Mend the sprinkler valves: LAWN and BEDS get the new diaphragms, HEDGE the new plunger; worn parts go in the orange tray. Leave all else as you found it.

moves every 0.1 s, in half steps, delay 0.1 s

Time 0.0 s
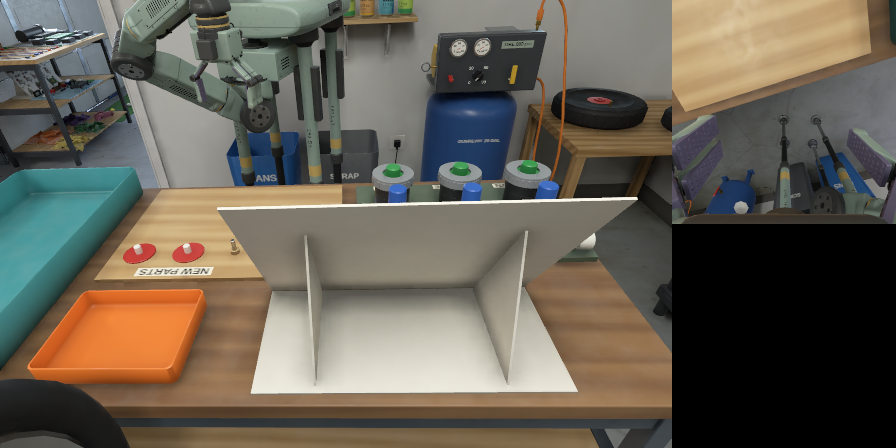C536 R441573469500600500406500534120e376555514

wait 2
R500502500e497496501
Re493492500
Re491488499
Re488486499
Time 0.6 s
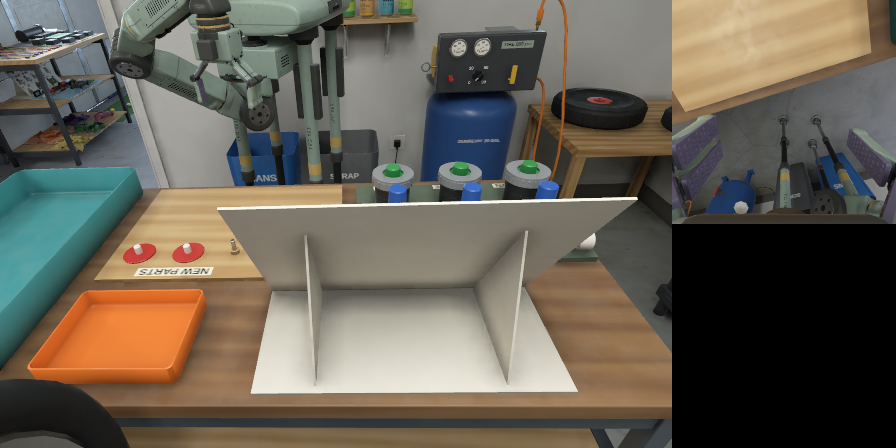C536 R441573469500600500406500534120e376554514

Re488482499
Re487480501
Re486480500
Re487478498
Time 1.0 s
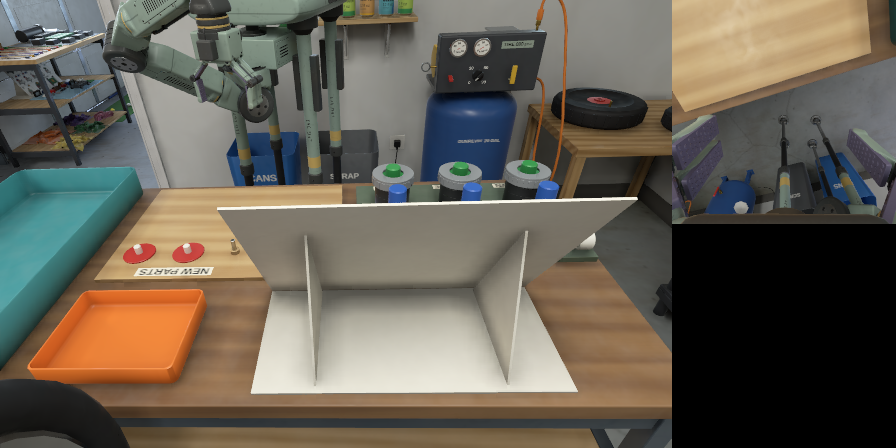C536 R441573469500600500406500534120e373550514

Re487476498
Re487476498
Re488478499
Re490480500
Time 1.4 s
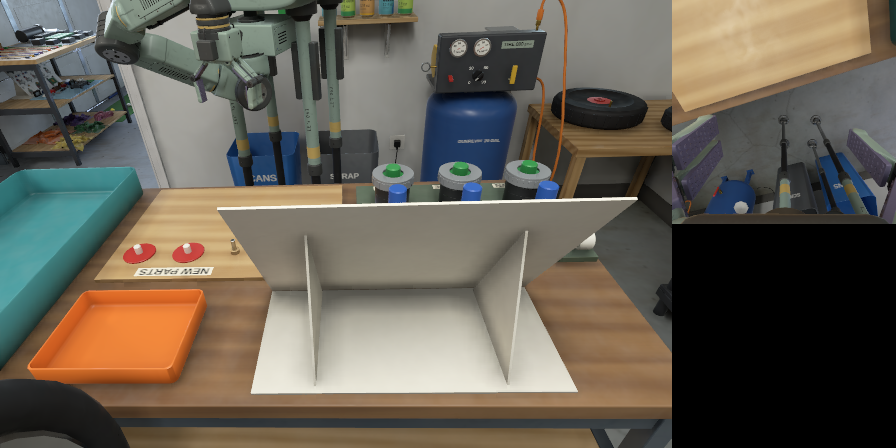C536 R441573469500600500406500534120e371545514

R500498500e493484500
Re494488498
hold
Re497494501
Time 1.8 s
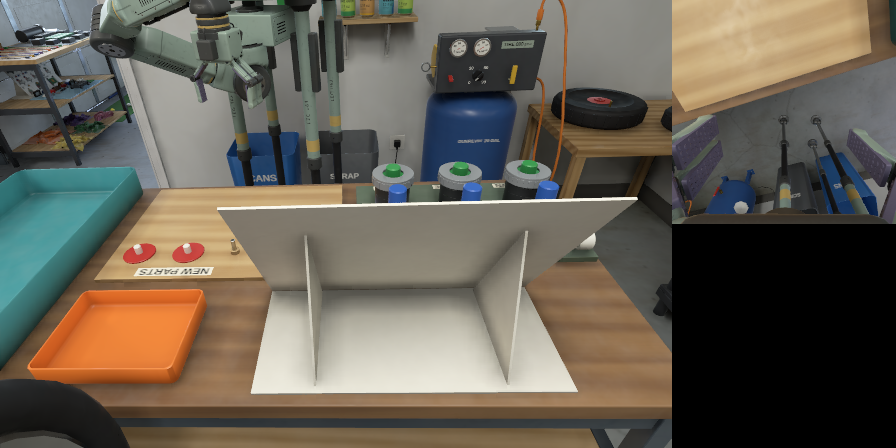C536 R441573469500600500406500534120e369542514

hold
hold
hold
hold
B501501500
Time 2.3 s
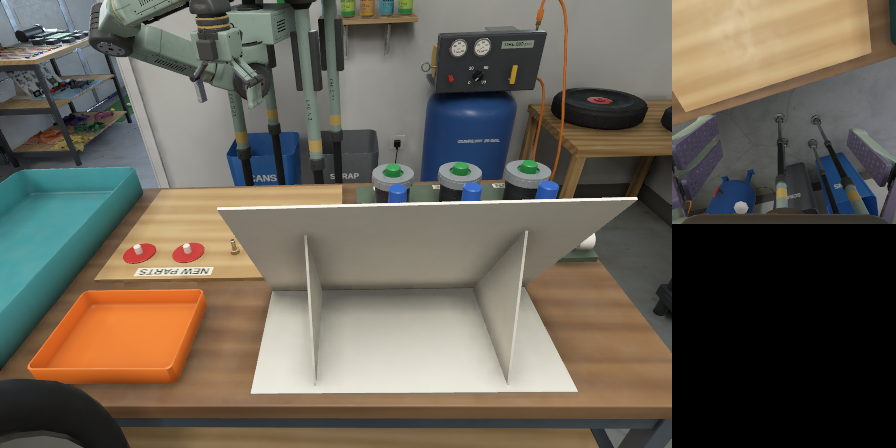C536 R441573469500600500406500534120e368541514

B505506500
B512514500
B520522501
B526528501
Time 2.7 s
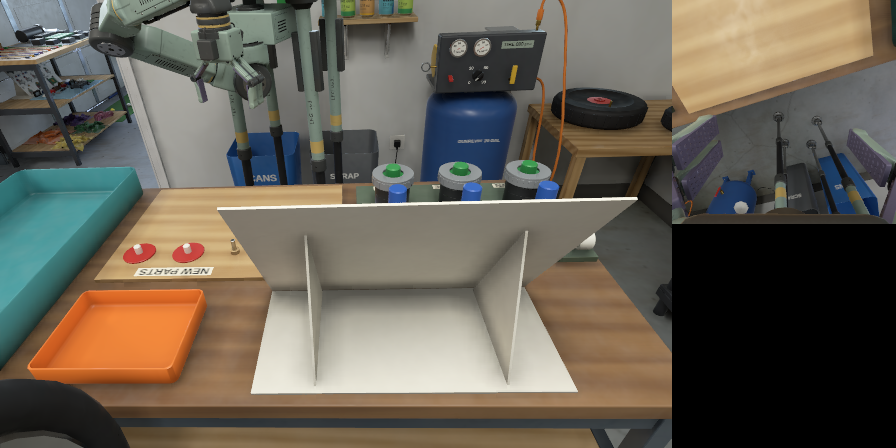C536 R443573466500600500406500534120e370541511

B530533501
B533537500
B534538500
B534538501
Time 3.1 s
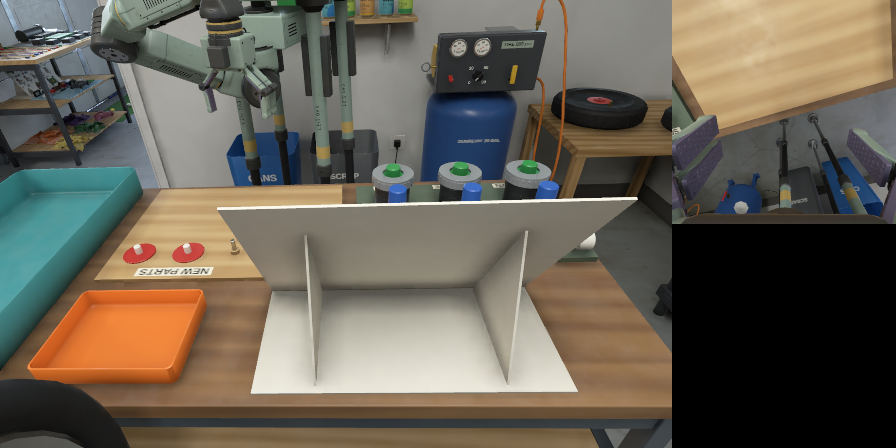C536 R452573449500600500406500533120e379541494

B532535501
B528530501
B523525500
B517519500
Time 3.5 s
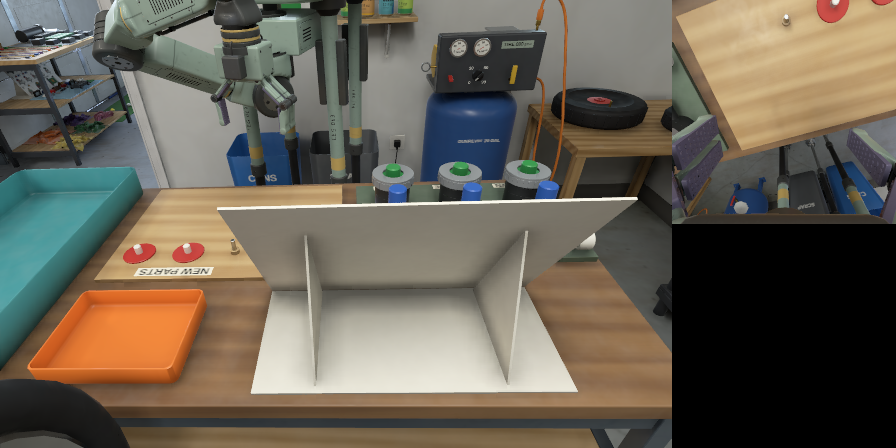C536 R462573430500600500406500533120e389541475

B510512500
hold
hold
hold
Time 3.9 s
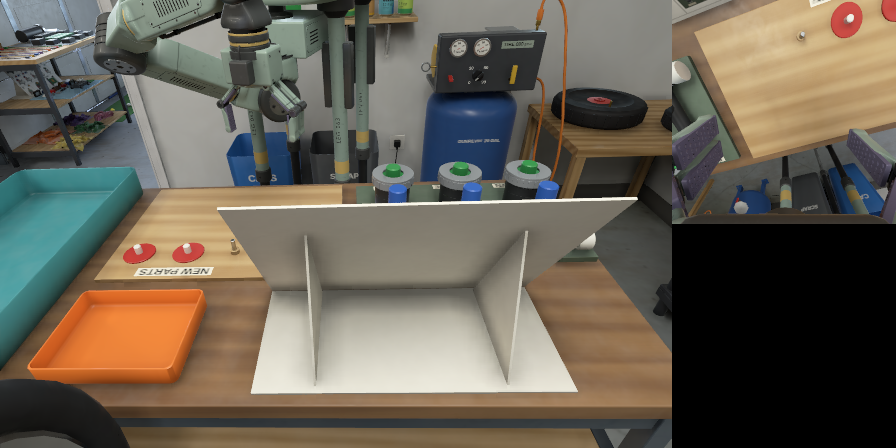C536 R466573424500600500406500533120e393541469

hold
hold
hold
R512498501500516500484
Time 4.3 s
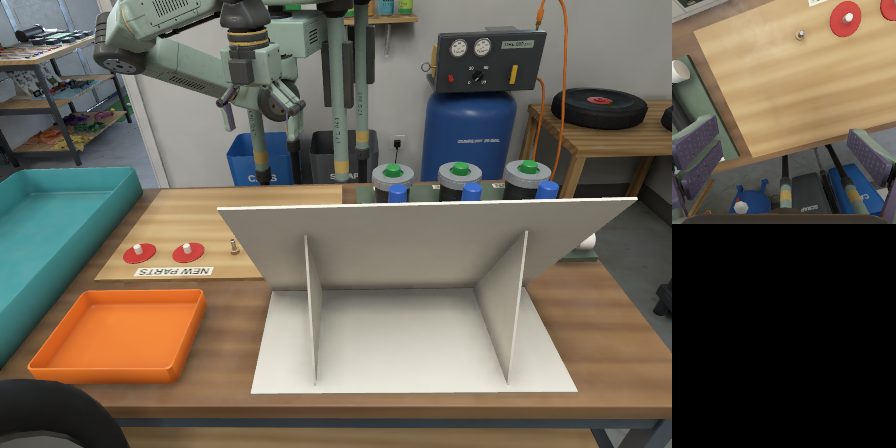C536 R466573424500600500406500533120e393541469

R526498501500532500500
R543500501500538500500e524486480
R559502502500540500500e532494461
R581508503500540500500e546504442
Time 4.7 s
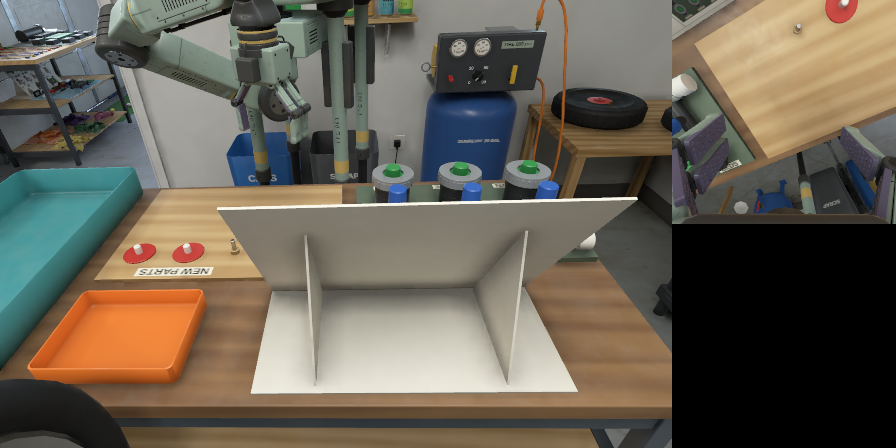C536 R471573425500600500414500551106e396538467

R601510505500540500500e562510426
R609510505498538499500e574512422
R607510504498538499500e577506432
R610512506500538497500e585508435
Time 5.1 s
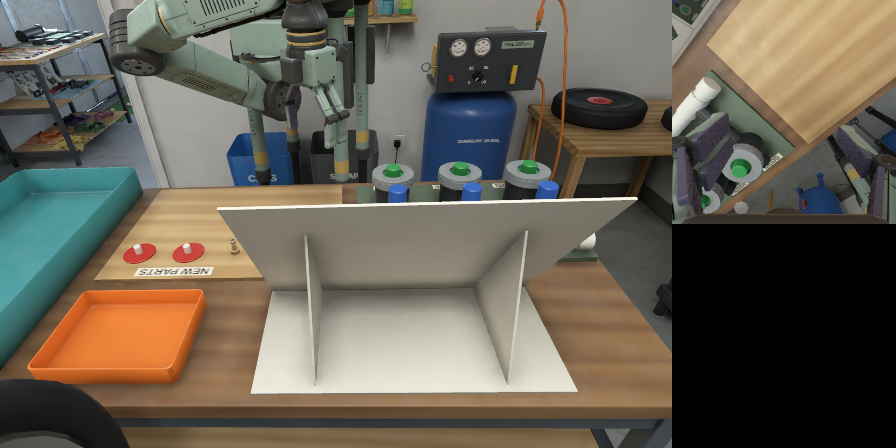C536 R492575426499600500433500574104e410539453

R610512506500538497500e588502447
R611512505501538498500e596506450
R607510504500538500500e596504460
R609512505498538499500e600512462
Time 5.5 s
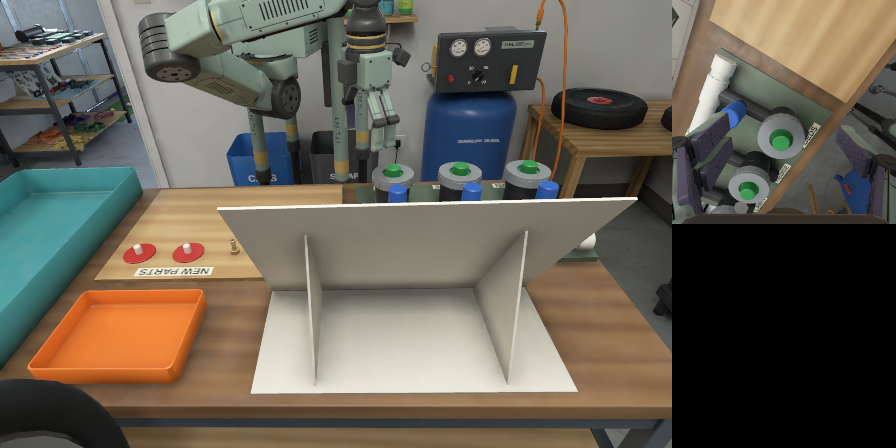C536 R516577427499600501457499590104e430540441

R610512506498538499500e600508472
R610512504500538497500e600510479
R611512505500540497500e605516483
R610512504498540499500e604510495
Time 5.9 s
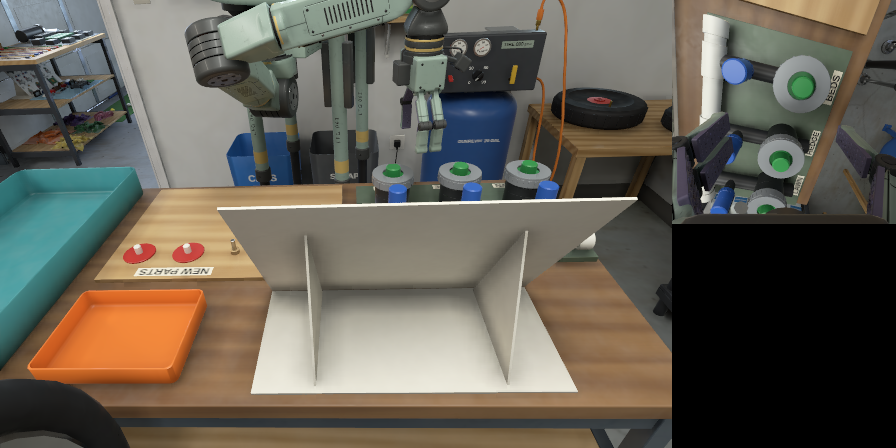C536 R540580429499600501484499599104e453541434

R610512504498538499500
R609512505498538499500
R610512504497540498500
R611512502497540498500
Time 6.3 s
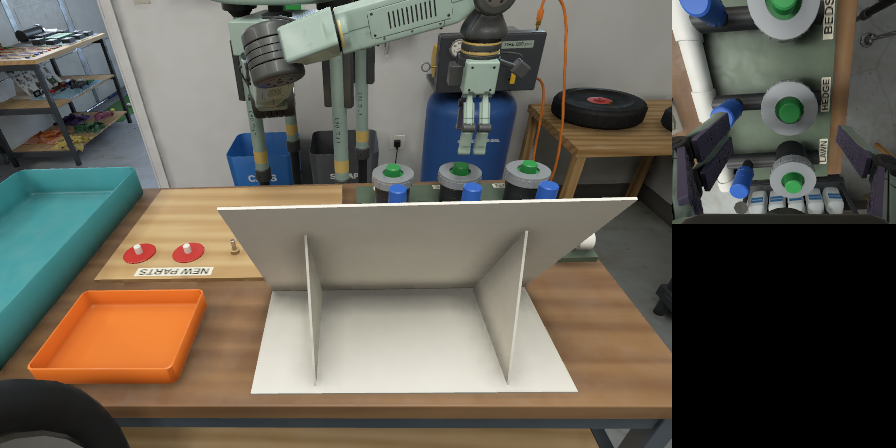C536 R564582430499600501514499599104e477542436

R605512503500538497500
R598514503500538497500
R580516500497538498500
R556518500497538498500
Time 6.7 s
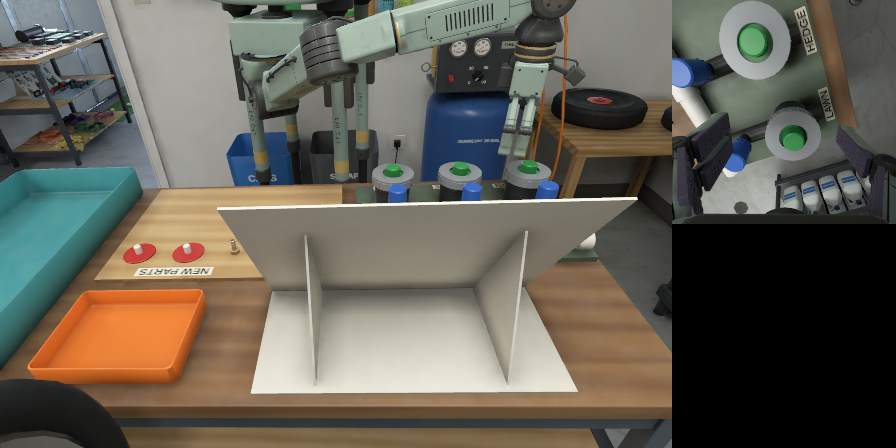C536 R587585432499600501542499591104e500545443

R531518497498542499500
R512512496498562499500
R504504498498584499500
R500498500500590497500
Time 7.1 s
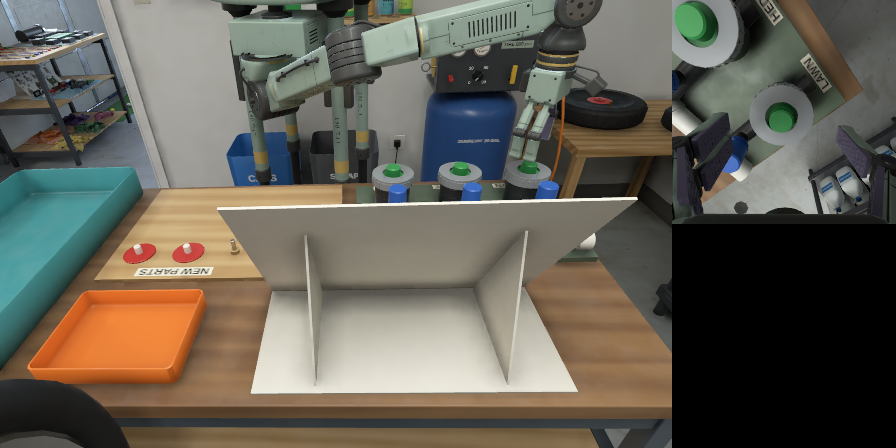C536 R595589432499600500572500569104e509547448

R498500499501592498500
R498500499500594500500
R500500500500594500500
R500500500500592500500
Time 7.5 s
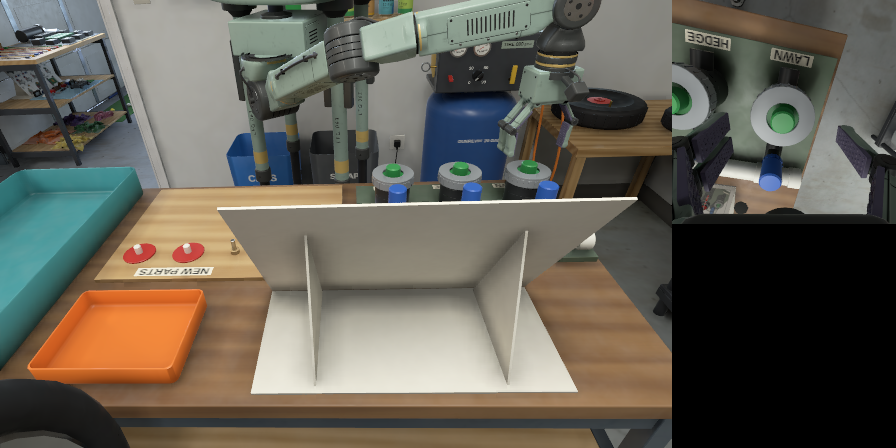C536 R595589432500600500600500506104e508545449

R500500497500594500500
R500500500500592500500
R500500500500592500500
R500500500500592500500
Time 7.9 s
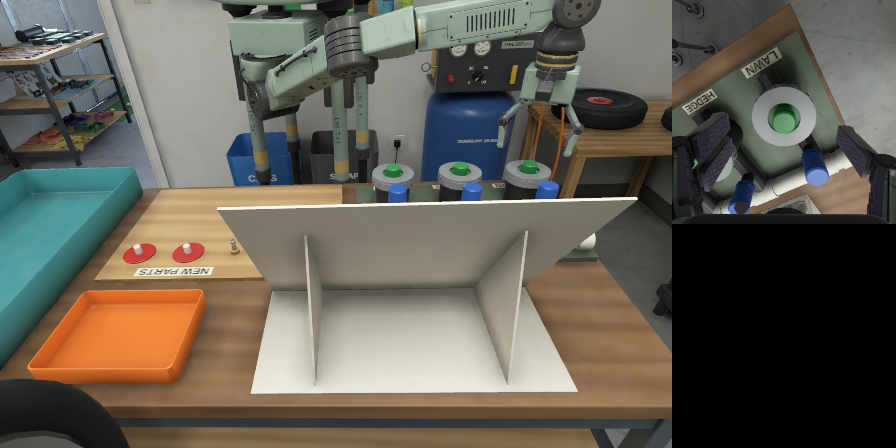C536 R595589432500600500580500440104e508544450

R500498500500588500500
R500500500500554500500
R500500500
R498500499500502500500
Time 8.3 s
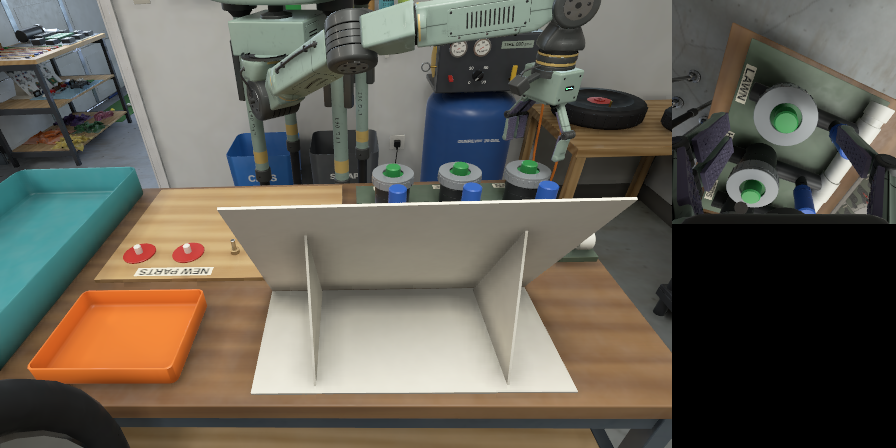C536 R595588432500600500534500406104e508542451

hold
R500500500
R500502500
R500514497500498500500
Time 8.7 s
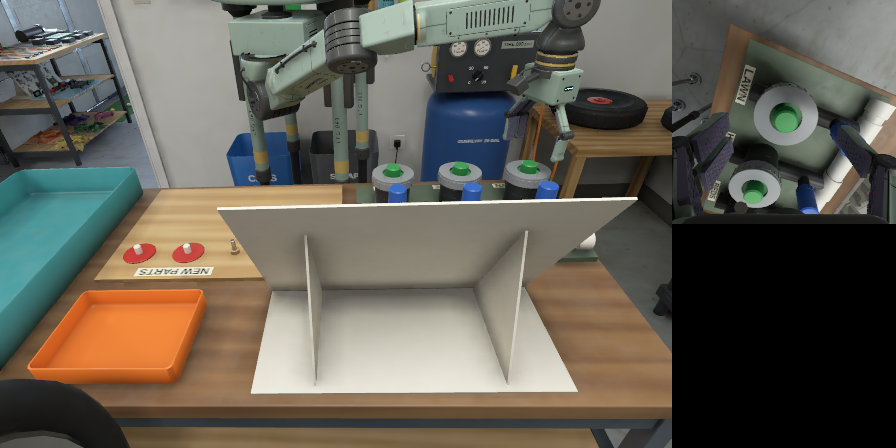C536 R595589432500600500533500406104e508542451

R497528493
R498546496500496500500
R498556499
R500550500500496500500
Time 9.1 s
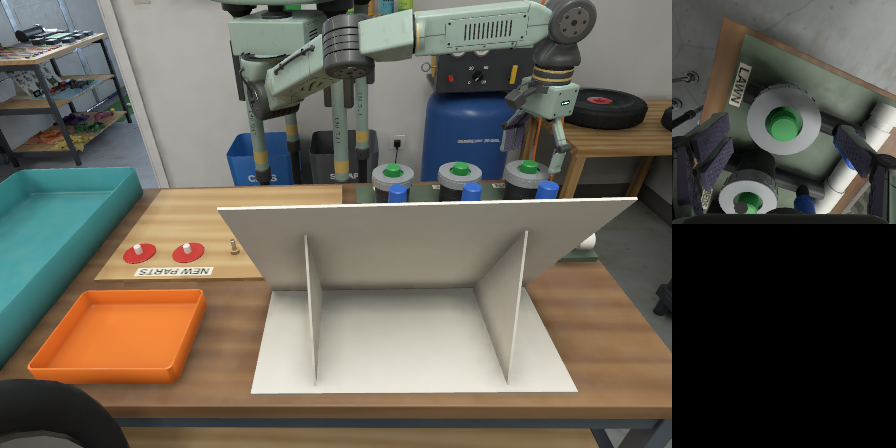C536 R595596431500600500535500406104e507544449

R500534500
R500516500500498500500
R500504500
hold
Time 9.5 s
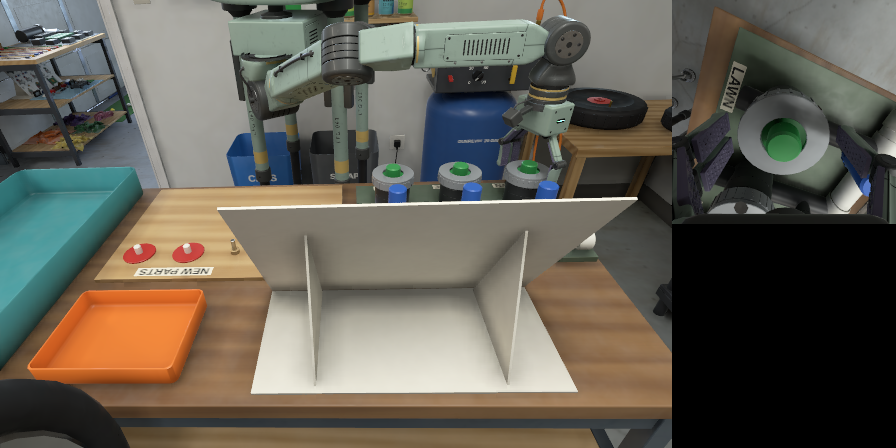C536 R594602431500600500537500407104e506546446

R500500500500500500471
hold
hold
hold
hold
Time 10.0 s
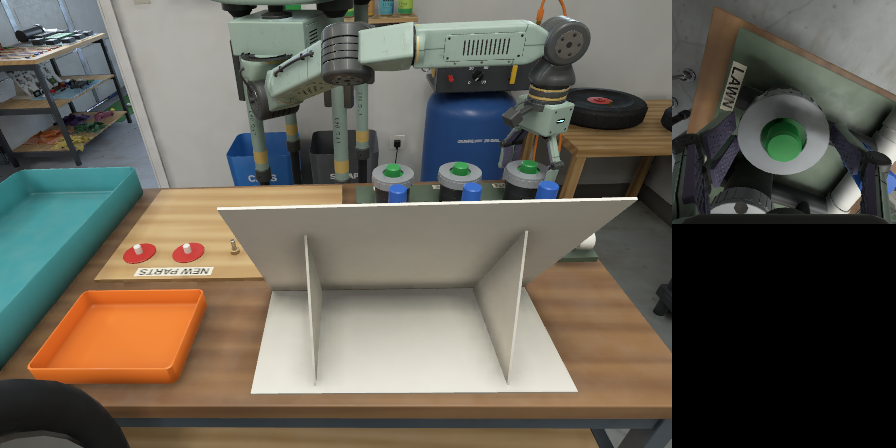C536 R594602431500600500537500407090e506546446

hold
hold
hold
R500500500500492500500
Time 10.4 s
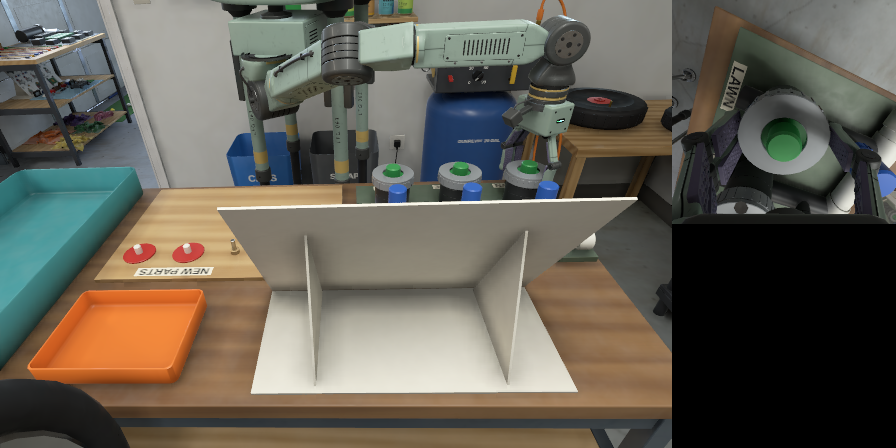C536 R594602431500600500537500407085e506546446

R500500500500454500500
R500500500500412500500e499524487
R500500500500394500500
R500500500500390500500
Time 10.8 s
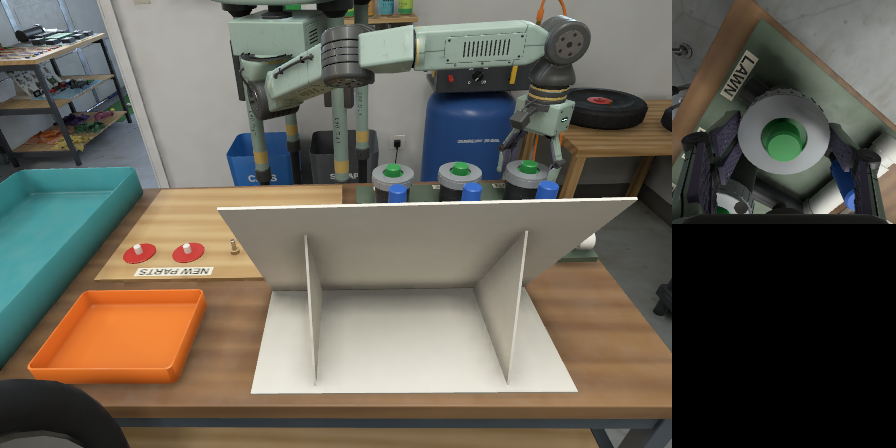C536 R594602431500600500565500424085e506549445

R500500500500390500500
R500500500500390500500
R499500502500390500500
R499500502500392500500
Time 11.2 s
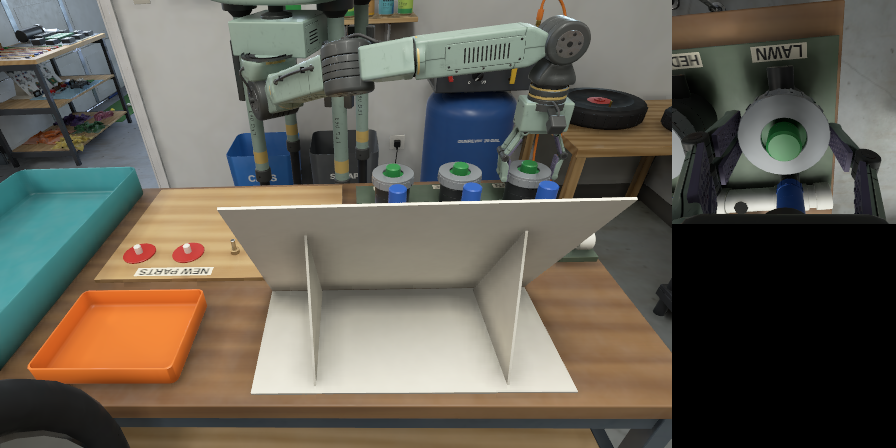C536 R595602431500600499600500499085e506552444

R499500502502392501500
R499500502502390501500
R499500502500388500500
R497500500500390500500
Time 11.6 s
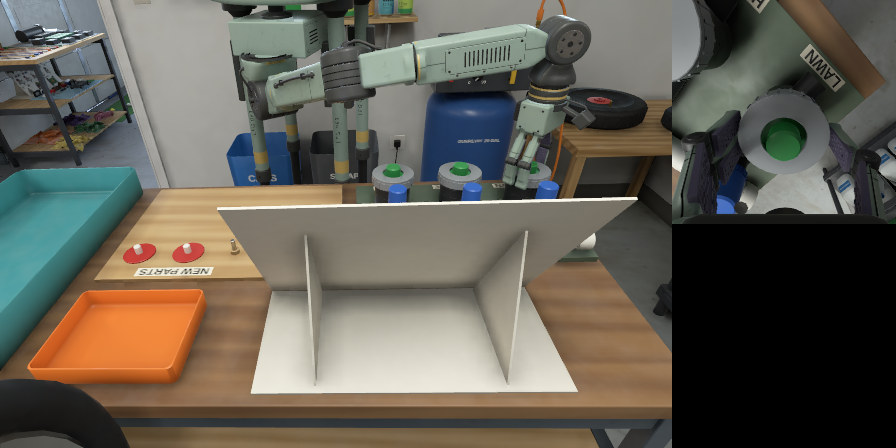C536 R595602431500600500569500573085e506555443

R497500500500388500500
R497500500499392502500e500500500
R497500500499392502500
R497500500499392502500
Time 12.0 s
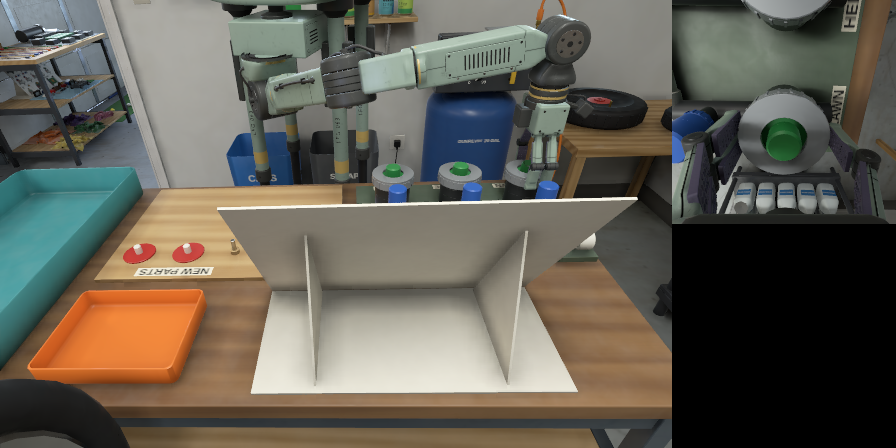C536 R595602431501600500492500600085e506556442

R498500499499390502500
R498500499499390502500
R498500499499390502500
R498500499500390500500
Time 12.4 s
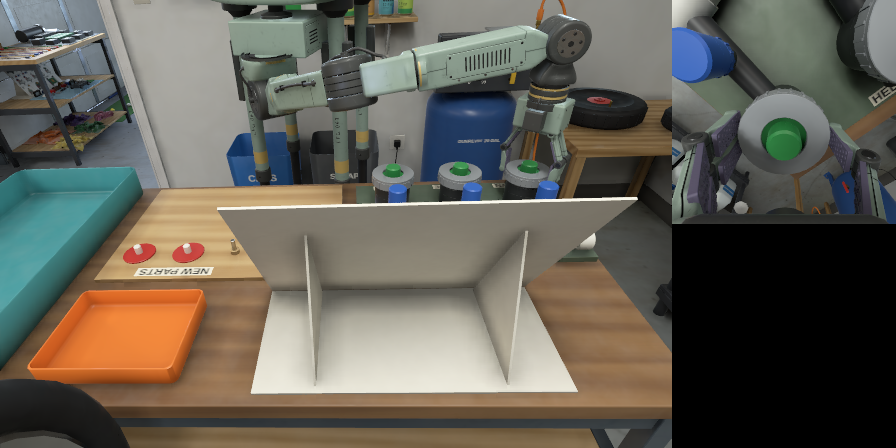C536 R595602431500600500422500562085e507558442

R498500499500390500500
R498500499500388500500
R500500497500388500500
R500500497500392500500
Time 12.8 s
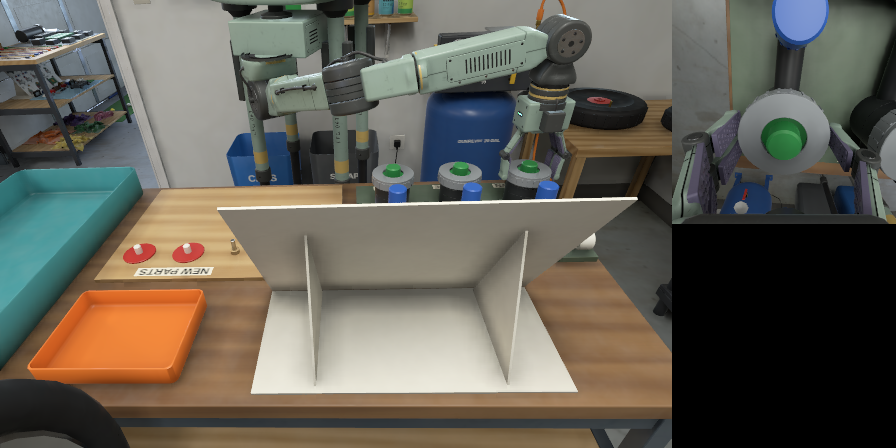C536 R595602431500600500401500483085e507559441

R500500497500390500500
R500500497500396500500
R501500498500438500500
R501500498500478500500
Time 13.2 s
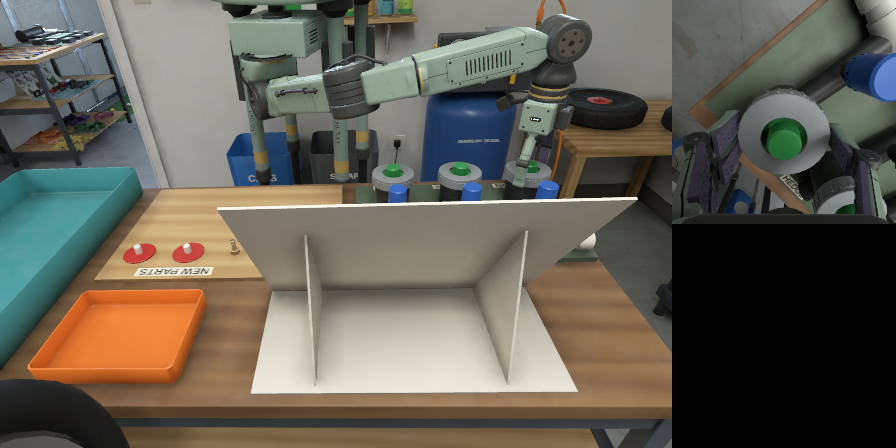C536 R594602431499600500444500417084e507561441

hold
hold
R501500498500502500511
hold
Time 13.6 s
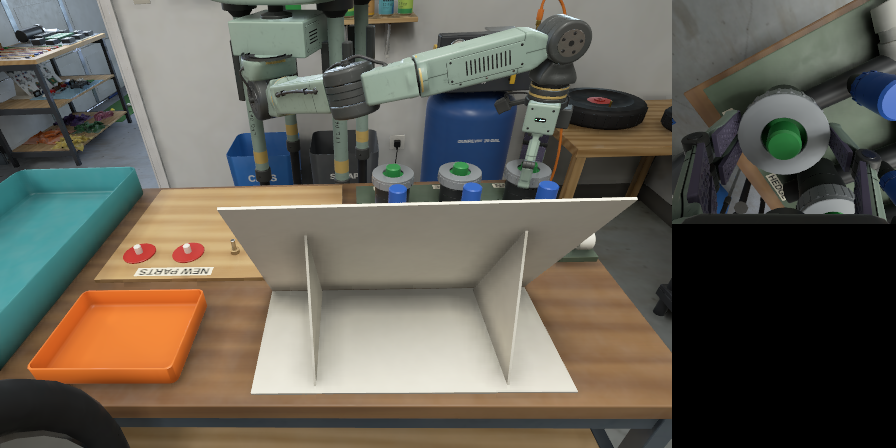C536 R594602431499600500453500412084e507561441

hold
hold
R499500502500508500500
R500500500500546500500
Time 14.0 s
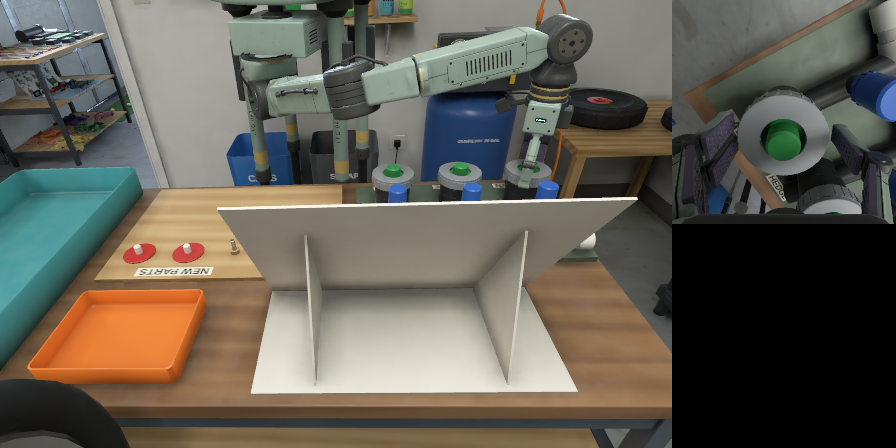C536 R595602431499600500452500412096e507561441

R500500500500588500500
R500500500500606500500
R500500500498610499500
R500500500498610499500
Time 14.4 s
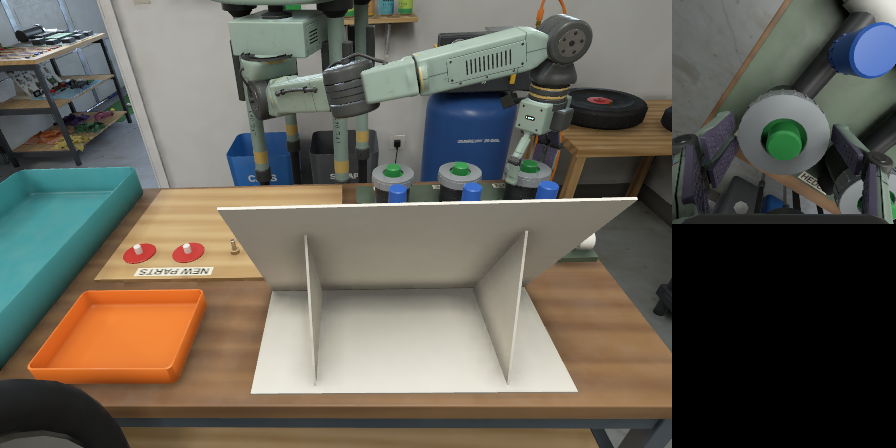C536 R595602431499600500414500449096e507560441

R500500500501610498500
R500500500501612498500
R500500500500610500500
R499500502500610500500
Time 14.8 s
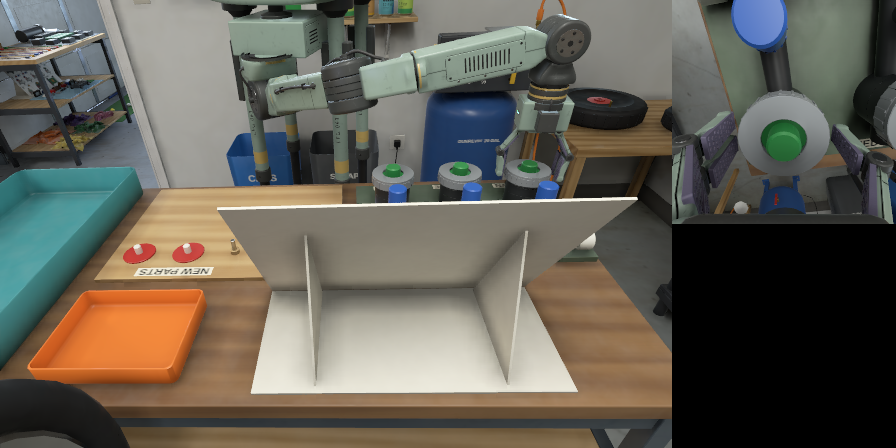C536 R594602431500600500404500529096e506558441

R500500500500608500500
R500500500500610500500
R502498501501610498500
R500500500501608498500
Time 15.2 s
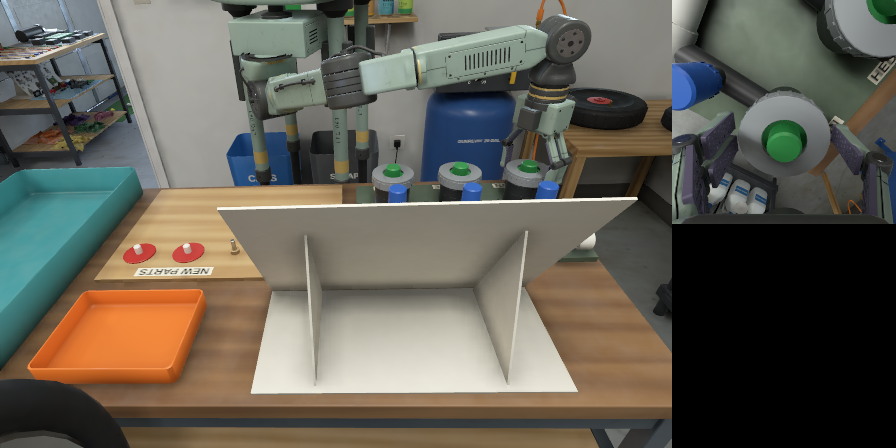C536 R594602431500600500458500591096e506556442

R498500499500608500500
R500500500500610500500
R502500501500610500500
R500500500500610500500
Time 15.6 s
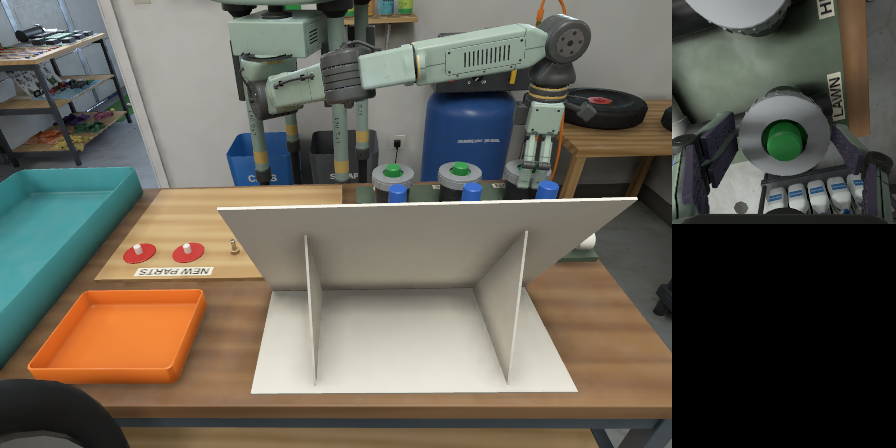C536 R594602431500600500538500592096e506554443

R500500500500610500500
R500500500500610500500
R500500500500610500500
R500500500500608500500
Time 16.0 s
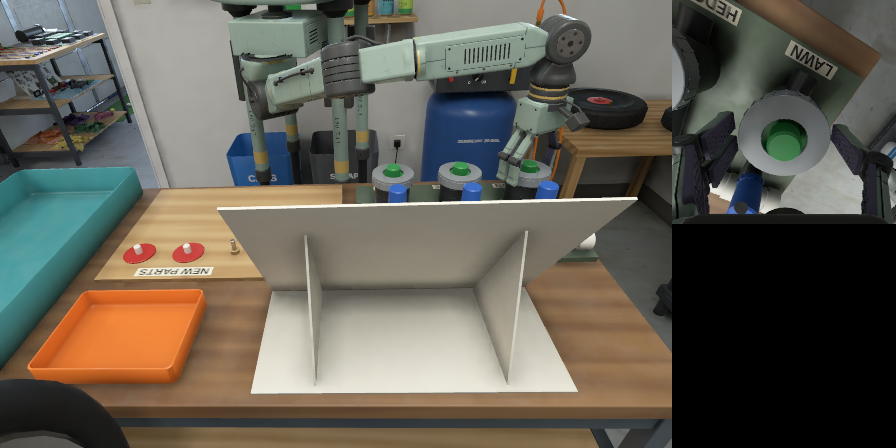C536 R595602431500600500594500533096e506552444

R500500500500600500500
R500500500500564500500
R500498500500524500500
hold
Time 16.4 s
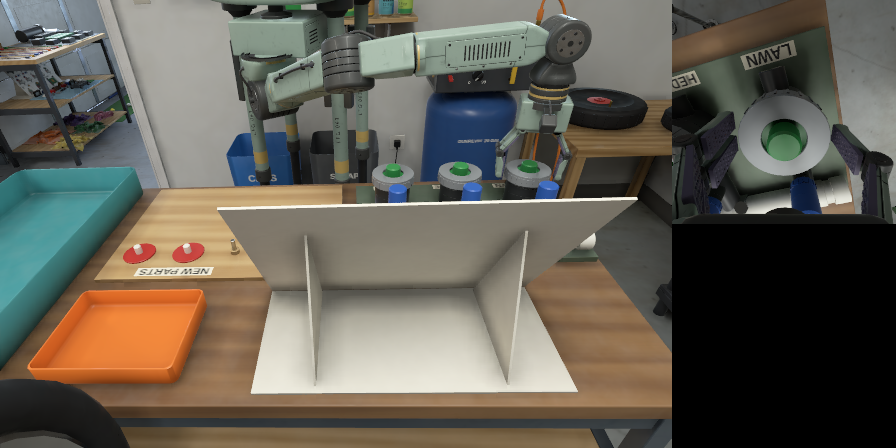C536 R595602431500600500594500467096e506550445

R500500500500500500479
hold
hold
hold
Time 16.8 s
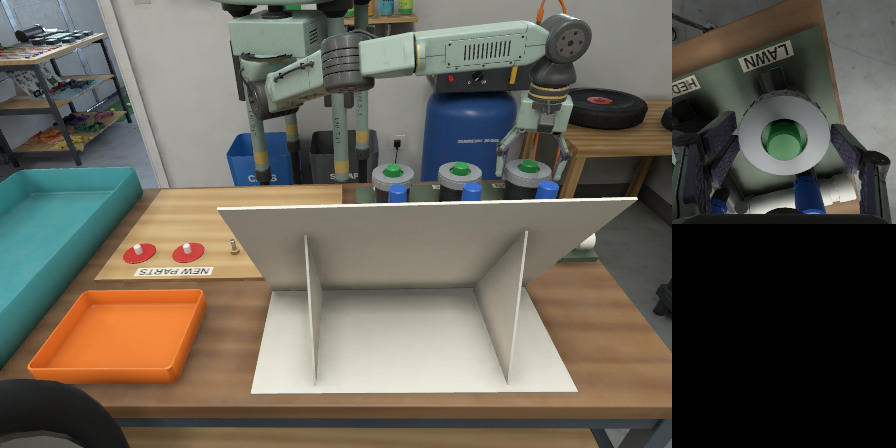C536 R595602431500600500594500465090e506550445

hold
hold
R498500499500492500500
R498500499500452500500
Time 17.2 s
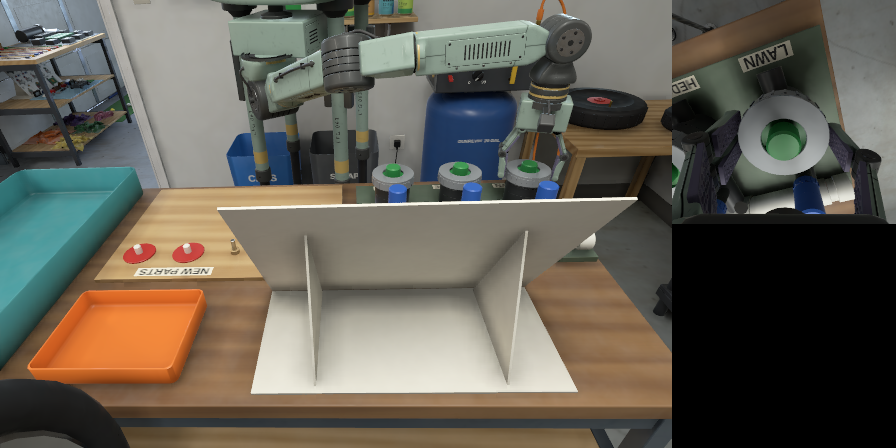C536 R595602431500600500594500465085e506550445

R498500499500412500500
R498500499500394500500
R498500499500390500500
R498500499500390500500
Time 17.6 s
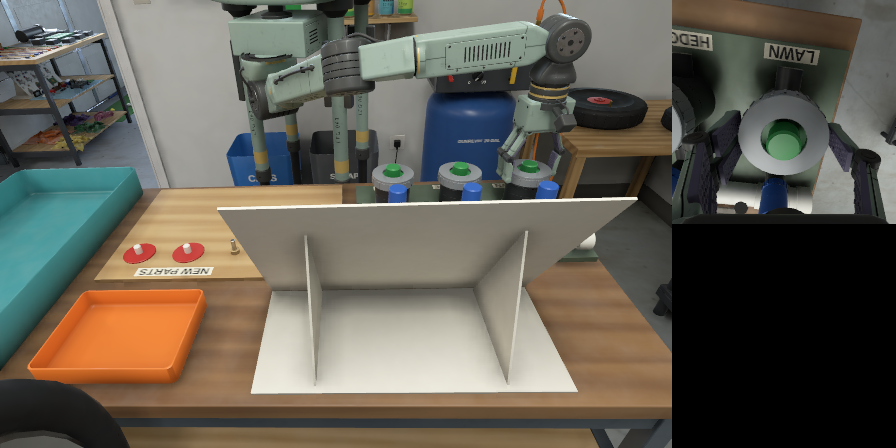C536 R595602431500600500598500519084e506552444

R498500499500390500500
R498500499500392500500
R498500499500390500500
R500500500500390500500
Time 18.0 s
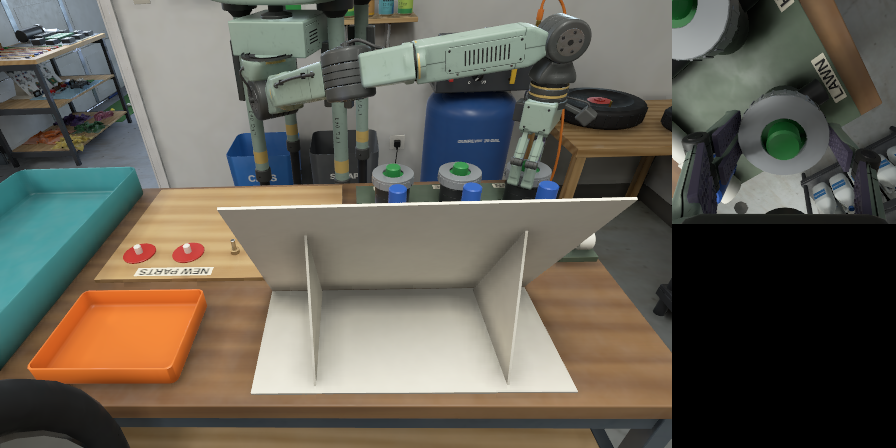C536 R595602431500600500552500585084e506554443

R500500500500390500500
R500500500500390500500
R500500500500392500500
R500500500500390500500
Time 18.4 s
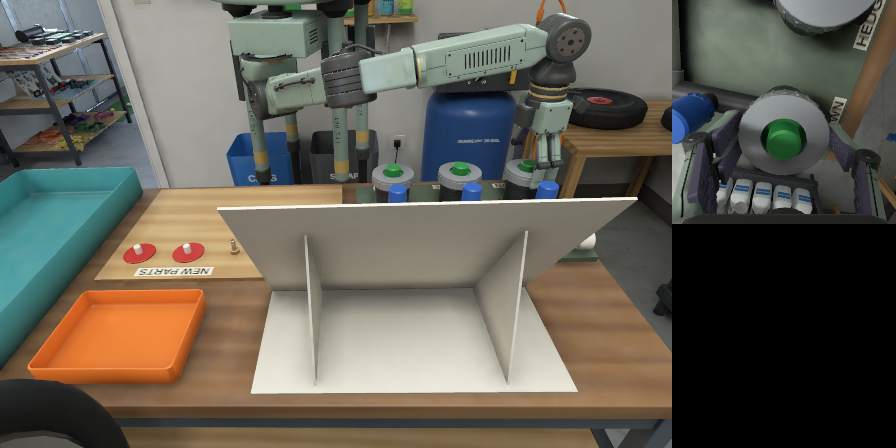C536 R594601431500600500472500596084e506557442

R500500500500388500500
R500500500500390500500
R500500500500390500500
R500500500500390500500
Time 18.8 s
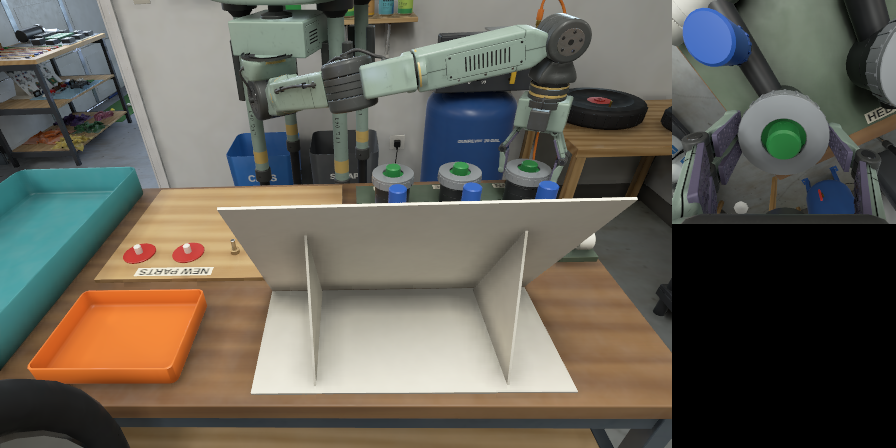C536 R595601431500600500410500544084e507558442

R500500500500392500500
R500500500500388500500
R500500500500392500500
R500500500500392500500
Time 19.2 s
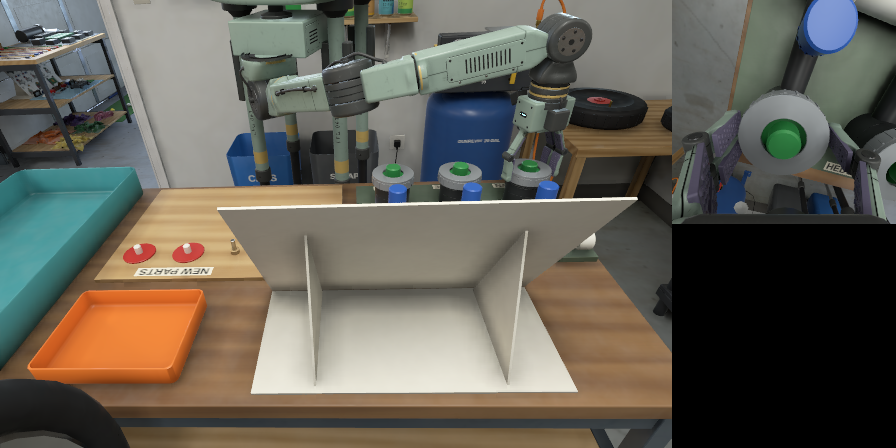C536 R595601431500600500407500463084e507560441

R500500500500400500500
R500500500500436500500
hold
hold
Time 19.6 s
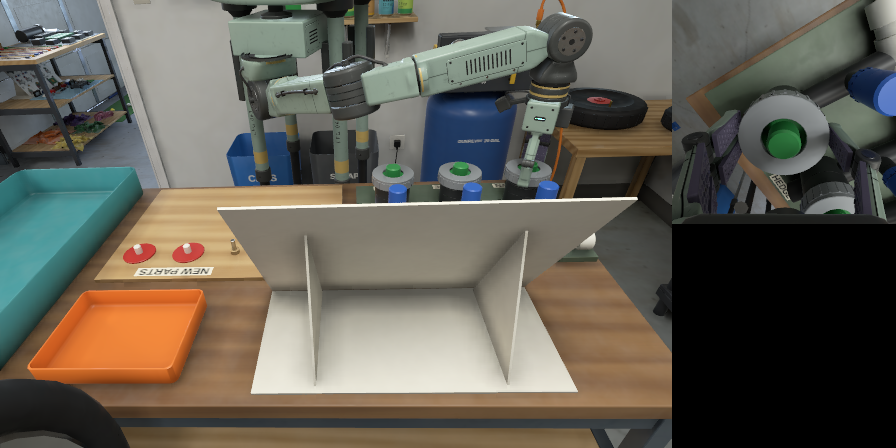C536 R595601431500600500451500413084e507561441

hold
R498502499500500500511
hold
hold
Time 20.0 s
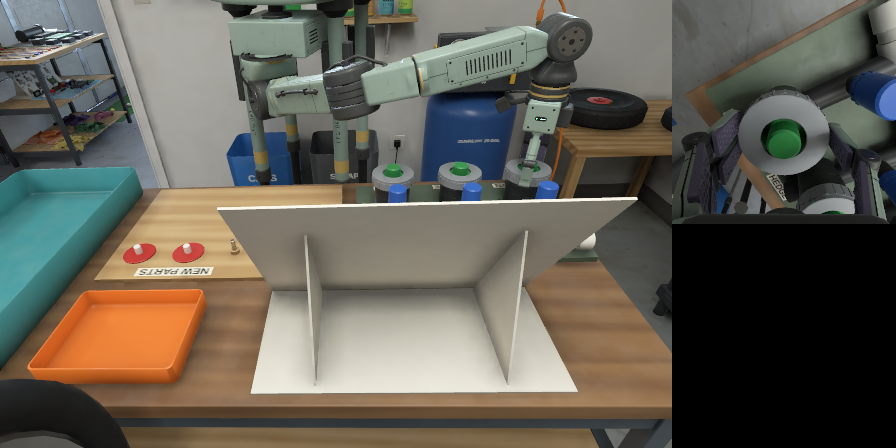C536 R595601431500600500452500412086e507561441

hold
hold
hold
R502500501500524500500
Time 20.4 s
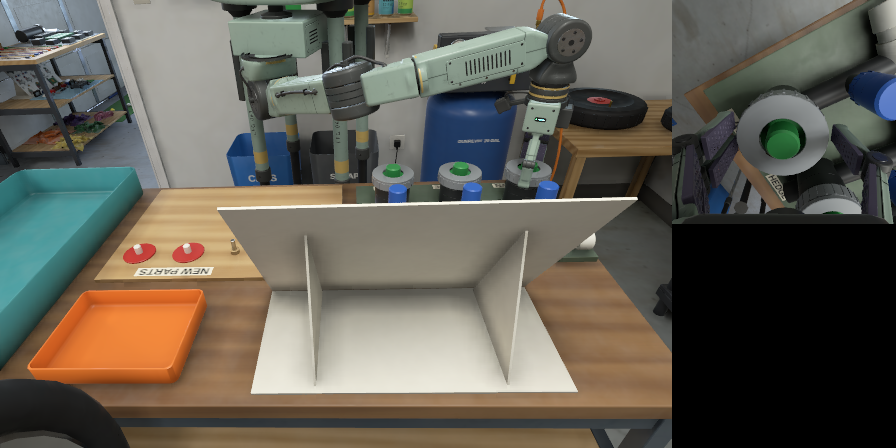C536 R594601431500600500452500412096e507561441

R502498501500568500500
R500498500500600500500
R498500499500610500500
R498500499500608500500
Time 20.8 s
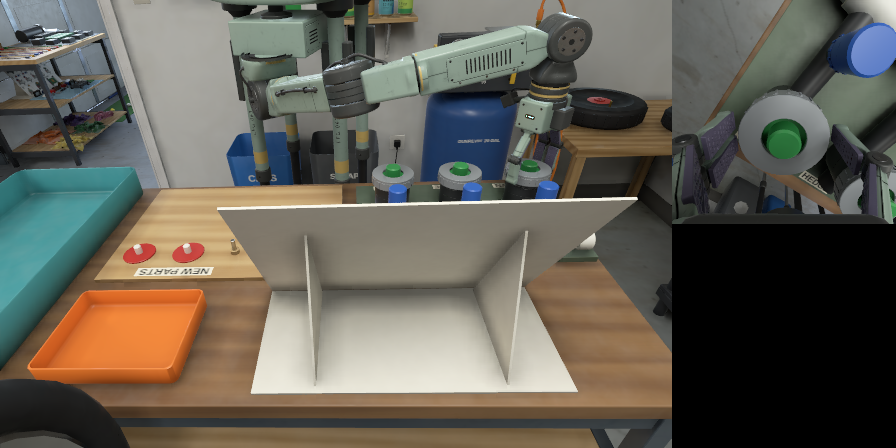C536 R595601431500600500413500450095e507560441

R500500500500608500500
R502500501500610500500
R502500501500610500500
R500500500500608500500
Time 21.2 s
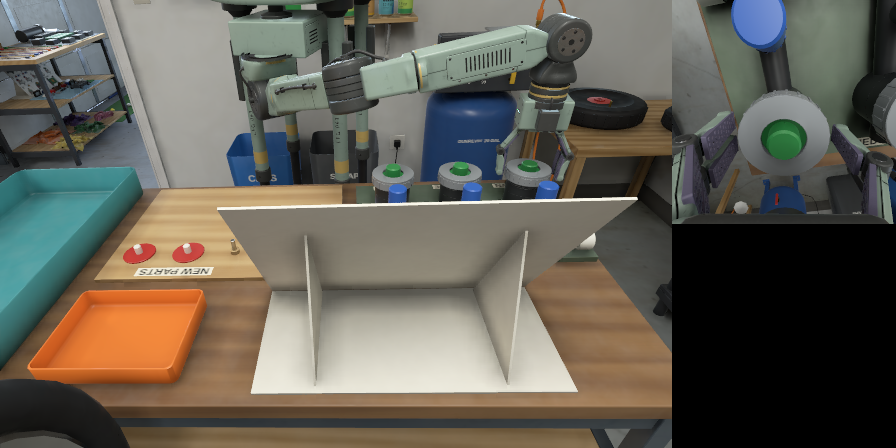C536 R595601431500600500404500530095e507559442

R498500499500610500500
R500500500500610500500
R500500500500610500500
R500500500500612500500
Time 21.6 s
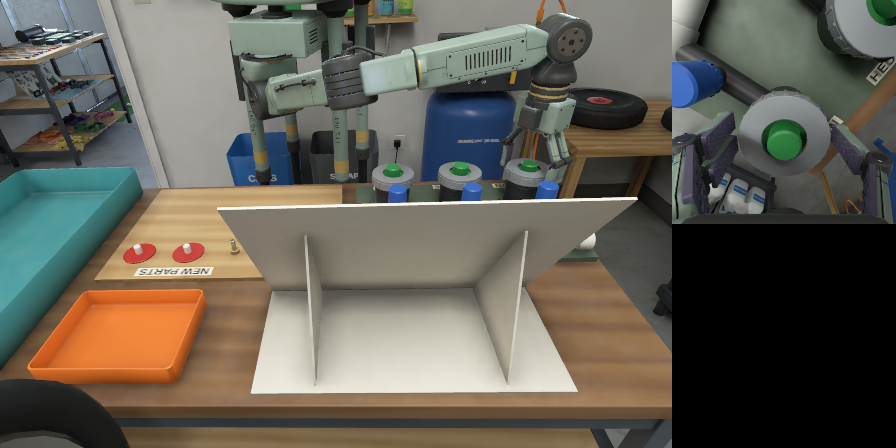C536 R595601431500600500457500590095e507557442

R500500500498610499500
R500500500498610499500
R499500502501610498500
R500498500501608498500
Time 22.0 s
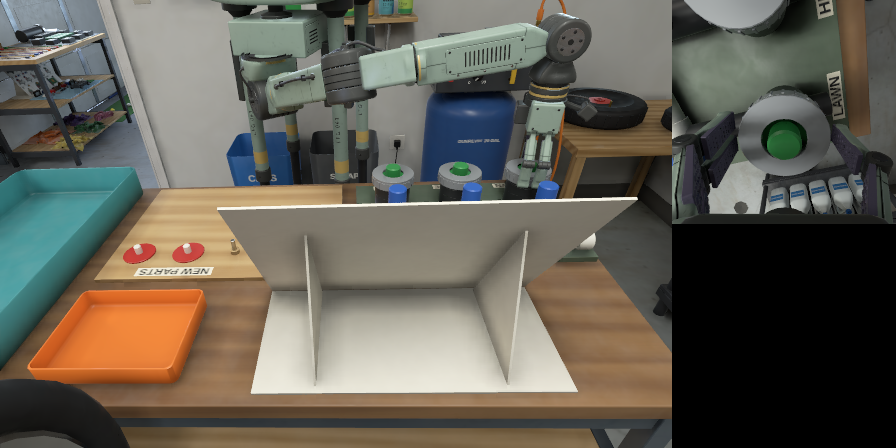C536 R594601431500600500538500593095e506555443

R500500500500610500500
R502500501500612500500
R500500500500612500500
R500498500500610500500e499482509
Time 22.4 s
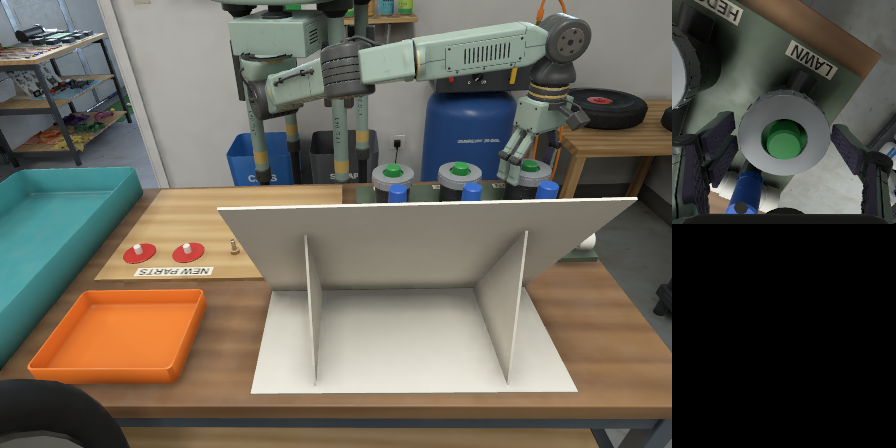C536 R595601431500600500594500534095e506553443

R500500500500608500500
R500500500500584500500
R500500500500540500500
hold
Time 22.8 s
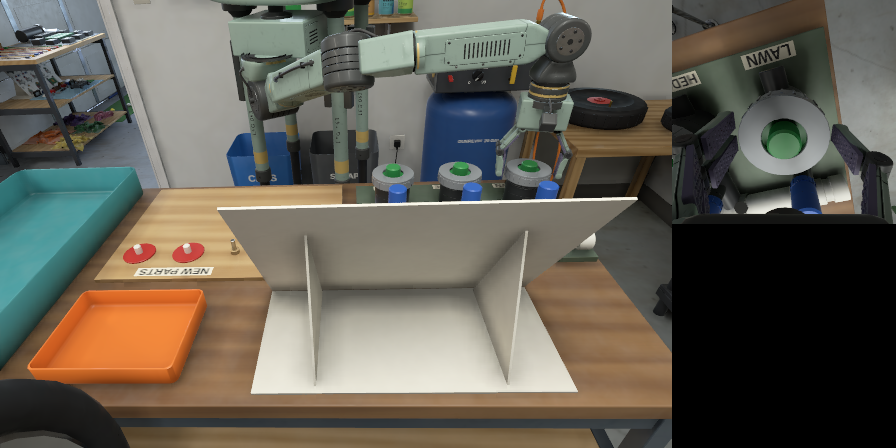C536 R594601431500600500594500467095e506550445

R500500500
R500500500500498500479
hold
hold
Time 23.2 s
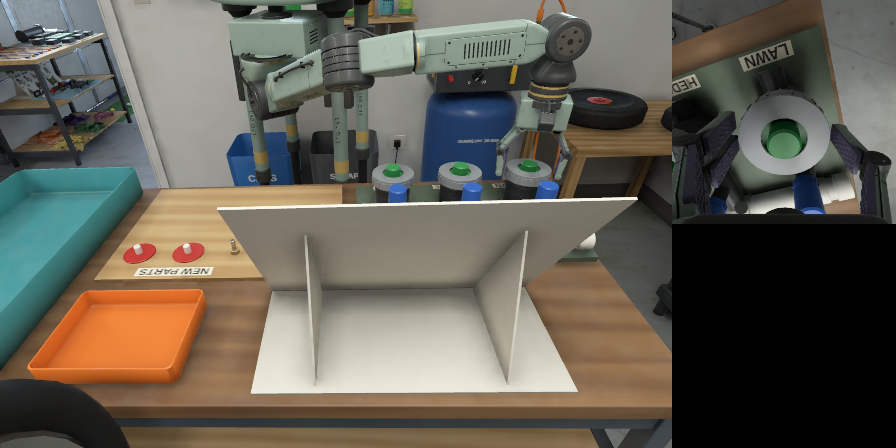C536 R594601431500600500594500466091e506550445

hold
hold
hold
hold
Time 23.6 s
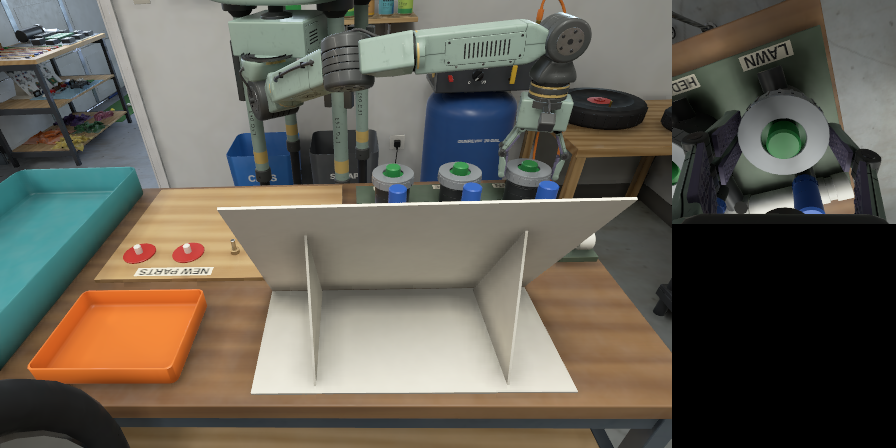C536 R595601431500600500594500466084e506550445

hold
R500500500500476500500
R500500500500432500500
R500500500500402500500
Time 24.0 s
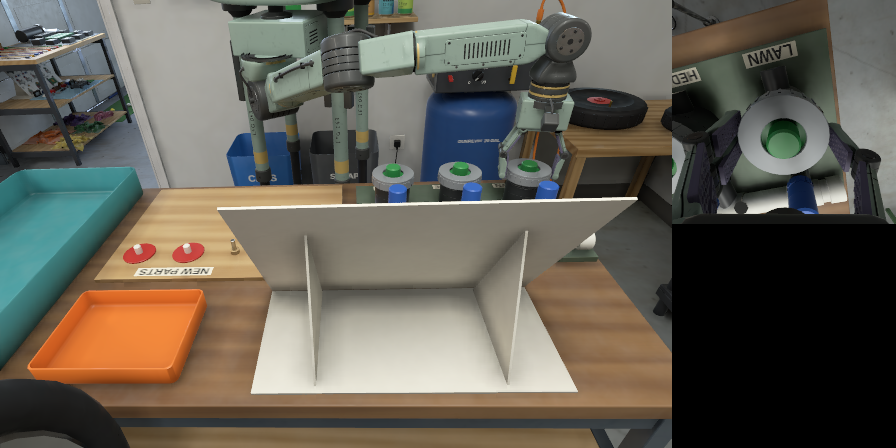C536 R595601431500600500598500480084e506550445

R498500499500394500500
R498500499500390500500
R498500499500388500500
R500500500500392500500
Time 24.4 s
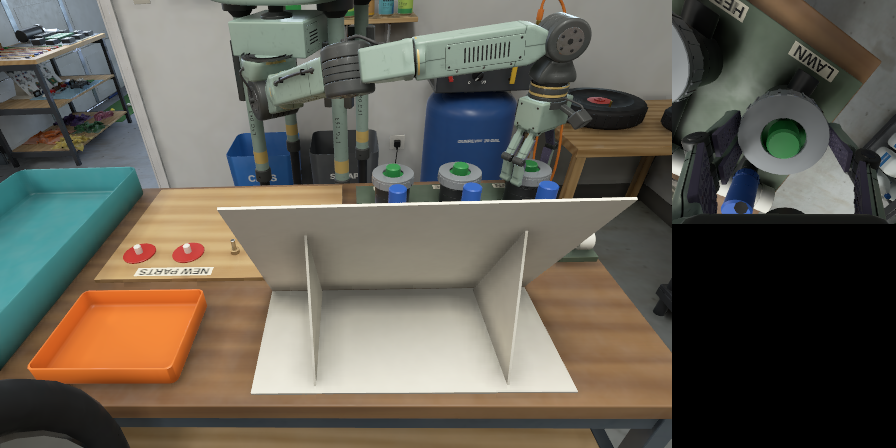C536 R595601431500600500581500558084e506552443

R500500500500392500500
R498500499500390500500
R498500499500392500500
R498500499500390500500
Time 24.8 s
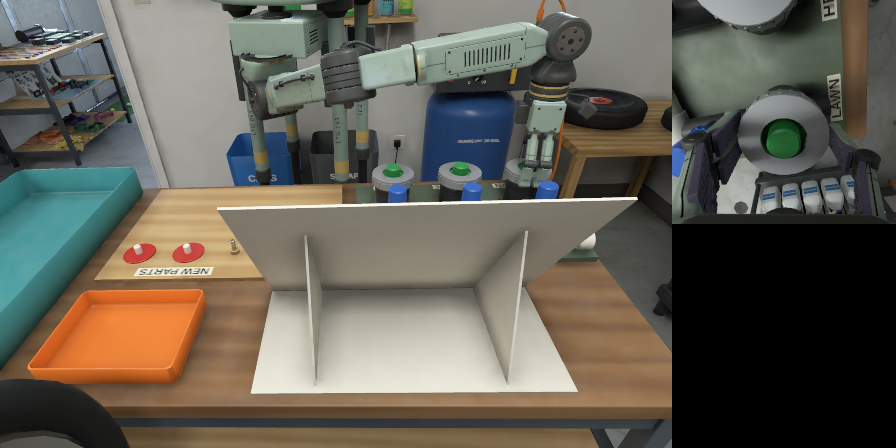C536 R595601431500600500513500599084e506555443

R498500499500390500500
R498500499500390500500
R498500499500390500500
R498500499500392500500
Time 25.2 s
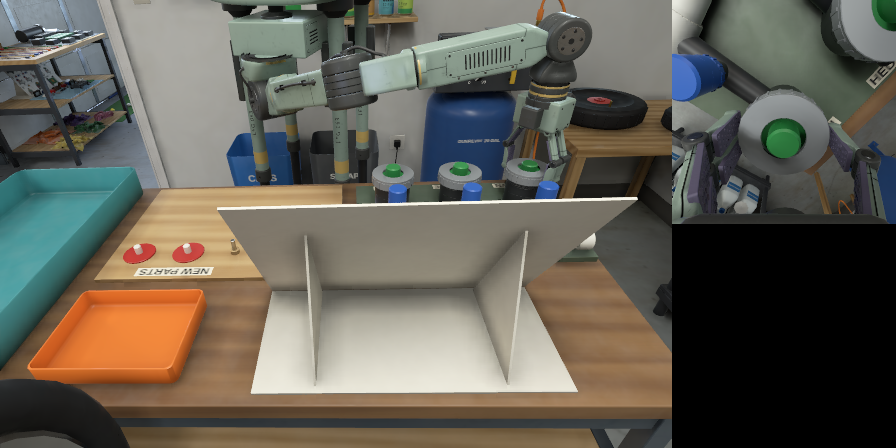C536 R595601431500600500436500576084e506557442

R498500499500390500500
R498500499498388499500
R498500499498388499500
R500500500498390499500
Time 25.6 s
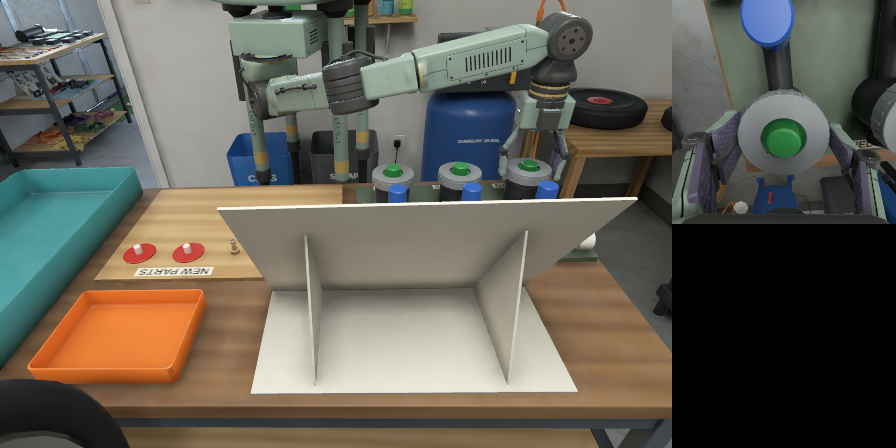C536 R595601431500600500400500504084e507559442

R500500500500390500500
R500500500500390500500
R498500499500392500500
R498500499500414500500
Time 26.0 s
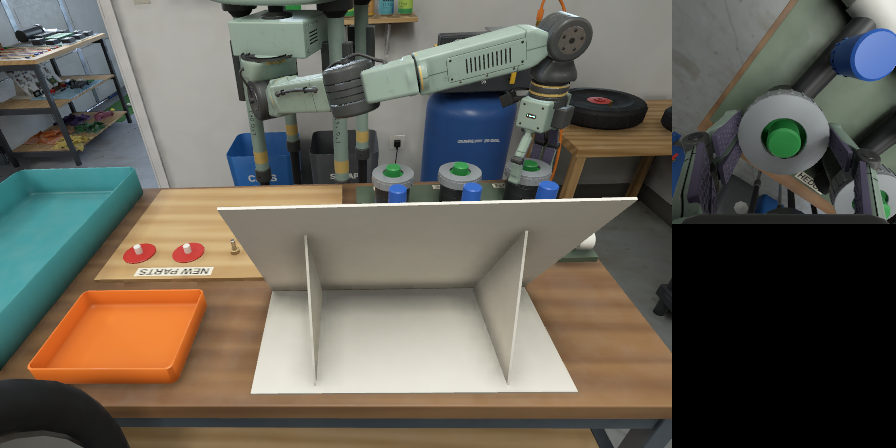C536 R595601431500600500429500429084e507560442

R500500500500460500500
R500502500500490500500
hold
hold
R500502500500500500512
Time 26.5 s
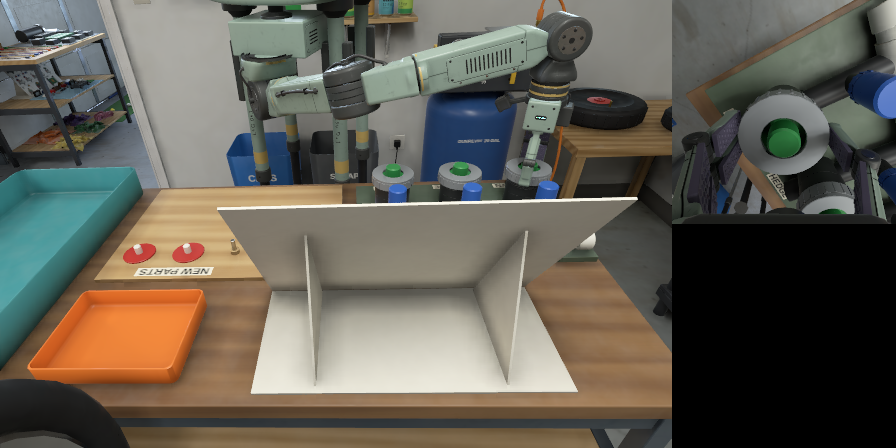C536 R595601431500600500452500412084e507561441

hold
hold
hold
R500498500
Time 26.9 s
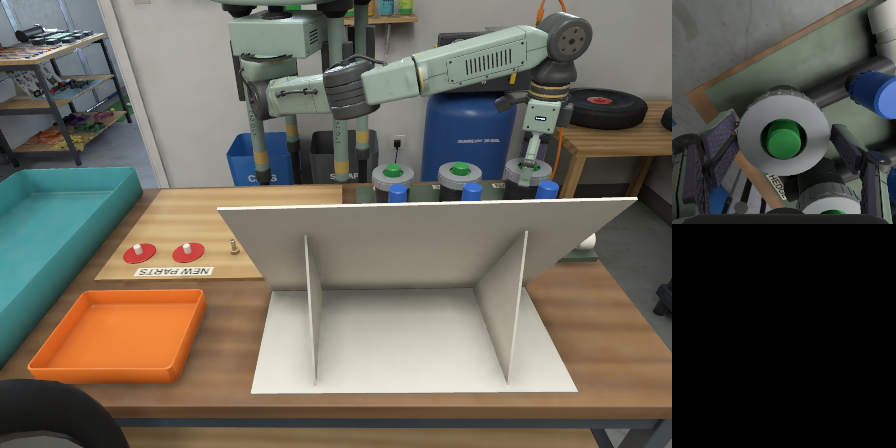C536 R594601431500600500452500412096e507561441

hold
R500500500500524500500
R500500500500568500500
R500500500500598500500
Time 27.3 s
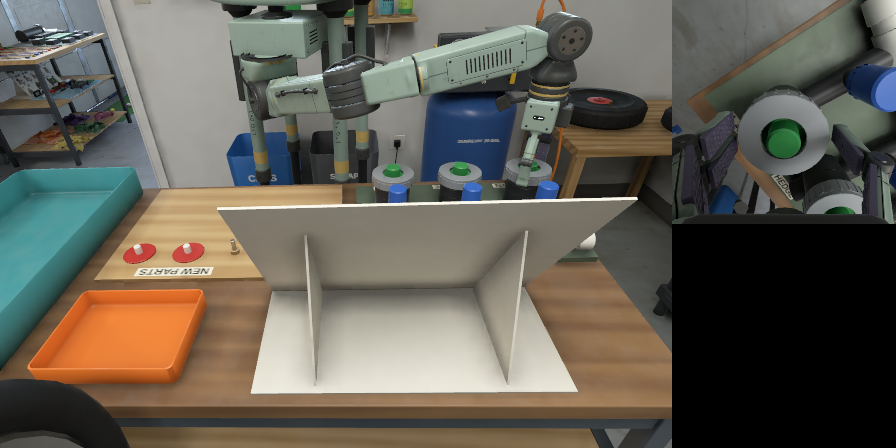C536 R594601431500600500440500420096e507561441

R500500500500610500500
R500500500500610500500
R500500500500612500500
R500498500500612500500
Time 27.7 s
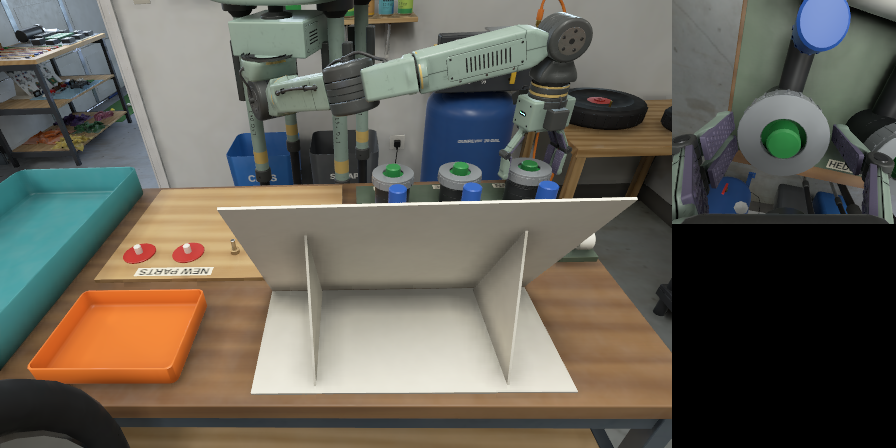C536 R594601431500600500401500489096e507559442

R500498500500608500500
R500500500500608500500
R500502500500610500500
R500500500498610499500
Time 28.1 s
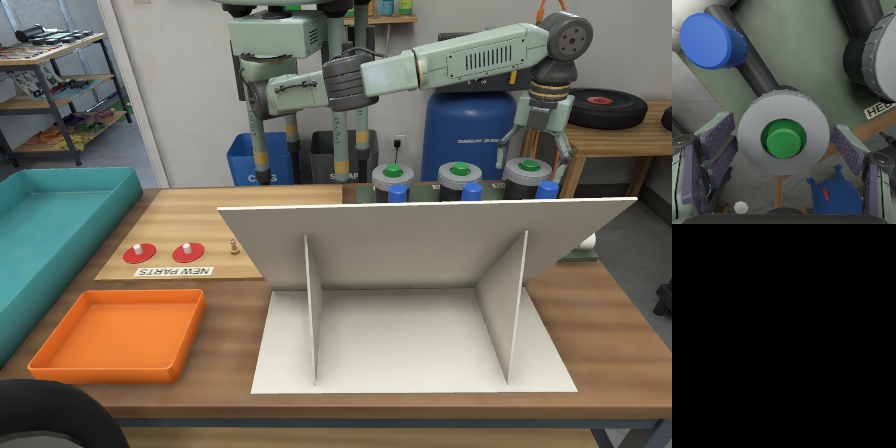C536 R595601431499600500425499566096e507558442

R500500500498608499500
R500500500501608498500
R500500500501608498500
R498500499500608500500
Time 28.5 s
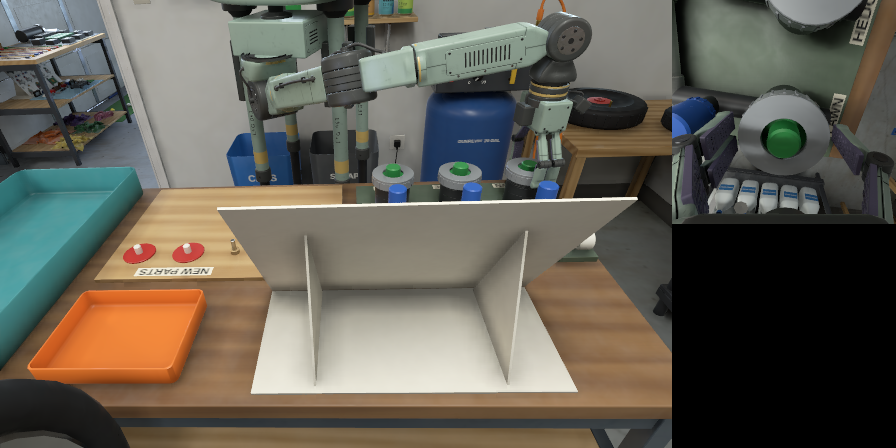C536 R595601431500600500498500600096e506556442

R500498500500608500500
R502498501500608500500
R502500501500610500500
R500502500500612500500
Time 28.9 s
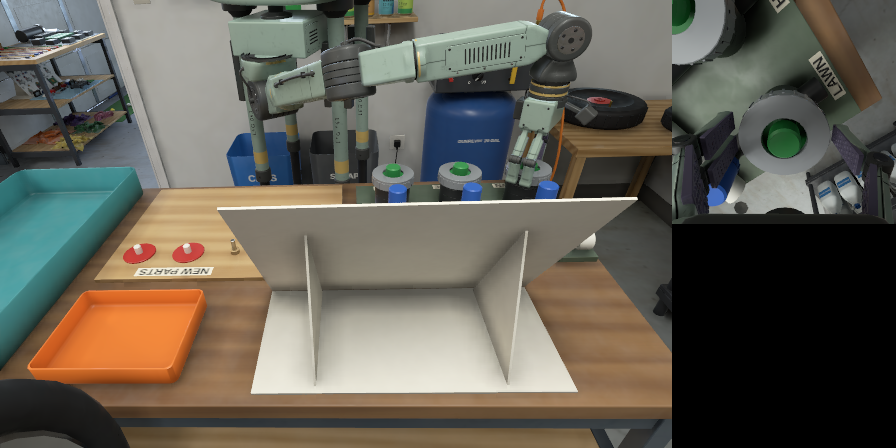C536 R595601431500600500572500569096e506554443

R498500499500608500500
R500498500500608500500
R500500500500608500500
R500500500500586500500
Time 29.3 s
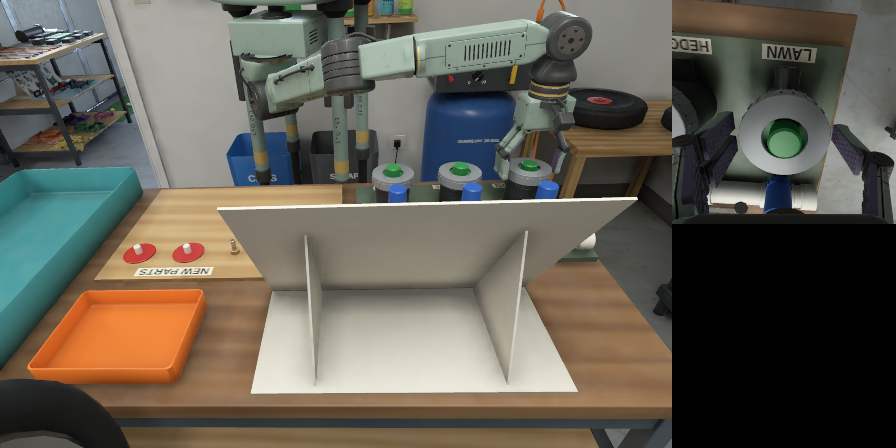C536 R595601431500600500600500494096e506551444

R498500499500542500500
hold
R500500500500500500500
R500500500500500500478
hold
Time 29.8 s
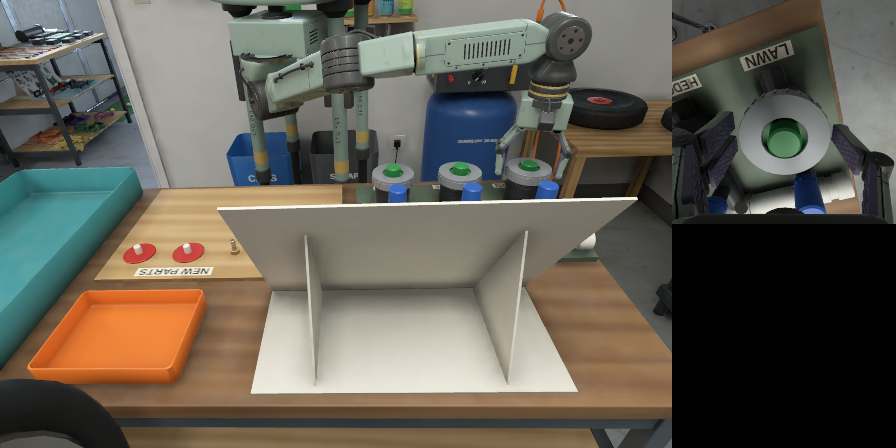C536 R594601431500600500594500465096e506550445

hold
hold
hold
hold
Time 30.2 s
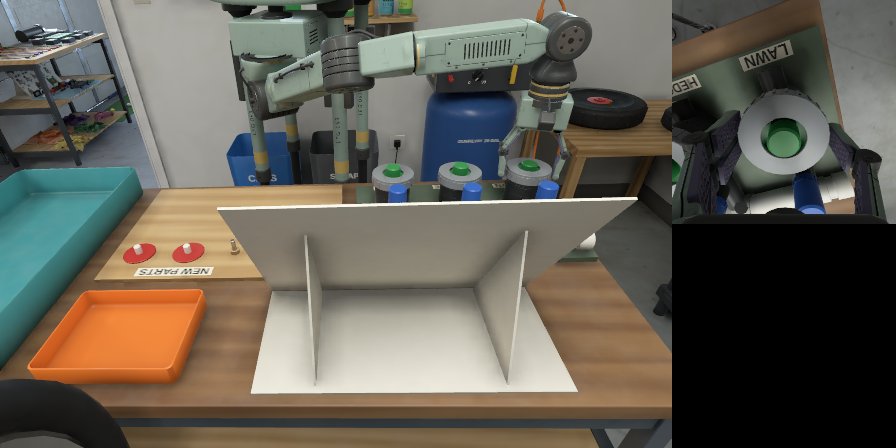C536 R595601431500600500594500465085e506550445

hold
hold
R500500500500474500500
R500500500500430500500
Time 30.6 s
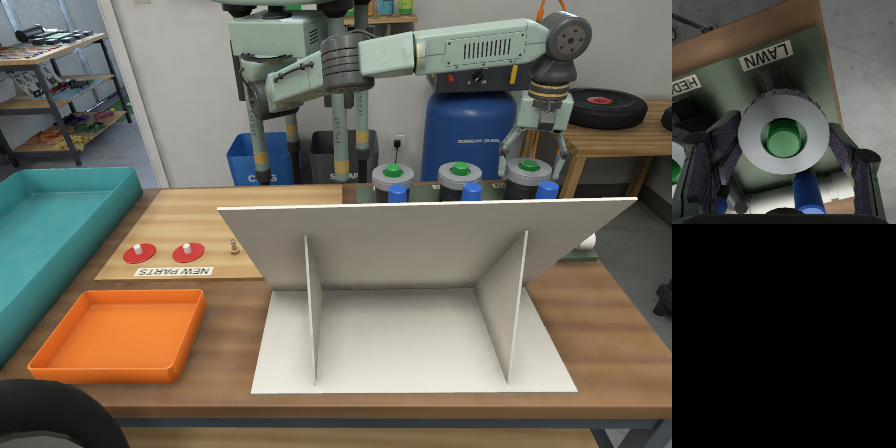C536 R595601431500600500594500465084e506550445

R500500500500400500500
R499500502500390500500
R499500502500390500500
R499500502500392500500
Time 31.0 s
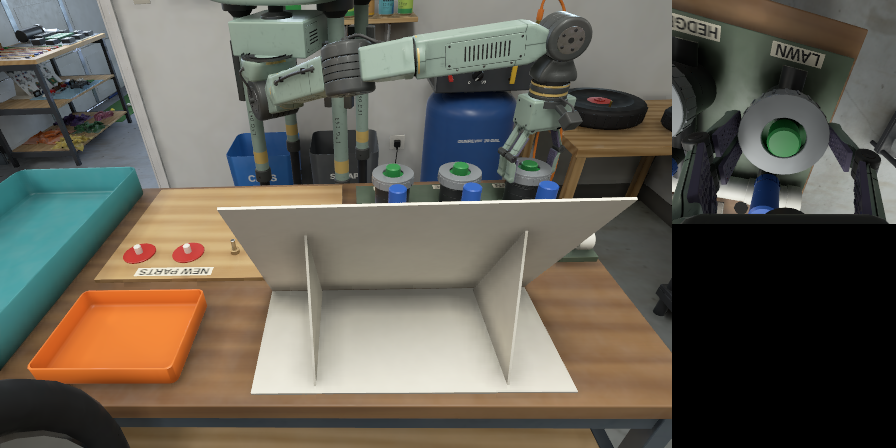C536 R595601431500600500595500530084e506552444

R499500502500390500500
R497500500500390500500
R497500500500392500500
R498500499500390500500
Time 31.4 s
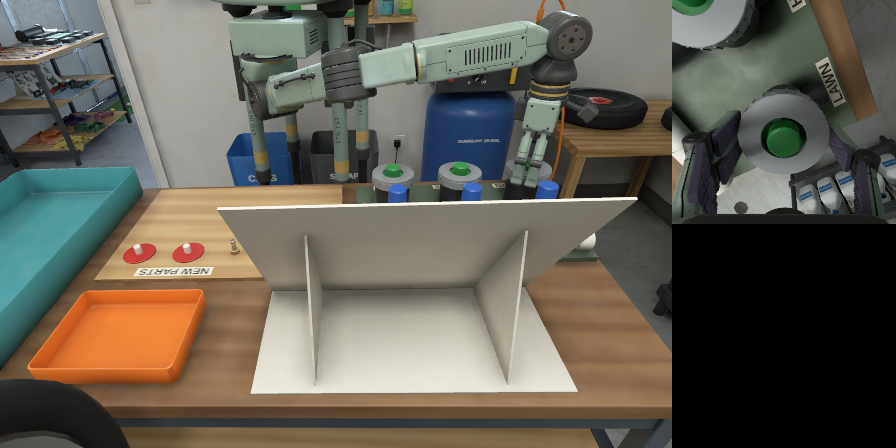C536 R595601431500600500543500590084e506555443

R498498499500388500500
R498498499500390500500
R498498499500390500500
R498498499500392500500
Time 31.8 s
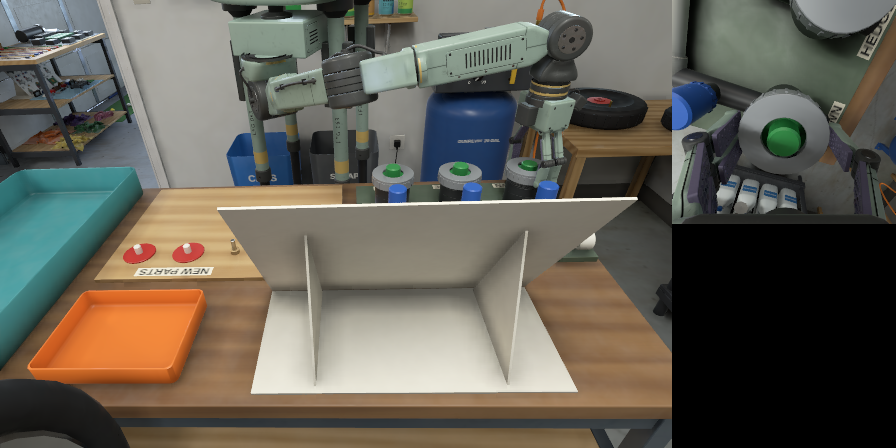C536 R595600431500600500462500592084e507557442

R498498499500390500500
R498498499500390500500
R498498499500392500500
R498498499500388500500
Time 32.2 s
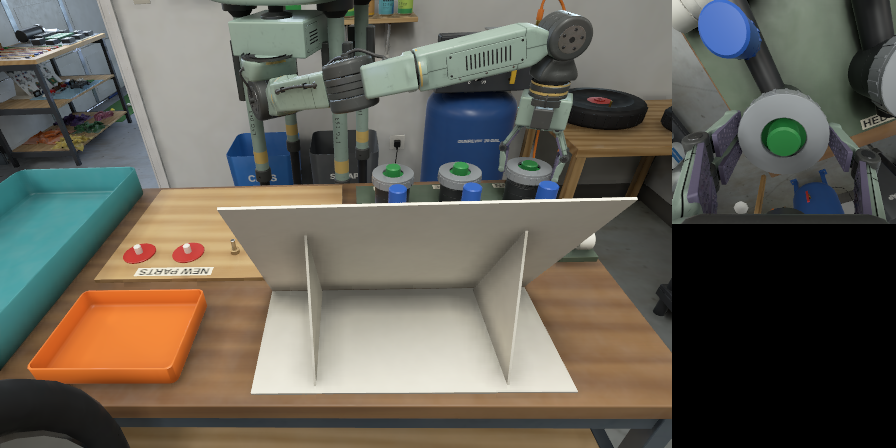C536 R595600431500600500406500535084e507558442

R498498499500390500500
R498498499500390500500
R498498499500392500500
R498498499500390500500
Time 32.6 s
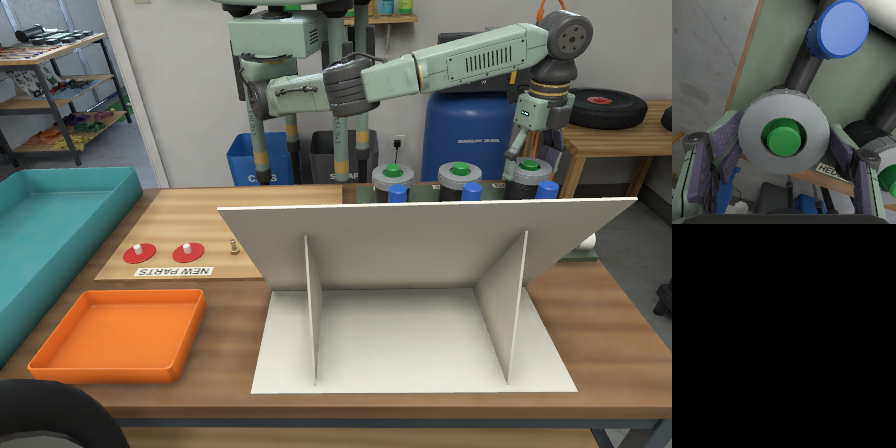C536 R594600431500600500411500454084e507560442

R500498500500412500500
R500498500500460500500
hold
hold
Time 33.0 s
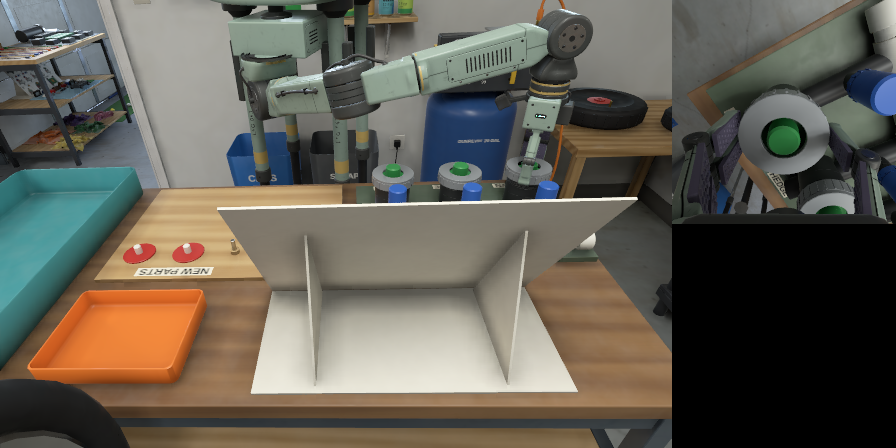C536 R594600431500600500452500412084e507560442

R500488500500508500500
R500474500500516500500
R494458501500520500500
R484448501500520500500
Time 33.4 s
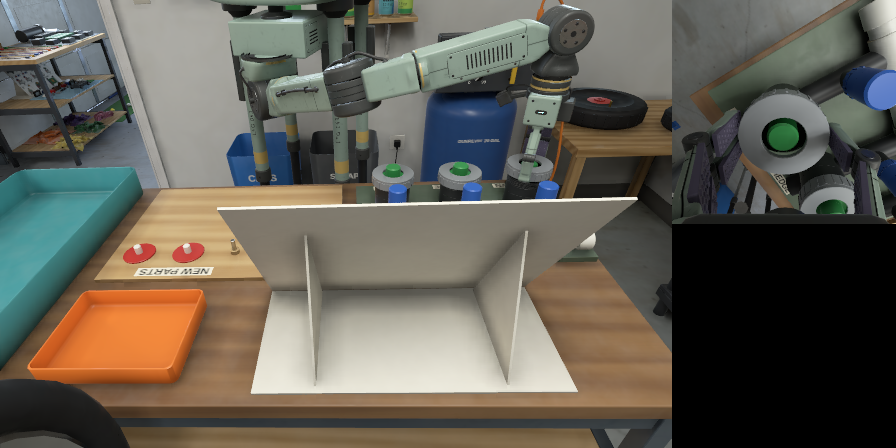C536 R594597431500600500447500415084e508559442

R457456502500520500500
R426470502500520500500
R400484503500520500500
R392494505502520501500
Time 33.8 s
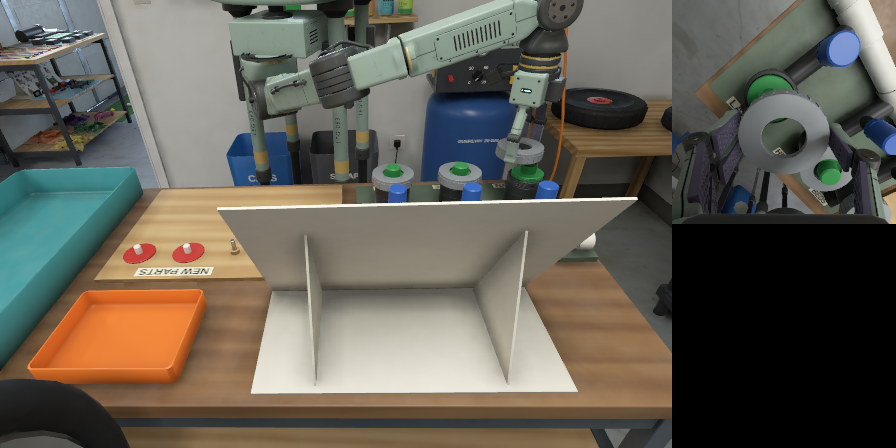C536 R585588431500600499435499424084e499554439

R389500505503520502500
R387500504503518502500
R384500505502520501500
R386500506502520501500
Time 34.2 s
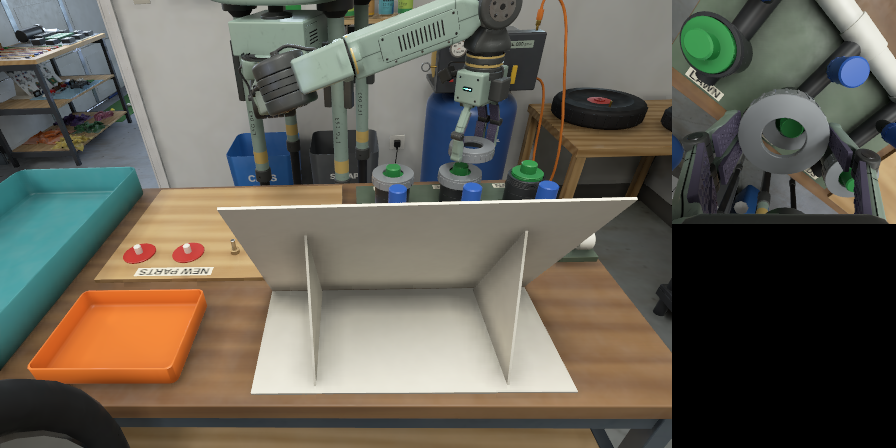C536 R561588432500600499424500434084e475553430

R386500506503518502500
R387500504503520502500
R386502503502520501500
R386502506502520501500e389498523
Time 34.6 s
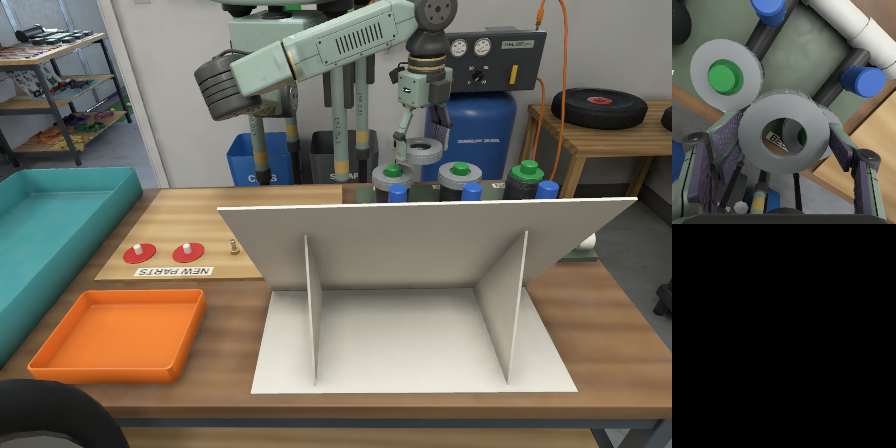C536 R537588433501600499415500447084e450554429

R386500506502520501500e383476542
R384502505502520501500e384480551
R390514504502518501500e395506546
R397530504502520501500
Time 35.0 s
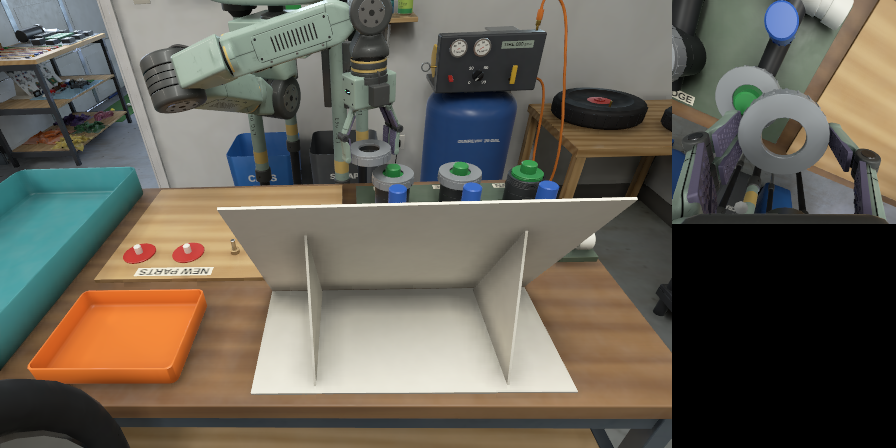C536 R512588433501600499408500460084e425552437

R410554503502520501500e408520551
R419576504502520501500e415514558
R429586504502520501500e427524552
R437584503500520500500
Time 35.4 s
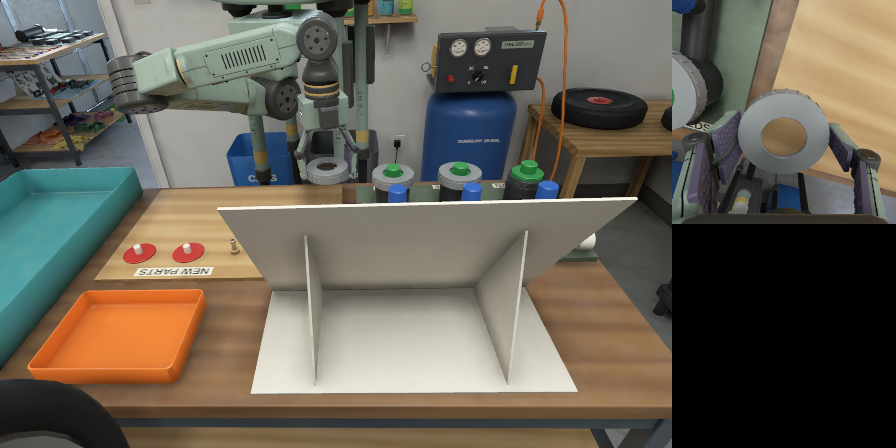C536 R492599434500600500403500474084e404556448

R453574501500518500500
R470556501500518500500
R484538501499520502500
R494522501499518502500
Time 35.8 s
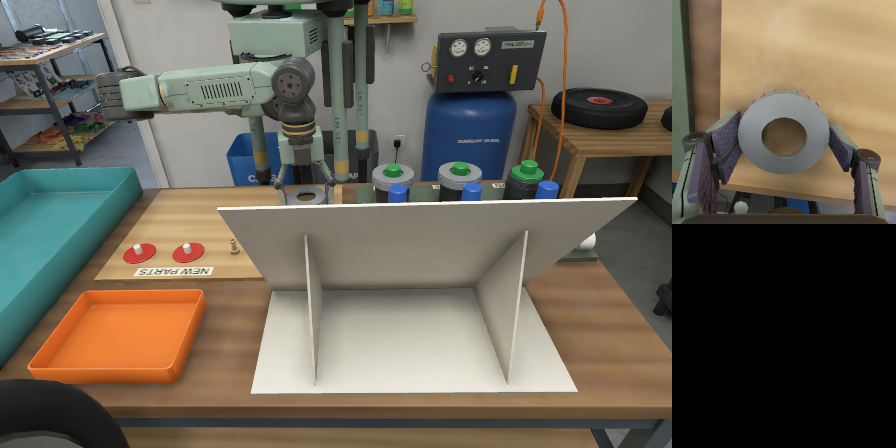C536 R481615434500600500401500488084e393564455

R497510500500510500500
R500502500
hold
hold
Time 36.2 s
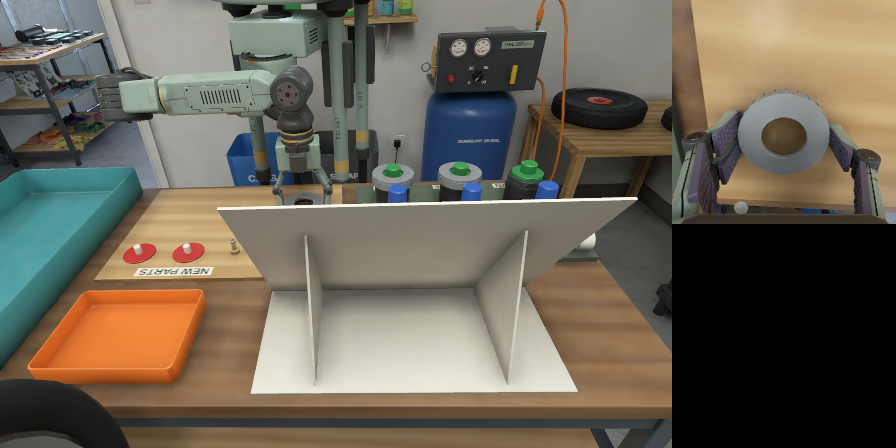C536 R480618434500600500400500497084e393564456

R500502500500500500512
hold
hold
hold
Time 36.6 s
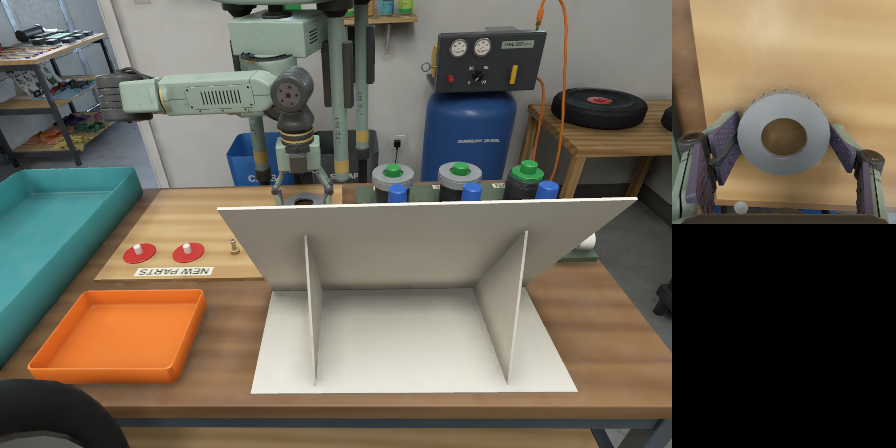C536 R480619434500600500400500497091e393564455

hold
hold
R500494500500502500500
R500482500500506500500
R503464500500510500500
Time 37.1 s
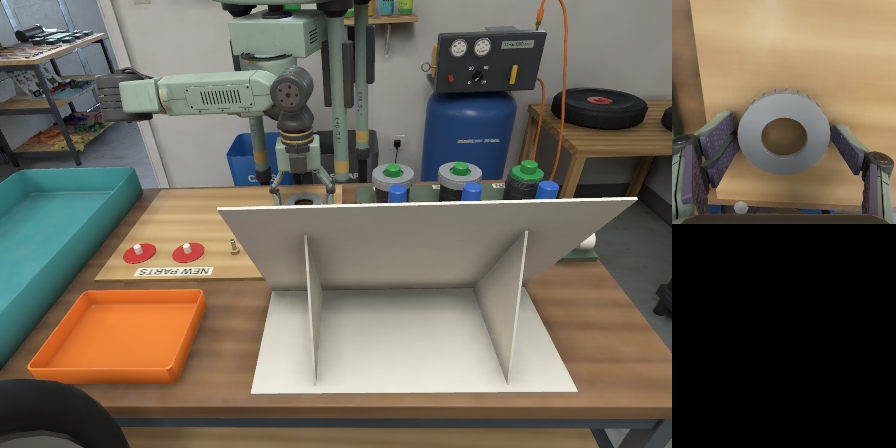C536 R480618434500600500400500498096e393564456

R508448499500512500500
R524434500500510500460
R544422499500510500460
R561416496500510500460
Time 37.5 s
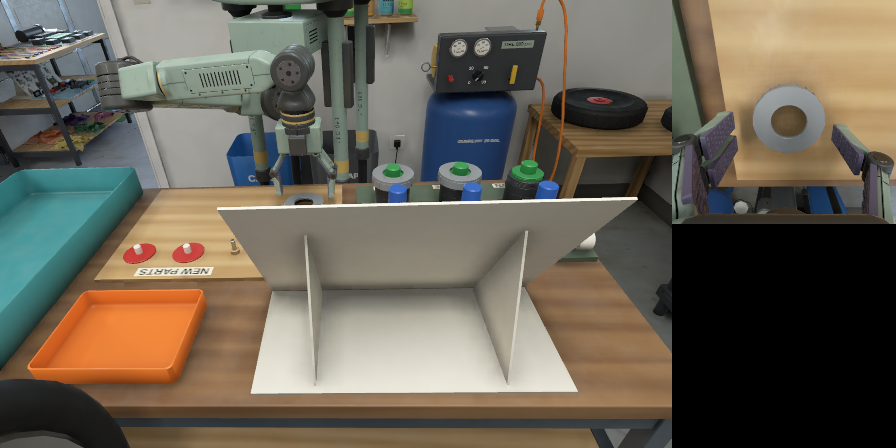C536 R483607434500600500400500505096e395557455

R574418496500510500460
R586436496502510501461
R600456497501510498500e595476447
R606478496501510498500e599490445
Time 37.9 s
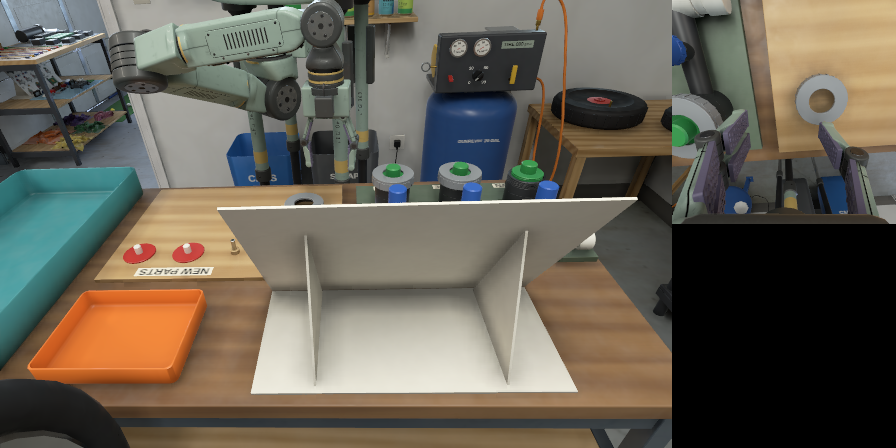C536 R498590434500600500401500513068e411545448

R608492495500510500500e604502446
R611498495498510499500e609510449
R614502494498510499500e610504462
R614502494498510499500
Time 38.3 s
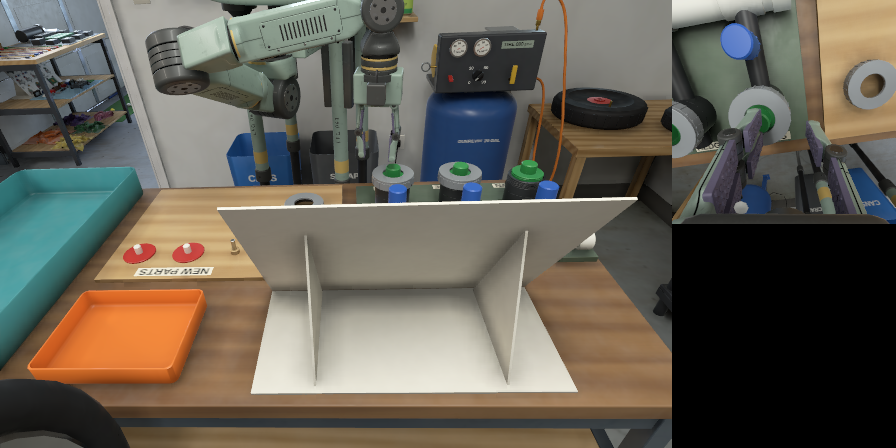C536 R522587433499600501402499521046e434545436

R610502496498510499500
R613502496500510497500
R612502493500510497500
R612502493498510499500
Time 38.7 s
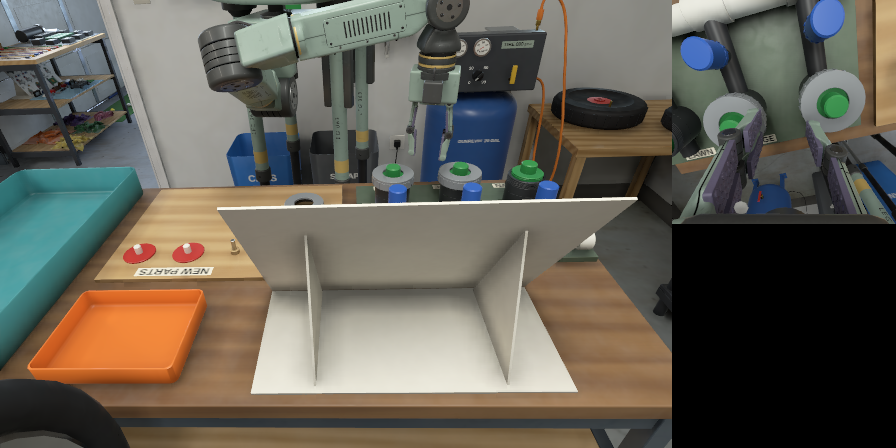C536 R547587433499600501404499528046e458543433

R611502495498510499500
R611502495497510498500
R614502494497510498500
R605504493498510499500
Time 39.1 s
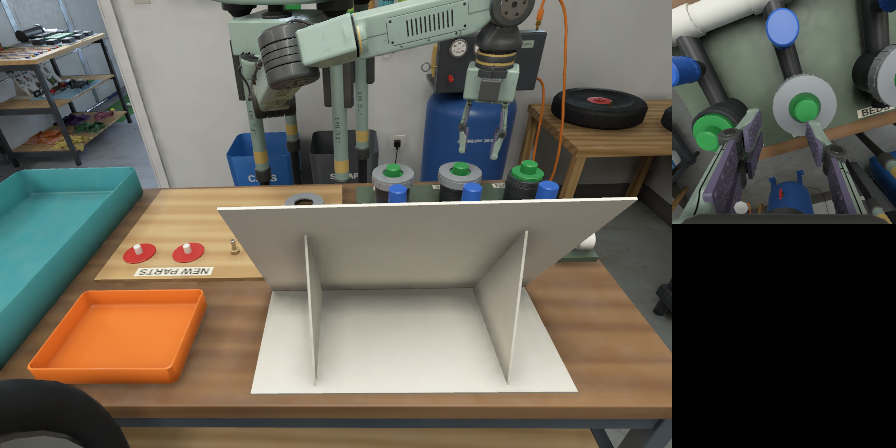C536 R571587432499600501407499536046e483544437

R592508494498510499500
R572514494497510498500
R548518494497510498500
R523516494498508499500
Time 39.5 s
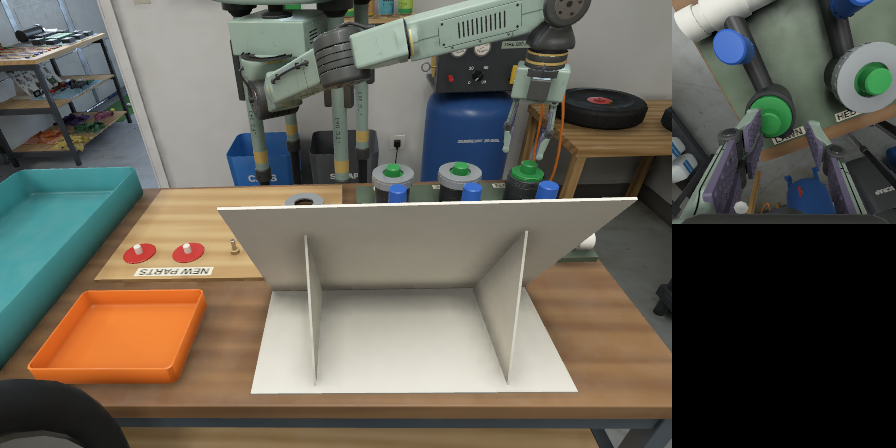C536 R591588431499600501410499543046e505548445

R508510496
hold
hold
hold
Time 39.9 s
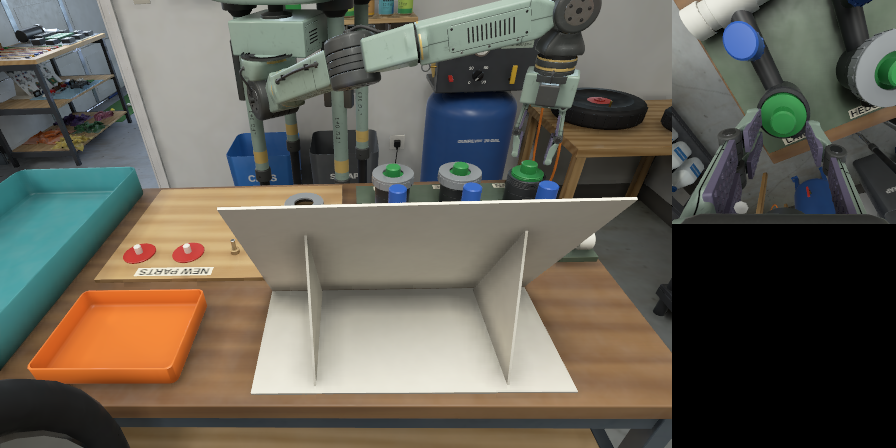C536 R594590431499600500411499546046e508549446

R500514500
R500528500
R501534498
R501530498
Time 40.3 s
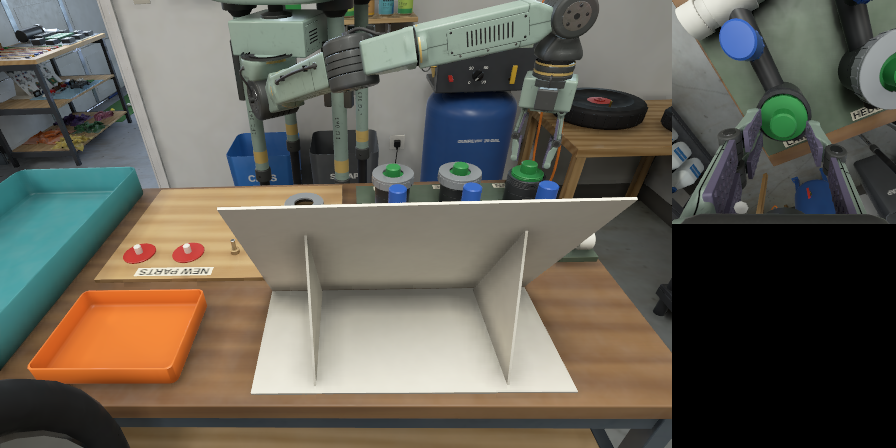C536 R594593431500600500411500546046e507550445

R502518501
hold
hold
R498500499500500500474
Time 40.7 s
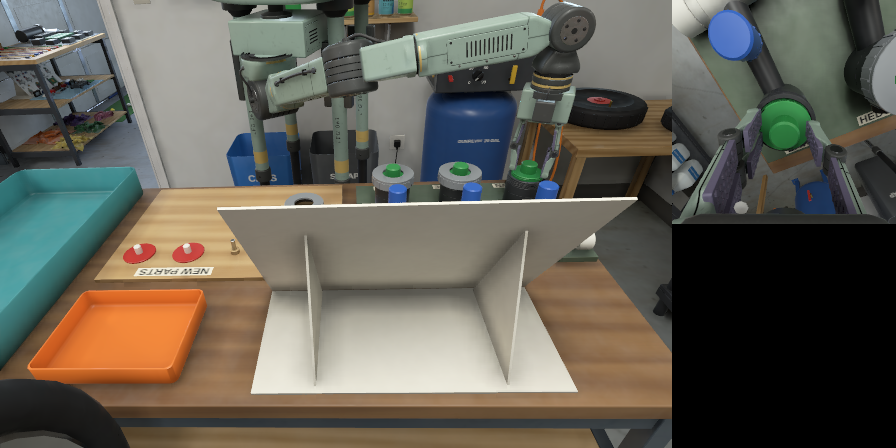C536 R595597431500600500411500546046e507552444

hold
hold
hold
hold
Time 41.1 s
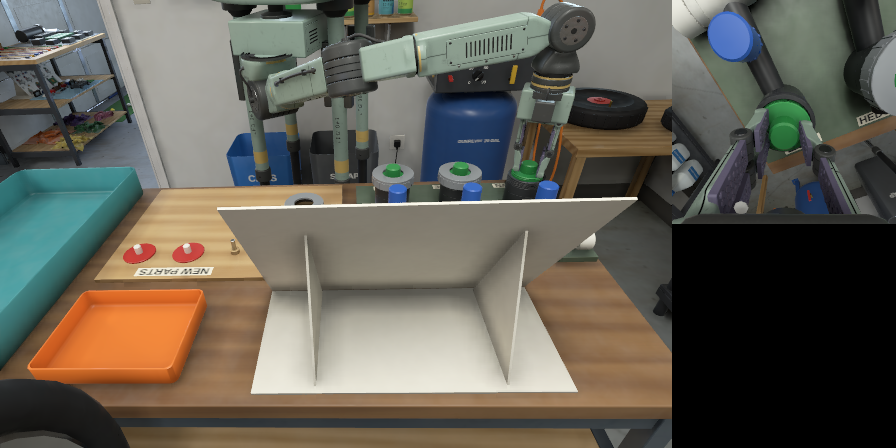C536 R594597431500600500411500546029e507552444

hold
hold
hold
R500498500
R500488500
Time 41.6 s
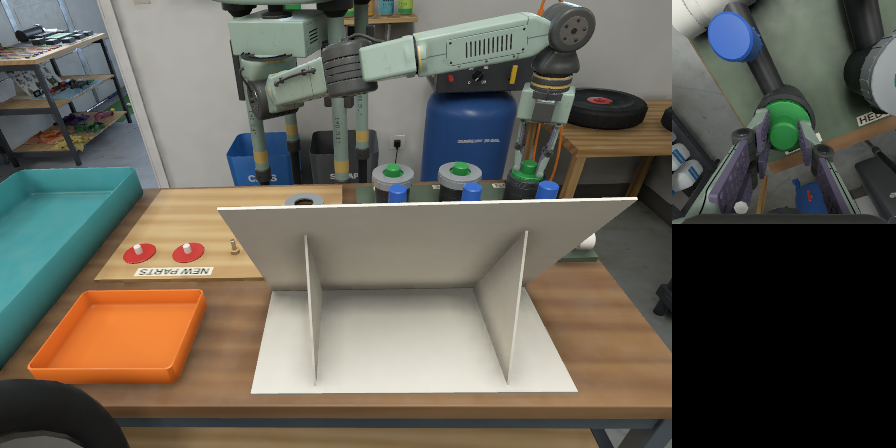C536 R594597431500600500411500546028e507552444

R502476501
R502458501
R497448500
R479448495
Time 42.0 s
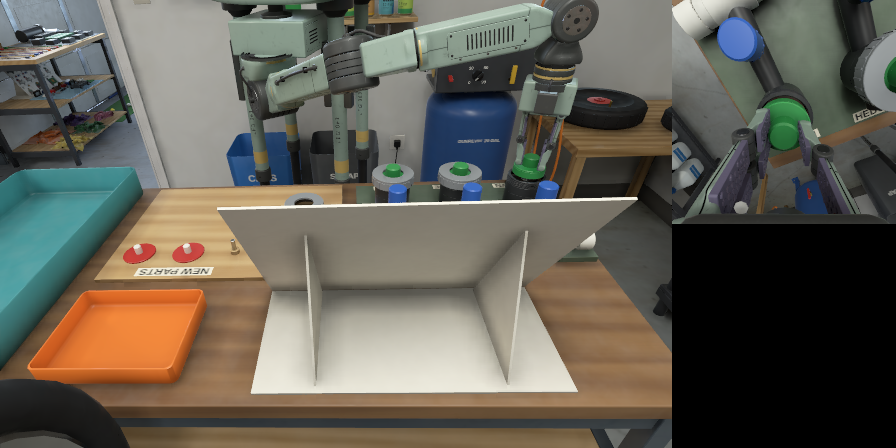C536 R595592431500600500411500546028e508550446

R458456490
R430472485
R409484480
R400494479
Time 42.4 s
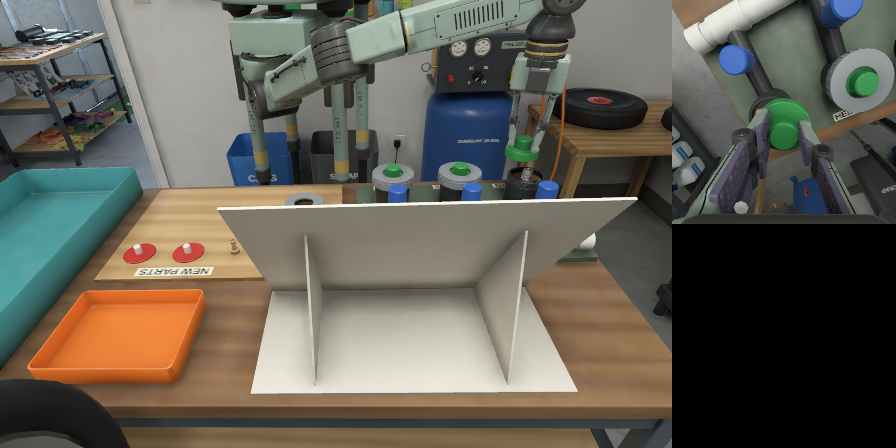C536 R586583429500600499411500546028e500545443

R397498477
R397500477
R394500477e395488485
R394502477e398504485
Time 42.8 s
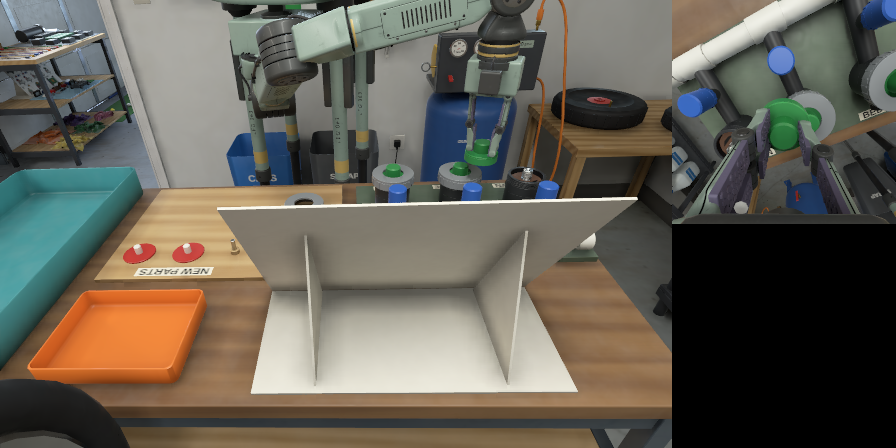C536 R564582424500600499411501546028e477542436

R394500477e402524483
R394500477502500501500e403524488
R396500478
R394502477
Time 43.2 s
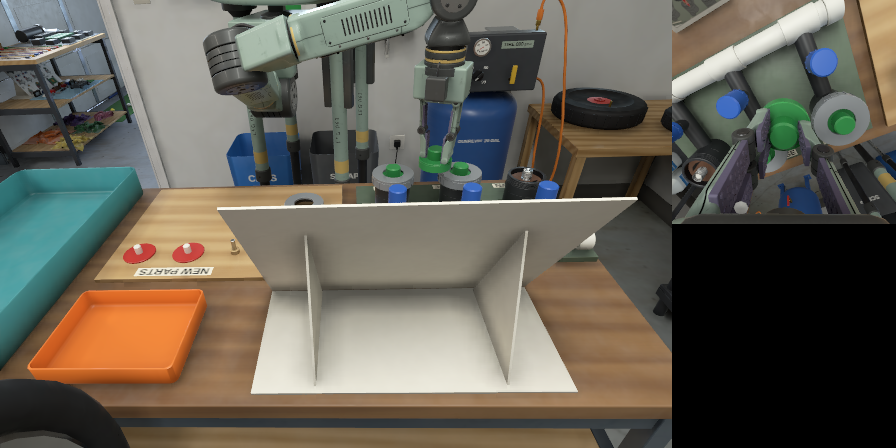C536 R541582419501600500411501546028e455544433

R397502477
R395510475
R400518479e414508525
R409536480e417512528
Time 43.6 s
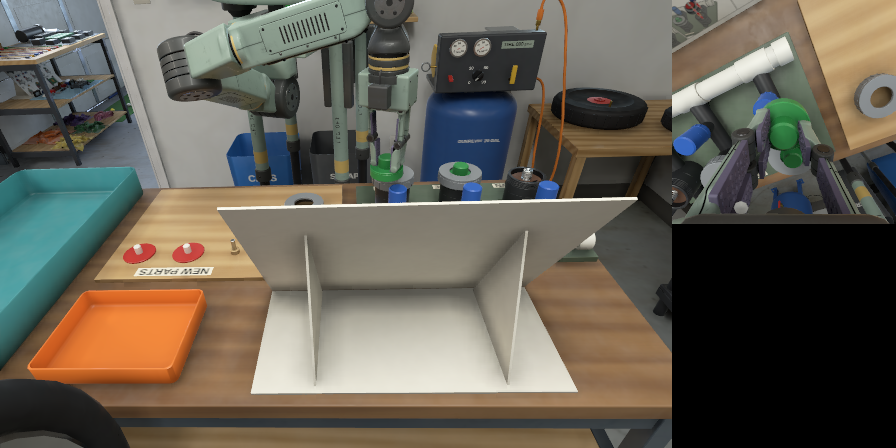C536 R518583414500600500411501546028e434547435

R413554481
R416566480
R422566482
R425568484
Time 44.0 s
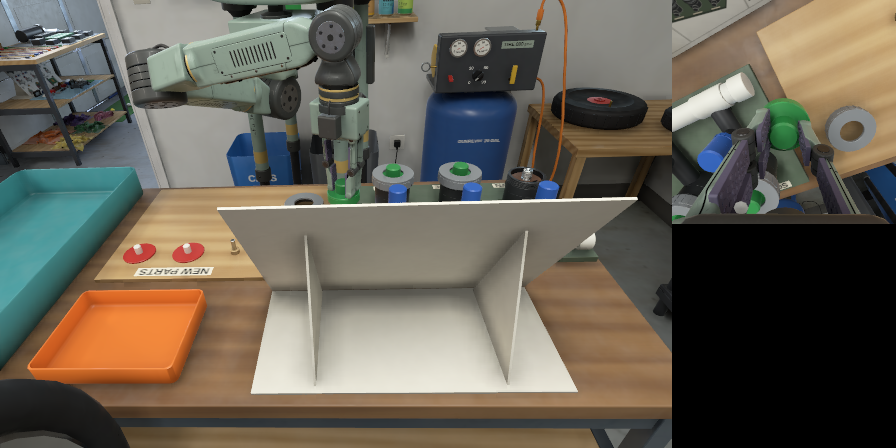C536 R499594409500600500411500546028e417553440

R433564487
R449558489
R467548492
R485532497
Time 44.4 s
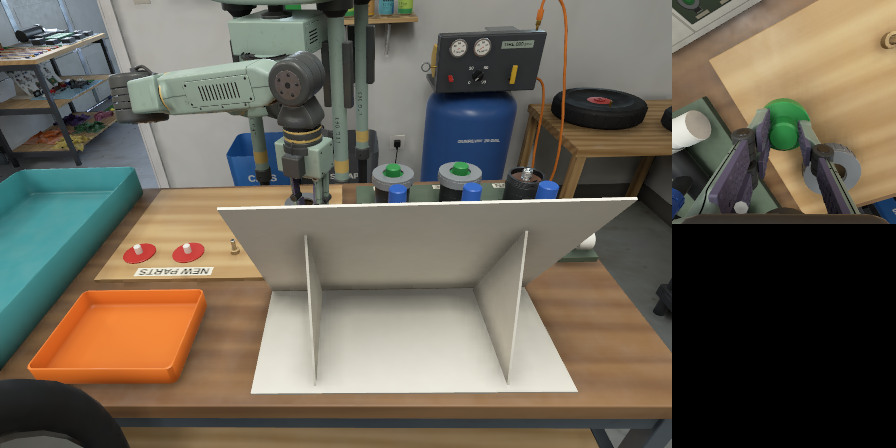C536 R485608406500600500411500546028e405562445

R494520498
hold
R500502500
hold
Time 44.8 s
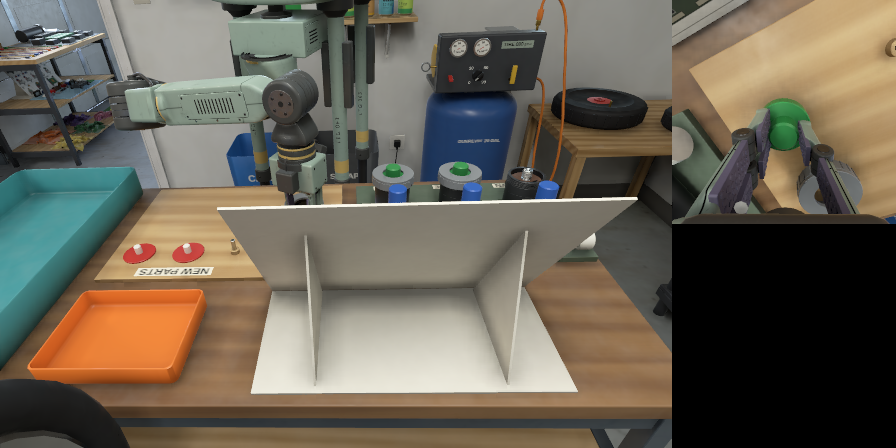C536 R483613405500600500411500546028e403565446

hold
R500500500500500500512
hold
hold
hold
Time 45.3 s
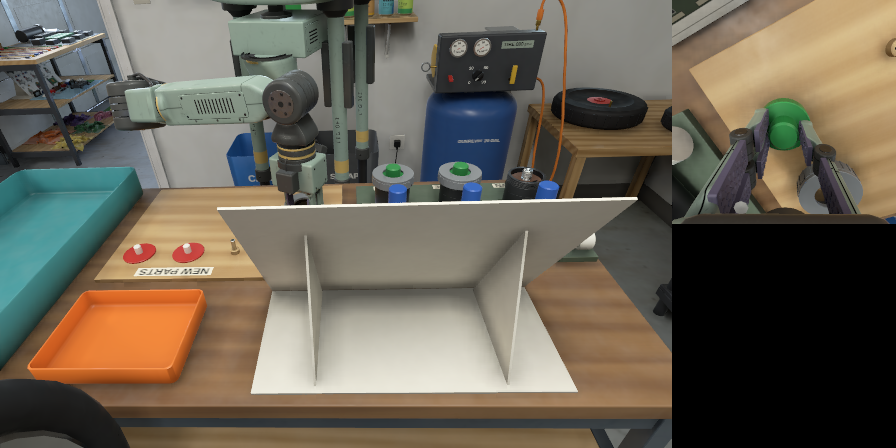C536 R483613405500600500411500546034e403565446

hold
hold
R500494500
R499482502
R506468502
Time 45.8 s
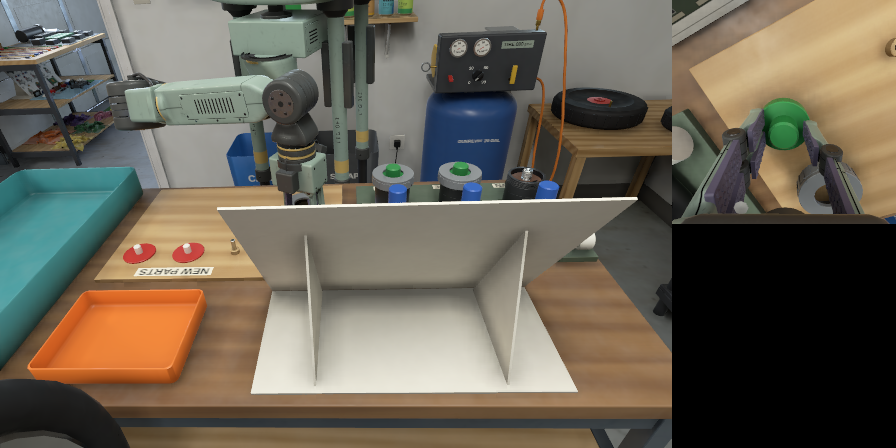C536 R483612405500600500411500546040e403564446

R518454503
R539444508500500500493
R561440514
R579440516
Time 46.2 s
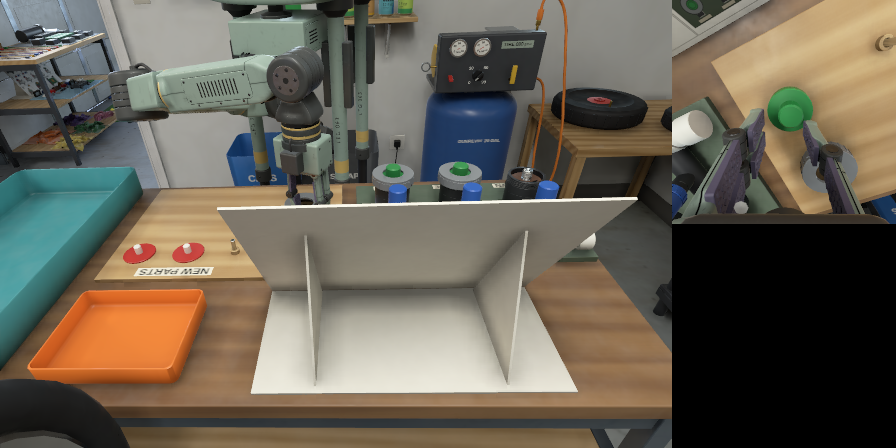C536 R487603406500600500411500546040e407559444

R587444519
R593450521
R600460521
R603476523
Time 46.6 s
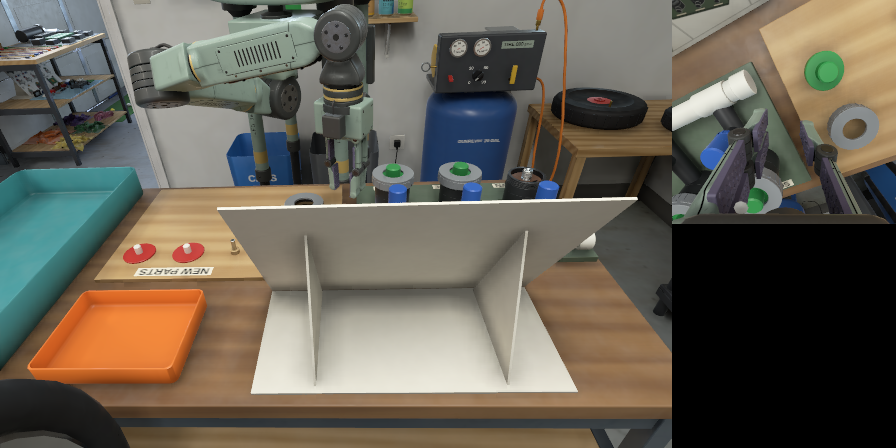C536 R505590411500600500411500546033e422550438

R604490522
R606496523
R606500523
R608500524
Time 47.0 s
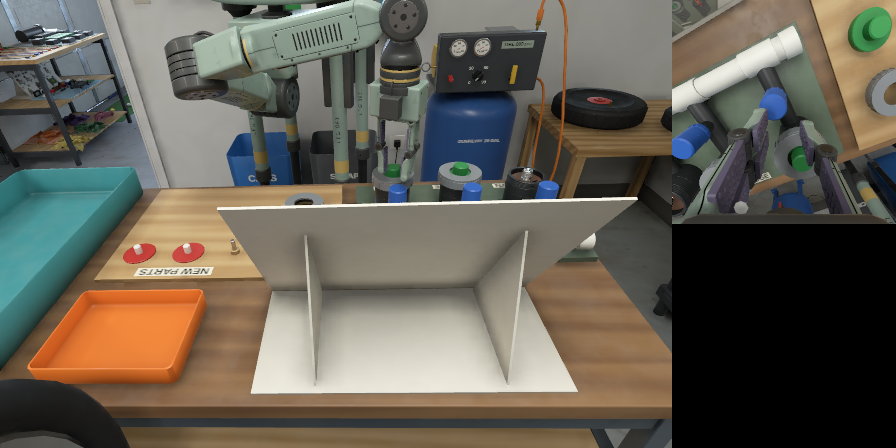C536 R528587416499600500411499546033e442546433

R606500523
R604502522
R606502523
R609500522
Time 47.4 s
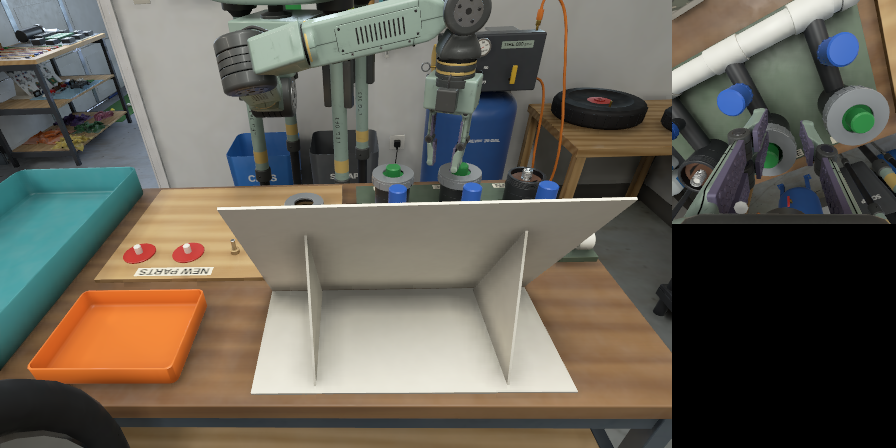C536 R551587421499600500411499546033e464545432

R606500523
R608502524
R606504520
R598510520
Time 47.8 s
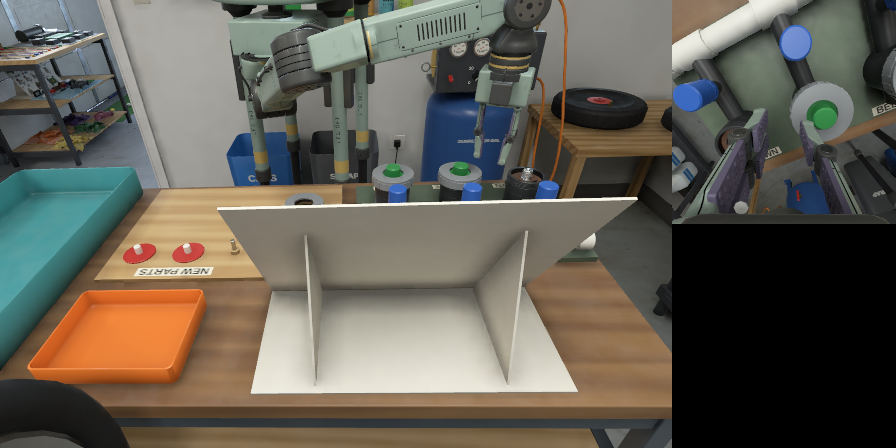C536 R575587427499600501411499546033e488546437

R583522517
R558530508
R529532503
R508524499
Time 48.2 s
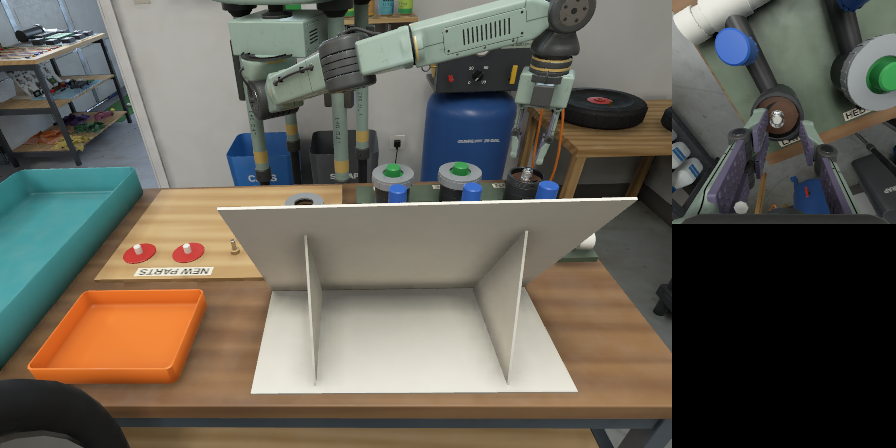C536 R593591431499600500411499546033e507550445

R501510498
hold
R500500500
hold
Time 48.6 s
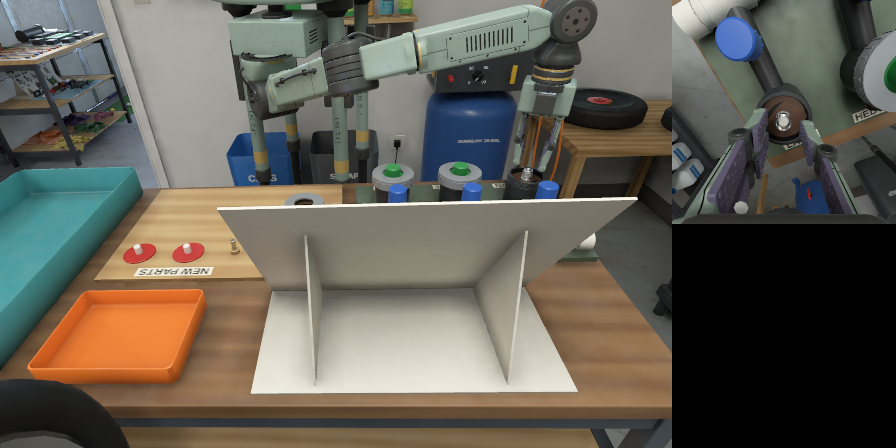C536 R594594431500600500411500546033e507552445

R500506500
R500516500
R502522501
R503522500
R503518500
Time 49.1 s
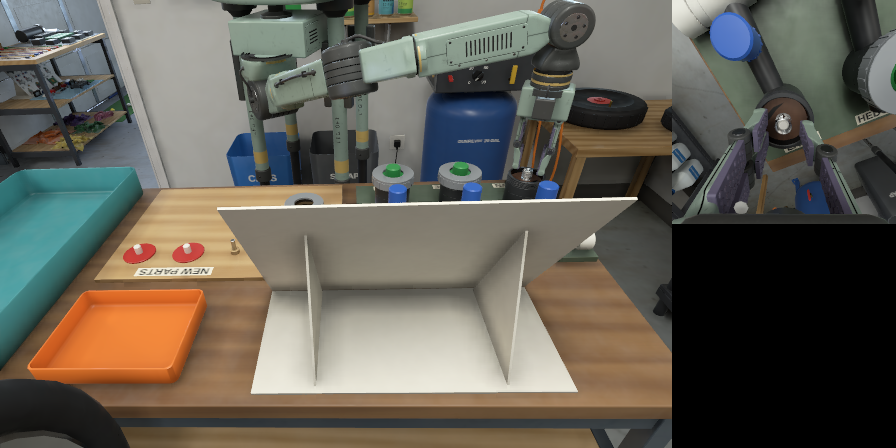C536 R594597431500600500411500546033e507553444

hold
hold
R498500499500500500480
hold
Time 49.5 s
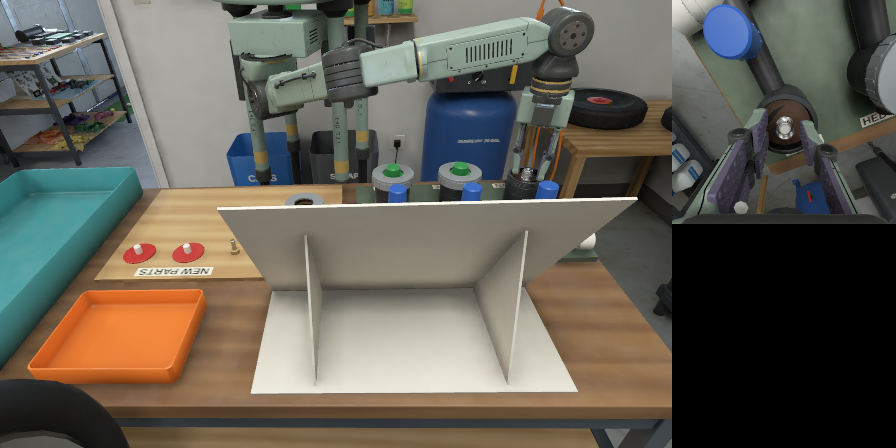C536 R595599431500600500411500546033e507554443

R500500500
hold
hold
hold
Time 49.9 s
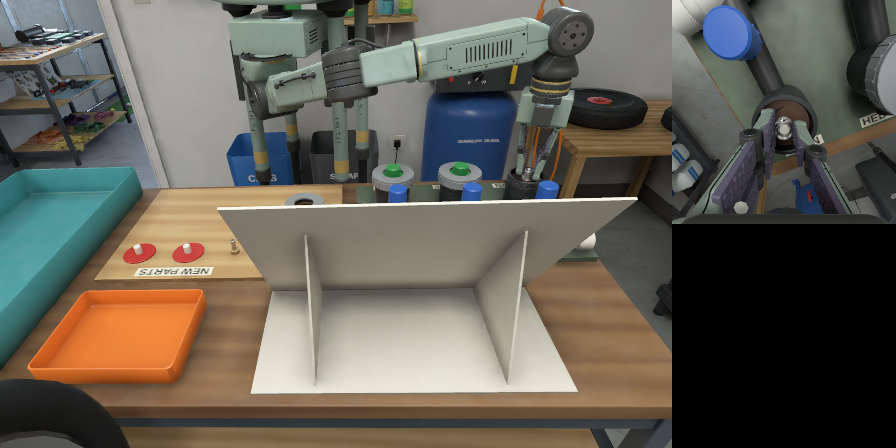C536 R595599431500600500411500546018e507554443

R500498500
R500488500500500500494
R500474500
R500458500
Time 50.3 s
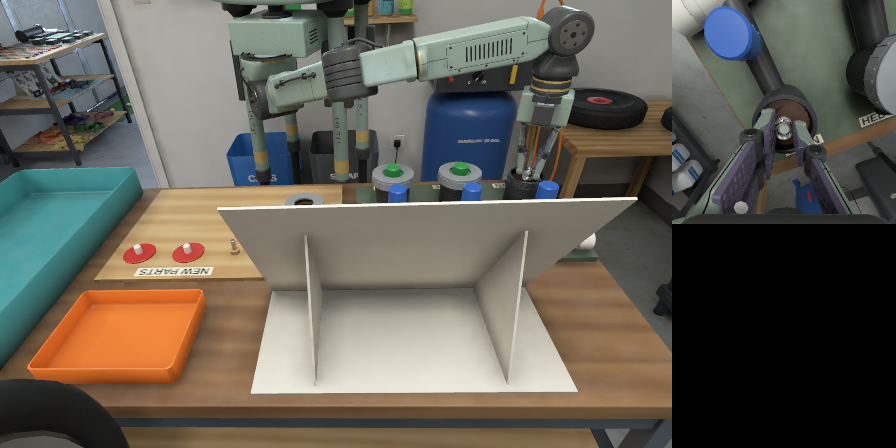C536 R595598431500600500411500546018e507554444

R497448500
R478448500
R452456496
R424472491
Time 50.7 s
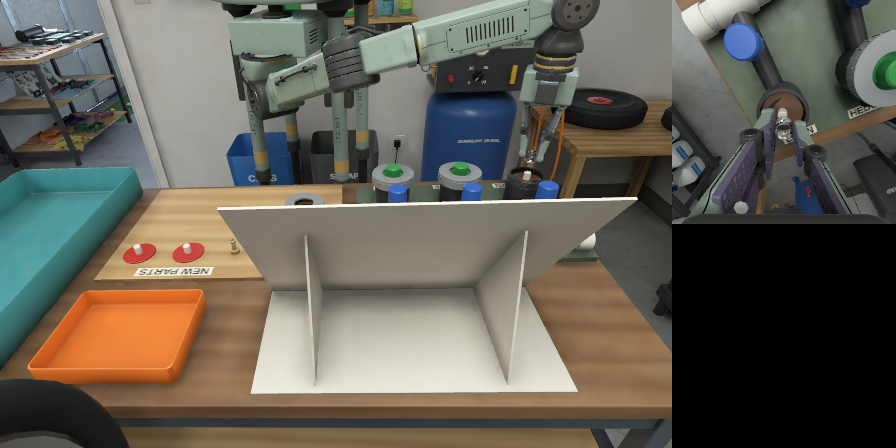C536 R593588431500600500411500546018e507549445

R405488490
R396496488
R390498486
R393500489
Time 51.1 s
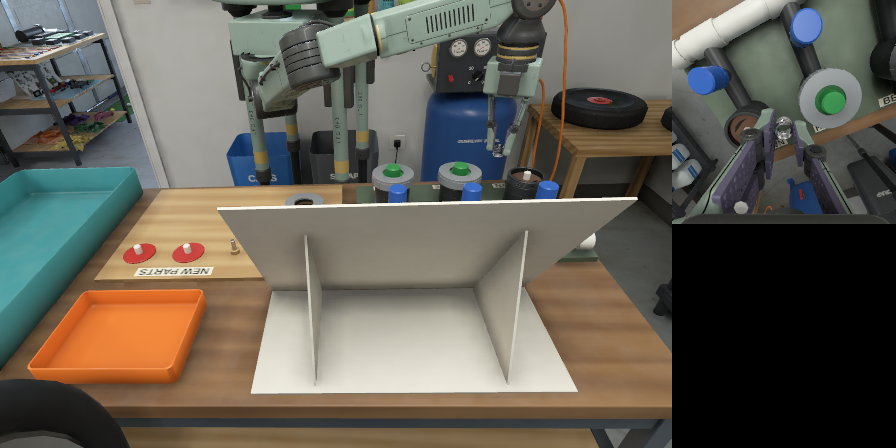C536 R574584428501600499411501546018e486545437

R393502489e392490488
R390502489
R390500489
R392500488
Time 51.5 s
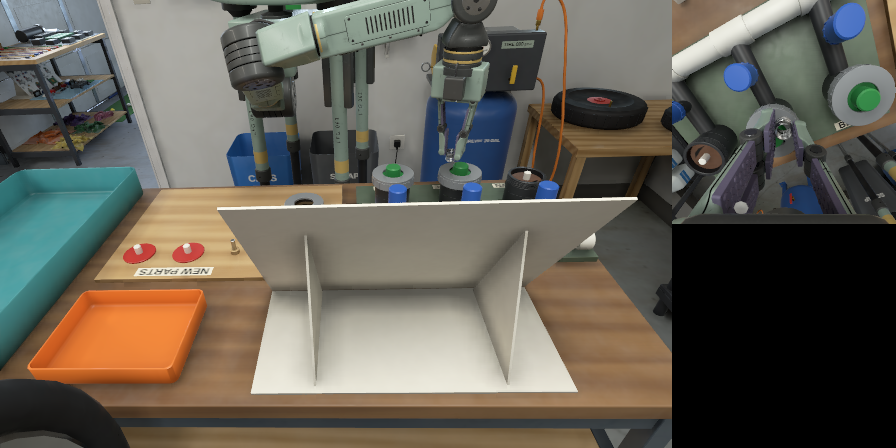C536 R550584426501600499411501546018e462543433

R392500488
R392500488
R389502488
R392508488
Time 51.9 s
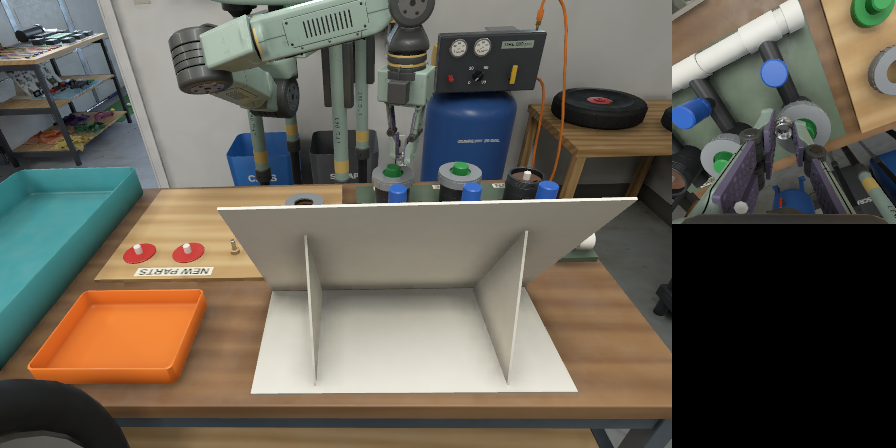C536 R527584423501600499411501546018e439544435

R396516488
R396528488
R398536489
R398540489
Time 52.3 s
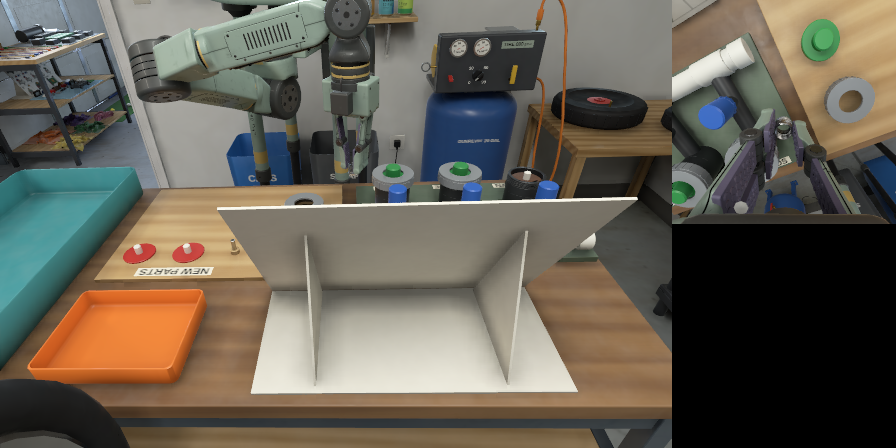C536 R504587420500600500411501546018e418549441

R400540489e419534546
R402540490e425508562
R403544488e428510564
R414554491e440530551
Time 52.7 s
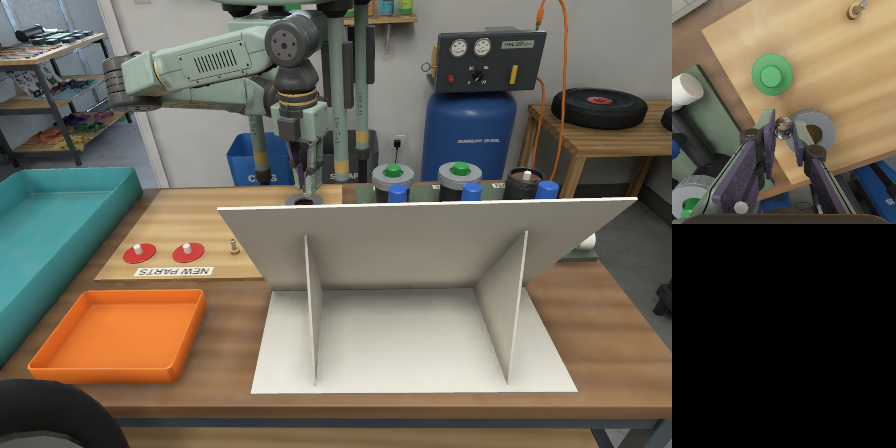C536 R481596418500600500411500546018e400556451

R427564493
R453562494
R475554497
R491538499
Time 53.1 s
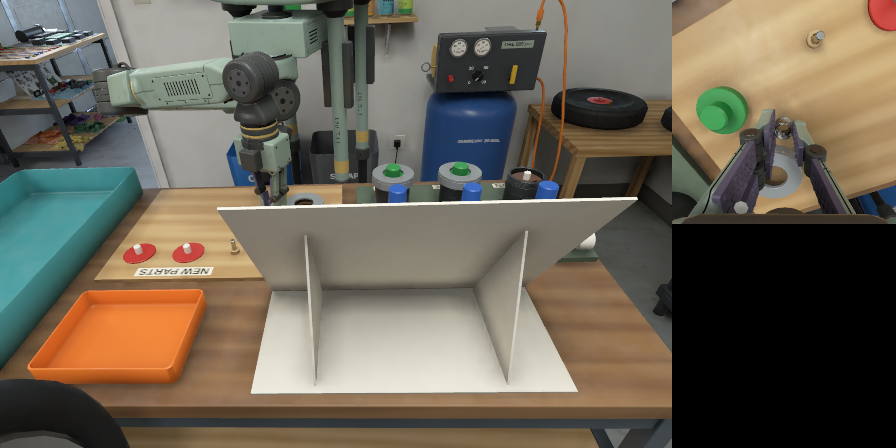C536 R466609416500600500411500546018e389563460

R496522499
hold
R500502500
hold
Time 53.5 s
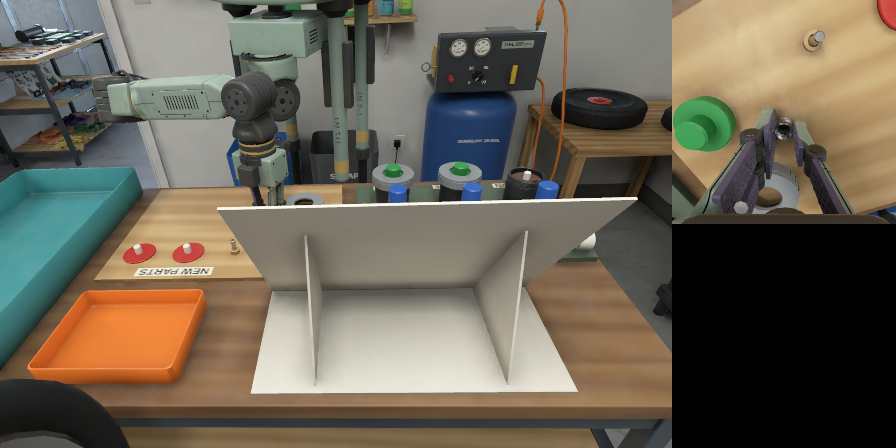C536 R464615416500600500411500546018e387566461

hold
R500500500500500500510
hold
hold
hold
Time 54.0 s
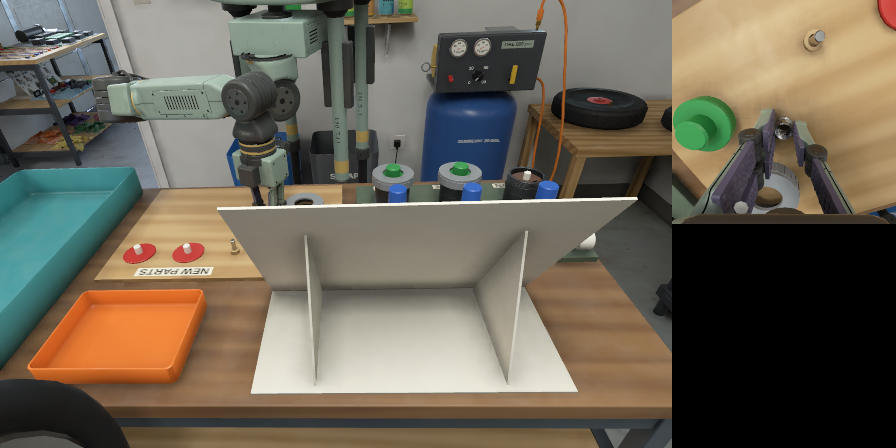C536 R465615416500600500411500546022e388566461

R500498500
R500488500
R502476501
R507462500
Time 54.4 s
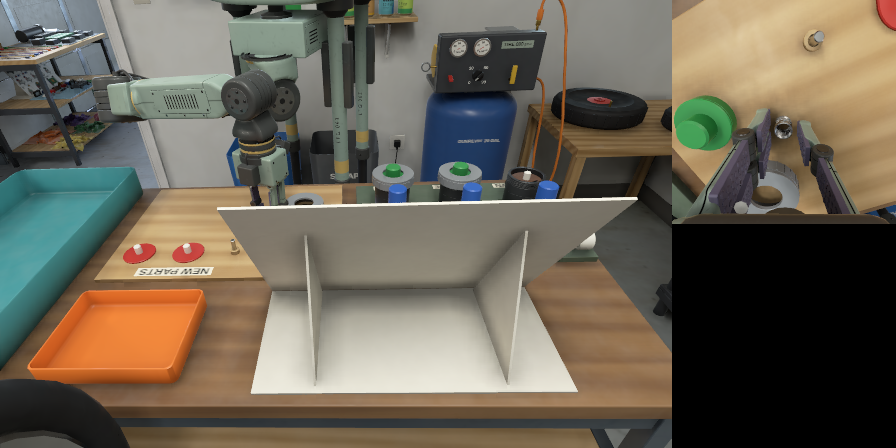C536 R465614416500600500411500546028e388566461

R519452501500500500497
R543450505500500500497
R568454508
R587458507
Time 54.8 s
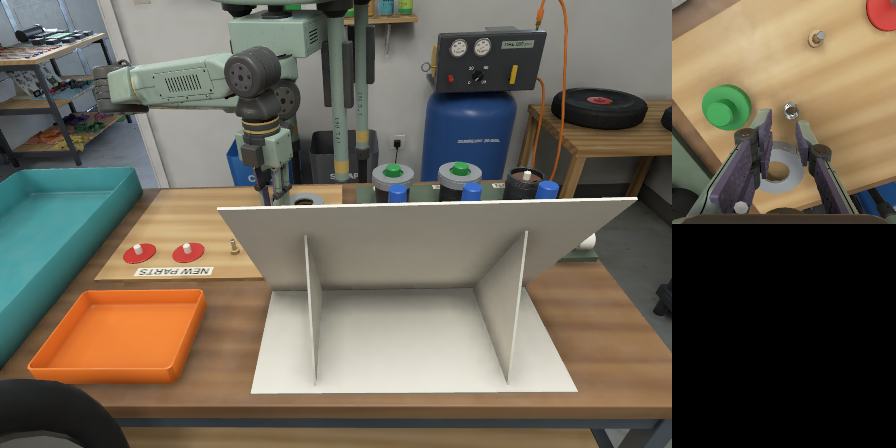C536 R469604416500600500411500546025e391560459

R596460509
R598462510
R598462510
R600462511
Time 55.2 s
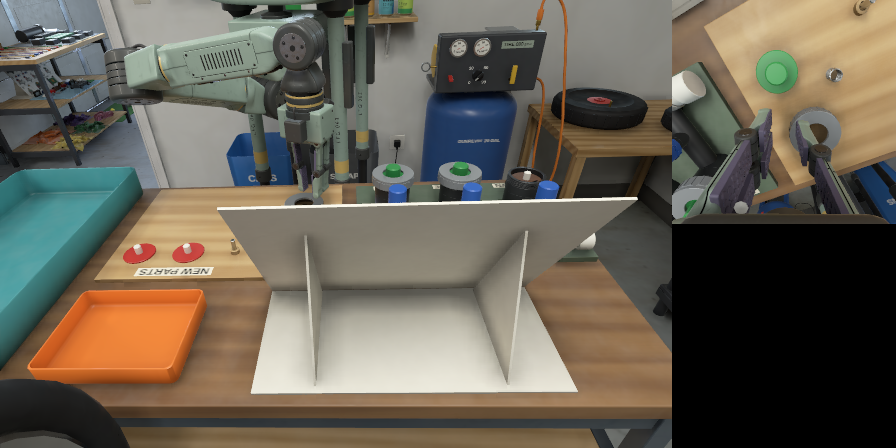C536 R489595418499600500411500546025e406552448

R600466511
R601474512
R604484512
R604492512e594508460
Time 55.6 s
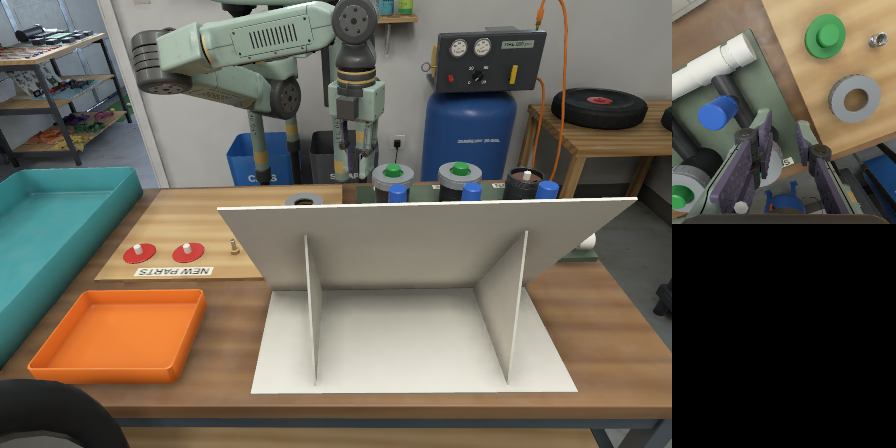C536 R511588421499600500411499546025e425544440

R605498510e597518463
R605502510
R604500512
R604500512
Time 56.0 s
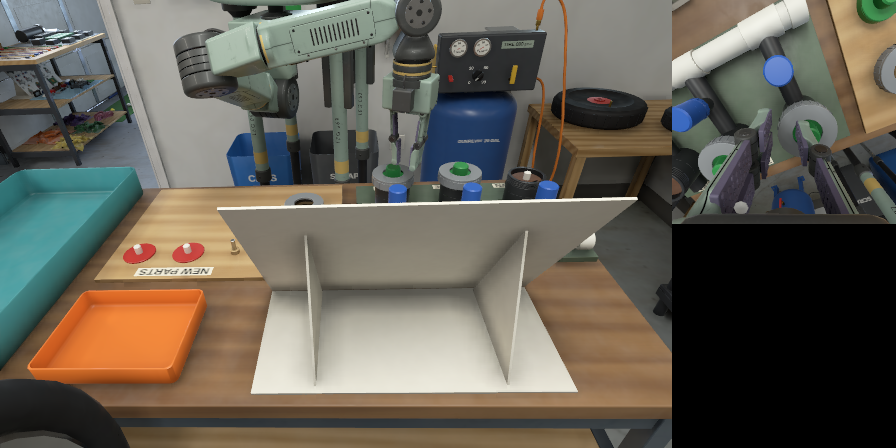C536 R534587424499600500411499546025e447545433

R606502508
R606500508
R605500510
R607500511
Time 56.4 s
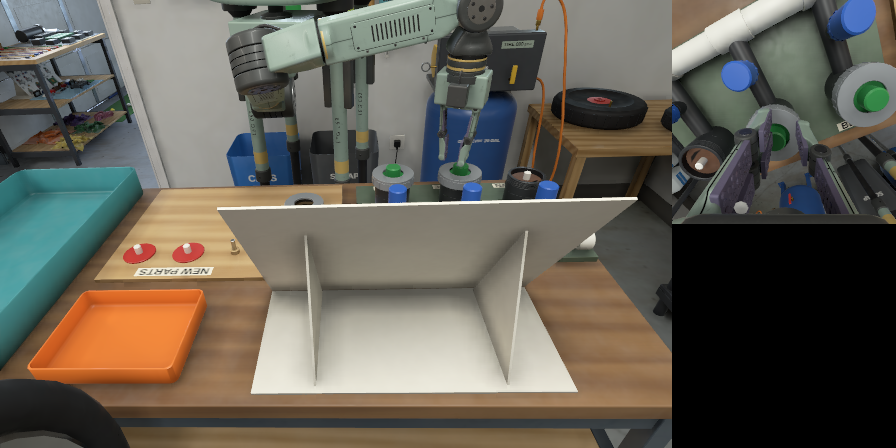C536 R557587427499600500411499546025e470545433

R605502510
R604504509
R597508507
R582520508
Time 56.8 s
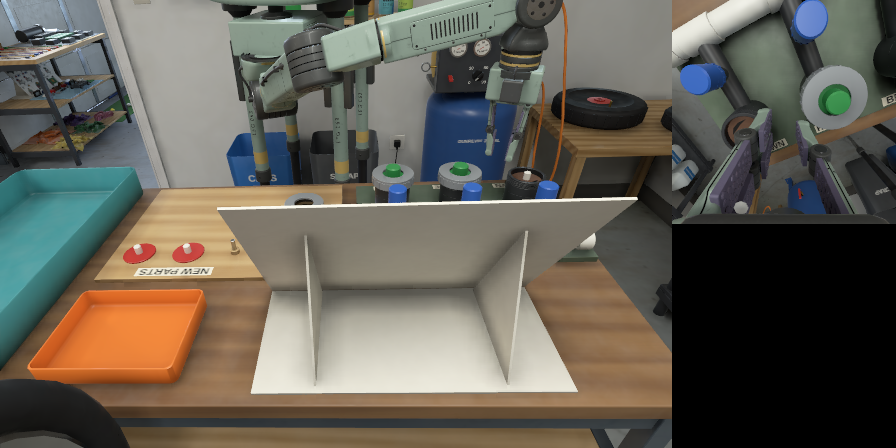C536 R580587429499600501411499546025e494547439

R563532505
R534534500
R512530496
R501518498
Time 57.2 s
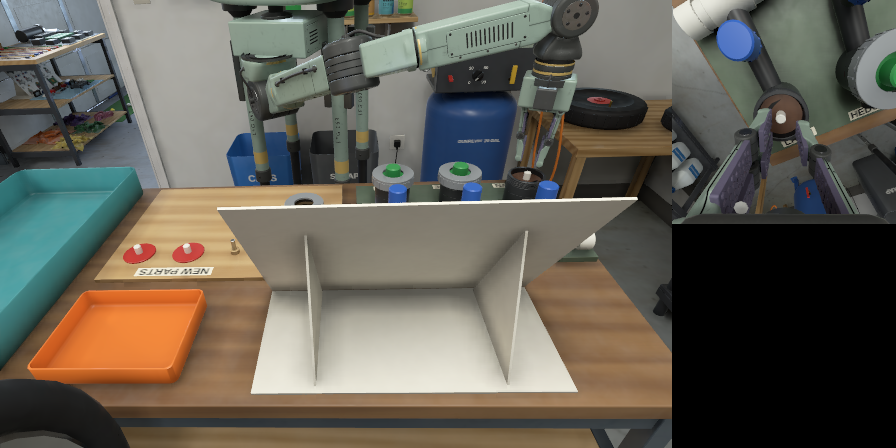C536 R594593431499600500411499546025e508551445

hold
hold
hold
R500510500500500500494
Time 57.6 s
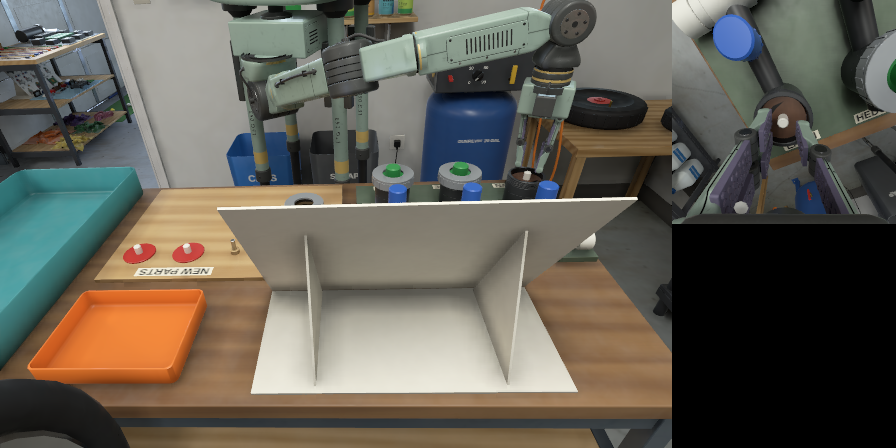C536 R594595431500600500411500546025e507552444

R501518498
R501522498
R500520500
R500512500
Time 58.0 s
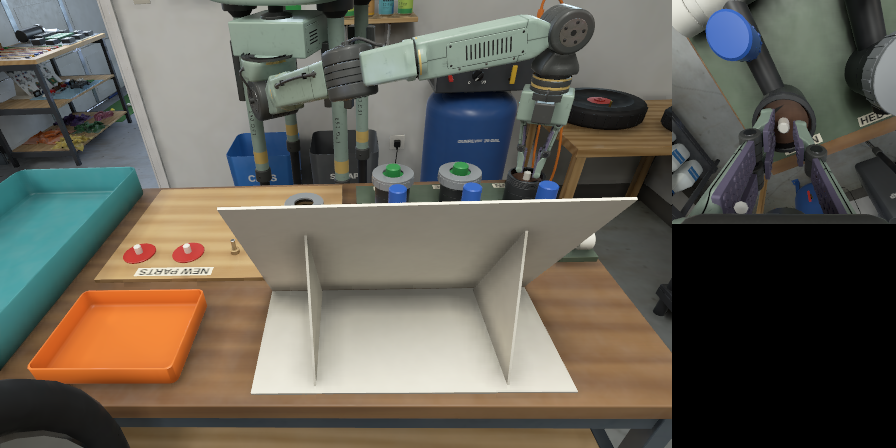C536 R595599431500600500411500546019e507554444

hold
hold
R500500500500500500481
hold
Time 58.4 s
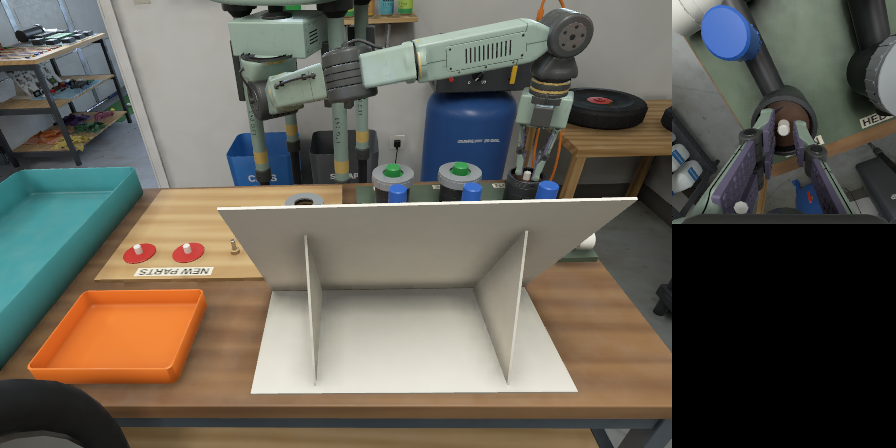C536 R595600431500600500411500546019e507554443

hold
hold
hold
hold
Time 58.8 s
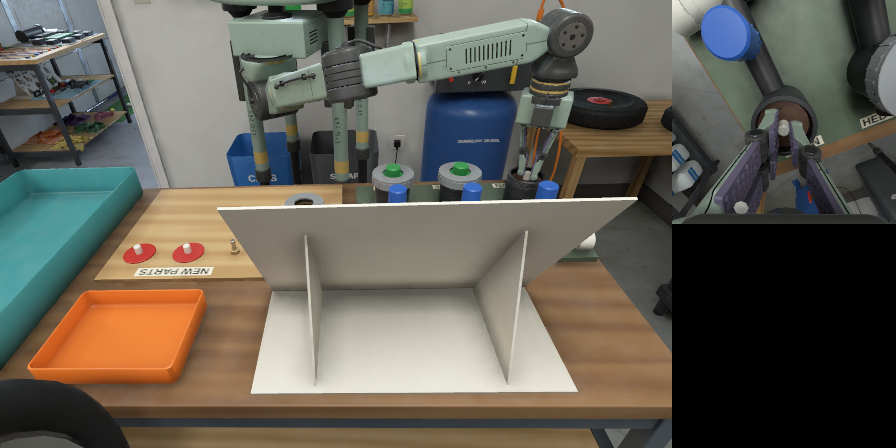C536 R595600431500600500411500546010e507554443

hold
R500490500
R500474500
R500456500
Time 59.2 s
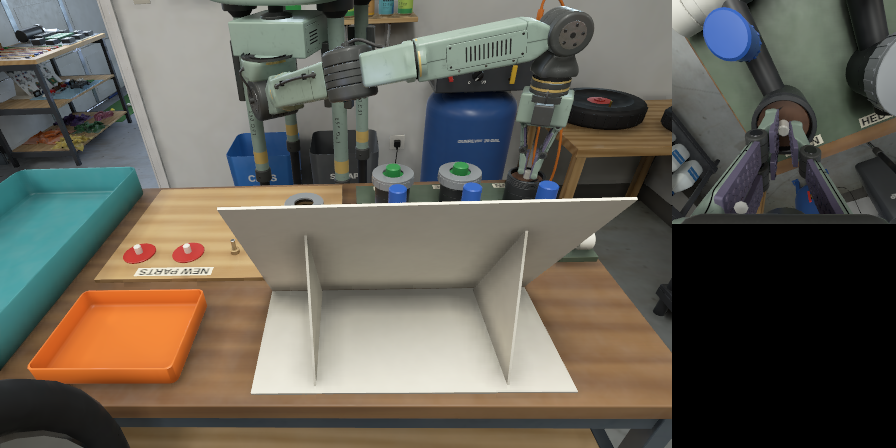C536 R595598431500600500411500546010e507554443

R497444500
R481446496
R461452490
R432468479
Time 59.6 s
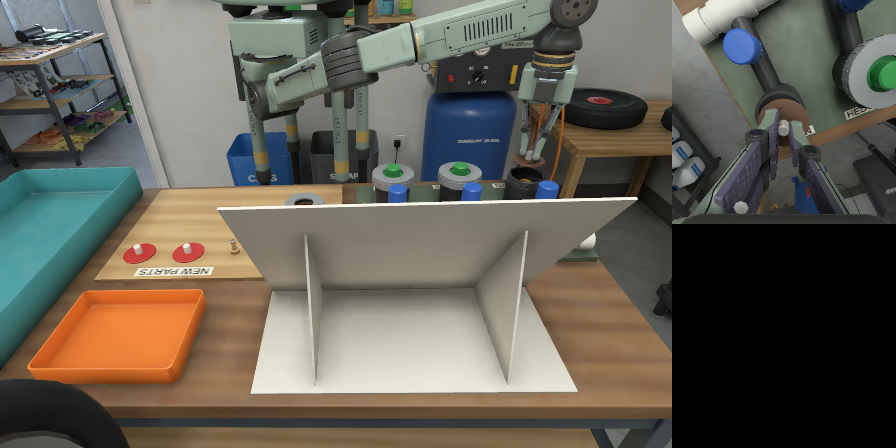C536 R592587430500600500411500546010e507549446

R409484473
R396496471
R395498473
R395500473
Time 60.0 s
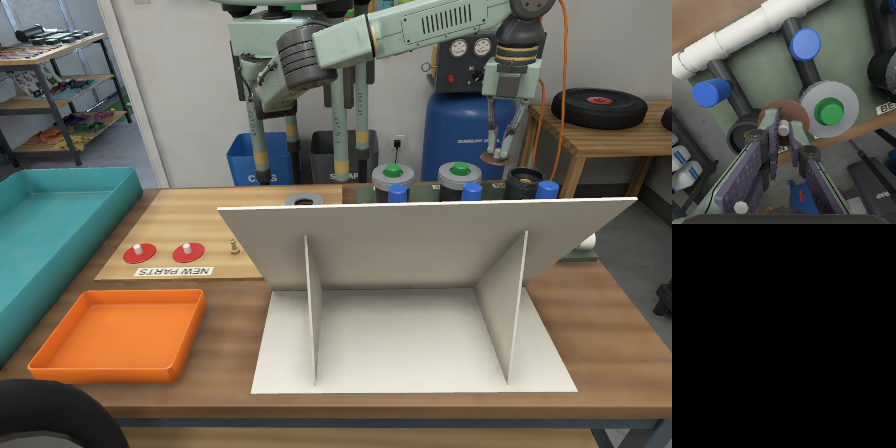C536 R572584424501600499411501546010e488545438

R394500470
R394502470
R393502472
R393500472
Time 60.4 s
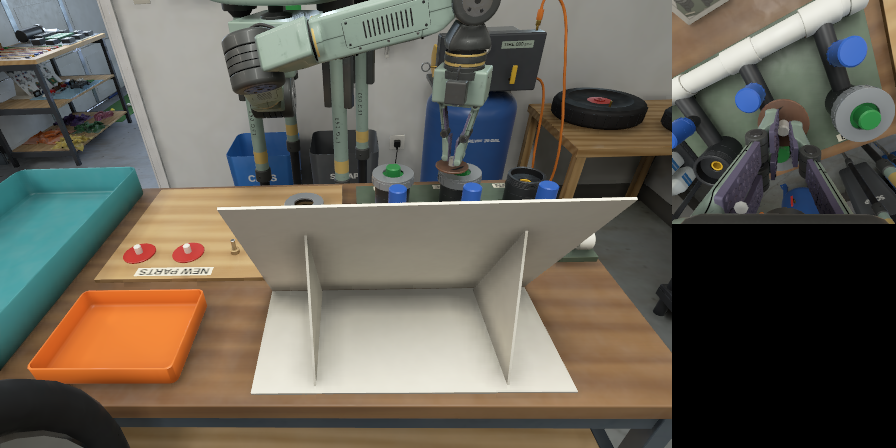C536 R549584418500600499411501546010e465544433

R394500470
R394502470e406502512
R396502471
R396502471
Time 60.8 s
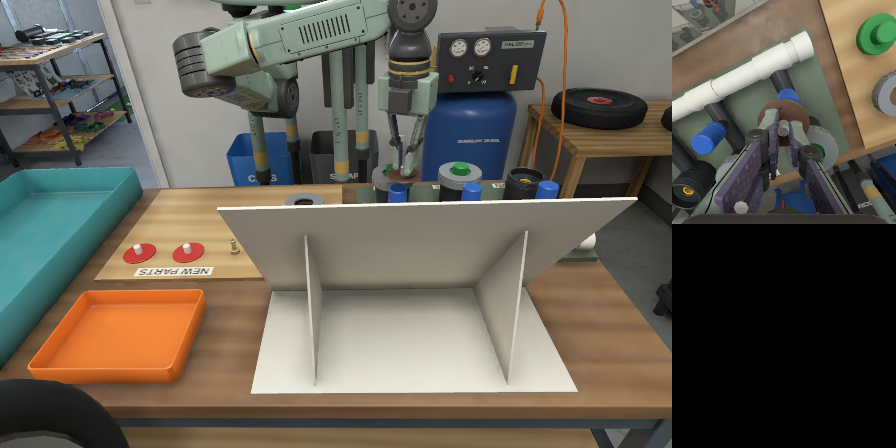C536 R526584411500600499411501546010e444545434

R394506470
R398512465
R401516460
R404518452
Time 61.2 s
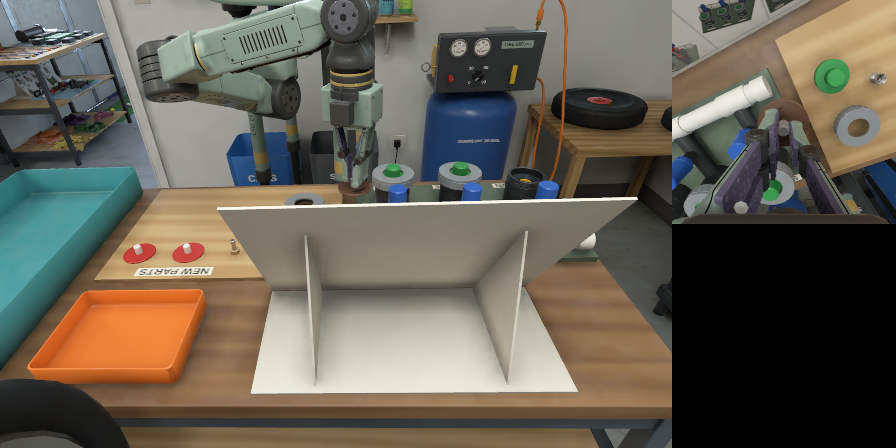C536 R503585404500600500411500546010e425548438

R407520447
R409520446
R407520447
R406520446
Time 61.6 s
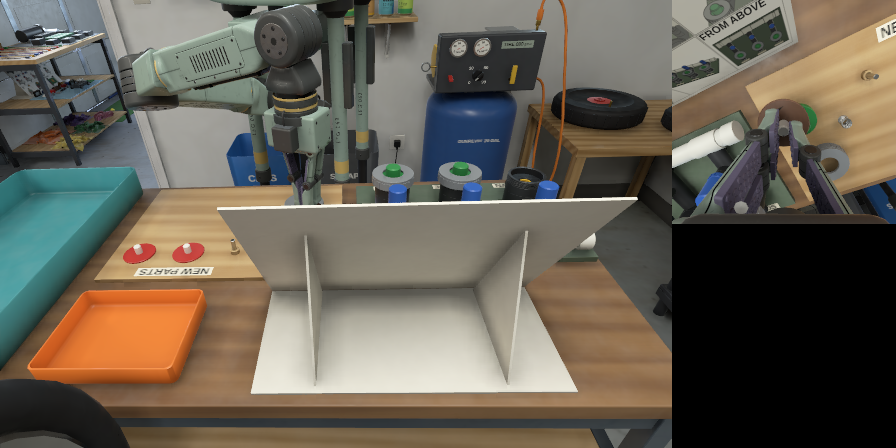C536 R483590392500600500411500546010e413554442

R407520447
R407520447e475498519
R407520447e478488521
R409518446e484500513
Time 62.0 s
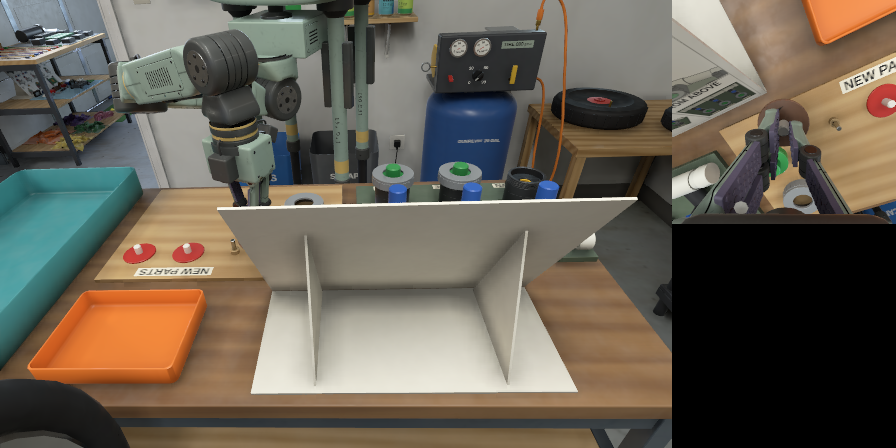C536 R462594380500600501411500546010e406557446

R409518446e489510505
R409520441
R417520437
R434522437
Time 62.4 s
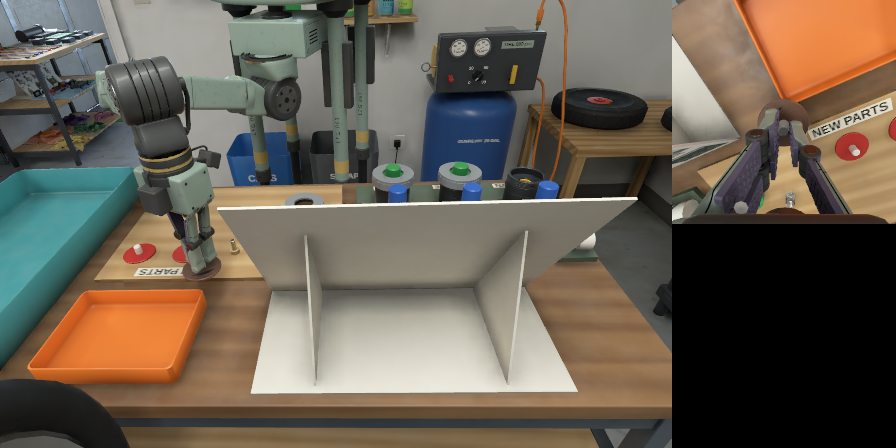C536 R443598368501600501411500546010e404558447

R448522442
R468522458
R483520476
R495512489
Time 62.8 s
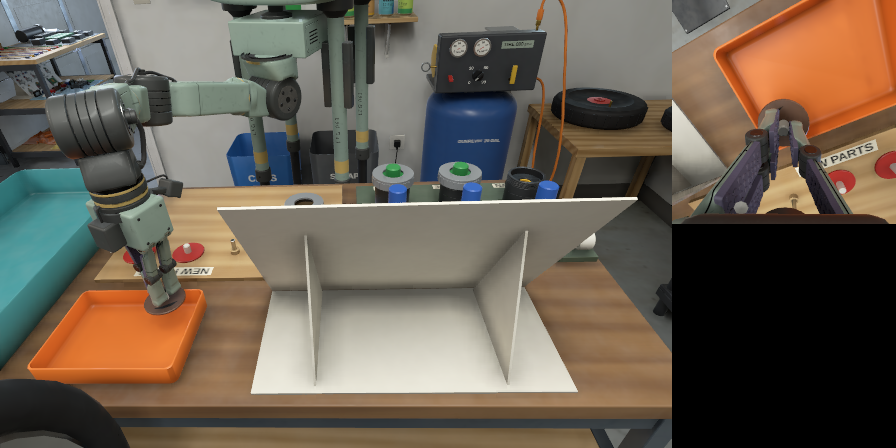C536 R433603357500600500411500546010e409561442

hold
hold
hold
R499510504
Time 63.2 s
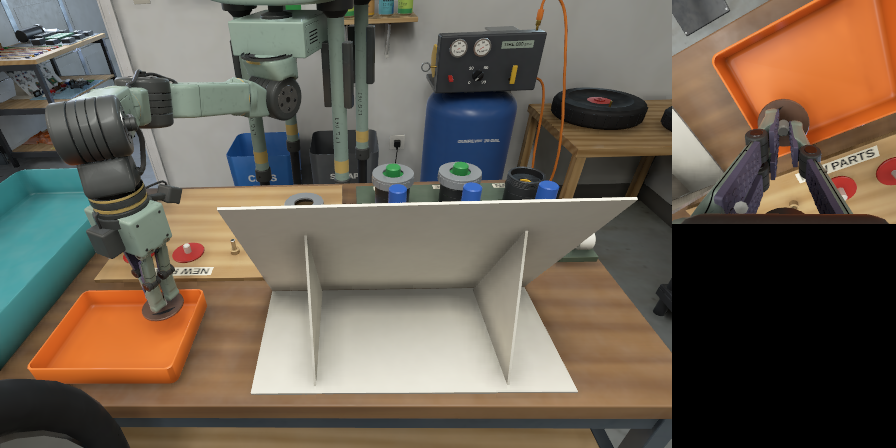C536 R432604356500600500411500546010e409562442

R497524508
R497542505
R499550502
R500542500
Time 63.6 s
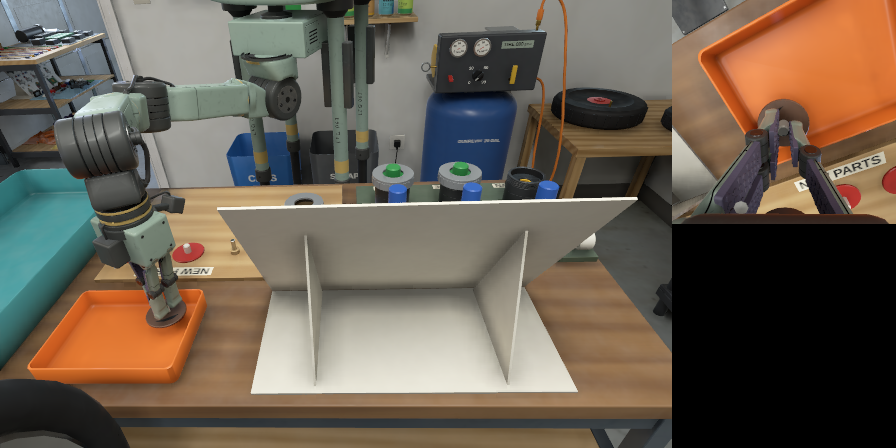C536 R432611357500600500411500546010e407564443

R500522500
R500510500
hold
hold
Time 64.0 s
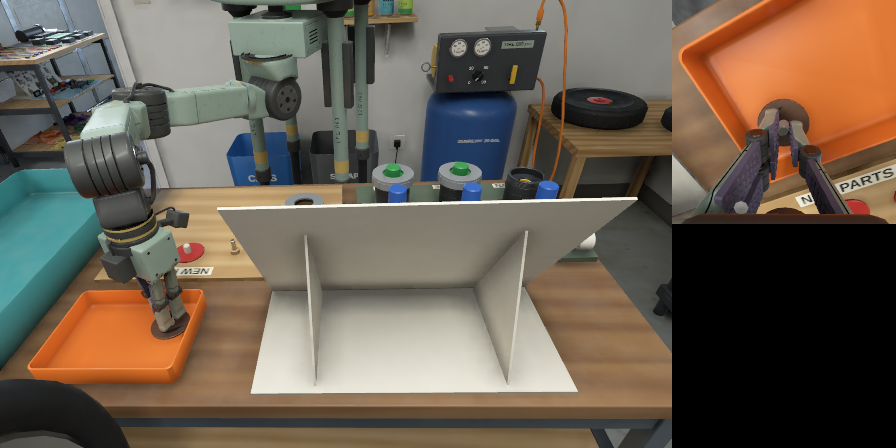C536 R432616357500600500411500546010e405567443

R500500500500500500510
R500500500500500500508
hold
hold
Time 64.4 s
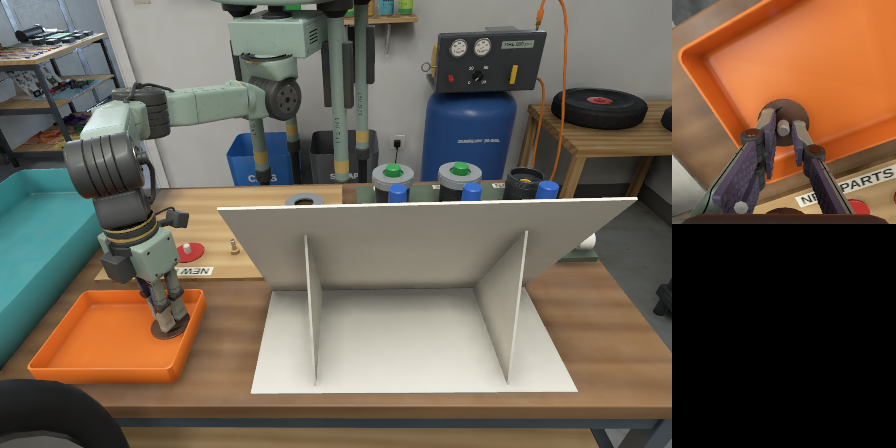C536 R432616357500600500411500546018e405567443

R500498500
R500490500
R500478500500500500508
R500466507
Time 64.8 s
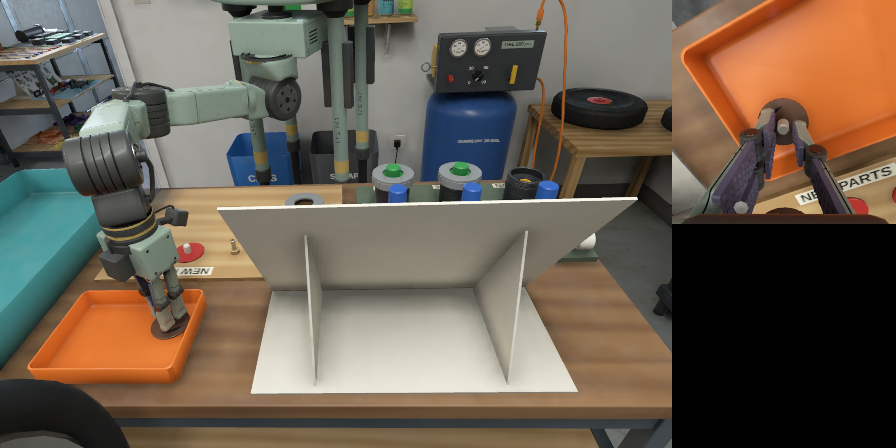C536 R432614358500600500411500546018e405567443

R498462520
R493466549
R490478574
R487490588
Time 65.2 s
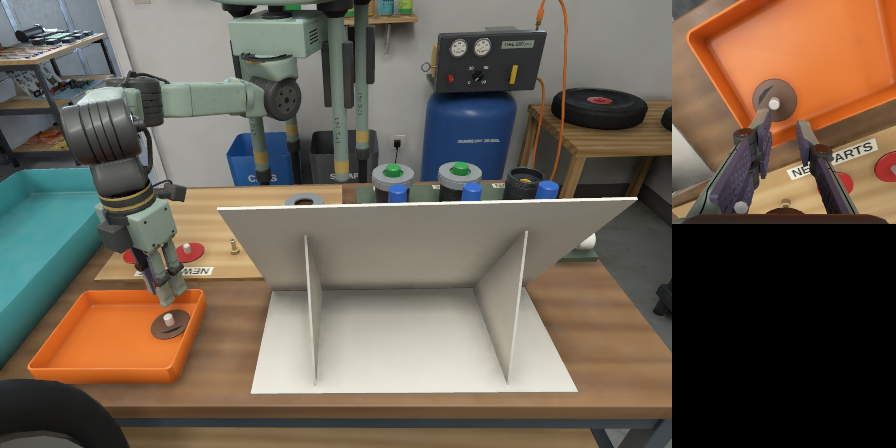C536 R431607365500600499411500546026e402563447

R486498597
R485500605
R486502600
R490508588
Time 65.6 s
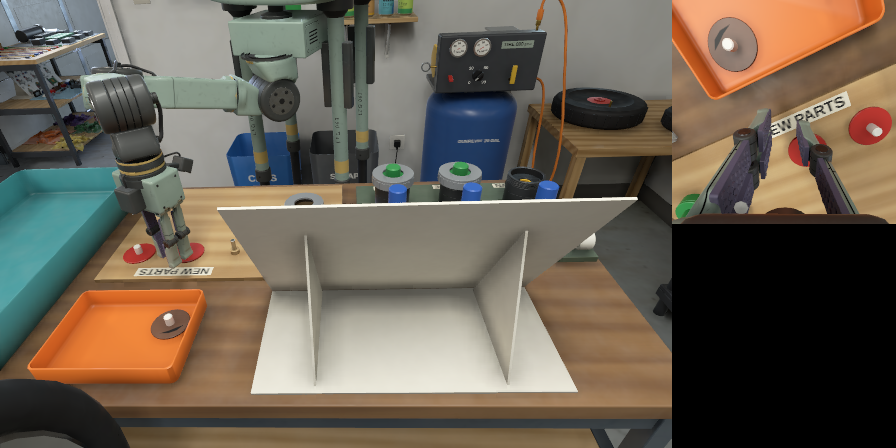C536 R428606386499600499411500546026e387562463

R491512572
R493516551
R496516527
R498512510
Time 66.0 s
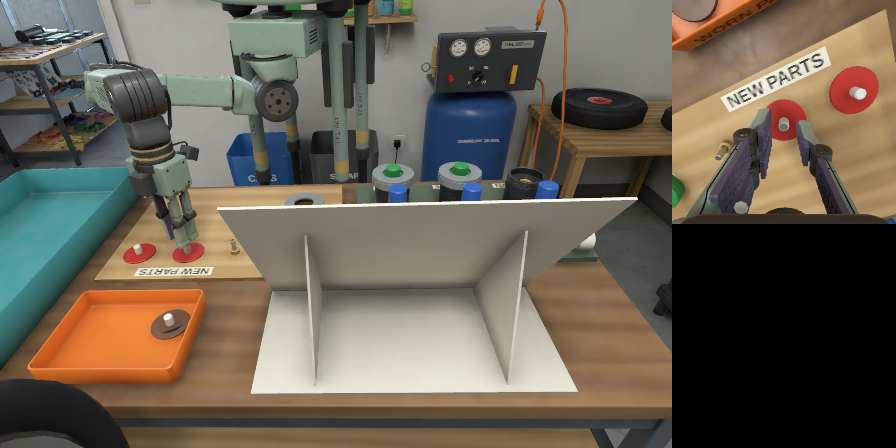C536 R426609400500600499411500546026e380563476

hold
hold
hold
R506510502
R508518503
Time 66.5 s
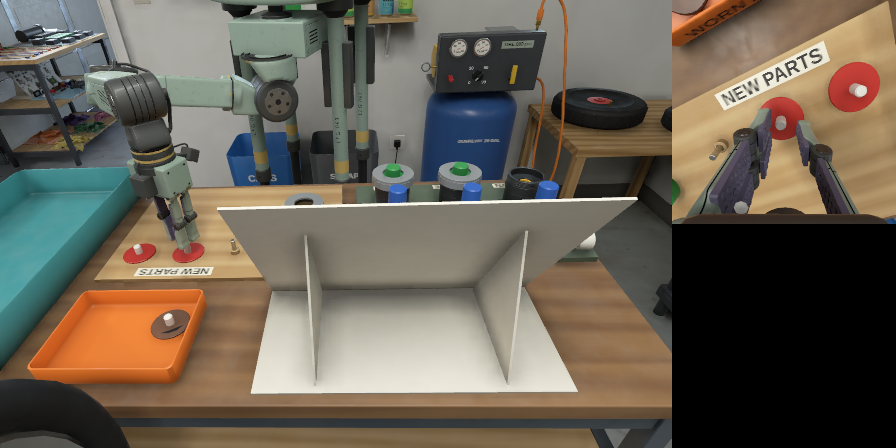C536 R426610400500600500411500546026e379564476

R506522502
R503520500
R500512500
R500504500
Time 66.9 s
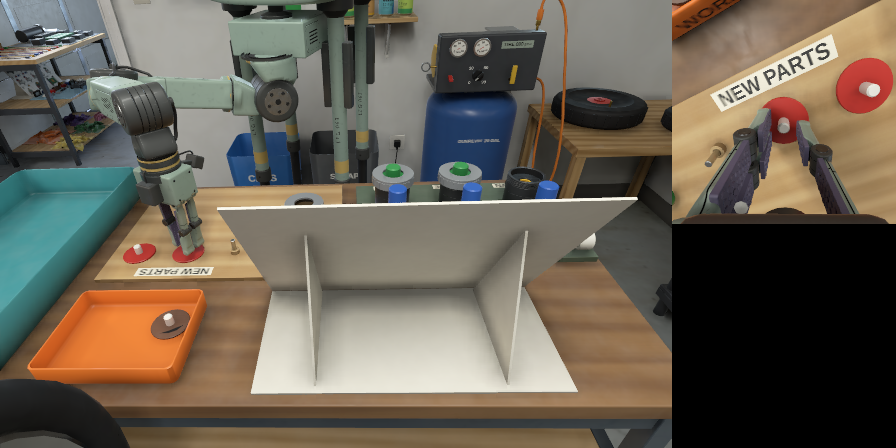C536 R427614401500600500411500546026e379566476

hold
R500500500500500500474
hold
hold
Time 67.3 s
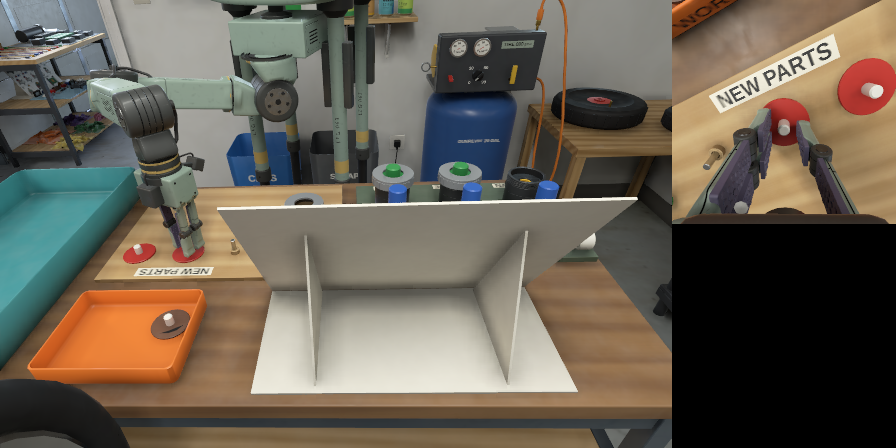C536 R427614401500600500411500546025e379566476

hold
hold
hold
hold
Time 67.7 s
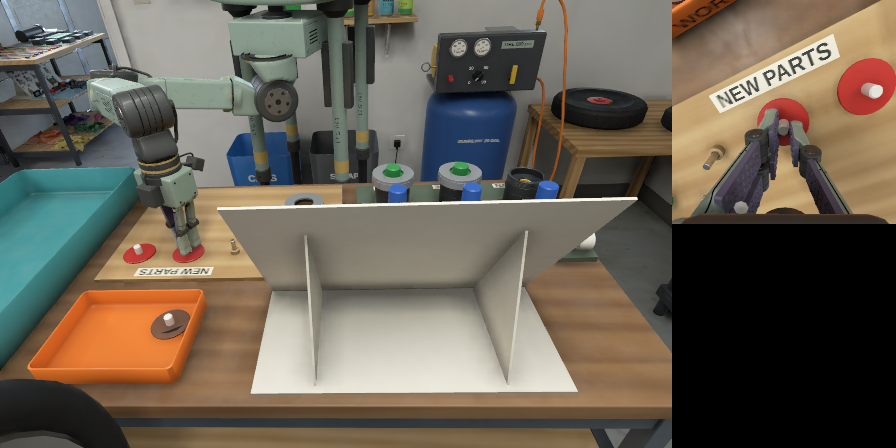C536 R427614401500600500411500546010e379566476

hold
R500498500
R503490500
R507478500
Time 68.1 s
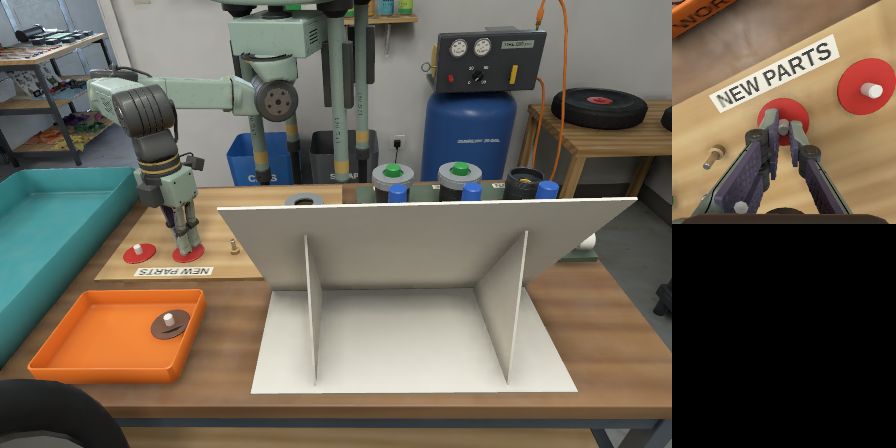C536 R427614401500600500411500546010e379566476

R519464504
R537456506
R564454510
R583454514
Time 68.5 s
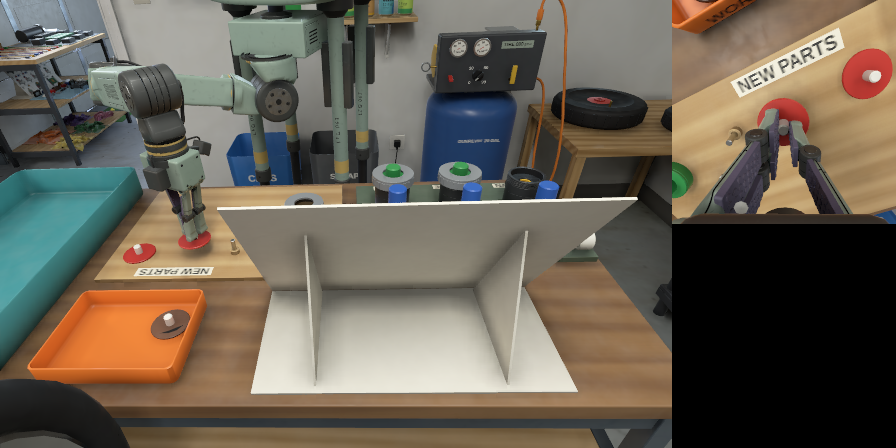C536 R433606402500600500411500546010e380562475

R598462517
R602470518
R607474518
R605474517
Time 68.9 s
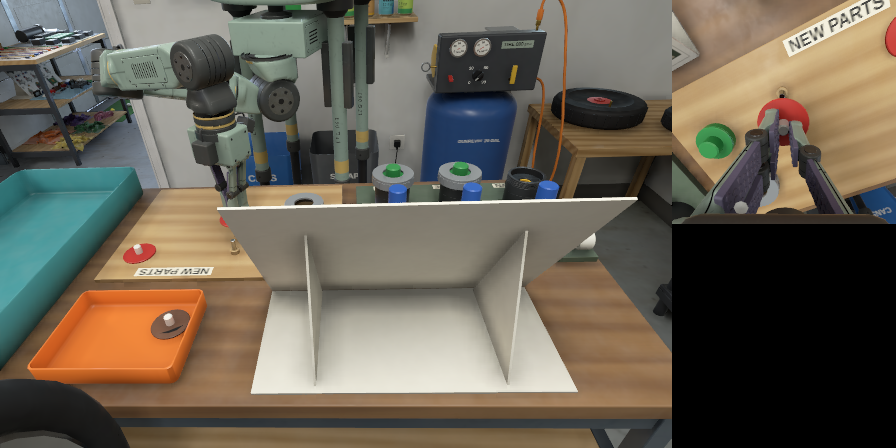C536 R454598406499600500411499546010e387555466

R603476516
R603476516
R605476517
R607474518
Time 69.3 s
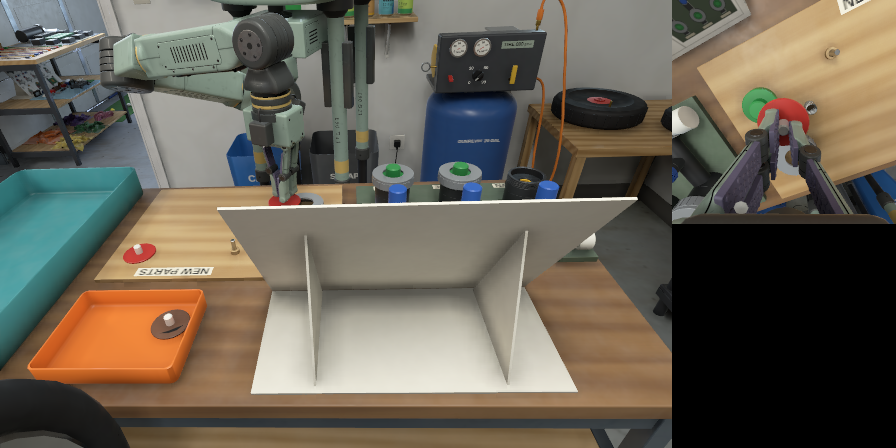C536 R477592410499600500411499546010e399549456

R605474517e569486450
R603476516e574500447
R603478516e579494453
R607478518e584482464
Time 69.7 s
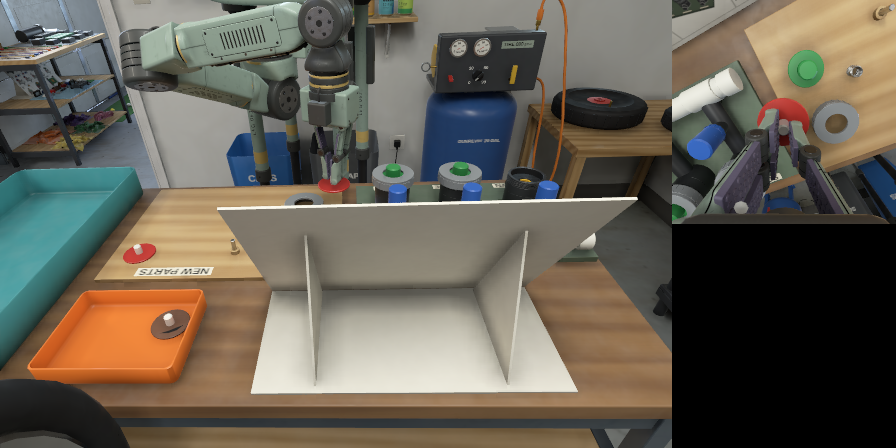C536 R500587414499600500411499546010e415545445

R607482518e588494461
R605490517e590512458
R607496518e595508466
R605500517
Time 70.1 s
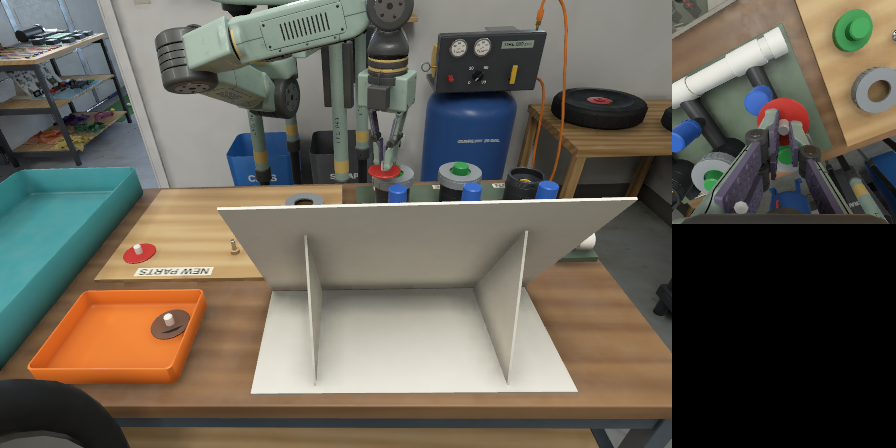C536 R524584418499600500411499546010e435544436

R607498518
R608500520
R608500517
R606500516500500497500
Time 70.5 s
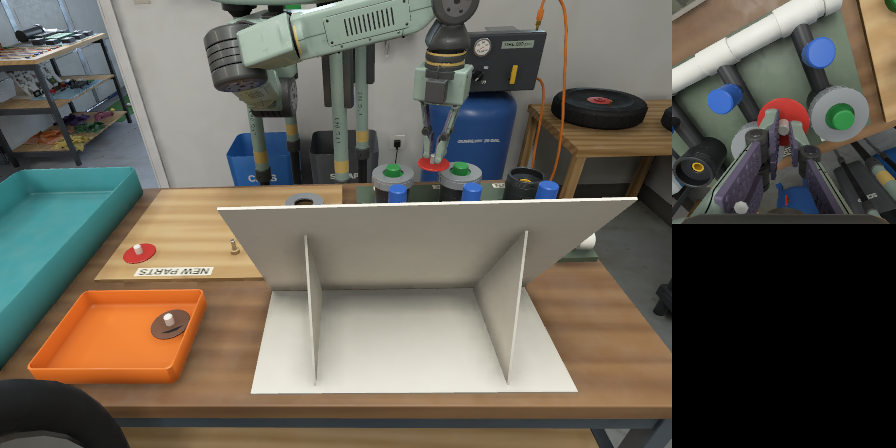C536 R547584423499600500411499546010e458543433

R605500517
R609500518
R609500518
R605502517
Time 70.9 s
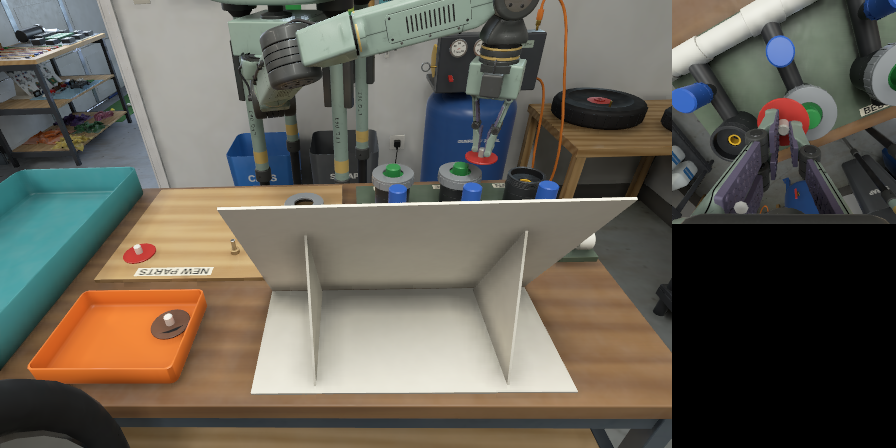C536 R571584427499600501411499546010e481544436

R599508516
R591518513
R568534508
R537546504
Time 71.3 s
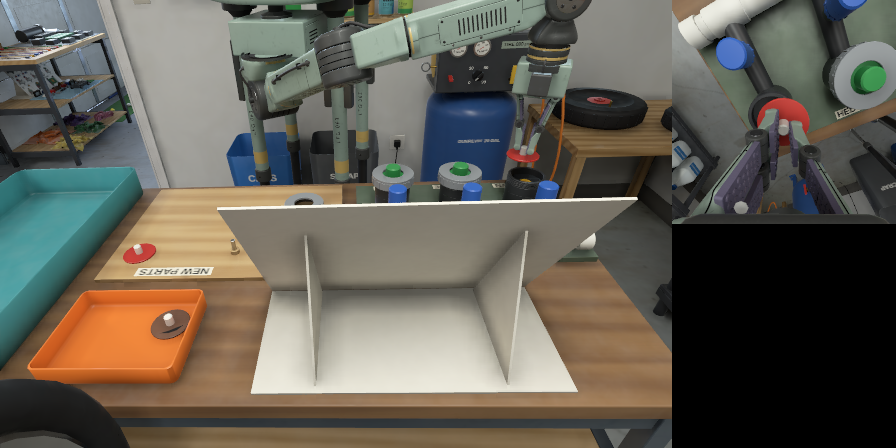C536 R591586431499600501411499546010e504547445

R516546499
R504534498
R498518499
hold
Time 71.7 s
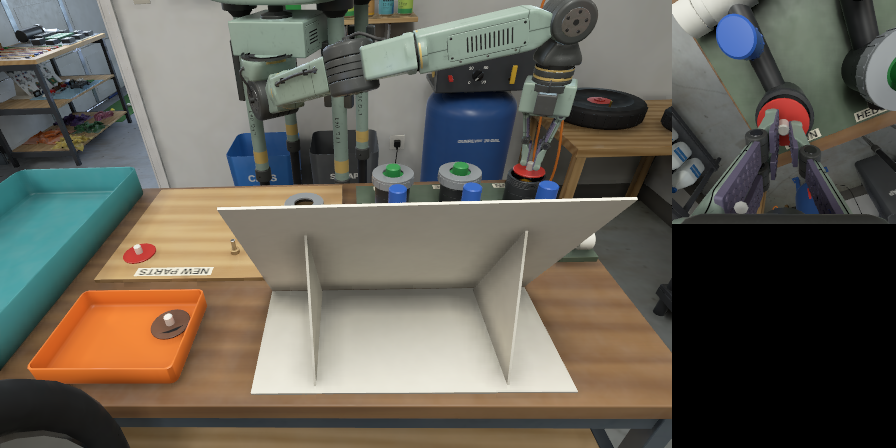C536 R595595431500600500411500546010e507552445

hold
hold
R500502500
R500504500
R500508500
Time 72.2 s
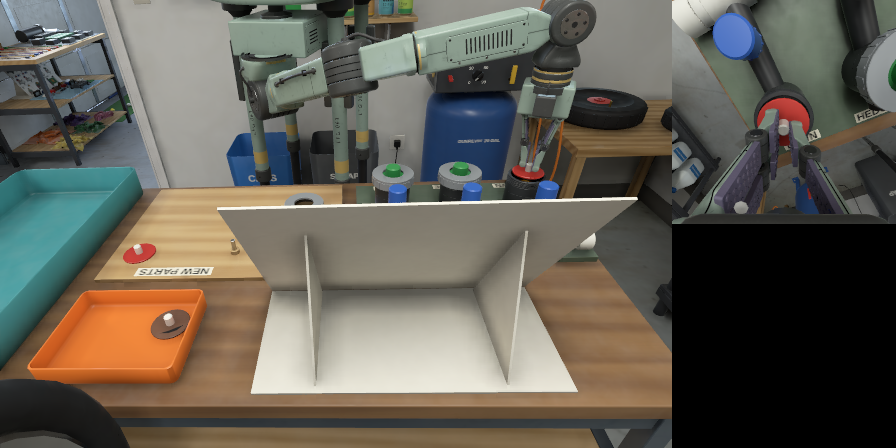C536 R595595431500600500411500546010e507552444

R500512500
R500514500
R500514500
R500514500
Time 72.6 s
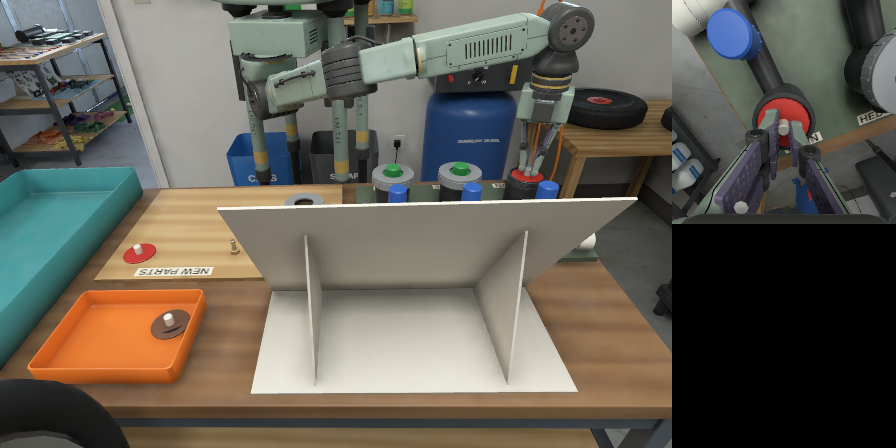C536 R595598431500600500411500546010e507553444

R500514500
hold
hold
R500502500500500500510
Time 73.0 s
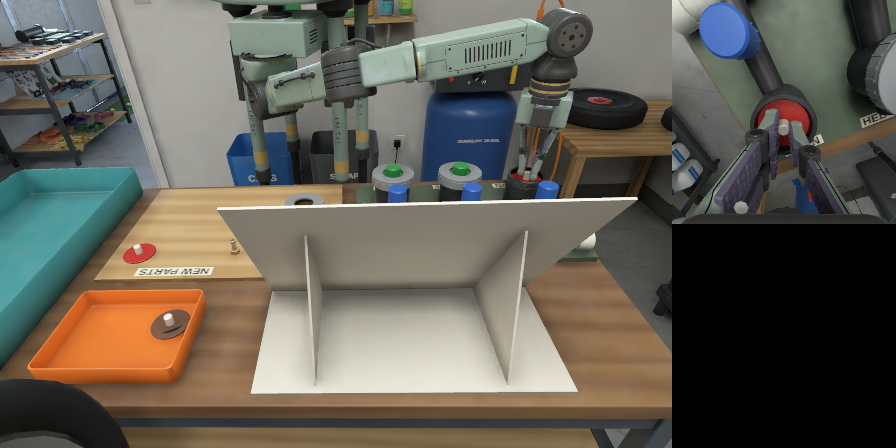C536 R595600431500600500411500546010e506554443

R500502500500500500508
hold
hold
R500498500
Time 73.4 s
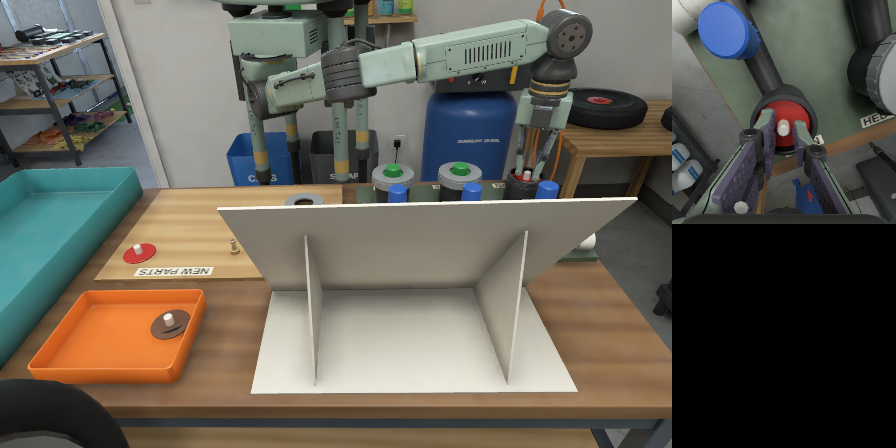C536 R595600431500600500411500546018e506554443

R500488500
R500476500500500500516
R497460500
R490452500
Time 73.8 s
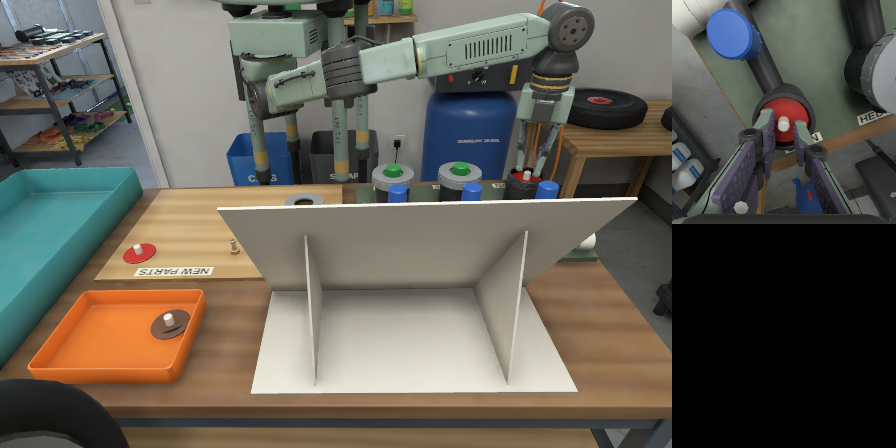C536 R594596431500600500411500546021e507553444

R466454496
R440466492
R415482489
R400492489
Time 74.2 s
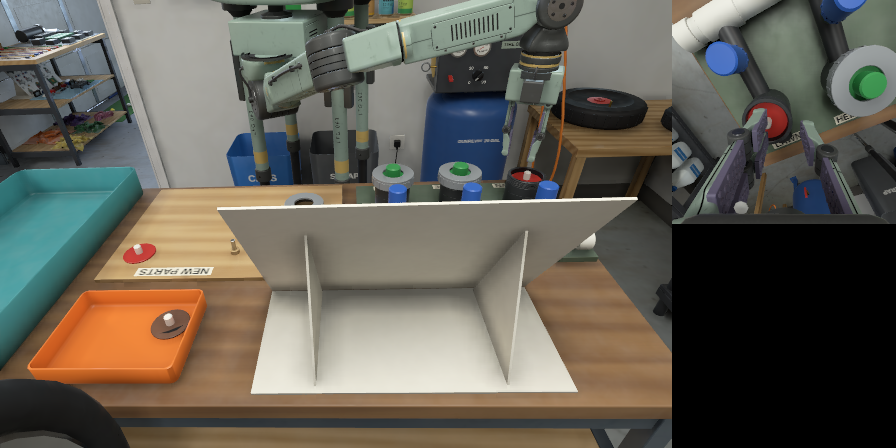C536 R585588430501600500411501546034e500548442

R392498488
R390500489
R393500489e395486485
R393500489
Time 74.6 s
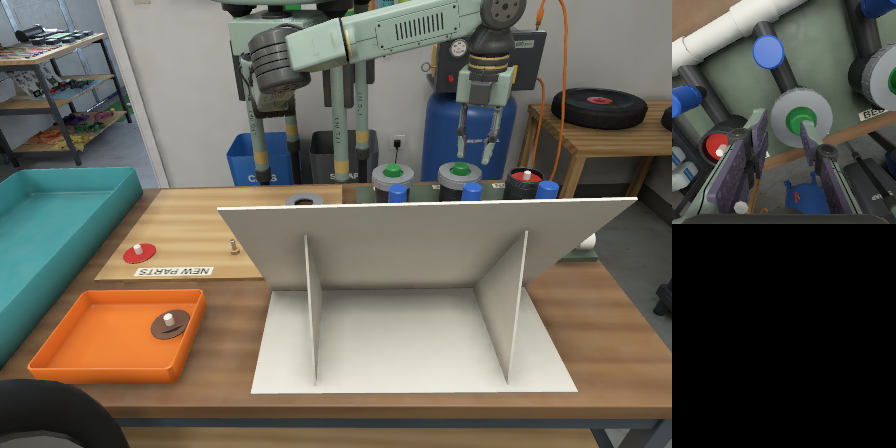C536 R562587427501600499411501546034e476545434

R392500488
R393500489
R392502488
R393502489
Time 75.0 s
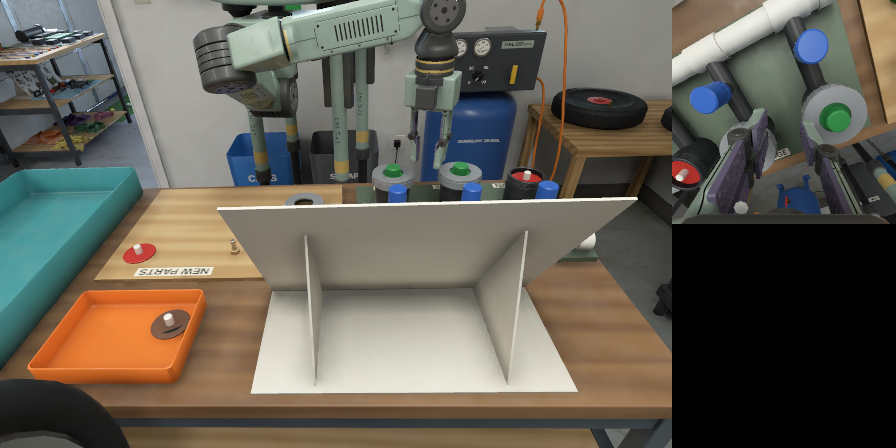C536 R539587425501600500411501546034e453544433

R393500489
R392502488
R393508489
R393516489
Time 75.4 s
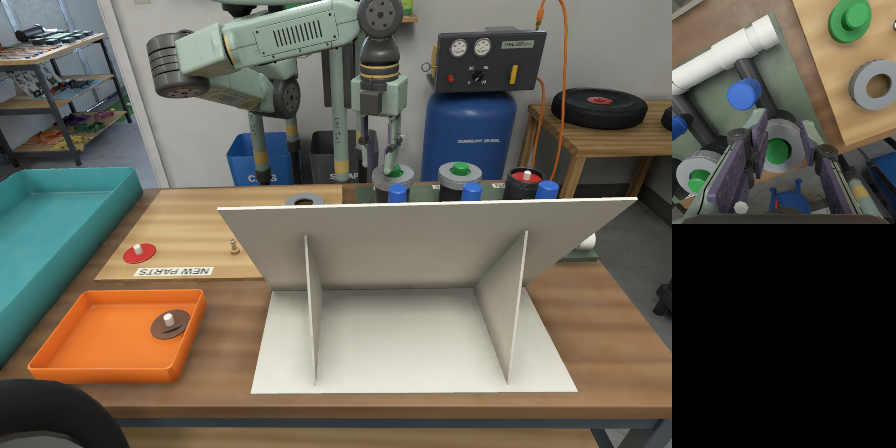C536 R515587422501600500411501546034e431546437

R396526488
R396534488
R400538489
R403540488
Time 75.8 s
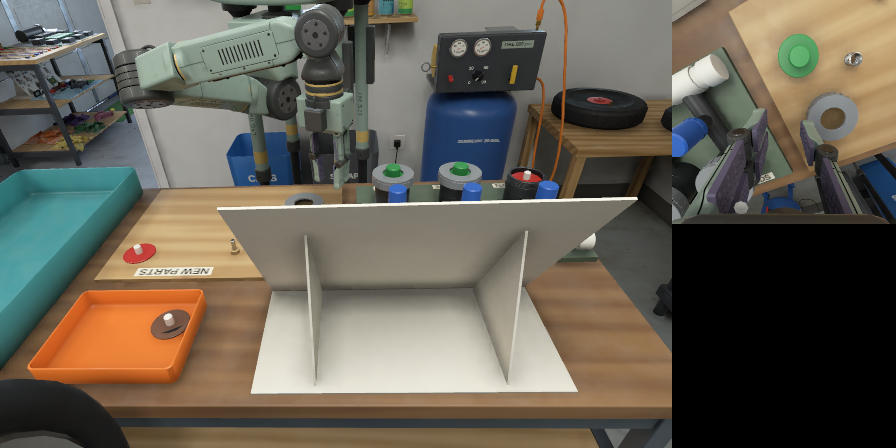C536 R493593419501600500411501546034e411553444

R400542489e427518559
R405540490e434502566
R415540492e444508559
R434540493e460522540
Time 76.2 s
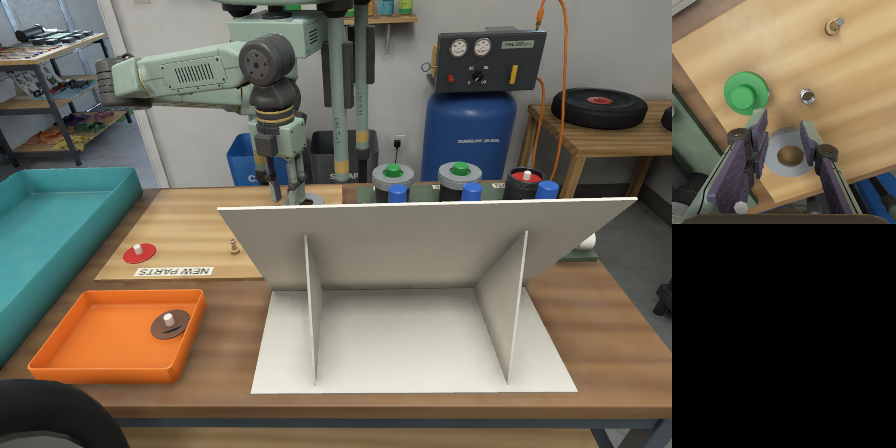C536 R472602417501600500411501546034e394558456

R462536495
R482530497
R496516499
R500504500
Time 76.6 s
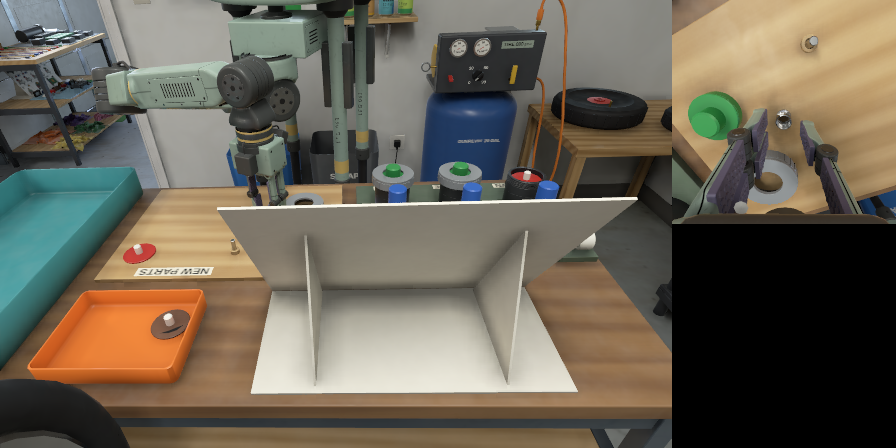C536 R464610416501600500411500546034e388562462

hold
hold
R500510500
R502520501
R502524501
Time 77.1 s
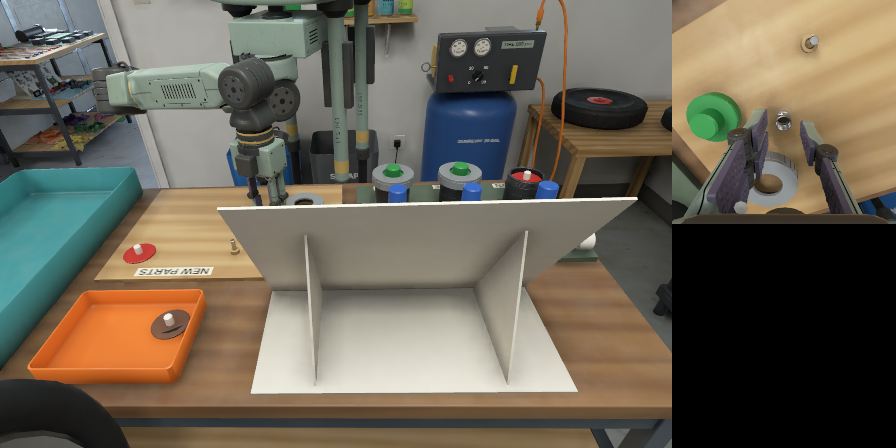C536 R465610416500600500411500546034e388563462

R503520500
R503512500
hold
hold
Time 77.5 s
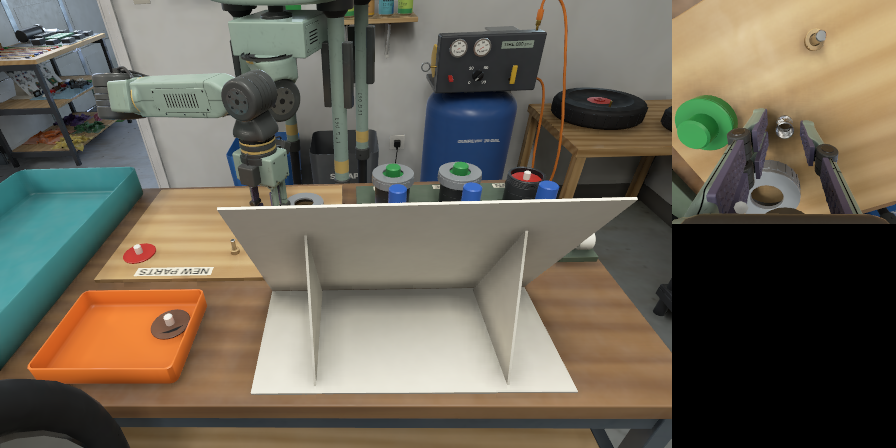C536 R465615416500600500411500546034e388565461

R500500500500500500479
hold
hold
hold
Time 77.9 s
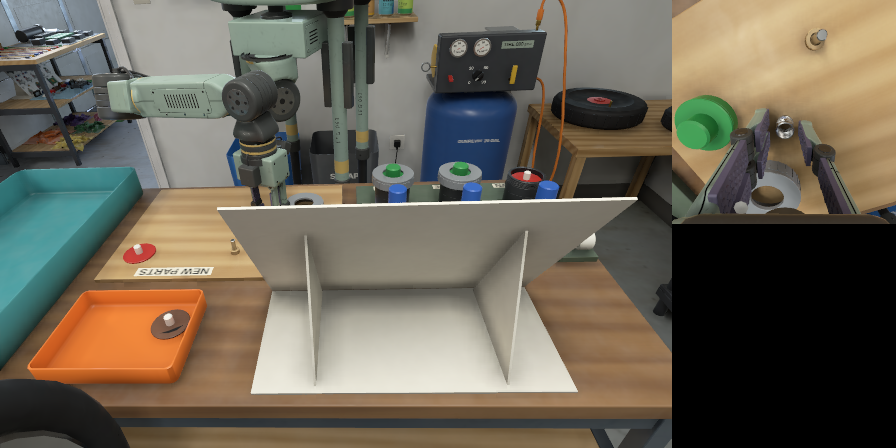C536 R465615416500600500411500546027e388565461

hold
hold
R500498500
R500488500500500500495
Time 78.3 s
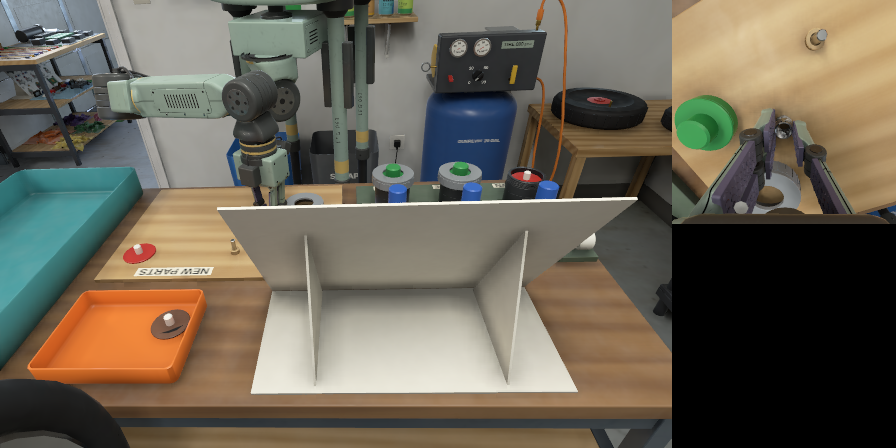C536 R465615416500600500411500546018e388565461

R503476500
R510462500
R522448503
R547440506
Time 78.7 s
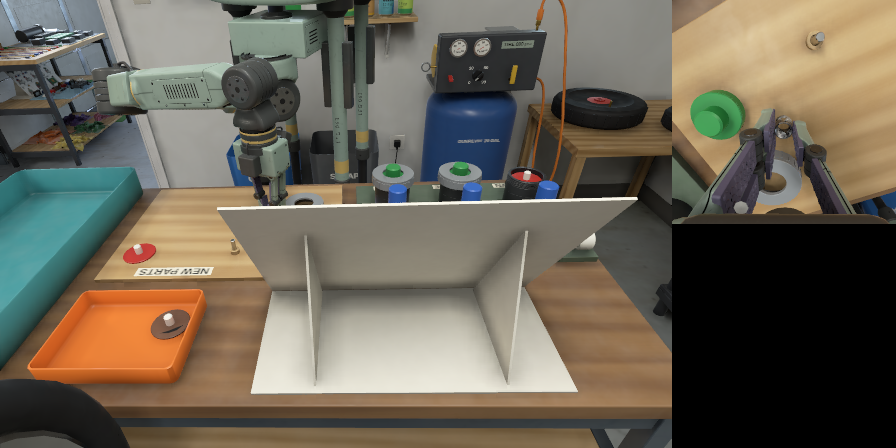C536 R467608416500600500411500546018e389562461

R570438508
R586446509
R595454510
R600460511
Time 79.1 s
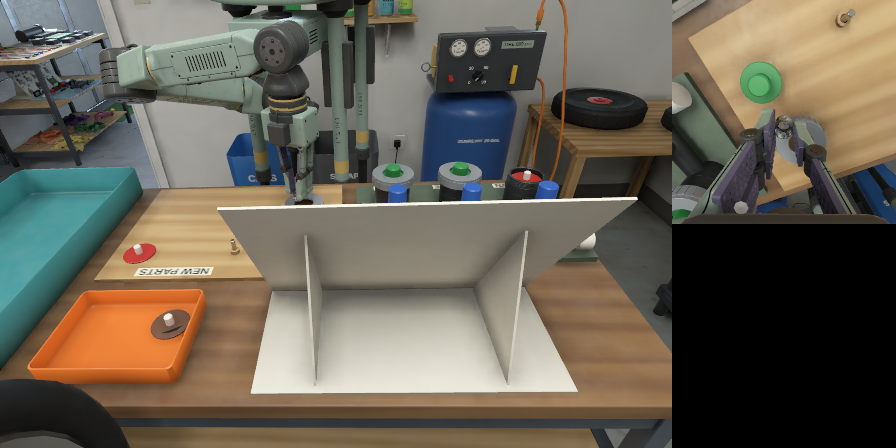C536 R483596418500600500411500546018e399553454

R598462510
R600462511
R600464511
R602474511e590496455
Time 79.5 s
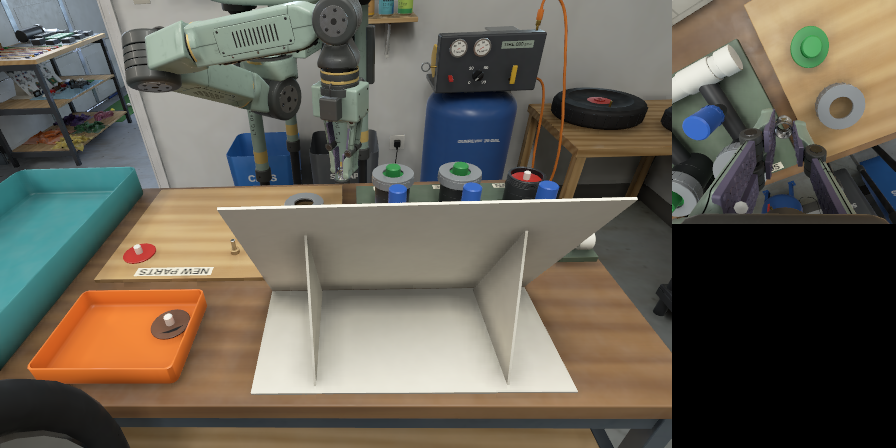C536 R504587420500600501411499546018e417545444

R607484511e595508454
R607494511
R607498511
R605500510
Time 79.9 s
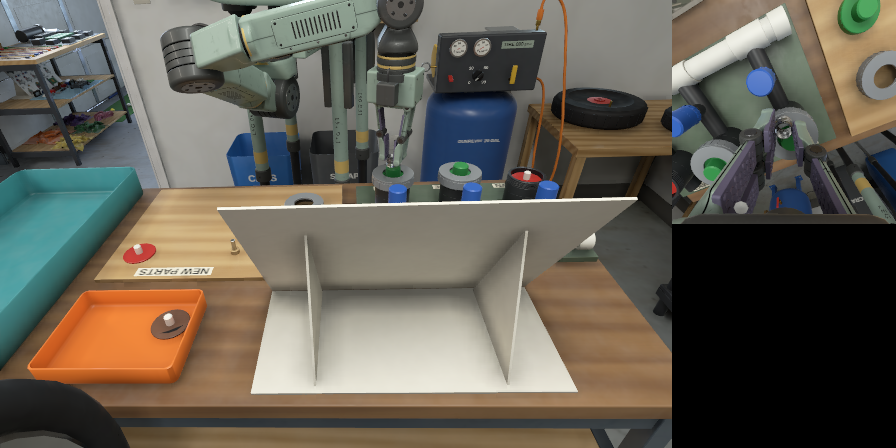C536 R528584423499600501411499546018e438543436

R607502511
R605502510
R607500511
R607500511
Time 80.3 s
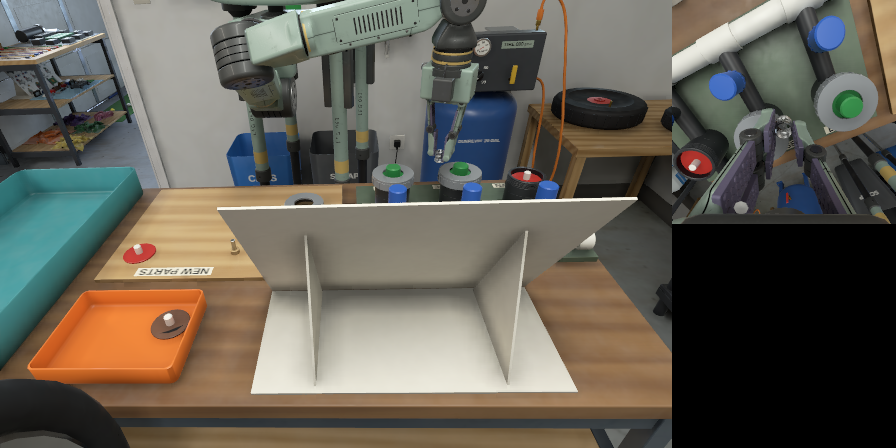C536 R551584426499600501411499546018e461542434

R608500510
R606502508
R605502510
R602506511
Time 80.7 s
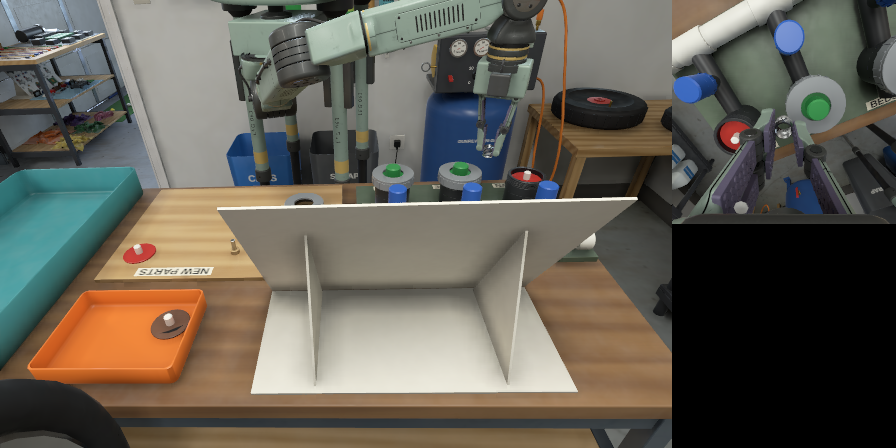C536 R574584429499600501411499546018e485544437

R596514509
R576530507
R548540502
R521540498
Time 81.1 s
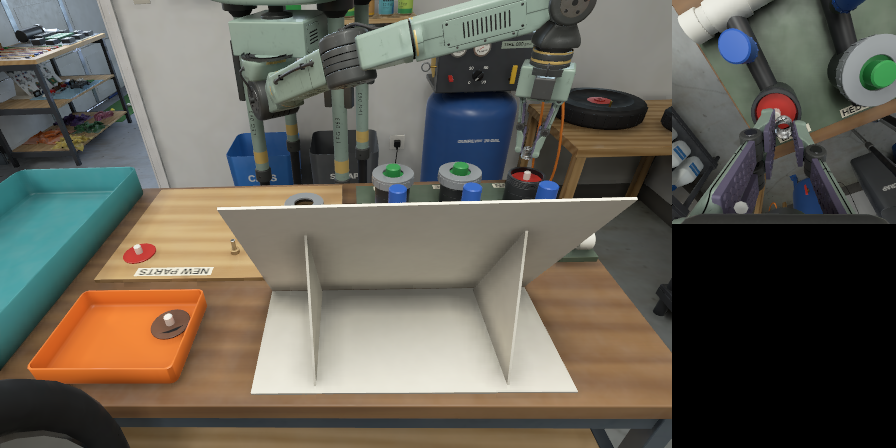C536 R593588431499600501411499546018e506548446

R506532499
R500518497
hold
hold
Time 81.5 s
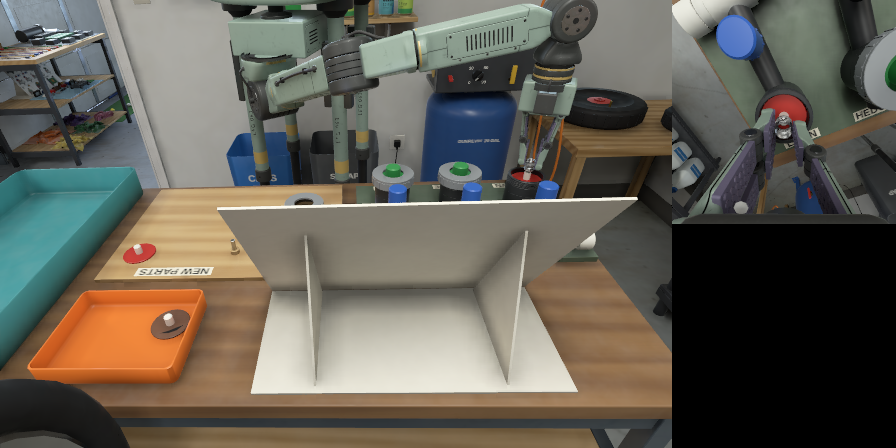C536 R595594431500600500411500546018e507551445

hold
R499502502
R500504503
R500508503
R500514500
R500516500
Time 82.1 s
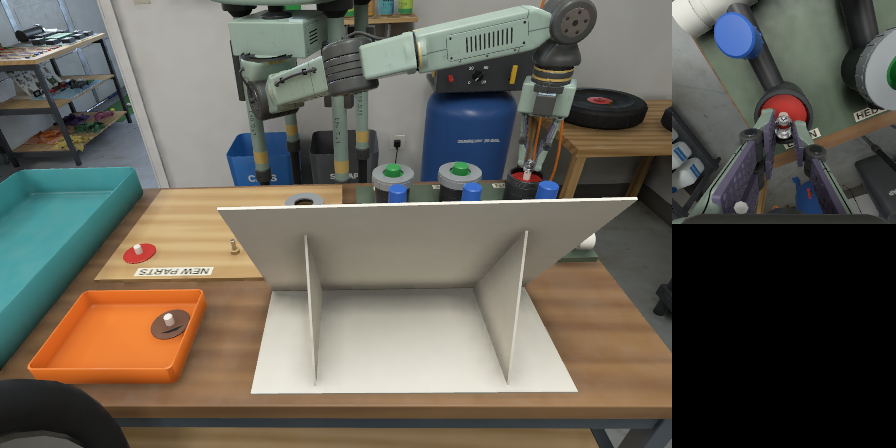C536 R595595432500600500411500546018e507552445

R500514500
R500514500
R498514499
hold
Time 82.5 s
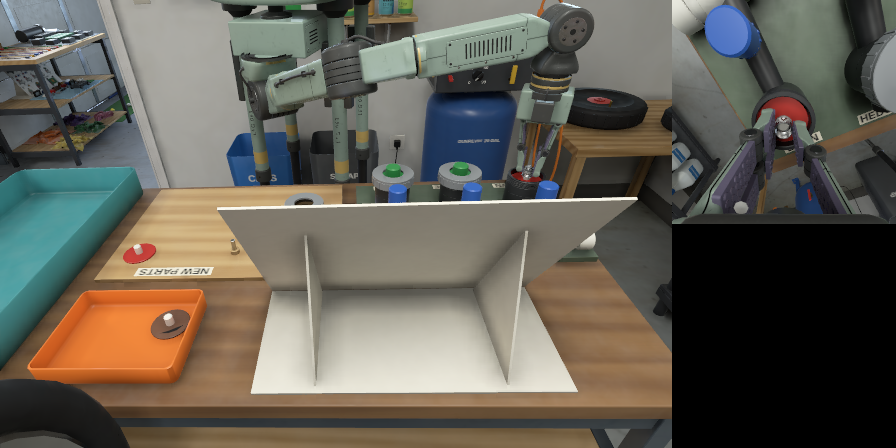C536 R595598432500600500411500546018e507553444

R500502500
hold
hold
R500502500500500500510
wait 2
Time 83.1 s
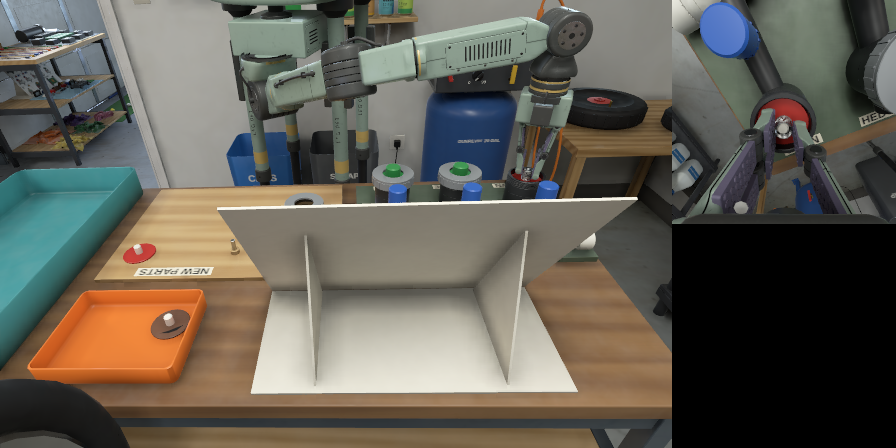C536 R595599431500600500411500546018e506553443

hold
R500498500
R500488500
R500476500500500500518
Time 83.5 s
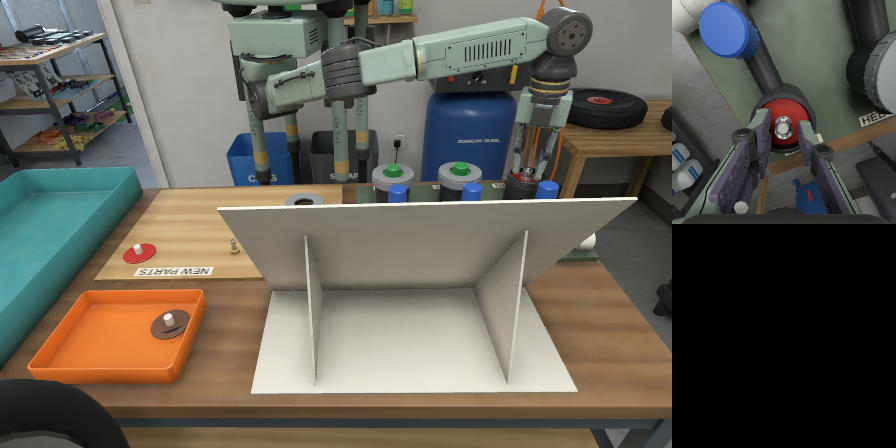C536 R595599431500600500411500546028e506553443

R496462499
R488452496
R462454491
R433468485
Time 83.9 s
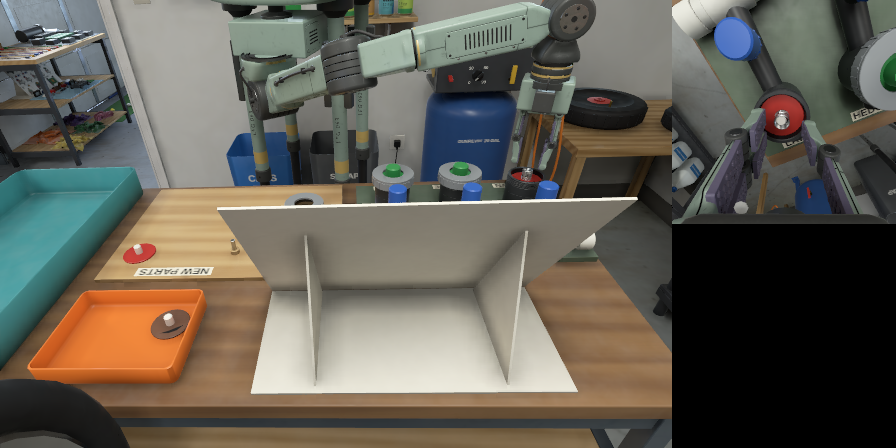C536 R593592431500600500411500546041e506550445

R407484479
R397494477
R391498475
R390500476
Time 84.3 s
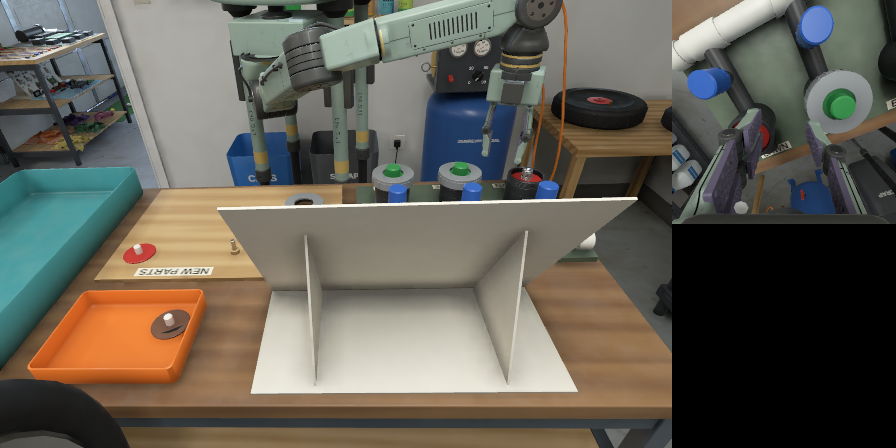C536 R575587427501600500411501546046e487546437

R388502475
R390500476e393490493
R388500475
R388500475
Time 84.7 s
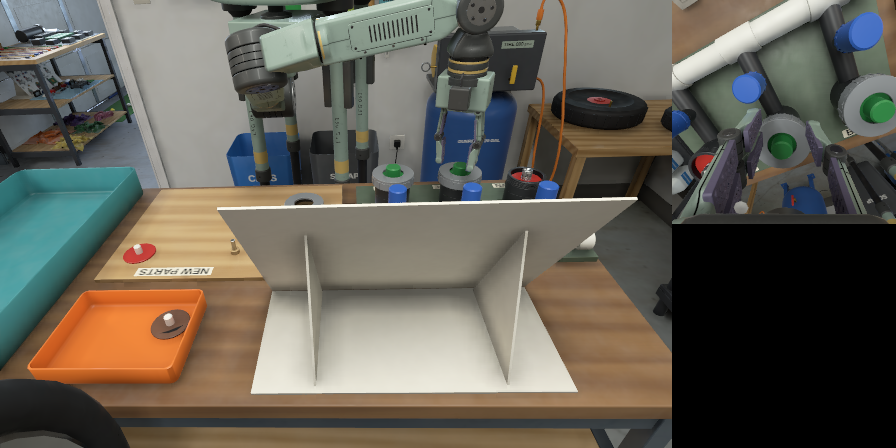C536 R552587421501600500411501546046e463544433

R388502475
R392502476
R390502476
R388504475
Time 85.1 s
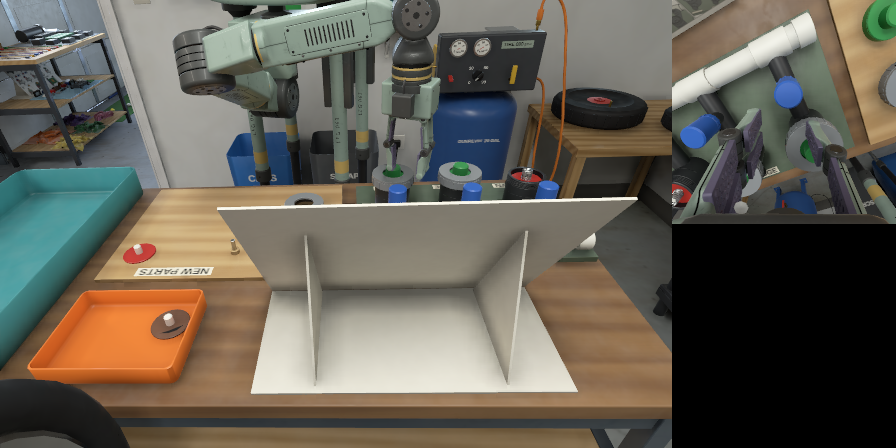C536 R528587416501600500411501546046e441545434

R395516475
R398532475
R403544478
R406552481
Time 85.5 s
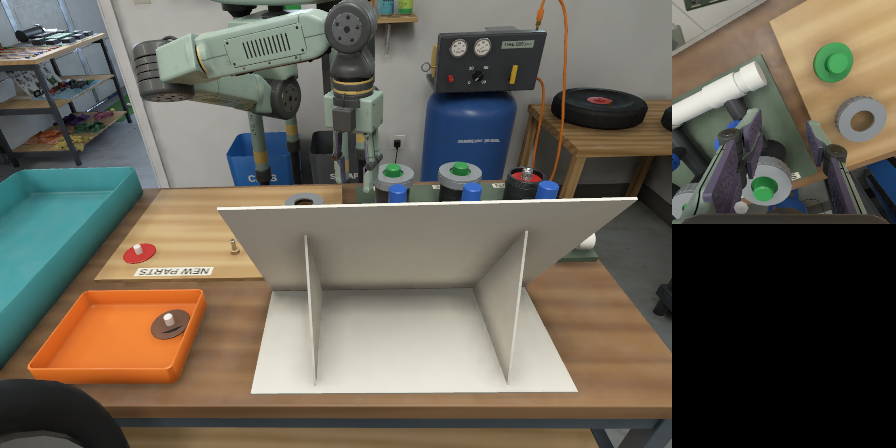C536 R504591410501600500411501546046e421549440

R415552482
R431548484
R454540490
R475530494
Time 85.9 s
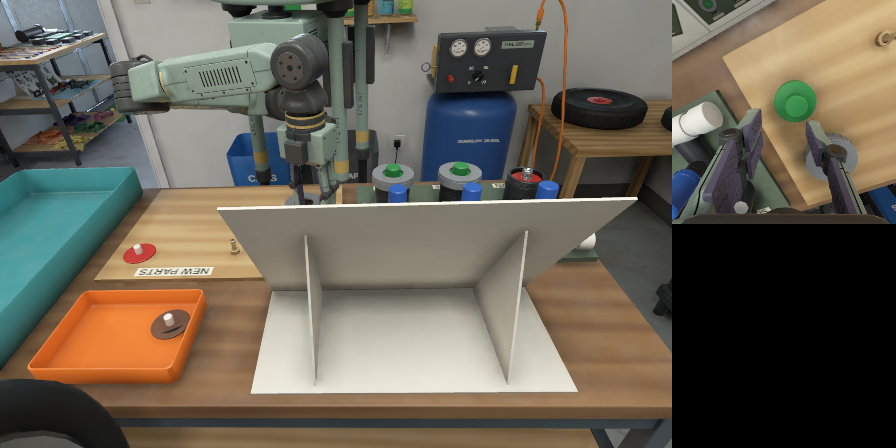C536 R486602406501600500411501546046e406557445

R490516498
hold
hold
hold
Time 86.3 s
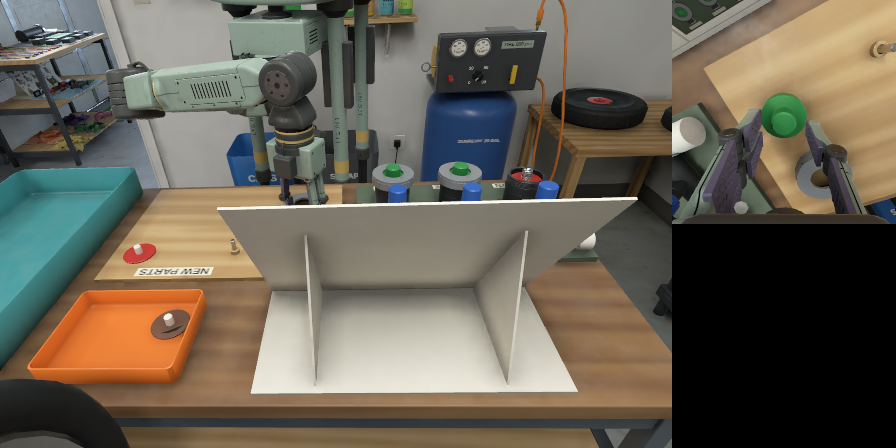C536 R483606405500600500411500546046e404560447

R502514501
R502528501
R502532501
R500528500
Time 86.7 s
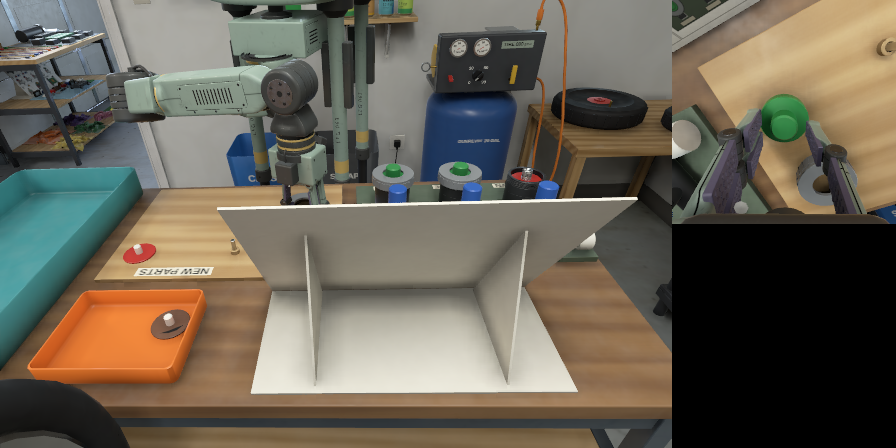C536 R483610405500600500411500546046e403561446

R500518500
hold
hold
R500500500500500500474
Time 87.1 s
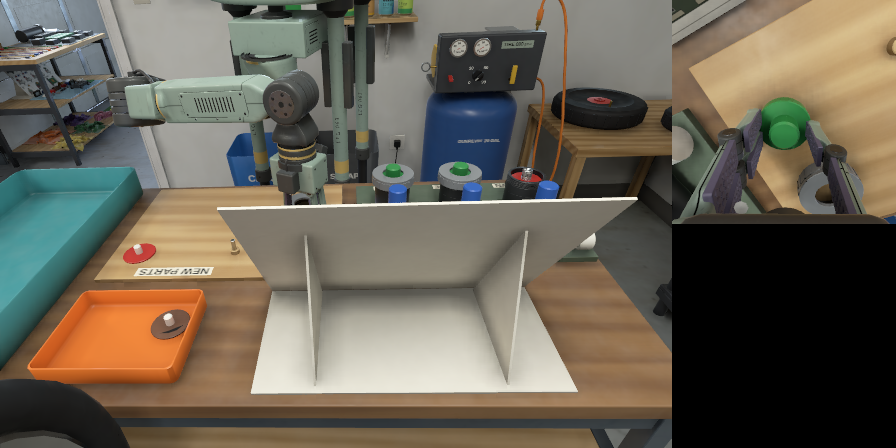C536 R483613406500600500411500546046e403563446

R500500500
hold
hold
hold
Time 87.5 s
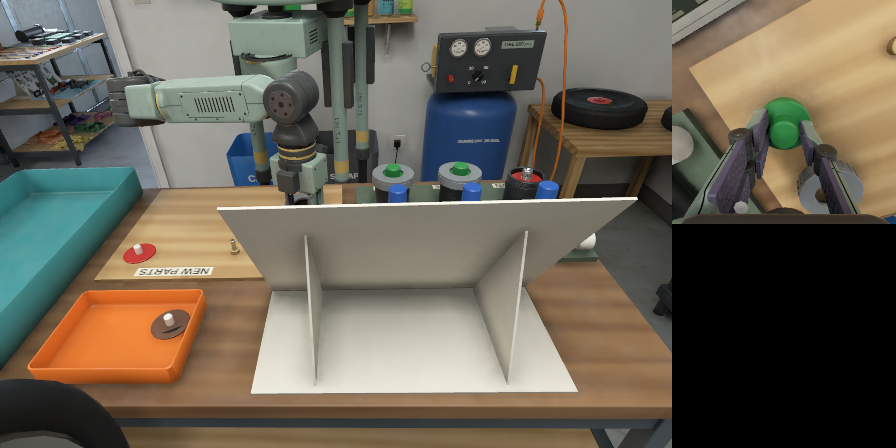C536 R483613406500600500411500546029e403563446

hold
hold
hold
R502498501
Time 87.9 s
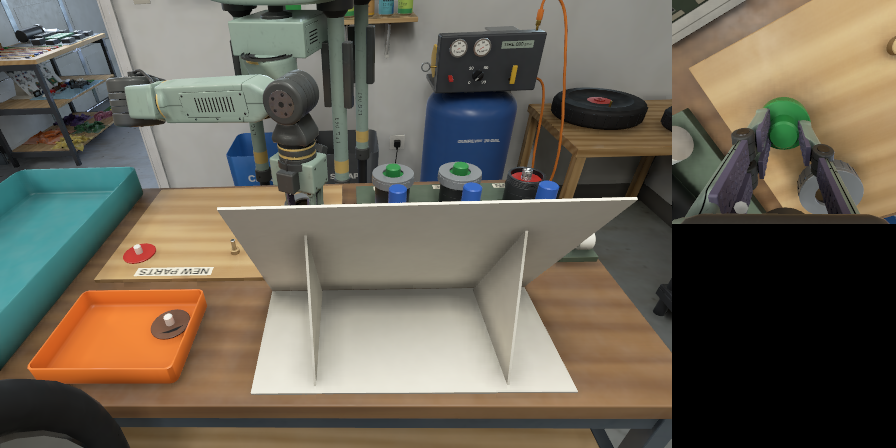C536 R483613406500600500411500546028e403563446

R504488501
R509476501
R519462504
R534450507
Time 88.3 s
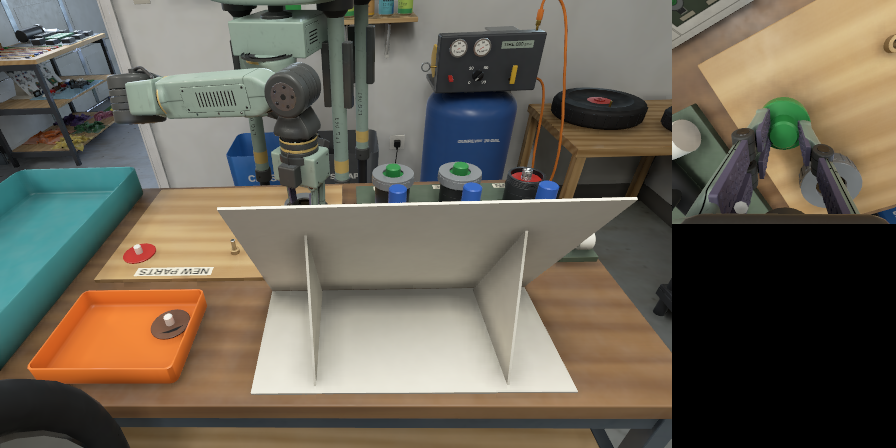C536 R484609406500600500411500546028e404562446

R554438513
R572430516
R582426518
R585430518
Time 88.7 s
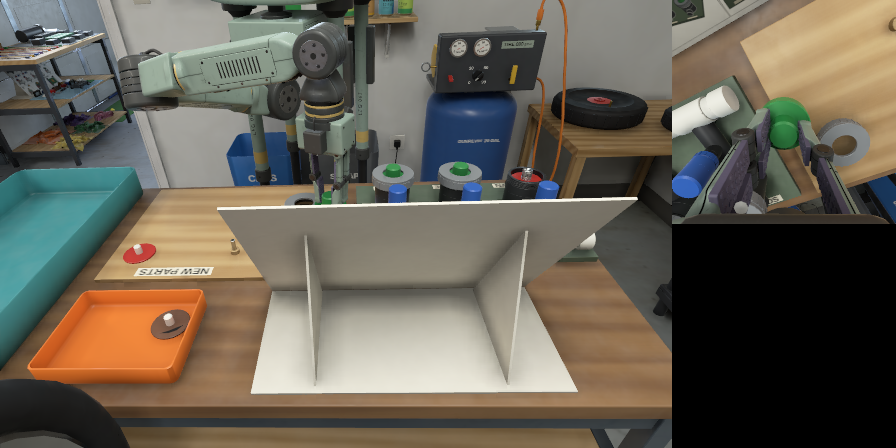C536 R497595409500600500411500546028e413554442

R591438520
R597448522
R603470523
R608488524
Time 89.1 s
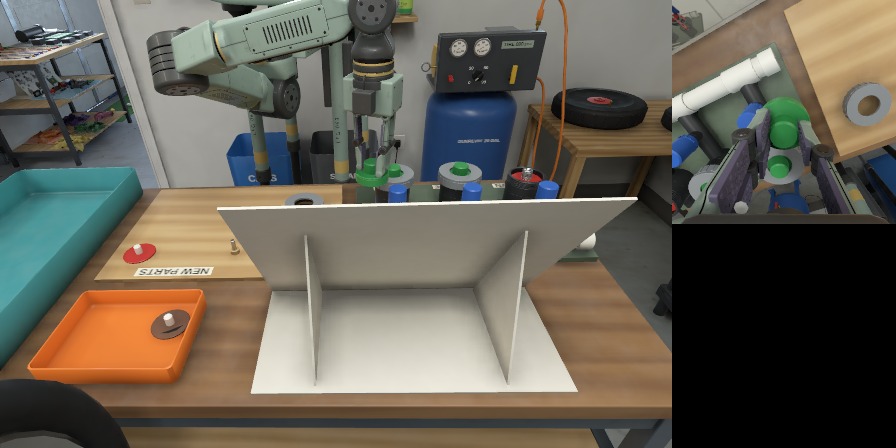C536 R518583413500600501411499546028e431545437

R609498522
R610500524
R609500522
R609500522
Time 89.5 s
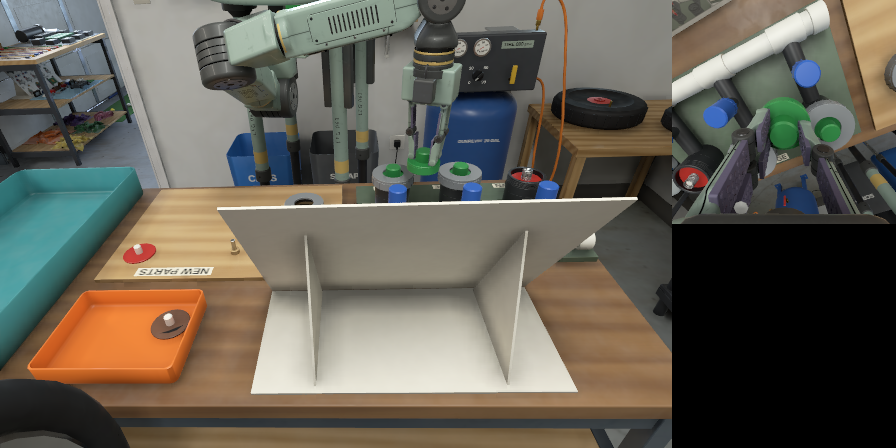C536 R542582419499600501411499546028e453542434

R609502522
R610502524
R610502524
R609502522
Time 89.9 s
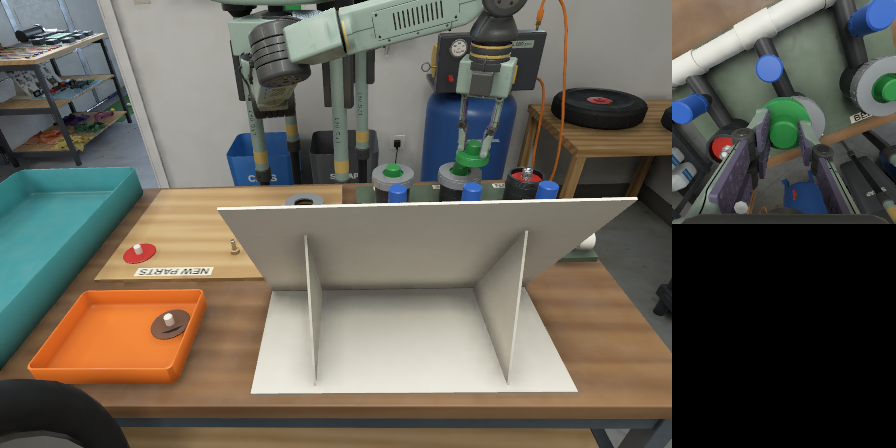C536 R566582424499600501411499546028e476543436

R609504522
R606510523
R588522517
R561536511
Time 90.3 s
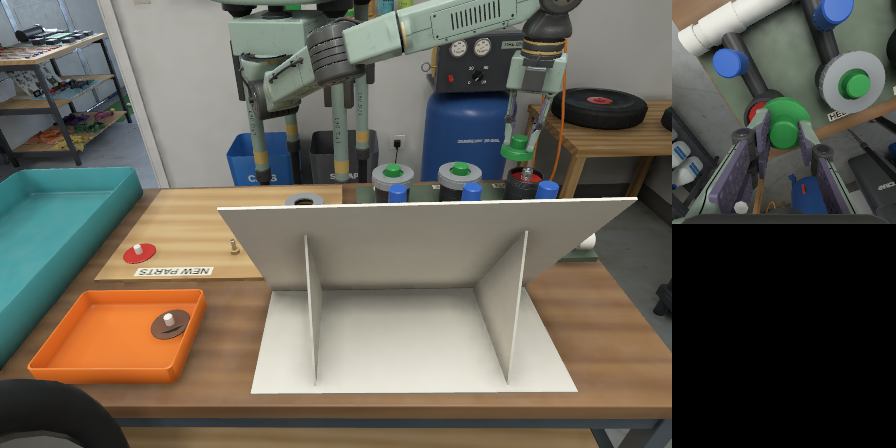C536 R589583430499600501411499546028e501546444

R532538503
R510534500
R501520498
hold
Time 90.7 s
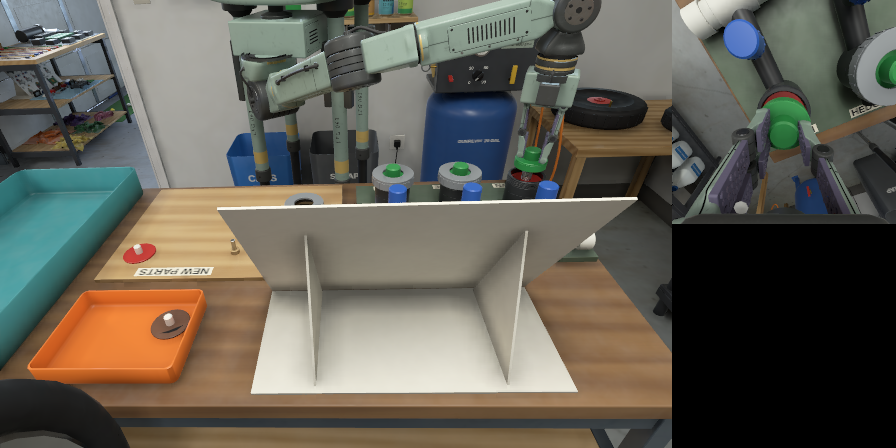C536 R595591431500600500411500546028e508550446

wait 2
R498502499
R497504500
R497510500
R498516499
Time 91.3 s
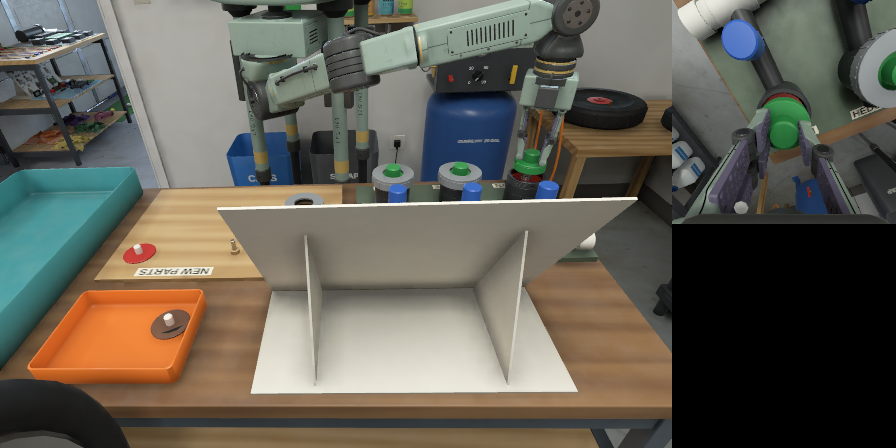C536 R594591431500600500411500546028e508550446

R500520500
R500520500
R500518500
R500516500
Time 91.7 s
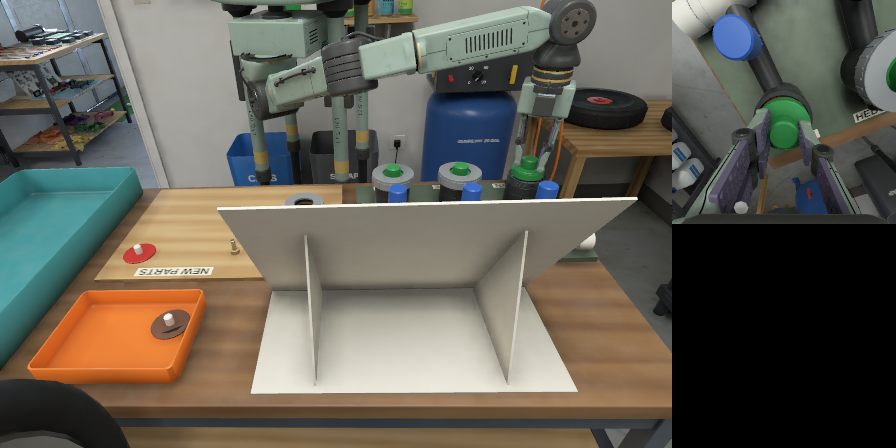C536 R594595431500600500411500546028e507552444

R500510500
hold
hold
R500502500500500500512
hold
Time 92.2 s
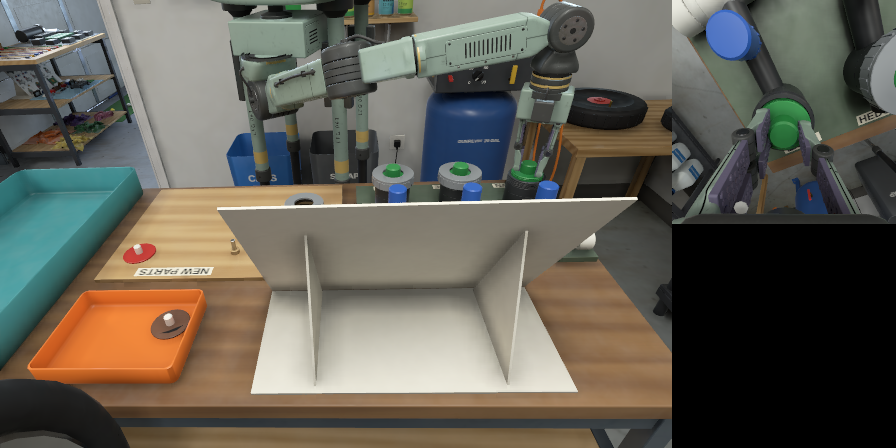C536 R594597431500600500411500546028e506553444

hold
hold
hold
hold
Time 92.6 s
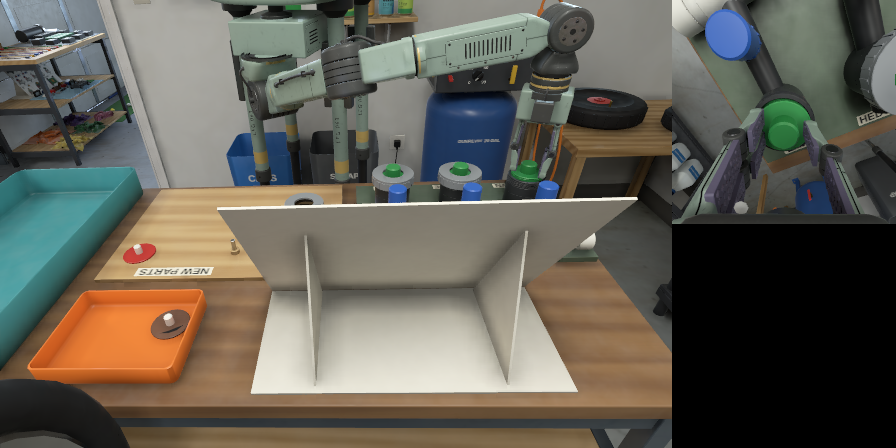C536 R594597431500600500411500546040e506553444

R500494500500496500500
R500482500500488500500
R493468500500484500500
R482456502500482500500
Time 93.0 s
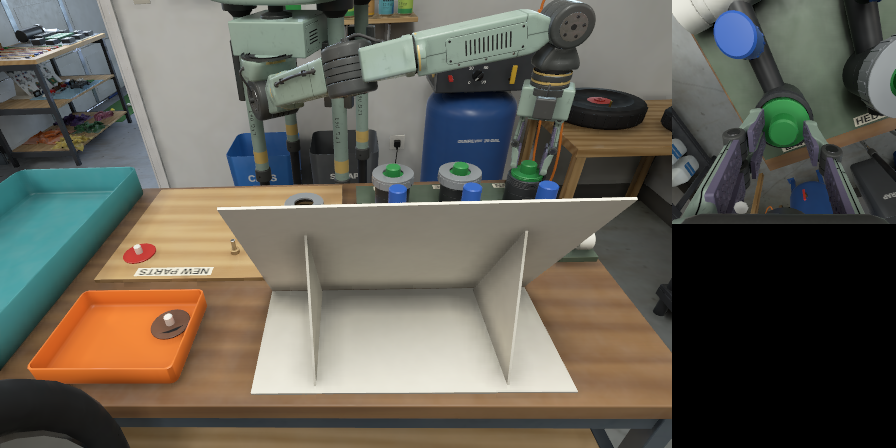C536 R594595431500600500409500541040e507552444

R457460502500482500540
R426474502500482500540
R401484502500482500540e393472462
R390494504500484500540
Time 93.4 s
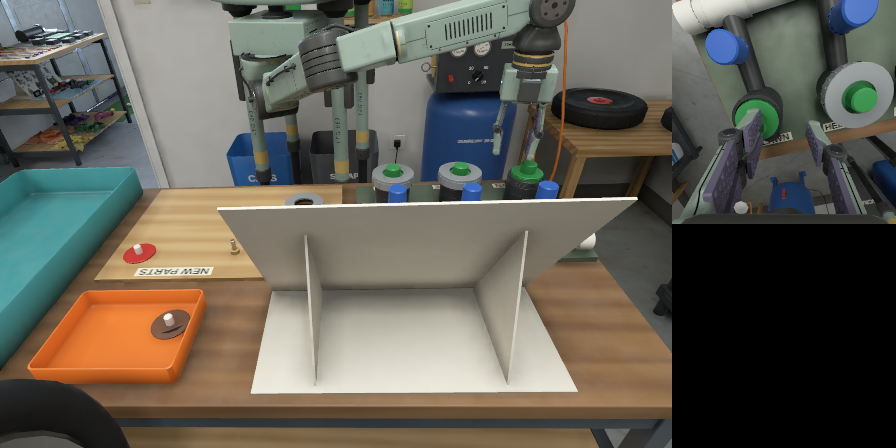C536 R582588431500600500404501528050e497548441

R386498506502484501540
R384500505502482501540
R387502504503482502533
R384502505503482502500
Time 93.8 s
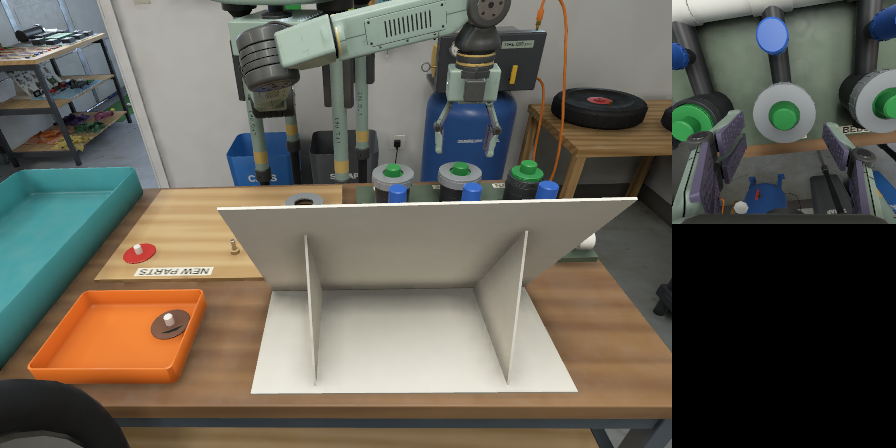C536 R558587432501600499401501515084e471544434

R382500505502482501500
R387500504500482503500
R384500505500482503500
R384502505503482502500
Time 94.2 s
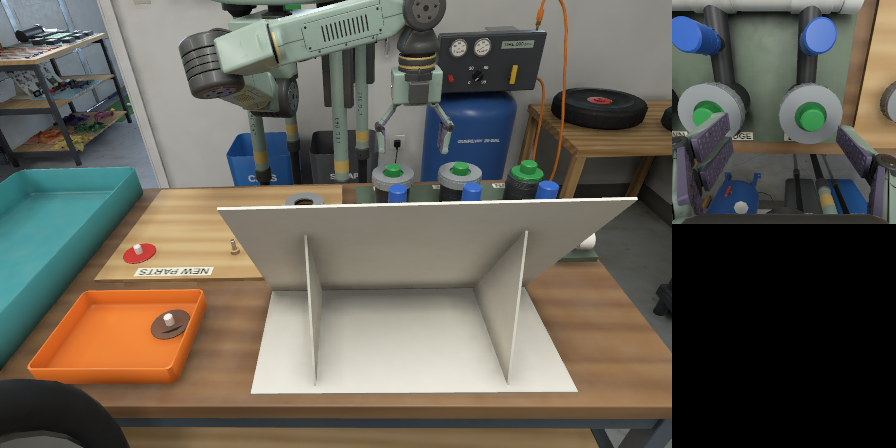C536 R533587433501600499400501501104e447545433

R384502505503484502500
R387500504500484503500
R390508504500482503500e402528536
R393526503502482501500e400516552
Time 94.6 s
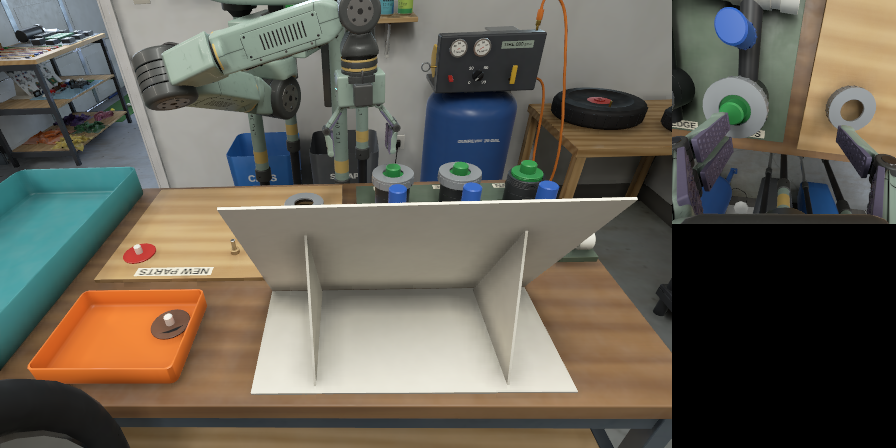C536 R508587433501600499401501488104e423551437

R400548503502482501500e403526554
R414568504502484501500e417530552
R429580504500482503500e428528550
R444578503500482503500e448536537
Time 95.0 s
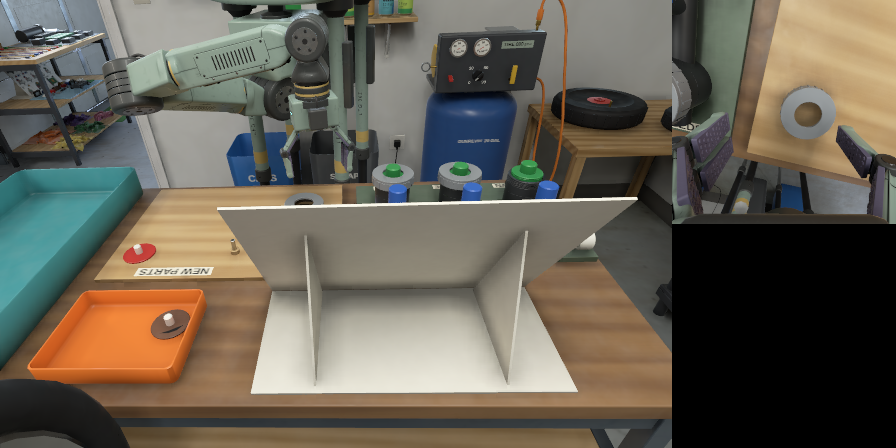C536 R488599434501600500403501475104e402557449

R460566501502482501500e462544522
R480544501500484500500
R492526501500488500500
R497512500500494500500
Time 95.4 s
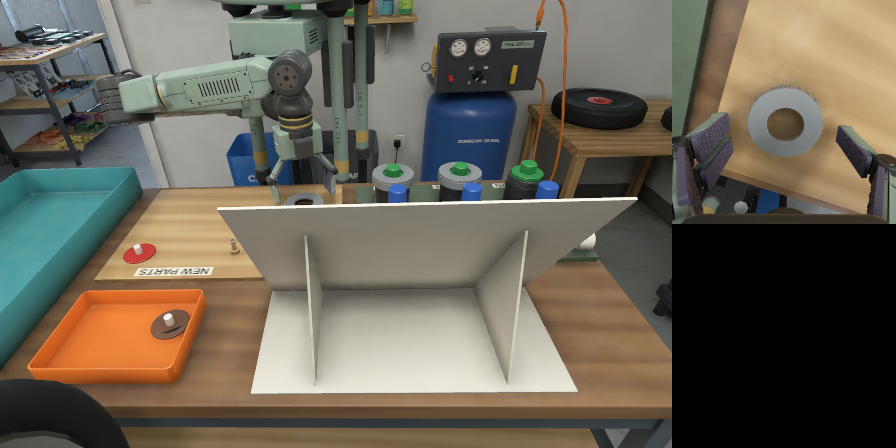C536 R480612434500600500407500463104e394565454

hold
hold
hold
R500512500
R500524500
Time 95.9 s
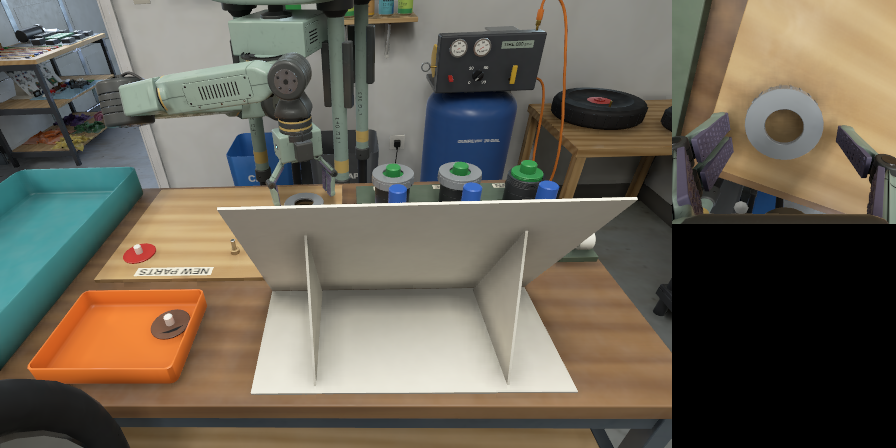C536 R480613434500600500408500461104e393566454

R501528498
R501524498
R500514500
hold
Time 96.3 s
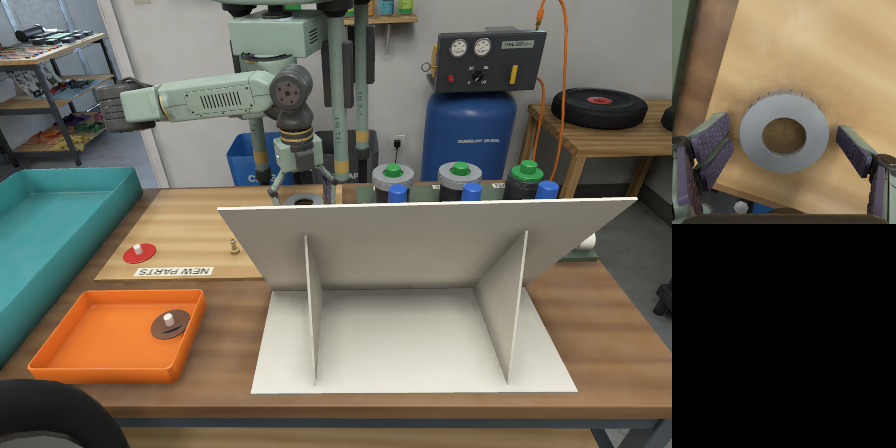C536 R480618434500600500408500462104e393569454

hold
R500500500500500500471
hold
hold
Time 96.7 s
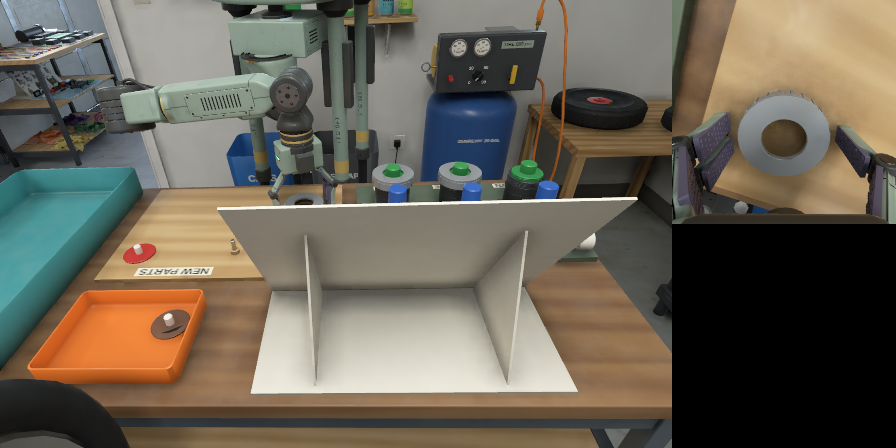C536 R480618434500600500408500462100e393569454

hold
hold
hold
hold
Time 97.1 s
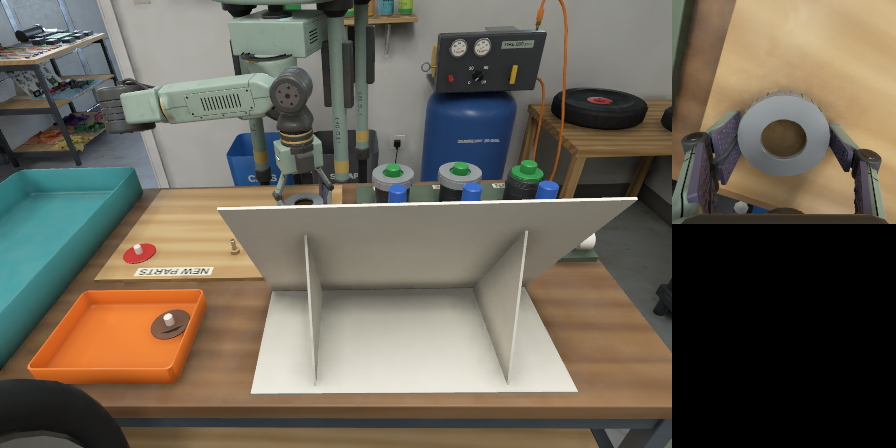C536 R480618434500600500408500462085e393569454

hold
R500498500499498502500
R502490501499494502500
R507476500500488500500
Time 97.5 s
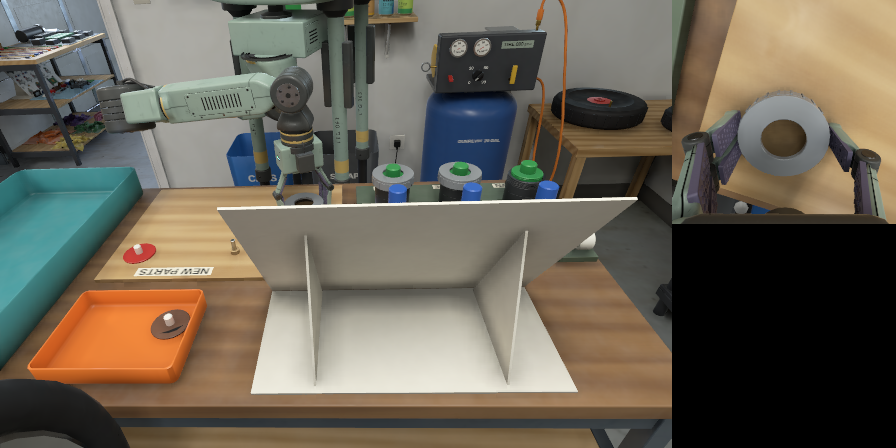C536 R480618434500600500408500460084e393569454

R516462499500486500500
R524448500500486500500
R540432499500488500500
R554424496500488500500
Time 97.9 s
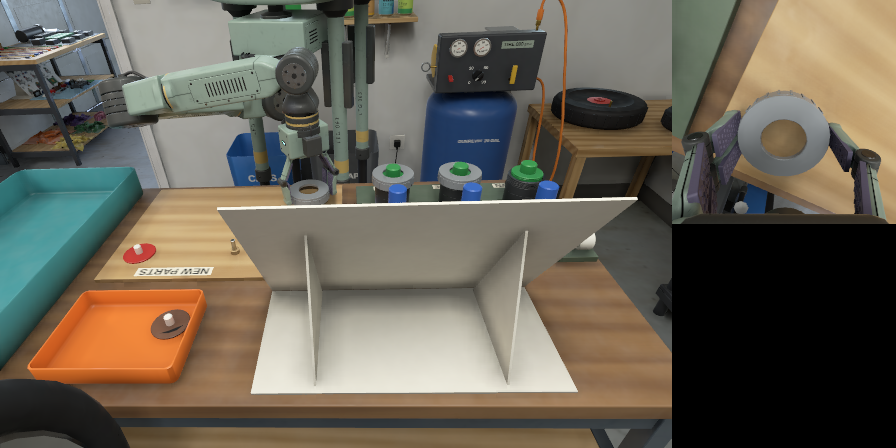C536 R484609434500600500413500451084e396565451

R566420497500486500500
R570424498500486500500
R583438497500486500500
R596458496500486500500
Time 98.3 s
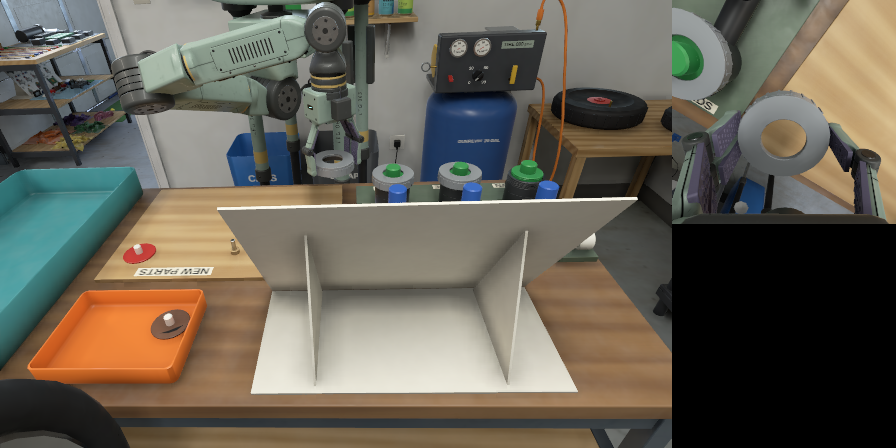C536 R499592434500600500418500443084e410555444

R603482496500486500500
R606494496500486497500
R606500496500488497500e596484474
R606502496498488499500
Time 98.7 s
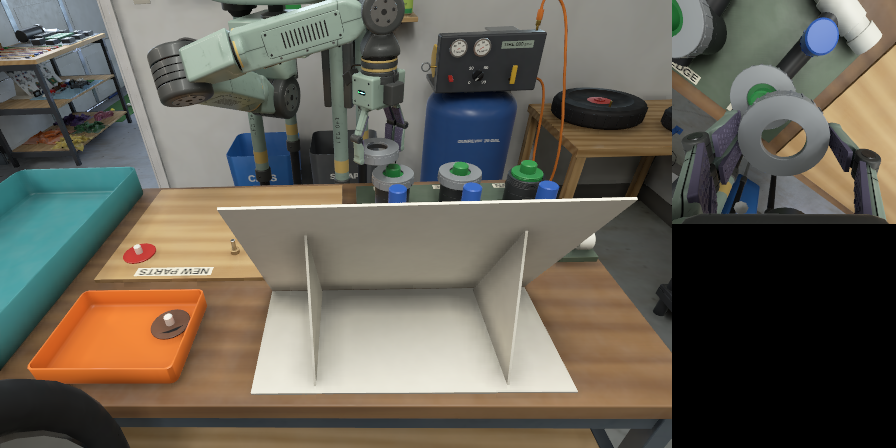C536 R522587433500600501425500434084e432549435

R606502496498486499500
R608502495498486499500
R607502494498486499500
R608502495500486497500
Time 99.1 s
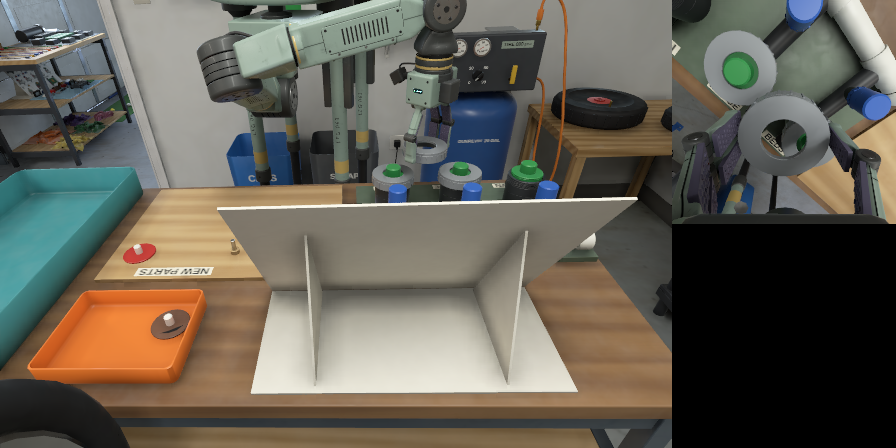C536 R545588432499600501432500427084e455547432

R608502495500486497500
R607502494498488499500
R606502496497488498500
R606504496497486498500
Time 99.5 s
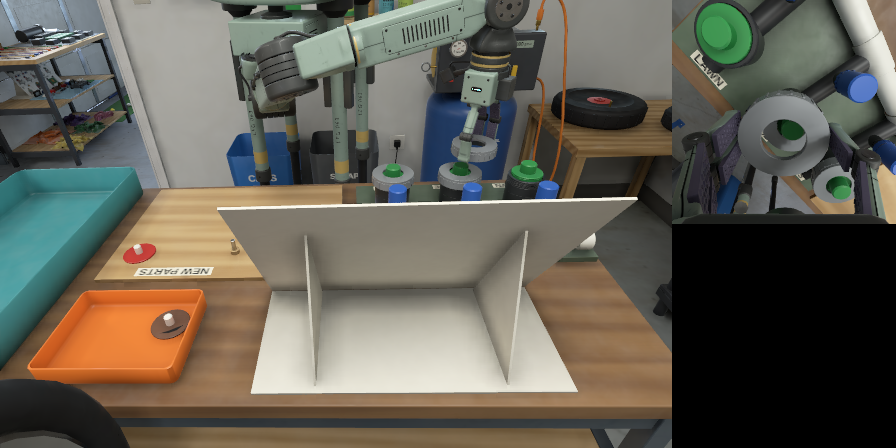C536 R568587432499600501439500421084e479548433

R607508494498486499500
R598514493498486499500
R572530494497486498500
R547542496497486498500
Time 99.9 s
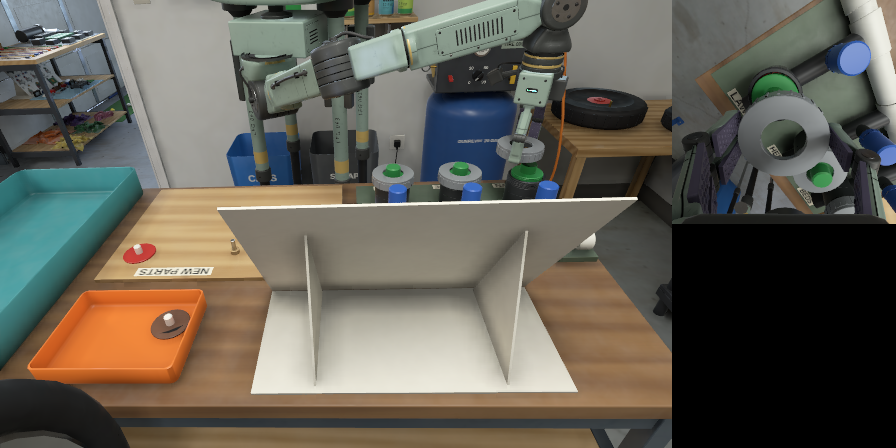C536 R590589432499600501449500414084e502551442

R522542496500488497500
R506534495500488497500
R500518497500492500500
hold
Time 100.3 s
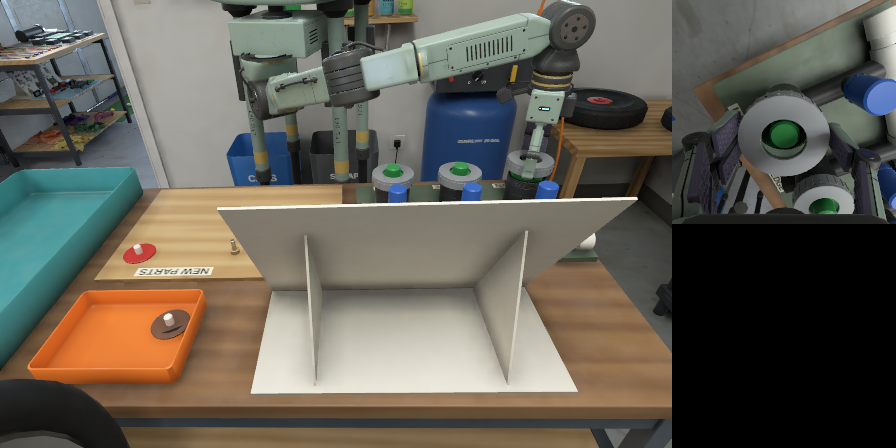C536 R595597431500600500457500410084e507556443

R500500500500500500500
hold
hold
R500502500500492500500
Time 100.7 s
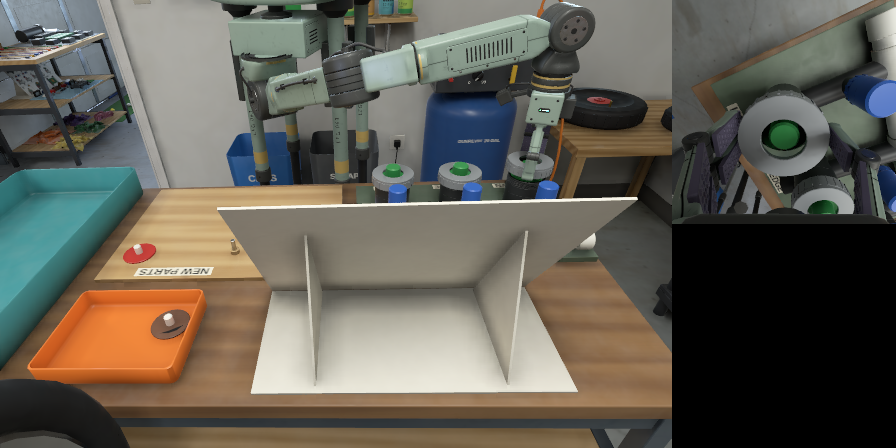C536 R595597431500600500457500410084e507556443

R500506500500486500500
R500510500500490500500
R500512500
R500514500
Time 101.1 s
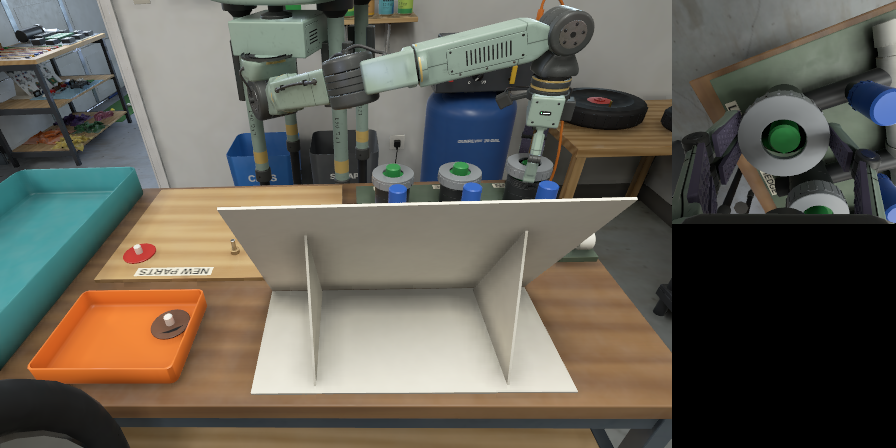C536 R595599431500600500463500407084e507557443

R498514499
hold
R500504500500508500500
R500504500500544500500
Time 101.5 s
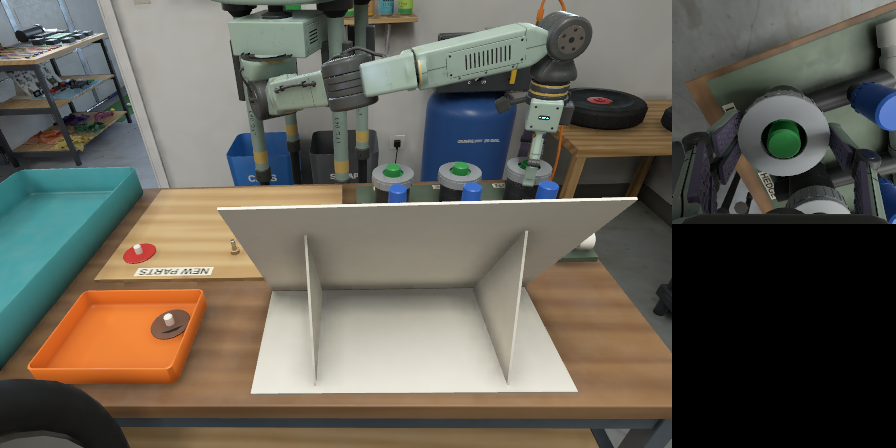C536 R595601431500600500463500407084e507558442

R500504500500584500500
R500504500500602500500
R500504500500604500500
R500504500500608500500
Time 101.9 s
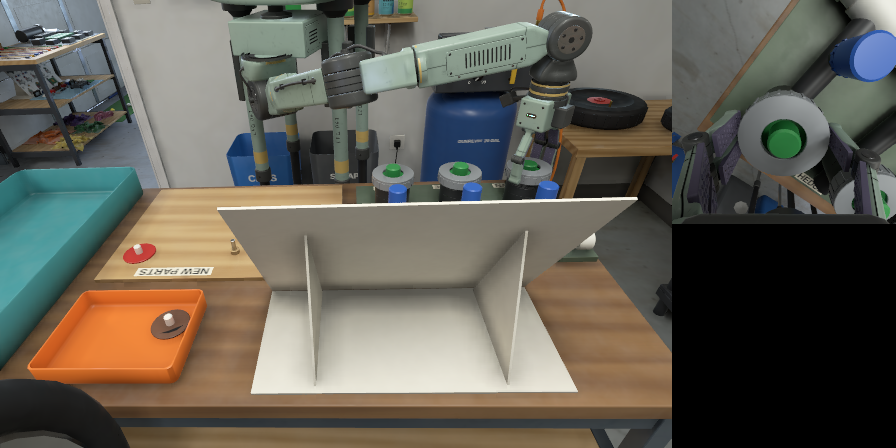C536 R595601431500600500417500445084e507557442

R500504500501608498500
R500504500501606498500
R500504500501606498500e496486502
R500504500501606498500
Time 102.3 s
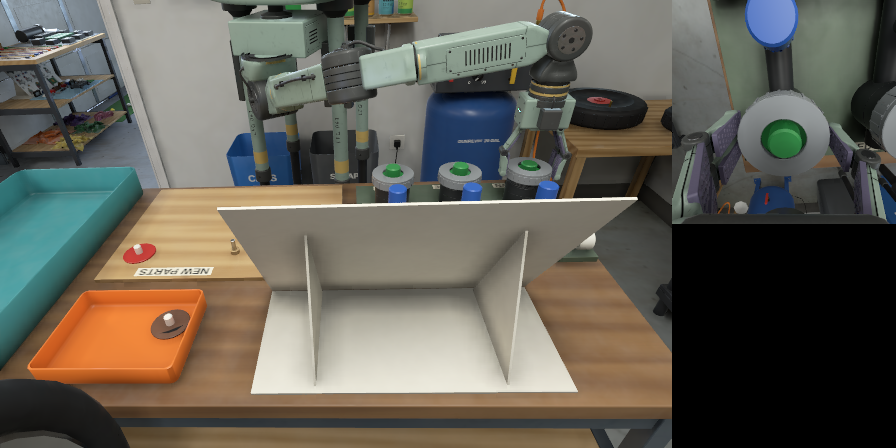C536 R594601431500600500402500521084e506555443

R500504500501608498500
R500504500500606500500
R501504498500606500500
R501504498500608500500
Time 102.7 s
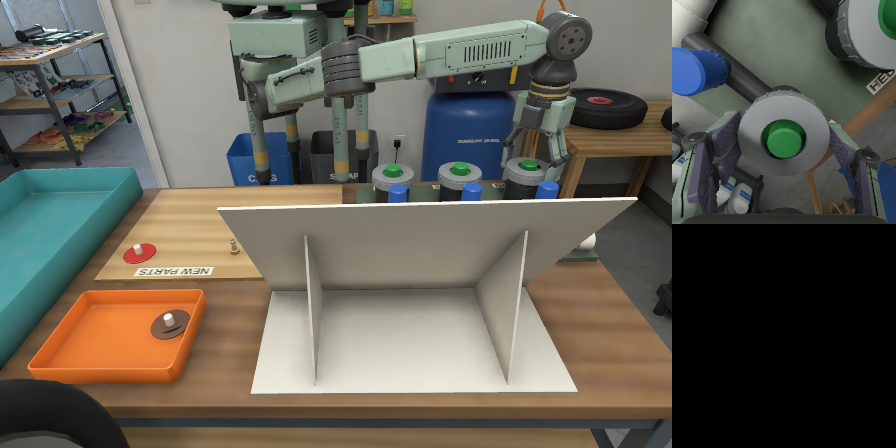C536 R594601431500600500447500585084e506552444

R501504498500608500500
R501504498500608500500
R501504498500606500500
R501504498500606500500
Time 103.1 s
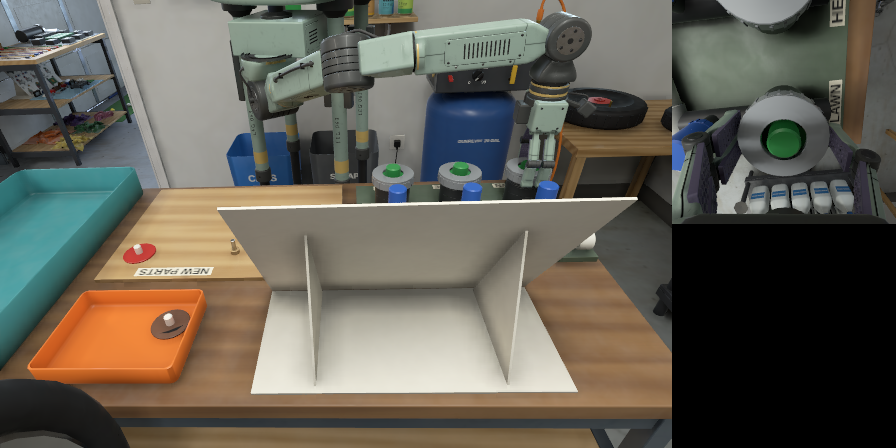C536 R594601431500600500523500597084e506550445

R501504498500608500500e500498500
R501504498500606500500
R501504498500608500500
R501504498500608500500e501504498
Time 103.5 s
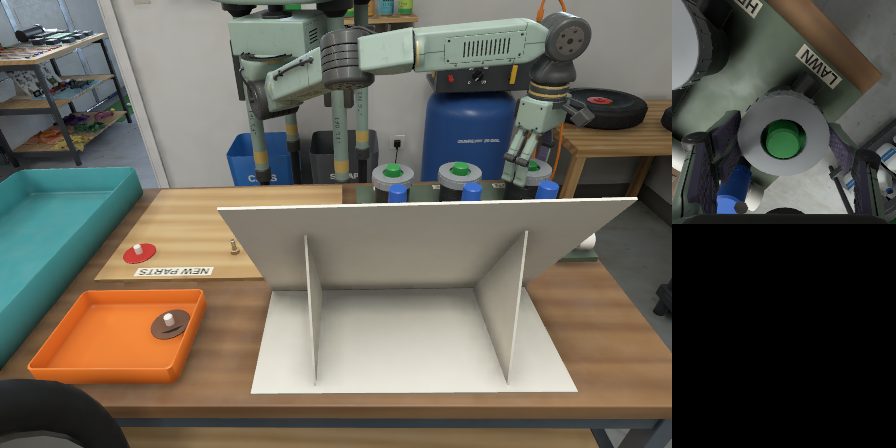C536 R595601431500600500586500551084e506549445

R501504498500606500500
R501504498500606500500
R501504498500604500500e501504498
R501504498500606500500
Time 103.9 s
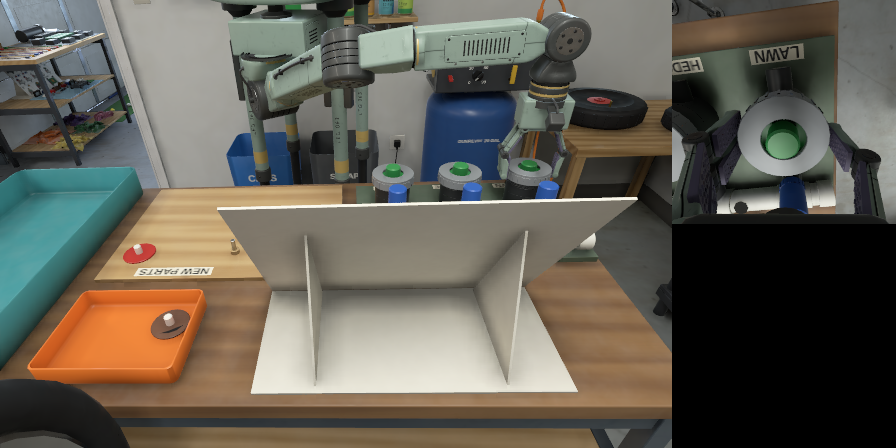C536 R595601431500600500597500475084e506548446

R500504497500608500500e500502500
R498504499500608500500
R500504500500598500500
R500504500500562500500
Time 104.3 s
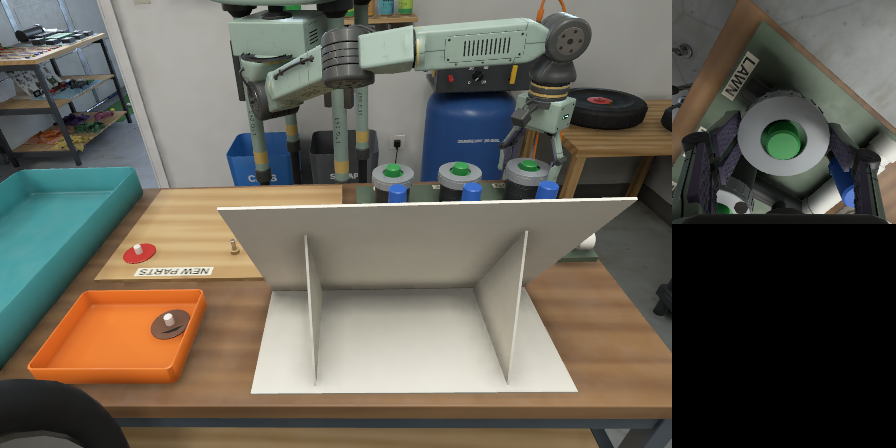C536 R595601431500600500550500413084e506548446

R500504500500522500500
R500504500500504500500
hold
R500504500500500500511
hold
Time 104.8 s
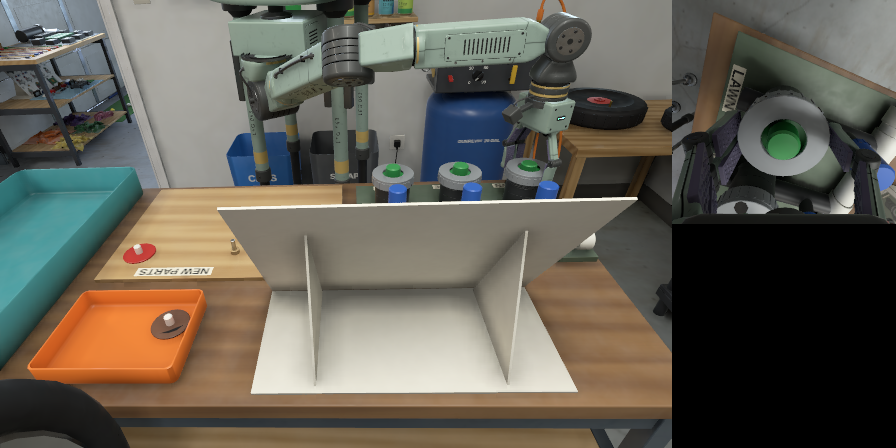C536 R595601431500600500533500406084e506547446

hold
hold
R500500500500492500500
R500500500500454500500
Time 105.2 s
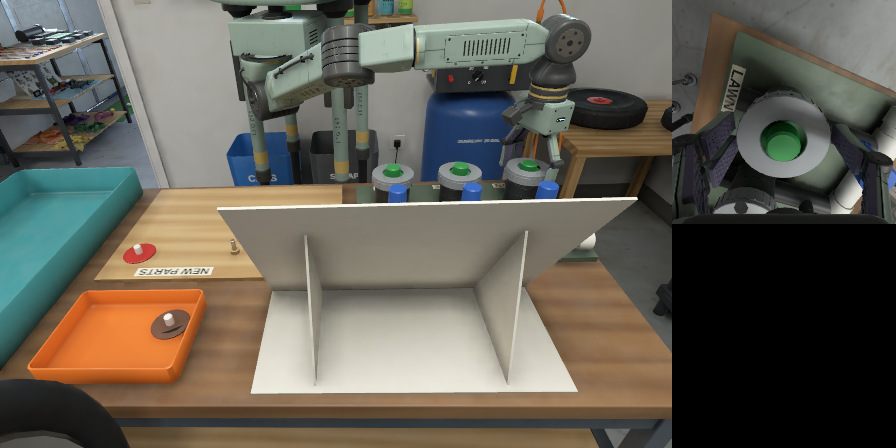C536 R595602431500600500533500406095e506547446

R500500500500412500500
R500500500500394500500
R500500500500392500500
R498500499500390500500
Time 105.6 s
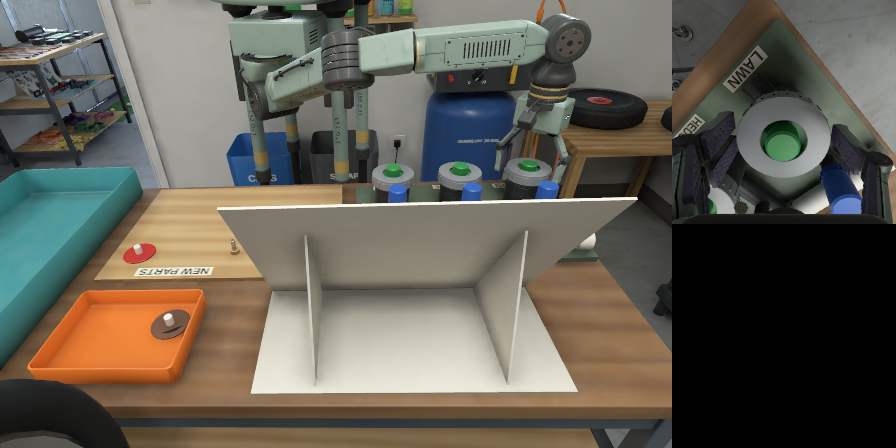C536 R595602431500600500577500436095e506549445

R500500500500390500500
R500500500500388500500
R500500500500390500500
R500500500500390500500
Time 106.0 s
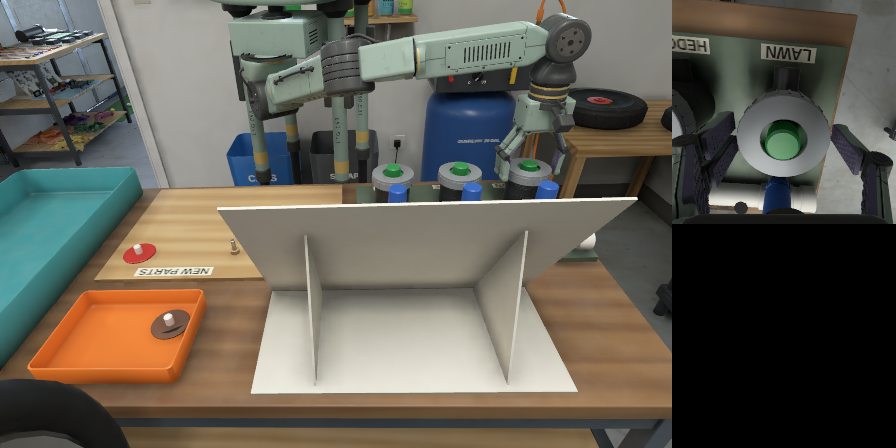C536 R595602431500600500599500515095e506552444

R501500498500392500500
R500500500500392500500
R500500500500392500500
R500500500500388500500
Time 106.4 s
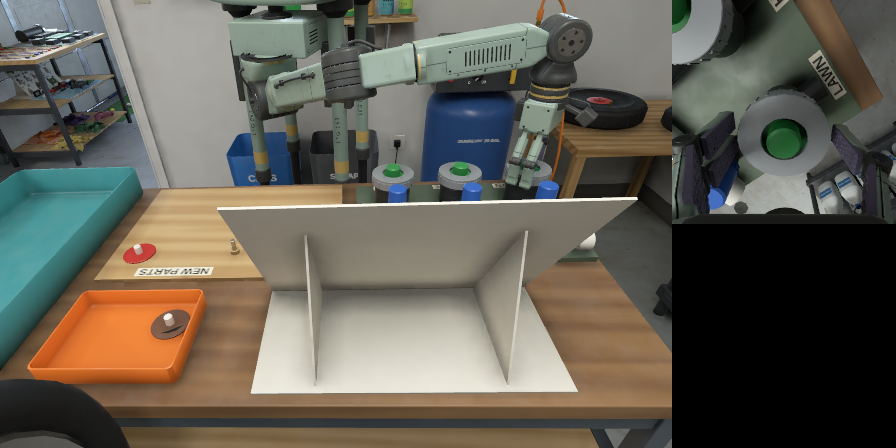C536 R595602431500600500557500582095e506555443

R500500500498388499500
R500500500500390500500
R500500500500392500500
R502500501500392500500
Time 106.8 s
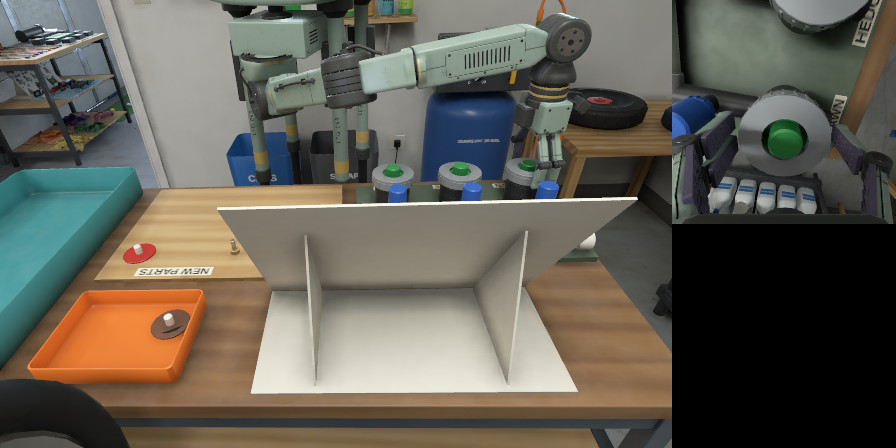C536 R595601431500600500476500597095e506557442

R500498500500390500500
R500500500500388500500
R500500500500392500500
R500500500500392500500
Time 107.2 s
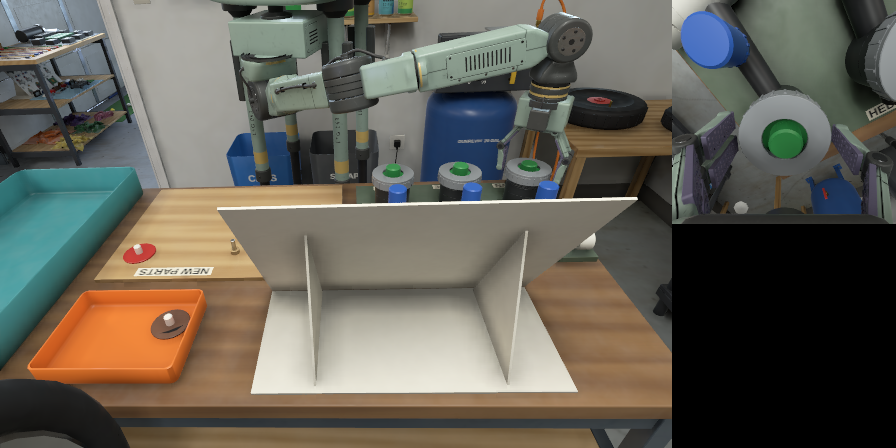C536 R595601431500600500412500548095e507559442

R500500500500396500500
R500500500498436499500
hold
hold
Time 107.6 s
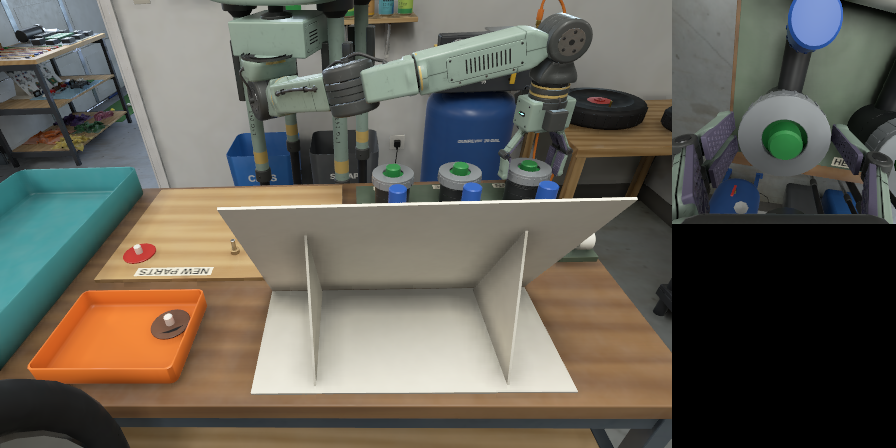C536 R595601431500600500402500481095e507560441

R500500500499500502479
hold
hold
hold
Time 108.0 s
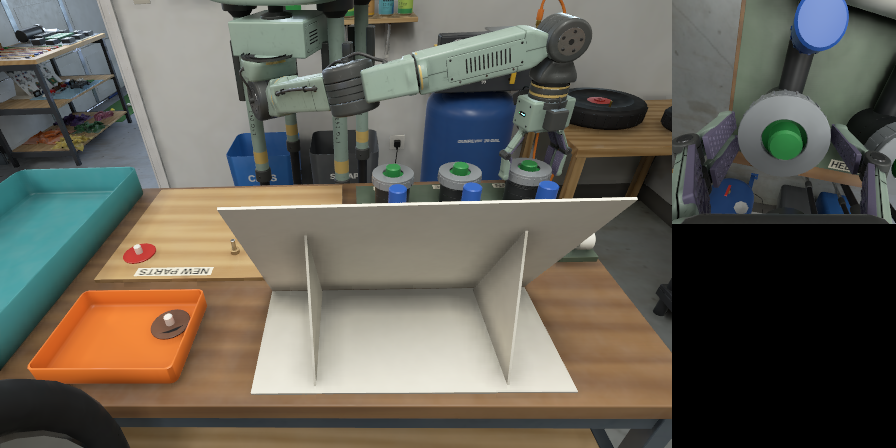C536 R595601431500600500402500480091e507560442

hold
hold
hold
hold
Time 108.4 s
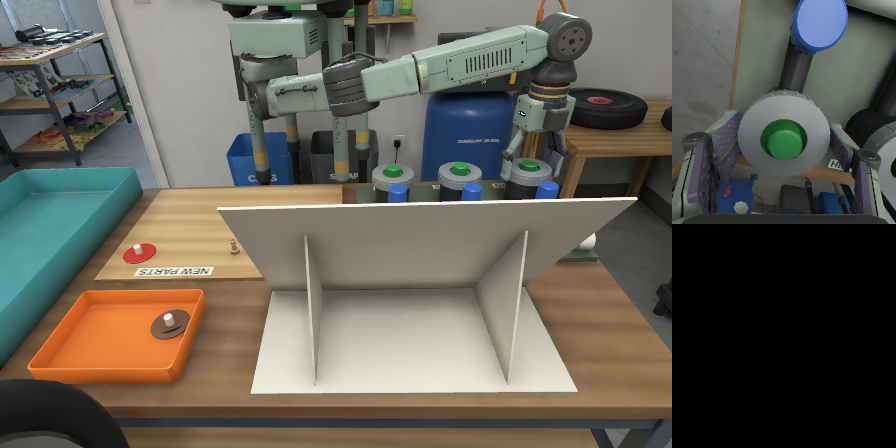C536 R595601431500600500402500480085e507560442

R500500500501508498500
R500500500501546498500
R500500500501588498500
R500500500501606498500
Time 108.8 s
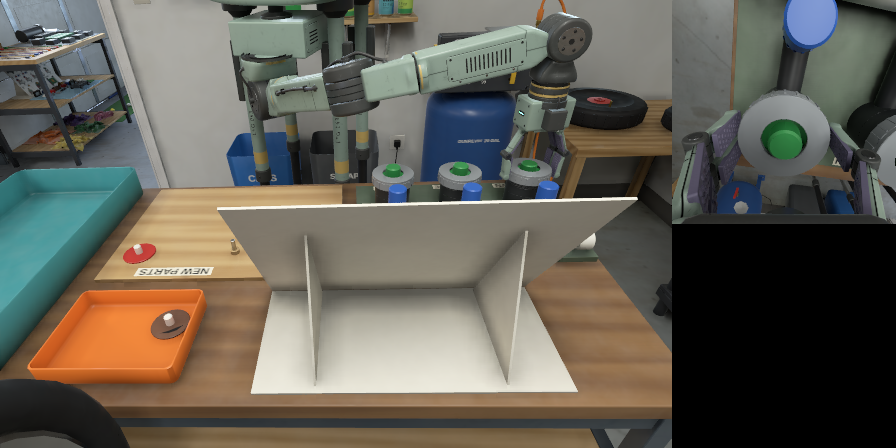C536 R595601431500600500400500495084e507559442

R500500500501608498500
R500500500501610498500
R500500500500612500500
R500500500498610499500
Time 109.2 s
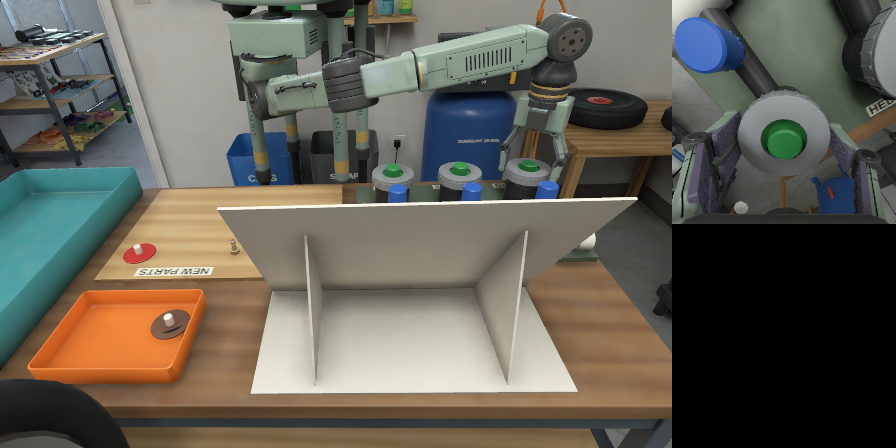C536 R595601431500600500427500569084e507558442

R500500500498612499500
R500500500498612499500
R501500498498610499500
R501500498500608500500
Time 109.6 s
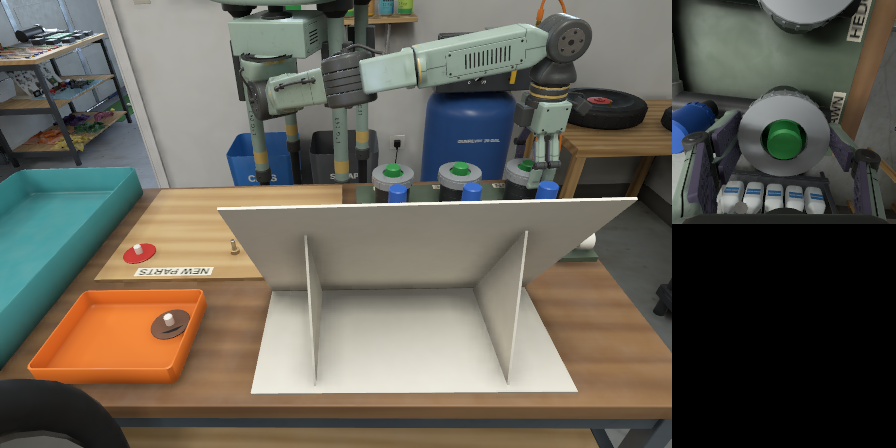C536 R594601431500600500503500600084e506556442

R501500498500608500500
R501500498500608500500
R501500498500610500500
R501500498500612500500
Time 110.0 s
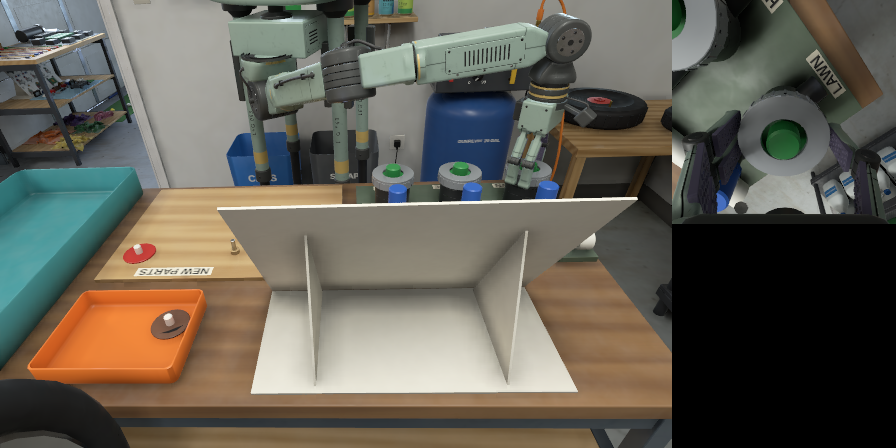C536 R594601431500600500575500566084e506554443

R501500498500610500500
R501500498500610500500
R501500498500612500500
R501500498500612500500
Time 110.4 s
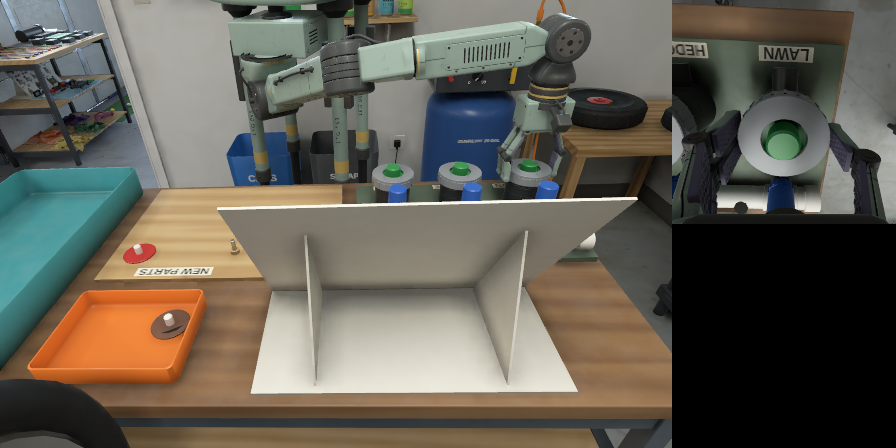C536 R595602431500600500599500489084e506552444

R501500498500612500500
R501500498500610500500
R501500498500602500500
R501500498500562500500
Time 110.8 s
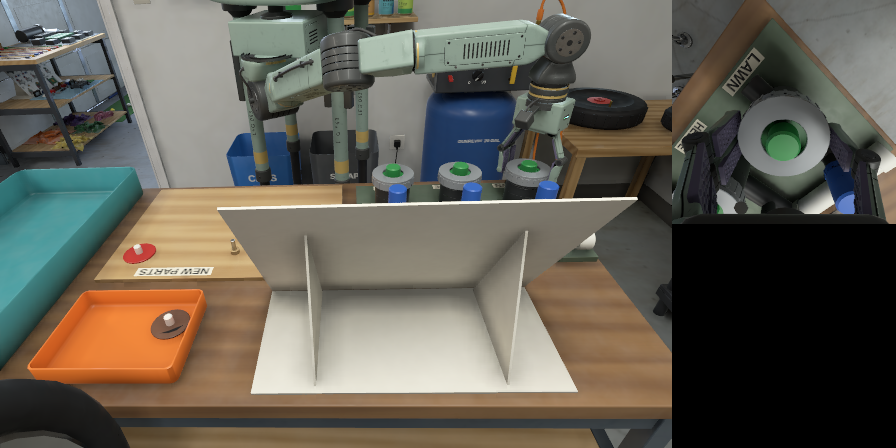C536 R595602431500600500558500418084e506549445

hold
hold
R500500500500500500500
hold
hold
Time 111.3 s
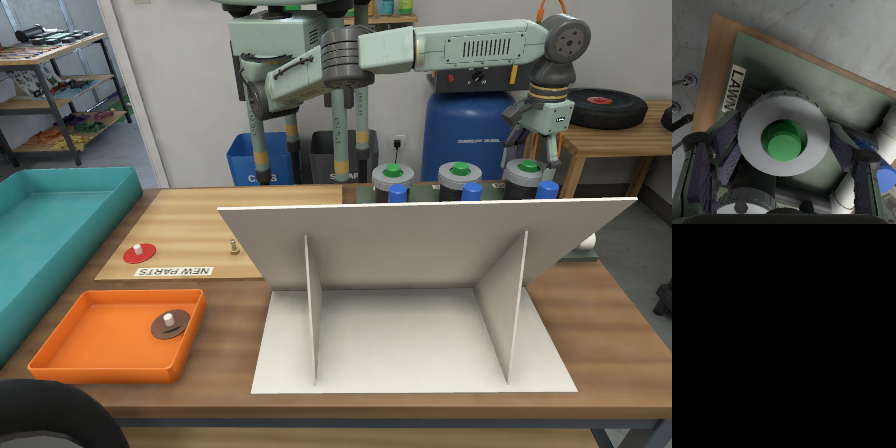C536 R595602431500600500533500406084e506548446

R500500500500500500512
hold
hold
hold
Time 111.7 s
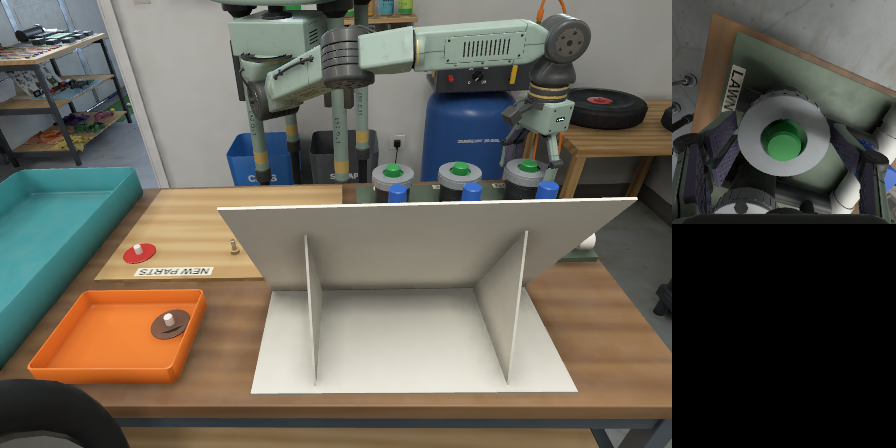C536 R595602431500600500533500406096e506548445

R500500500500492500500
R500500500500454500500
R500500500500412500500
R500500500500394500500
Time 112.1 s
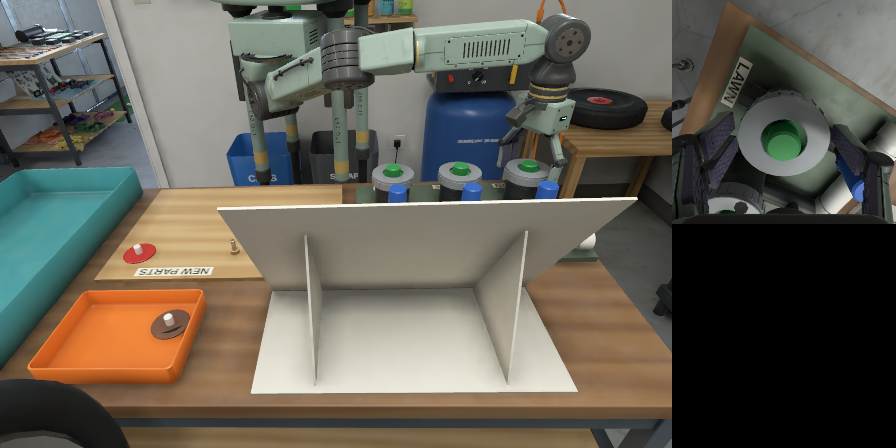C536 R595602431500600500554500416096e506549445

R498500499499390502500
R498500499499392502500
R500500500500390500500
R501502498500390500500
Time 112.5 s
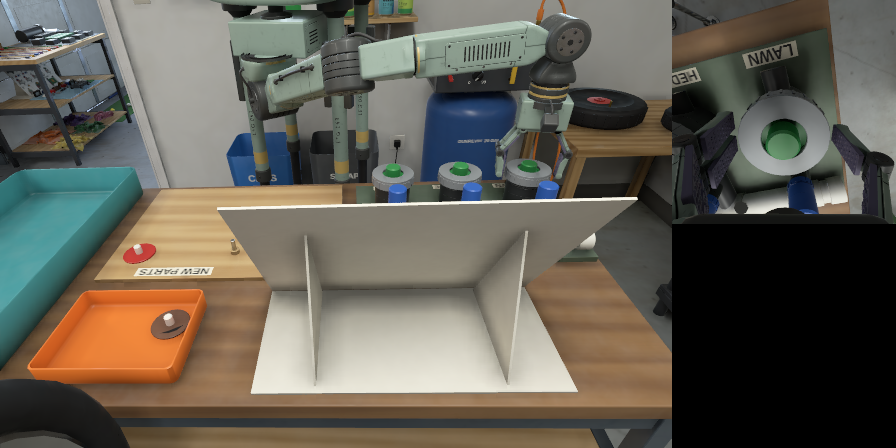C536 R595601431500600500599500483096e506551444

R502502501500390500500
R502500501500390500500
R500498500500390500500
R498500499500390500500
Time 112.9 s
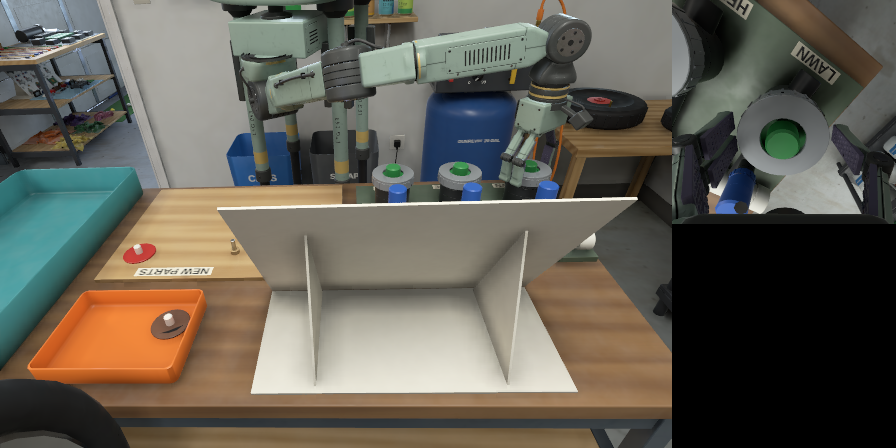C536 R595602431500600500579500561096e506554443

R500500500500388500500
R500500500500392500500
R502500501500392500500
R500502500500390500500
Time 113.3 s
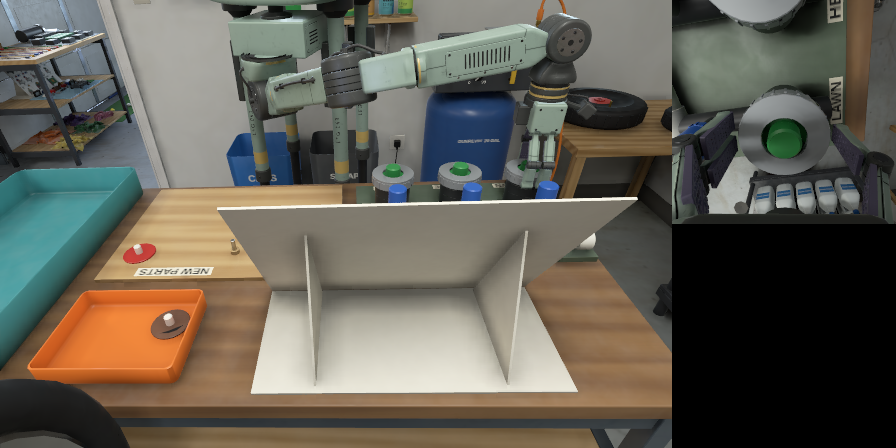C536 R595601431500600500507500600096e506556442

R500500500500392500500
R500500500500388500500
R500500500500390500500
R500500500500390500500
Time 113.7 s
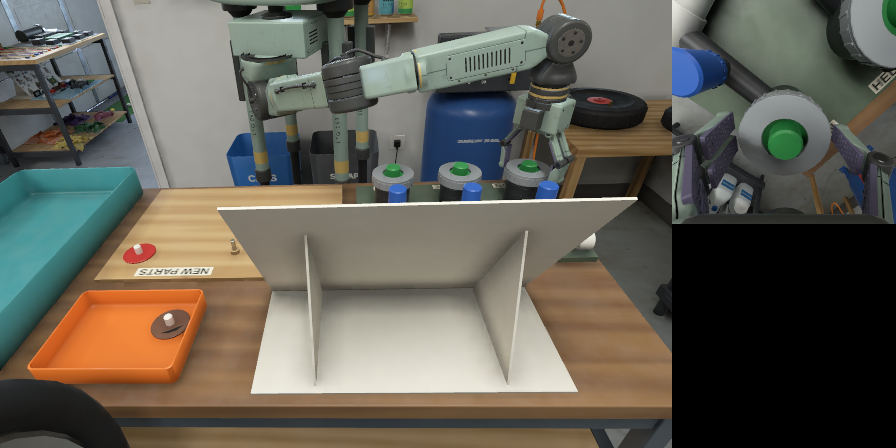C536 R595602431500600500431500572096e507558442

R500500500500392500500
R500500500498388499500
R500500500498396499500
R500500500499436502500
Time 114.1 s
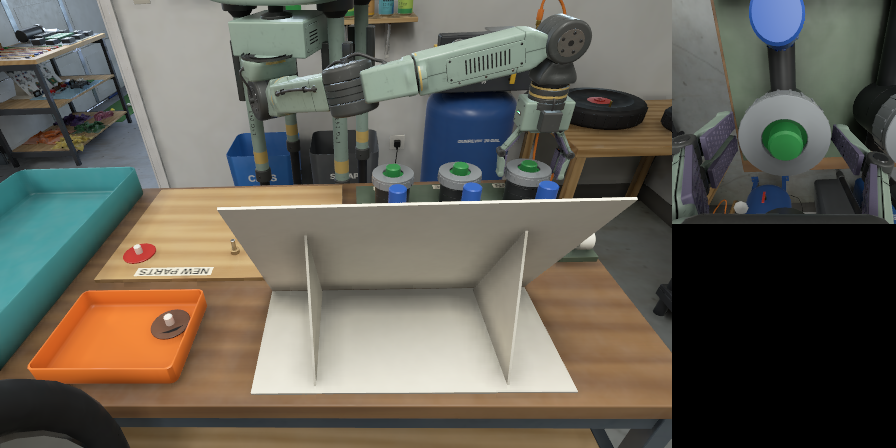C536 R595602431501600500400501499096e507560441

R500500500499476502500
hold
R498500499500502500478
hold
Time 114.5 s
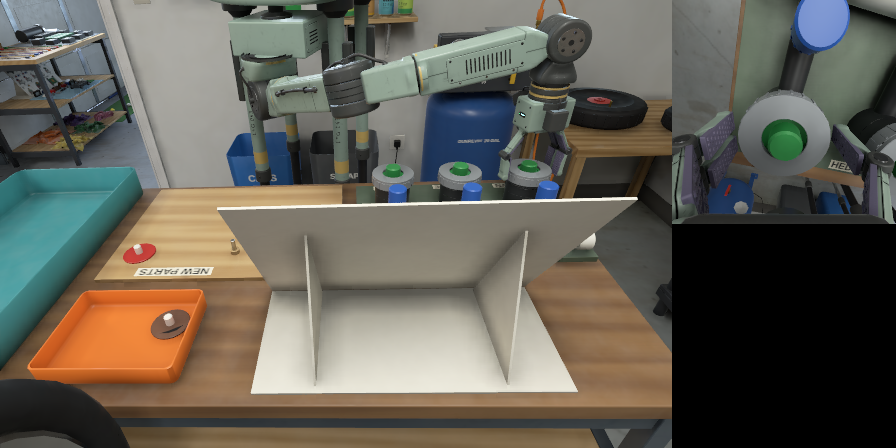C536 R595602431500600500402500480096e507560441

hold
hold
hold
hold
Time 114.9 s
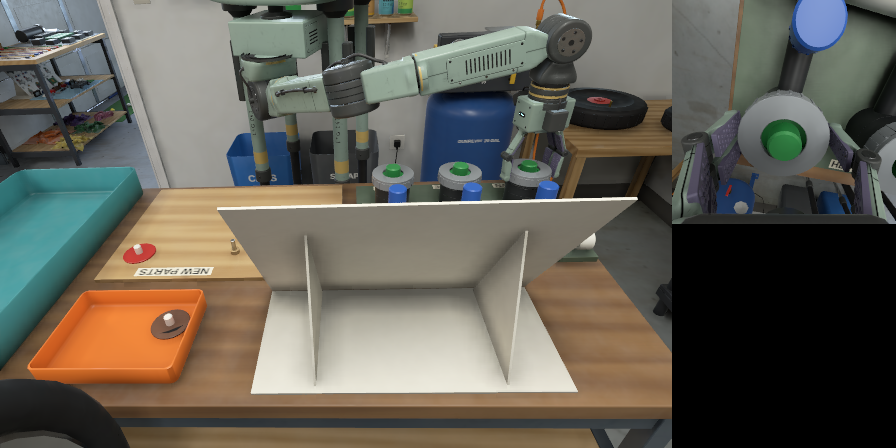C536 R595602431500600500402500481085e507560441

hold
hold
R500502500500506500500
R500502500500546500500
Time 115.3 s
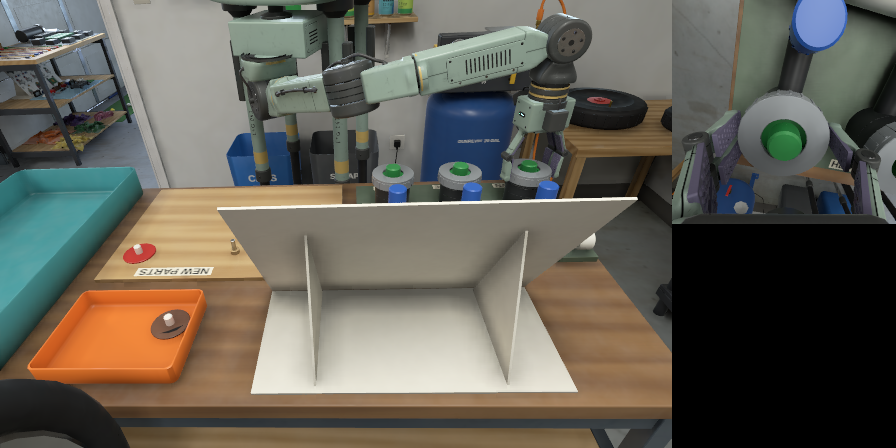C536 R595602431500600500402500481084e507560441

R500502500500588500500
R500502500500606500500
R502502501500610500500
R502502501500612500500
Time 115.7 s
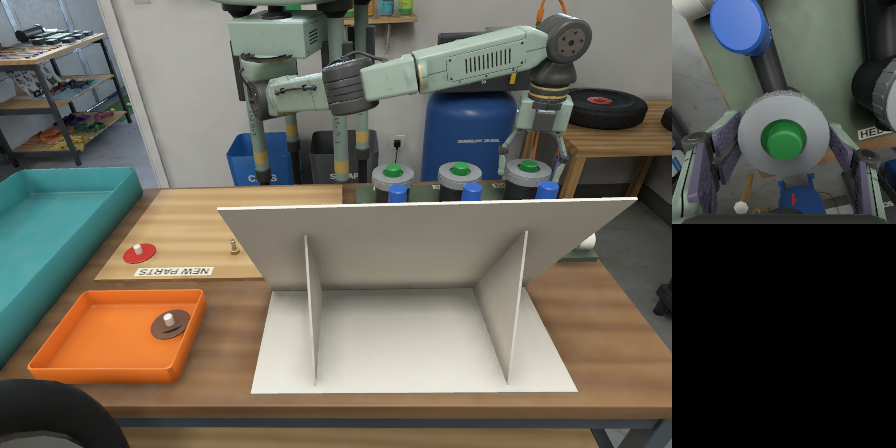C536 R594602431500600500410500544084e507559442

R500502500500610500500
R501502498500608500500
R501502498500610500500
R501502498500608500500
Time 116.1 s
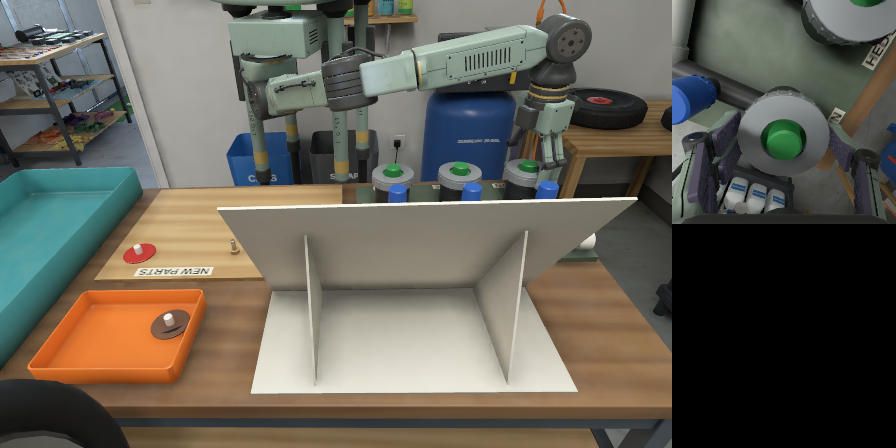C536 R594602431500600500471500596084e507558442

R501502498500612500500
R501502498498608499500
R501502498500610500500
R501502498500612500500
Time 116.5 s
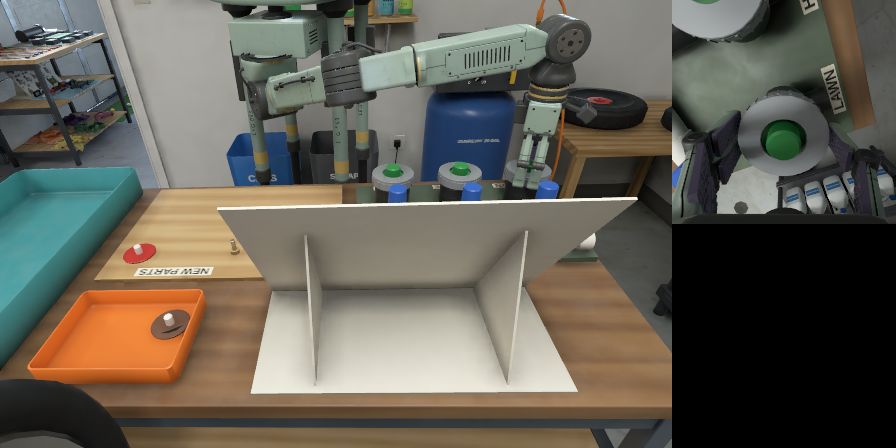C536 R594602431500600500551500586084e506556442

R501502498500612500500
R501502498500610500500
R501502498500608500500
R501502498500610500500
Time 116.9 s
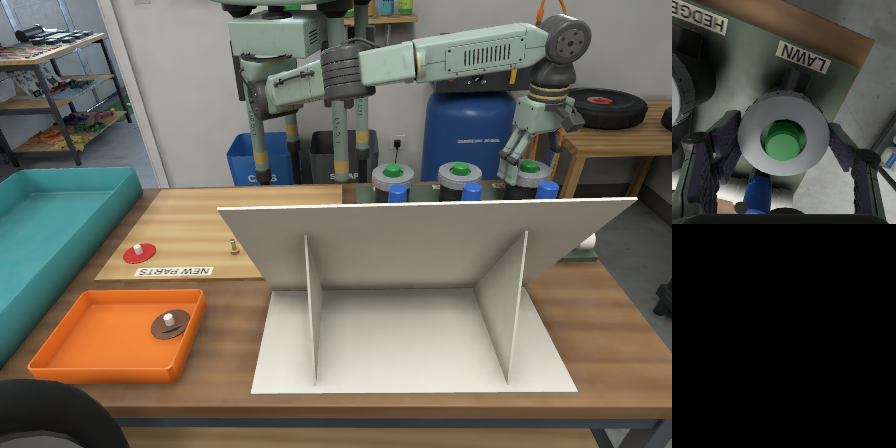C536 R595602431500600500598500520084e506554443

R500502497500610500500
R500502497500610500500
R500502497500612500500e497480508
R498502499500612500500
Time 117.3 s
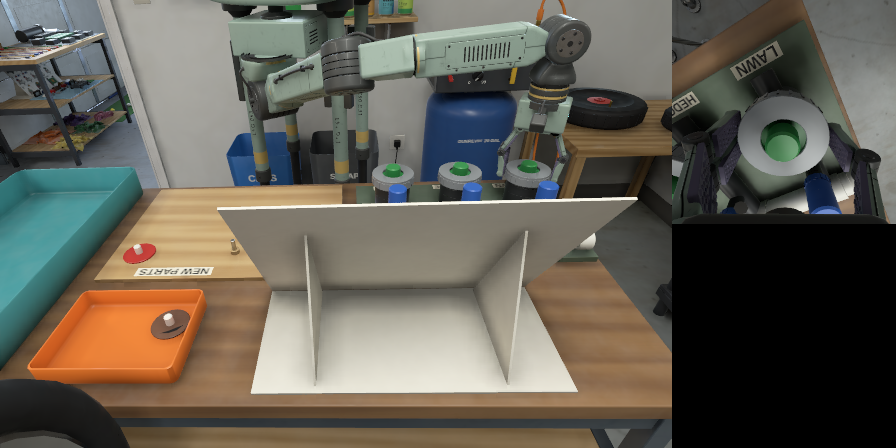C536 R595602431500600500581500441084e506551444

R500502500500602500500
R500502500499564502500
R500502500499524502500
hold
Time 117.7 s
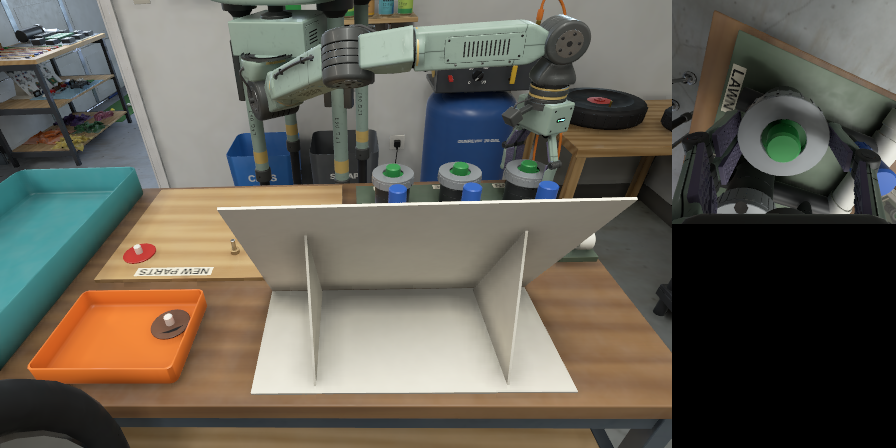C536 R595602431500600500534500406084e506548446

R498500499500500500500
hold
R500500500500500500512
hold
hold
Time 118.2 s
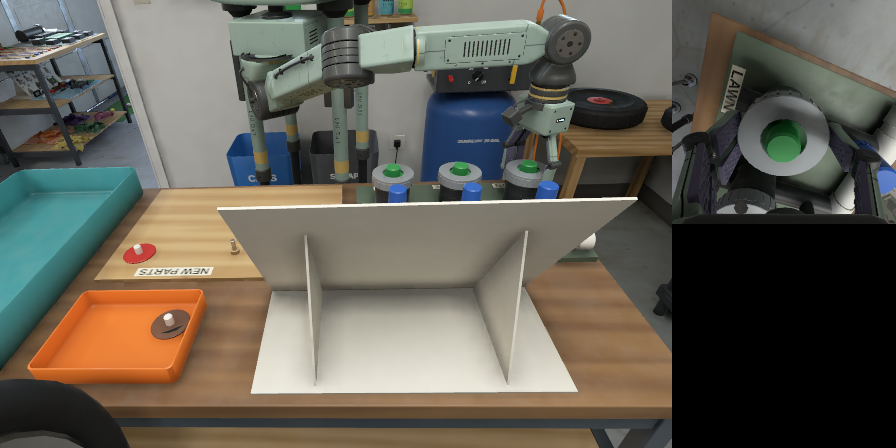C536 R595602431500600500533500405086e506548446

R500500500
R500500500500492500500
R500500500500456500500
R500500500500416500500
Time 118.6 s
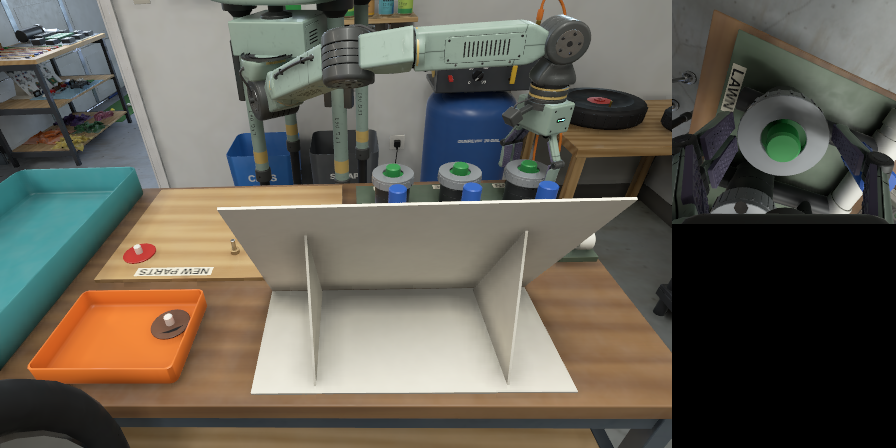C536 R595602431500600500539500408096e506548446

R500502500500400500500
R500500500500396500500
R500500500500394500500
R500500500500396500500
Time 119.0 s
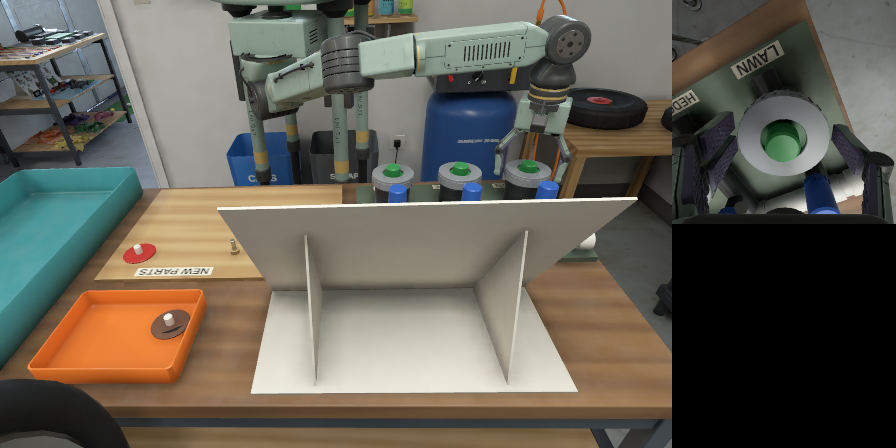C536 R595602431500600500592500460096e506550444

R500500500500396500500
R500500500500394500500
R500500500500396500500
R500500500500396500500
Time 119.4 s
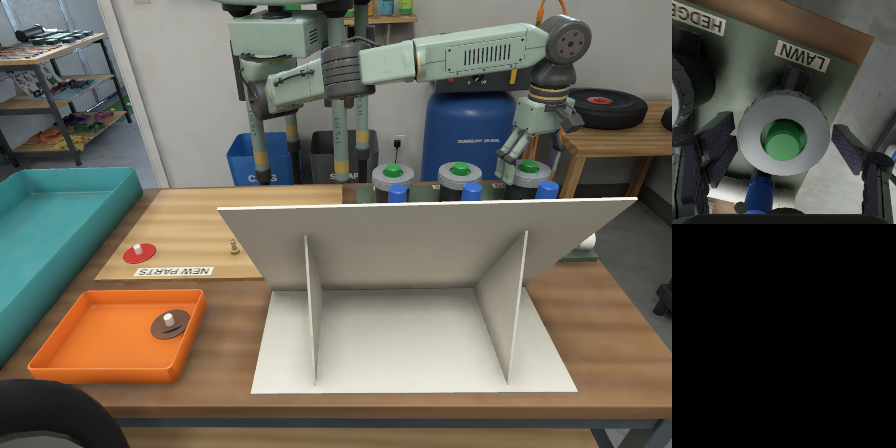C536 R595602431500600500593500538096e506553443

R500500500500396500500
R500502500500396500500
R500500500500394500500
R500500500498396499500
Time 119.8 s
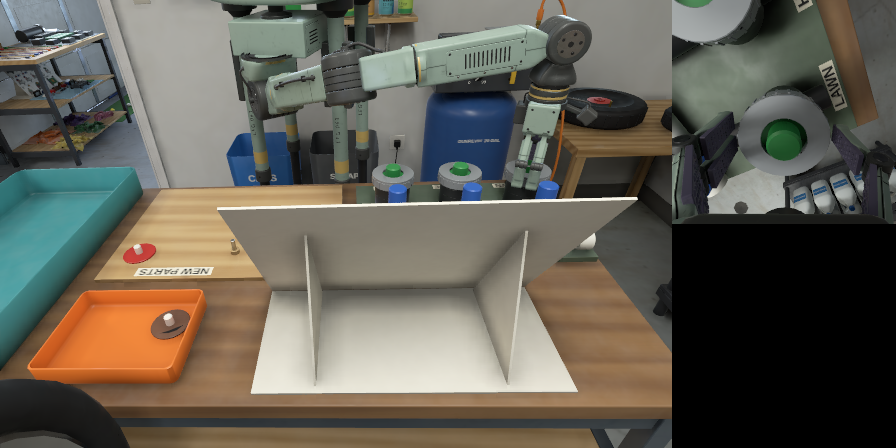C536 R595602431500600500538500593096e506555442

R500500500500398500500
R500502500500398500500
R500500500500396500500
R500500500500396500500
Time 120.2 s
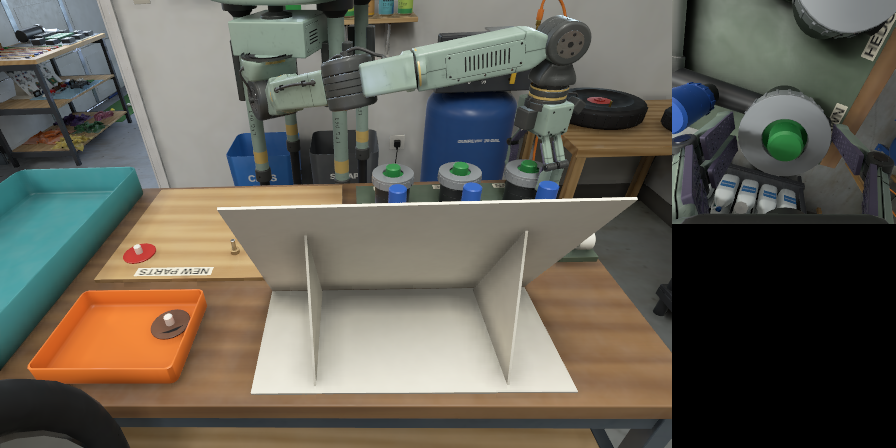C536 R595602431500600500462500592096e506557442

R500500500500396500500
R502500501500394500500
R500500500500396500500
R500500500499402502500
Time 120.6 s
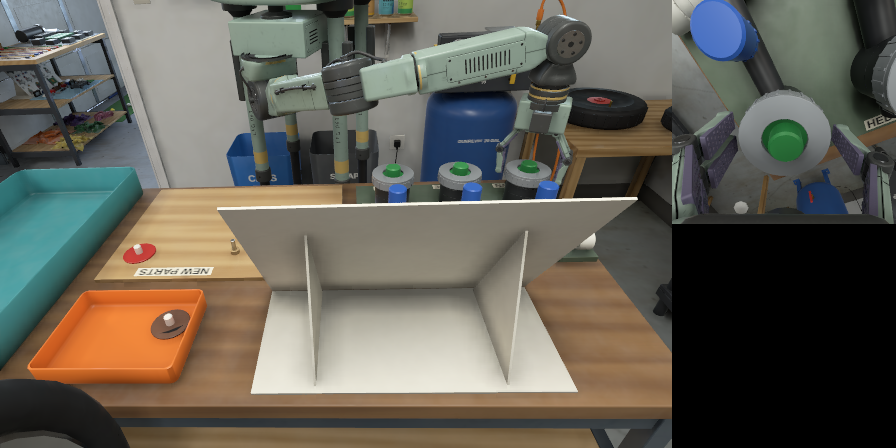C536 R595602431500600501407500538096e507559441

R500500500499438502500
R500500500500478500500
hold
R500500500500500500478
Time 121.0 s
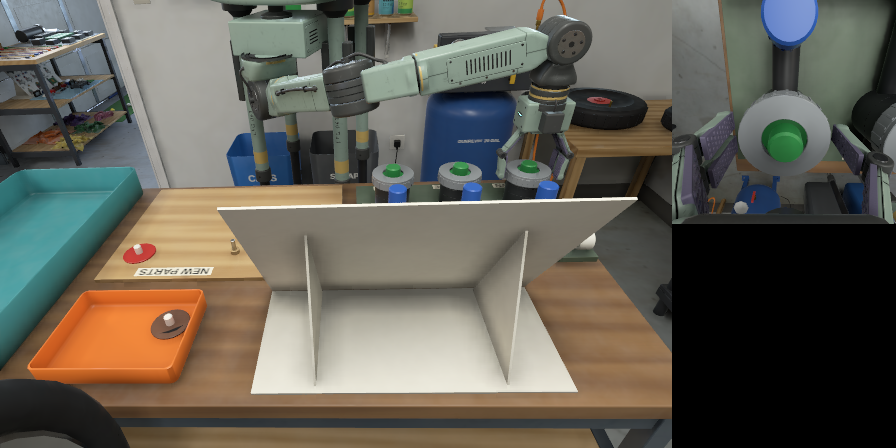C536 R595602431500600500400500501096e507560441

hold
hold
hold
hold
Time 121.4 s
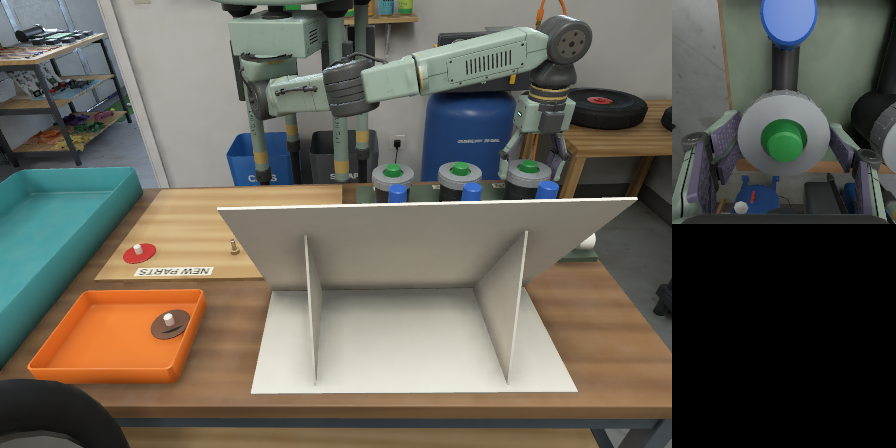C536 R595602431499600500400499501085e507560442

hold
R500500500501508498500
R500500500500546497500
R500500500498588499500
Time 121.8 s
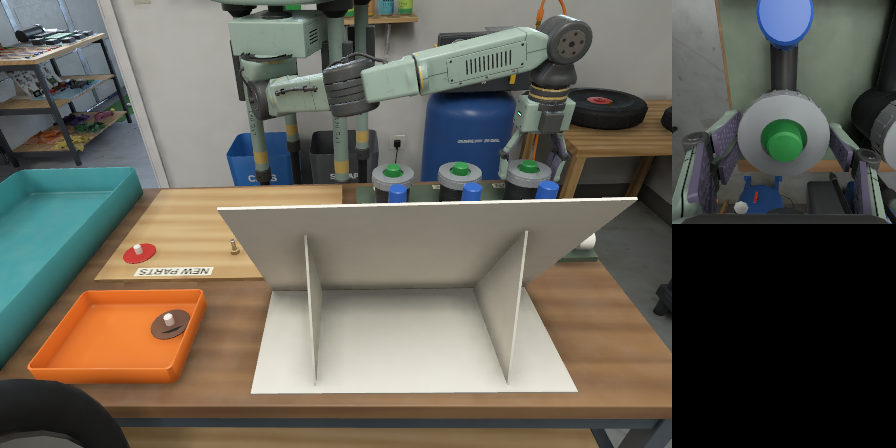C536 R595602431499600500400499508084e507560442

R501500498498606499500
R501500498500608497500
R501500498500610497500
R501500498498610499500
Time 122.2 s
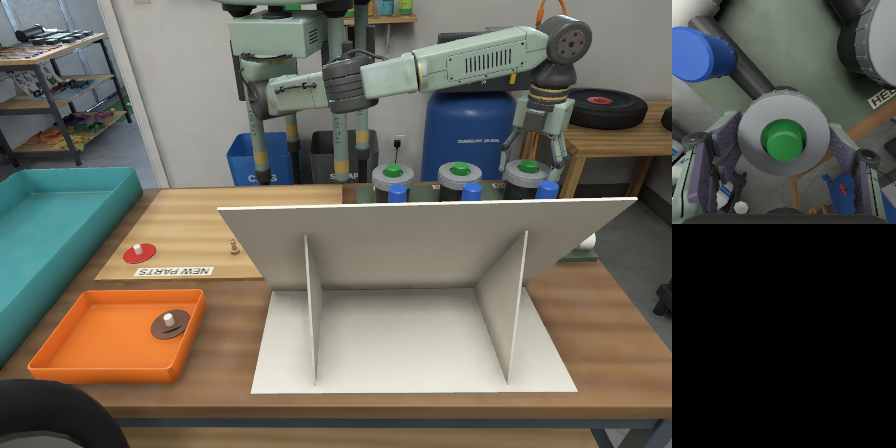C536 R595602431500600500435499576084e507558442

R501500498498608499500
R501500498498610499500
R501500498498610499500
R501500498498610499500
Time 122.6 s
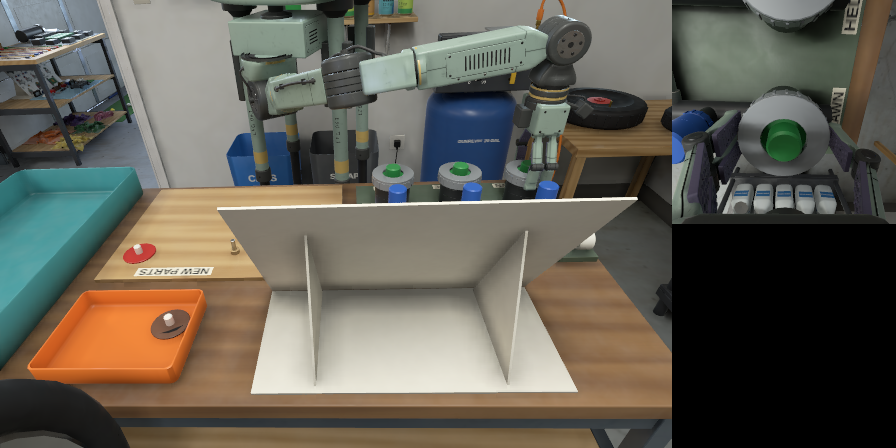C536 R595602431500600501512499599084e506557442

R501500498498608499500
R501500498500608500500
R501500498499608502500
R501500498499612502500
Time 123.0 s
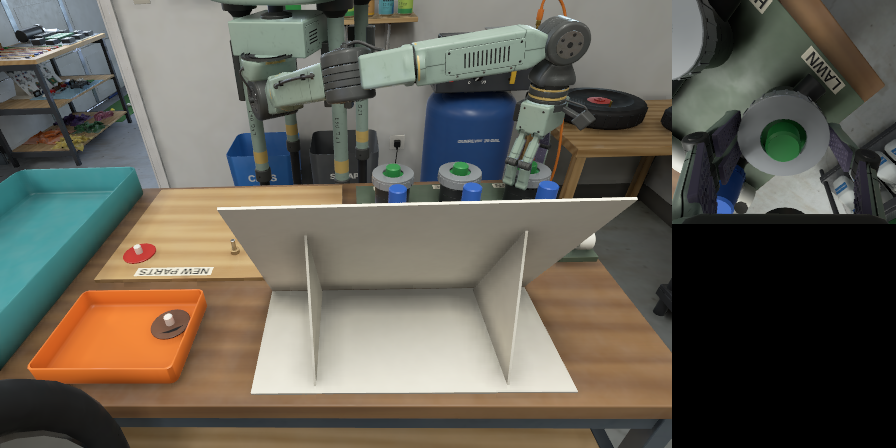C536 R595602431500600501581500559084e506555443

R501500498499610502500
R501500498499608502500
R500500500499608502500
R500500500499612502500
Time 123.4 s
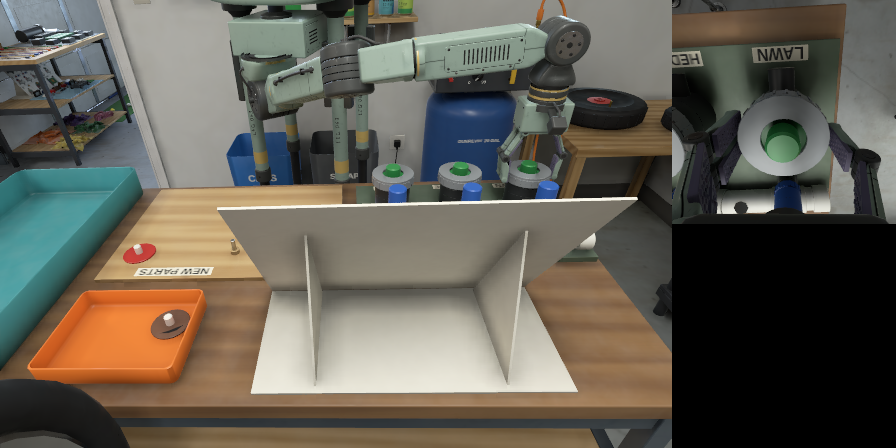C536 R595602431500600500598500480084e506552443

R500500500499610502500
R500500500500606500500
R500500500500588500500
R500500500500566500500
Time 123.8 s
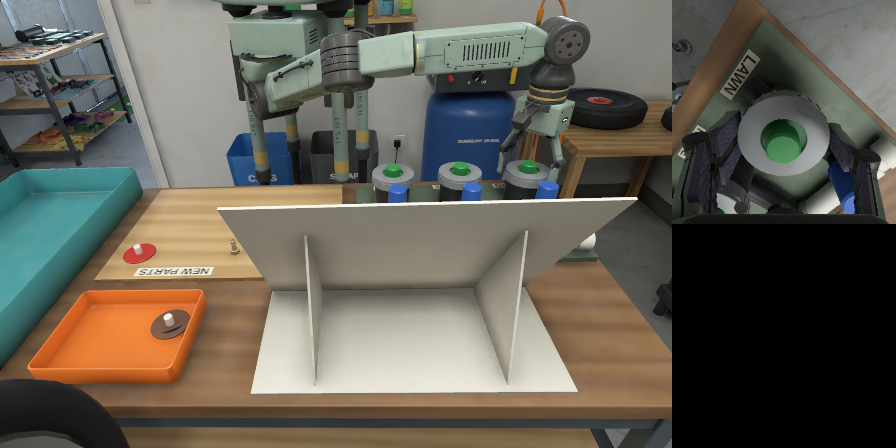C536 R595602431500600500554500416084e505550445

R500500500500536500500
hold
hold
R500500500500504500512
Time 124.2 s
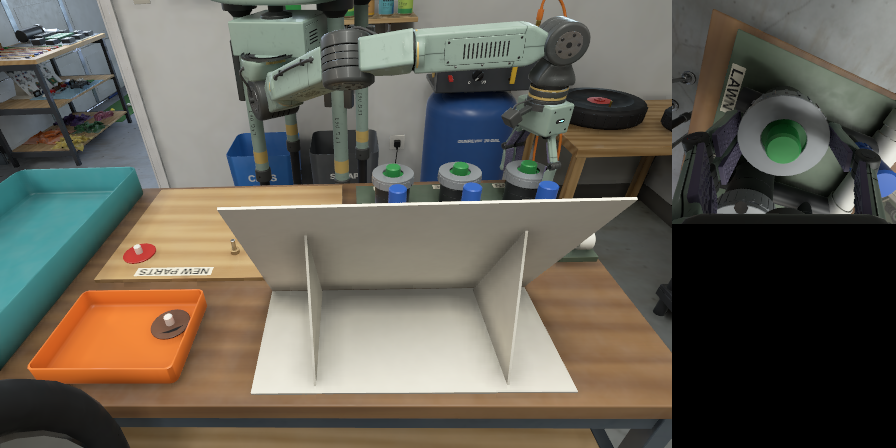C536 R595603431500600500535500406084e506549445

hold
hold
hold
R500498500
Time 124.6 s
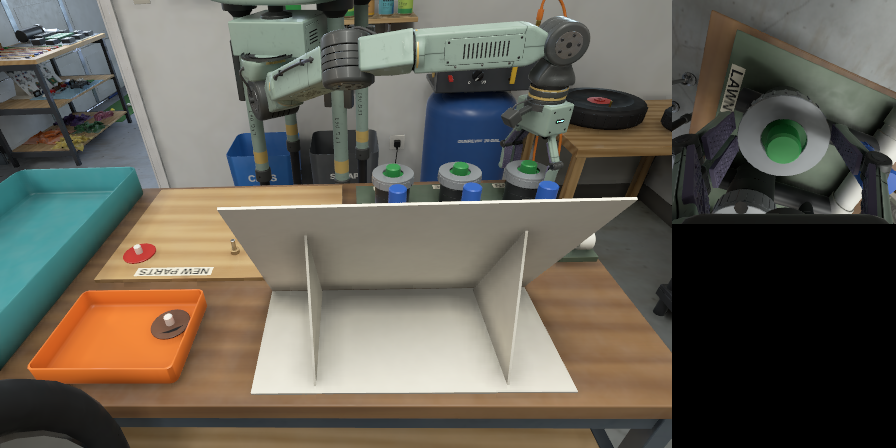C536 R595603431500600500533500406096e506549445

R500488500500498500500
R500474500500496500500
R497458500500494500500
R487448501500494500508
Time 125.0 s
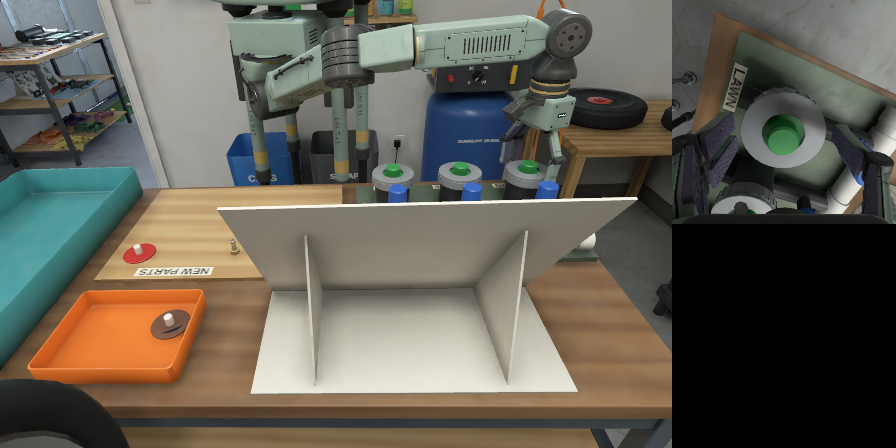C536 R595599431500600500535500406096e506548446

R462454502500494500500
R432468503502494501500
R407484503502494501500e404494455
R393494503502494501500e392510449
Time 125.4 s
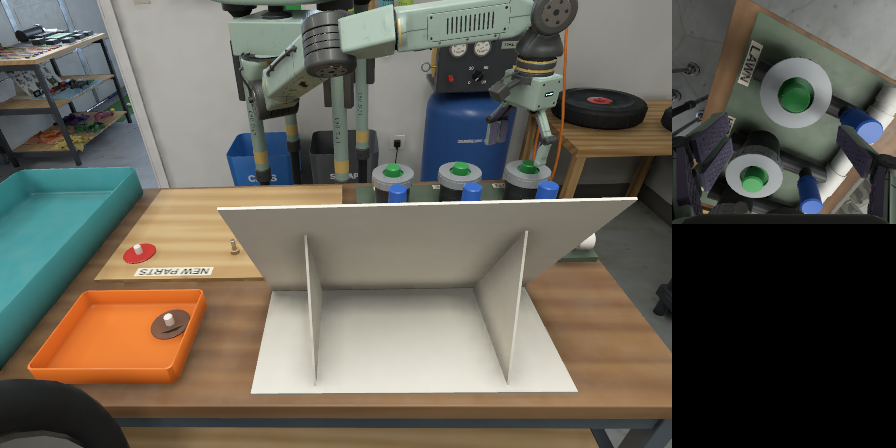C536 R584590431500600500539500408104e498542444

R386498503500494500500e382502459
R387498504502494501500e386496474
R388500507502494501500e393514474
R386502506502494501500e394522480
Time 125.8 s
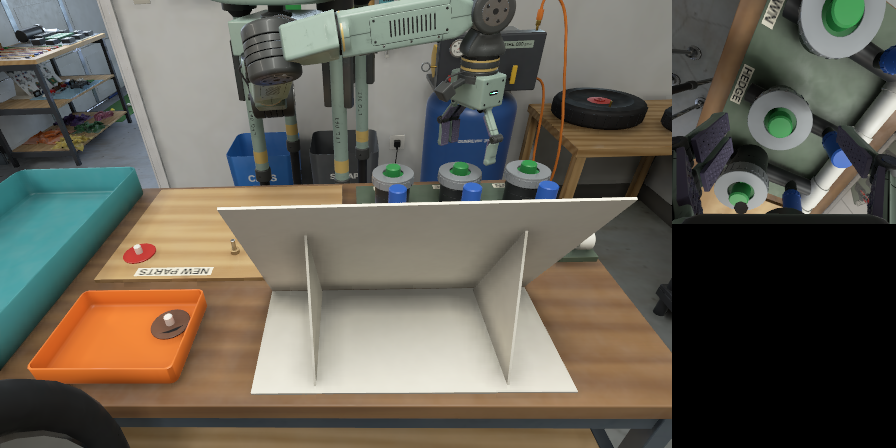C536 R560589432501600499544499410104e473542435

R386502503502494501500e395514493
R386504503502494504500e393510503
R402516504502496504500e408512506
R422526504502494501500e423520505
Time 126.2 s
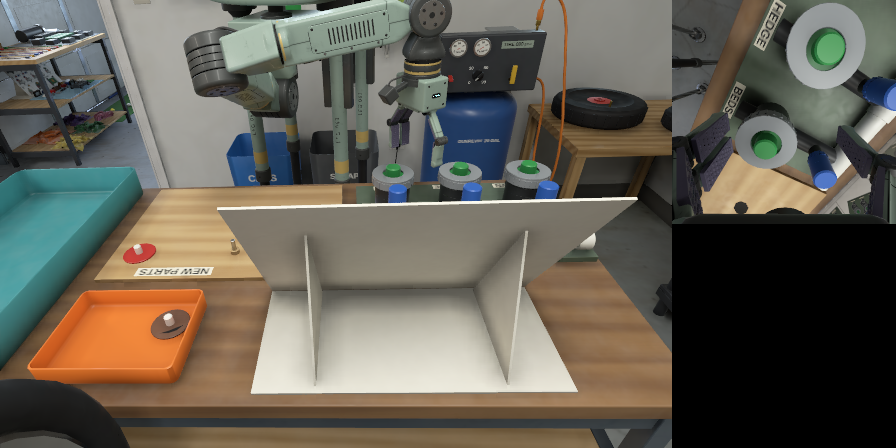C536 R535590433501600499548499412104e449545433

R454530502502494501500
R480530501502494501500
R494520501
hold
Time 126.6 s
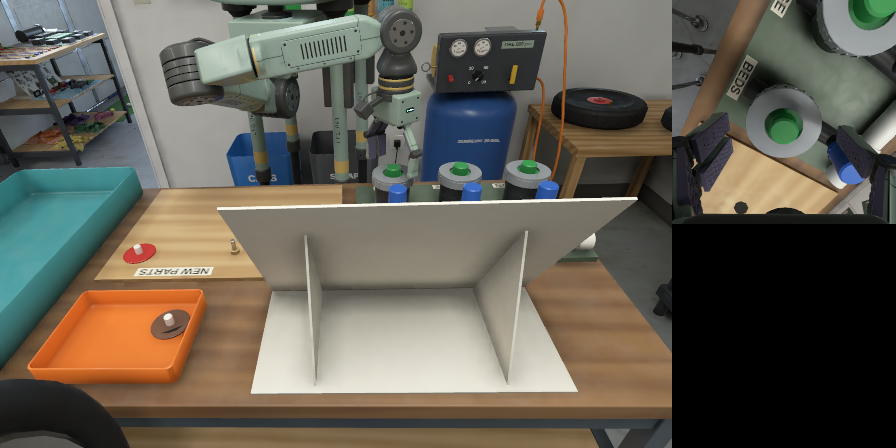C536 R527596433501600500552499414104e437549433

hold
R500512500
R501524498
R501528498500498500500
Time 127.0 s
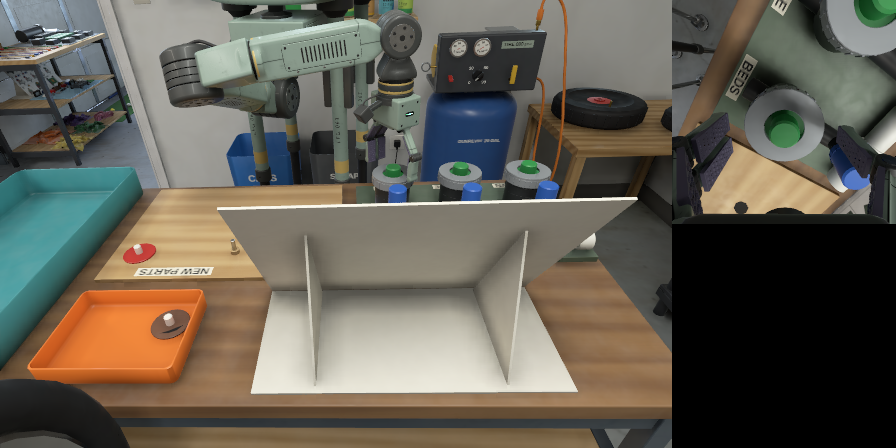C536 R527598433500600500551500414104e437549433

R502526501
hold
R500504500
hold
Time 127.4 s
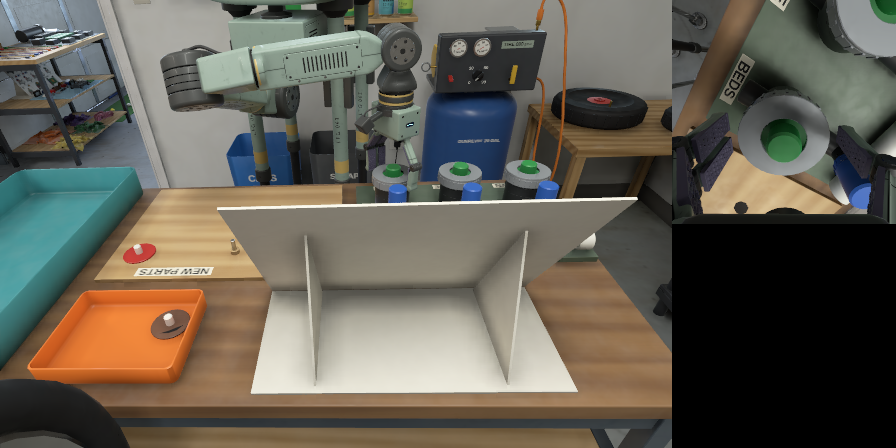C536 R527602433500600500552500415104e437551432

R500500500500500500470
hold
hold
hold
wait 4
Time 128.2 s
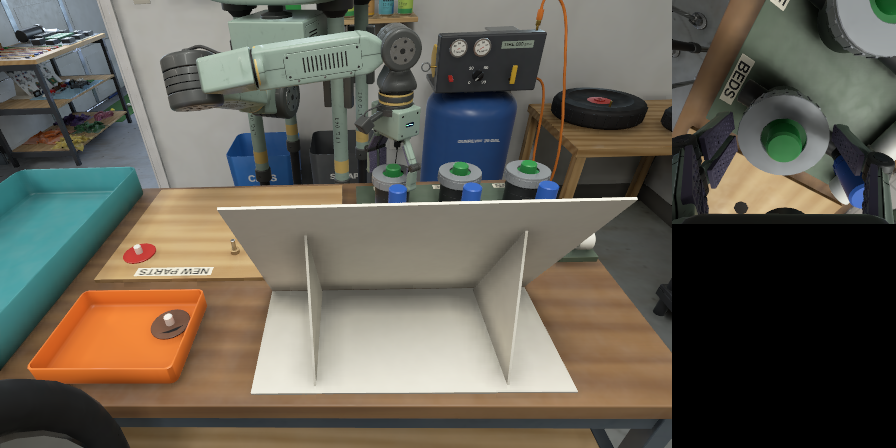C536 R527602433500600500552500415093e437551432

hold
hold
hold
hold
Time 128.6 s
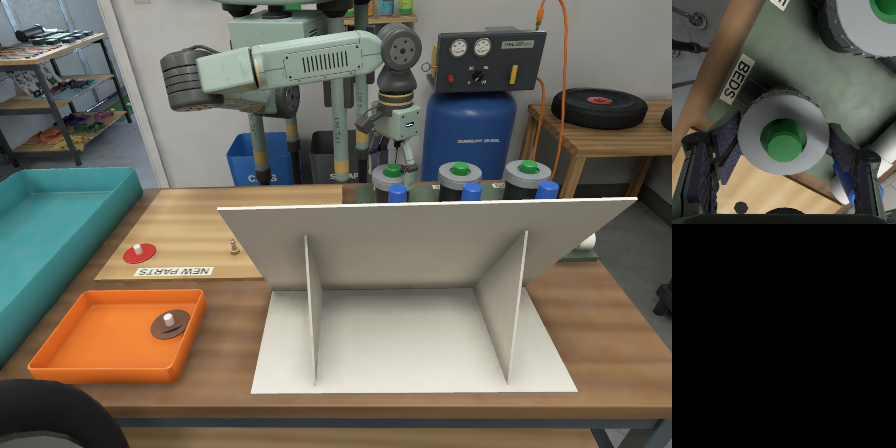C536 R527602433500600500552500415084e437551432

R500502500500474500500
R500502500500430500500
R500502500500400500500e509540484
R500502500499390502500
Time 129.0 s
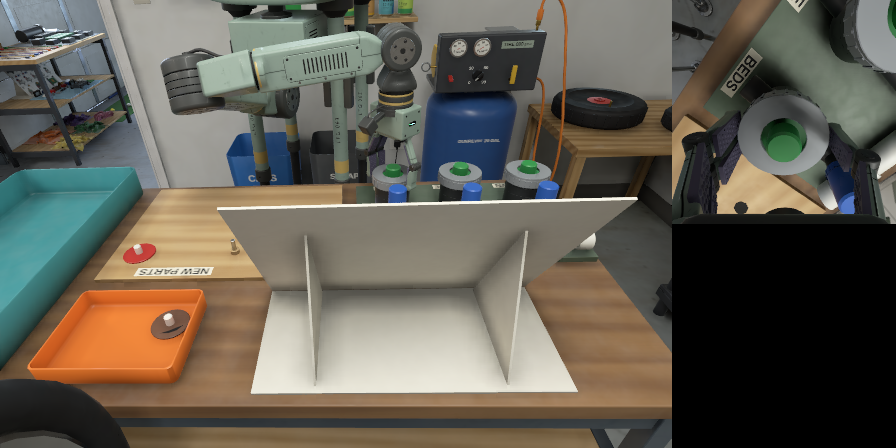C536 R527602433500600500571500429084e437554432

R500502500499390502500e505518493
R500502500499388502500e502508497
R500502500499390502500e501504498
R500502500499388502500e500498500
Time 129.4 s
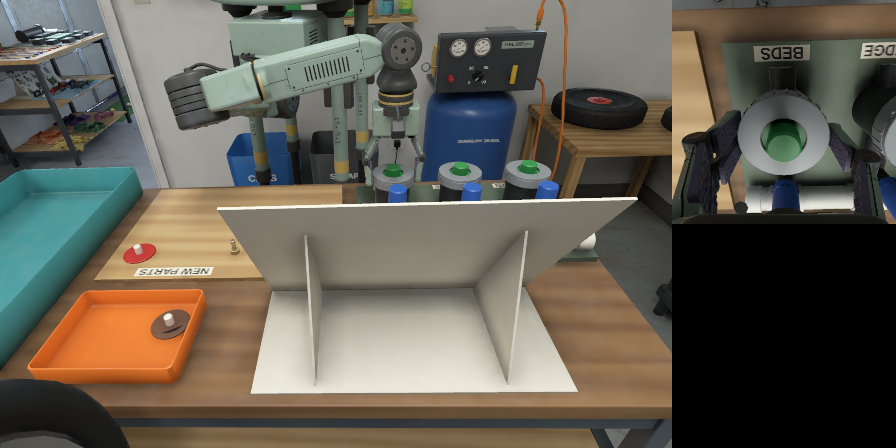C536 R527602433500600500600500504084e438559430

R500502500499390502500
R500502500499390502500e502496501
R500502500499388502500e502494501
R498502499499392502500e500490503
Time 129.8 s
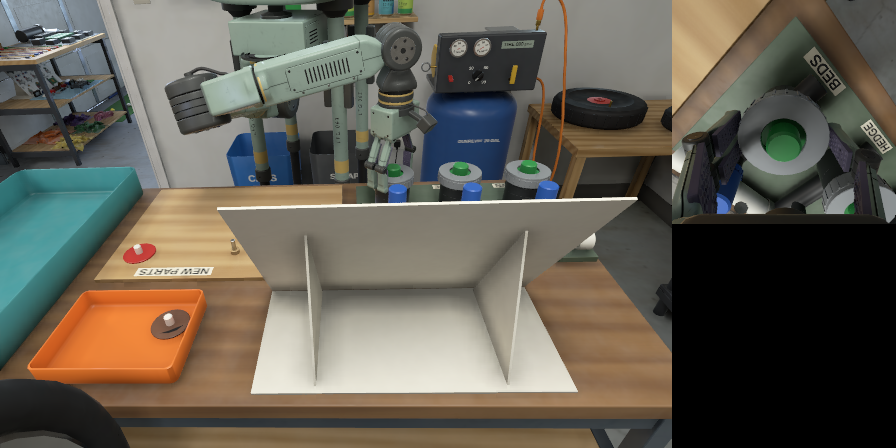C536 R527602433501600500563499577084e438559429

R498502499499392502500
R500502500499390502500e502496501
R500502500497390500500e502496501
R500502500497390500500e500500500
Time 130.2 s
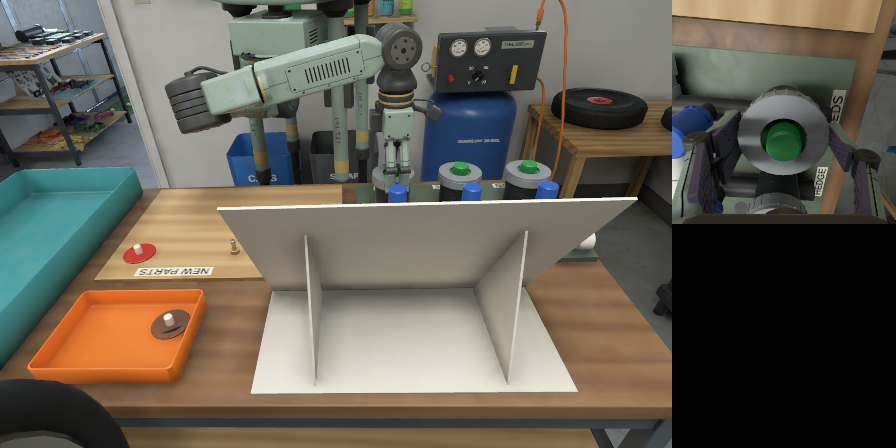C536 R527602434500600501486499599084e439559429

R500502500498390499500e499496502
R500502500498390499500e499496502
R500502500498388499500e499496502
R500502500498390499500
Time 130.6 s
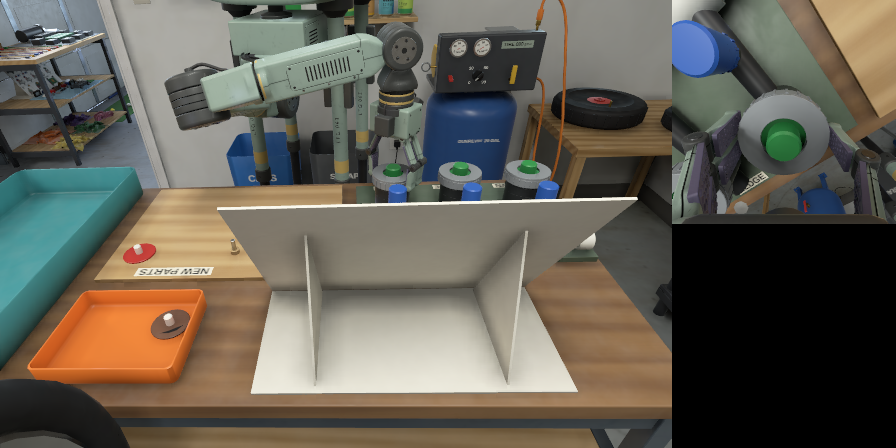C536 R527602433500600501417499556084e439559429

R500502500498390499500e496496502
R500502500498388499500
R500502500498392499500e497500500
R500502500501390498500e497502500
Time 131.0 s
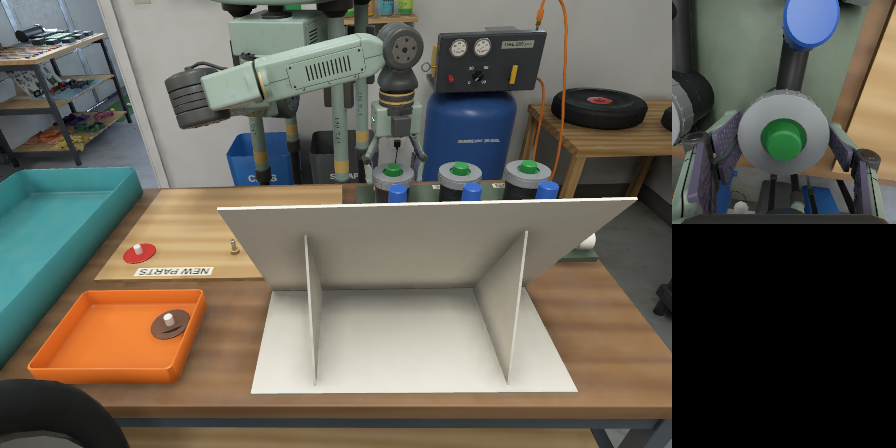C536 R527602433499600500403499476084e439559429

R500502500500392500500e498504499
R500502500500390500500e500502500
R500502500500414500500
R500502500500458500500
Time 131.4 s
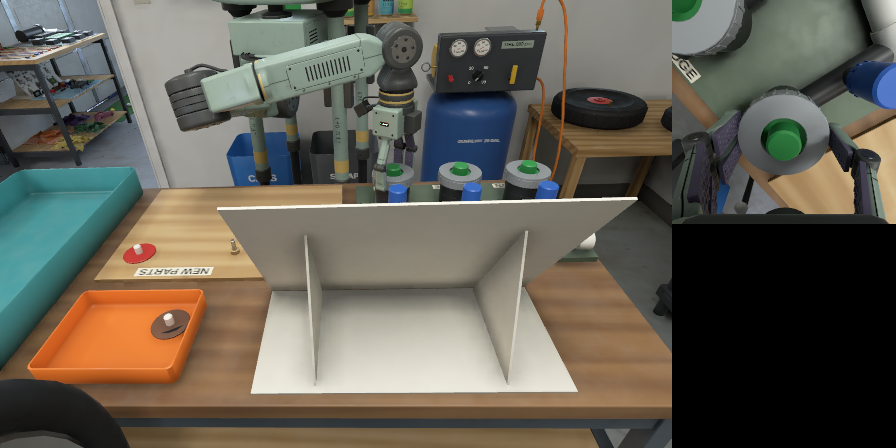C536 R527602433500600500452500412084e439559429

hold
hold
R500502500500502500512
hold
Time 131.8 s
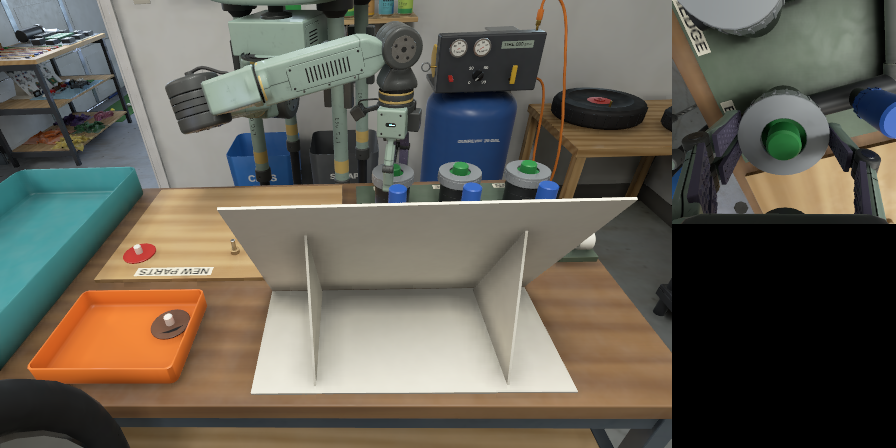C536 R527602433500600500469500405084e439560429

hold
hold
R500498500500508500500
R500500500500546500500
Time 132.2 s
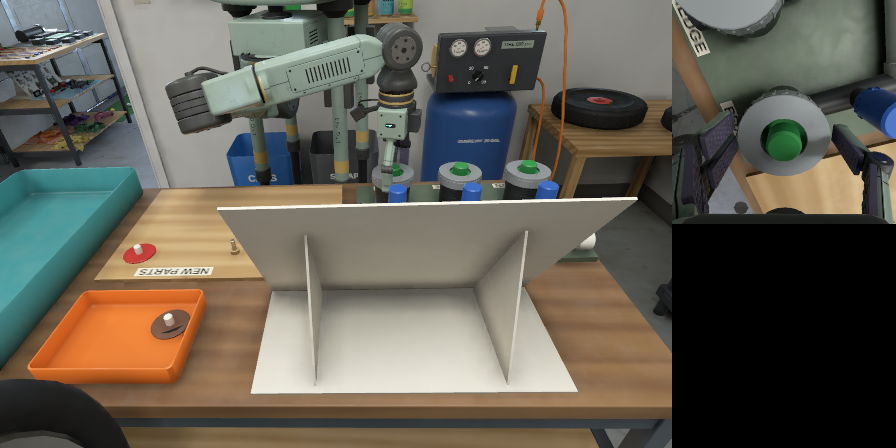C536 R527602433500600500468500405096e439560429

R500500500500586500500
R500500500501604498500e491458516
R500498500501608498500
R500500500500612500500
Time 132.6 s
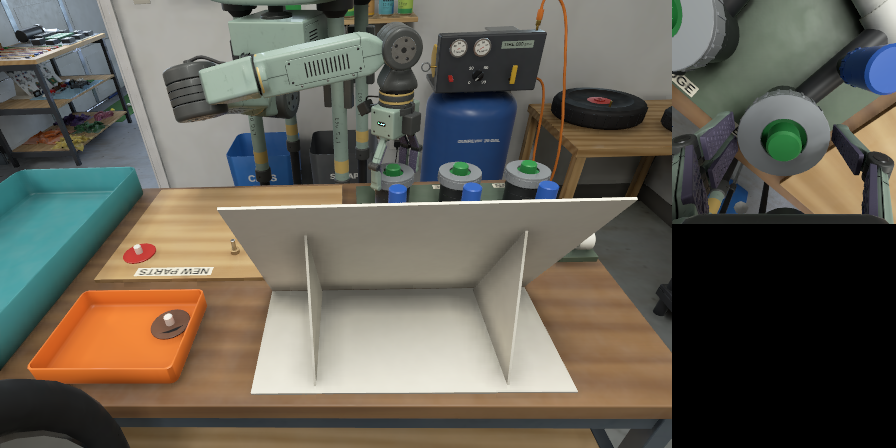C536 R527602433500600500424500435096e438554431

R500500500500612500500e501488506
R500500500501608498500e497502500
R500500500501610498500e500506497
R498498499500608500500e501510496
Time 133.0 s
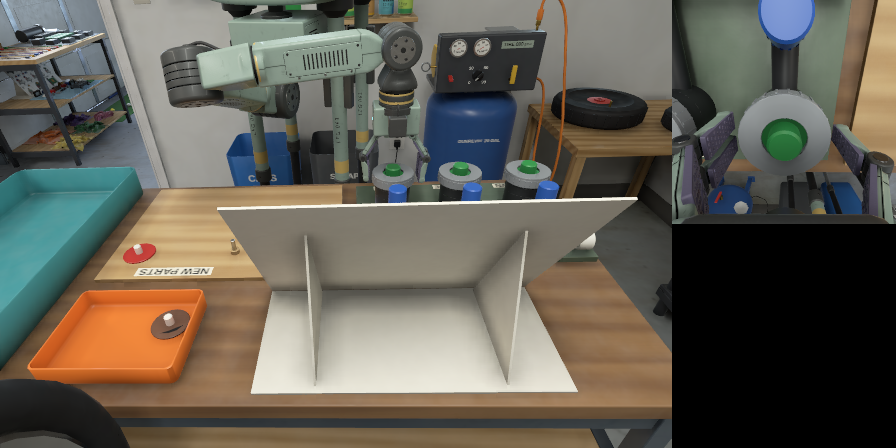C536 R527602433500600500401500513096e437550433

R500500500500608500500e501506498
R500502500500610500500e501504498
R500500500500608500500e500498500
R500500500500612500500e500500500
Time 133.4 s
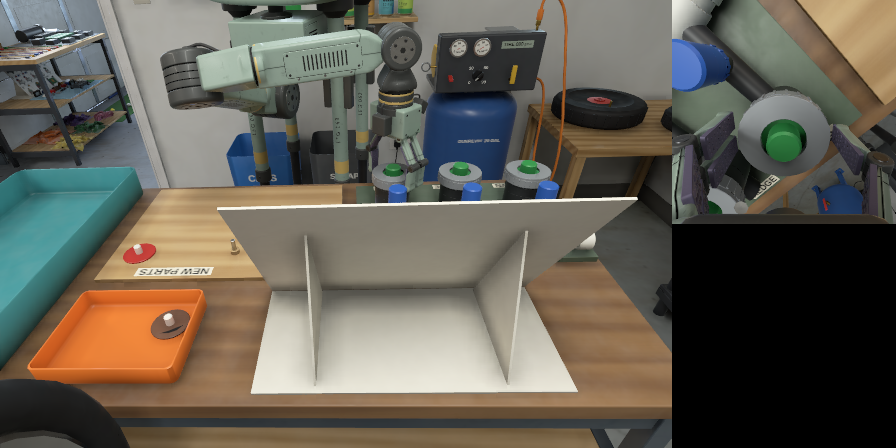C536 R527602433500600500442500581096e437551433

R500500500500612500500e499498502
R500500500501608498500e500502500
R500500500500608500500e500500500
R500500500500610500500e501502498
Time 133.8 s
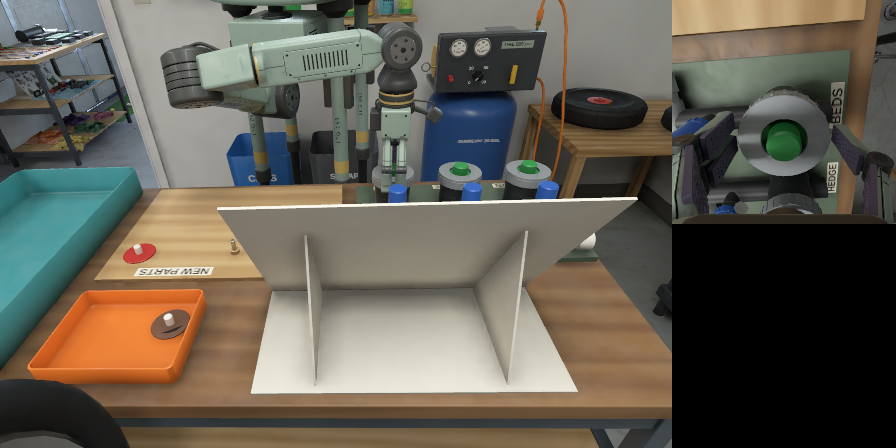C536 R527602433500600500521500598096e437550433

R500500500500610500500e500498500
R500500500500610500500e500500500
R500500500500610500500e502498501
R500500500500610500500e500502500
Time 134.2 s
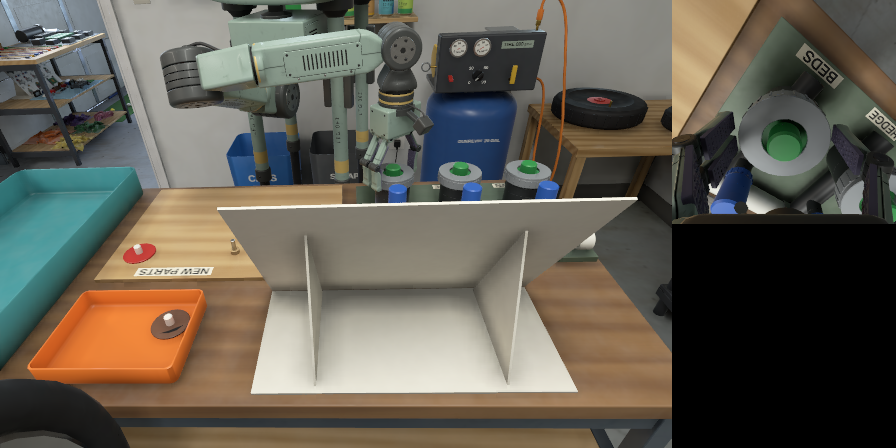C536 R527602433500600500587500550096e437550433

R500500500500602500500e498502499
R500500500500564500500
R500500500500522500500
R500500500
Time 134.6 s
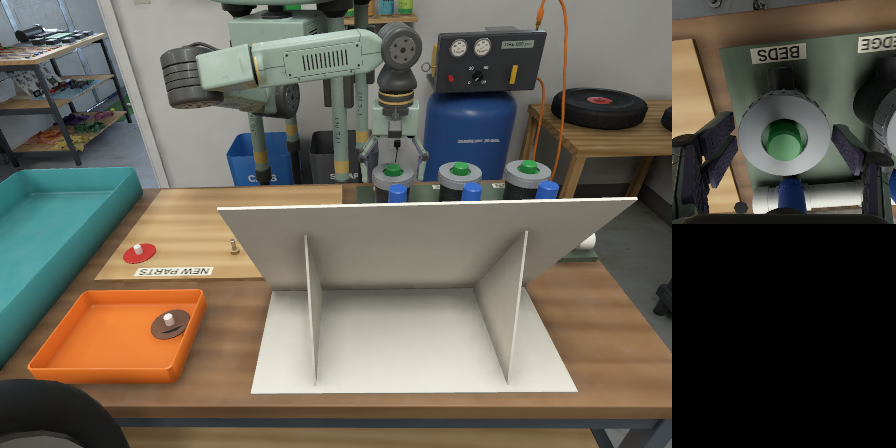C536 R527602433500600500599500484096e437550433

R500500500500500500478
hold
hold
hold
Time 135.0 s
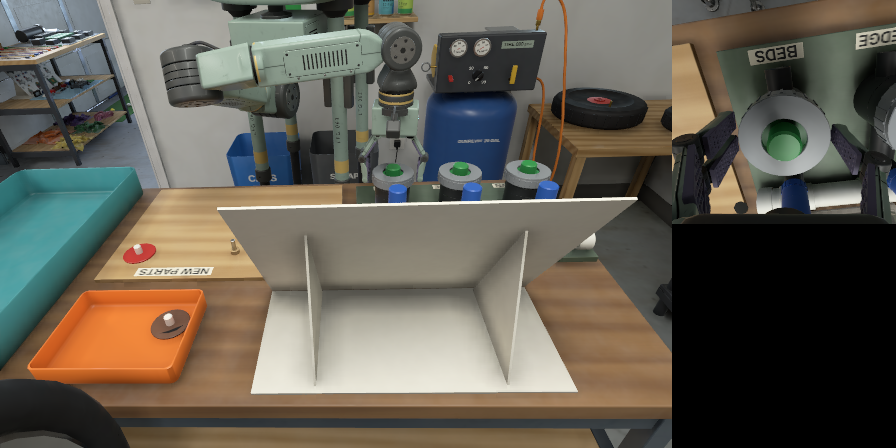C536 R527602433500600500598500482091e437550433

hold
hold
hold
hold
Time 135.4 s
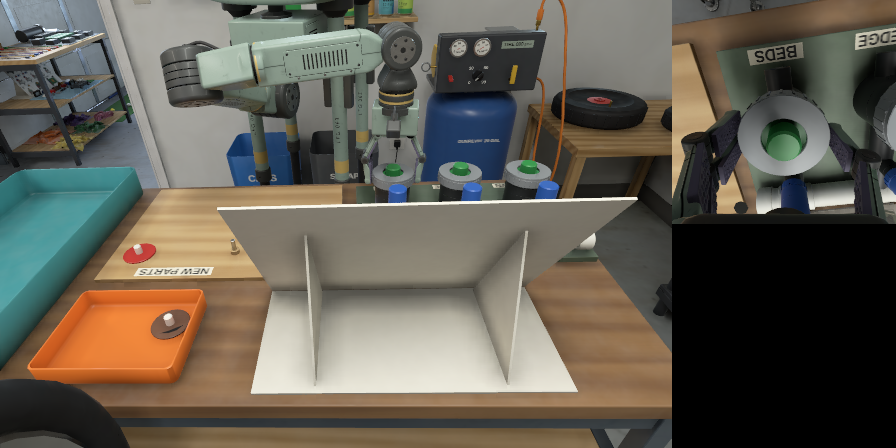C536 R527602433500600500598500482085e437550433

R500500500500492500500
R500500500500454500500
R500500500500412500500
R500500500500394500500e507544483
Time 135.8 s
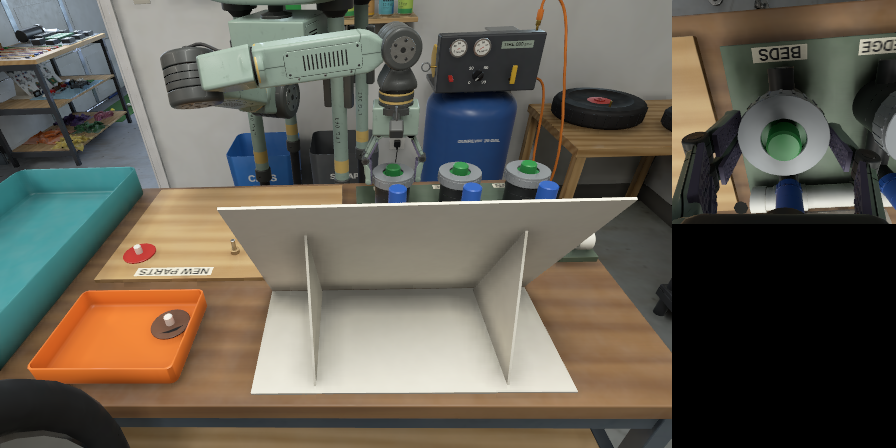C536 R527602433500600500600500497084e437551432

R500500500500390500500
R500500500500390500500e503520492
R500500500500388500500e500506497
R500500500500390500500e499496502
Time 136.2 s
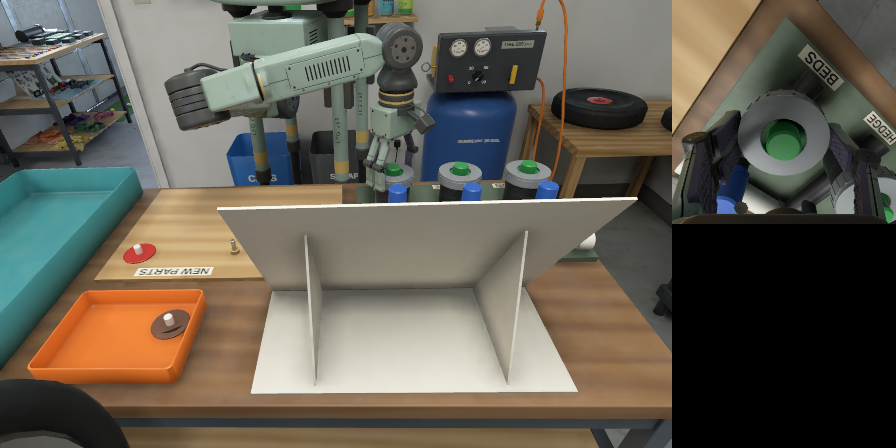C536 R527602433500600500571500570084e439558430

R500500500500390500500e499496502
R500500500500390500500
R500500500500388500500e500500500
R500500500500390500500
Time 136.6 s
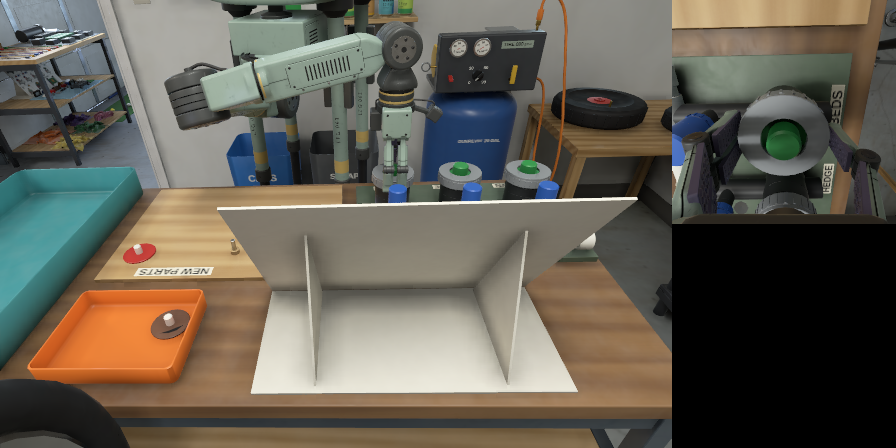C536 R527602433500600500496500600084e439559429

R500500500500390500500e499496502
R500500500500390500500e500498500
R500500500500392500500e498490503
R500500500500390500500
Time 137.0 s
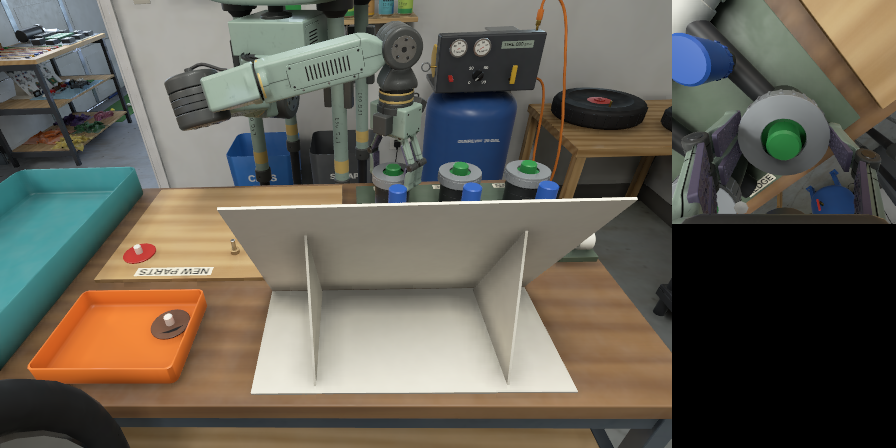C536 R527602433500600500424500565084e439559429

R500500500500392500500e500500500
R500500500500388500500e499496502
R500500500500390500500e498504499
R500500500500390500500e500500500
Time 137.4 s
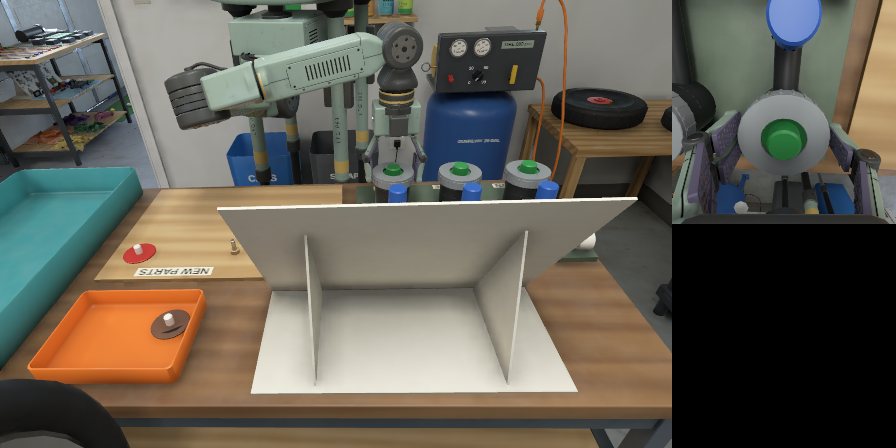C536 R527602433500600500401500487084e439558430

R500500500500392500500
R500500500500388500500e499496502
R500500500500398500500
R500500500500434500500e498504499
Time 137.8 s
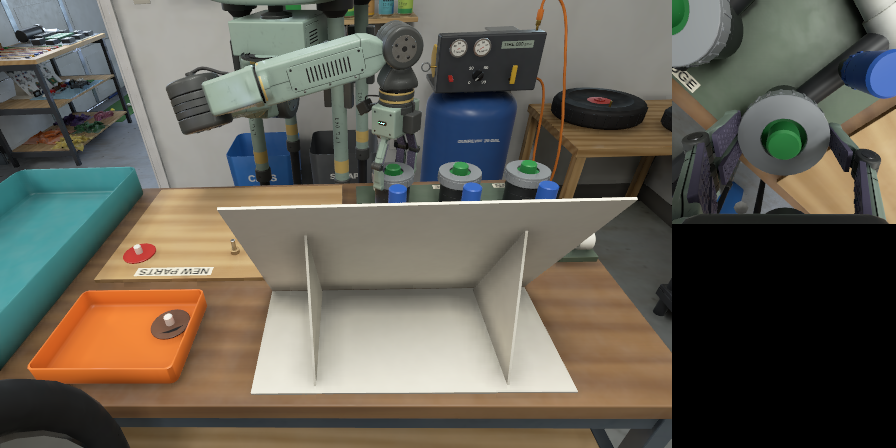C536 R527601433500600500442500418084e439559429

hold
hold
hold
R500500500500500500511
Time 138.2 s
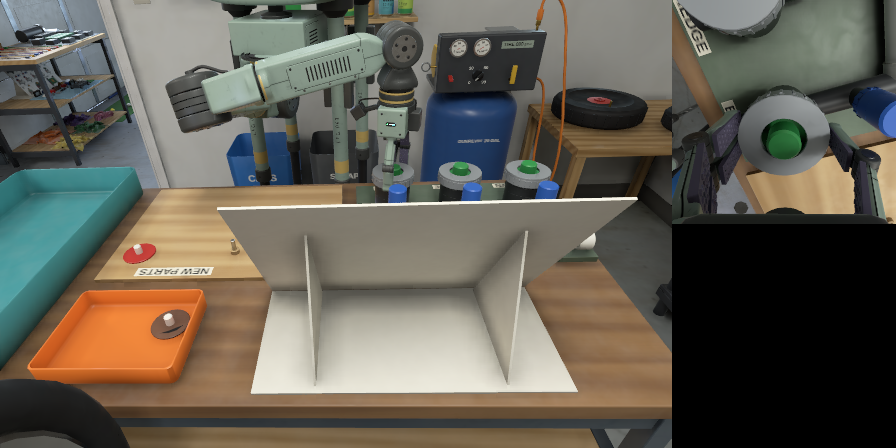C536 R527601433500600500468500405084e439560429

hold
hold
hold
hold
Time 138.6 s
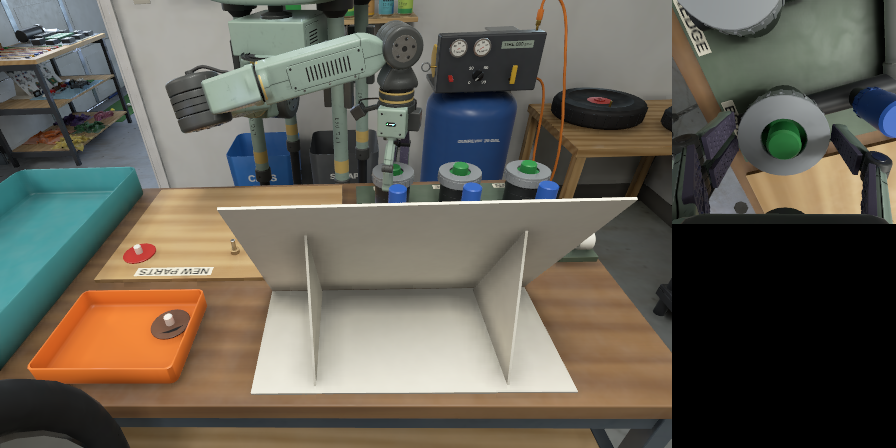C536 R527601433500600500468500405096e439560429

hold
R500500500500524500500
R500500500500568500500
R500500500500600500500
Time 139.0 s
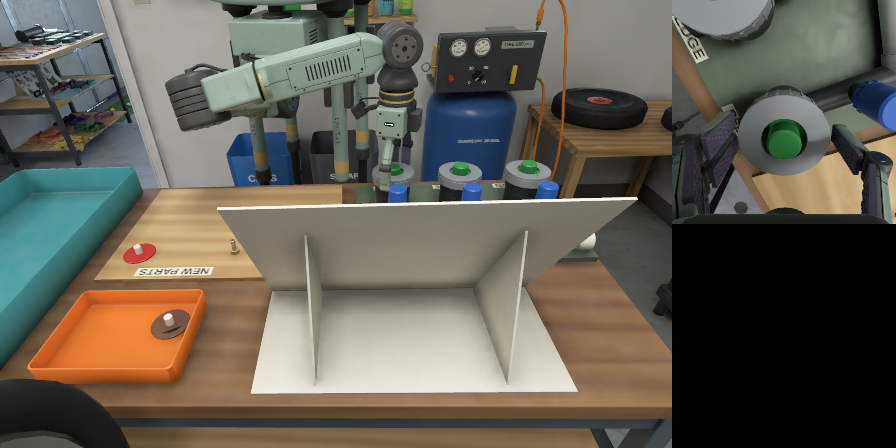C536 R527601433500600500456500410095e439559429

R500500500500610500500
R500500500500610500500
R500500500500608500500e493478510
R500500500501610498500e495488507
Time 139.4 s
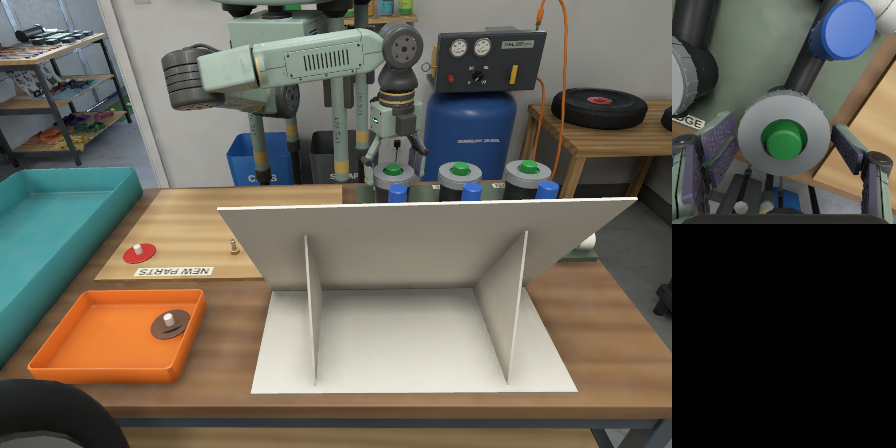C536 R527602433499600500404499472095e438551432

R500500500500610497500e497502500
R500500500500608500500e498502499
R500500500500608500500e501508496
R500500500500610500500e500500500
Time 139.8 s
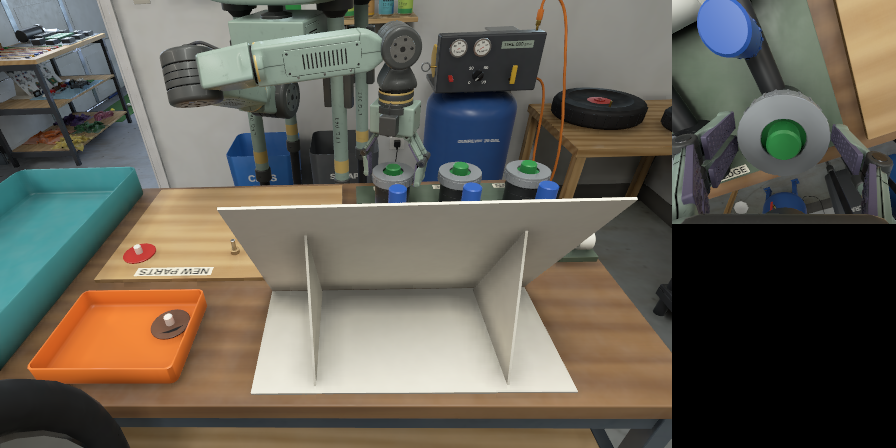C536 R527602433500600500414500552095e437550433

R500500500500610500500e501504498
R500500500500610500500e499496502
R500500500500610500500e500502500
R500500500500610500500e499496502
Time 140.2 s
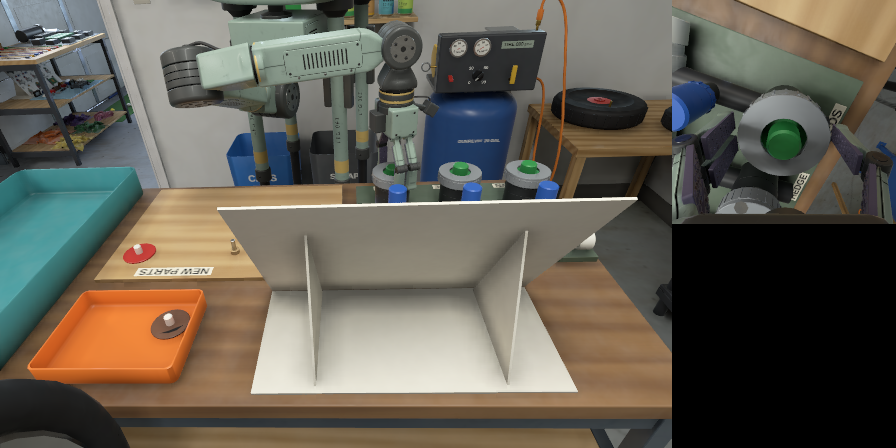C536 R527602433500600500481500598095e437550433

R500500500500608500500e498504499
R500500500500612500500e499496502
R500500500500608500500e498504499
R500498500500610500500e499496502
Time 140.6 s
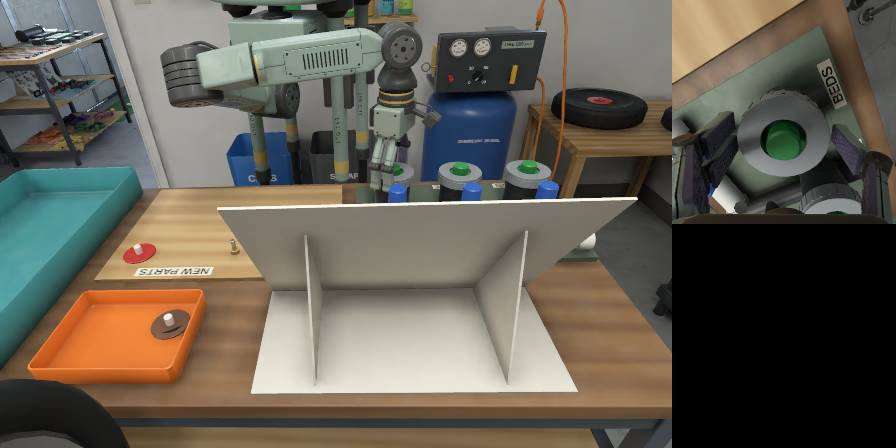C536 R527602433500600500559500581095e437550433

R500500500500610500500e498502499
R501500498500608500500e499496502
R500502500500608500500e501504498
R500500500500584500500
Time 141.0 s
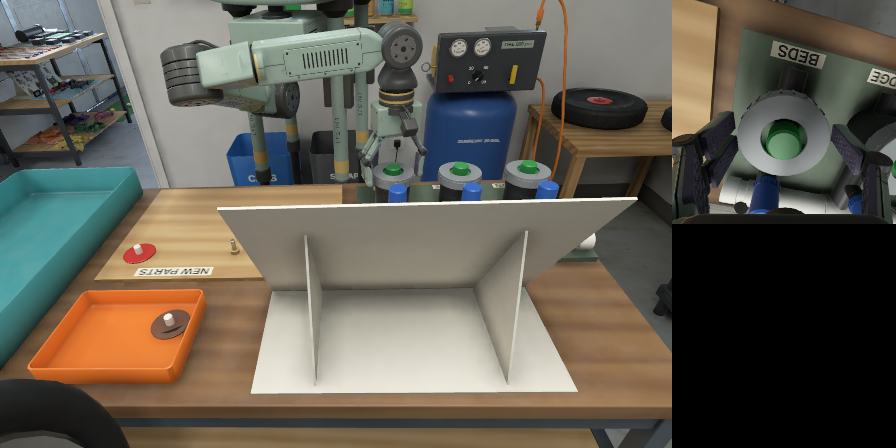C536 R527602433500600500600500510095e437549433

R500500500500540500500e500498500
hold
hold
R500500500500498500479
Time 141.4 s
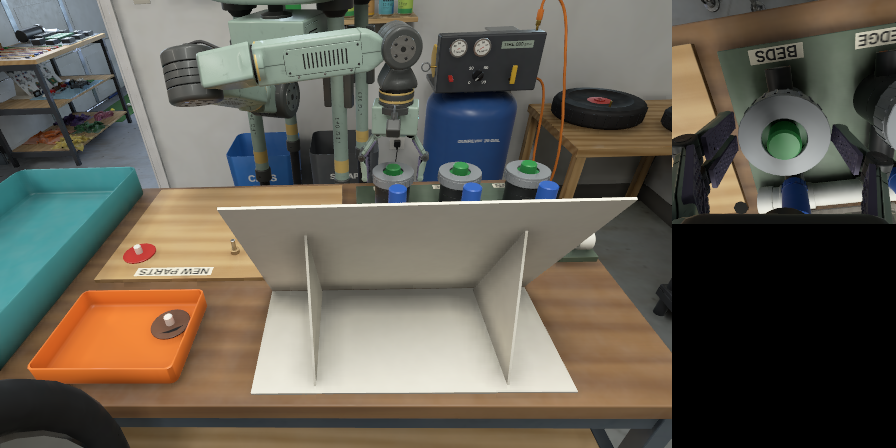C536 R527602433500600500598500482095e437549433

hold
hold
hold
hold
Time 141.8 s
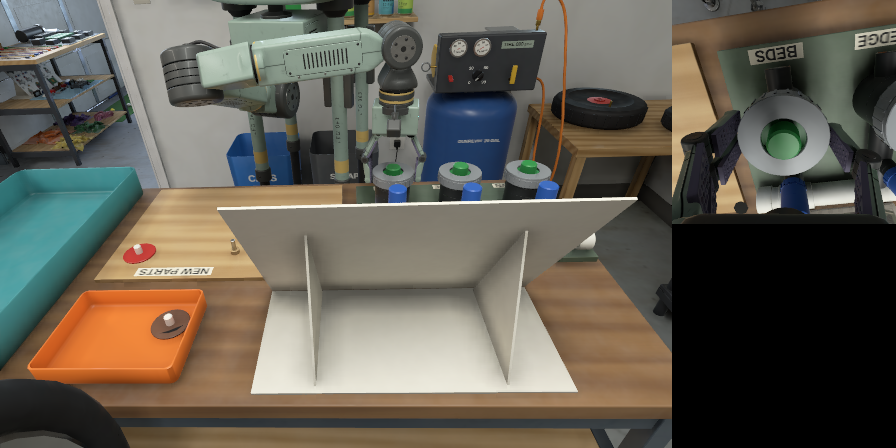C536 R527601433500600500598500482085e437549433

hold
hold
hold
R500500500500476500500
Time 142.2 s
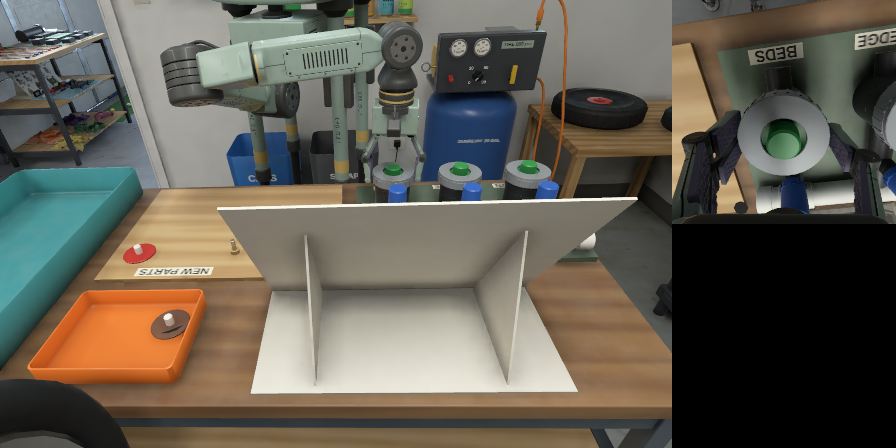C536 R527601433500600500598500482084e437549433

R500500500500432500500
R500500500500400500500
R500500500500390500500
R500500500500390500500
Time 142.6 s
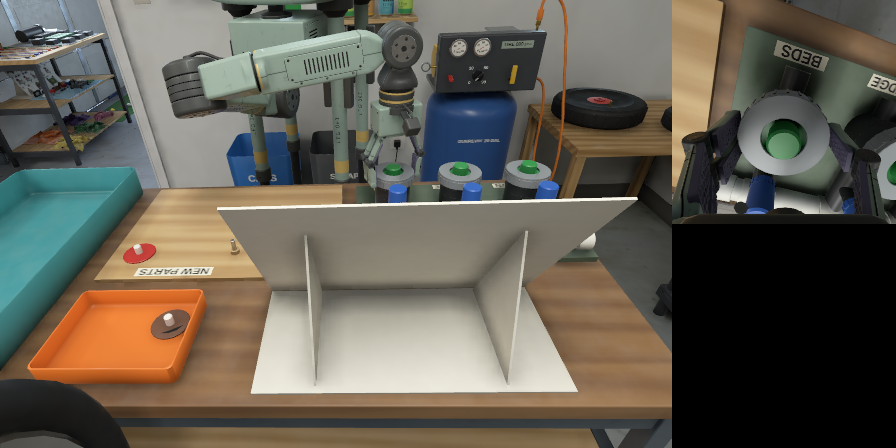C536 R527601433500600500593500536084e438554431

R500500500500390500500e501514496
R500500500500390500500
R500500500500392500500e497500500
R498500499500392500500e497498500
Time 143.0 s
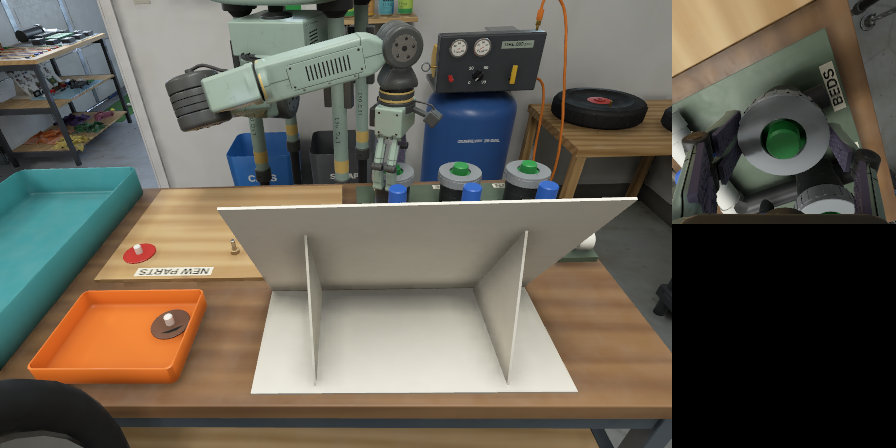C536 R527601433500600500536500593084e439559429

R498500499500392500500e496494502
R500500500500390500500e500500500
R500500500500392500500e498504499
R500500500500392500500e497500500
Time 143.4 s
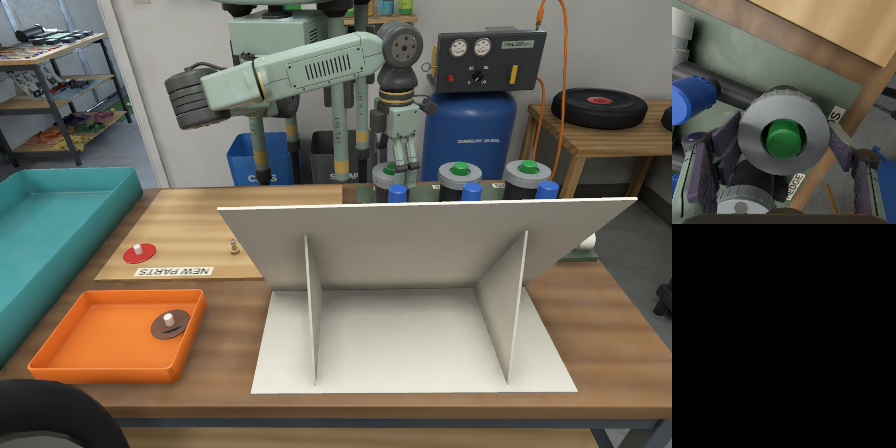C536 R527601434500600500456500590084e439558430

R500500500500390500500
R500500500500390500500e499496502
R500500500500390500500e499496502
R500500500500390500500e498492503
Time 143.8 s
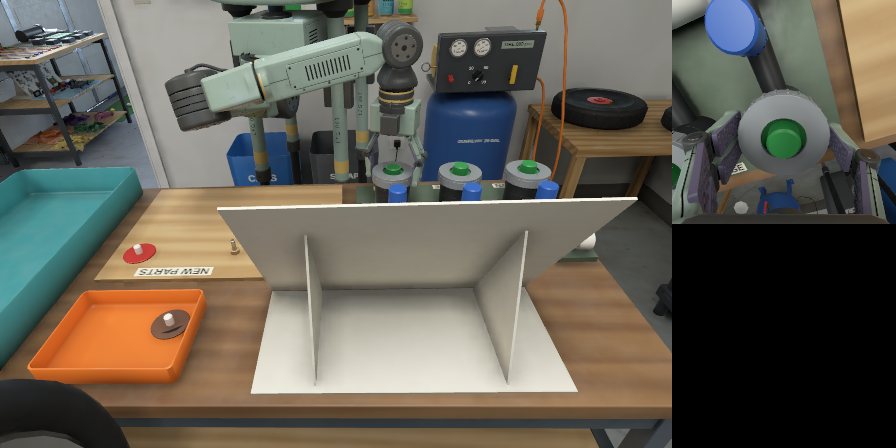C536 R527601434500600500404500527084e439559429

R500500500500392500500
R500500500500392500500e500498500
R500500500500390500500e499496502
R500500500500388500500e500500500
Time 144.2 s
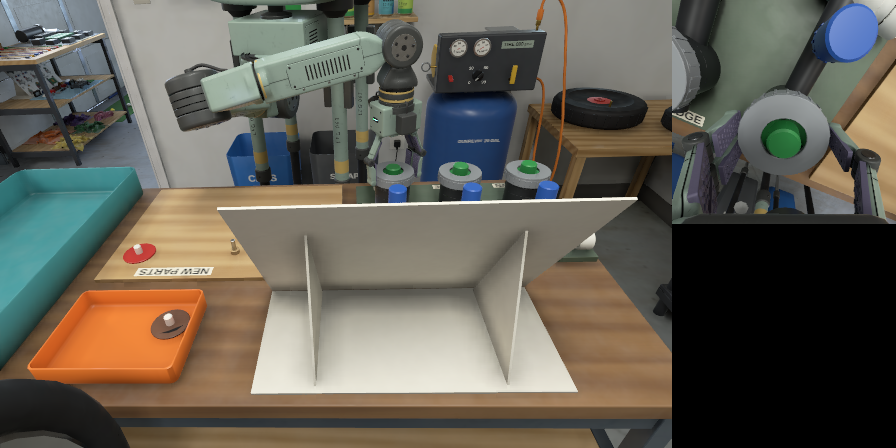C536 R527601433500600500415500448084e439559429

R500500500500392500500e500500500
R500500500500416500500
R500500500500460500500
R500500500500490500500
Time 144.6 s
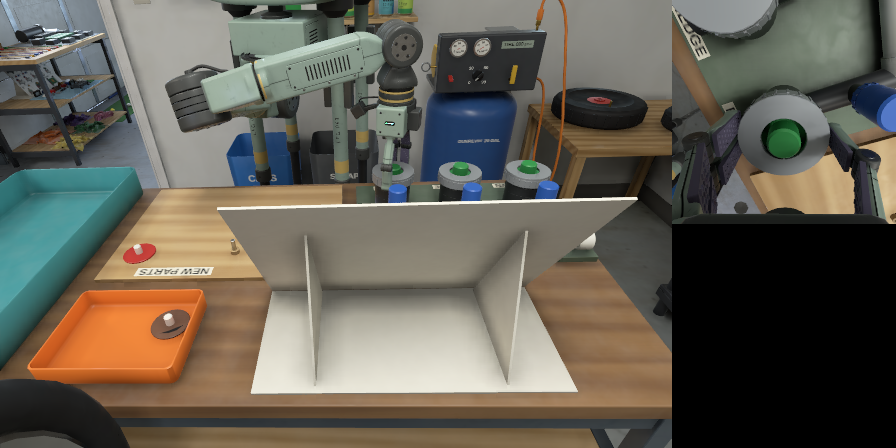C536 R527601433500600500467500406084e439559429

hold
hold
R500500500500500500512
hold
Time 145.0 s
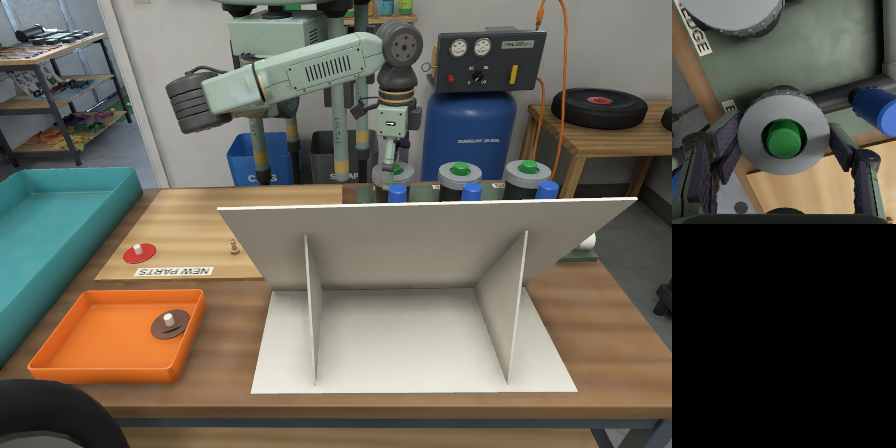C536 R527601433500600500468500405084e439560429

hold
hold
R500500500500526500500
R500500500500570500500
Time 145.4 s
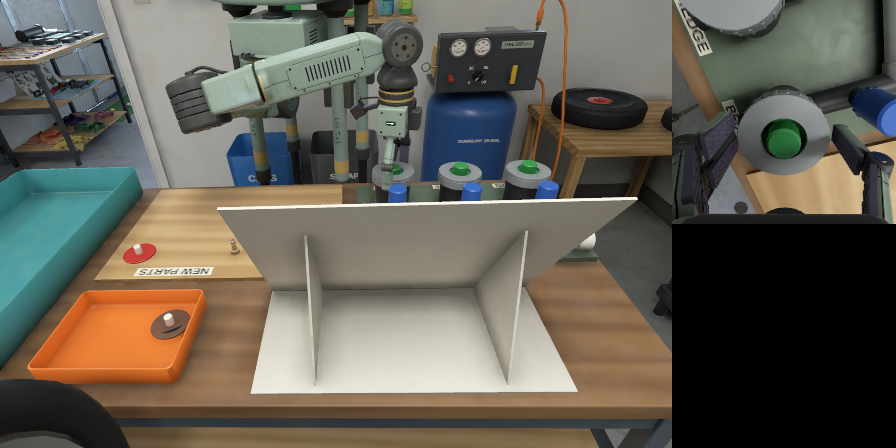C536 R527601433500600500466500406096e439560429

R500500500500598500500
R500500500500608500500e492454519
R500500500500608500500
R500500500500608500500e496480509
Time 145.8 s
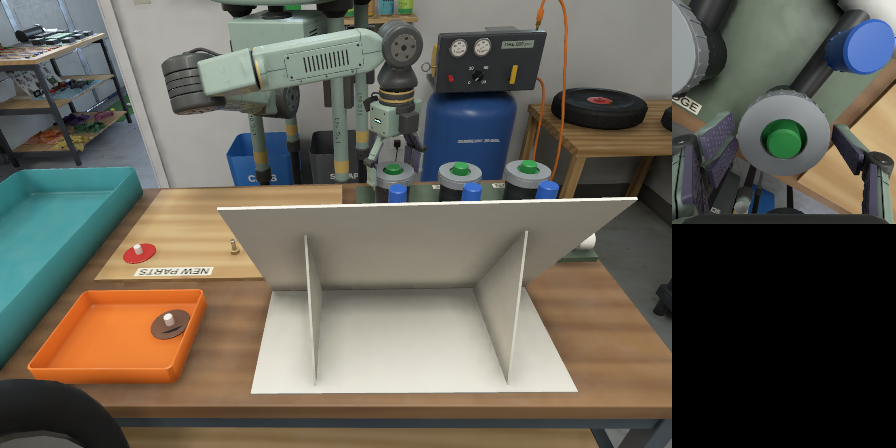C536 R527601433500600500412500452096e438552432

R500500500501612498500e496496502
R500500500501610498500e498510496
R500500500500608500500e500500500
R500500500500610500500e501504498
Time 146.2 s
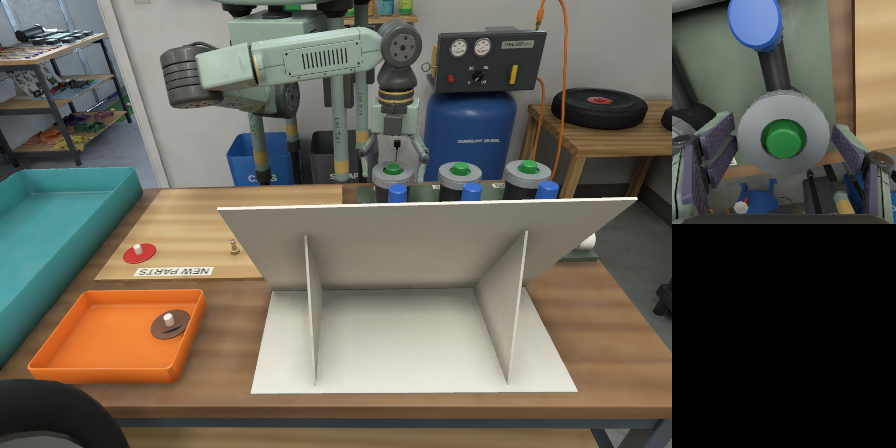C536 R527601434500600500406500533096e437550433

R500500500500610500500e499496502
R500500500500610500500e501502498
R500500500500610500500e499496502
R500500500500612500500e498504499
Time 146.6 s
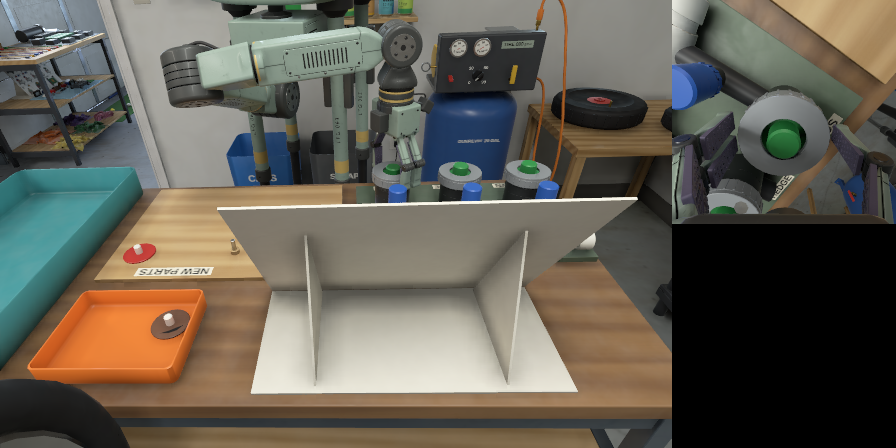C536 R527601434500600500461500592096e437550433

R500500500500608500500e499496502
R500500500500608500500e500500500
R500500500500612500500e499496502
R500500500500612500500e498504499
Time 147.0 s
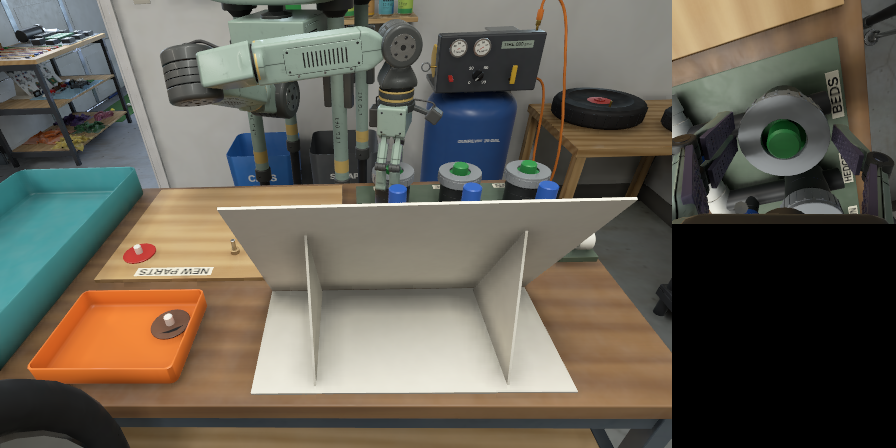C536 R527601434500600500541500591096e437549433

R500500500500610500500e500506497
R500500500500608500500e500506497
R500500500500610500500e500500500
R500500500500610500500e500500500
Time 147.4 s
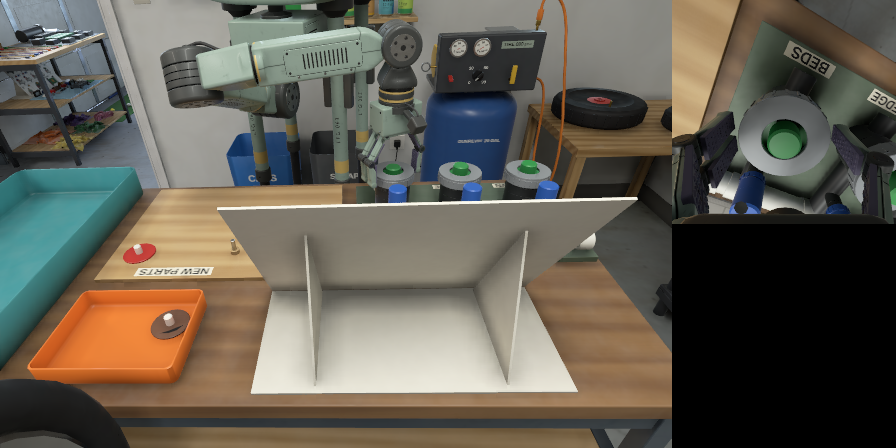C536 R527601433500600500595500531096e437550433

R500500500500584500500
R501500498500542500500
R500500500
hold
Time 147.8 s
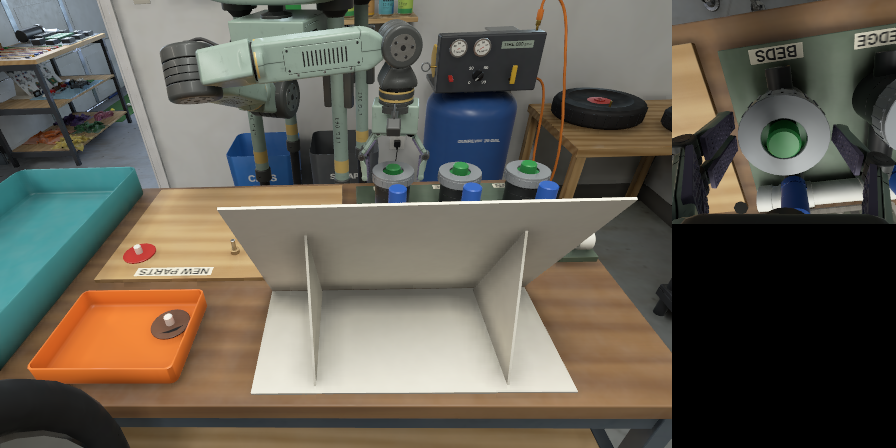C536 R527601433500600500598500482096e437548434

R500500500500500500478
R500500500
hold
hold
hold
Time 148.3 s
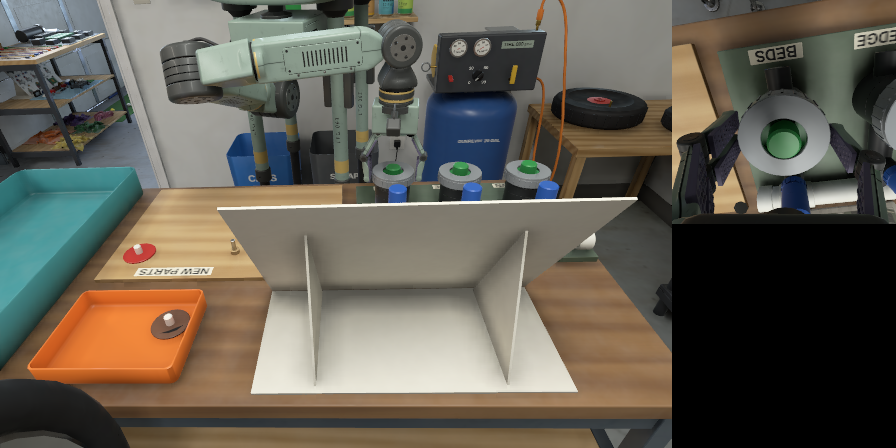C536 R527601433500600500598500482085e437548434

hold
hold
hold
R500500500500474500500
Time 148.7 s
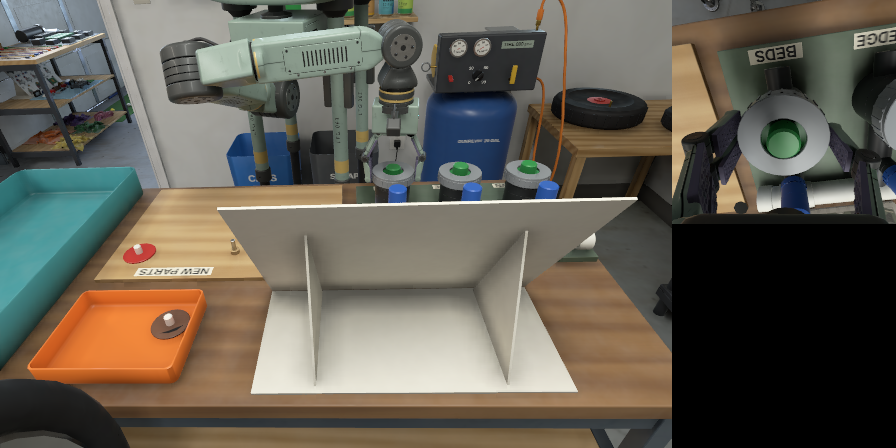C536 R527601433500600500598500482084e437548434

R500500500500430500500e503534485
R500500500500400500500
R500500500500390500500
R500500500500392500500
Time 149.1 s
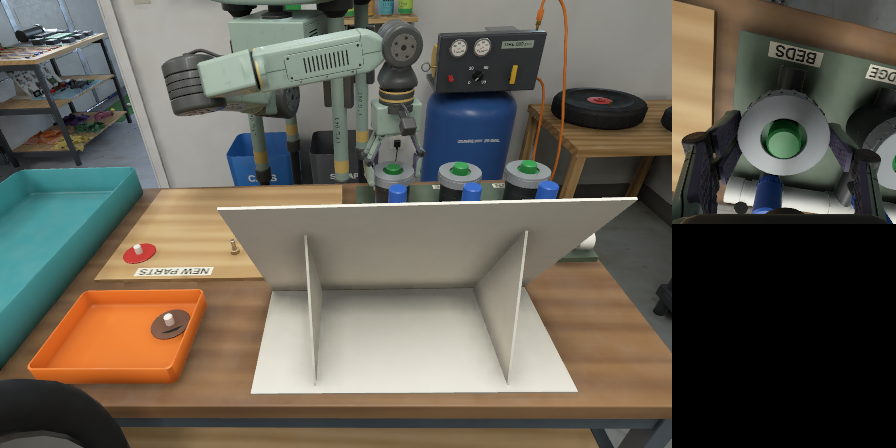C536 R527601433500600500596500527084e438554431

R500500500500392500500e502510497
R500498500500390500500
R498498499500392500500e500500500
R498498499500388500500e500500500
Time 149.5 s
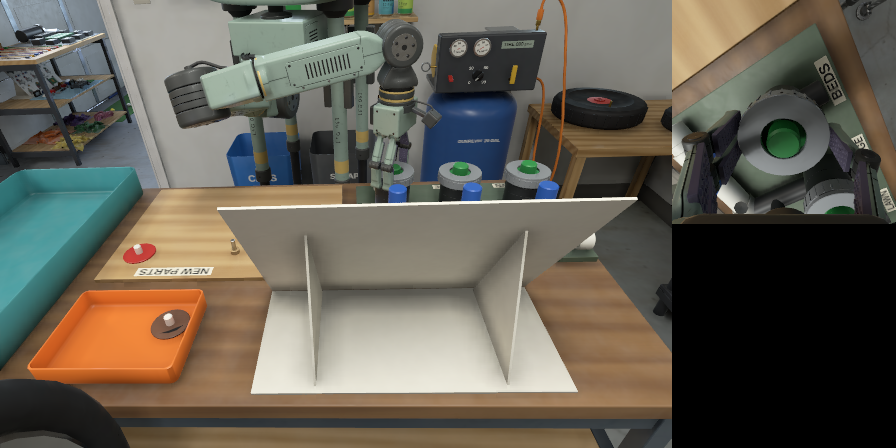C536 R527601433500600500546500589084e439559429

R498498499500390500500e498492503
R498498499500388500500e499496502
R500498500500388500500e500500500
R500498500500388500500e500500500
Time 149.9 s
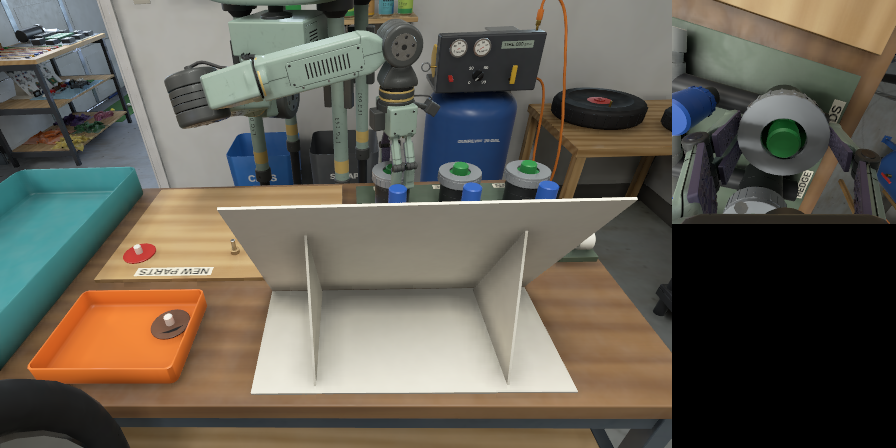C536 R527601434500600500466500594084e439558430

R498498499500392500500e497498500
R498498499500390500500e499496502
R498498499500392500500e501506498
R500498500500390500500e500498500
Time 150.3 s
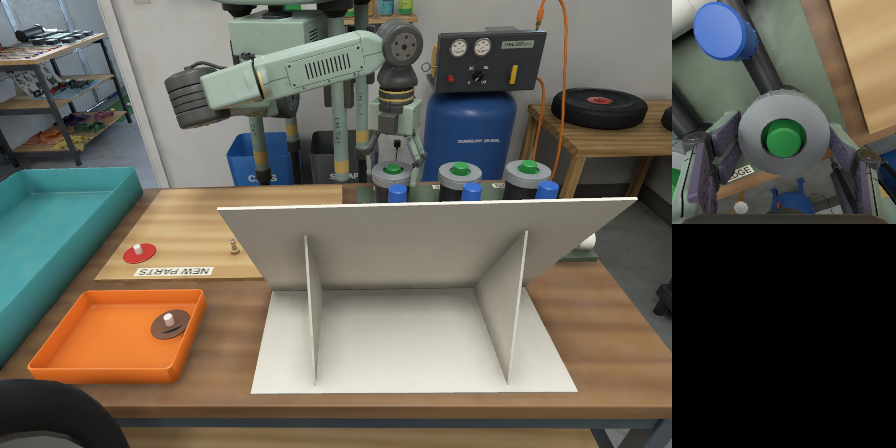C536 R527601434500600500407500538084e439558430

R500496500500390500500e500498500
R500496500500388500500e498492503
R500496500500388500500
R500496500500390500500e500498500
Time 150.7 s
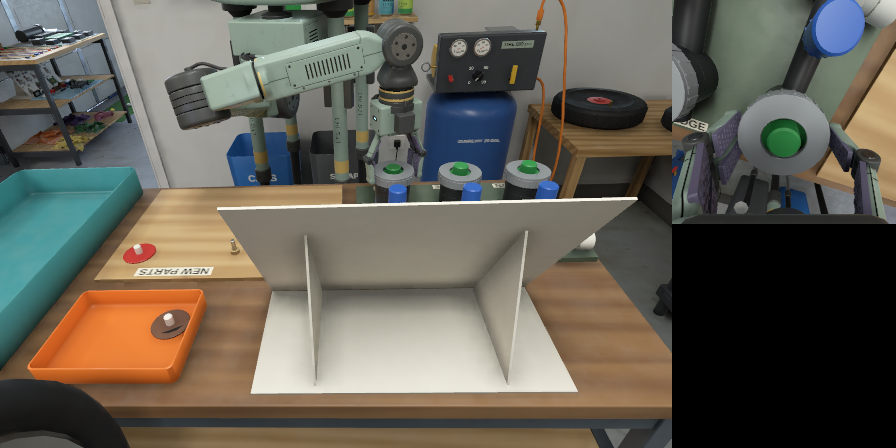C536 R527601433500600500410500457084e439558430

R500496500500392500500e499494502
R500496500500416500500
R500498500500458500500
hold
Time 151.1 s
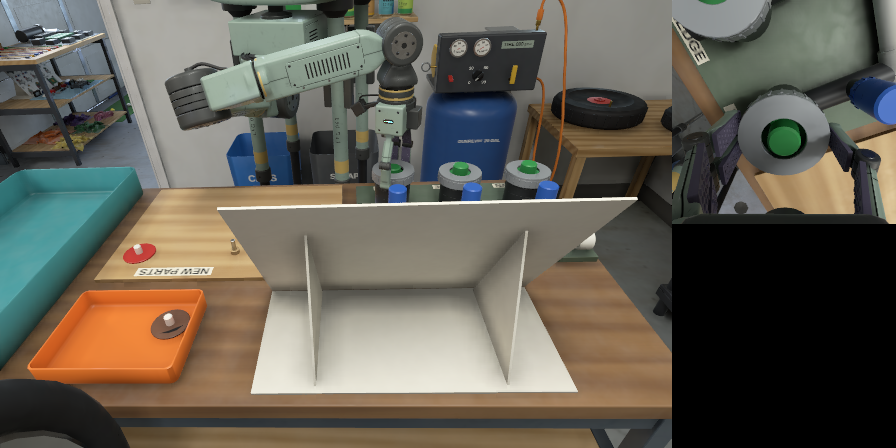C536 R527600433500600500464500407084e439559429

hold
R500500500500500500500
hold
hold
R500488500500514500500
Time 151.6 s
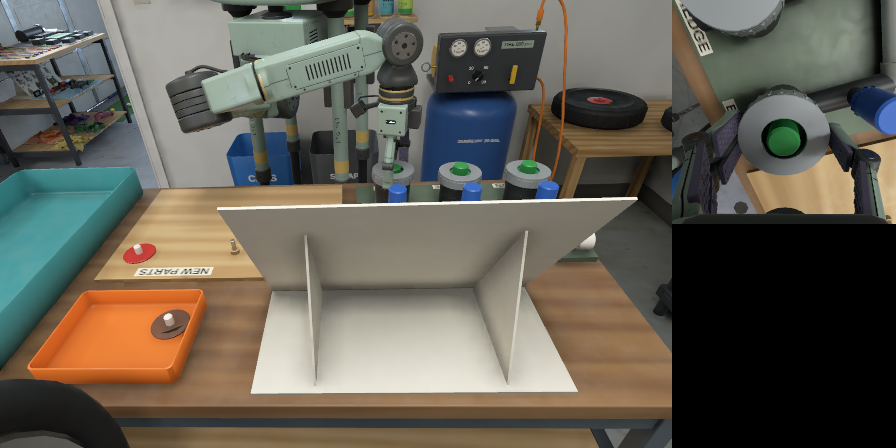C536 R527600433500600500468500405084e439559429

R500474500500526500500
R497460500500530500500
R489452502500530500500
R464456502500530500500
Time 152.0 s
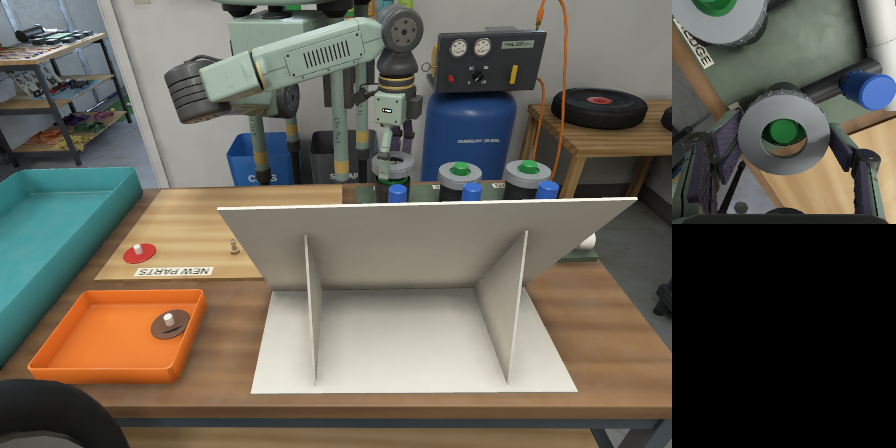C536 R527594433500600500452500412084e439556430

R439466504500530500500
R414482504500532500500
R402498504502530501500
R401522506502530501500
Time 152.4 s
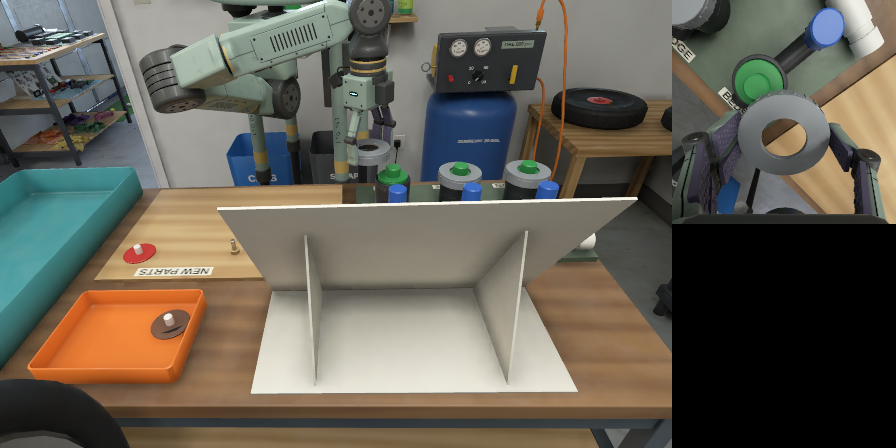C536 R512588434501600499433500426084e427552436

R406544505502530501500e407524545
R414564504502532501500
R429574504502530501500
R439580504500530500500
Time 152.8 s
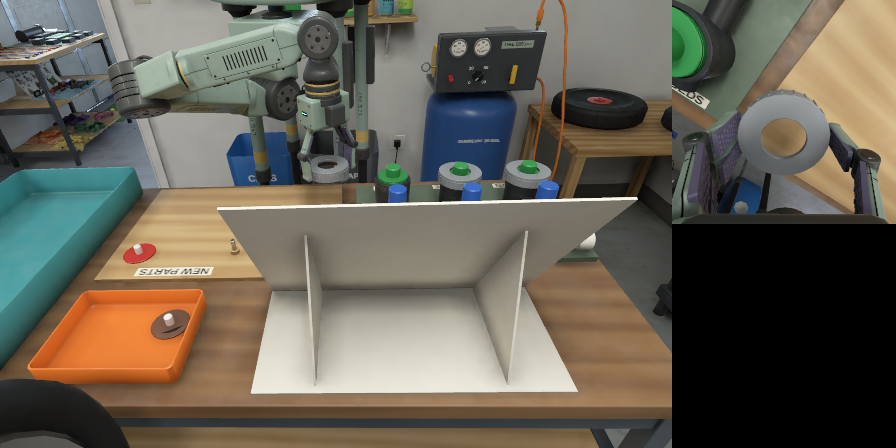C536 R492599435500600500417500444084e407557445

R444580503499530502500
R457568502500530500500
R472552502500530500500
R484536501500530500500
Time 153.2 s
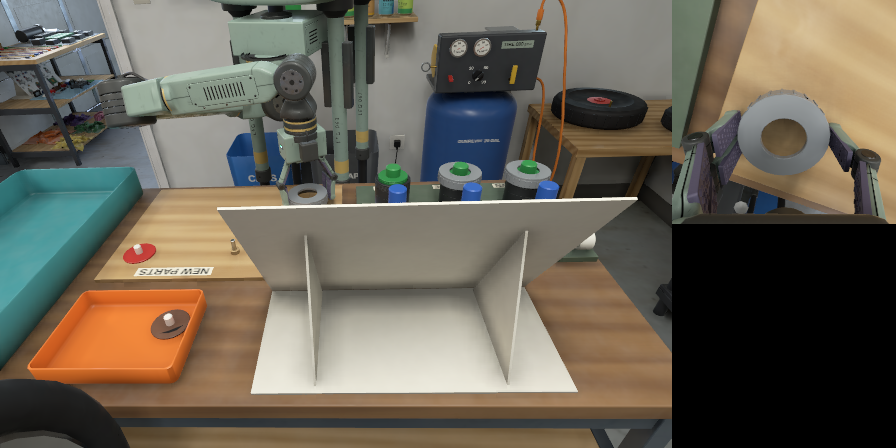C536 R482615435500600500407500464084e395566453

R496520499500528500500
R498508499500518500500
R500502500
R502502501500500500500
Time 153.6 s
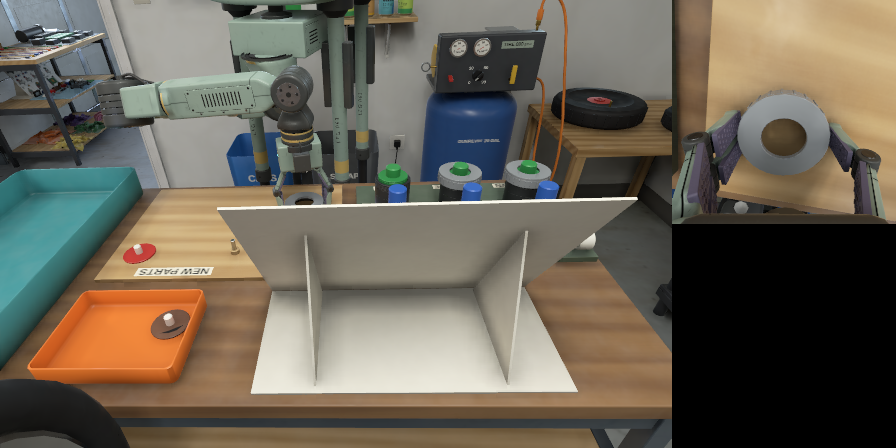C536 R480618435500600500402500480084e393567455

hold
R500502500500500500512
hold
hold
hold
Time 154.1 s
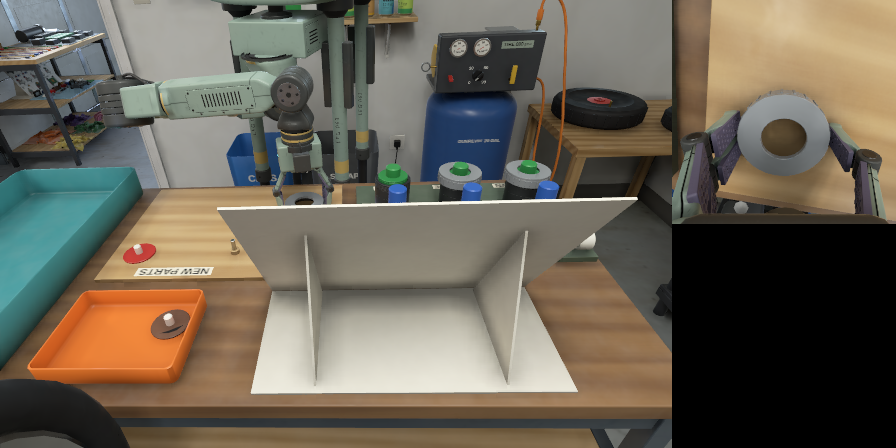C536 R480619435500600500402500480088e393567455

hold
hold
R500498500
R500488500500508500500
R502476501500518500500
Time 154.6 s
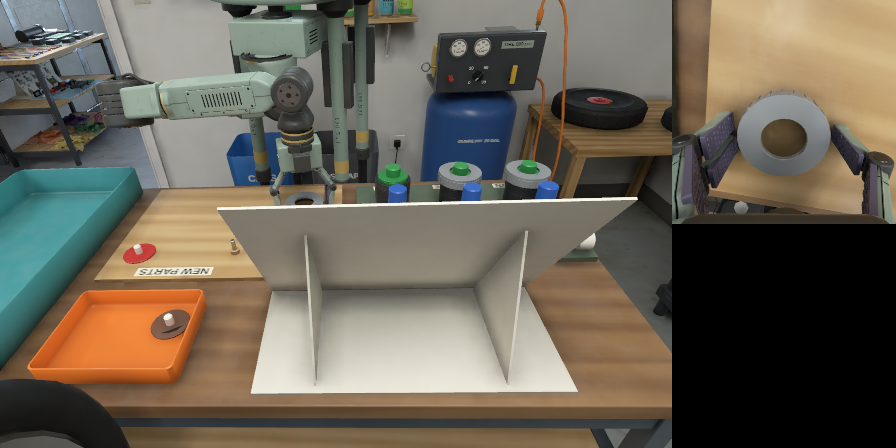C536 R480619435500600500402500480096e393567455

R504462501500522500500
R510448500500522500460
R526434498500522500460
R546424498500522500460
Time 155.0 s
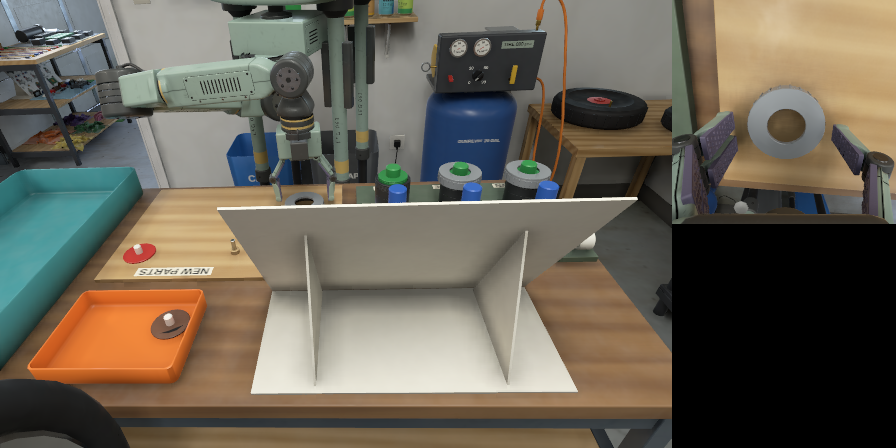C536 R481610435500600500400500495096e394561455

R561420496500522500460
R571424496500522500463
R581438496500522500500e578454462
R591454495501522498500e588474451
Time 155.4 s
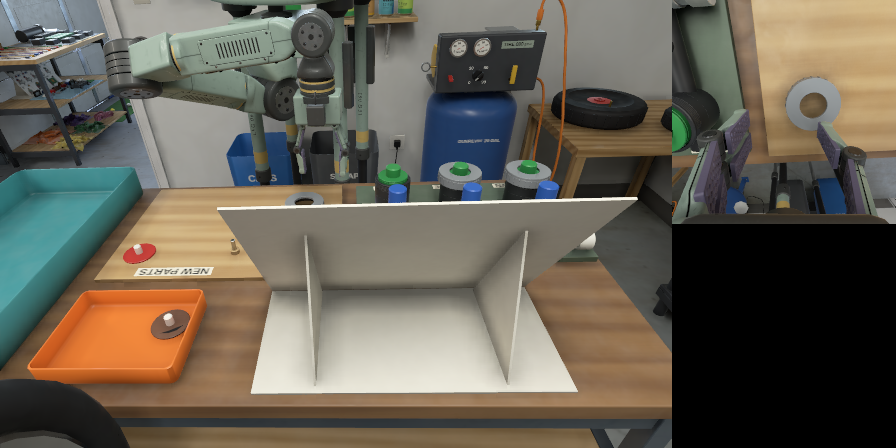C536 R494594435500600500401500512065e406548450

R597478494501522498500e591482454
R598494496500522500500e594500449
R591502495500522500500e587504459
R577510495498522499500e572498474
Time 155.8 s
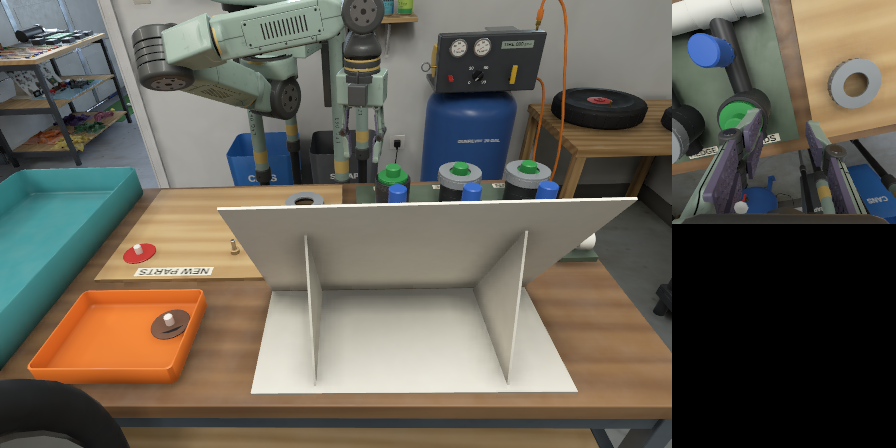C536 R514587434500600500404499529046e426544440

R551514497498522499500e545508480
R528516498498520499500e524524480
R511512498500512497500e509522487
Re501510496
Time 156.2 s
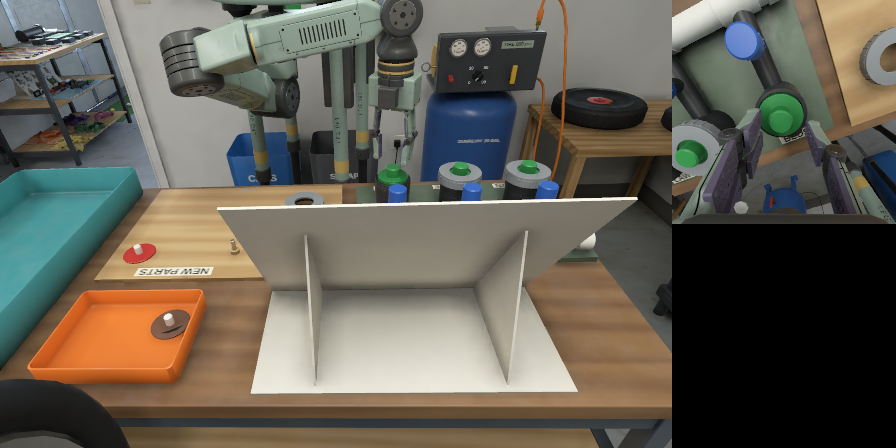C536 R527590434499600500410499544046e438546435

hold
R500500500500500500500
R501502498
R500514500
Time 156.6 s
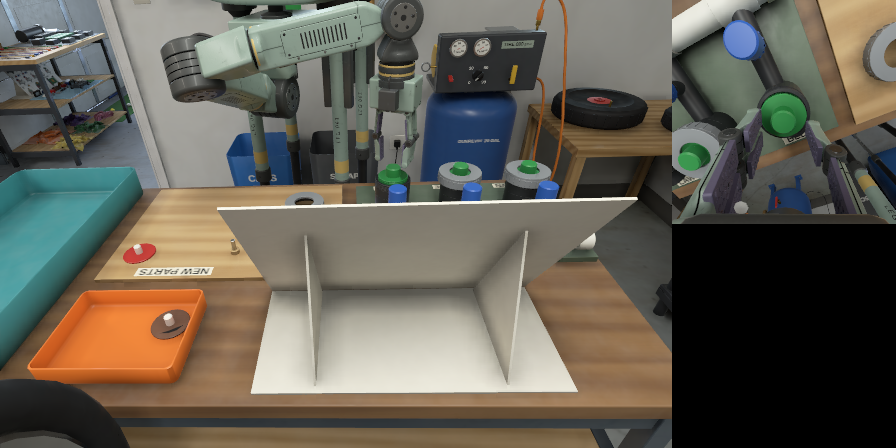C536 R527590434500600500411500545046e438547434

R500526500
R500532500
R500528500
R500518500
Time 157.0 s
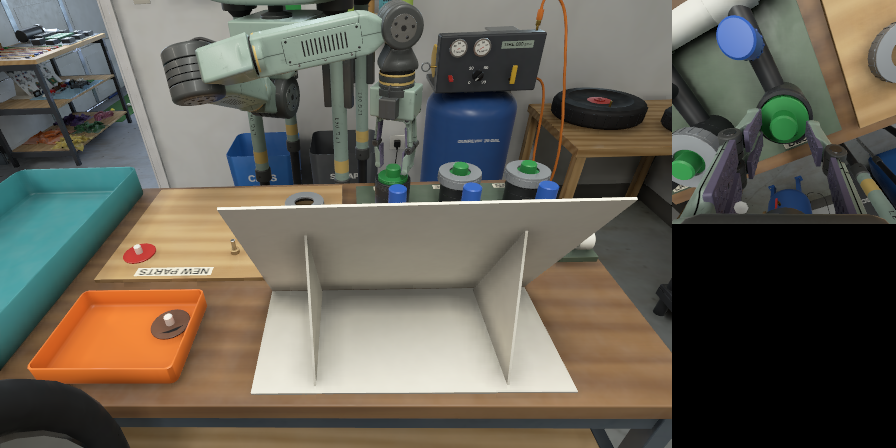C536 R527595433500600500411500546046e438549433

hold
hold
R500498500500500500475
hold
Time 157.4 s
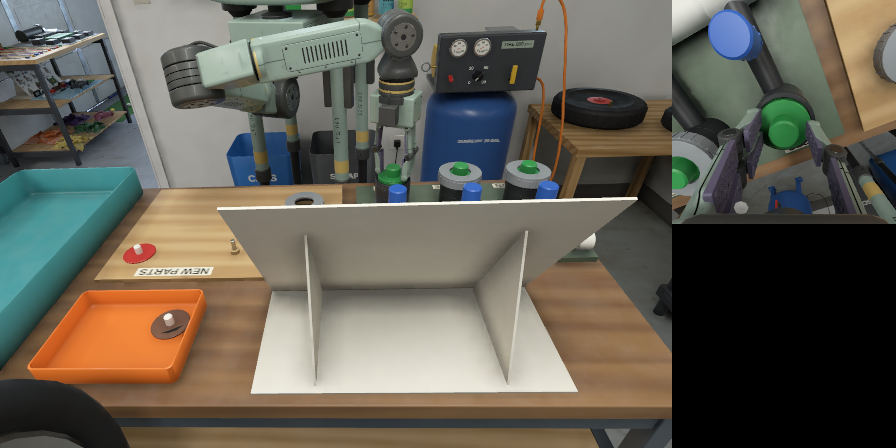C536 R527597433500600500411500546046e438550433

R500500500
hold
hold
hold
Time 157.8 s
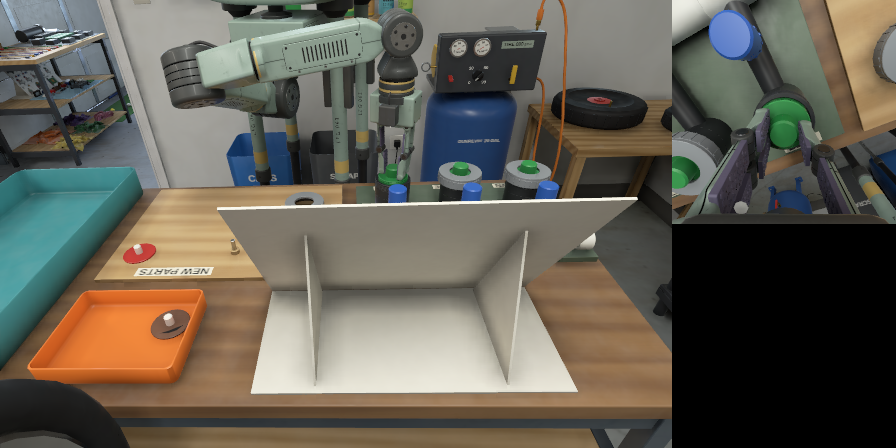C536 R527597433500600500411500546029e438550433

hold
hold
R500498500500500500490
R500488500
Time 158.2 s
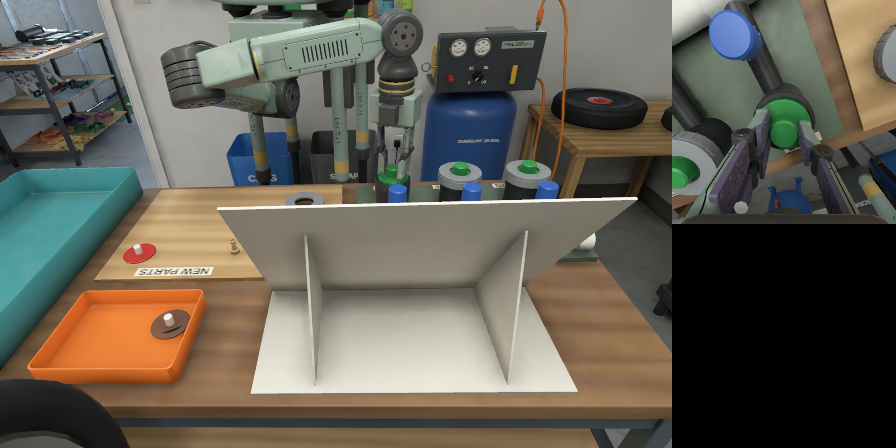C536 R527597433500600500411500545028e438550433

R500474500
R500456500
R495444497
R478446487
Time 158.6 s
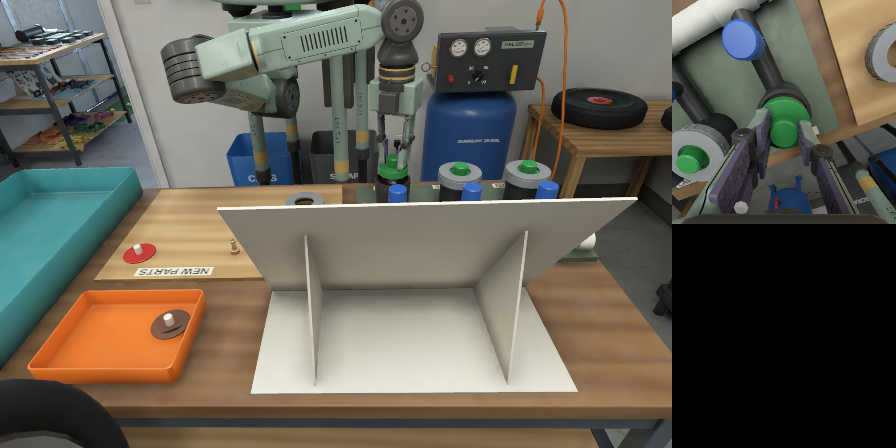C536 R527590433500600500411500545028e438547434

R455458473
R429480458
R412504448
R409530446
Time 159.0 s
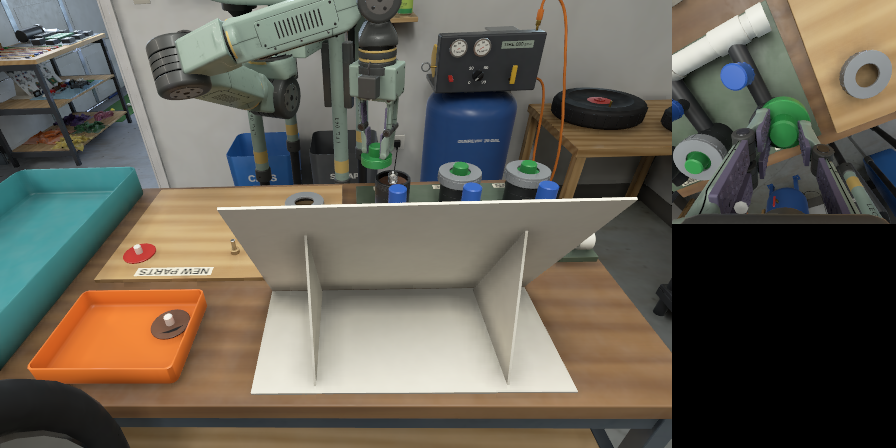C536 R516583426501600500411500546028e431546437

R413550449
R422562455
R423568456e437528527
R426572456e442514535
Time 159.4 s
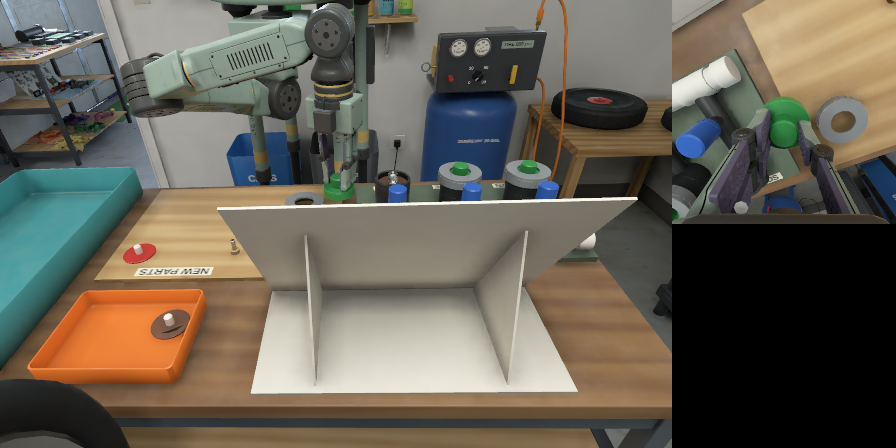C536 R497594415500600501411500545028e415556440

R434570461e451522529
R447566471
R465554480
R481538489
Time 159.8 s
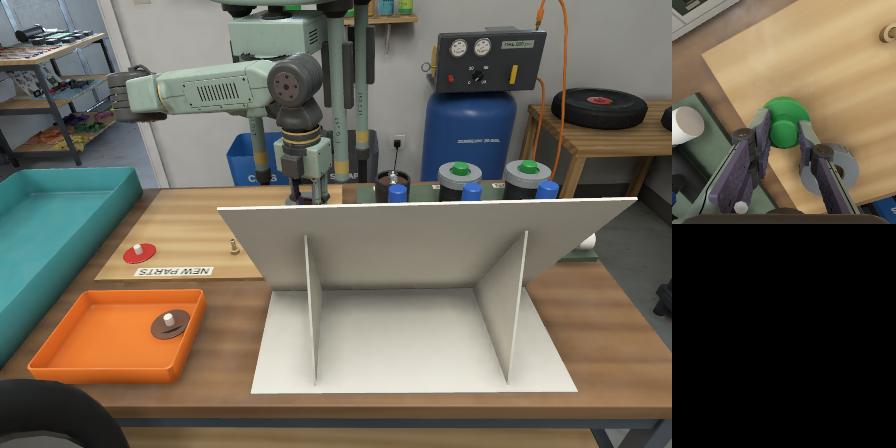C536 R484609408500600501411500545028e404561446

R493522495
R498510499
R500504500
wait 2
R500504500500500500512
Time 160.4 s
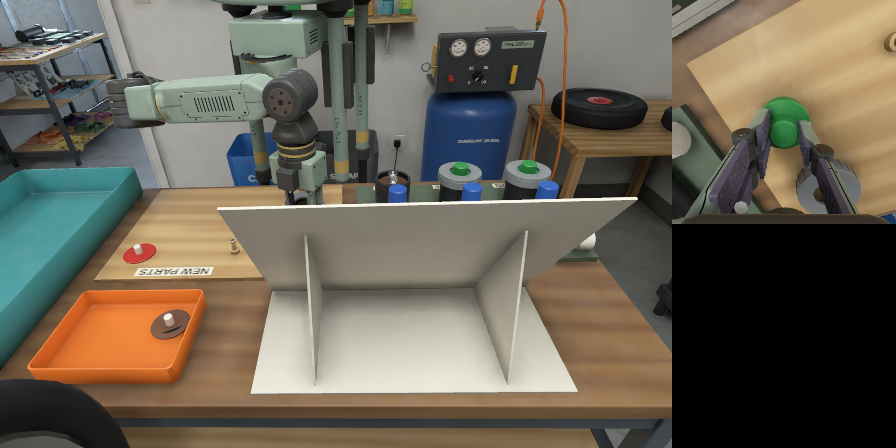C536 R483613407500600500411500545028e402564446

hold
hold
hold
hold
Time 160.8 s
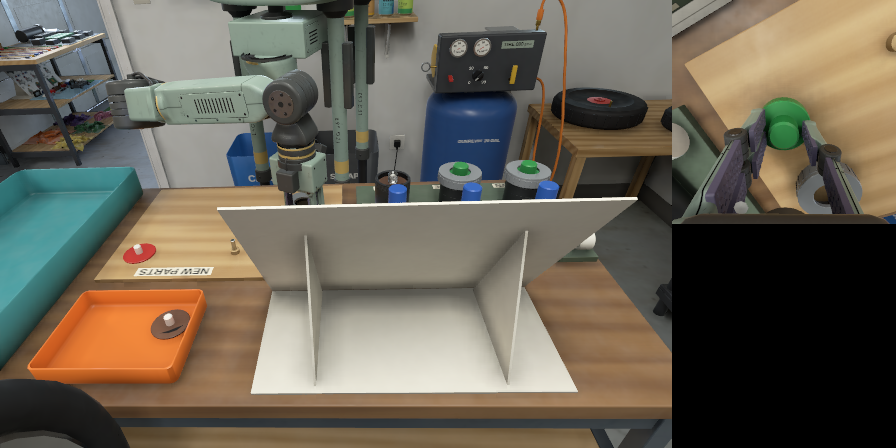C536 R483613407500600500411500545040e402564446

hold
R500494500
R500482500
R505468503
R514456508
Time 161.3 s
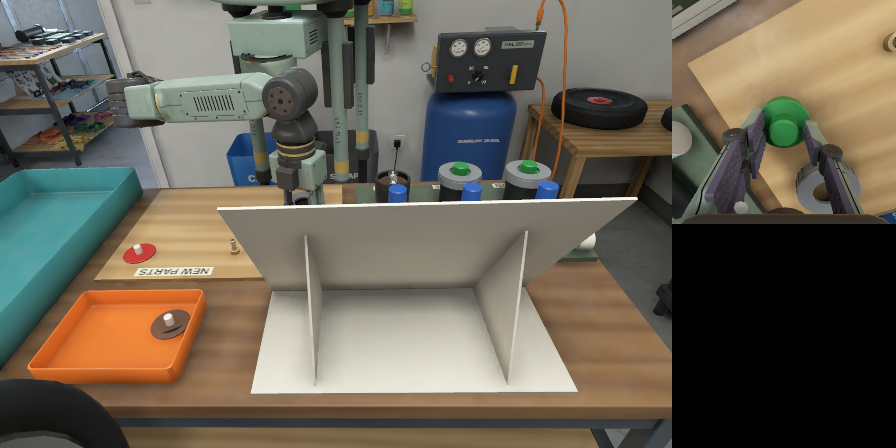C536 R483611407500600500411500545040e402563446

R530448516500500500494
R553442529
R569442541
R579442548
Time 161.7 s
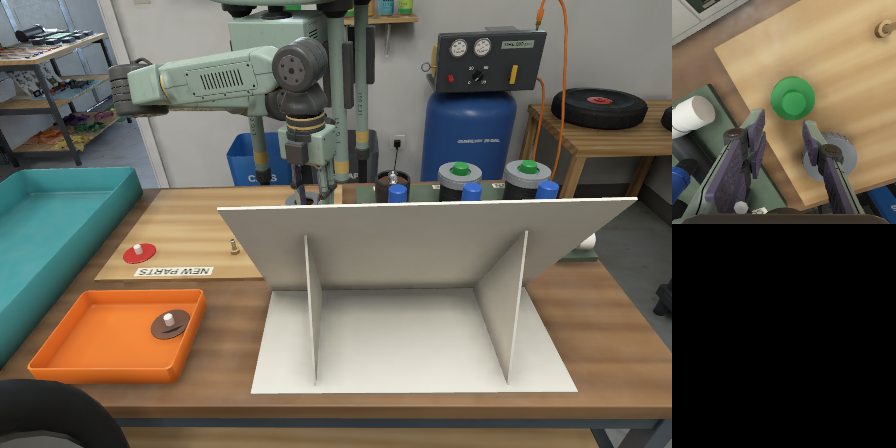C536 R489600410500600500411500546037e407557445

R579452548
R585458550
R588470552
R590484553
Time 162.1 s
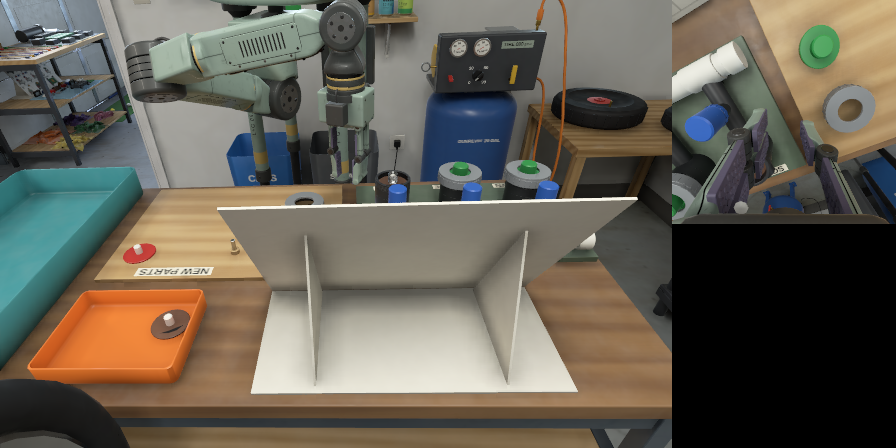C536 R506589421500600500411500545034e420548440

R582502547
R567520540e558512472
R547530528e543532469
R522532513e518530481
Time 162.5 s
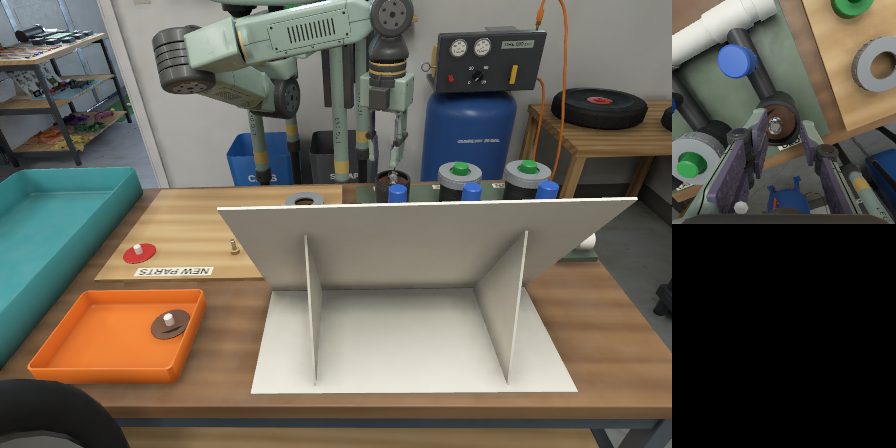C536 R524589432500600500411500546034e436545436

R506522502
R500510500
hold
hold
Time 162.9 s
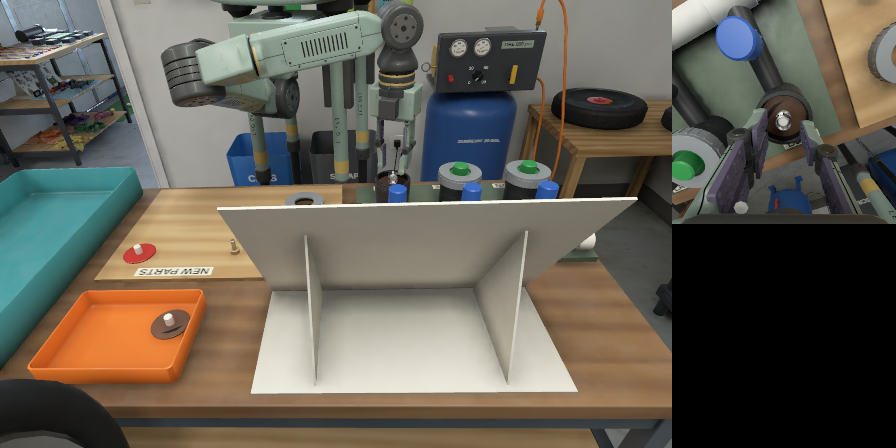C536 R527594433500600500411500546034e438549433

hold
R500510500
R502520501
R502524501
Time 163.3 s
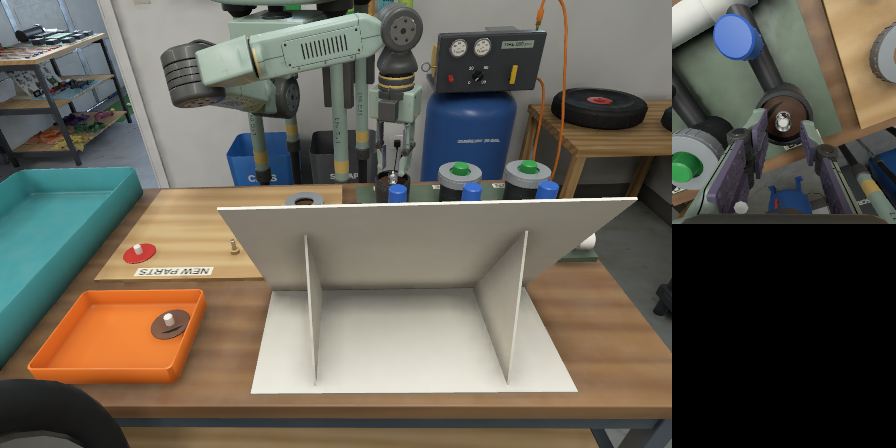C536 R527596434500600500411500545034e438549433

R500520500
R500512500
hold
hold
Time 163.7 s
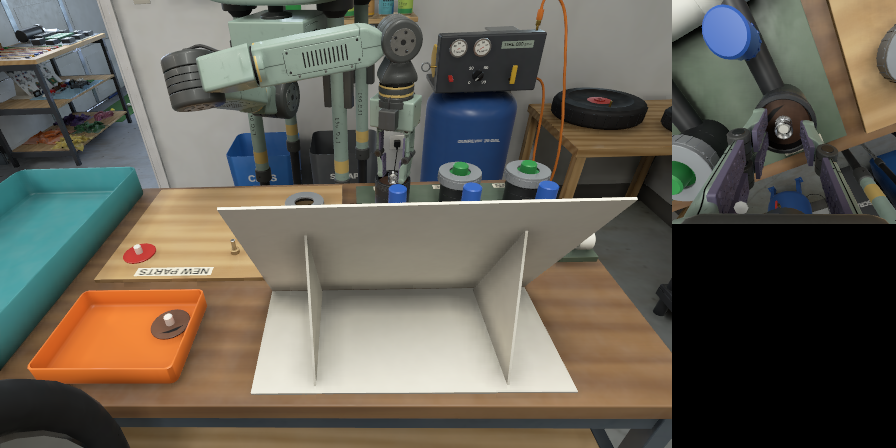C536 R527599434500600500411500545034e438551432

R500500500500500500479
hold
hold
hold
hold
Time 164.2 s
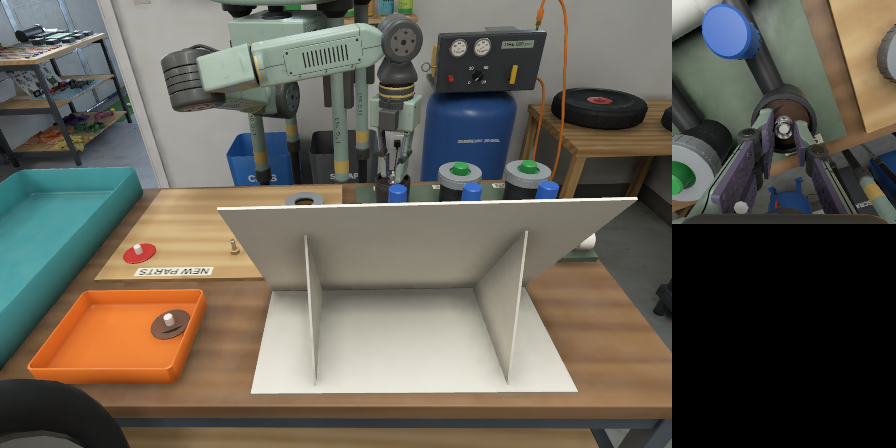C536 R527599434500600500411500546018e438551432

hold
R500498500
R500488500500500500495
R500474500
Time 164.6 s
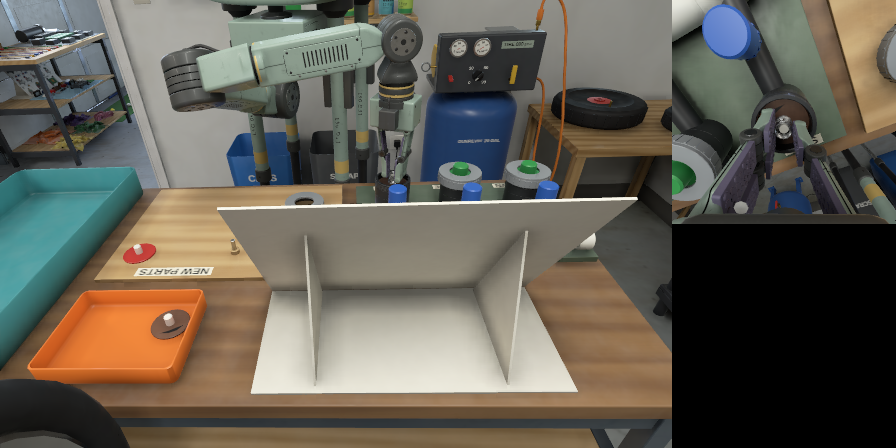C536 R527599434500600500411500546018e438551432

R500456500
R496442499
R475446494
R450460487
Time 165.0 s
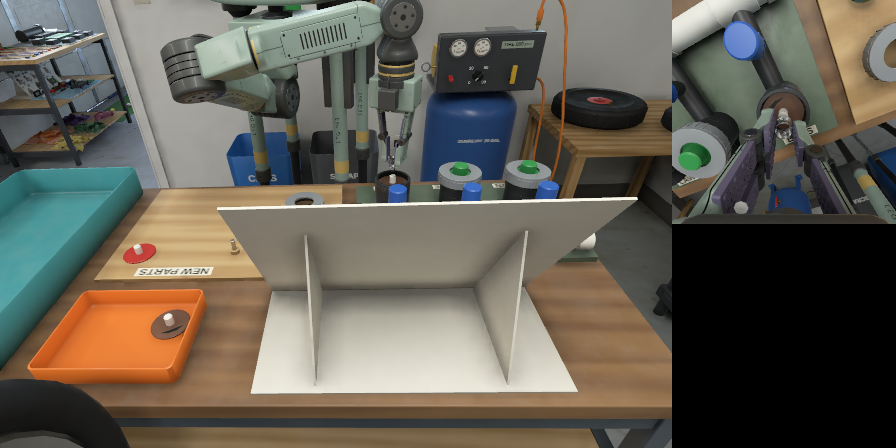C536 R526588433500600500411500545018e438547434

R422480479
R402500476
R396518474
R396532474
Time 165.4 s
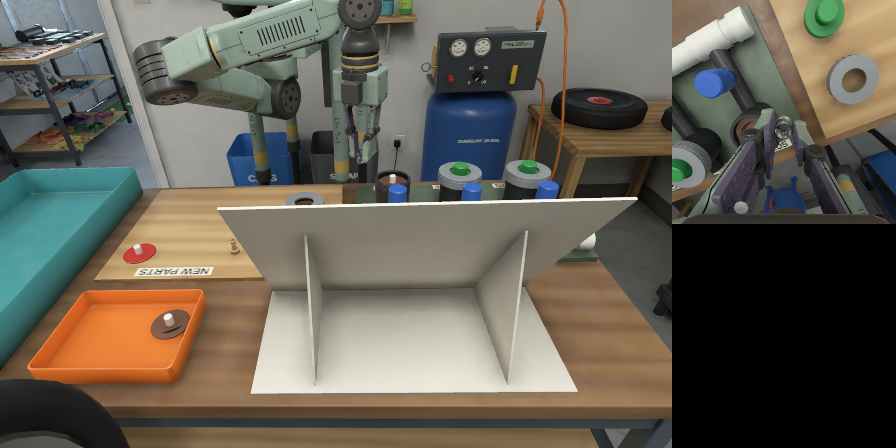C536 R508585429501600500411501546018e424549438

R398542475e412526546
R401544475e417512556
R401544475e423516558
R402548476e428510564
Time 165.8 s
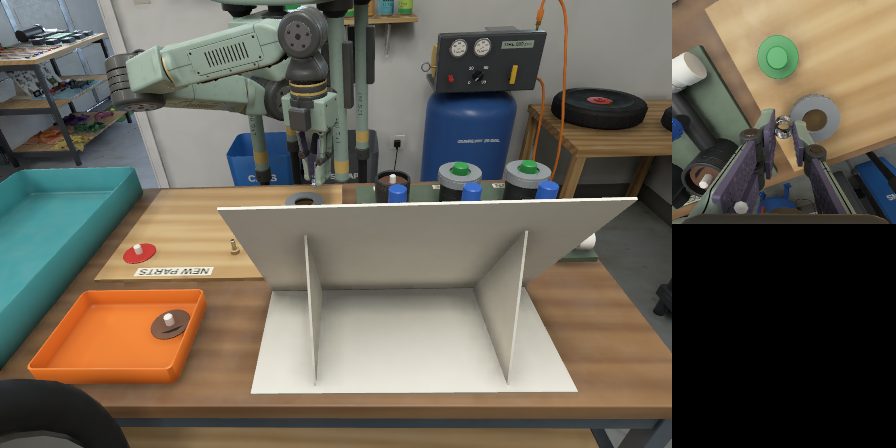C536 R486594423501600500411500545018e404555448

R407558476e435518562
R421562481e450530548
R446562487e465538529
R469558493
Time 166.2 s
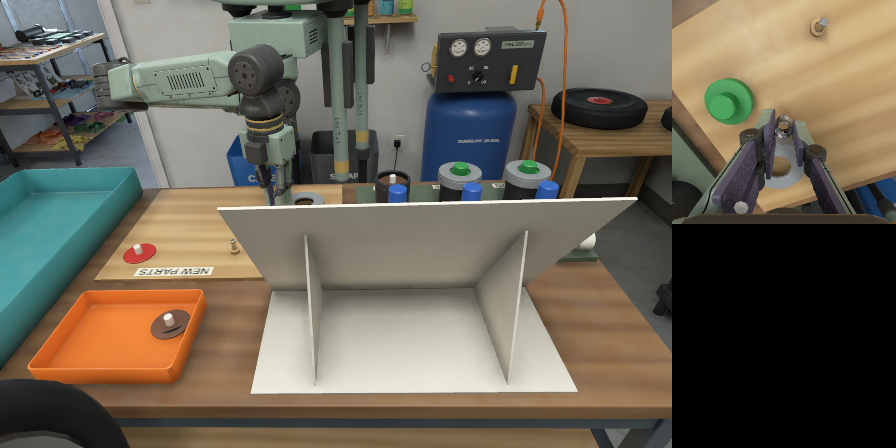C536 R467607418501600501411500546018e390560460

R487542498
R496522499
R500510500
hold
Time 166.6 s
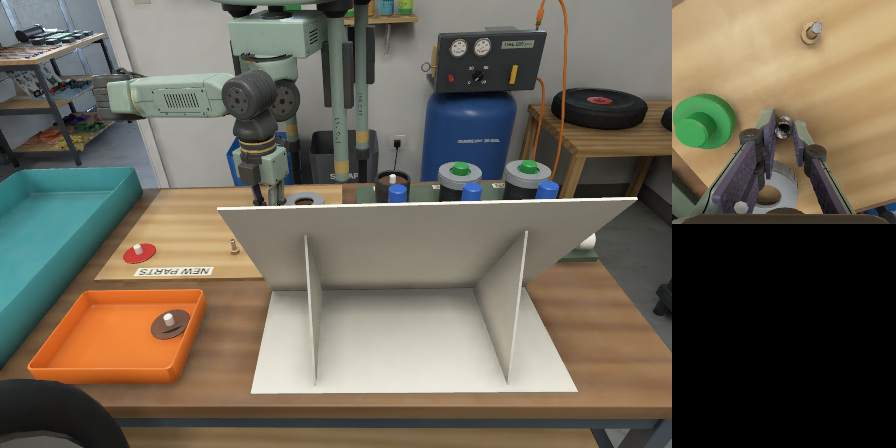C536 R465615417500600500411500545018e387565462

hold
R500502500500500500510
hold
hold
hold
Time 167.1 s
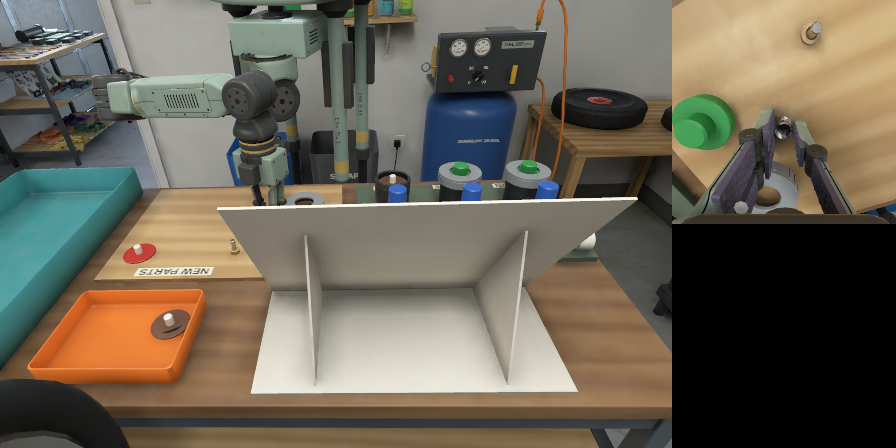C536 R465615417500600500411500545022e387566462

hold
hold
R501494498
R501482498
R506466502500500500497
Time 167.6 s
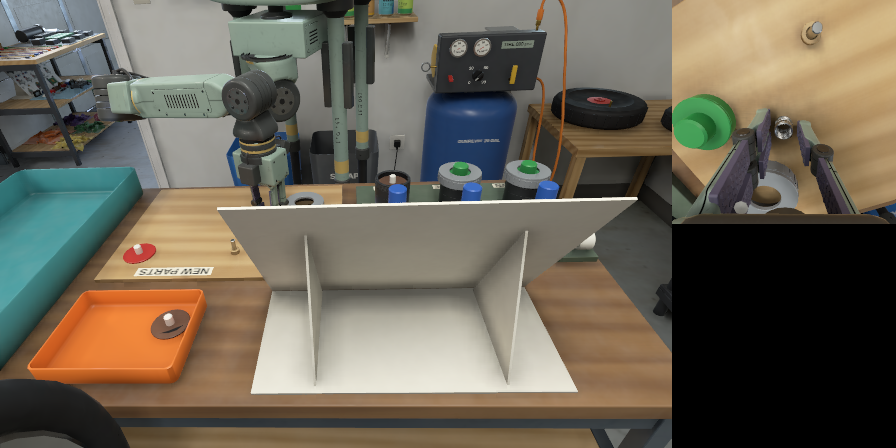C536 R465615417500600500411500545028e387565462

R512452504
R533446508
R563450515
R583454521
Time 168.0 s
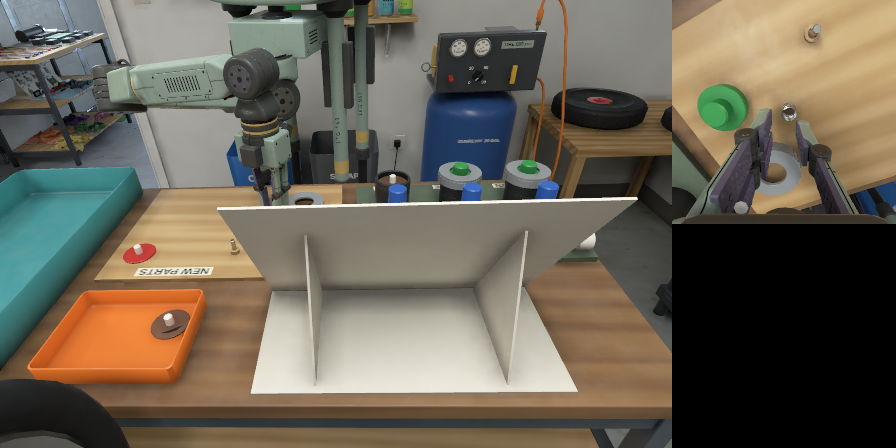C536 R468605418500600500411500546025e390560460

R593456524
R598456524
R600456524
R600460524
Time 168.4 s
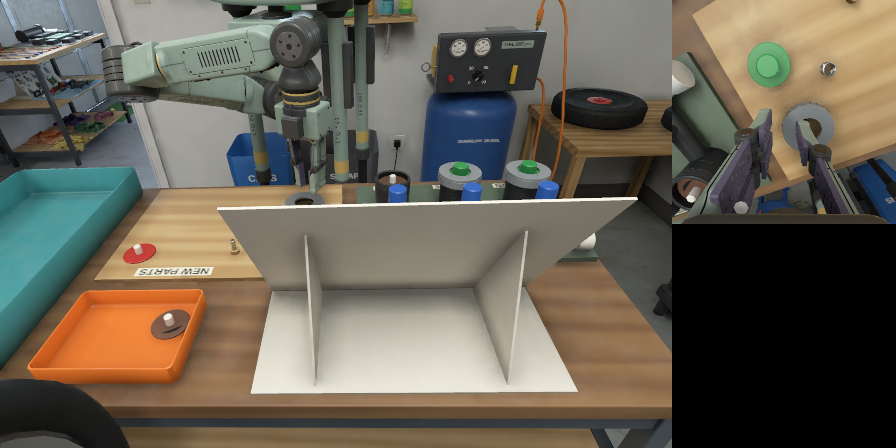C536 R488595423500600500411500545025e403551451

R602464525
R602476525e590492451
R605490527e593502450
R593508524e583498465
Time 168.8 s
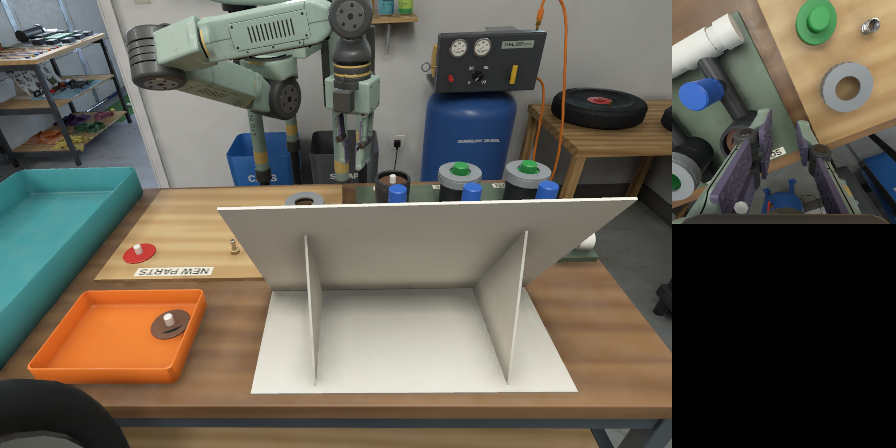C536 R510587429500600500411500546025e423544441

R572524519
R548534512
R522534503
R504524501
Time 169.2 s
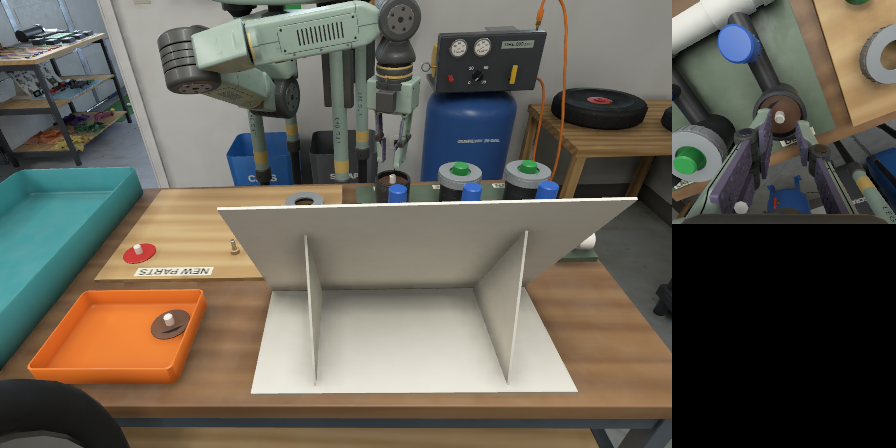C536 R526592433499600500411499546025e437544436

R498512499
R498504499
hold
hold
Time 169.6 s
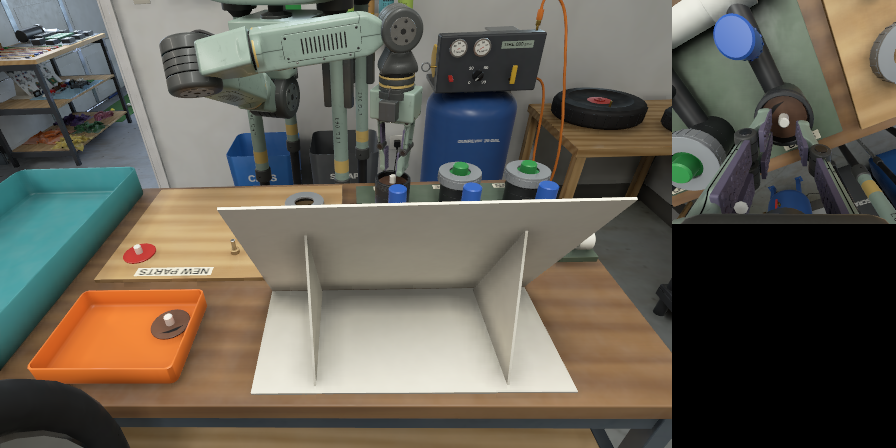C536 R527595433500600500411500546025e437546435

R500510500500500500494
R500520500
R500522500
R500520500
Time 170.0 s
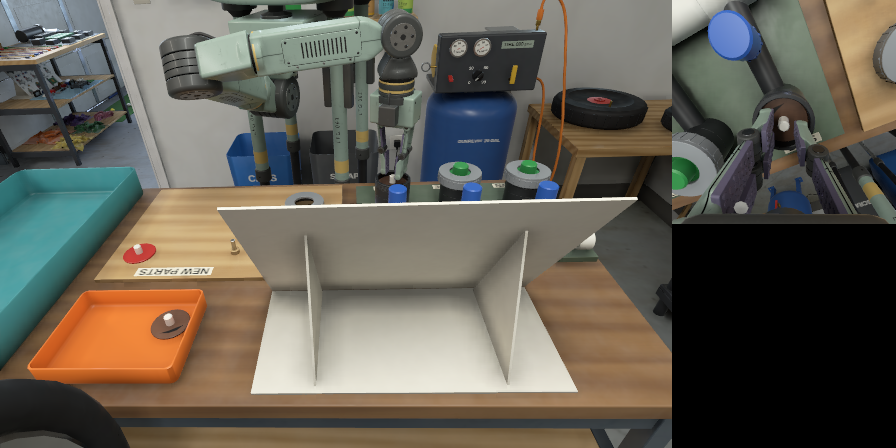C536 R527598433500600500411500546019e437546435

hold
hold
R500500500
R500500500500500500481
hold
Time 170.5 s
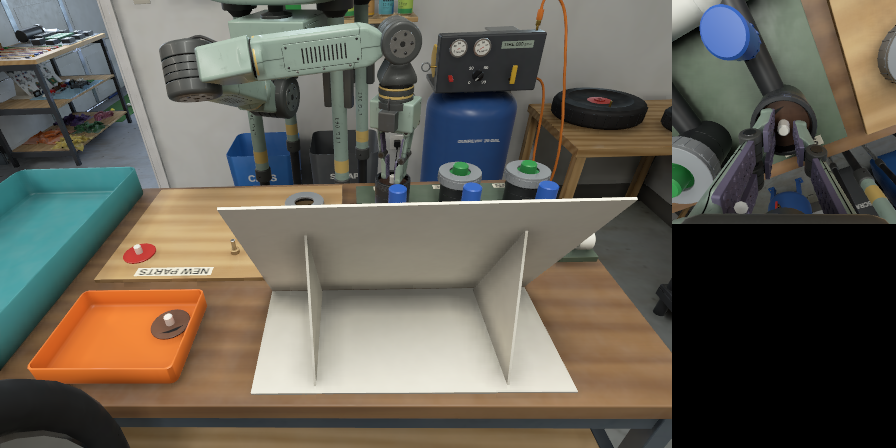C536 R527600433500600500411500546019e437548434

hold
hold
hold
hold
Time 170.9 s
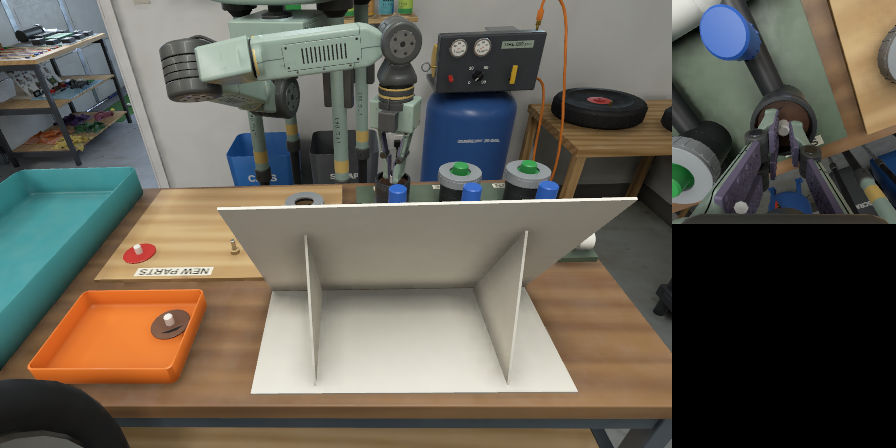C536 R527600433500600500411500546010e437548434

hold
hold
R500494500
R500484500
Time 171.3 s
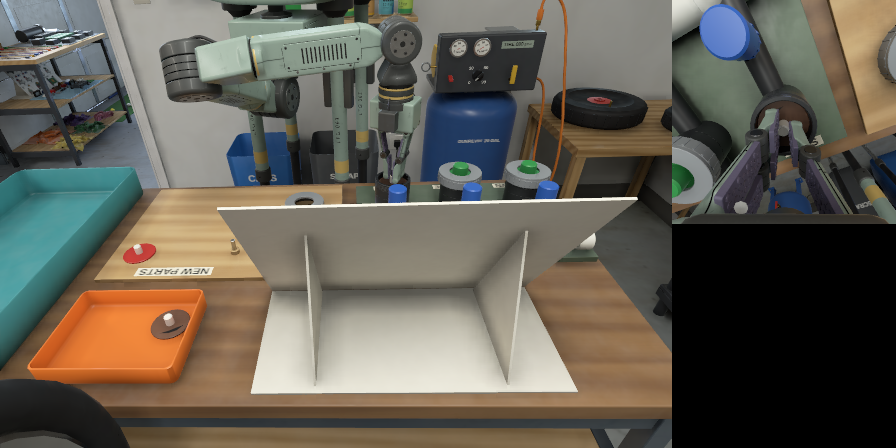C536 R527600433500600500411500546010e437548434

R500468500
R500450500
R493444495
R479446488
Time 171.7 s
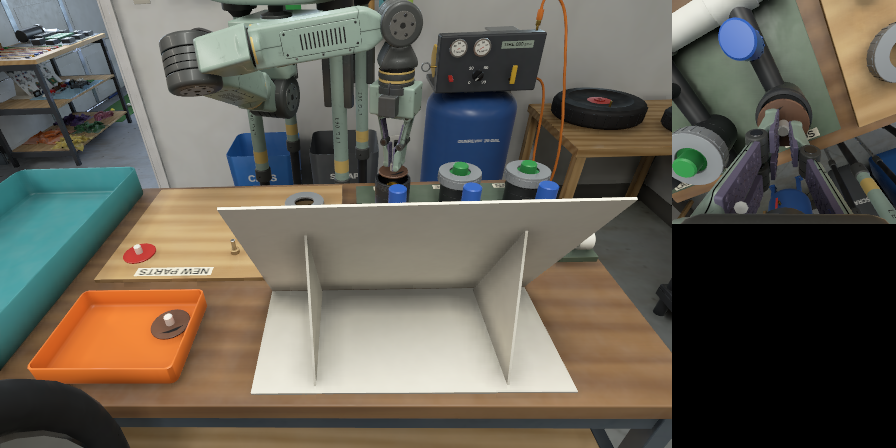C536 R527591433500600500411500546010e437545435

R457458475
R435478460
R418496450
R411504445
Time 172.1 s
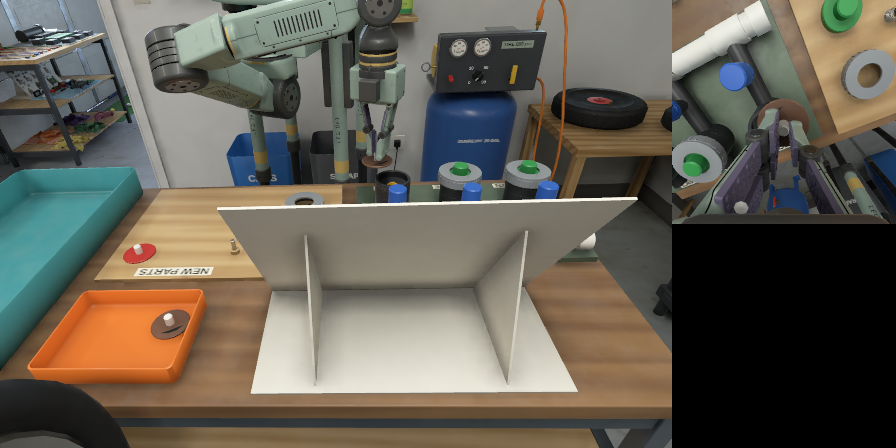C536 R516584427501600500411500545010e431544438

R408510443
R410514444
R407516445
R409514446
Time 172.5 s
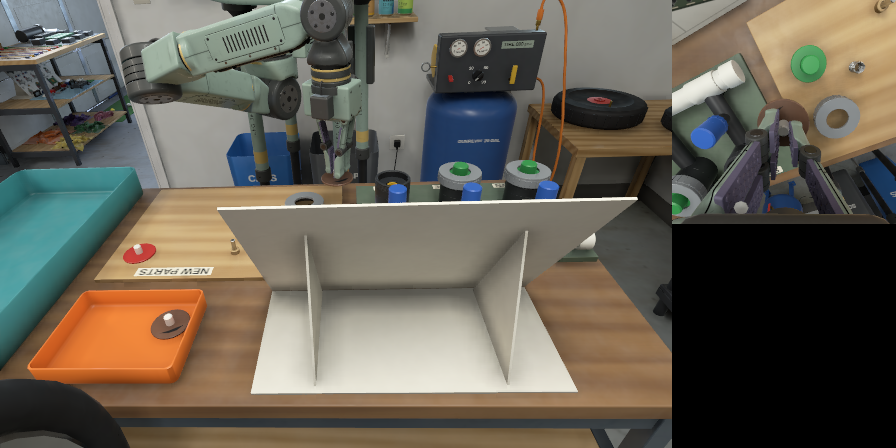C536 R496586414501600501411500545010e416550442

R409514446
R408516443e454504534
R410516444e461488539
R410514444e467500530
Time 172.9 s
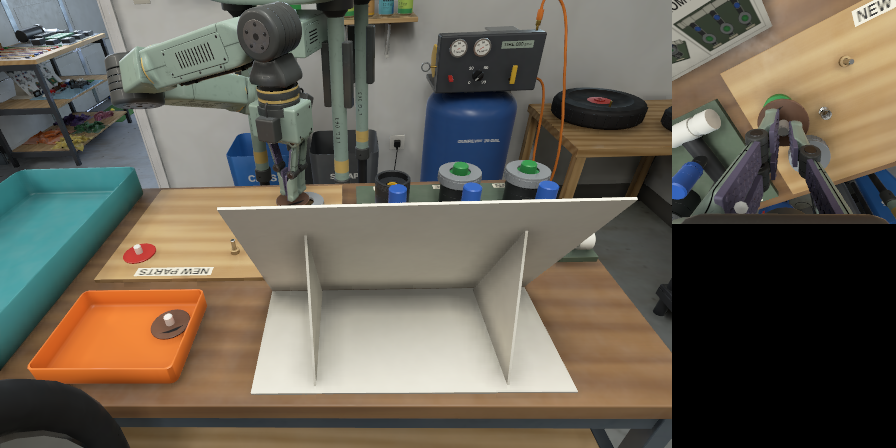C536 R476590402501600501411500545010e404554448

R407516445e471514521
R407516445
R407514445
R411514445
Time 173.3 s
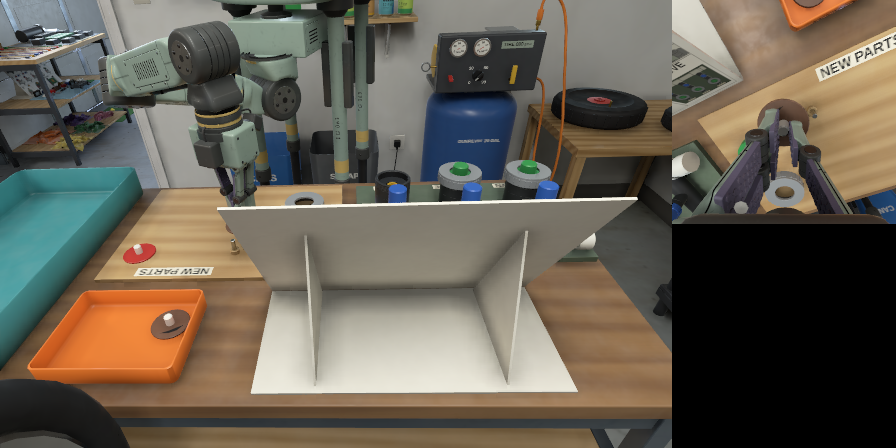C536 R456593389501600501411500545010e398556453

R408516443e494490513
R410516444e499486509
R411512445e501500498
R408514443
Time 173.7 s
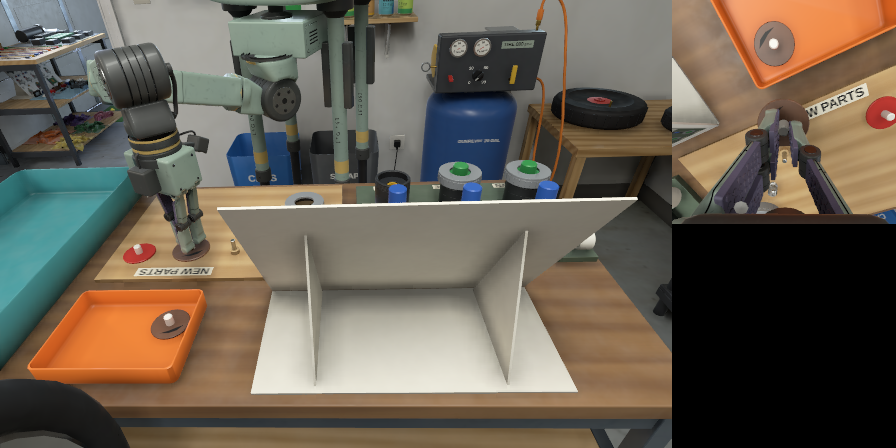C536 R436596377501600501411500546010e396556455

R408516443
R411518443
R416518446
R427518454
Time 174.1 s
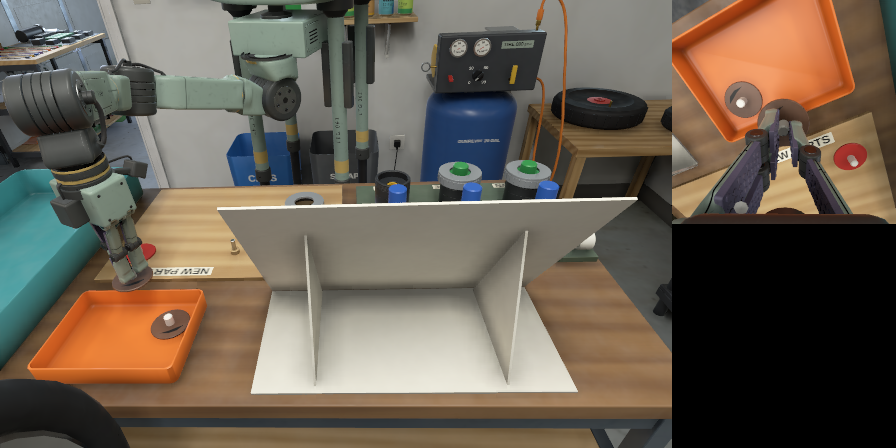C536 R416600365501600501411501546010e398559451

R446520465
R467520477
R486516488
R496506495
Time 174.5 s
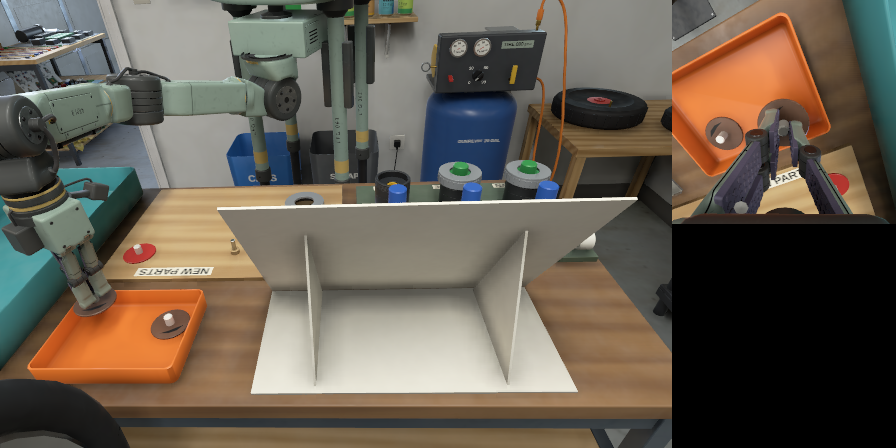C536 R406604358501600501411500546010e403562447

hold
hold
hold
R501512498
R501528498
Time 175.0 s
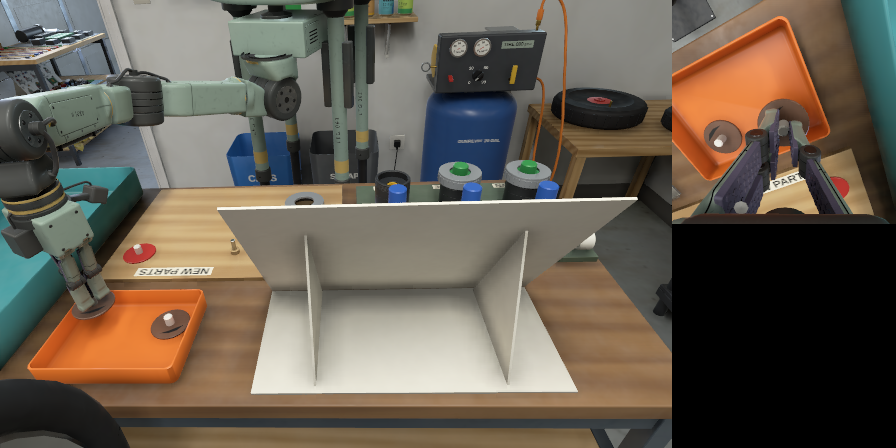C536 R406604358500600500411500545010e403562446

R501544498
R500550500
R500540500
R500524500
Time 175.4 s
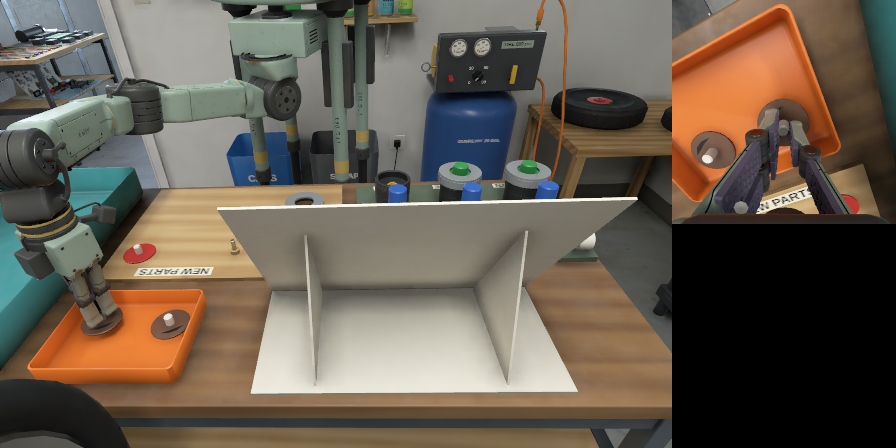C536 R406614358500600500411500546010e401566447

hold
R500502500
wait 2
R500502500500500500510
R500502500500500500508
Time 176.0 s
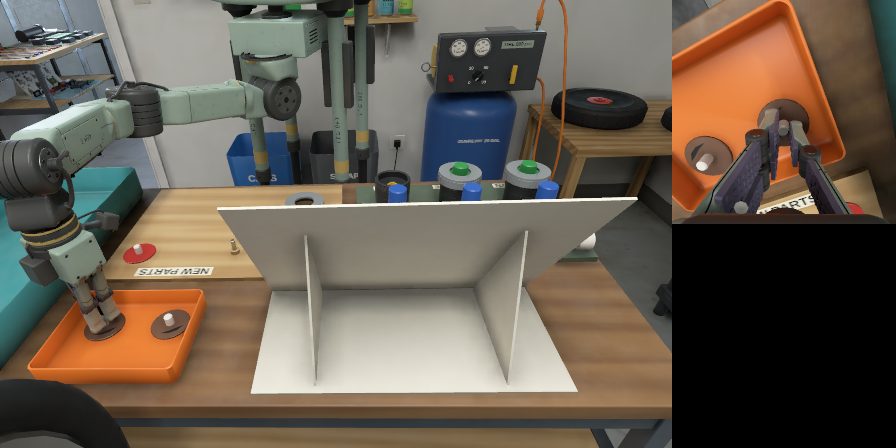C536 R406616358500600500411500546010e400568447

hold
hold
R500492500
R500482500
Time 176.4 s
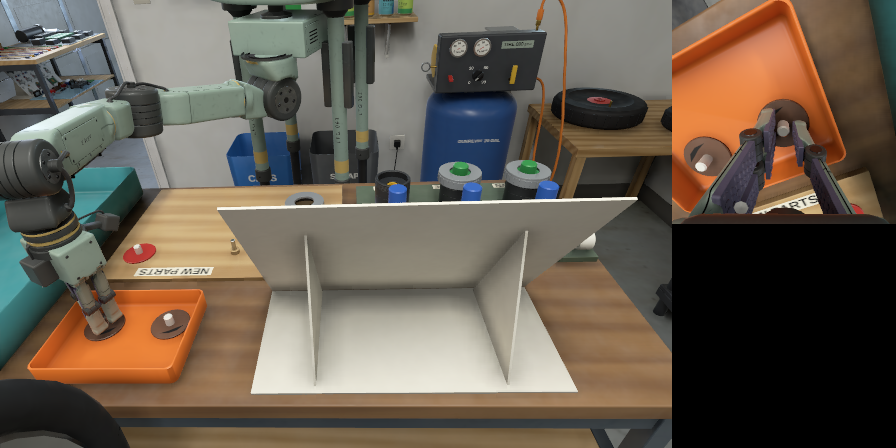C536 R406616358500600500411500546018e400568447

R500470503500500500508
R501462513
R499464533
R495472560
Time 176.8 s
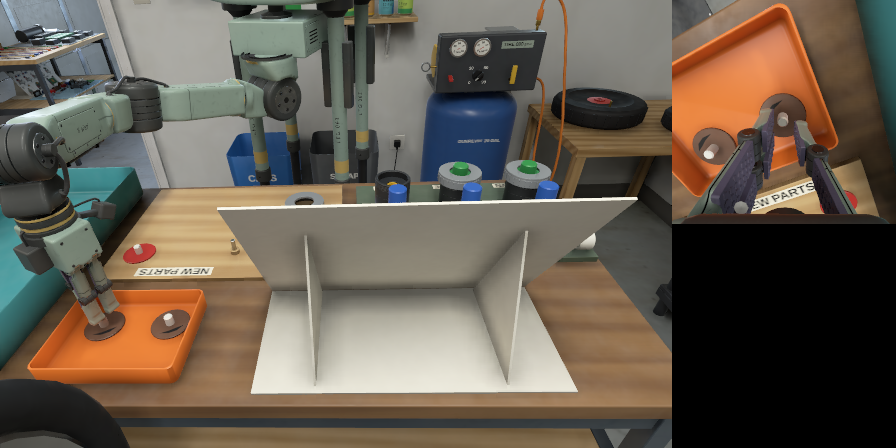C536 R406610359500600500411500546024e400565448

R490484584
R491494596
R491500601
R490502605
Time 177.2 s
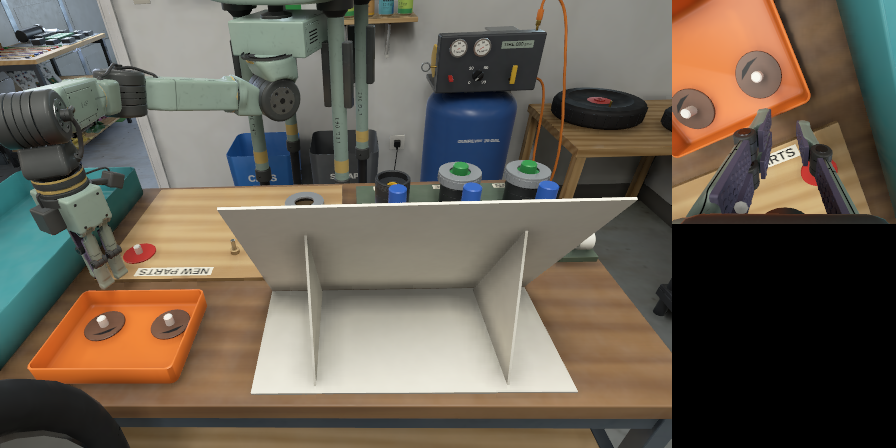C536 R404606375500600499411500546026e387562463

R493504597
R494508586
R495514563
R495518538
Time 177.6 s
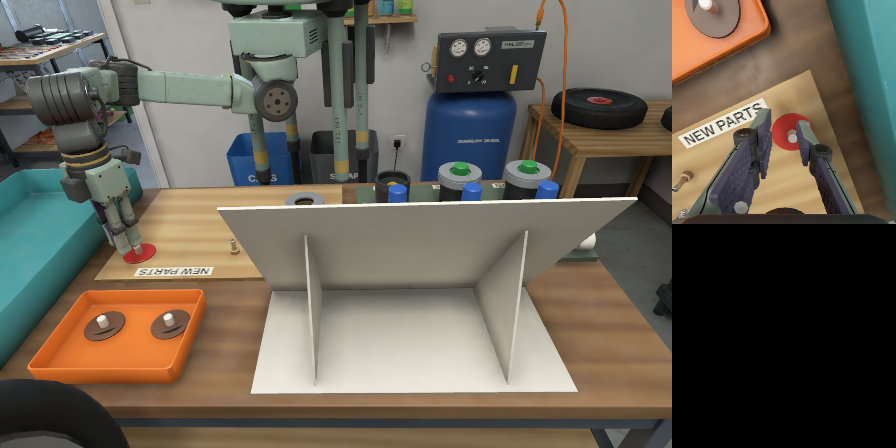C536 R402607396500600499411500546026e377563481

R499514516
R500508507
hold
R500500500
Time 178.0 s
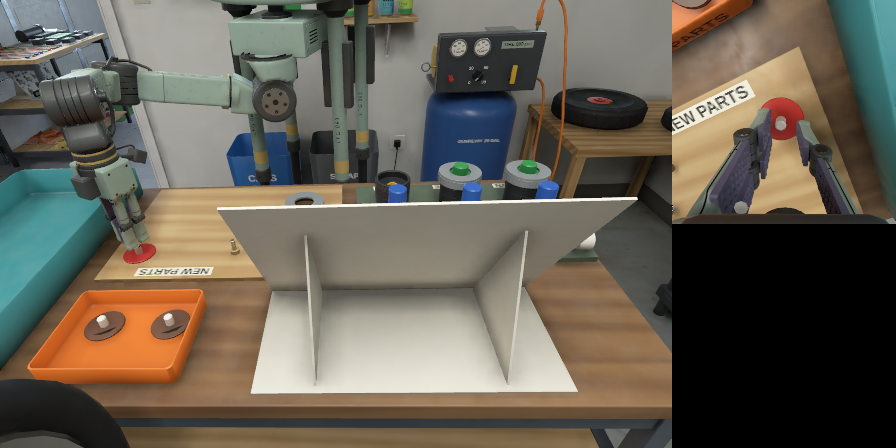C536 R402610401500600500411500546026e375564486

hold
R503504500
R507512500
R509520501
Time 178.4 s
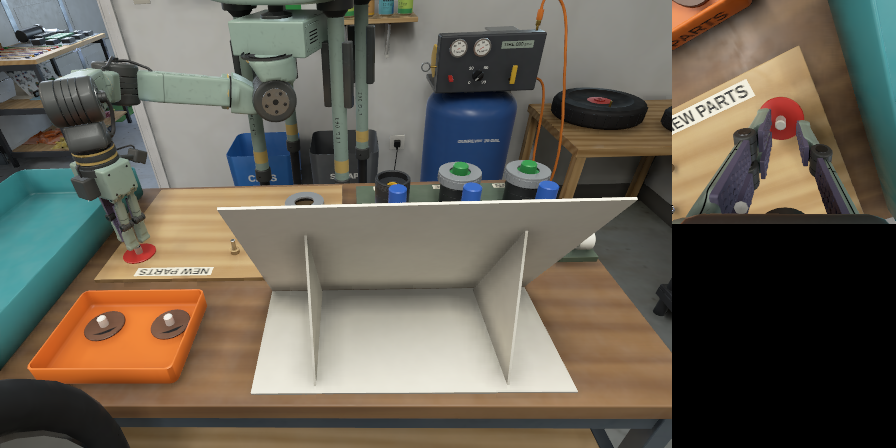C536 R402610401500600500411500546026e375564486

R504522501
R502518501
hold
hold
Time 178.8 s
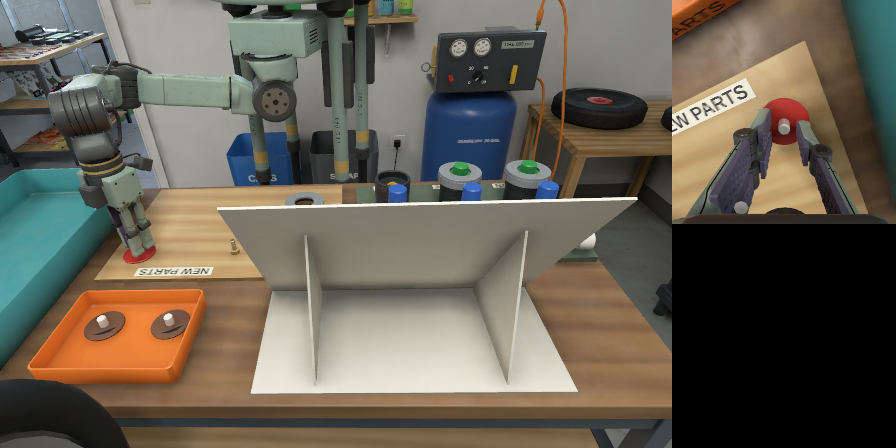C536 R403614402500600500411500546026e375566486

hold
R498500499500500500474
hold
R500500500
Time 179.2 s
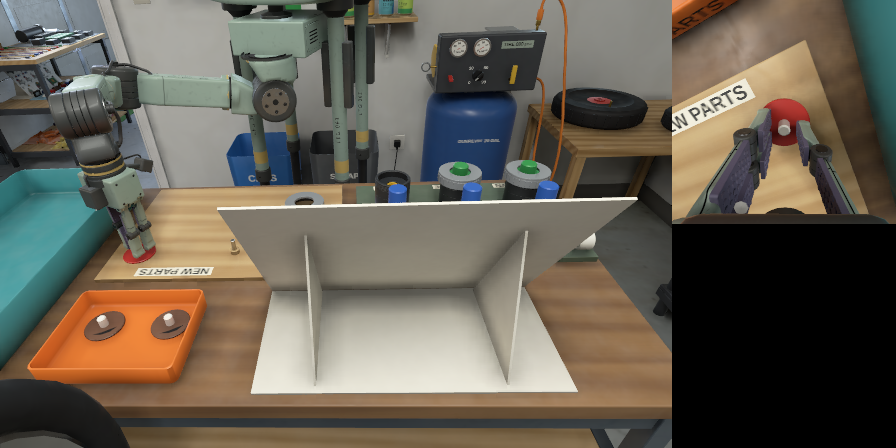C536 R403614401500600500411500546025e375566486

hold
hold
hold
hold
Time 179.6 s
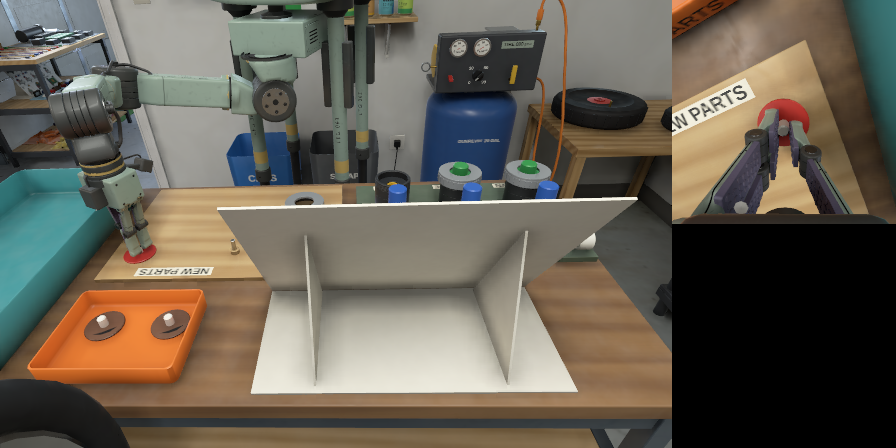C536 R403614402500600500411500546010e375566486

hold
R502494501
R506484502
R521474505
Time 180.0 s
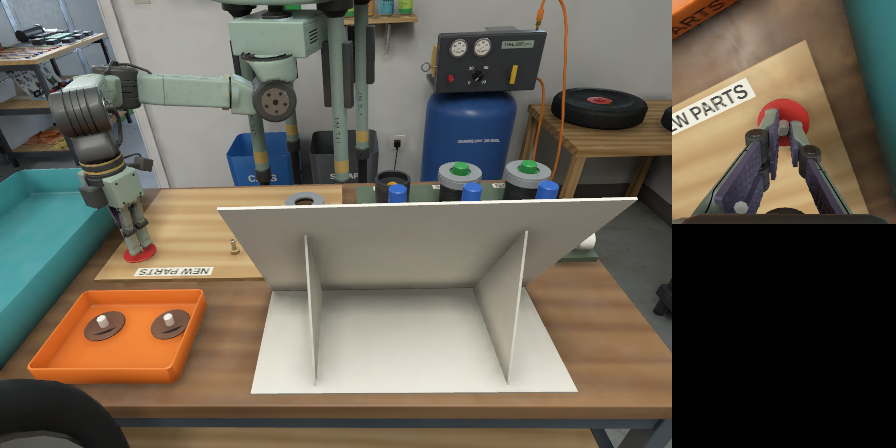C536 R403613402500600500411500546010e375566486

R540470509
R563470515
R586470521
R599470525
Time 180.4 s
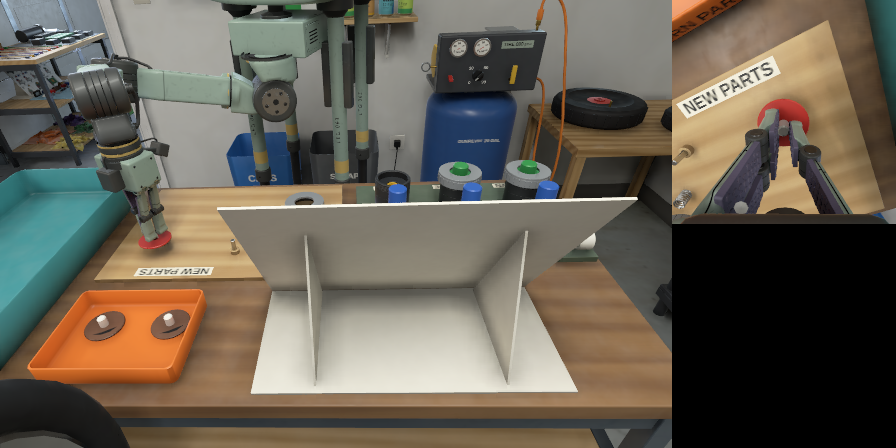C536 R414607404500600500411500546010e376562485

R604472526
R605476525
R607474526
R608474527
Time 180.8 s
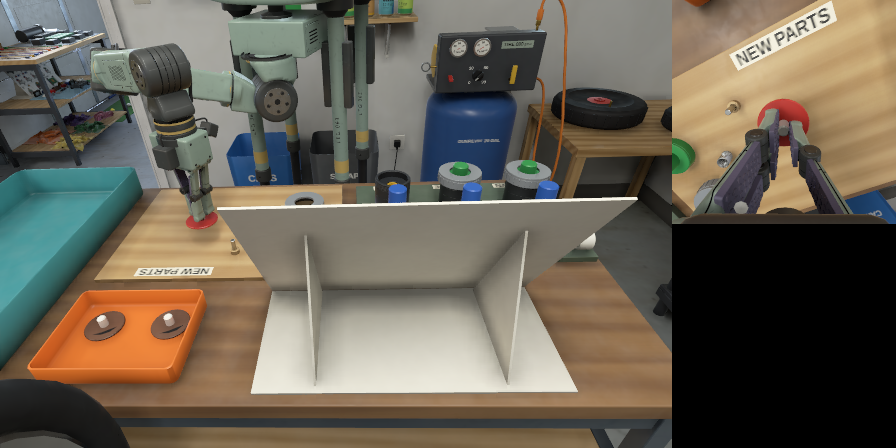C536 R437601410500600500411500546010e380557480

R608474527
R607474526
R605474525
R607474526e548478446
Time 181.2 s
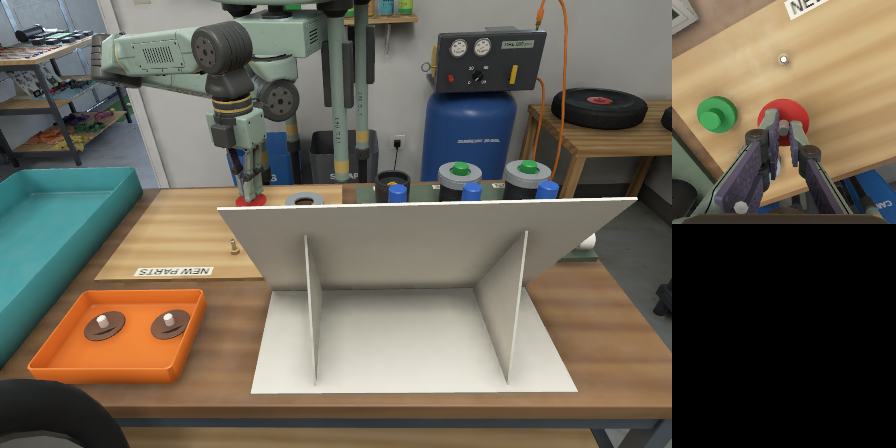C536 R460595416500600500411500546010e387550470

R605476525e551492438
R605474525e558484441
R607474526e566488437
R608474527e573496434
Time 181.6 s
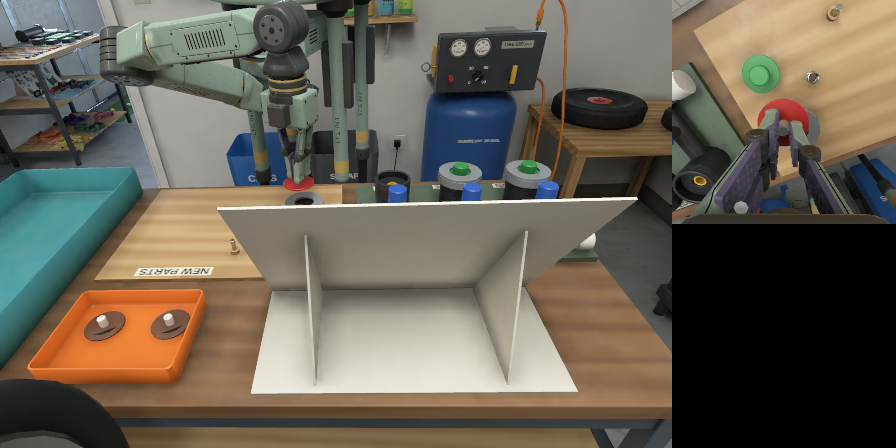C536 R483590422499600500411499546010e399545458

R607476526e579490443
R607478526e586500440
R607482526e591498447
R602494525e588488461
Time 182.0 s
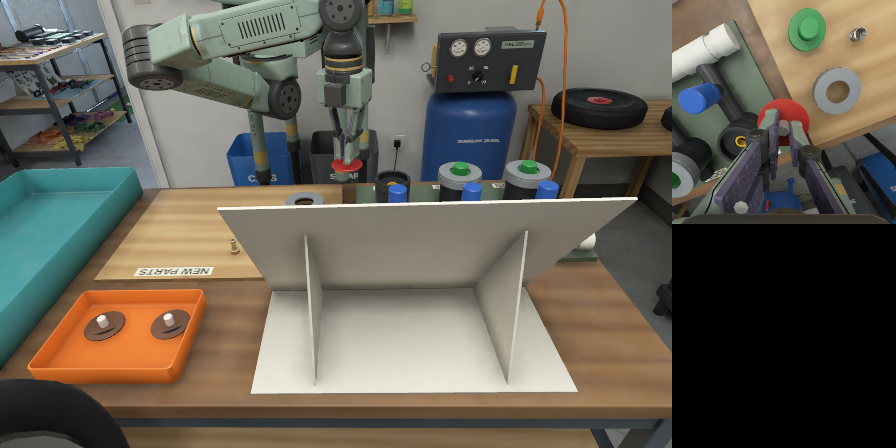C536 R506584428500600500411500546010e417544444

R598504524e588500461
R579522519e571524462
R551544511e542532471
R524548504e513526485
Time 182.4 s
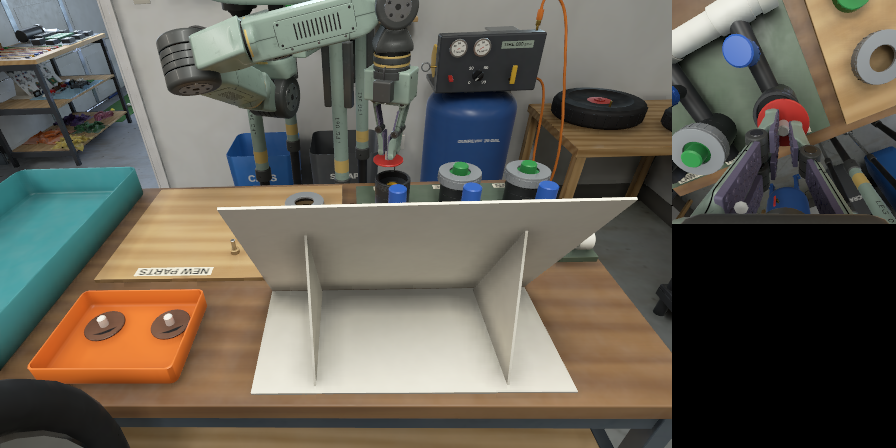C536 R525587433499600500411499546010e436544436

R508542503
R500528500
hold
hold
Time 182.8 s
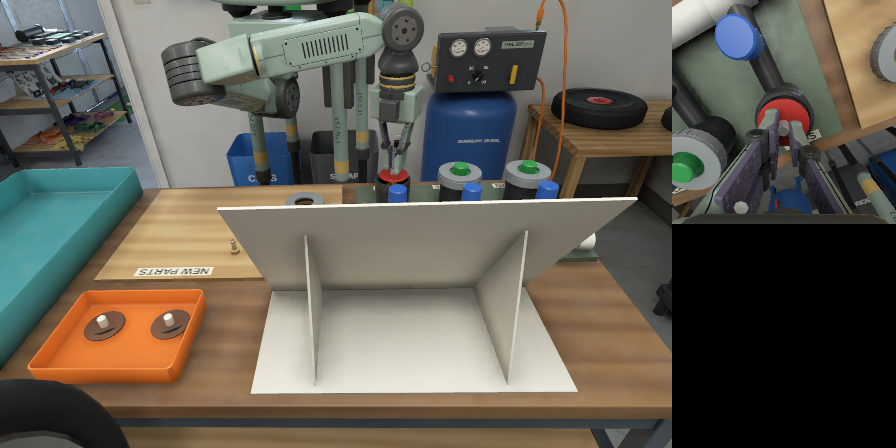C536 R527595433500600500411500546010e438549433

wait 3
R499502502
R499504502
R500508500
R500512500
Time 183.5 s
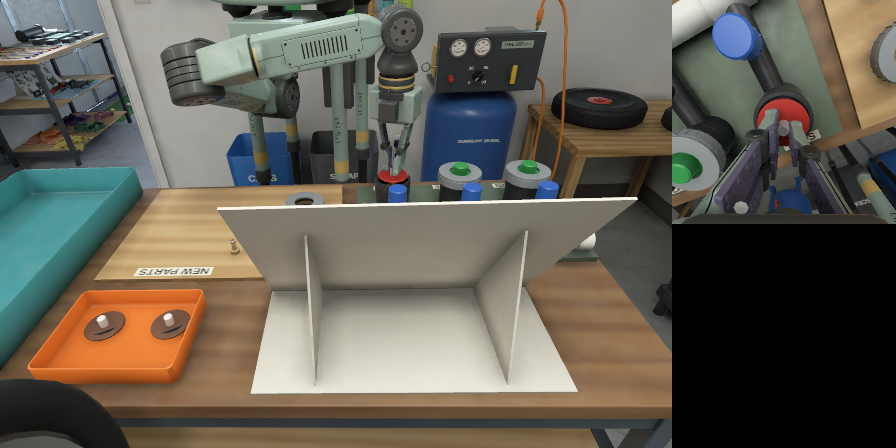C536 R527595434500600500411500546010e438549433

R500516500
R500518500
R500518500
hold
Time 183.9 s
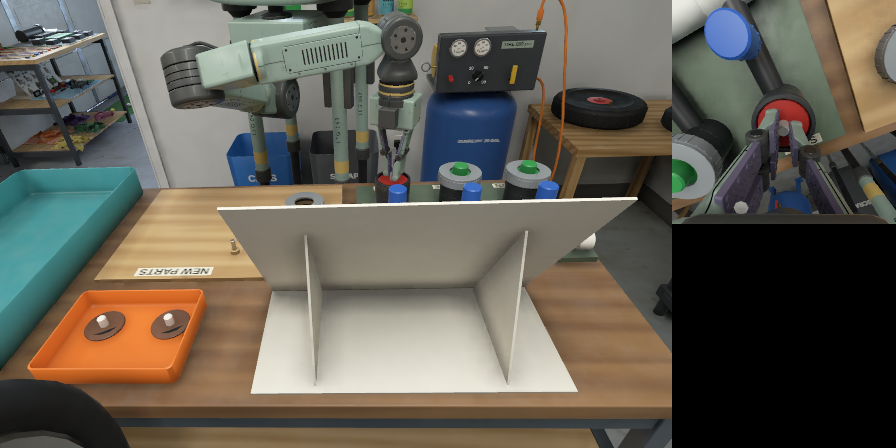C536 R527599433500600500411500546010e438550433

hold
R500502500500500500510
R500502500500500500508
hold
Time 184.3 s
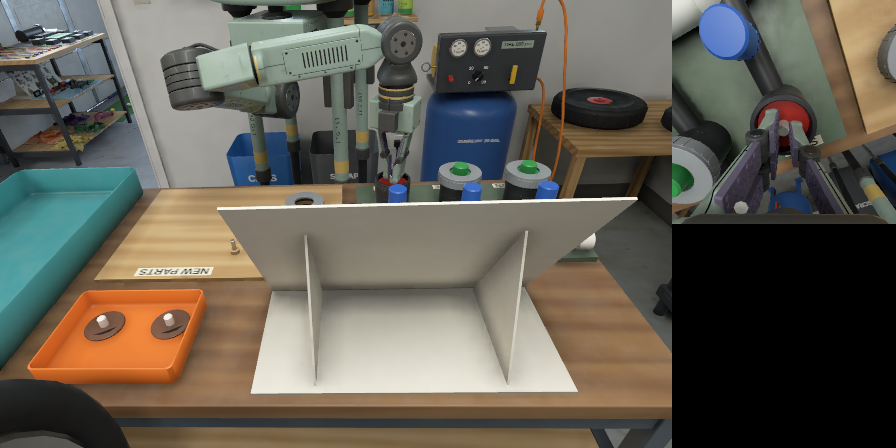C536 R527600434500600500411500546010e437551433

hold
R500498500
R500488500
R498474499500500500516
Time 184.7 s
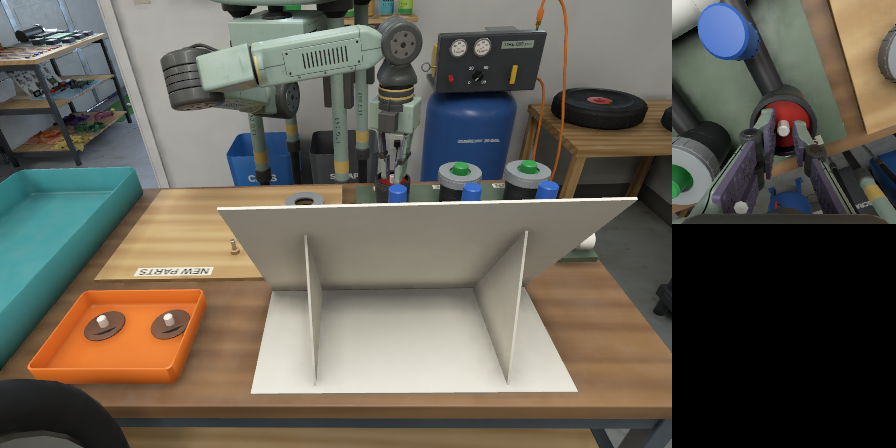C536 R527600434500600500411500546018e437551433

R496458499
R490448498
R465454490
R437470485
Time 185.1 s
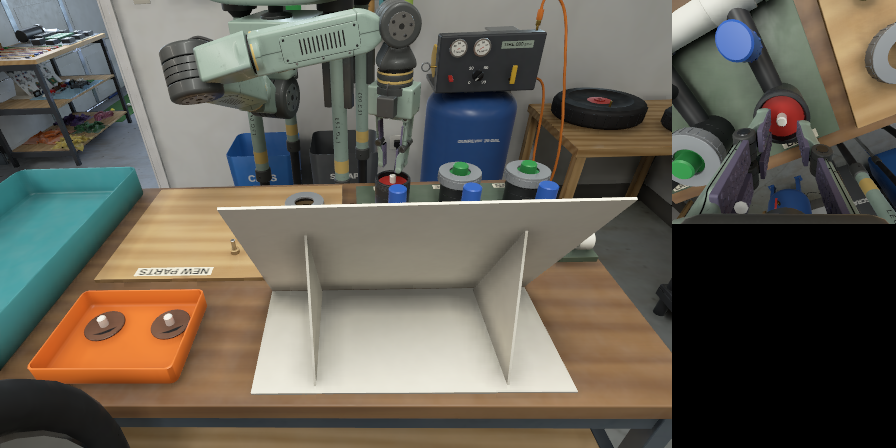C536 R526591433500600500411500546031e437547434

R411488477
R398504475
R393520474
R396532474
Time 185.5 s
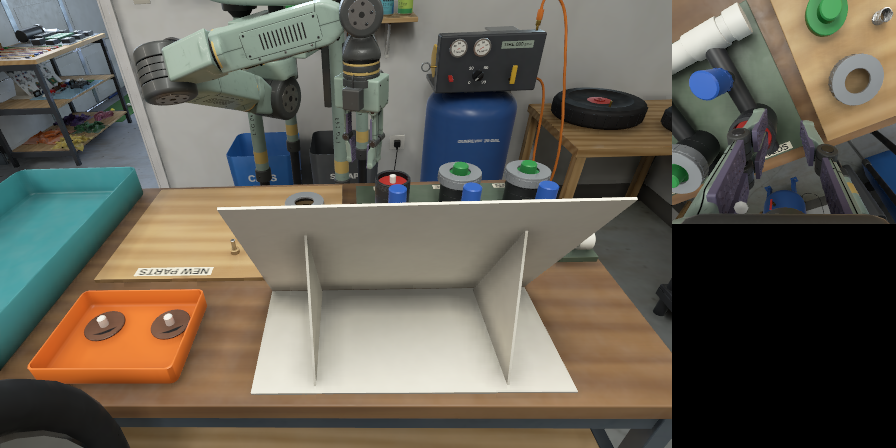C536 R508588429501600500411500546034e421550439

R396540474e412526549
R401544475e419510560
R400544476e424520559
R402544476e433518561
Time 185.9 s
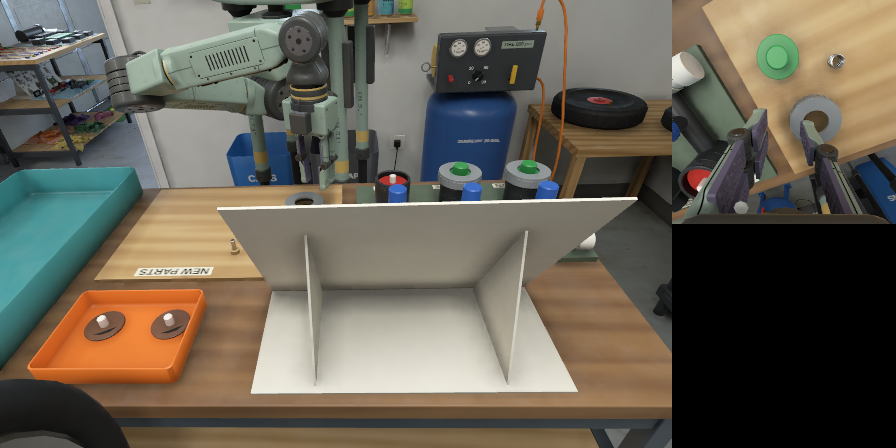C536 R486596423501600500411500546034e402556449

R411544477e445504561
R429542482e460508547
R456536489e476518524
R482530495
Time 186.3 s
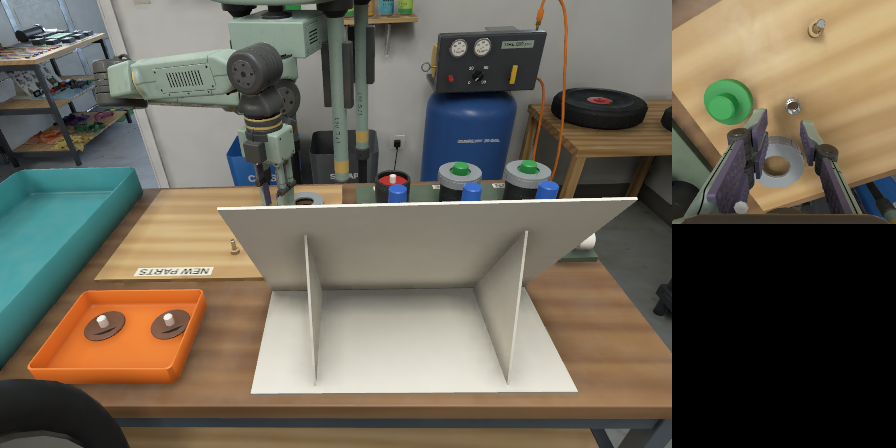C536 R467606418500600500411500546034e389559462

R496518499
hold
hold
hold
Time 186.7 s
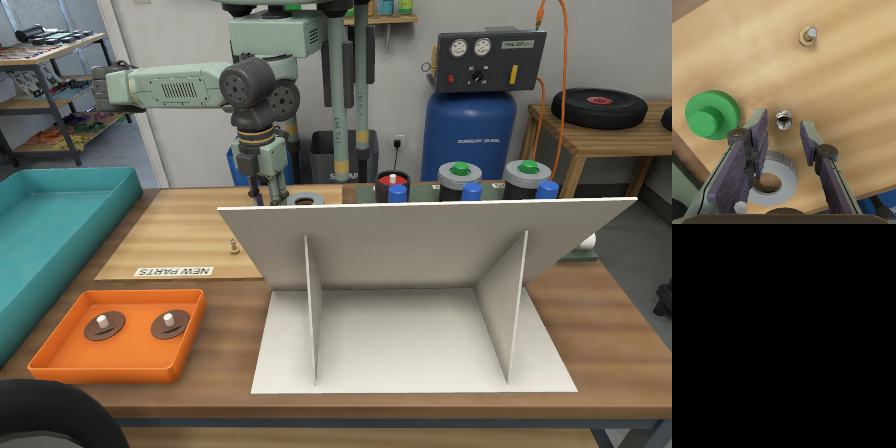C536 R465610417500600500411500546034e388562463

R500510500
R500518500
R500522500
R501520498
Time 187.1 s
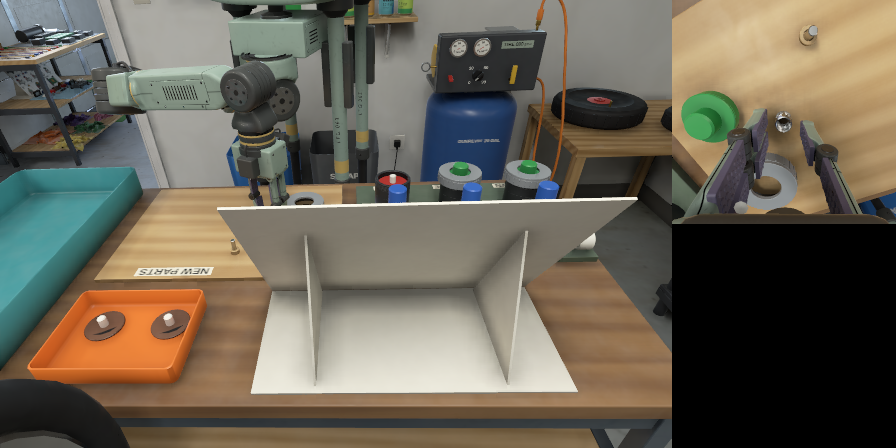C536 R465612417500600500411500546034e387563463

R500512500
R500504500
hold
R500500500500500500479
hold
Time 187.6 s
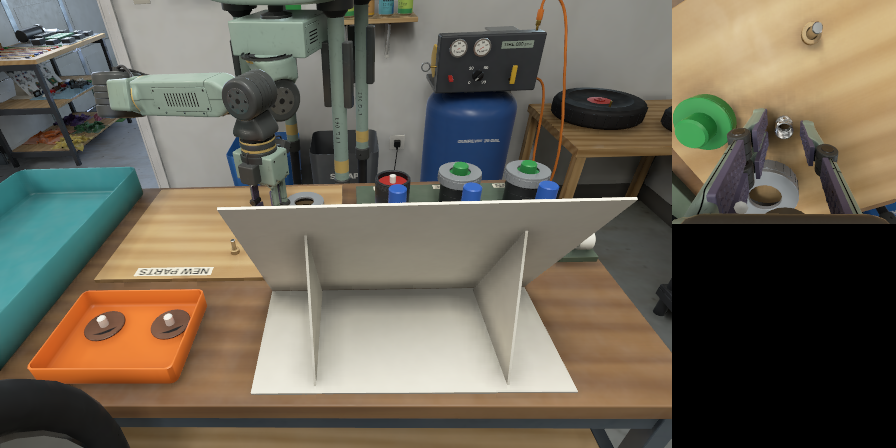C536 R465615417500600500411500546034e387564462

hold
hold
hold
hold
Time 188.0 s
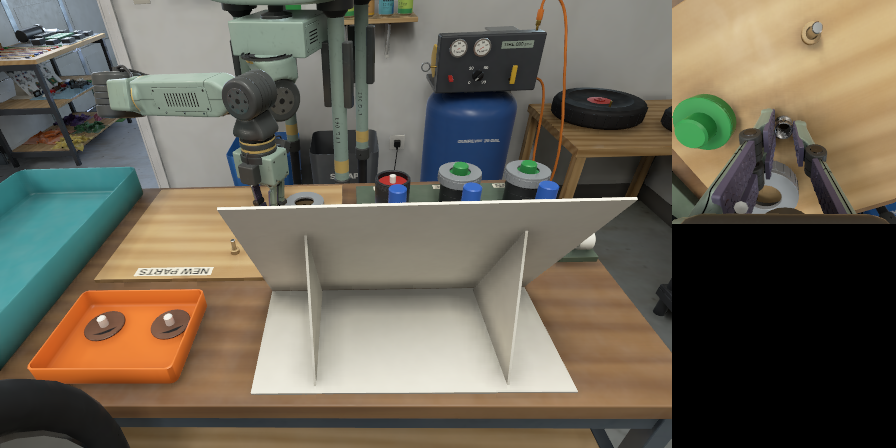C536 R465615417500600500411500546018e387564462

R500498500
R500488500500500500495
R503478500
R510466502
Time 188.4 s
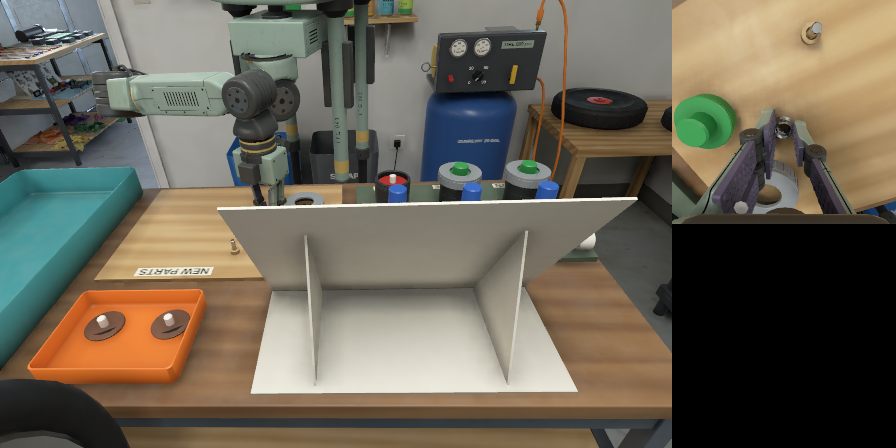C536 R465614417500600500411500546018e387564462

R523454506
R542444510
R560442515
R579446519
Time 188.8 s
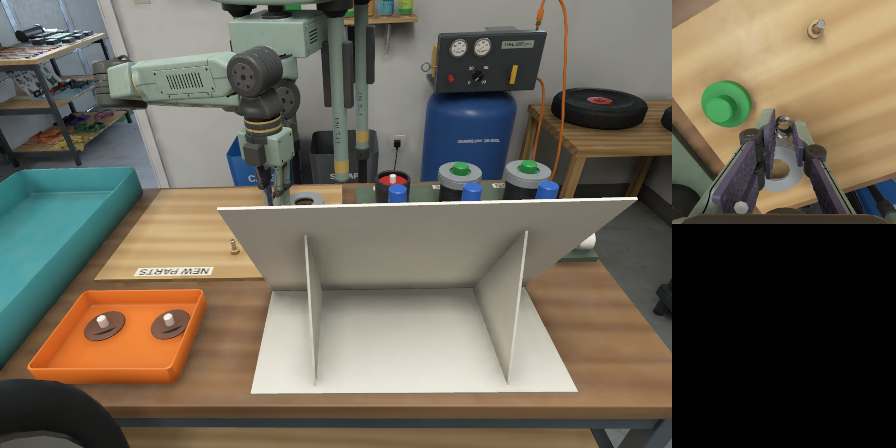C536 R470604418500600500411500546018e391558460

R588452520
R592456523
R592458523
R592460523
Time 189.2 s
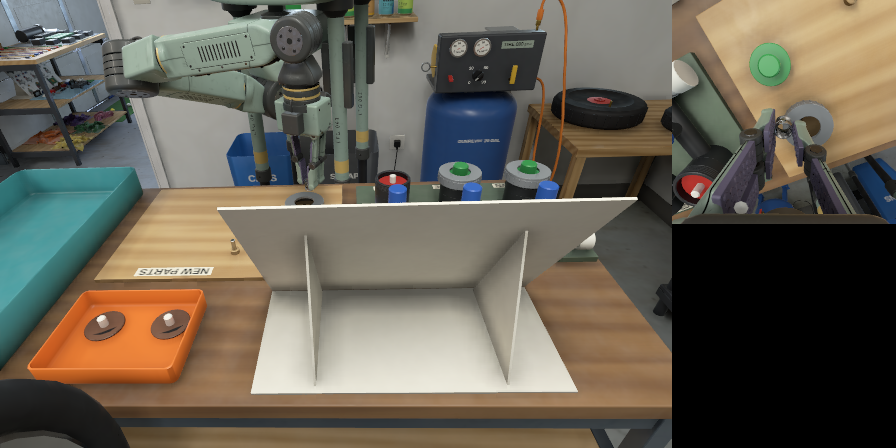C536 R488593423500600500411499546018e404549451

R592462523e576488453
R595470525e582496452
R594482522e583484465
R592496523e582500462
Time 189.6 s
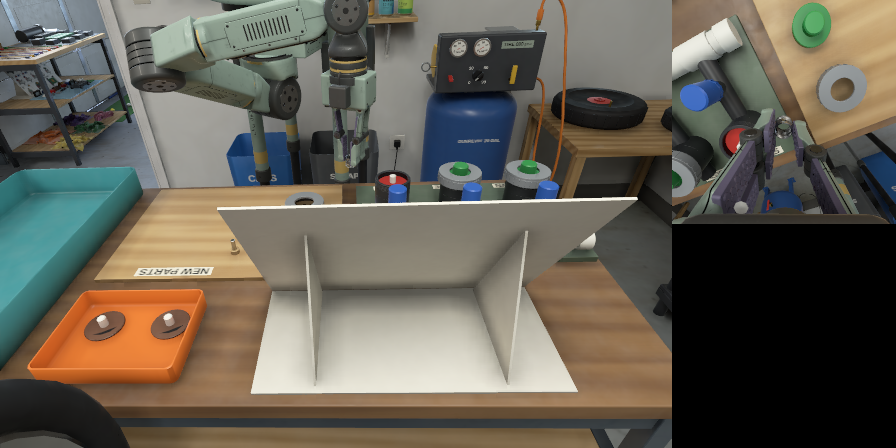C536 R508585428500600501411499546018e421544442

R583510521e576520461
R559530514e552524471
R533542509e527520482
R515540503
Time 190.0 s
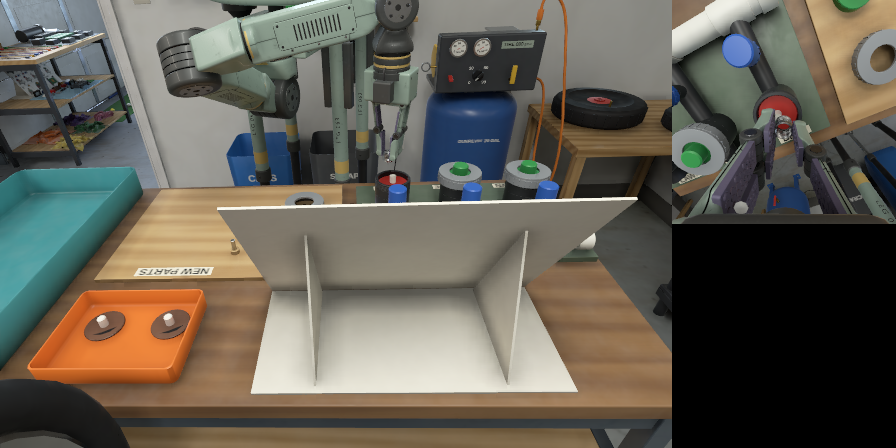C536 R525587433499600500411499546018e437545435

R504530501
R500516500
hold
hold
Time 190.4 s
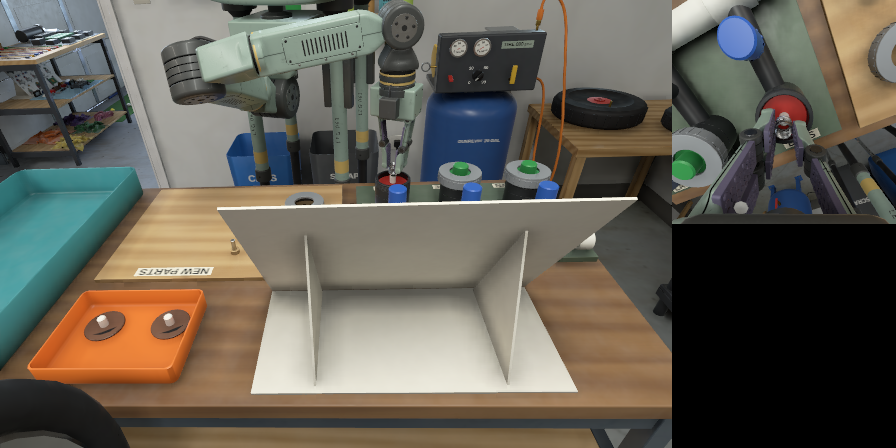C536 R527594433500600500411500546018e438548433

hold
R499502502
R499504502
R499508502
R500512500
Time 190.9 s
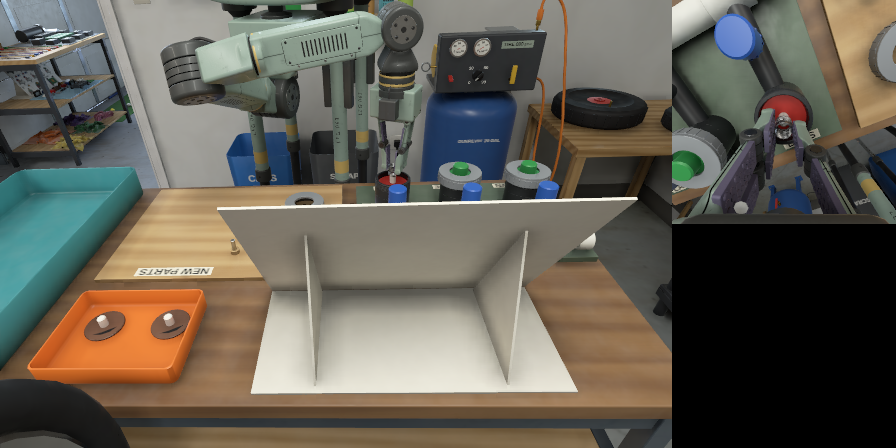C536 R527594434500600500411500546018e438548433

R500516500
R500516500
R500514500
R500512500
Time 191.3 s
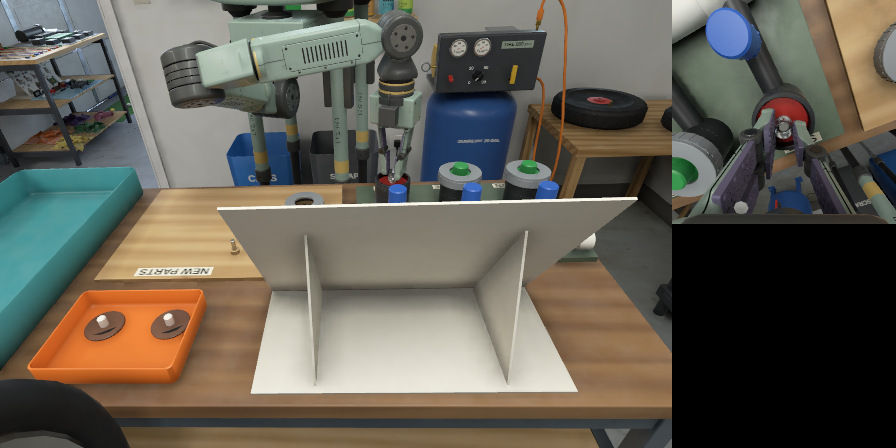C536 R527598434500600500411500546018e438550433

R500508500
hold
hold
R500502500500500500510
hold
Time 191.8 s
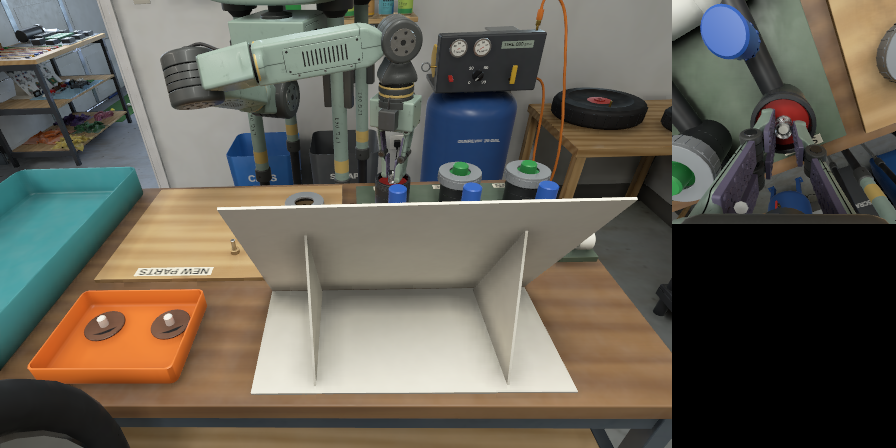C536 R527599434500600500411500546018e437550433

hold
hold
hold
hold
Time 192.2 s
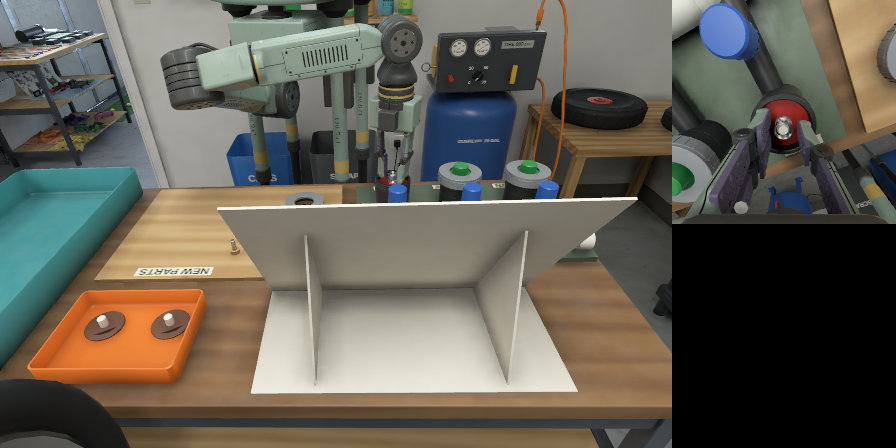C536 R527599434500600500411500546028e437551433

R500494500
R500482500
R498466499500500500518
R495454497
R479454488
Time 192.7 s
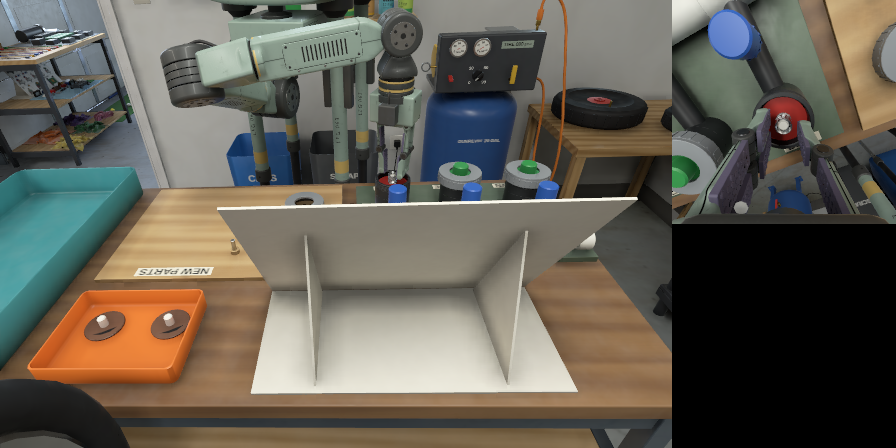C536 R527595434500600500411500546029e438549433

R455462473
R431478459
R415496448
R410514447
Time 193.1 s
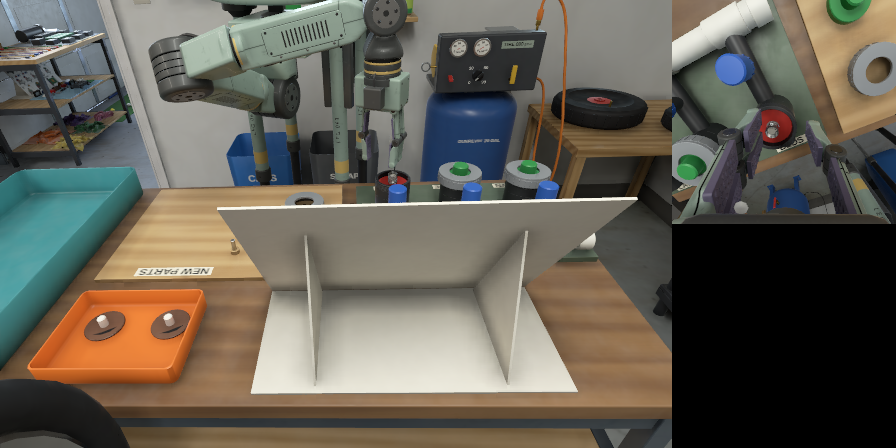C536 R518587428500600500411500546046e430548436

R412530448
R415540450499500502500
R417548452
R423552453e442512535
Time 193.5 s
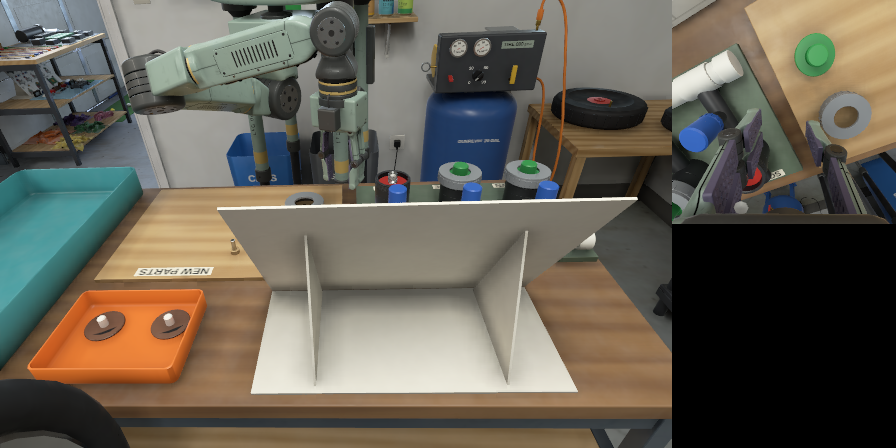C536 R499593417501600500411500546046e415555440

R434550461e454498534
R452540471
R471532482
R486522492
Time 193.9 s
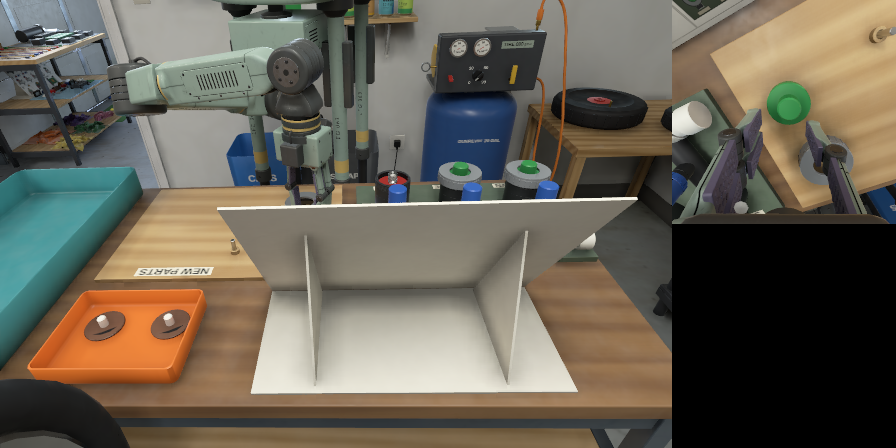C536 R485603408500600500411500546046e404558446

R495508497
hold
R500500500
hold
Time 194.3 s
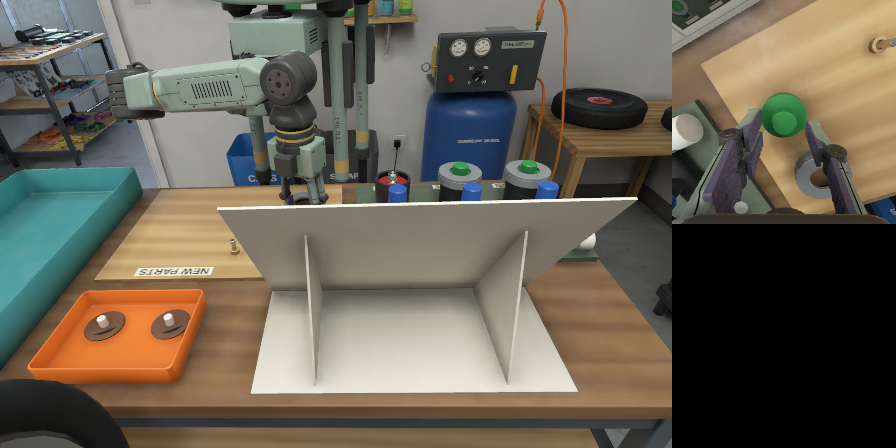C536 R483606407500600500411500546046e403560447

R500508500
R500520500
R502528501
R501530498
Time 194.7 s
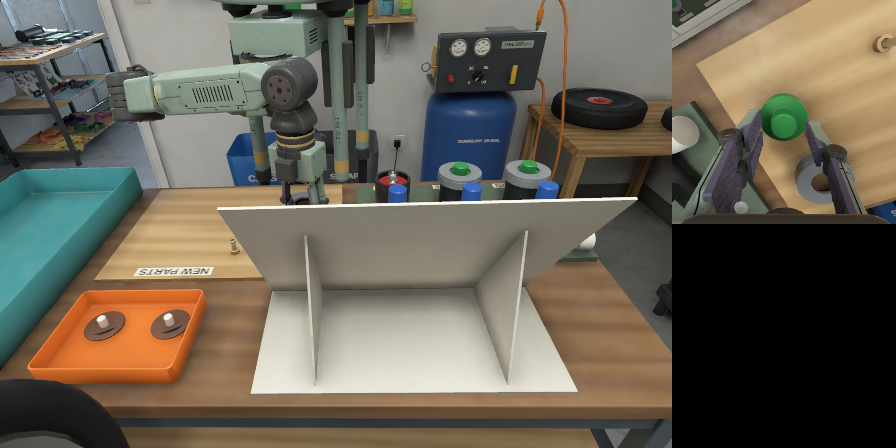C536 R483609407500600500411500546046e403561447

R500522500
hold
hold
R501500498500500500474
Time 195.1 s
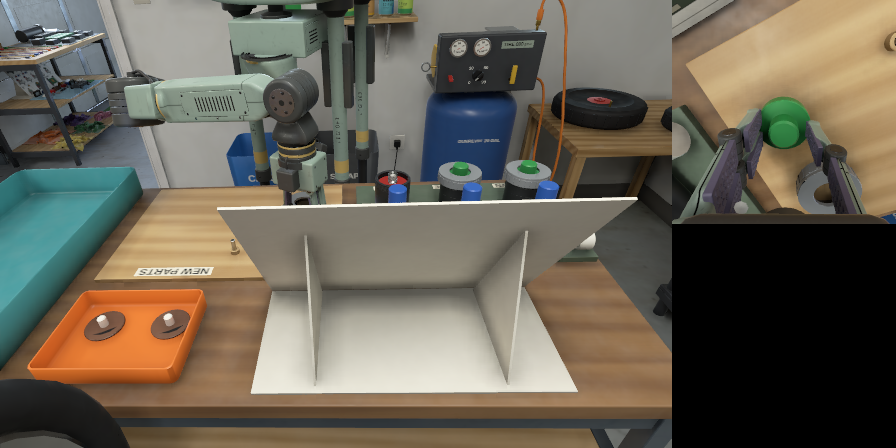C536 R483613407500600500411500546046e402563446

hold
R500500500
hold
hold
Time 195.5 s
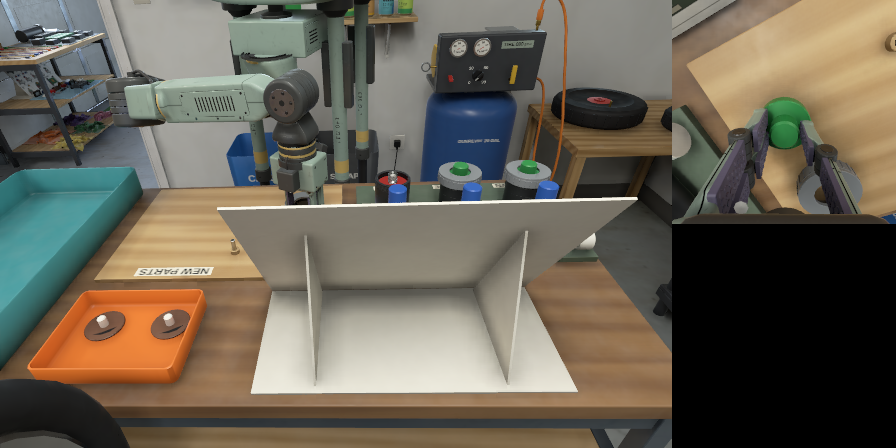C536 R483613407500600500411500546029e403563446

hold
hold
hold
R500498500
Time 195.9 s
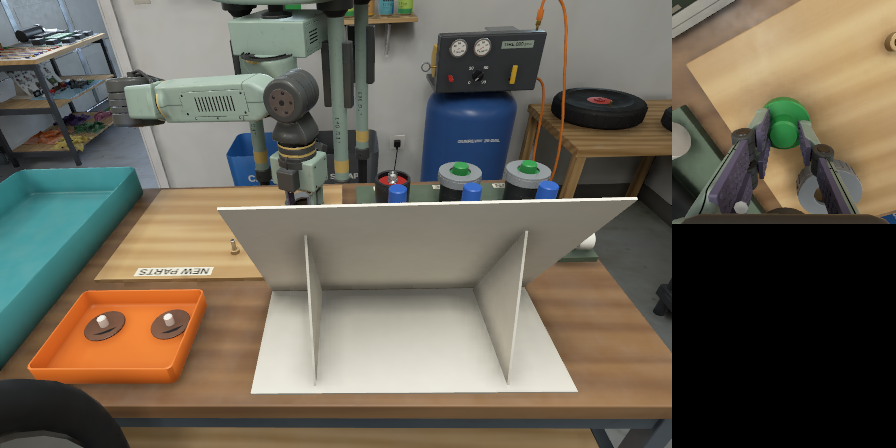C536 R483613407500600500411500546028e403563446

R503488502
R507476505
R519462511
R532450517
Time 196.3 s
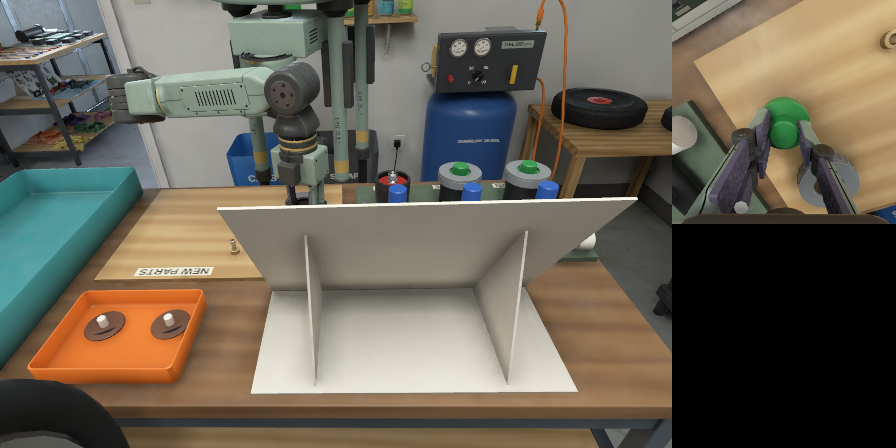C536 R484609407500600500411500546028e403562446

R548440529
R564432537
R572428543
R575430543
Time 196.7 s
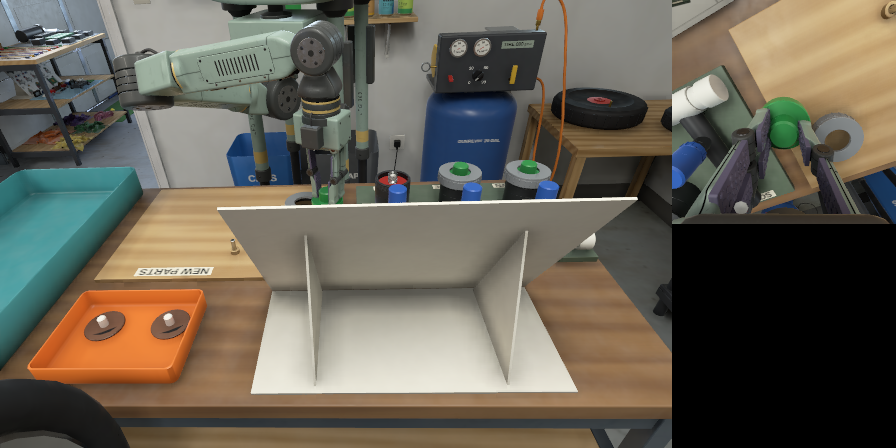C536 R496595414500600500411500546028e411554444

R580438546
R583450548
R588472552
R588492552e573490476
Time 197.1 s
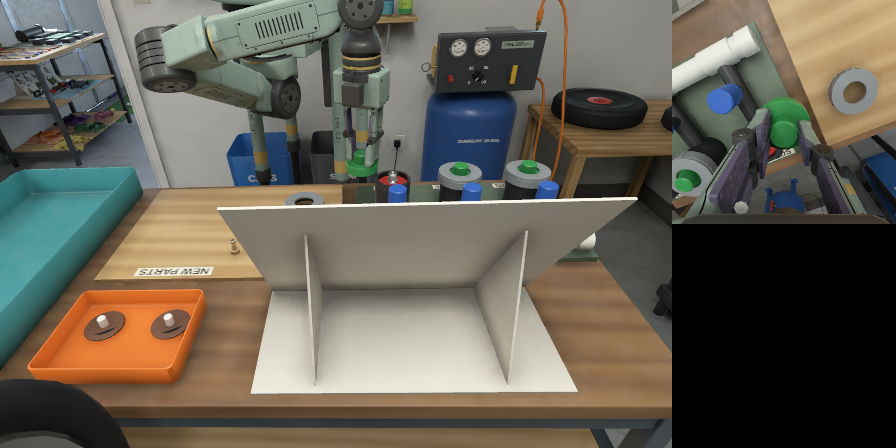C536 R513583425499600500411499546028e425544440

R571518542e561520469
R550536530e540528474
R524538514
R507530505
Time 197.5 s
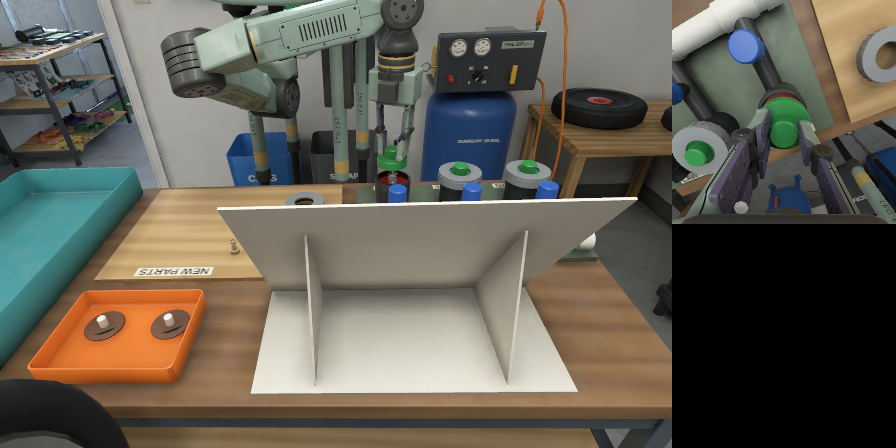C536 R527588433499600500411499546028e438545435

R500518500
hold
hold
R500500500
hold
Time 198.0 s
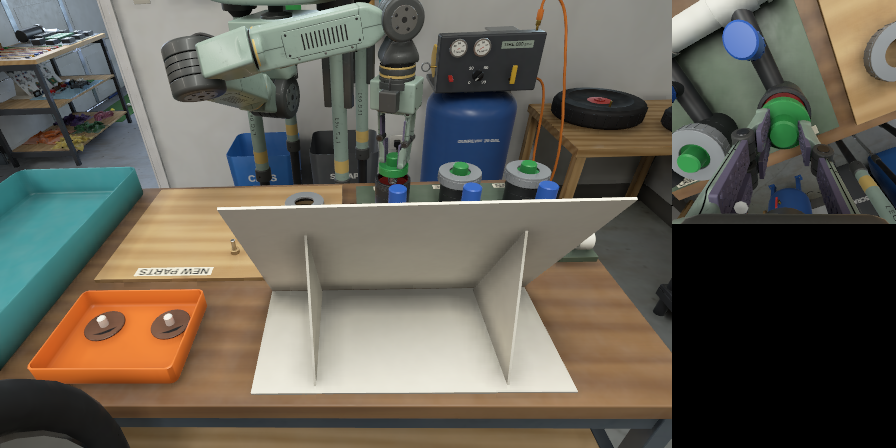C536 R527591433500600500411500546028e438547434

R500502500
R500504500
R498510499
R498516499
R500518500
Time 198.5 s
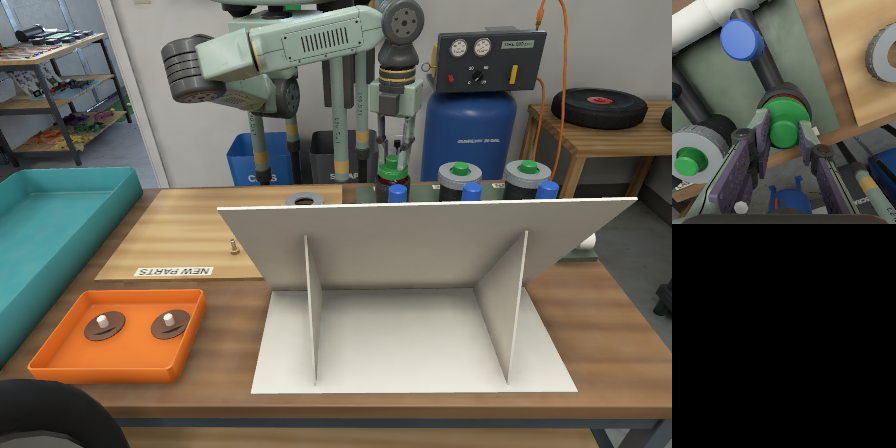C536 R527592433500600500411500546028e438547434

R500518500
R500518500
R500516500
R500510500
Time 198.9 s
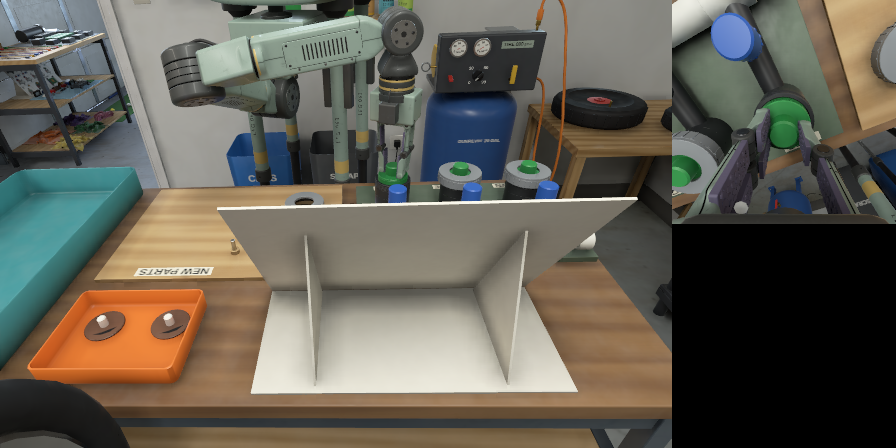C536 R527596433500600500411500546028e438549433

hold
hold
R500502500500500500512
hold
hold
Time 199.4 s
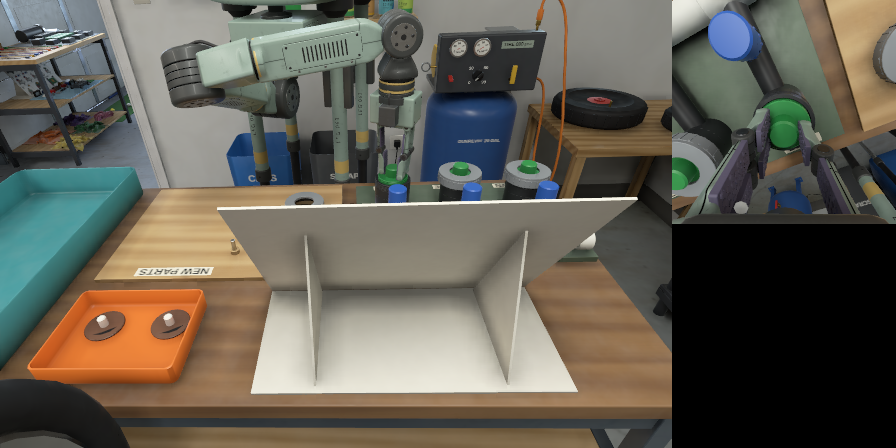C536 R527597433500600500411500546030e438550433

hold
hold
hold
R500494500500494500500
R500482500500482500500
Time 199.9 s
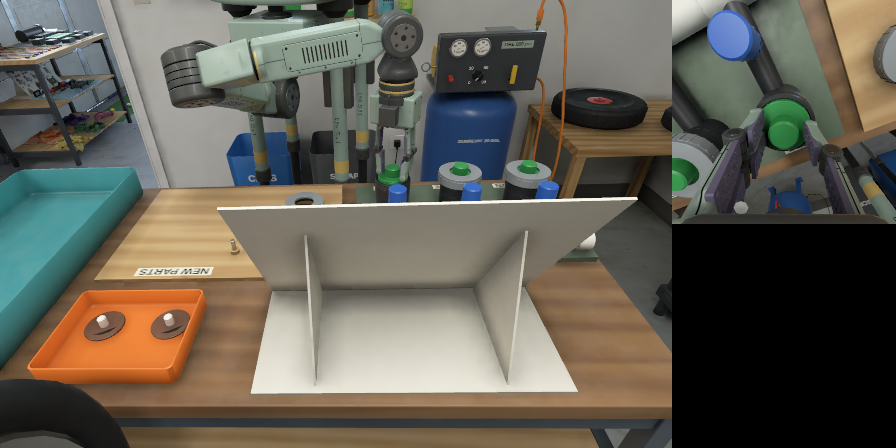C536 R527597433500600500411500546040e438550433

R494470501500474500500
R484460501500472500500
R463462501500472500540
R434472503500470500540
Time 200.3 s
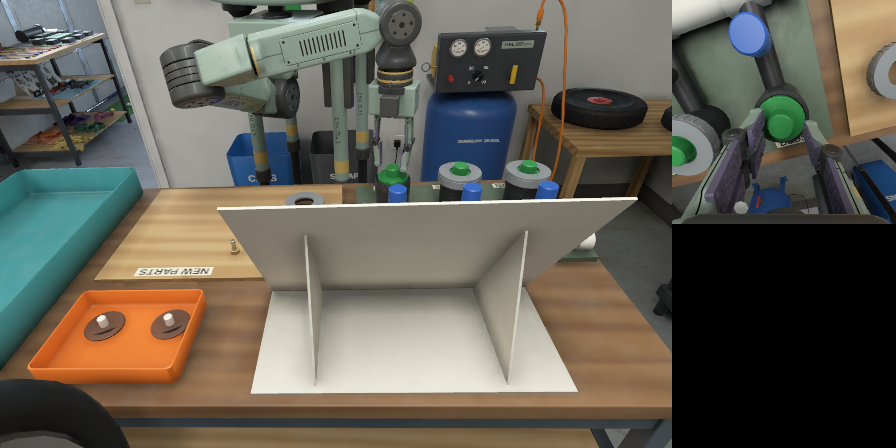C536 R525591433500600500405500530040e437549433

R412486504500470500540
R399496505500472500540e406512537
R396514505502472501540e401510548
R403534506500472503540e407512552
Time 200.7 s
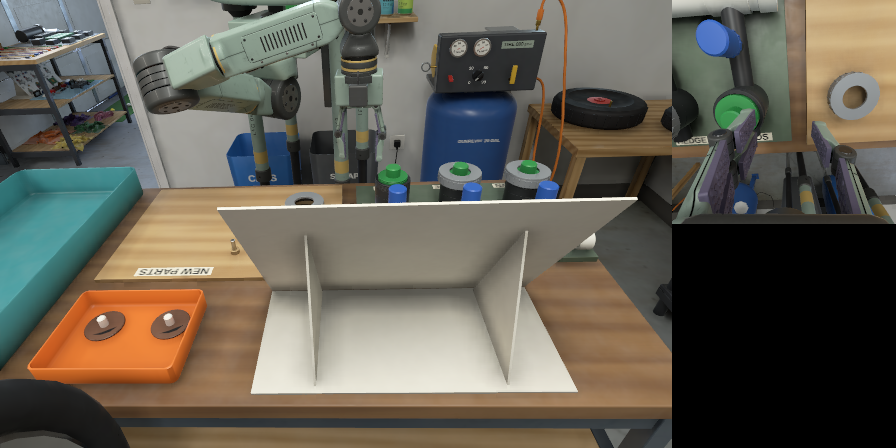C536 R508587434501600500400501508062e421552438

R414556504500472503533e416522551
R424570503502472501500e425524552
R436576504502472501500e434524549
R449572503500472500500e452538534
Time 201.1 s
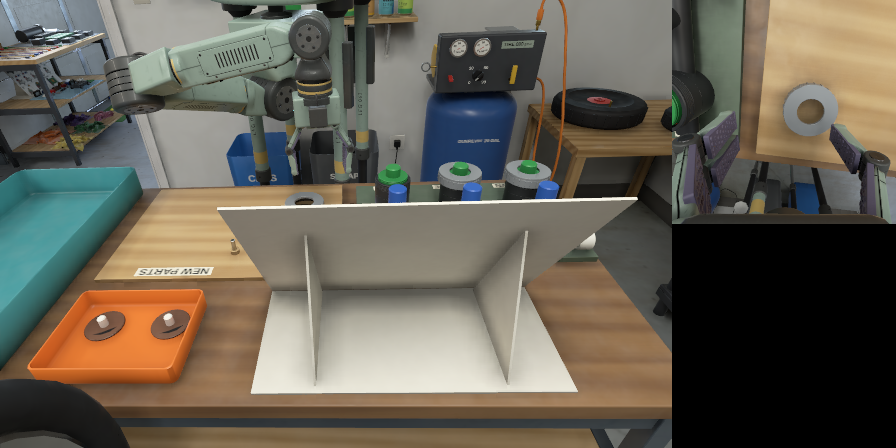C536 R489598435500600500401500486097e401557450

R467558501500472500500
R483542500499472502500
R493524500499480502500
R497510500500490500500
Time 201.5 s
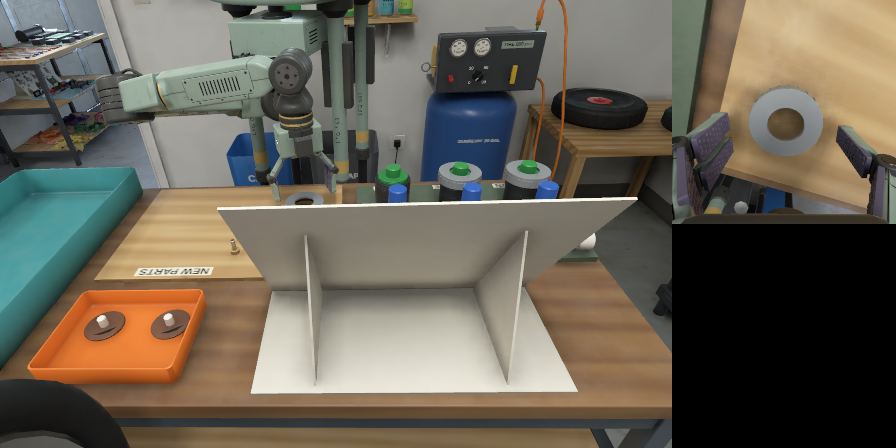C536 R481611435500600500406500466104e393565454

hold
hold
hold
R500512500
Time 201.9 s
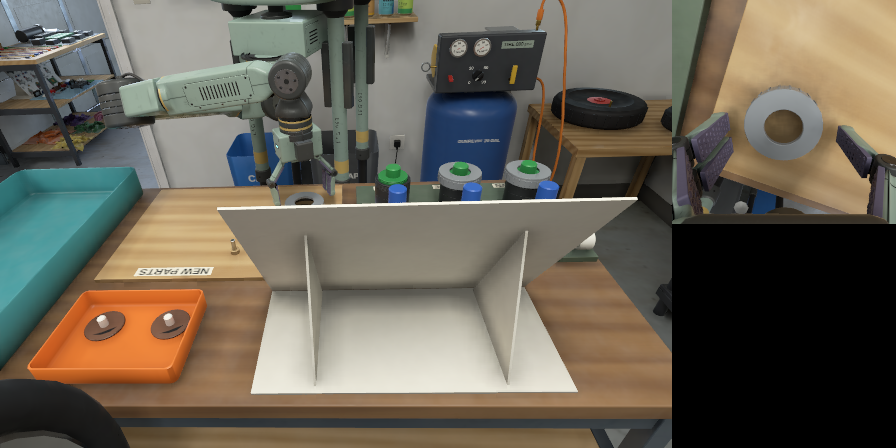C536 R480613435500600500408500461104e393567454

R500522500
R502526501
R502524501
R500514500
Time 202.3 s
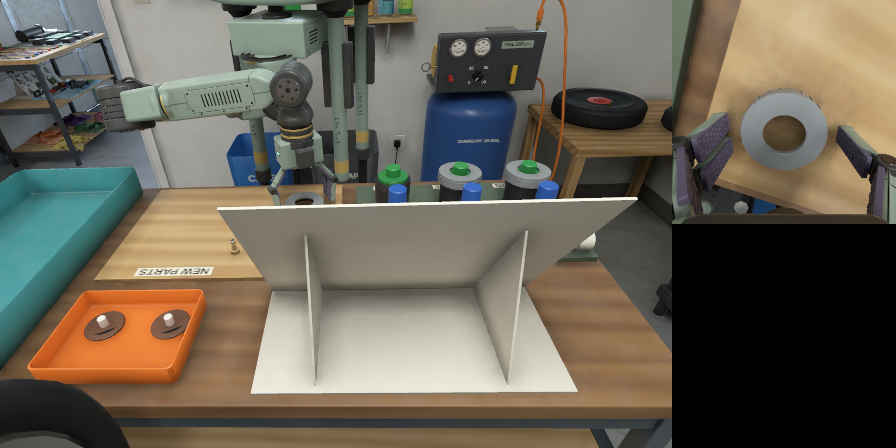C536 R480617435500600500408500461104e393568454

hold
R500500500
R500500500500500500471
hold
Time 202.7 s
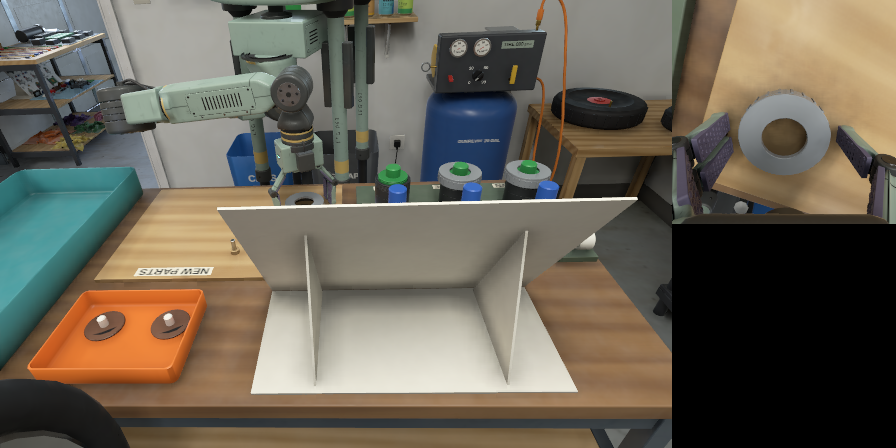C536 R480618435500600500408500461104e393569454

hold
hold
hold
hold
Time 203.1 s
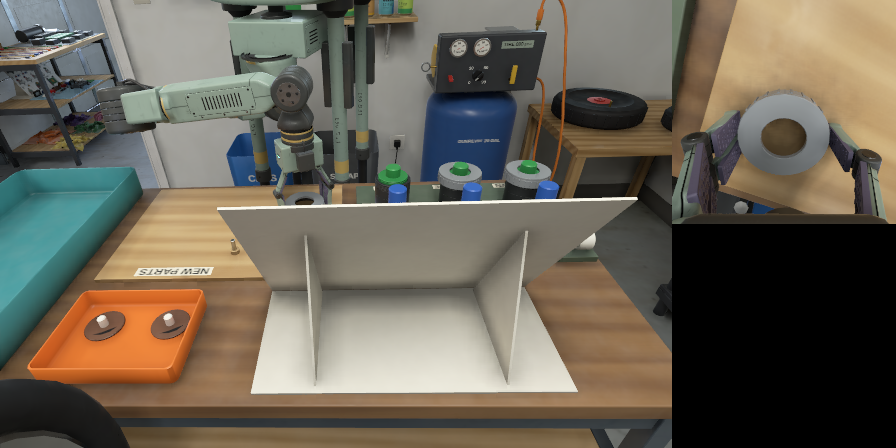C536 R480618435500600500408500461085e393569454

hold
hold
R500498500500498500500
R503490500500486500500
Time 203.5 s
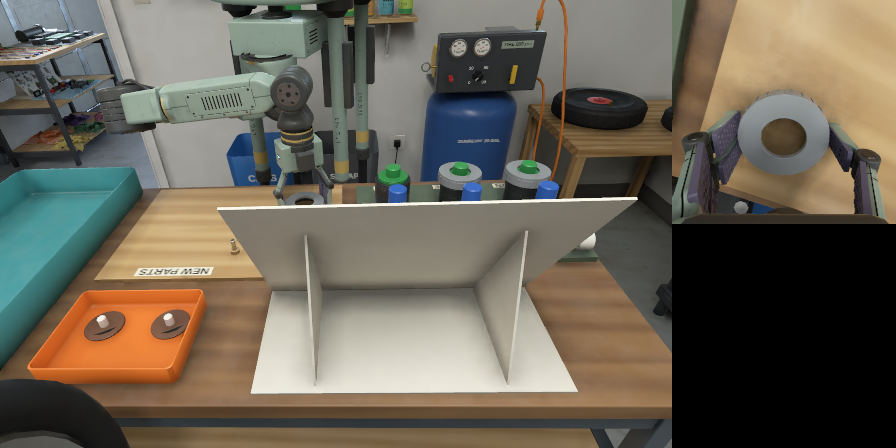C536 R480618435500600500408500461084e393569454

R507476500500476500500
R516460499500472500500
R527446499499470502500e528452485
R546430498499468502500e543424481
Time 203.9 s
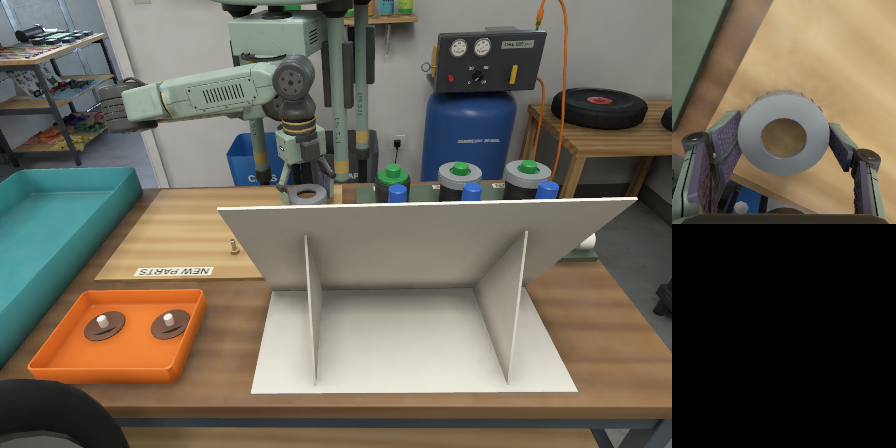C536 R483612435501600500416501446084e394568452

R561418496500468500500e558432470
R568418497501470498500e571450462
R576424497500470500500
R588442496500470500500
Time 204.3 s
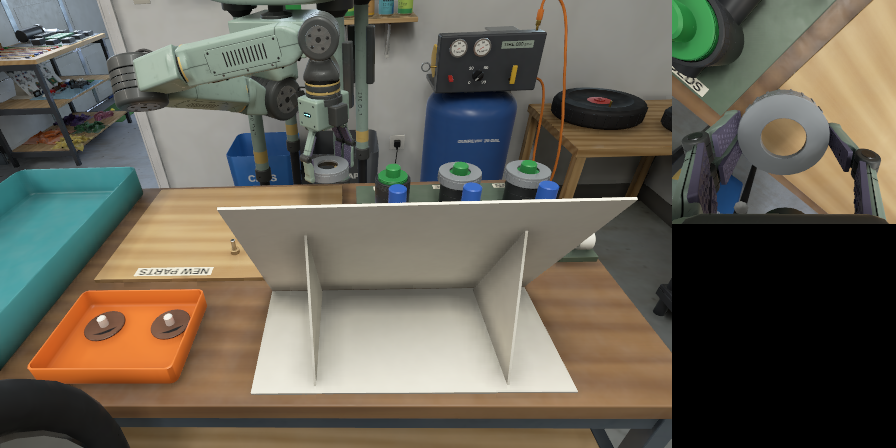C536 R496595435500600500431500427084e406554446

R601464495500470500500
R605488493500472500500
R599508494498472499500
R576528497498470499500
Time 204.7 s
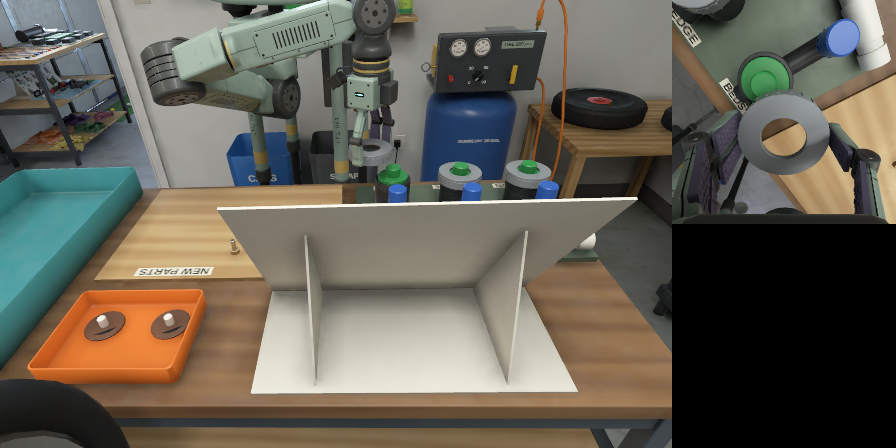C536 R518588434499600501449500414084e428549436

R548540497500470497500
R524542497500470497500
R507536500498472499500
R500520500500482500500
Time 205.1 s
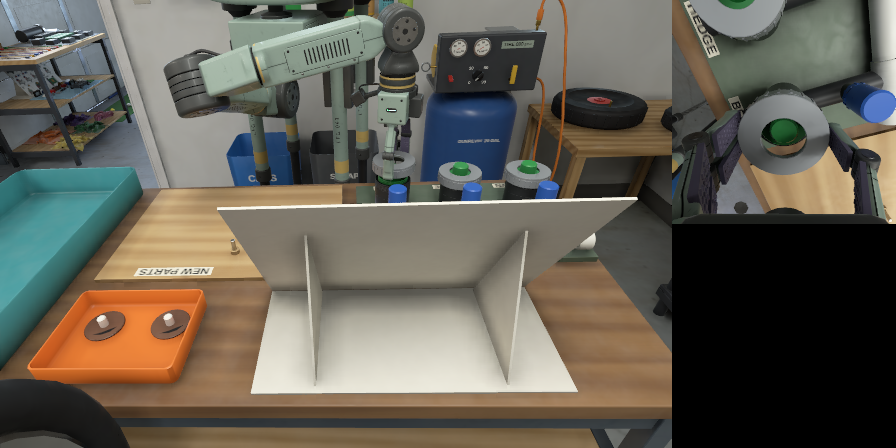C536 R527596433500600500470500405084e439553431

hold
hold
hold
R497502500498498499500
R497504500498494499500
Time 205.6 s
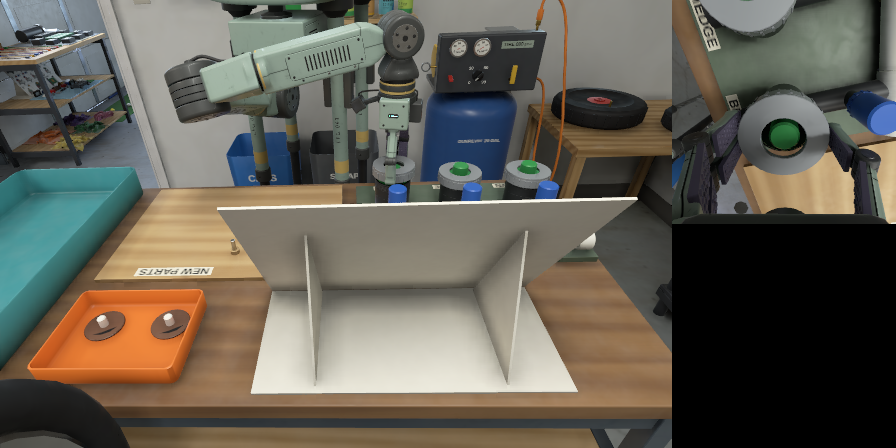C536 R527597433500600500475500403084e439555430

R498508499
R500512500
R500514500
R500512500
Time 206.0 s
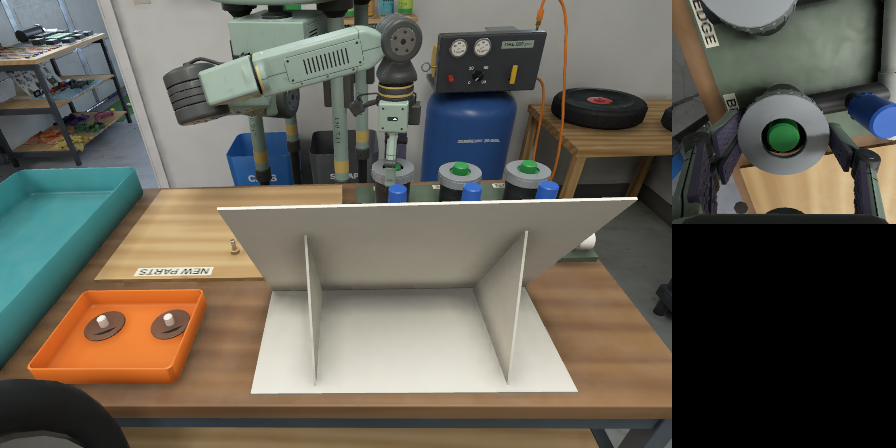C536 R527599433500600500478500403084e438557430

R500508500
R500504500500508500500
R500504500500544500500e496478509
R500504500500584500500
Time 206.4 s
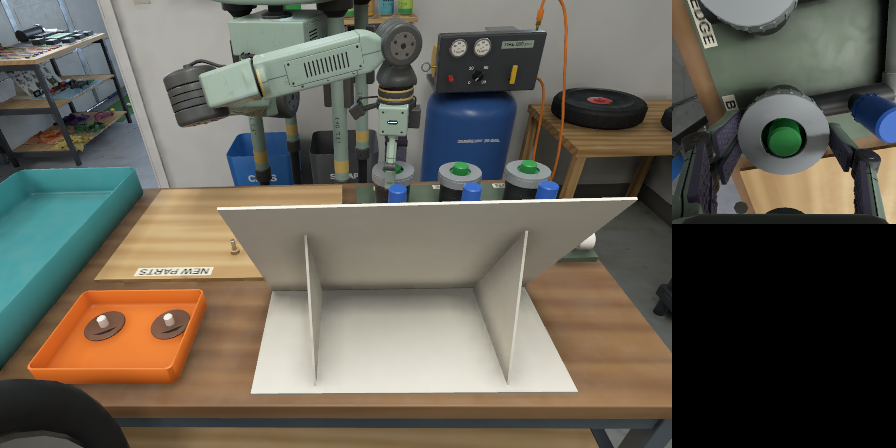C536 R527600433500600500476500403084e438557430

R498504499500602500500
R498504499500606500500e497480508
R498504499500608500500e498492503
R498504499500606500500e497490505
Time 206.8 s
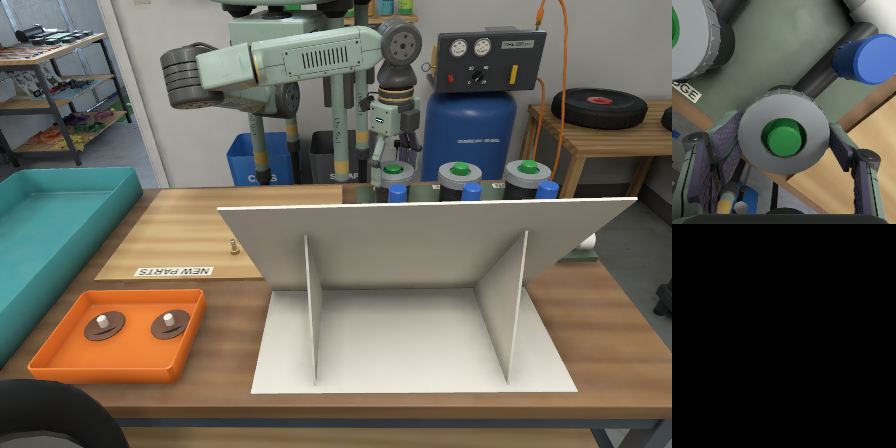C536 R527600434500600500419500441084e437550433

R498504499500606500500e499498502
R498504499501606498500e497500500
R498504499501606498500e498506499
R498504499500608500500e497502500
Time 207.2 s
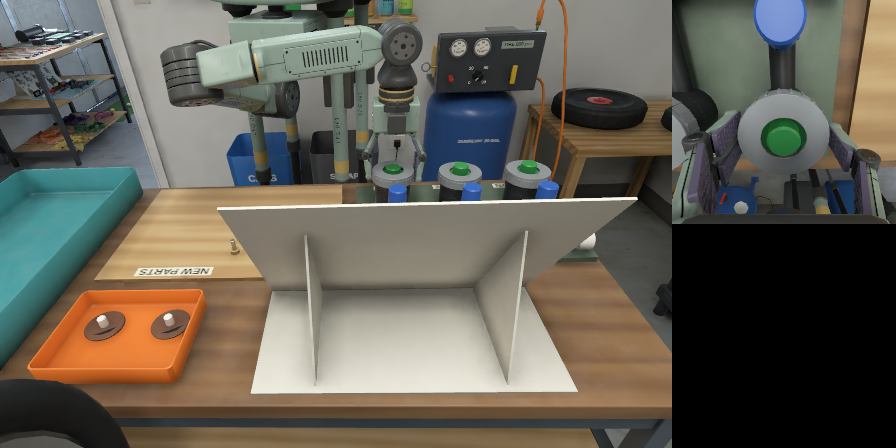C536 R527601434500600500401500516084e437549433

R498504499500606500500e497506498
R498504499500606500500e496500499
R498504499500606500500e496504499
R498504499500608500500e497502500
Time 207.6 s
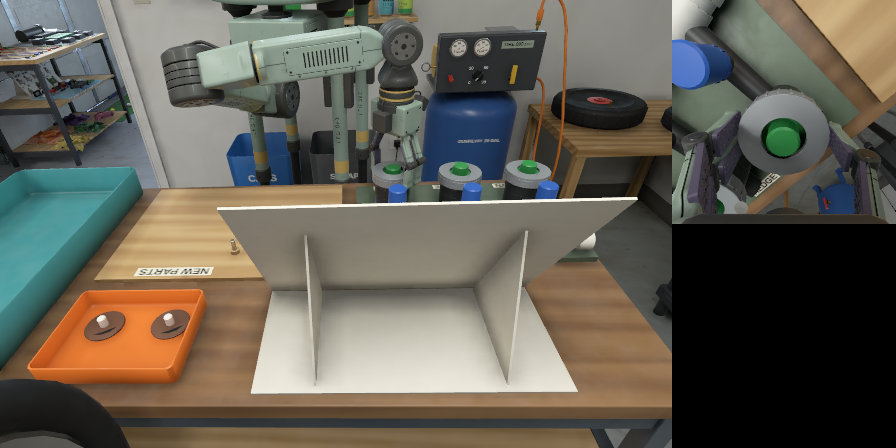C536 R527601434500600500442500582084e437549433

R497504498500606500500e496506499
R497504498498608499500e494500501
R497504498500606500500e496504499
R498504499500606500500e497498500
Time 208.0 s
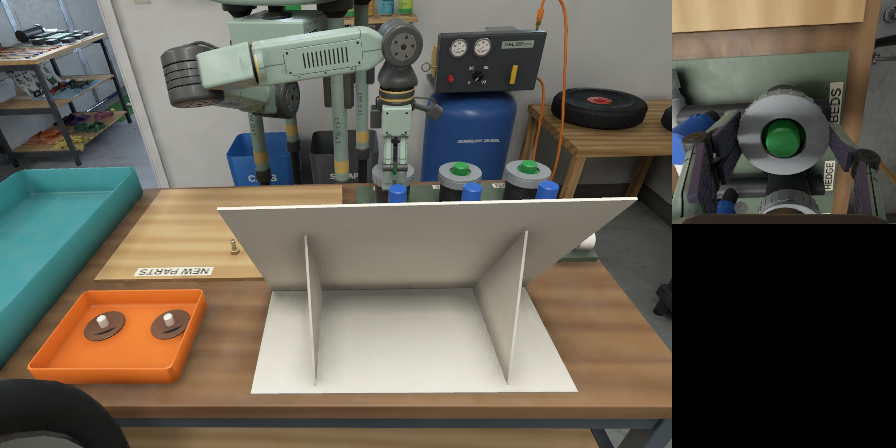C536 R527601433500600500519500598084e437550433

R498504499500608500500e498504499
R498504499500608500500e497500500
R498504499500606500500e498506499
R497504500500608500500e497500500
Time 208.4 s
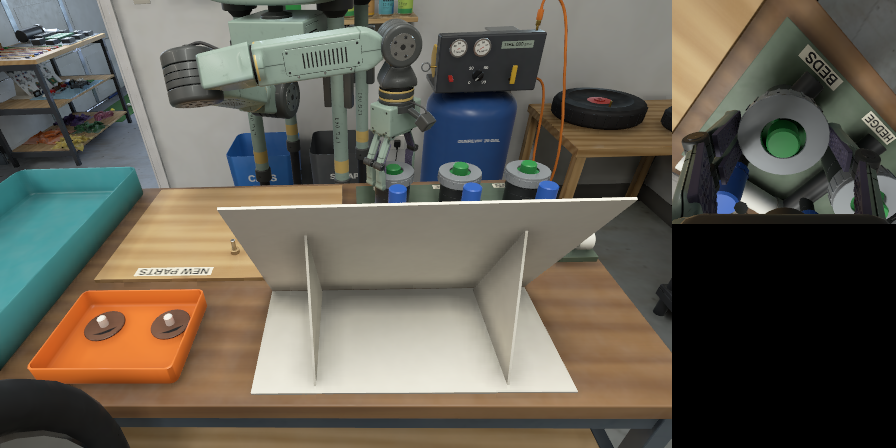C536 R527601433500600500583500556084e437550433

R497504500500606500500e498504499
R497504500500608500500
R497504500500606500500e498502499
R497504500500606500500
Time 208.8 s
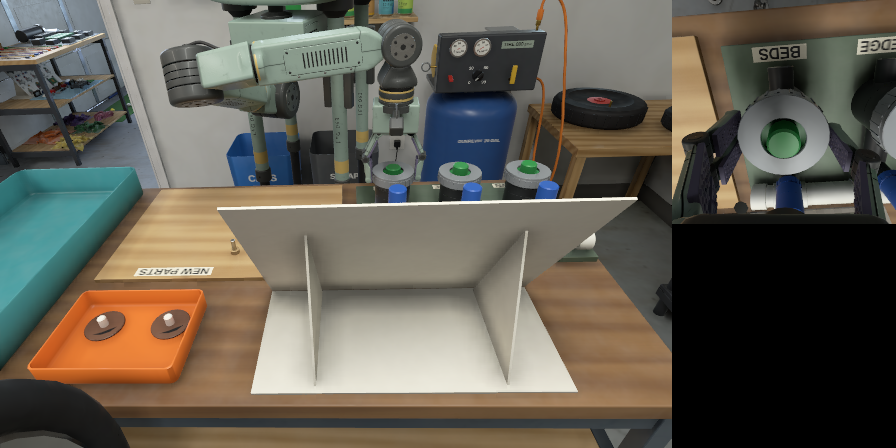C536 R527601433500600500598500479084e437549434

R498504499500608500500e497500500
R498504499500600500500e498506499
R498504499501560498500
R498504499501524498500
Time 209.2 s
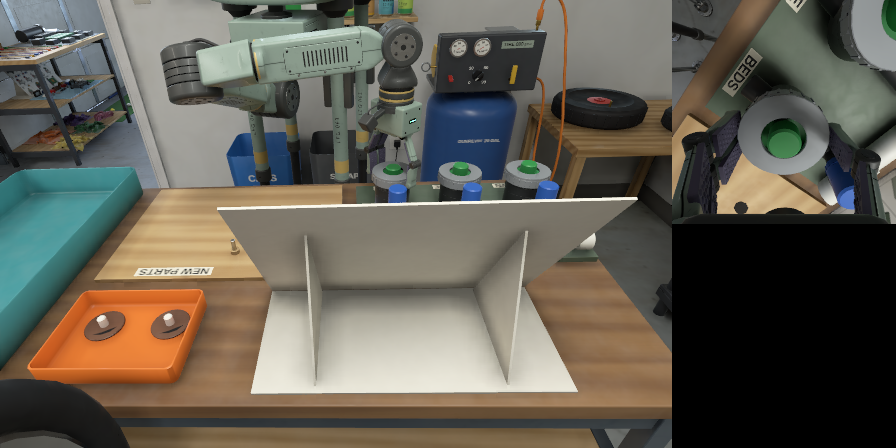C536 R527601433500600500556500417084e437549433

hold
hold
R498504499500502500512
hold
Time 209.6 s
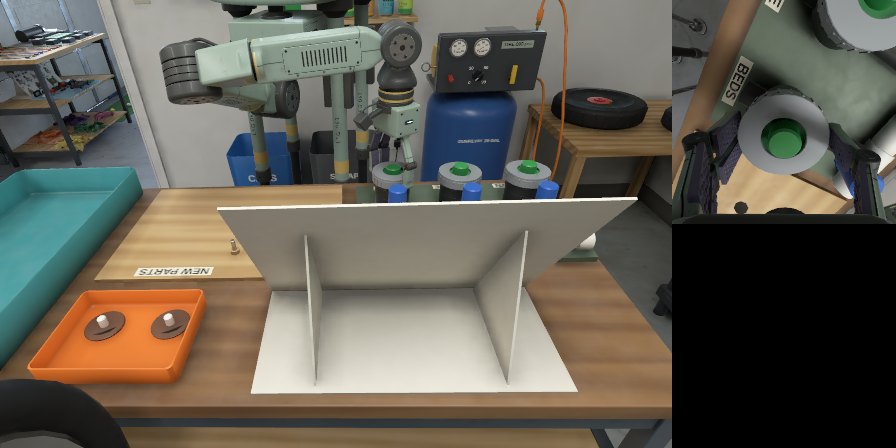C536 R527601433500600500548500412084e437549434

R500504500500500500500
hold
R500500500500492500500
R500500500500454500500
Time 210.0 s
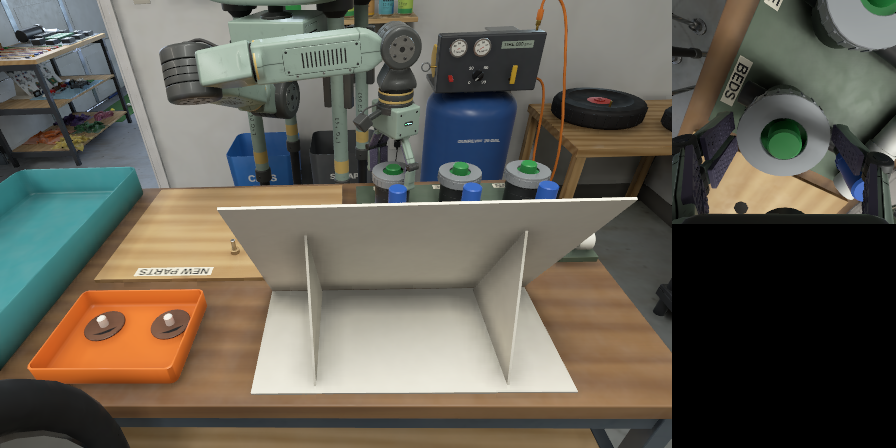C536 R527602433500600500547500412096e437549434

R500500500500414500500
R500500500500394500500e508544481
R500500500500390500500
R500500500500390500500
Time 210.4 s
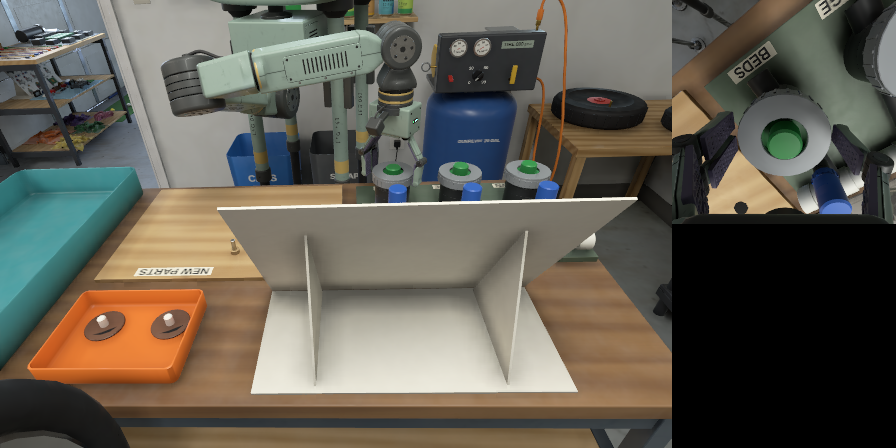C536 R527601433500600500586500449096e438555431

R500500500499390502500e502506497
R500500500497392500500
R500500500500394500500e499496502
R500500500500390500500
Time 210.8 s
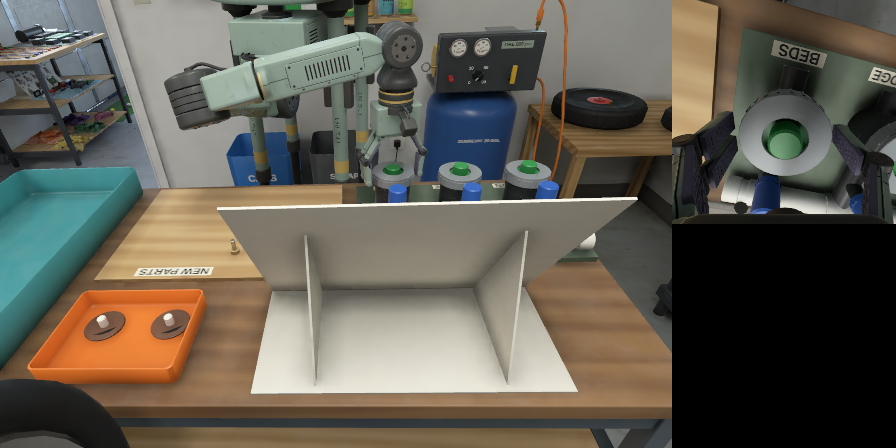C536 R527601433500600499596500530096e439559429

R500498500500392500500e498492503
R500500500500392500500
R500500500500390500500e499496502
R500500500500388500500e499494502
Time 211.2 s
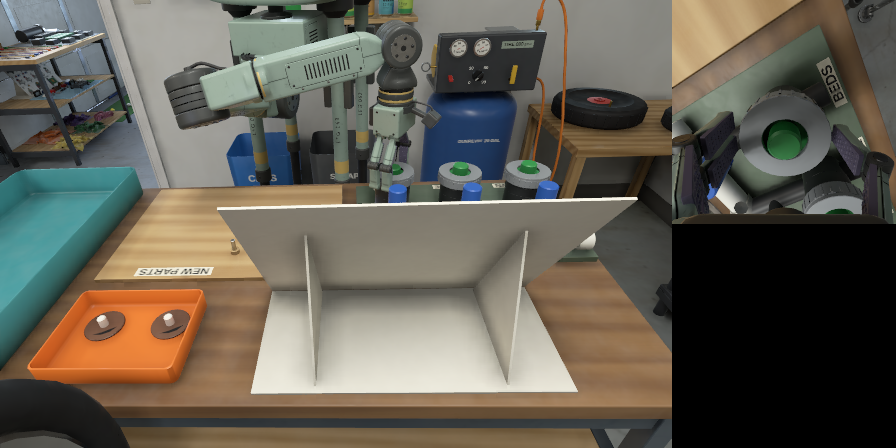C536 R527601433500600500544500590096e439559429

R500498500500390500500e499494502
R500500500500390500500e500500500
R500500500500390500500e501506498
R500500500500392500500e500498500
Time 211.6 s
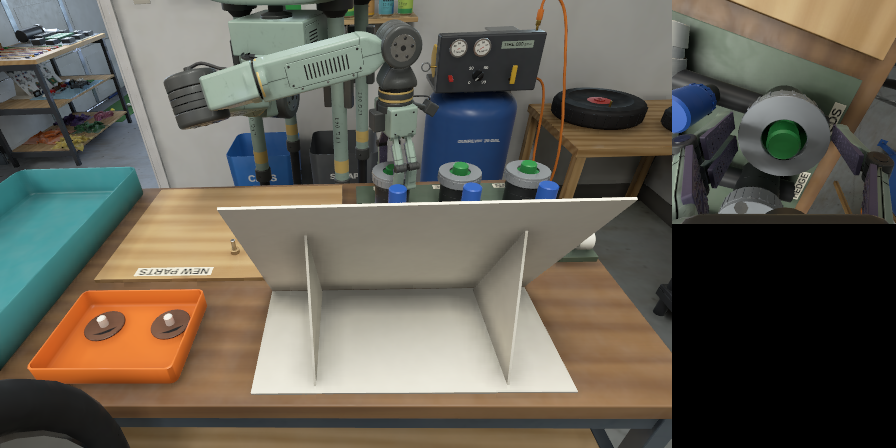C536 R527601433500600500462500592096e438558430

R500500500500390500500
R500500500500390500500e500500500
R500500500500388500500e502498501
R498498499499390502500e497486505
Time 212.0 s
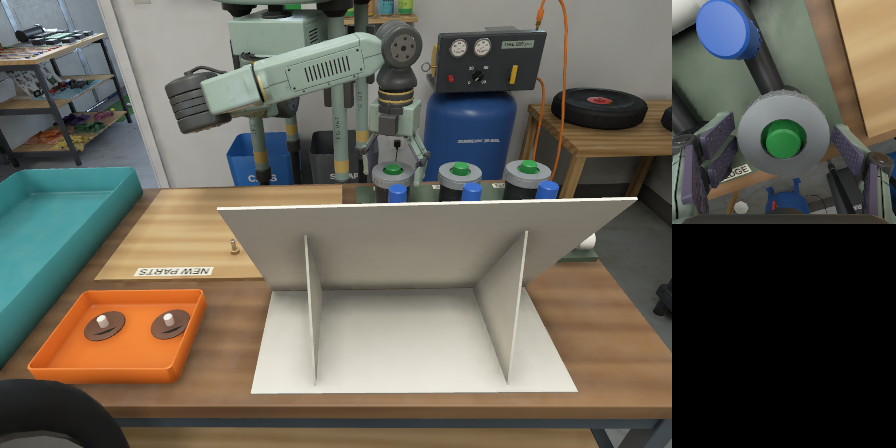C536 R527601433500600501406500534096e439559429

R500500500500398500500
R500500500500436500500e501504498
R500500500500478500500
hold
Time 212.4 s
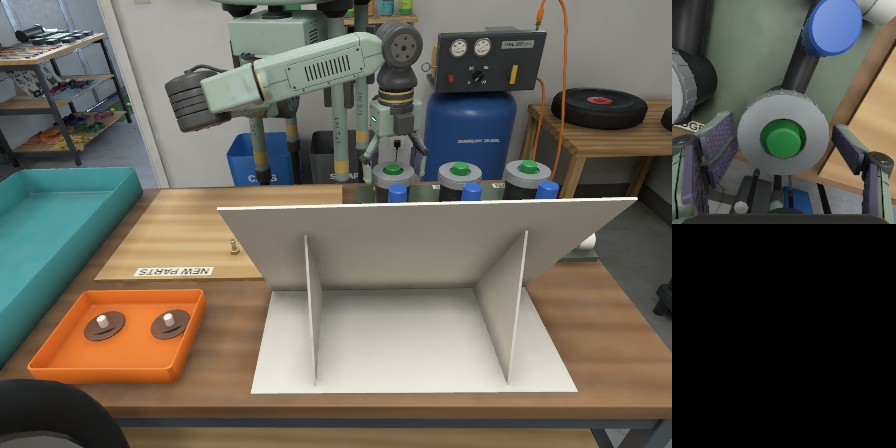C536 R527601433500600501406500467096e439559429

R500500500500502500478
hold
hold
hold
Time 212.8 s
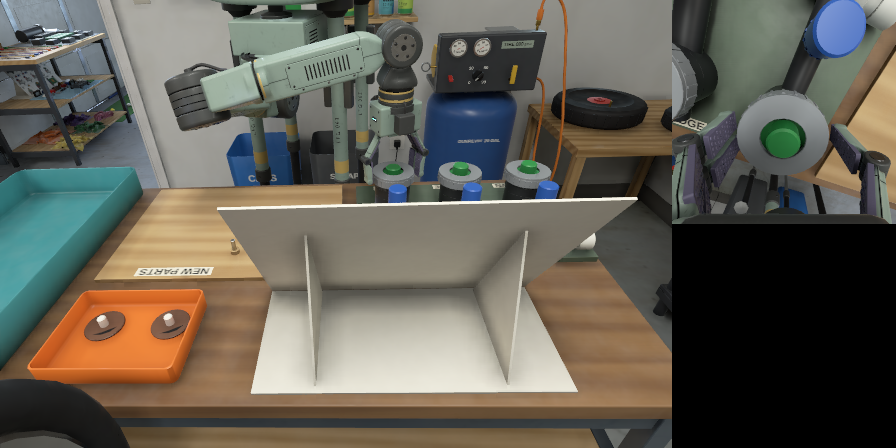C536 R527601433500600500406500466090e439559429

hold
hold
R498502499500508500500
R498502499500546500500
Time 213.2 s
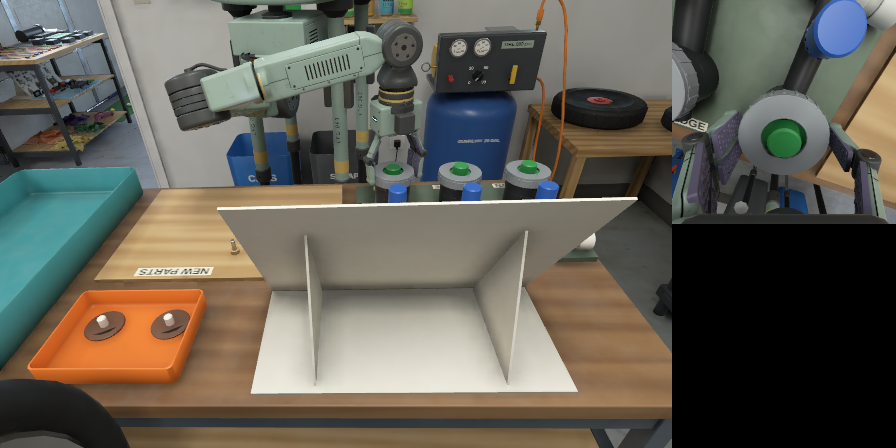C536 R527601433500600500406500466085e439559429

R498502499500588500500
R498502499500606500500
R498502499500610500500
R498502499500610500500e498476510
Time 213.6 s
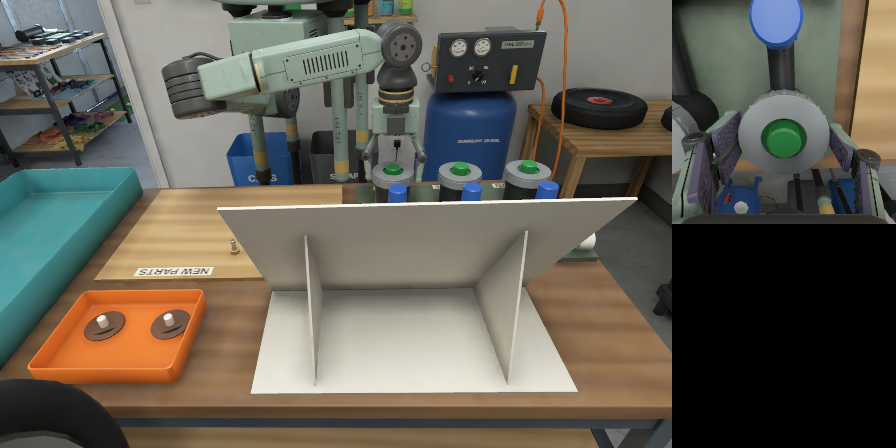C536 R527601433500600500402500519084e437553432

R498502499500610500500e498488506
R498502499500610500500e502498501
R498502499500612500500e500500500
R498502499500612500500e501510496
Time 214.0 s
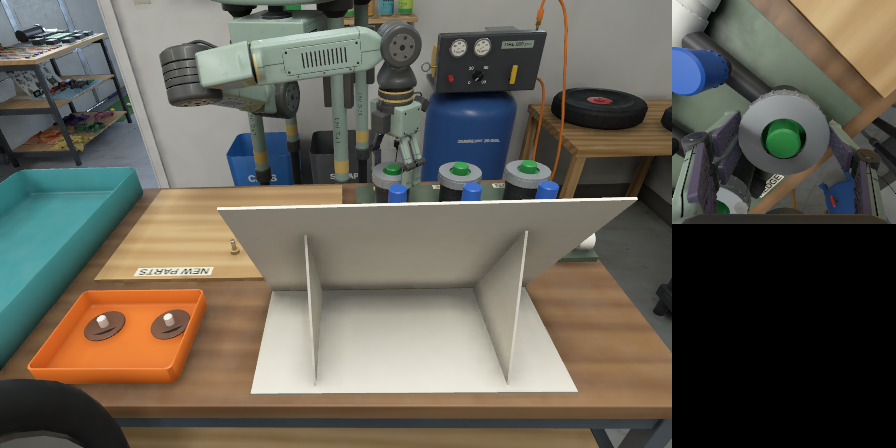C536 R527601433500600500447500585084e437550433

R498502499500612500500e500500500
R498502499500612500500e501502498
R498502499500610500500e499496502
R498502499500612500500e498504499
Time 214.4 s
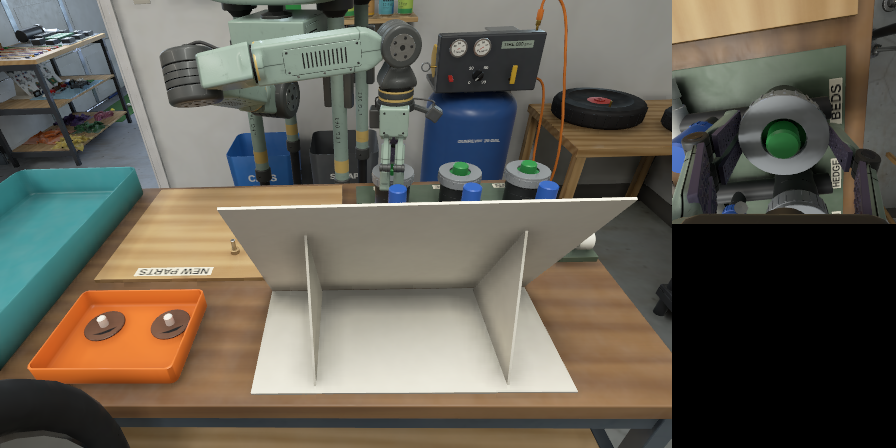C536 R527601433500600500528500596084e437550433

R498502499500612500500e499498502
R498502499500612500500e498504499
R498502499501612498500e498496503
R498502499501612498500e498504499
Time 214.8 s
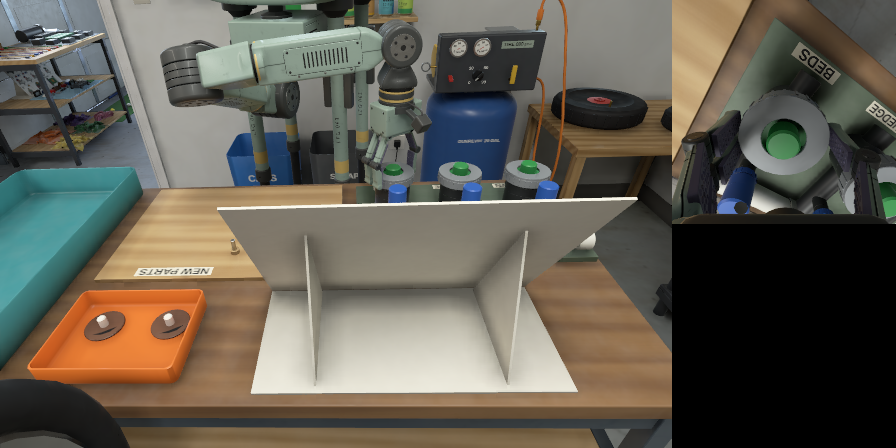C536 R527601434500600500590500544084e437550433

R498502499501610498500e497500500
R498502499501608498500e498504499
R498502499500610500500e496496502
R498502499498610499500e496504499
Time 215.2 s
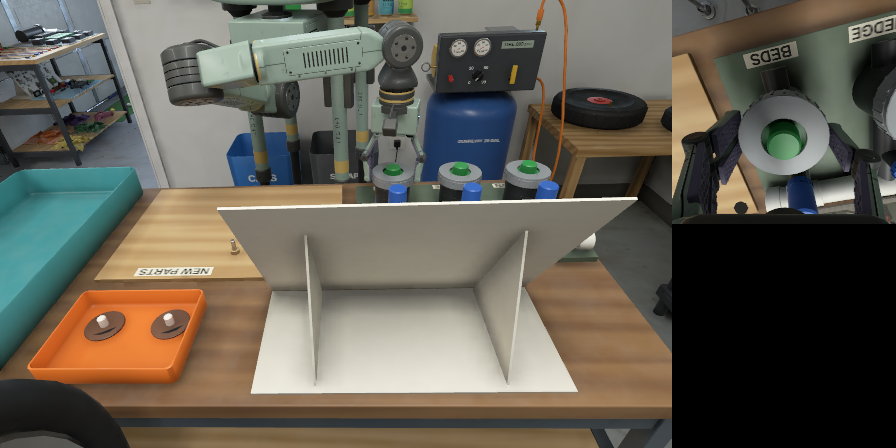C536 R527601434500600500593500463084e437550433

R498502499498604499500e496500502
R498502499498564499500
R498502499500526500500
hold
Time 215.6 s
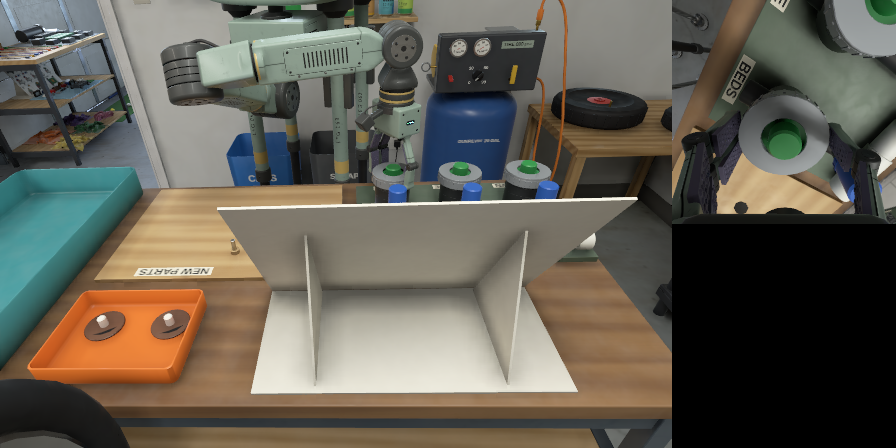C536 R527601433500600500549500413084e437549434

hold
R498502499498500499512
hold
hold
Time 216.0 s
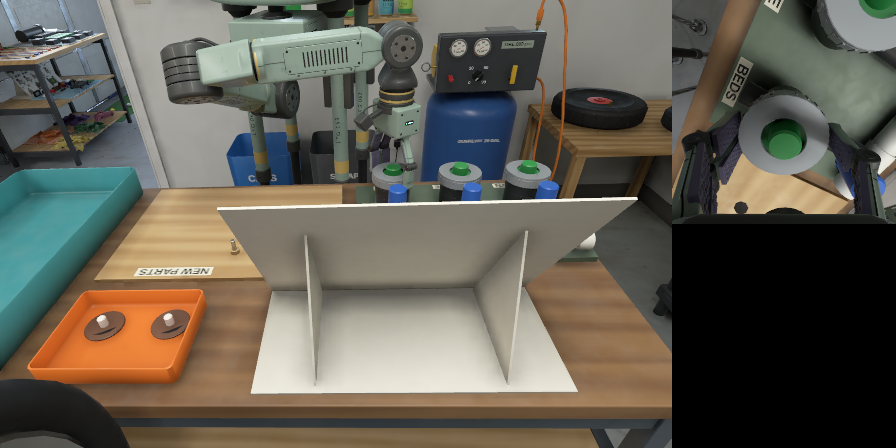C536 R527601433500600500547500412084e437548434

hold
hold
hold
R500500500500492500500
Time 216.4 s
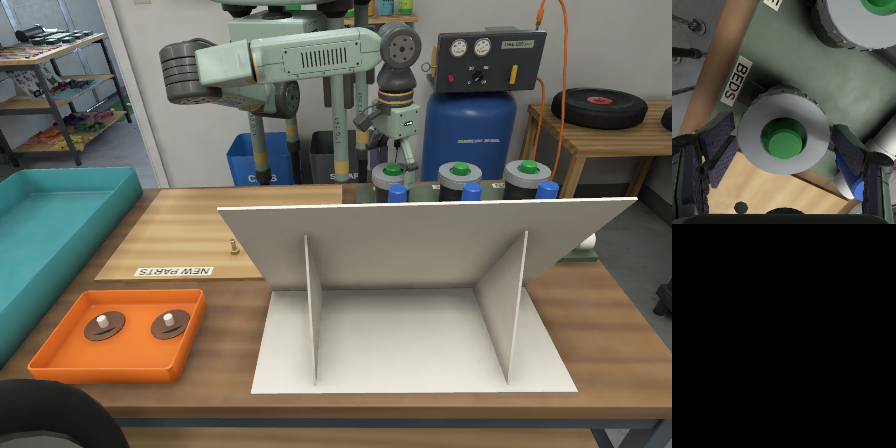C536 R527602433500600500547500412096e437549434

R500500500500454500500
R500500500500412500500
R500500500500394500500e508544481
R500500500499390502500
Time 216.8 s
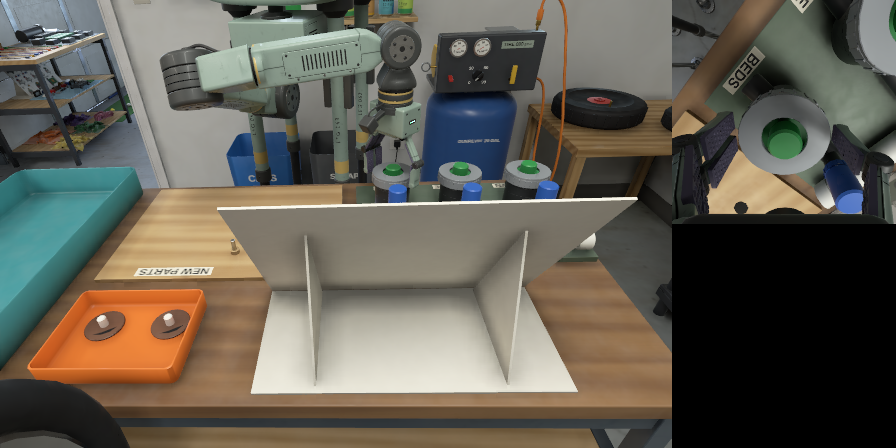C536 R527601433500600500574500432096e437552432

R500500500499390502500
R500500500500392500500e502508497
R500502500500388500500
R500500500500392500500e499496502
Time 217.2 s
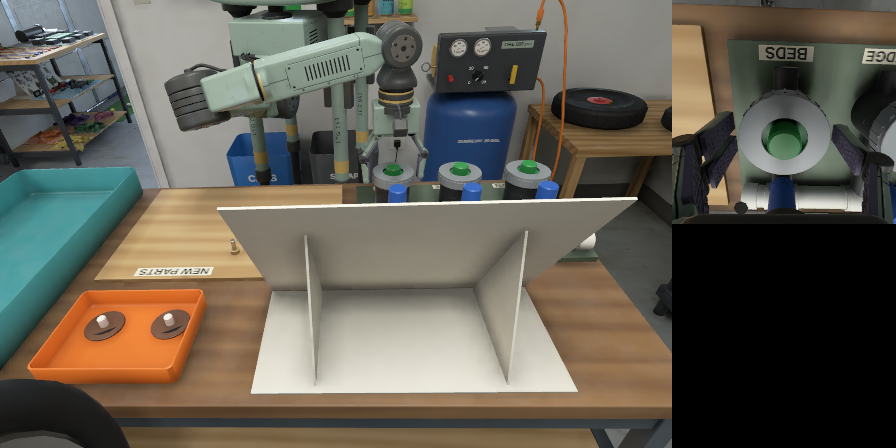C536 R527601433500600500600500510096e438558430

R500500500500390500500
R500500500500390500500e498490503
R500502500500388500500
R500500500500392500500e500498500
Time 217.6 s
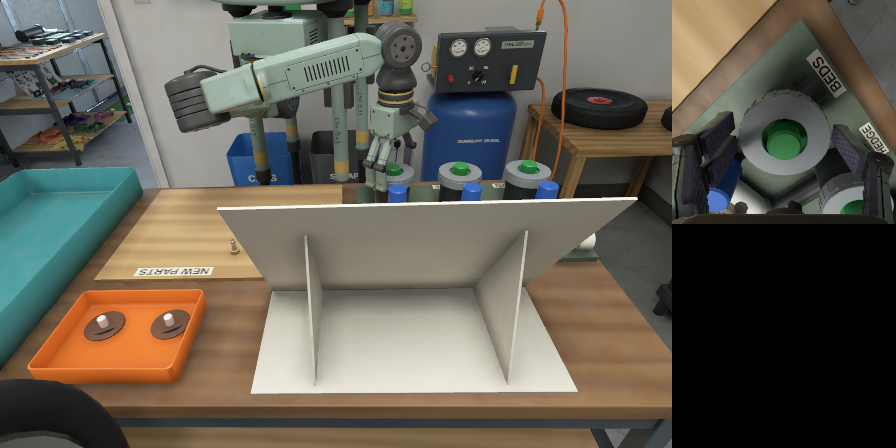C536 R527602433500600500560500580096e438558430

R500500500500390500500e499496502
R500500500500392500500
R500500500500390500500e500500500
R500500500500390500500e499494502
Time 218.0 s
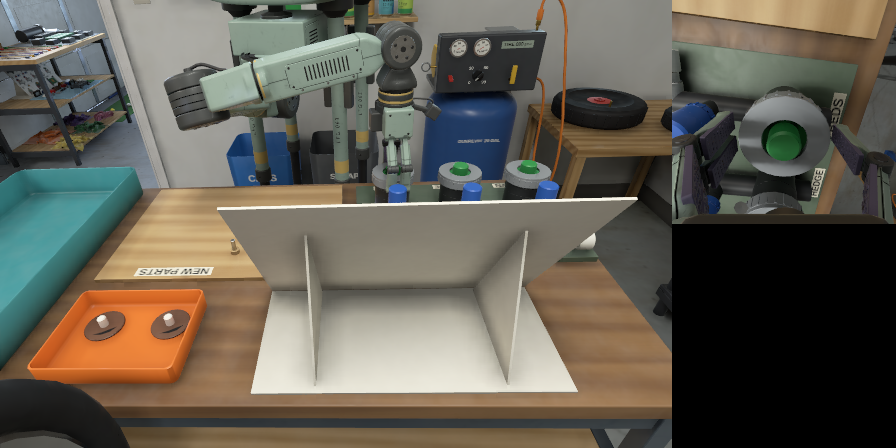C536 R527601433500600500482500598096e439560429

R500498500498392499500e498492503
R500500500500390500500
R498500499499392502500e502496501
R500500500500392500500e499496502
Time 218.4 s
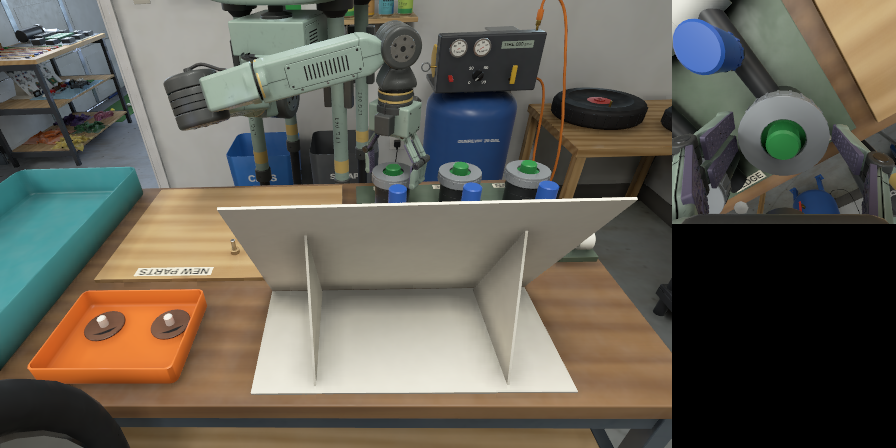C536 R527601433500600500415500552096e439560429

R499500502500390500500e498490503
R500502500500396500500e500498500
R501500498500438500500
R500500500500476500500
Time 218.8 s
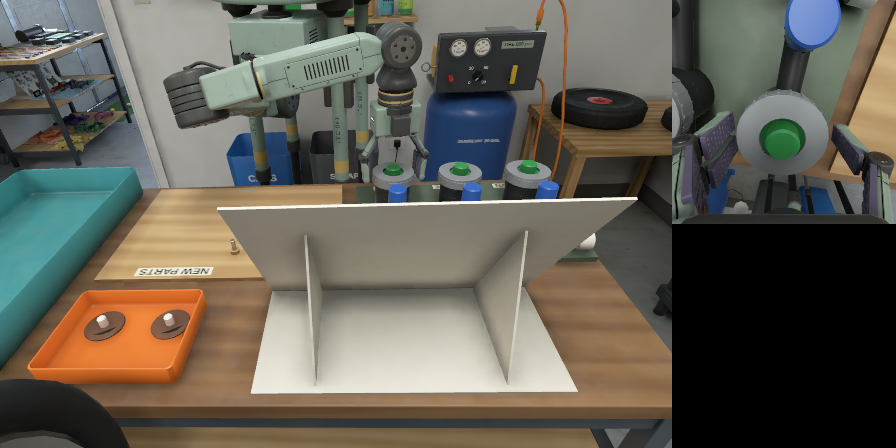C536 R527602433500600500403500475096e438558430

R500500500
R500500500500502500478
R500500500500502500500
hold
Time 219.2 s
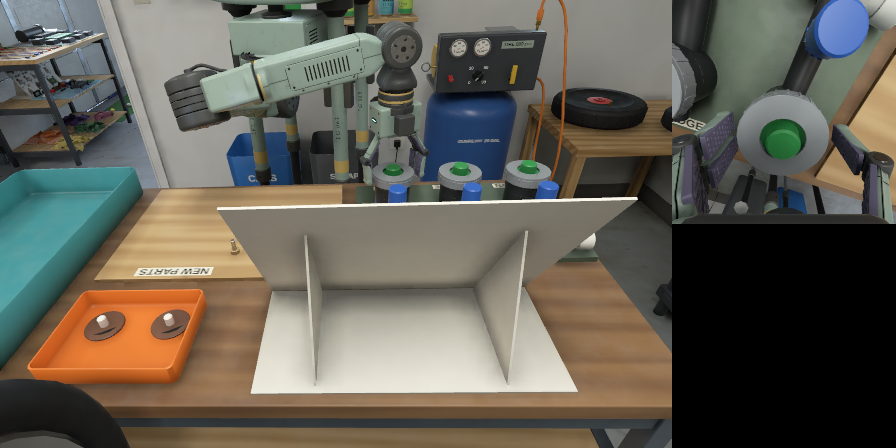C536 R527601433500600500406500465096e439559429

hold
hold
hold
hold
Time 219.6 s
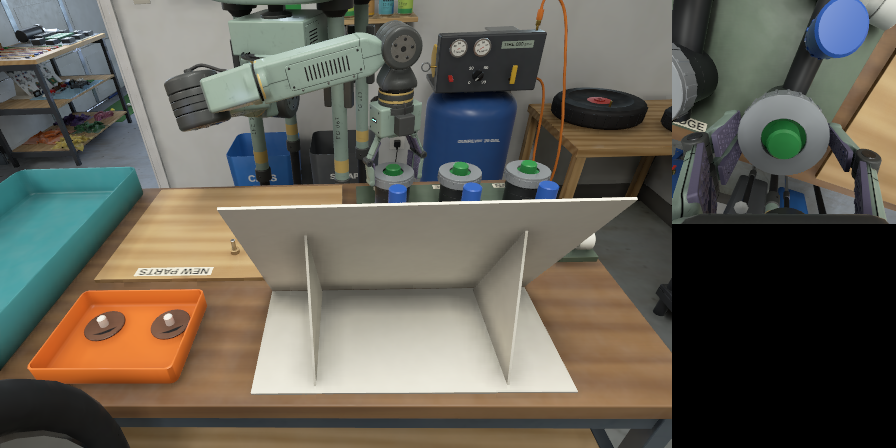C536 R527601433500600500406500465085e439559429

hold
R498500499500508500500
R498500499500546500500
R498500499500588500500
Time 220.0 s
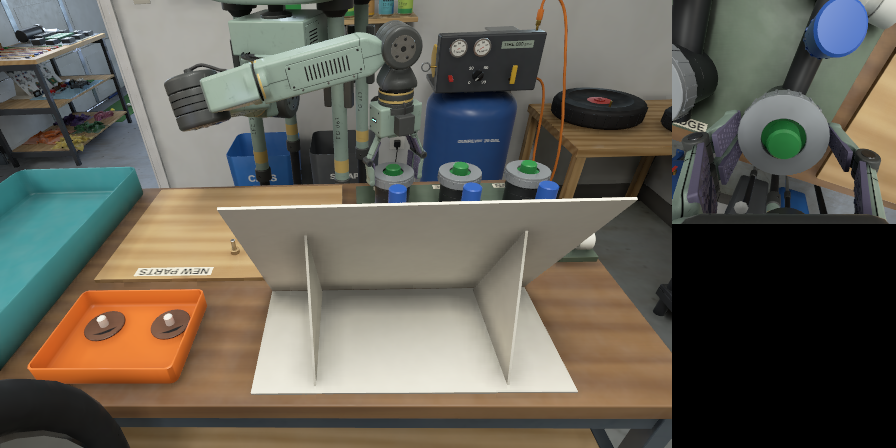C536 R527601433500600500405500468084e438559429

R498502499500608500500
R498500499500612500500
R498500499500612500500e496474512
R498502499500610500500e498490506
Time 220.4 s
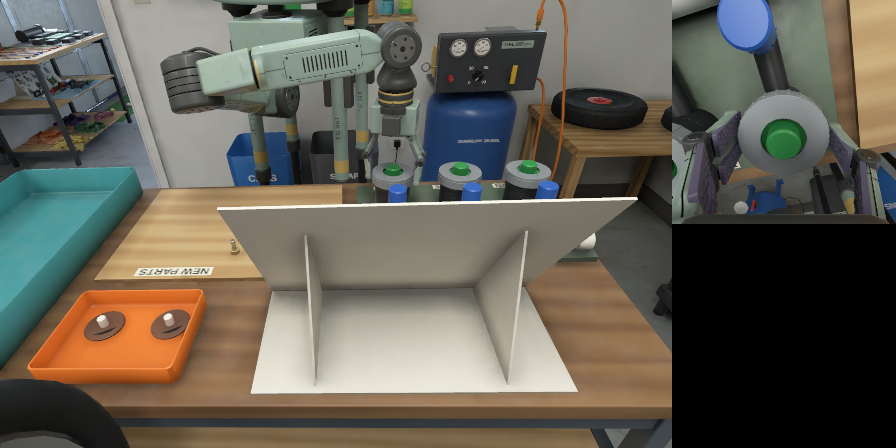C536 R527601433500600500408500539084e437551432

R498502499500614500500e501506498
R498502499500612500500e500500500
R498500499500610500500e501504498
R498500499500612500500e499496502
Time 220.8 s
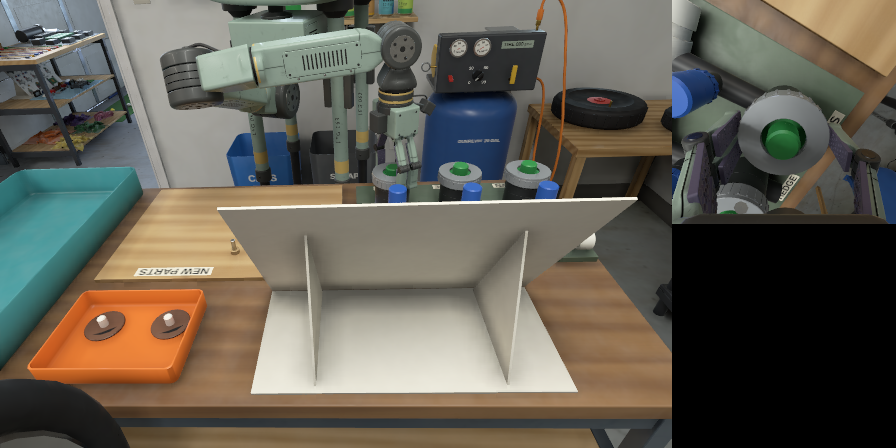C536 R527602433500600500466500594084e437550433

R498500499500610500500e501502498
R498502499500612500500e499496502
R498502499500612500500e498504499
R498502499500614500500e499496502
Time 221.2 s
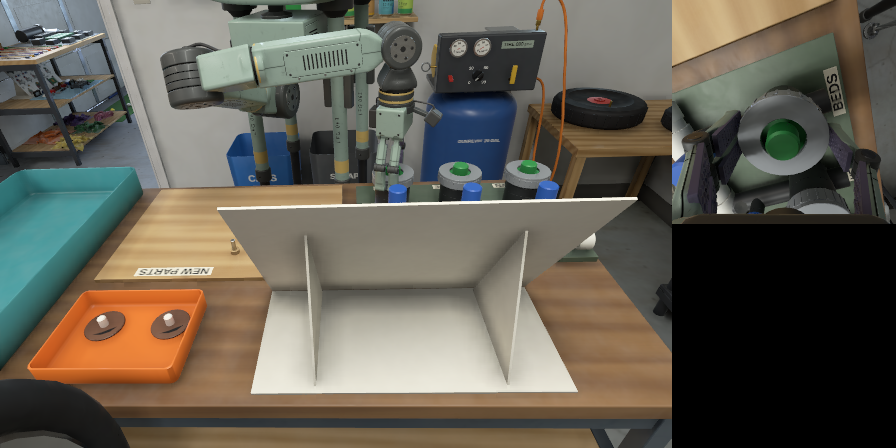C536 R527602434500600500546500589084e437550433

R498500499500612500500e498504499
R498500499500612500500e496496502
R498500499500612500500e498504499
R498502499501612498500e496496502
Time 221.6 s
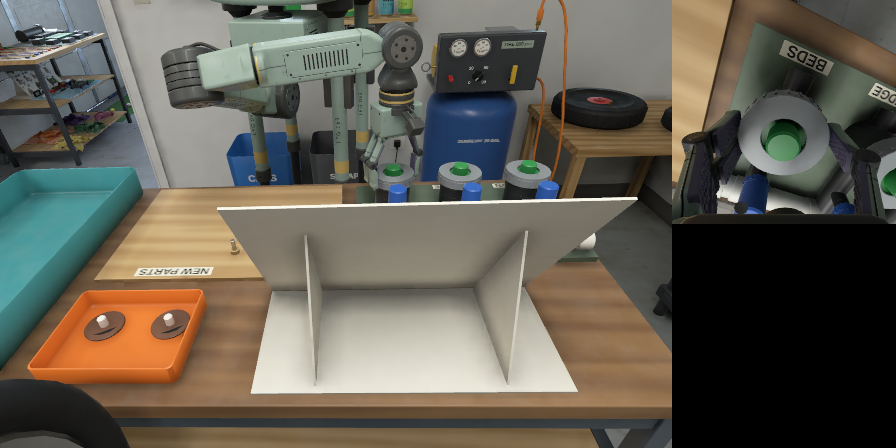C536 R527602434500600500597500525084e437550433

R498502499501612498500e496504499
R498502499500610500500e496498502
R498500499498612499500e496498502
R498500499498604499500e496498502
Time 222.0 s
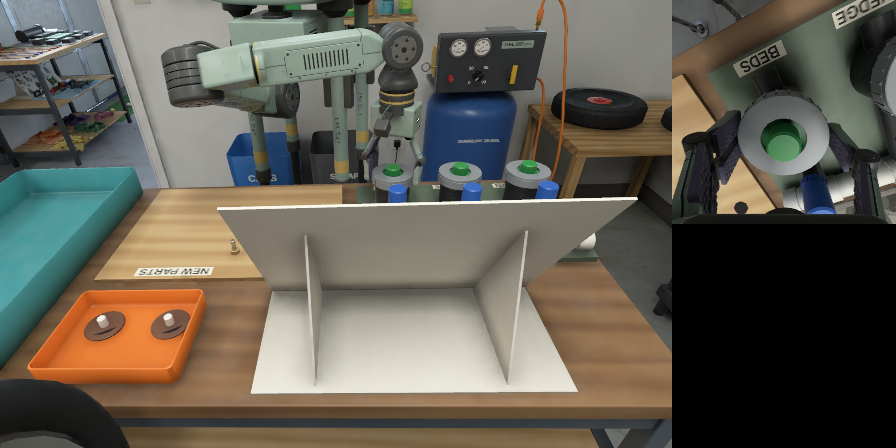C536 R527602433500600500584501446084e437549433

R498500499498564499500
hold
hold
hold
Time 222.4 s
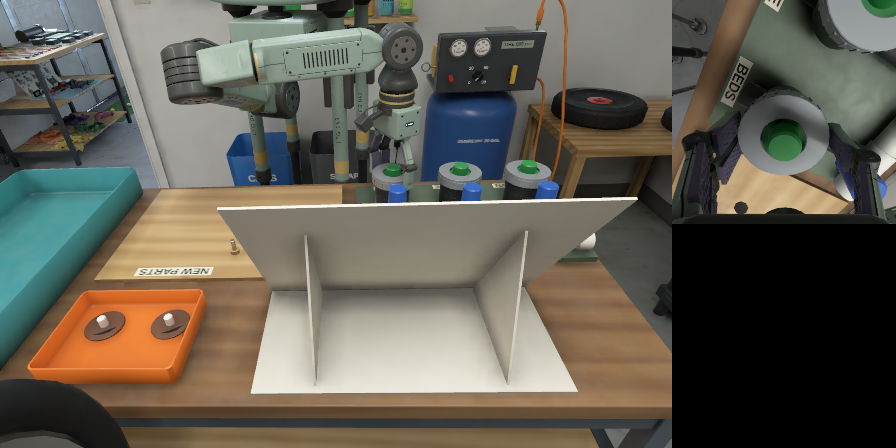C536 R527602433500600500547501412084e437549434

R498500499498500499512
hold
hold
hold
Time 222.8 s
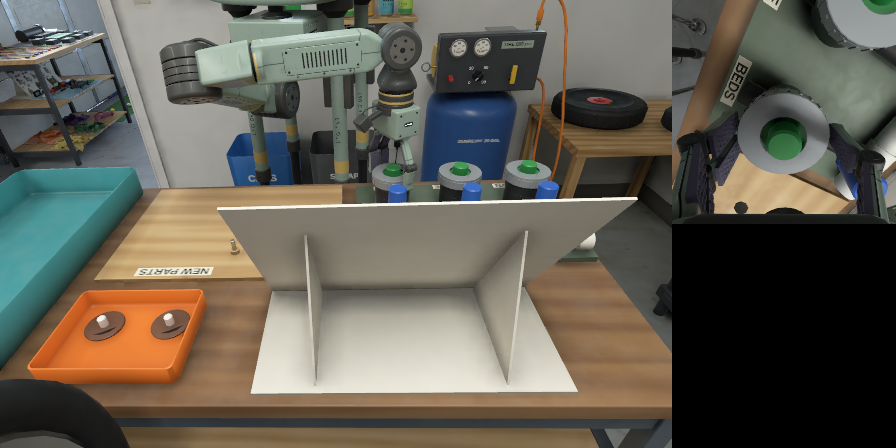C536 R527602433500600500547500412092e437549434

hold
hold
R500500500500476500500
R500500500500434500500
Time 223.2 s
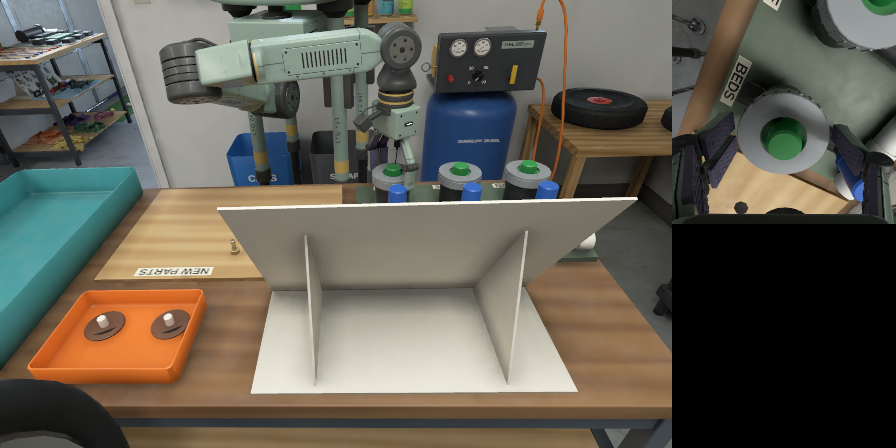C536 R527602433500600500549500413096e437548434

R500500500500404500500e505542482
R500502500500396500500
R500502500500396500500
R500500500499394502500
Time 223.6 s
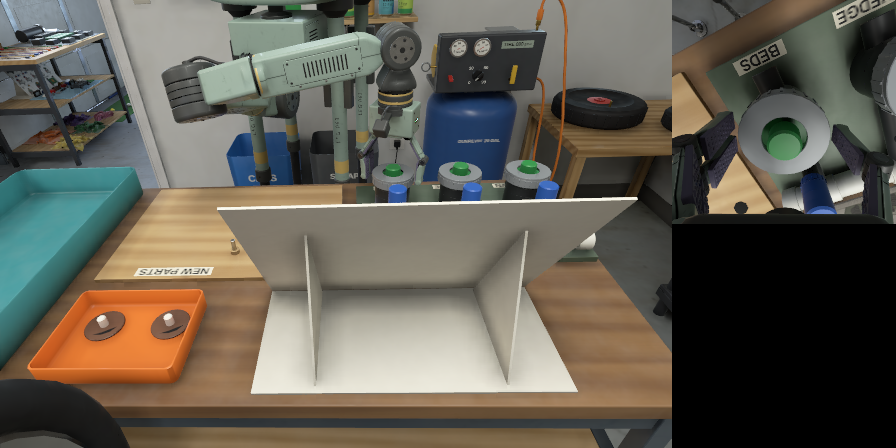C536 R527602433500600500594500465096e438556431

R500500500499398502500e504504498
R500500500500398500500
R500500500500396500500e496494502
R500502500500396500500
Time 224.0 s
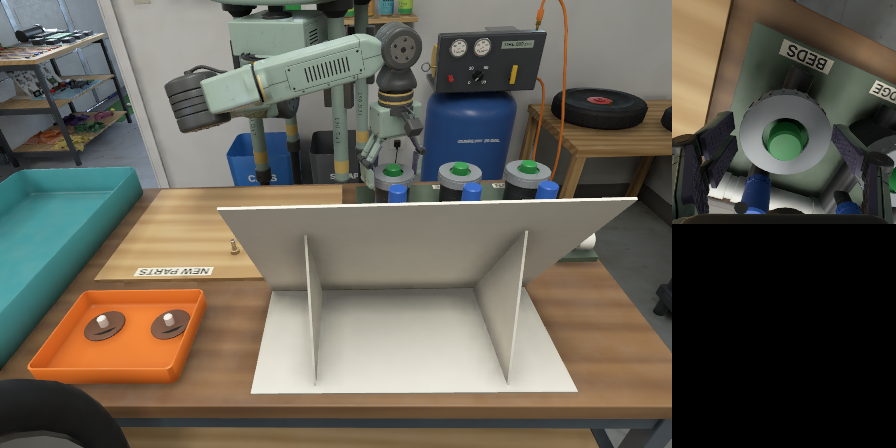C536 R527602433500600500591500542096e438560429

R499500502500394500500e500492503
R500500500500396500500e499496502
R500498500500398500500e500500500
R502500501500394500500e500500500
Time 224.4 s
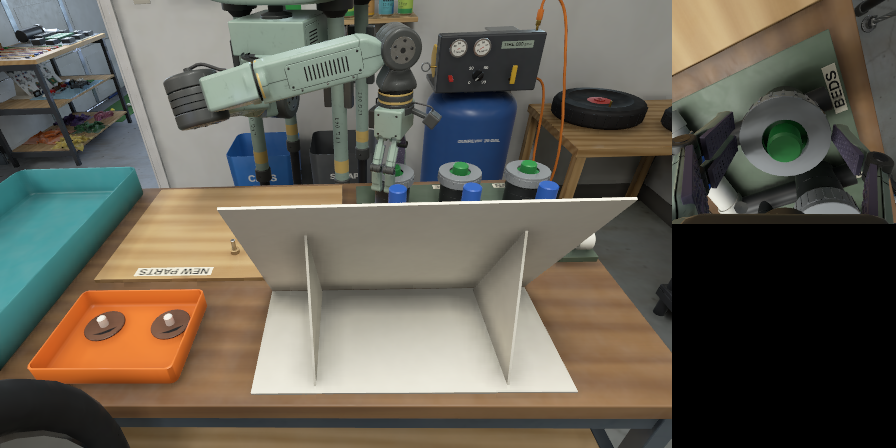C536 R527602433500600500534500594096e438559430

R500500500500394500500
R500500500500396500500e499496502
R500500500500394500500
R498500499500398500500e499494502
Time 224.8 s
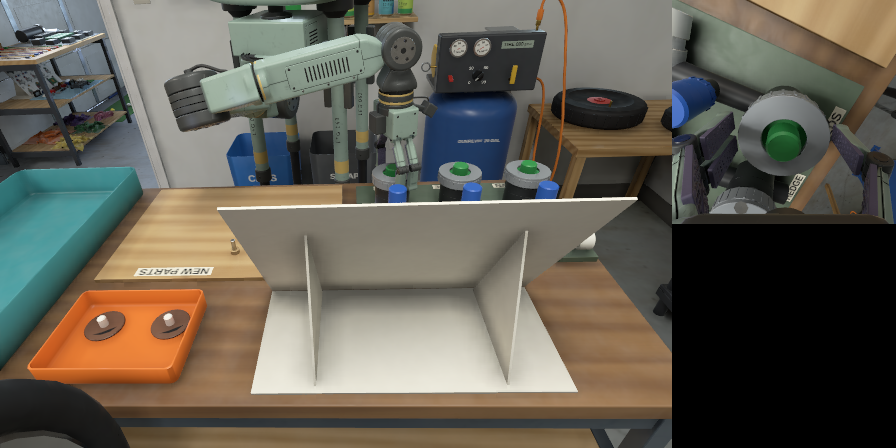C536 R527602433500600500457500590096e438559429

R500502500500394500500e499496502
R500500500500396500500e500498500
R500500500500394500500e500498500
R500500500500396500500
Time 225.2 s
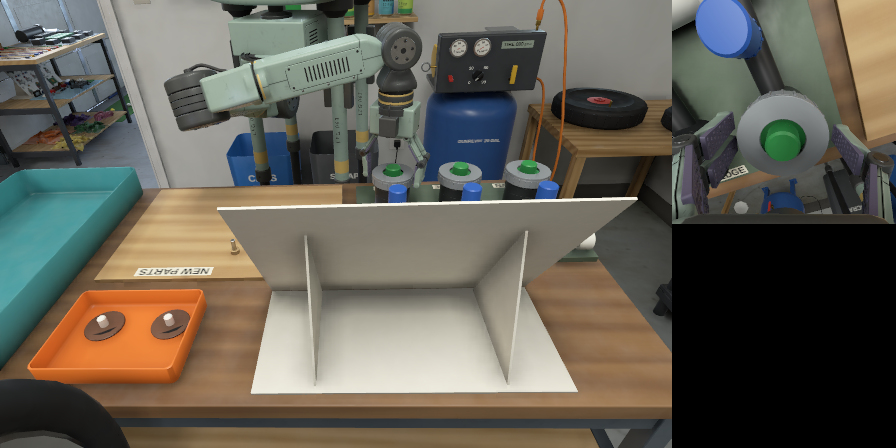C536 R527602433500600501405500532096e438559430

R500500500498418499500e500504500
R500500500500462500500
hold
hold
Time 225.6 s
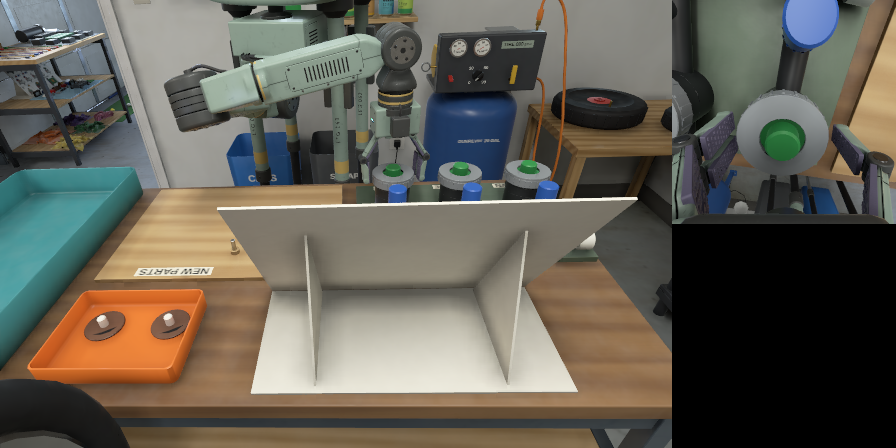C536 R527602433500600500401500485096e438559429

R501500498500502500478
hold
R500500500
hold
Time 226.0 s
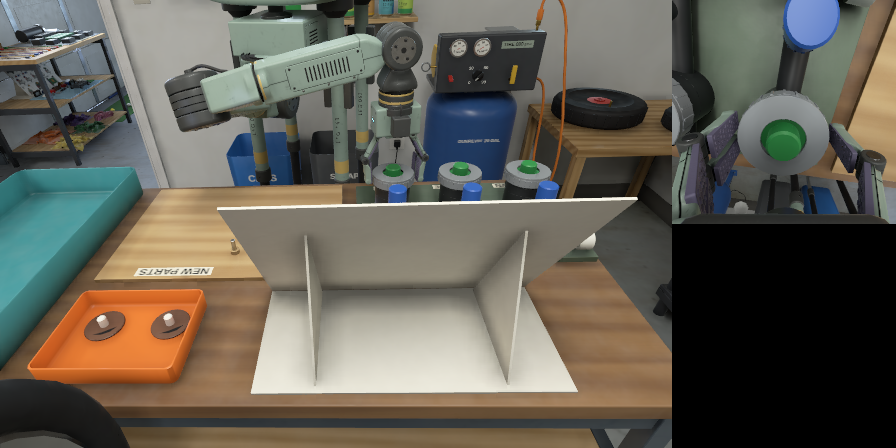C536 R527602433500600500401500486086e439559429

hold
hold
hold
hold
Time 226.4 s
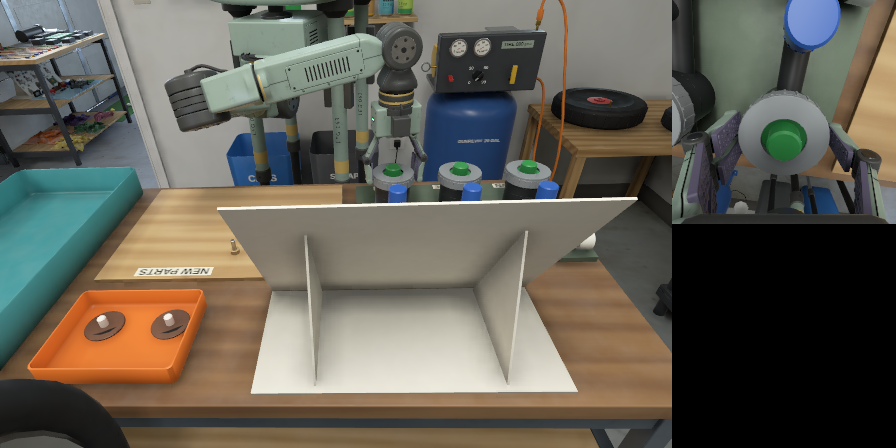C536 R527602433500600500401500486085e439559429

R497502500500524500500
R497502500500568500500
R497502500500600500500
R500502500500608500500
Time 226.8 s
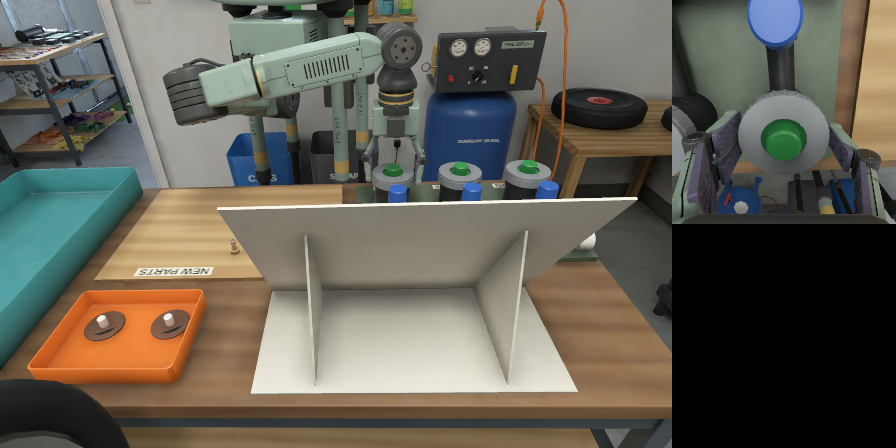C536 R527602433500600500402500519084e438557430

R500502500500610500500
R500502500500610500500e497482508
R498502499500608500500e500506497
R498502499500608500500e500506497
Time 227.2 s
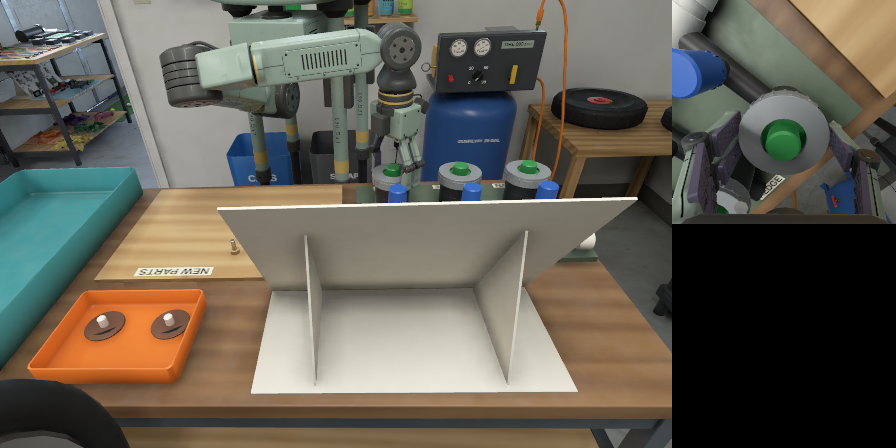C536 R527602433500600500447500585084e437550433

R500502500500612500500e500500500
R500502500500612500500e500500500
R498502499500608500500e500502500
R498502499500610500500e501502498
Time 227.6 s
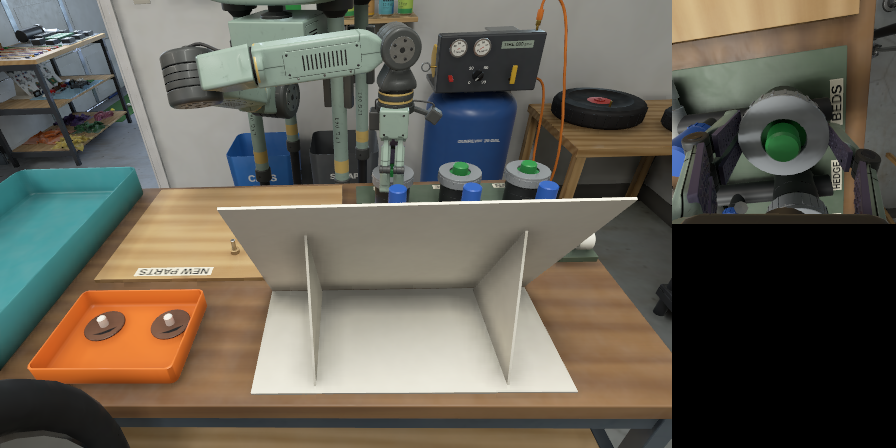C536 R527602434500600500527500596084e437550433

R498502499500612500500e500500500
R500502497500610500500e500500500
R500502497500610500500e500502500
R500502497500608500500e498502499
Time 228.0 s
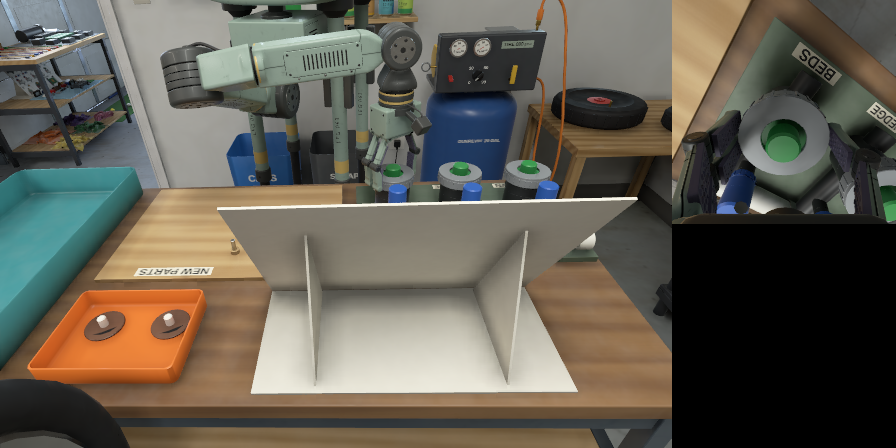C536 R527602434500600500589500545084e437550433

R498502499501608498500e497502500
R498502499501608498500e497502500
R498502499501610498500e497502500
R498502499500610500500e497504498
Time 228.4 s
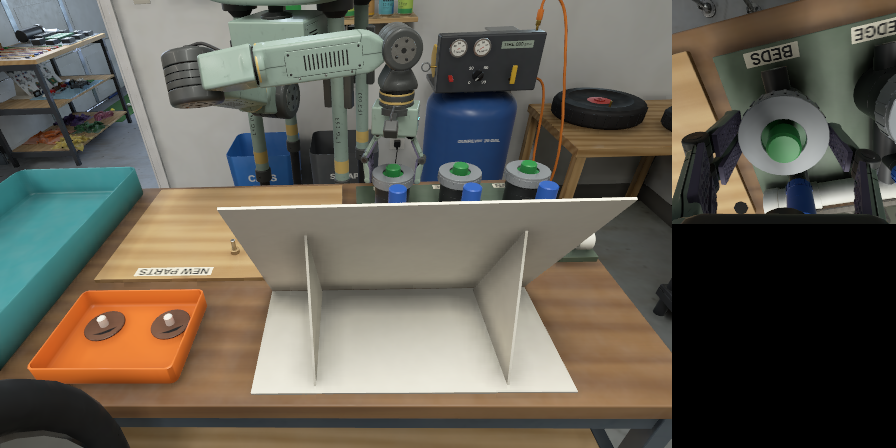C536 R527602434500600500594500465084e437550433

R497502498498600499500
R497502498498580499500
R497502498498550499500
R498502499498522499500
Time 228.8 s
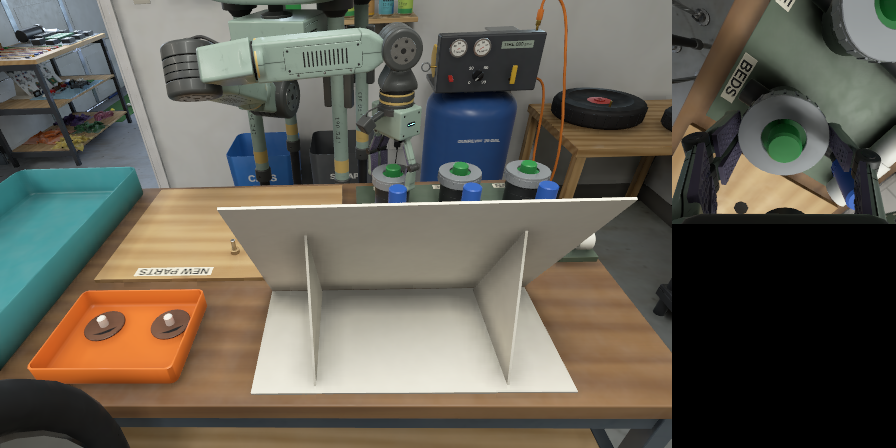C536 R527602433500600500552500415084e437548434

hold
hold
R497502498498502499511
hold
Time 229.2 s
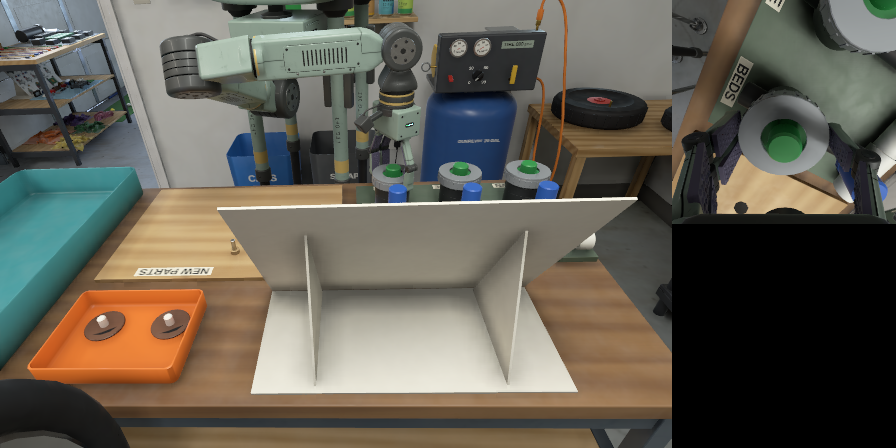C536 R527602433500600501548500412084e437546435

hold
hold
R502496501500502500500
R502488501500504500500e503500500
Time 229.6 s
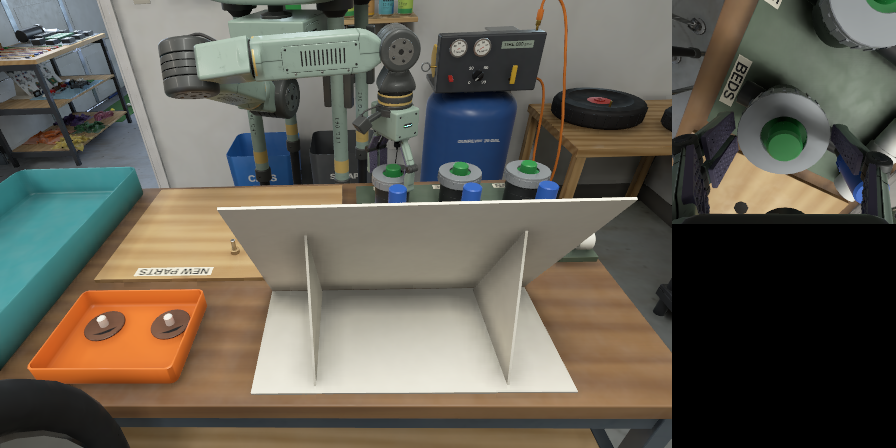C536 R527602433500600500547500412096e436546435

R500476500500508500500
R500458500500510500500
R504446498500510500460
R519448487500510500460
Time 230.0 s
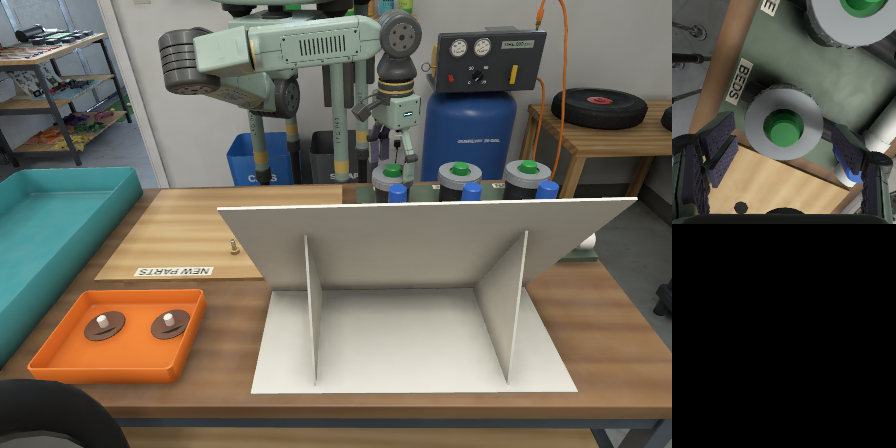C536 R527595433500600500542500409095e437544436

R538458470500508500460
R561472455499508502460
R577486442499510502467e588502486
R587494434500510500500e596512484
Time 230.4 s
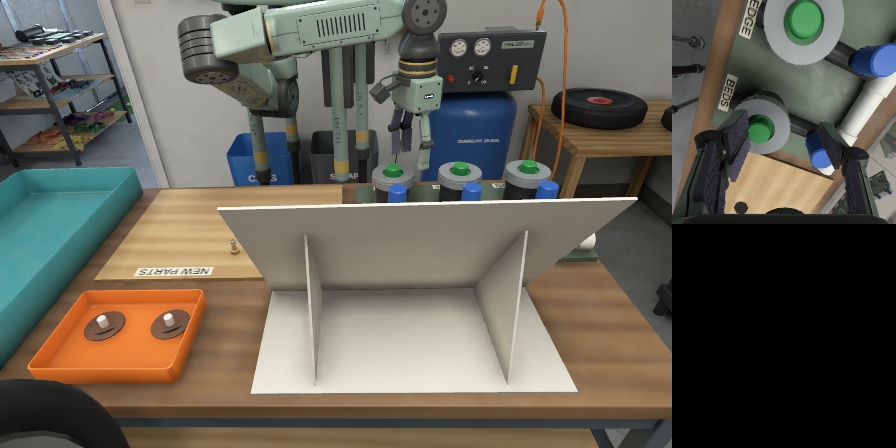C536 R537587426500600500535500406068e446540436

R585498435500510500500e596514489
R578502440498510499500
R567508449497510498500
R547514464497510498500
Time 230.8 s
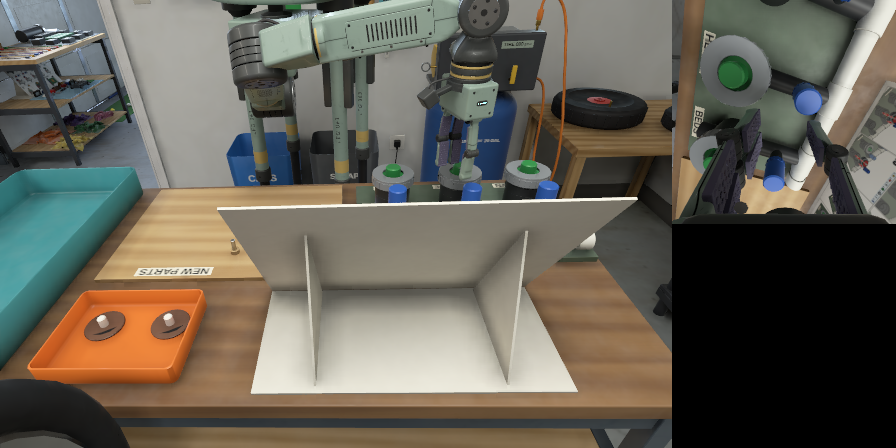C536 R555587413499600501528501404048e467543434

R527516480498510499500
R511512491
hold
hold
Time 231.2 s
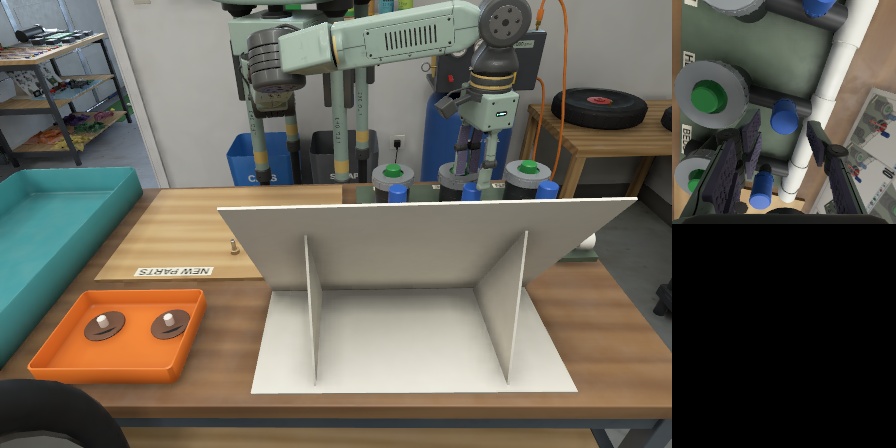C536 R560589409500600501523501403048e475545434

hold
R500508500500498500500
R500518500500496500500
R500532500500496500500
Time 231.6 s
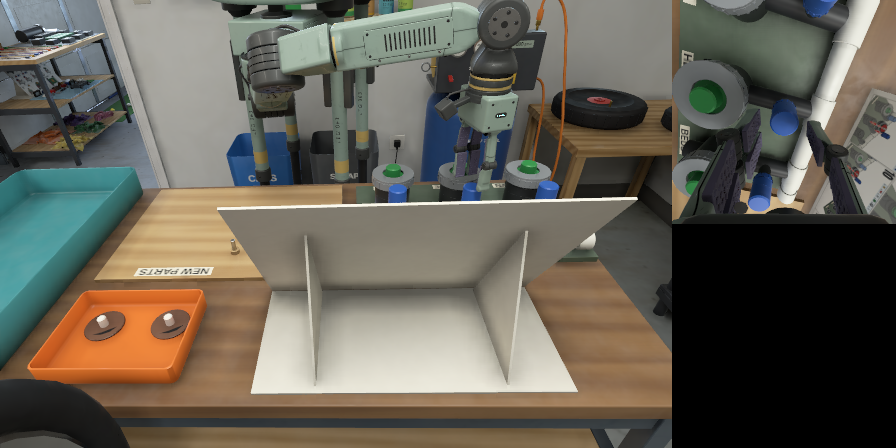C536 R560591409500600500524500403048e474545434

R502540501500496500500
R503534500500496500500
R500522500500496500500
R500512500
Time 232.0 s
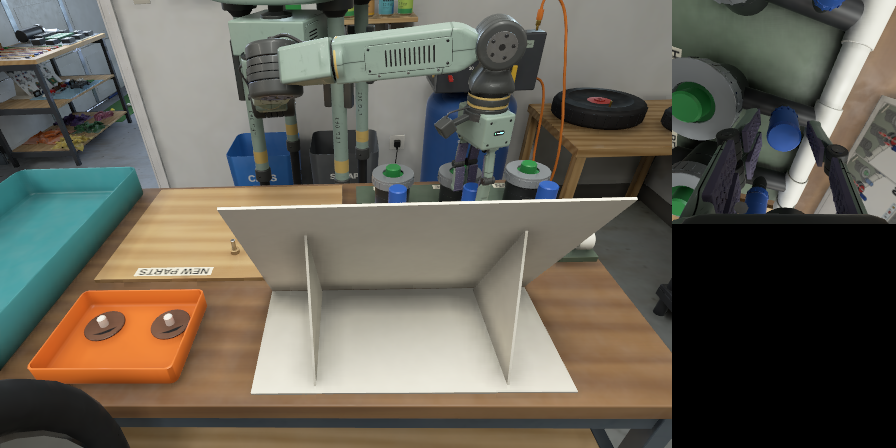C536 R560598409500600500527500404048e474548432

hold
hold
R500498500500500500474
hold
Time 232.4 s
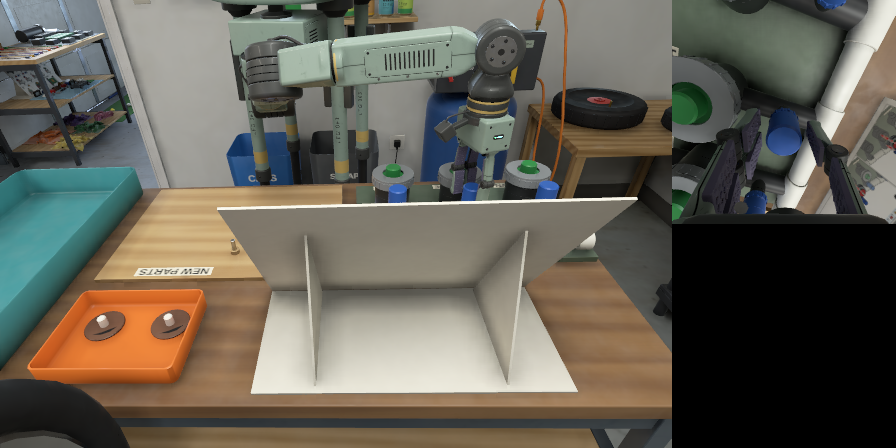C536 R560599409500600500528500404048e473549432

hold
hold
hold
hold
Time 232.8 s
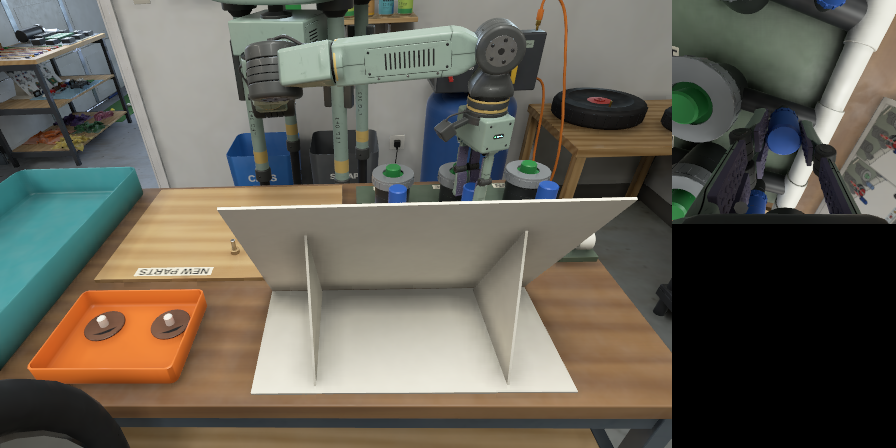C536 R560599409500600500528500404031e474549432

hold
hold
R500500500500492500500
R500500500500454500500
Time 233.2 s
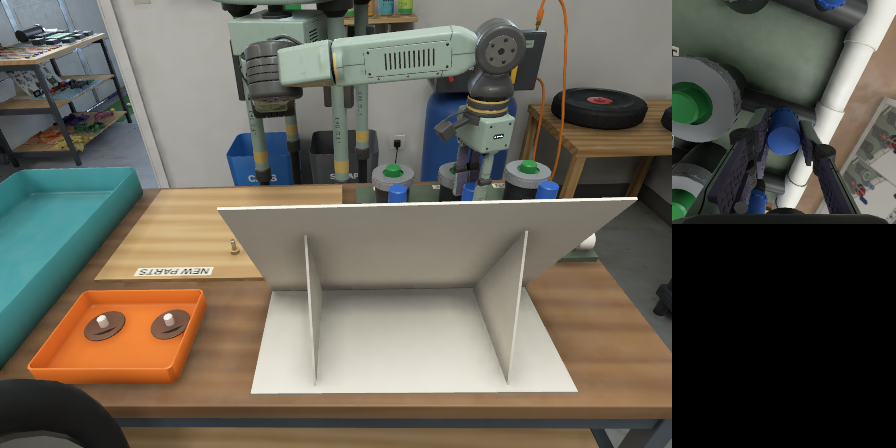C536 R560599409500600500528500404031e473549432

R500500500500410500500
R500500500500390500500
R500500500500388500500
R500500500500390500500
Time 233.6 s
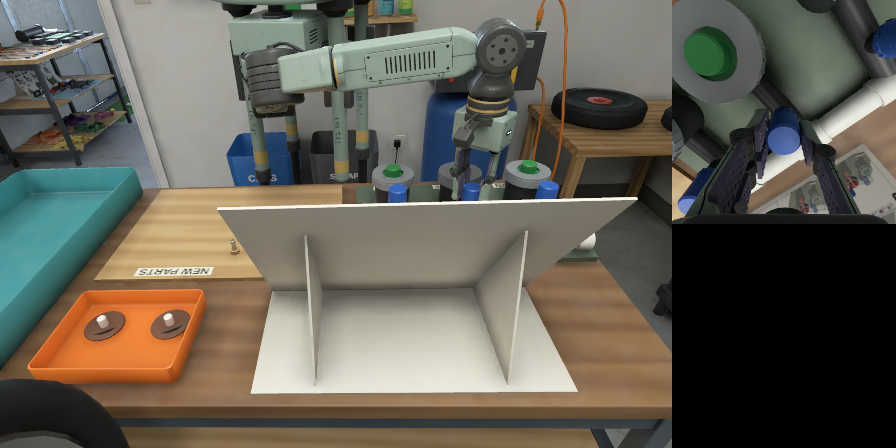C536 R560599409500600500580500441031e474551431

R500500500500390500500
R500500500500390500500
R500500500500390500500
R500500500500388500500
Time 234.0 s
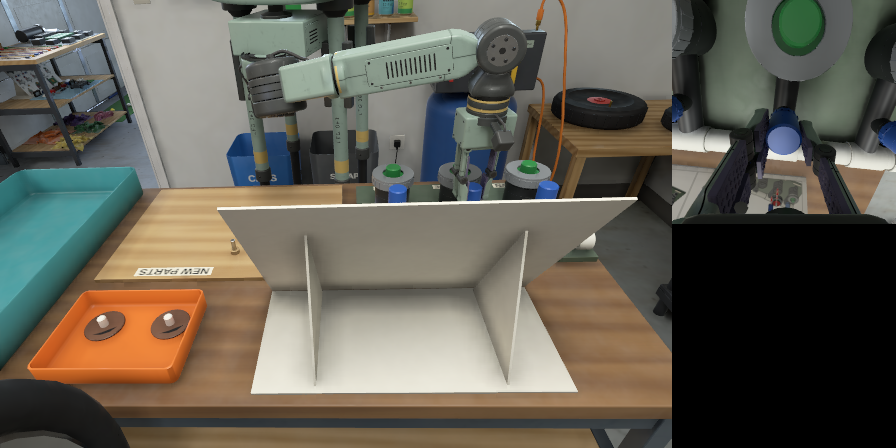C536 R560598409500600500598500520031e474555430

R500500500500392500500
R500500500500388500500
R500500500500390500500e503520495
R500500500500390500500
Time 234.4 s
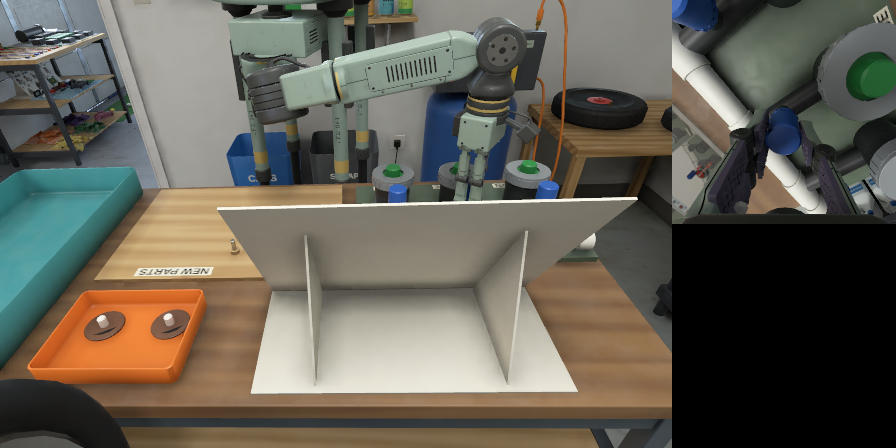C536 R560598409500600500552500586031e474557429

R500500500500390500500
R500500500500388500500e496490502
R498500499500390500500
R498500499500390500500
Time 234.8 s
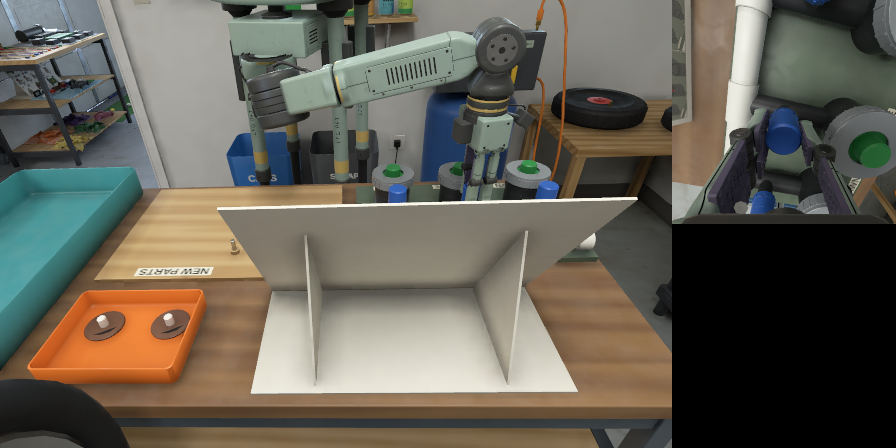C536 R560598409500600500472500596031e475559428

R500500500500388500500
R500500500500388500500
R500500500500390500500e498488503
R500500500500390500500
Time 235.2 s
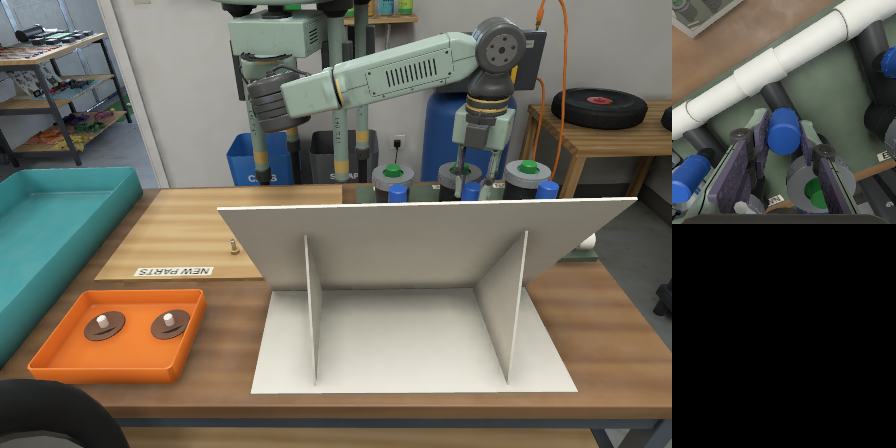C536 R560598409500600500410500544031e475561428

R500500500500388500500
R500500500500390500500
R500500500500388500500e500500500
R500500500500388500500e498486503
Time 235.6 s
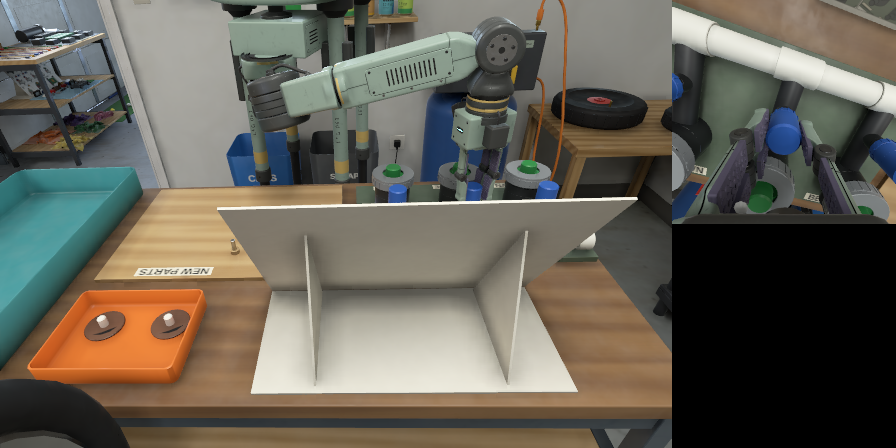C536 R560598409500600500407500463031e475560428

R500500500500398500500
R500500500500436500500
R500500500500478500500
hold
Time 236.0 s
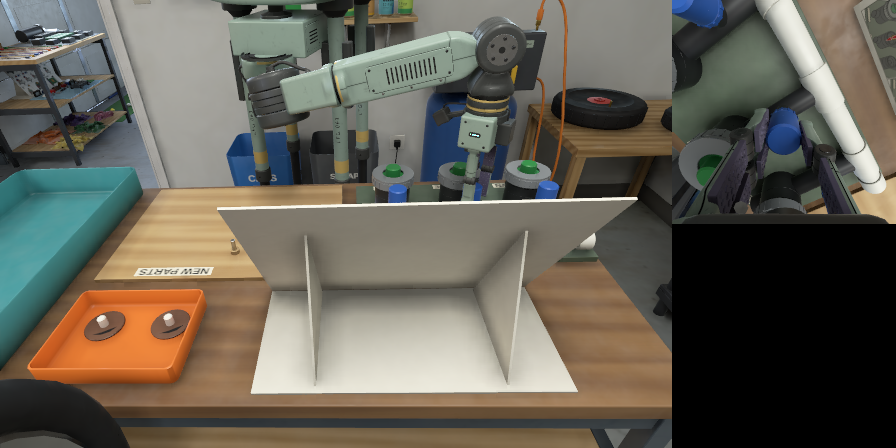C536 R560598409500600500444500417031e475559428

hold
R500500500500500500511
hold
hold
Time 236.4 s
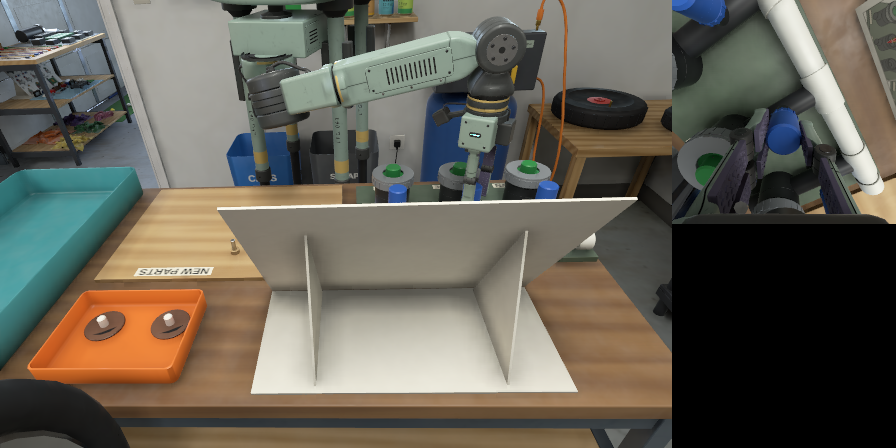C536 R560598409500600500445500417033e475559428

hold
R500500500500508500500
R500500500500546500500
R500500500500588500500
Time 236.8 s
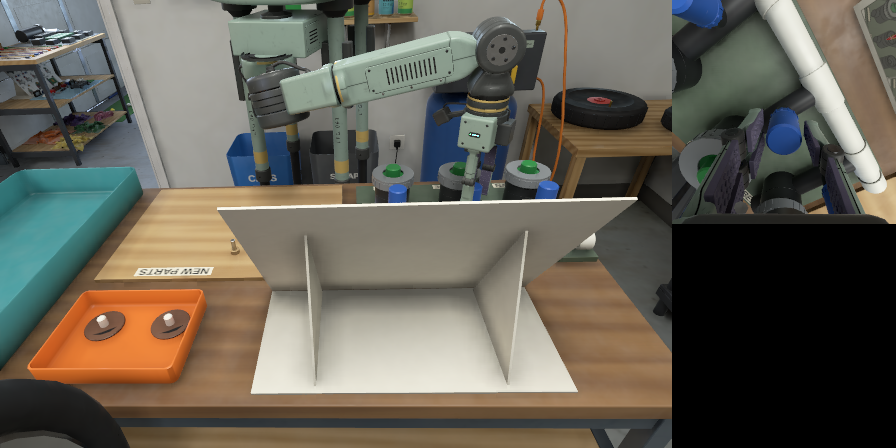C536 R560598409500600500439500421042e475559428

R500500500500606500500
R500500500500608500500
R500500500500612500500
R500500500500610500500
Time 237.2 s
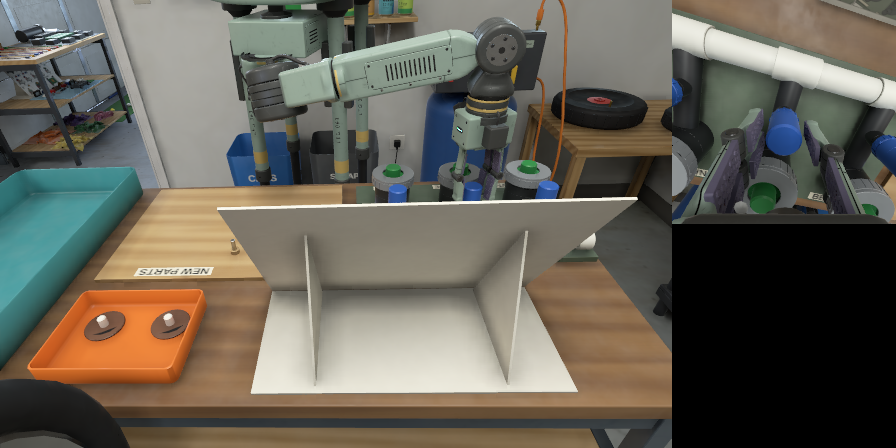C536 R560598409500600500401500488042e474556429

R498500499500608500500
R500500500500610500500
R500500500500608500500
R500500500500612500500
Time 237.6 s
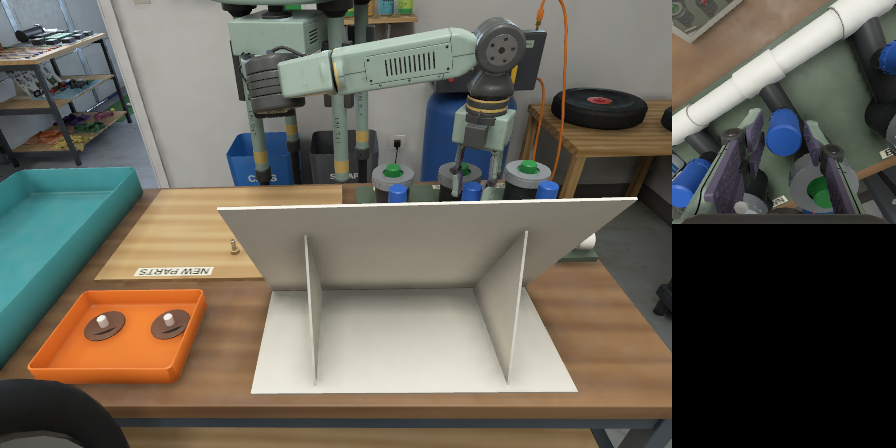C536 R560598409500600500424500565042e474553430

R500500500500610500500
R500498500501608498500
R500500500500608500500
R500500500500610500500e498494503
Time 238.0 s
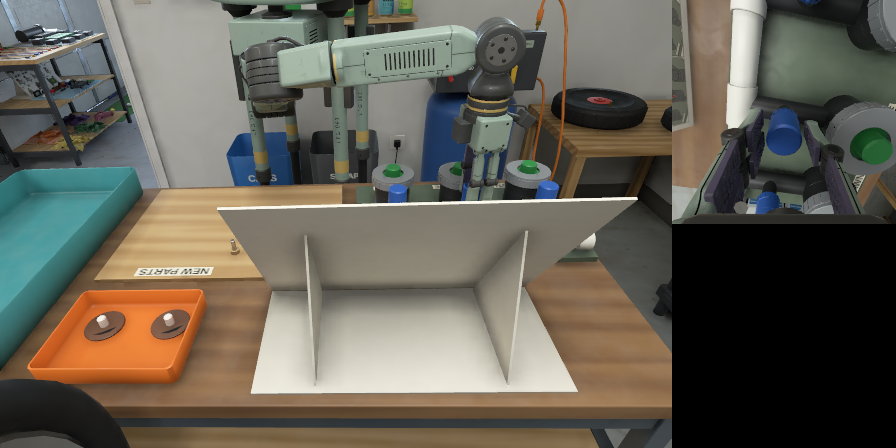C536 R560598409500600500496500600042e473549432

R502500501498612499500
R500500500500612500500e498502499
R500500500500610500500e501510496
R500500500500610500500
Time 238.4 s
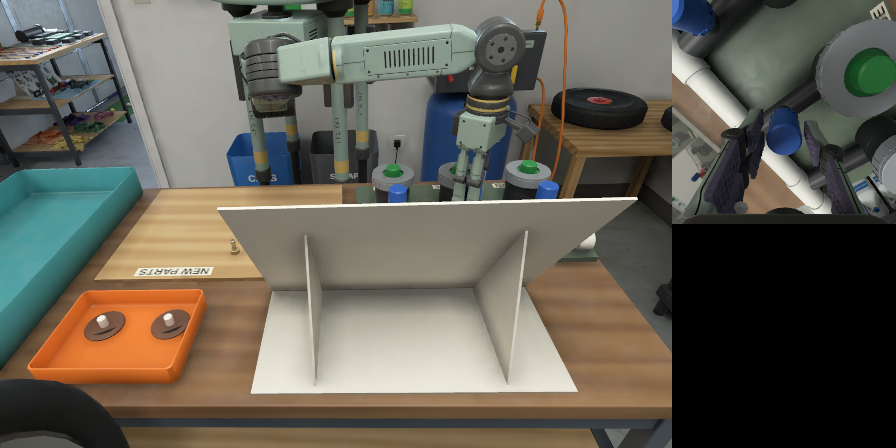C536 R560598409500600500571500570042e473548432

R500500500500610500500e499498502
R500498500500612500500e500502500
R500502500500612500500
R500502500500602500500e499496502
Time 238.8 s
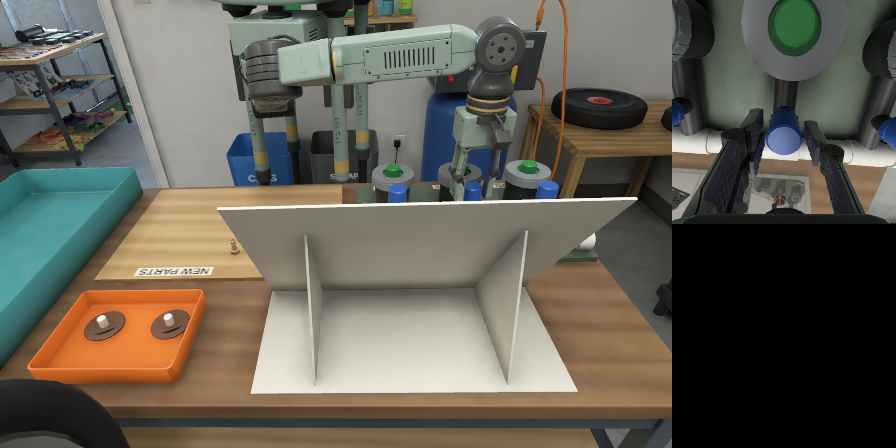C536 R560598409500600500600500494042e473549432

R500498500500562500500
R500500500500524500500
R500500500
R500500500500500500480
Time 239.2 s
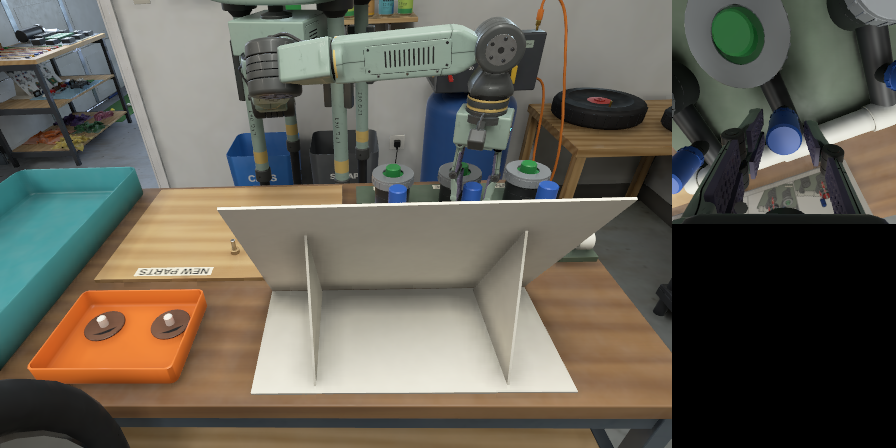C536 R560598409500600500590500457042e473548432

hold
hold
hold
hold
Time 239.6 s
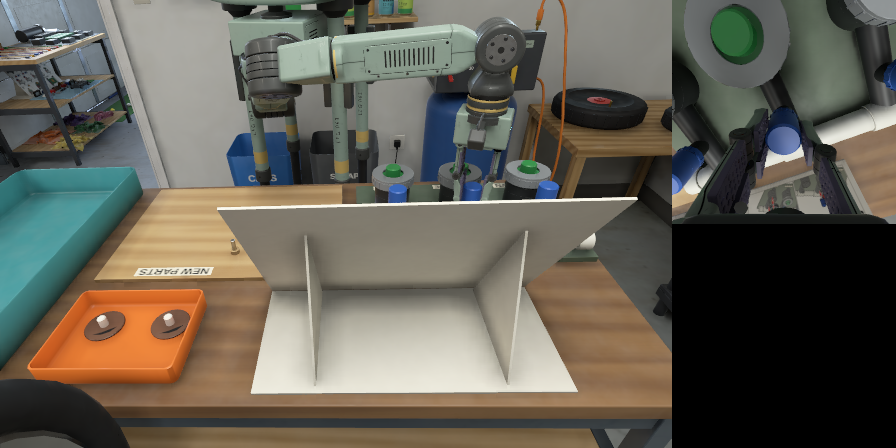C536 R560598409500600500590500457032e473548432

hold
hold
hold
R500500500500492500500
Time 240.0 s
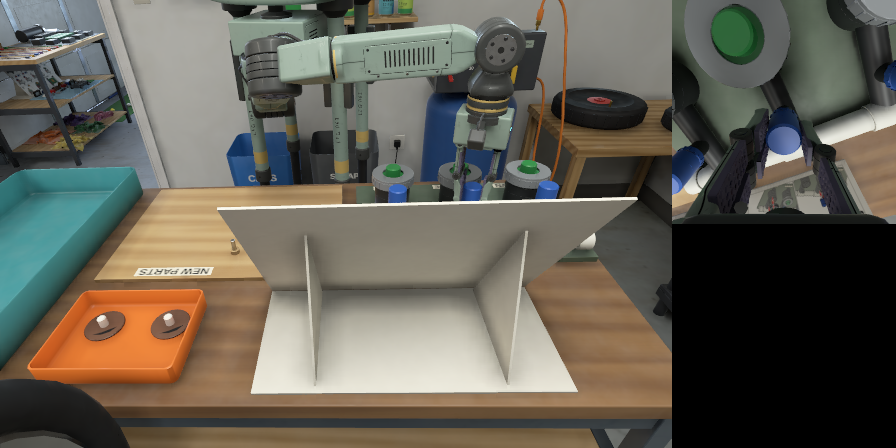C536 R560598409500600500590500457031e473548432

R500500500500454500500
R500500500500412500500
R500500500500392500500
R500500500500392500500
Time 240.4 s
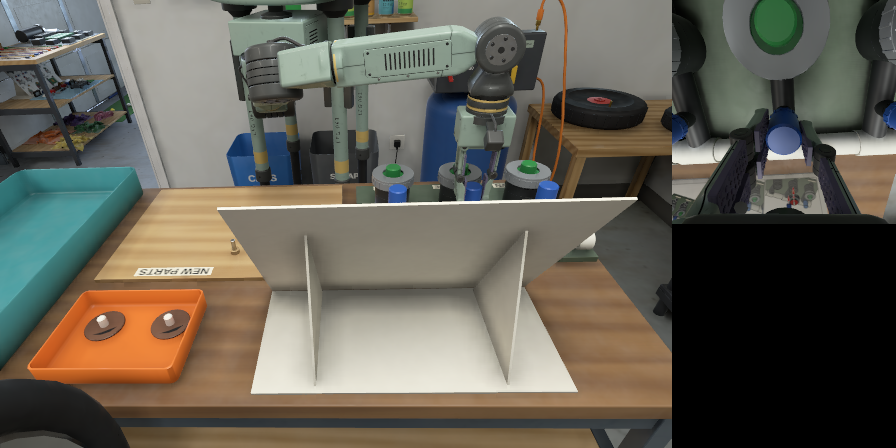C536 R560598409500600500600500499031e473549432

R500500500500388500500
R500500500500388500500
R500500500500392500500
R500500500500390500500
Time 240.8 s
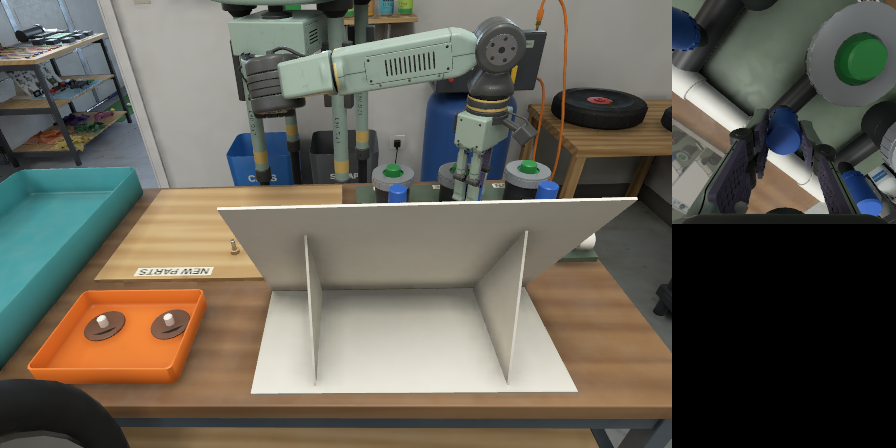C536 R560598409500600500568500573031e474553430

R500500500500388500500
R498500499500390500500
R498500499500390500500
R498500499500388500500
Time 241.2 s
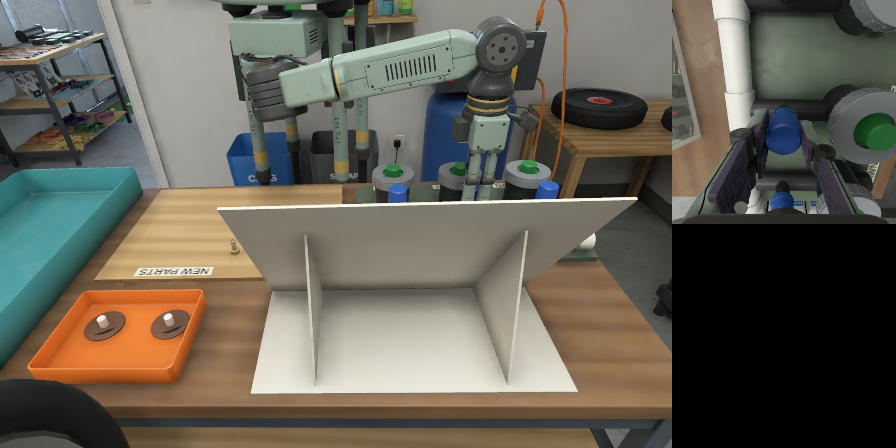C536 R560598409500600500491500600031e474557429

R498500499500392500500
R498500499500392500500
R500500500500390500500e500502500
R500500500500388500500e499494502
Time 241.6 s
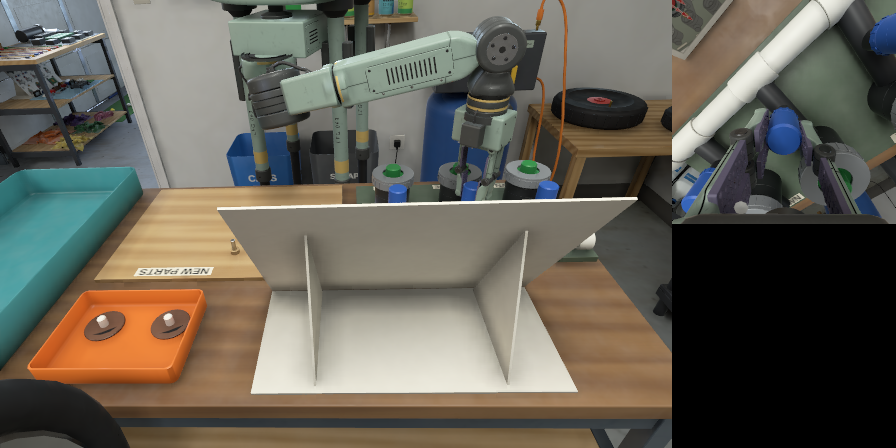C536 R560598409500600500421500561031e475559428

R498500499500388500500
R498500499500390500500
R498500499500390500500
R500500500500388500500e498490503
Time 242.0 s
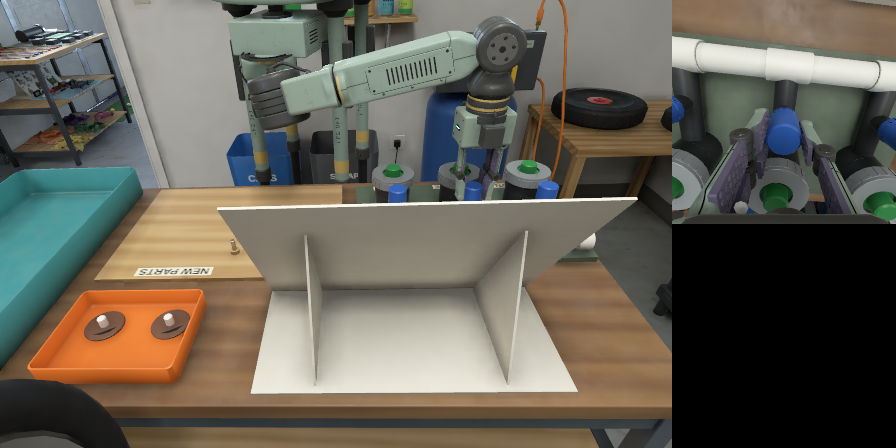C536 R560598409500600500402500482031e475559428

R500500500500390500500
R500500500500400500500
R500500500500436500500
R500500500500476500500
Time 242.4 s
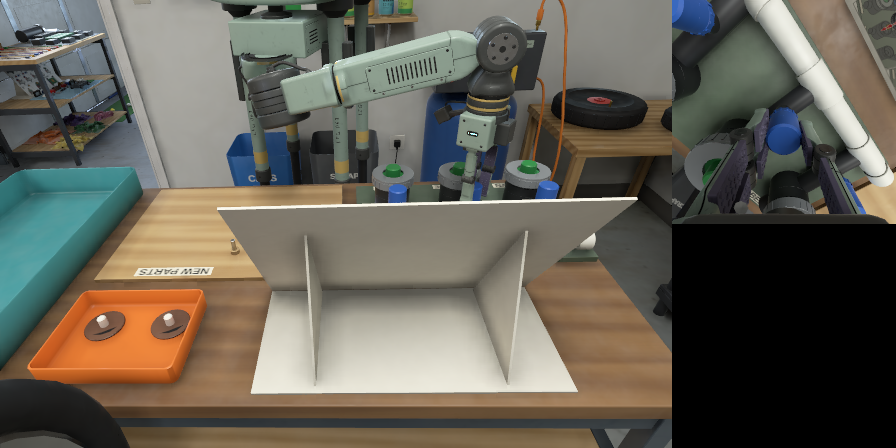C536 R560598409500600500441500419031e475559428

hold
hold
R500500500500502500511
hold
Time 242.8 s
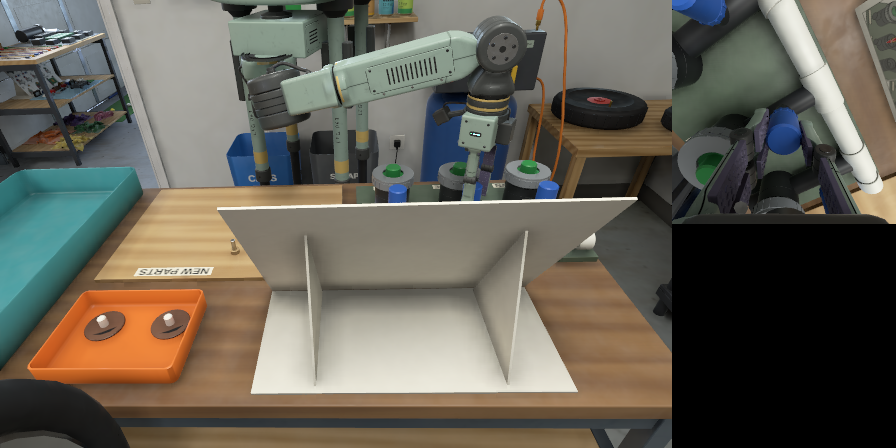C536 R560598409500600500445500417031e475559428

hold
hold
R500500500500506500500
R500500500500546500500
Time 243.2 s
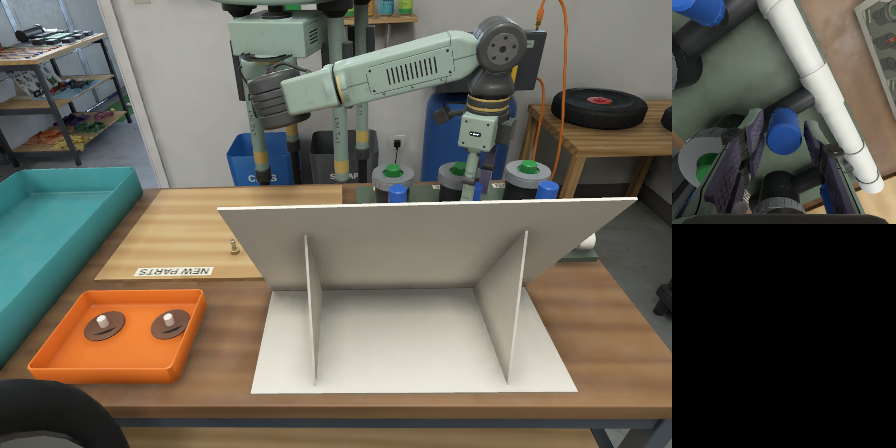C536 R560598409500600500444500417042e475559428

R500500500500588500500
R500500500500606500500
R500498500500610500500
R500500500500610500500
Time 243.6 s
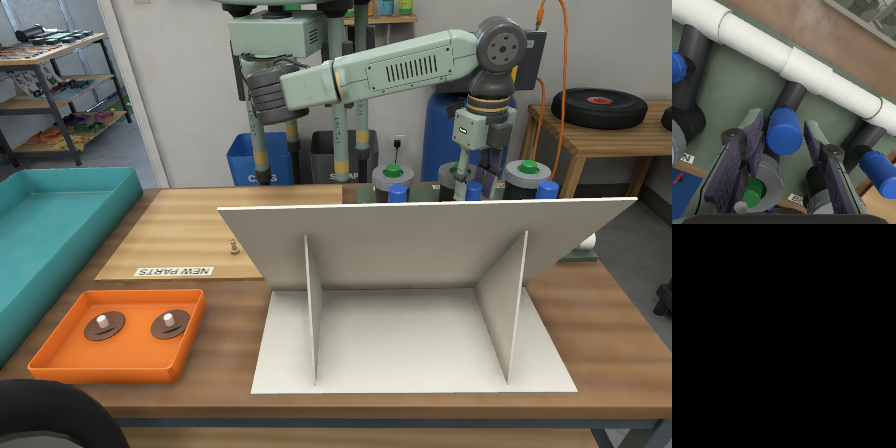C536 R560598409500600500406500466042e475558429

R500500500500612500500
R500500500498610499500
R500500500498610499500
R500500500501610498500e497476508
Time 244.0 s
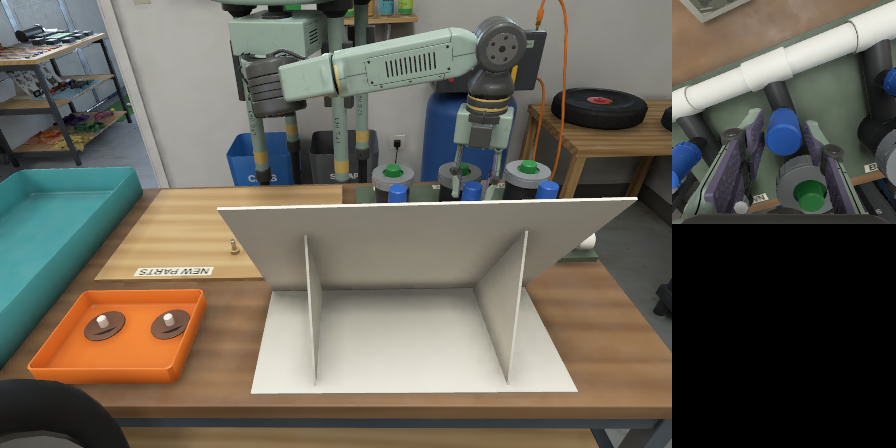C536 R560598409500600500412500548042e474554430

R500500500501608498500
R500498500500610500500
R500498500500610500500
R500500500500610500500
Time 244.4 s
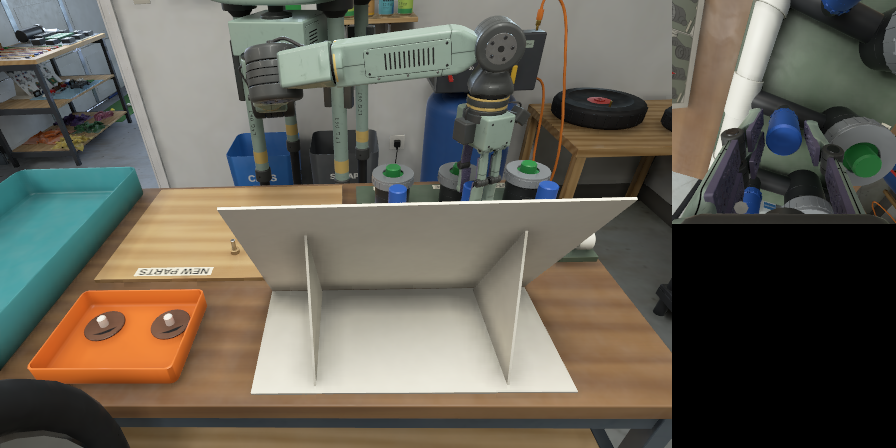C536 R560598409500600500475500597042e473550432

R500500500500612500500e500500500
R500500500500610500500
R500500500500610500500
R500500500500608500500e500506497
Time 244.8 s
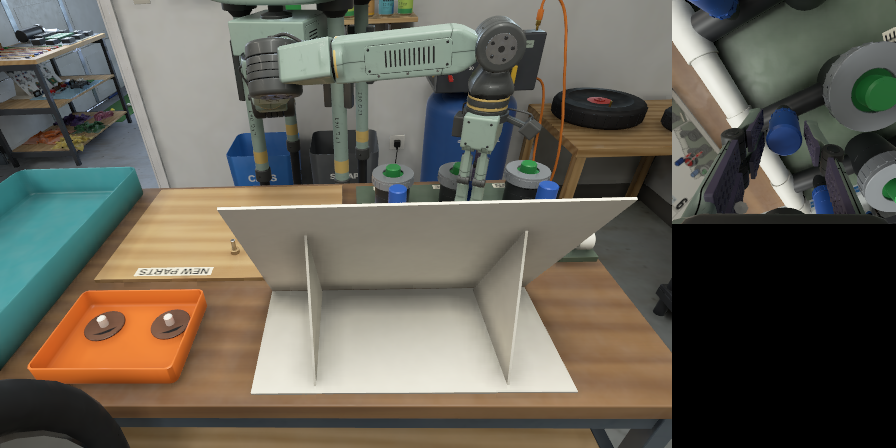C536 R560598409500600500556500583042e474548432

R500500500498608499500
R498502499500610500500e497500500
R500500500500610500500e500508497
R502498501500610500500
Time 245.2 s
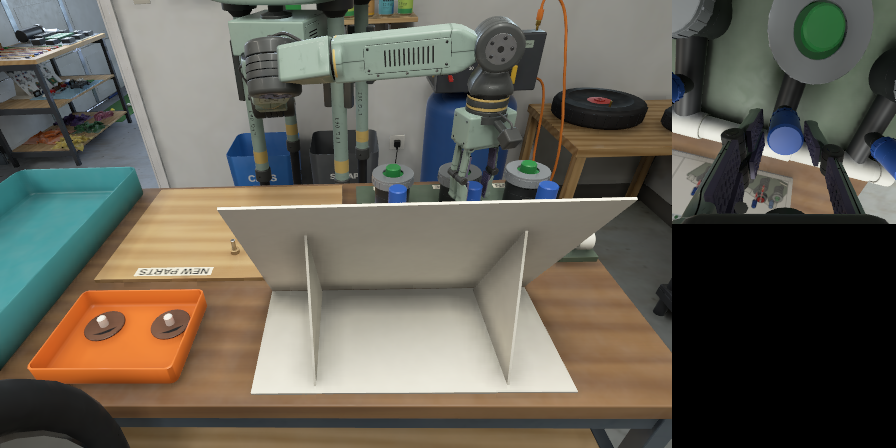C536 R560598409500600500599500515042e473548432

R500500500500602500500
R500500500500564500500
R500500500500522500500
hold
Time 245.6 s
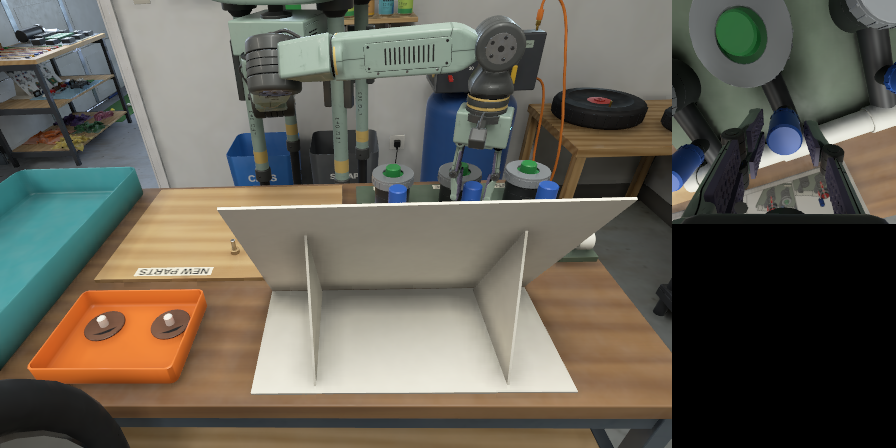C536 R560598409500600500590500457042e474547433

R500500500500500500480
hold
hold
hold
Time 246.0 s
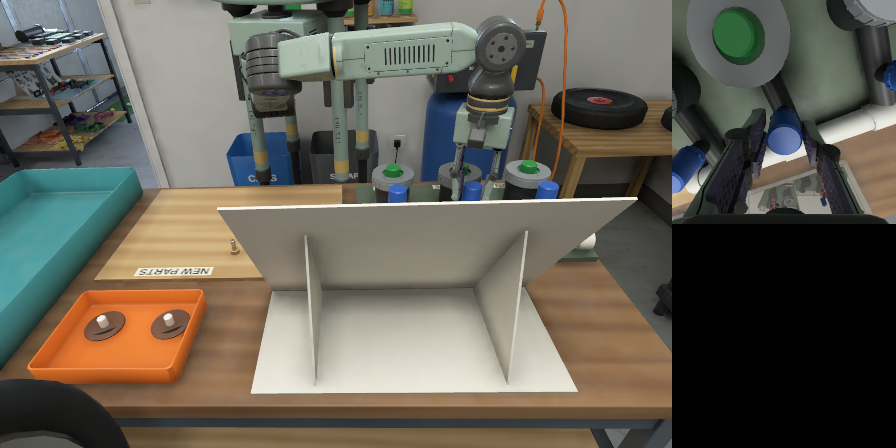C536 R560598409500600500590500457033e474546433

hold
hold
hold
hold
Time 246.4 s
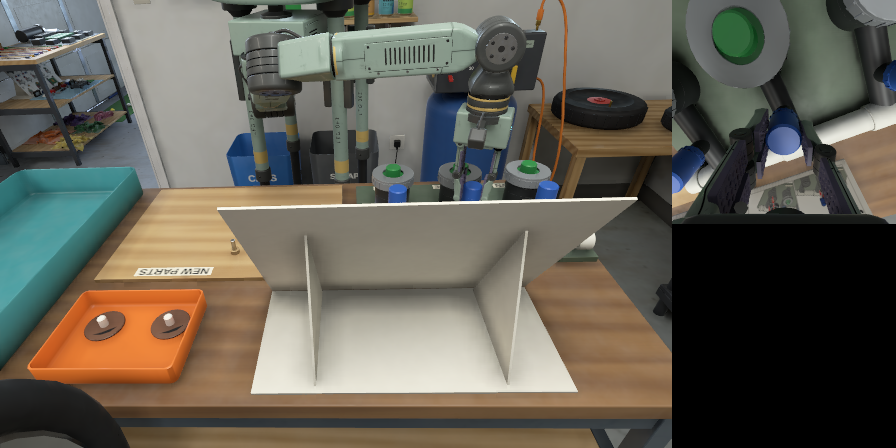C536 R560598409500600500590500457031e474546433

R500500500500492500500
R500500500500452500500
R500500500500412500500
R500500500500394500500
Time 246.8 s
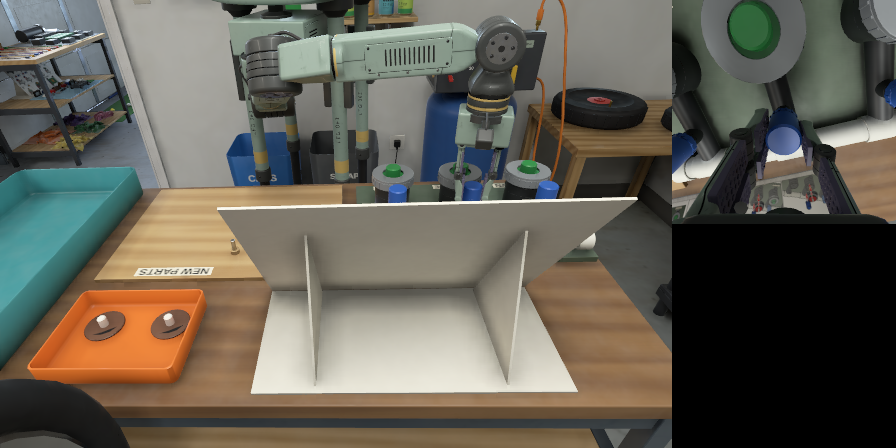C536 R560598409500600500598500480031e474547433

R500500500500390500500
R500500500500388500500
R500500500500390500500
R498500499500390500500
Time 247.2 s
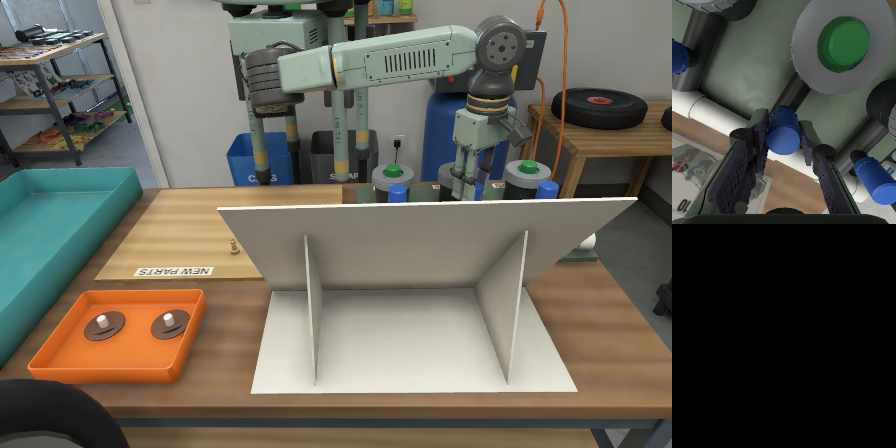C536 R560598409500600500581500558031e474551431

R498500499500390500500
R500500500500390500500
R500500500500390500500
R500500500500392500500
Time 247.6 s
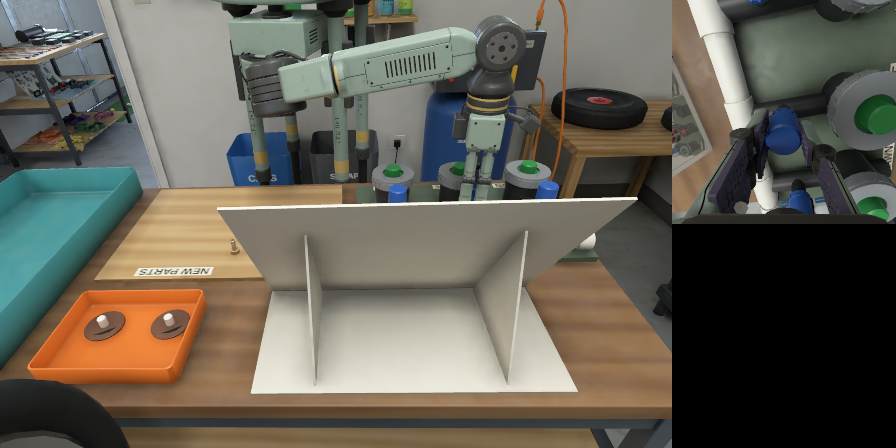C536 R560598409500600500512500599031e474555430

R500500500500390500500
R500500500500390500500
R500500500500390500500
R500500500500388500500
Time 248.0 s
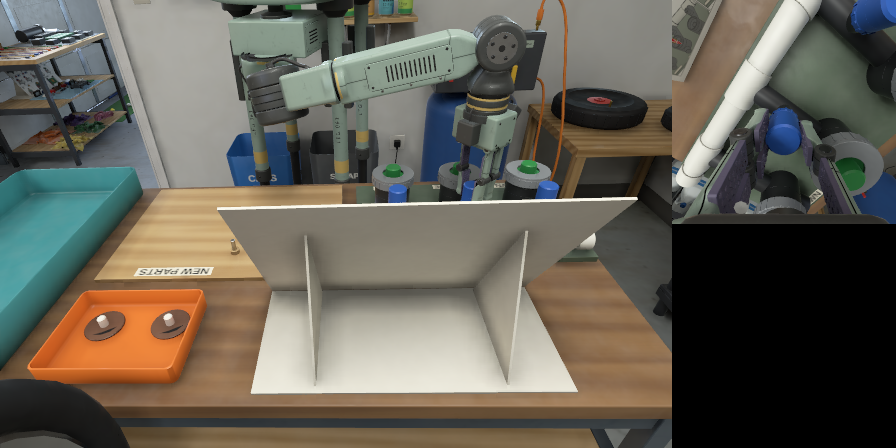C536 R560598409500600500435500576031e474558429

R500500500500390500500e502496501
R500500500500390500500
R500500500500390500500
R500500500500390500500
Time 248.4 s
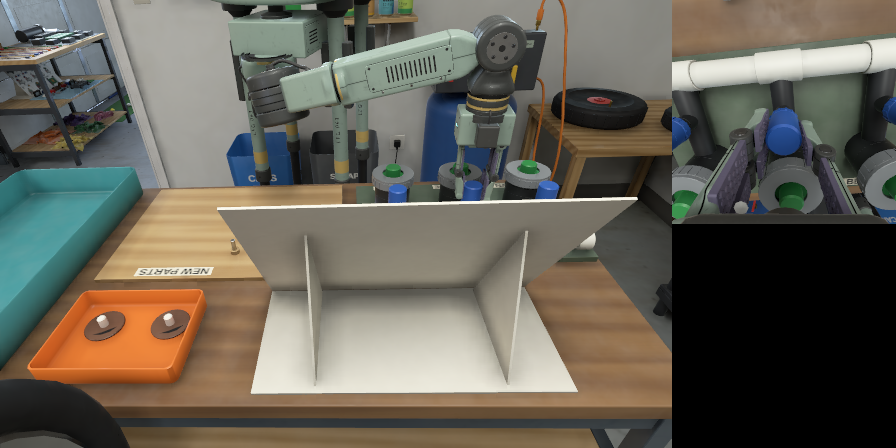C536 R560598409500600500400500503031e475558429

R500500500500390500500
R500500500500388500500
R500500500500398500500
R500500500500434500500
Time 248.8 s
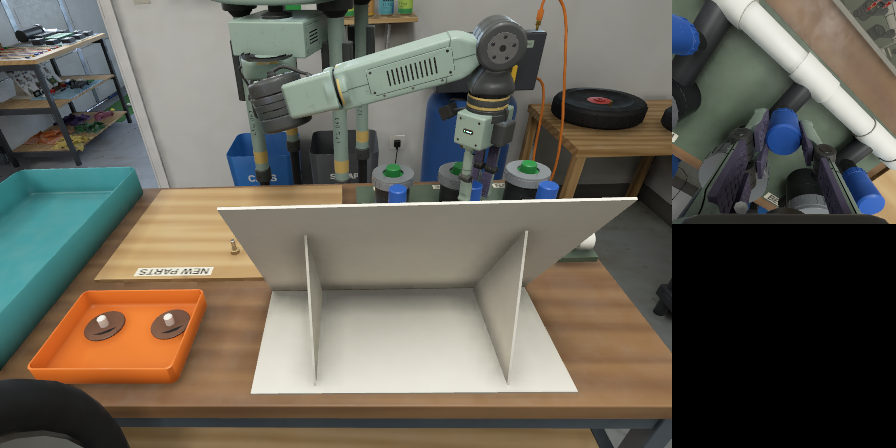C536 R560598409500600500430500429031e475561428

R500500500500478500500
hold
hold
R500500500500500500511
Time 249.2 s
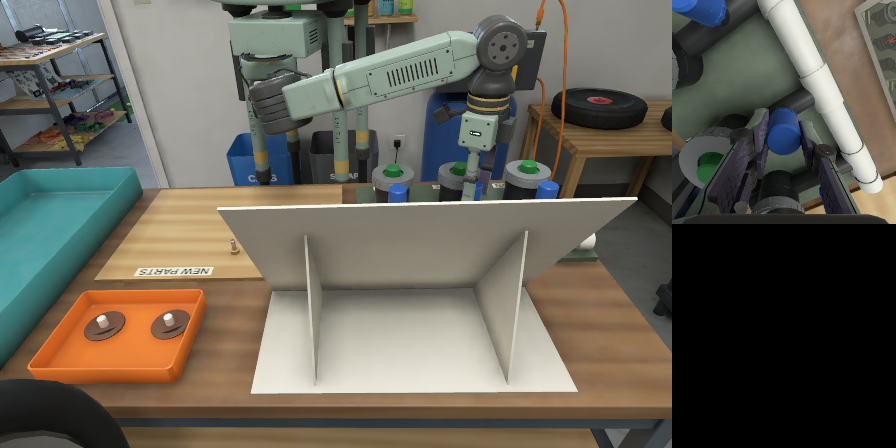C536 R560597409500600500444500417031e475561428

hold
hold
hold
R500500500500508500500
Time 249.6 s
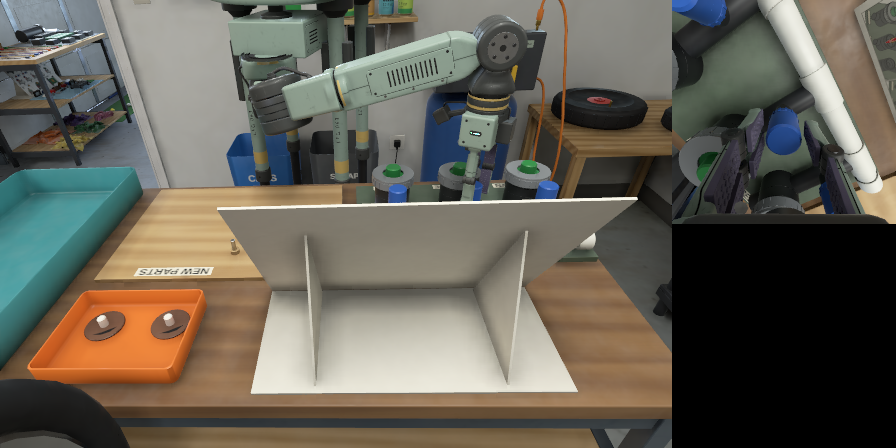C536 R560598409500600500445500417042e475561428

R500500500500546500500e493472507
R500500500500586500500
R500498500500606500500
R500500500500608500500
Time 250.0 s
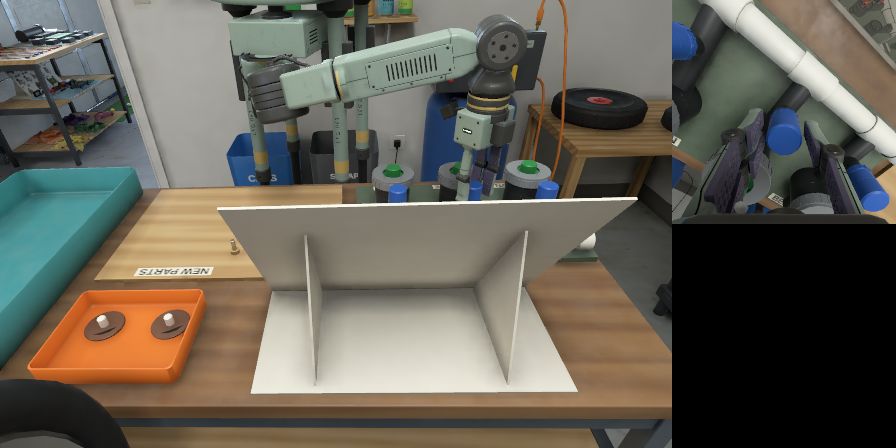C536 R560597409500600500415500448042e475557429

R498500499500612500500
R500498500500612500500
R500500500500612500500
R500500500500610500500
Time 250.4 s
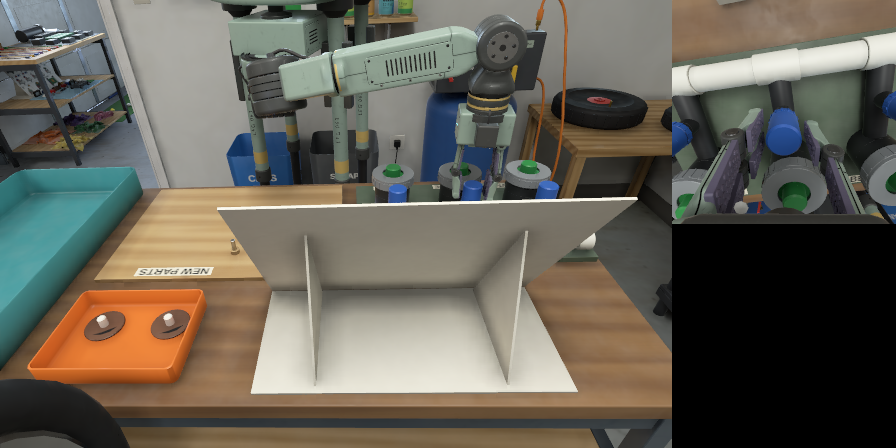C536 R560597409500600500404500529042e474554430

R500500500498610499500
R500500500498610499500
R500500500500610500500
R500500500501610498500
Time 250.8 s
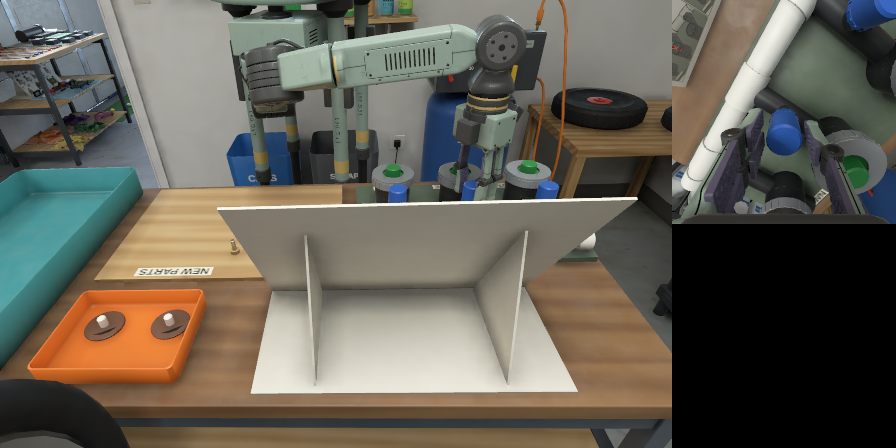C536 R560598409500600500456500590042e474551431

R500500500501612498500
R500498500500608500500e499490504
R500500500500608500500
R500500500500610500500e498510496
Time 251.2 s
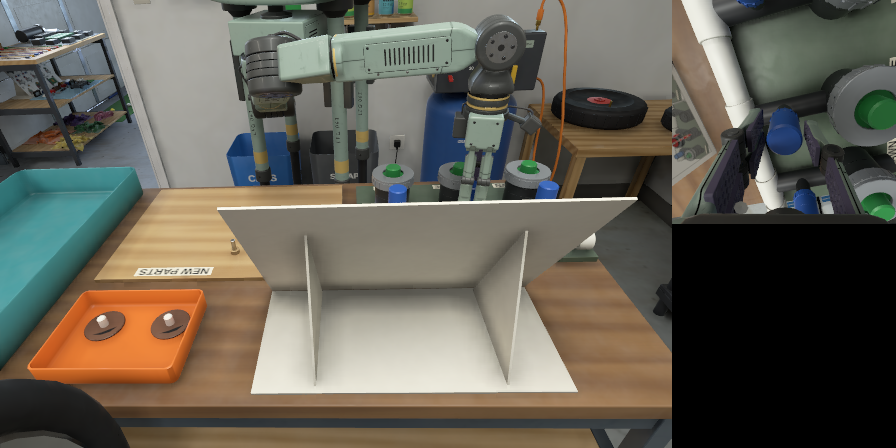C536 R560597409500600500537500593042e474547433

R500500500500610500500
R500500500500612500500
R500500500500612500500e500506497
R500500500500608500500
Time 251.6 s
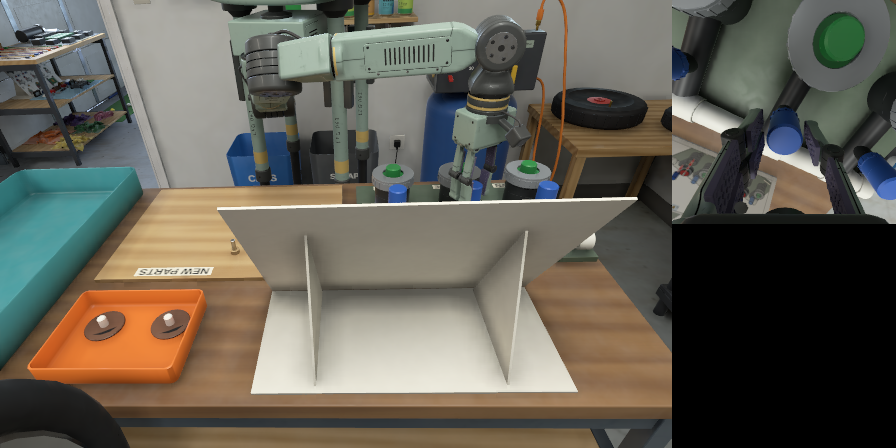C536 R560597409500600500593500536042e474547433

R500502500500612500500
R500498500500602500500e501504498
R500498500500562500500
R498502499500524500500
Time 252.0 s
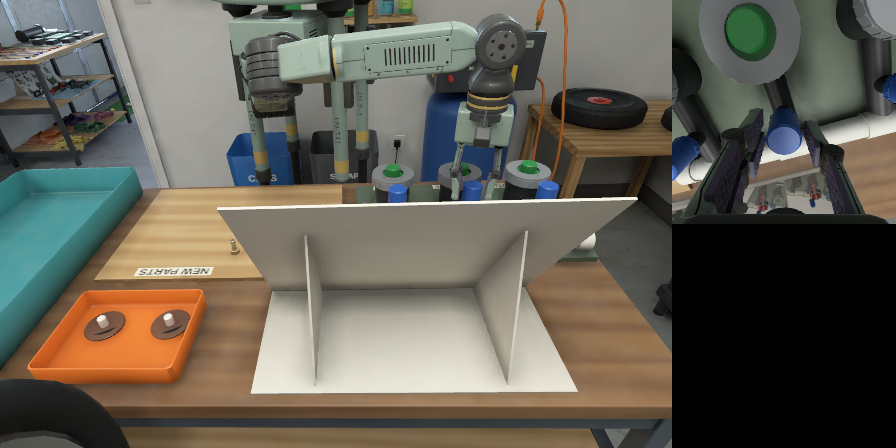C536 R560597409500600500592500461042e474548432

hold
R502500501500500500480
hold
hold
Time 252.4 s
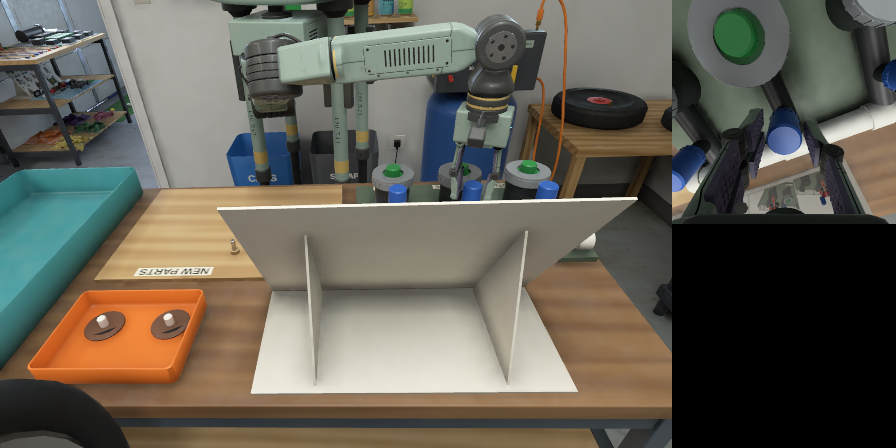C536 R560597409500600500590500457040e474548432

hold
hold
hold
hold
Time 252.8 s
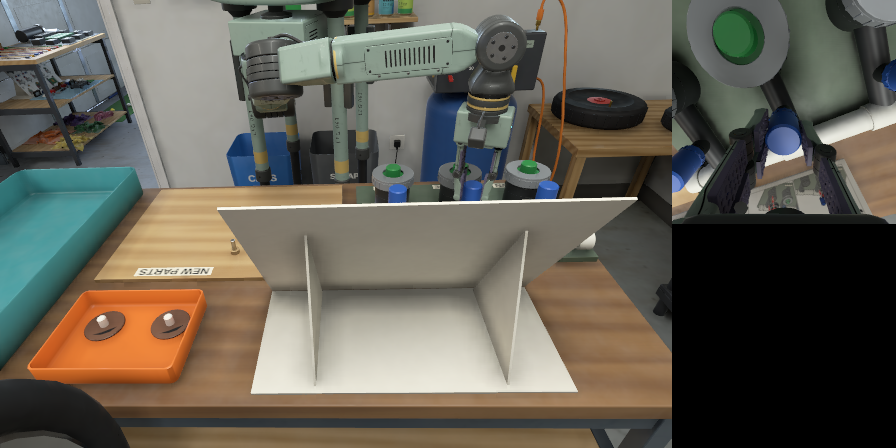C536 R560598409500600500590500457031e474548432

hold
R500500500500492500500
R500500500500454500500
R500498500500412500500
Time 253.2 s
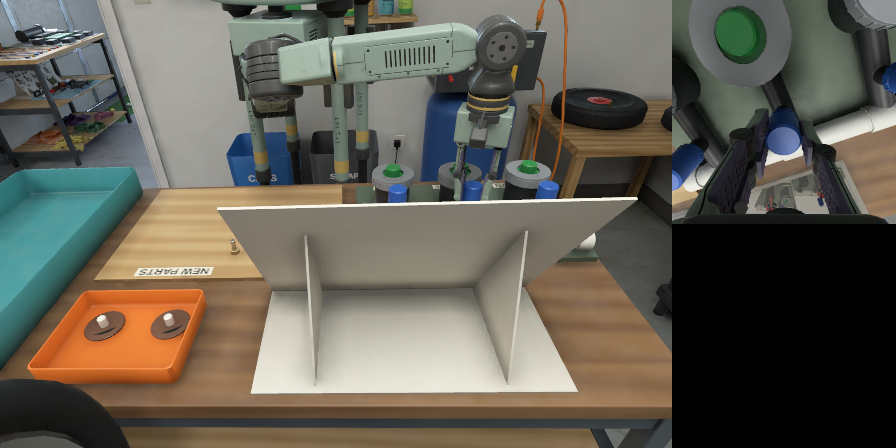C536 R560598409500600500593500463031e474548432

R498498499500392500500
R498498499500388500500
R498498499500392500500
R498498499500390500500
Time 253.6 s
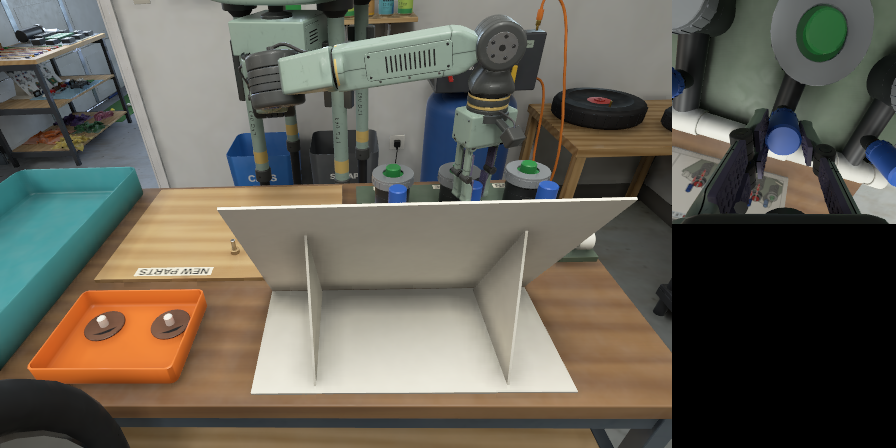C536 R560597409500600500591500541031e474552431

R498498499500392500500
R498498499500390500500
R498498499500390500500
R498498499500392500500
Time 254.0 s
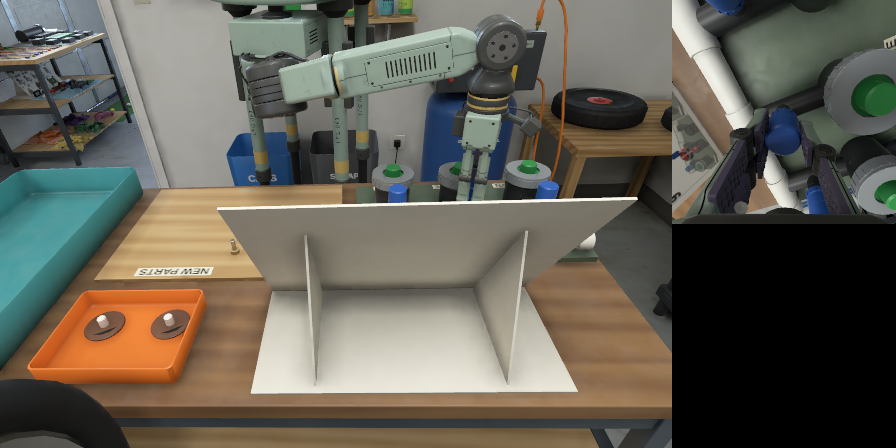C536 R560597409500600500532500595031e474555430

R498498499500392500500
R498498499500388500500
R500496500500390500500
R500496500500392500500e502498501
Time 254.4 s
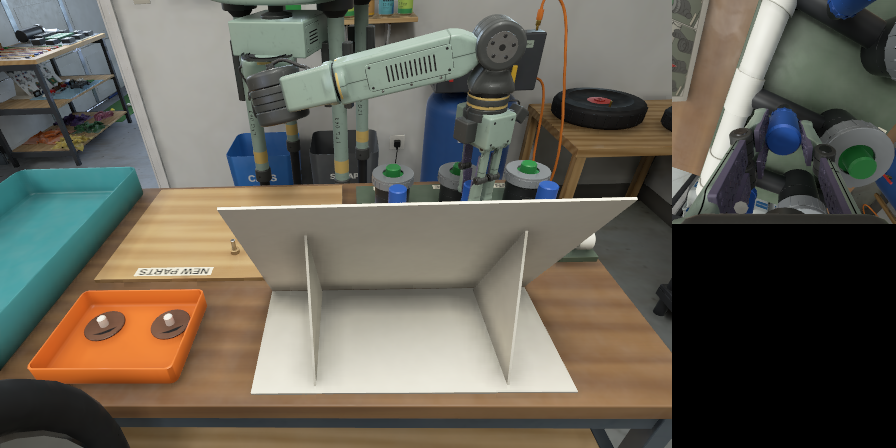C536 R560597409500600500452500588031e475558429

R500496500500388500500
R500496500500388500500
R500496500500392500500
R500496500500390500500
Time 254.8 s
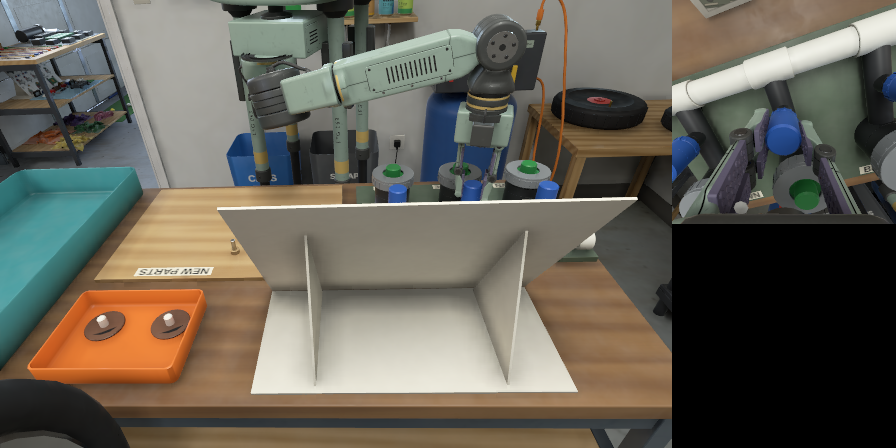C536 R560597409500600500403500524031e475559429

R500496500500390500500e498486503
R500496500500390500500
R500496500500390500500
R500496500500396500500
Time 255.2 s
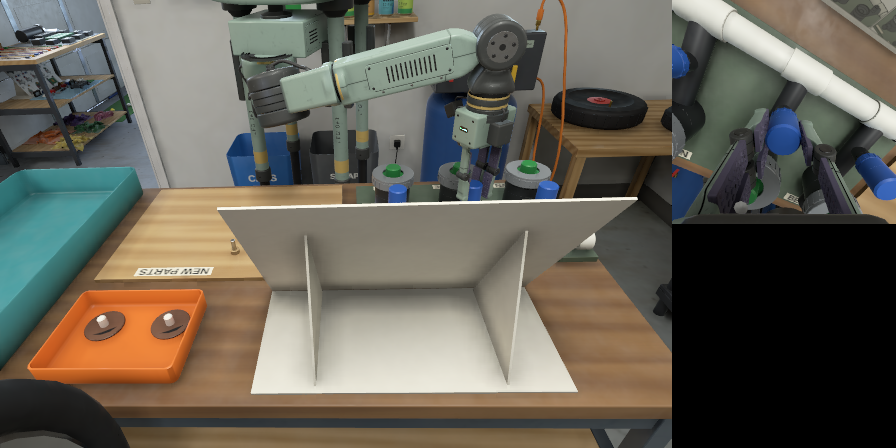C536 R560597409500600500417500445031e475559429

R500496500500436500500
R500498500500478500500
hold
hold
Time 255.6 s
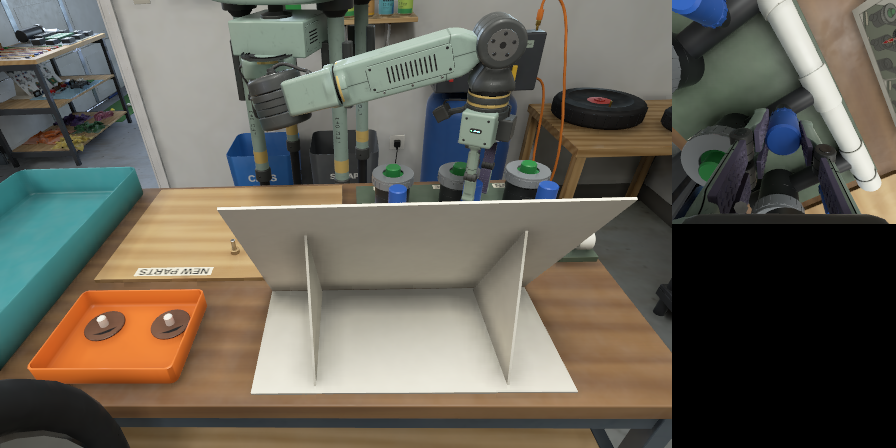C536 R560597409500600500445500417031e475560428

R500488500500512500500
R500474500500522500500
R499456502500524500500
R493444503500526500500
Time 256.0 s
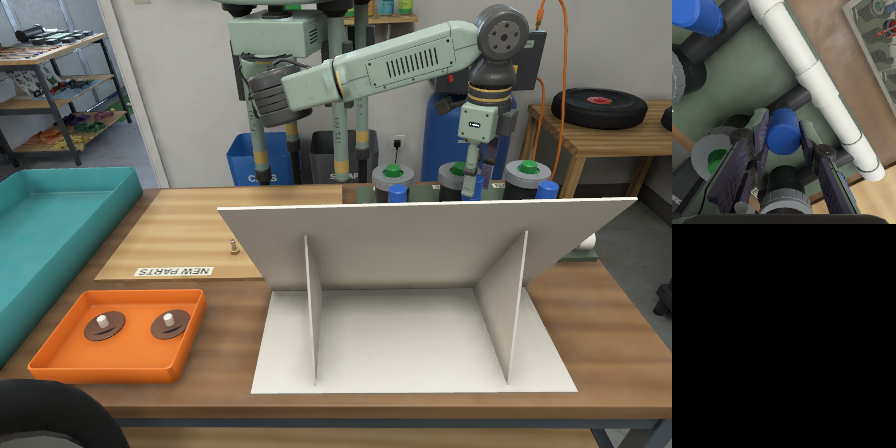C536 R560593409500600500436500423031e476558429

R472448502500526500500
R444462503500524500500
R416476502500526500500
R397490504502524501500
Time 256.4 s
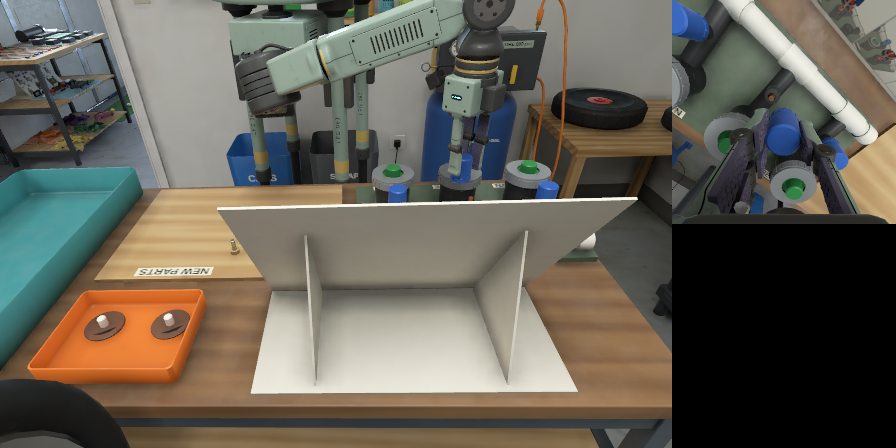C536 R551583409501600500423500436031e471553430

R389496505502524501500
R387500504502526501500
R387502504502526501500
R389506505502524501500e396502523
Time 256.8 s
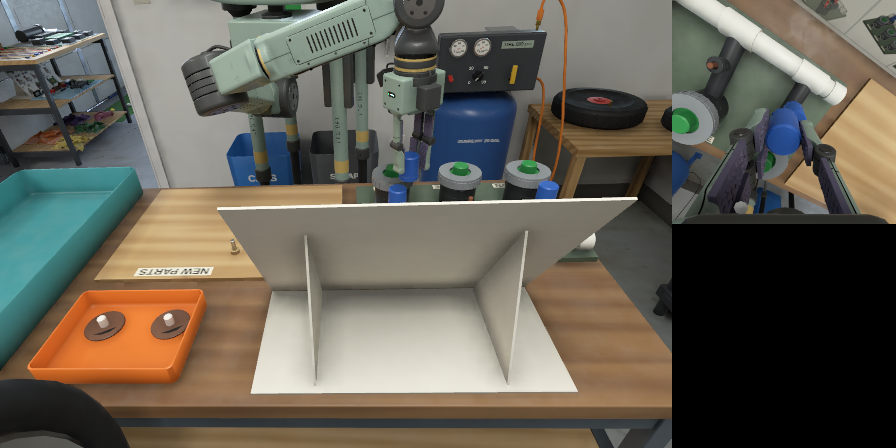C536 R528582410501600499412500453031e448552430

R394524504502524501500e399504529
R402544504502524501500e402496539
R407562503502526501500e405504541
R417568503502524501500e417522535
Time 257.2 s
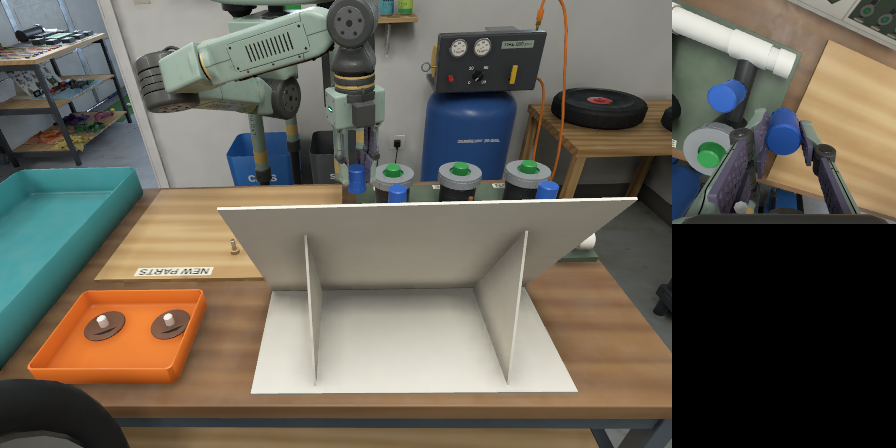C536 R505589411500600499405500470031e425552436

R420578503502524501500e424536532
R432574503500524500500e434536532
R447568502500526500500
R467556501500526500500
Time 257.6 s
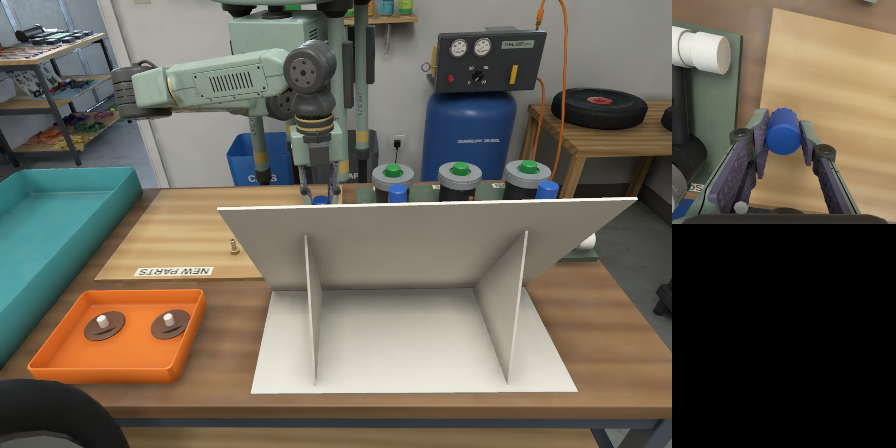C536 R489606411500600500401500488031e408559444

R486536500500524500500
R493522500500524500500
R499508502500514500500
hold
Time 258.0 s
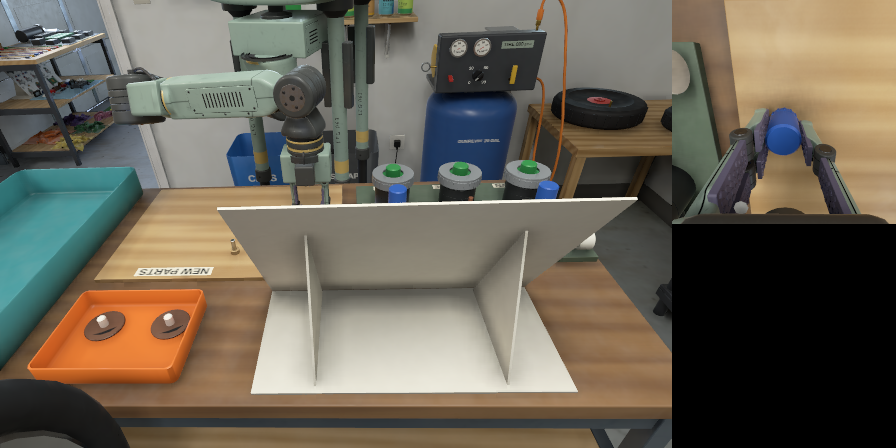C536 R486613411500600500400500506031e403562446

R500500500
hold
R500500500500500500511
hold
hold
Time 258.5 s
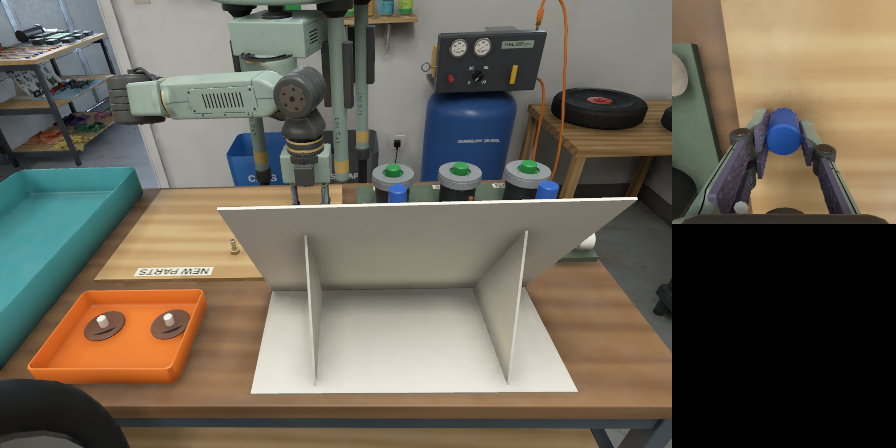C536 R486613411500600500400500507032e403562446

hold
R500498500
R500488500500504500500
R500476500500510500500
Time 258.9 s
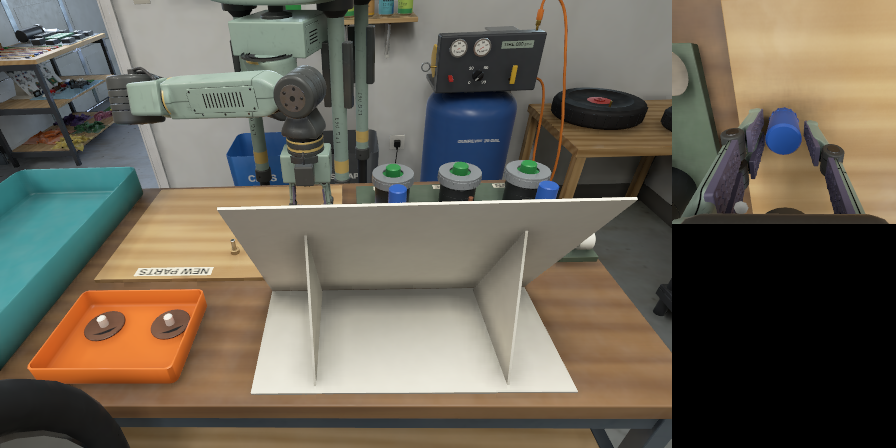C536 R486613411500600500400500507042e403562446

R506460499500512500500
R516446499500510500480
R538438498500510500500
R564434496500510500500
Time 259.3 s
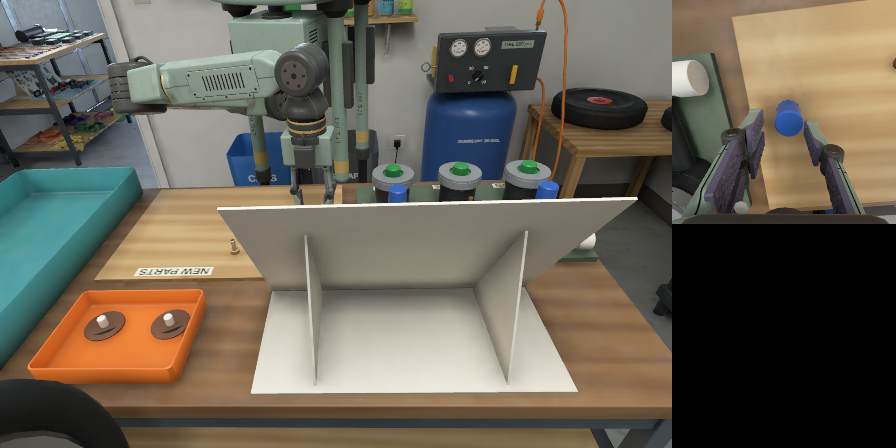C536 R488603411500600500401500515041e405557446

R582438494500510500500
R591446495500512500500
R598458496500512500500
R602472493500510500500
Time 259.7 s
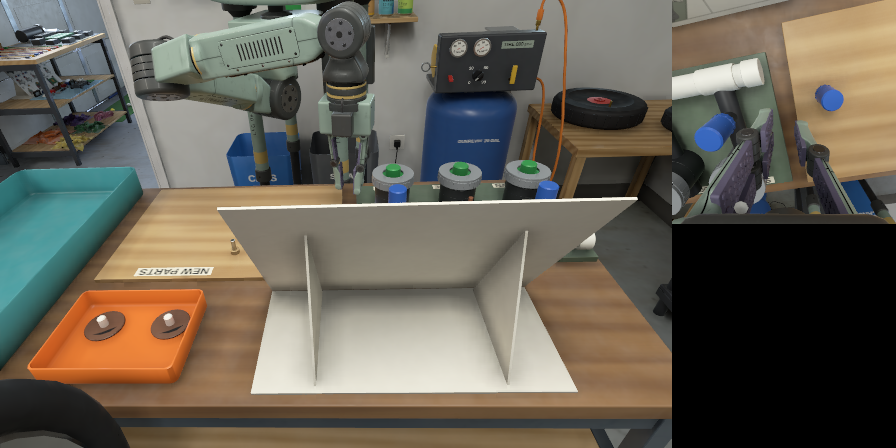C536 R507590410500600500403500523022e421548440

R606484491500510500500
R605496493498510499500
R609500494498510499500
R608502492498510499500
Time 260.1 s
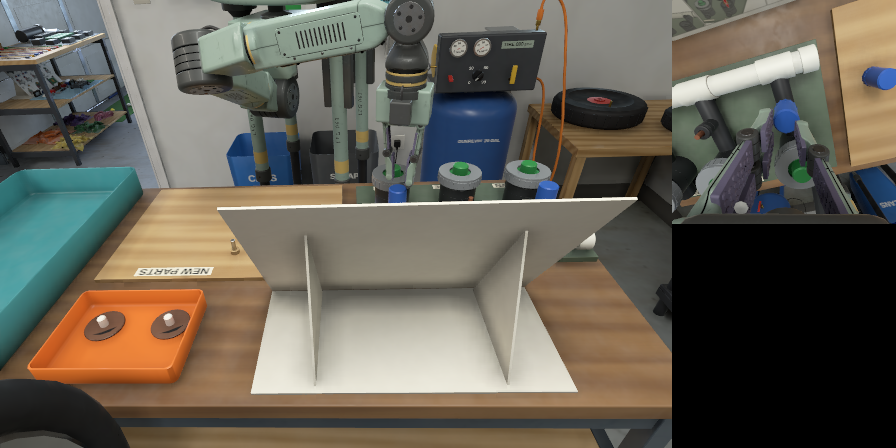C536 R530587409499600501405499531022e443544434

R607504494498510499500
R602508493498512499500
R588522493498512499500
R563534493498510499500
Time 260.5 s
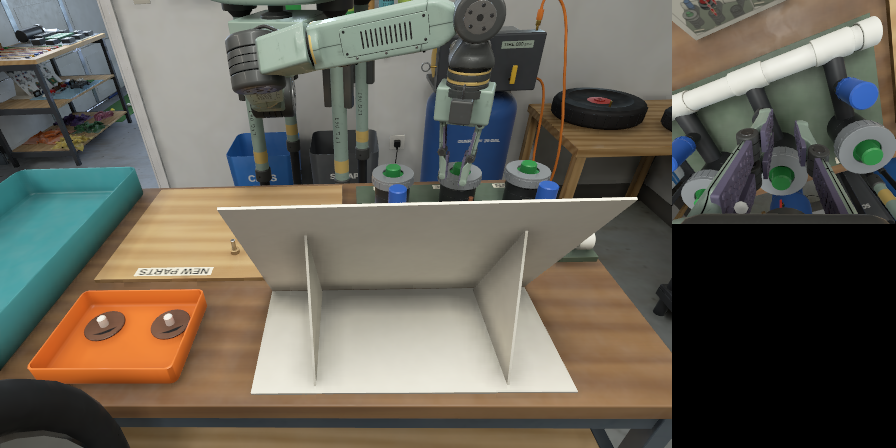C536 R553588408499600501408499539022e466545433

R534534497500510497500
R512530496500510497500
R500520497498506499500
R498508499
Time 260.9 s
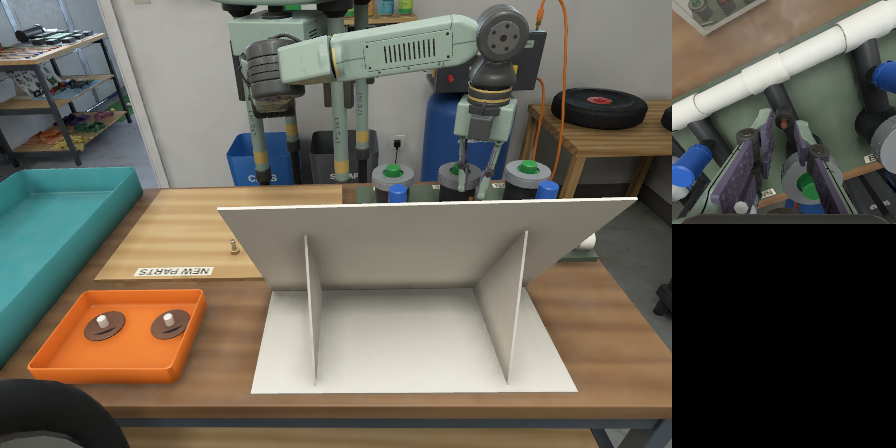C536 R559595408500600501411499546022e474548432

hold
hold
R500512500
R500524500
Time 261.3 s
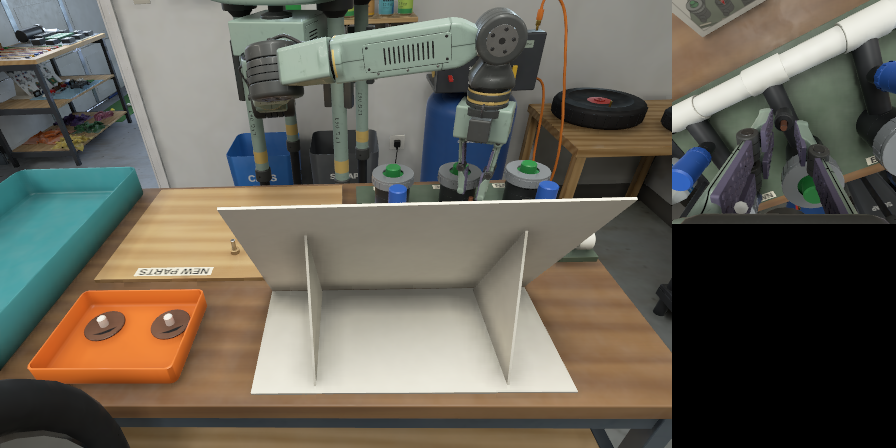C536 R559595408500600500411500546022e474549432

R500528500
R500526500
hold
R500504500
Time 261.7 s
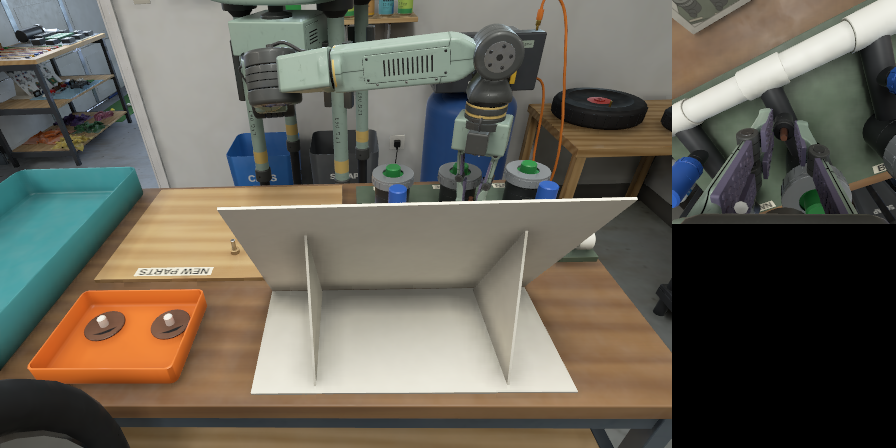C536 R559601408500600500411500546022e473551431

R500500500
R500500500500500500478
hold
hold
hold
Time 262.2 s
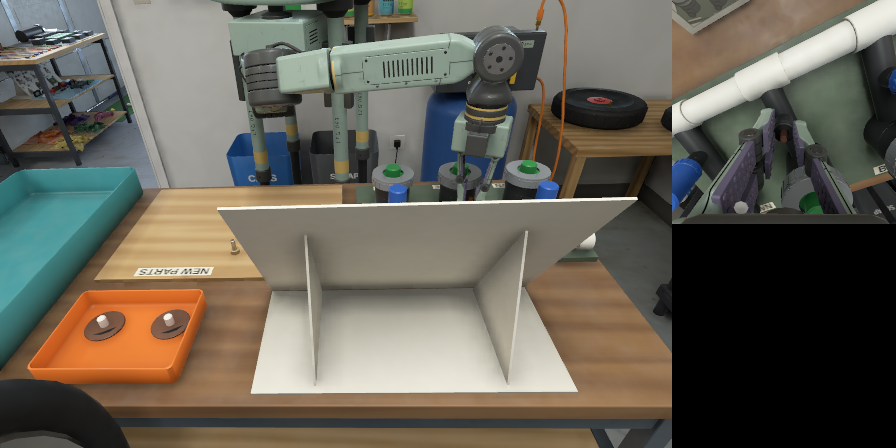C536 R559601408500600500411500546016e473551431

hold
hold
hold
hold
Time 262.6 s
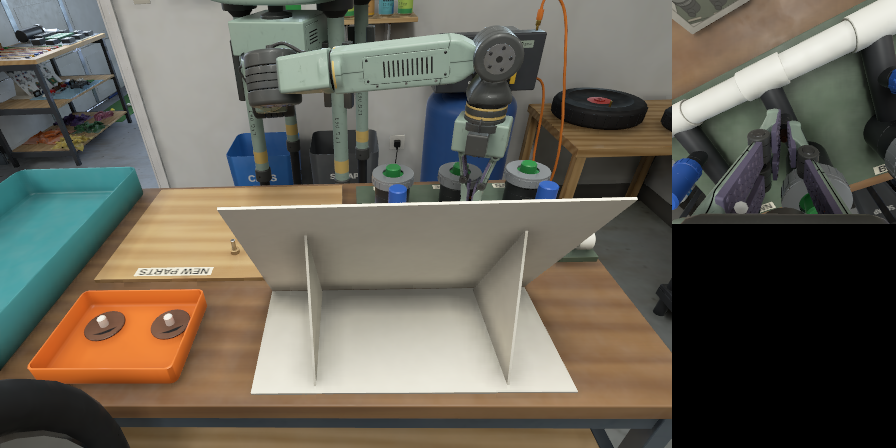C536 R559601408500600500411500546007e473551431

R500494500
R500482500
R500466500
R500452500
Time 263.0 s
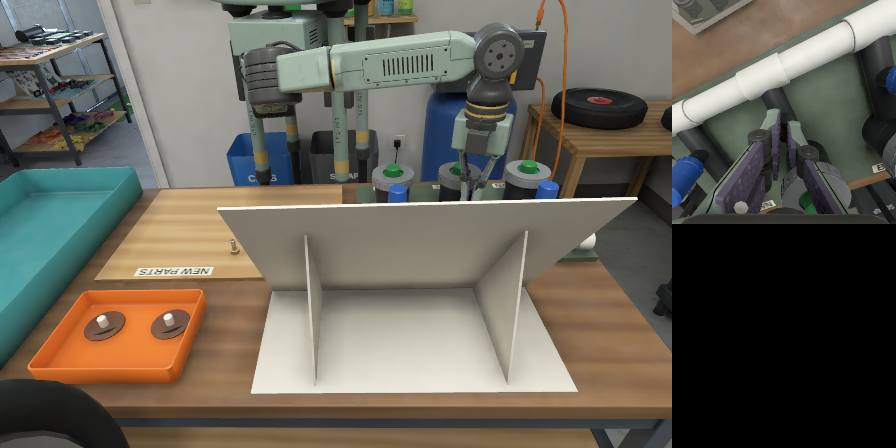C536 R559599408500600500411500546006e473551431

R496440499
R485438497
R462450495
R431466491e438474505
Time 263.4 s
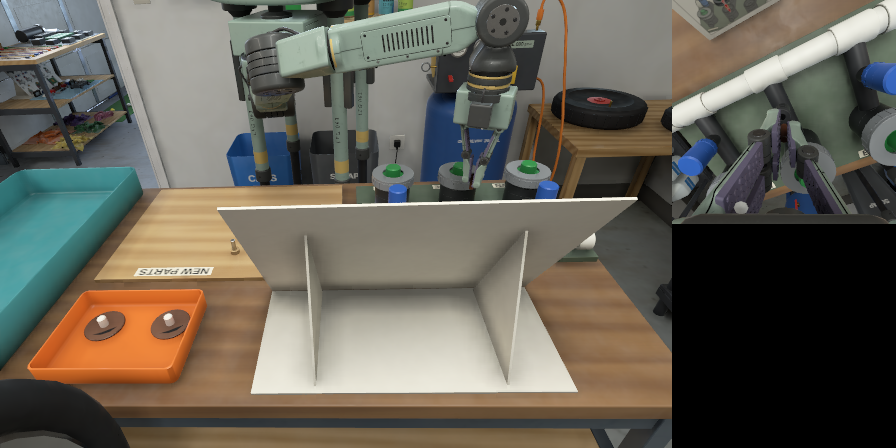C536 R558587407500600500411500545006e474546433

R409484487
R395492485
R393500486
R393502486
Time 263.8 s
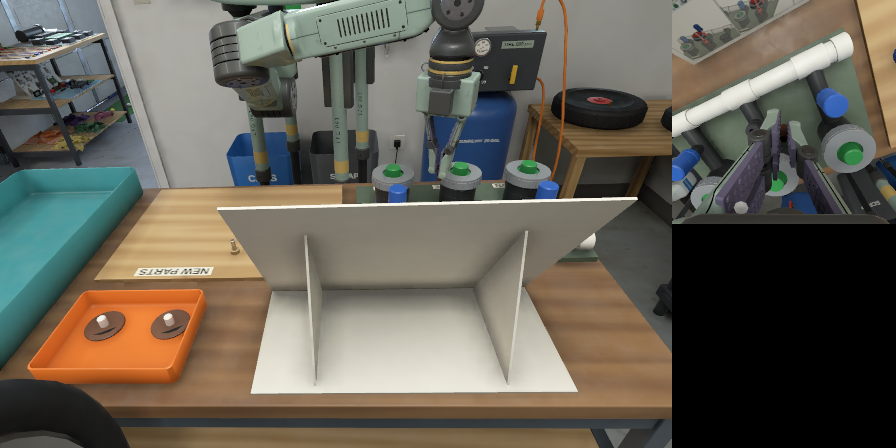C536 R540582405500600499411501546006e457542434

R393504486
R391506485
R392510480
R396514471
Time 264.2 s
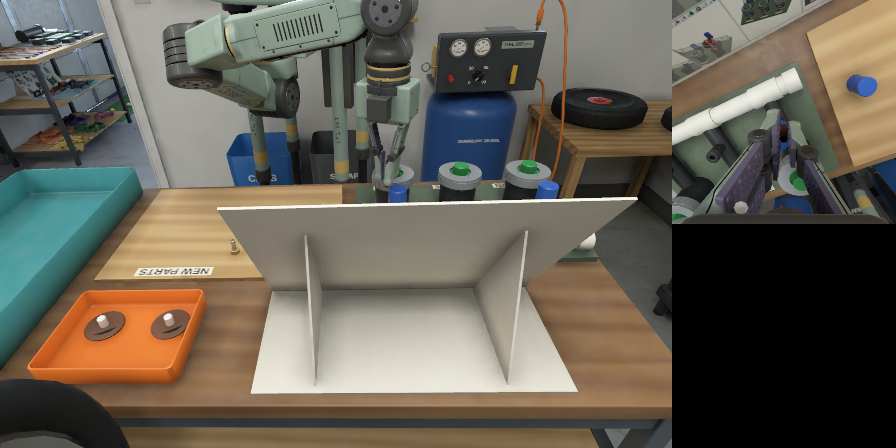C536 R517583401500600500411500546006e436542437

R399518463
R401518460
R401516460
R402516458
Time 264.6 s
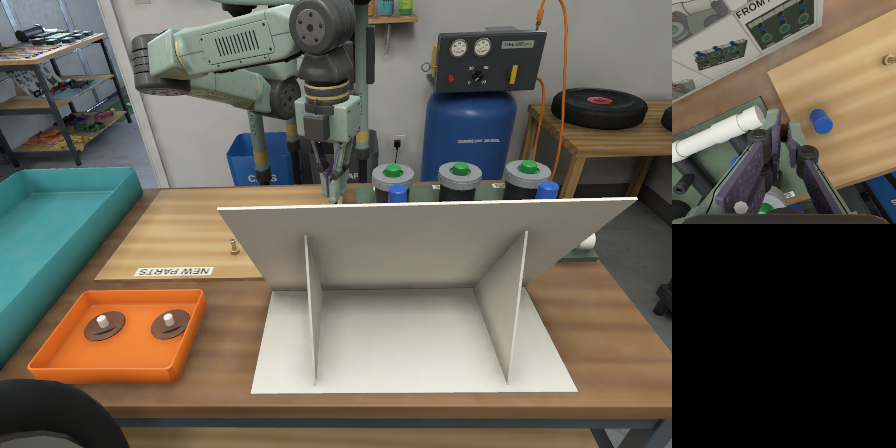C536 R494586394500600500411500546006e420547441

R401518457
R402518458
R399518459
R402516458
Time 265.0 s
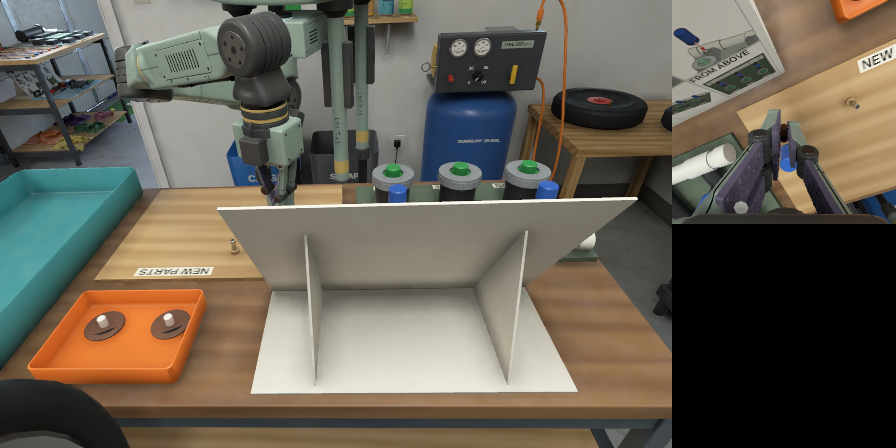C536 R473590384500600500411500546006e410551445

R401518457
R401518457
R404516460
R402516458
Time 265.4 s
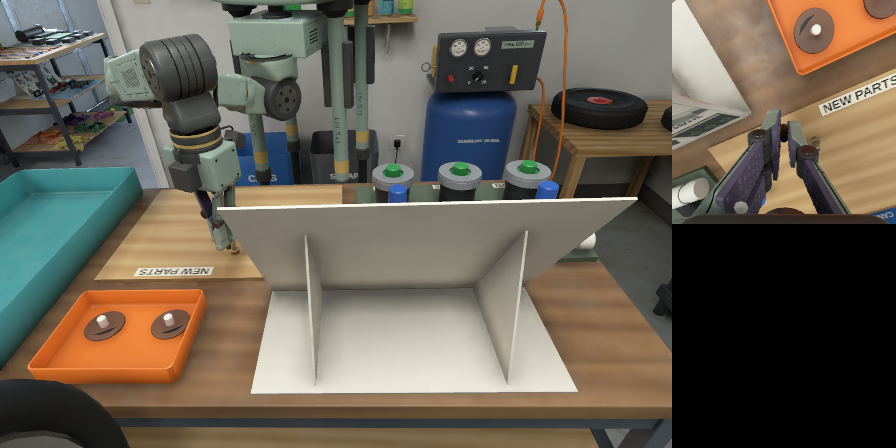C536 R451594375500600501411500545006e404555448

R403518457
R406518454
R415518450
R431520449
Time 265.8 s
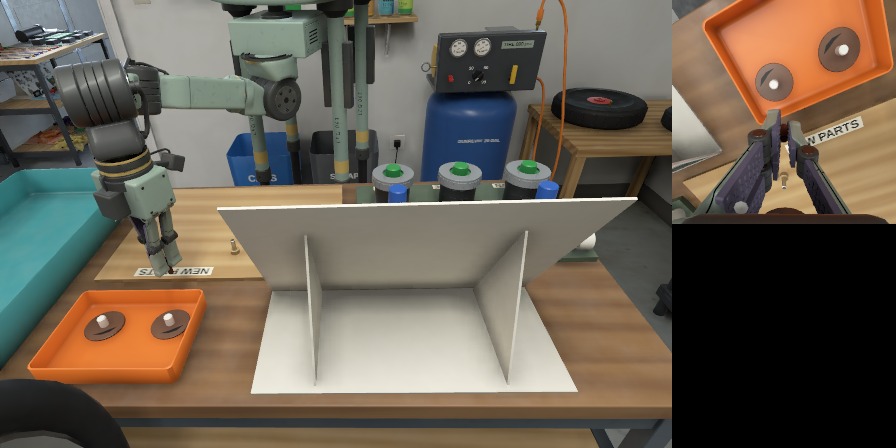C536 R430598366501600501411500546006e402559448

R451520458
R471520472
R489516485
R497508493
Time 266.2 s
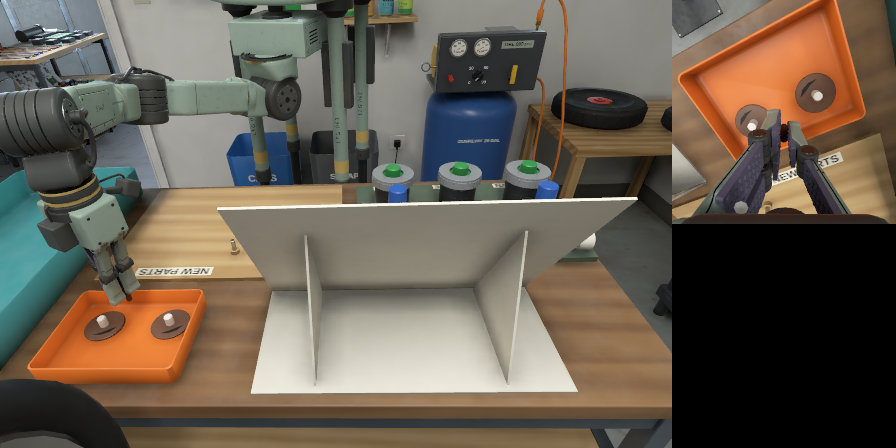C536 R418602357500600501411500546006e406561444

hold
hold
hold
hold
R500512500
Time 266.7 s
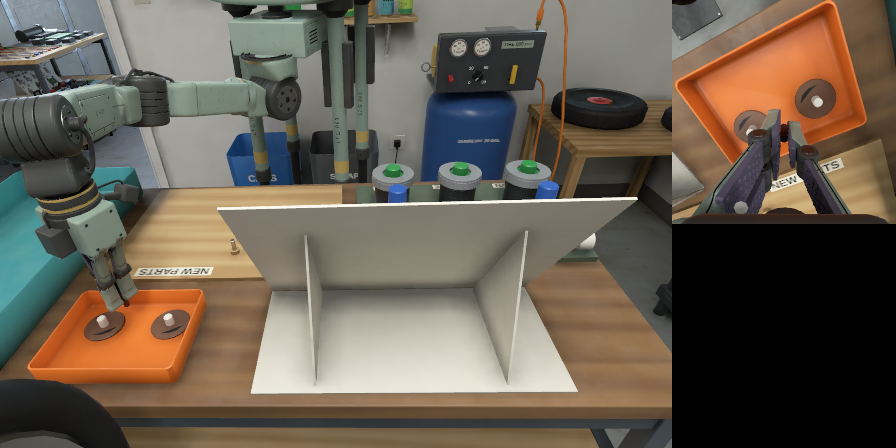C536 R418603356500600500411500546006e407562443

R500526500
R499542502
R500548503
R502540501
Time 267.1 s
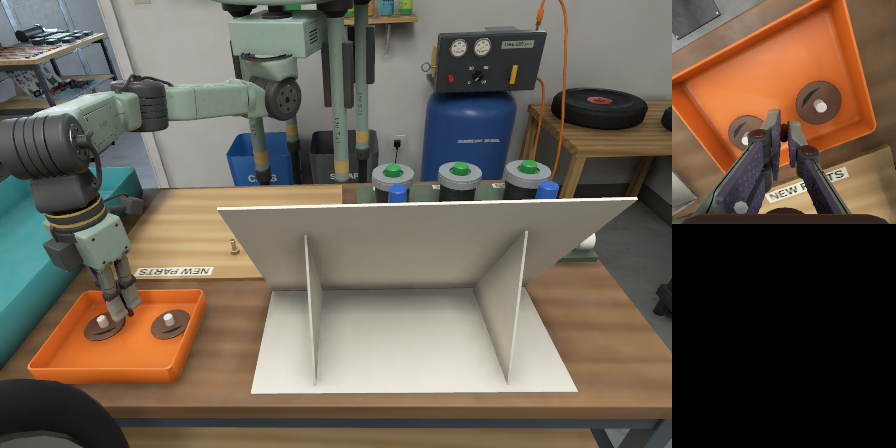C536 R418610356500600500411500546006e405564444

R500524500
R500510500
hold
hold
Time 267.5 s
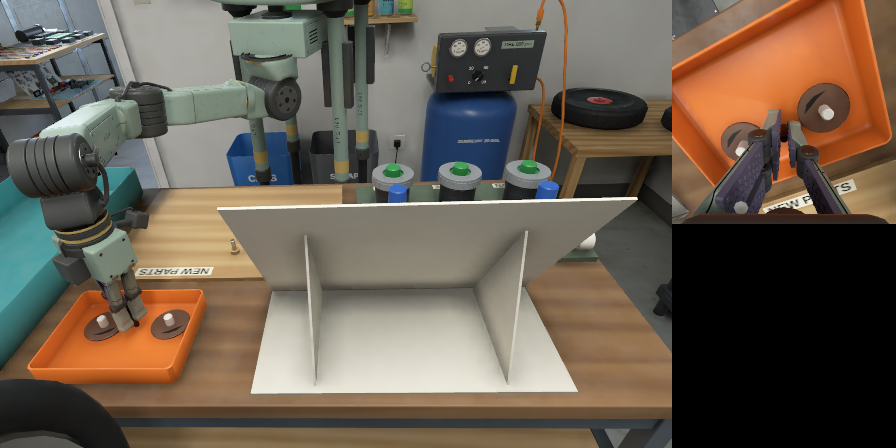C536 R418614356500600500411500546006e403567444

R500500500500500500510
hold
hold
hold
R500498500
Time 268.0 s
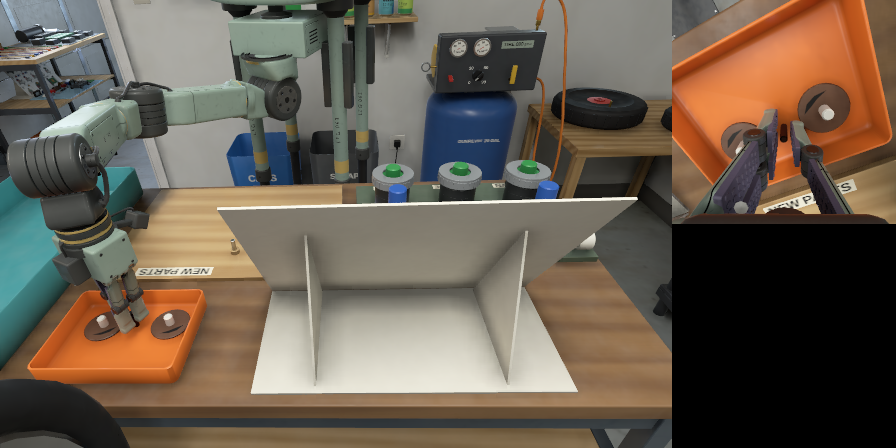C536 R418614356500600500411500546016e403567444

R500488500
R502476504
R513468516
R524464532500500500505
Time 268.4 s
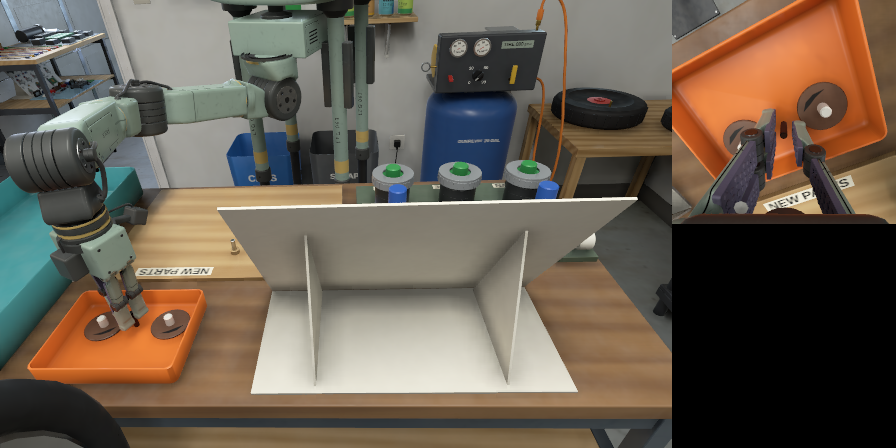C536 R418612357500600500411500546017e404566445

R540470555
R552480575
R561490584
R564494586
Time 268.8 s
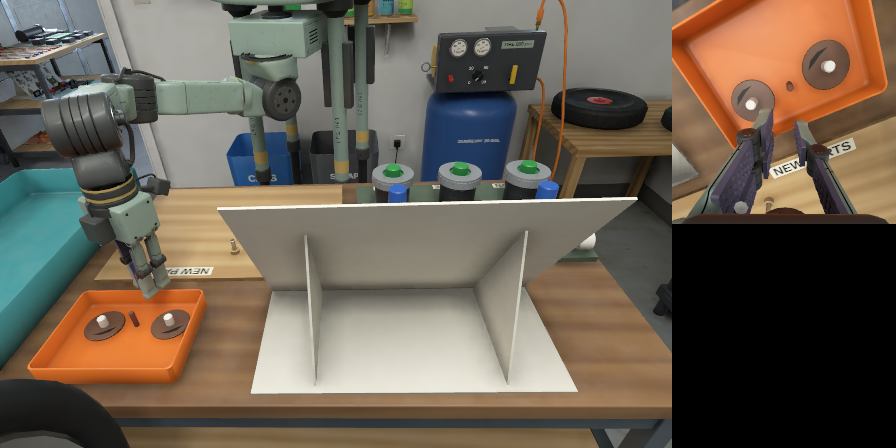C536 R426606368499600499411500545022e397562452

R566496587
R565498589e476484537
R559500580e481488531
R549504566
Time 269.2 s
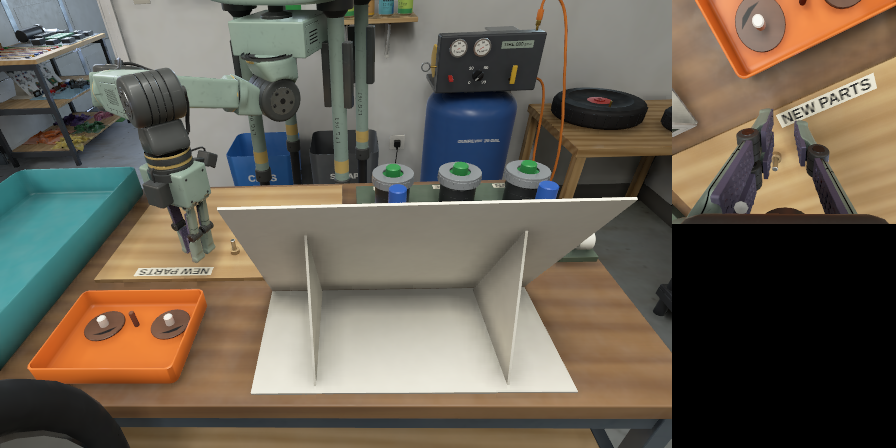C536 R440605387499600499411500546022e390559461

R534512546
R520514527
R509510511
hold
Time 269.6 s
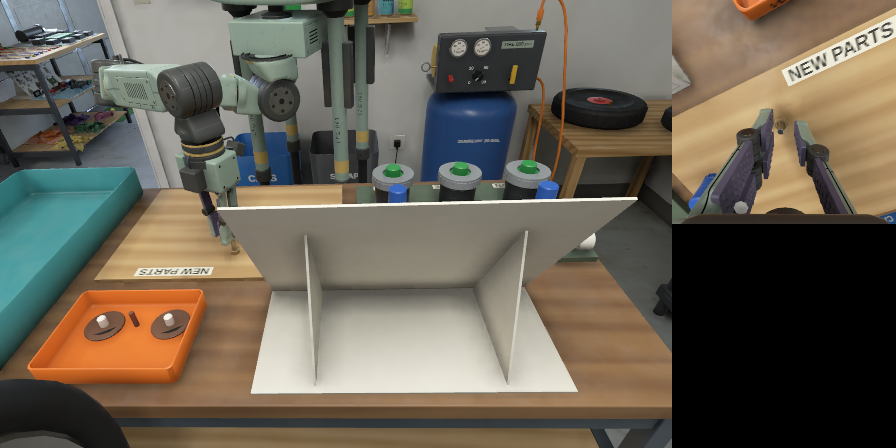C536 R447607398499600499411500546022e387559464

hold
hold
R504512501
R506524502
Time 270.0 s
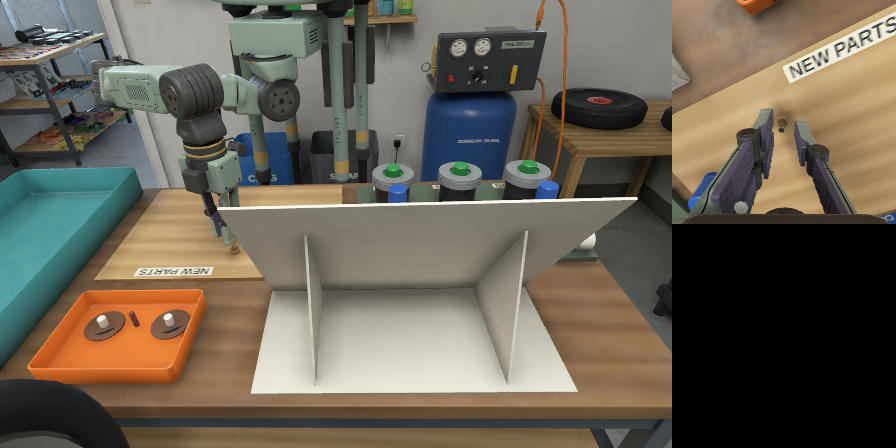C536 R448607398500600500411500546022e387559464

R504528501
R502524501
R502514501
R500506500
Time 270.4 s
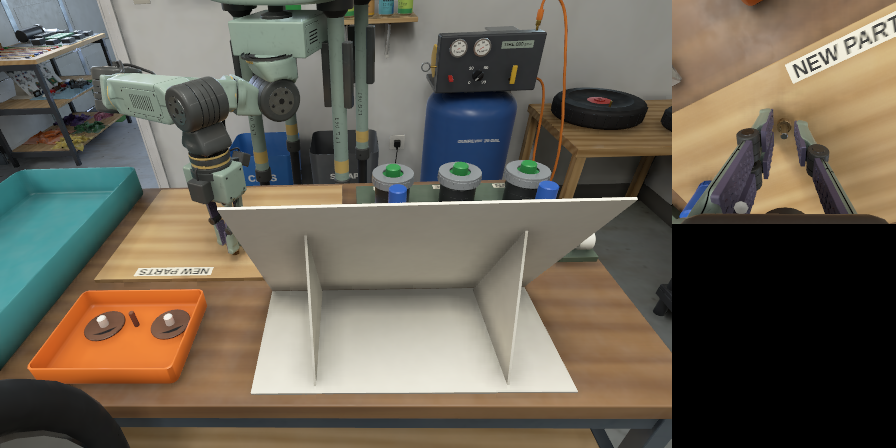C536 R449612399500600500411500546022e387562464

hold
R500500500500500500478
hold
hold
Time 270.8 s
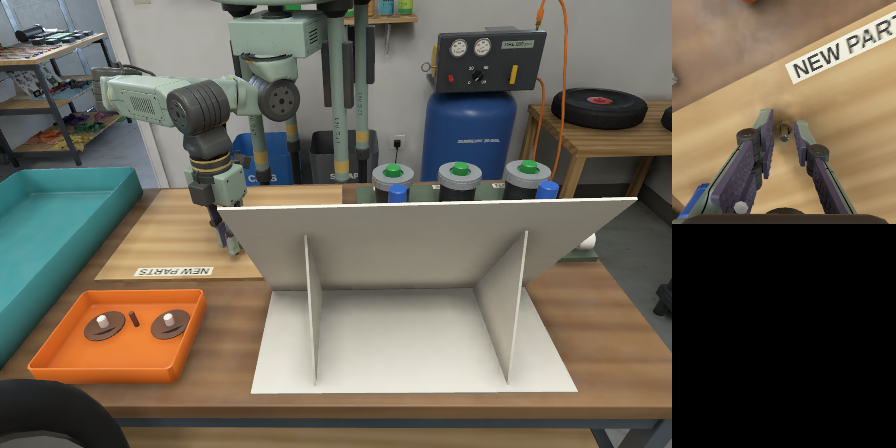C536 R449613399500600500411500546021e387562464

hold
hold
hold
hold
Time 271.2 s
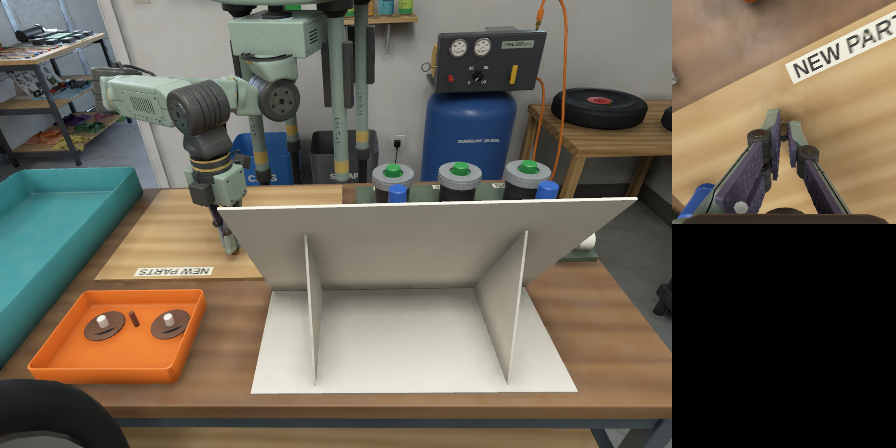C536 R449613399500600500411500546007e387562464

hold
R500498500
R500488500
R500476500
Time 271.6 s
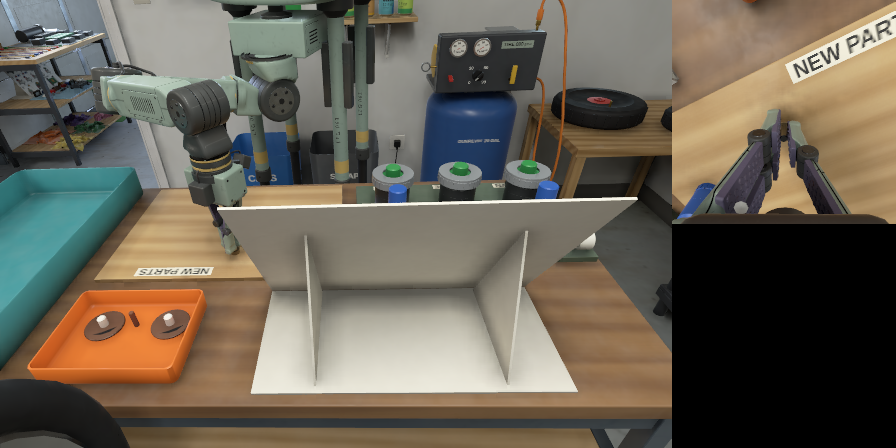C536 R449613399500600500411500546006e387562464

R507464500
R522454500
R549450503
R574454506
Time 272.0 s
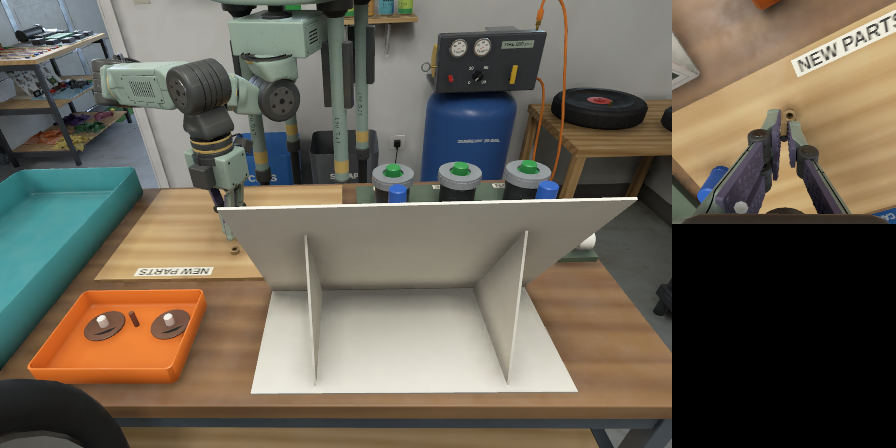C536 R452604399500600500411500546006e389559463

R591460505
R597466507
R602470508
R600470507
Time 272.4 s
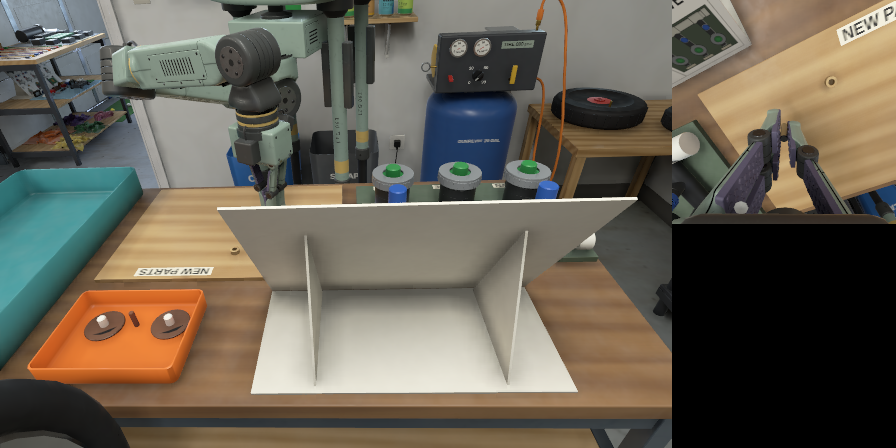C536 R472596400499600500411499546006e399552454

R600470507
R599470508
R599470508
R599470506
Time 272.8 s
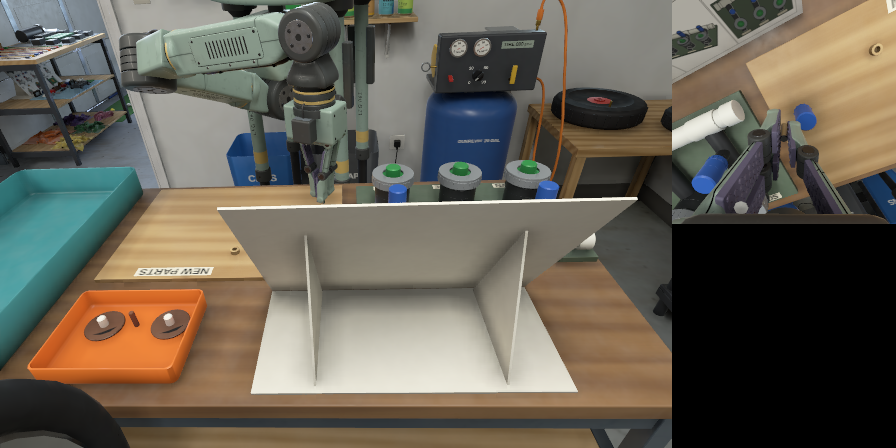C536 R494589402499600500411499546006e414546445

R599472506e580490466
R602474508e585504462
R605484507e588504469
R606492506
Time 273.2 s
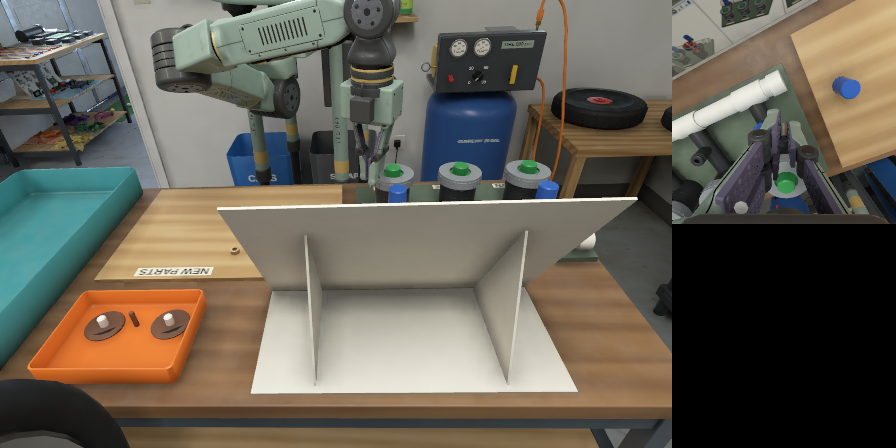C536 R516583404500600501411499546006e433544437

R605496507
R602500508
R606502508
R605504507
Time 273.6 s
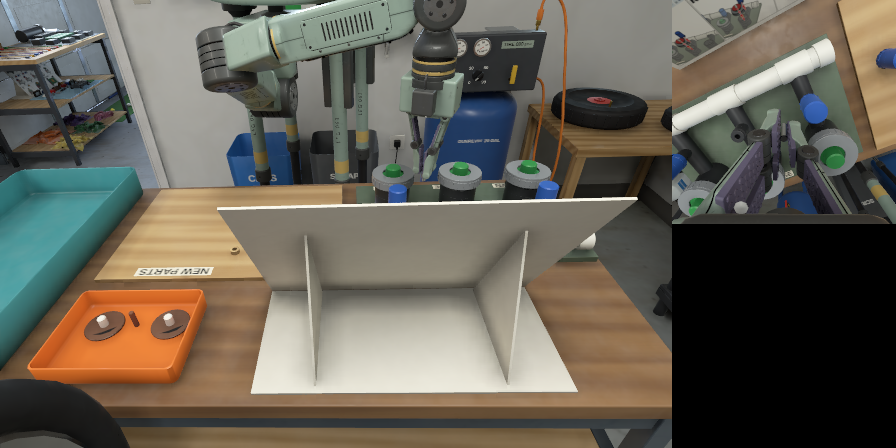C536 R539582406499600501411499546006e454543433

R591514505
R577526505
R548542502
R520554499
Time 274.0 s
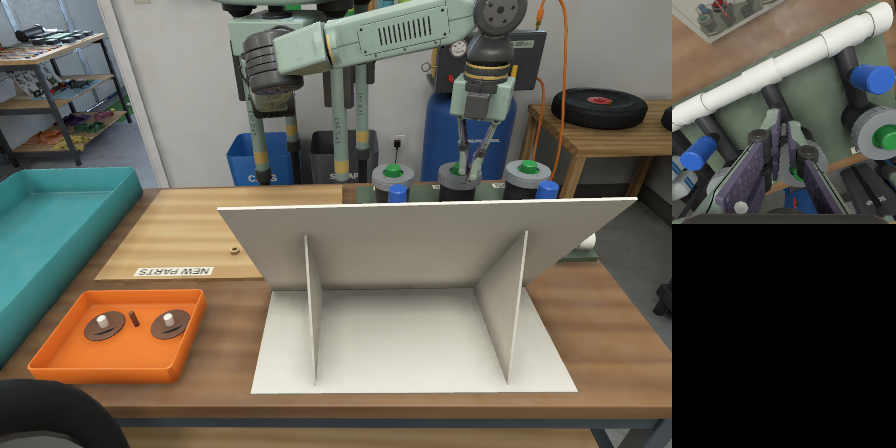C536 R558586408499600500411499546006e473546433

R506548499
R500534500
R500514500
R498504499
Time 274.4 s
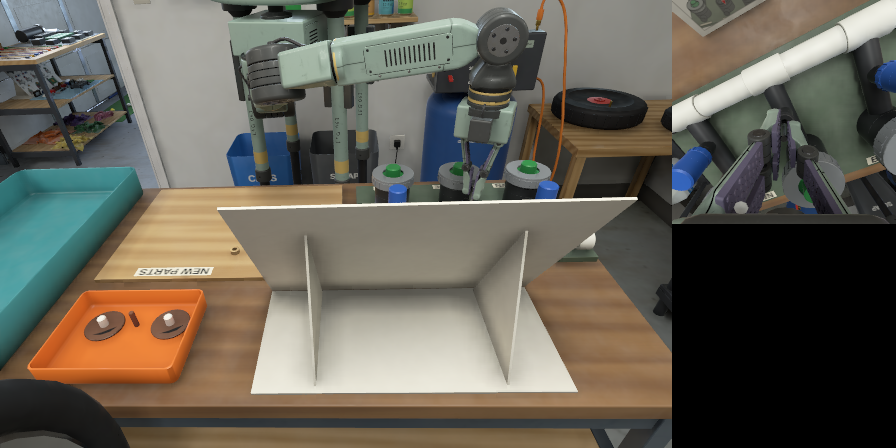C536 R560595408500600500411500546006e474550432

hold
hold
R500502500
R500504500
R500510500
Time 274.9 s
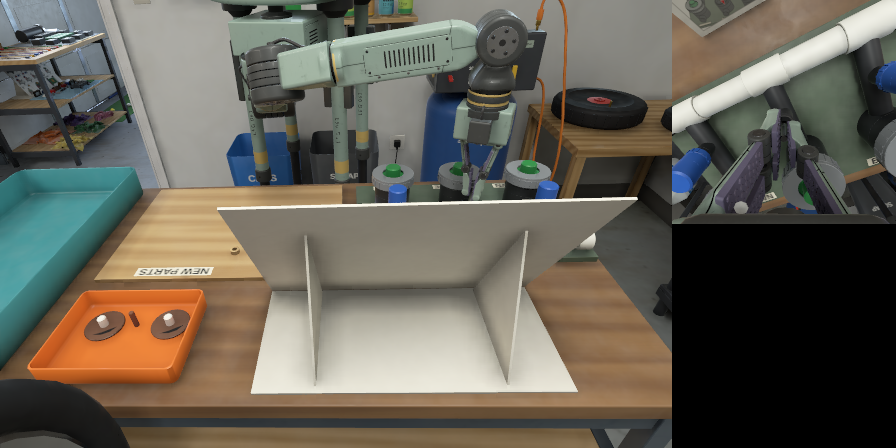C536 R559596407500600500411500546006e474550431

R500514500
R500516500
R500516500
R500516500
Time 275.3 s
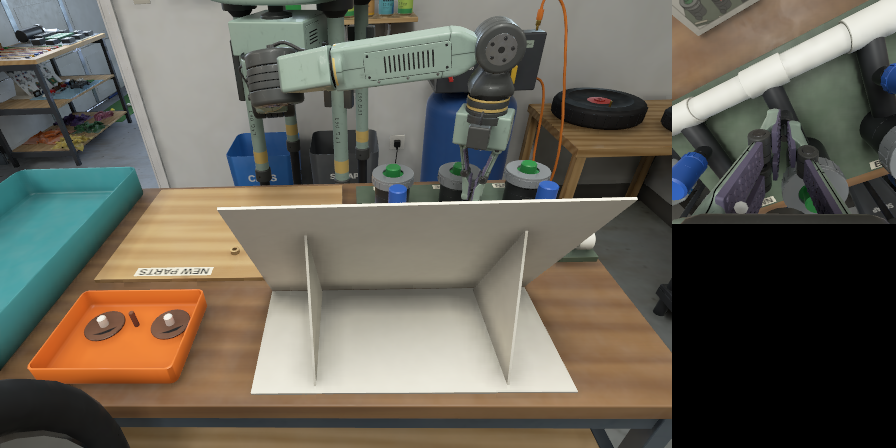C536 R559598407500600500411500546006e474551431

R500514500
R500508500
hold
hold
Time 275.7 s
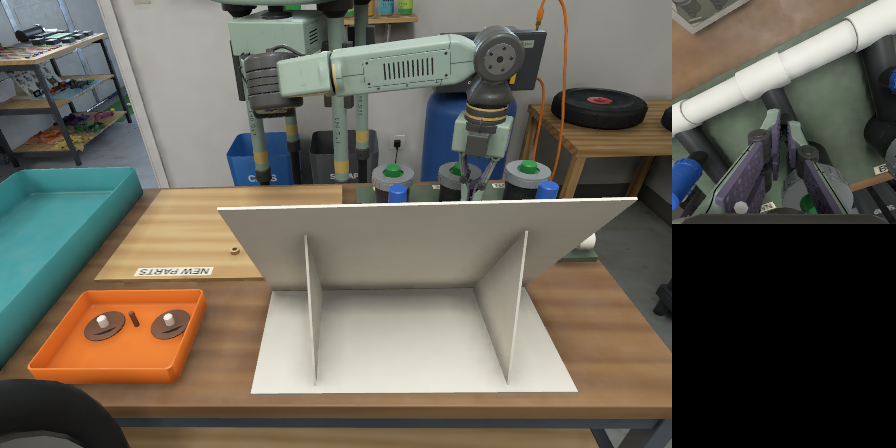C536 R559601407500600500411500546006e473553430

R500502500500500500510
hold
hold
hold
hold
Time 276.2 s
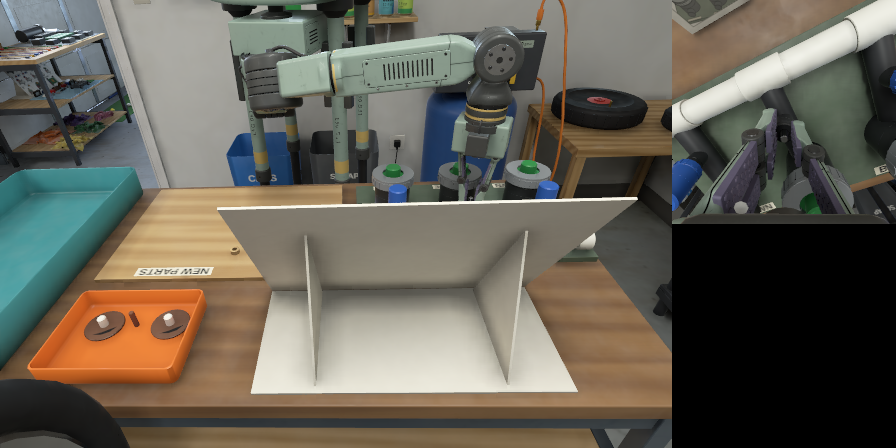C536 R559601407500600500411500546017e473553430

hold
R500494500500496500500
R500482500500486500500
R500466500500478500500
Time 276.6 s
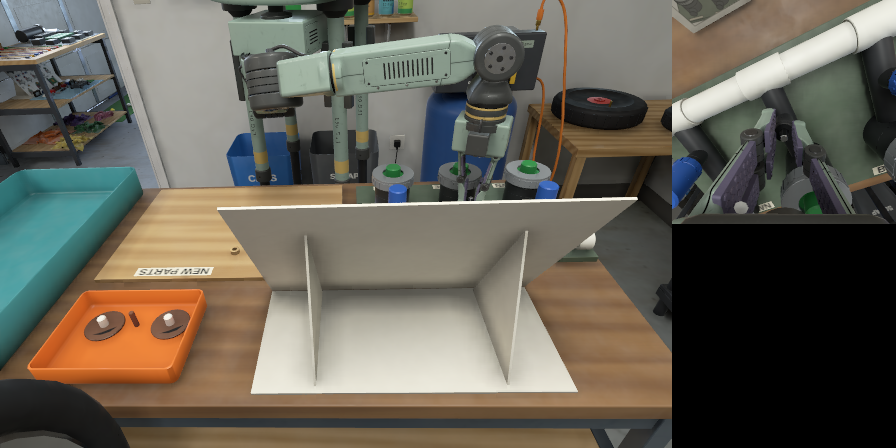C536 R559600407500600500410500543017e473553430

R497452500500476500500
R484448501500478500531
R459456503500478500500
R432470503500478500500
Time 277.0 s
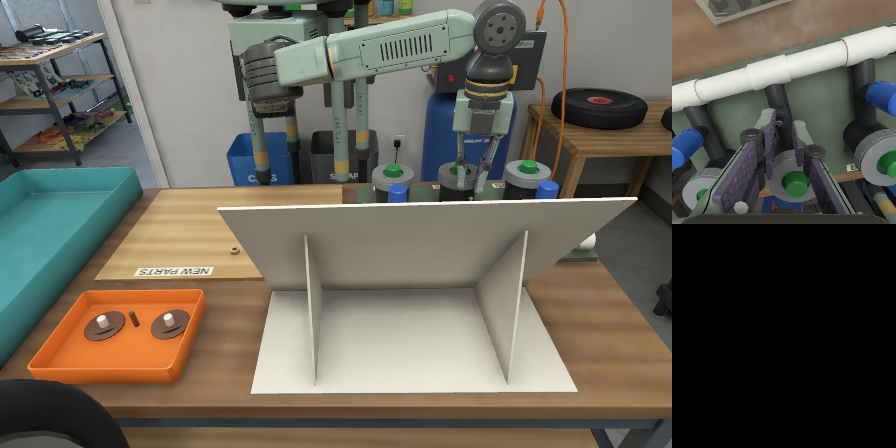C536 R557590408500600500404500527018e473549432

R406482505500476500500
R395494507500476500500
R393500506502478501500
R389502505502478501500
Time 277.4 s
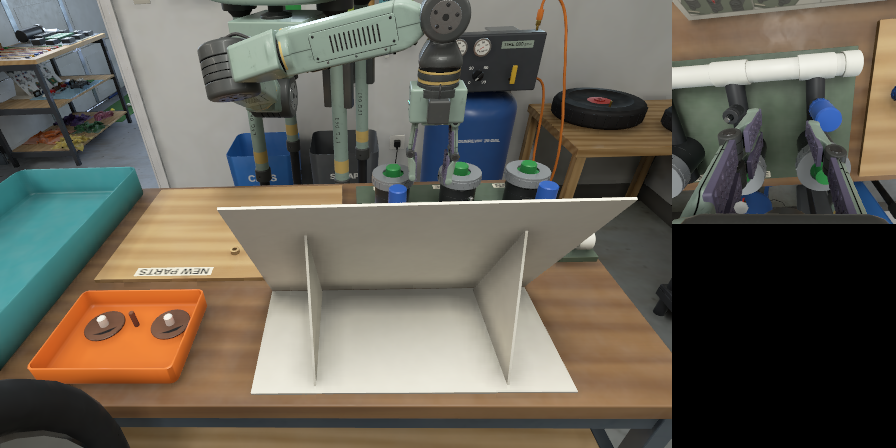C536 R537587409500600499400501510048e455547431

R388500507502476501500
R389506508502476501500
R392516508502478501500
R398530507502478501500
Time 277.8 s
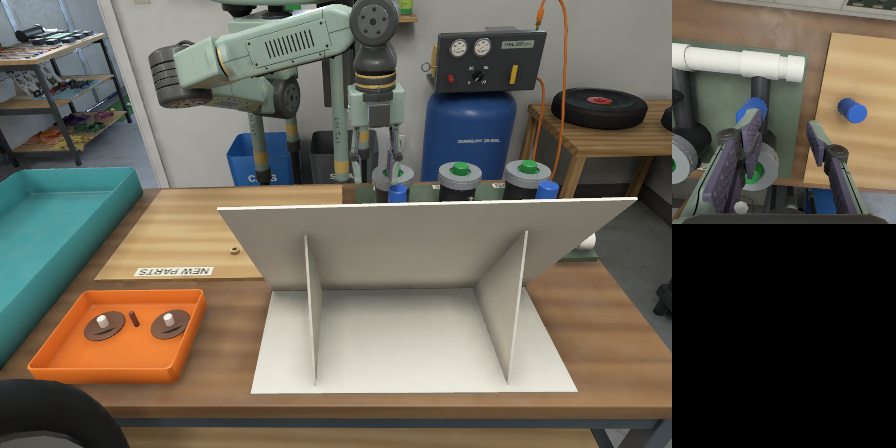C536 R513588410501600499400501492048e432550435

R401544506502478501500
R409552505502478501500e420526537
R424550503502476501500e433504543
R443544504500476503500e451508532
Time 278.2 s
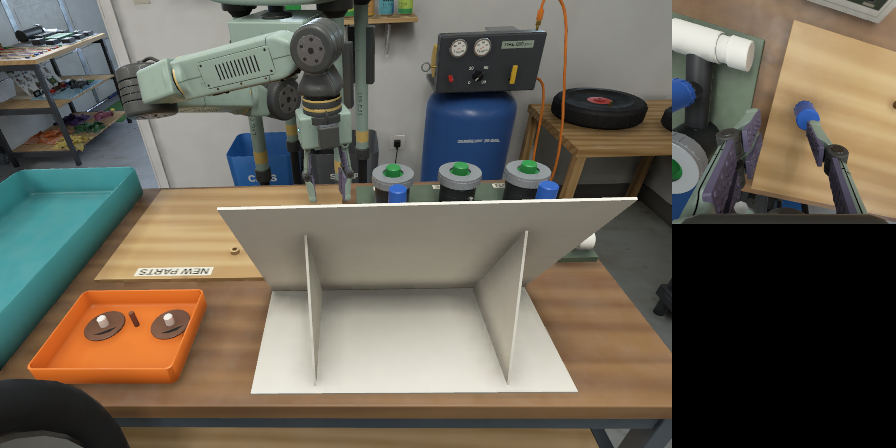C536 R492597411501600500403501475048e412557441

R468534504500478503500e474518513
R484522501502484501500
R496510499500492500500
R498500499500498500500
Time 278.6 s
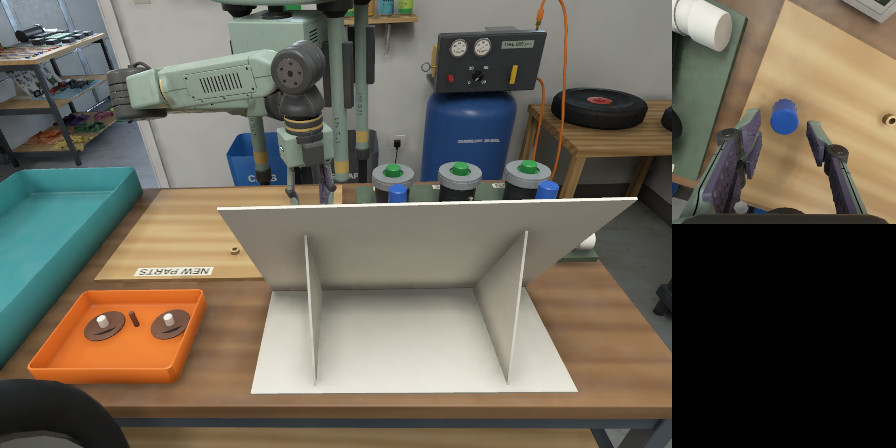C536 R486604412500600500408500462048e404560446

hold
hold
R500510500
R500520500
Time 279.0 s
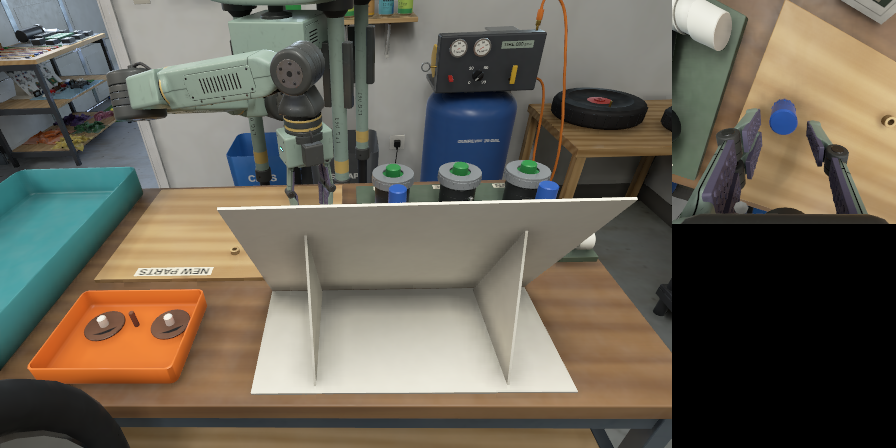C536 R486604411500600500408500461048e404560446

R501532498
R501538498
R502534501
R500522500
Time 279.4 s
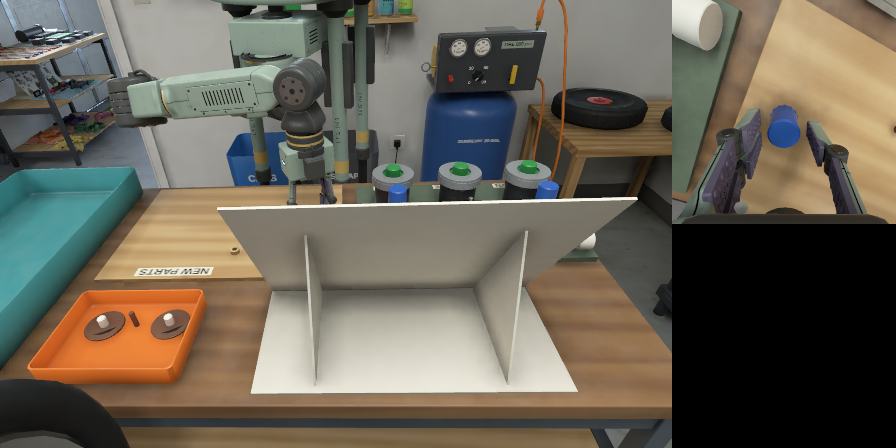C536 R486611411500600500408500461048e404563445

hold
R500502500
R500500500500500500474
hold
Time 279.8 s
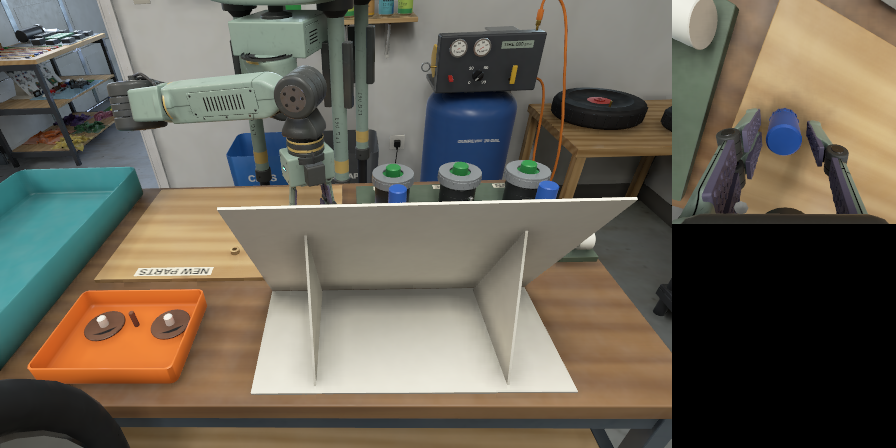C536 R486613411500600500408500461048e403565445

hold
hold
hold
hold
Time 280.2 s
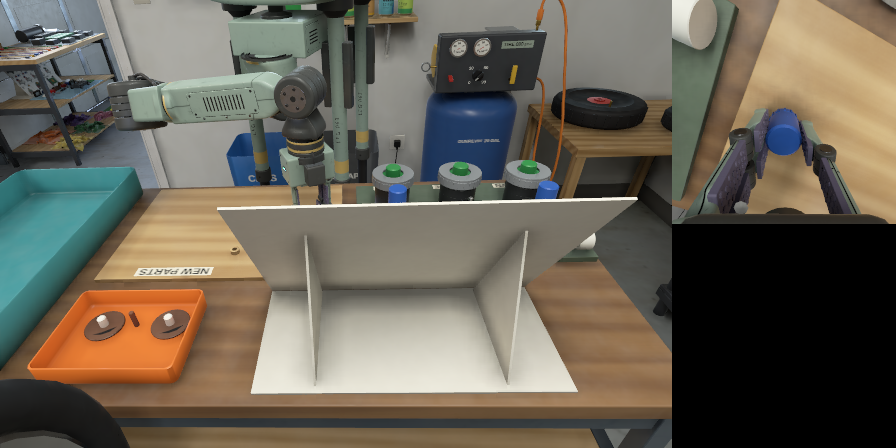C536 R486613411500600500408500462031e403565445

hold
hold
R500498500500498500500
R502488501500492500500
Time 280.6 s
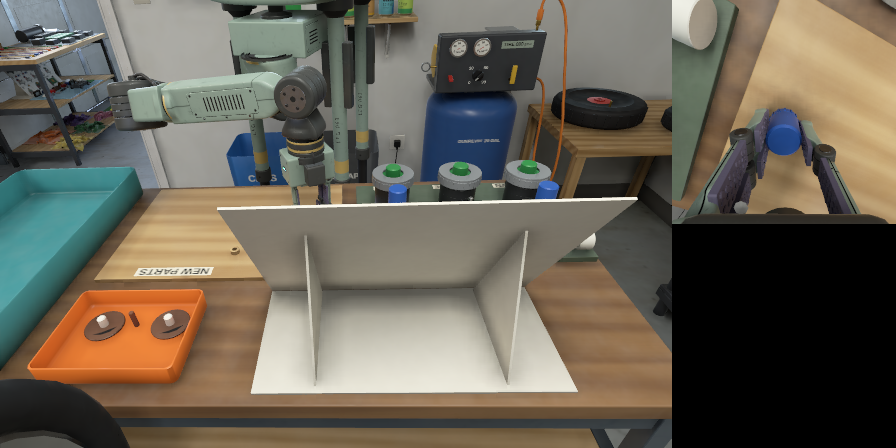C536 R486613411500600500408500461031e403565445

R507474500500486500500
R517458500500484500500
R530444499500484500500
R548432497500484500500
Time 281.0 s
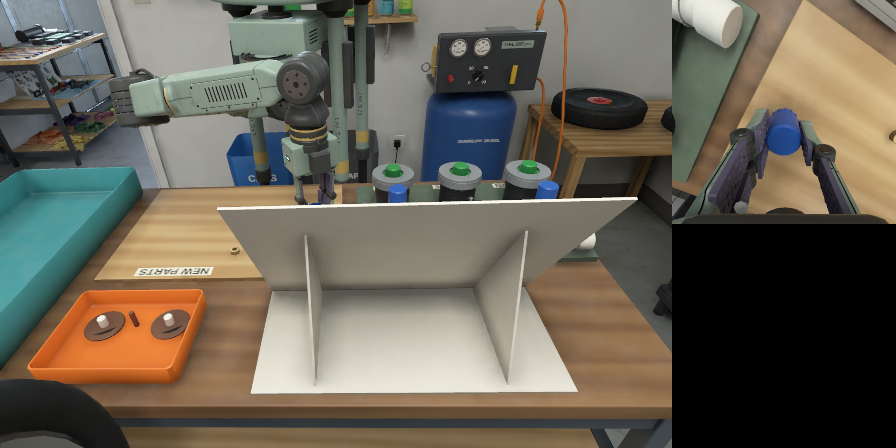C536 R489606411500600500412500452031e405563444

R566424497500484500500
R578422496500482500500
R586426496500482500500
R593442497498484499500
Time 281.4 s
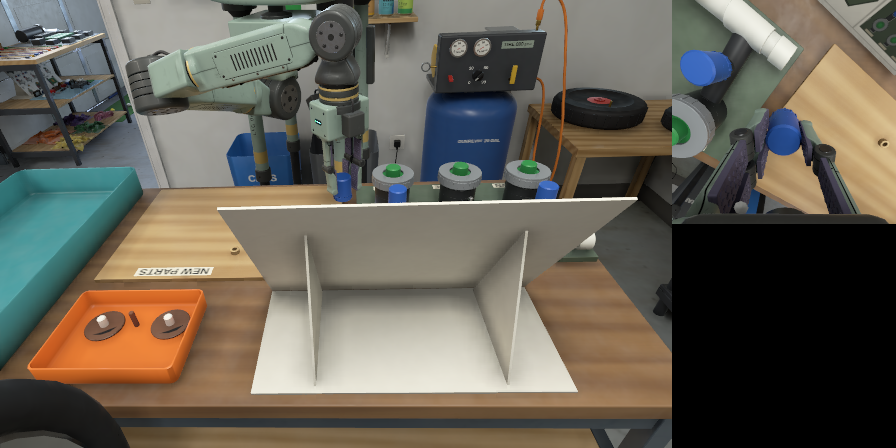C536 R503590411500600501419500441031e419554439

R600460497498484499500
R608480495498484499500
R614494494498484499500
R613500496498482499500
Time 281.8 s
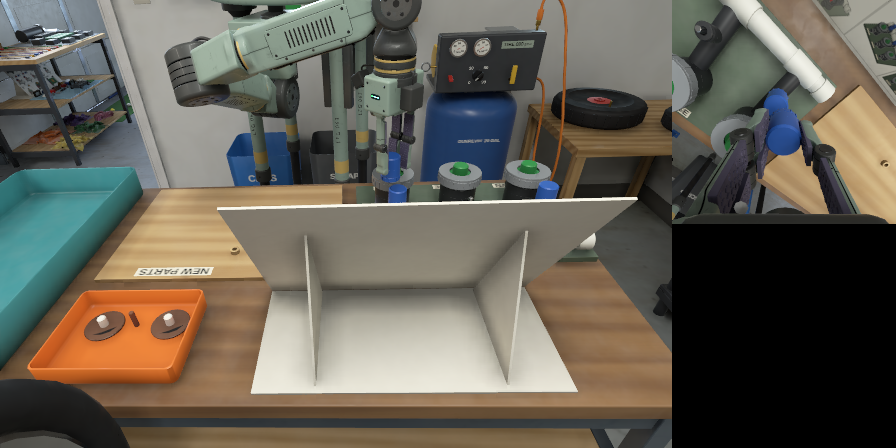C536 R526582410500600501427500432031e440549433

R611502495498482499500
R608506495498484499500
R604512495498484499500
R579528495498484499500
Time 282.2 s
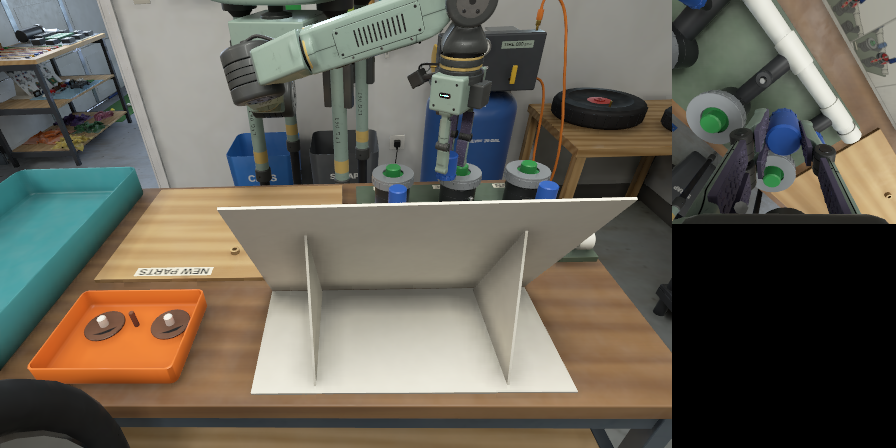C536 R550583409500600501437500423031e465549431

R554542496498484499500
R527542497498484499500
R507534497498484499500
R498520499498490499500
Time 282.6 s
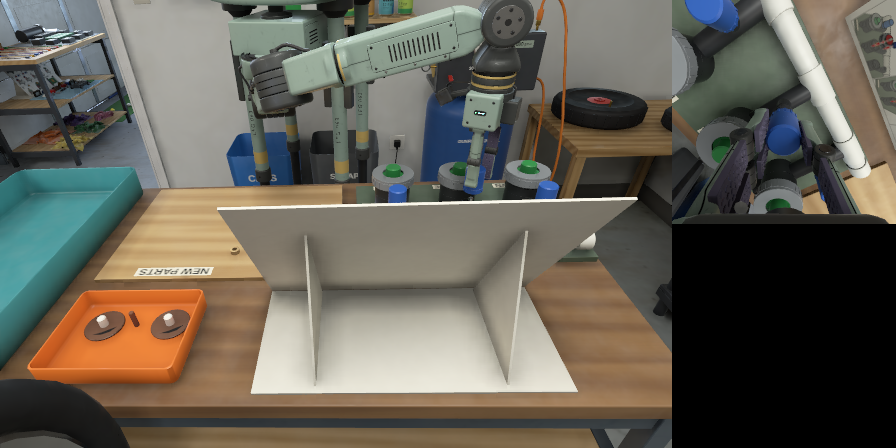C536 R560590409500600500446500416031e477553431

R498506499500496500500
R500500500
hold
hold
hold
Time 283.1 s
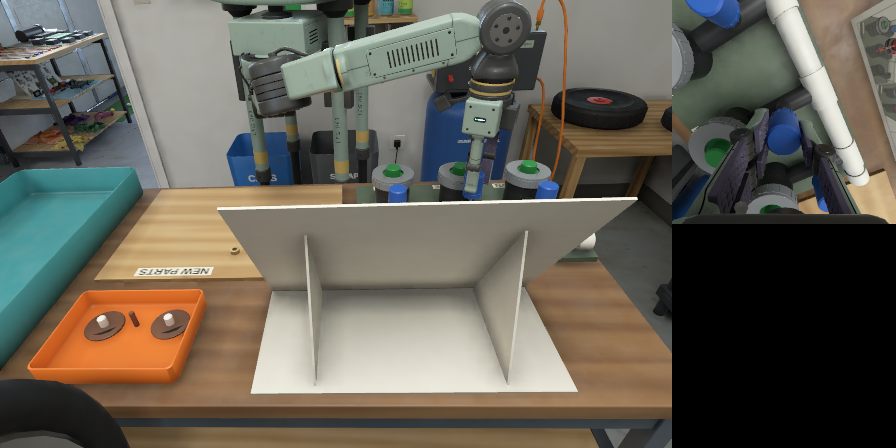C536 R560592409500600500449500414031e476554430

R500502500500496500500
R500504500500492500500
R500508500500494500500
R500514500
R500516500
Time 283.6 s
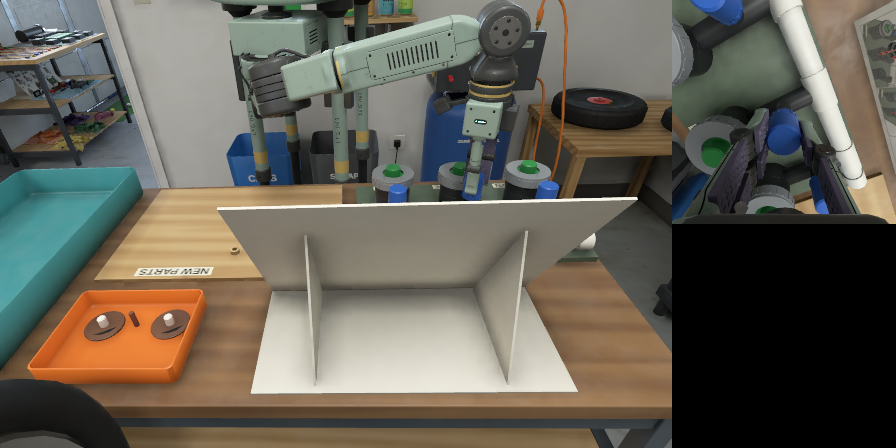C536 R560593409500600500453500412031e476555430

R500516500
R500514500
R500514500
hold
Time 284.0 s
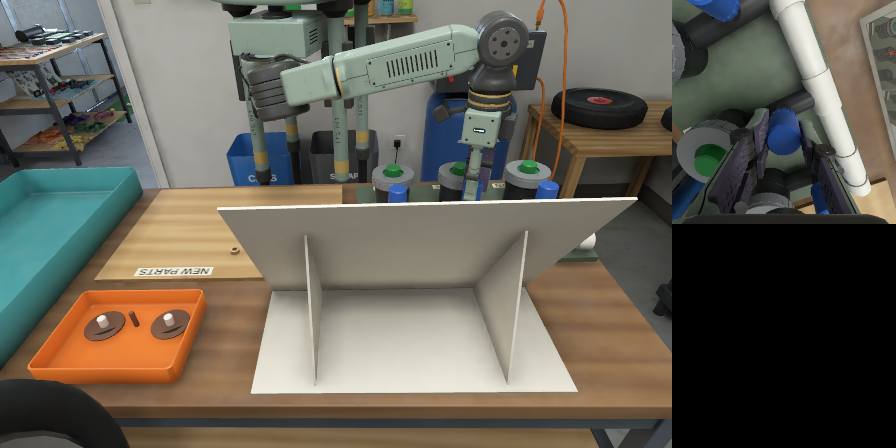C536 R560597409500600500453500412031e475556429

R500504500500506500500
R500504500500544500500
R500504500500584500500
R500504500500602500500
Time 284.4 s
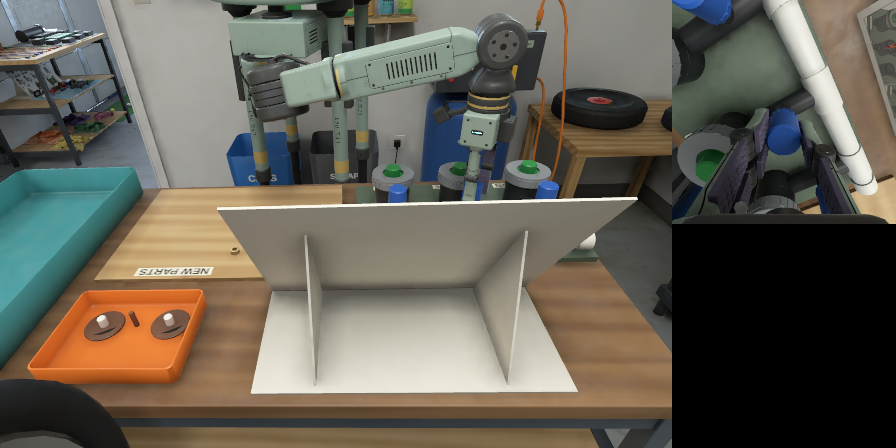C536 R560597409500600500442500419031e475556429

R500504500500606500500
R500504500500608500500e495480507
R500504500500606500500
R500504500500608500500
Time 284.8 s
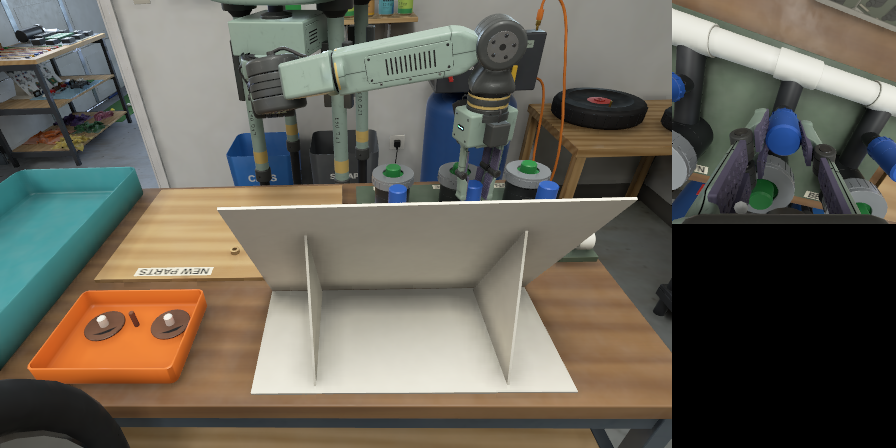C536 R560597409500600500401500483031e474553430

R500504500500610500500
R500504500500608500500
R503504500500608500500
R503504500500606500500e499498502
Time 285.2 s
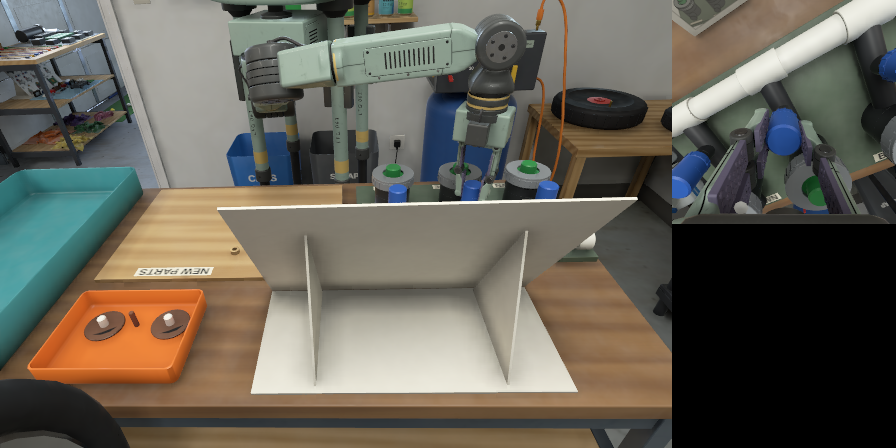C536 R560597409500600500419500559031e474549432

R501504498500606500500
R501504498500608500500
R501504498500608500500e500506497
R501504498500606500500
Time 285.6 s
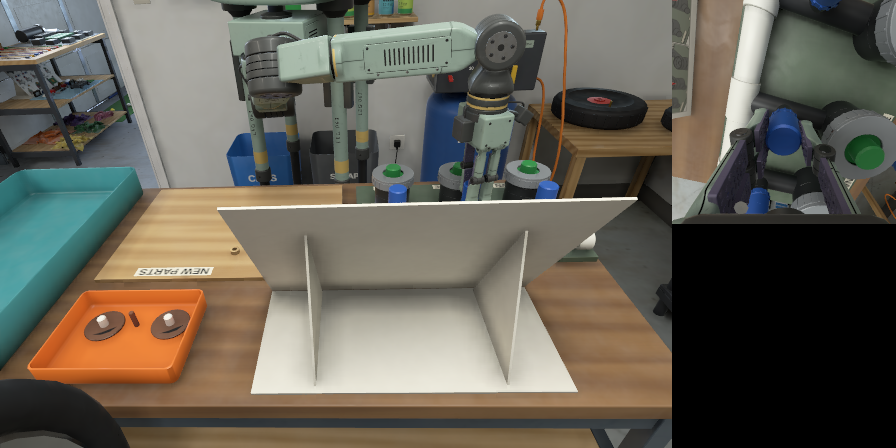C536 R560597409500600500485500599031e473547433

R501504498500606500500
R501504498500608500500e501502498
R501504498500606500500e501512496
R501504498500606500500
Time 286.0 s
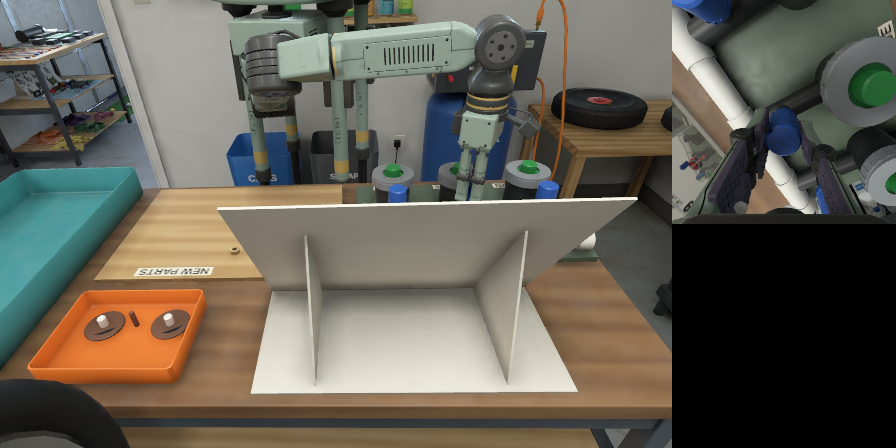C536 R560597409500600500560500580031e473548432

R501504498500608500500e500502500
R501504498500608500500e501508496
R501504498500608500500
R501504498500606500500e500500500
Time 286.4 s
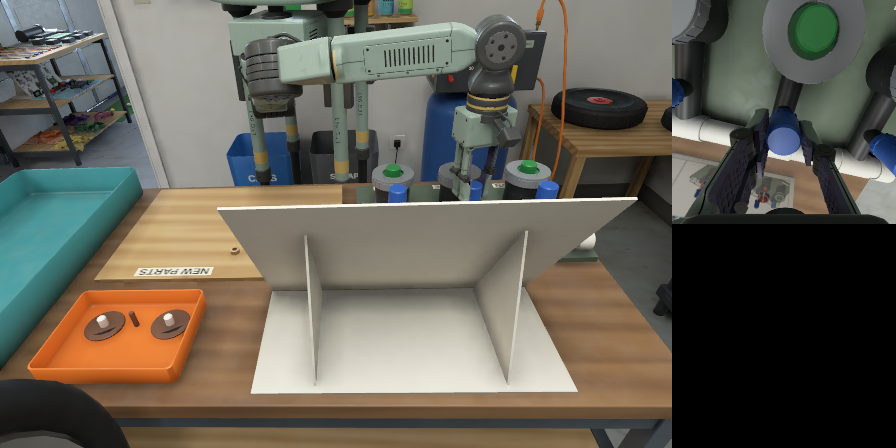C536 R560597409500600500599500512031e474548432

R500504497500608500500e500506497
R500504497500606500500
R500504497500608500500e500502500
R500504497500608500500e500508497
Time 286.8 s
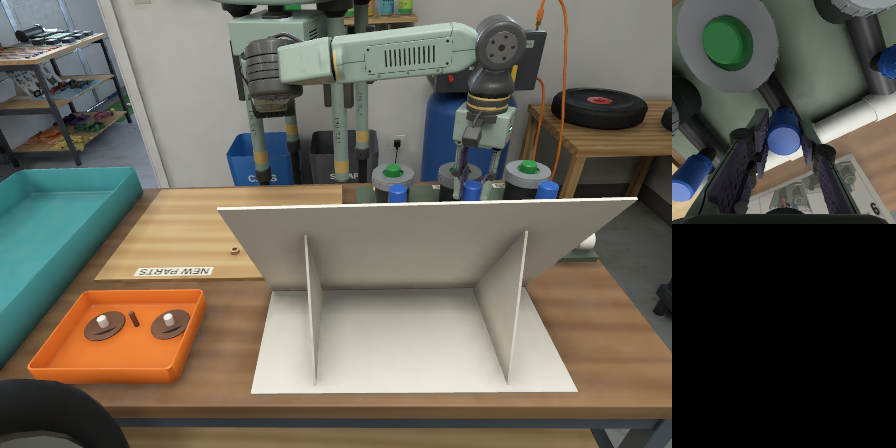C536 R560597409500600500579500439031e474548432

R498504499500600500500
R500504500500562500500
R500504500500524500500
hold
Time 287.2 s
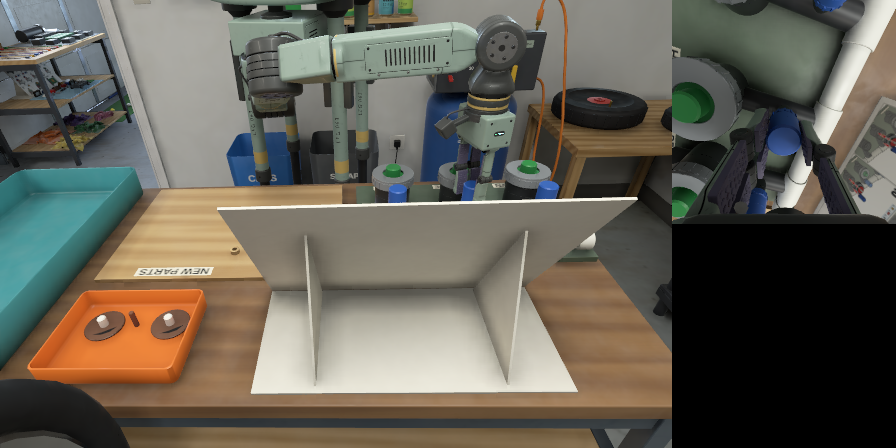C536 R560598409500600500525500403031e474547433

hold
R498504499500500500511
hold
hold
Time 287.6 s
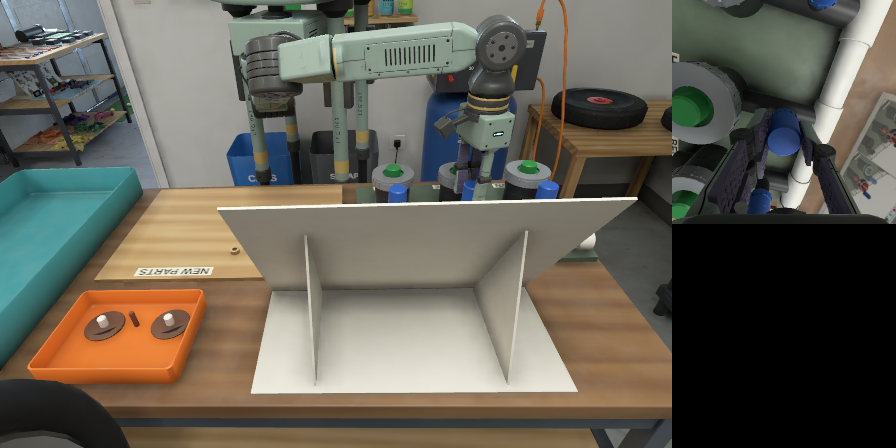C536 R560598409500600500523500403032e474547433

hold
R502498501500492500500
R502500501500454500500
R500500500500414500500
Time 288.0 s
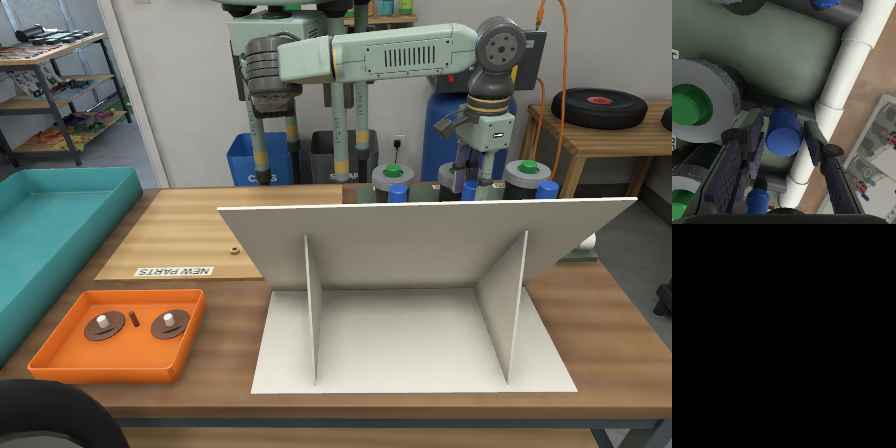C536 R560598409500600500529500404042e474548433

R498500499500394500500
R500500500500392500500
R500500500500392500500
R500500500500388500500
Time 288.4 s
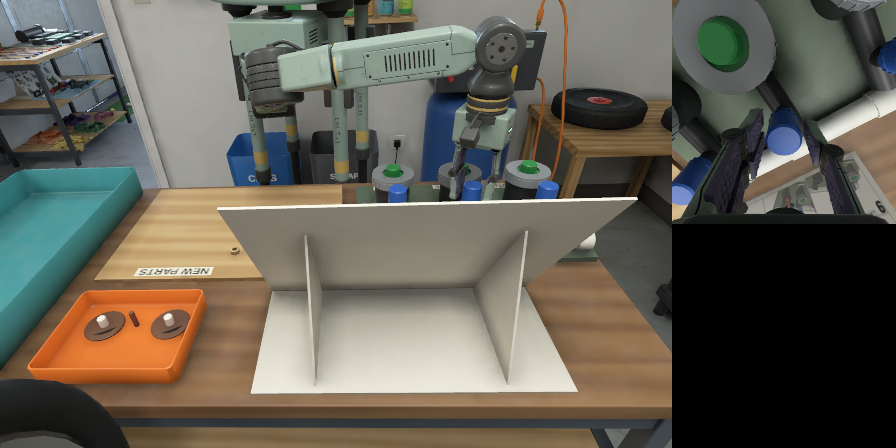C536 R560598409500600500588500452042e474551431

R501500498500388500500
R500500500500390500500
R500500500500390500500
R500500500500388500500
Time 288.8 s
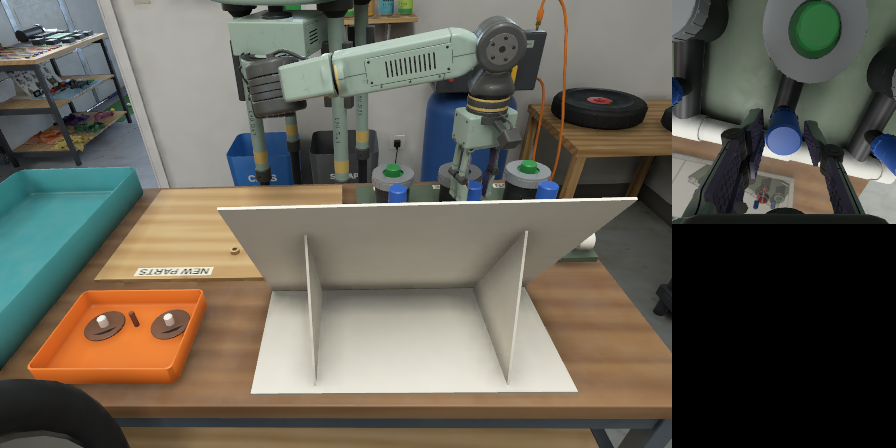C536 R560598409500600500594500533042e474554430

R502500501500388500500
R500500500500388500500
R500500500500392500500
R500500500500390500500
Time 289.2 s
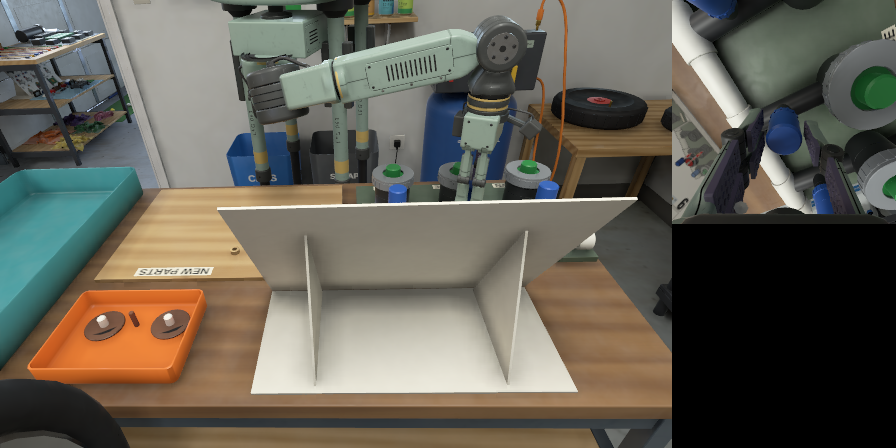C536 R560598409500600500539500592042e475557429

R500500500500388500500
R500500500500390500500e499496502
R500500500500390500500
R500498500500390500500
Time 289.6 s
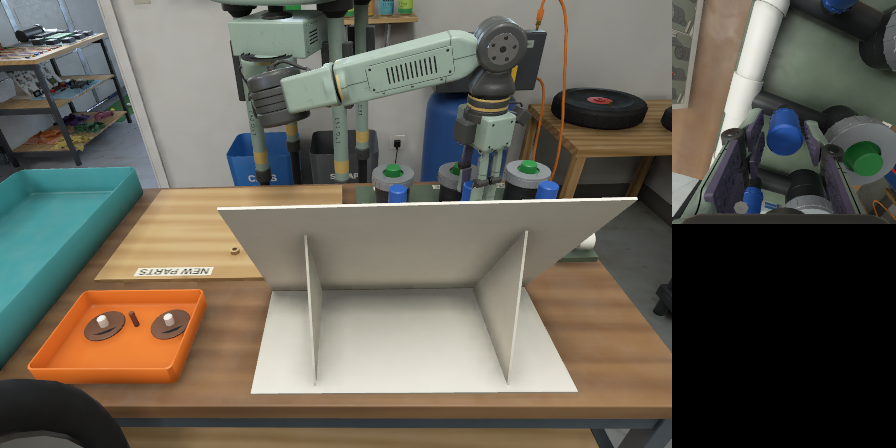C536 R560598409500600500458500591042e475559429

R500500500500390500500
R500500500500388500500
R500500500500390500500e498486503
R500500500500396500500
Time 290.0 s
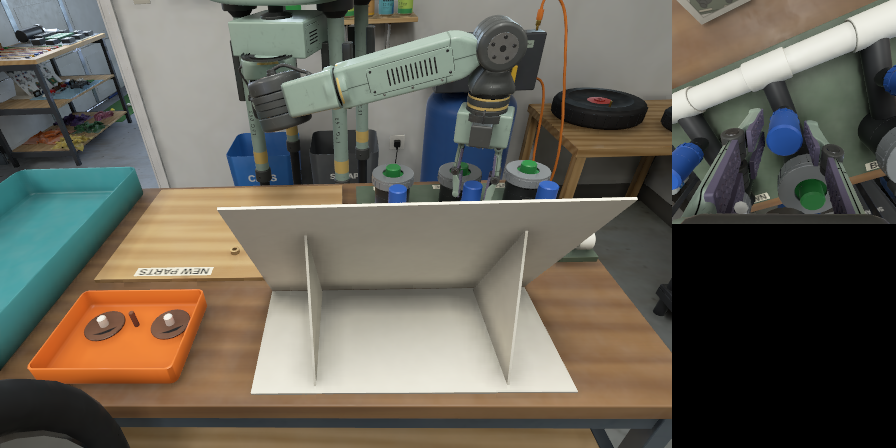C536 R560598409500600500404500530042e475560428

R500498500500436500500
R500500500500478500500
hold
R500500500500500500480
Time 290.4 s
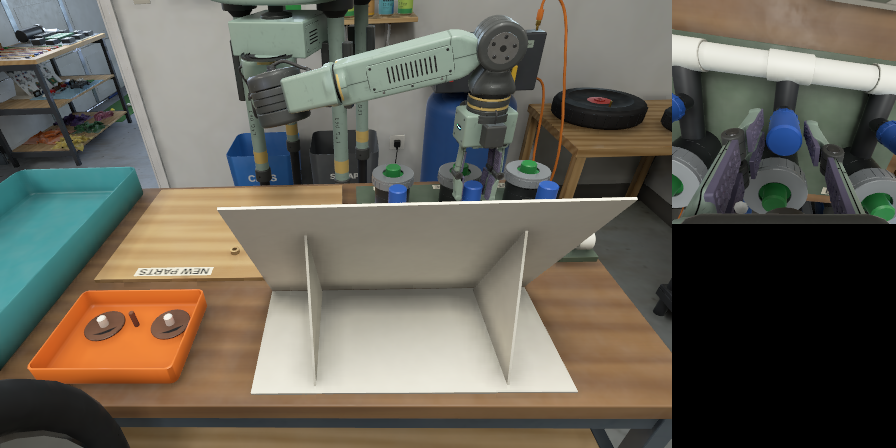C536 R560598409500600500400500491042e475559429

hold
hold
hold
hold
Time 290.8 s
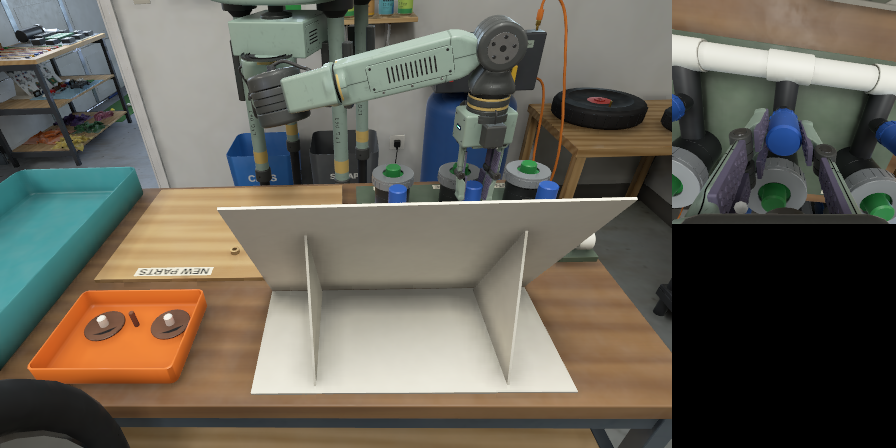C536 R560598409500600500400500491031e475559429

hold
R500500500500508500500
R500500500500546500500
R500500500500588500500
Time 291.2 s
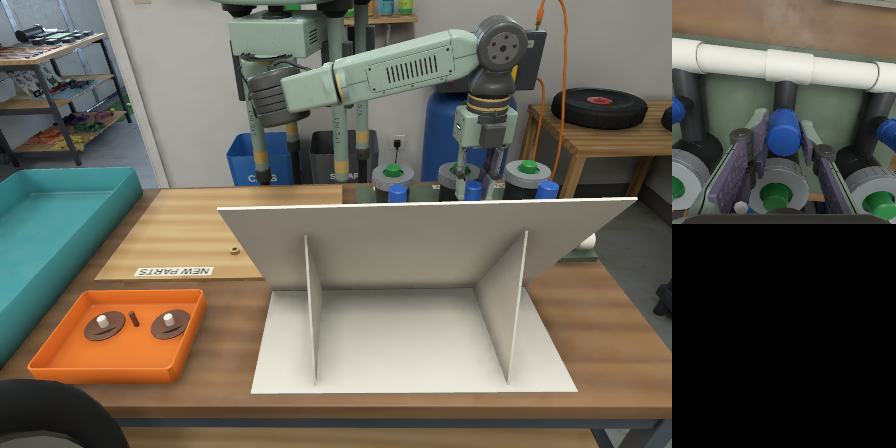C536 R560598409500600500400500498031e475559429

R502500501500606500500
R502500501500610500500
R502500501500610500500
R502500501500612500500
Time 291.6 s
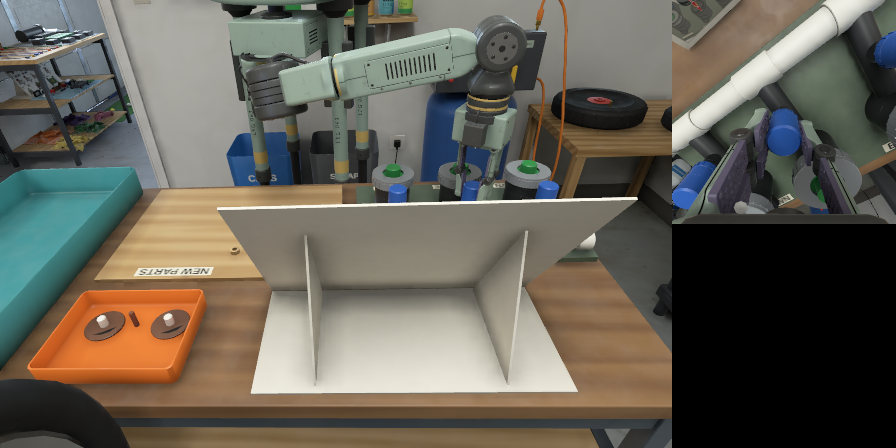C536 R560598409500600500428500569031e474556429

R503500500500612500500
R503500500500610500500
R503500500500610500500
R503500500500610500500
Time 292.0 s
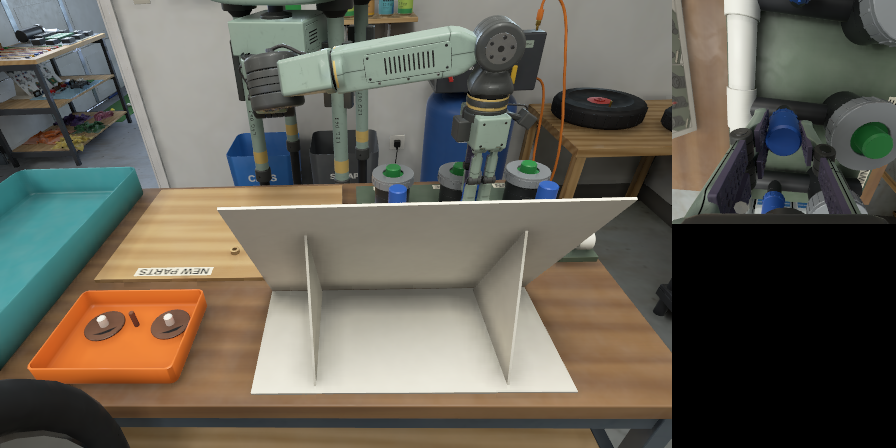C536 R560598409500600500504500600031e474553430

R501500498500608500500
R501500498500610500500
R501500498500610500500e502490504
R502500497500612500500e503502500
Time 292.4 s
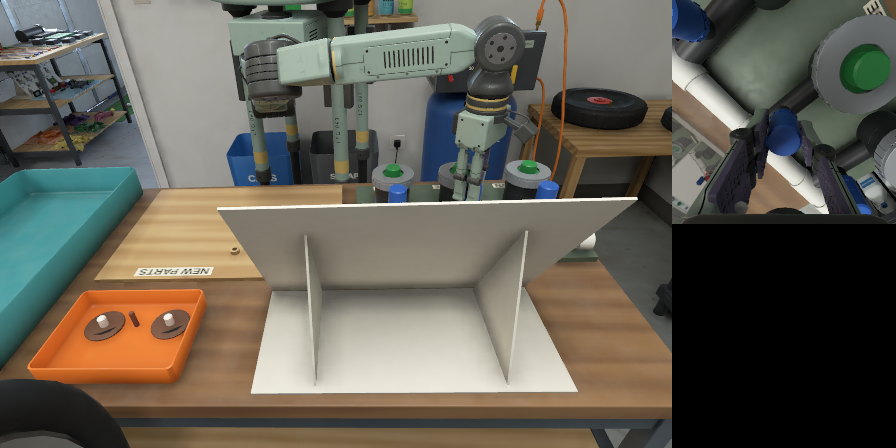C536 R560598409500600500576500565031e473549432

R502500497500610500500
R501500498500610500500e502498501
R500500497500610500500e502506497
R500500497500612500500
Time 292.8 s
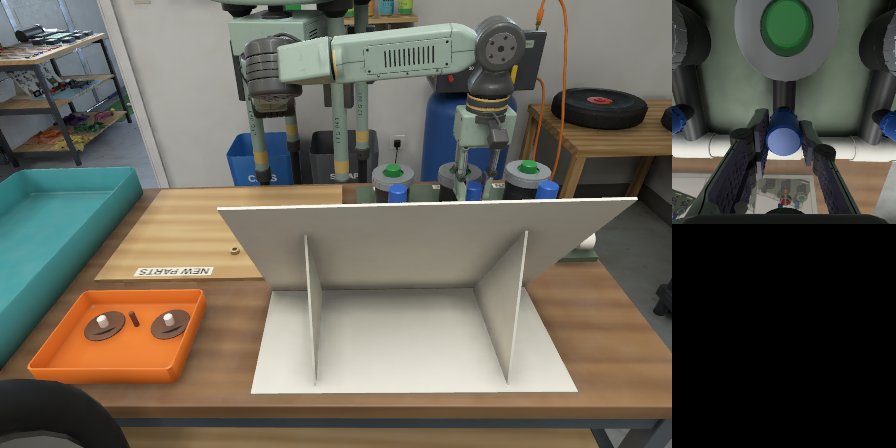C536 R560598409500600500599500488031e473548432

R500500497500610500500e503500500
R500500497500610500500e501504498
R500500497500612500500
R500500497500604500500
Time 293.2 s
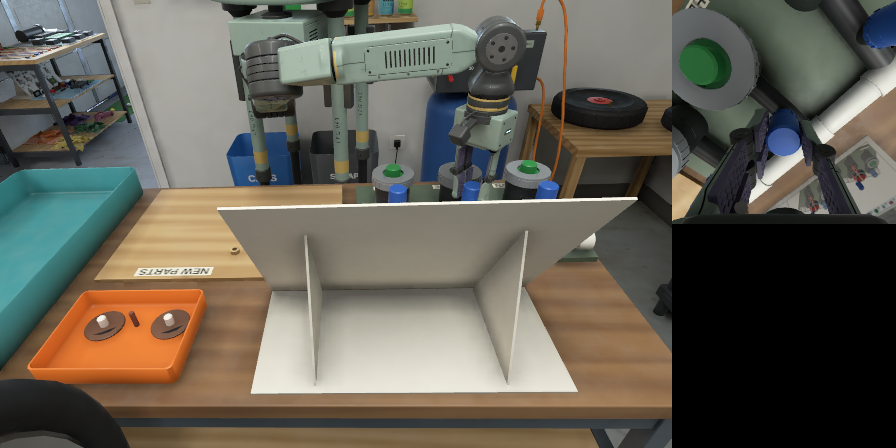C536 R560598409500600500558500419031e474548432

R498500499500564500500
R498500499500524500500
hold
hold
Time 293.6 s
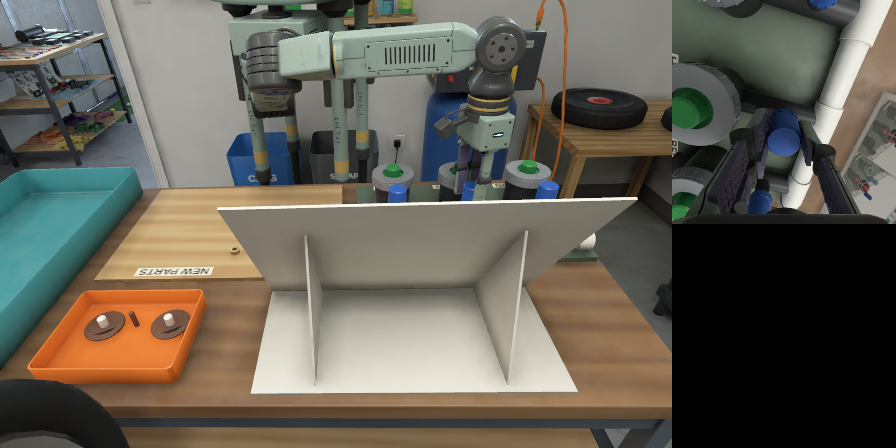C536 R560598409500600500522500403031e474546433

R498500499500500500511
hold
hold
hold
hold
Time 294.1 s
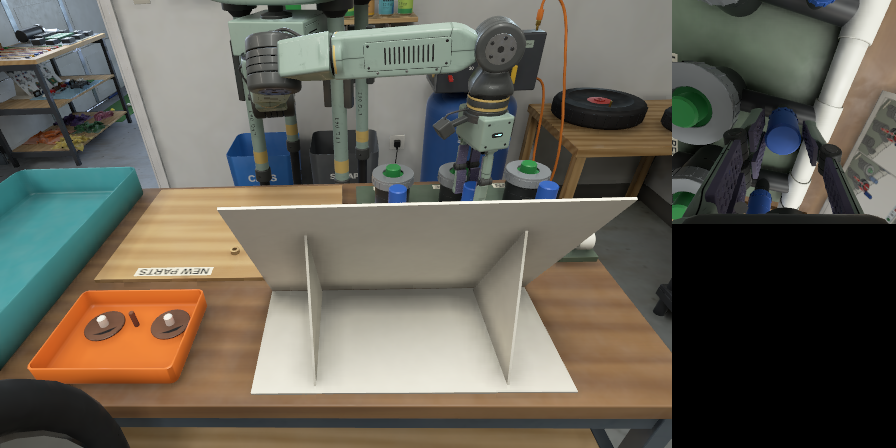C536 R560598409500600500522500402042e473546433

hold
R500500500500474500500
R500500500500430500500
R500500500500402500500
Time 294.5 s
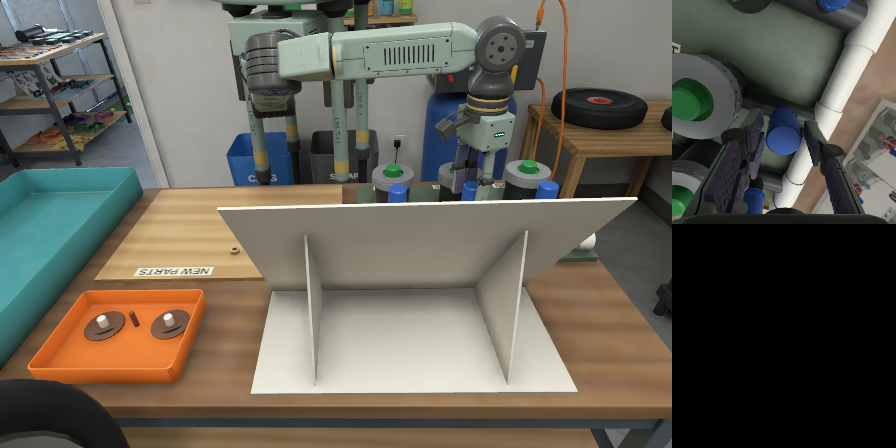C536 R560598409500600500536500407042e473546433

R500500500500390500500
R500500500500390500500
R502500501500390500500
R500502500500390500500
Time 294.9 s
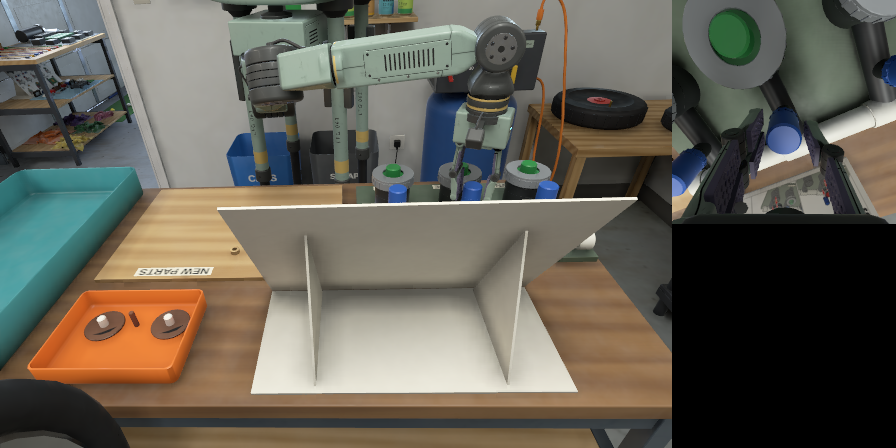C536 R560598409500600500592500462042e473550431

R500500500500388500500
R500500500500392500500
R502500501500390500500
R501500498498390499500
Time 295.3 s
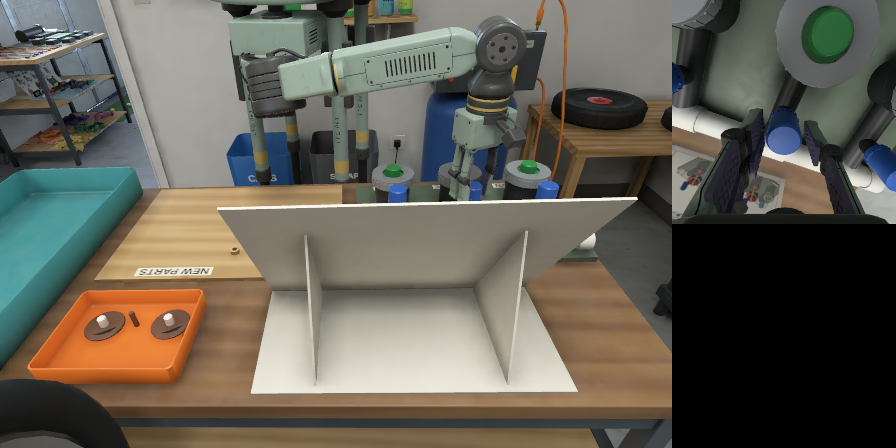C536 R560598409500600501590500543042e474554430

R500500500500390500500
R498502499499390502500
R500500500500390500500e503520495
R500500500500388500500
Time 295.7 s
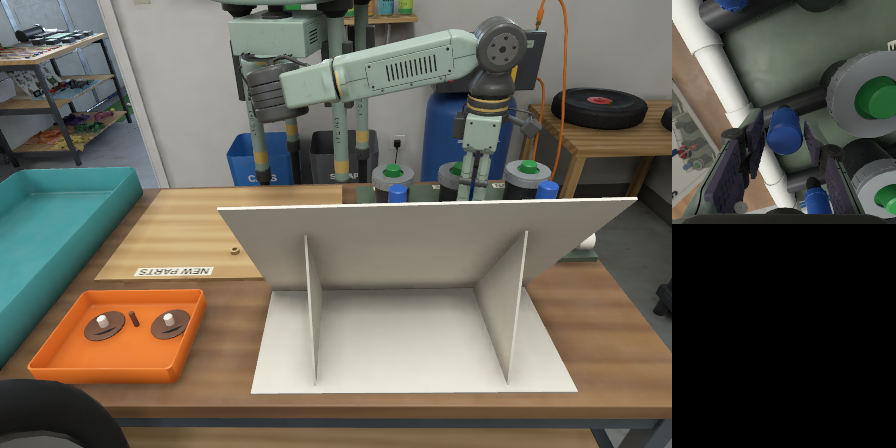C536 R560598409500600500529500596042e474557429

R500500500500390500500
R500500500500392500500e499494502
R500500500500390500500
R500500500500390500500
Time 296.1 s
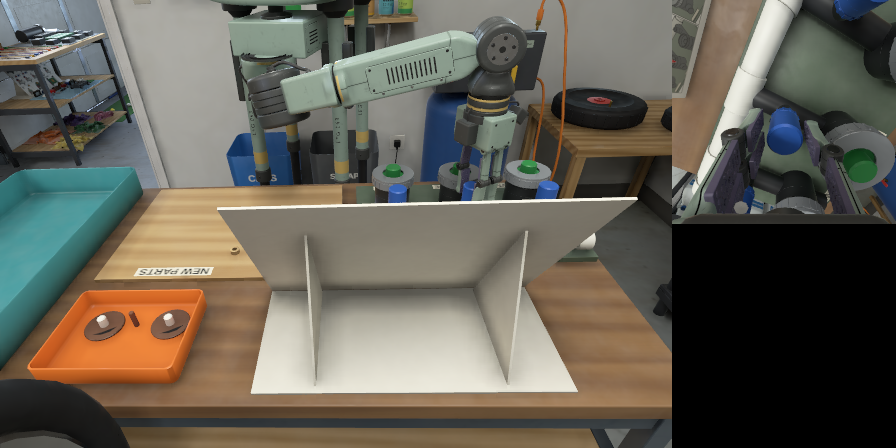C536 R560598409500600500448500586042e475559429

R500500500500392500500
R500500500500392500500
R500500500500390500500e498488503
R500500500500416500500
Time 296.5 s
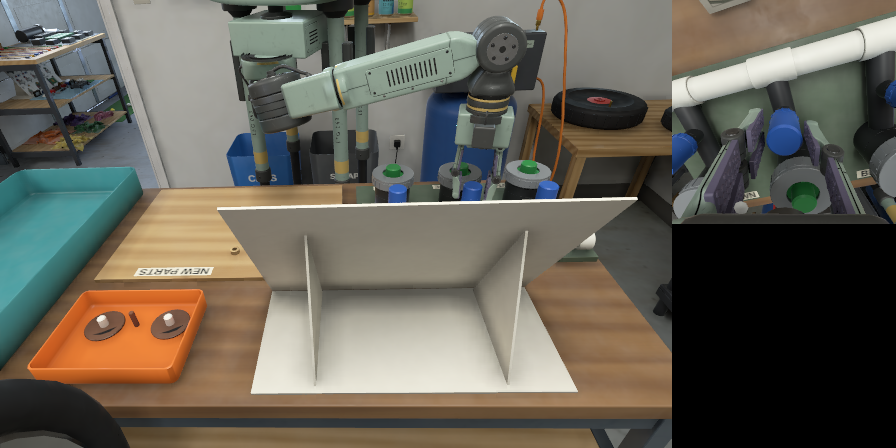C536 R560598409500600501402500520042e475561428

R500500500500458500500e498486503
R500500500500490500500
hold
R500500500500500500480
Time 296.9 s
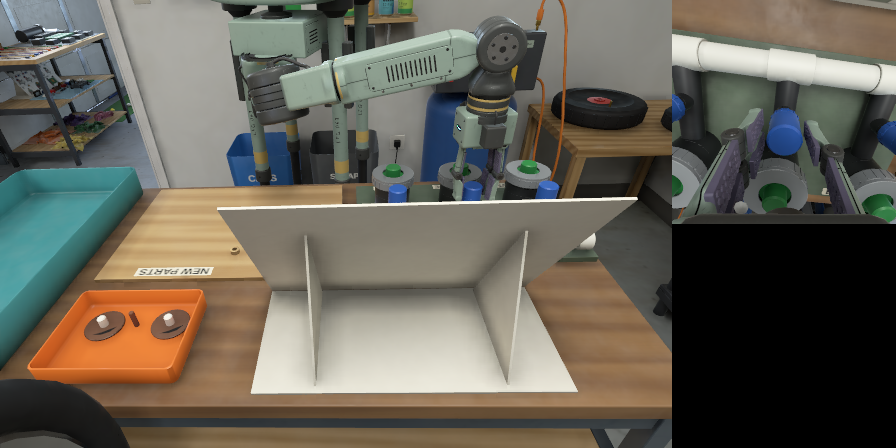C536 R560598409500600500400500491042e475558429

hold
hold
hold
hold
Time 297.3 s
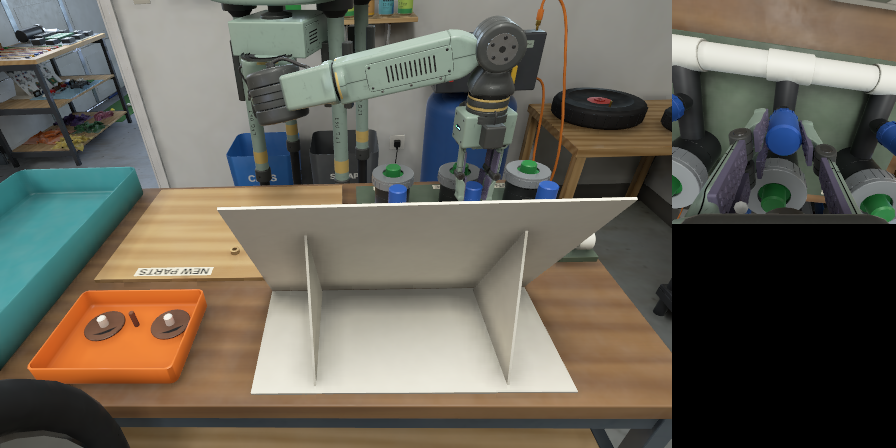C536 R560598409500600500400500491032e475558429

hold
hold
hold
R500500500500526500500
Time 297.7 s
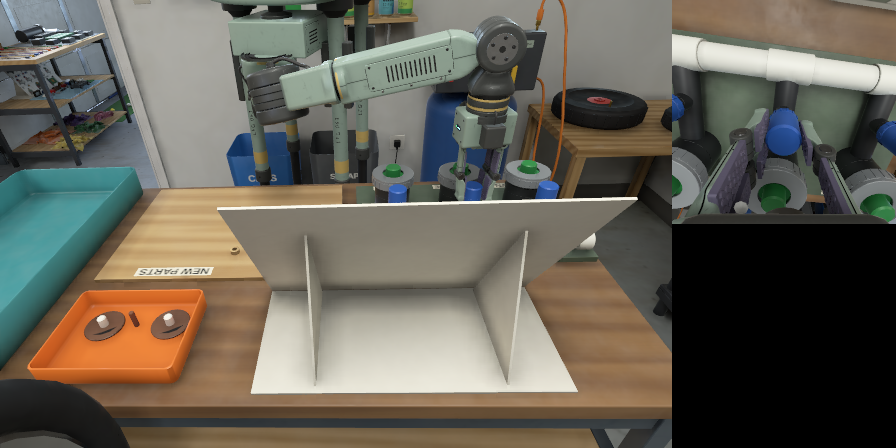C536 R560598409500600500400500491031e475558429

R500500500500570500500
R500500500500600500500
R502500501500608500500
R502502501500610500500
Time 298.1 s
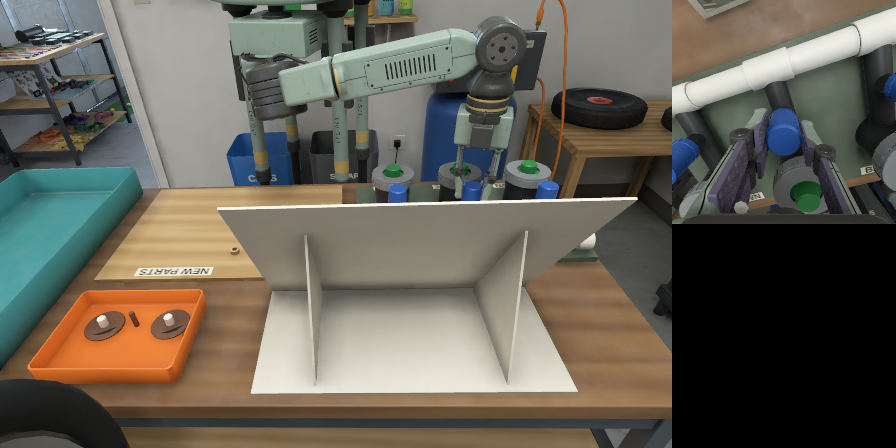C536 R560598409500600500410500544031e474556429

R503500500500612500500
R503500500500612500500
R501500498500610500500
R501500498500612500500
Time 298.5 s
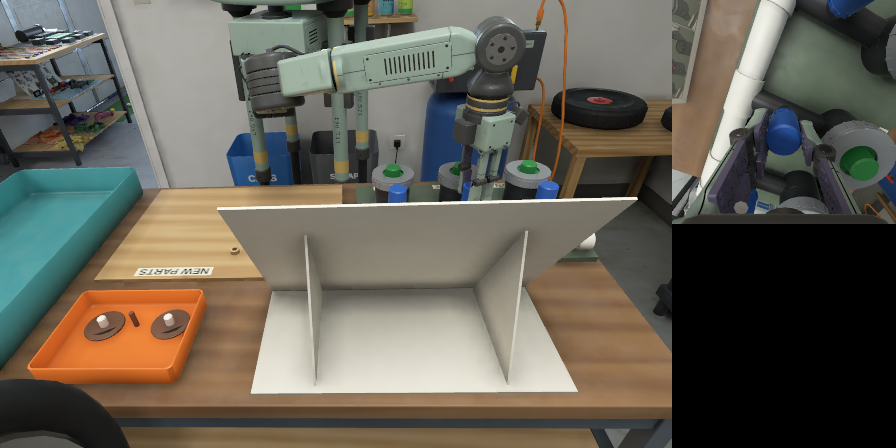C536 R560598409500600500472500596031e474553430

R501500498500610500500
R501500498500610500500
R501500498500612500500
R501500498500612500500e502498501
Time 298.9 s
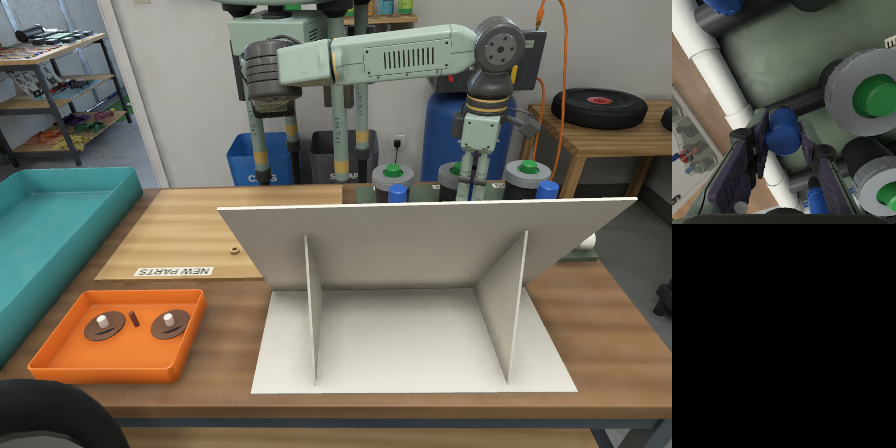C536 R560598409500600500552500585031e473549432

R501500498500610500500e502506497
R501500498500612500500
R501500498500610500500e501506498
R500500497500612500500
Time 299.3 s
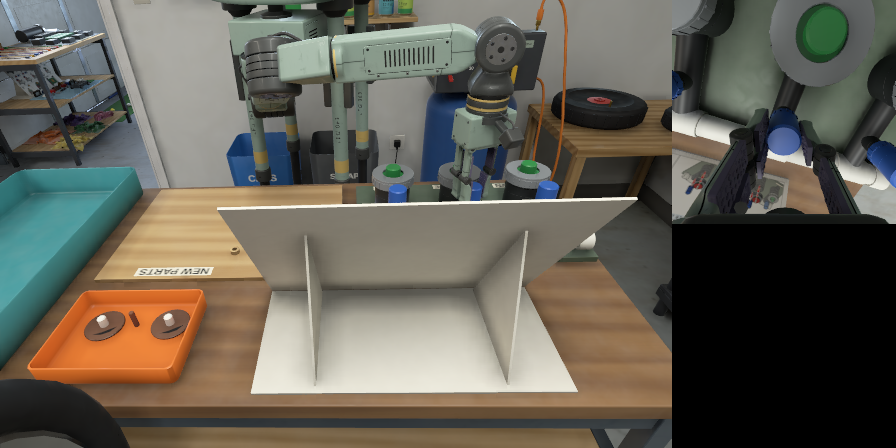C536 R560598409500600500598500519031e473548432

R500500497500610500500
R500500497500610500500e500504497
R500500497500612500500
R500500497500612500500
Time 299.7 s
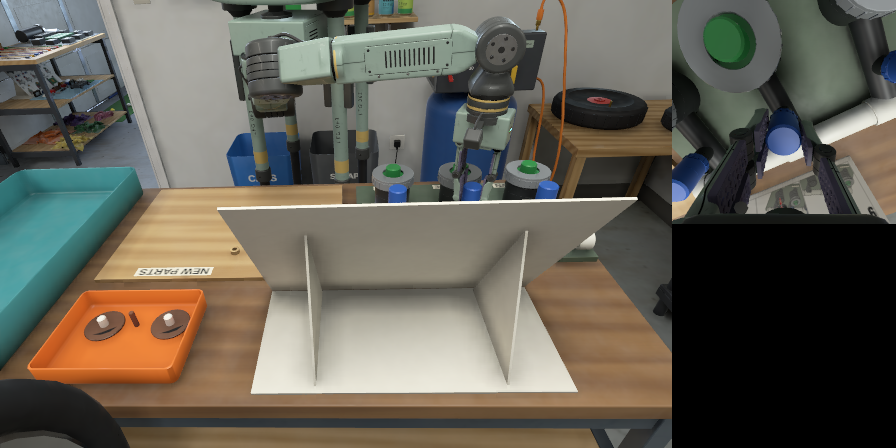C536 R560598409500600500580500440031e474548432

R498500499500610500500
R498500499500584500500
R498500499500540500500
hold
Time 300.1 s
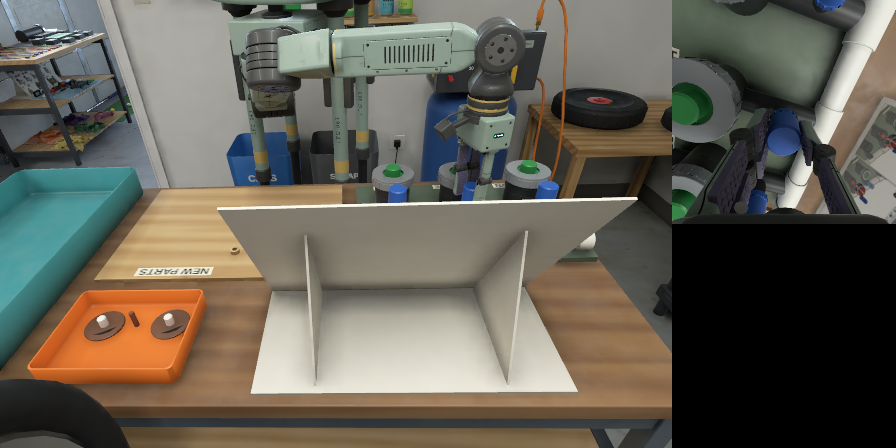C536 R560598409500600500524500403031e473545434

hold
R500500500500500500511
hold
hold
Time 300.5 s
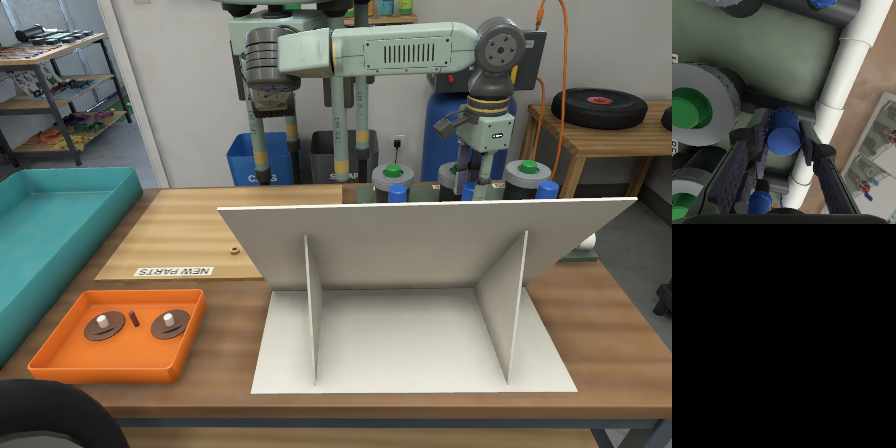C536 R560598409500600500522500403033e473545434

R500500500
R500500500500492500500
R500500500500456500500
R500500500500418500500e501520491
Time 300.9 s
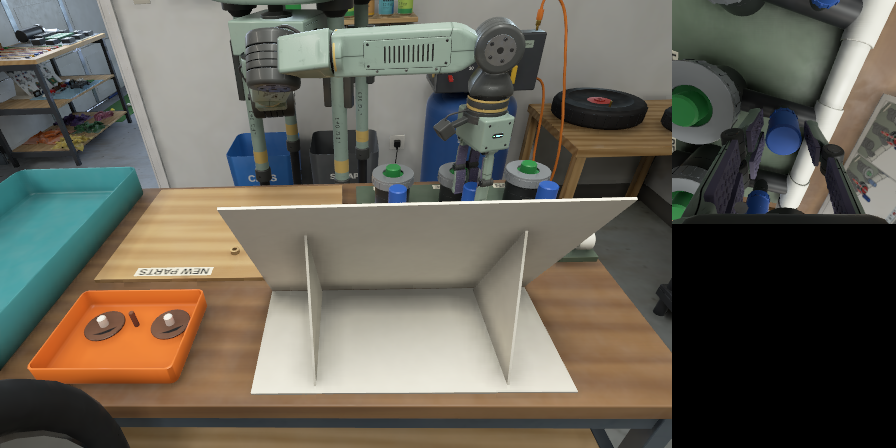C536 R560598409500600500529500404042e473545434

R500502500499400502500
R500502500500396500500
R502500501500396500500
R498500499500396500500
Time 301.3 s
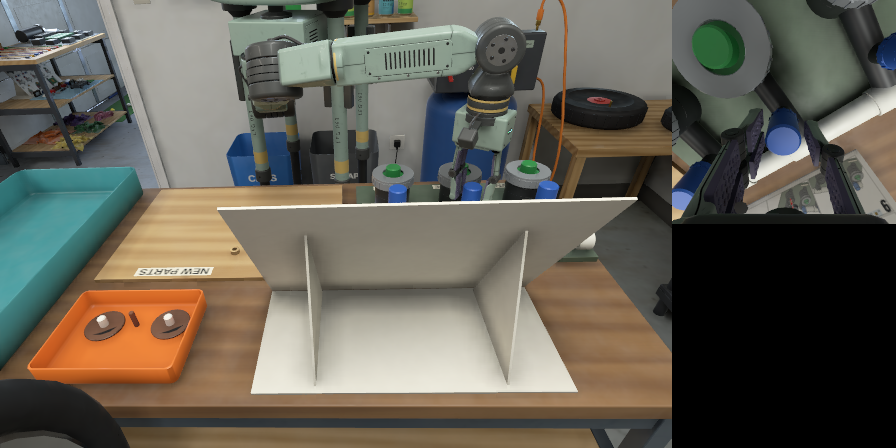C536 R560598409500600500586500449042e474549432

R500500500500396500500
R500500500500398500500
R502500501500398500500
R500500500500398500500
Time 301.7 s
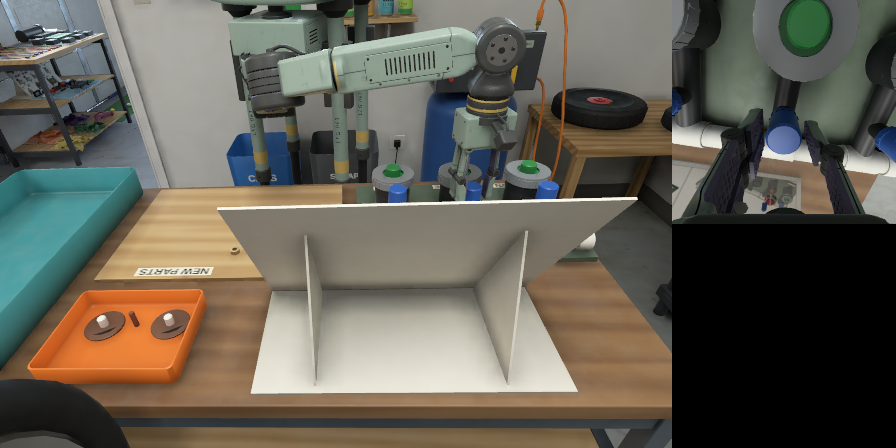C536 R560598409500600500597500524042e474553430

R500500500500396500500
R500500500500396500500
R500500500500398500500
R500500500500396500500
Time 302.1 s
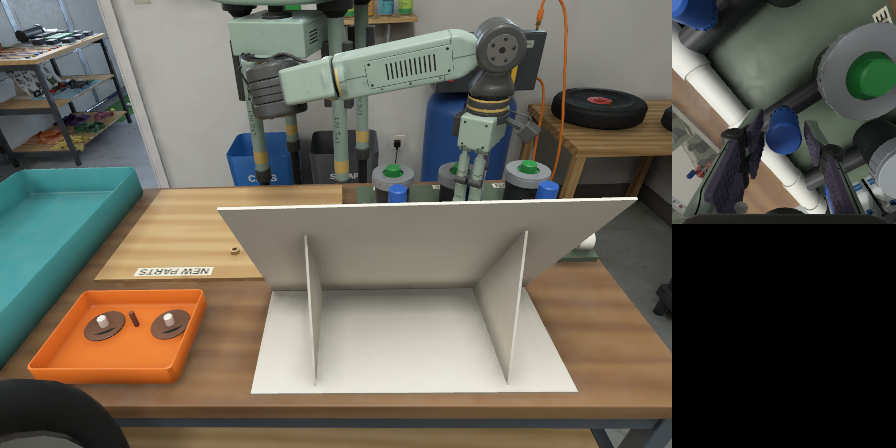C536 R560598409500600500552500586042e474556429

R500500500500398500500
R500500500500396500500
R500502500500398500500
R500502500500398500500
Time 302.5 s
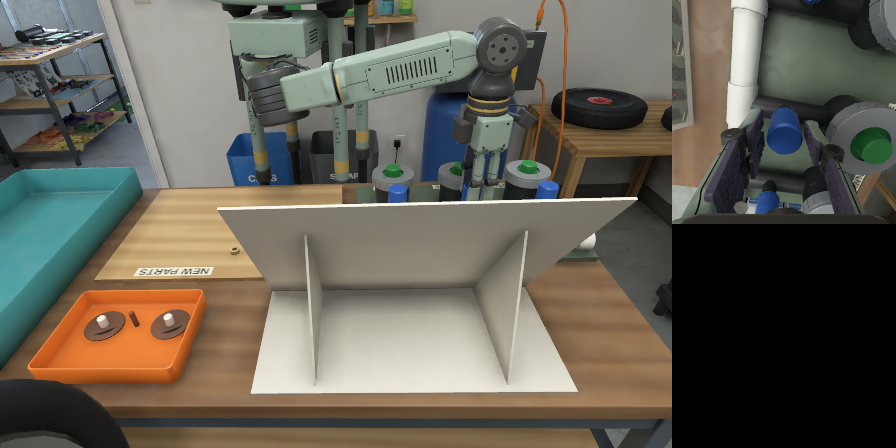C536 R560598409500600500476500597042e475558429

R500500500500398500500e499496502
R500500500500398500500
R500498500500398500500
R500500500500404500500
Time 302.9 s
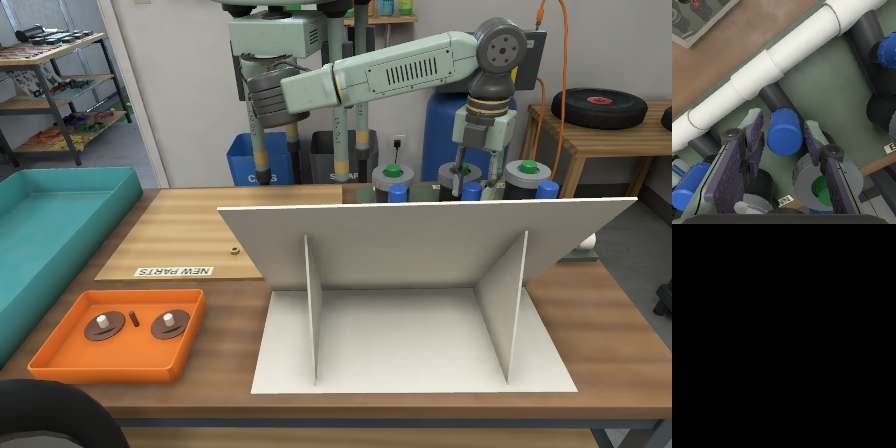C536 R560598409500600500415500553042e475559429

R500500500500440500500
hold
hold
R500500500500500500480
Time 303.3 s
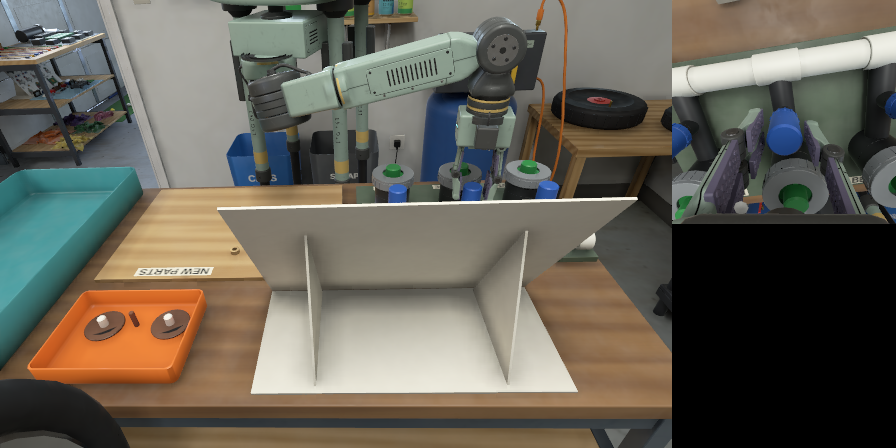C536 R560598409500600500402500519042e475560428

hold
hold
hold
hold
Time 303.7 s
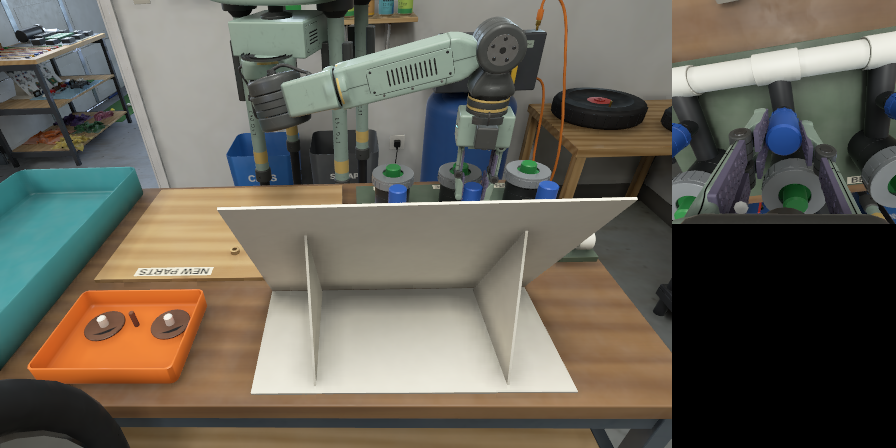C536 R560598409500600500402500519032e475560428

hold
hold
hold
R500500500500508500500
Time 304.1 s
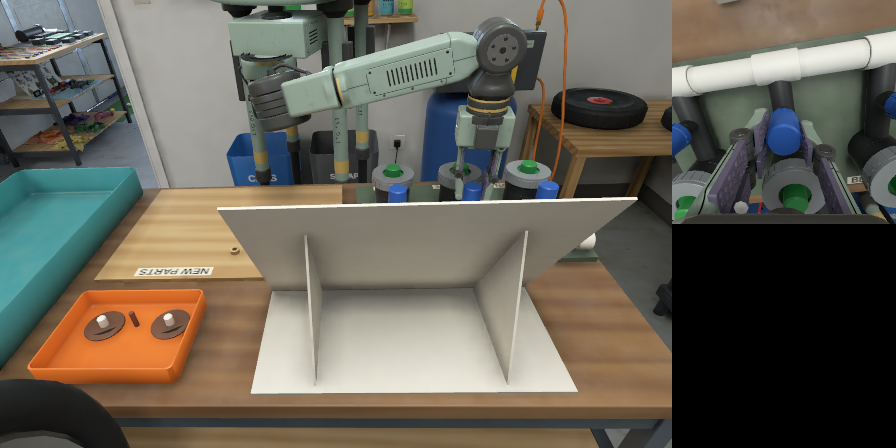C536 R560598409500600500402500519031e475560428

R500502500498546499500
R500502500498586499500
R501502498500602500500
R501502498500608500500
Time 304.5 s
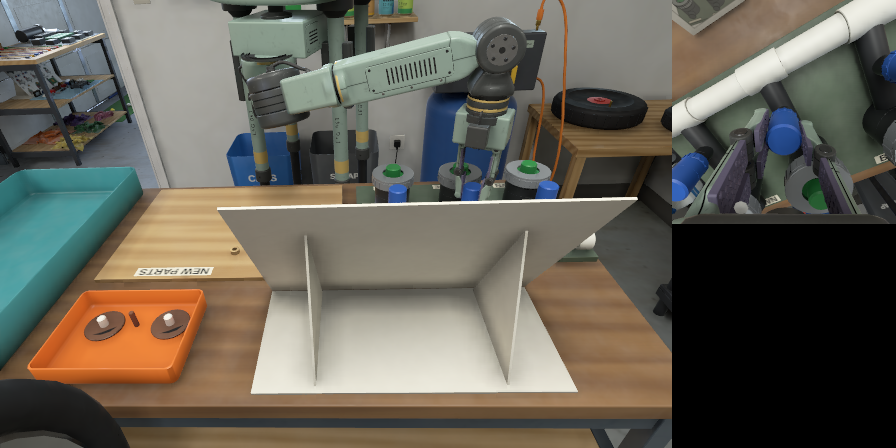C536 R560598409500600500418500558031e475559429

R501502498500610500500
R501502498500606500500
R501502498500606500500
R501502498500610500500
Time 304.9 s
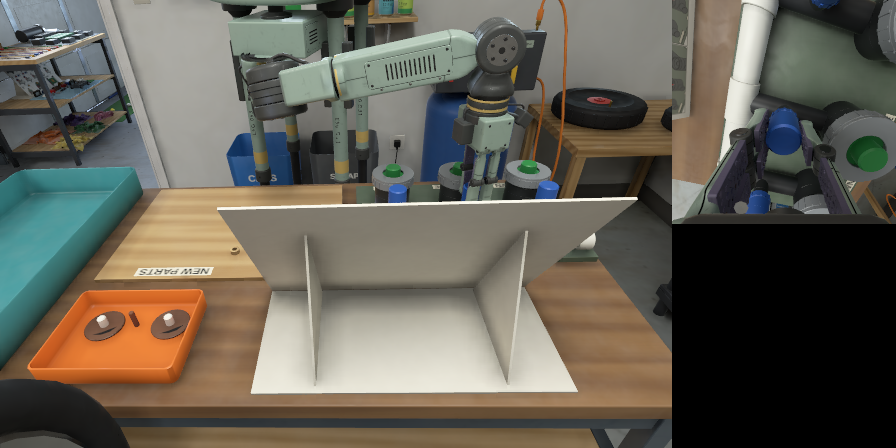C536 R560598409500600500486500599031e474556429

R501502498500608500500
R501502498500606500500
R501502498500608500500
R501502498500608500500
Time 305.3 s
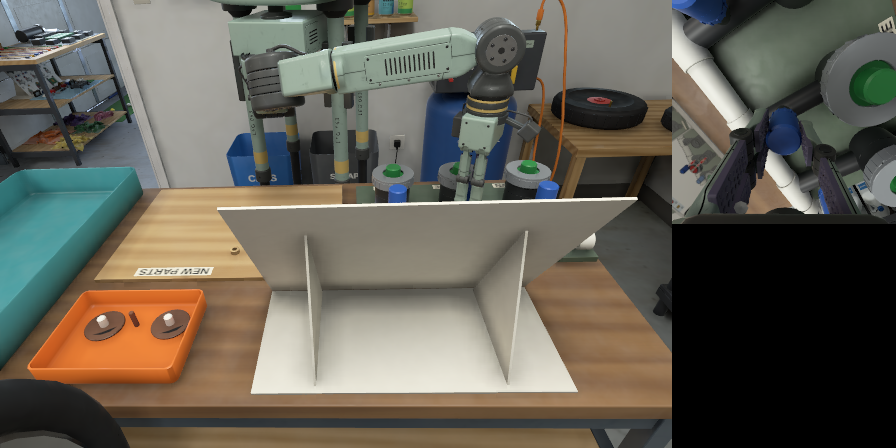C536 R560598409500600500562500578031e474553430

R501502498500608500500
R501502498500606500500
R501502498500608500500e500492503
R501502498500610500500e501502498
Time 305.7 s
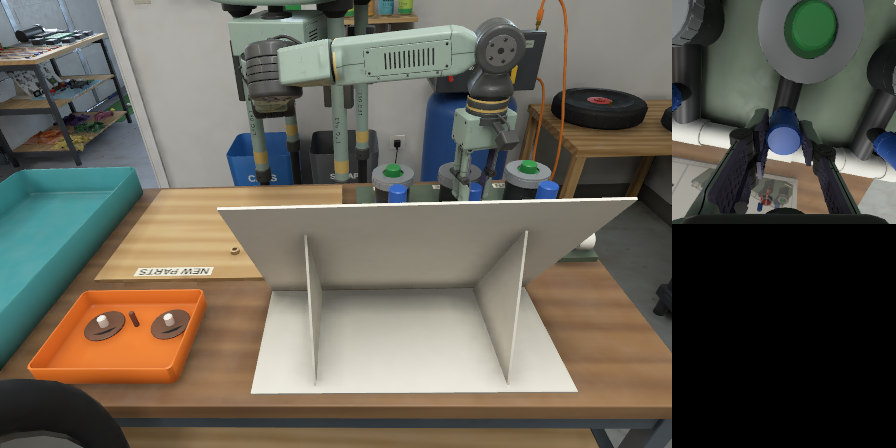C536 R560598409500600500600500508031e473549432

R501502498500606500500
R501502498500608500500e500500500
R501502498500610500500e500506497
R501502498500604500500
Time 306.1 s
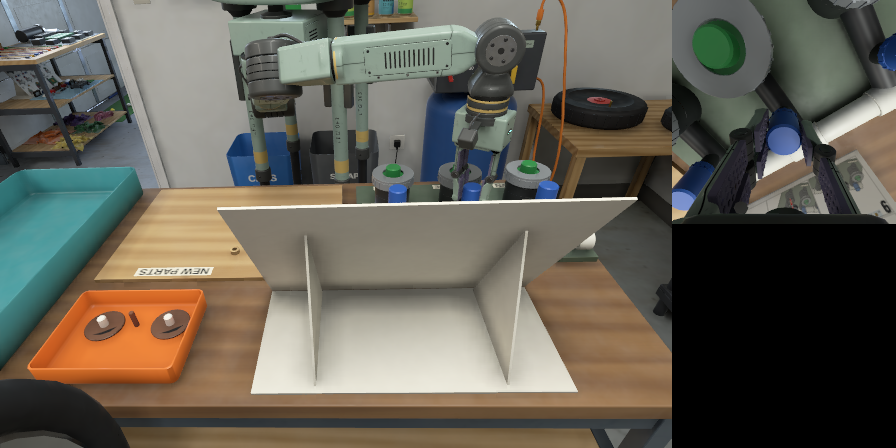C536 R560599409500600500574500433031e473548432

R501502498500588500500
R501502498500568500500
R500502500500538500500
R498500499500516500500
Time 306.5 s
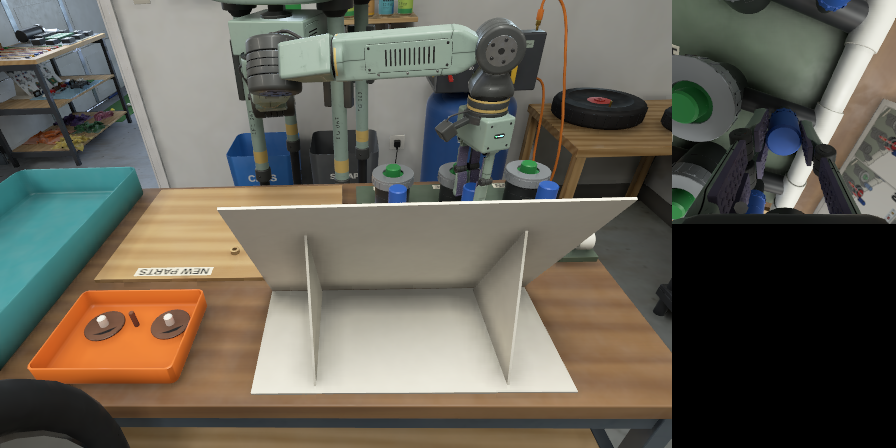C536 R560599409500600500526500403031e474547433

hold
hold
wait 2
R500500500500504500511
hold
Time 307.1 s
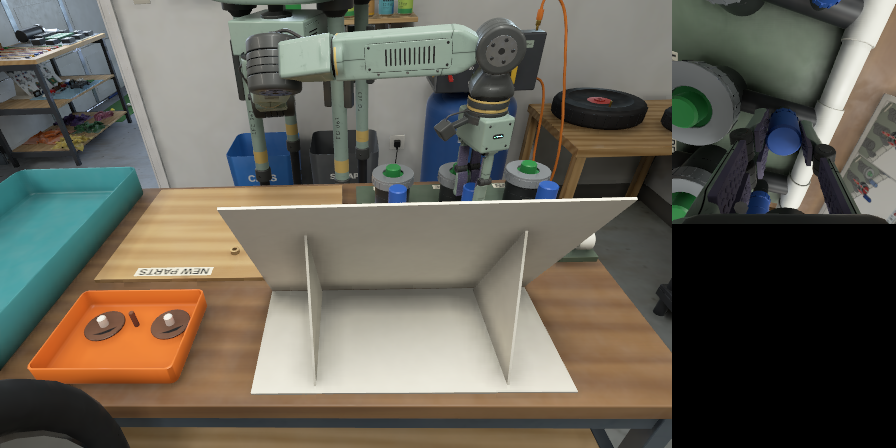C536 R560599409500600500524500403031e474546433

hold
R500500500
R500494500
R500482500
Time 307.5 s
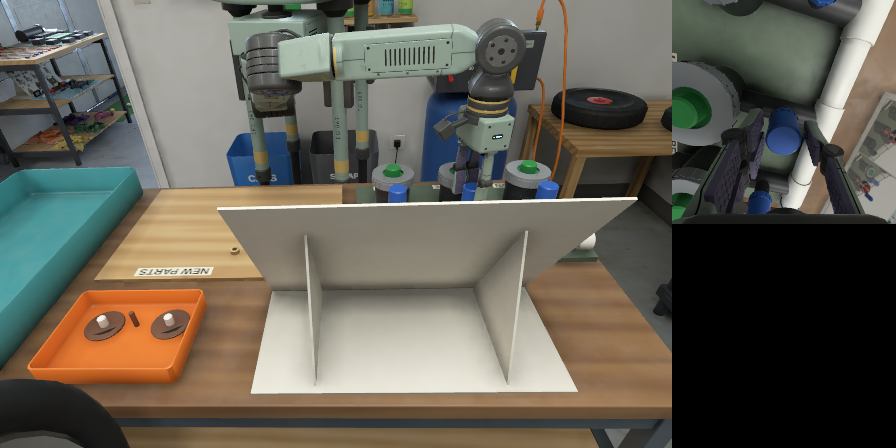C536 R560599409500600500522500403042e474546433

R502462501500496500540
R500442503500488500540
R490436510500482500540
R474440526500480500540
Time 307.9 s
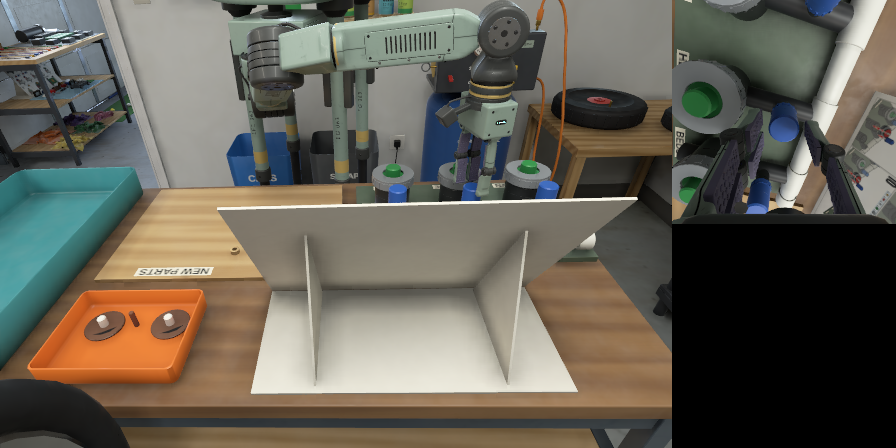C536 R560591409500600500526500403046e475543435

R461454541500482500540e457486502
R453470550500482500540e447506492
R457484543500482500540e451508493
R468492531502482501540e466502496
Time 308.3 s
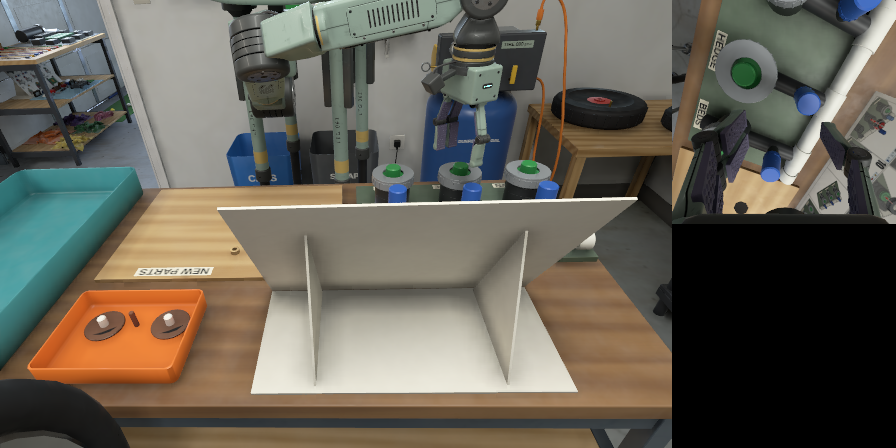C536 R553581417500600500540500408080e466540435

R482496519502486501500
hold
hold
hold
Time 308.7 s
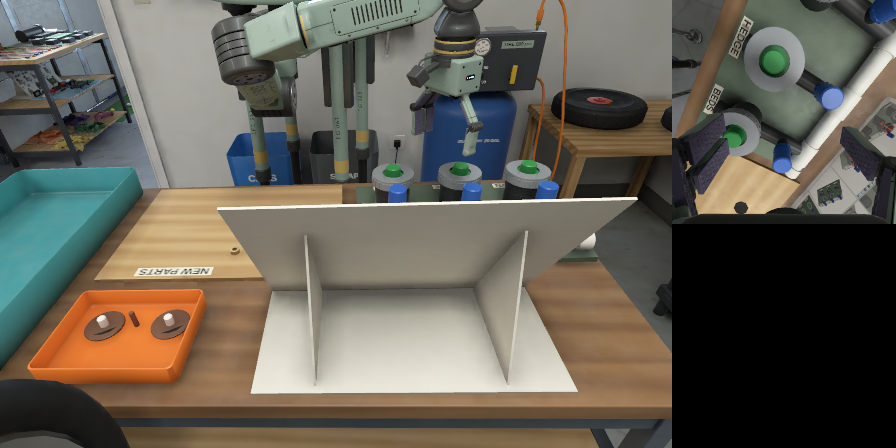C536 R548579421500600500548500412115e461541435

hold
hold
hold
hold
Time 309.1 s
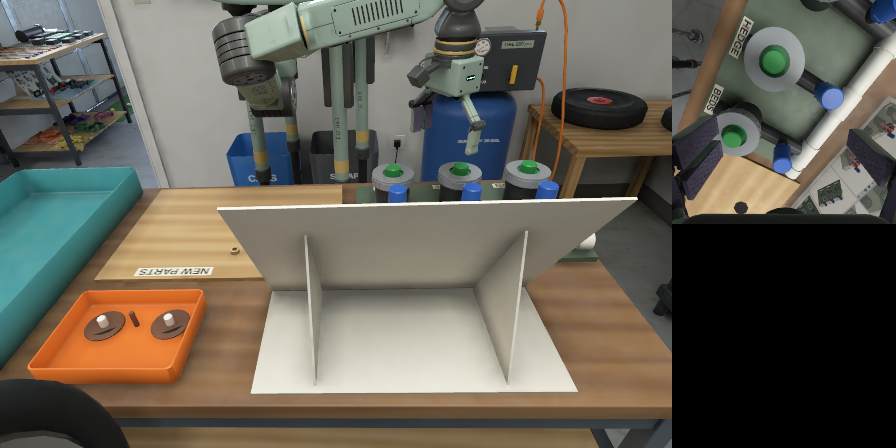C536 R548579421500600500548500412120e461541434

hold
hold
hold
hold
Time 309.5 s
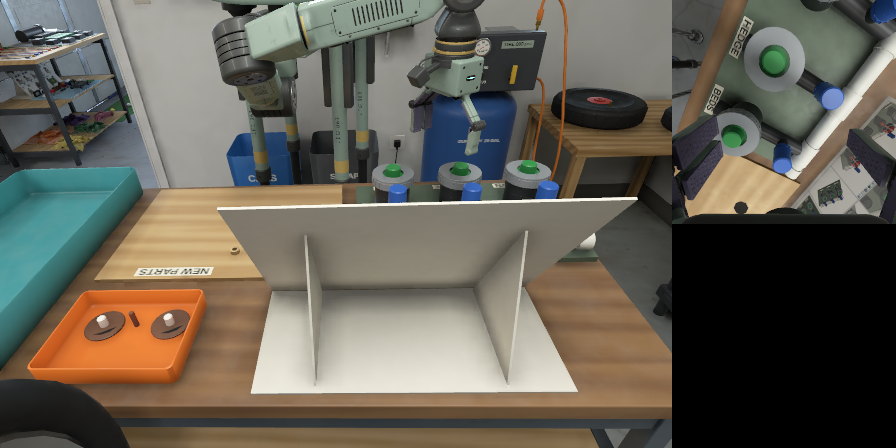C536 R548579421500600500548500412120e461541434

done
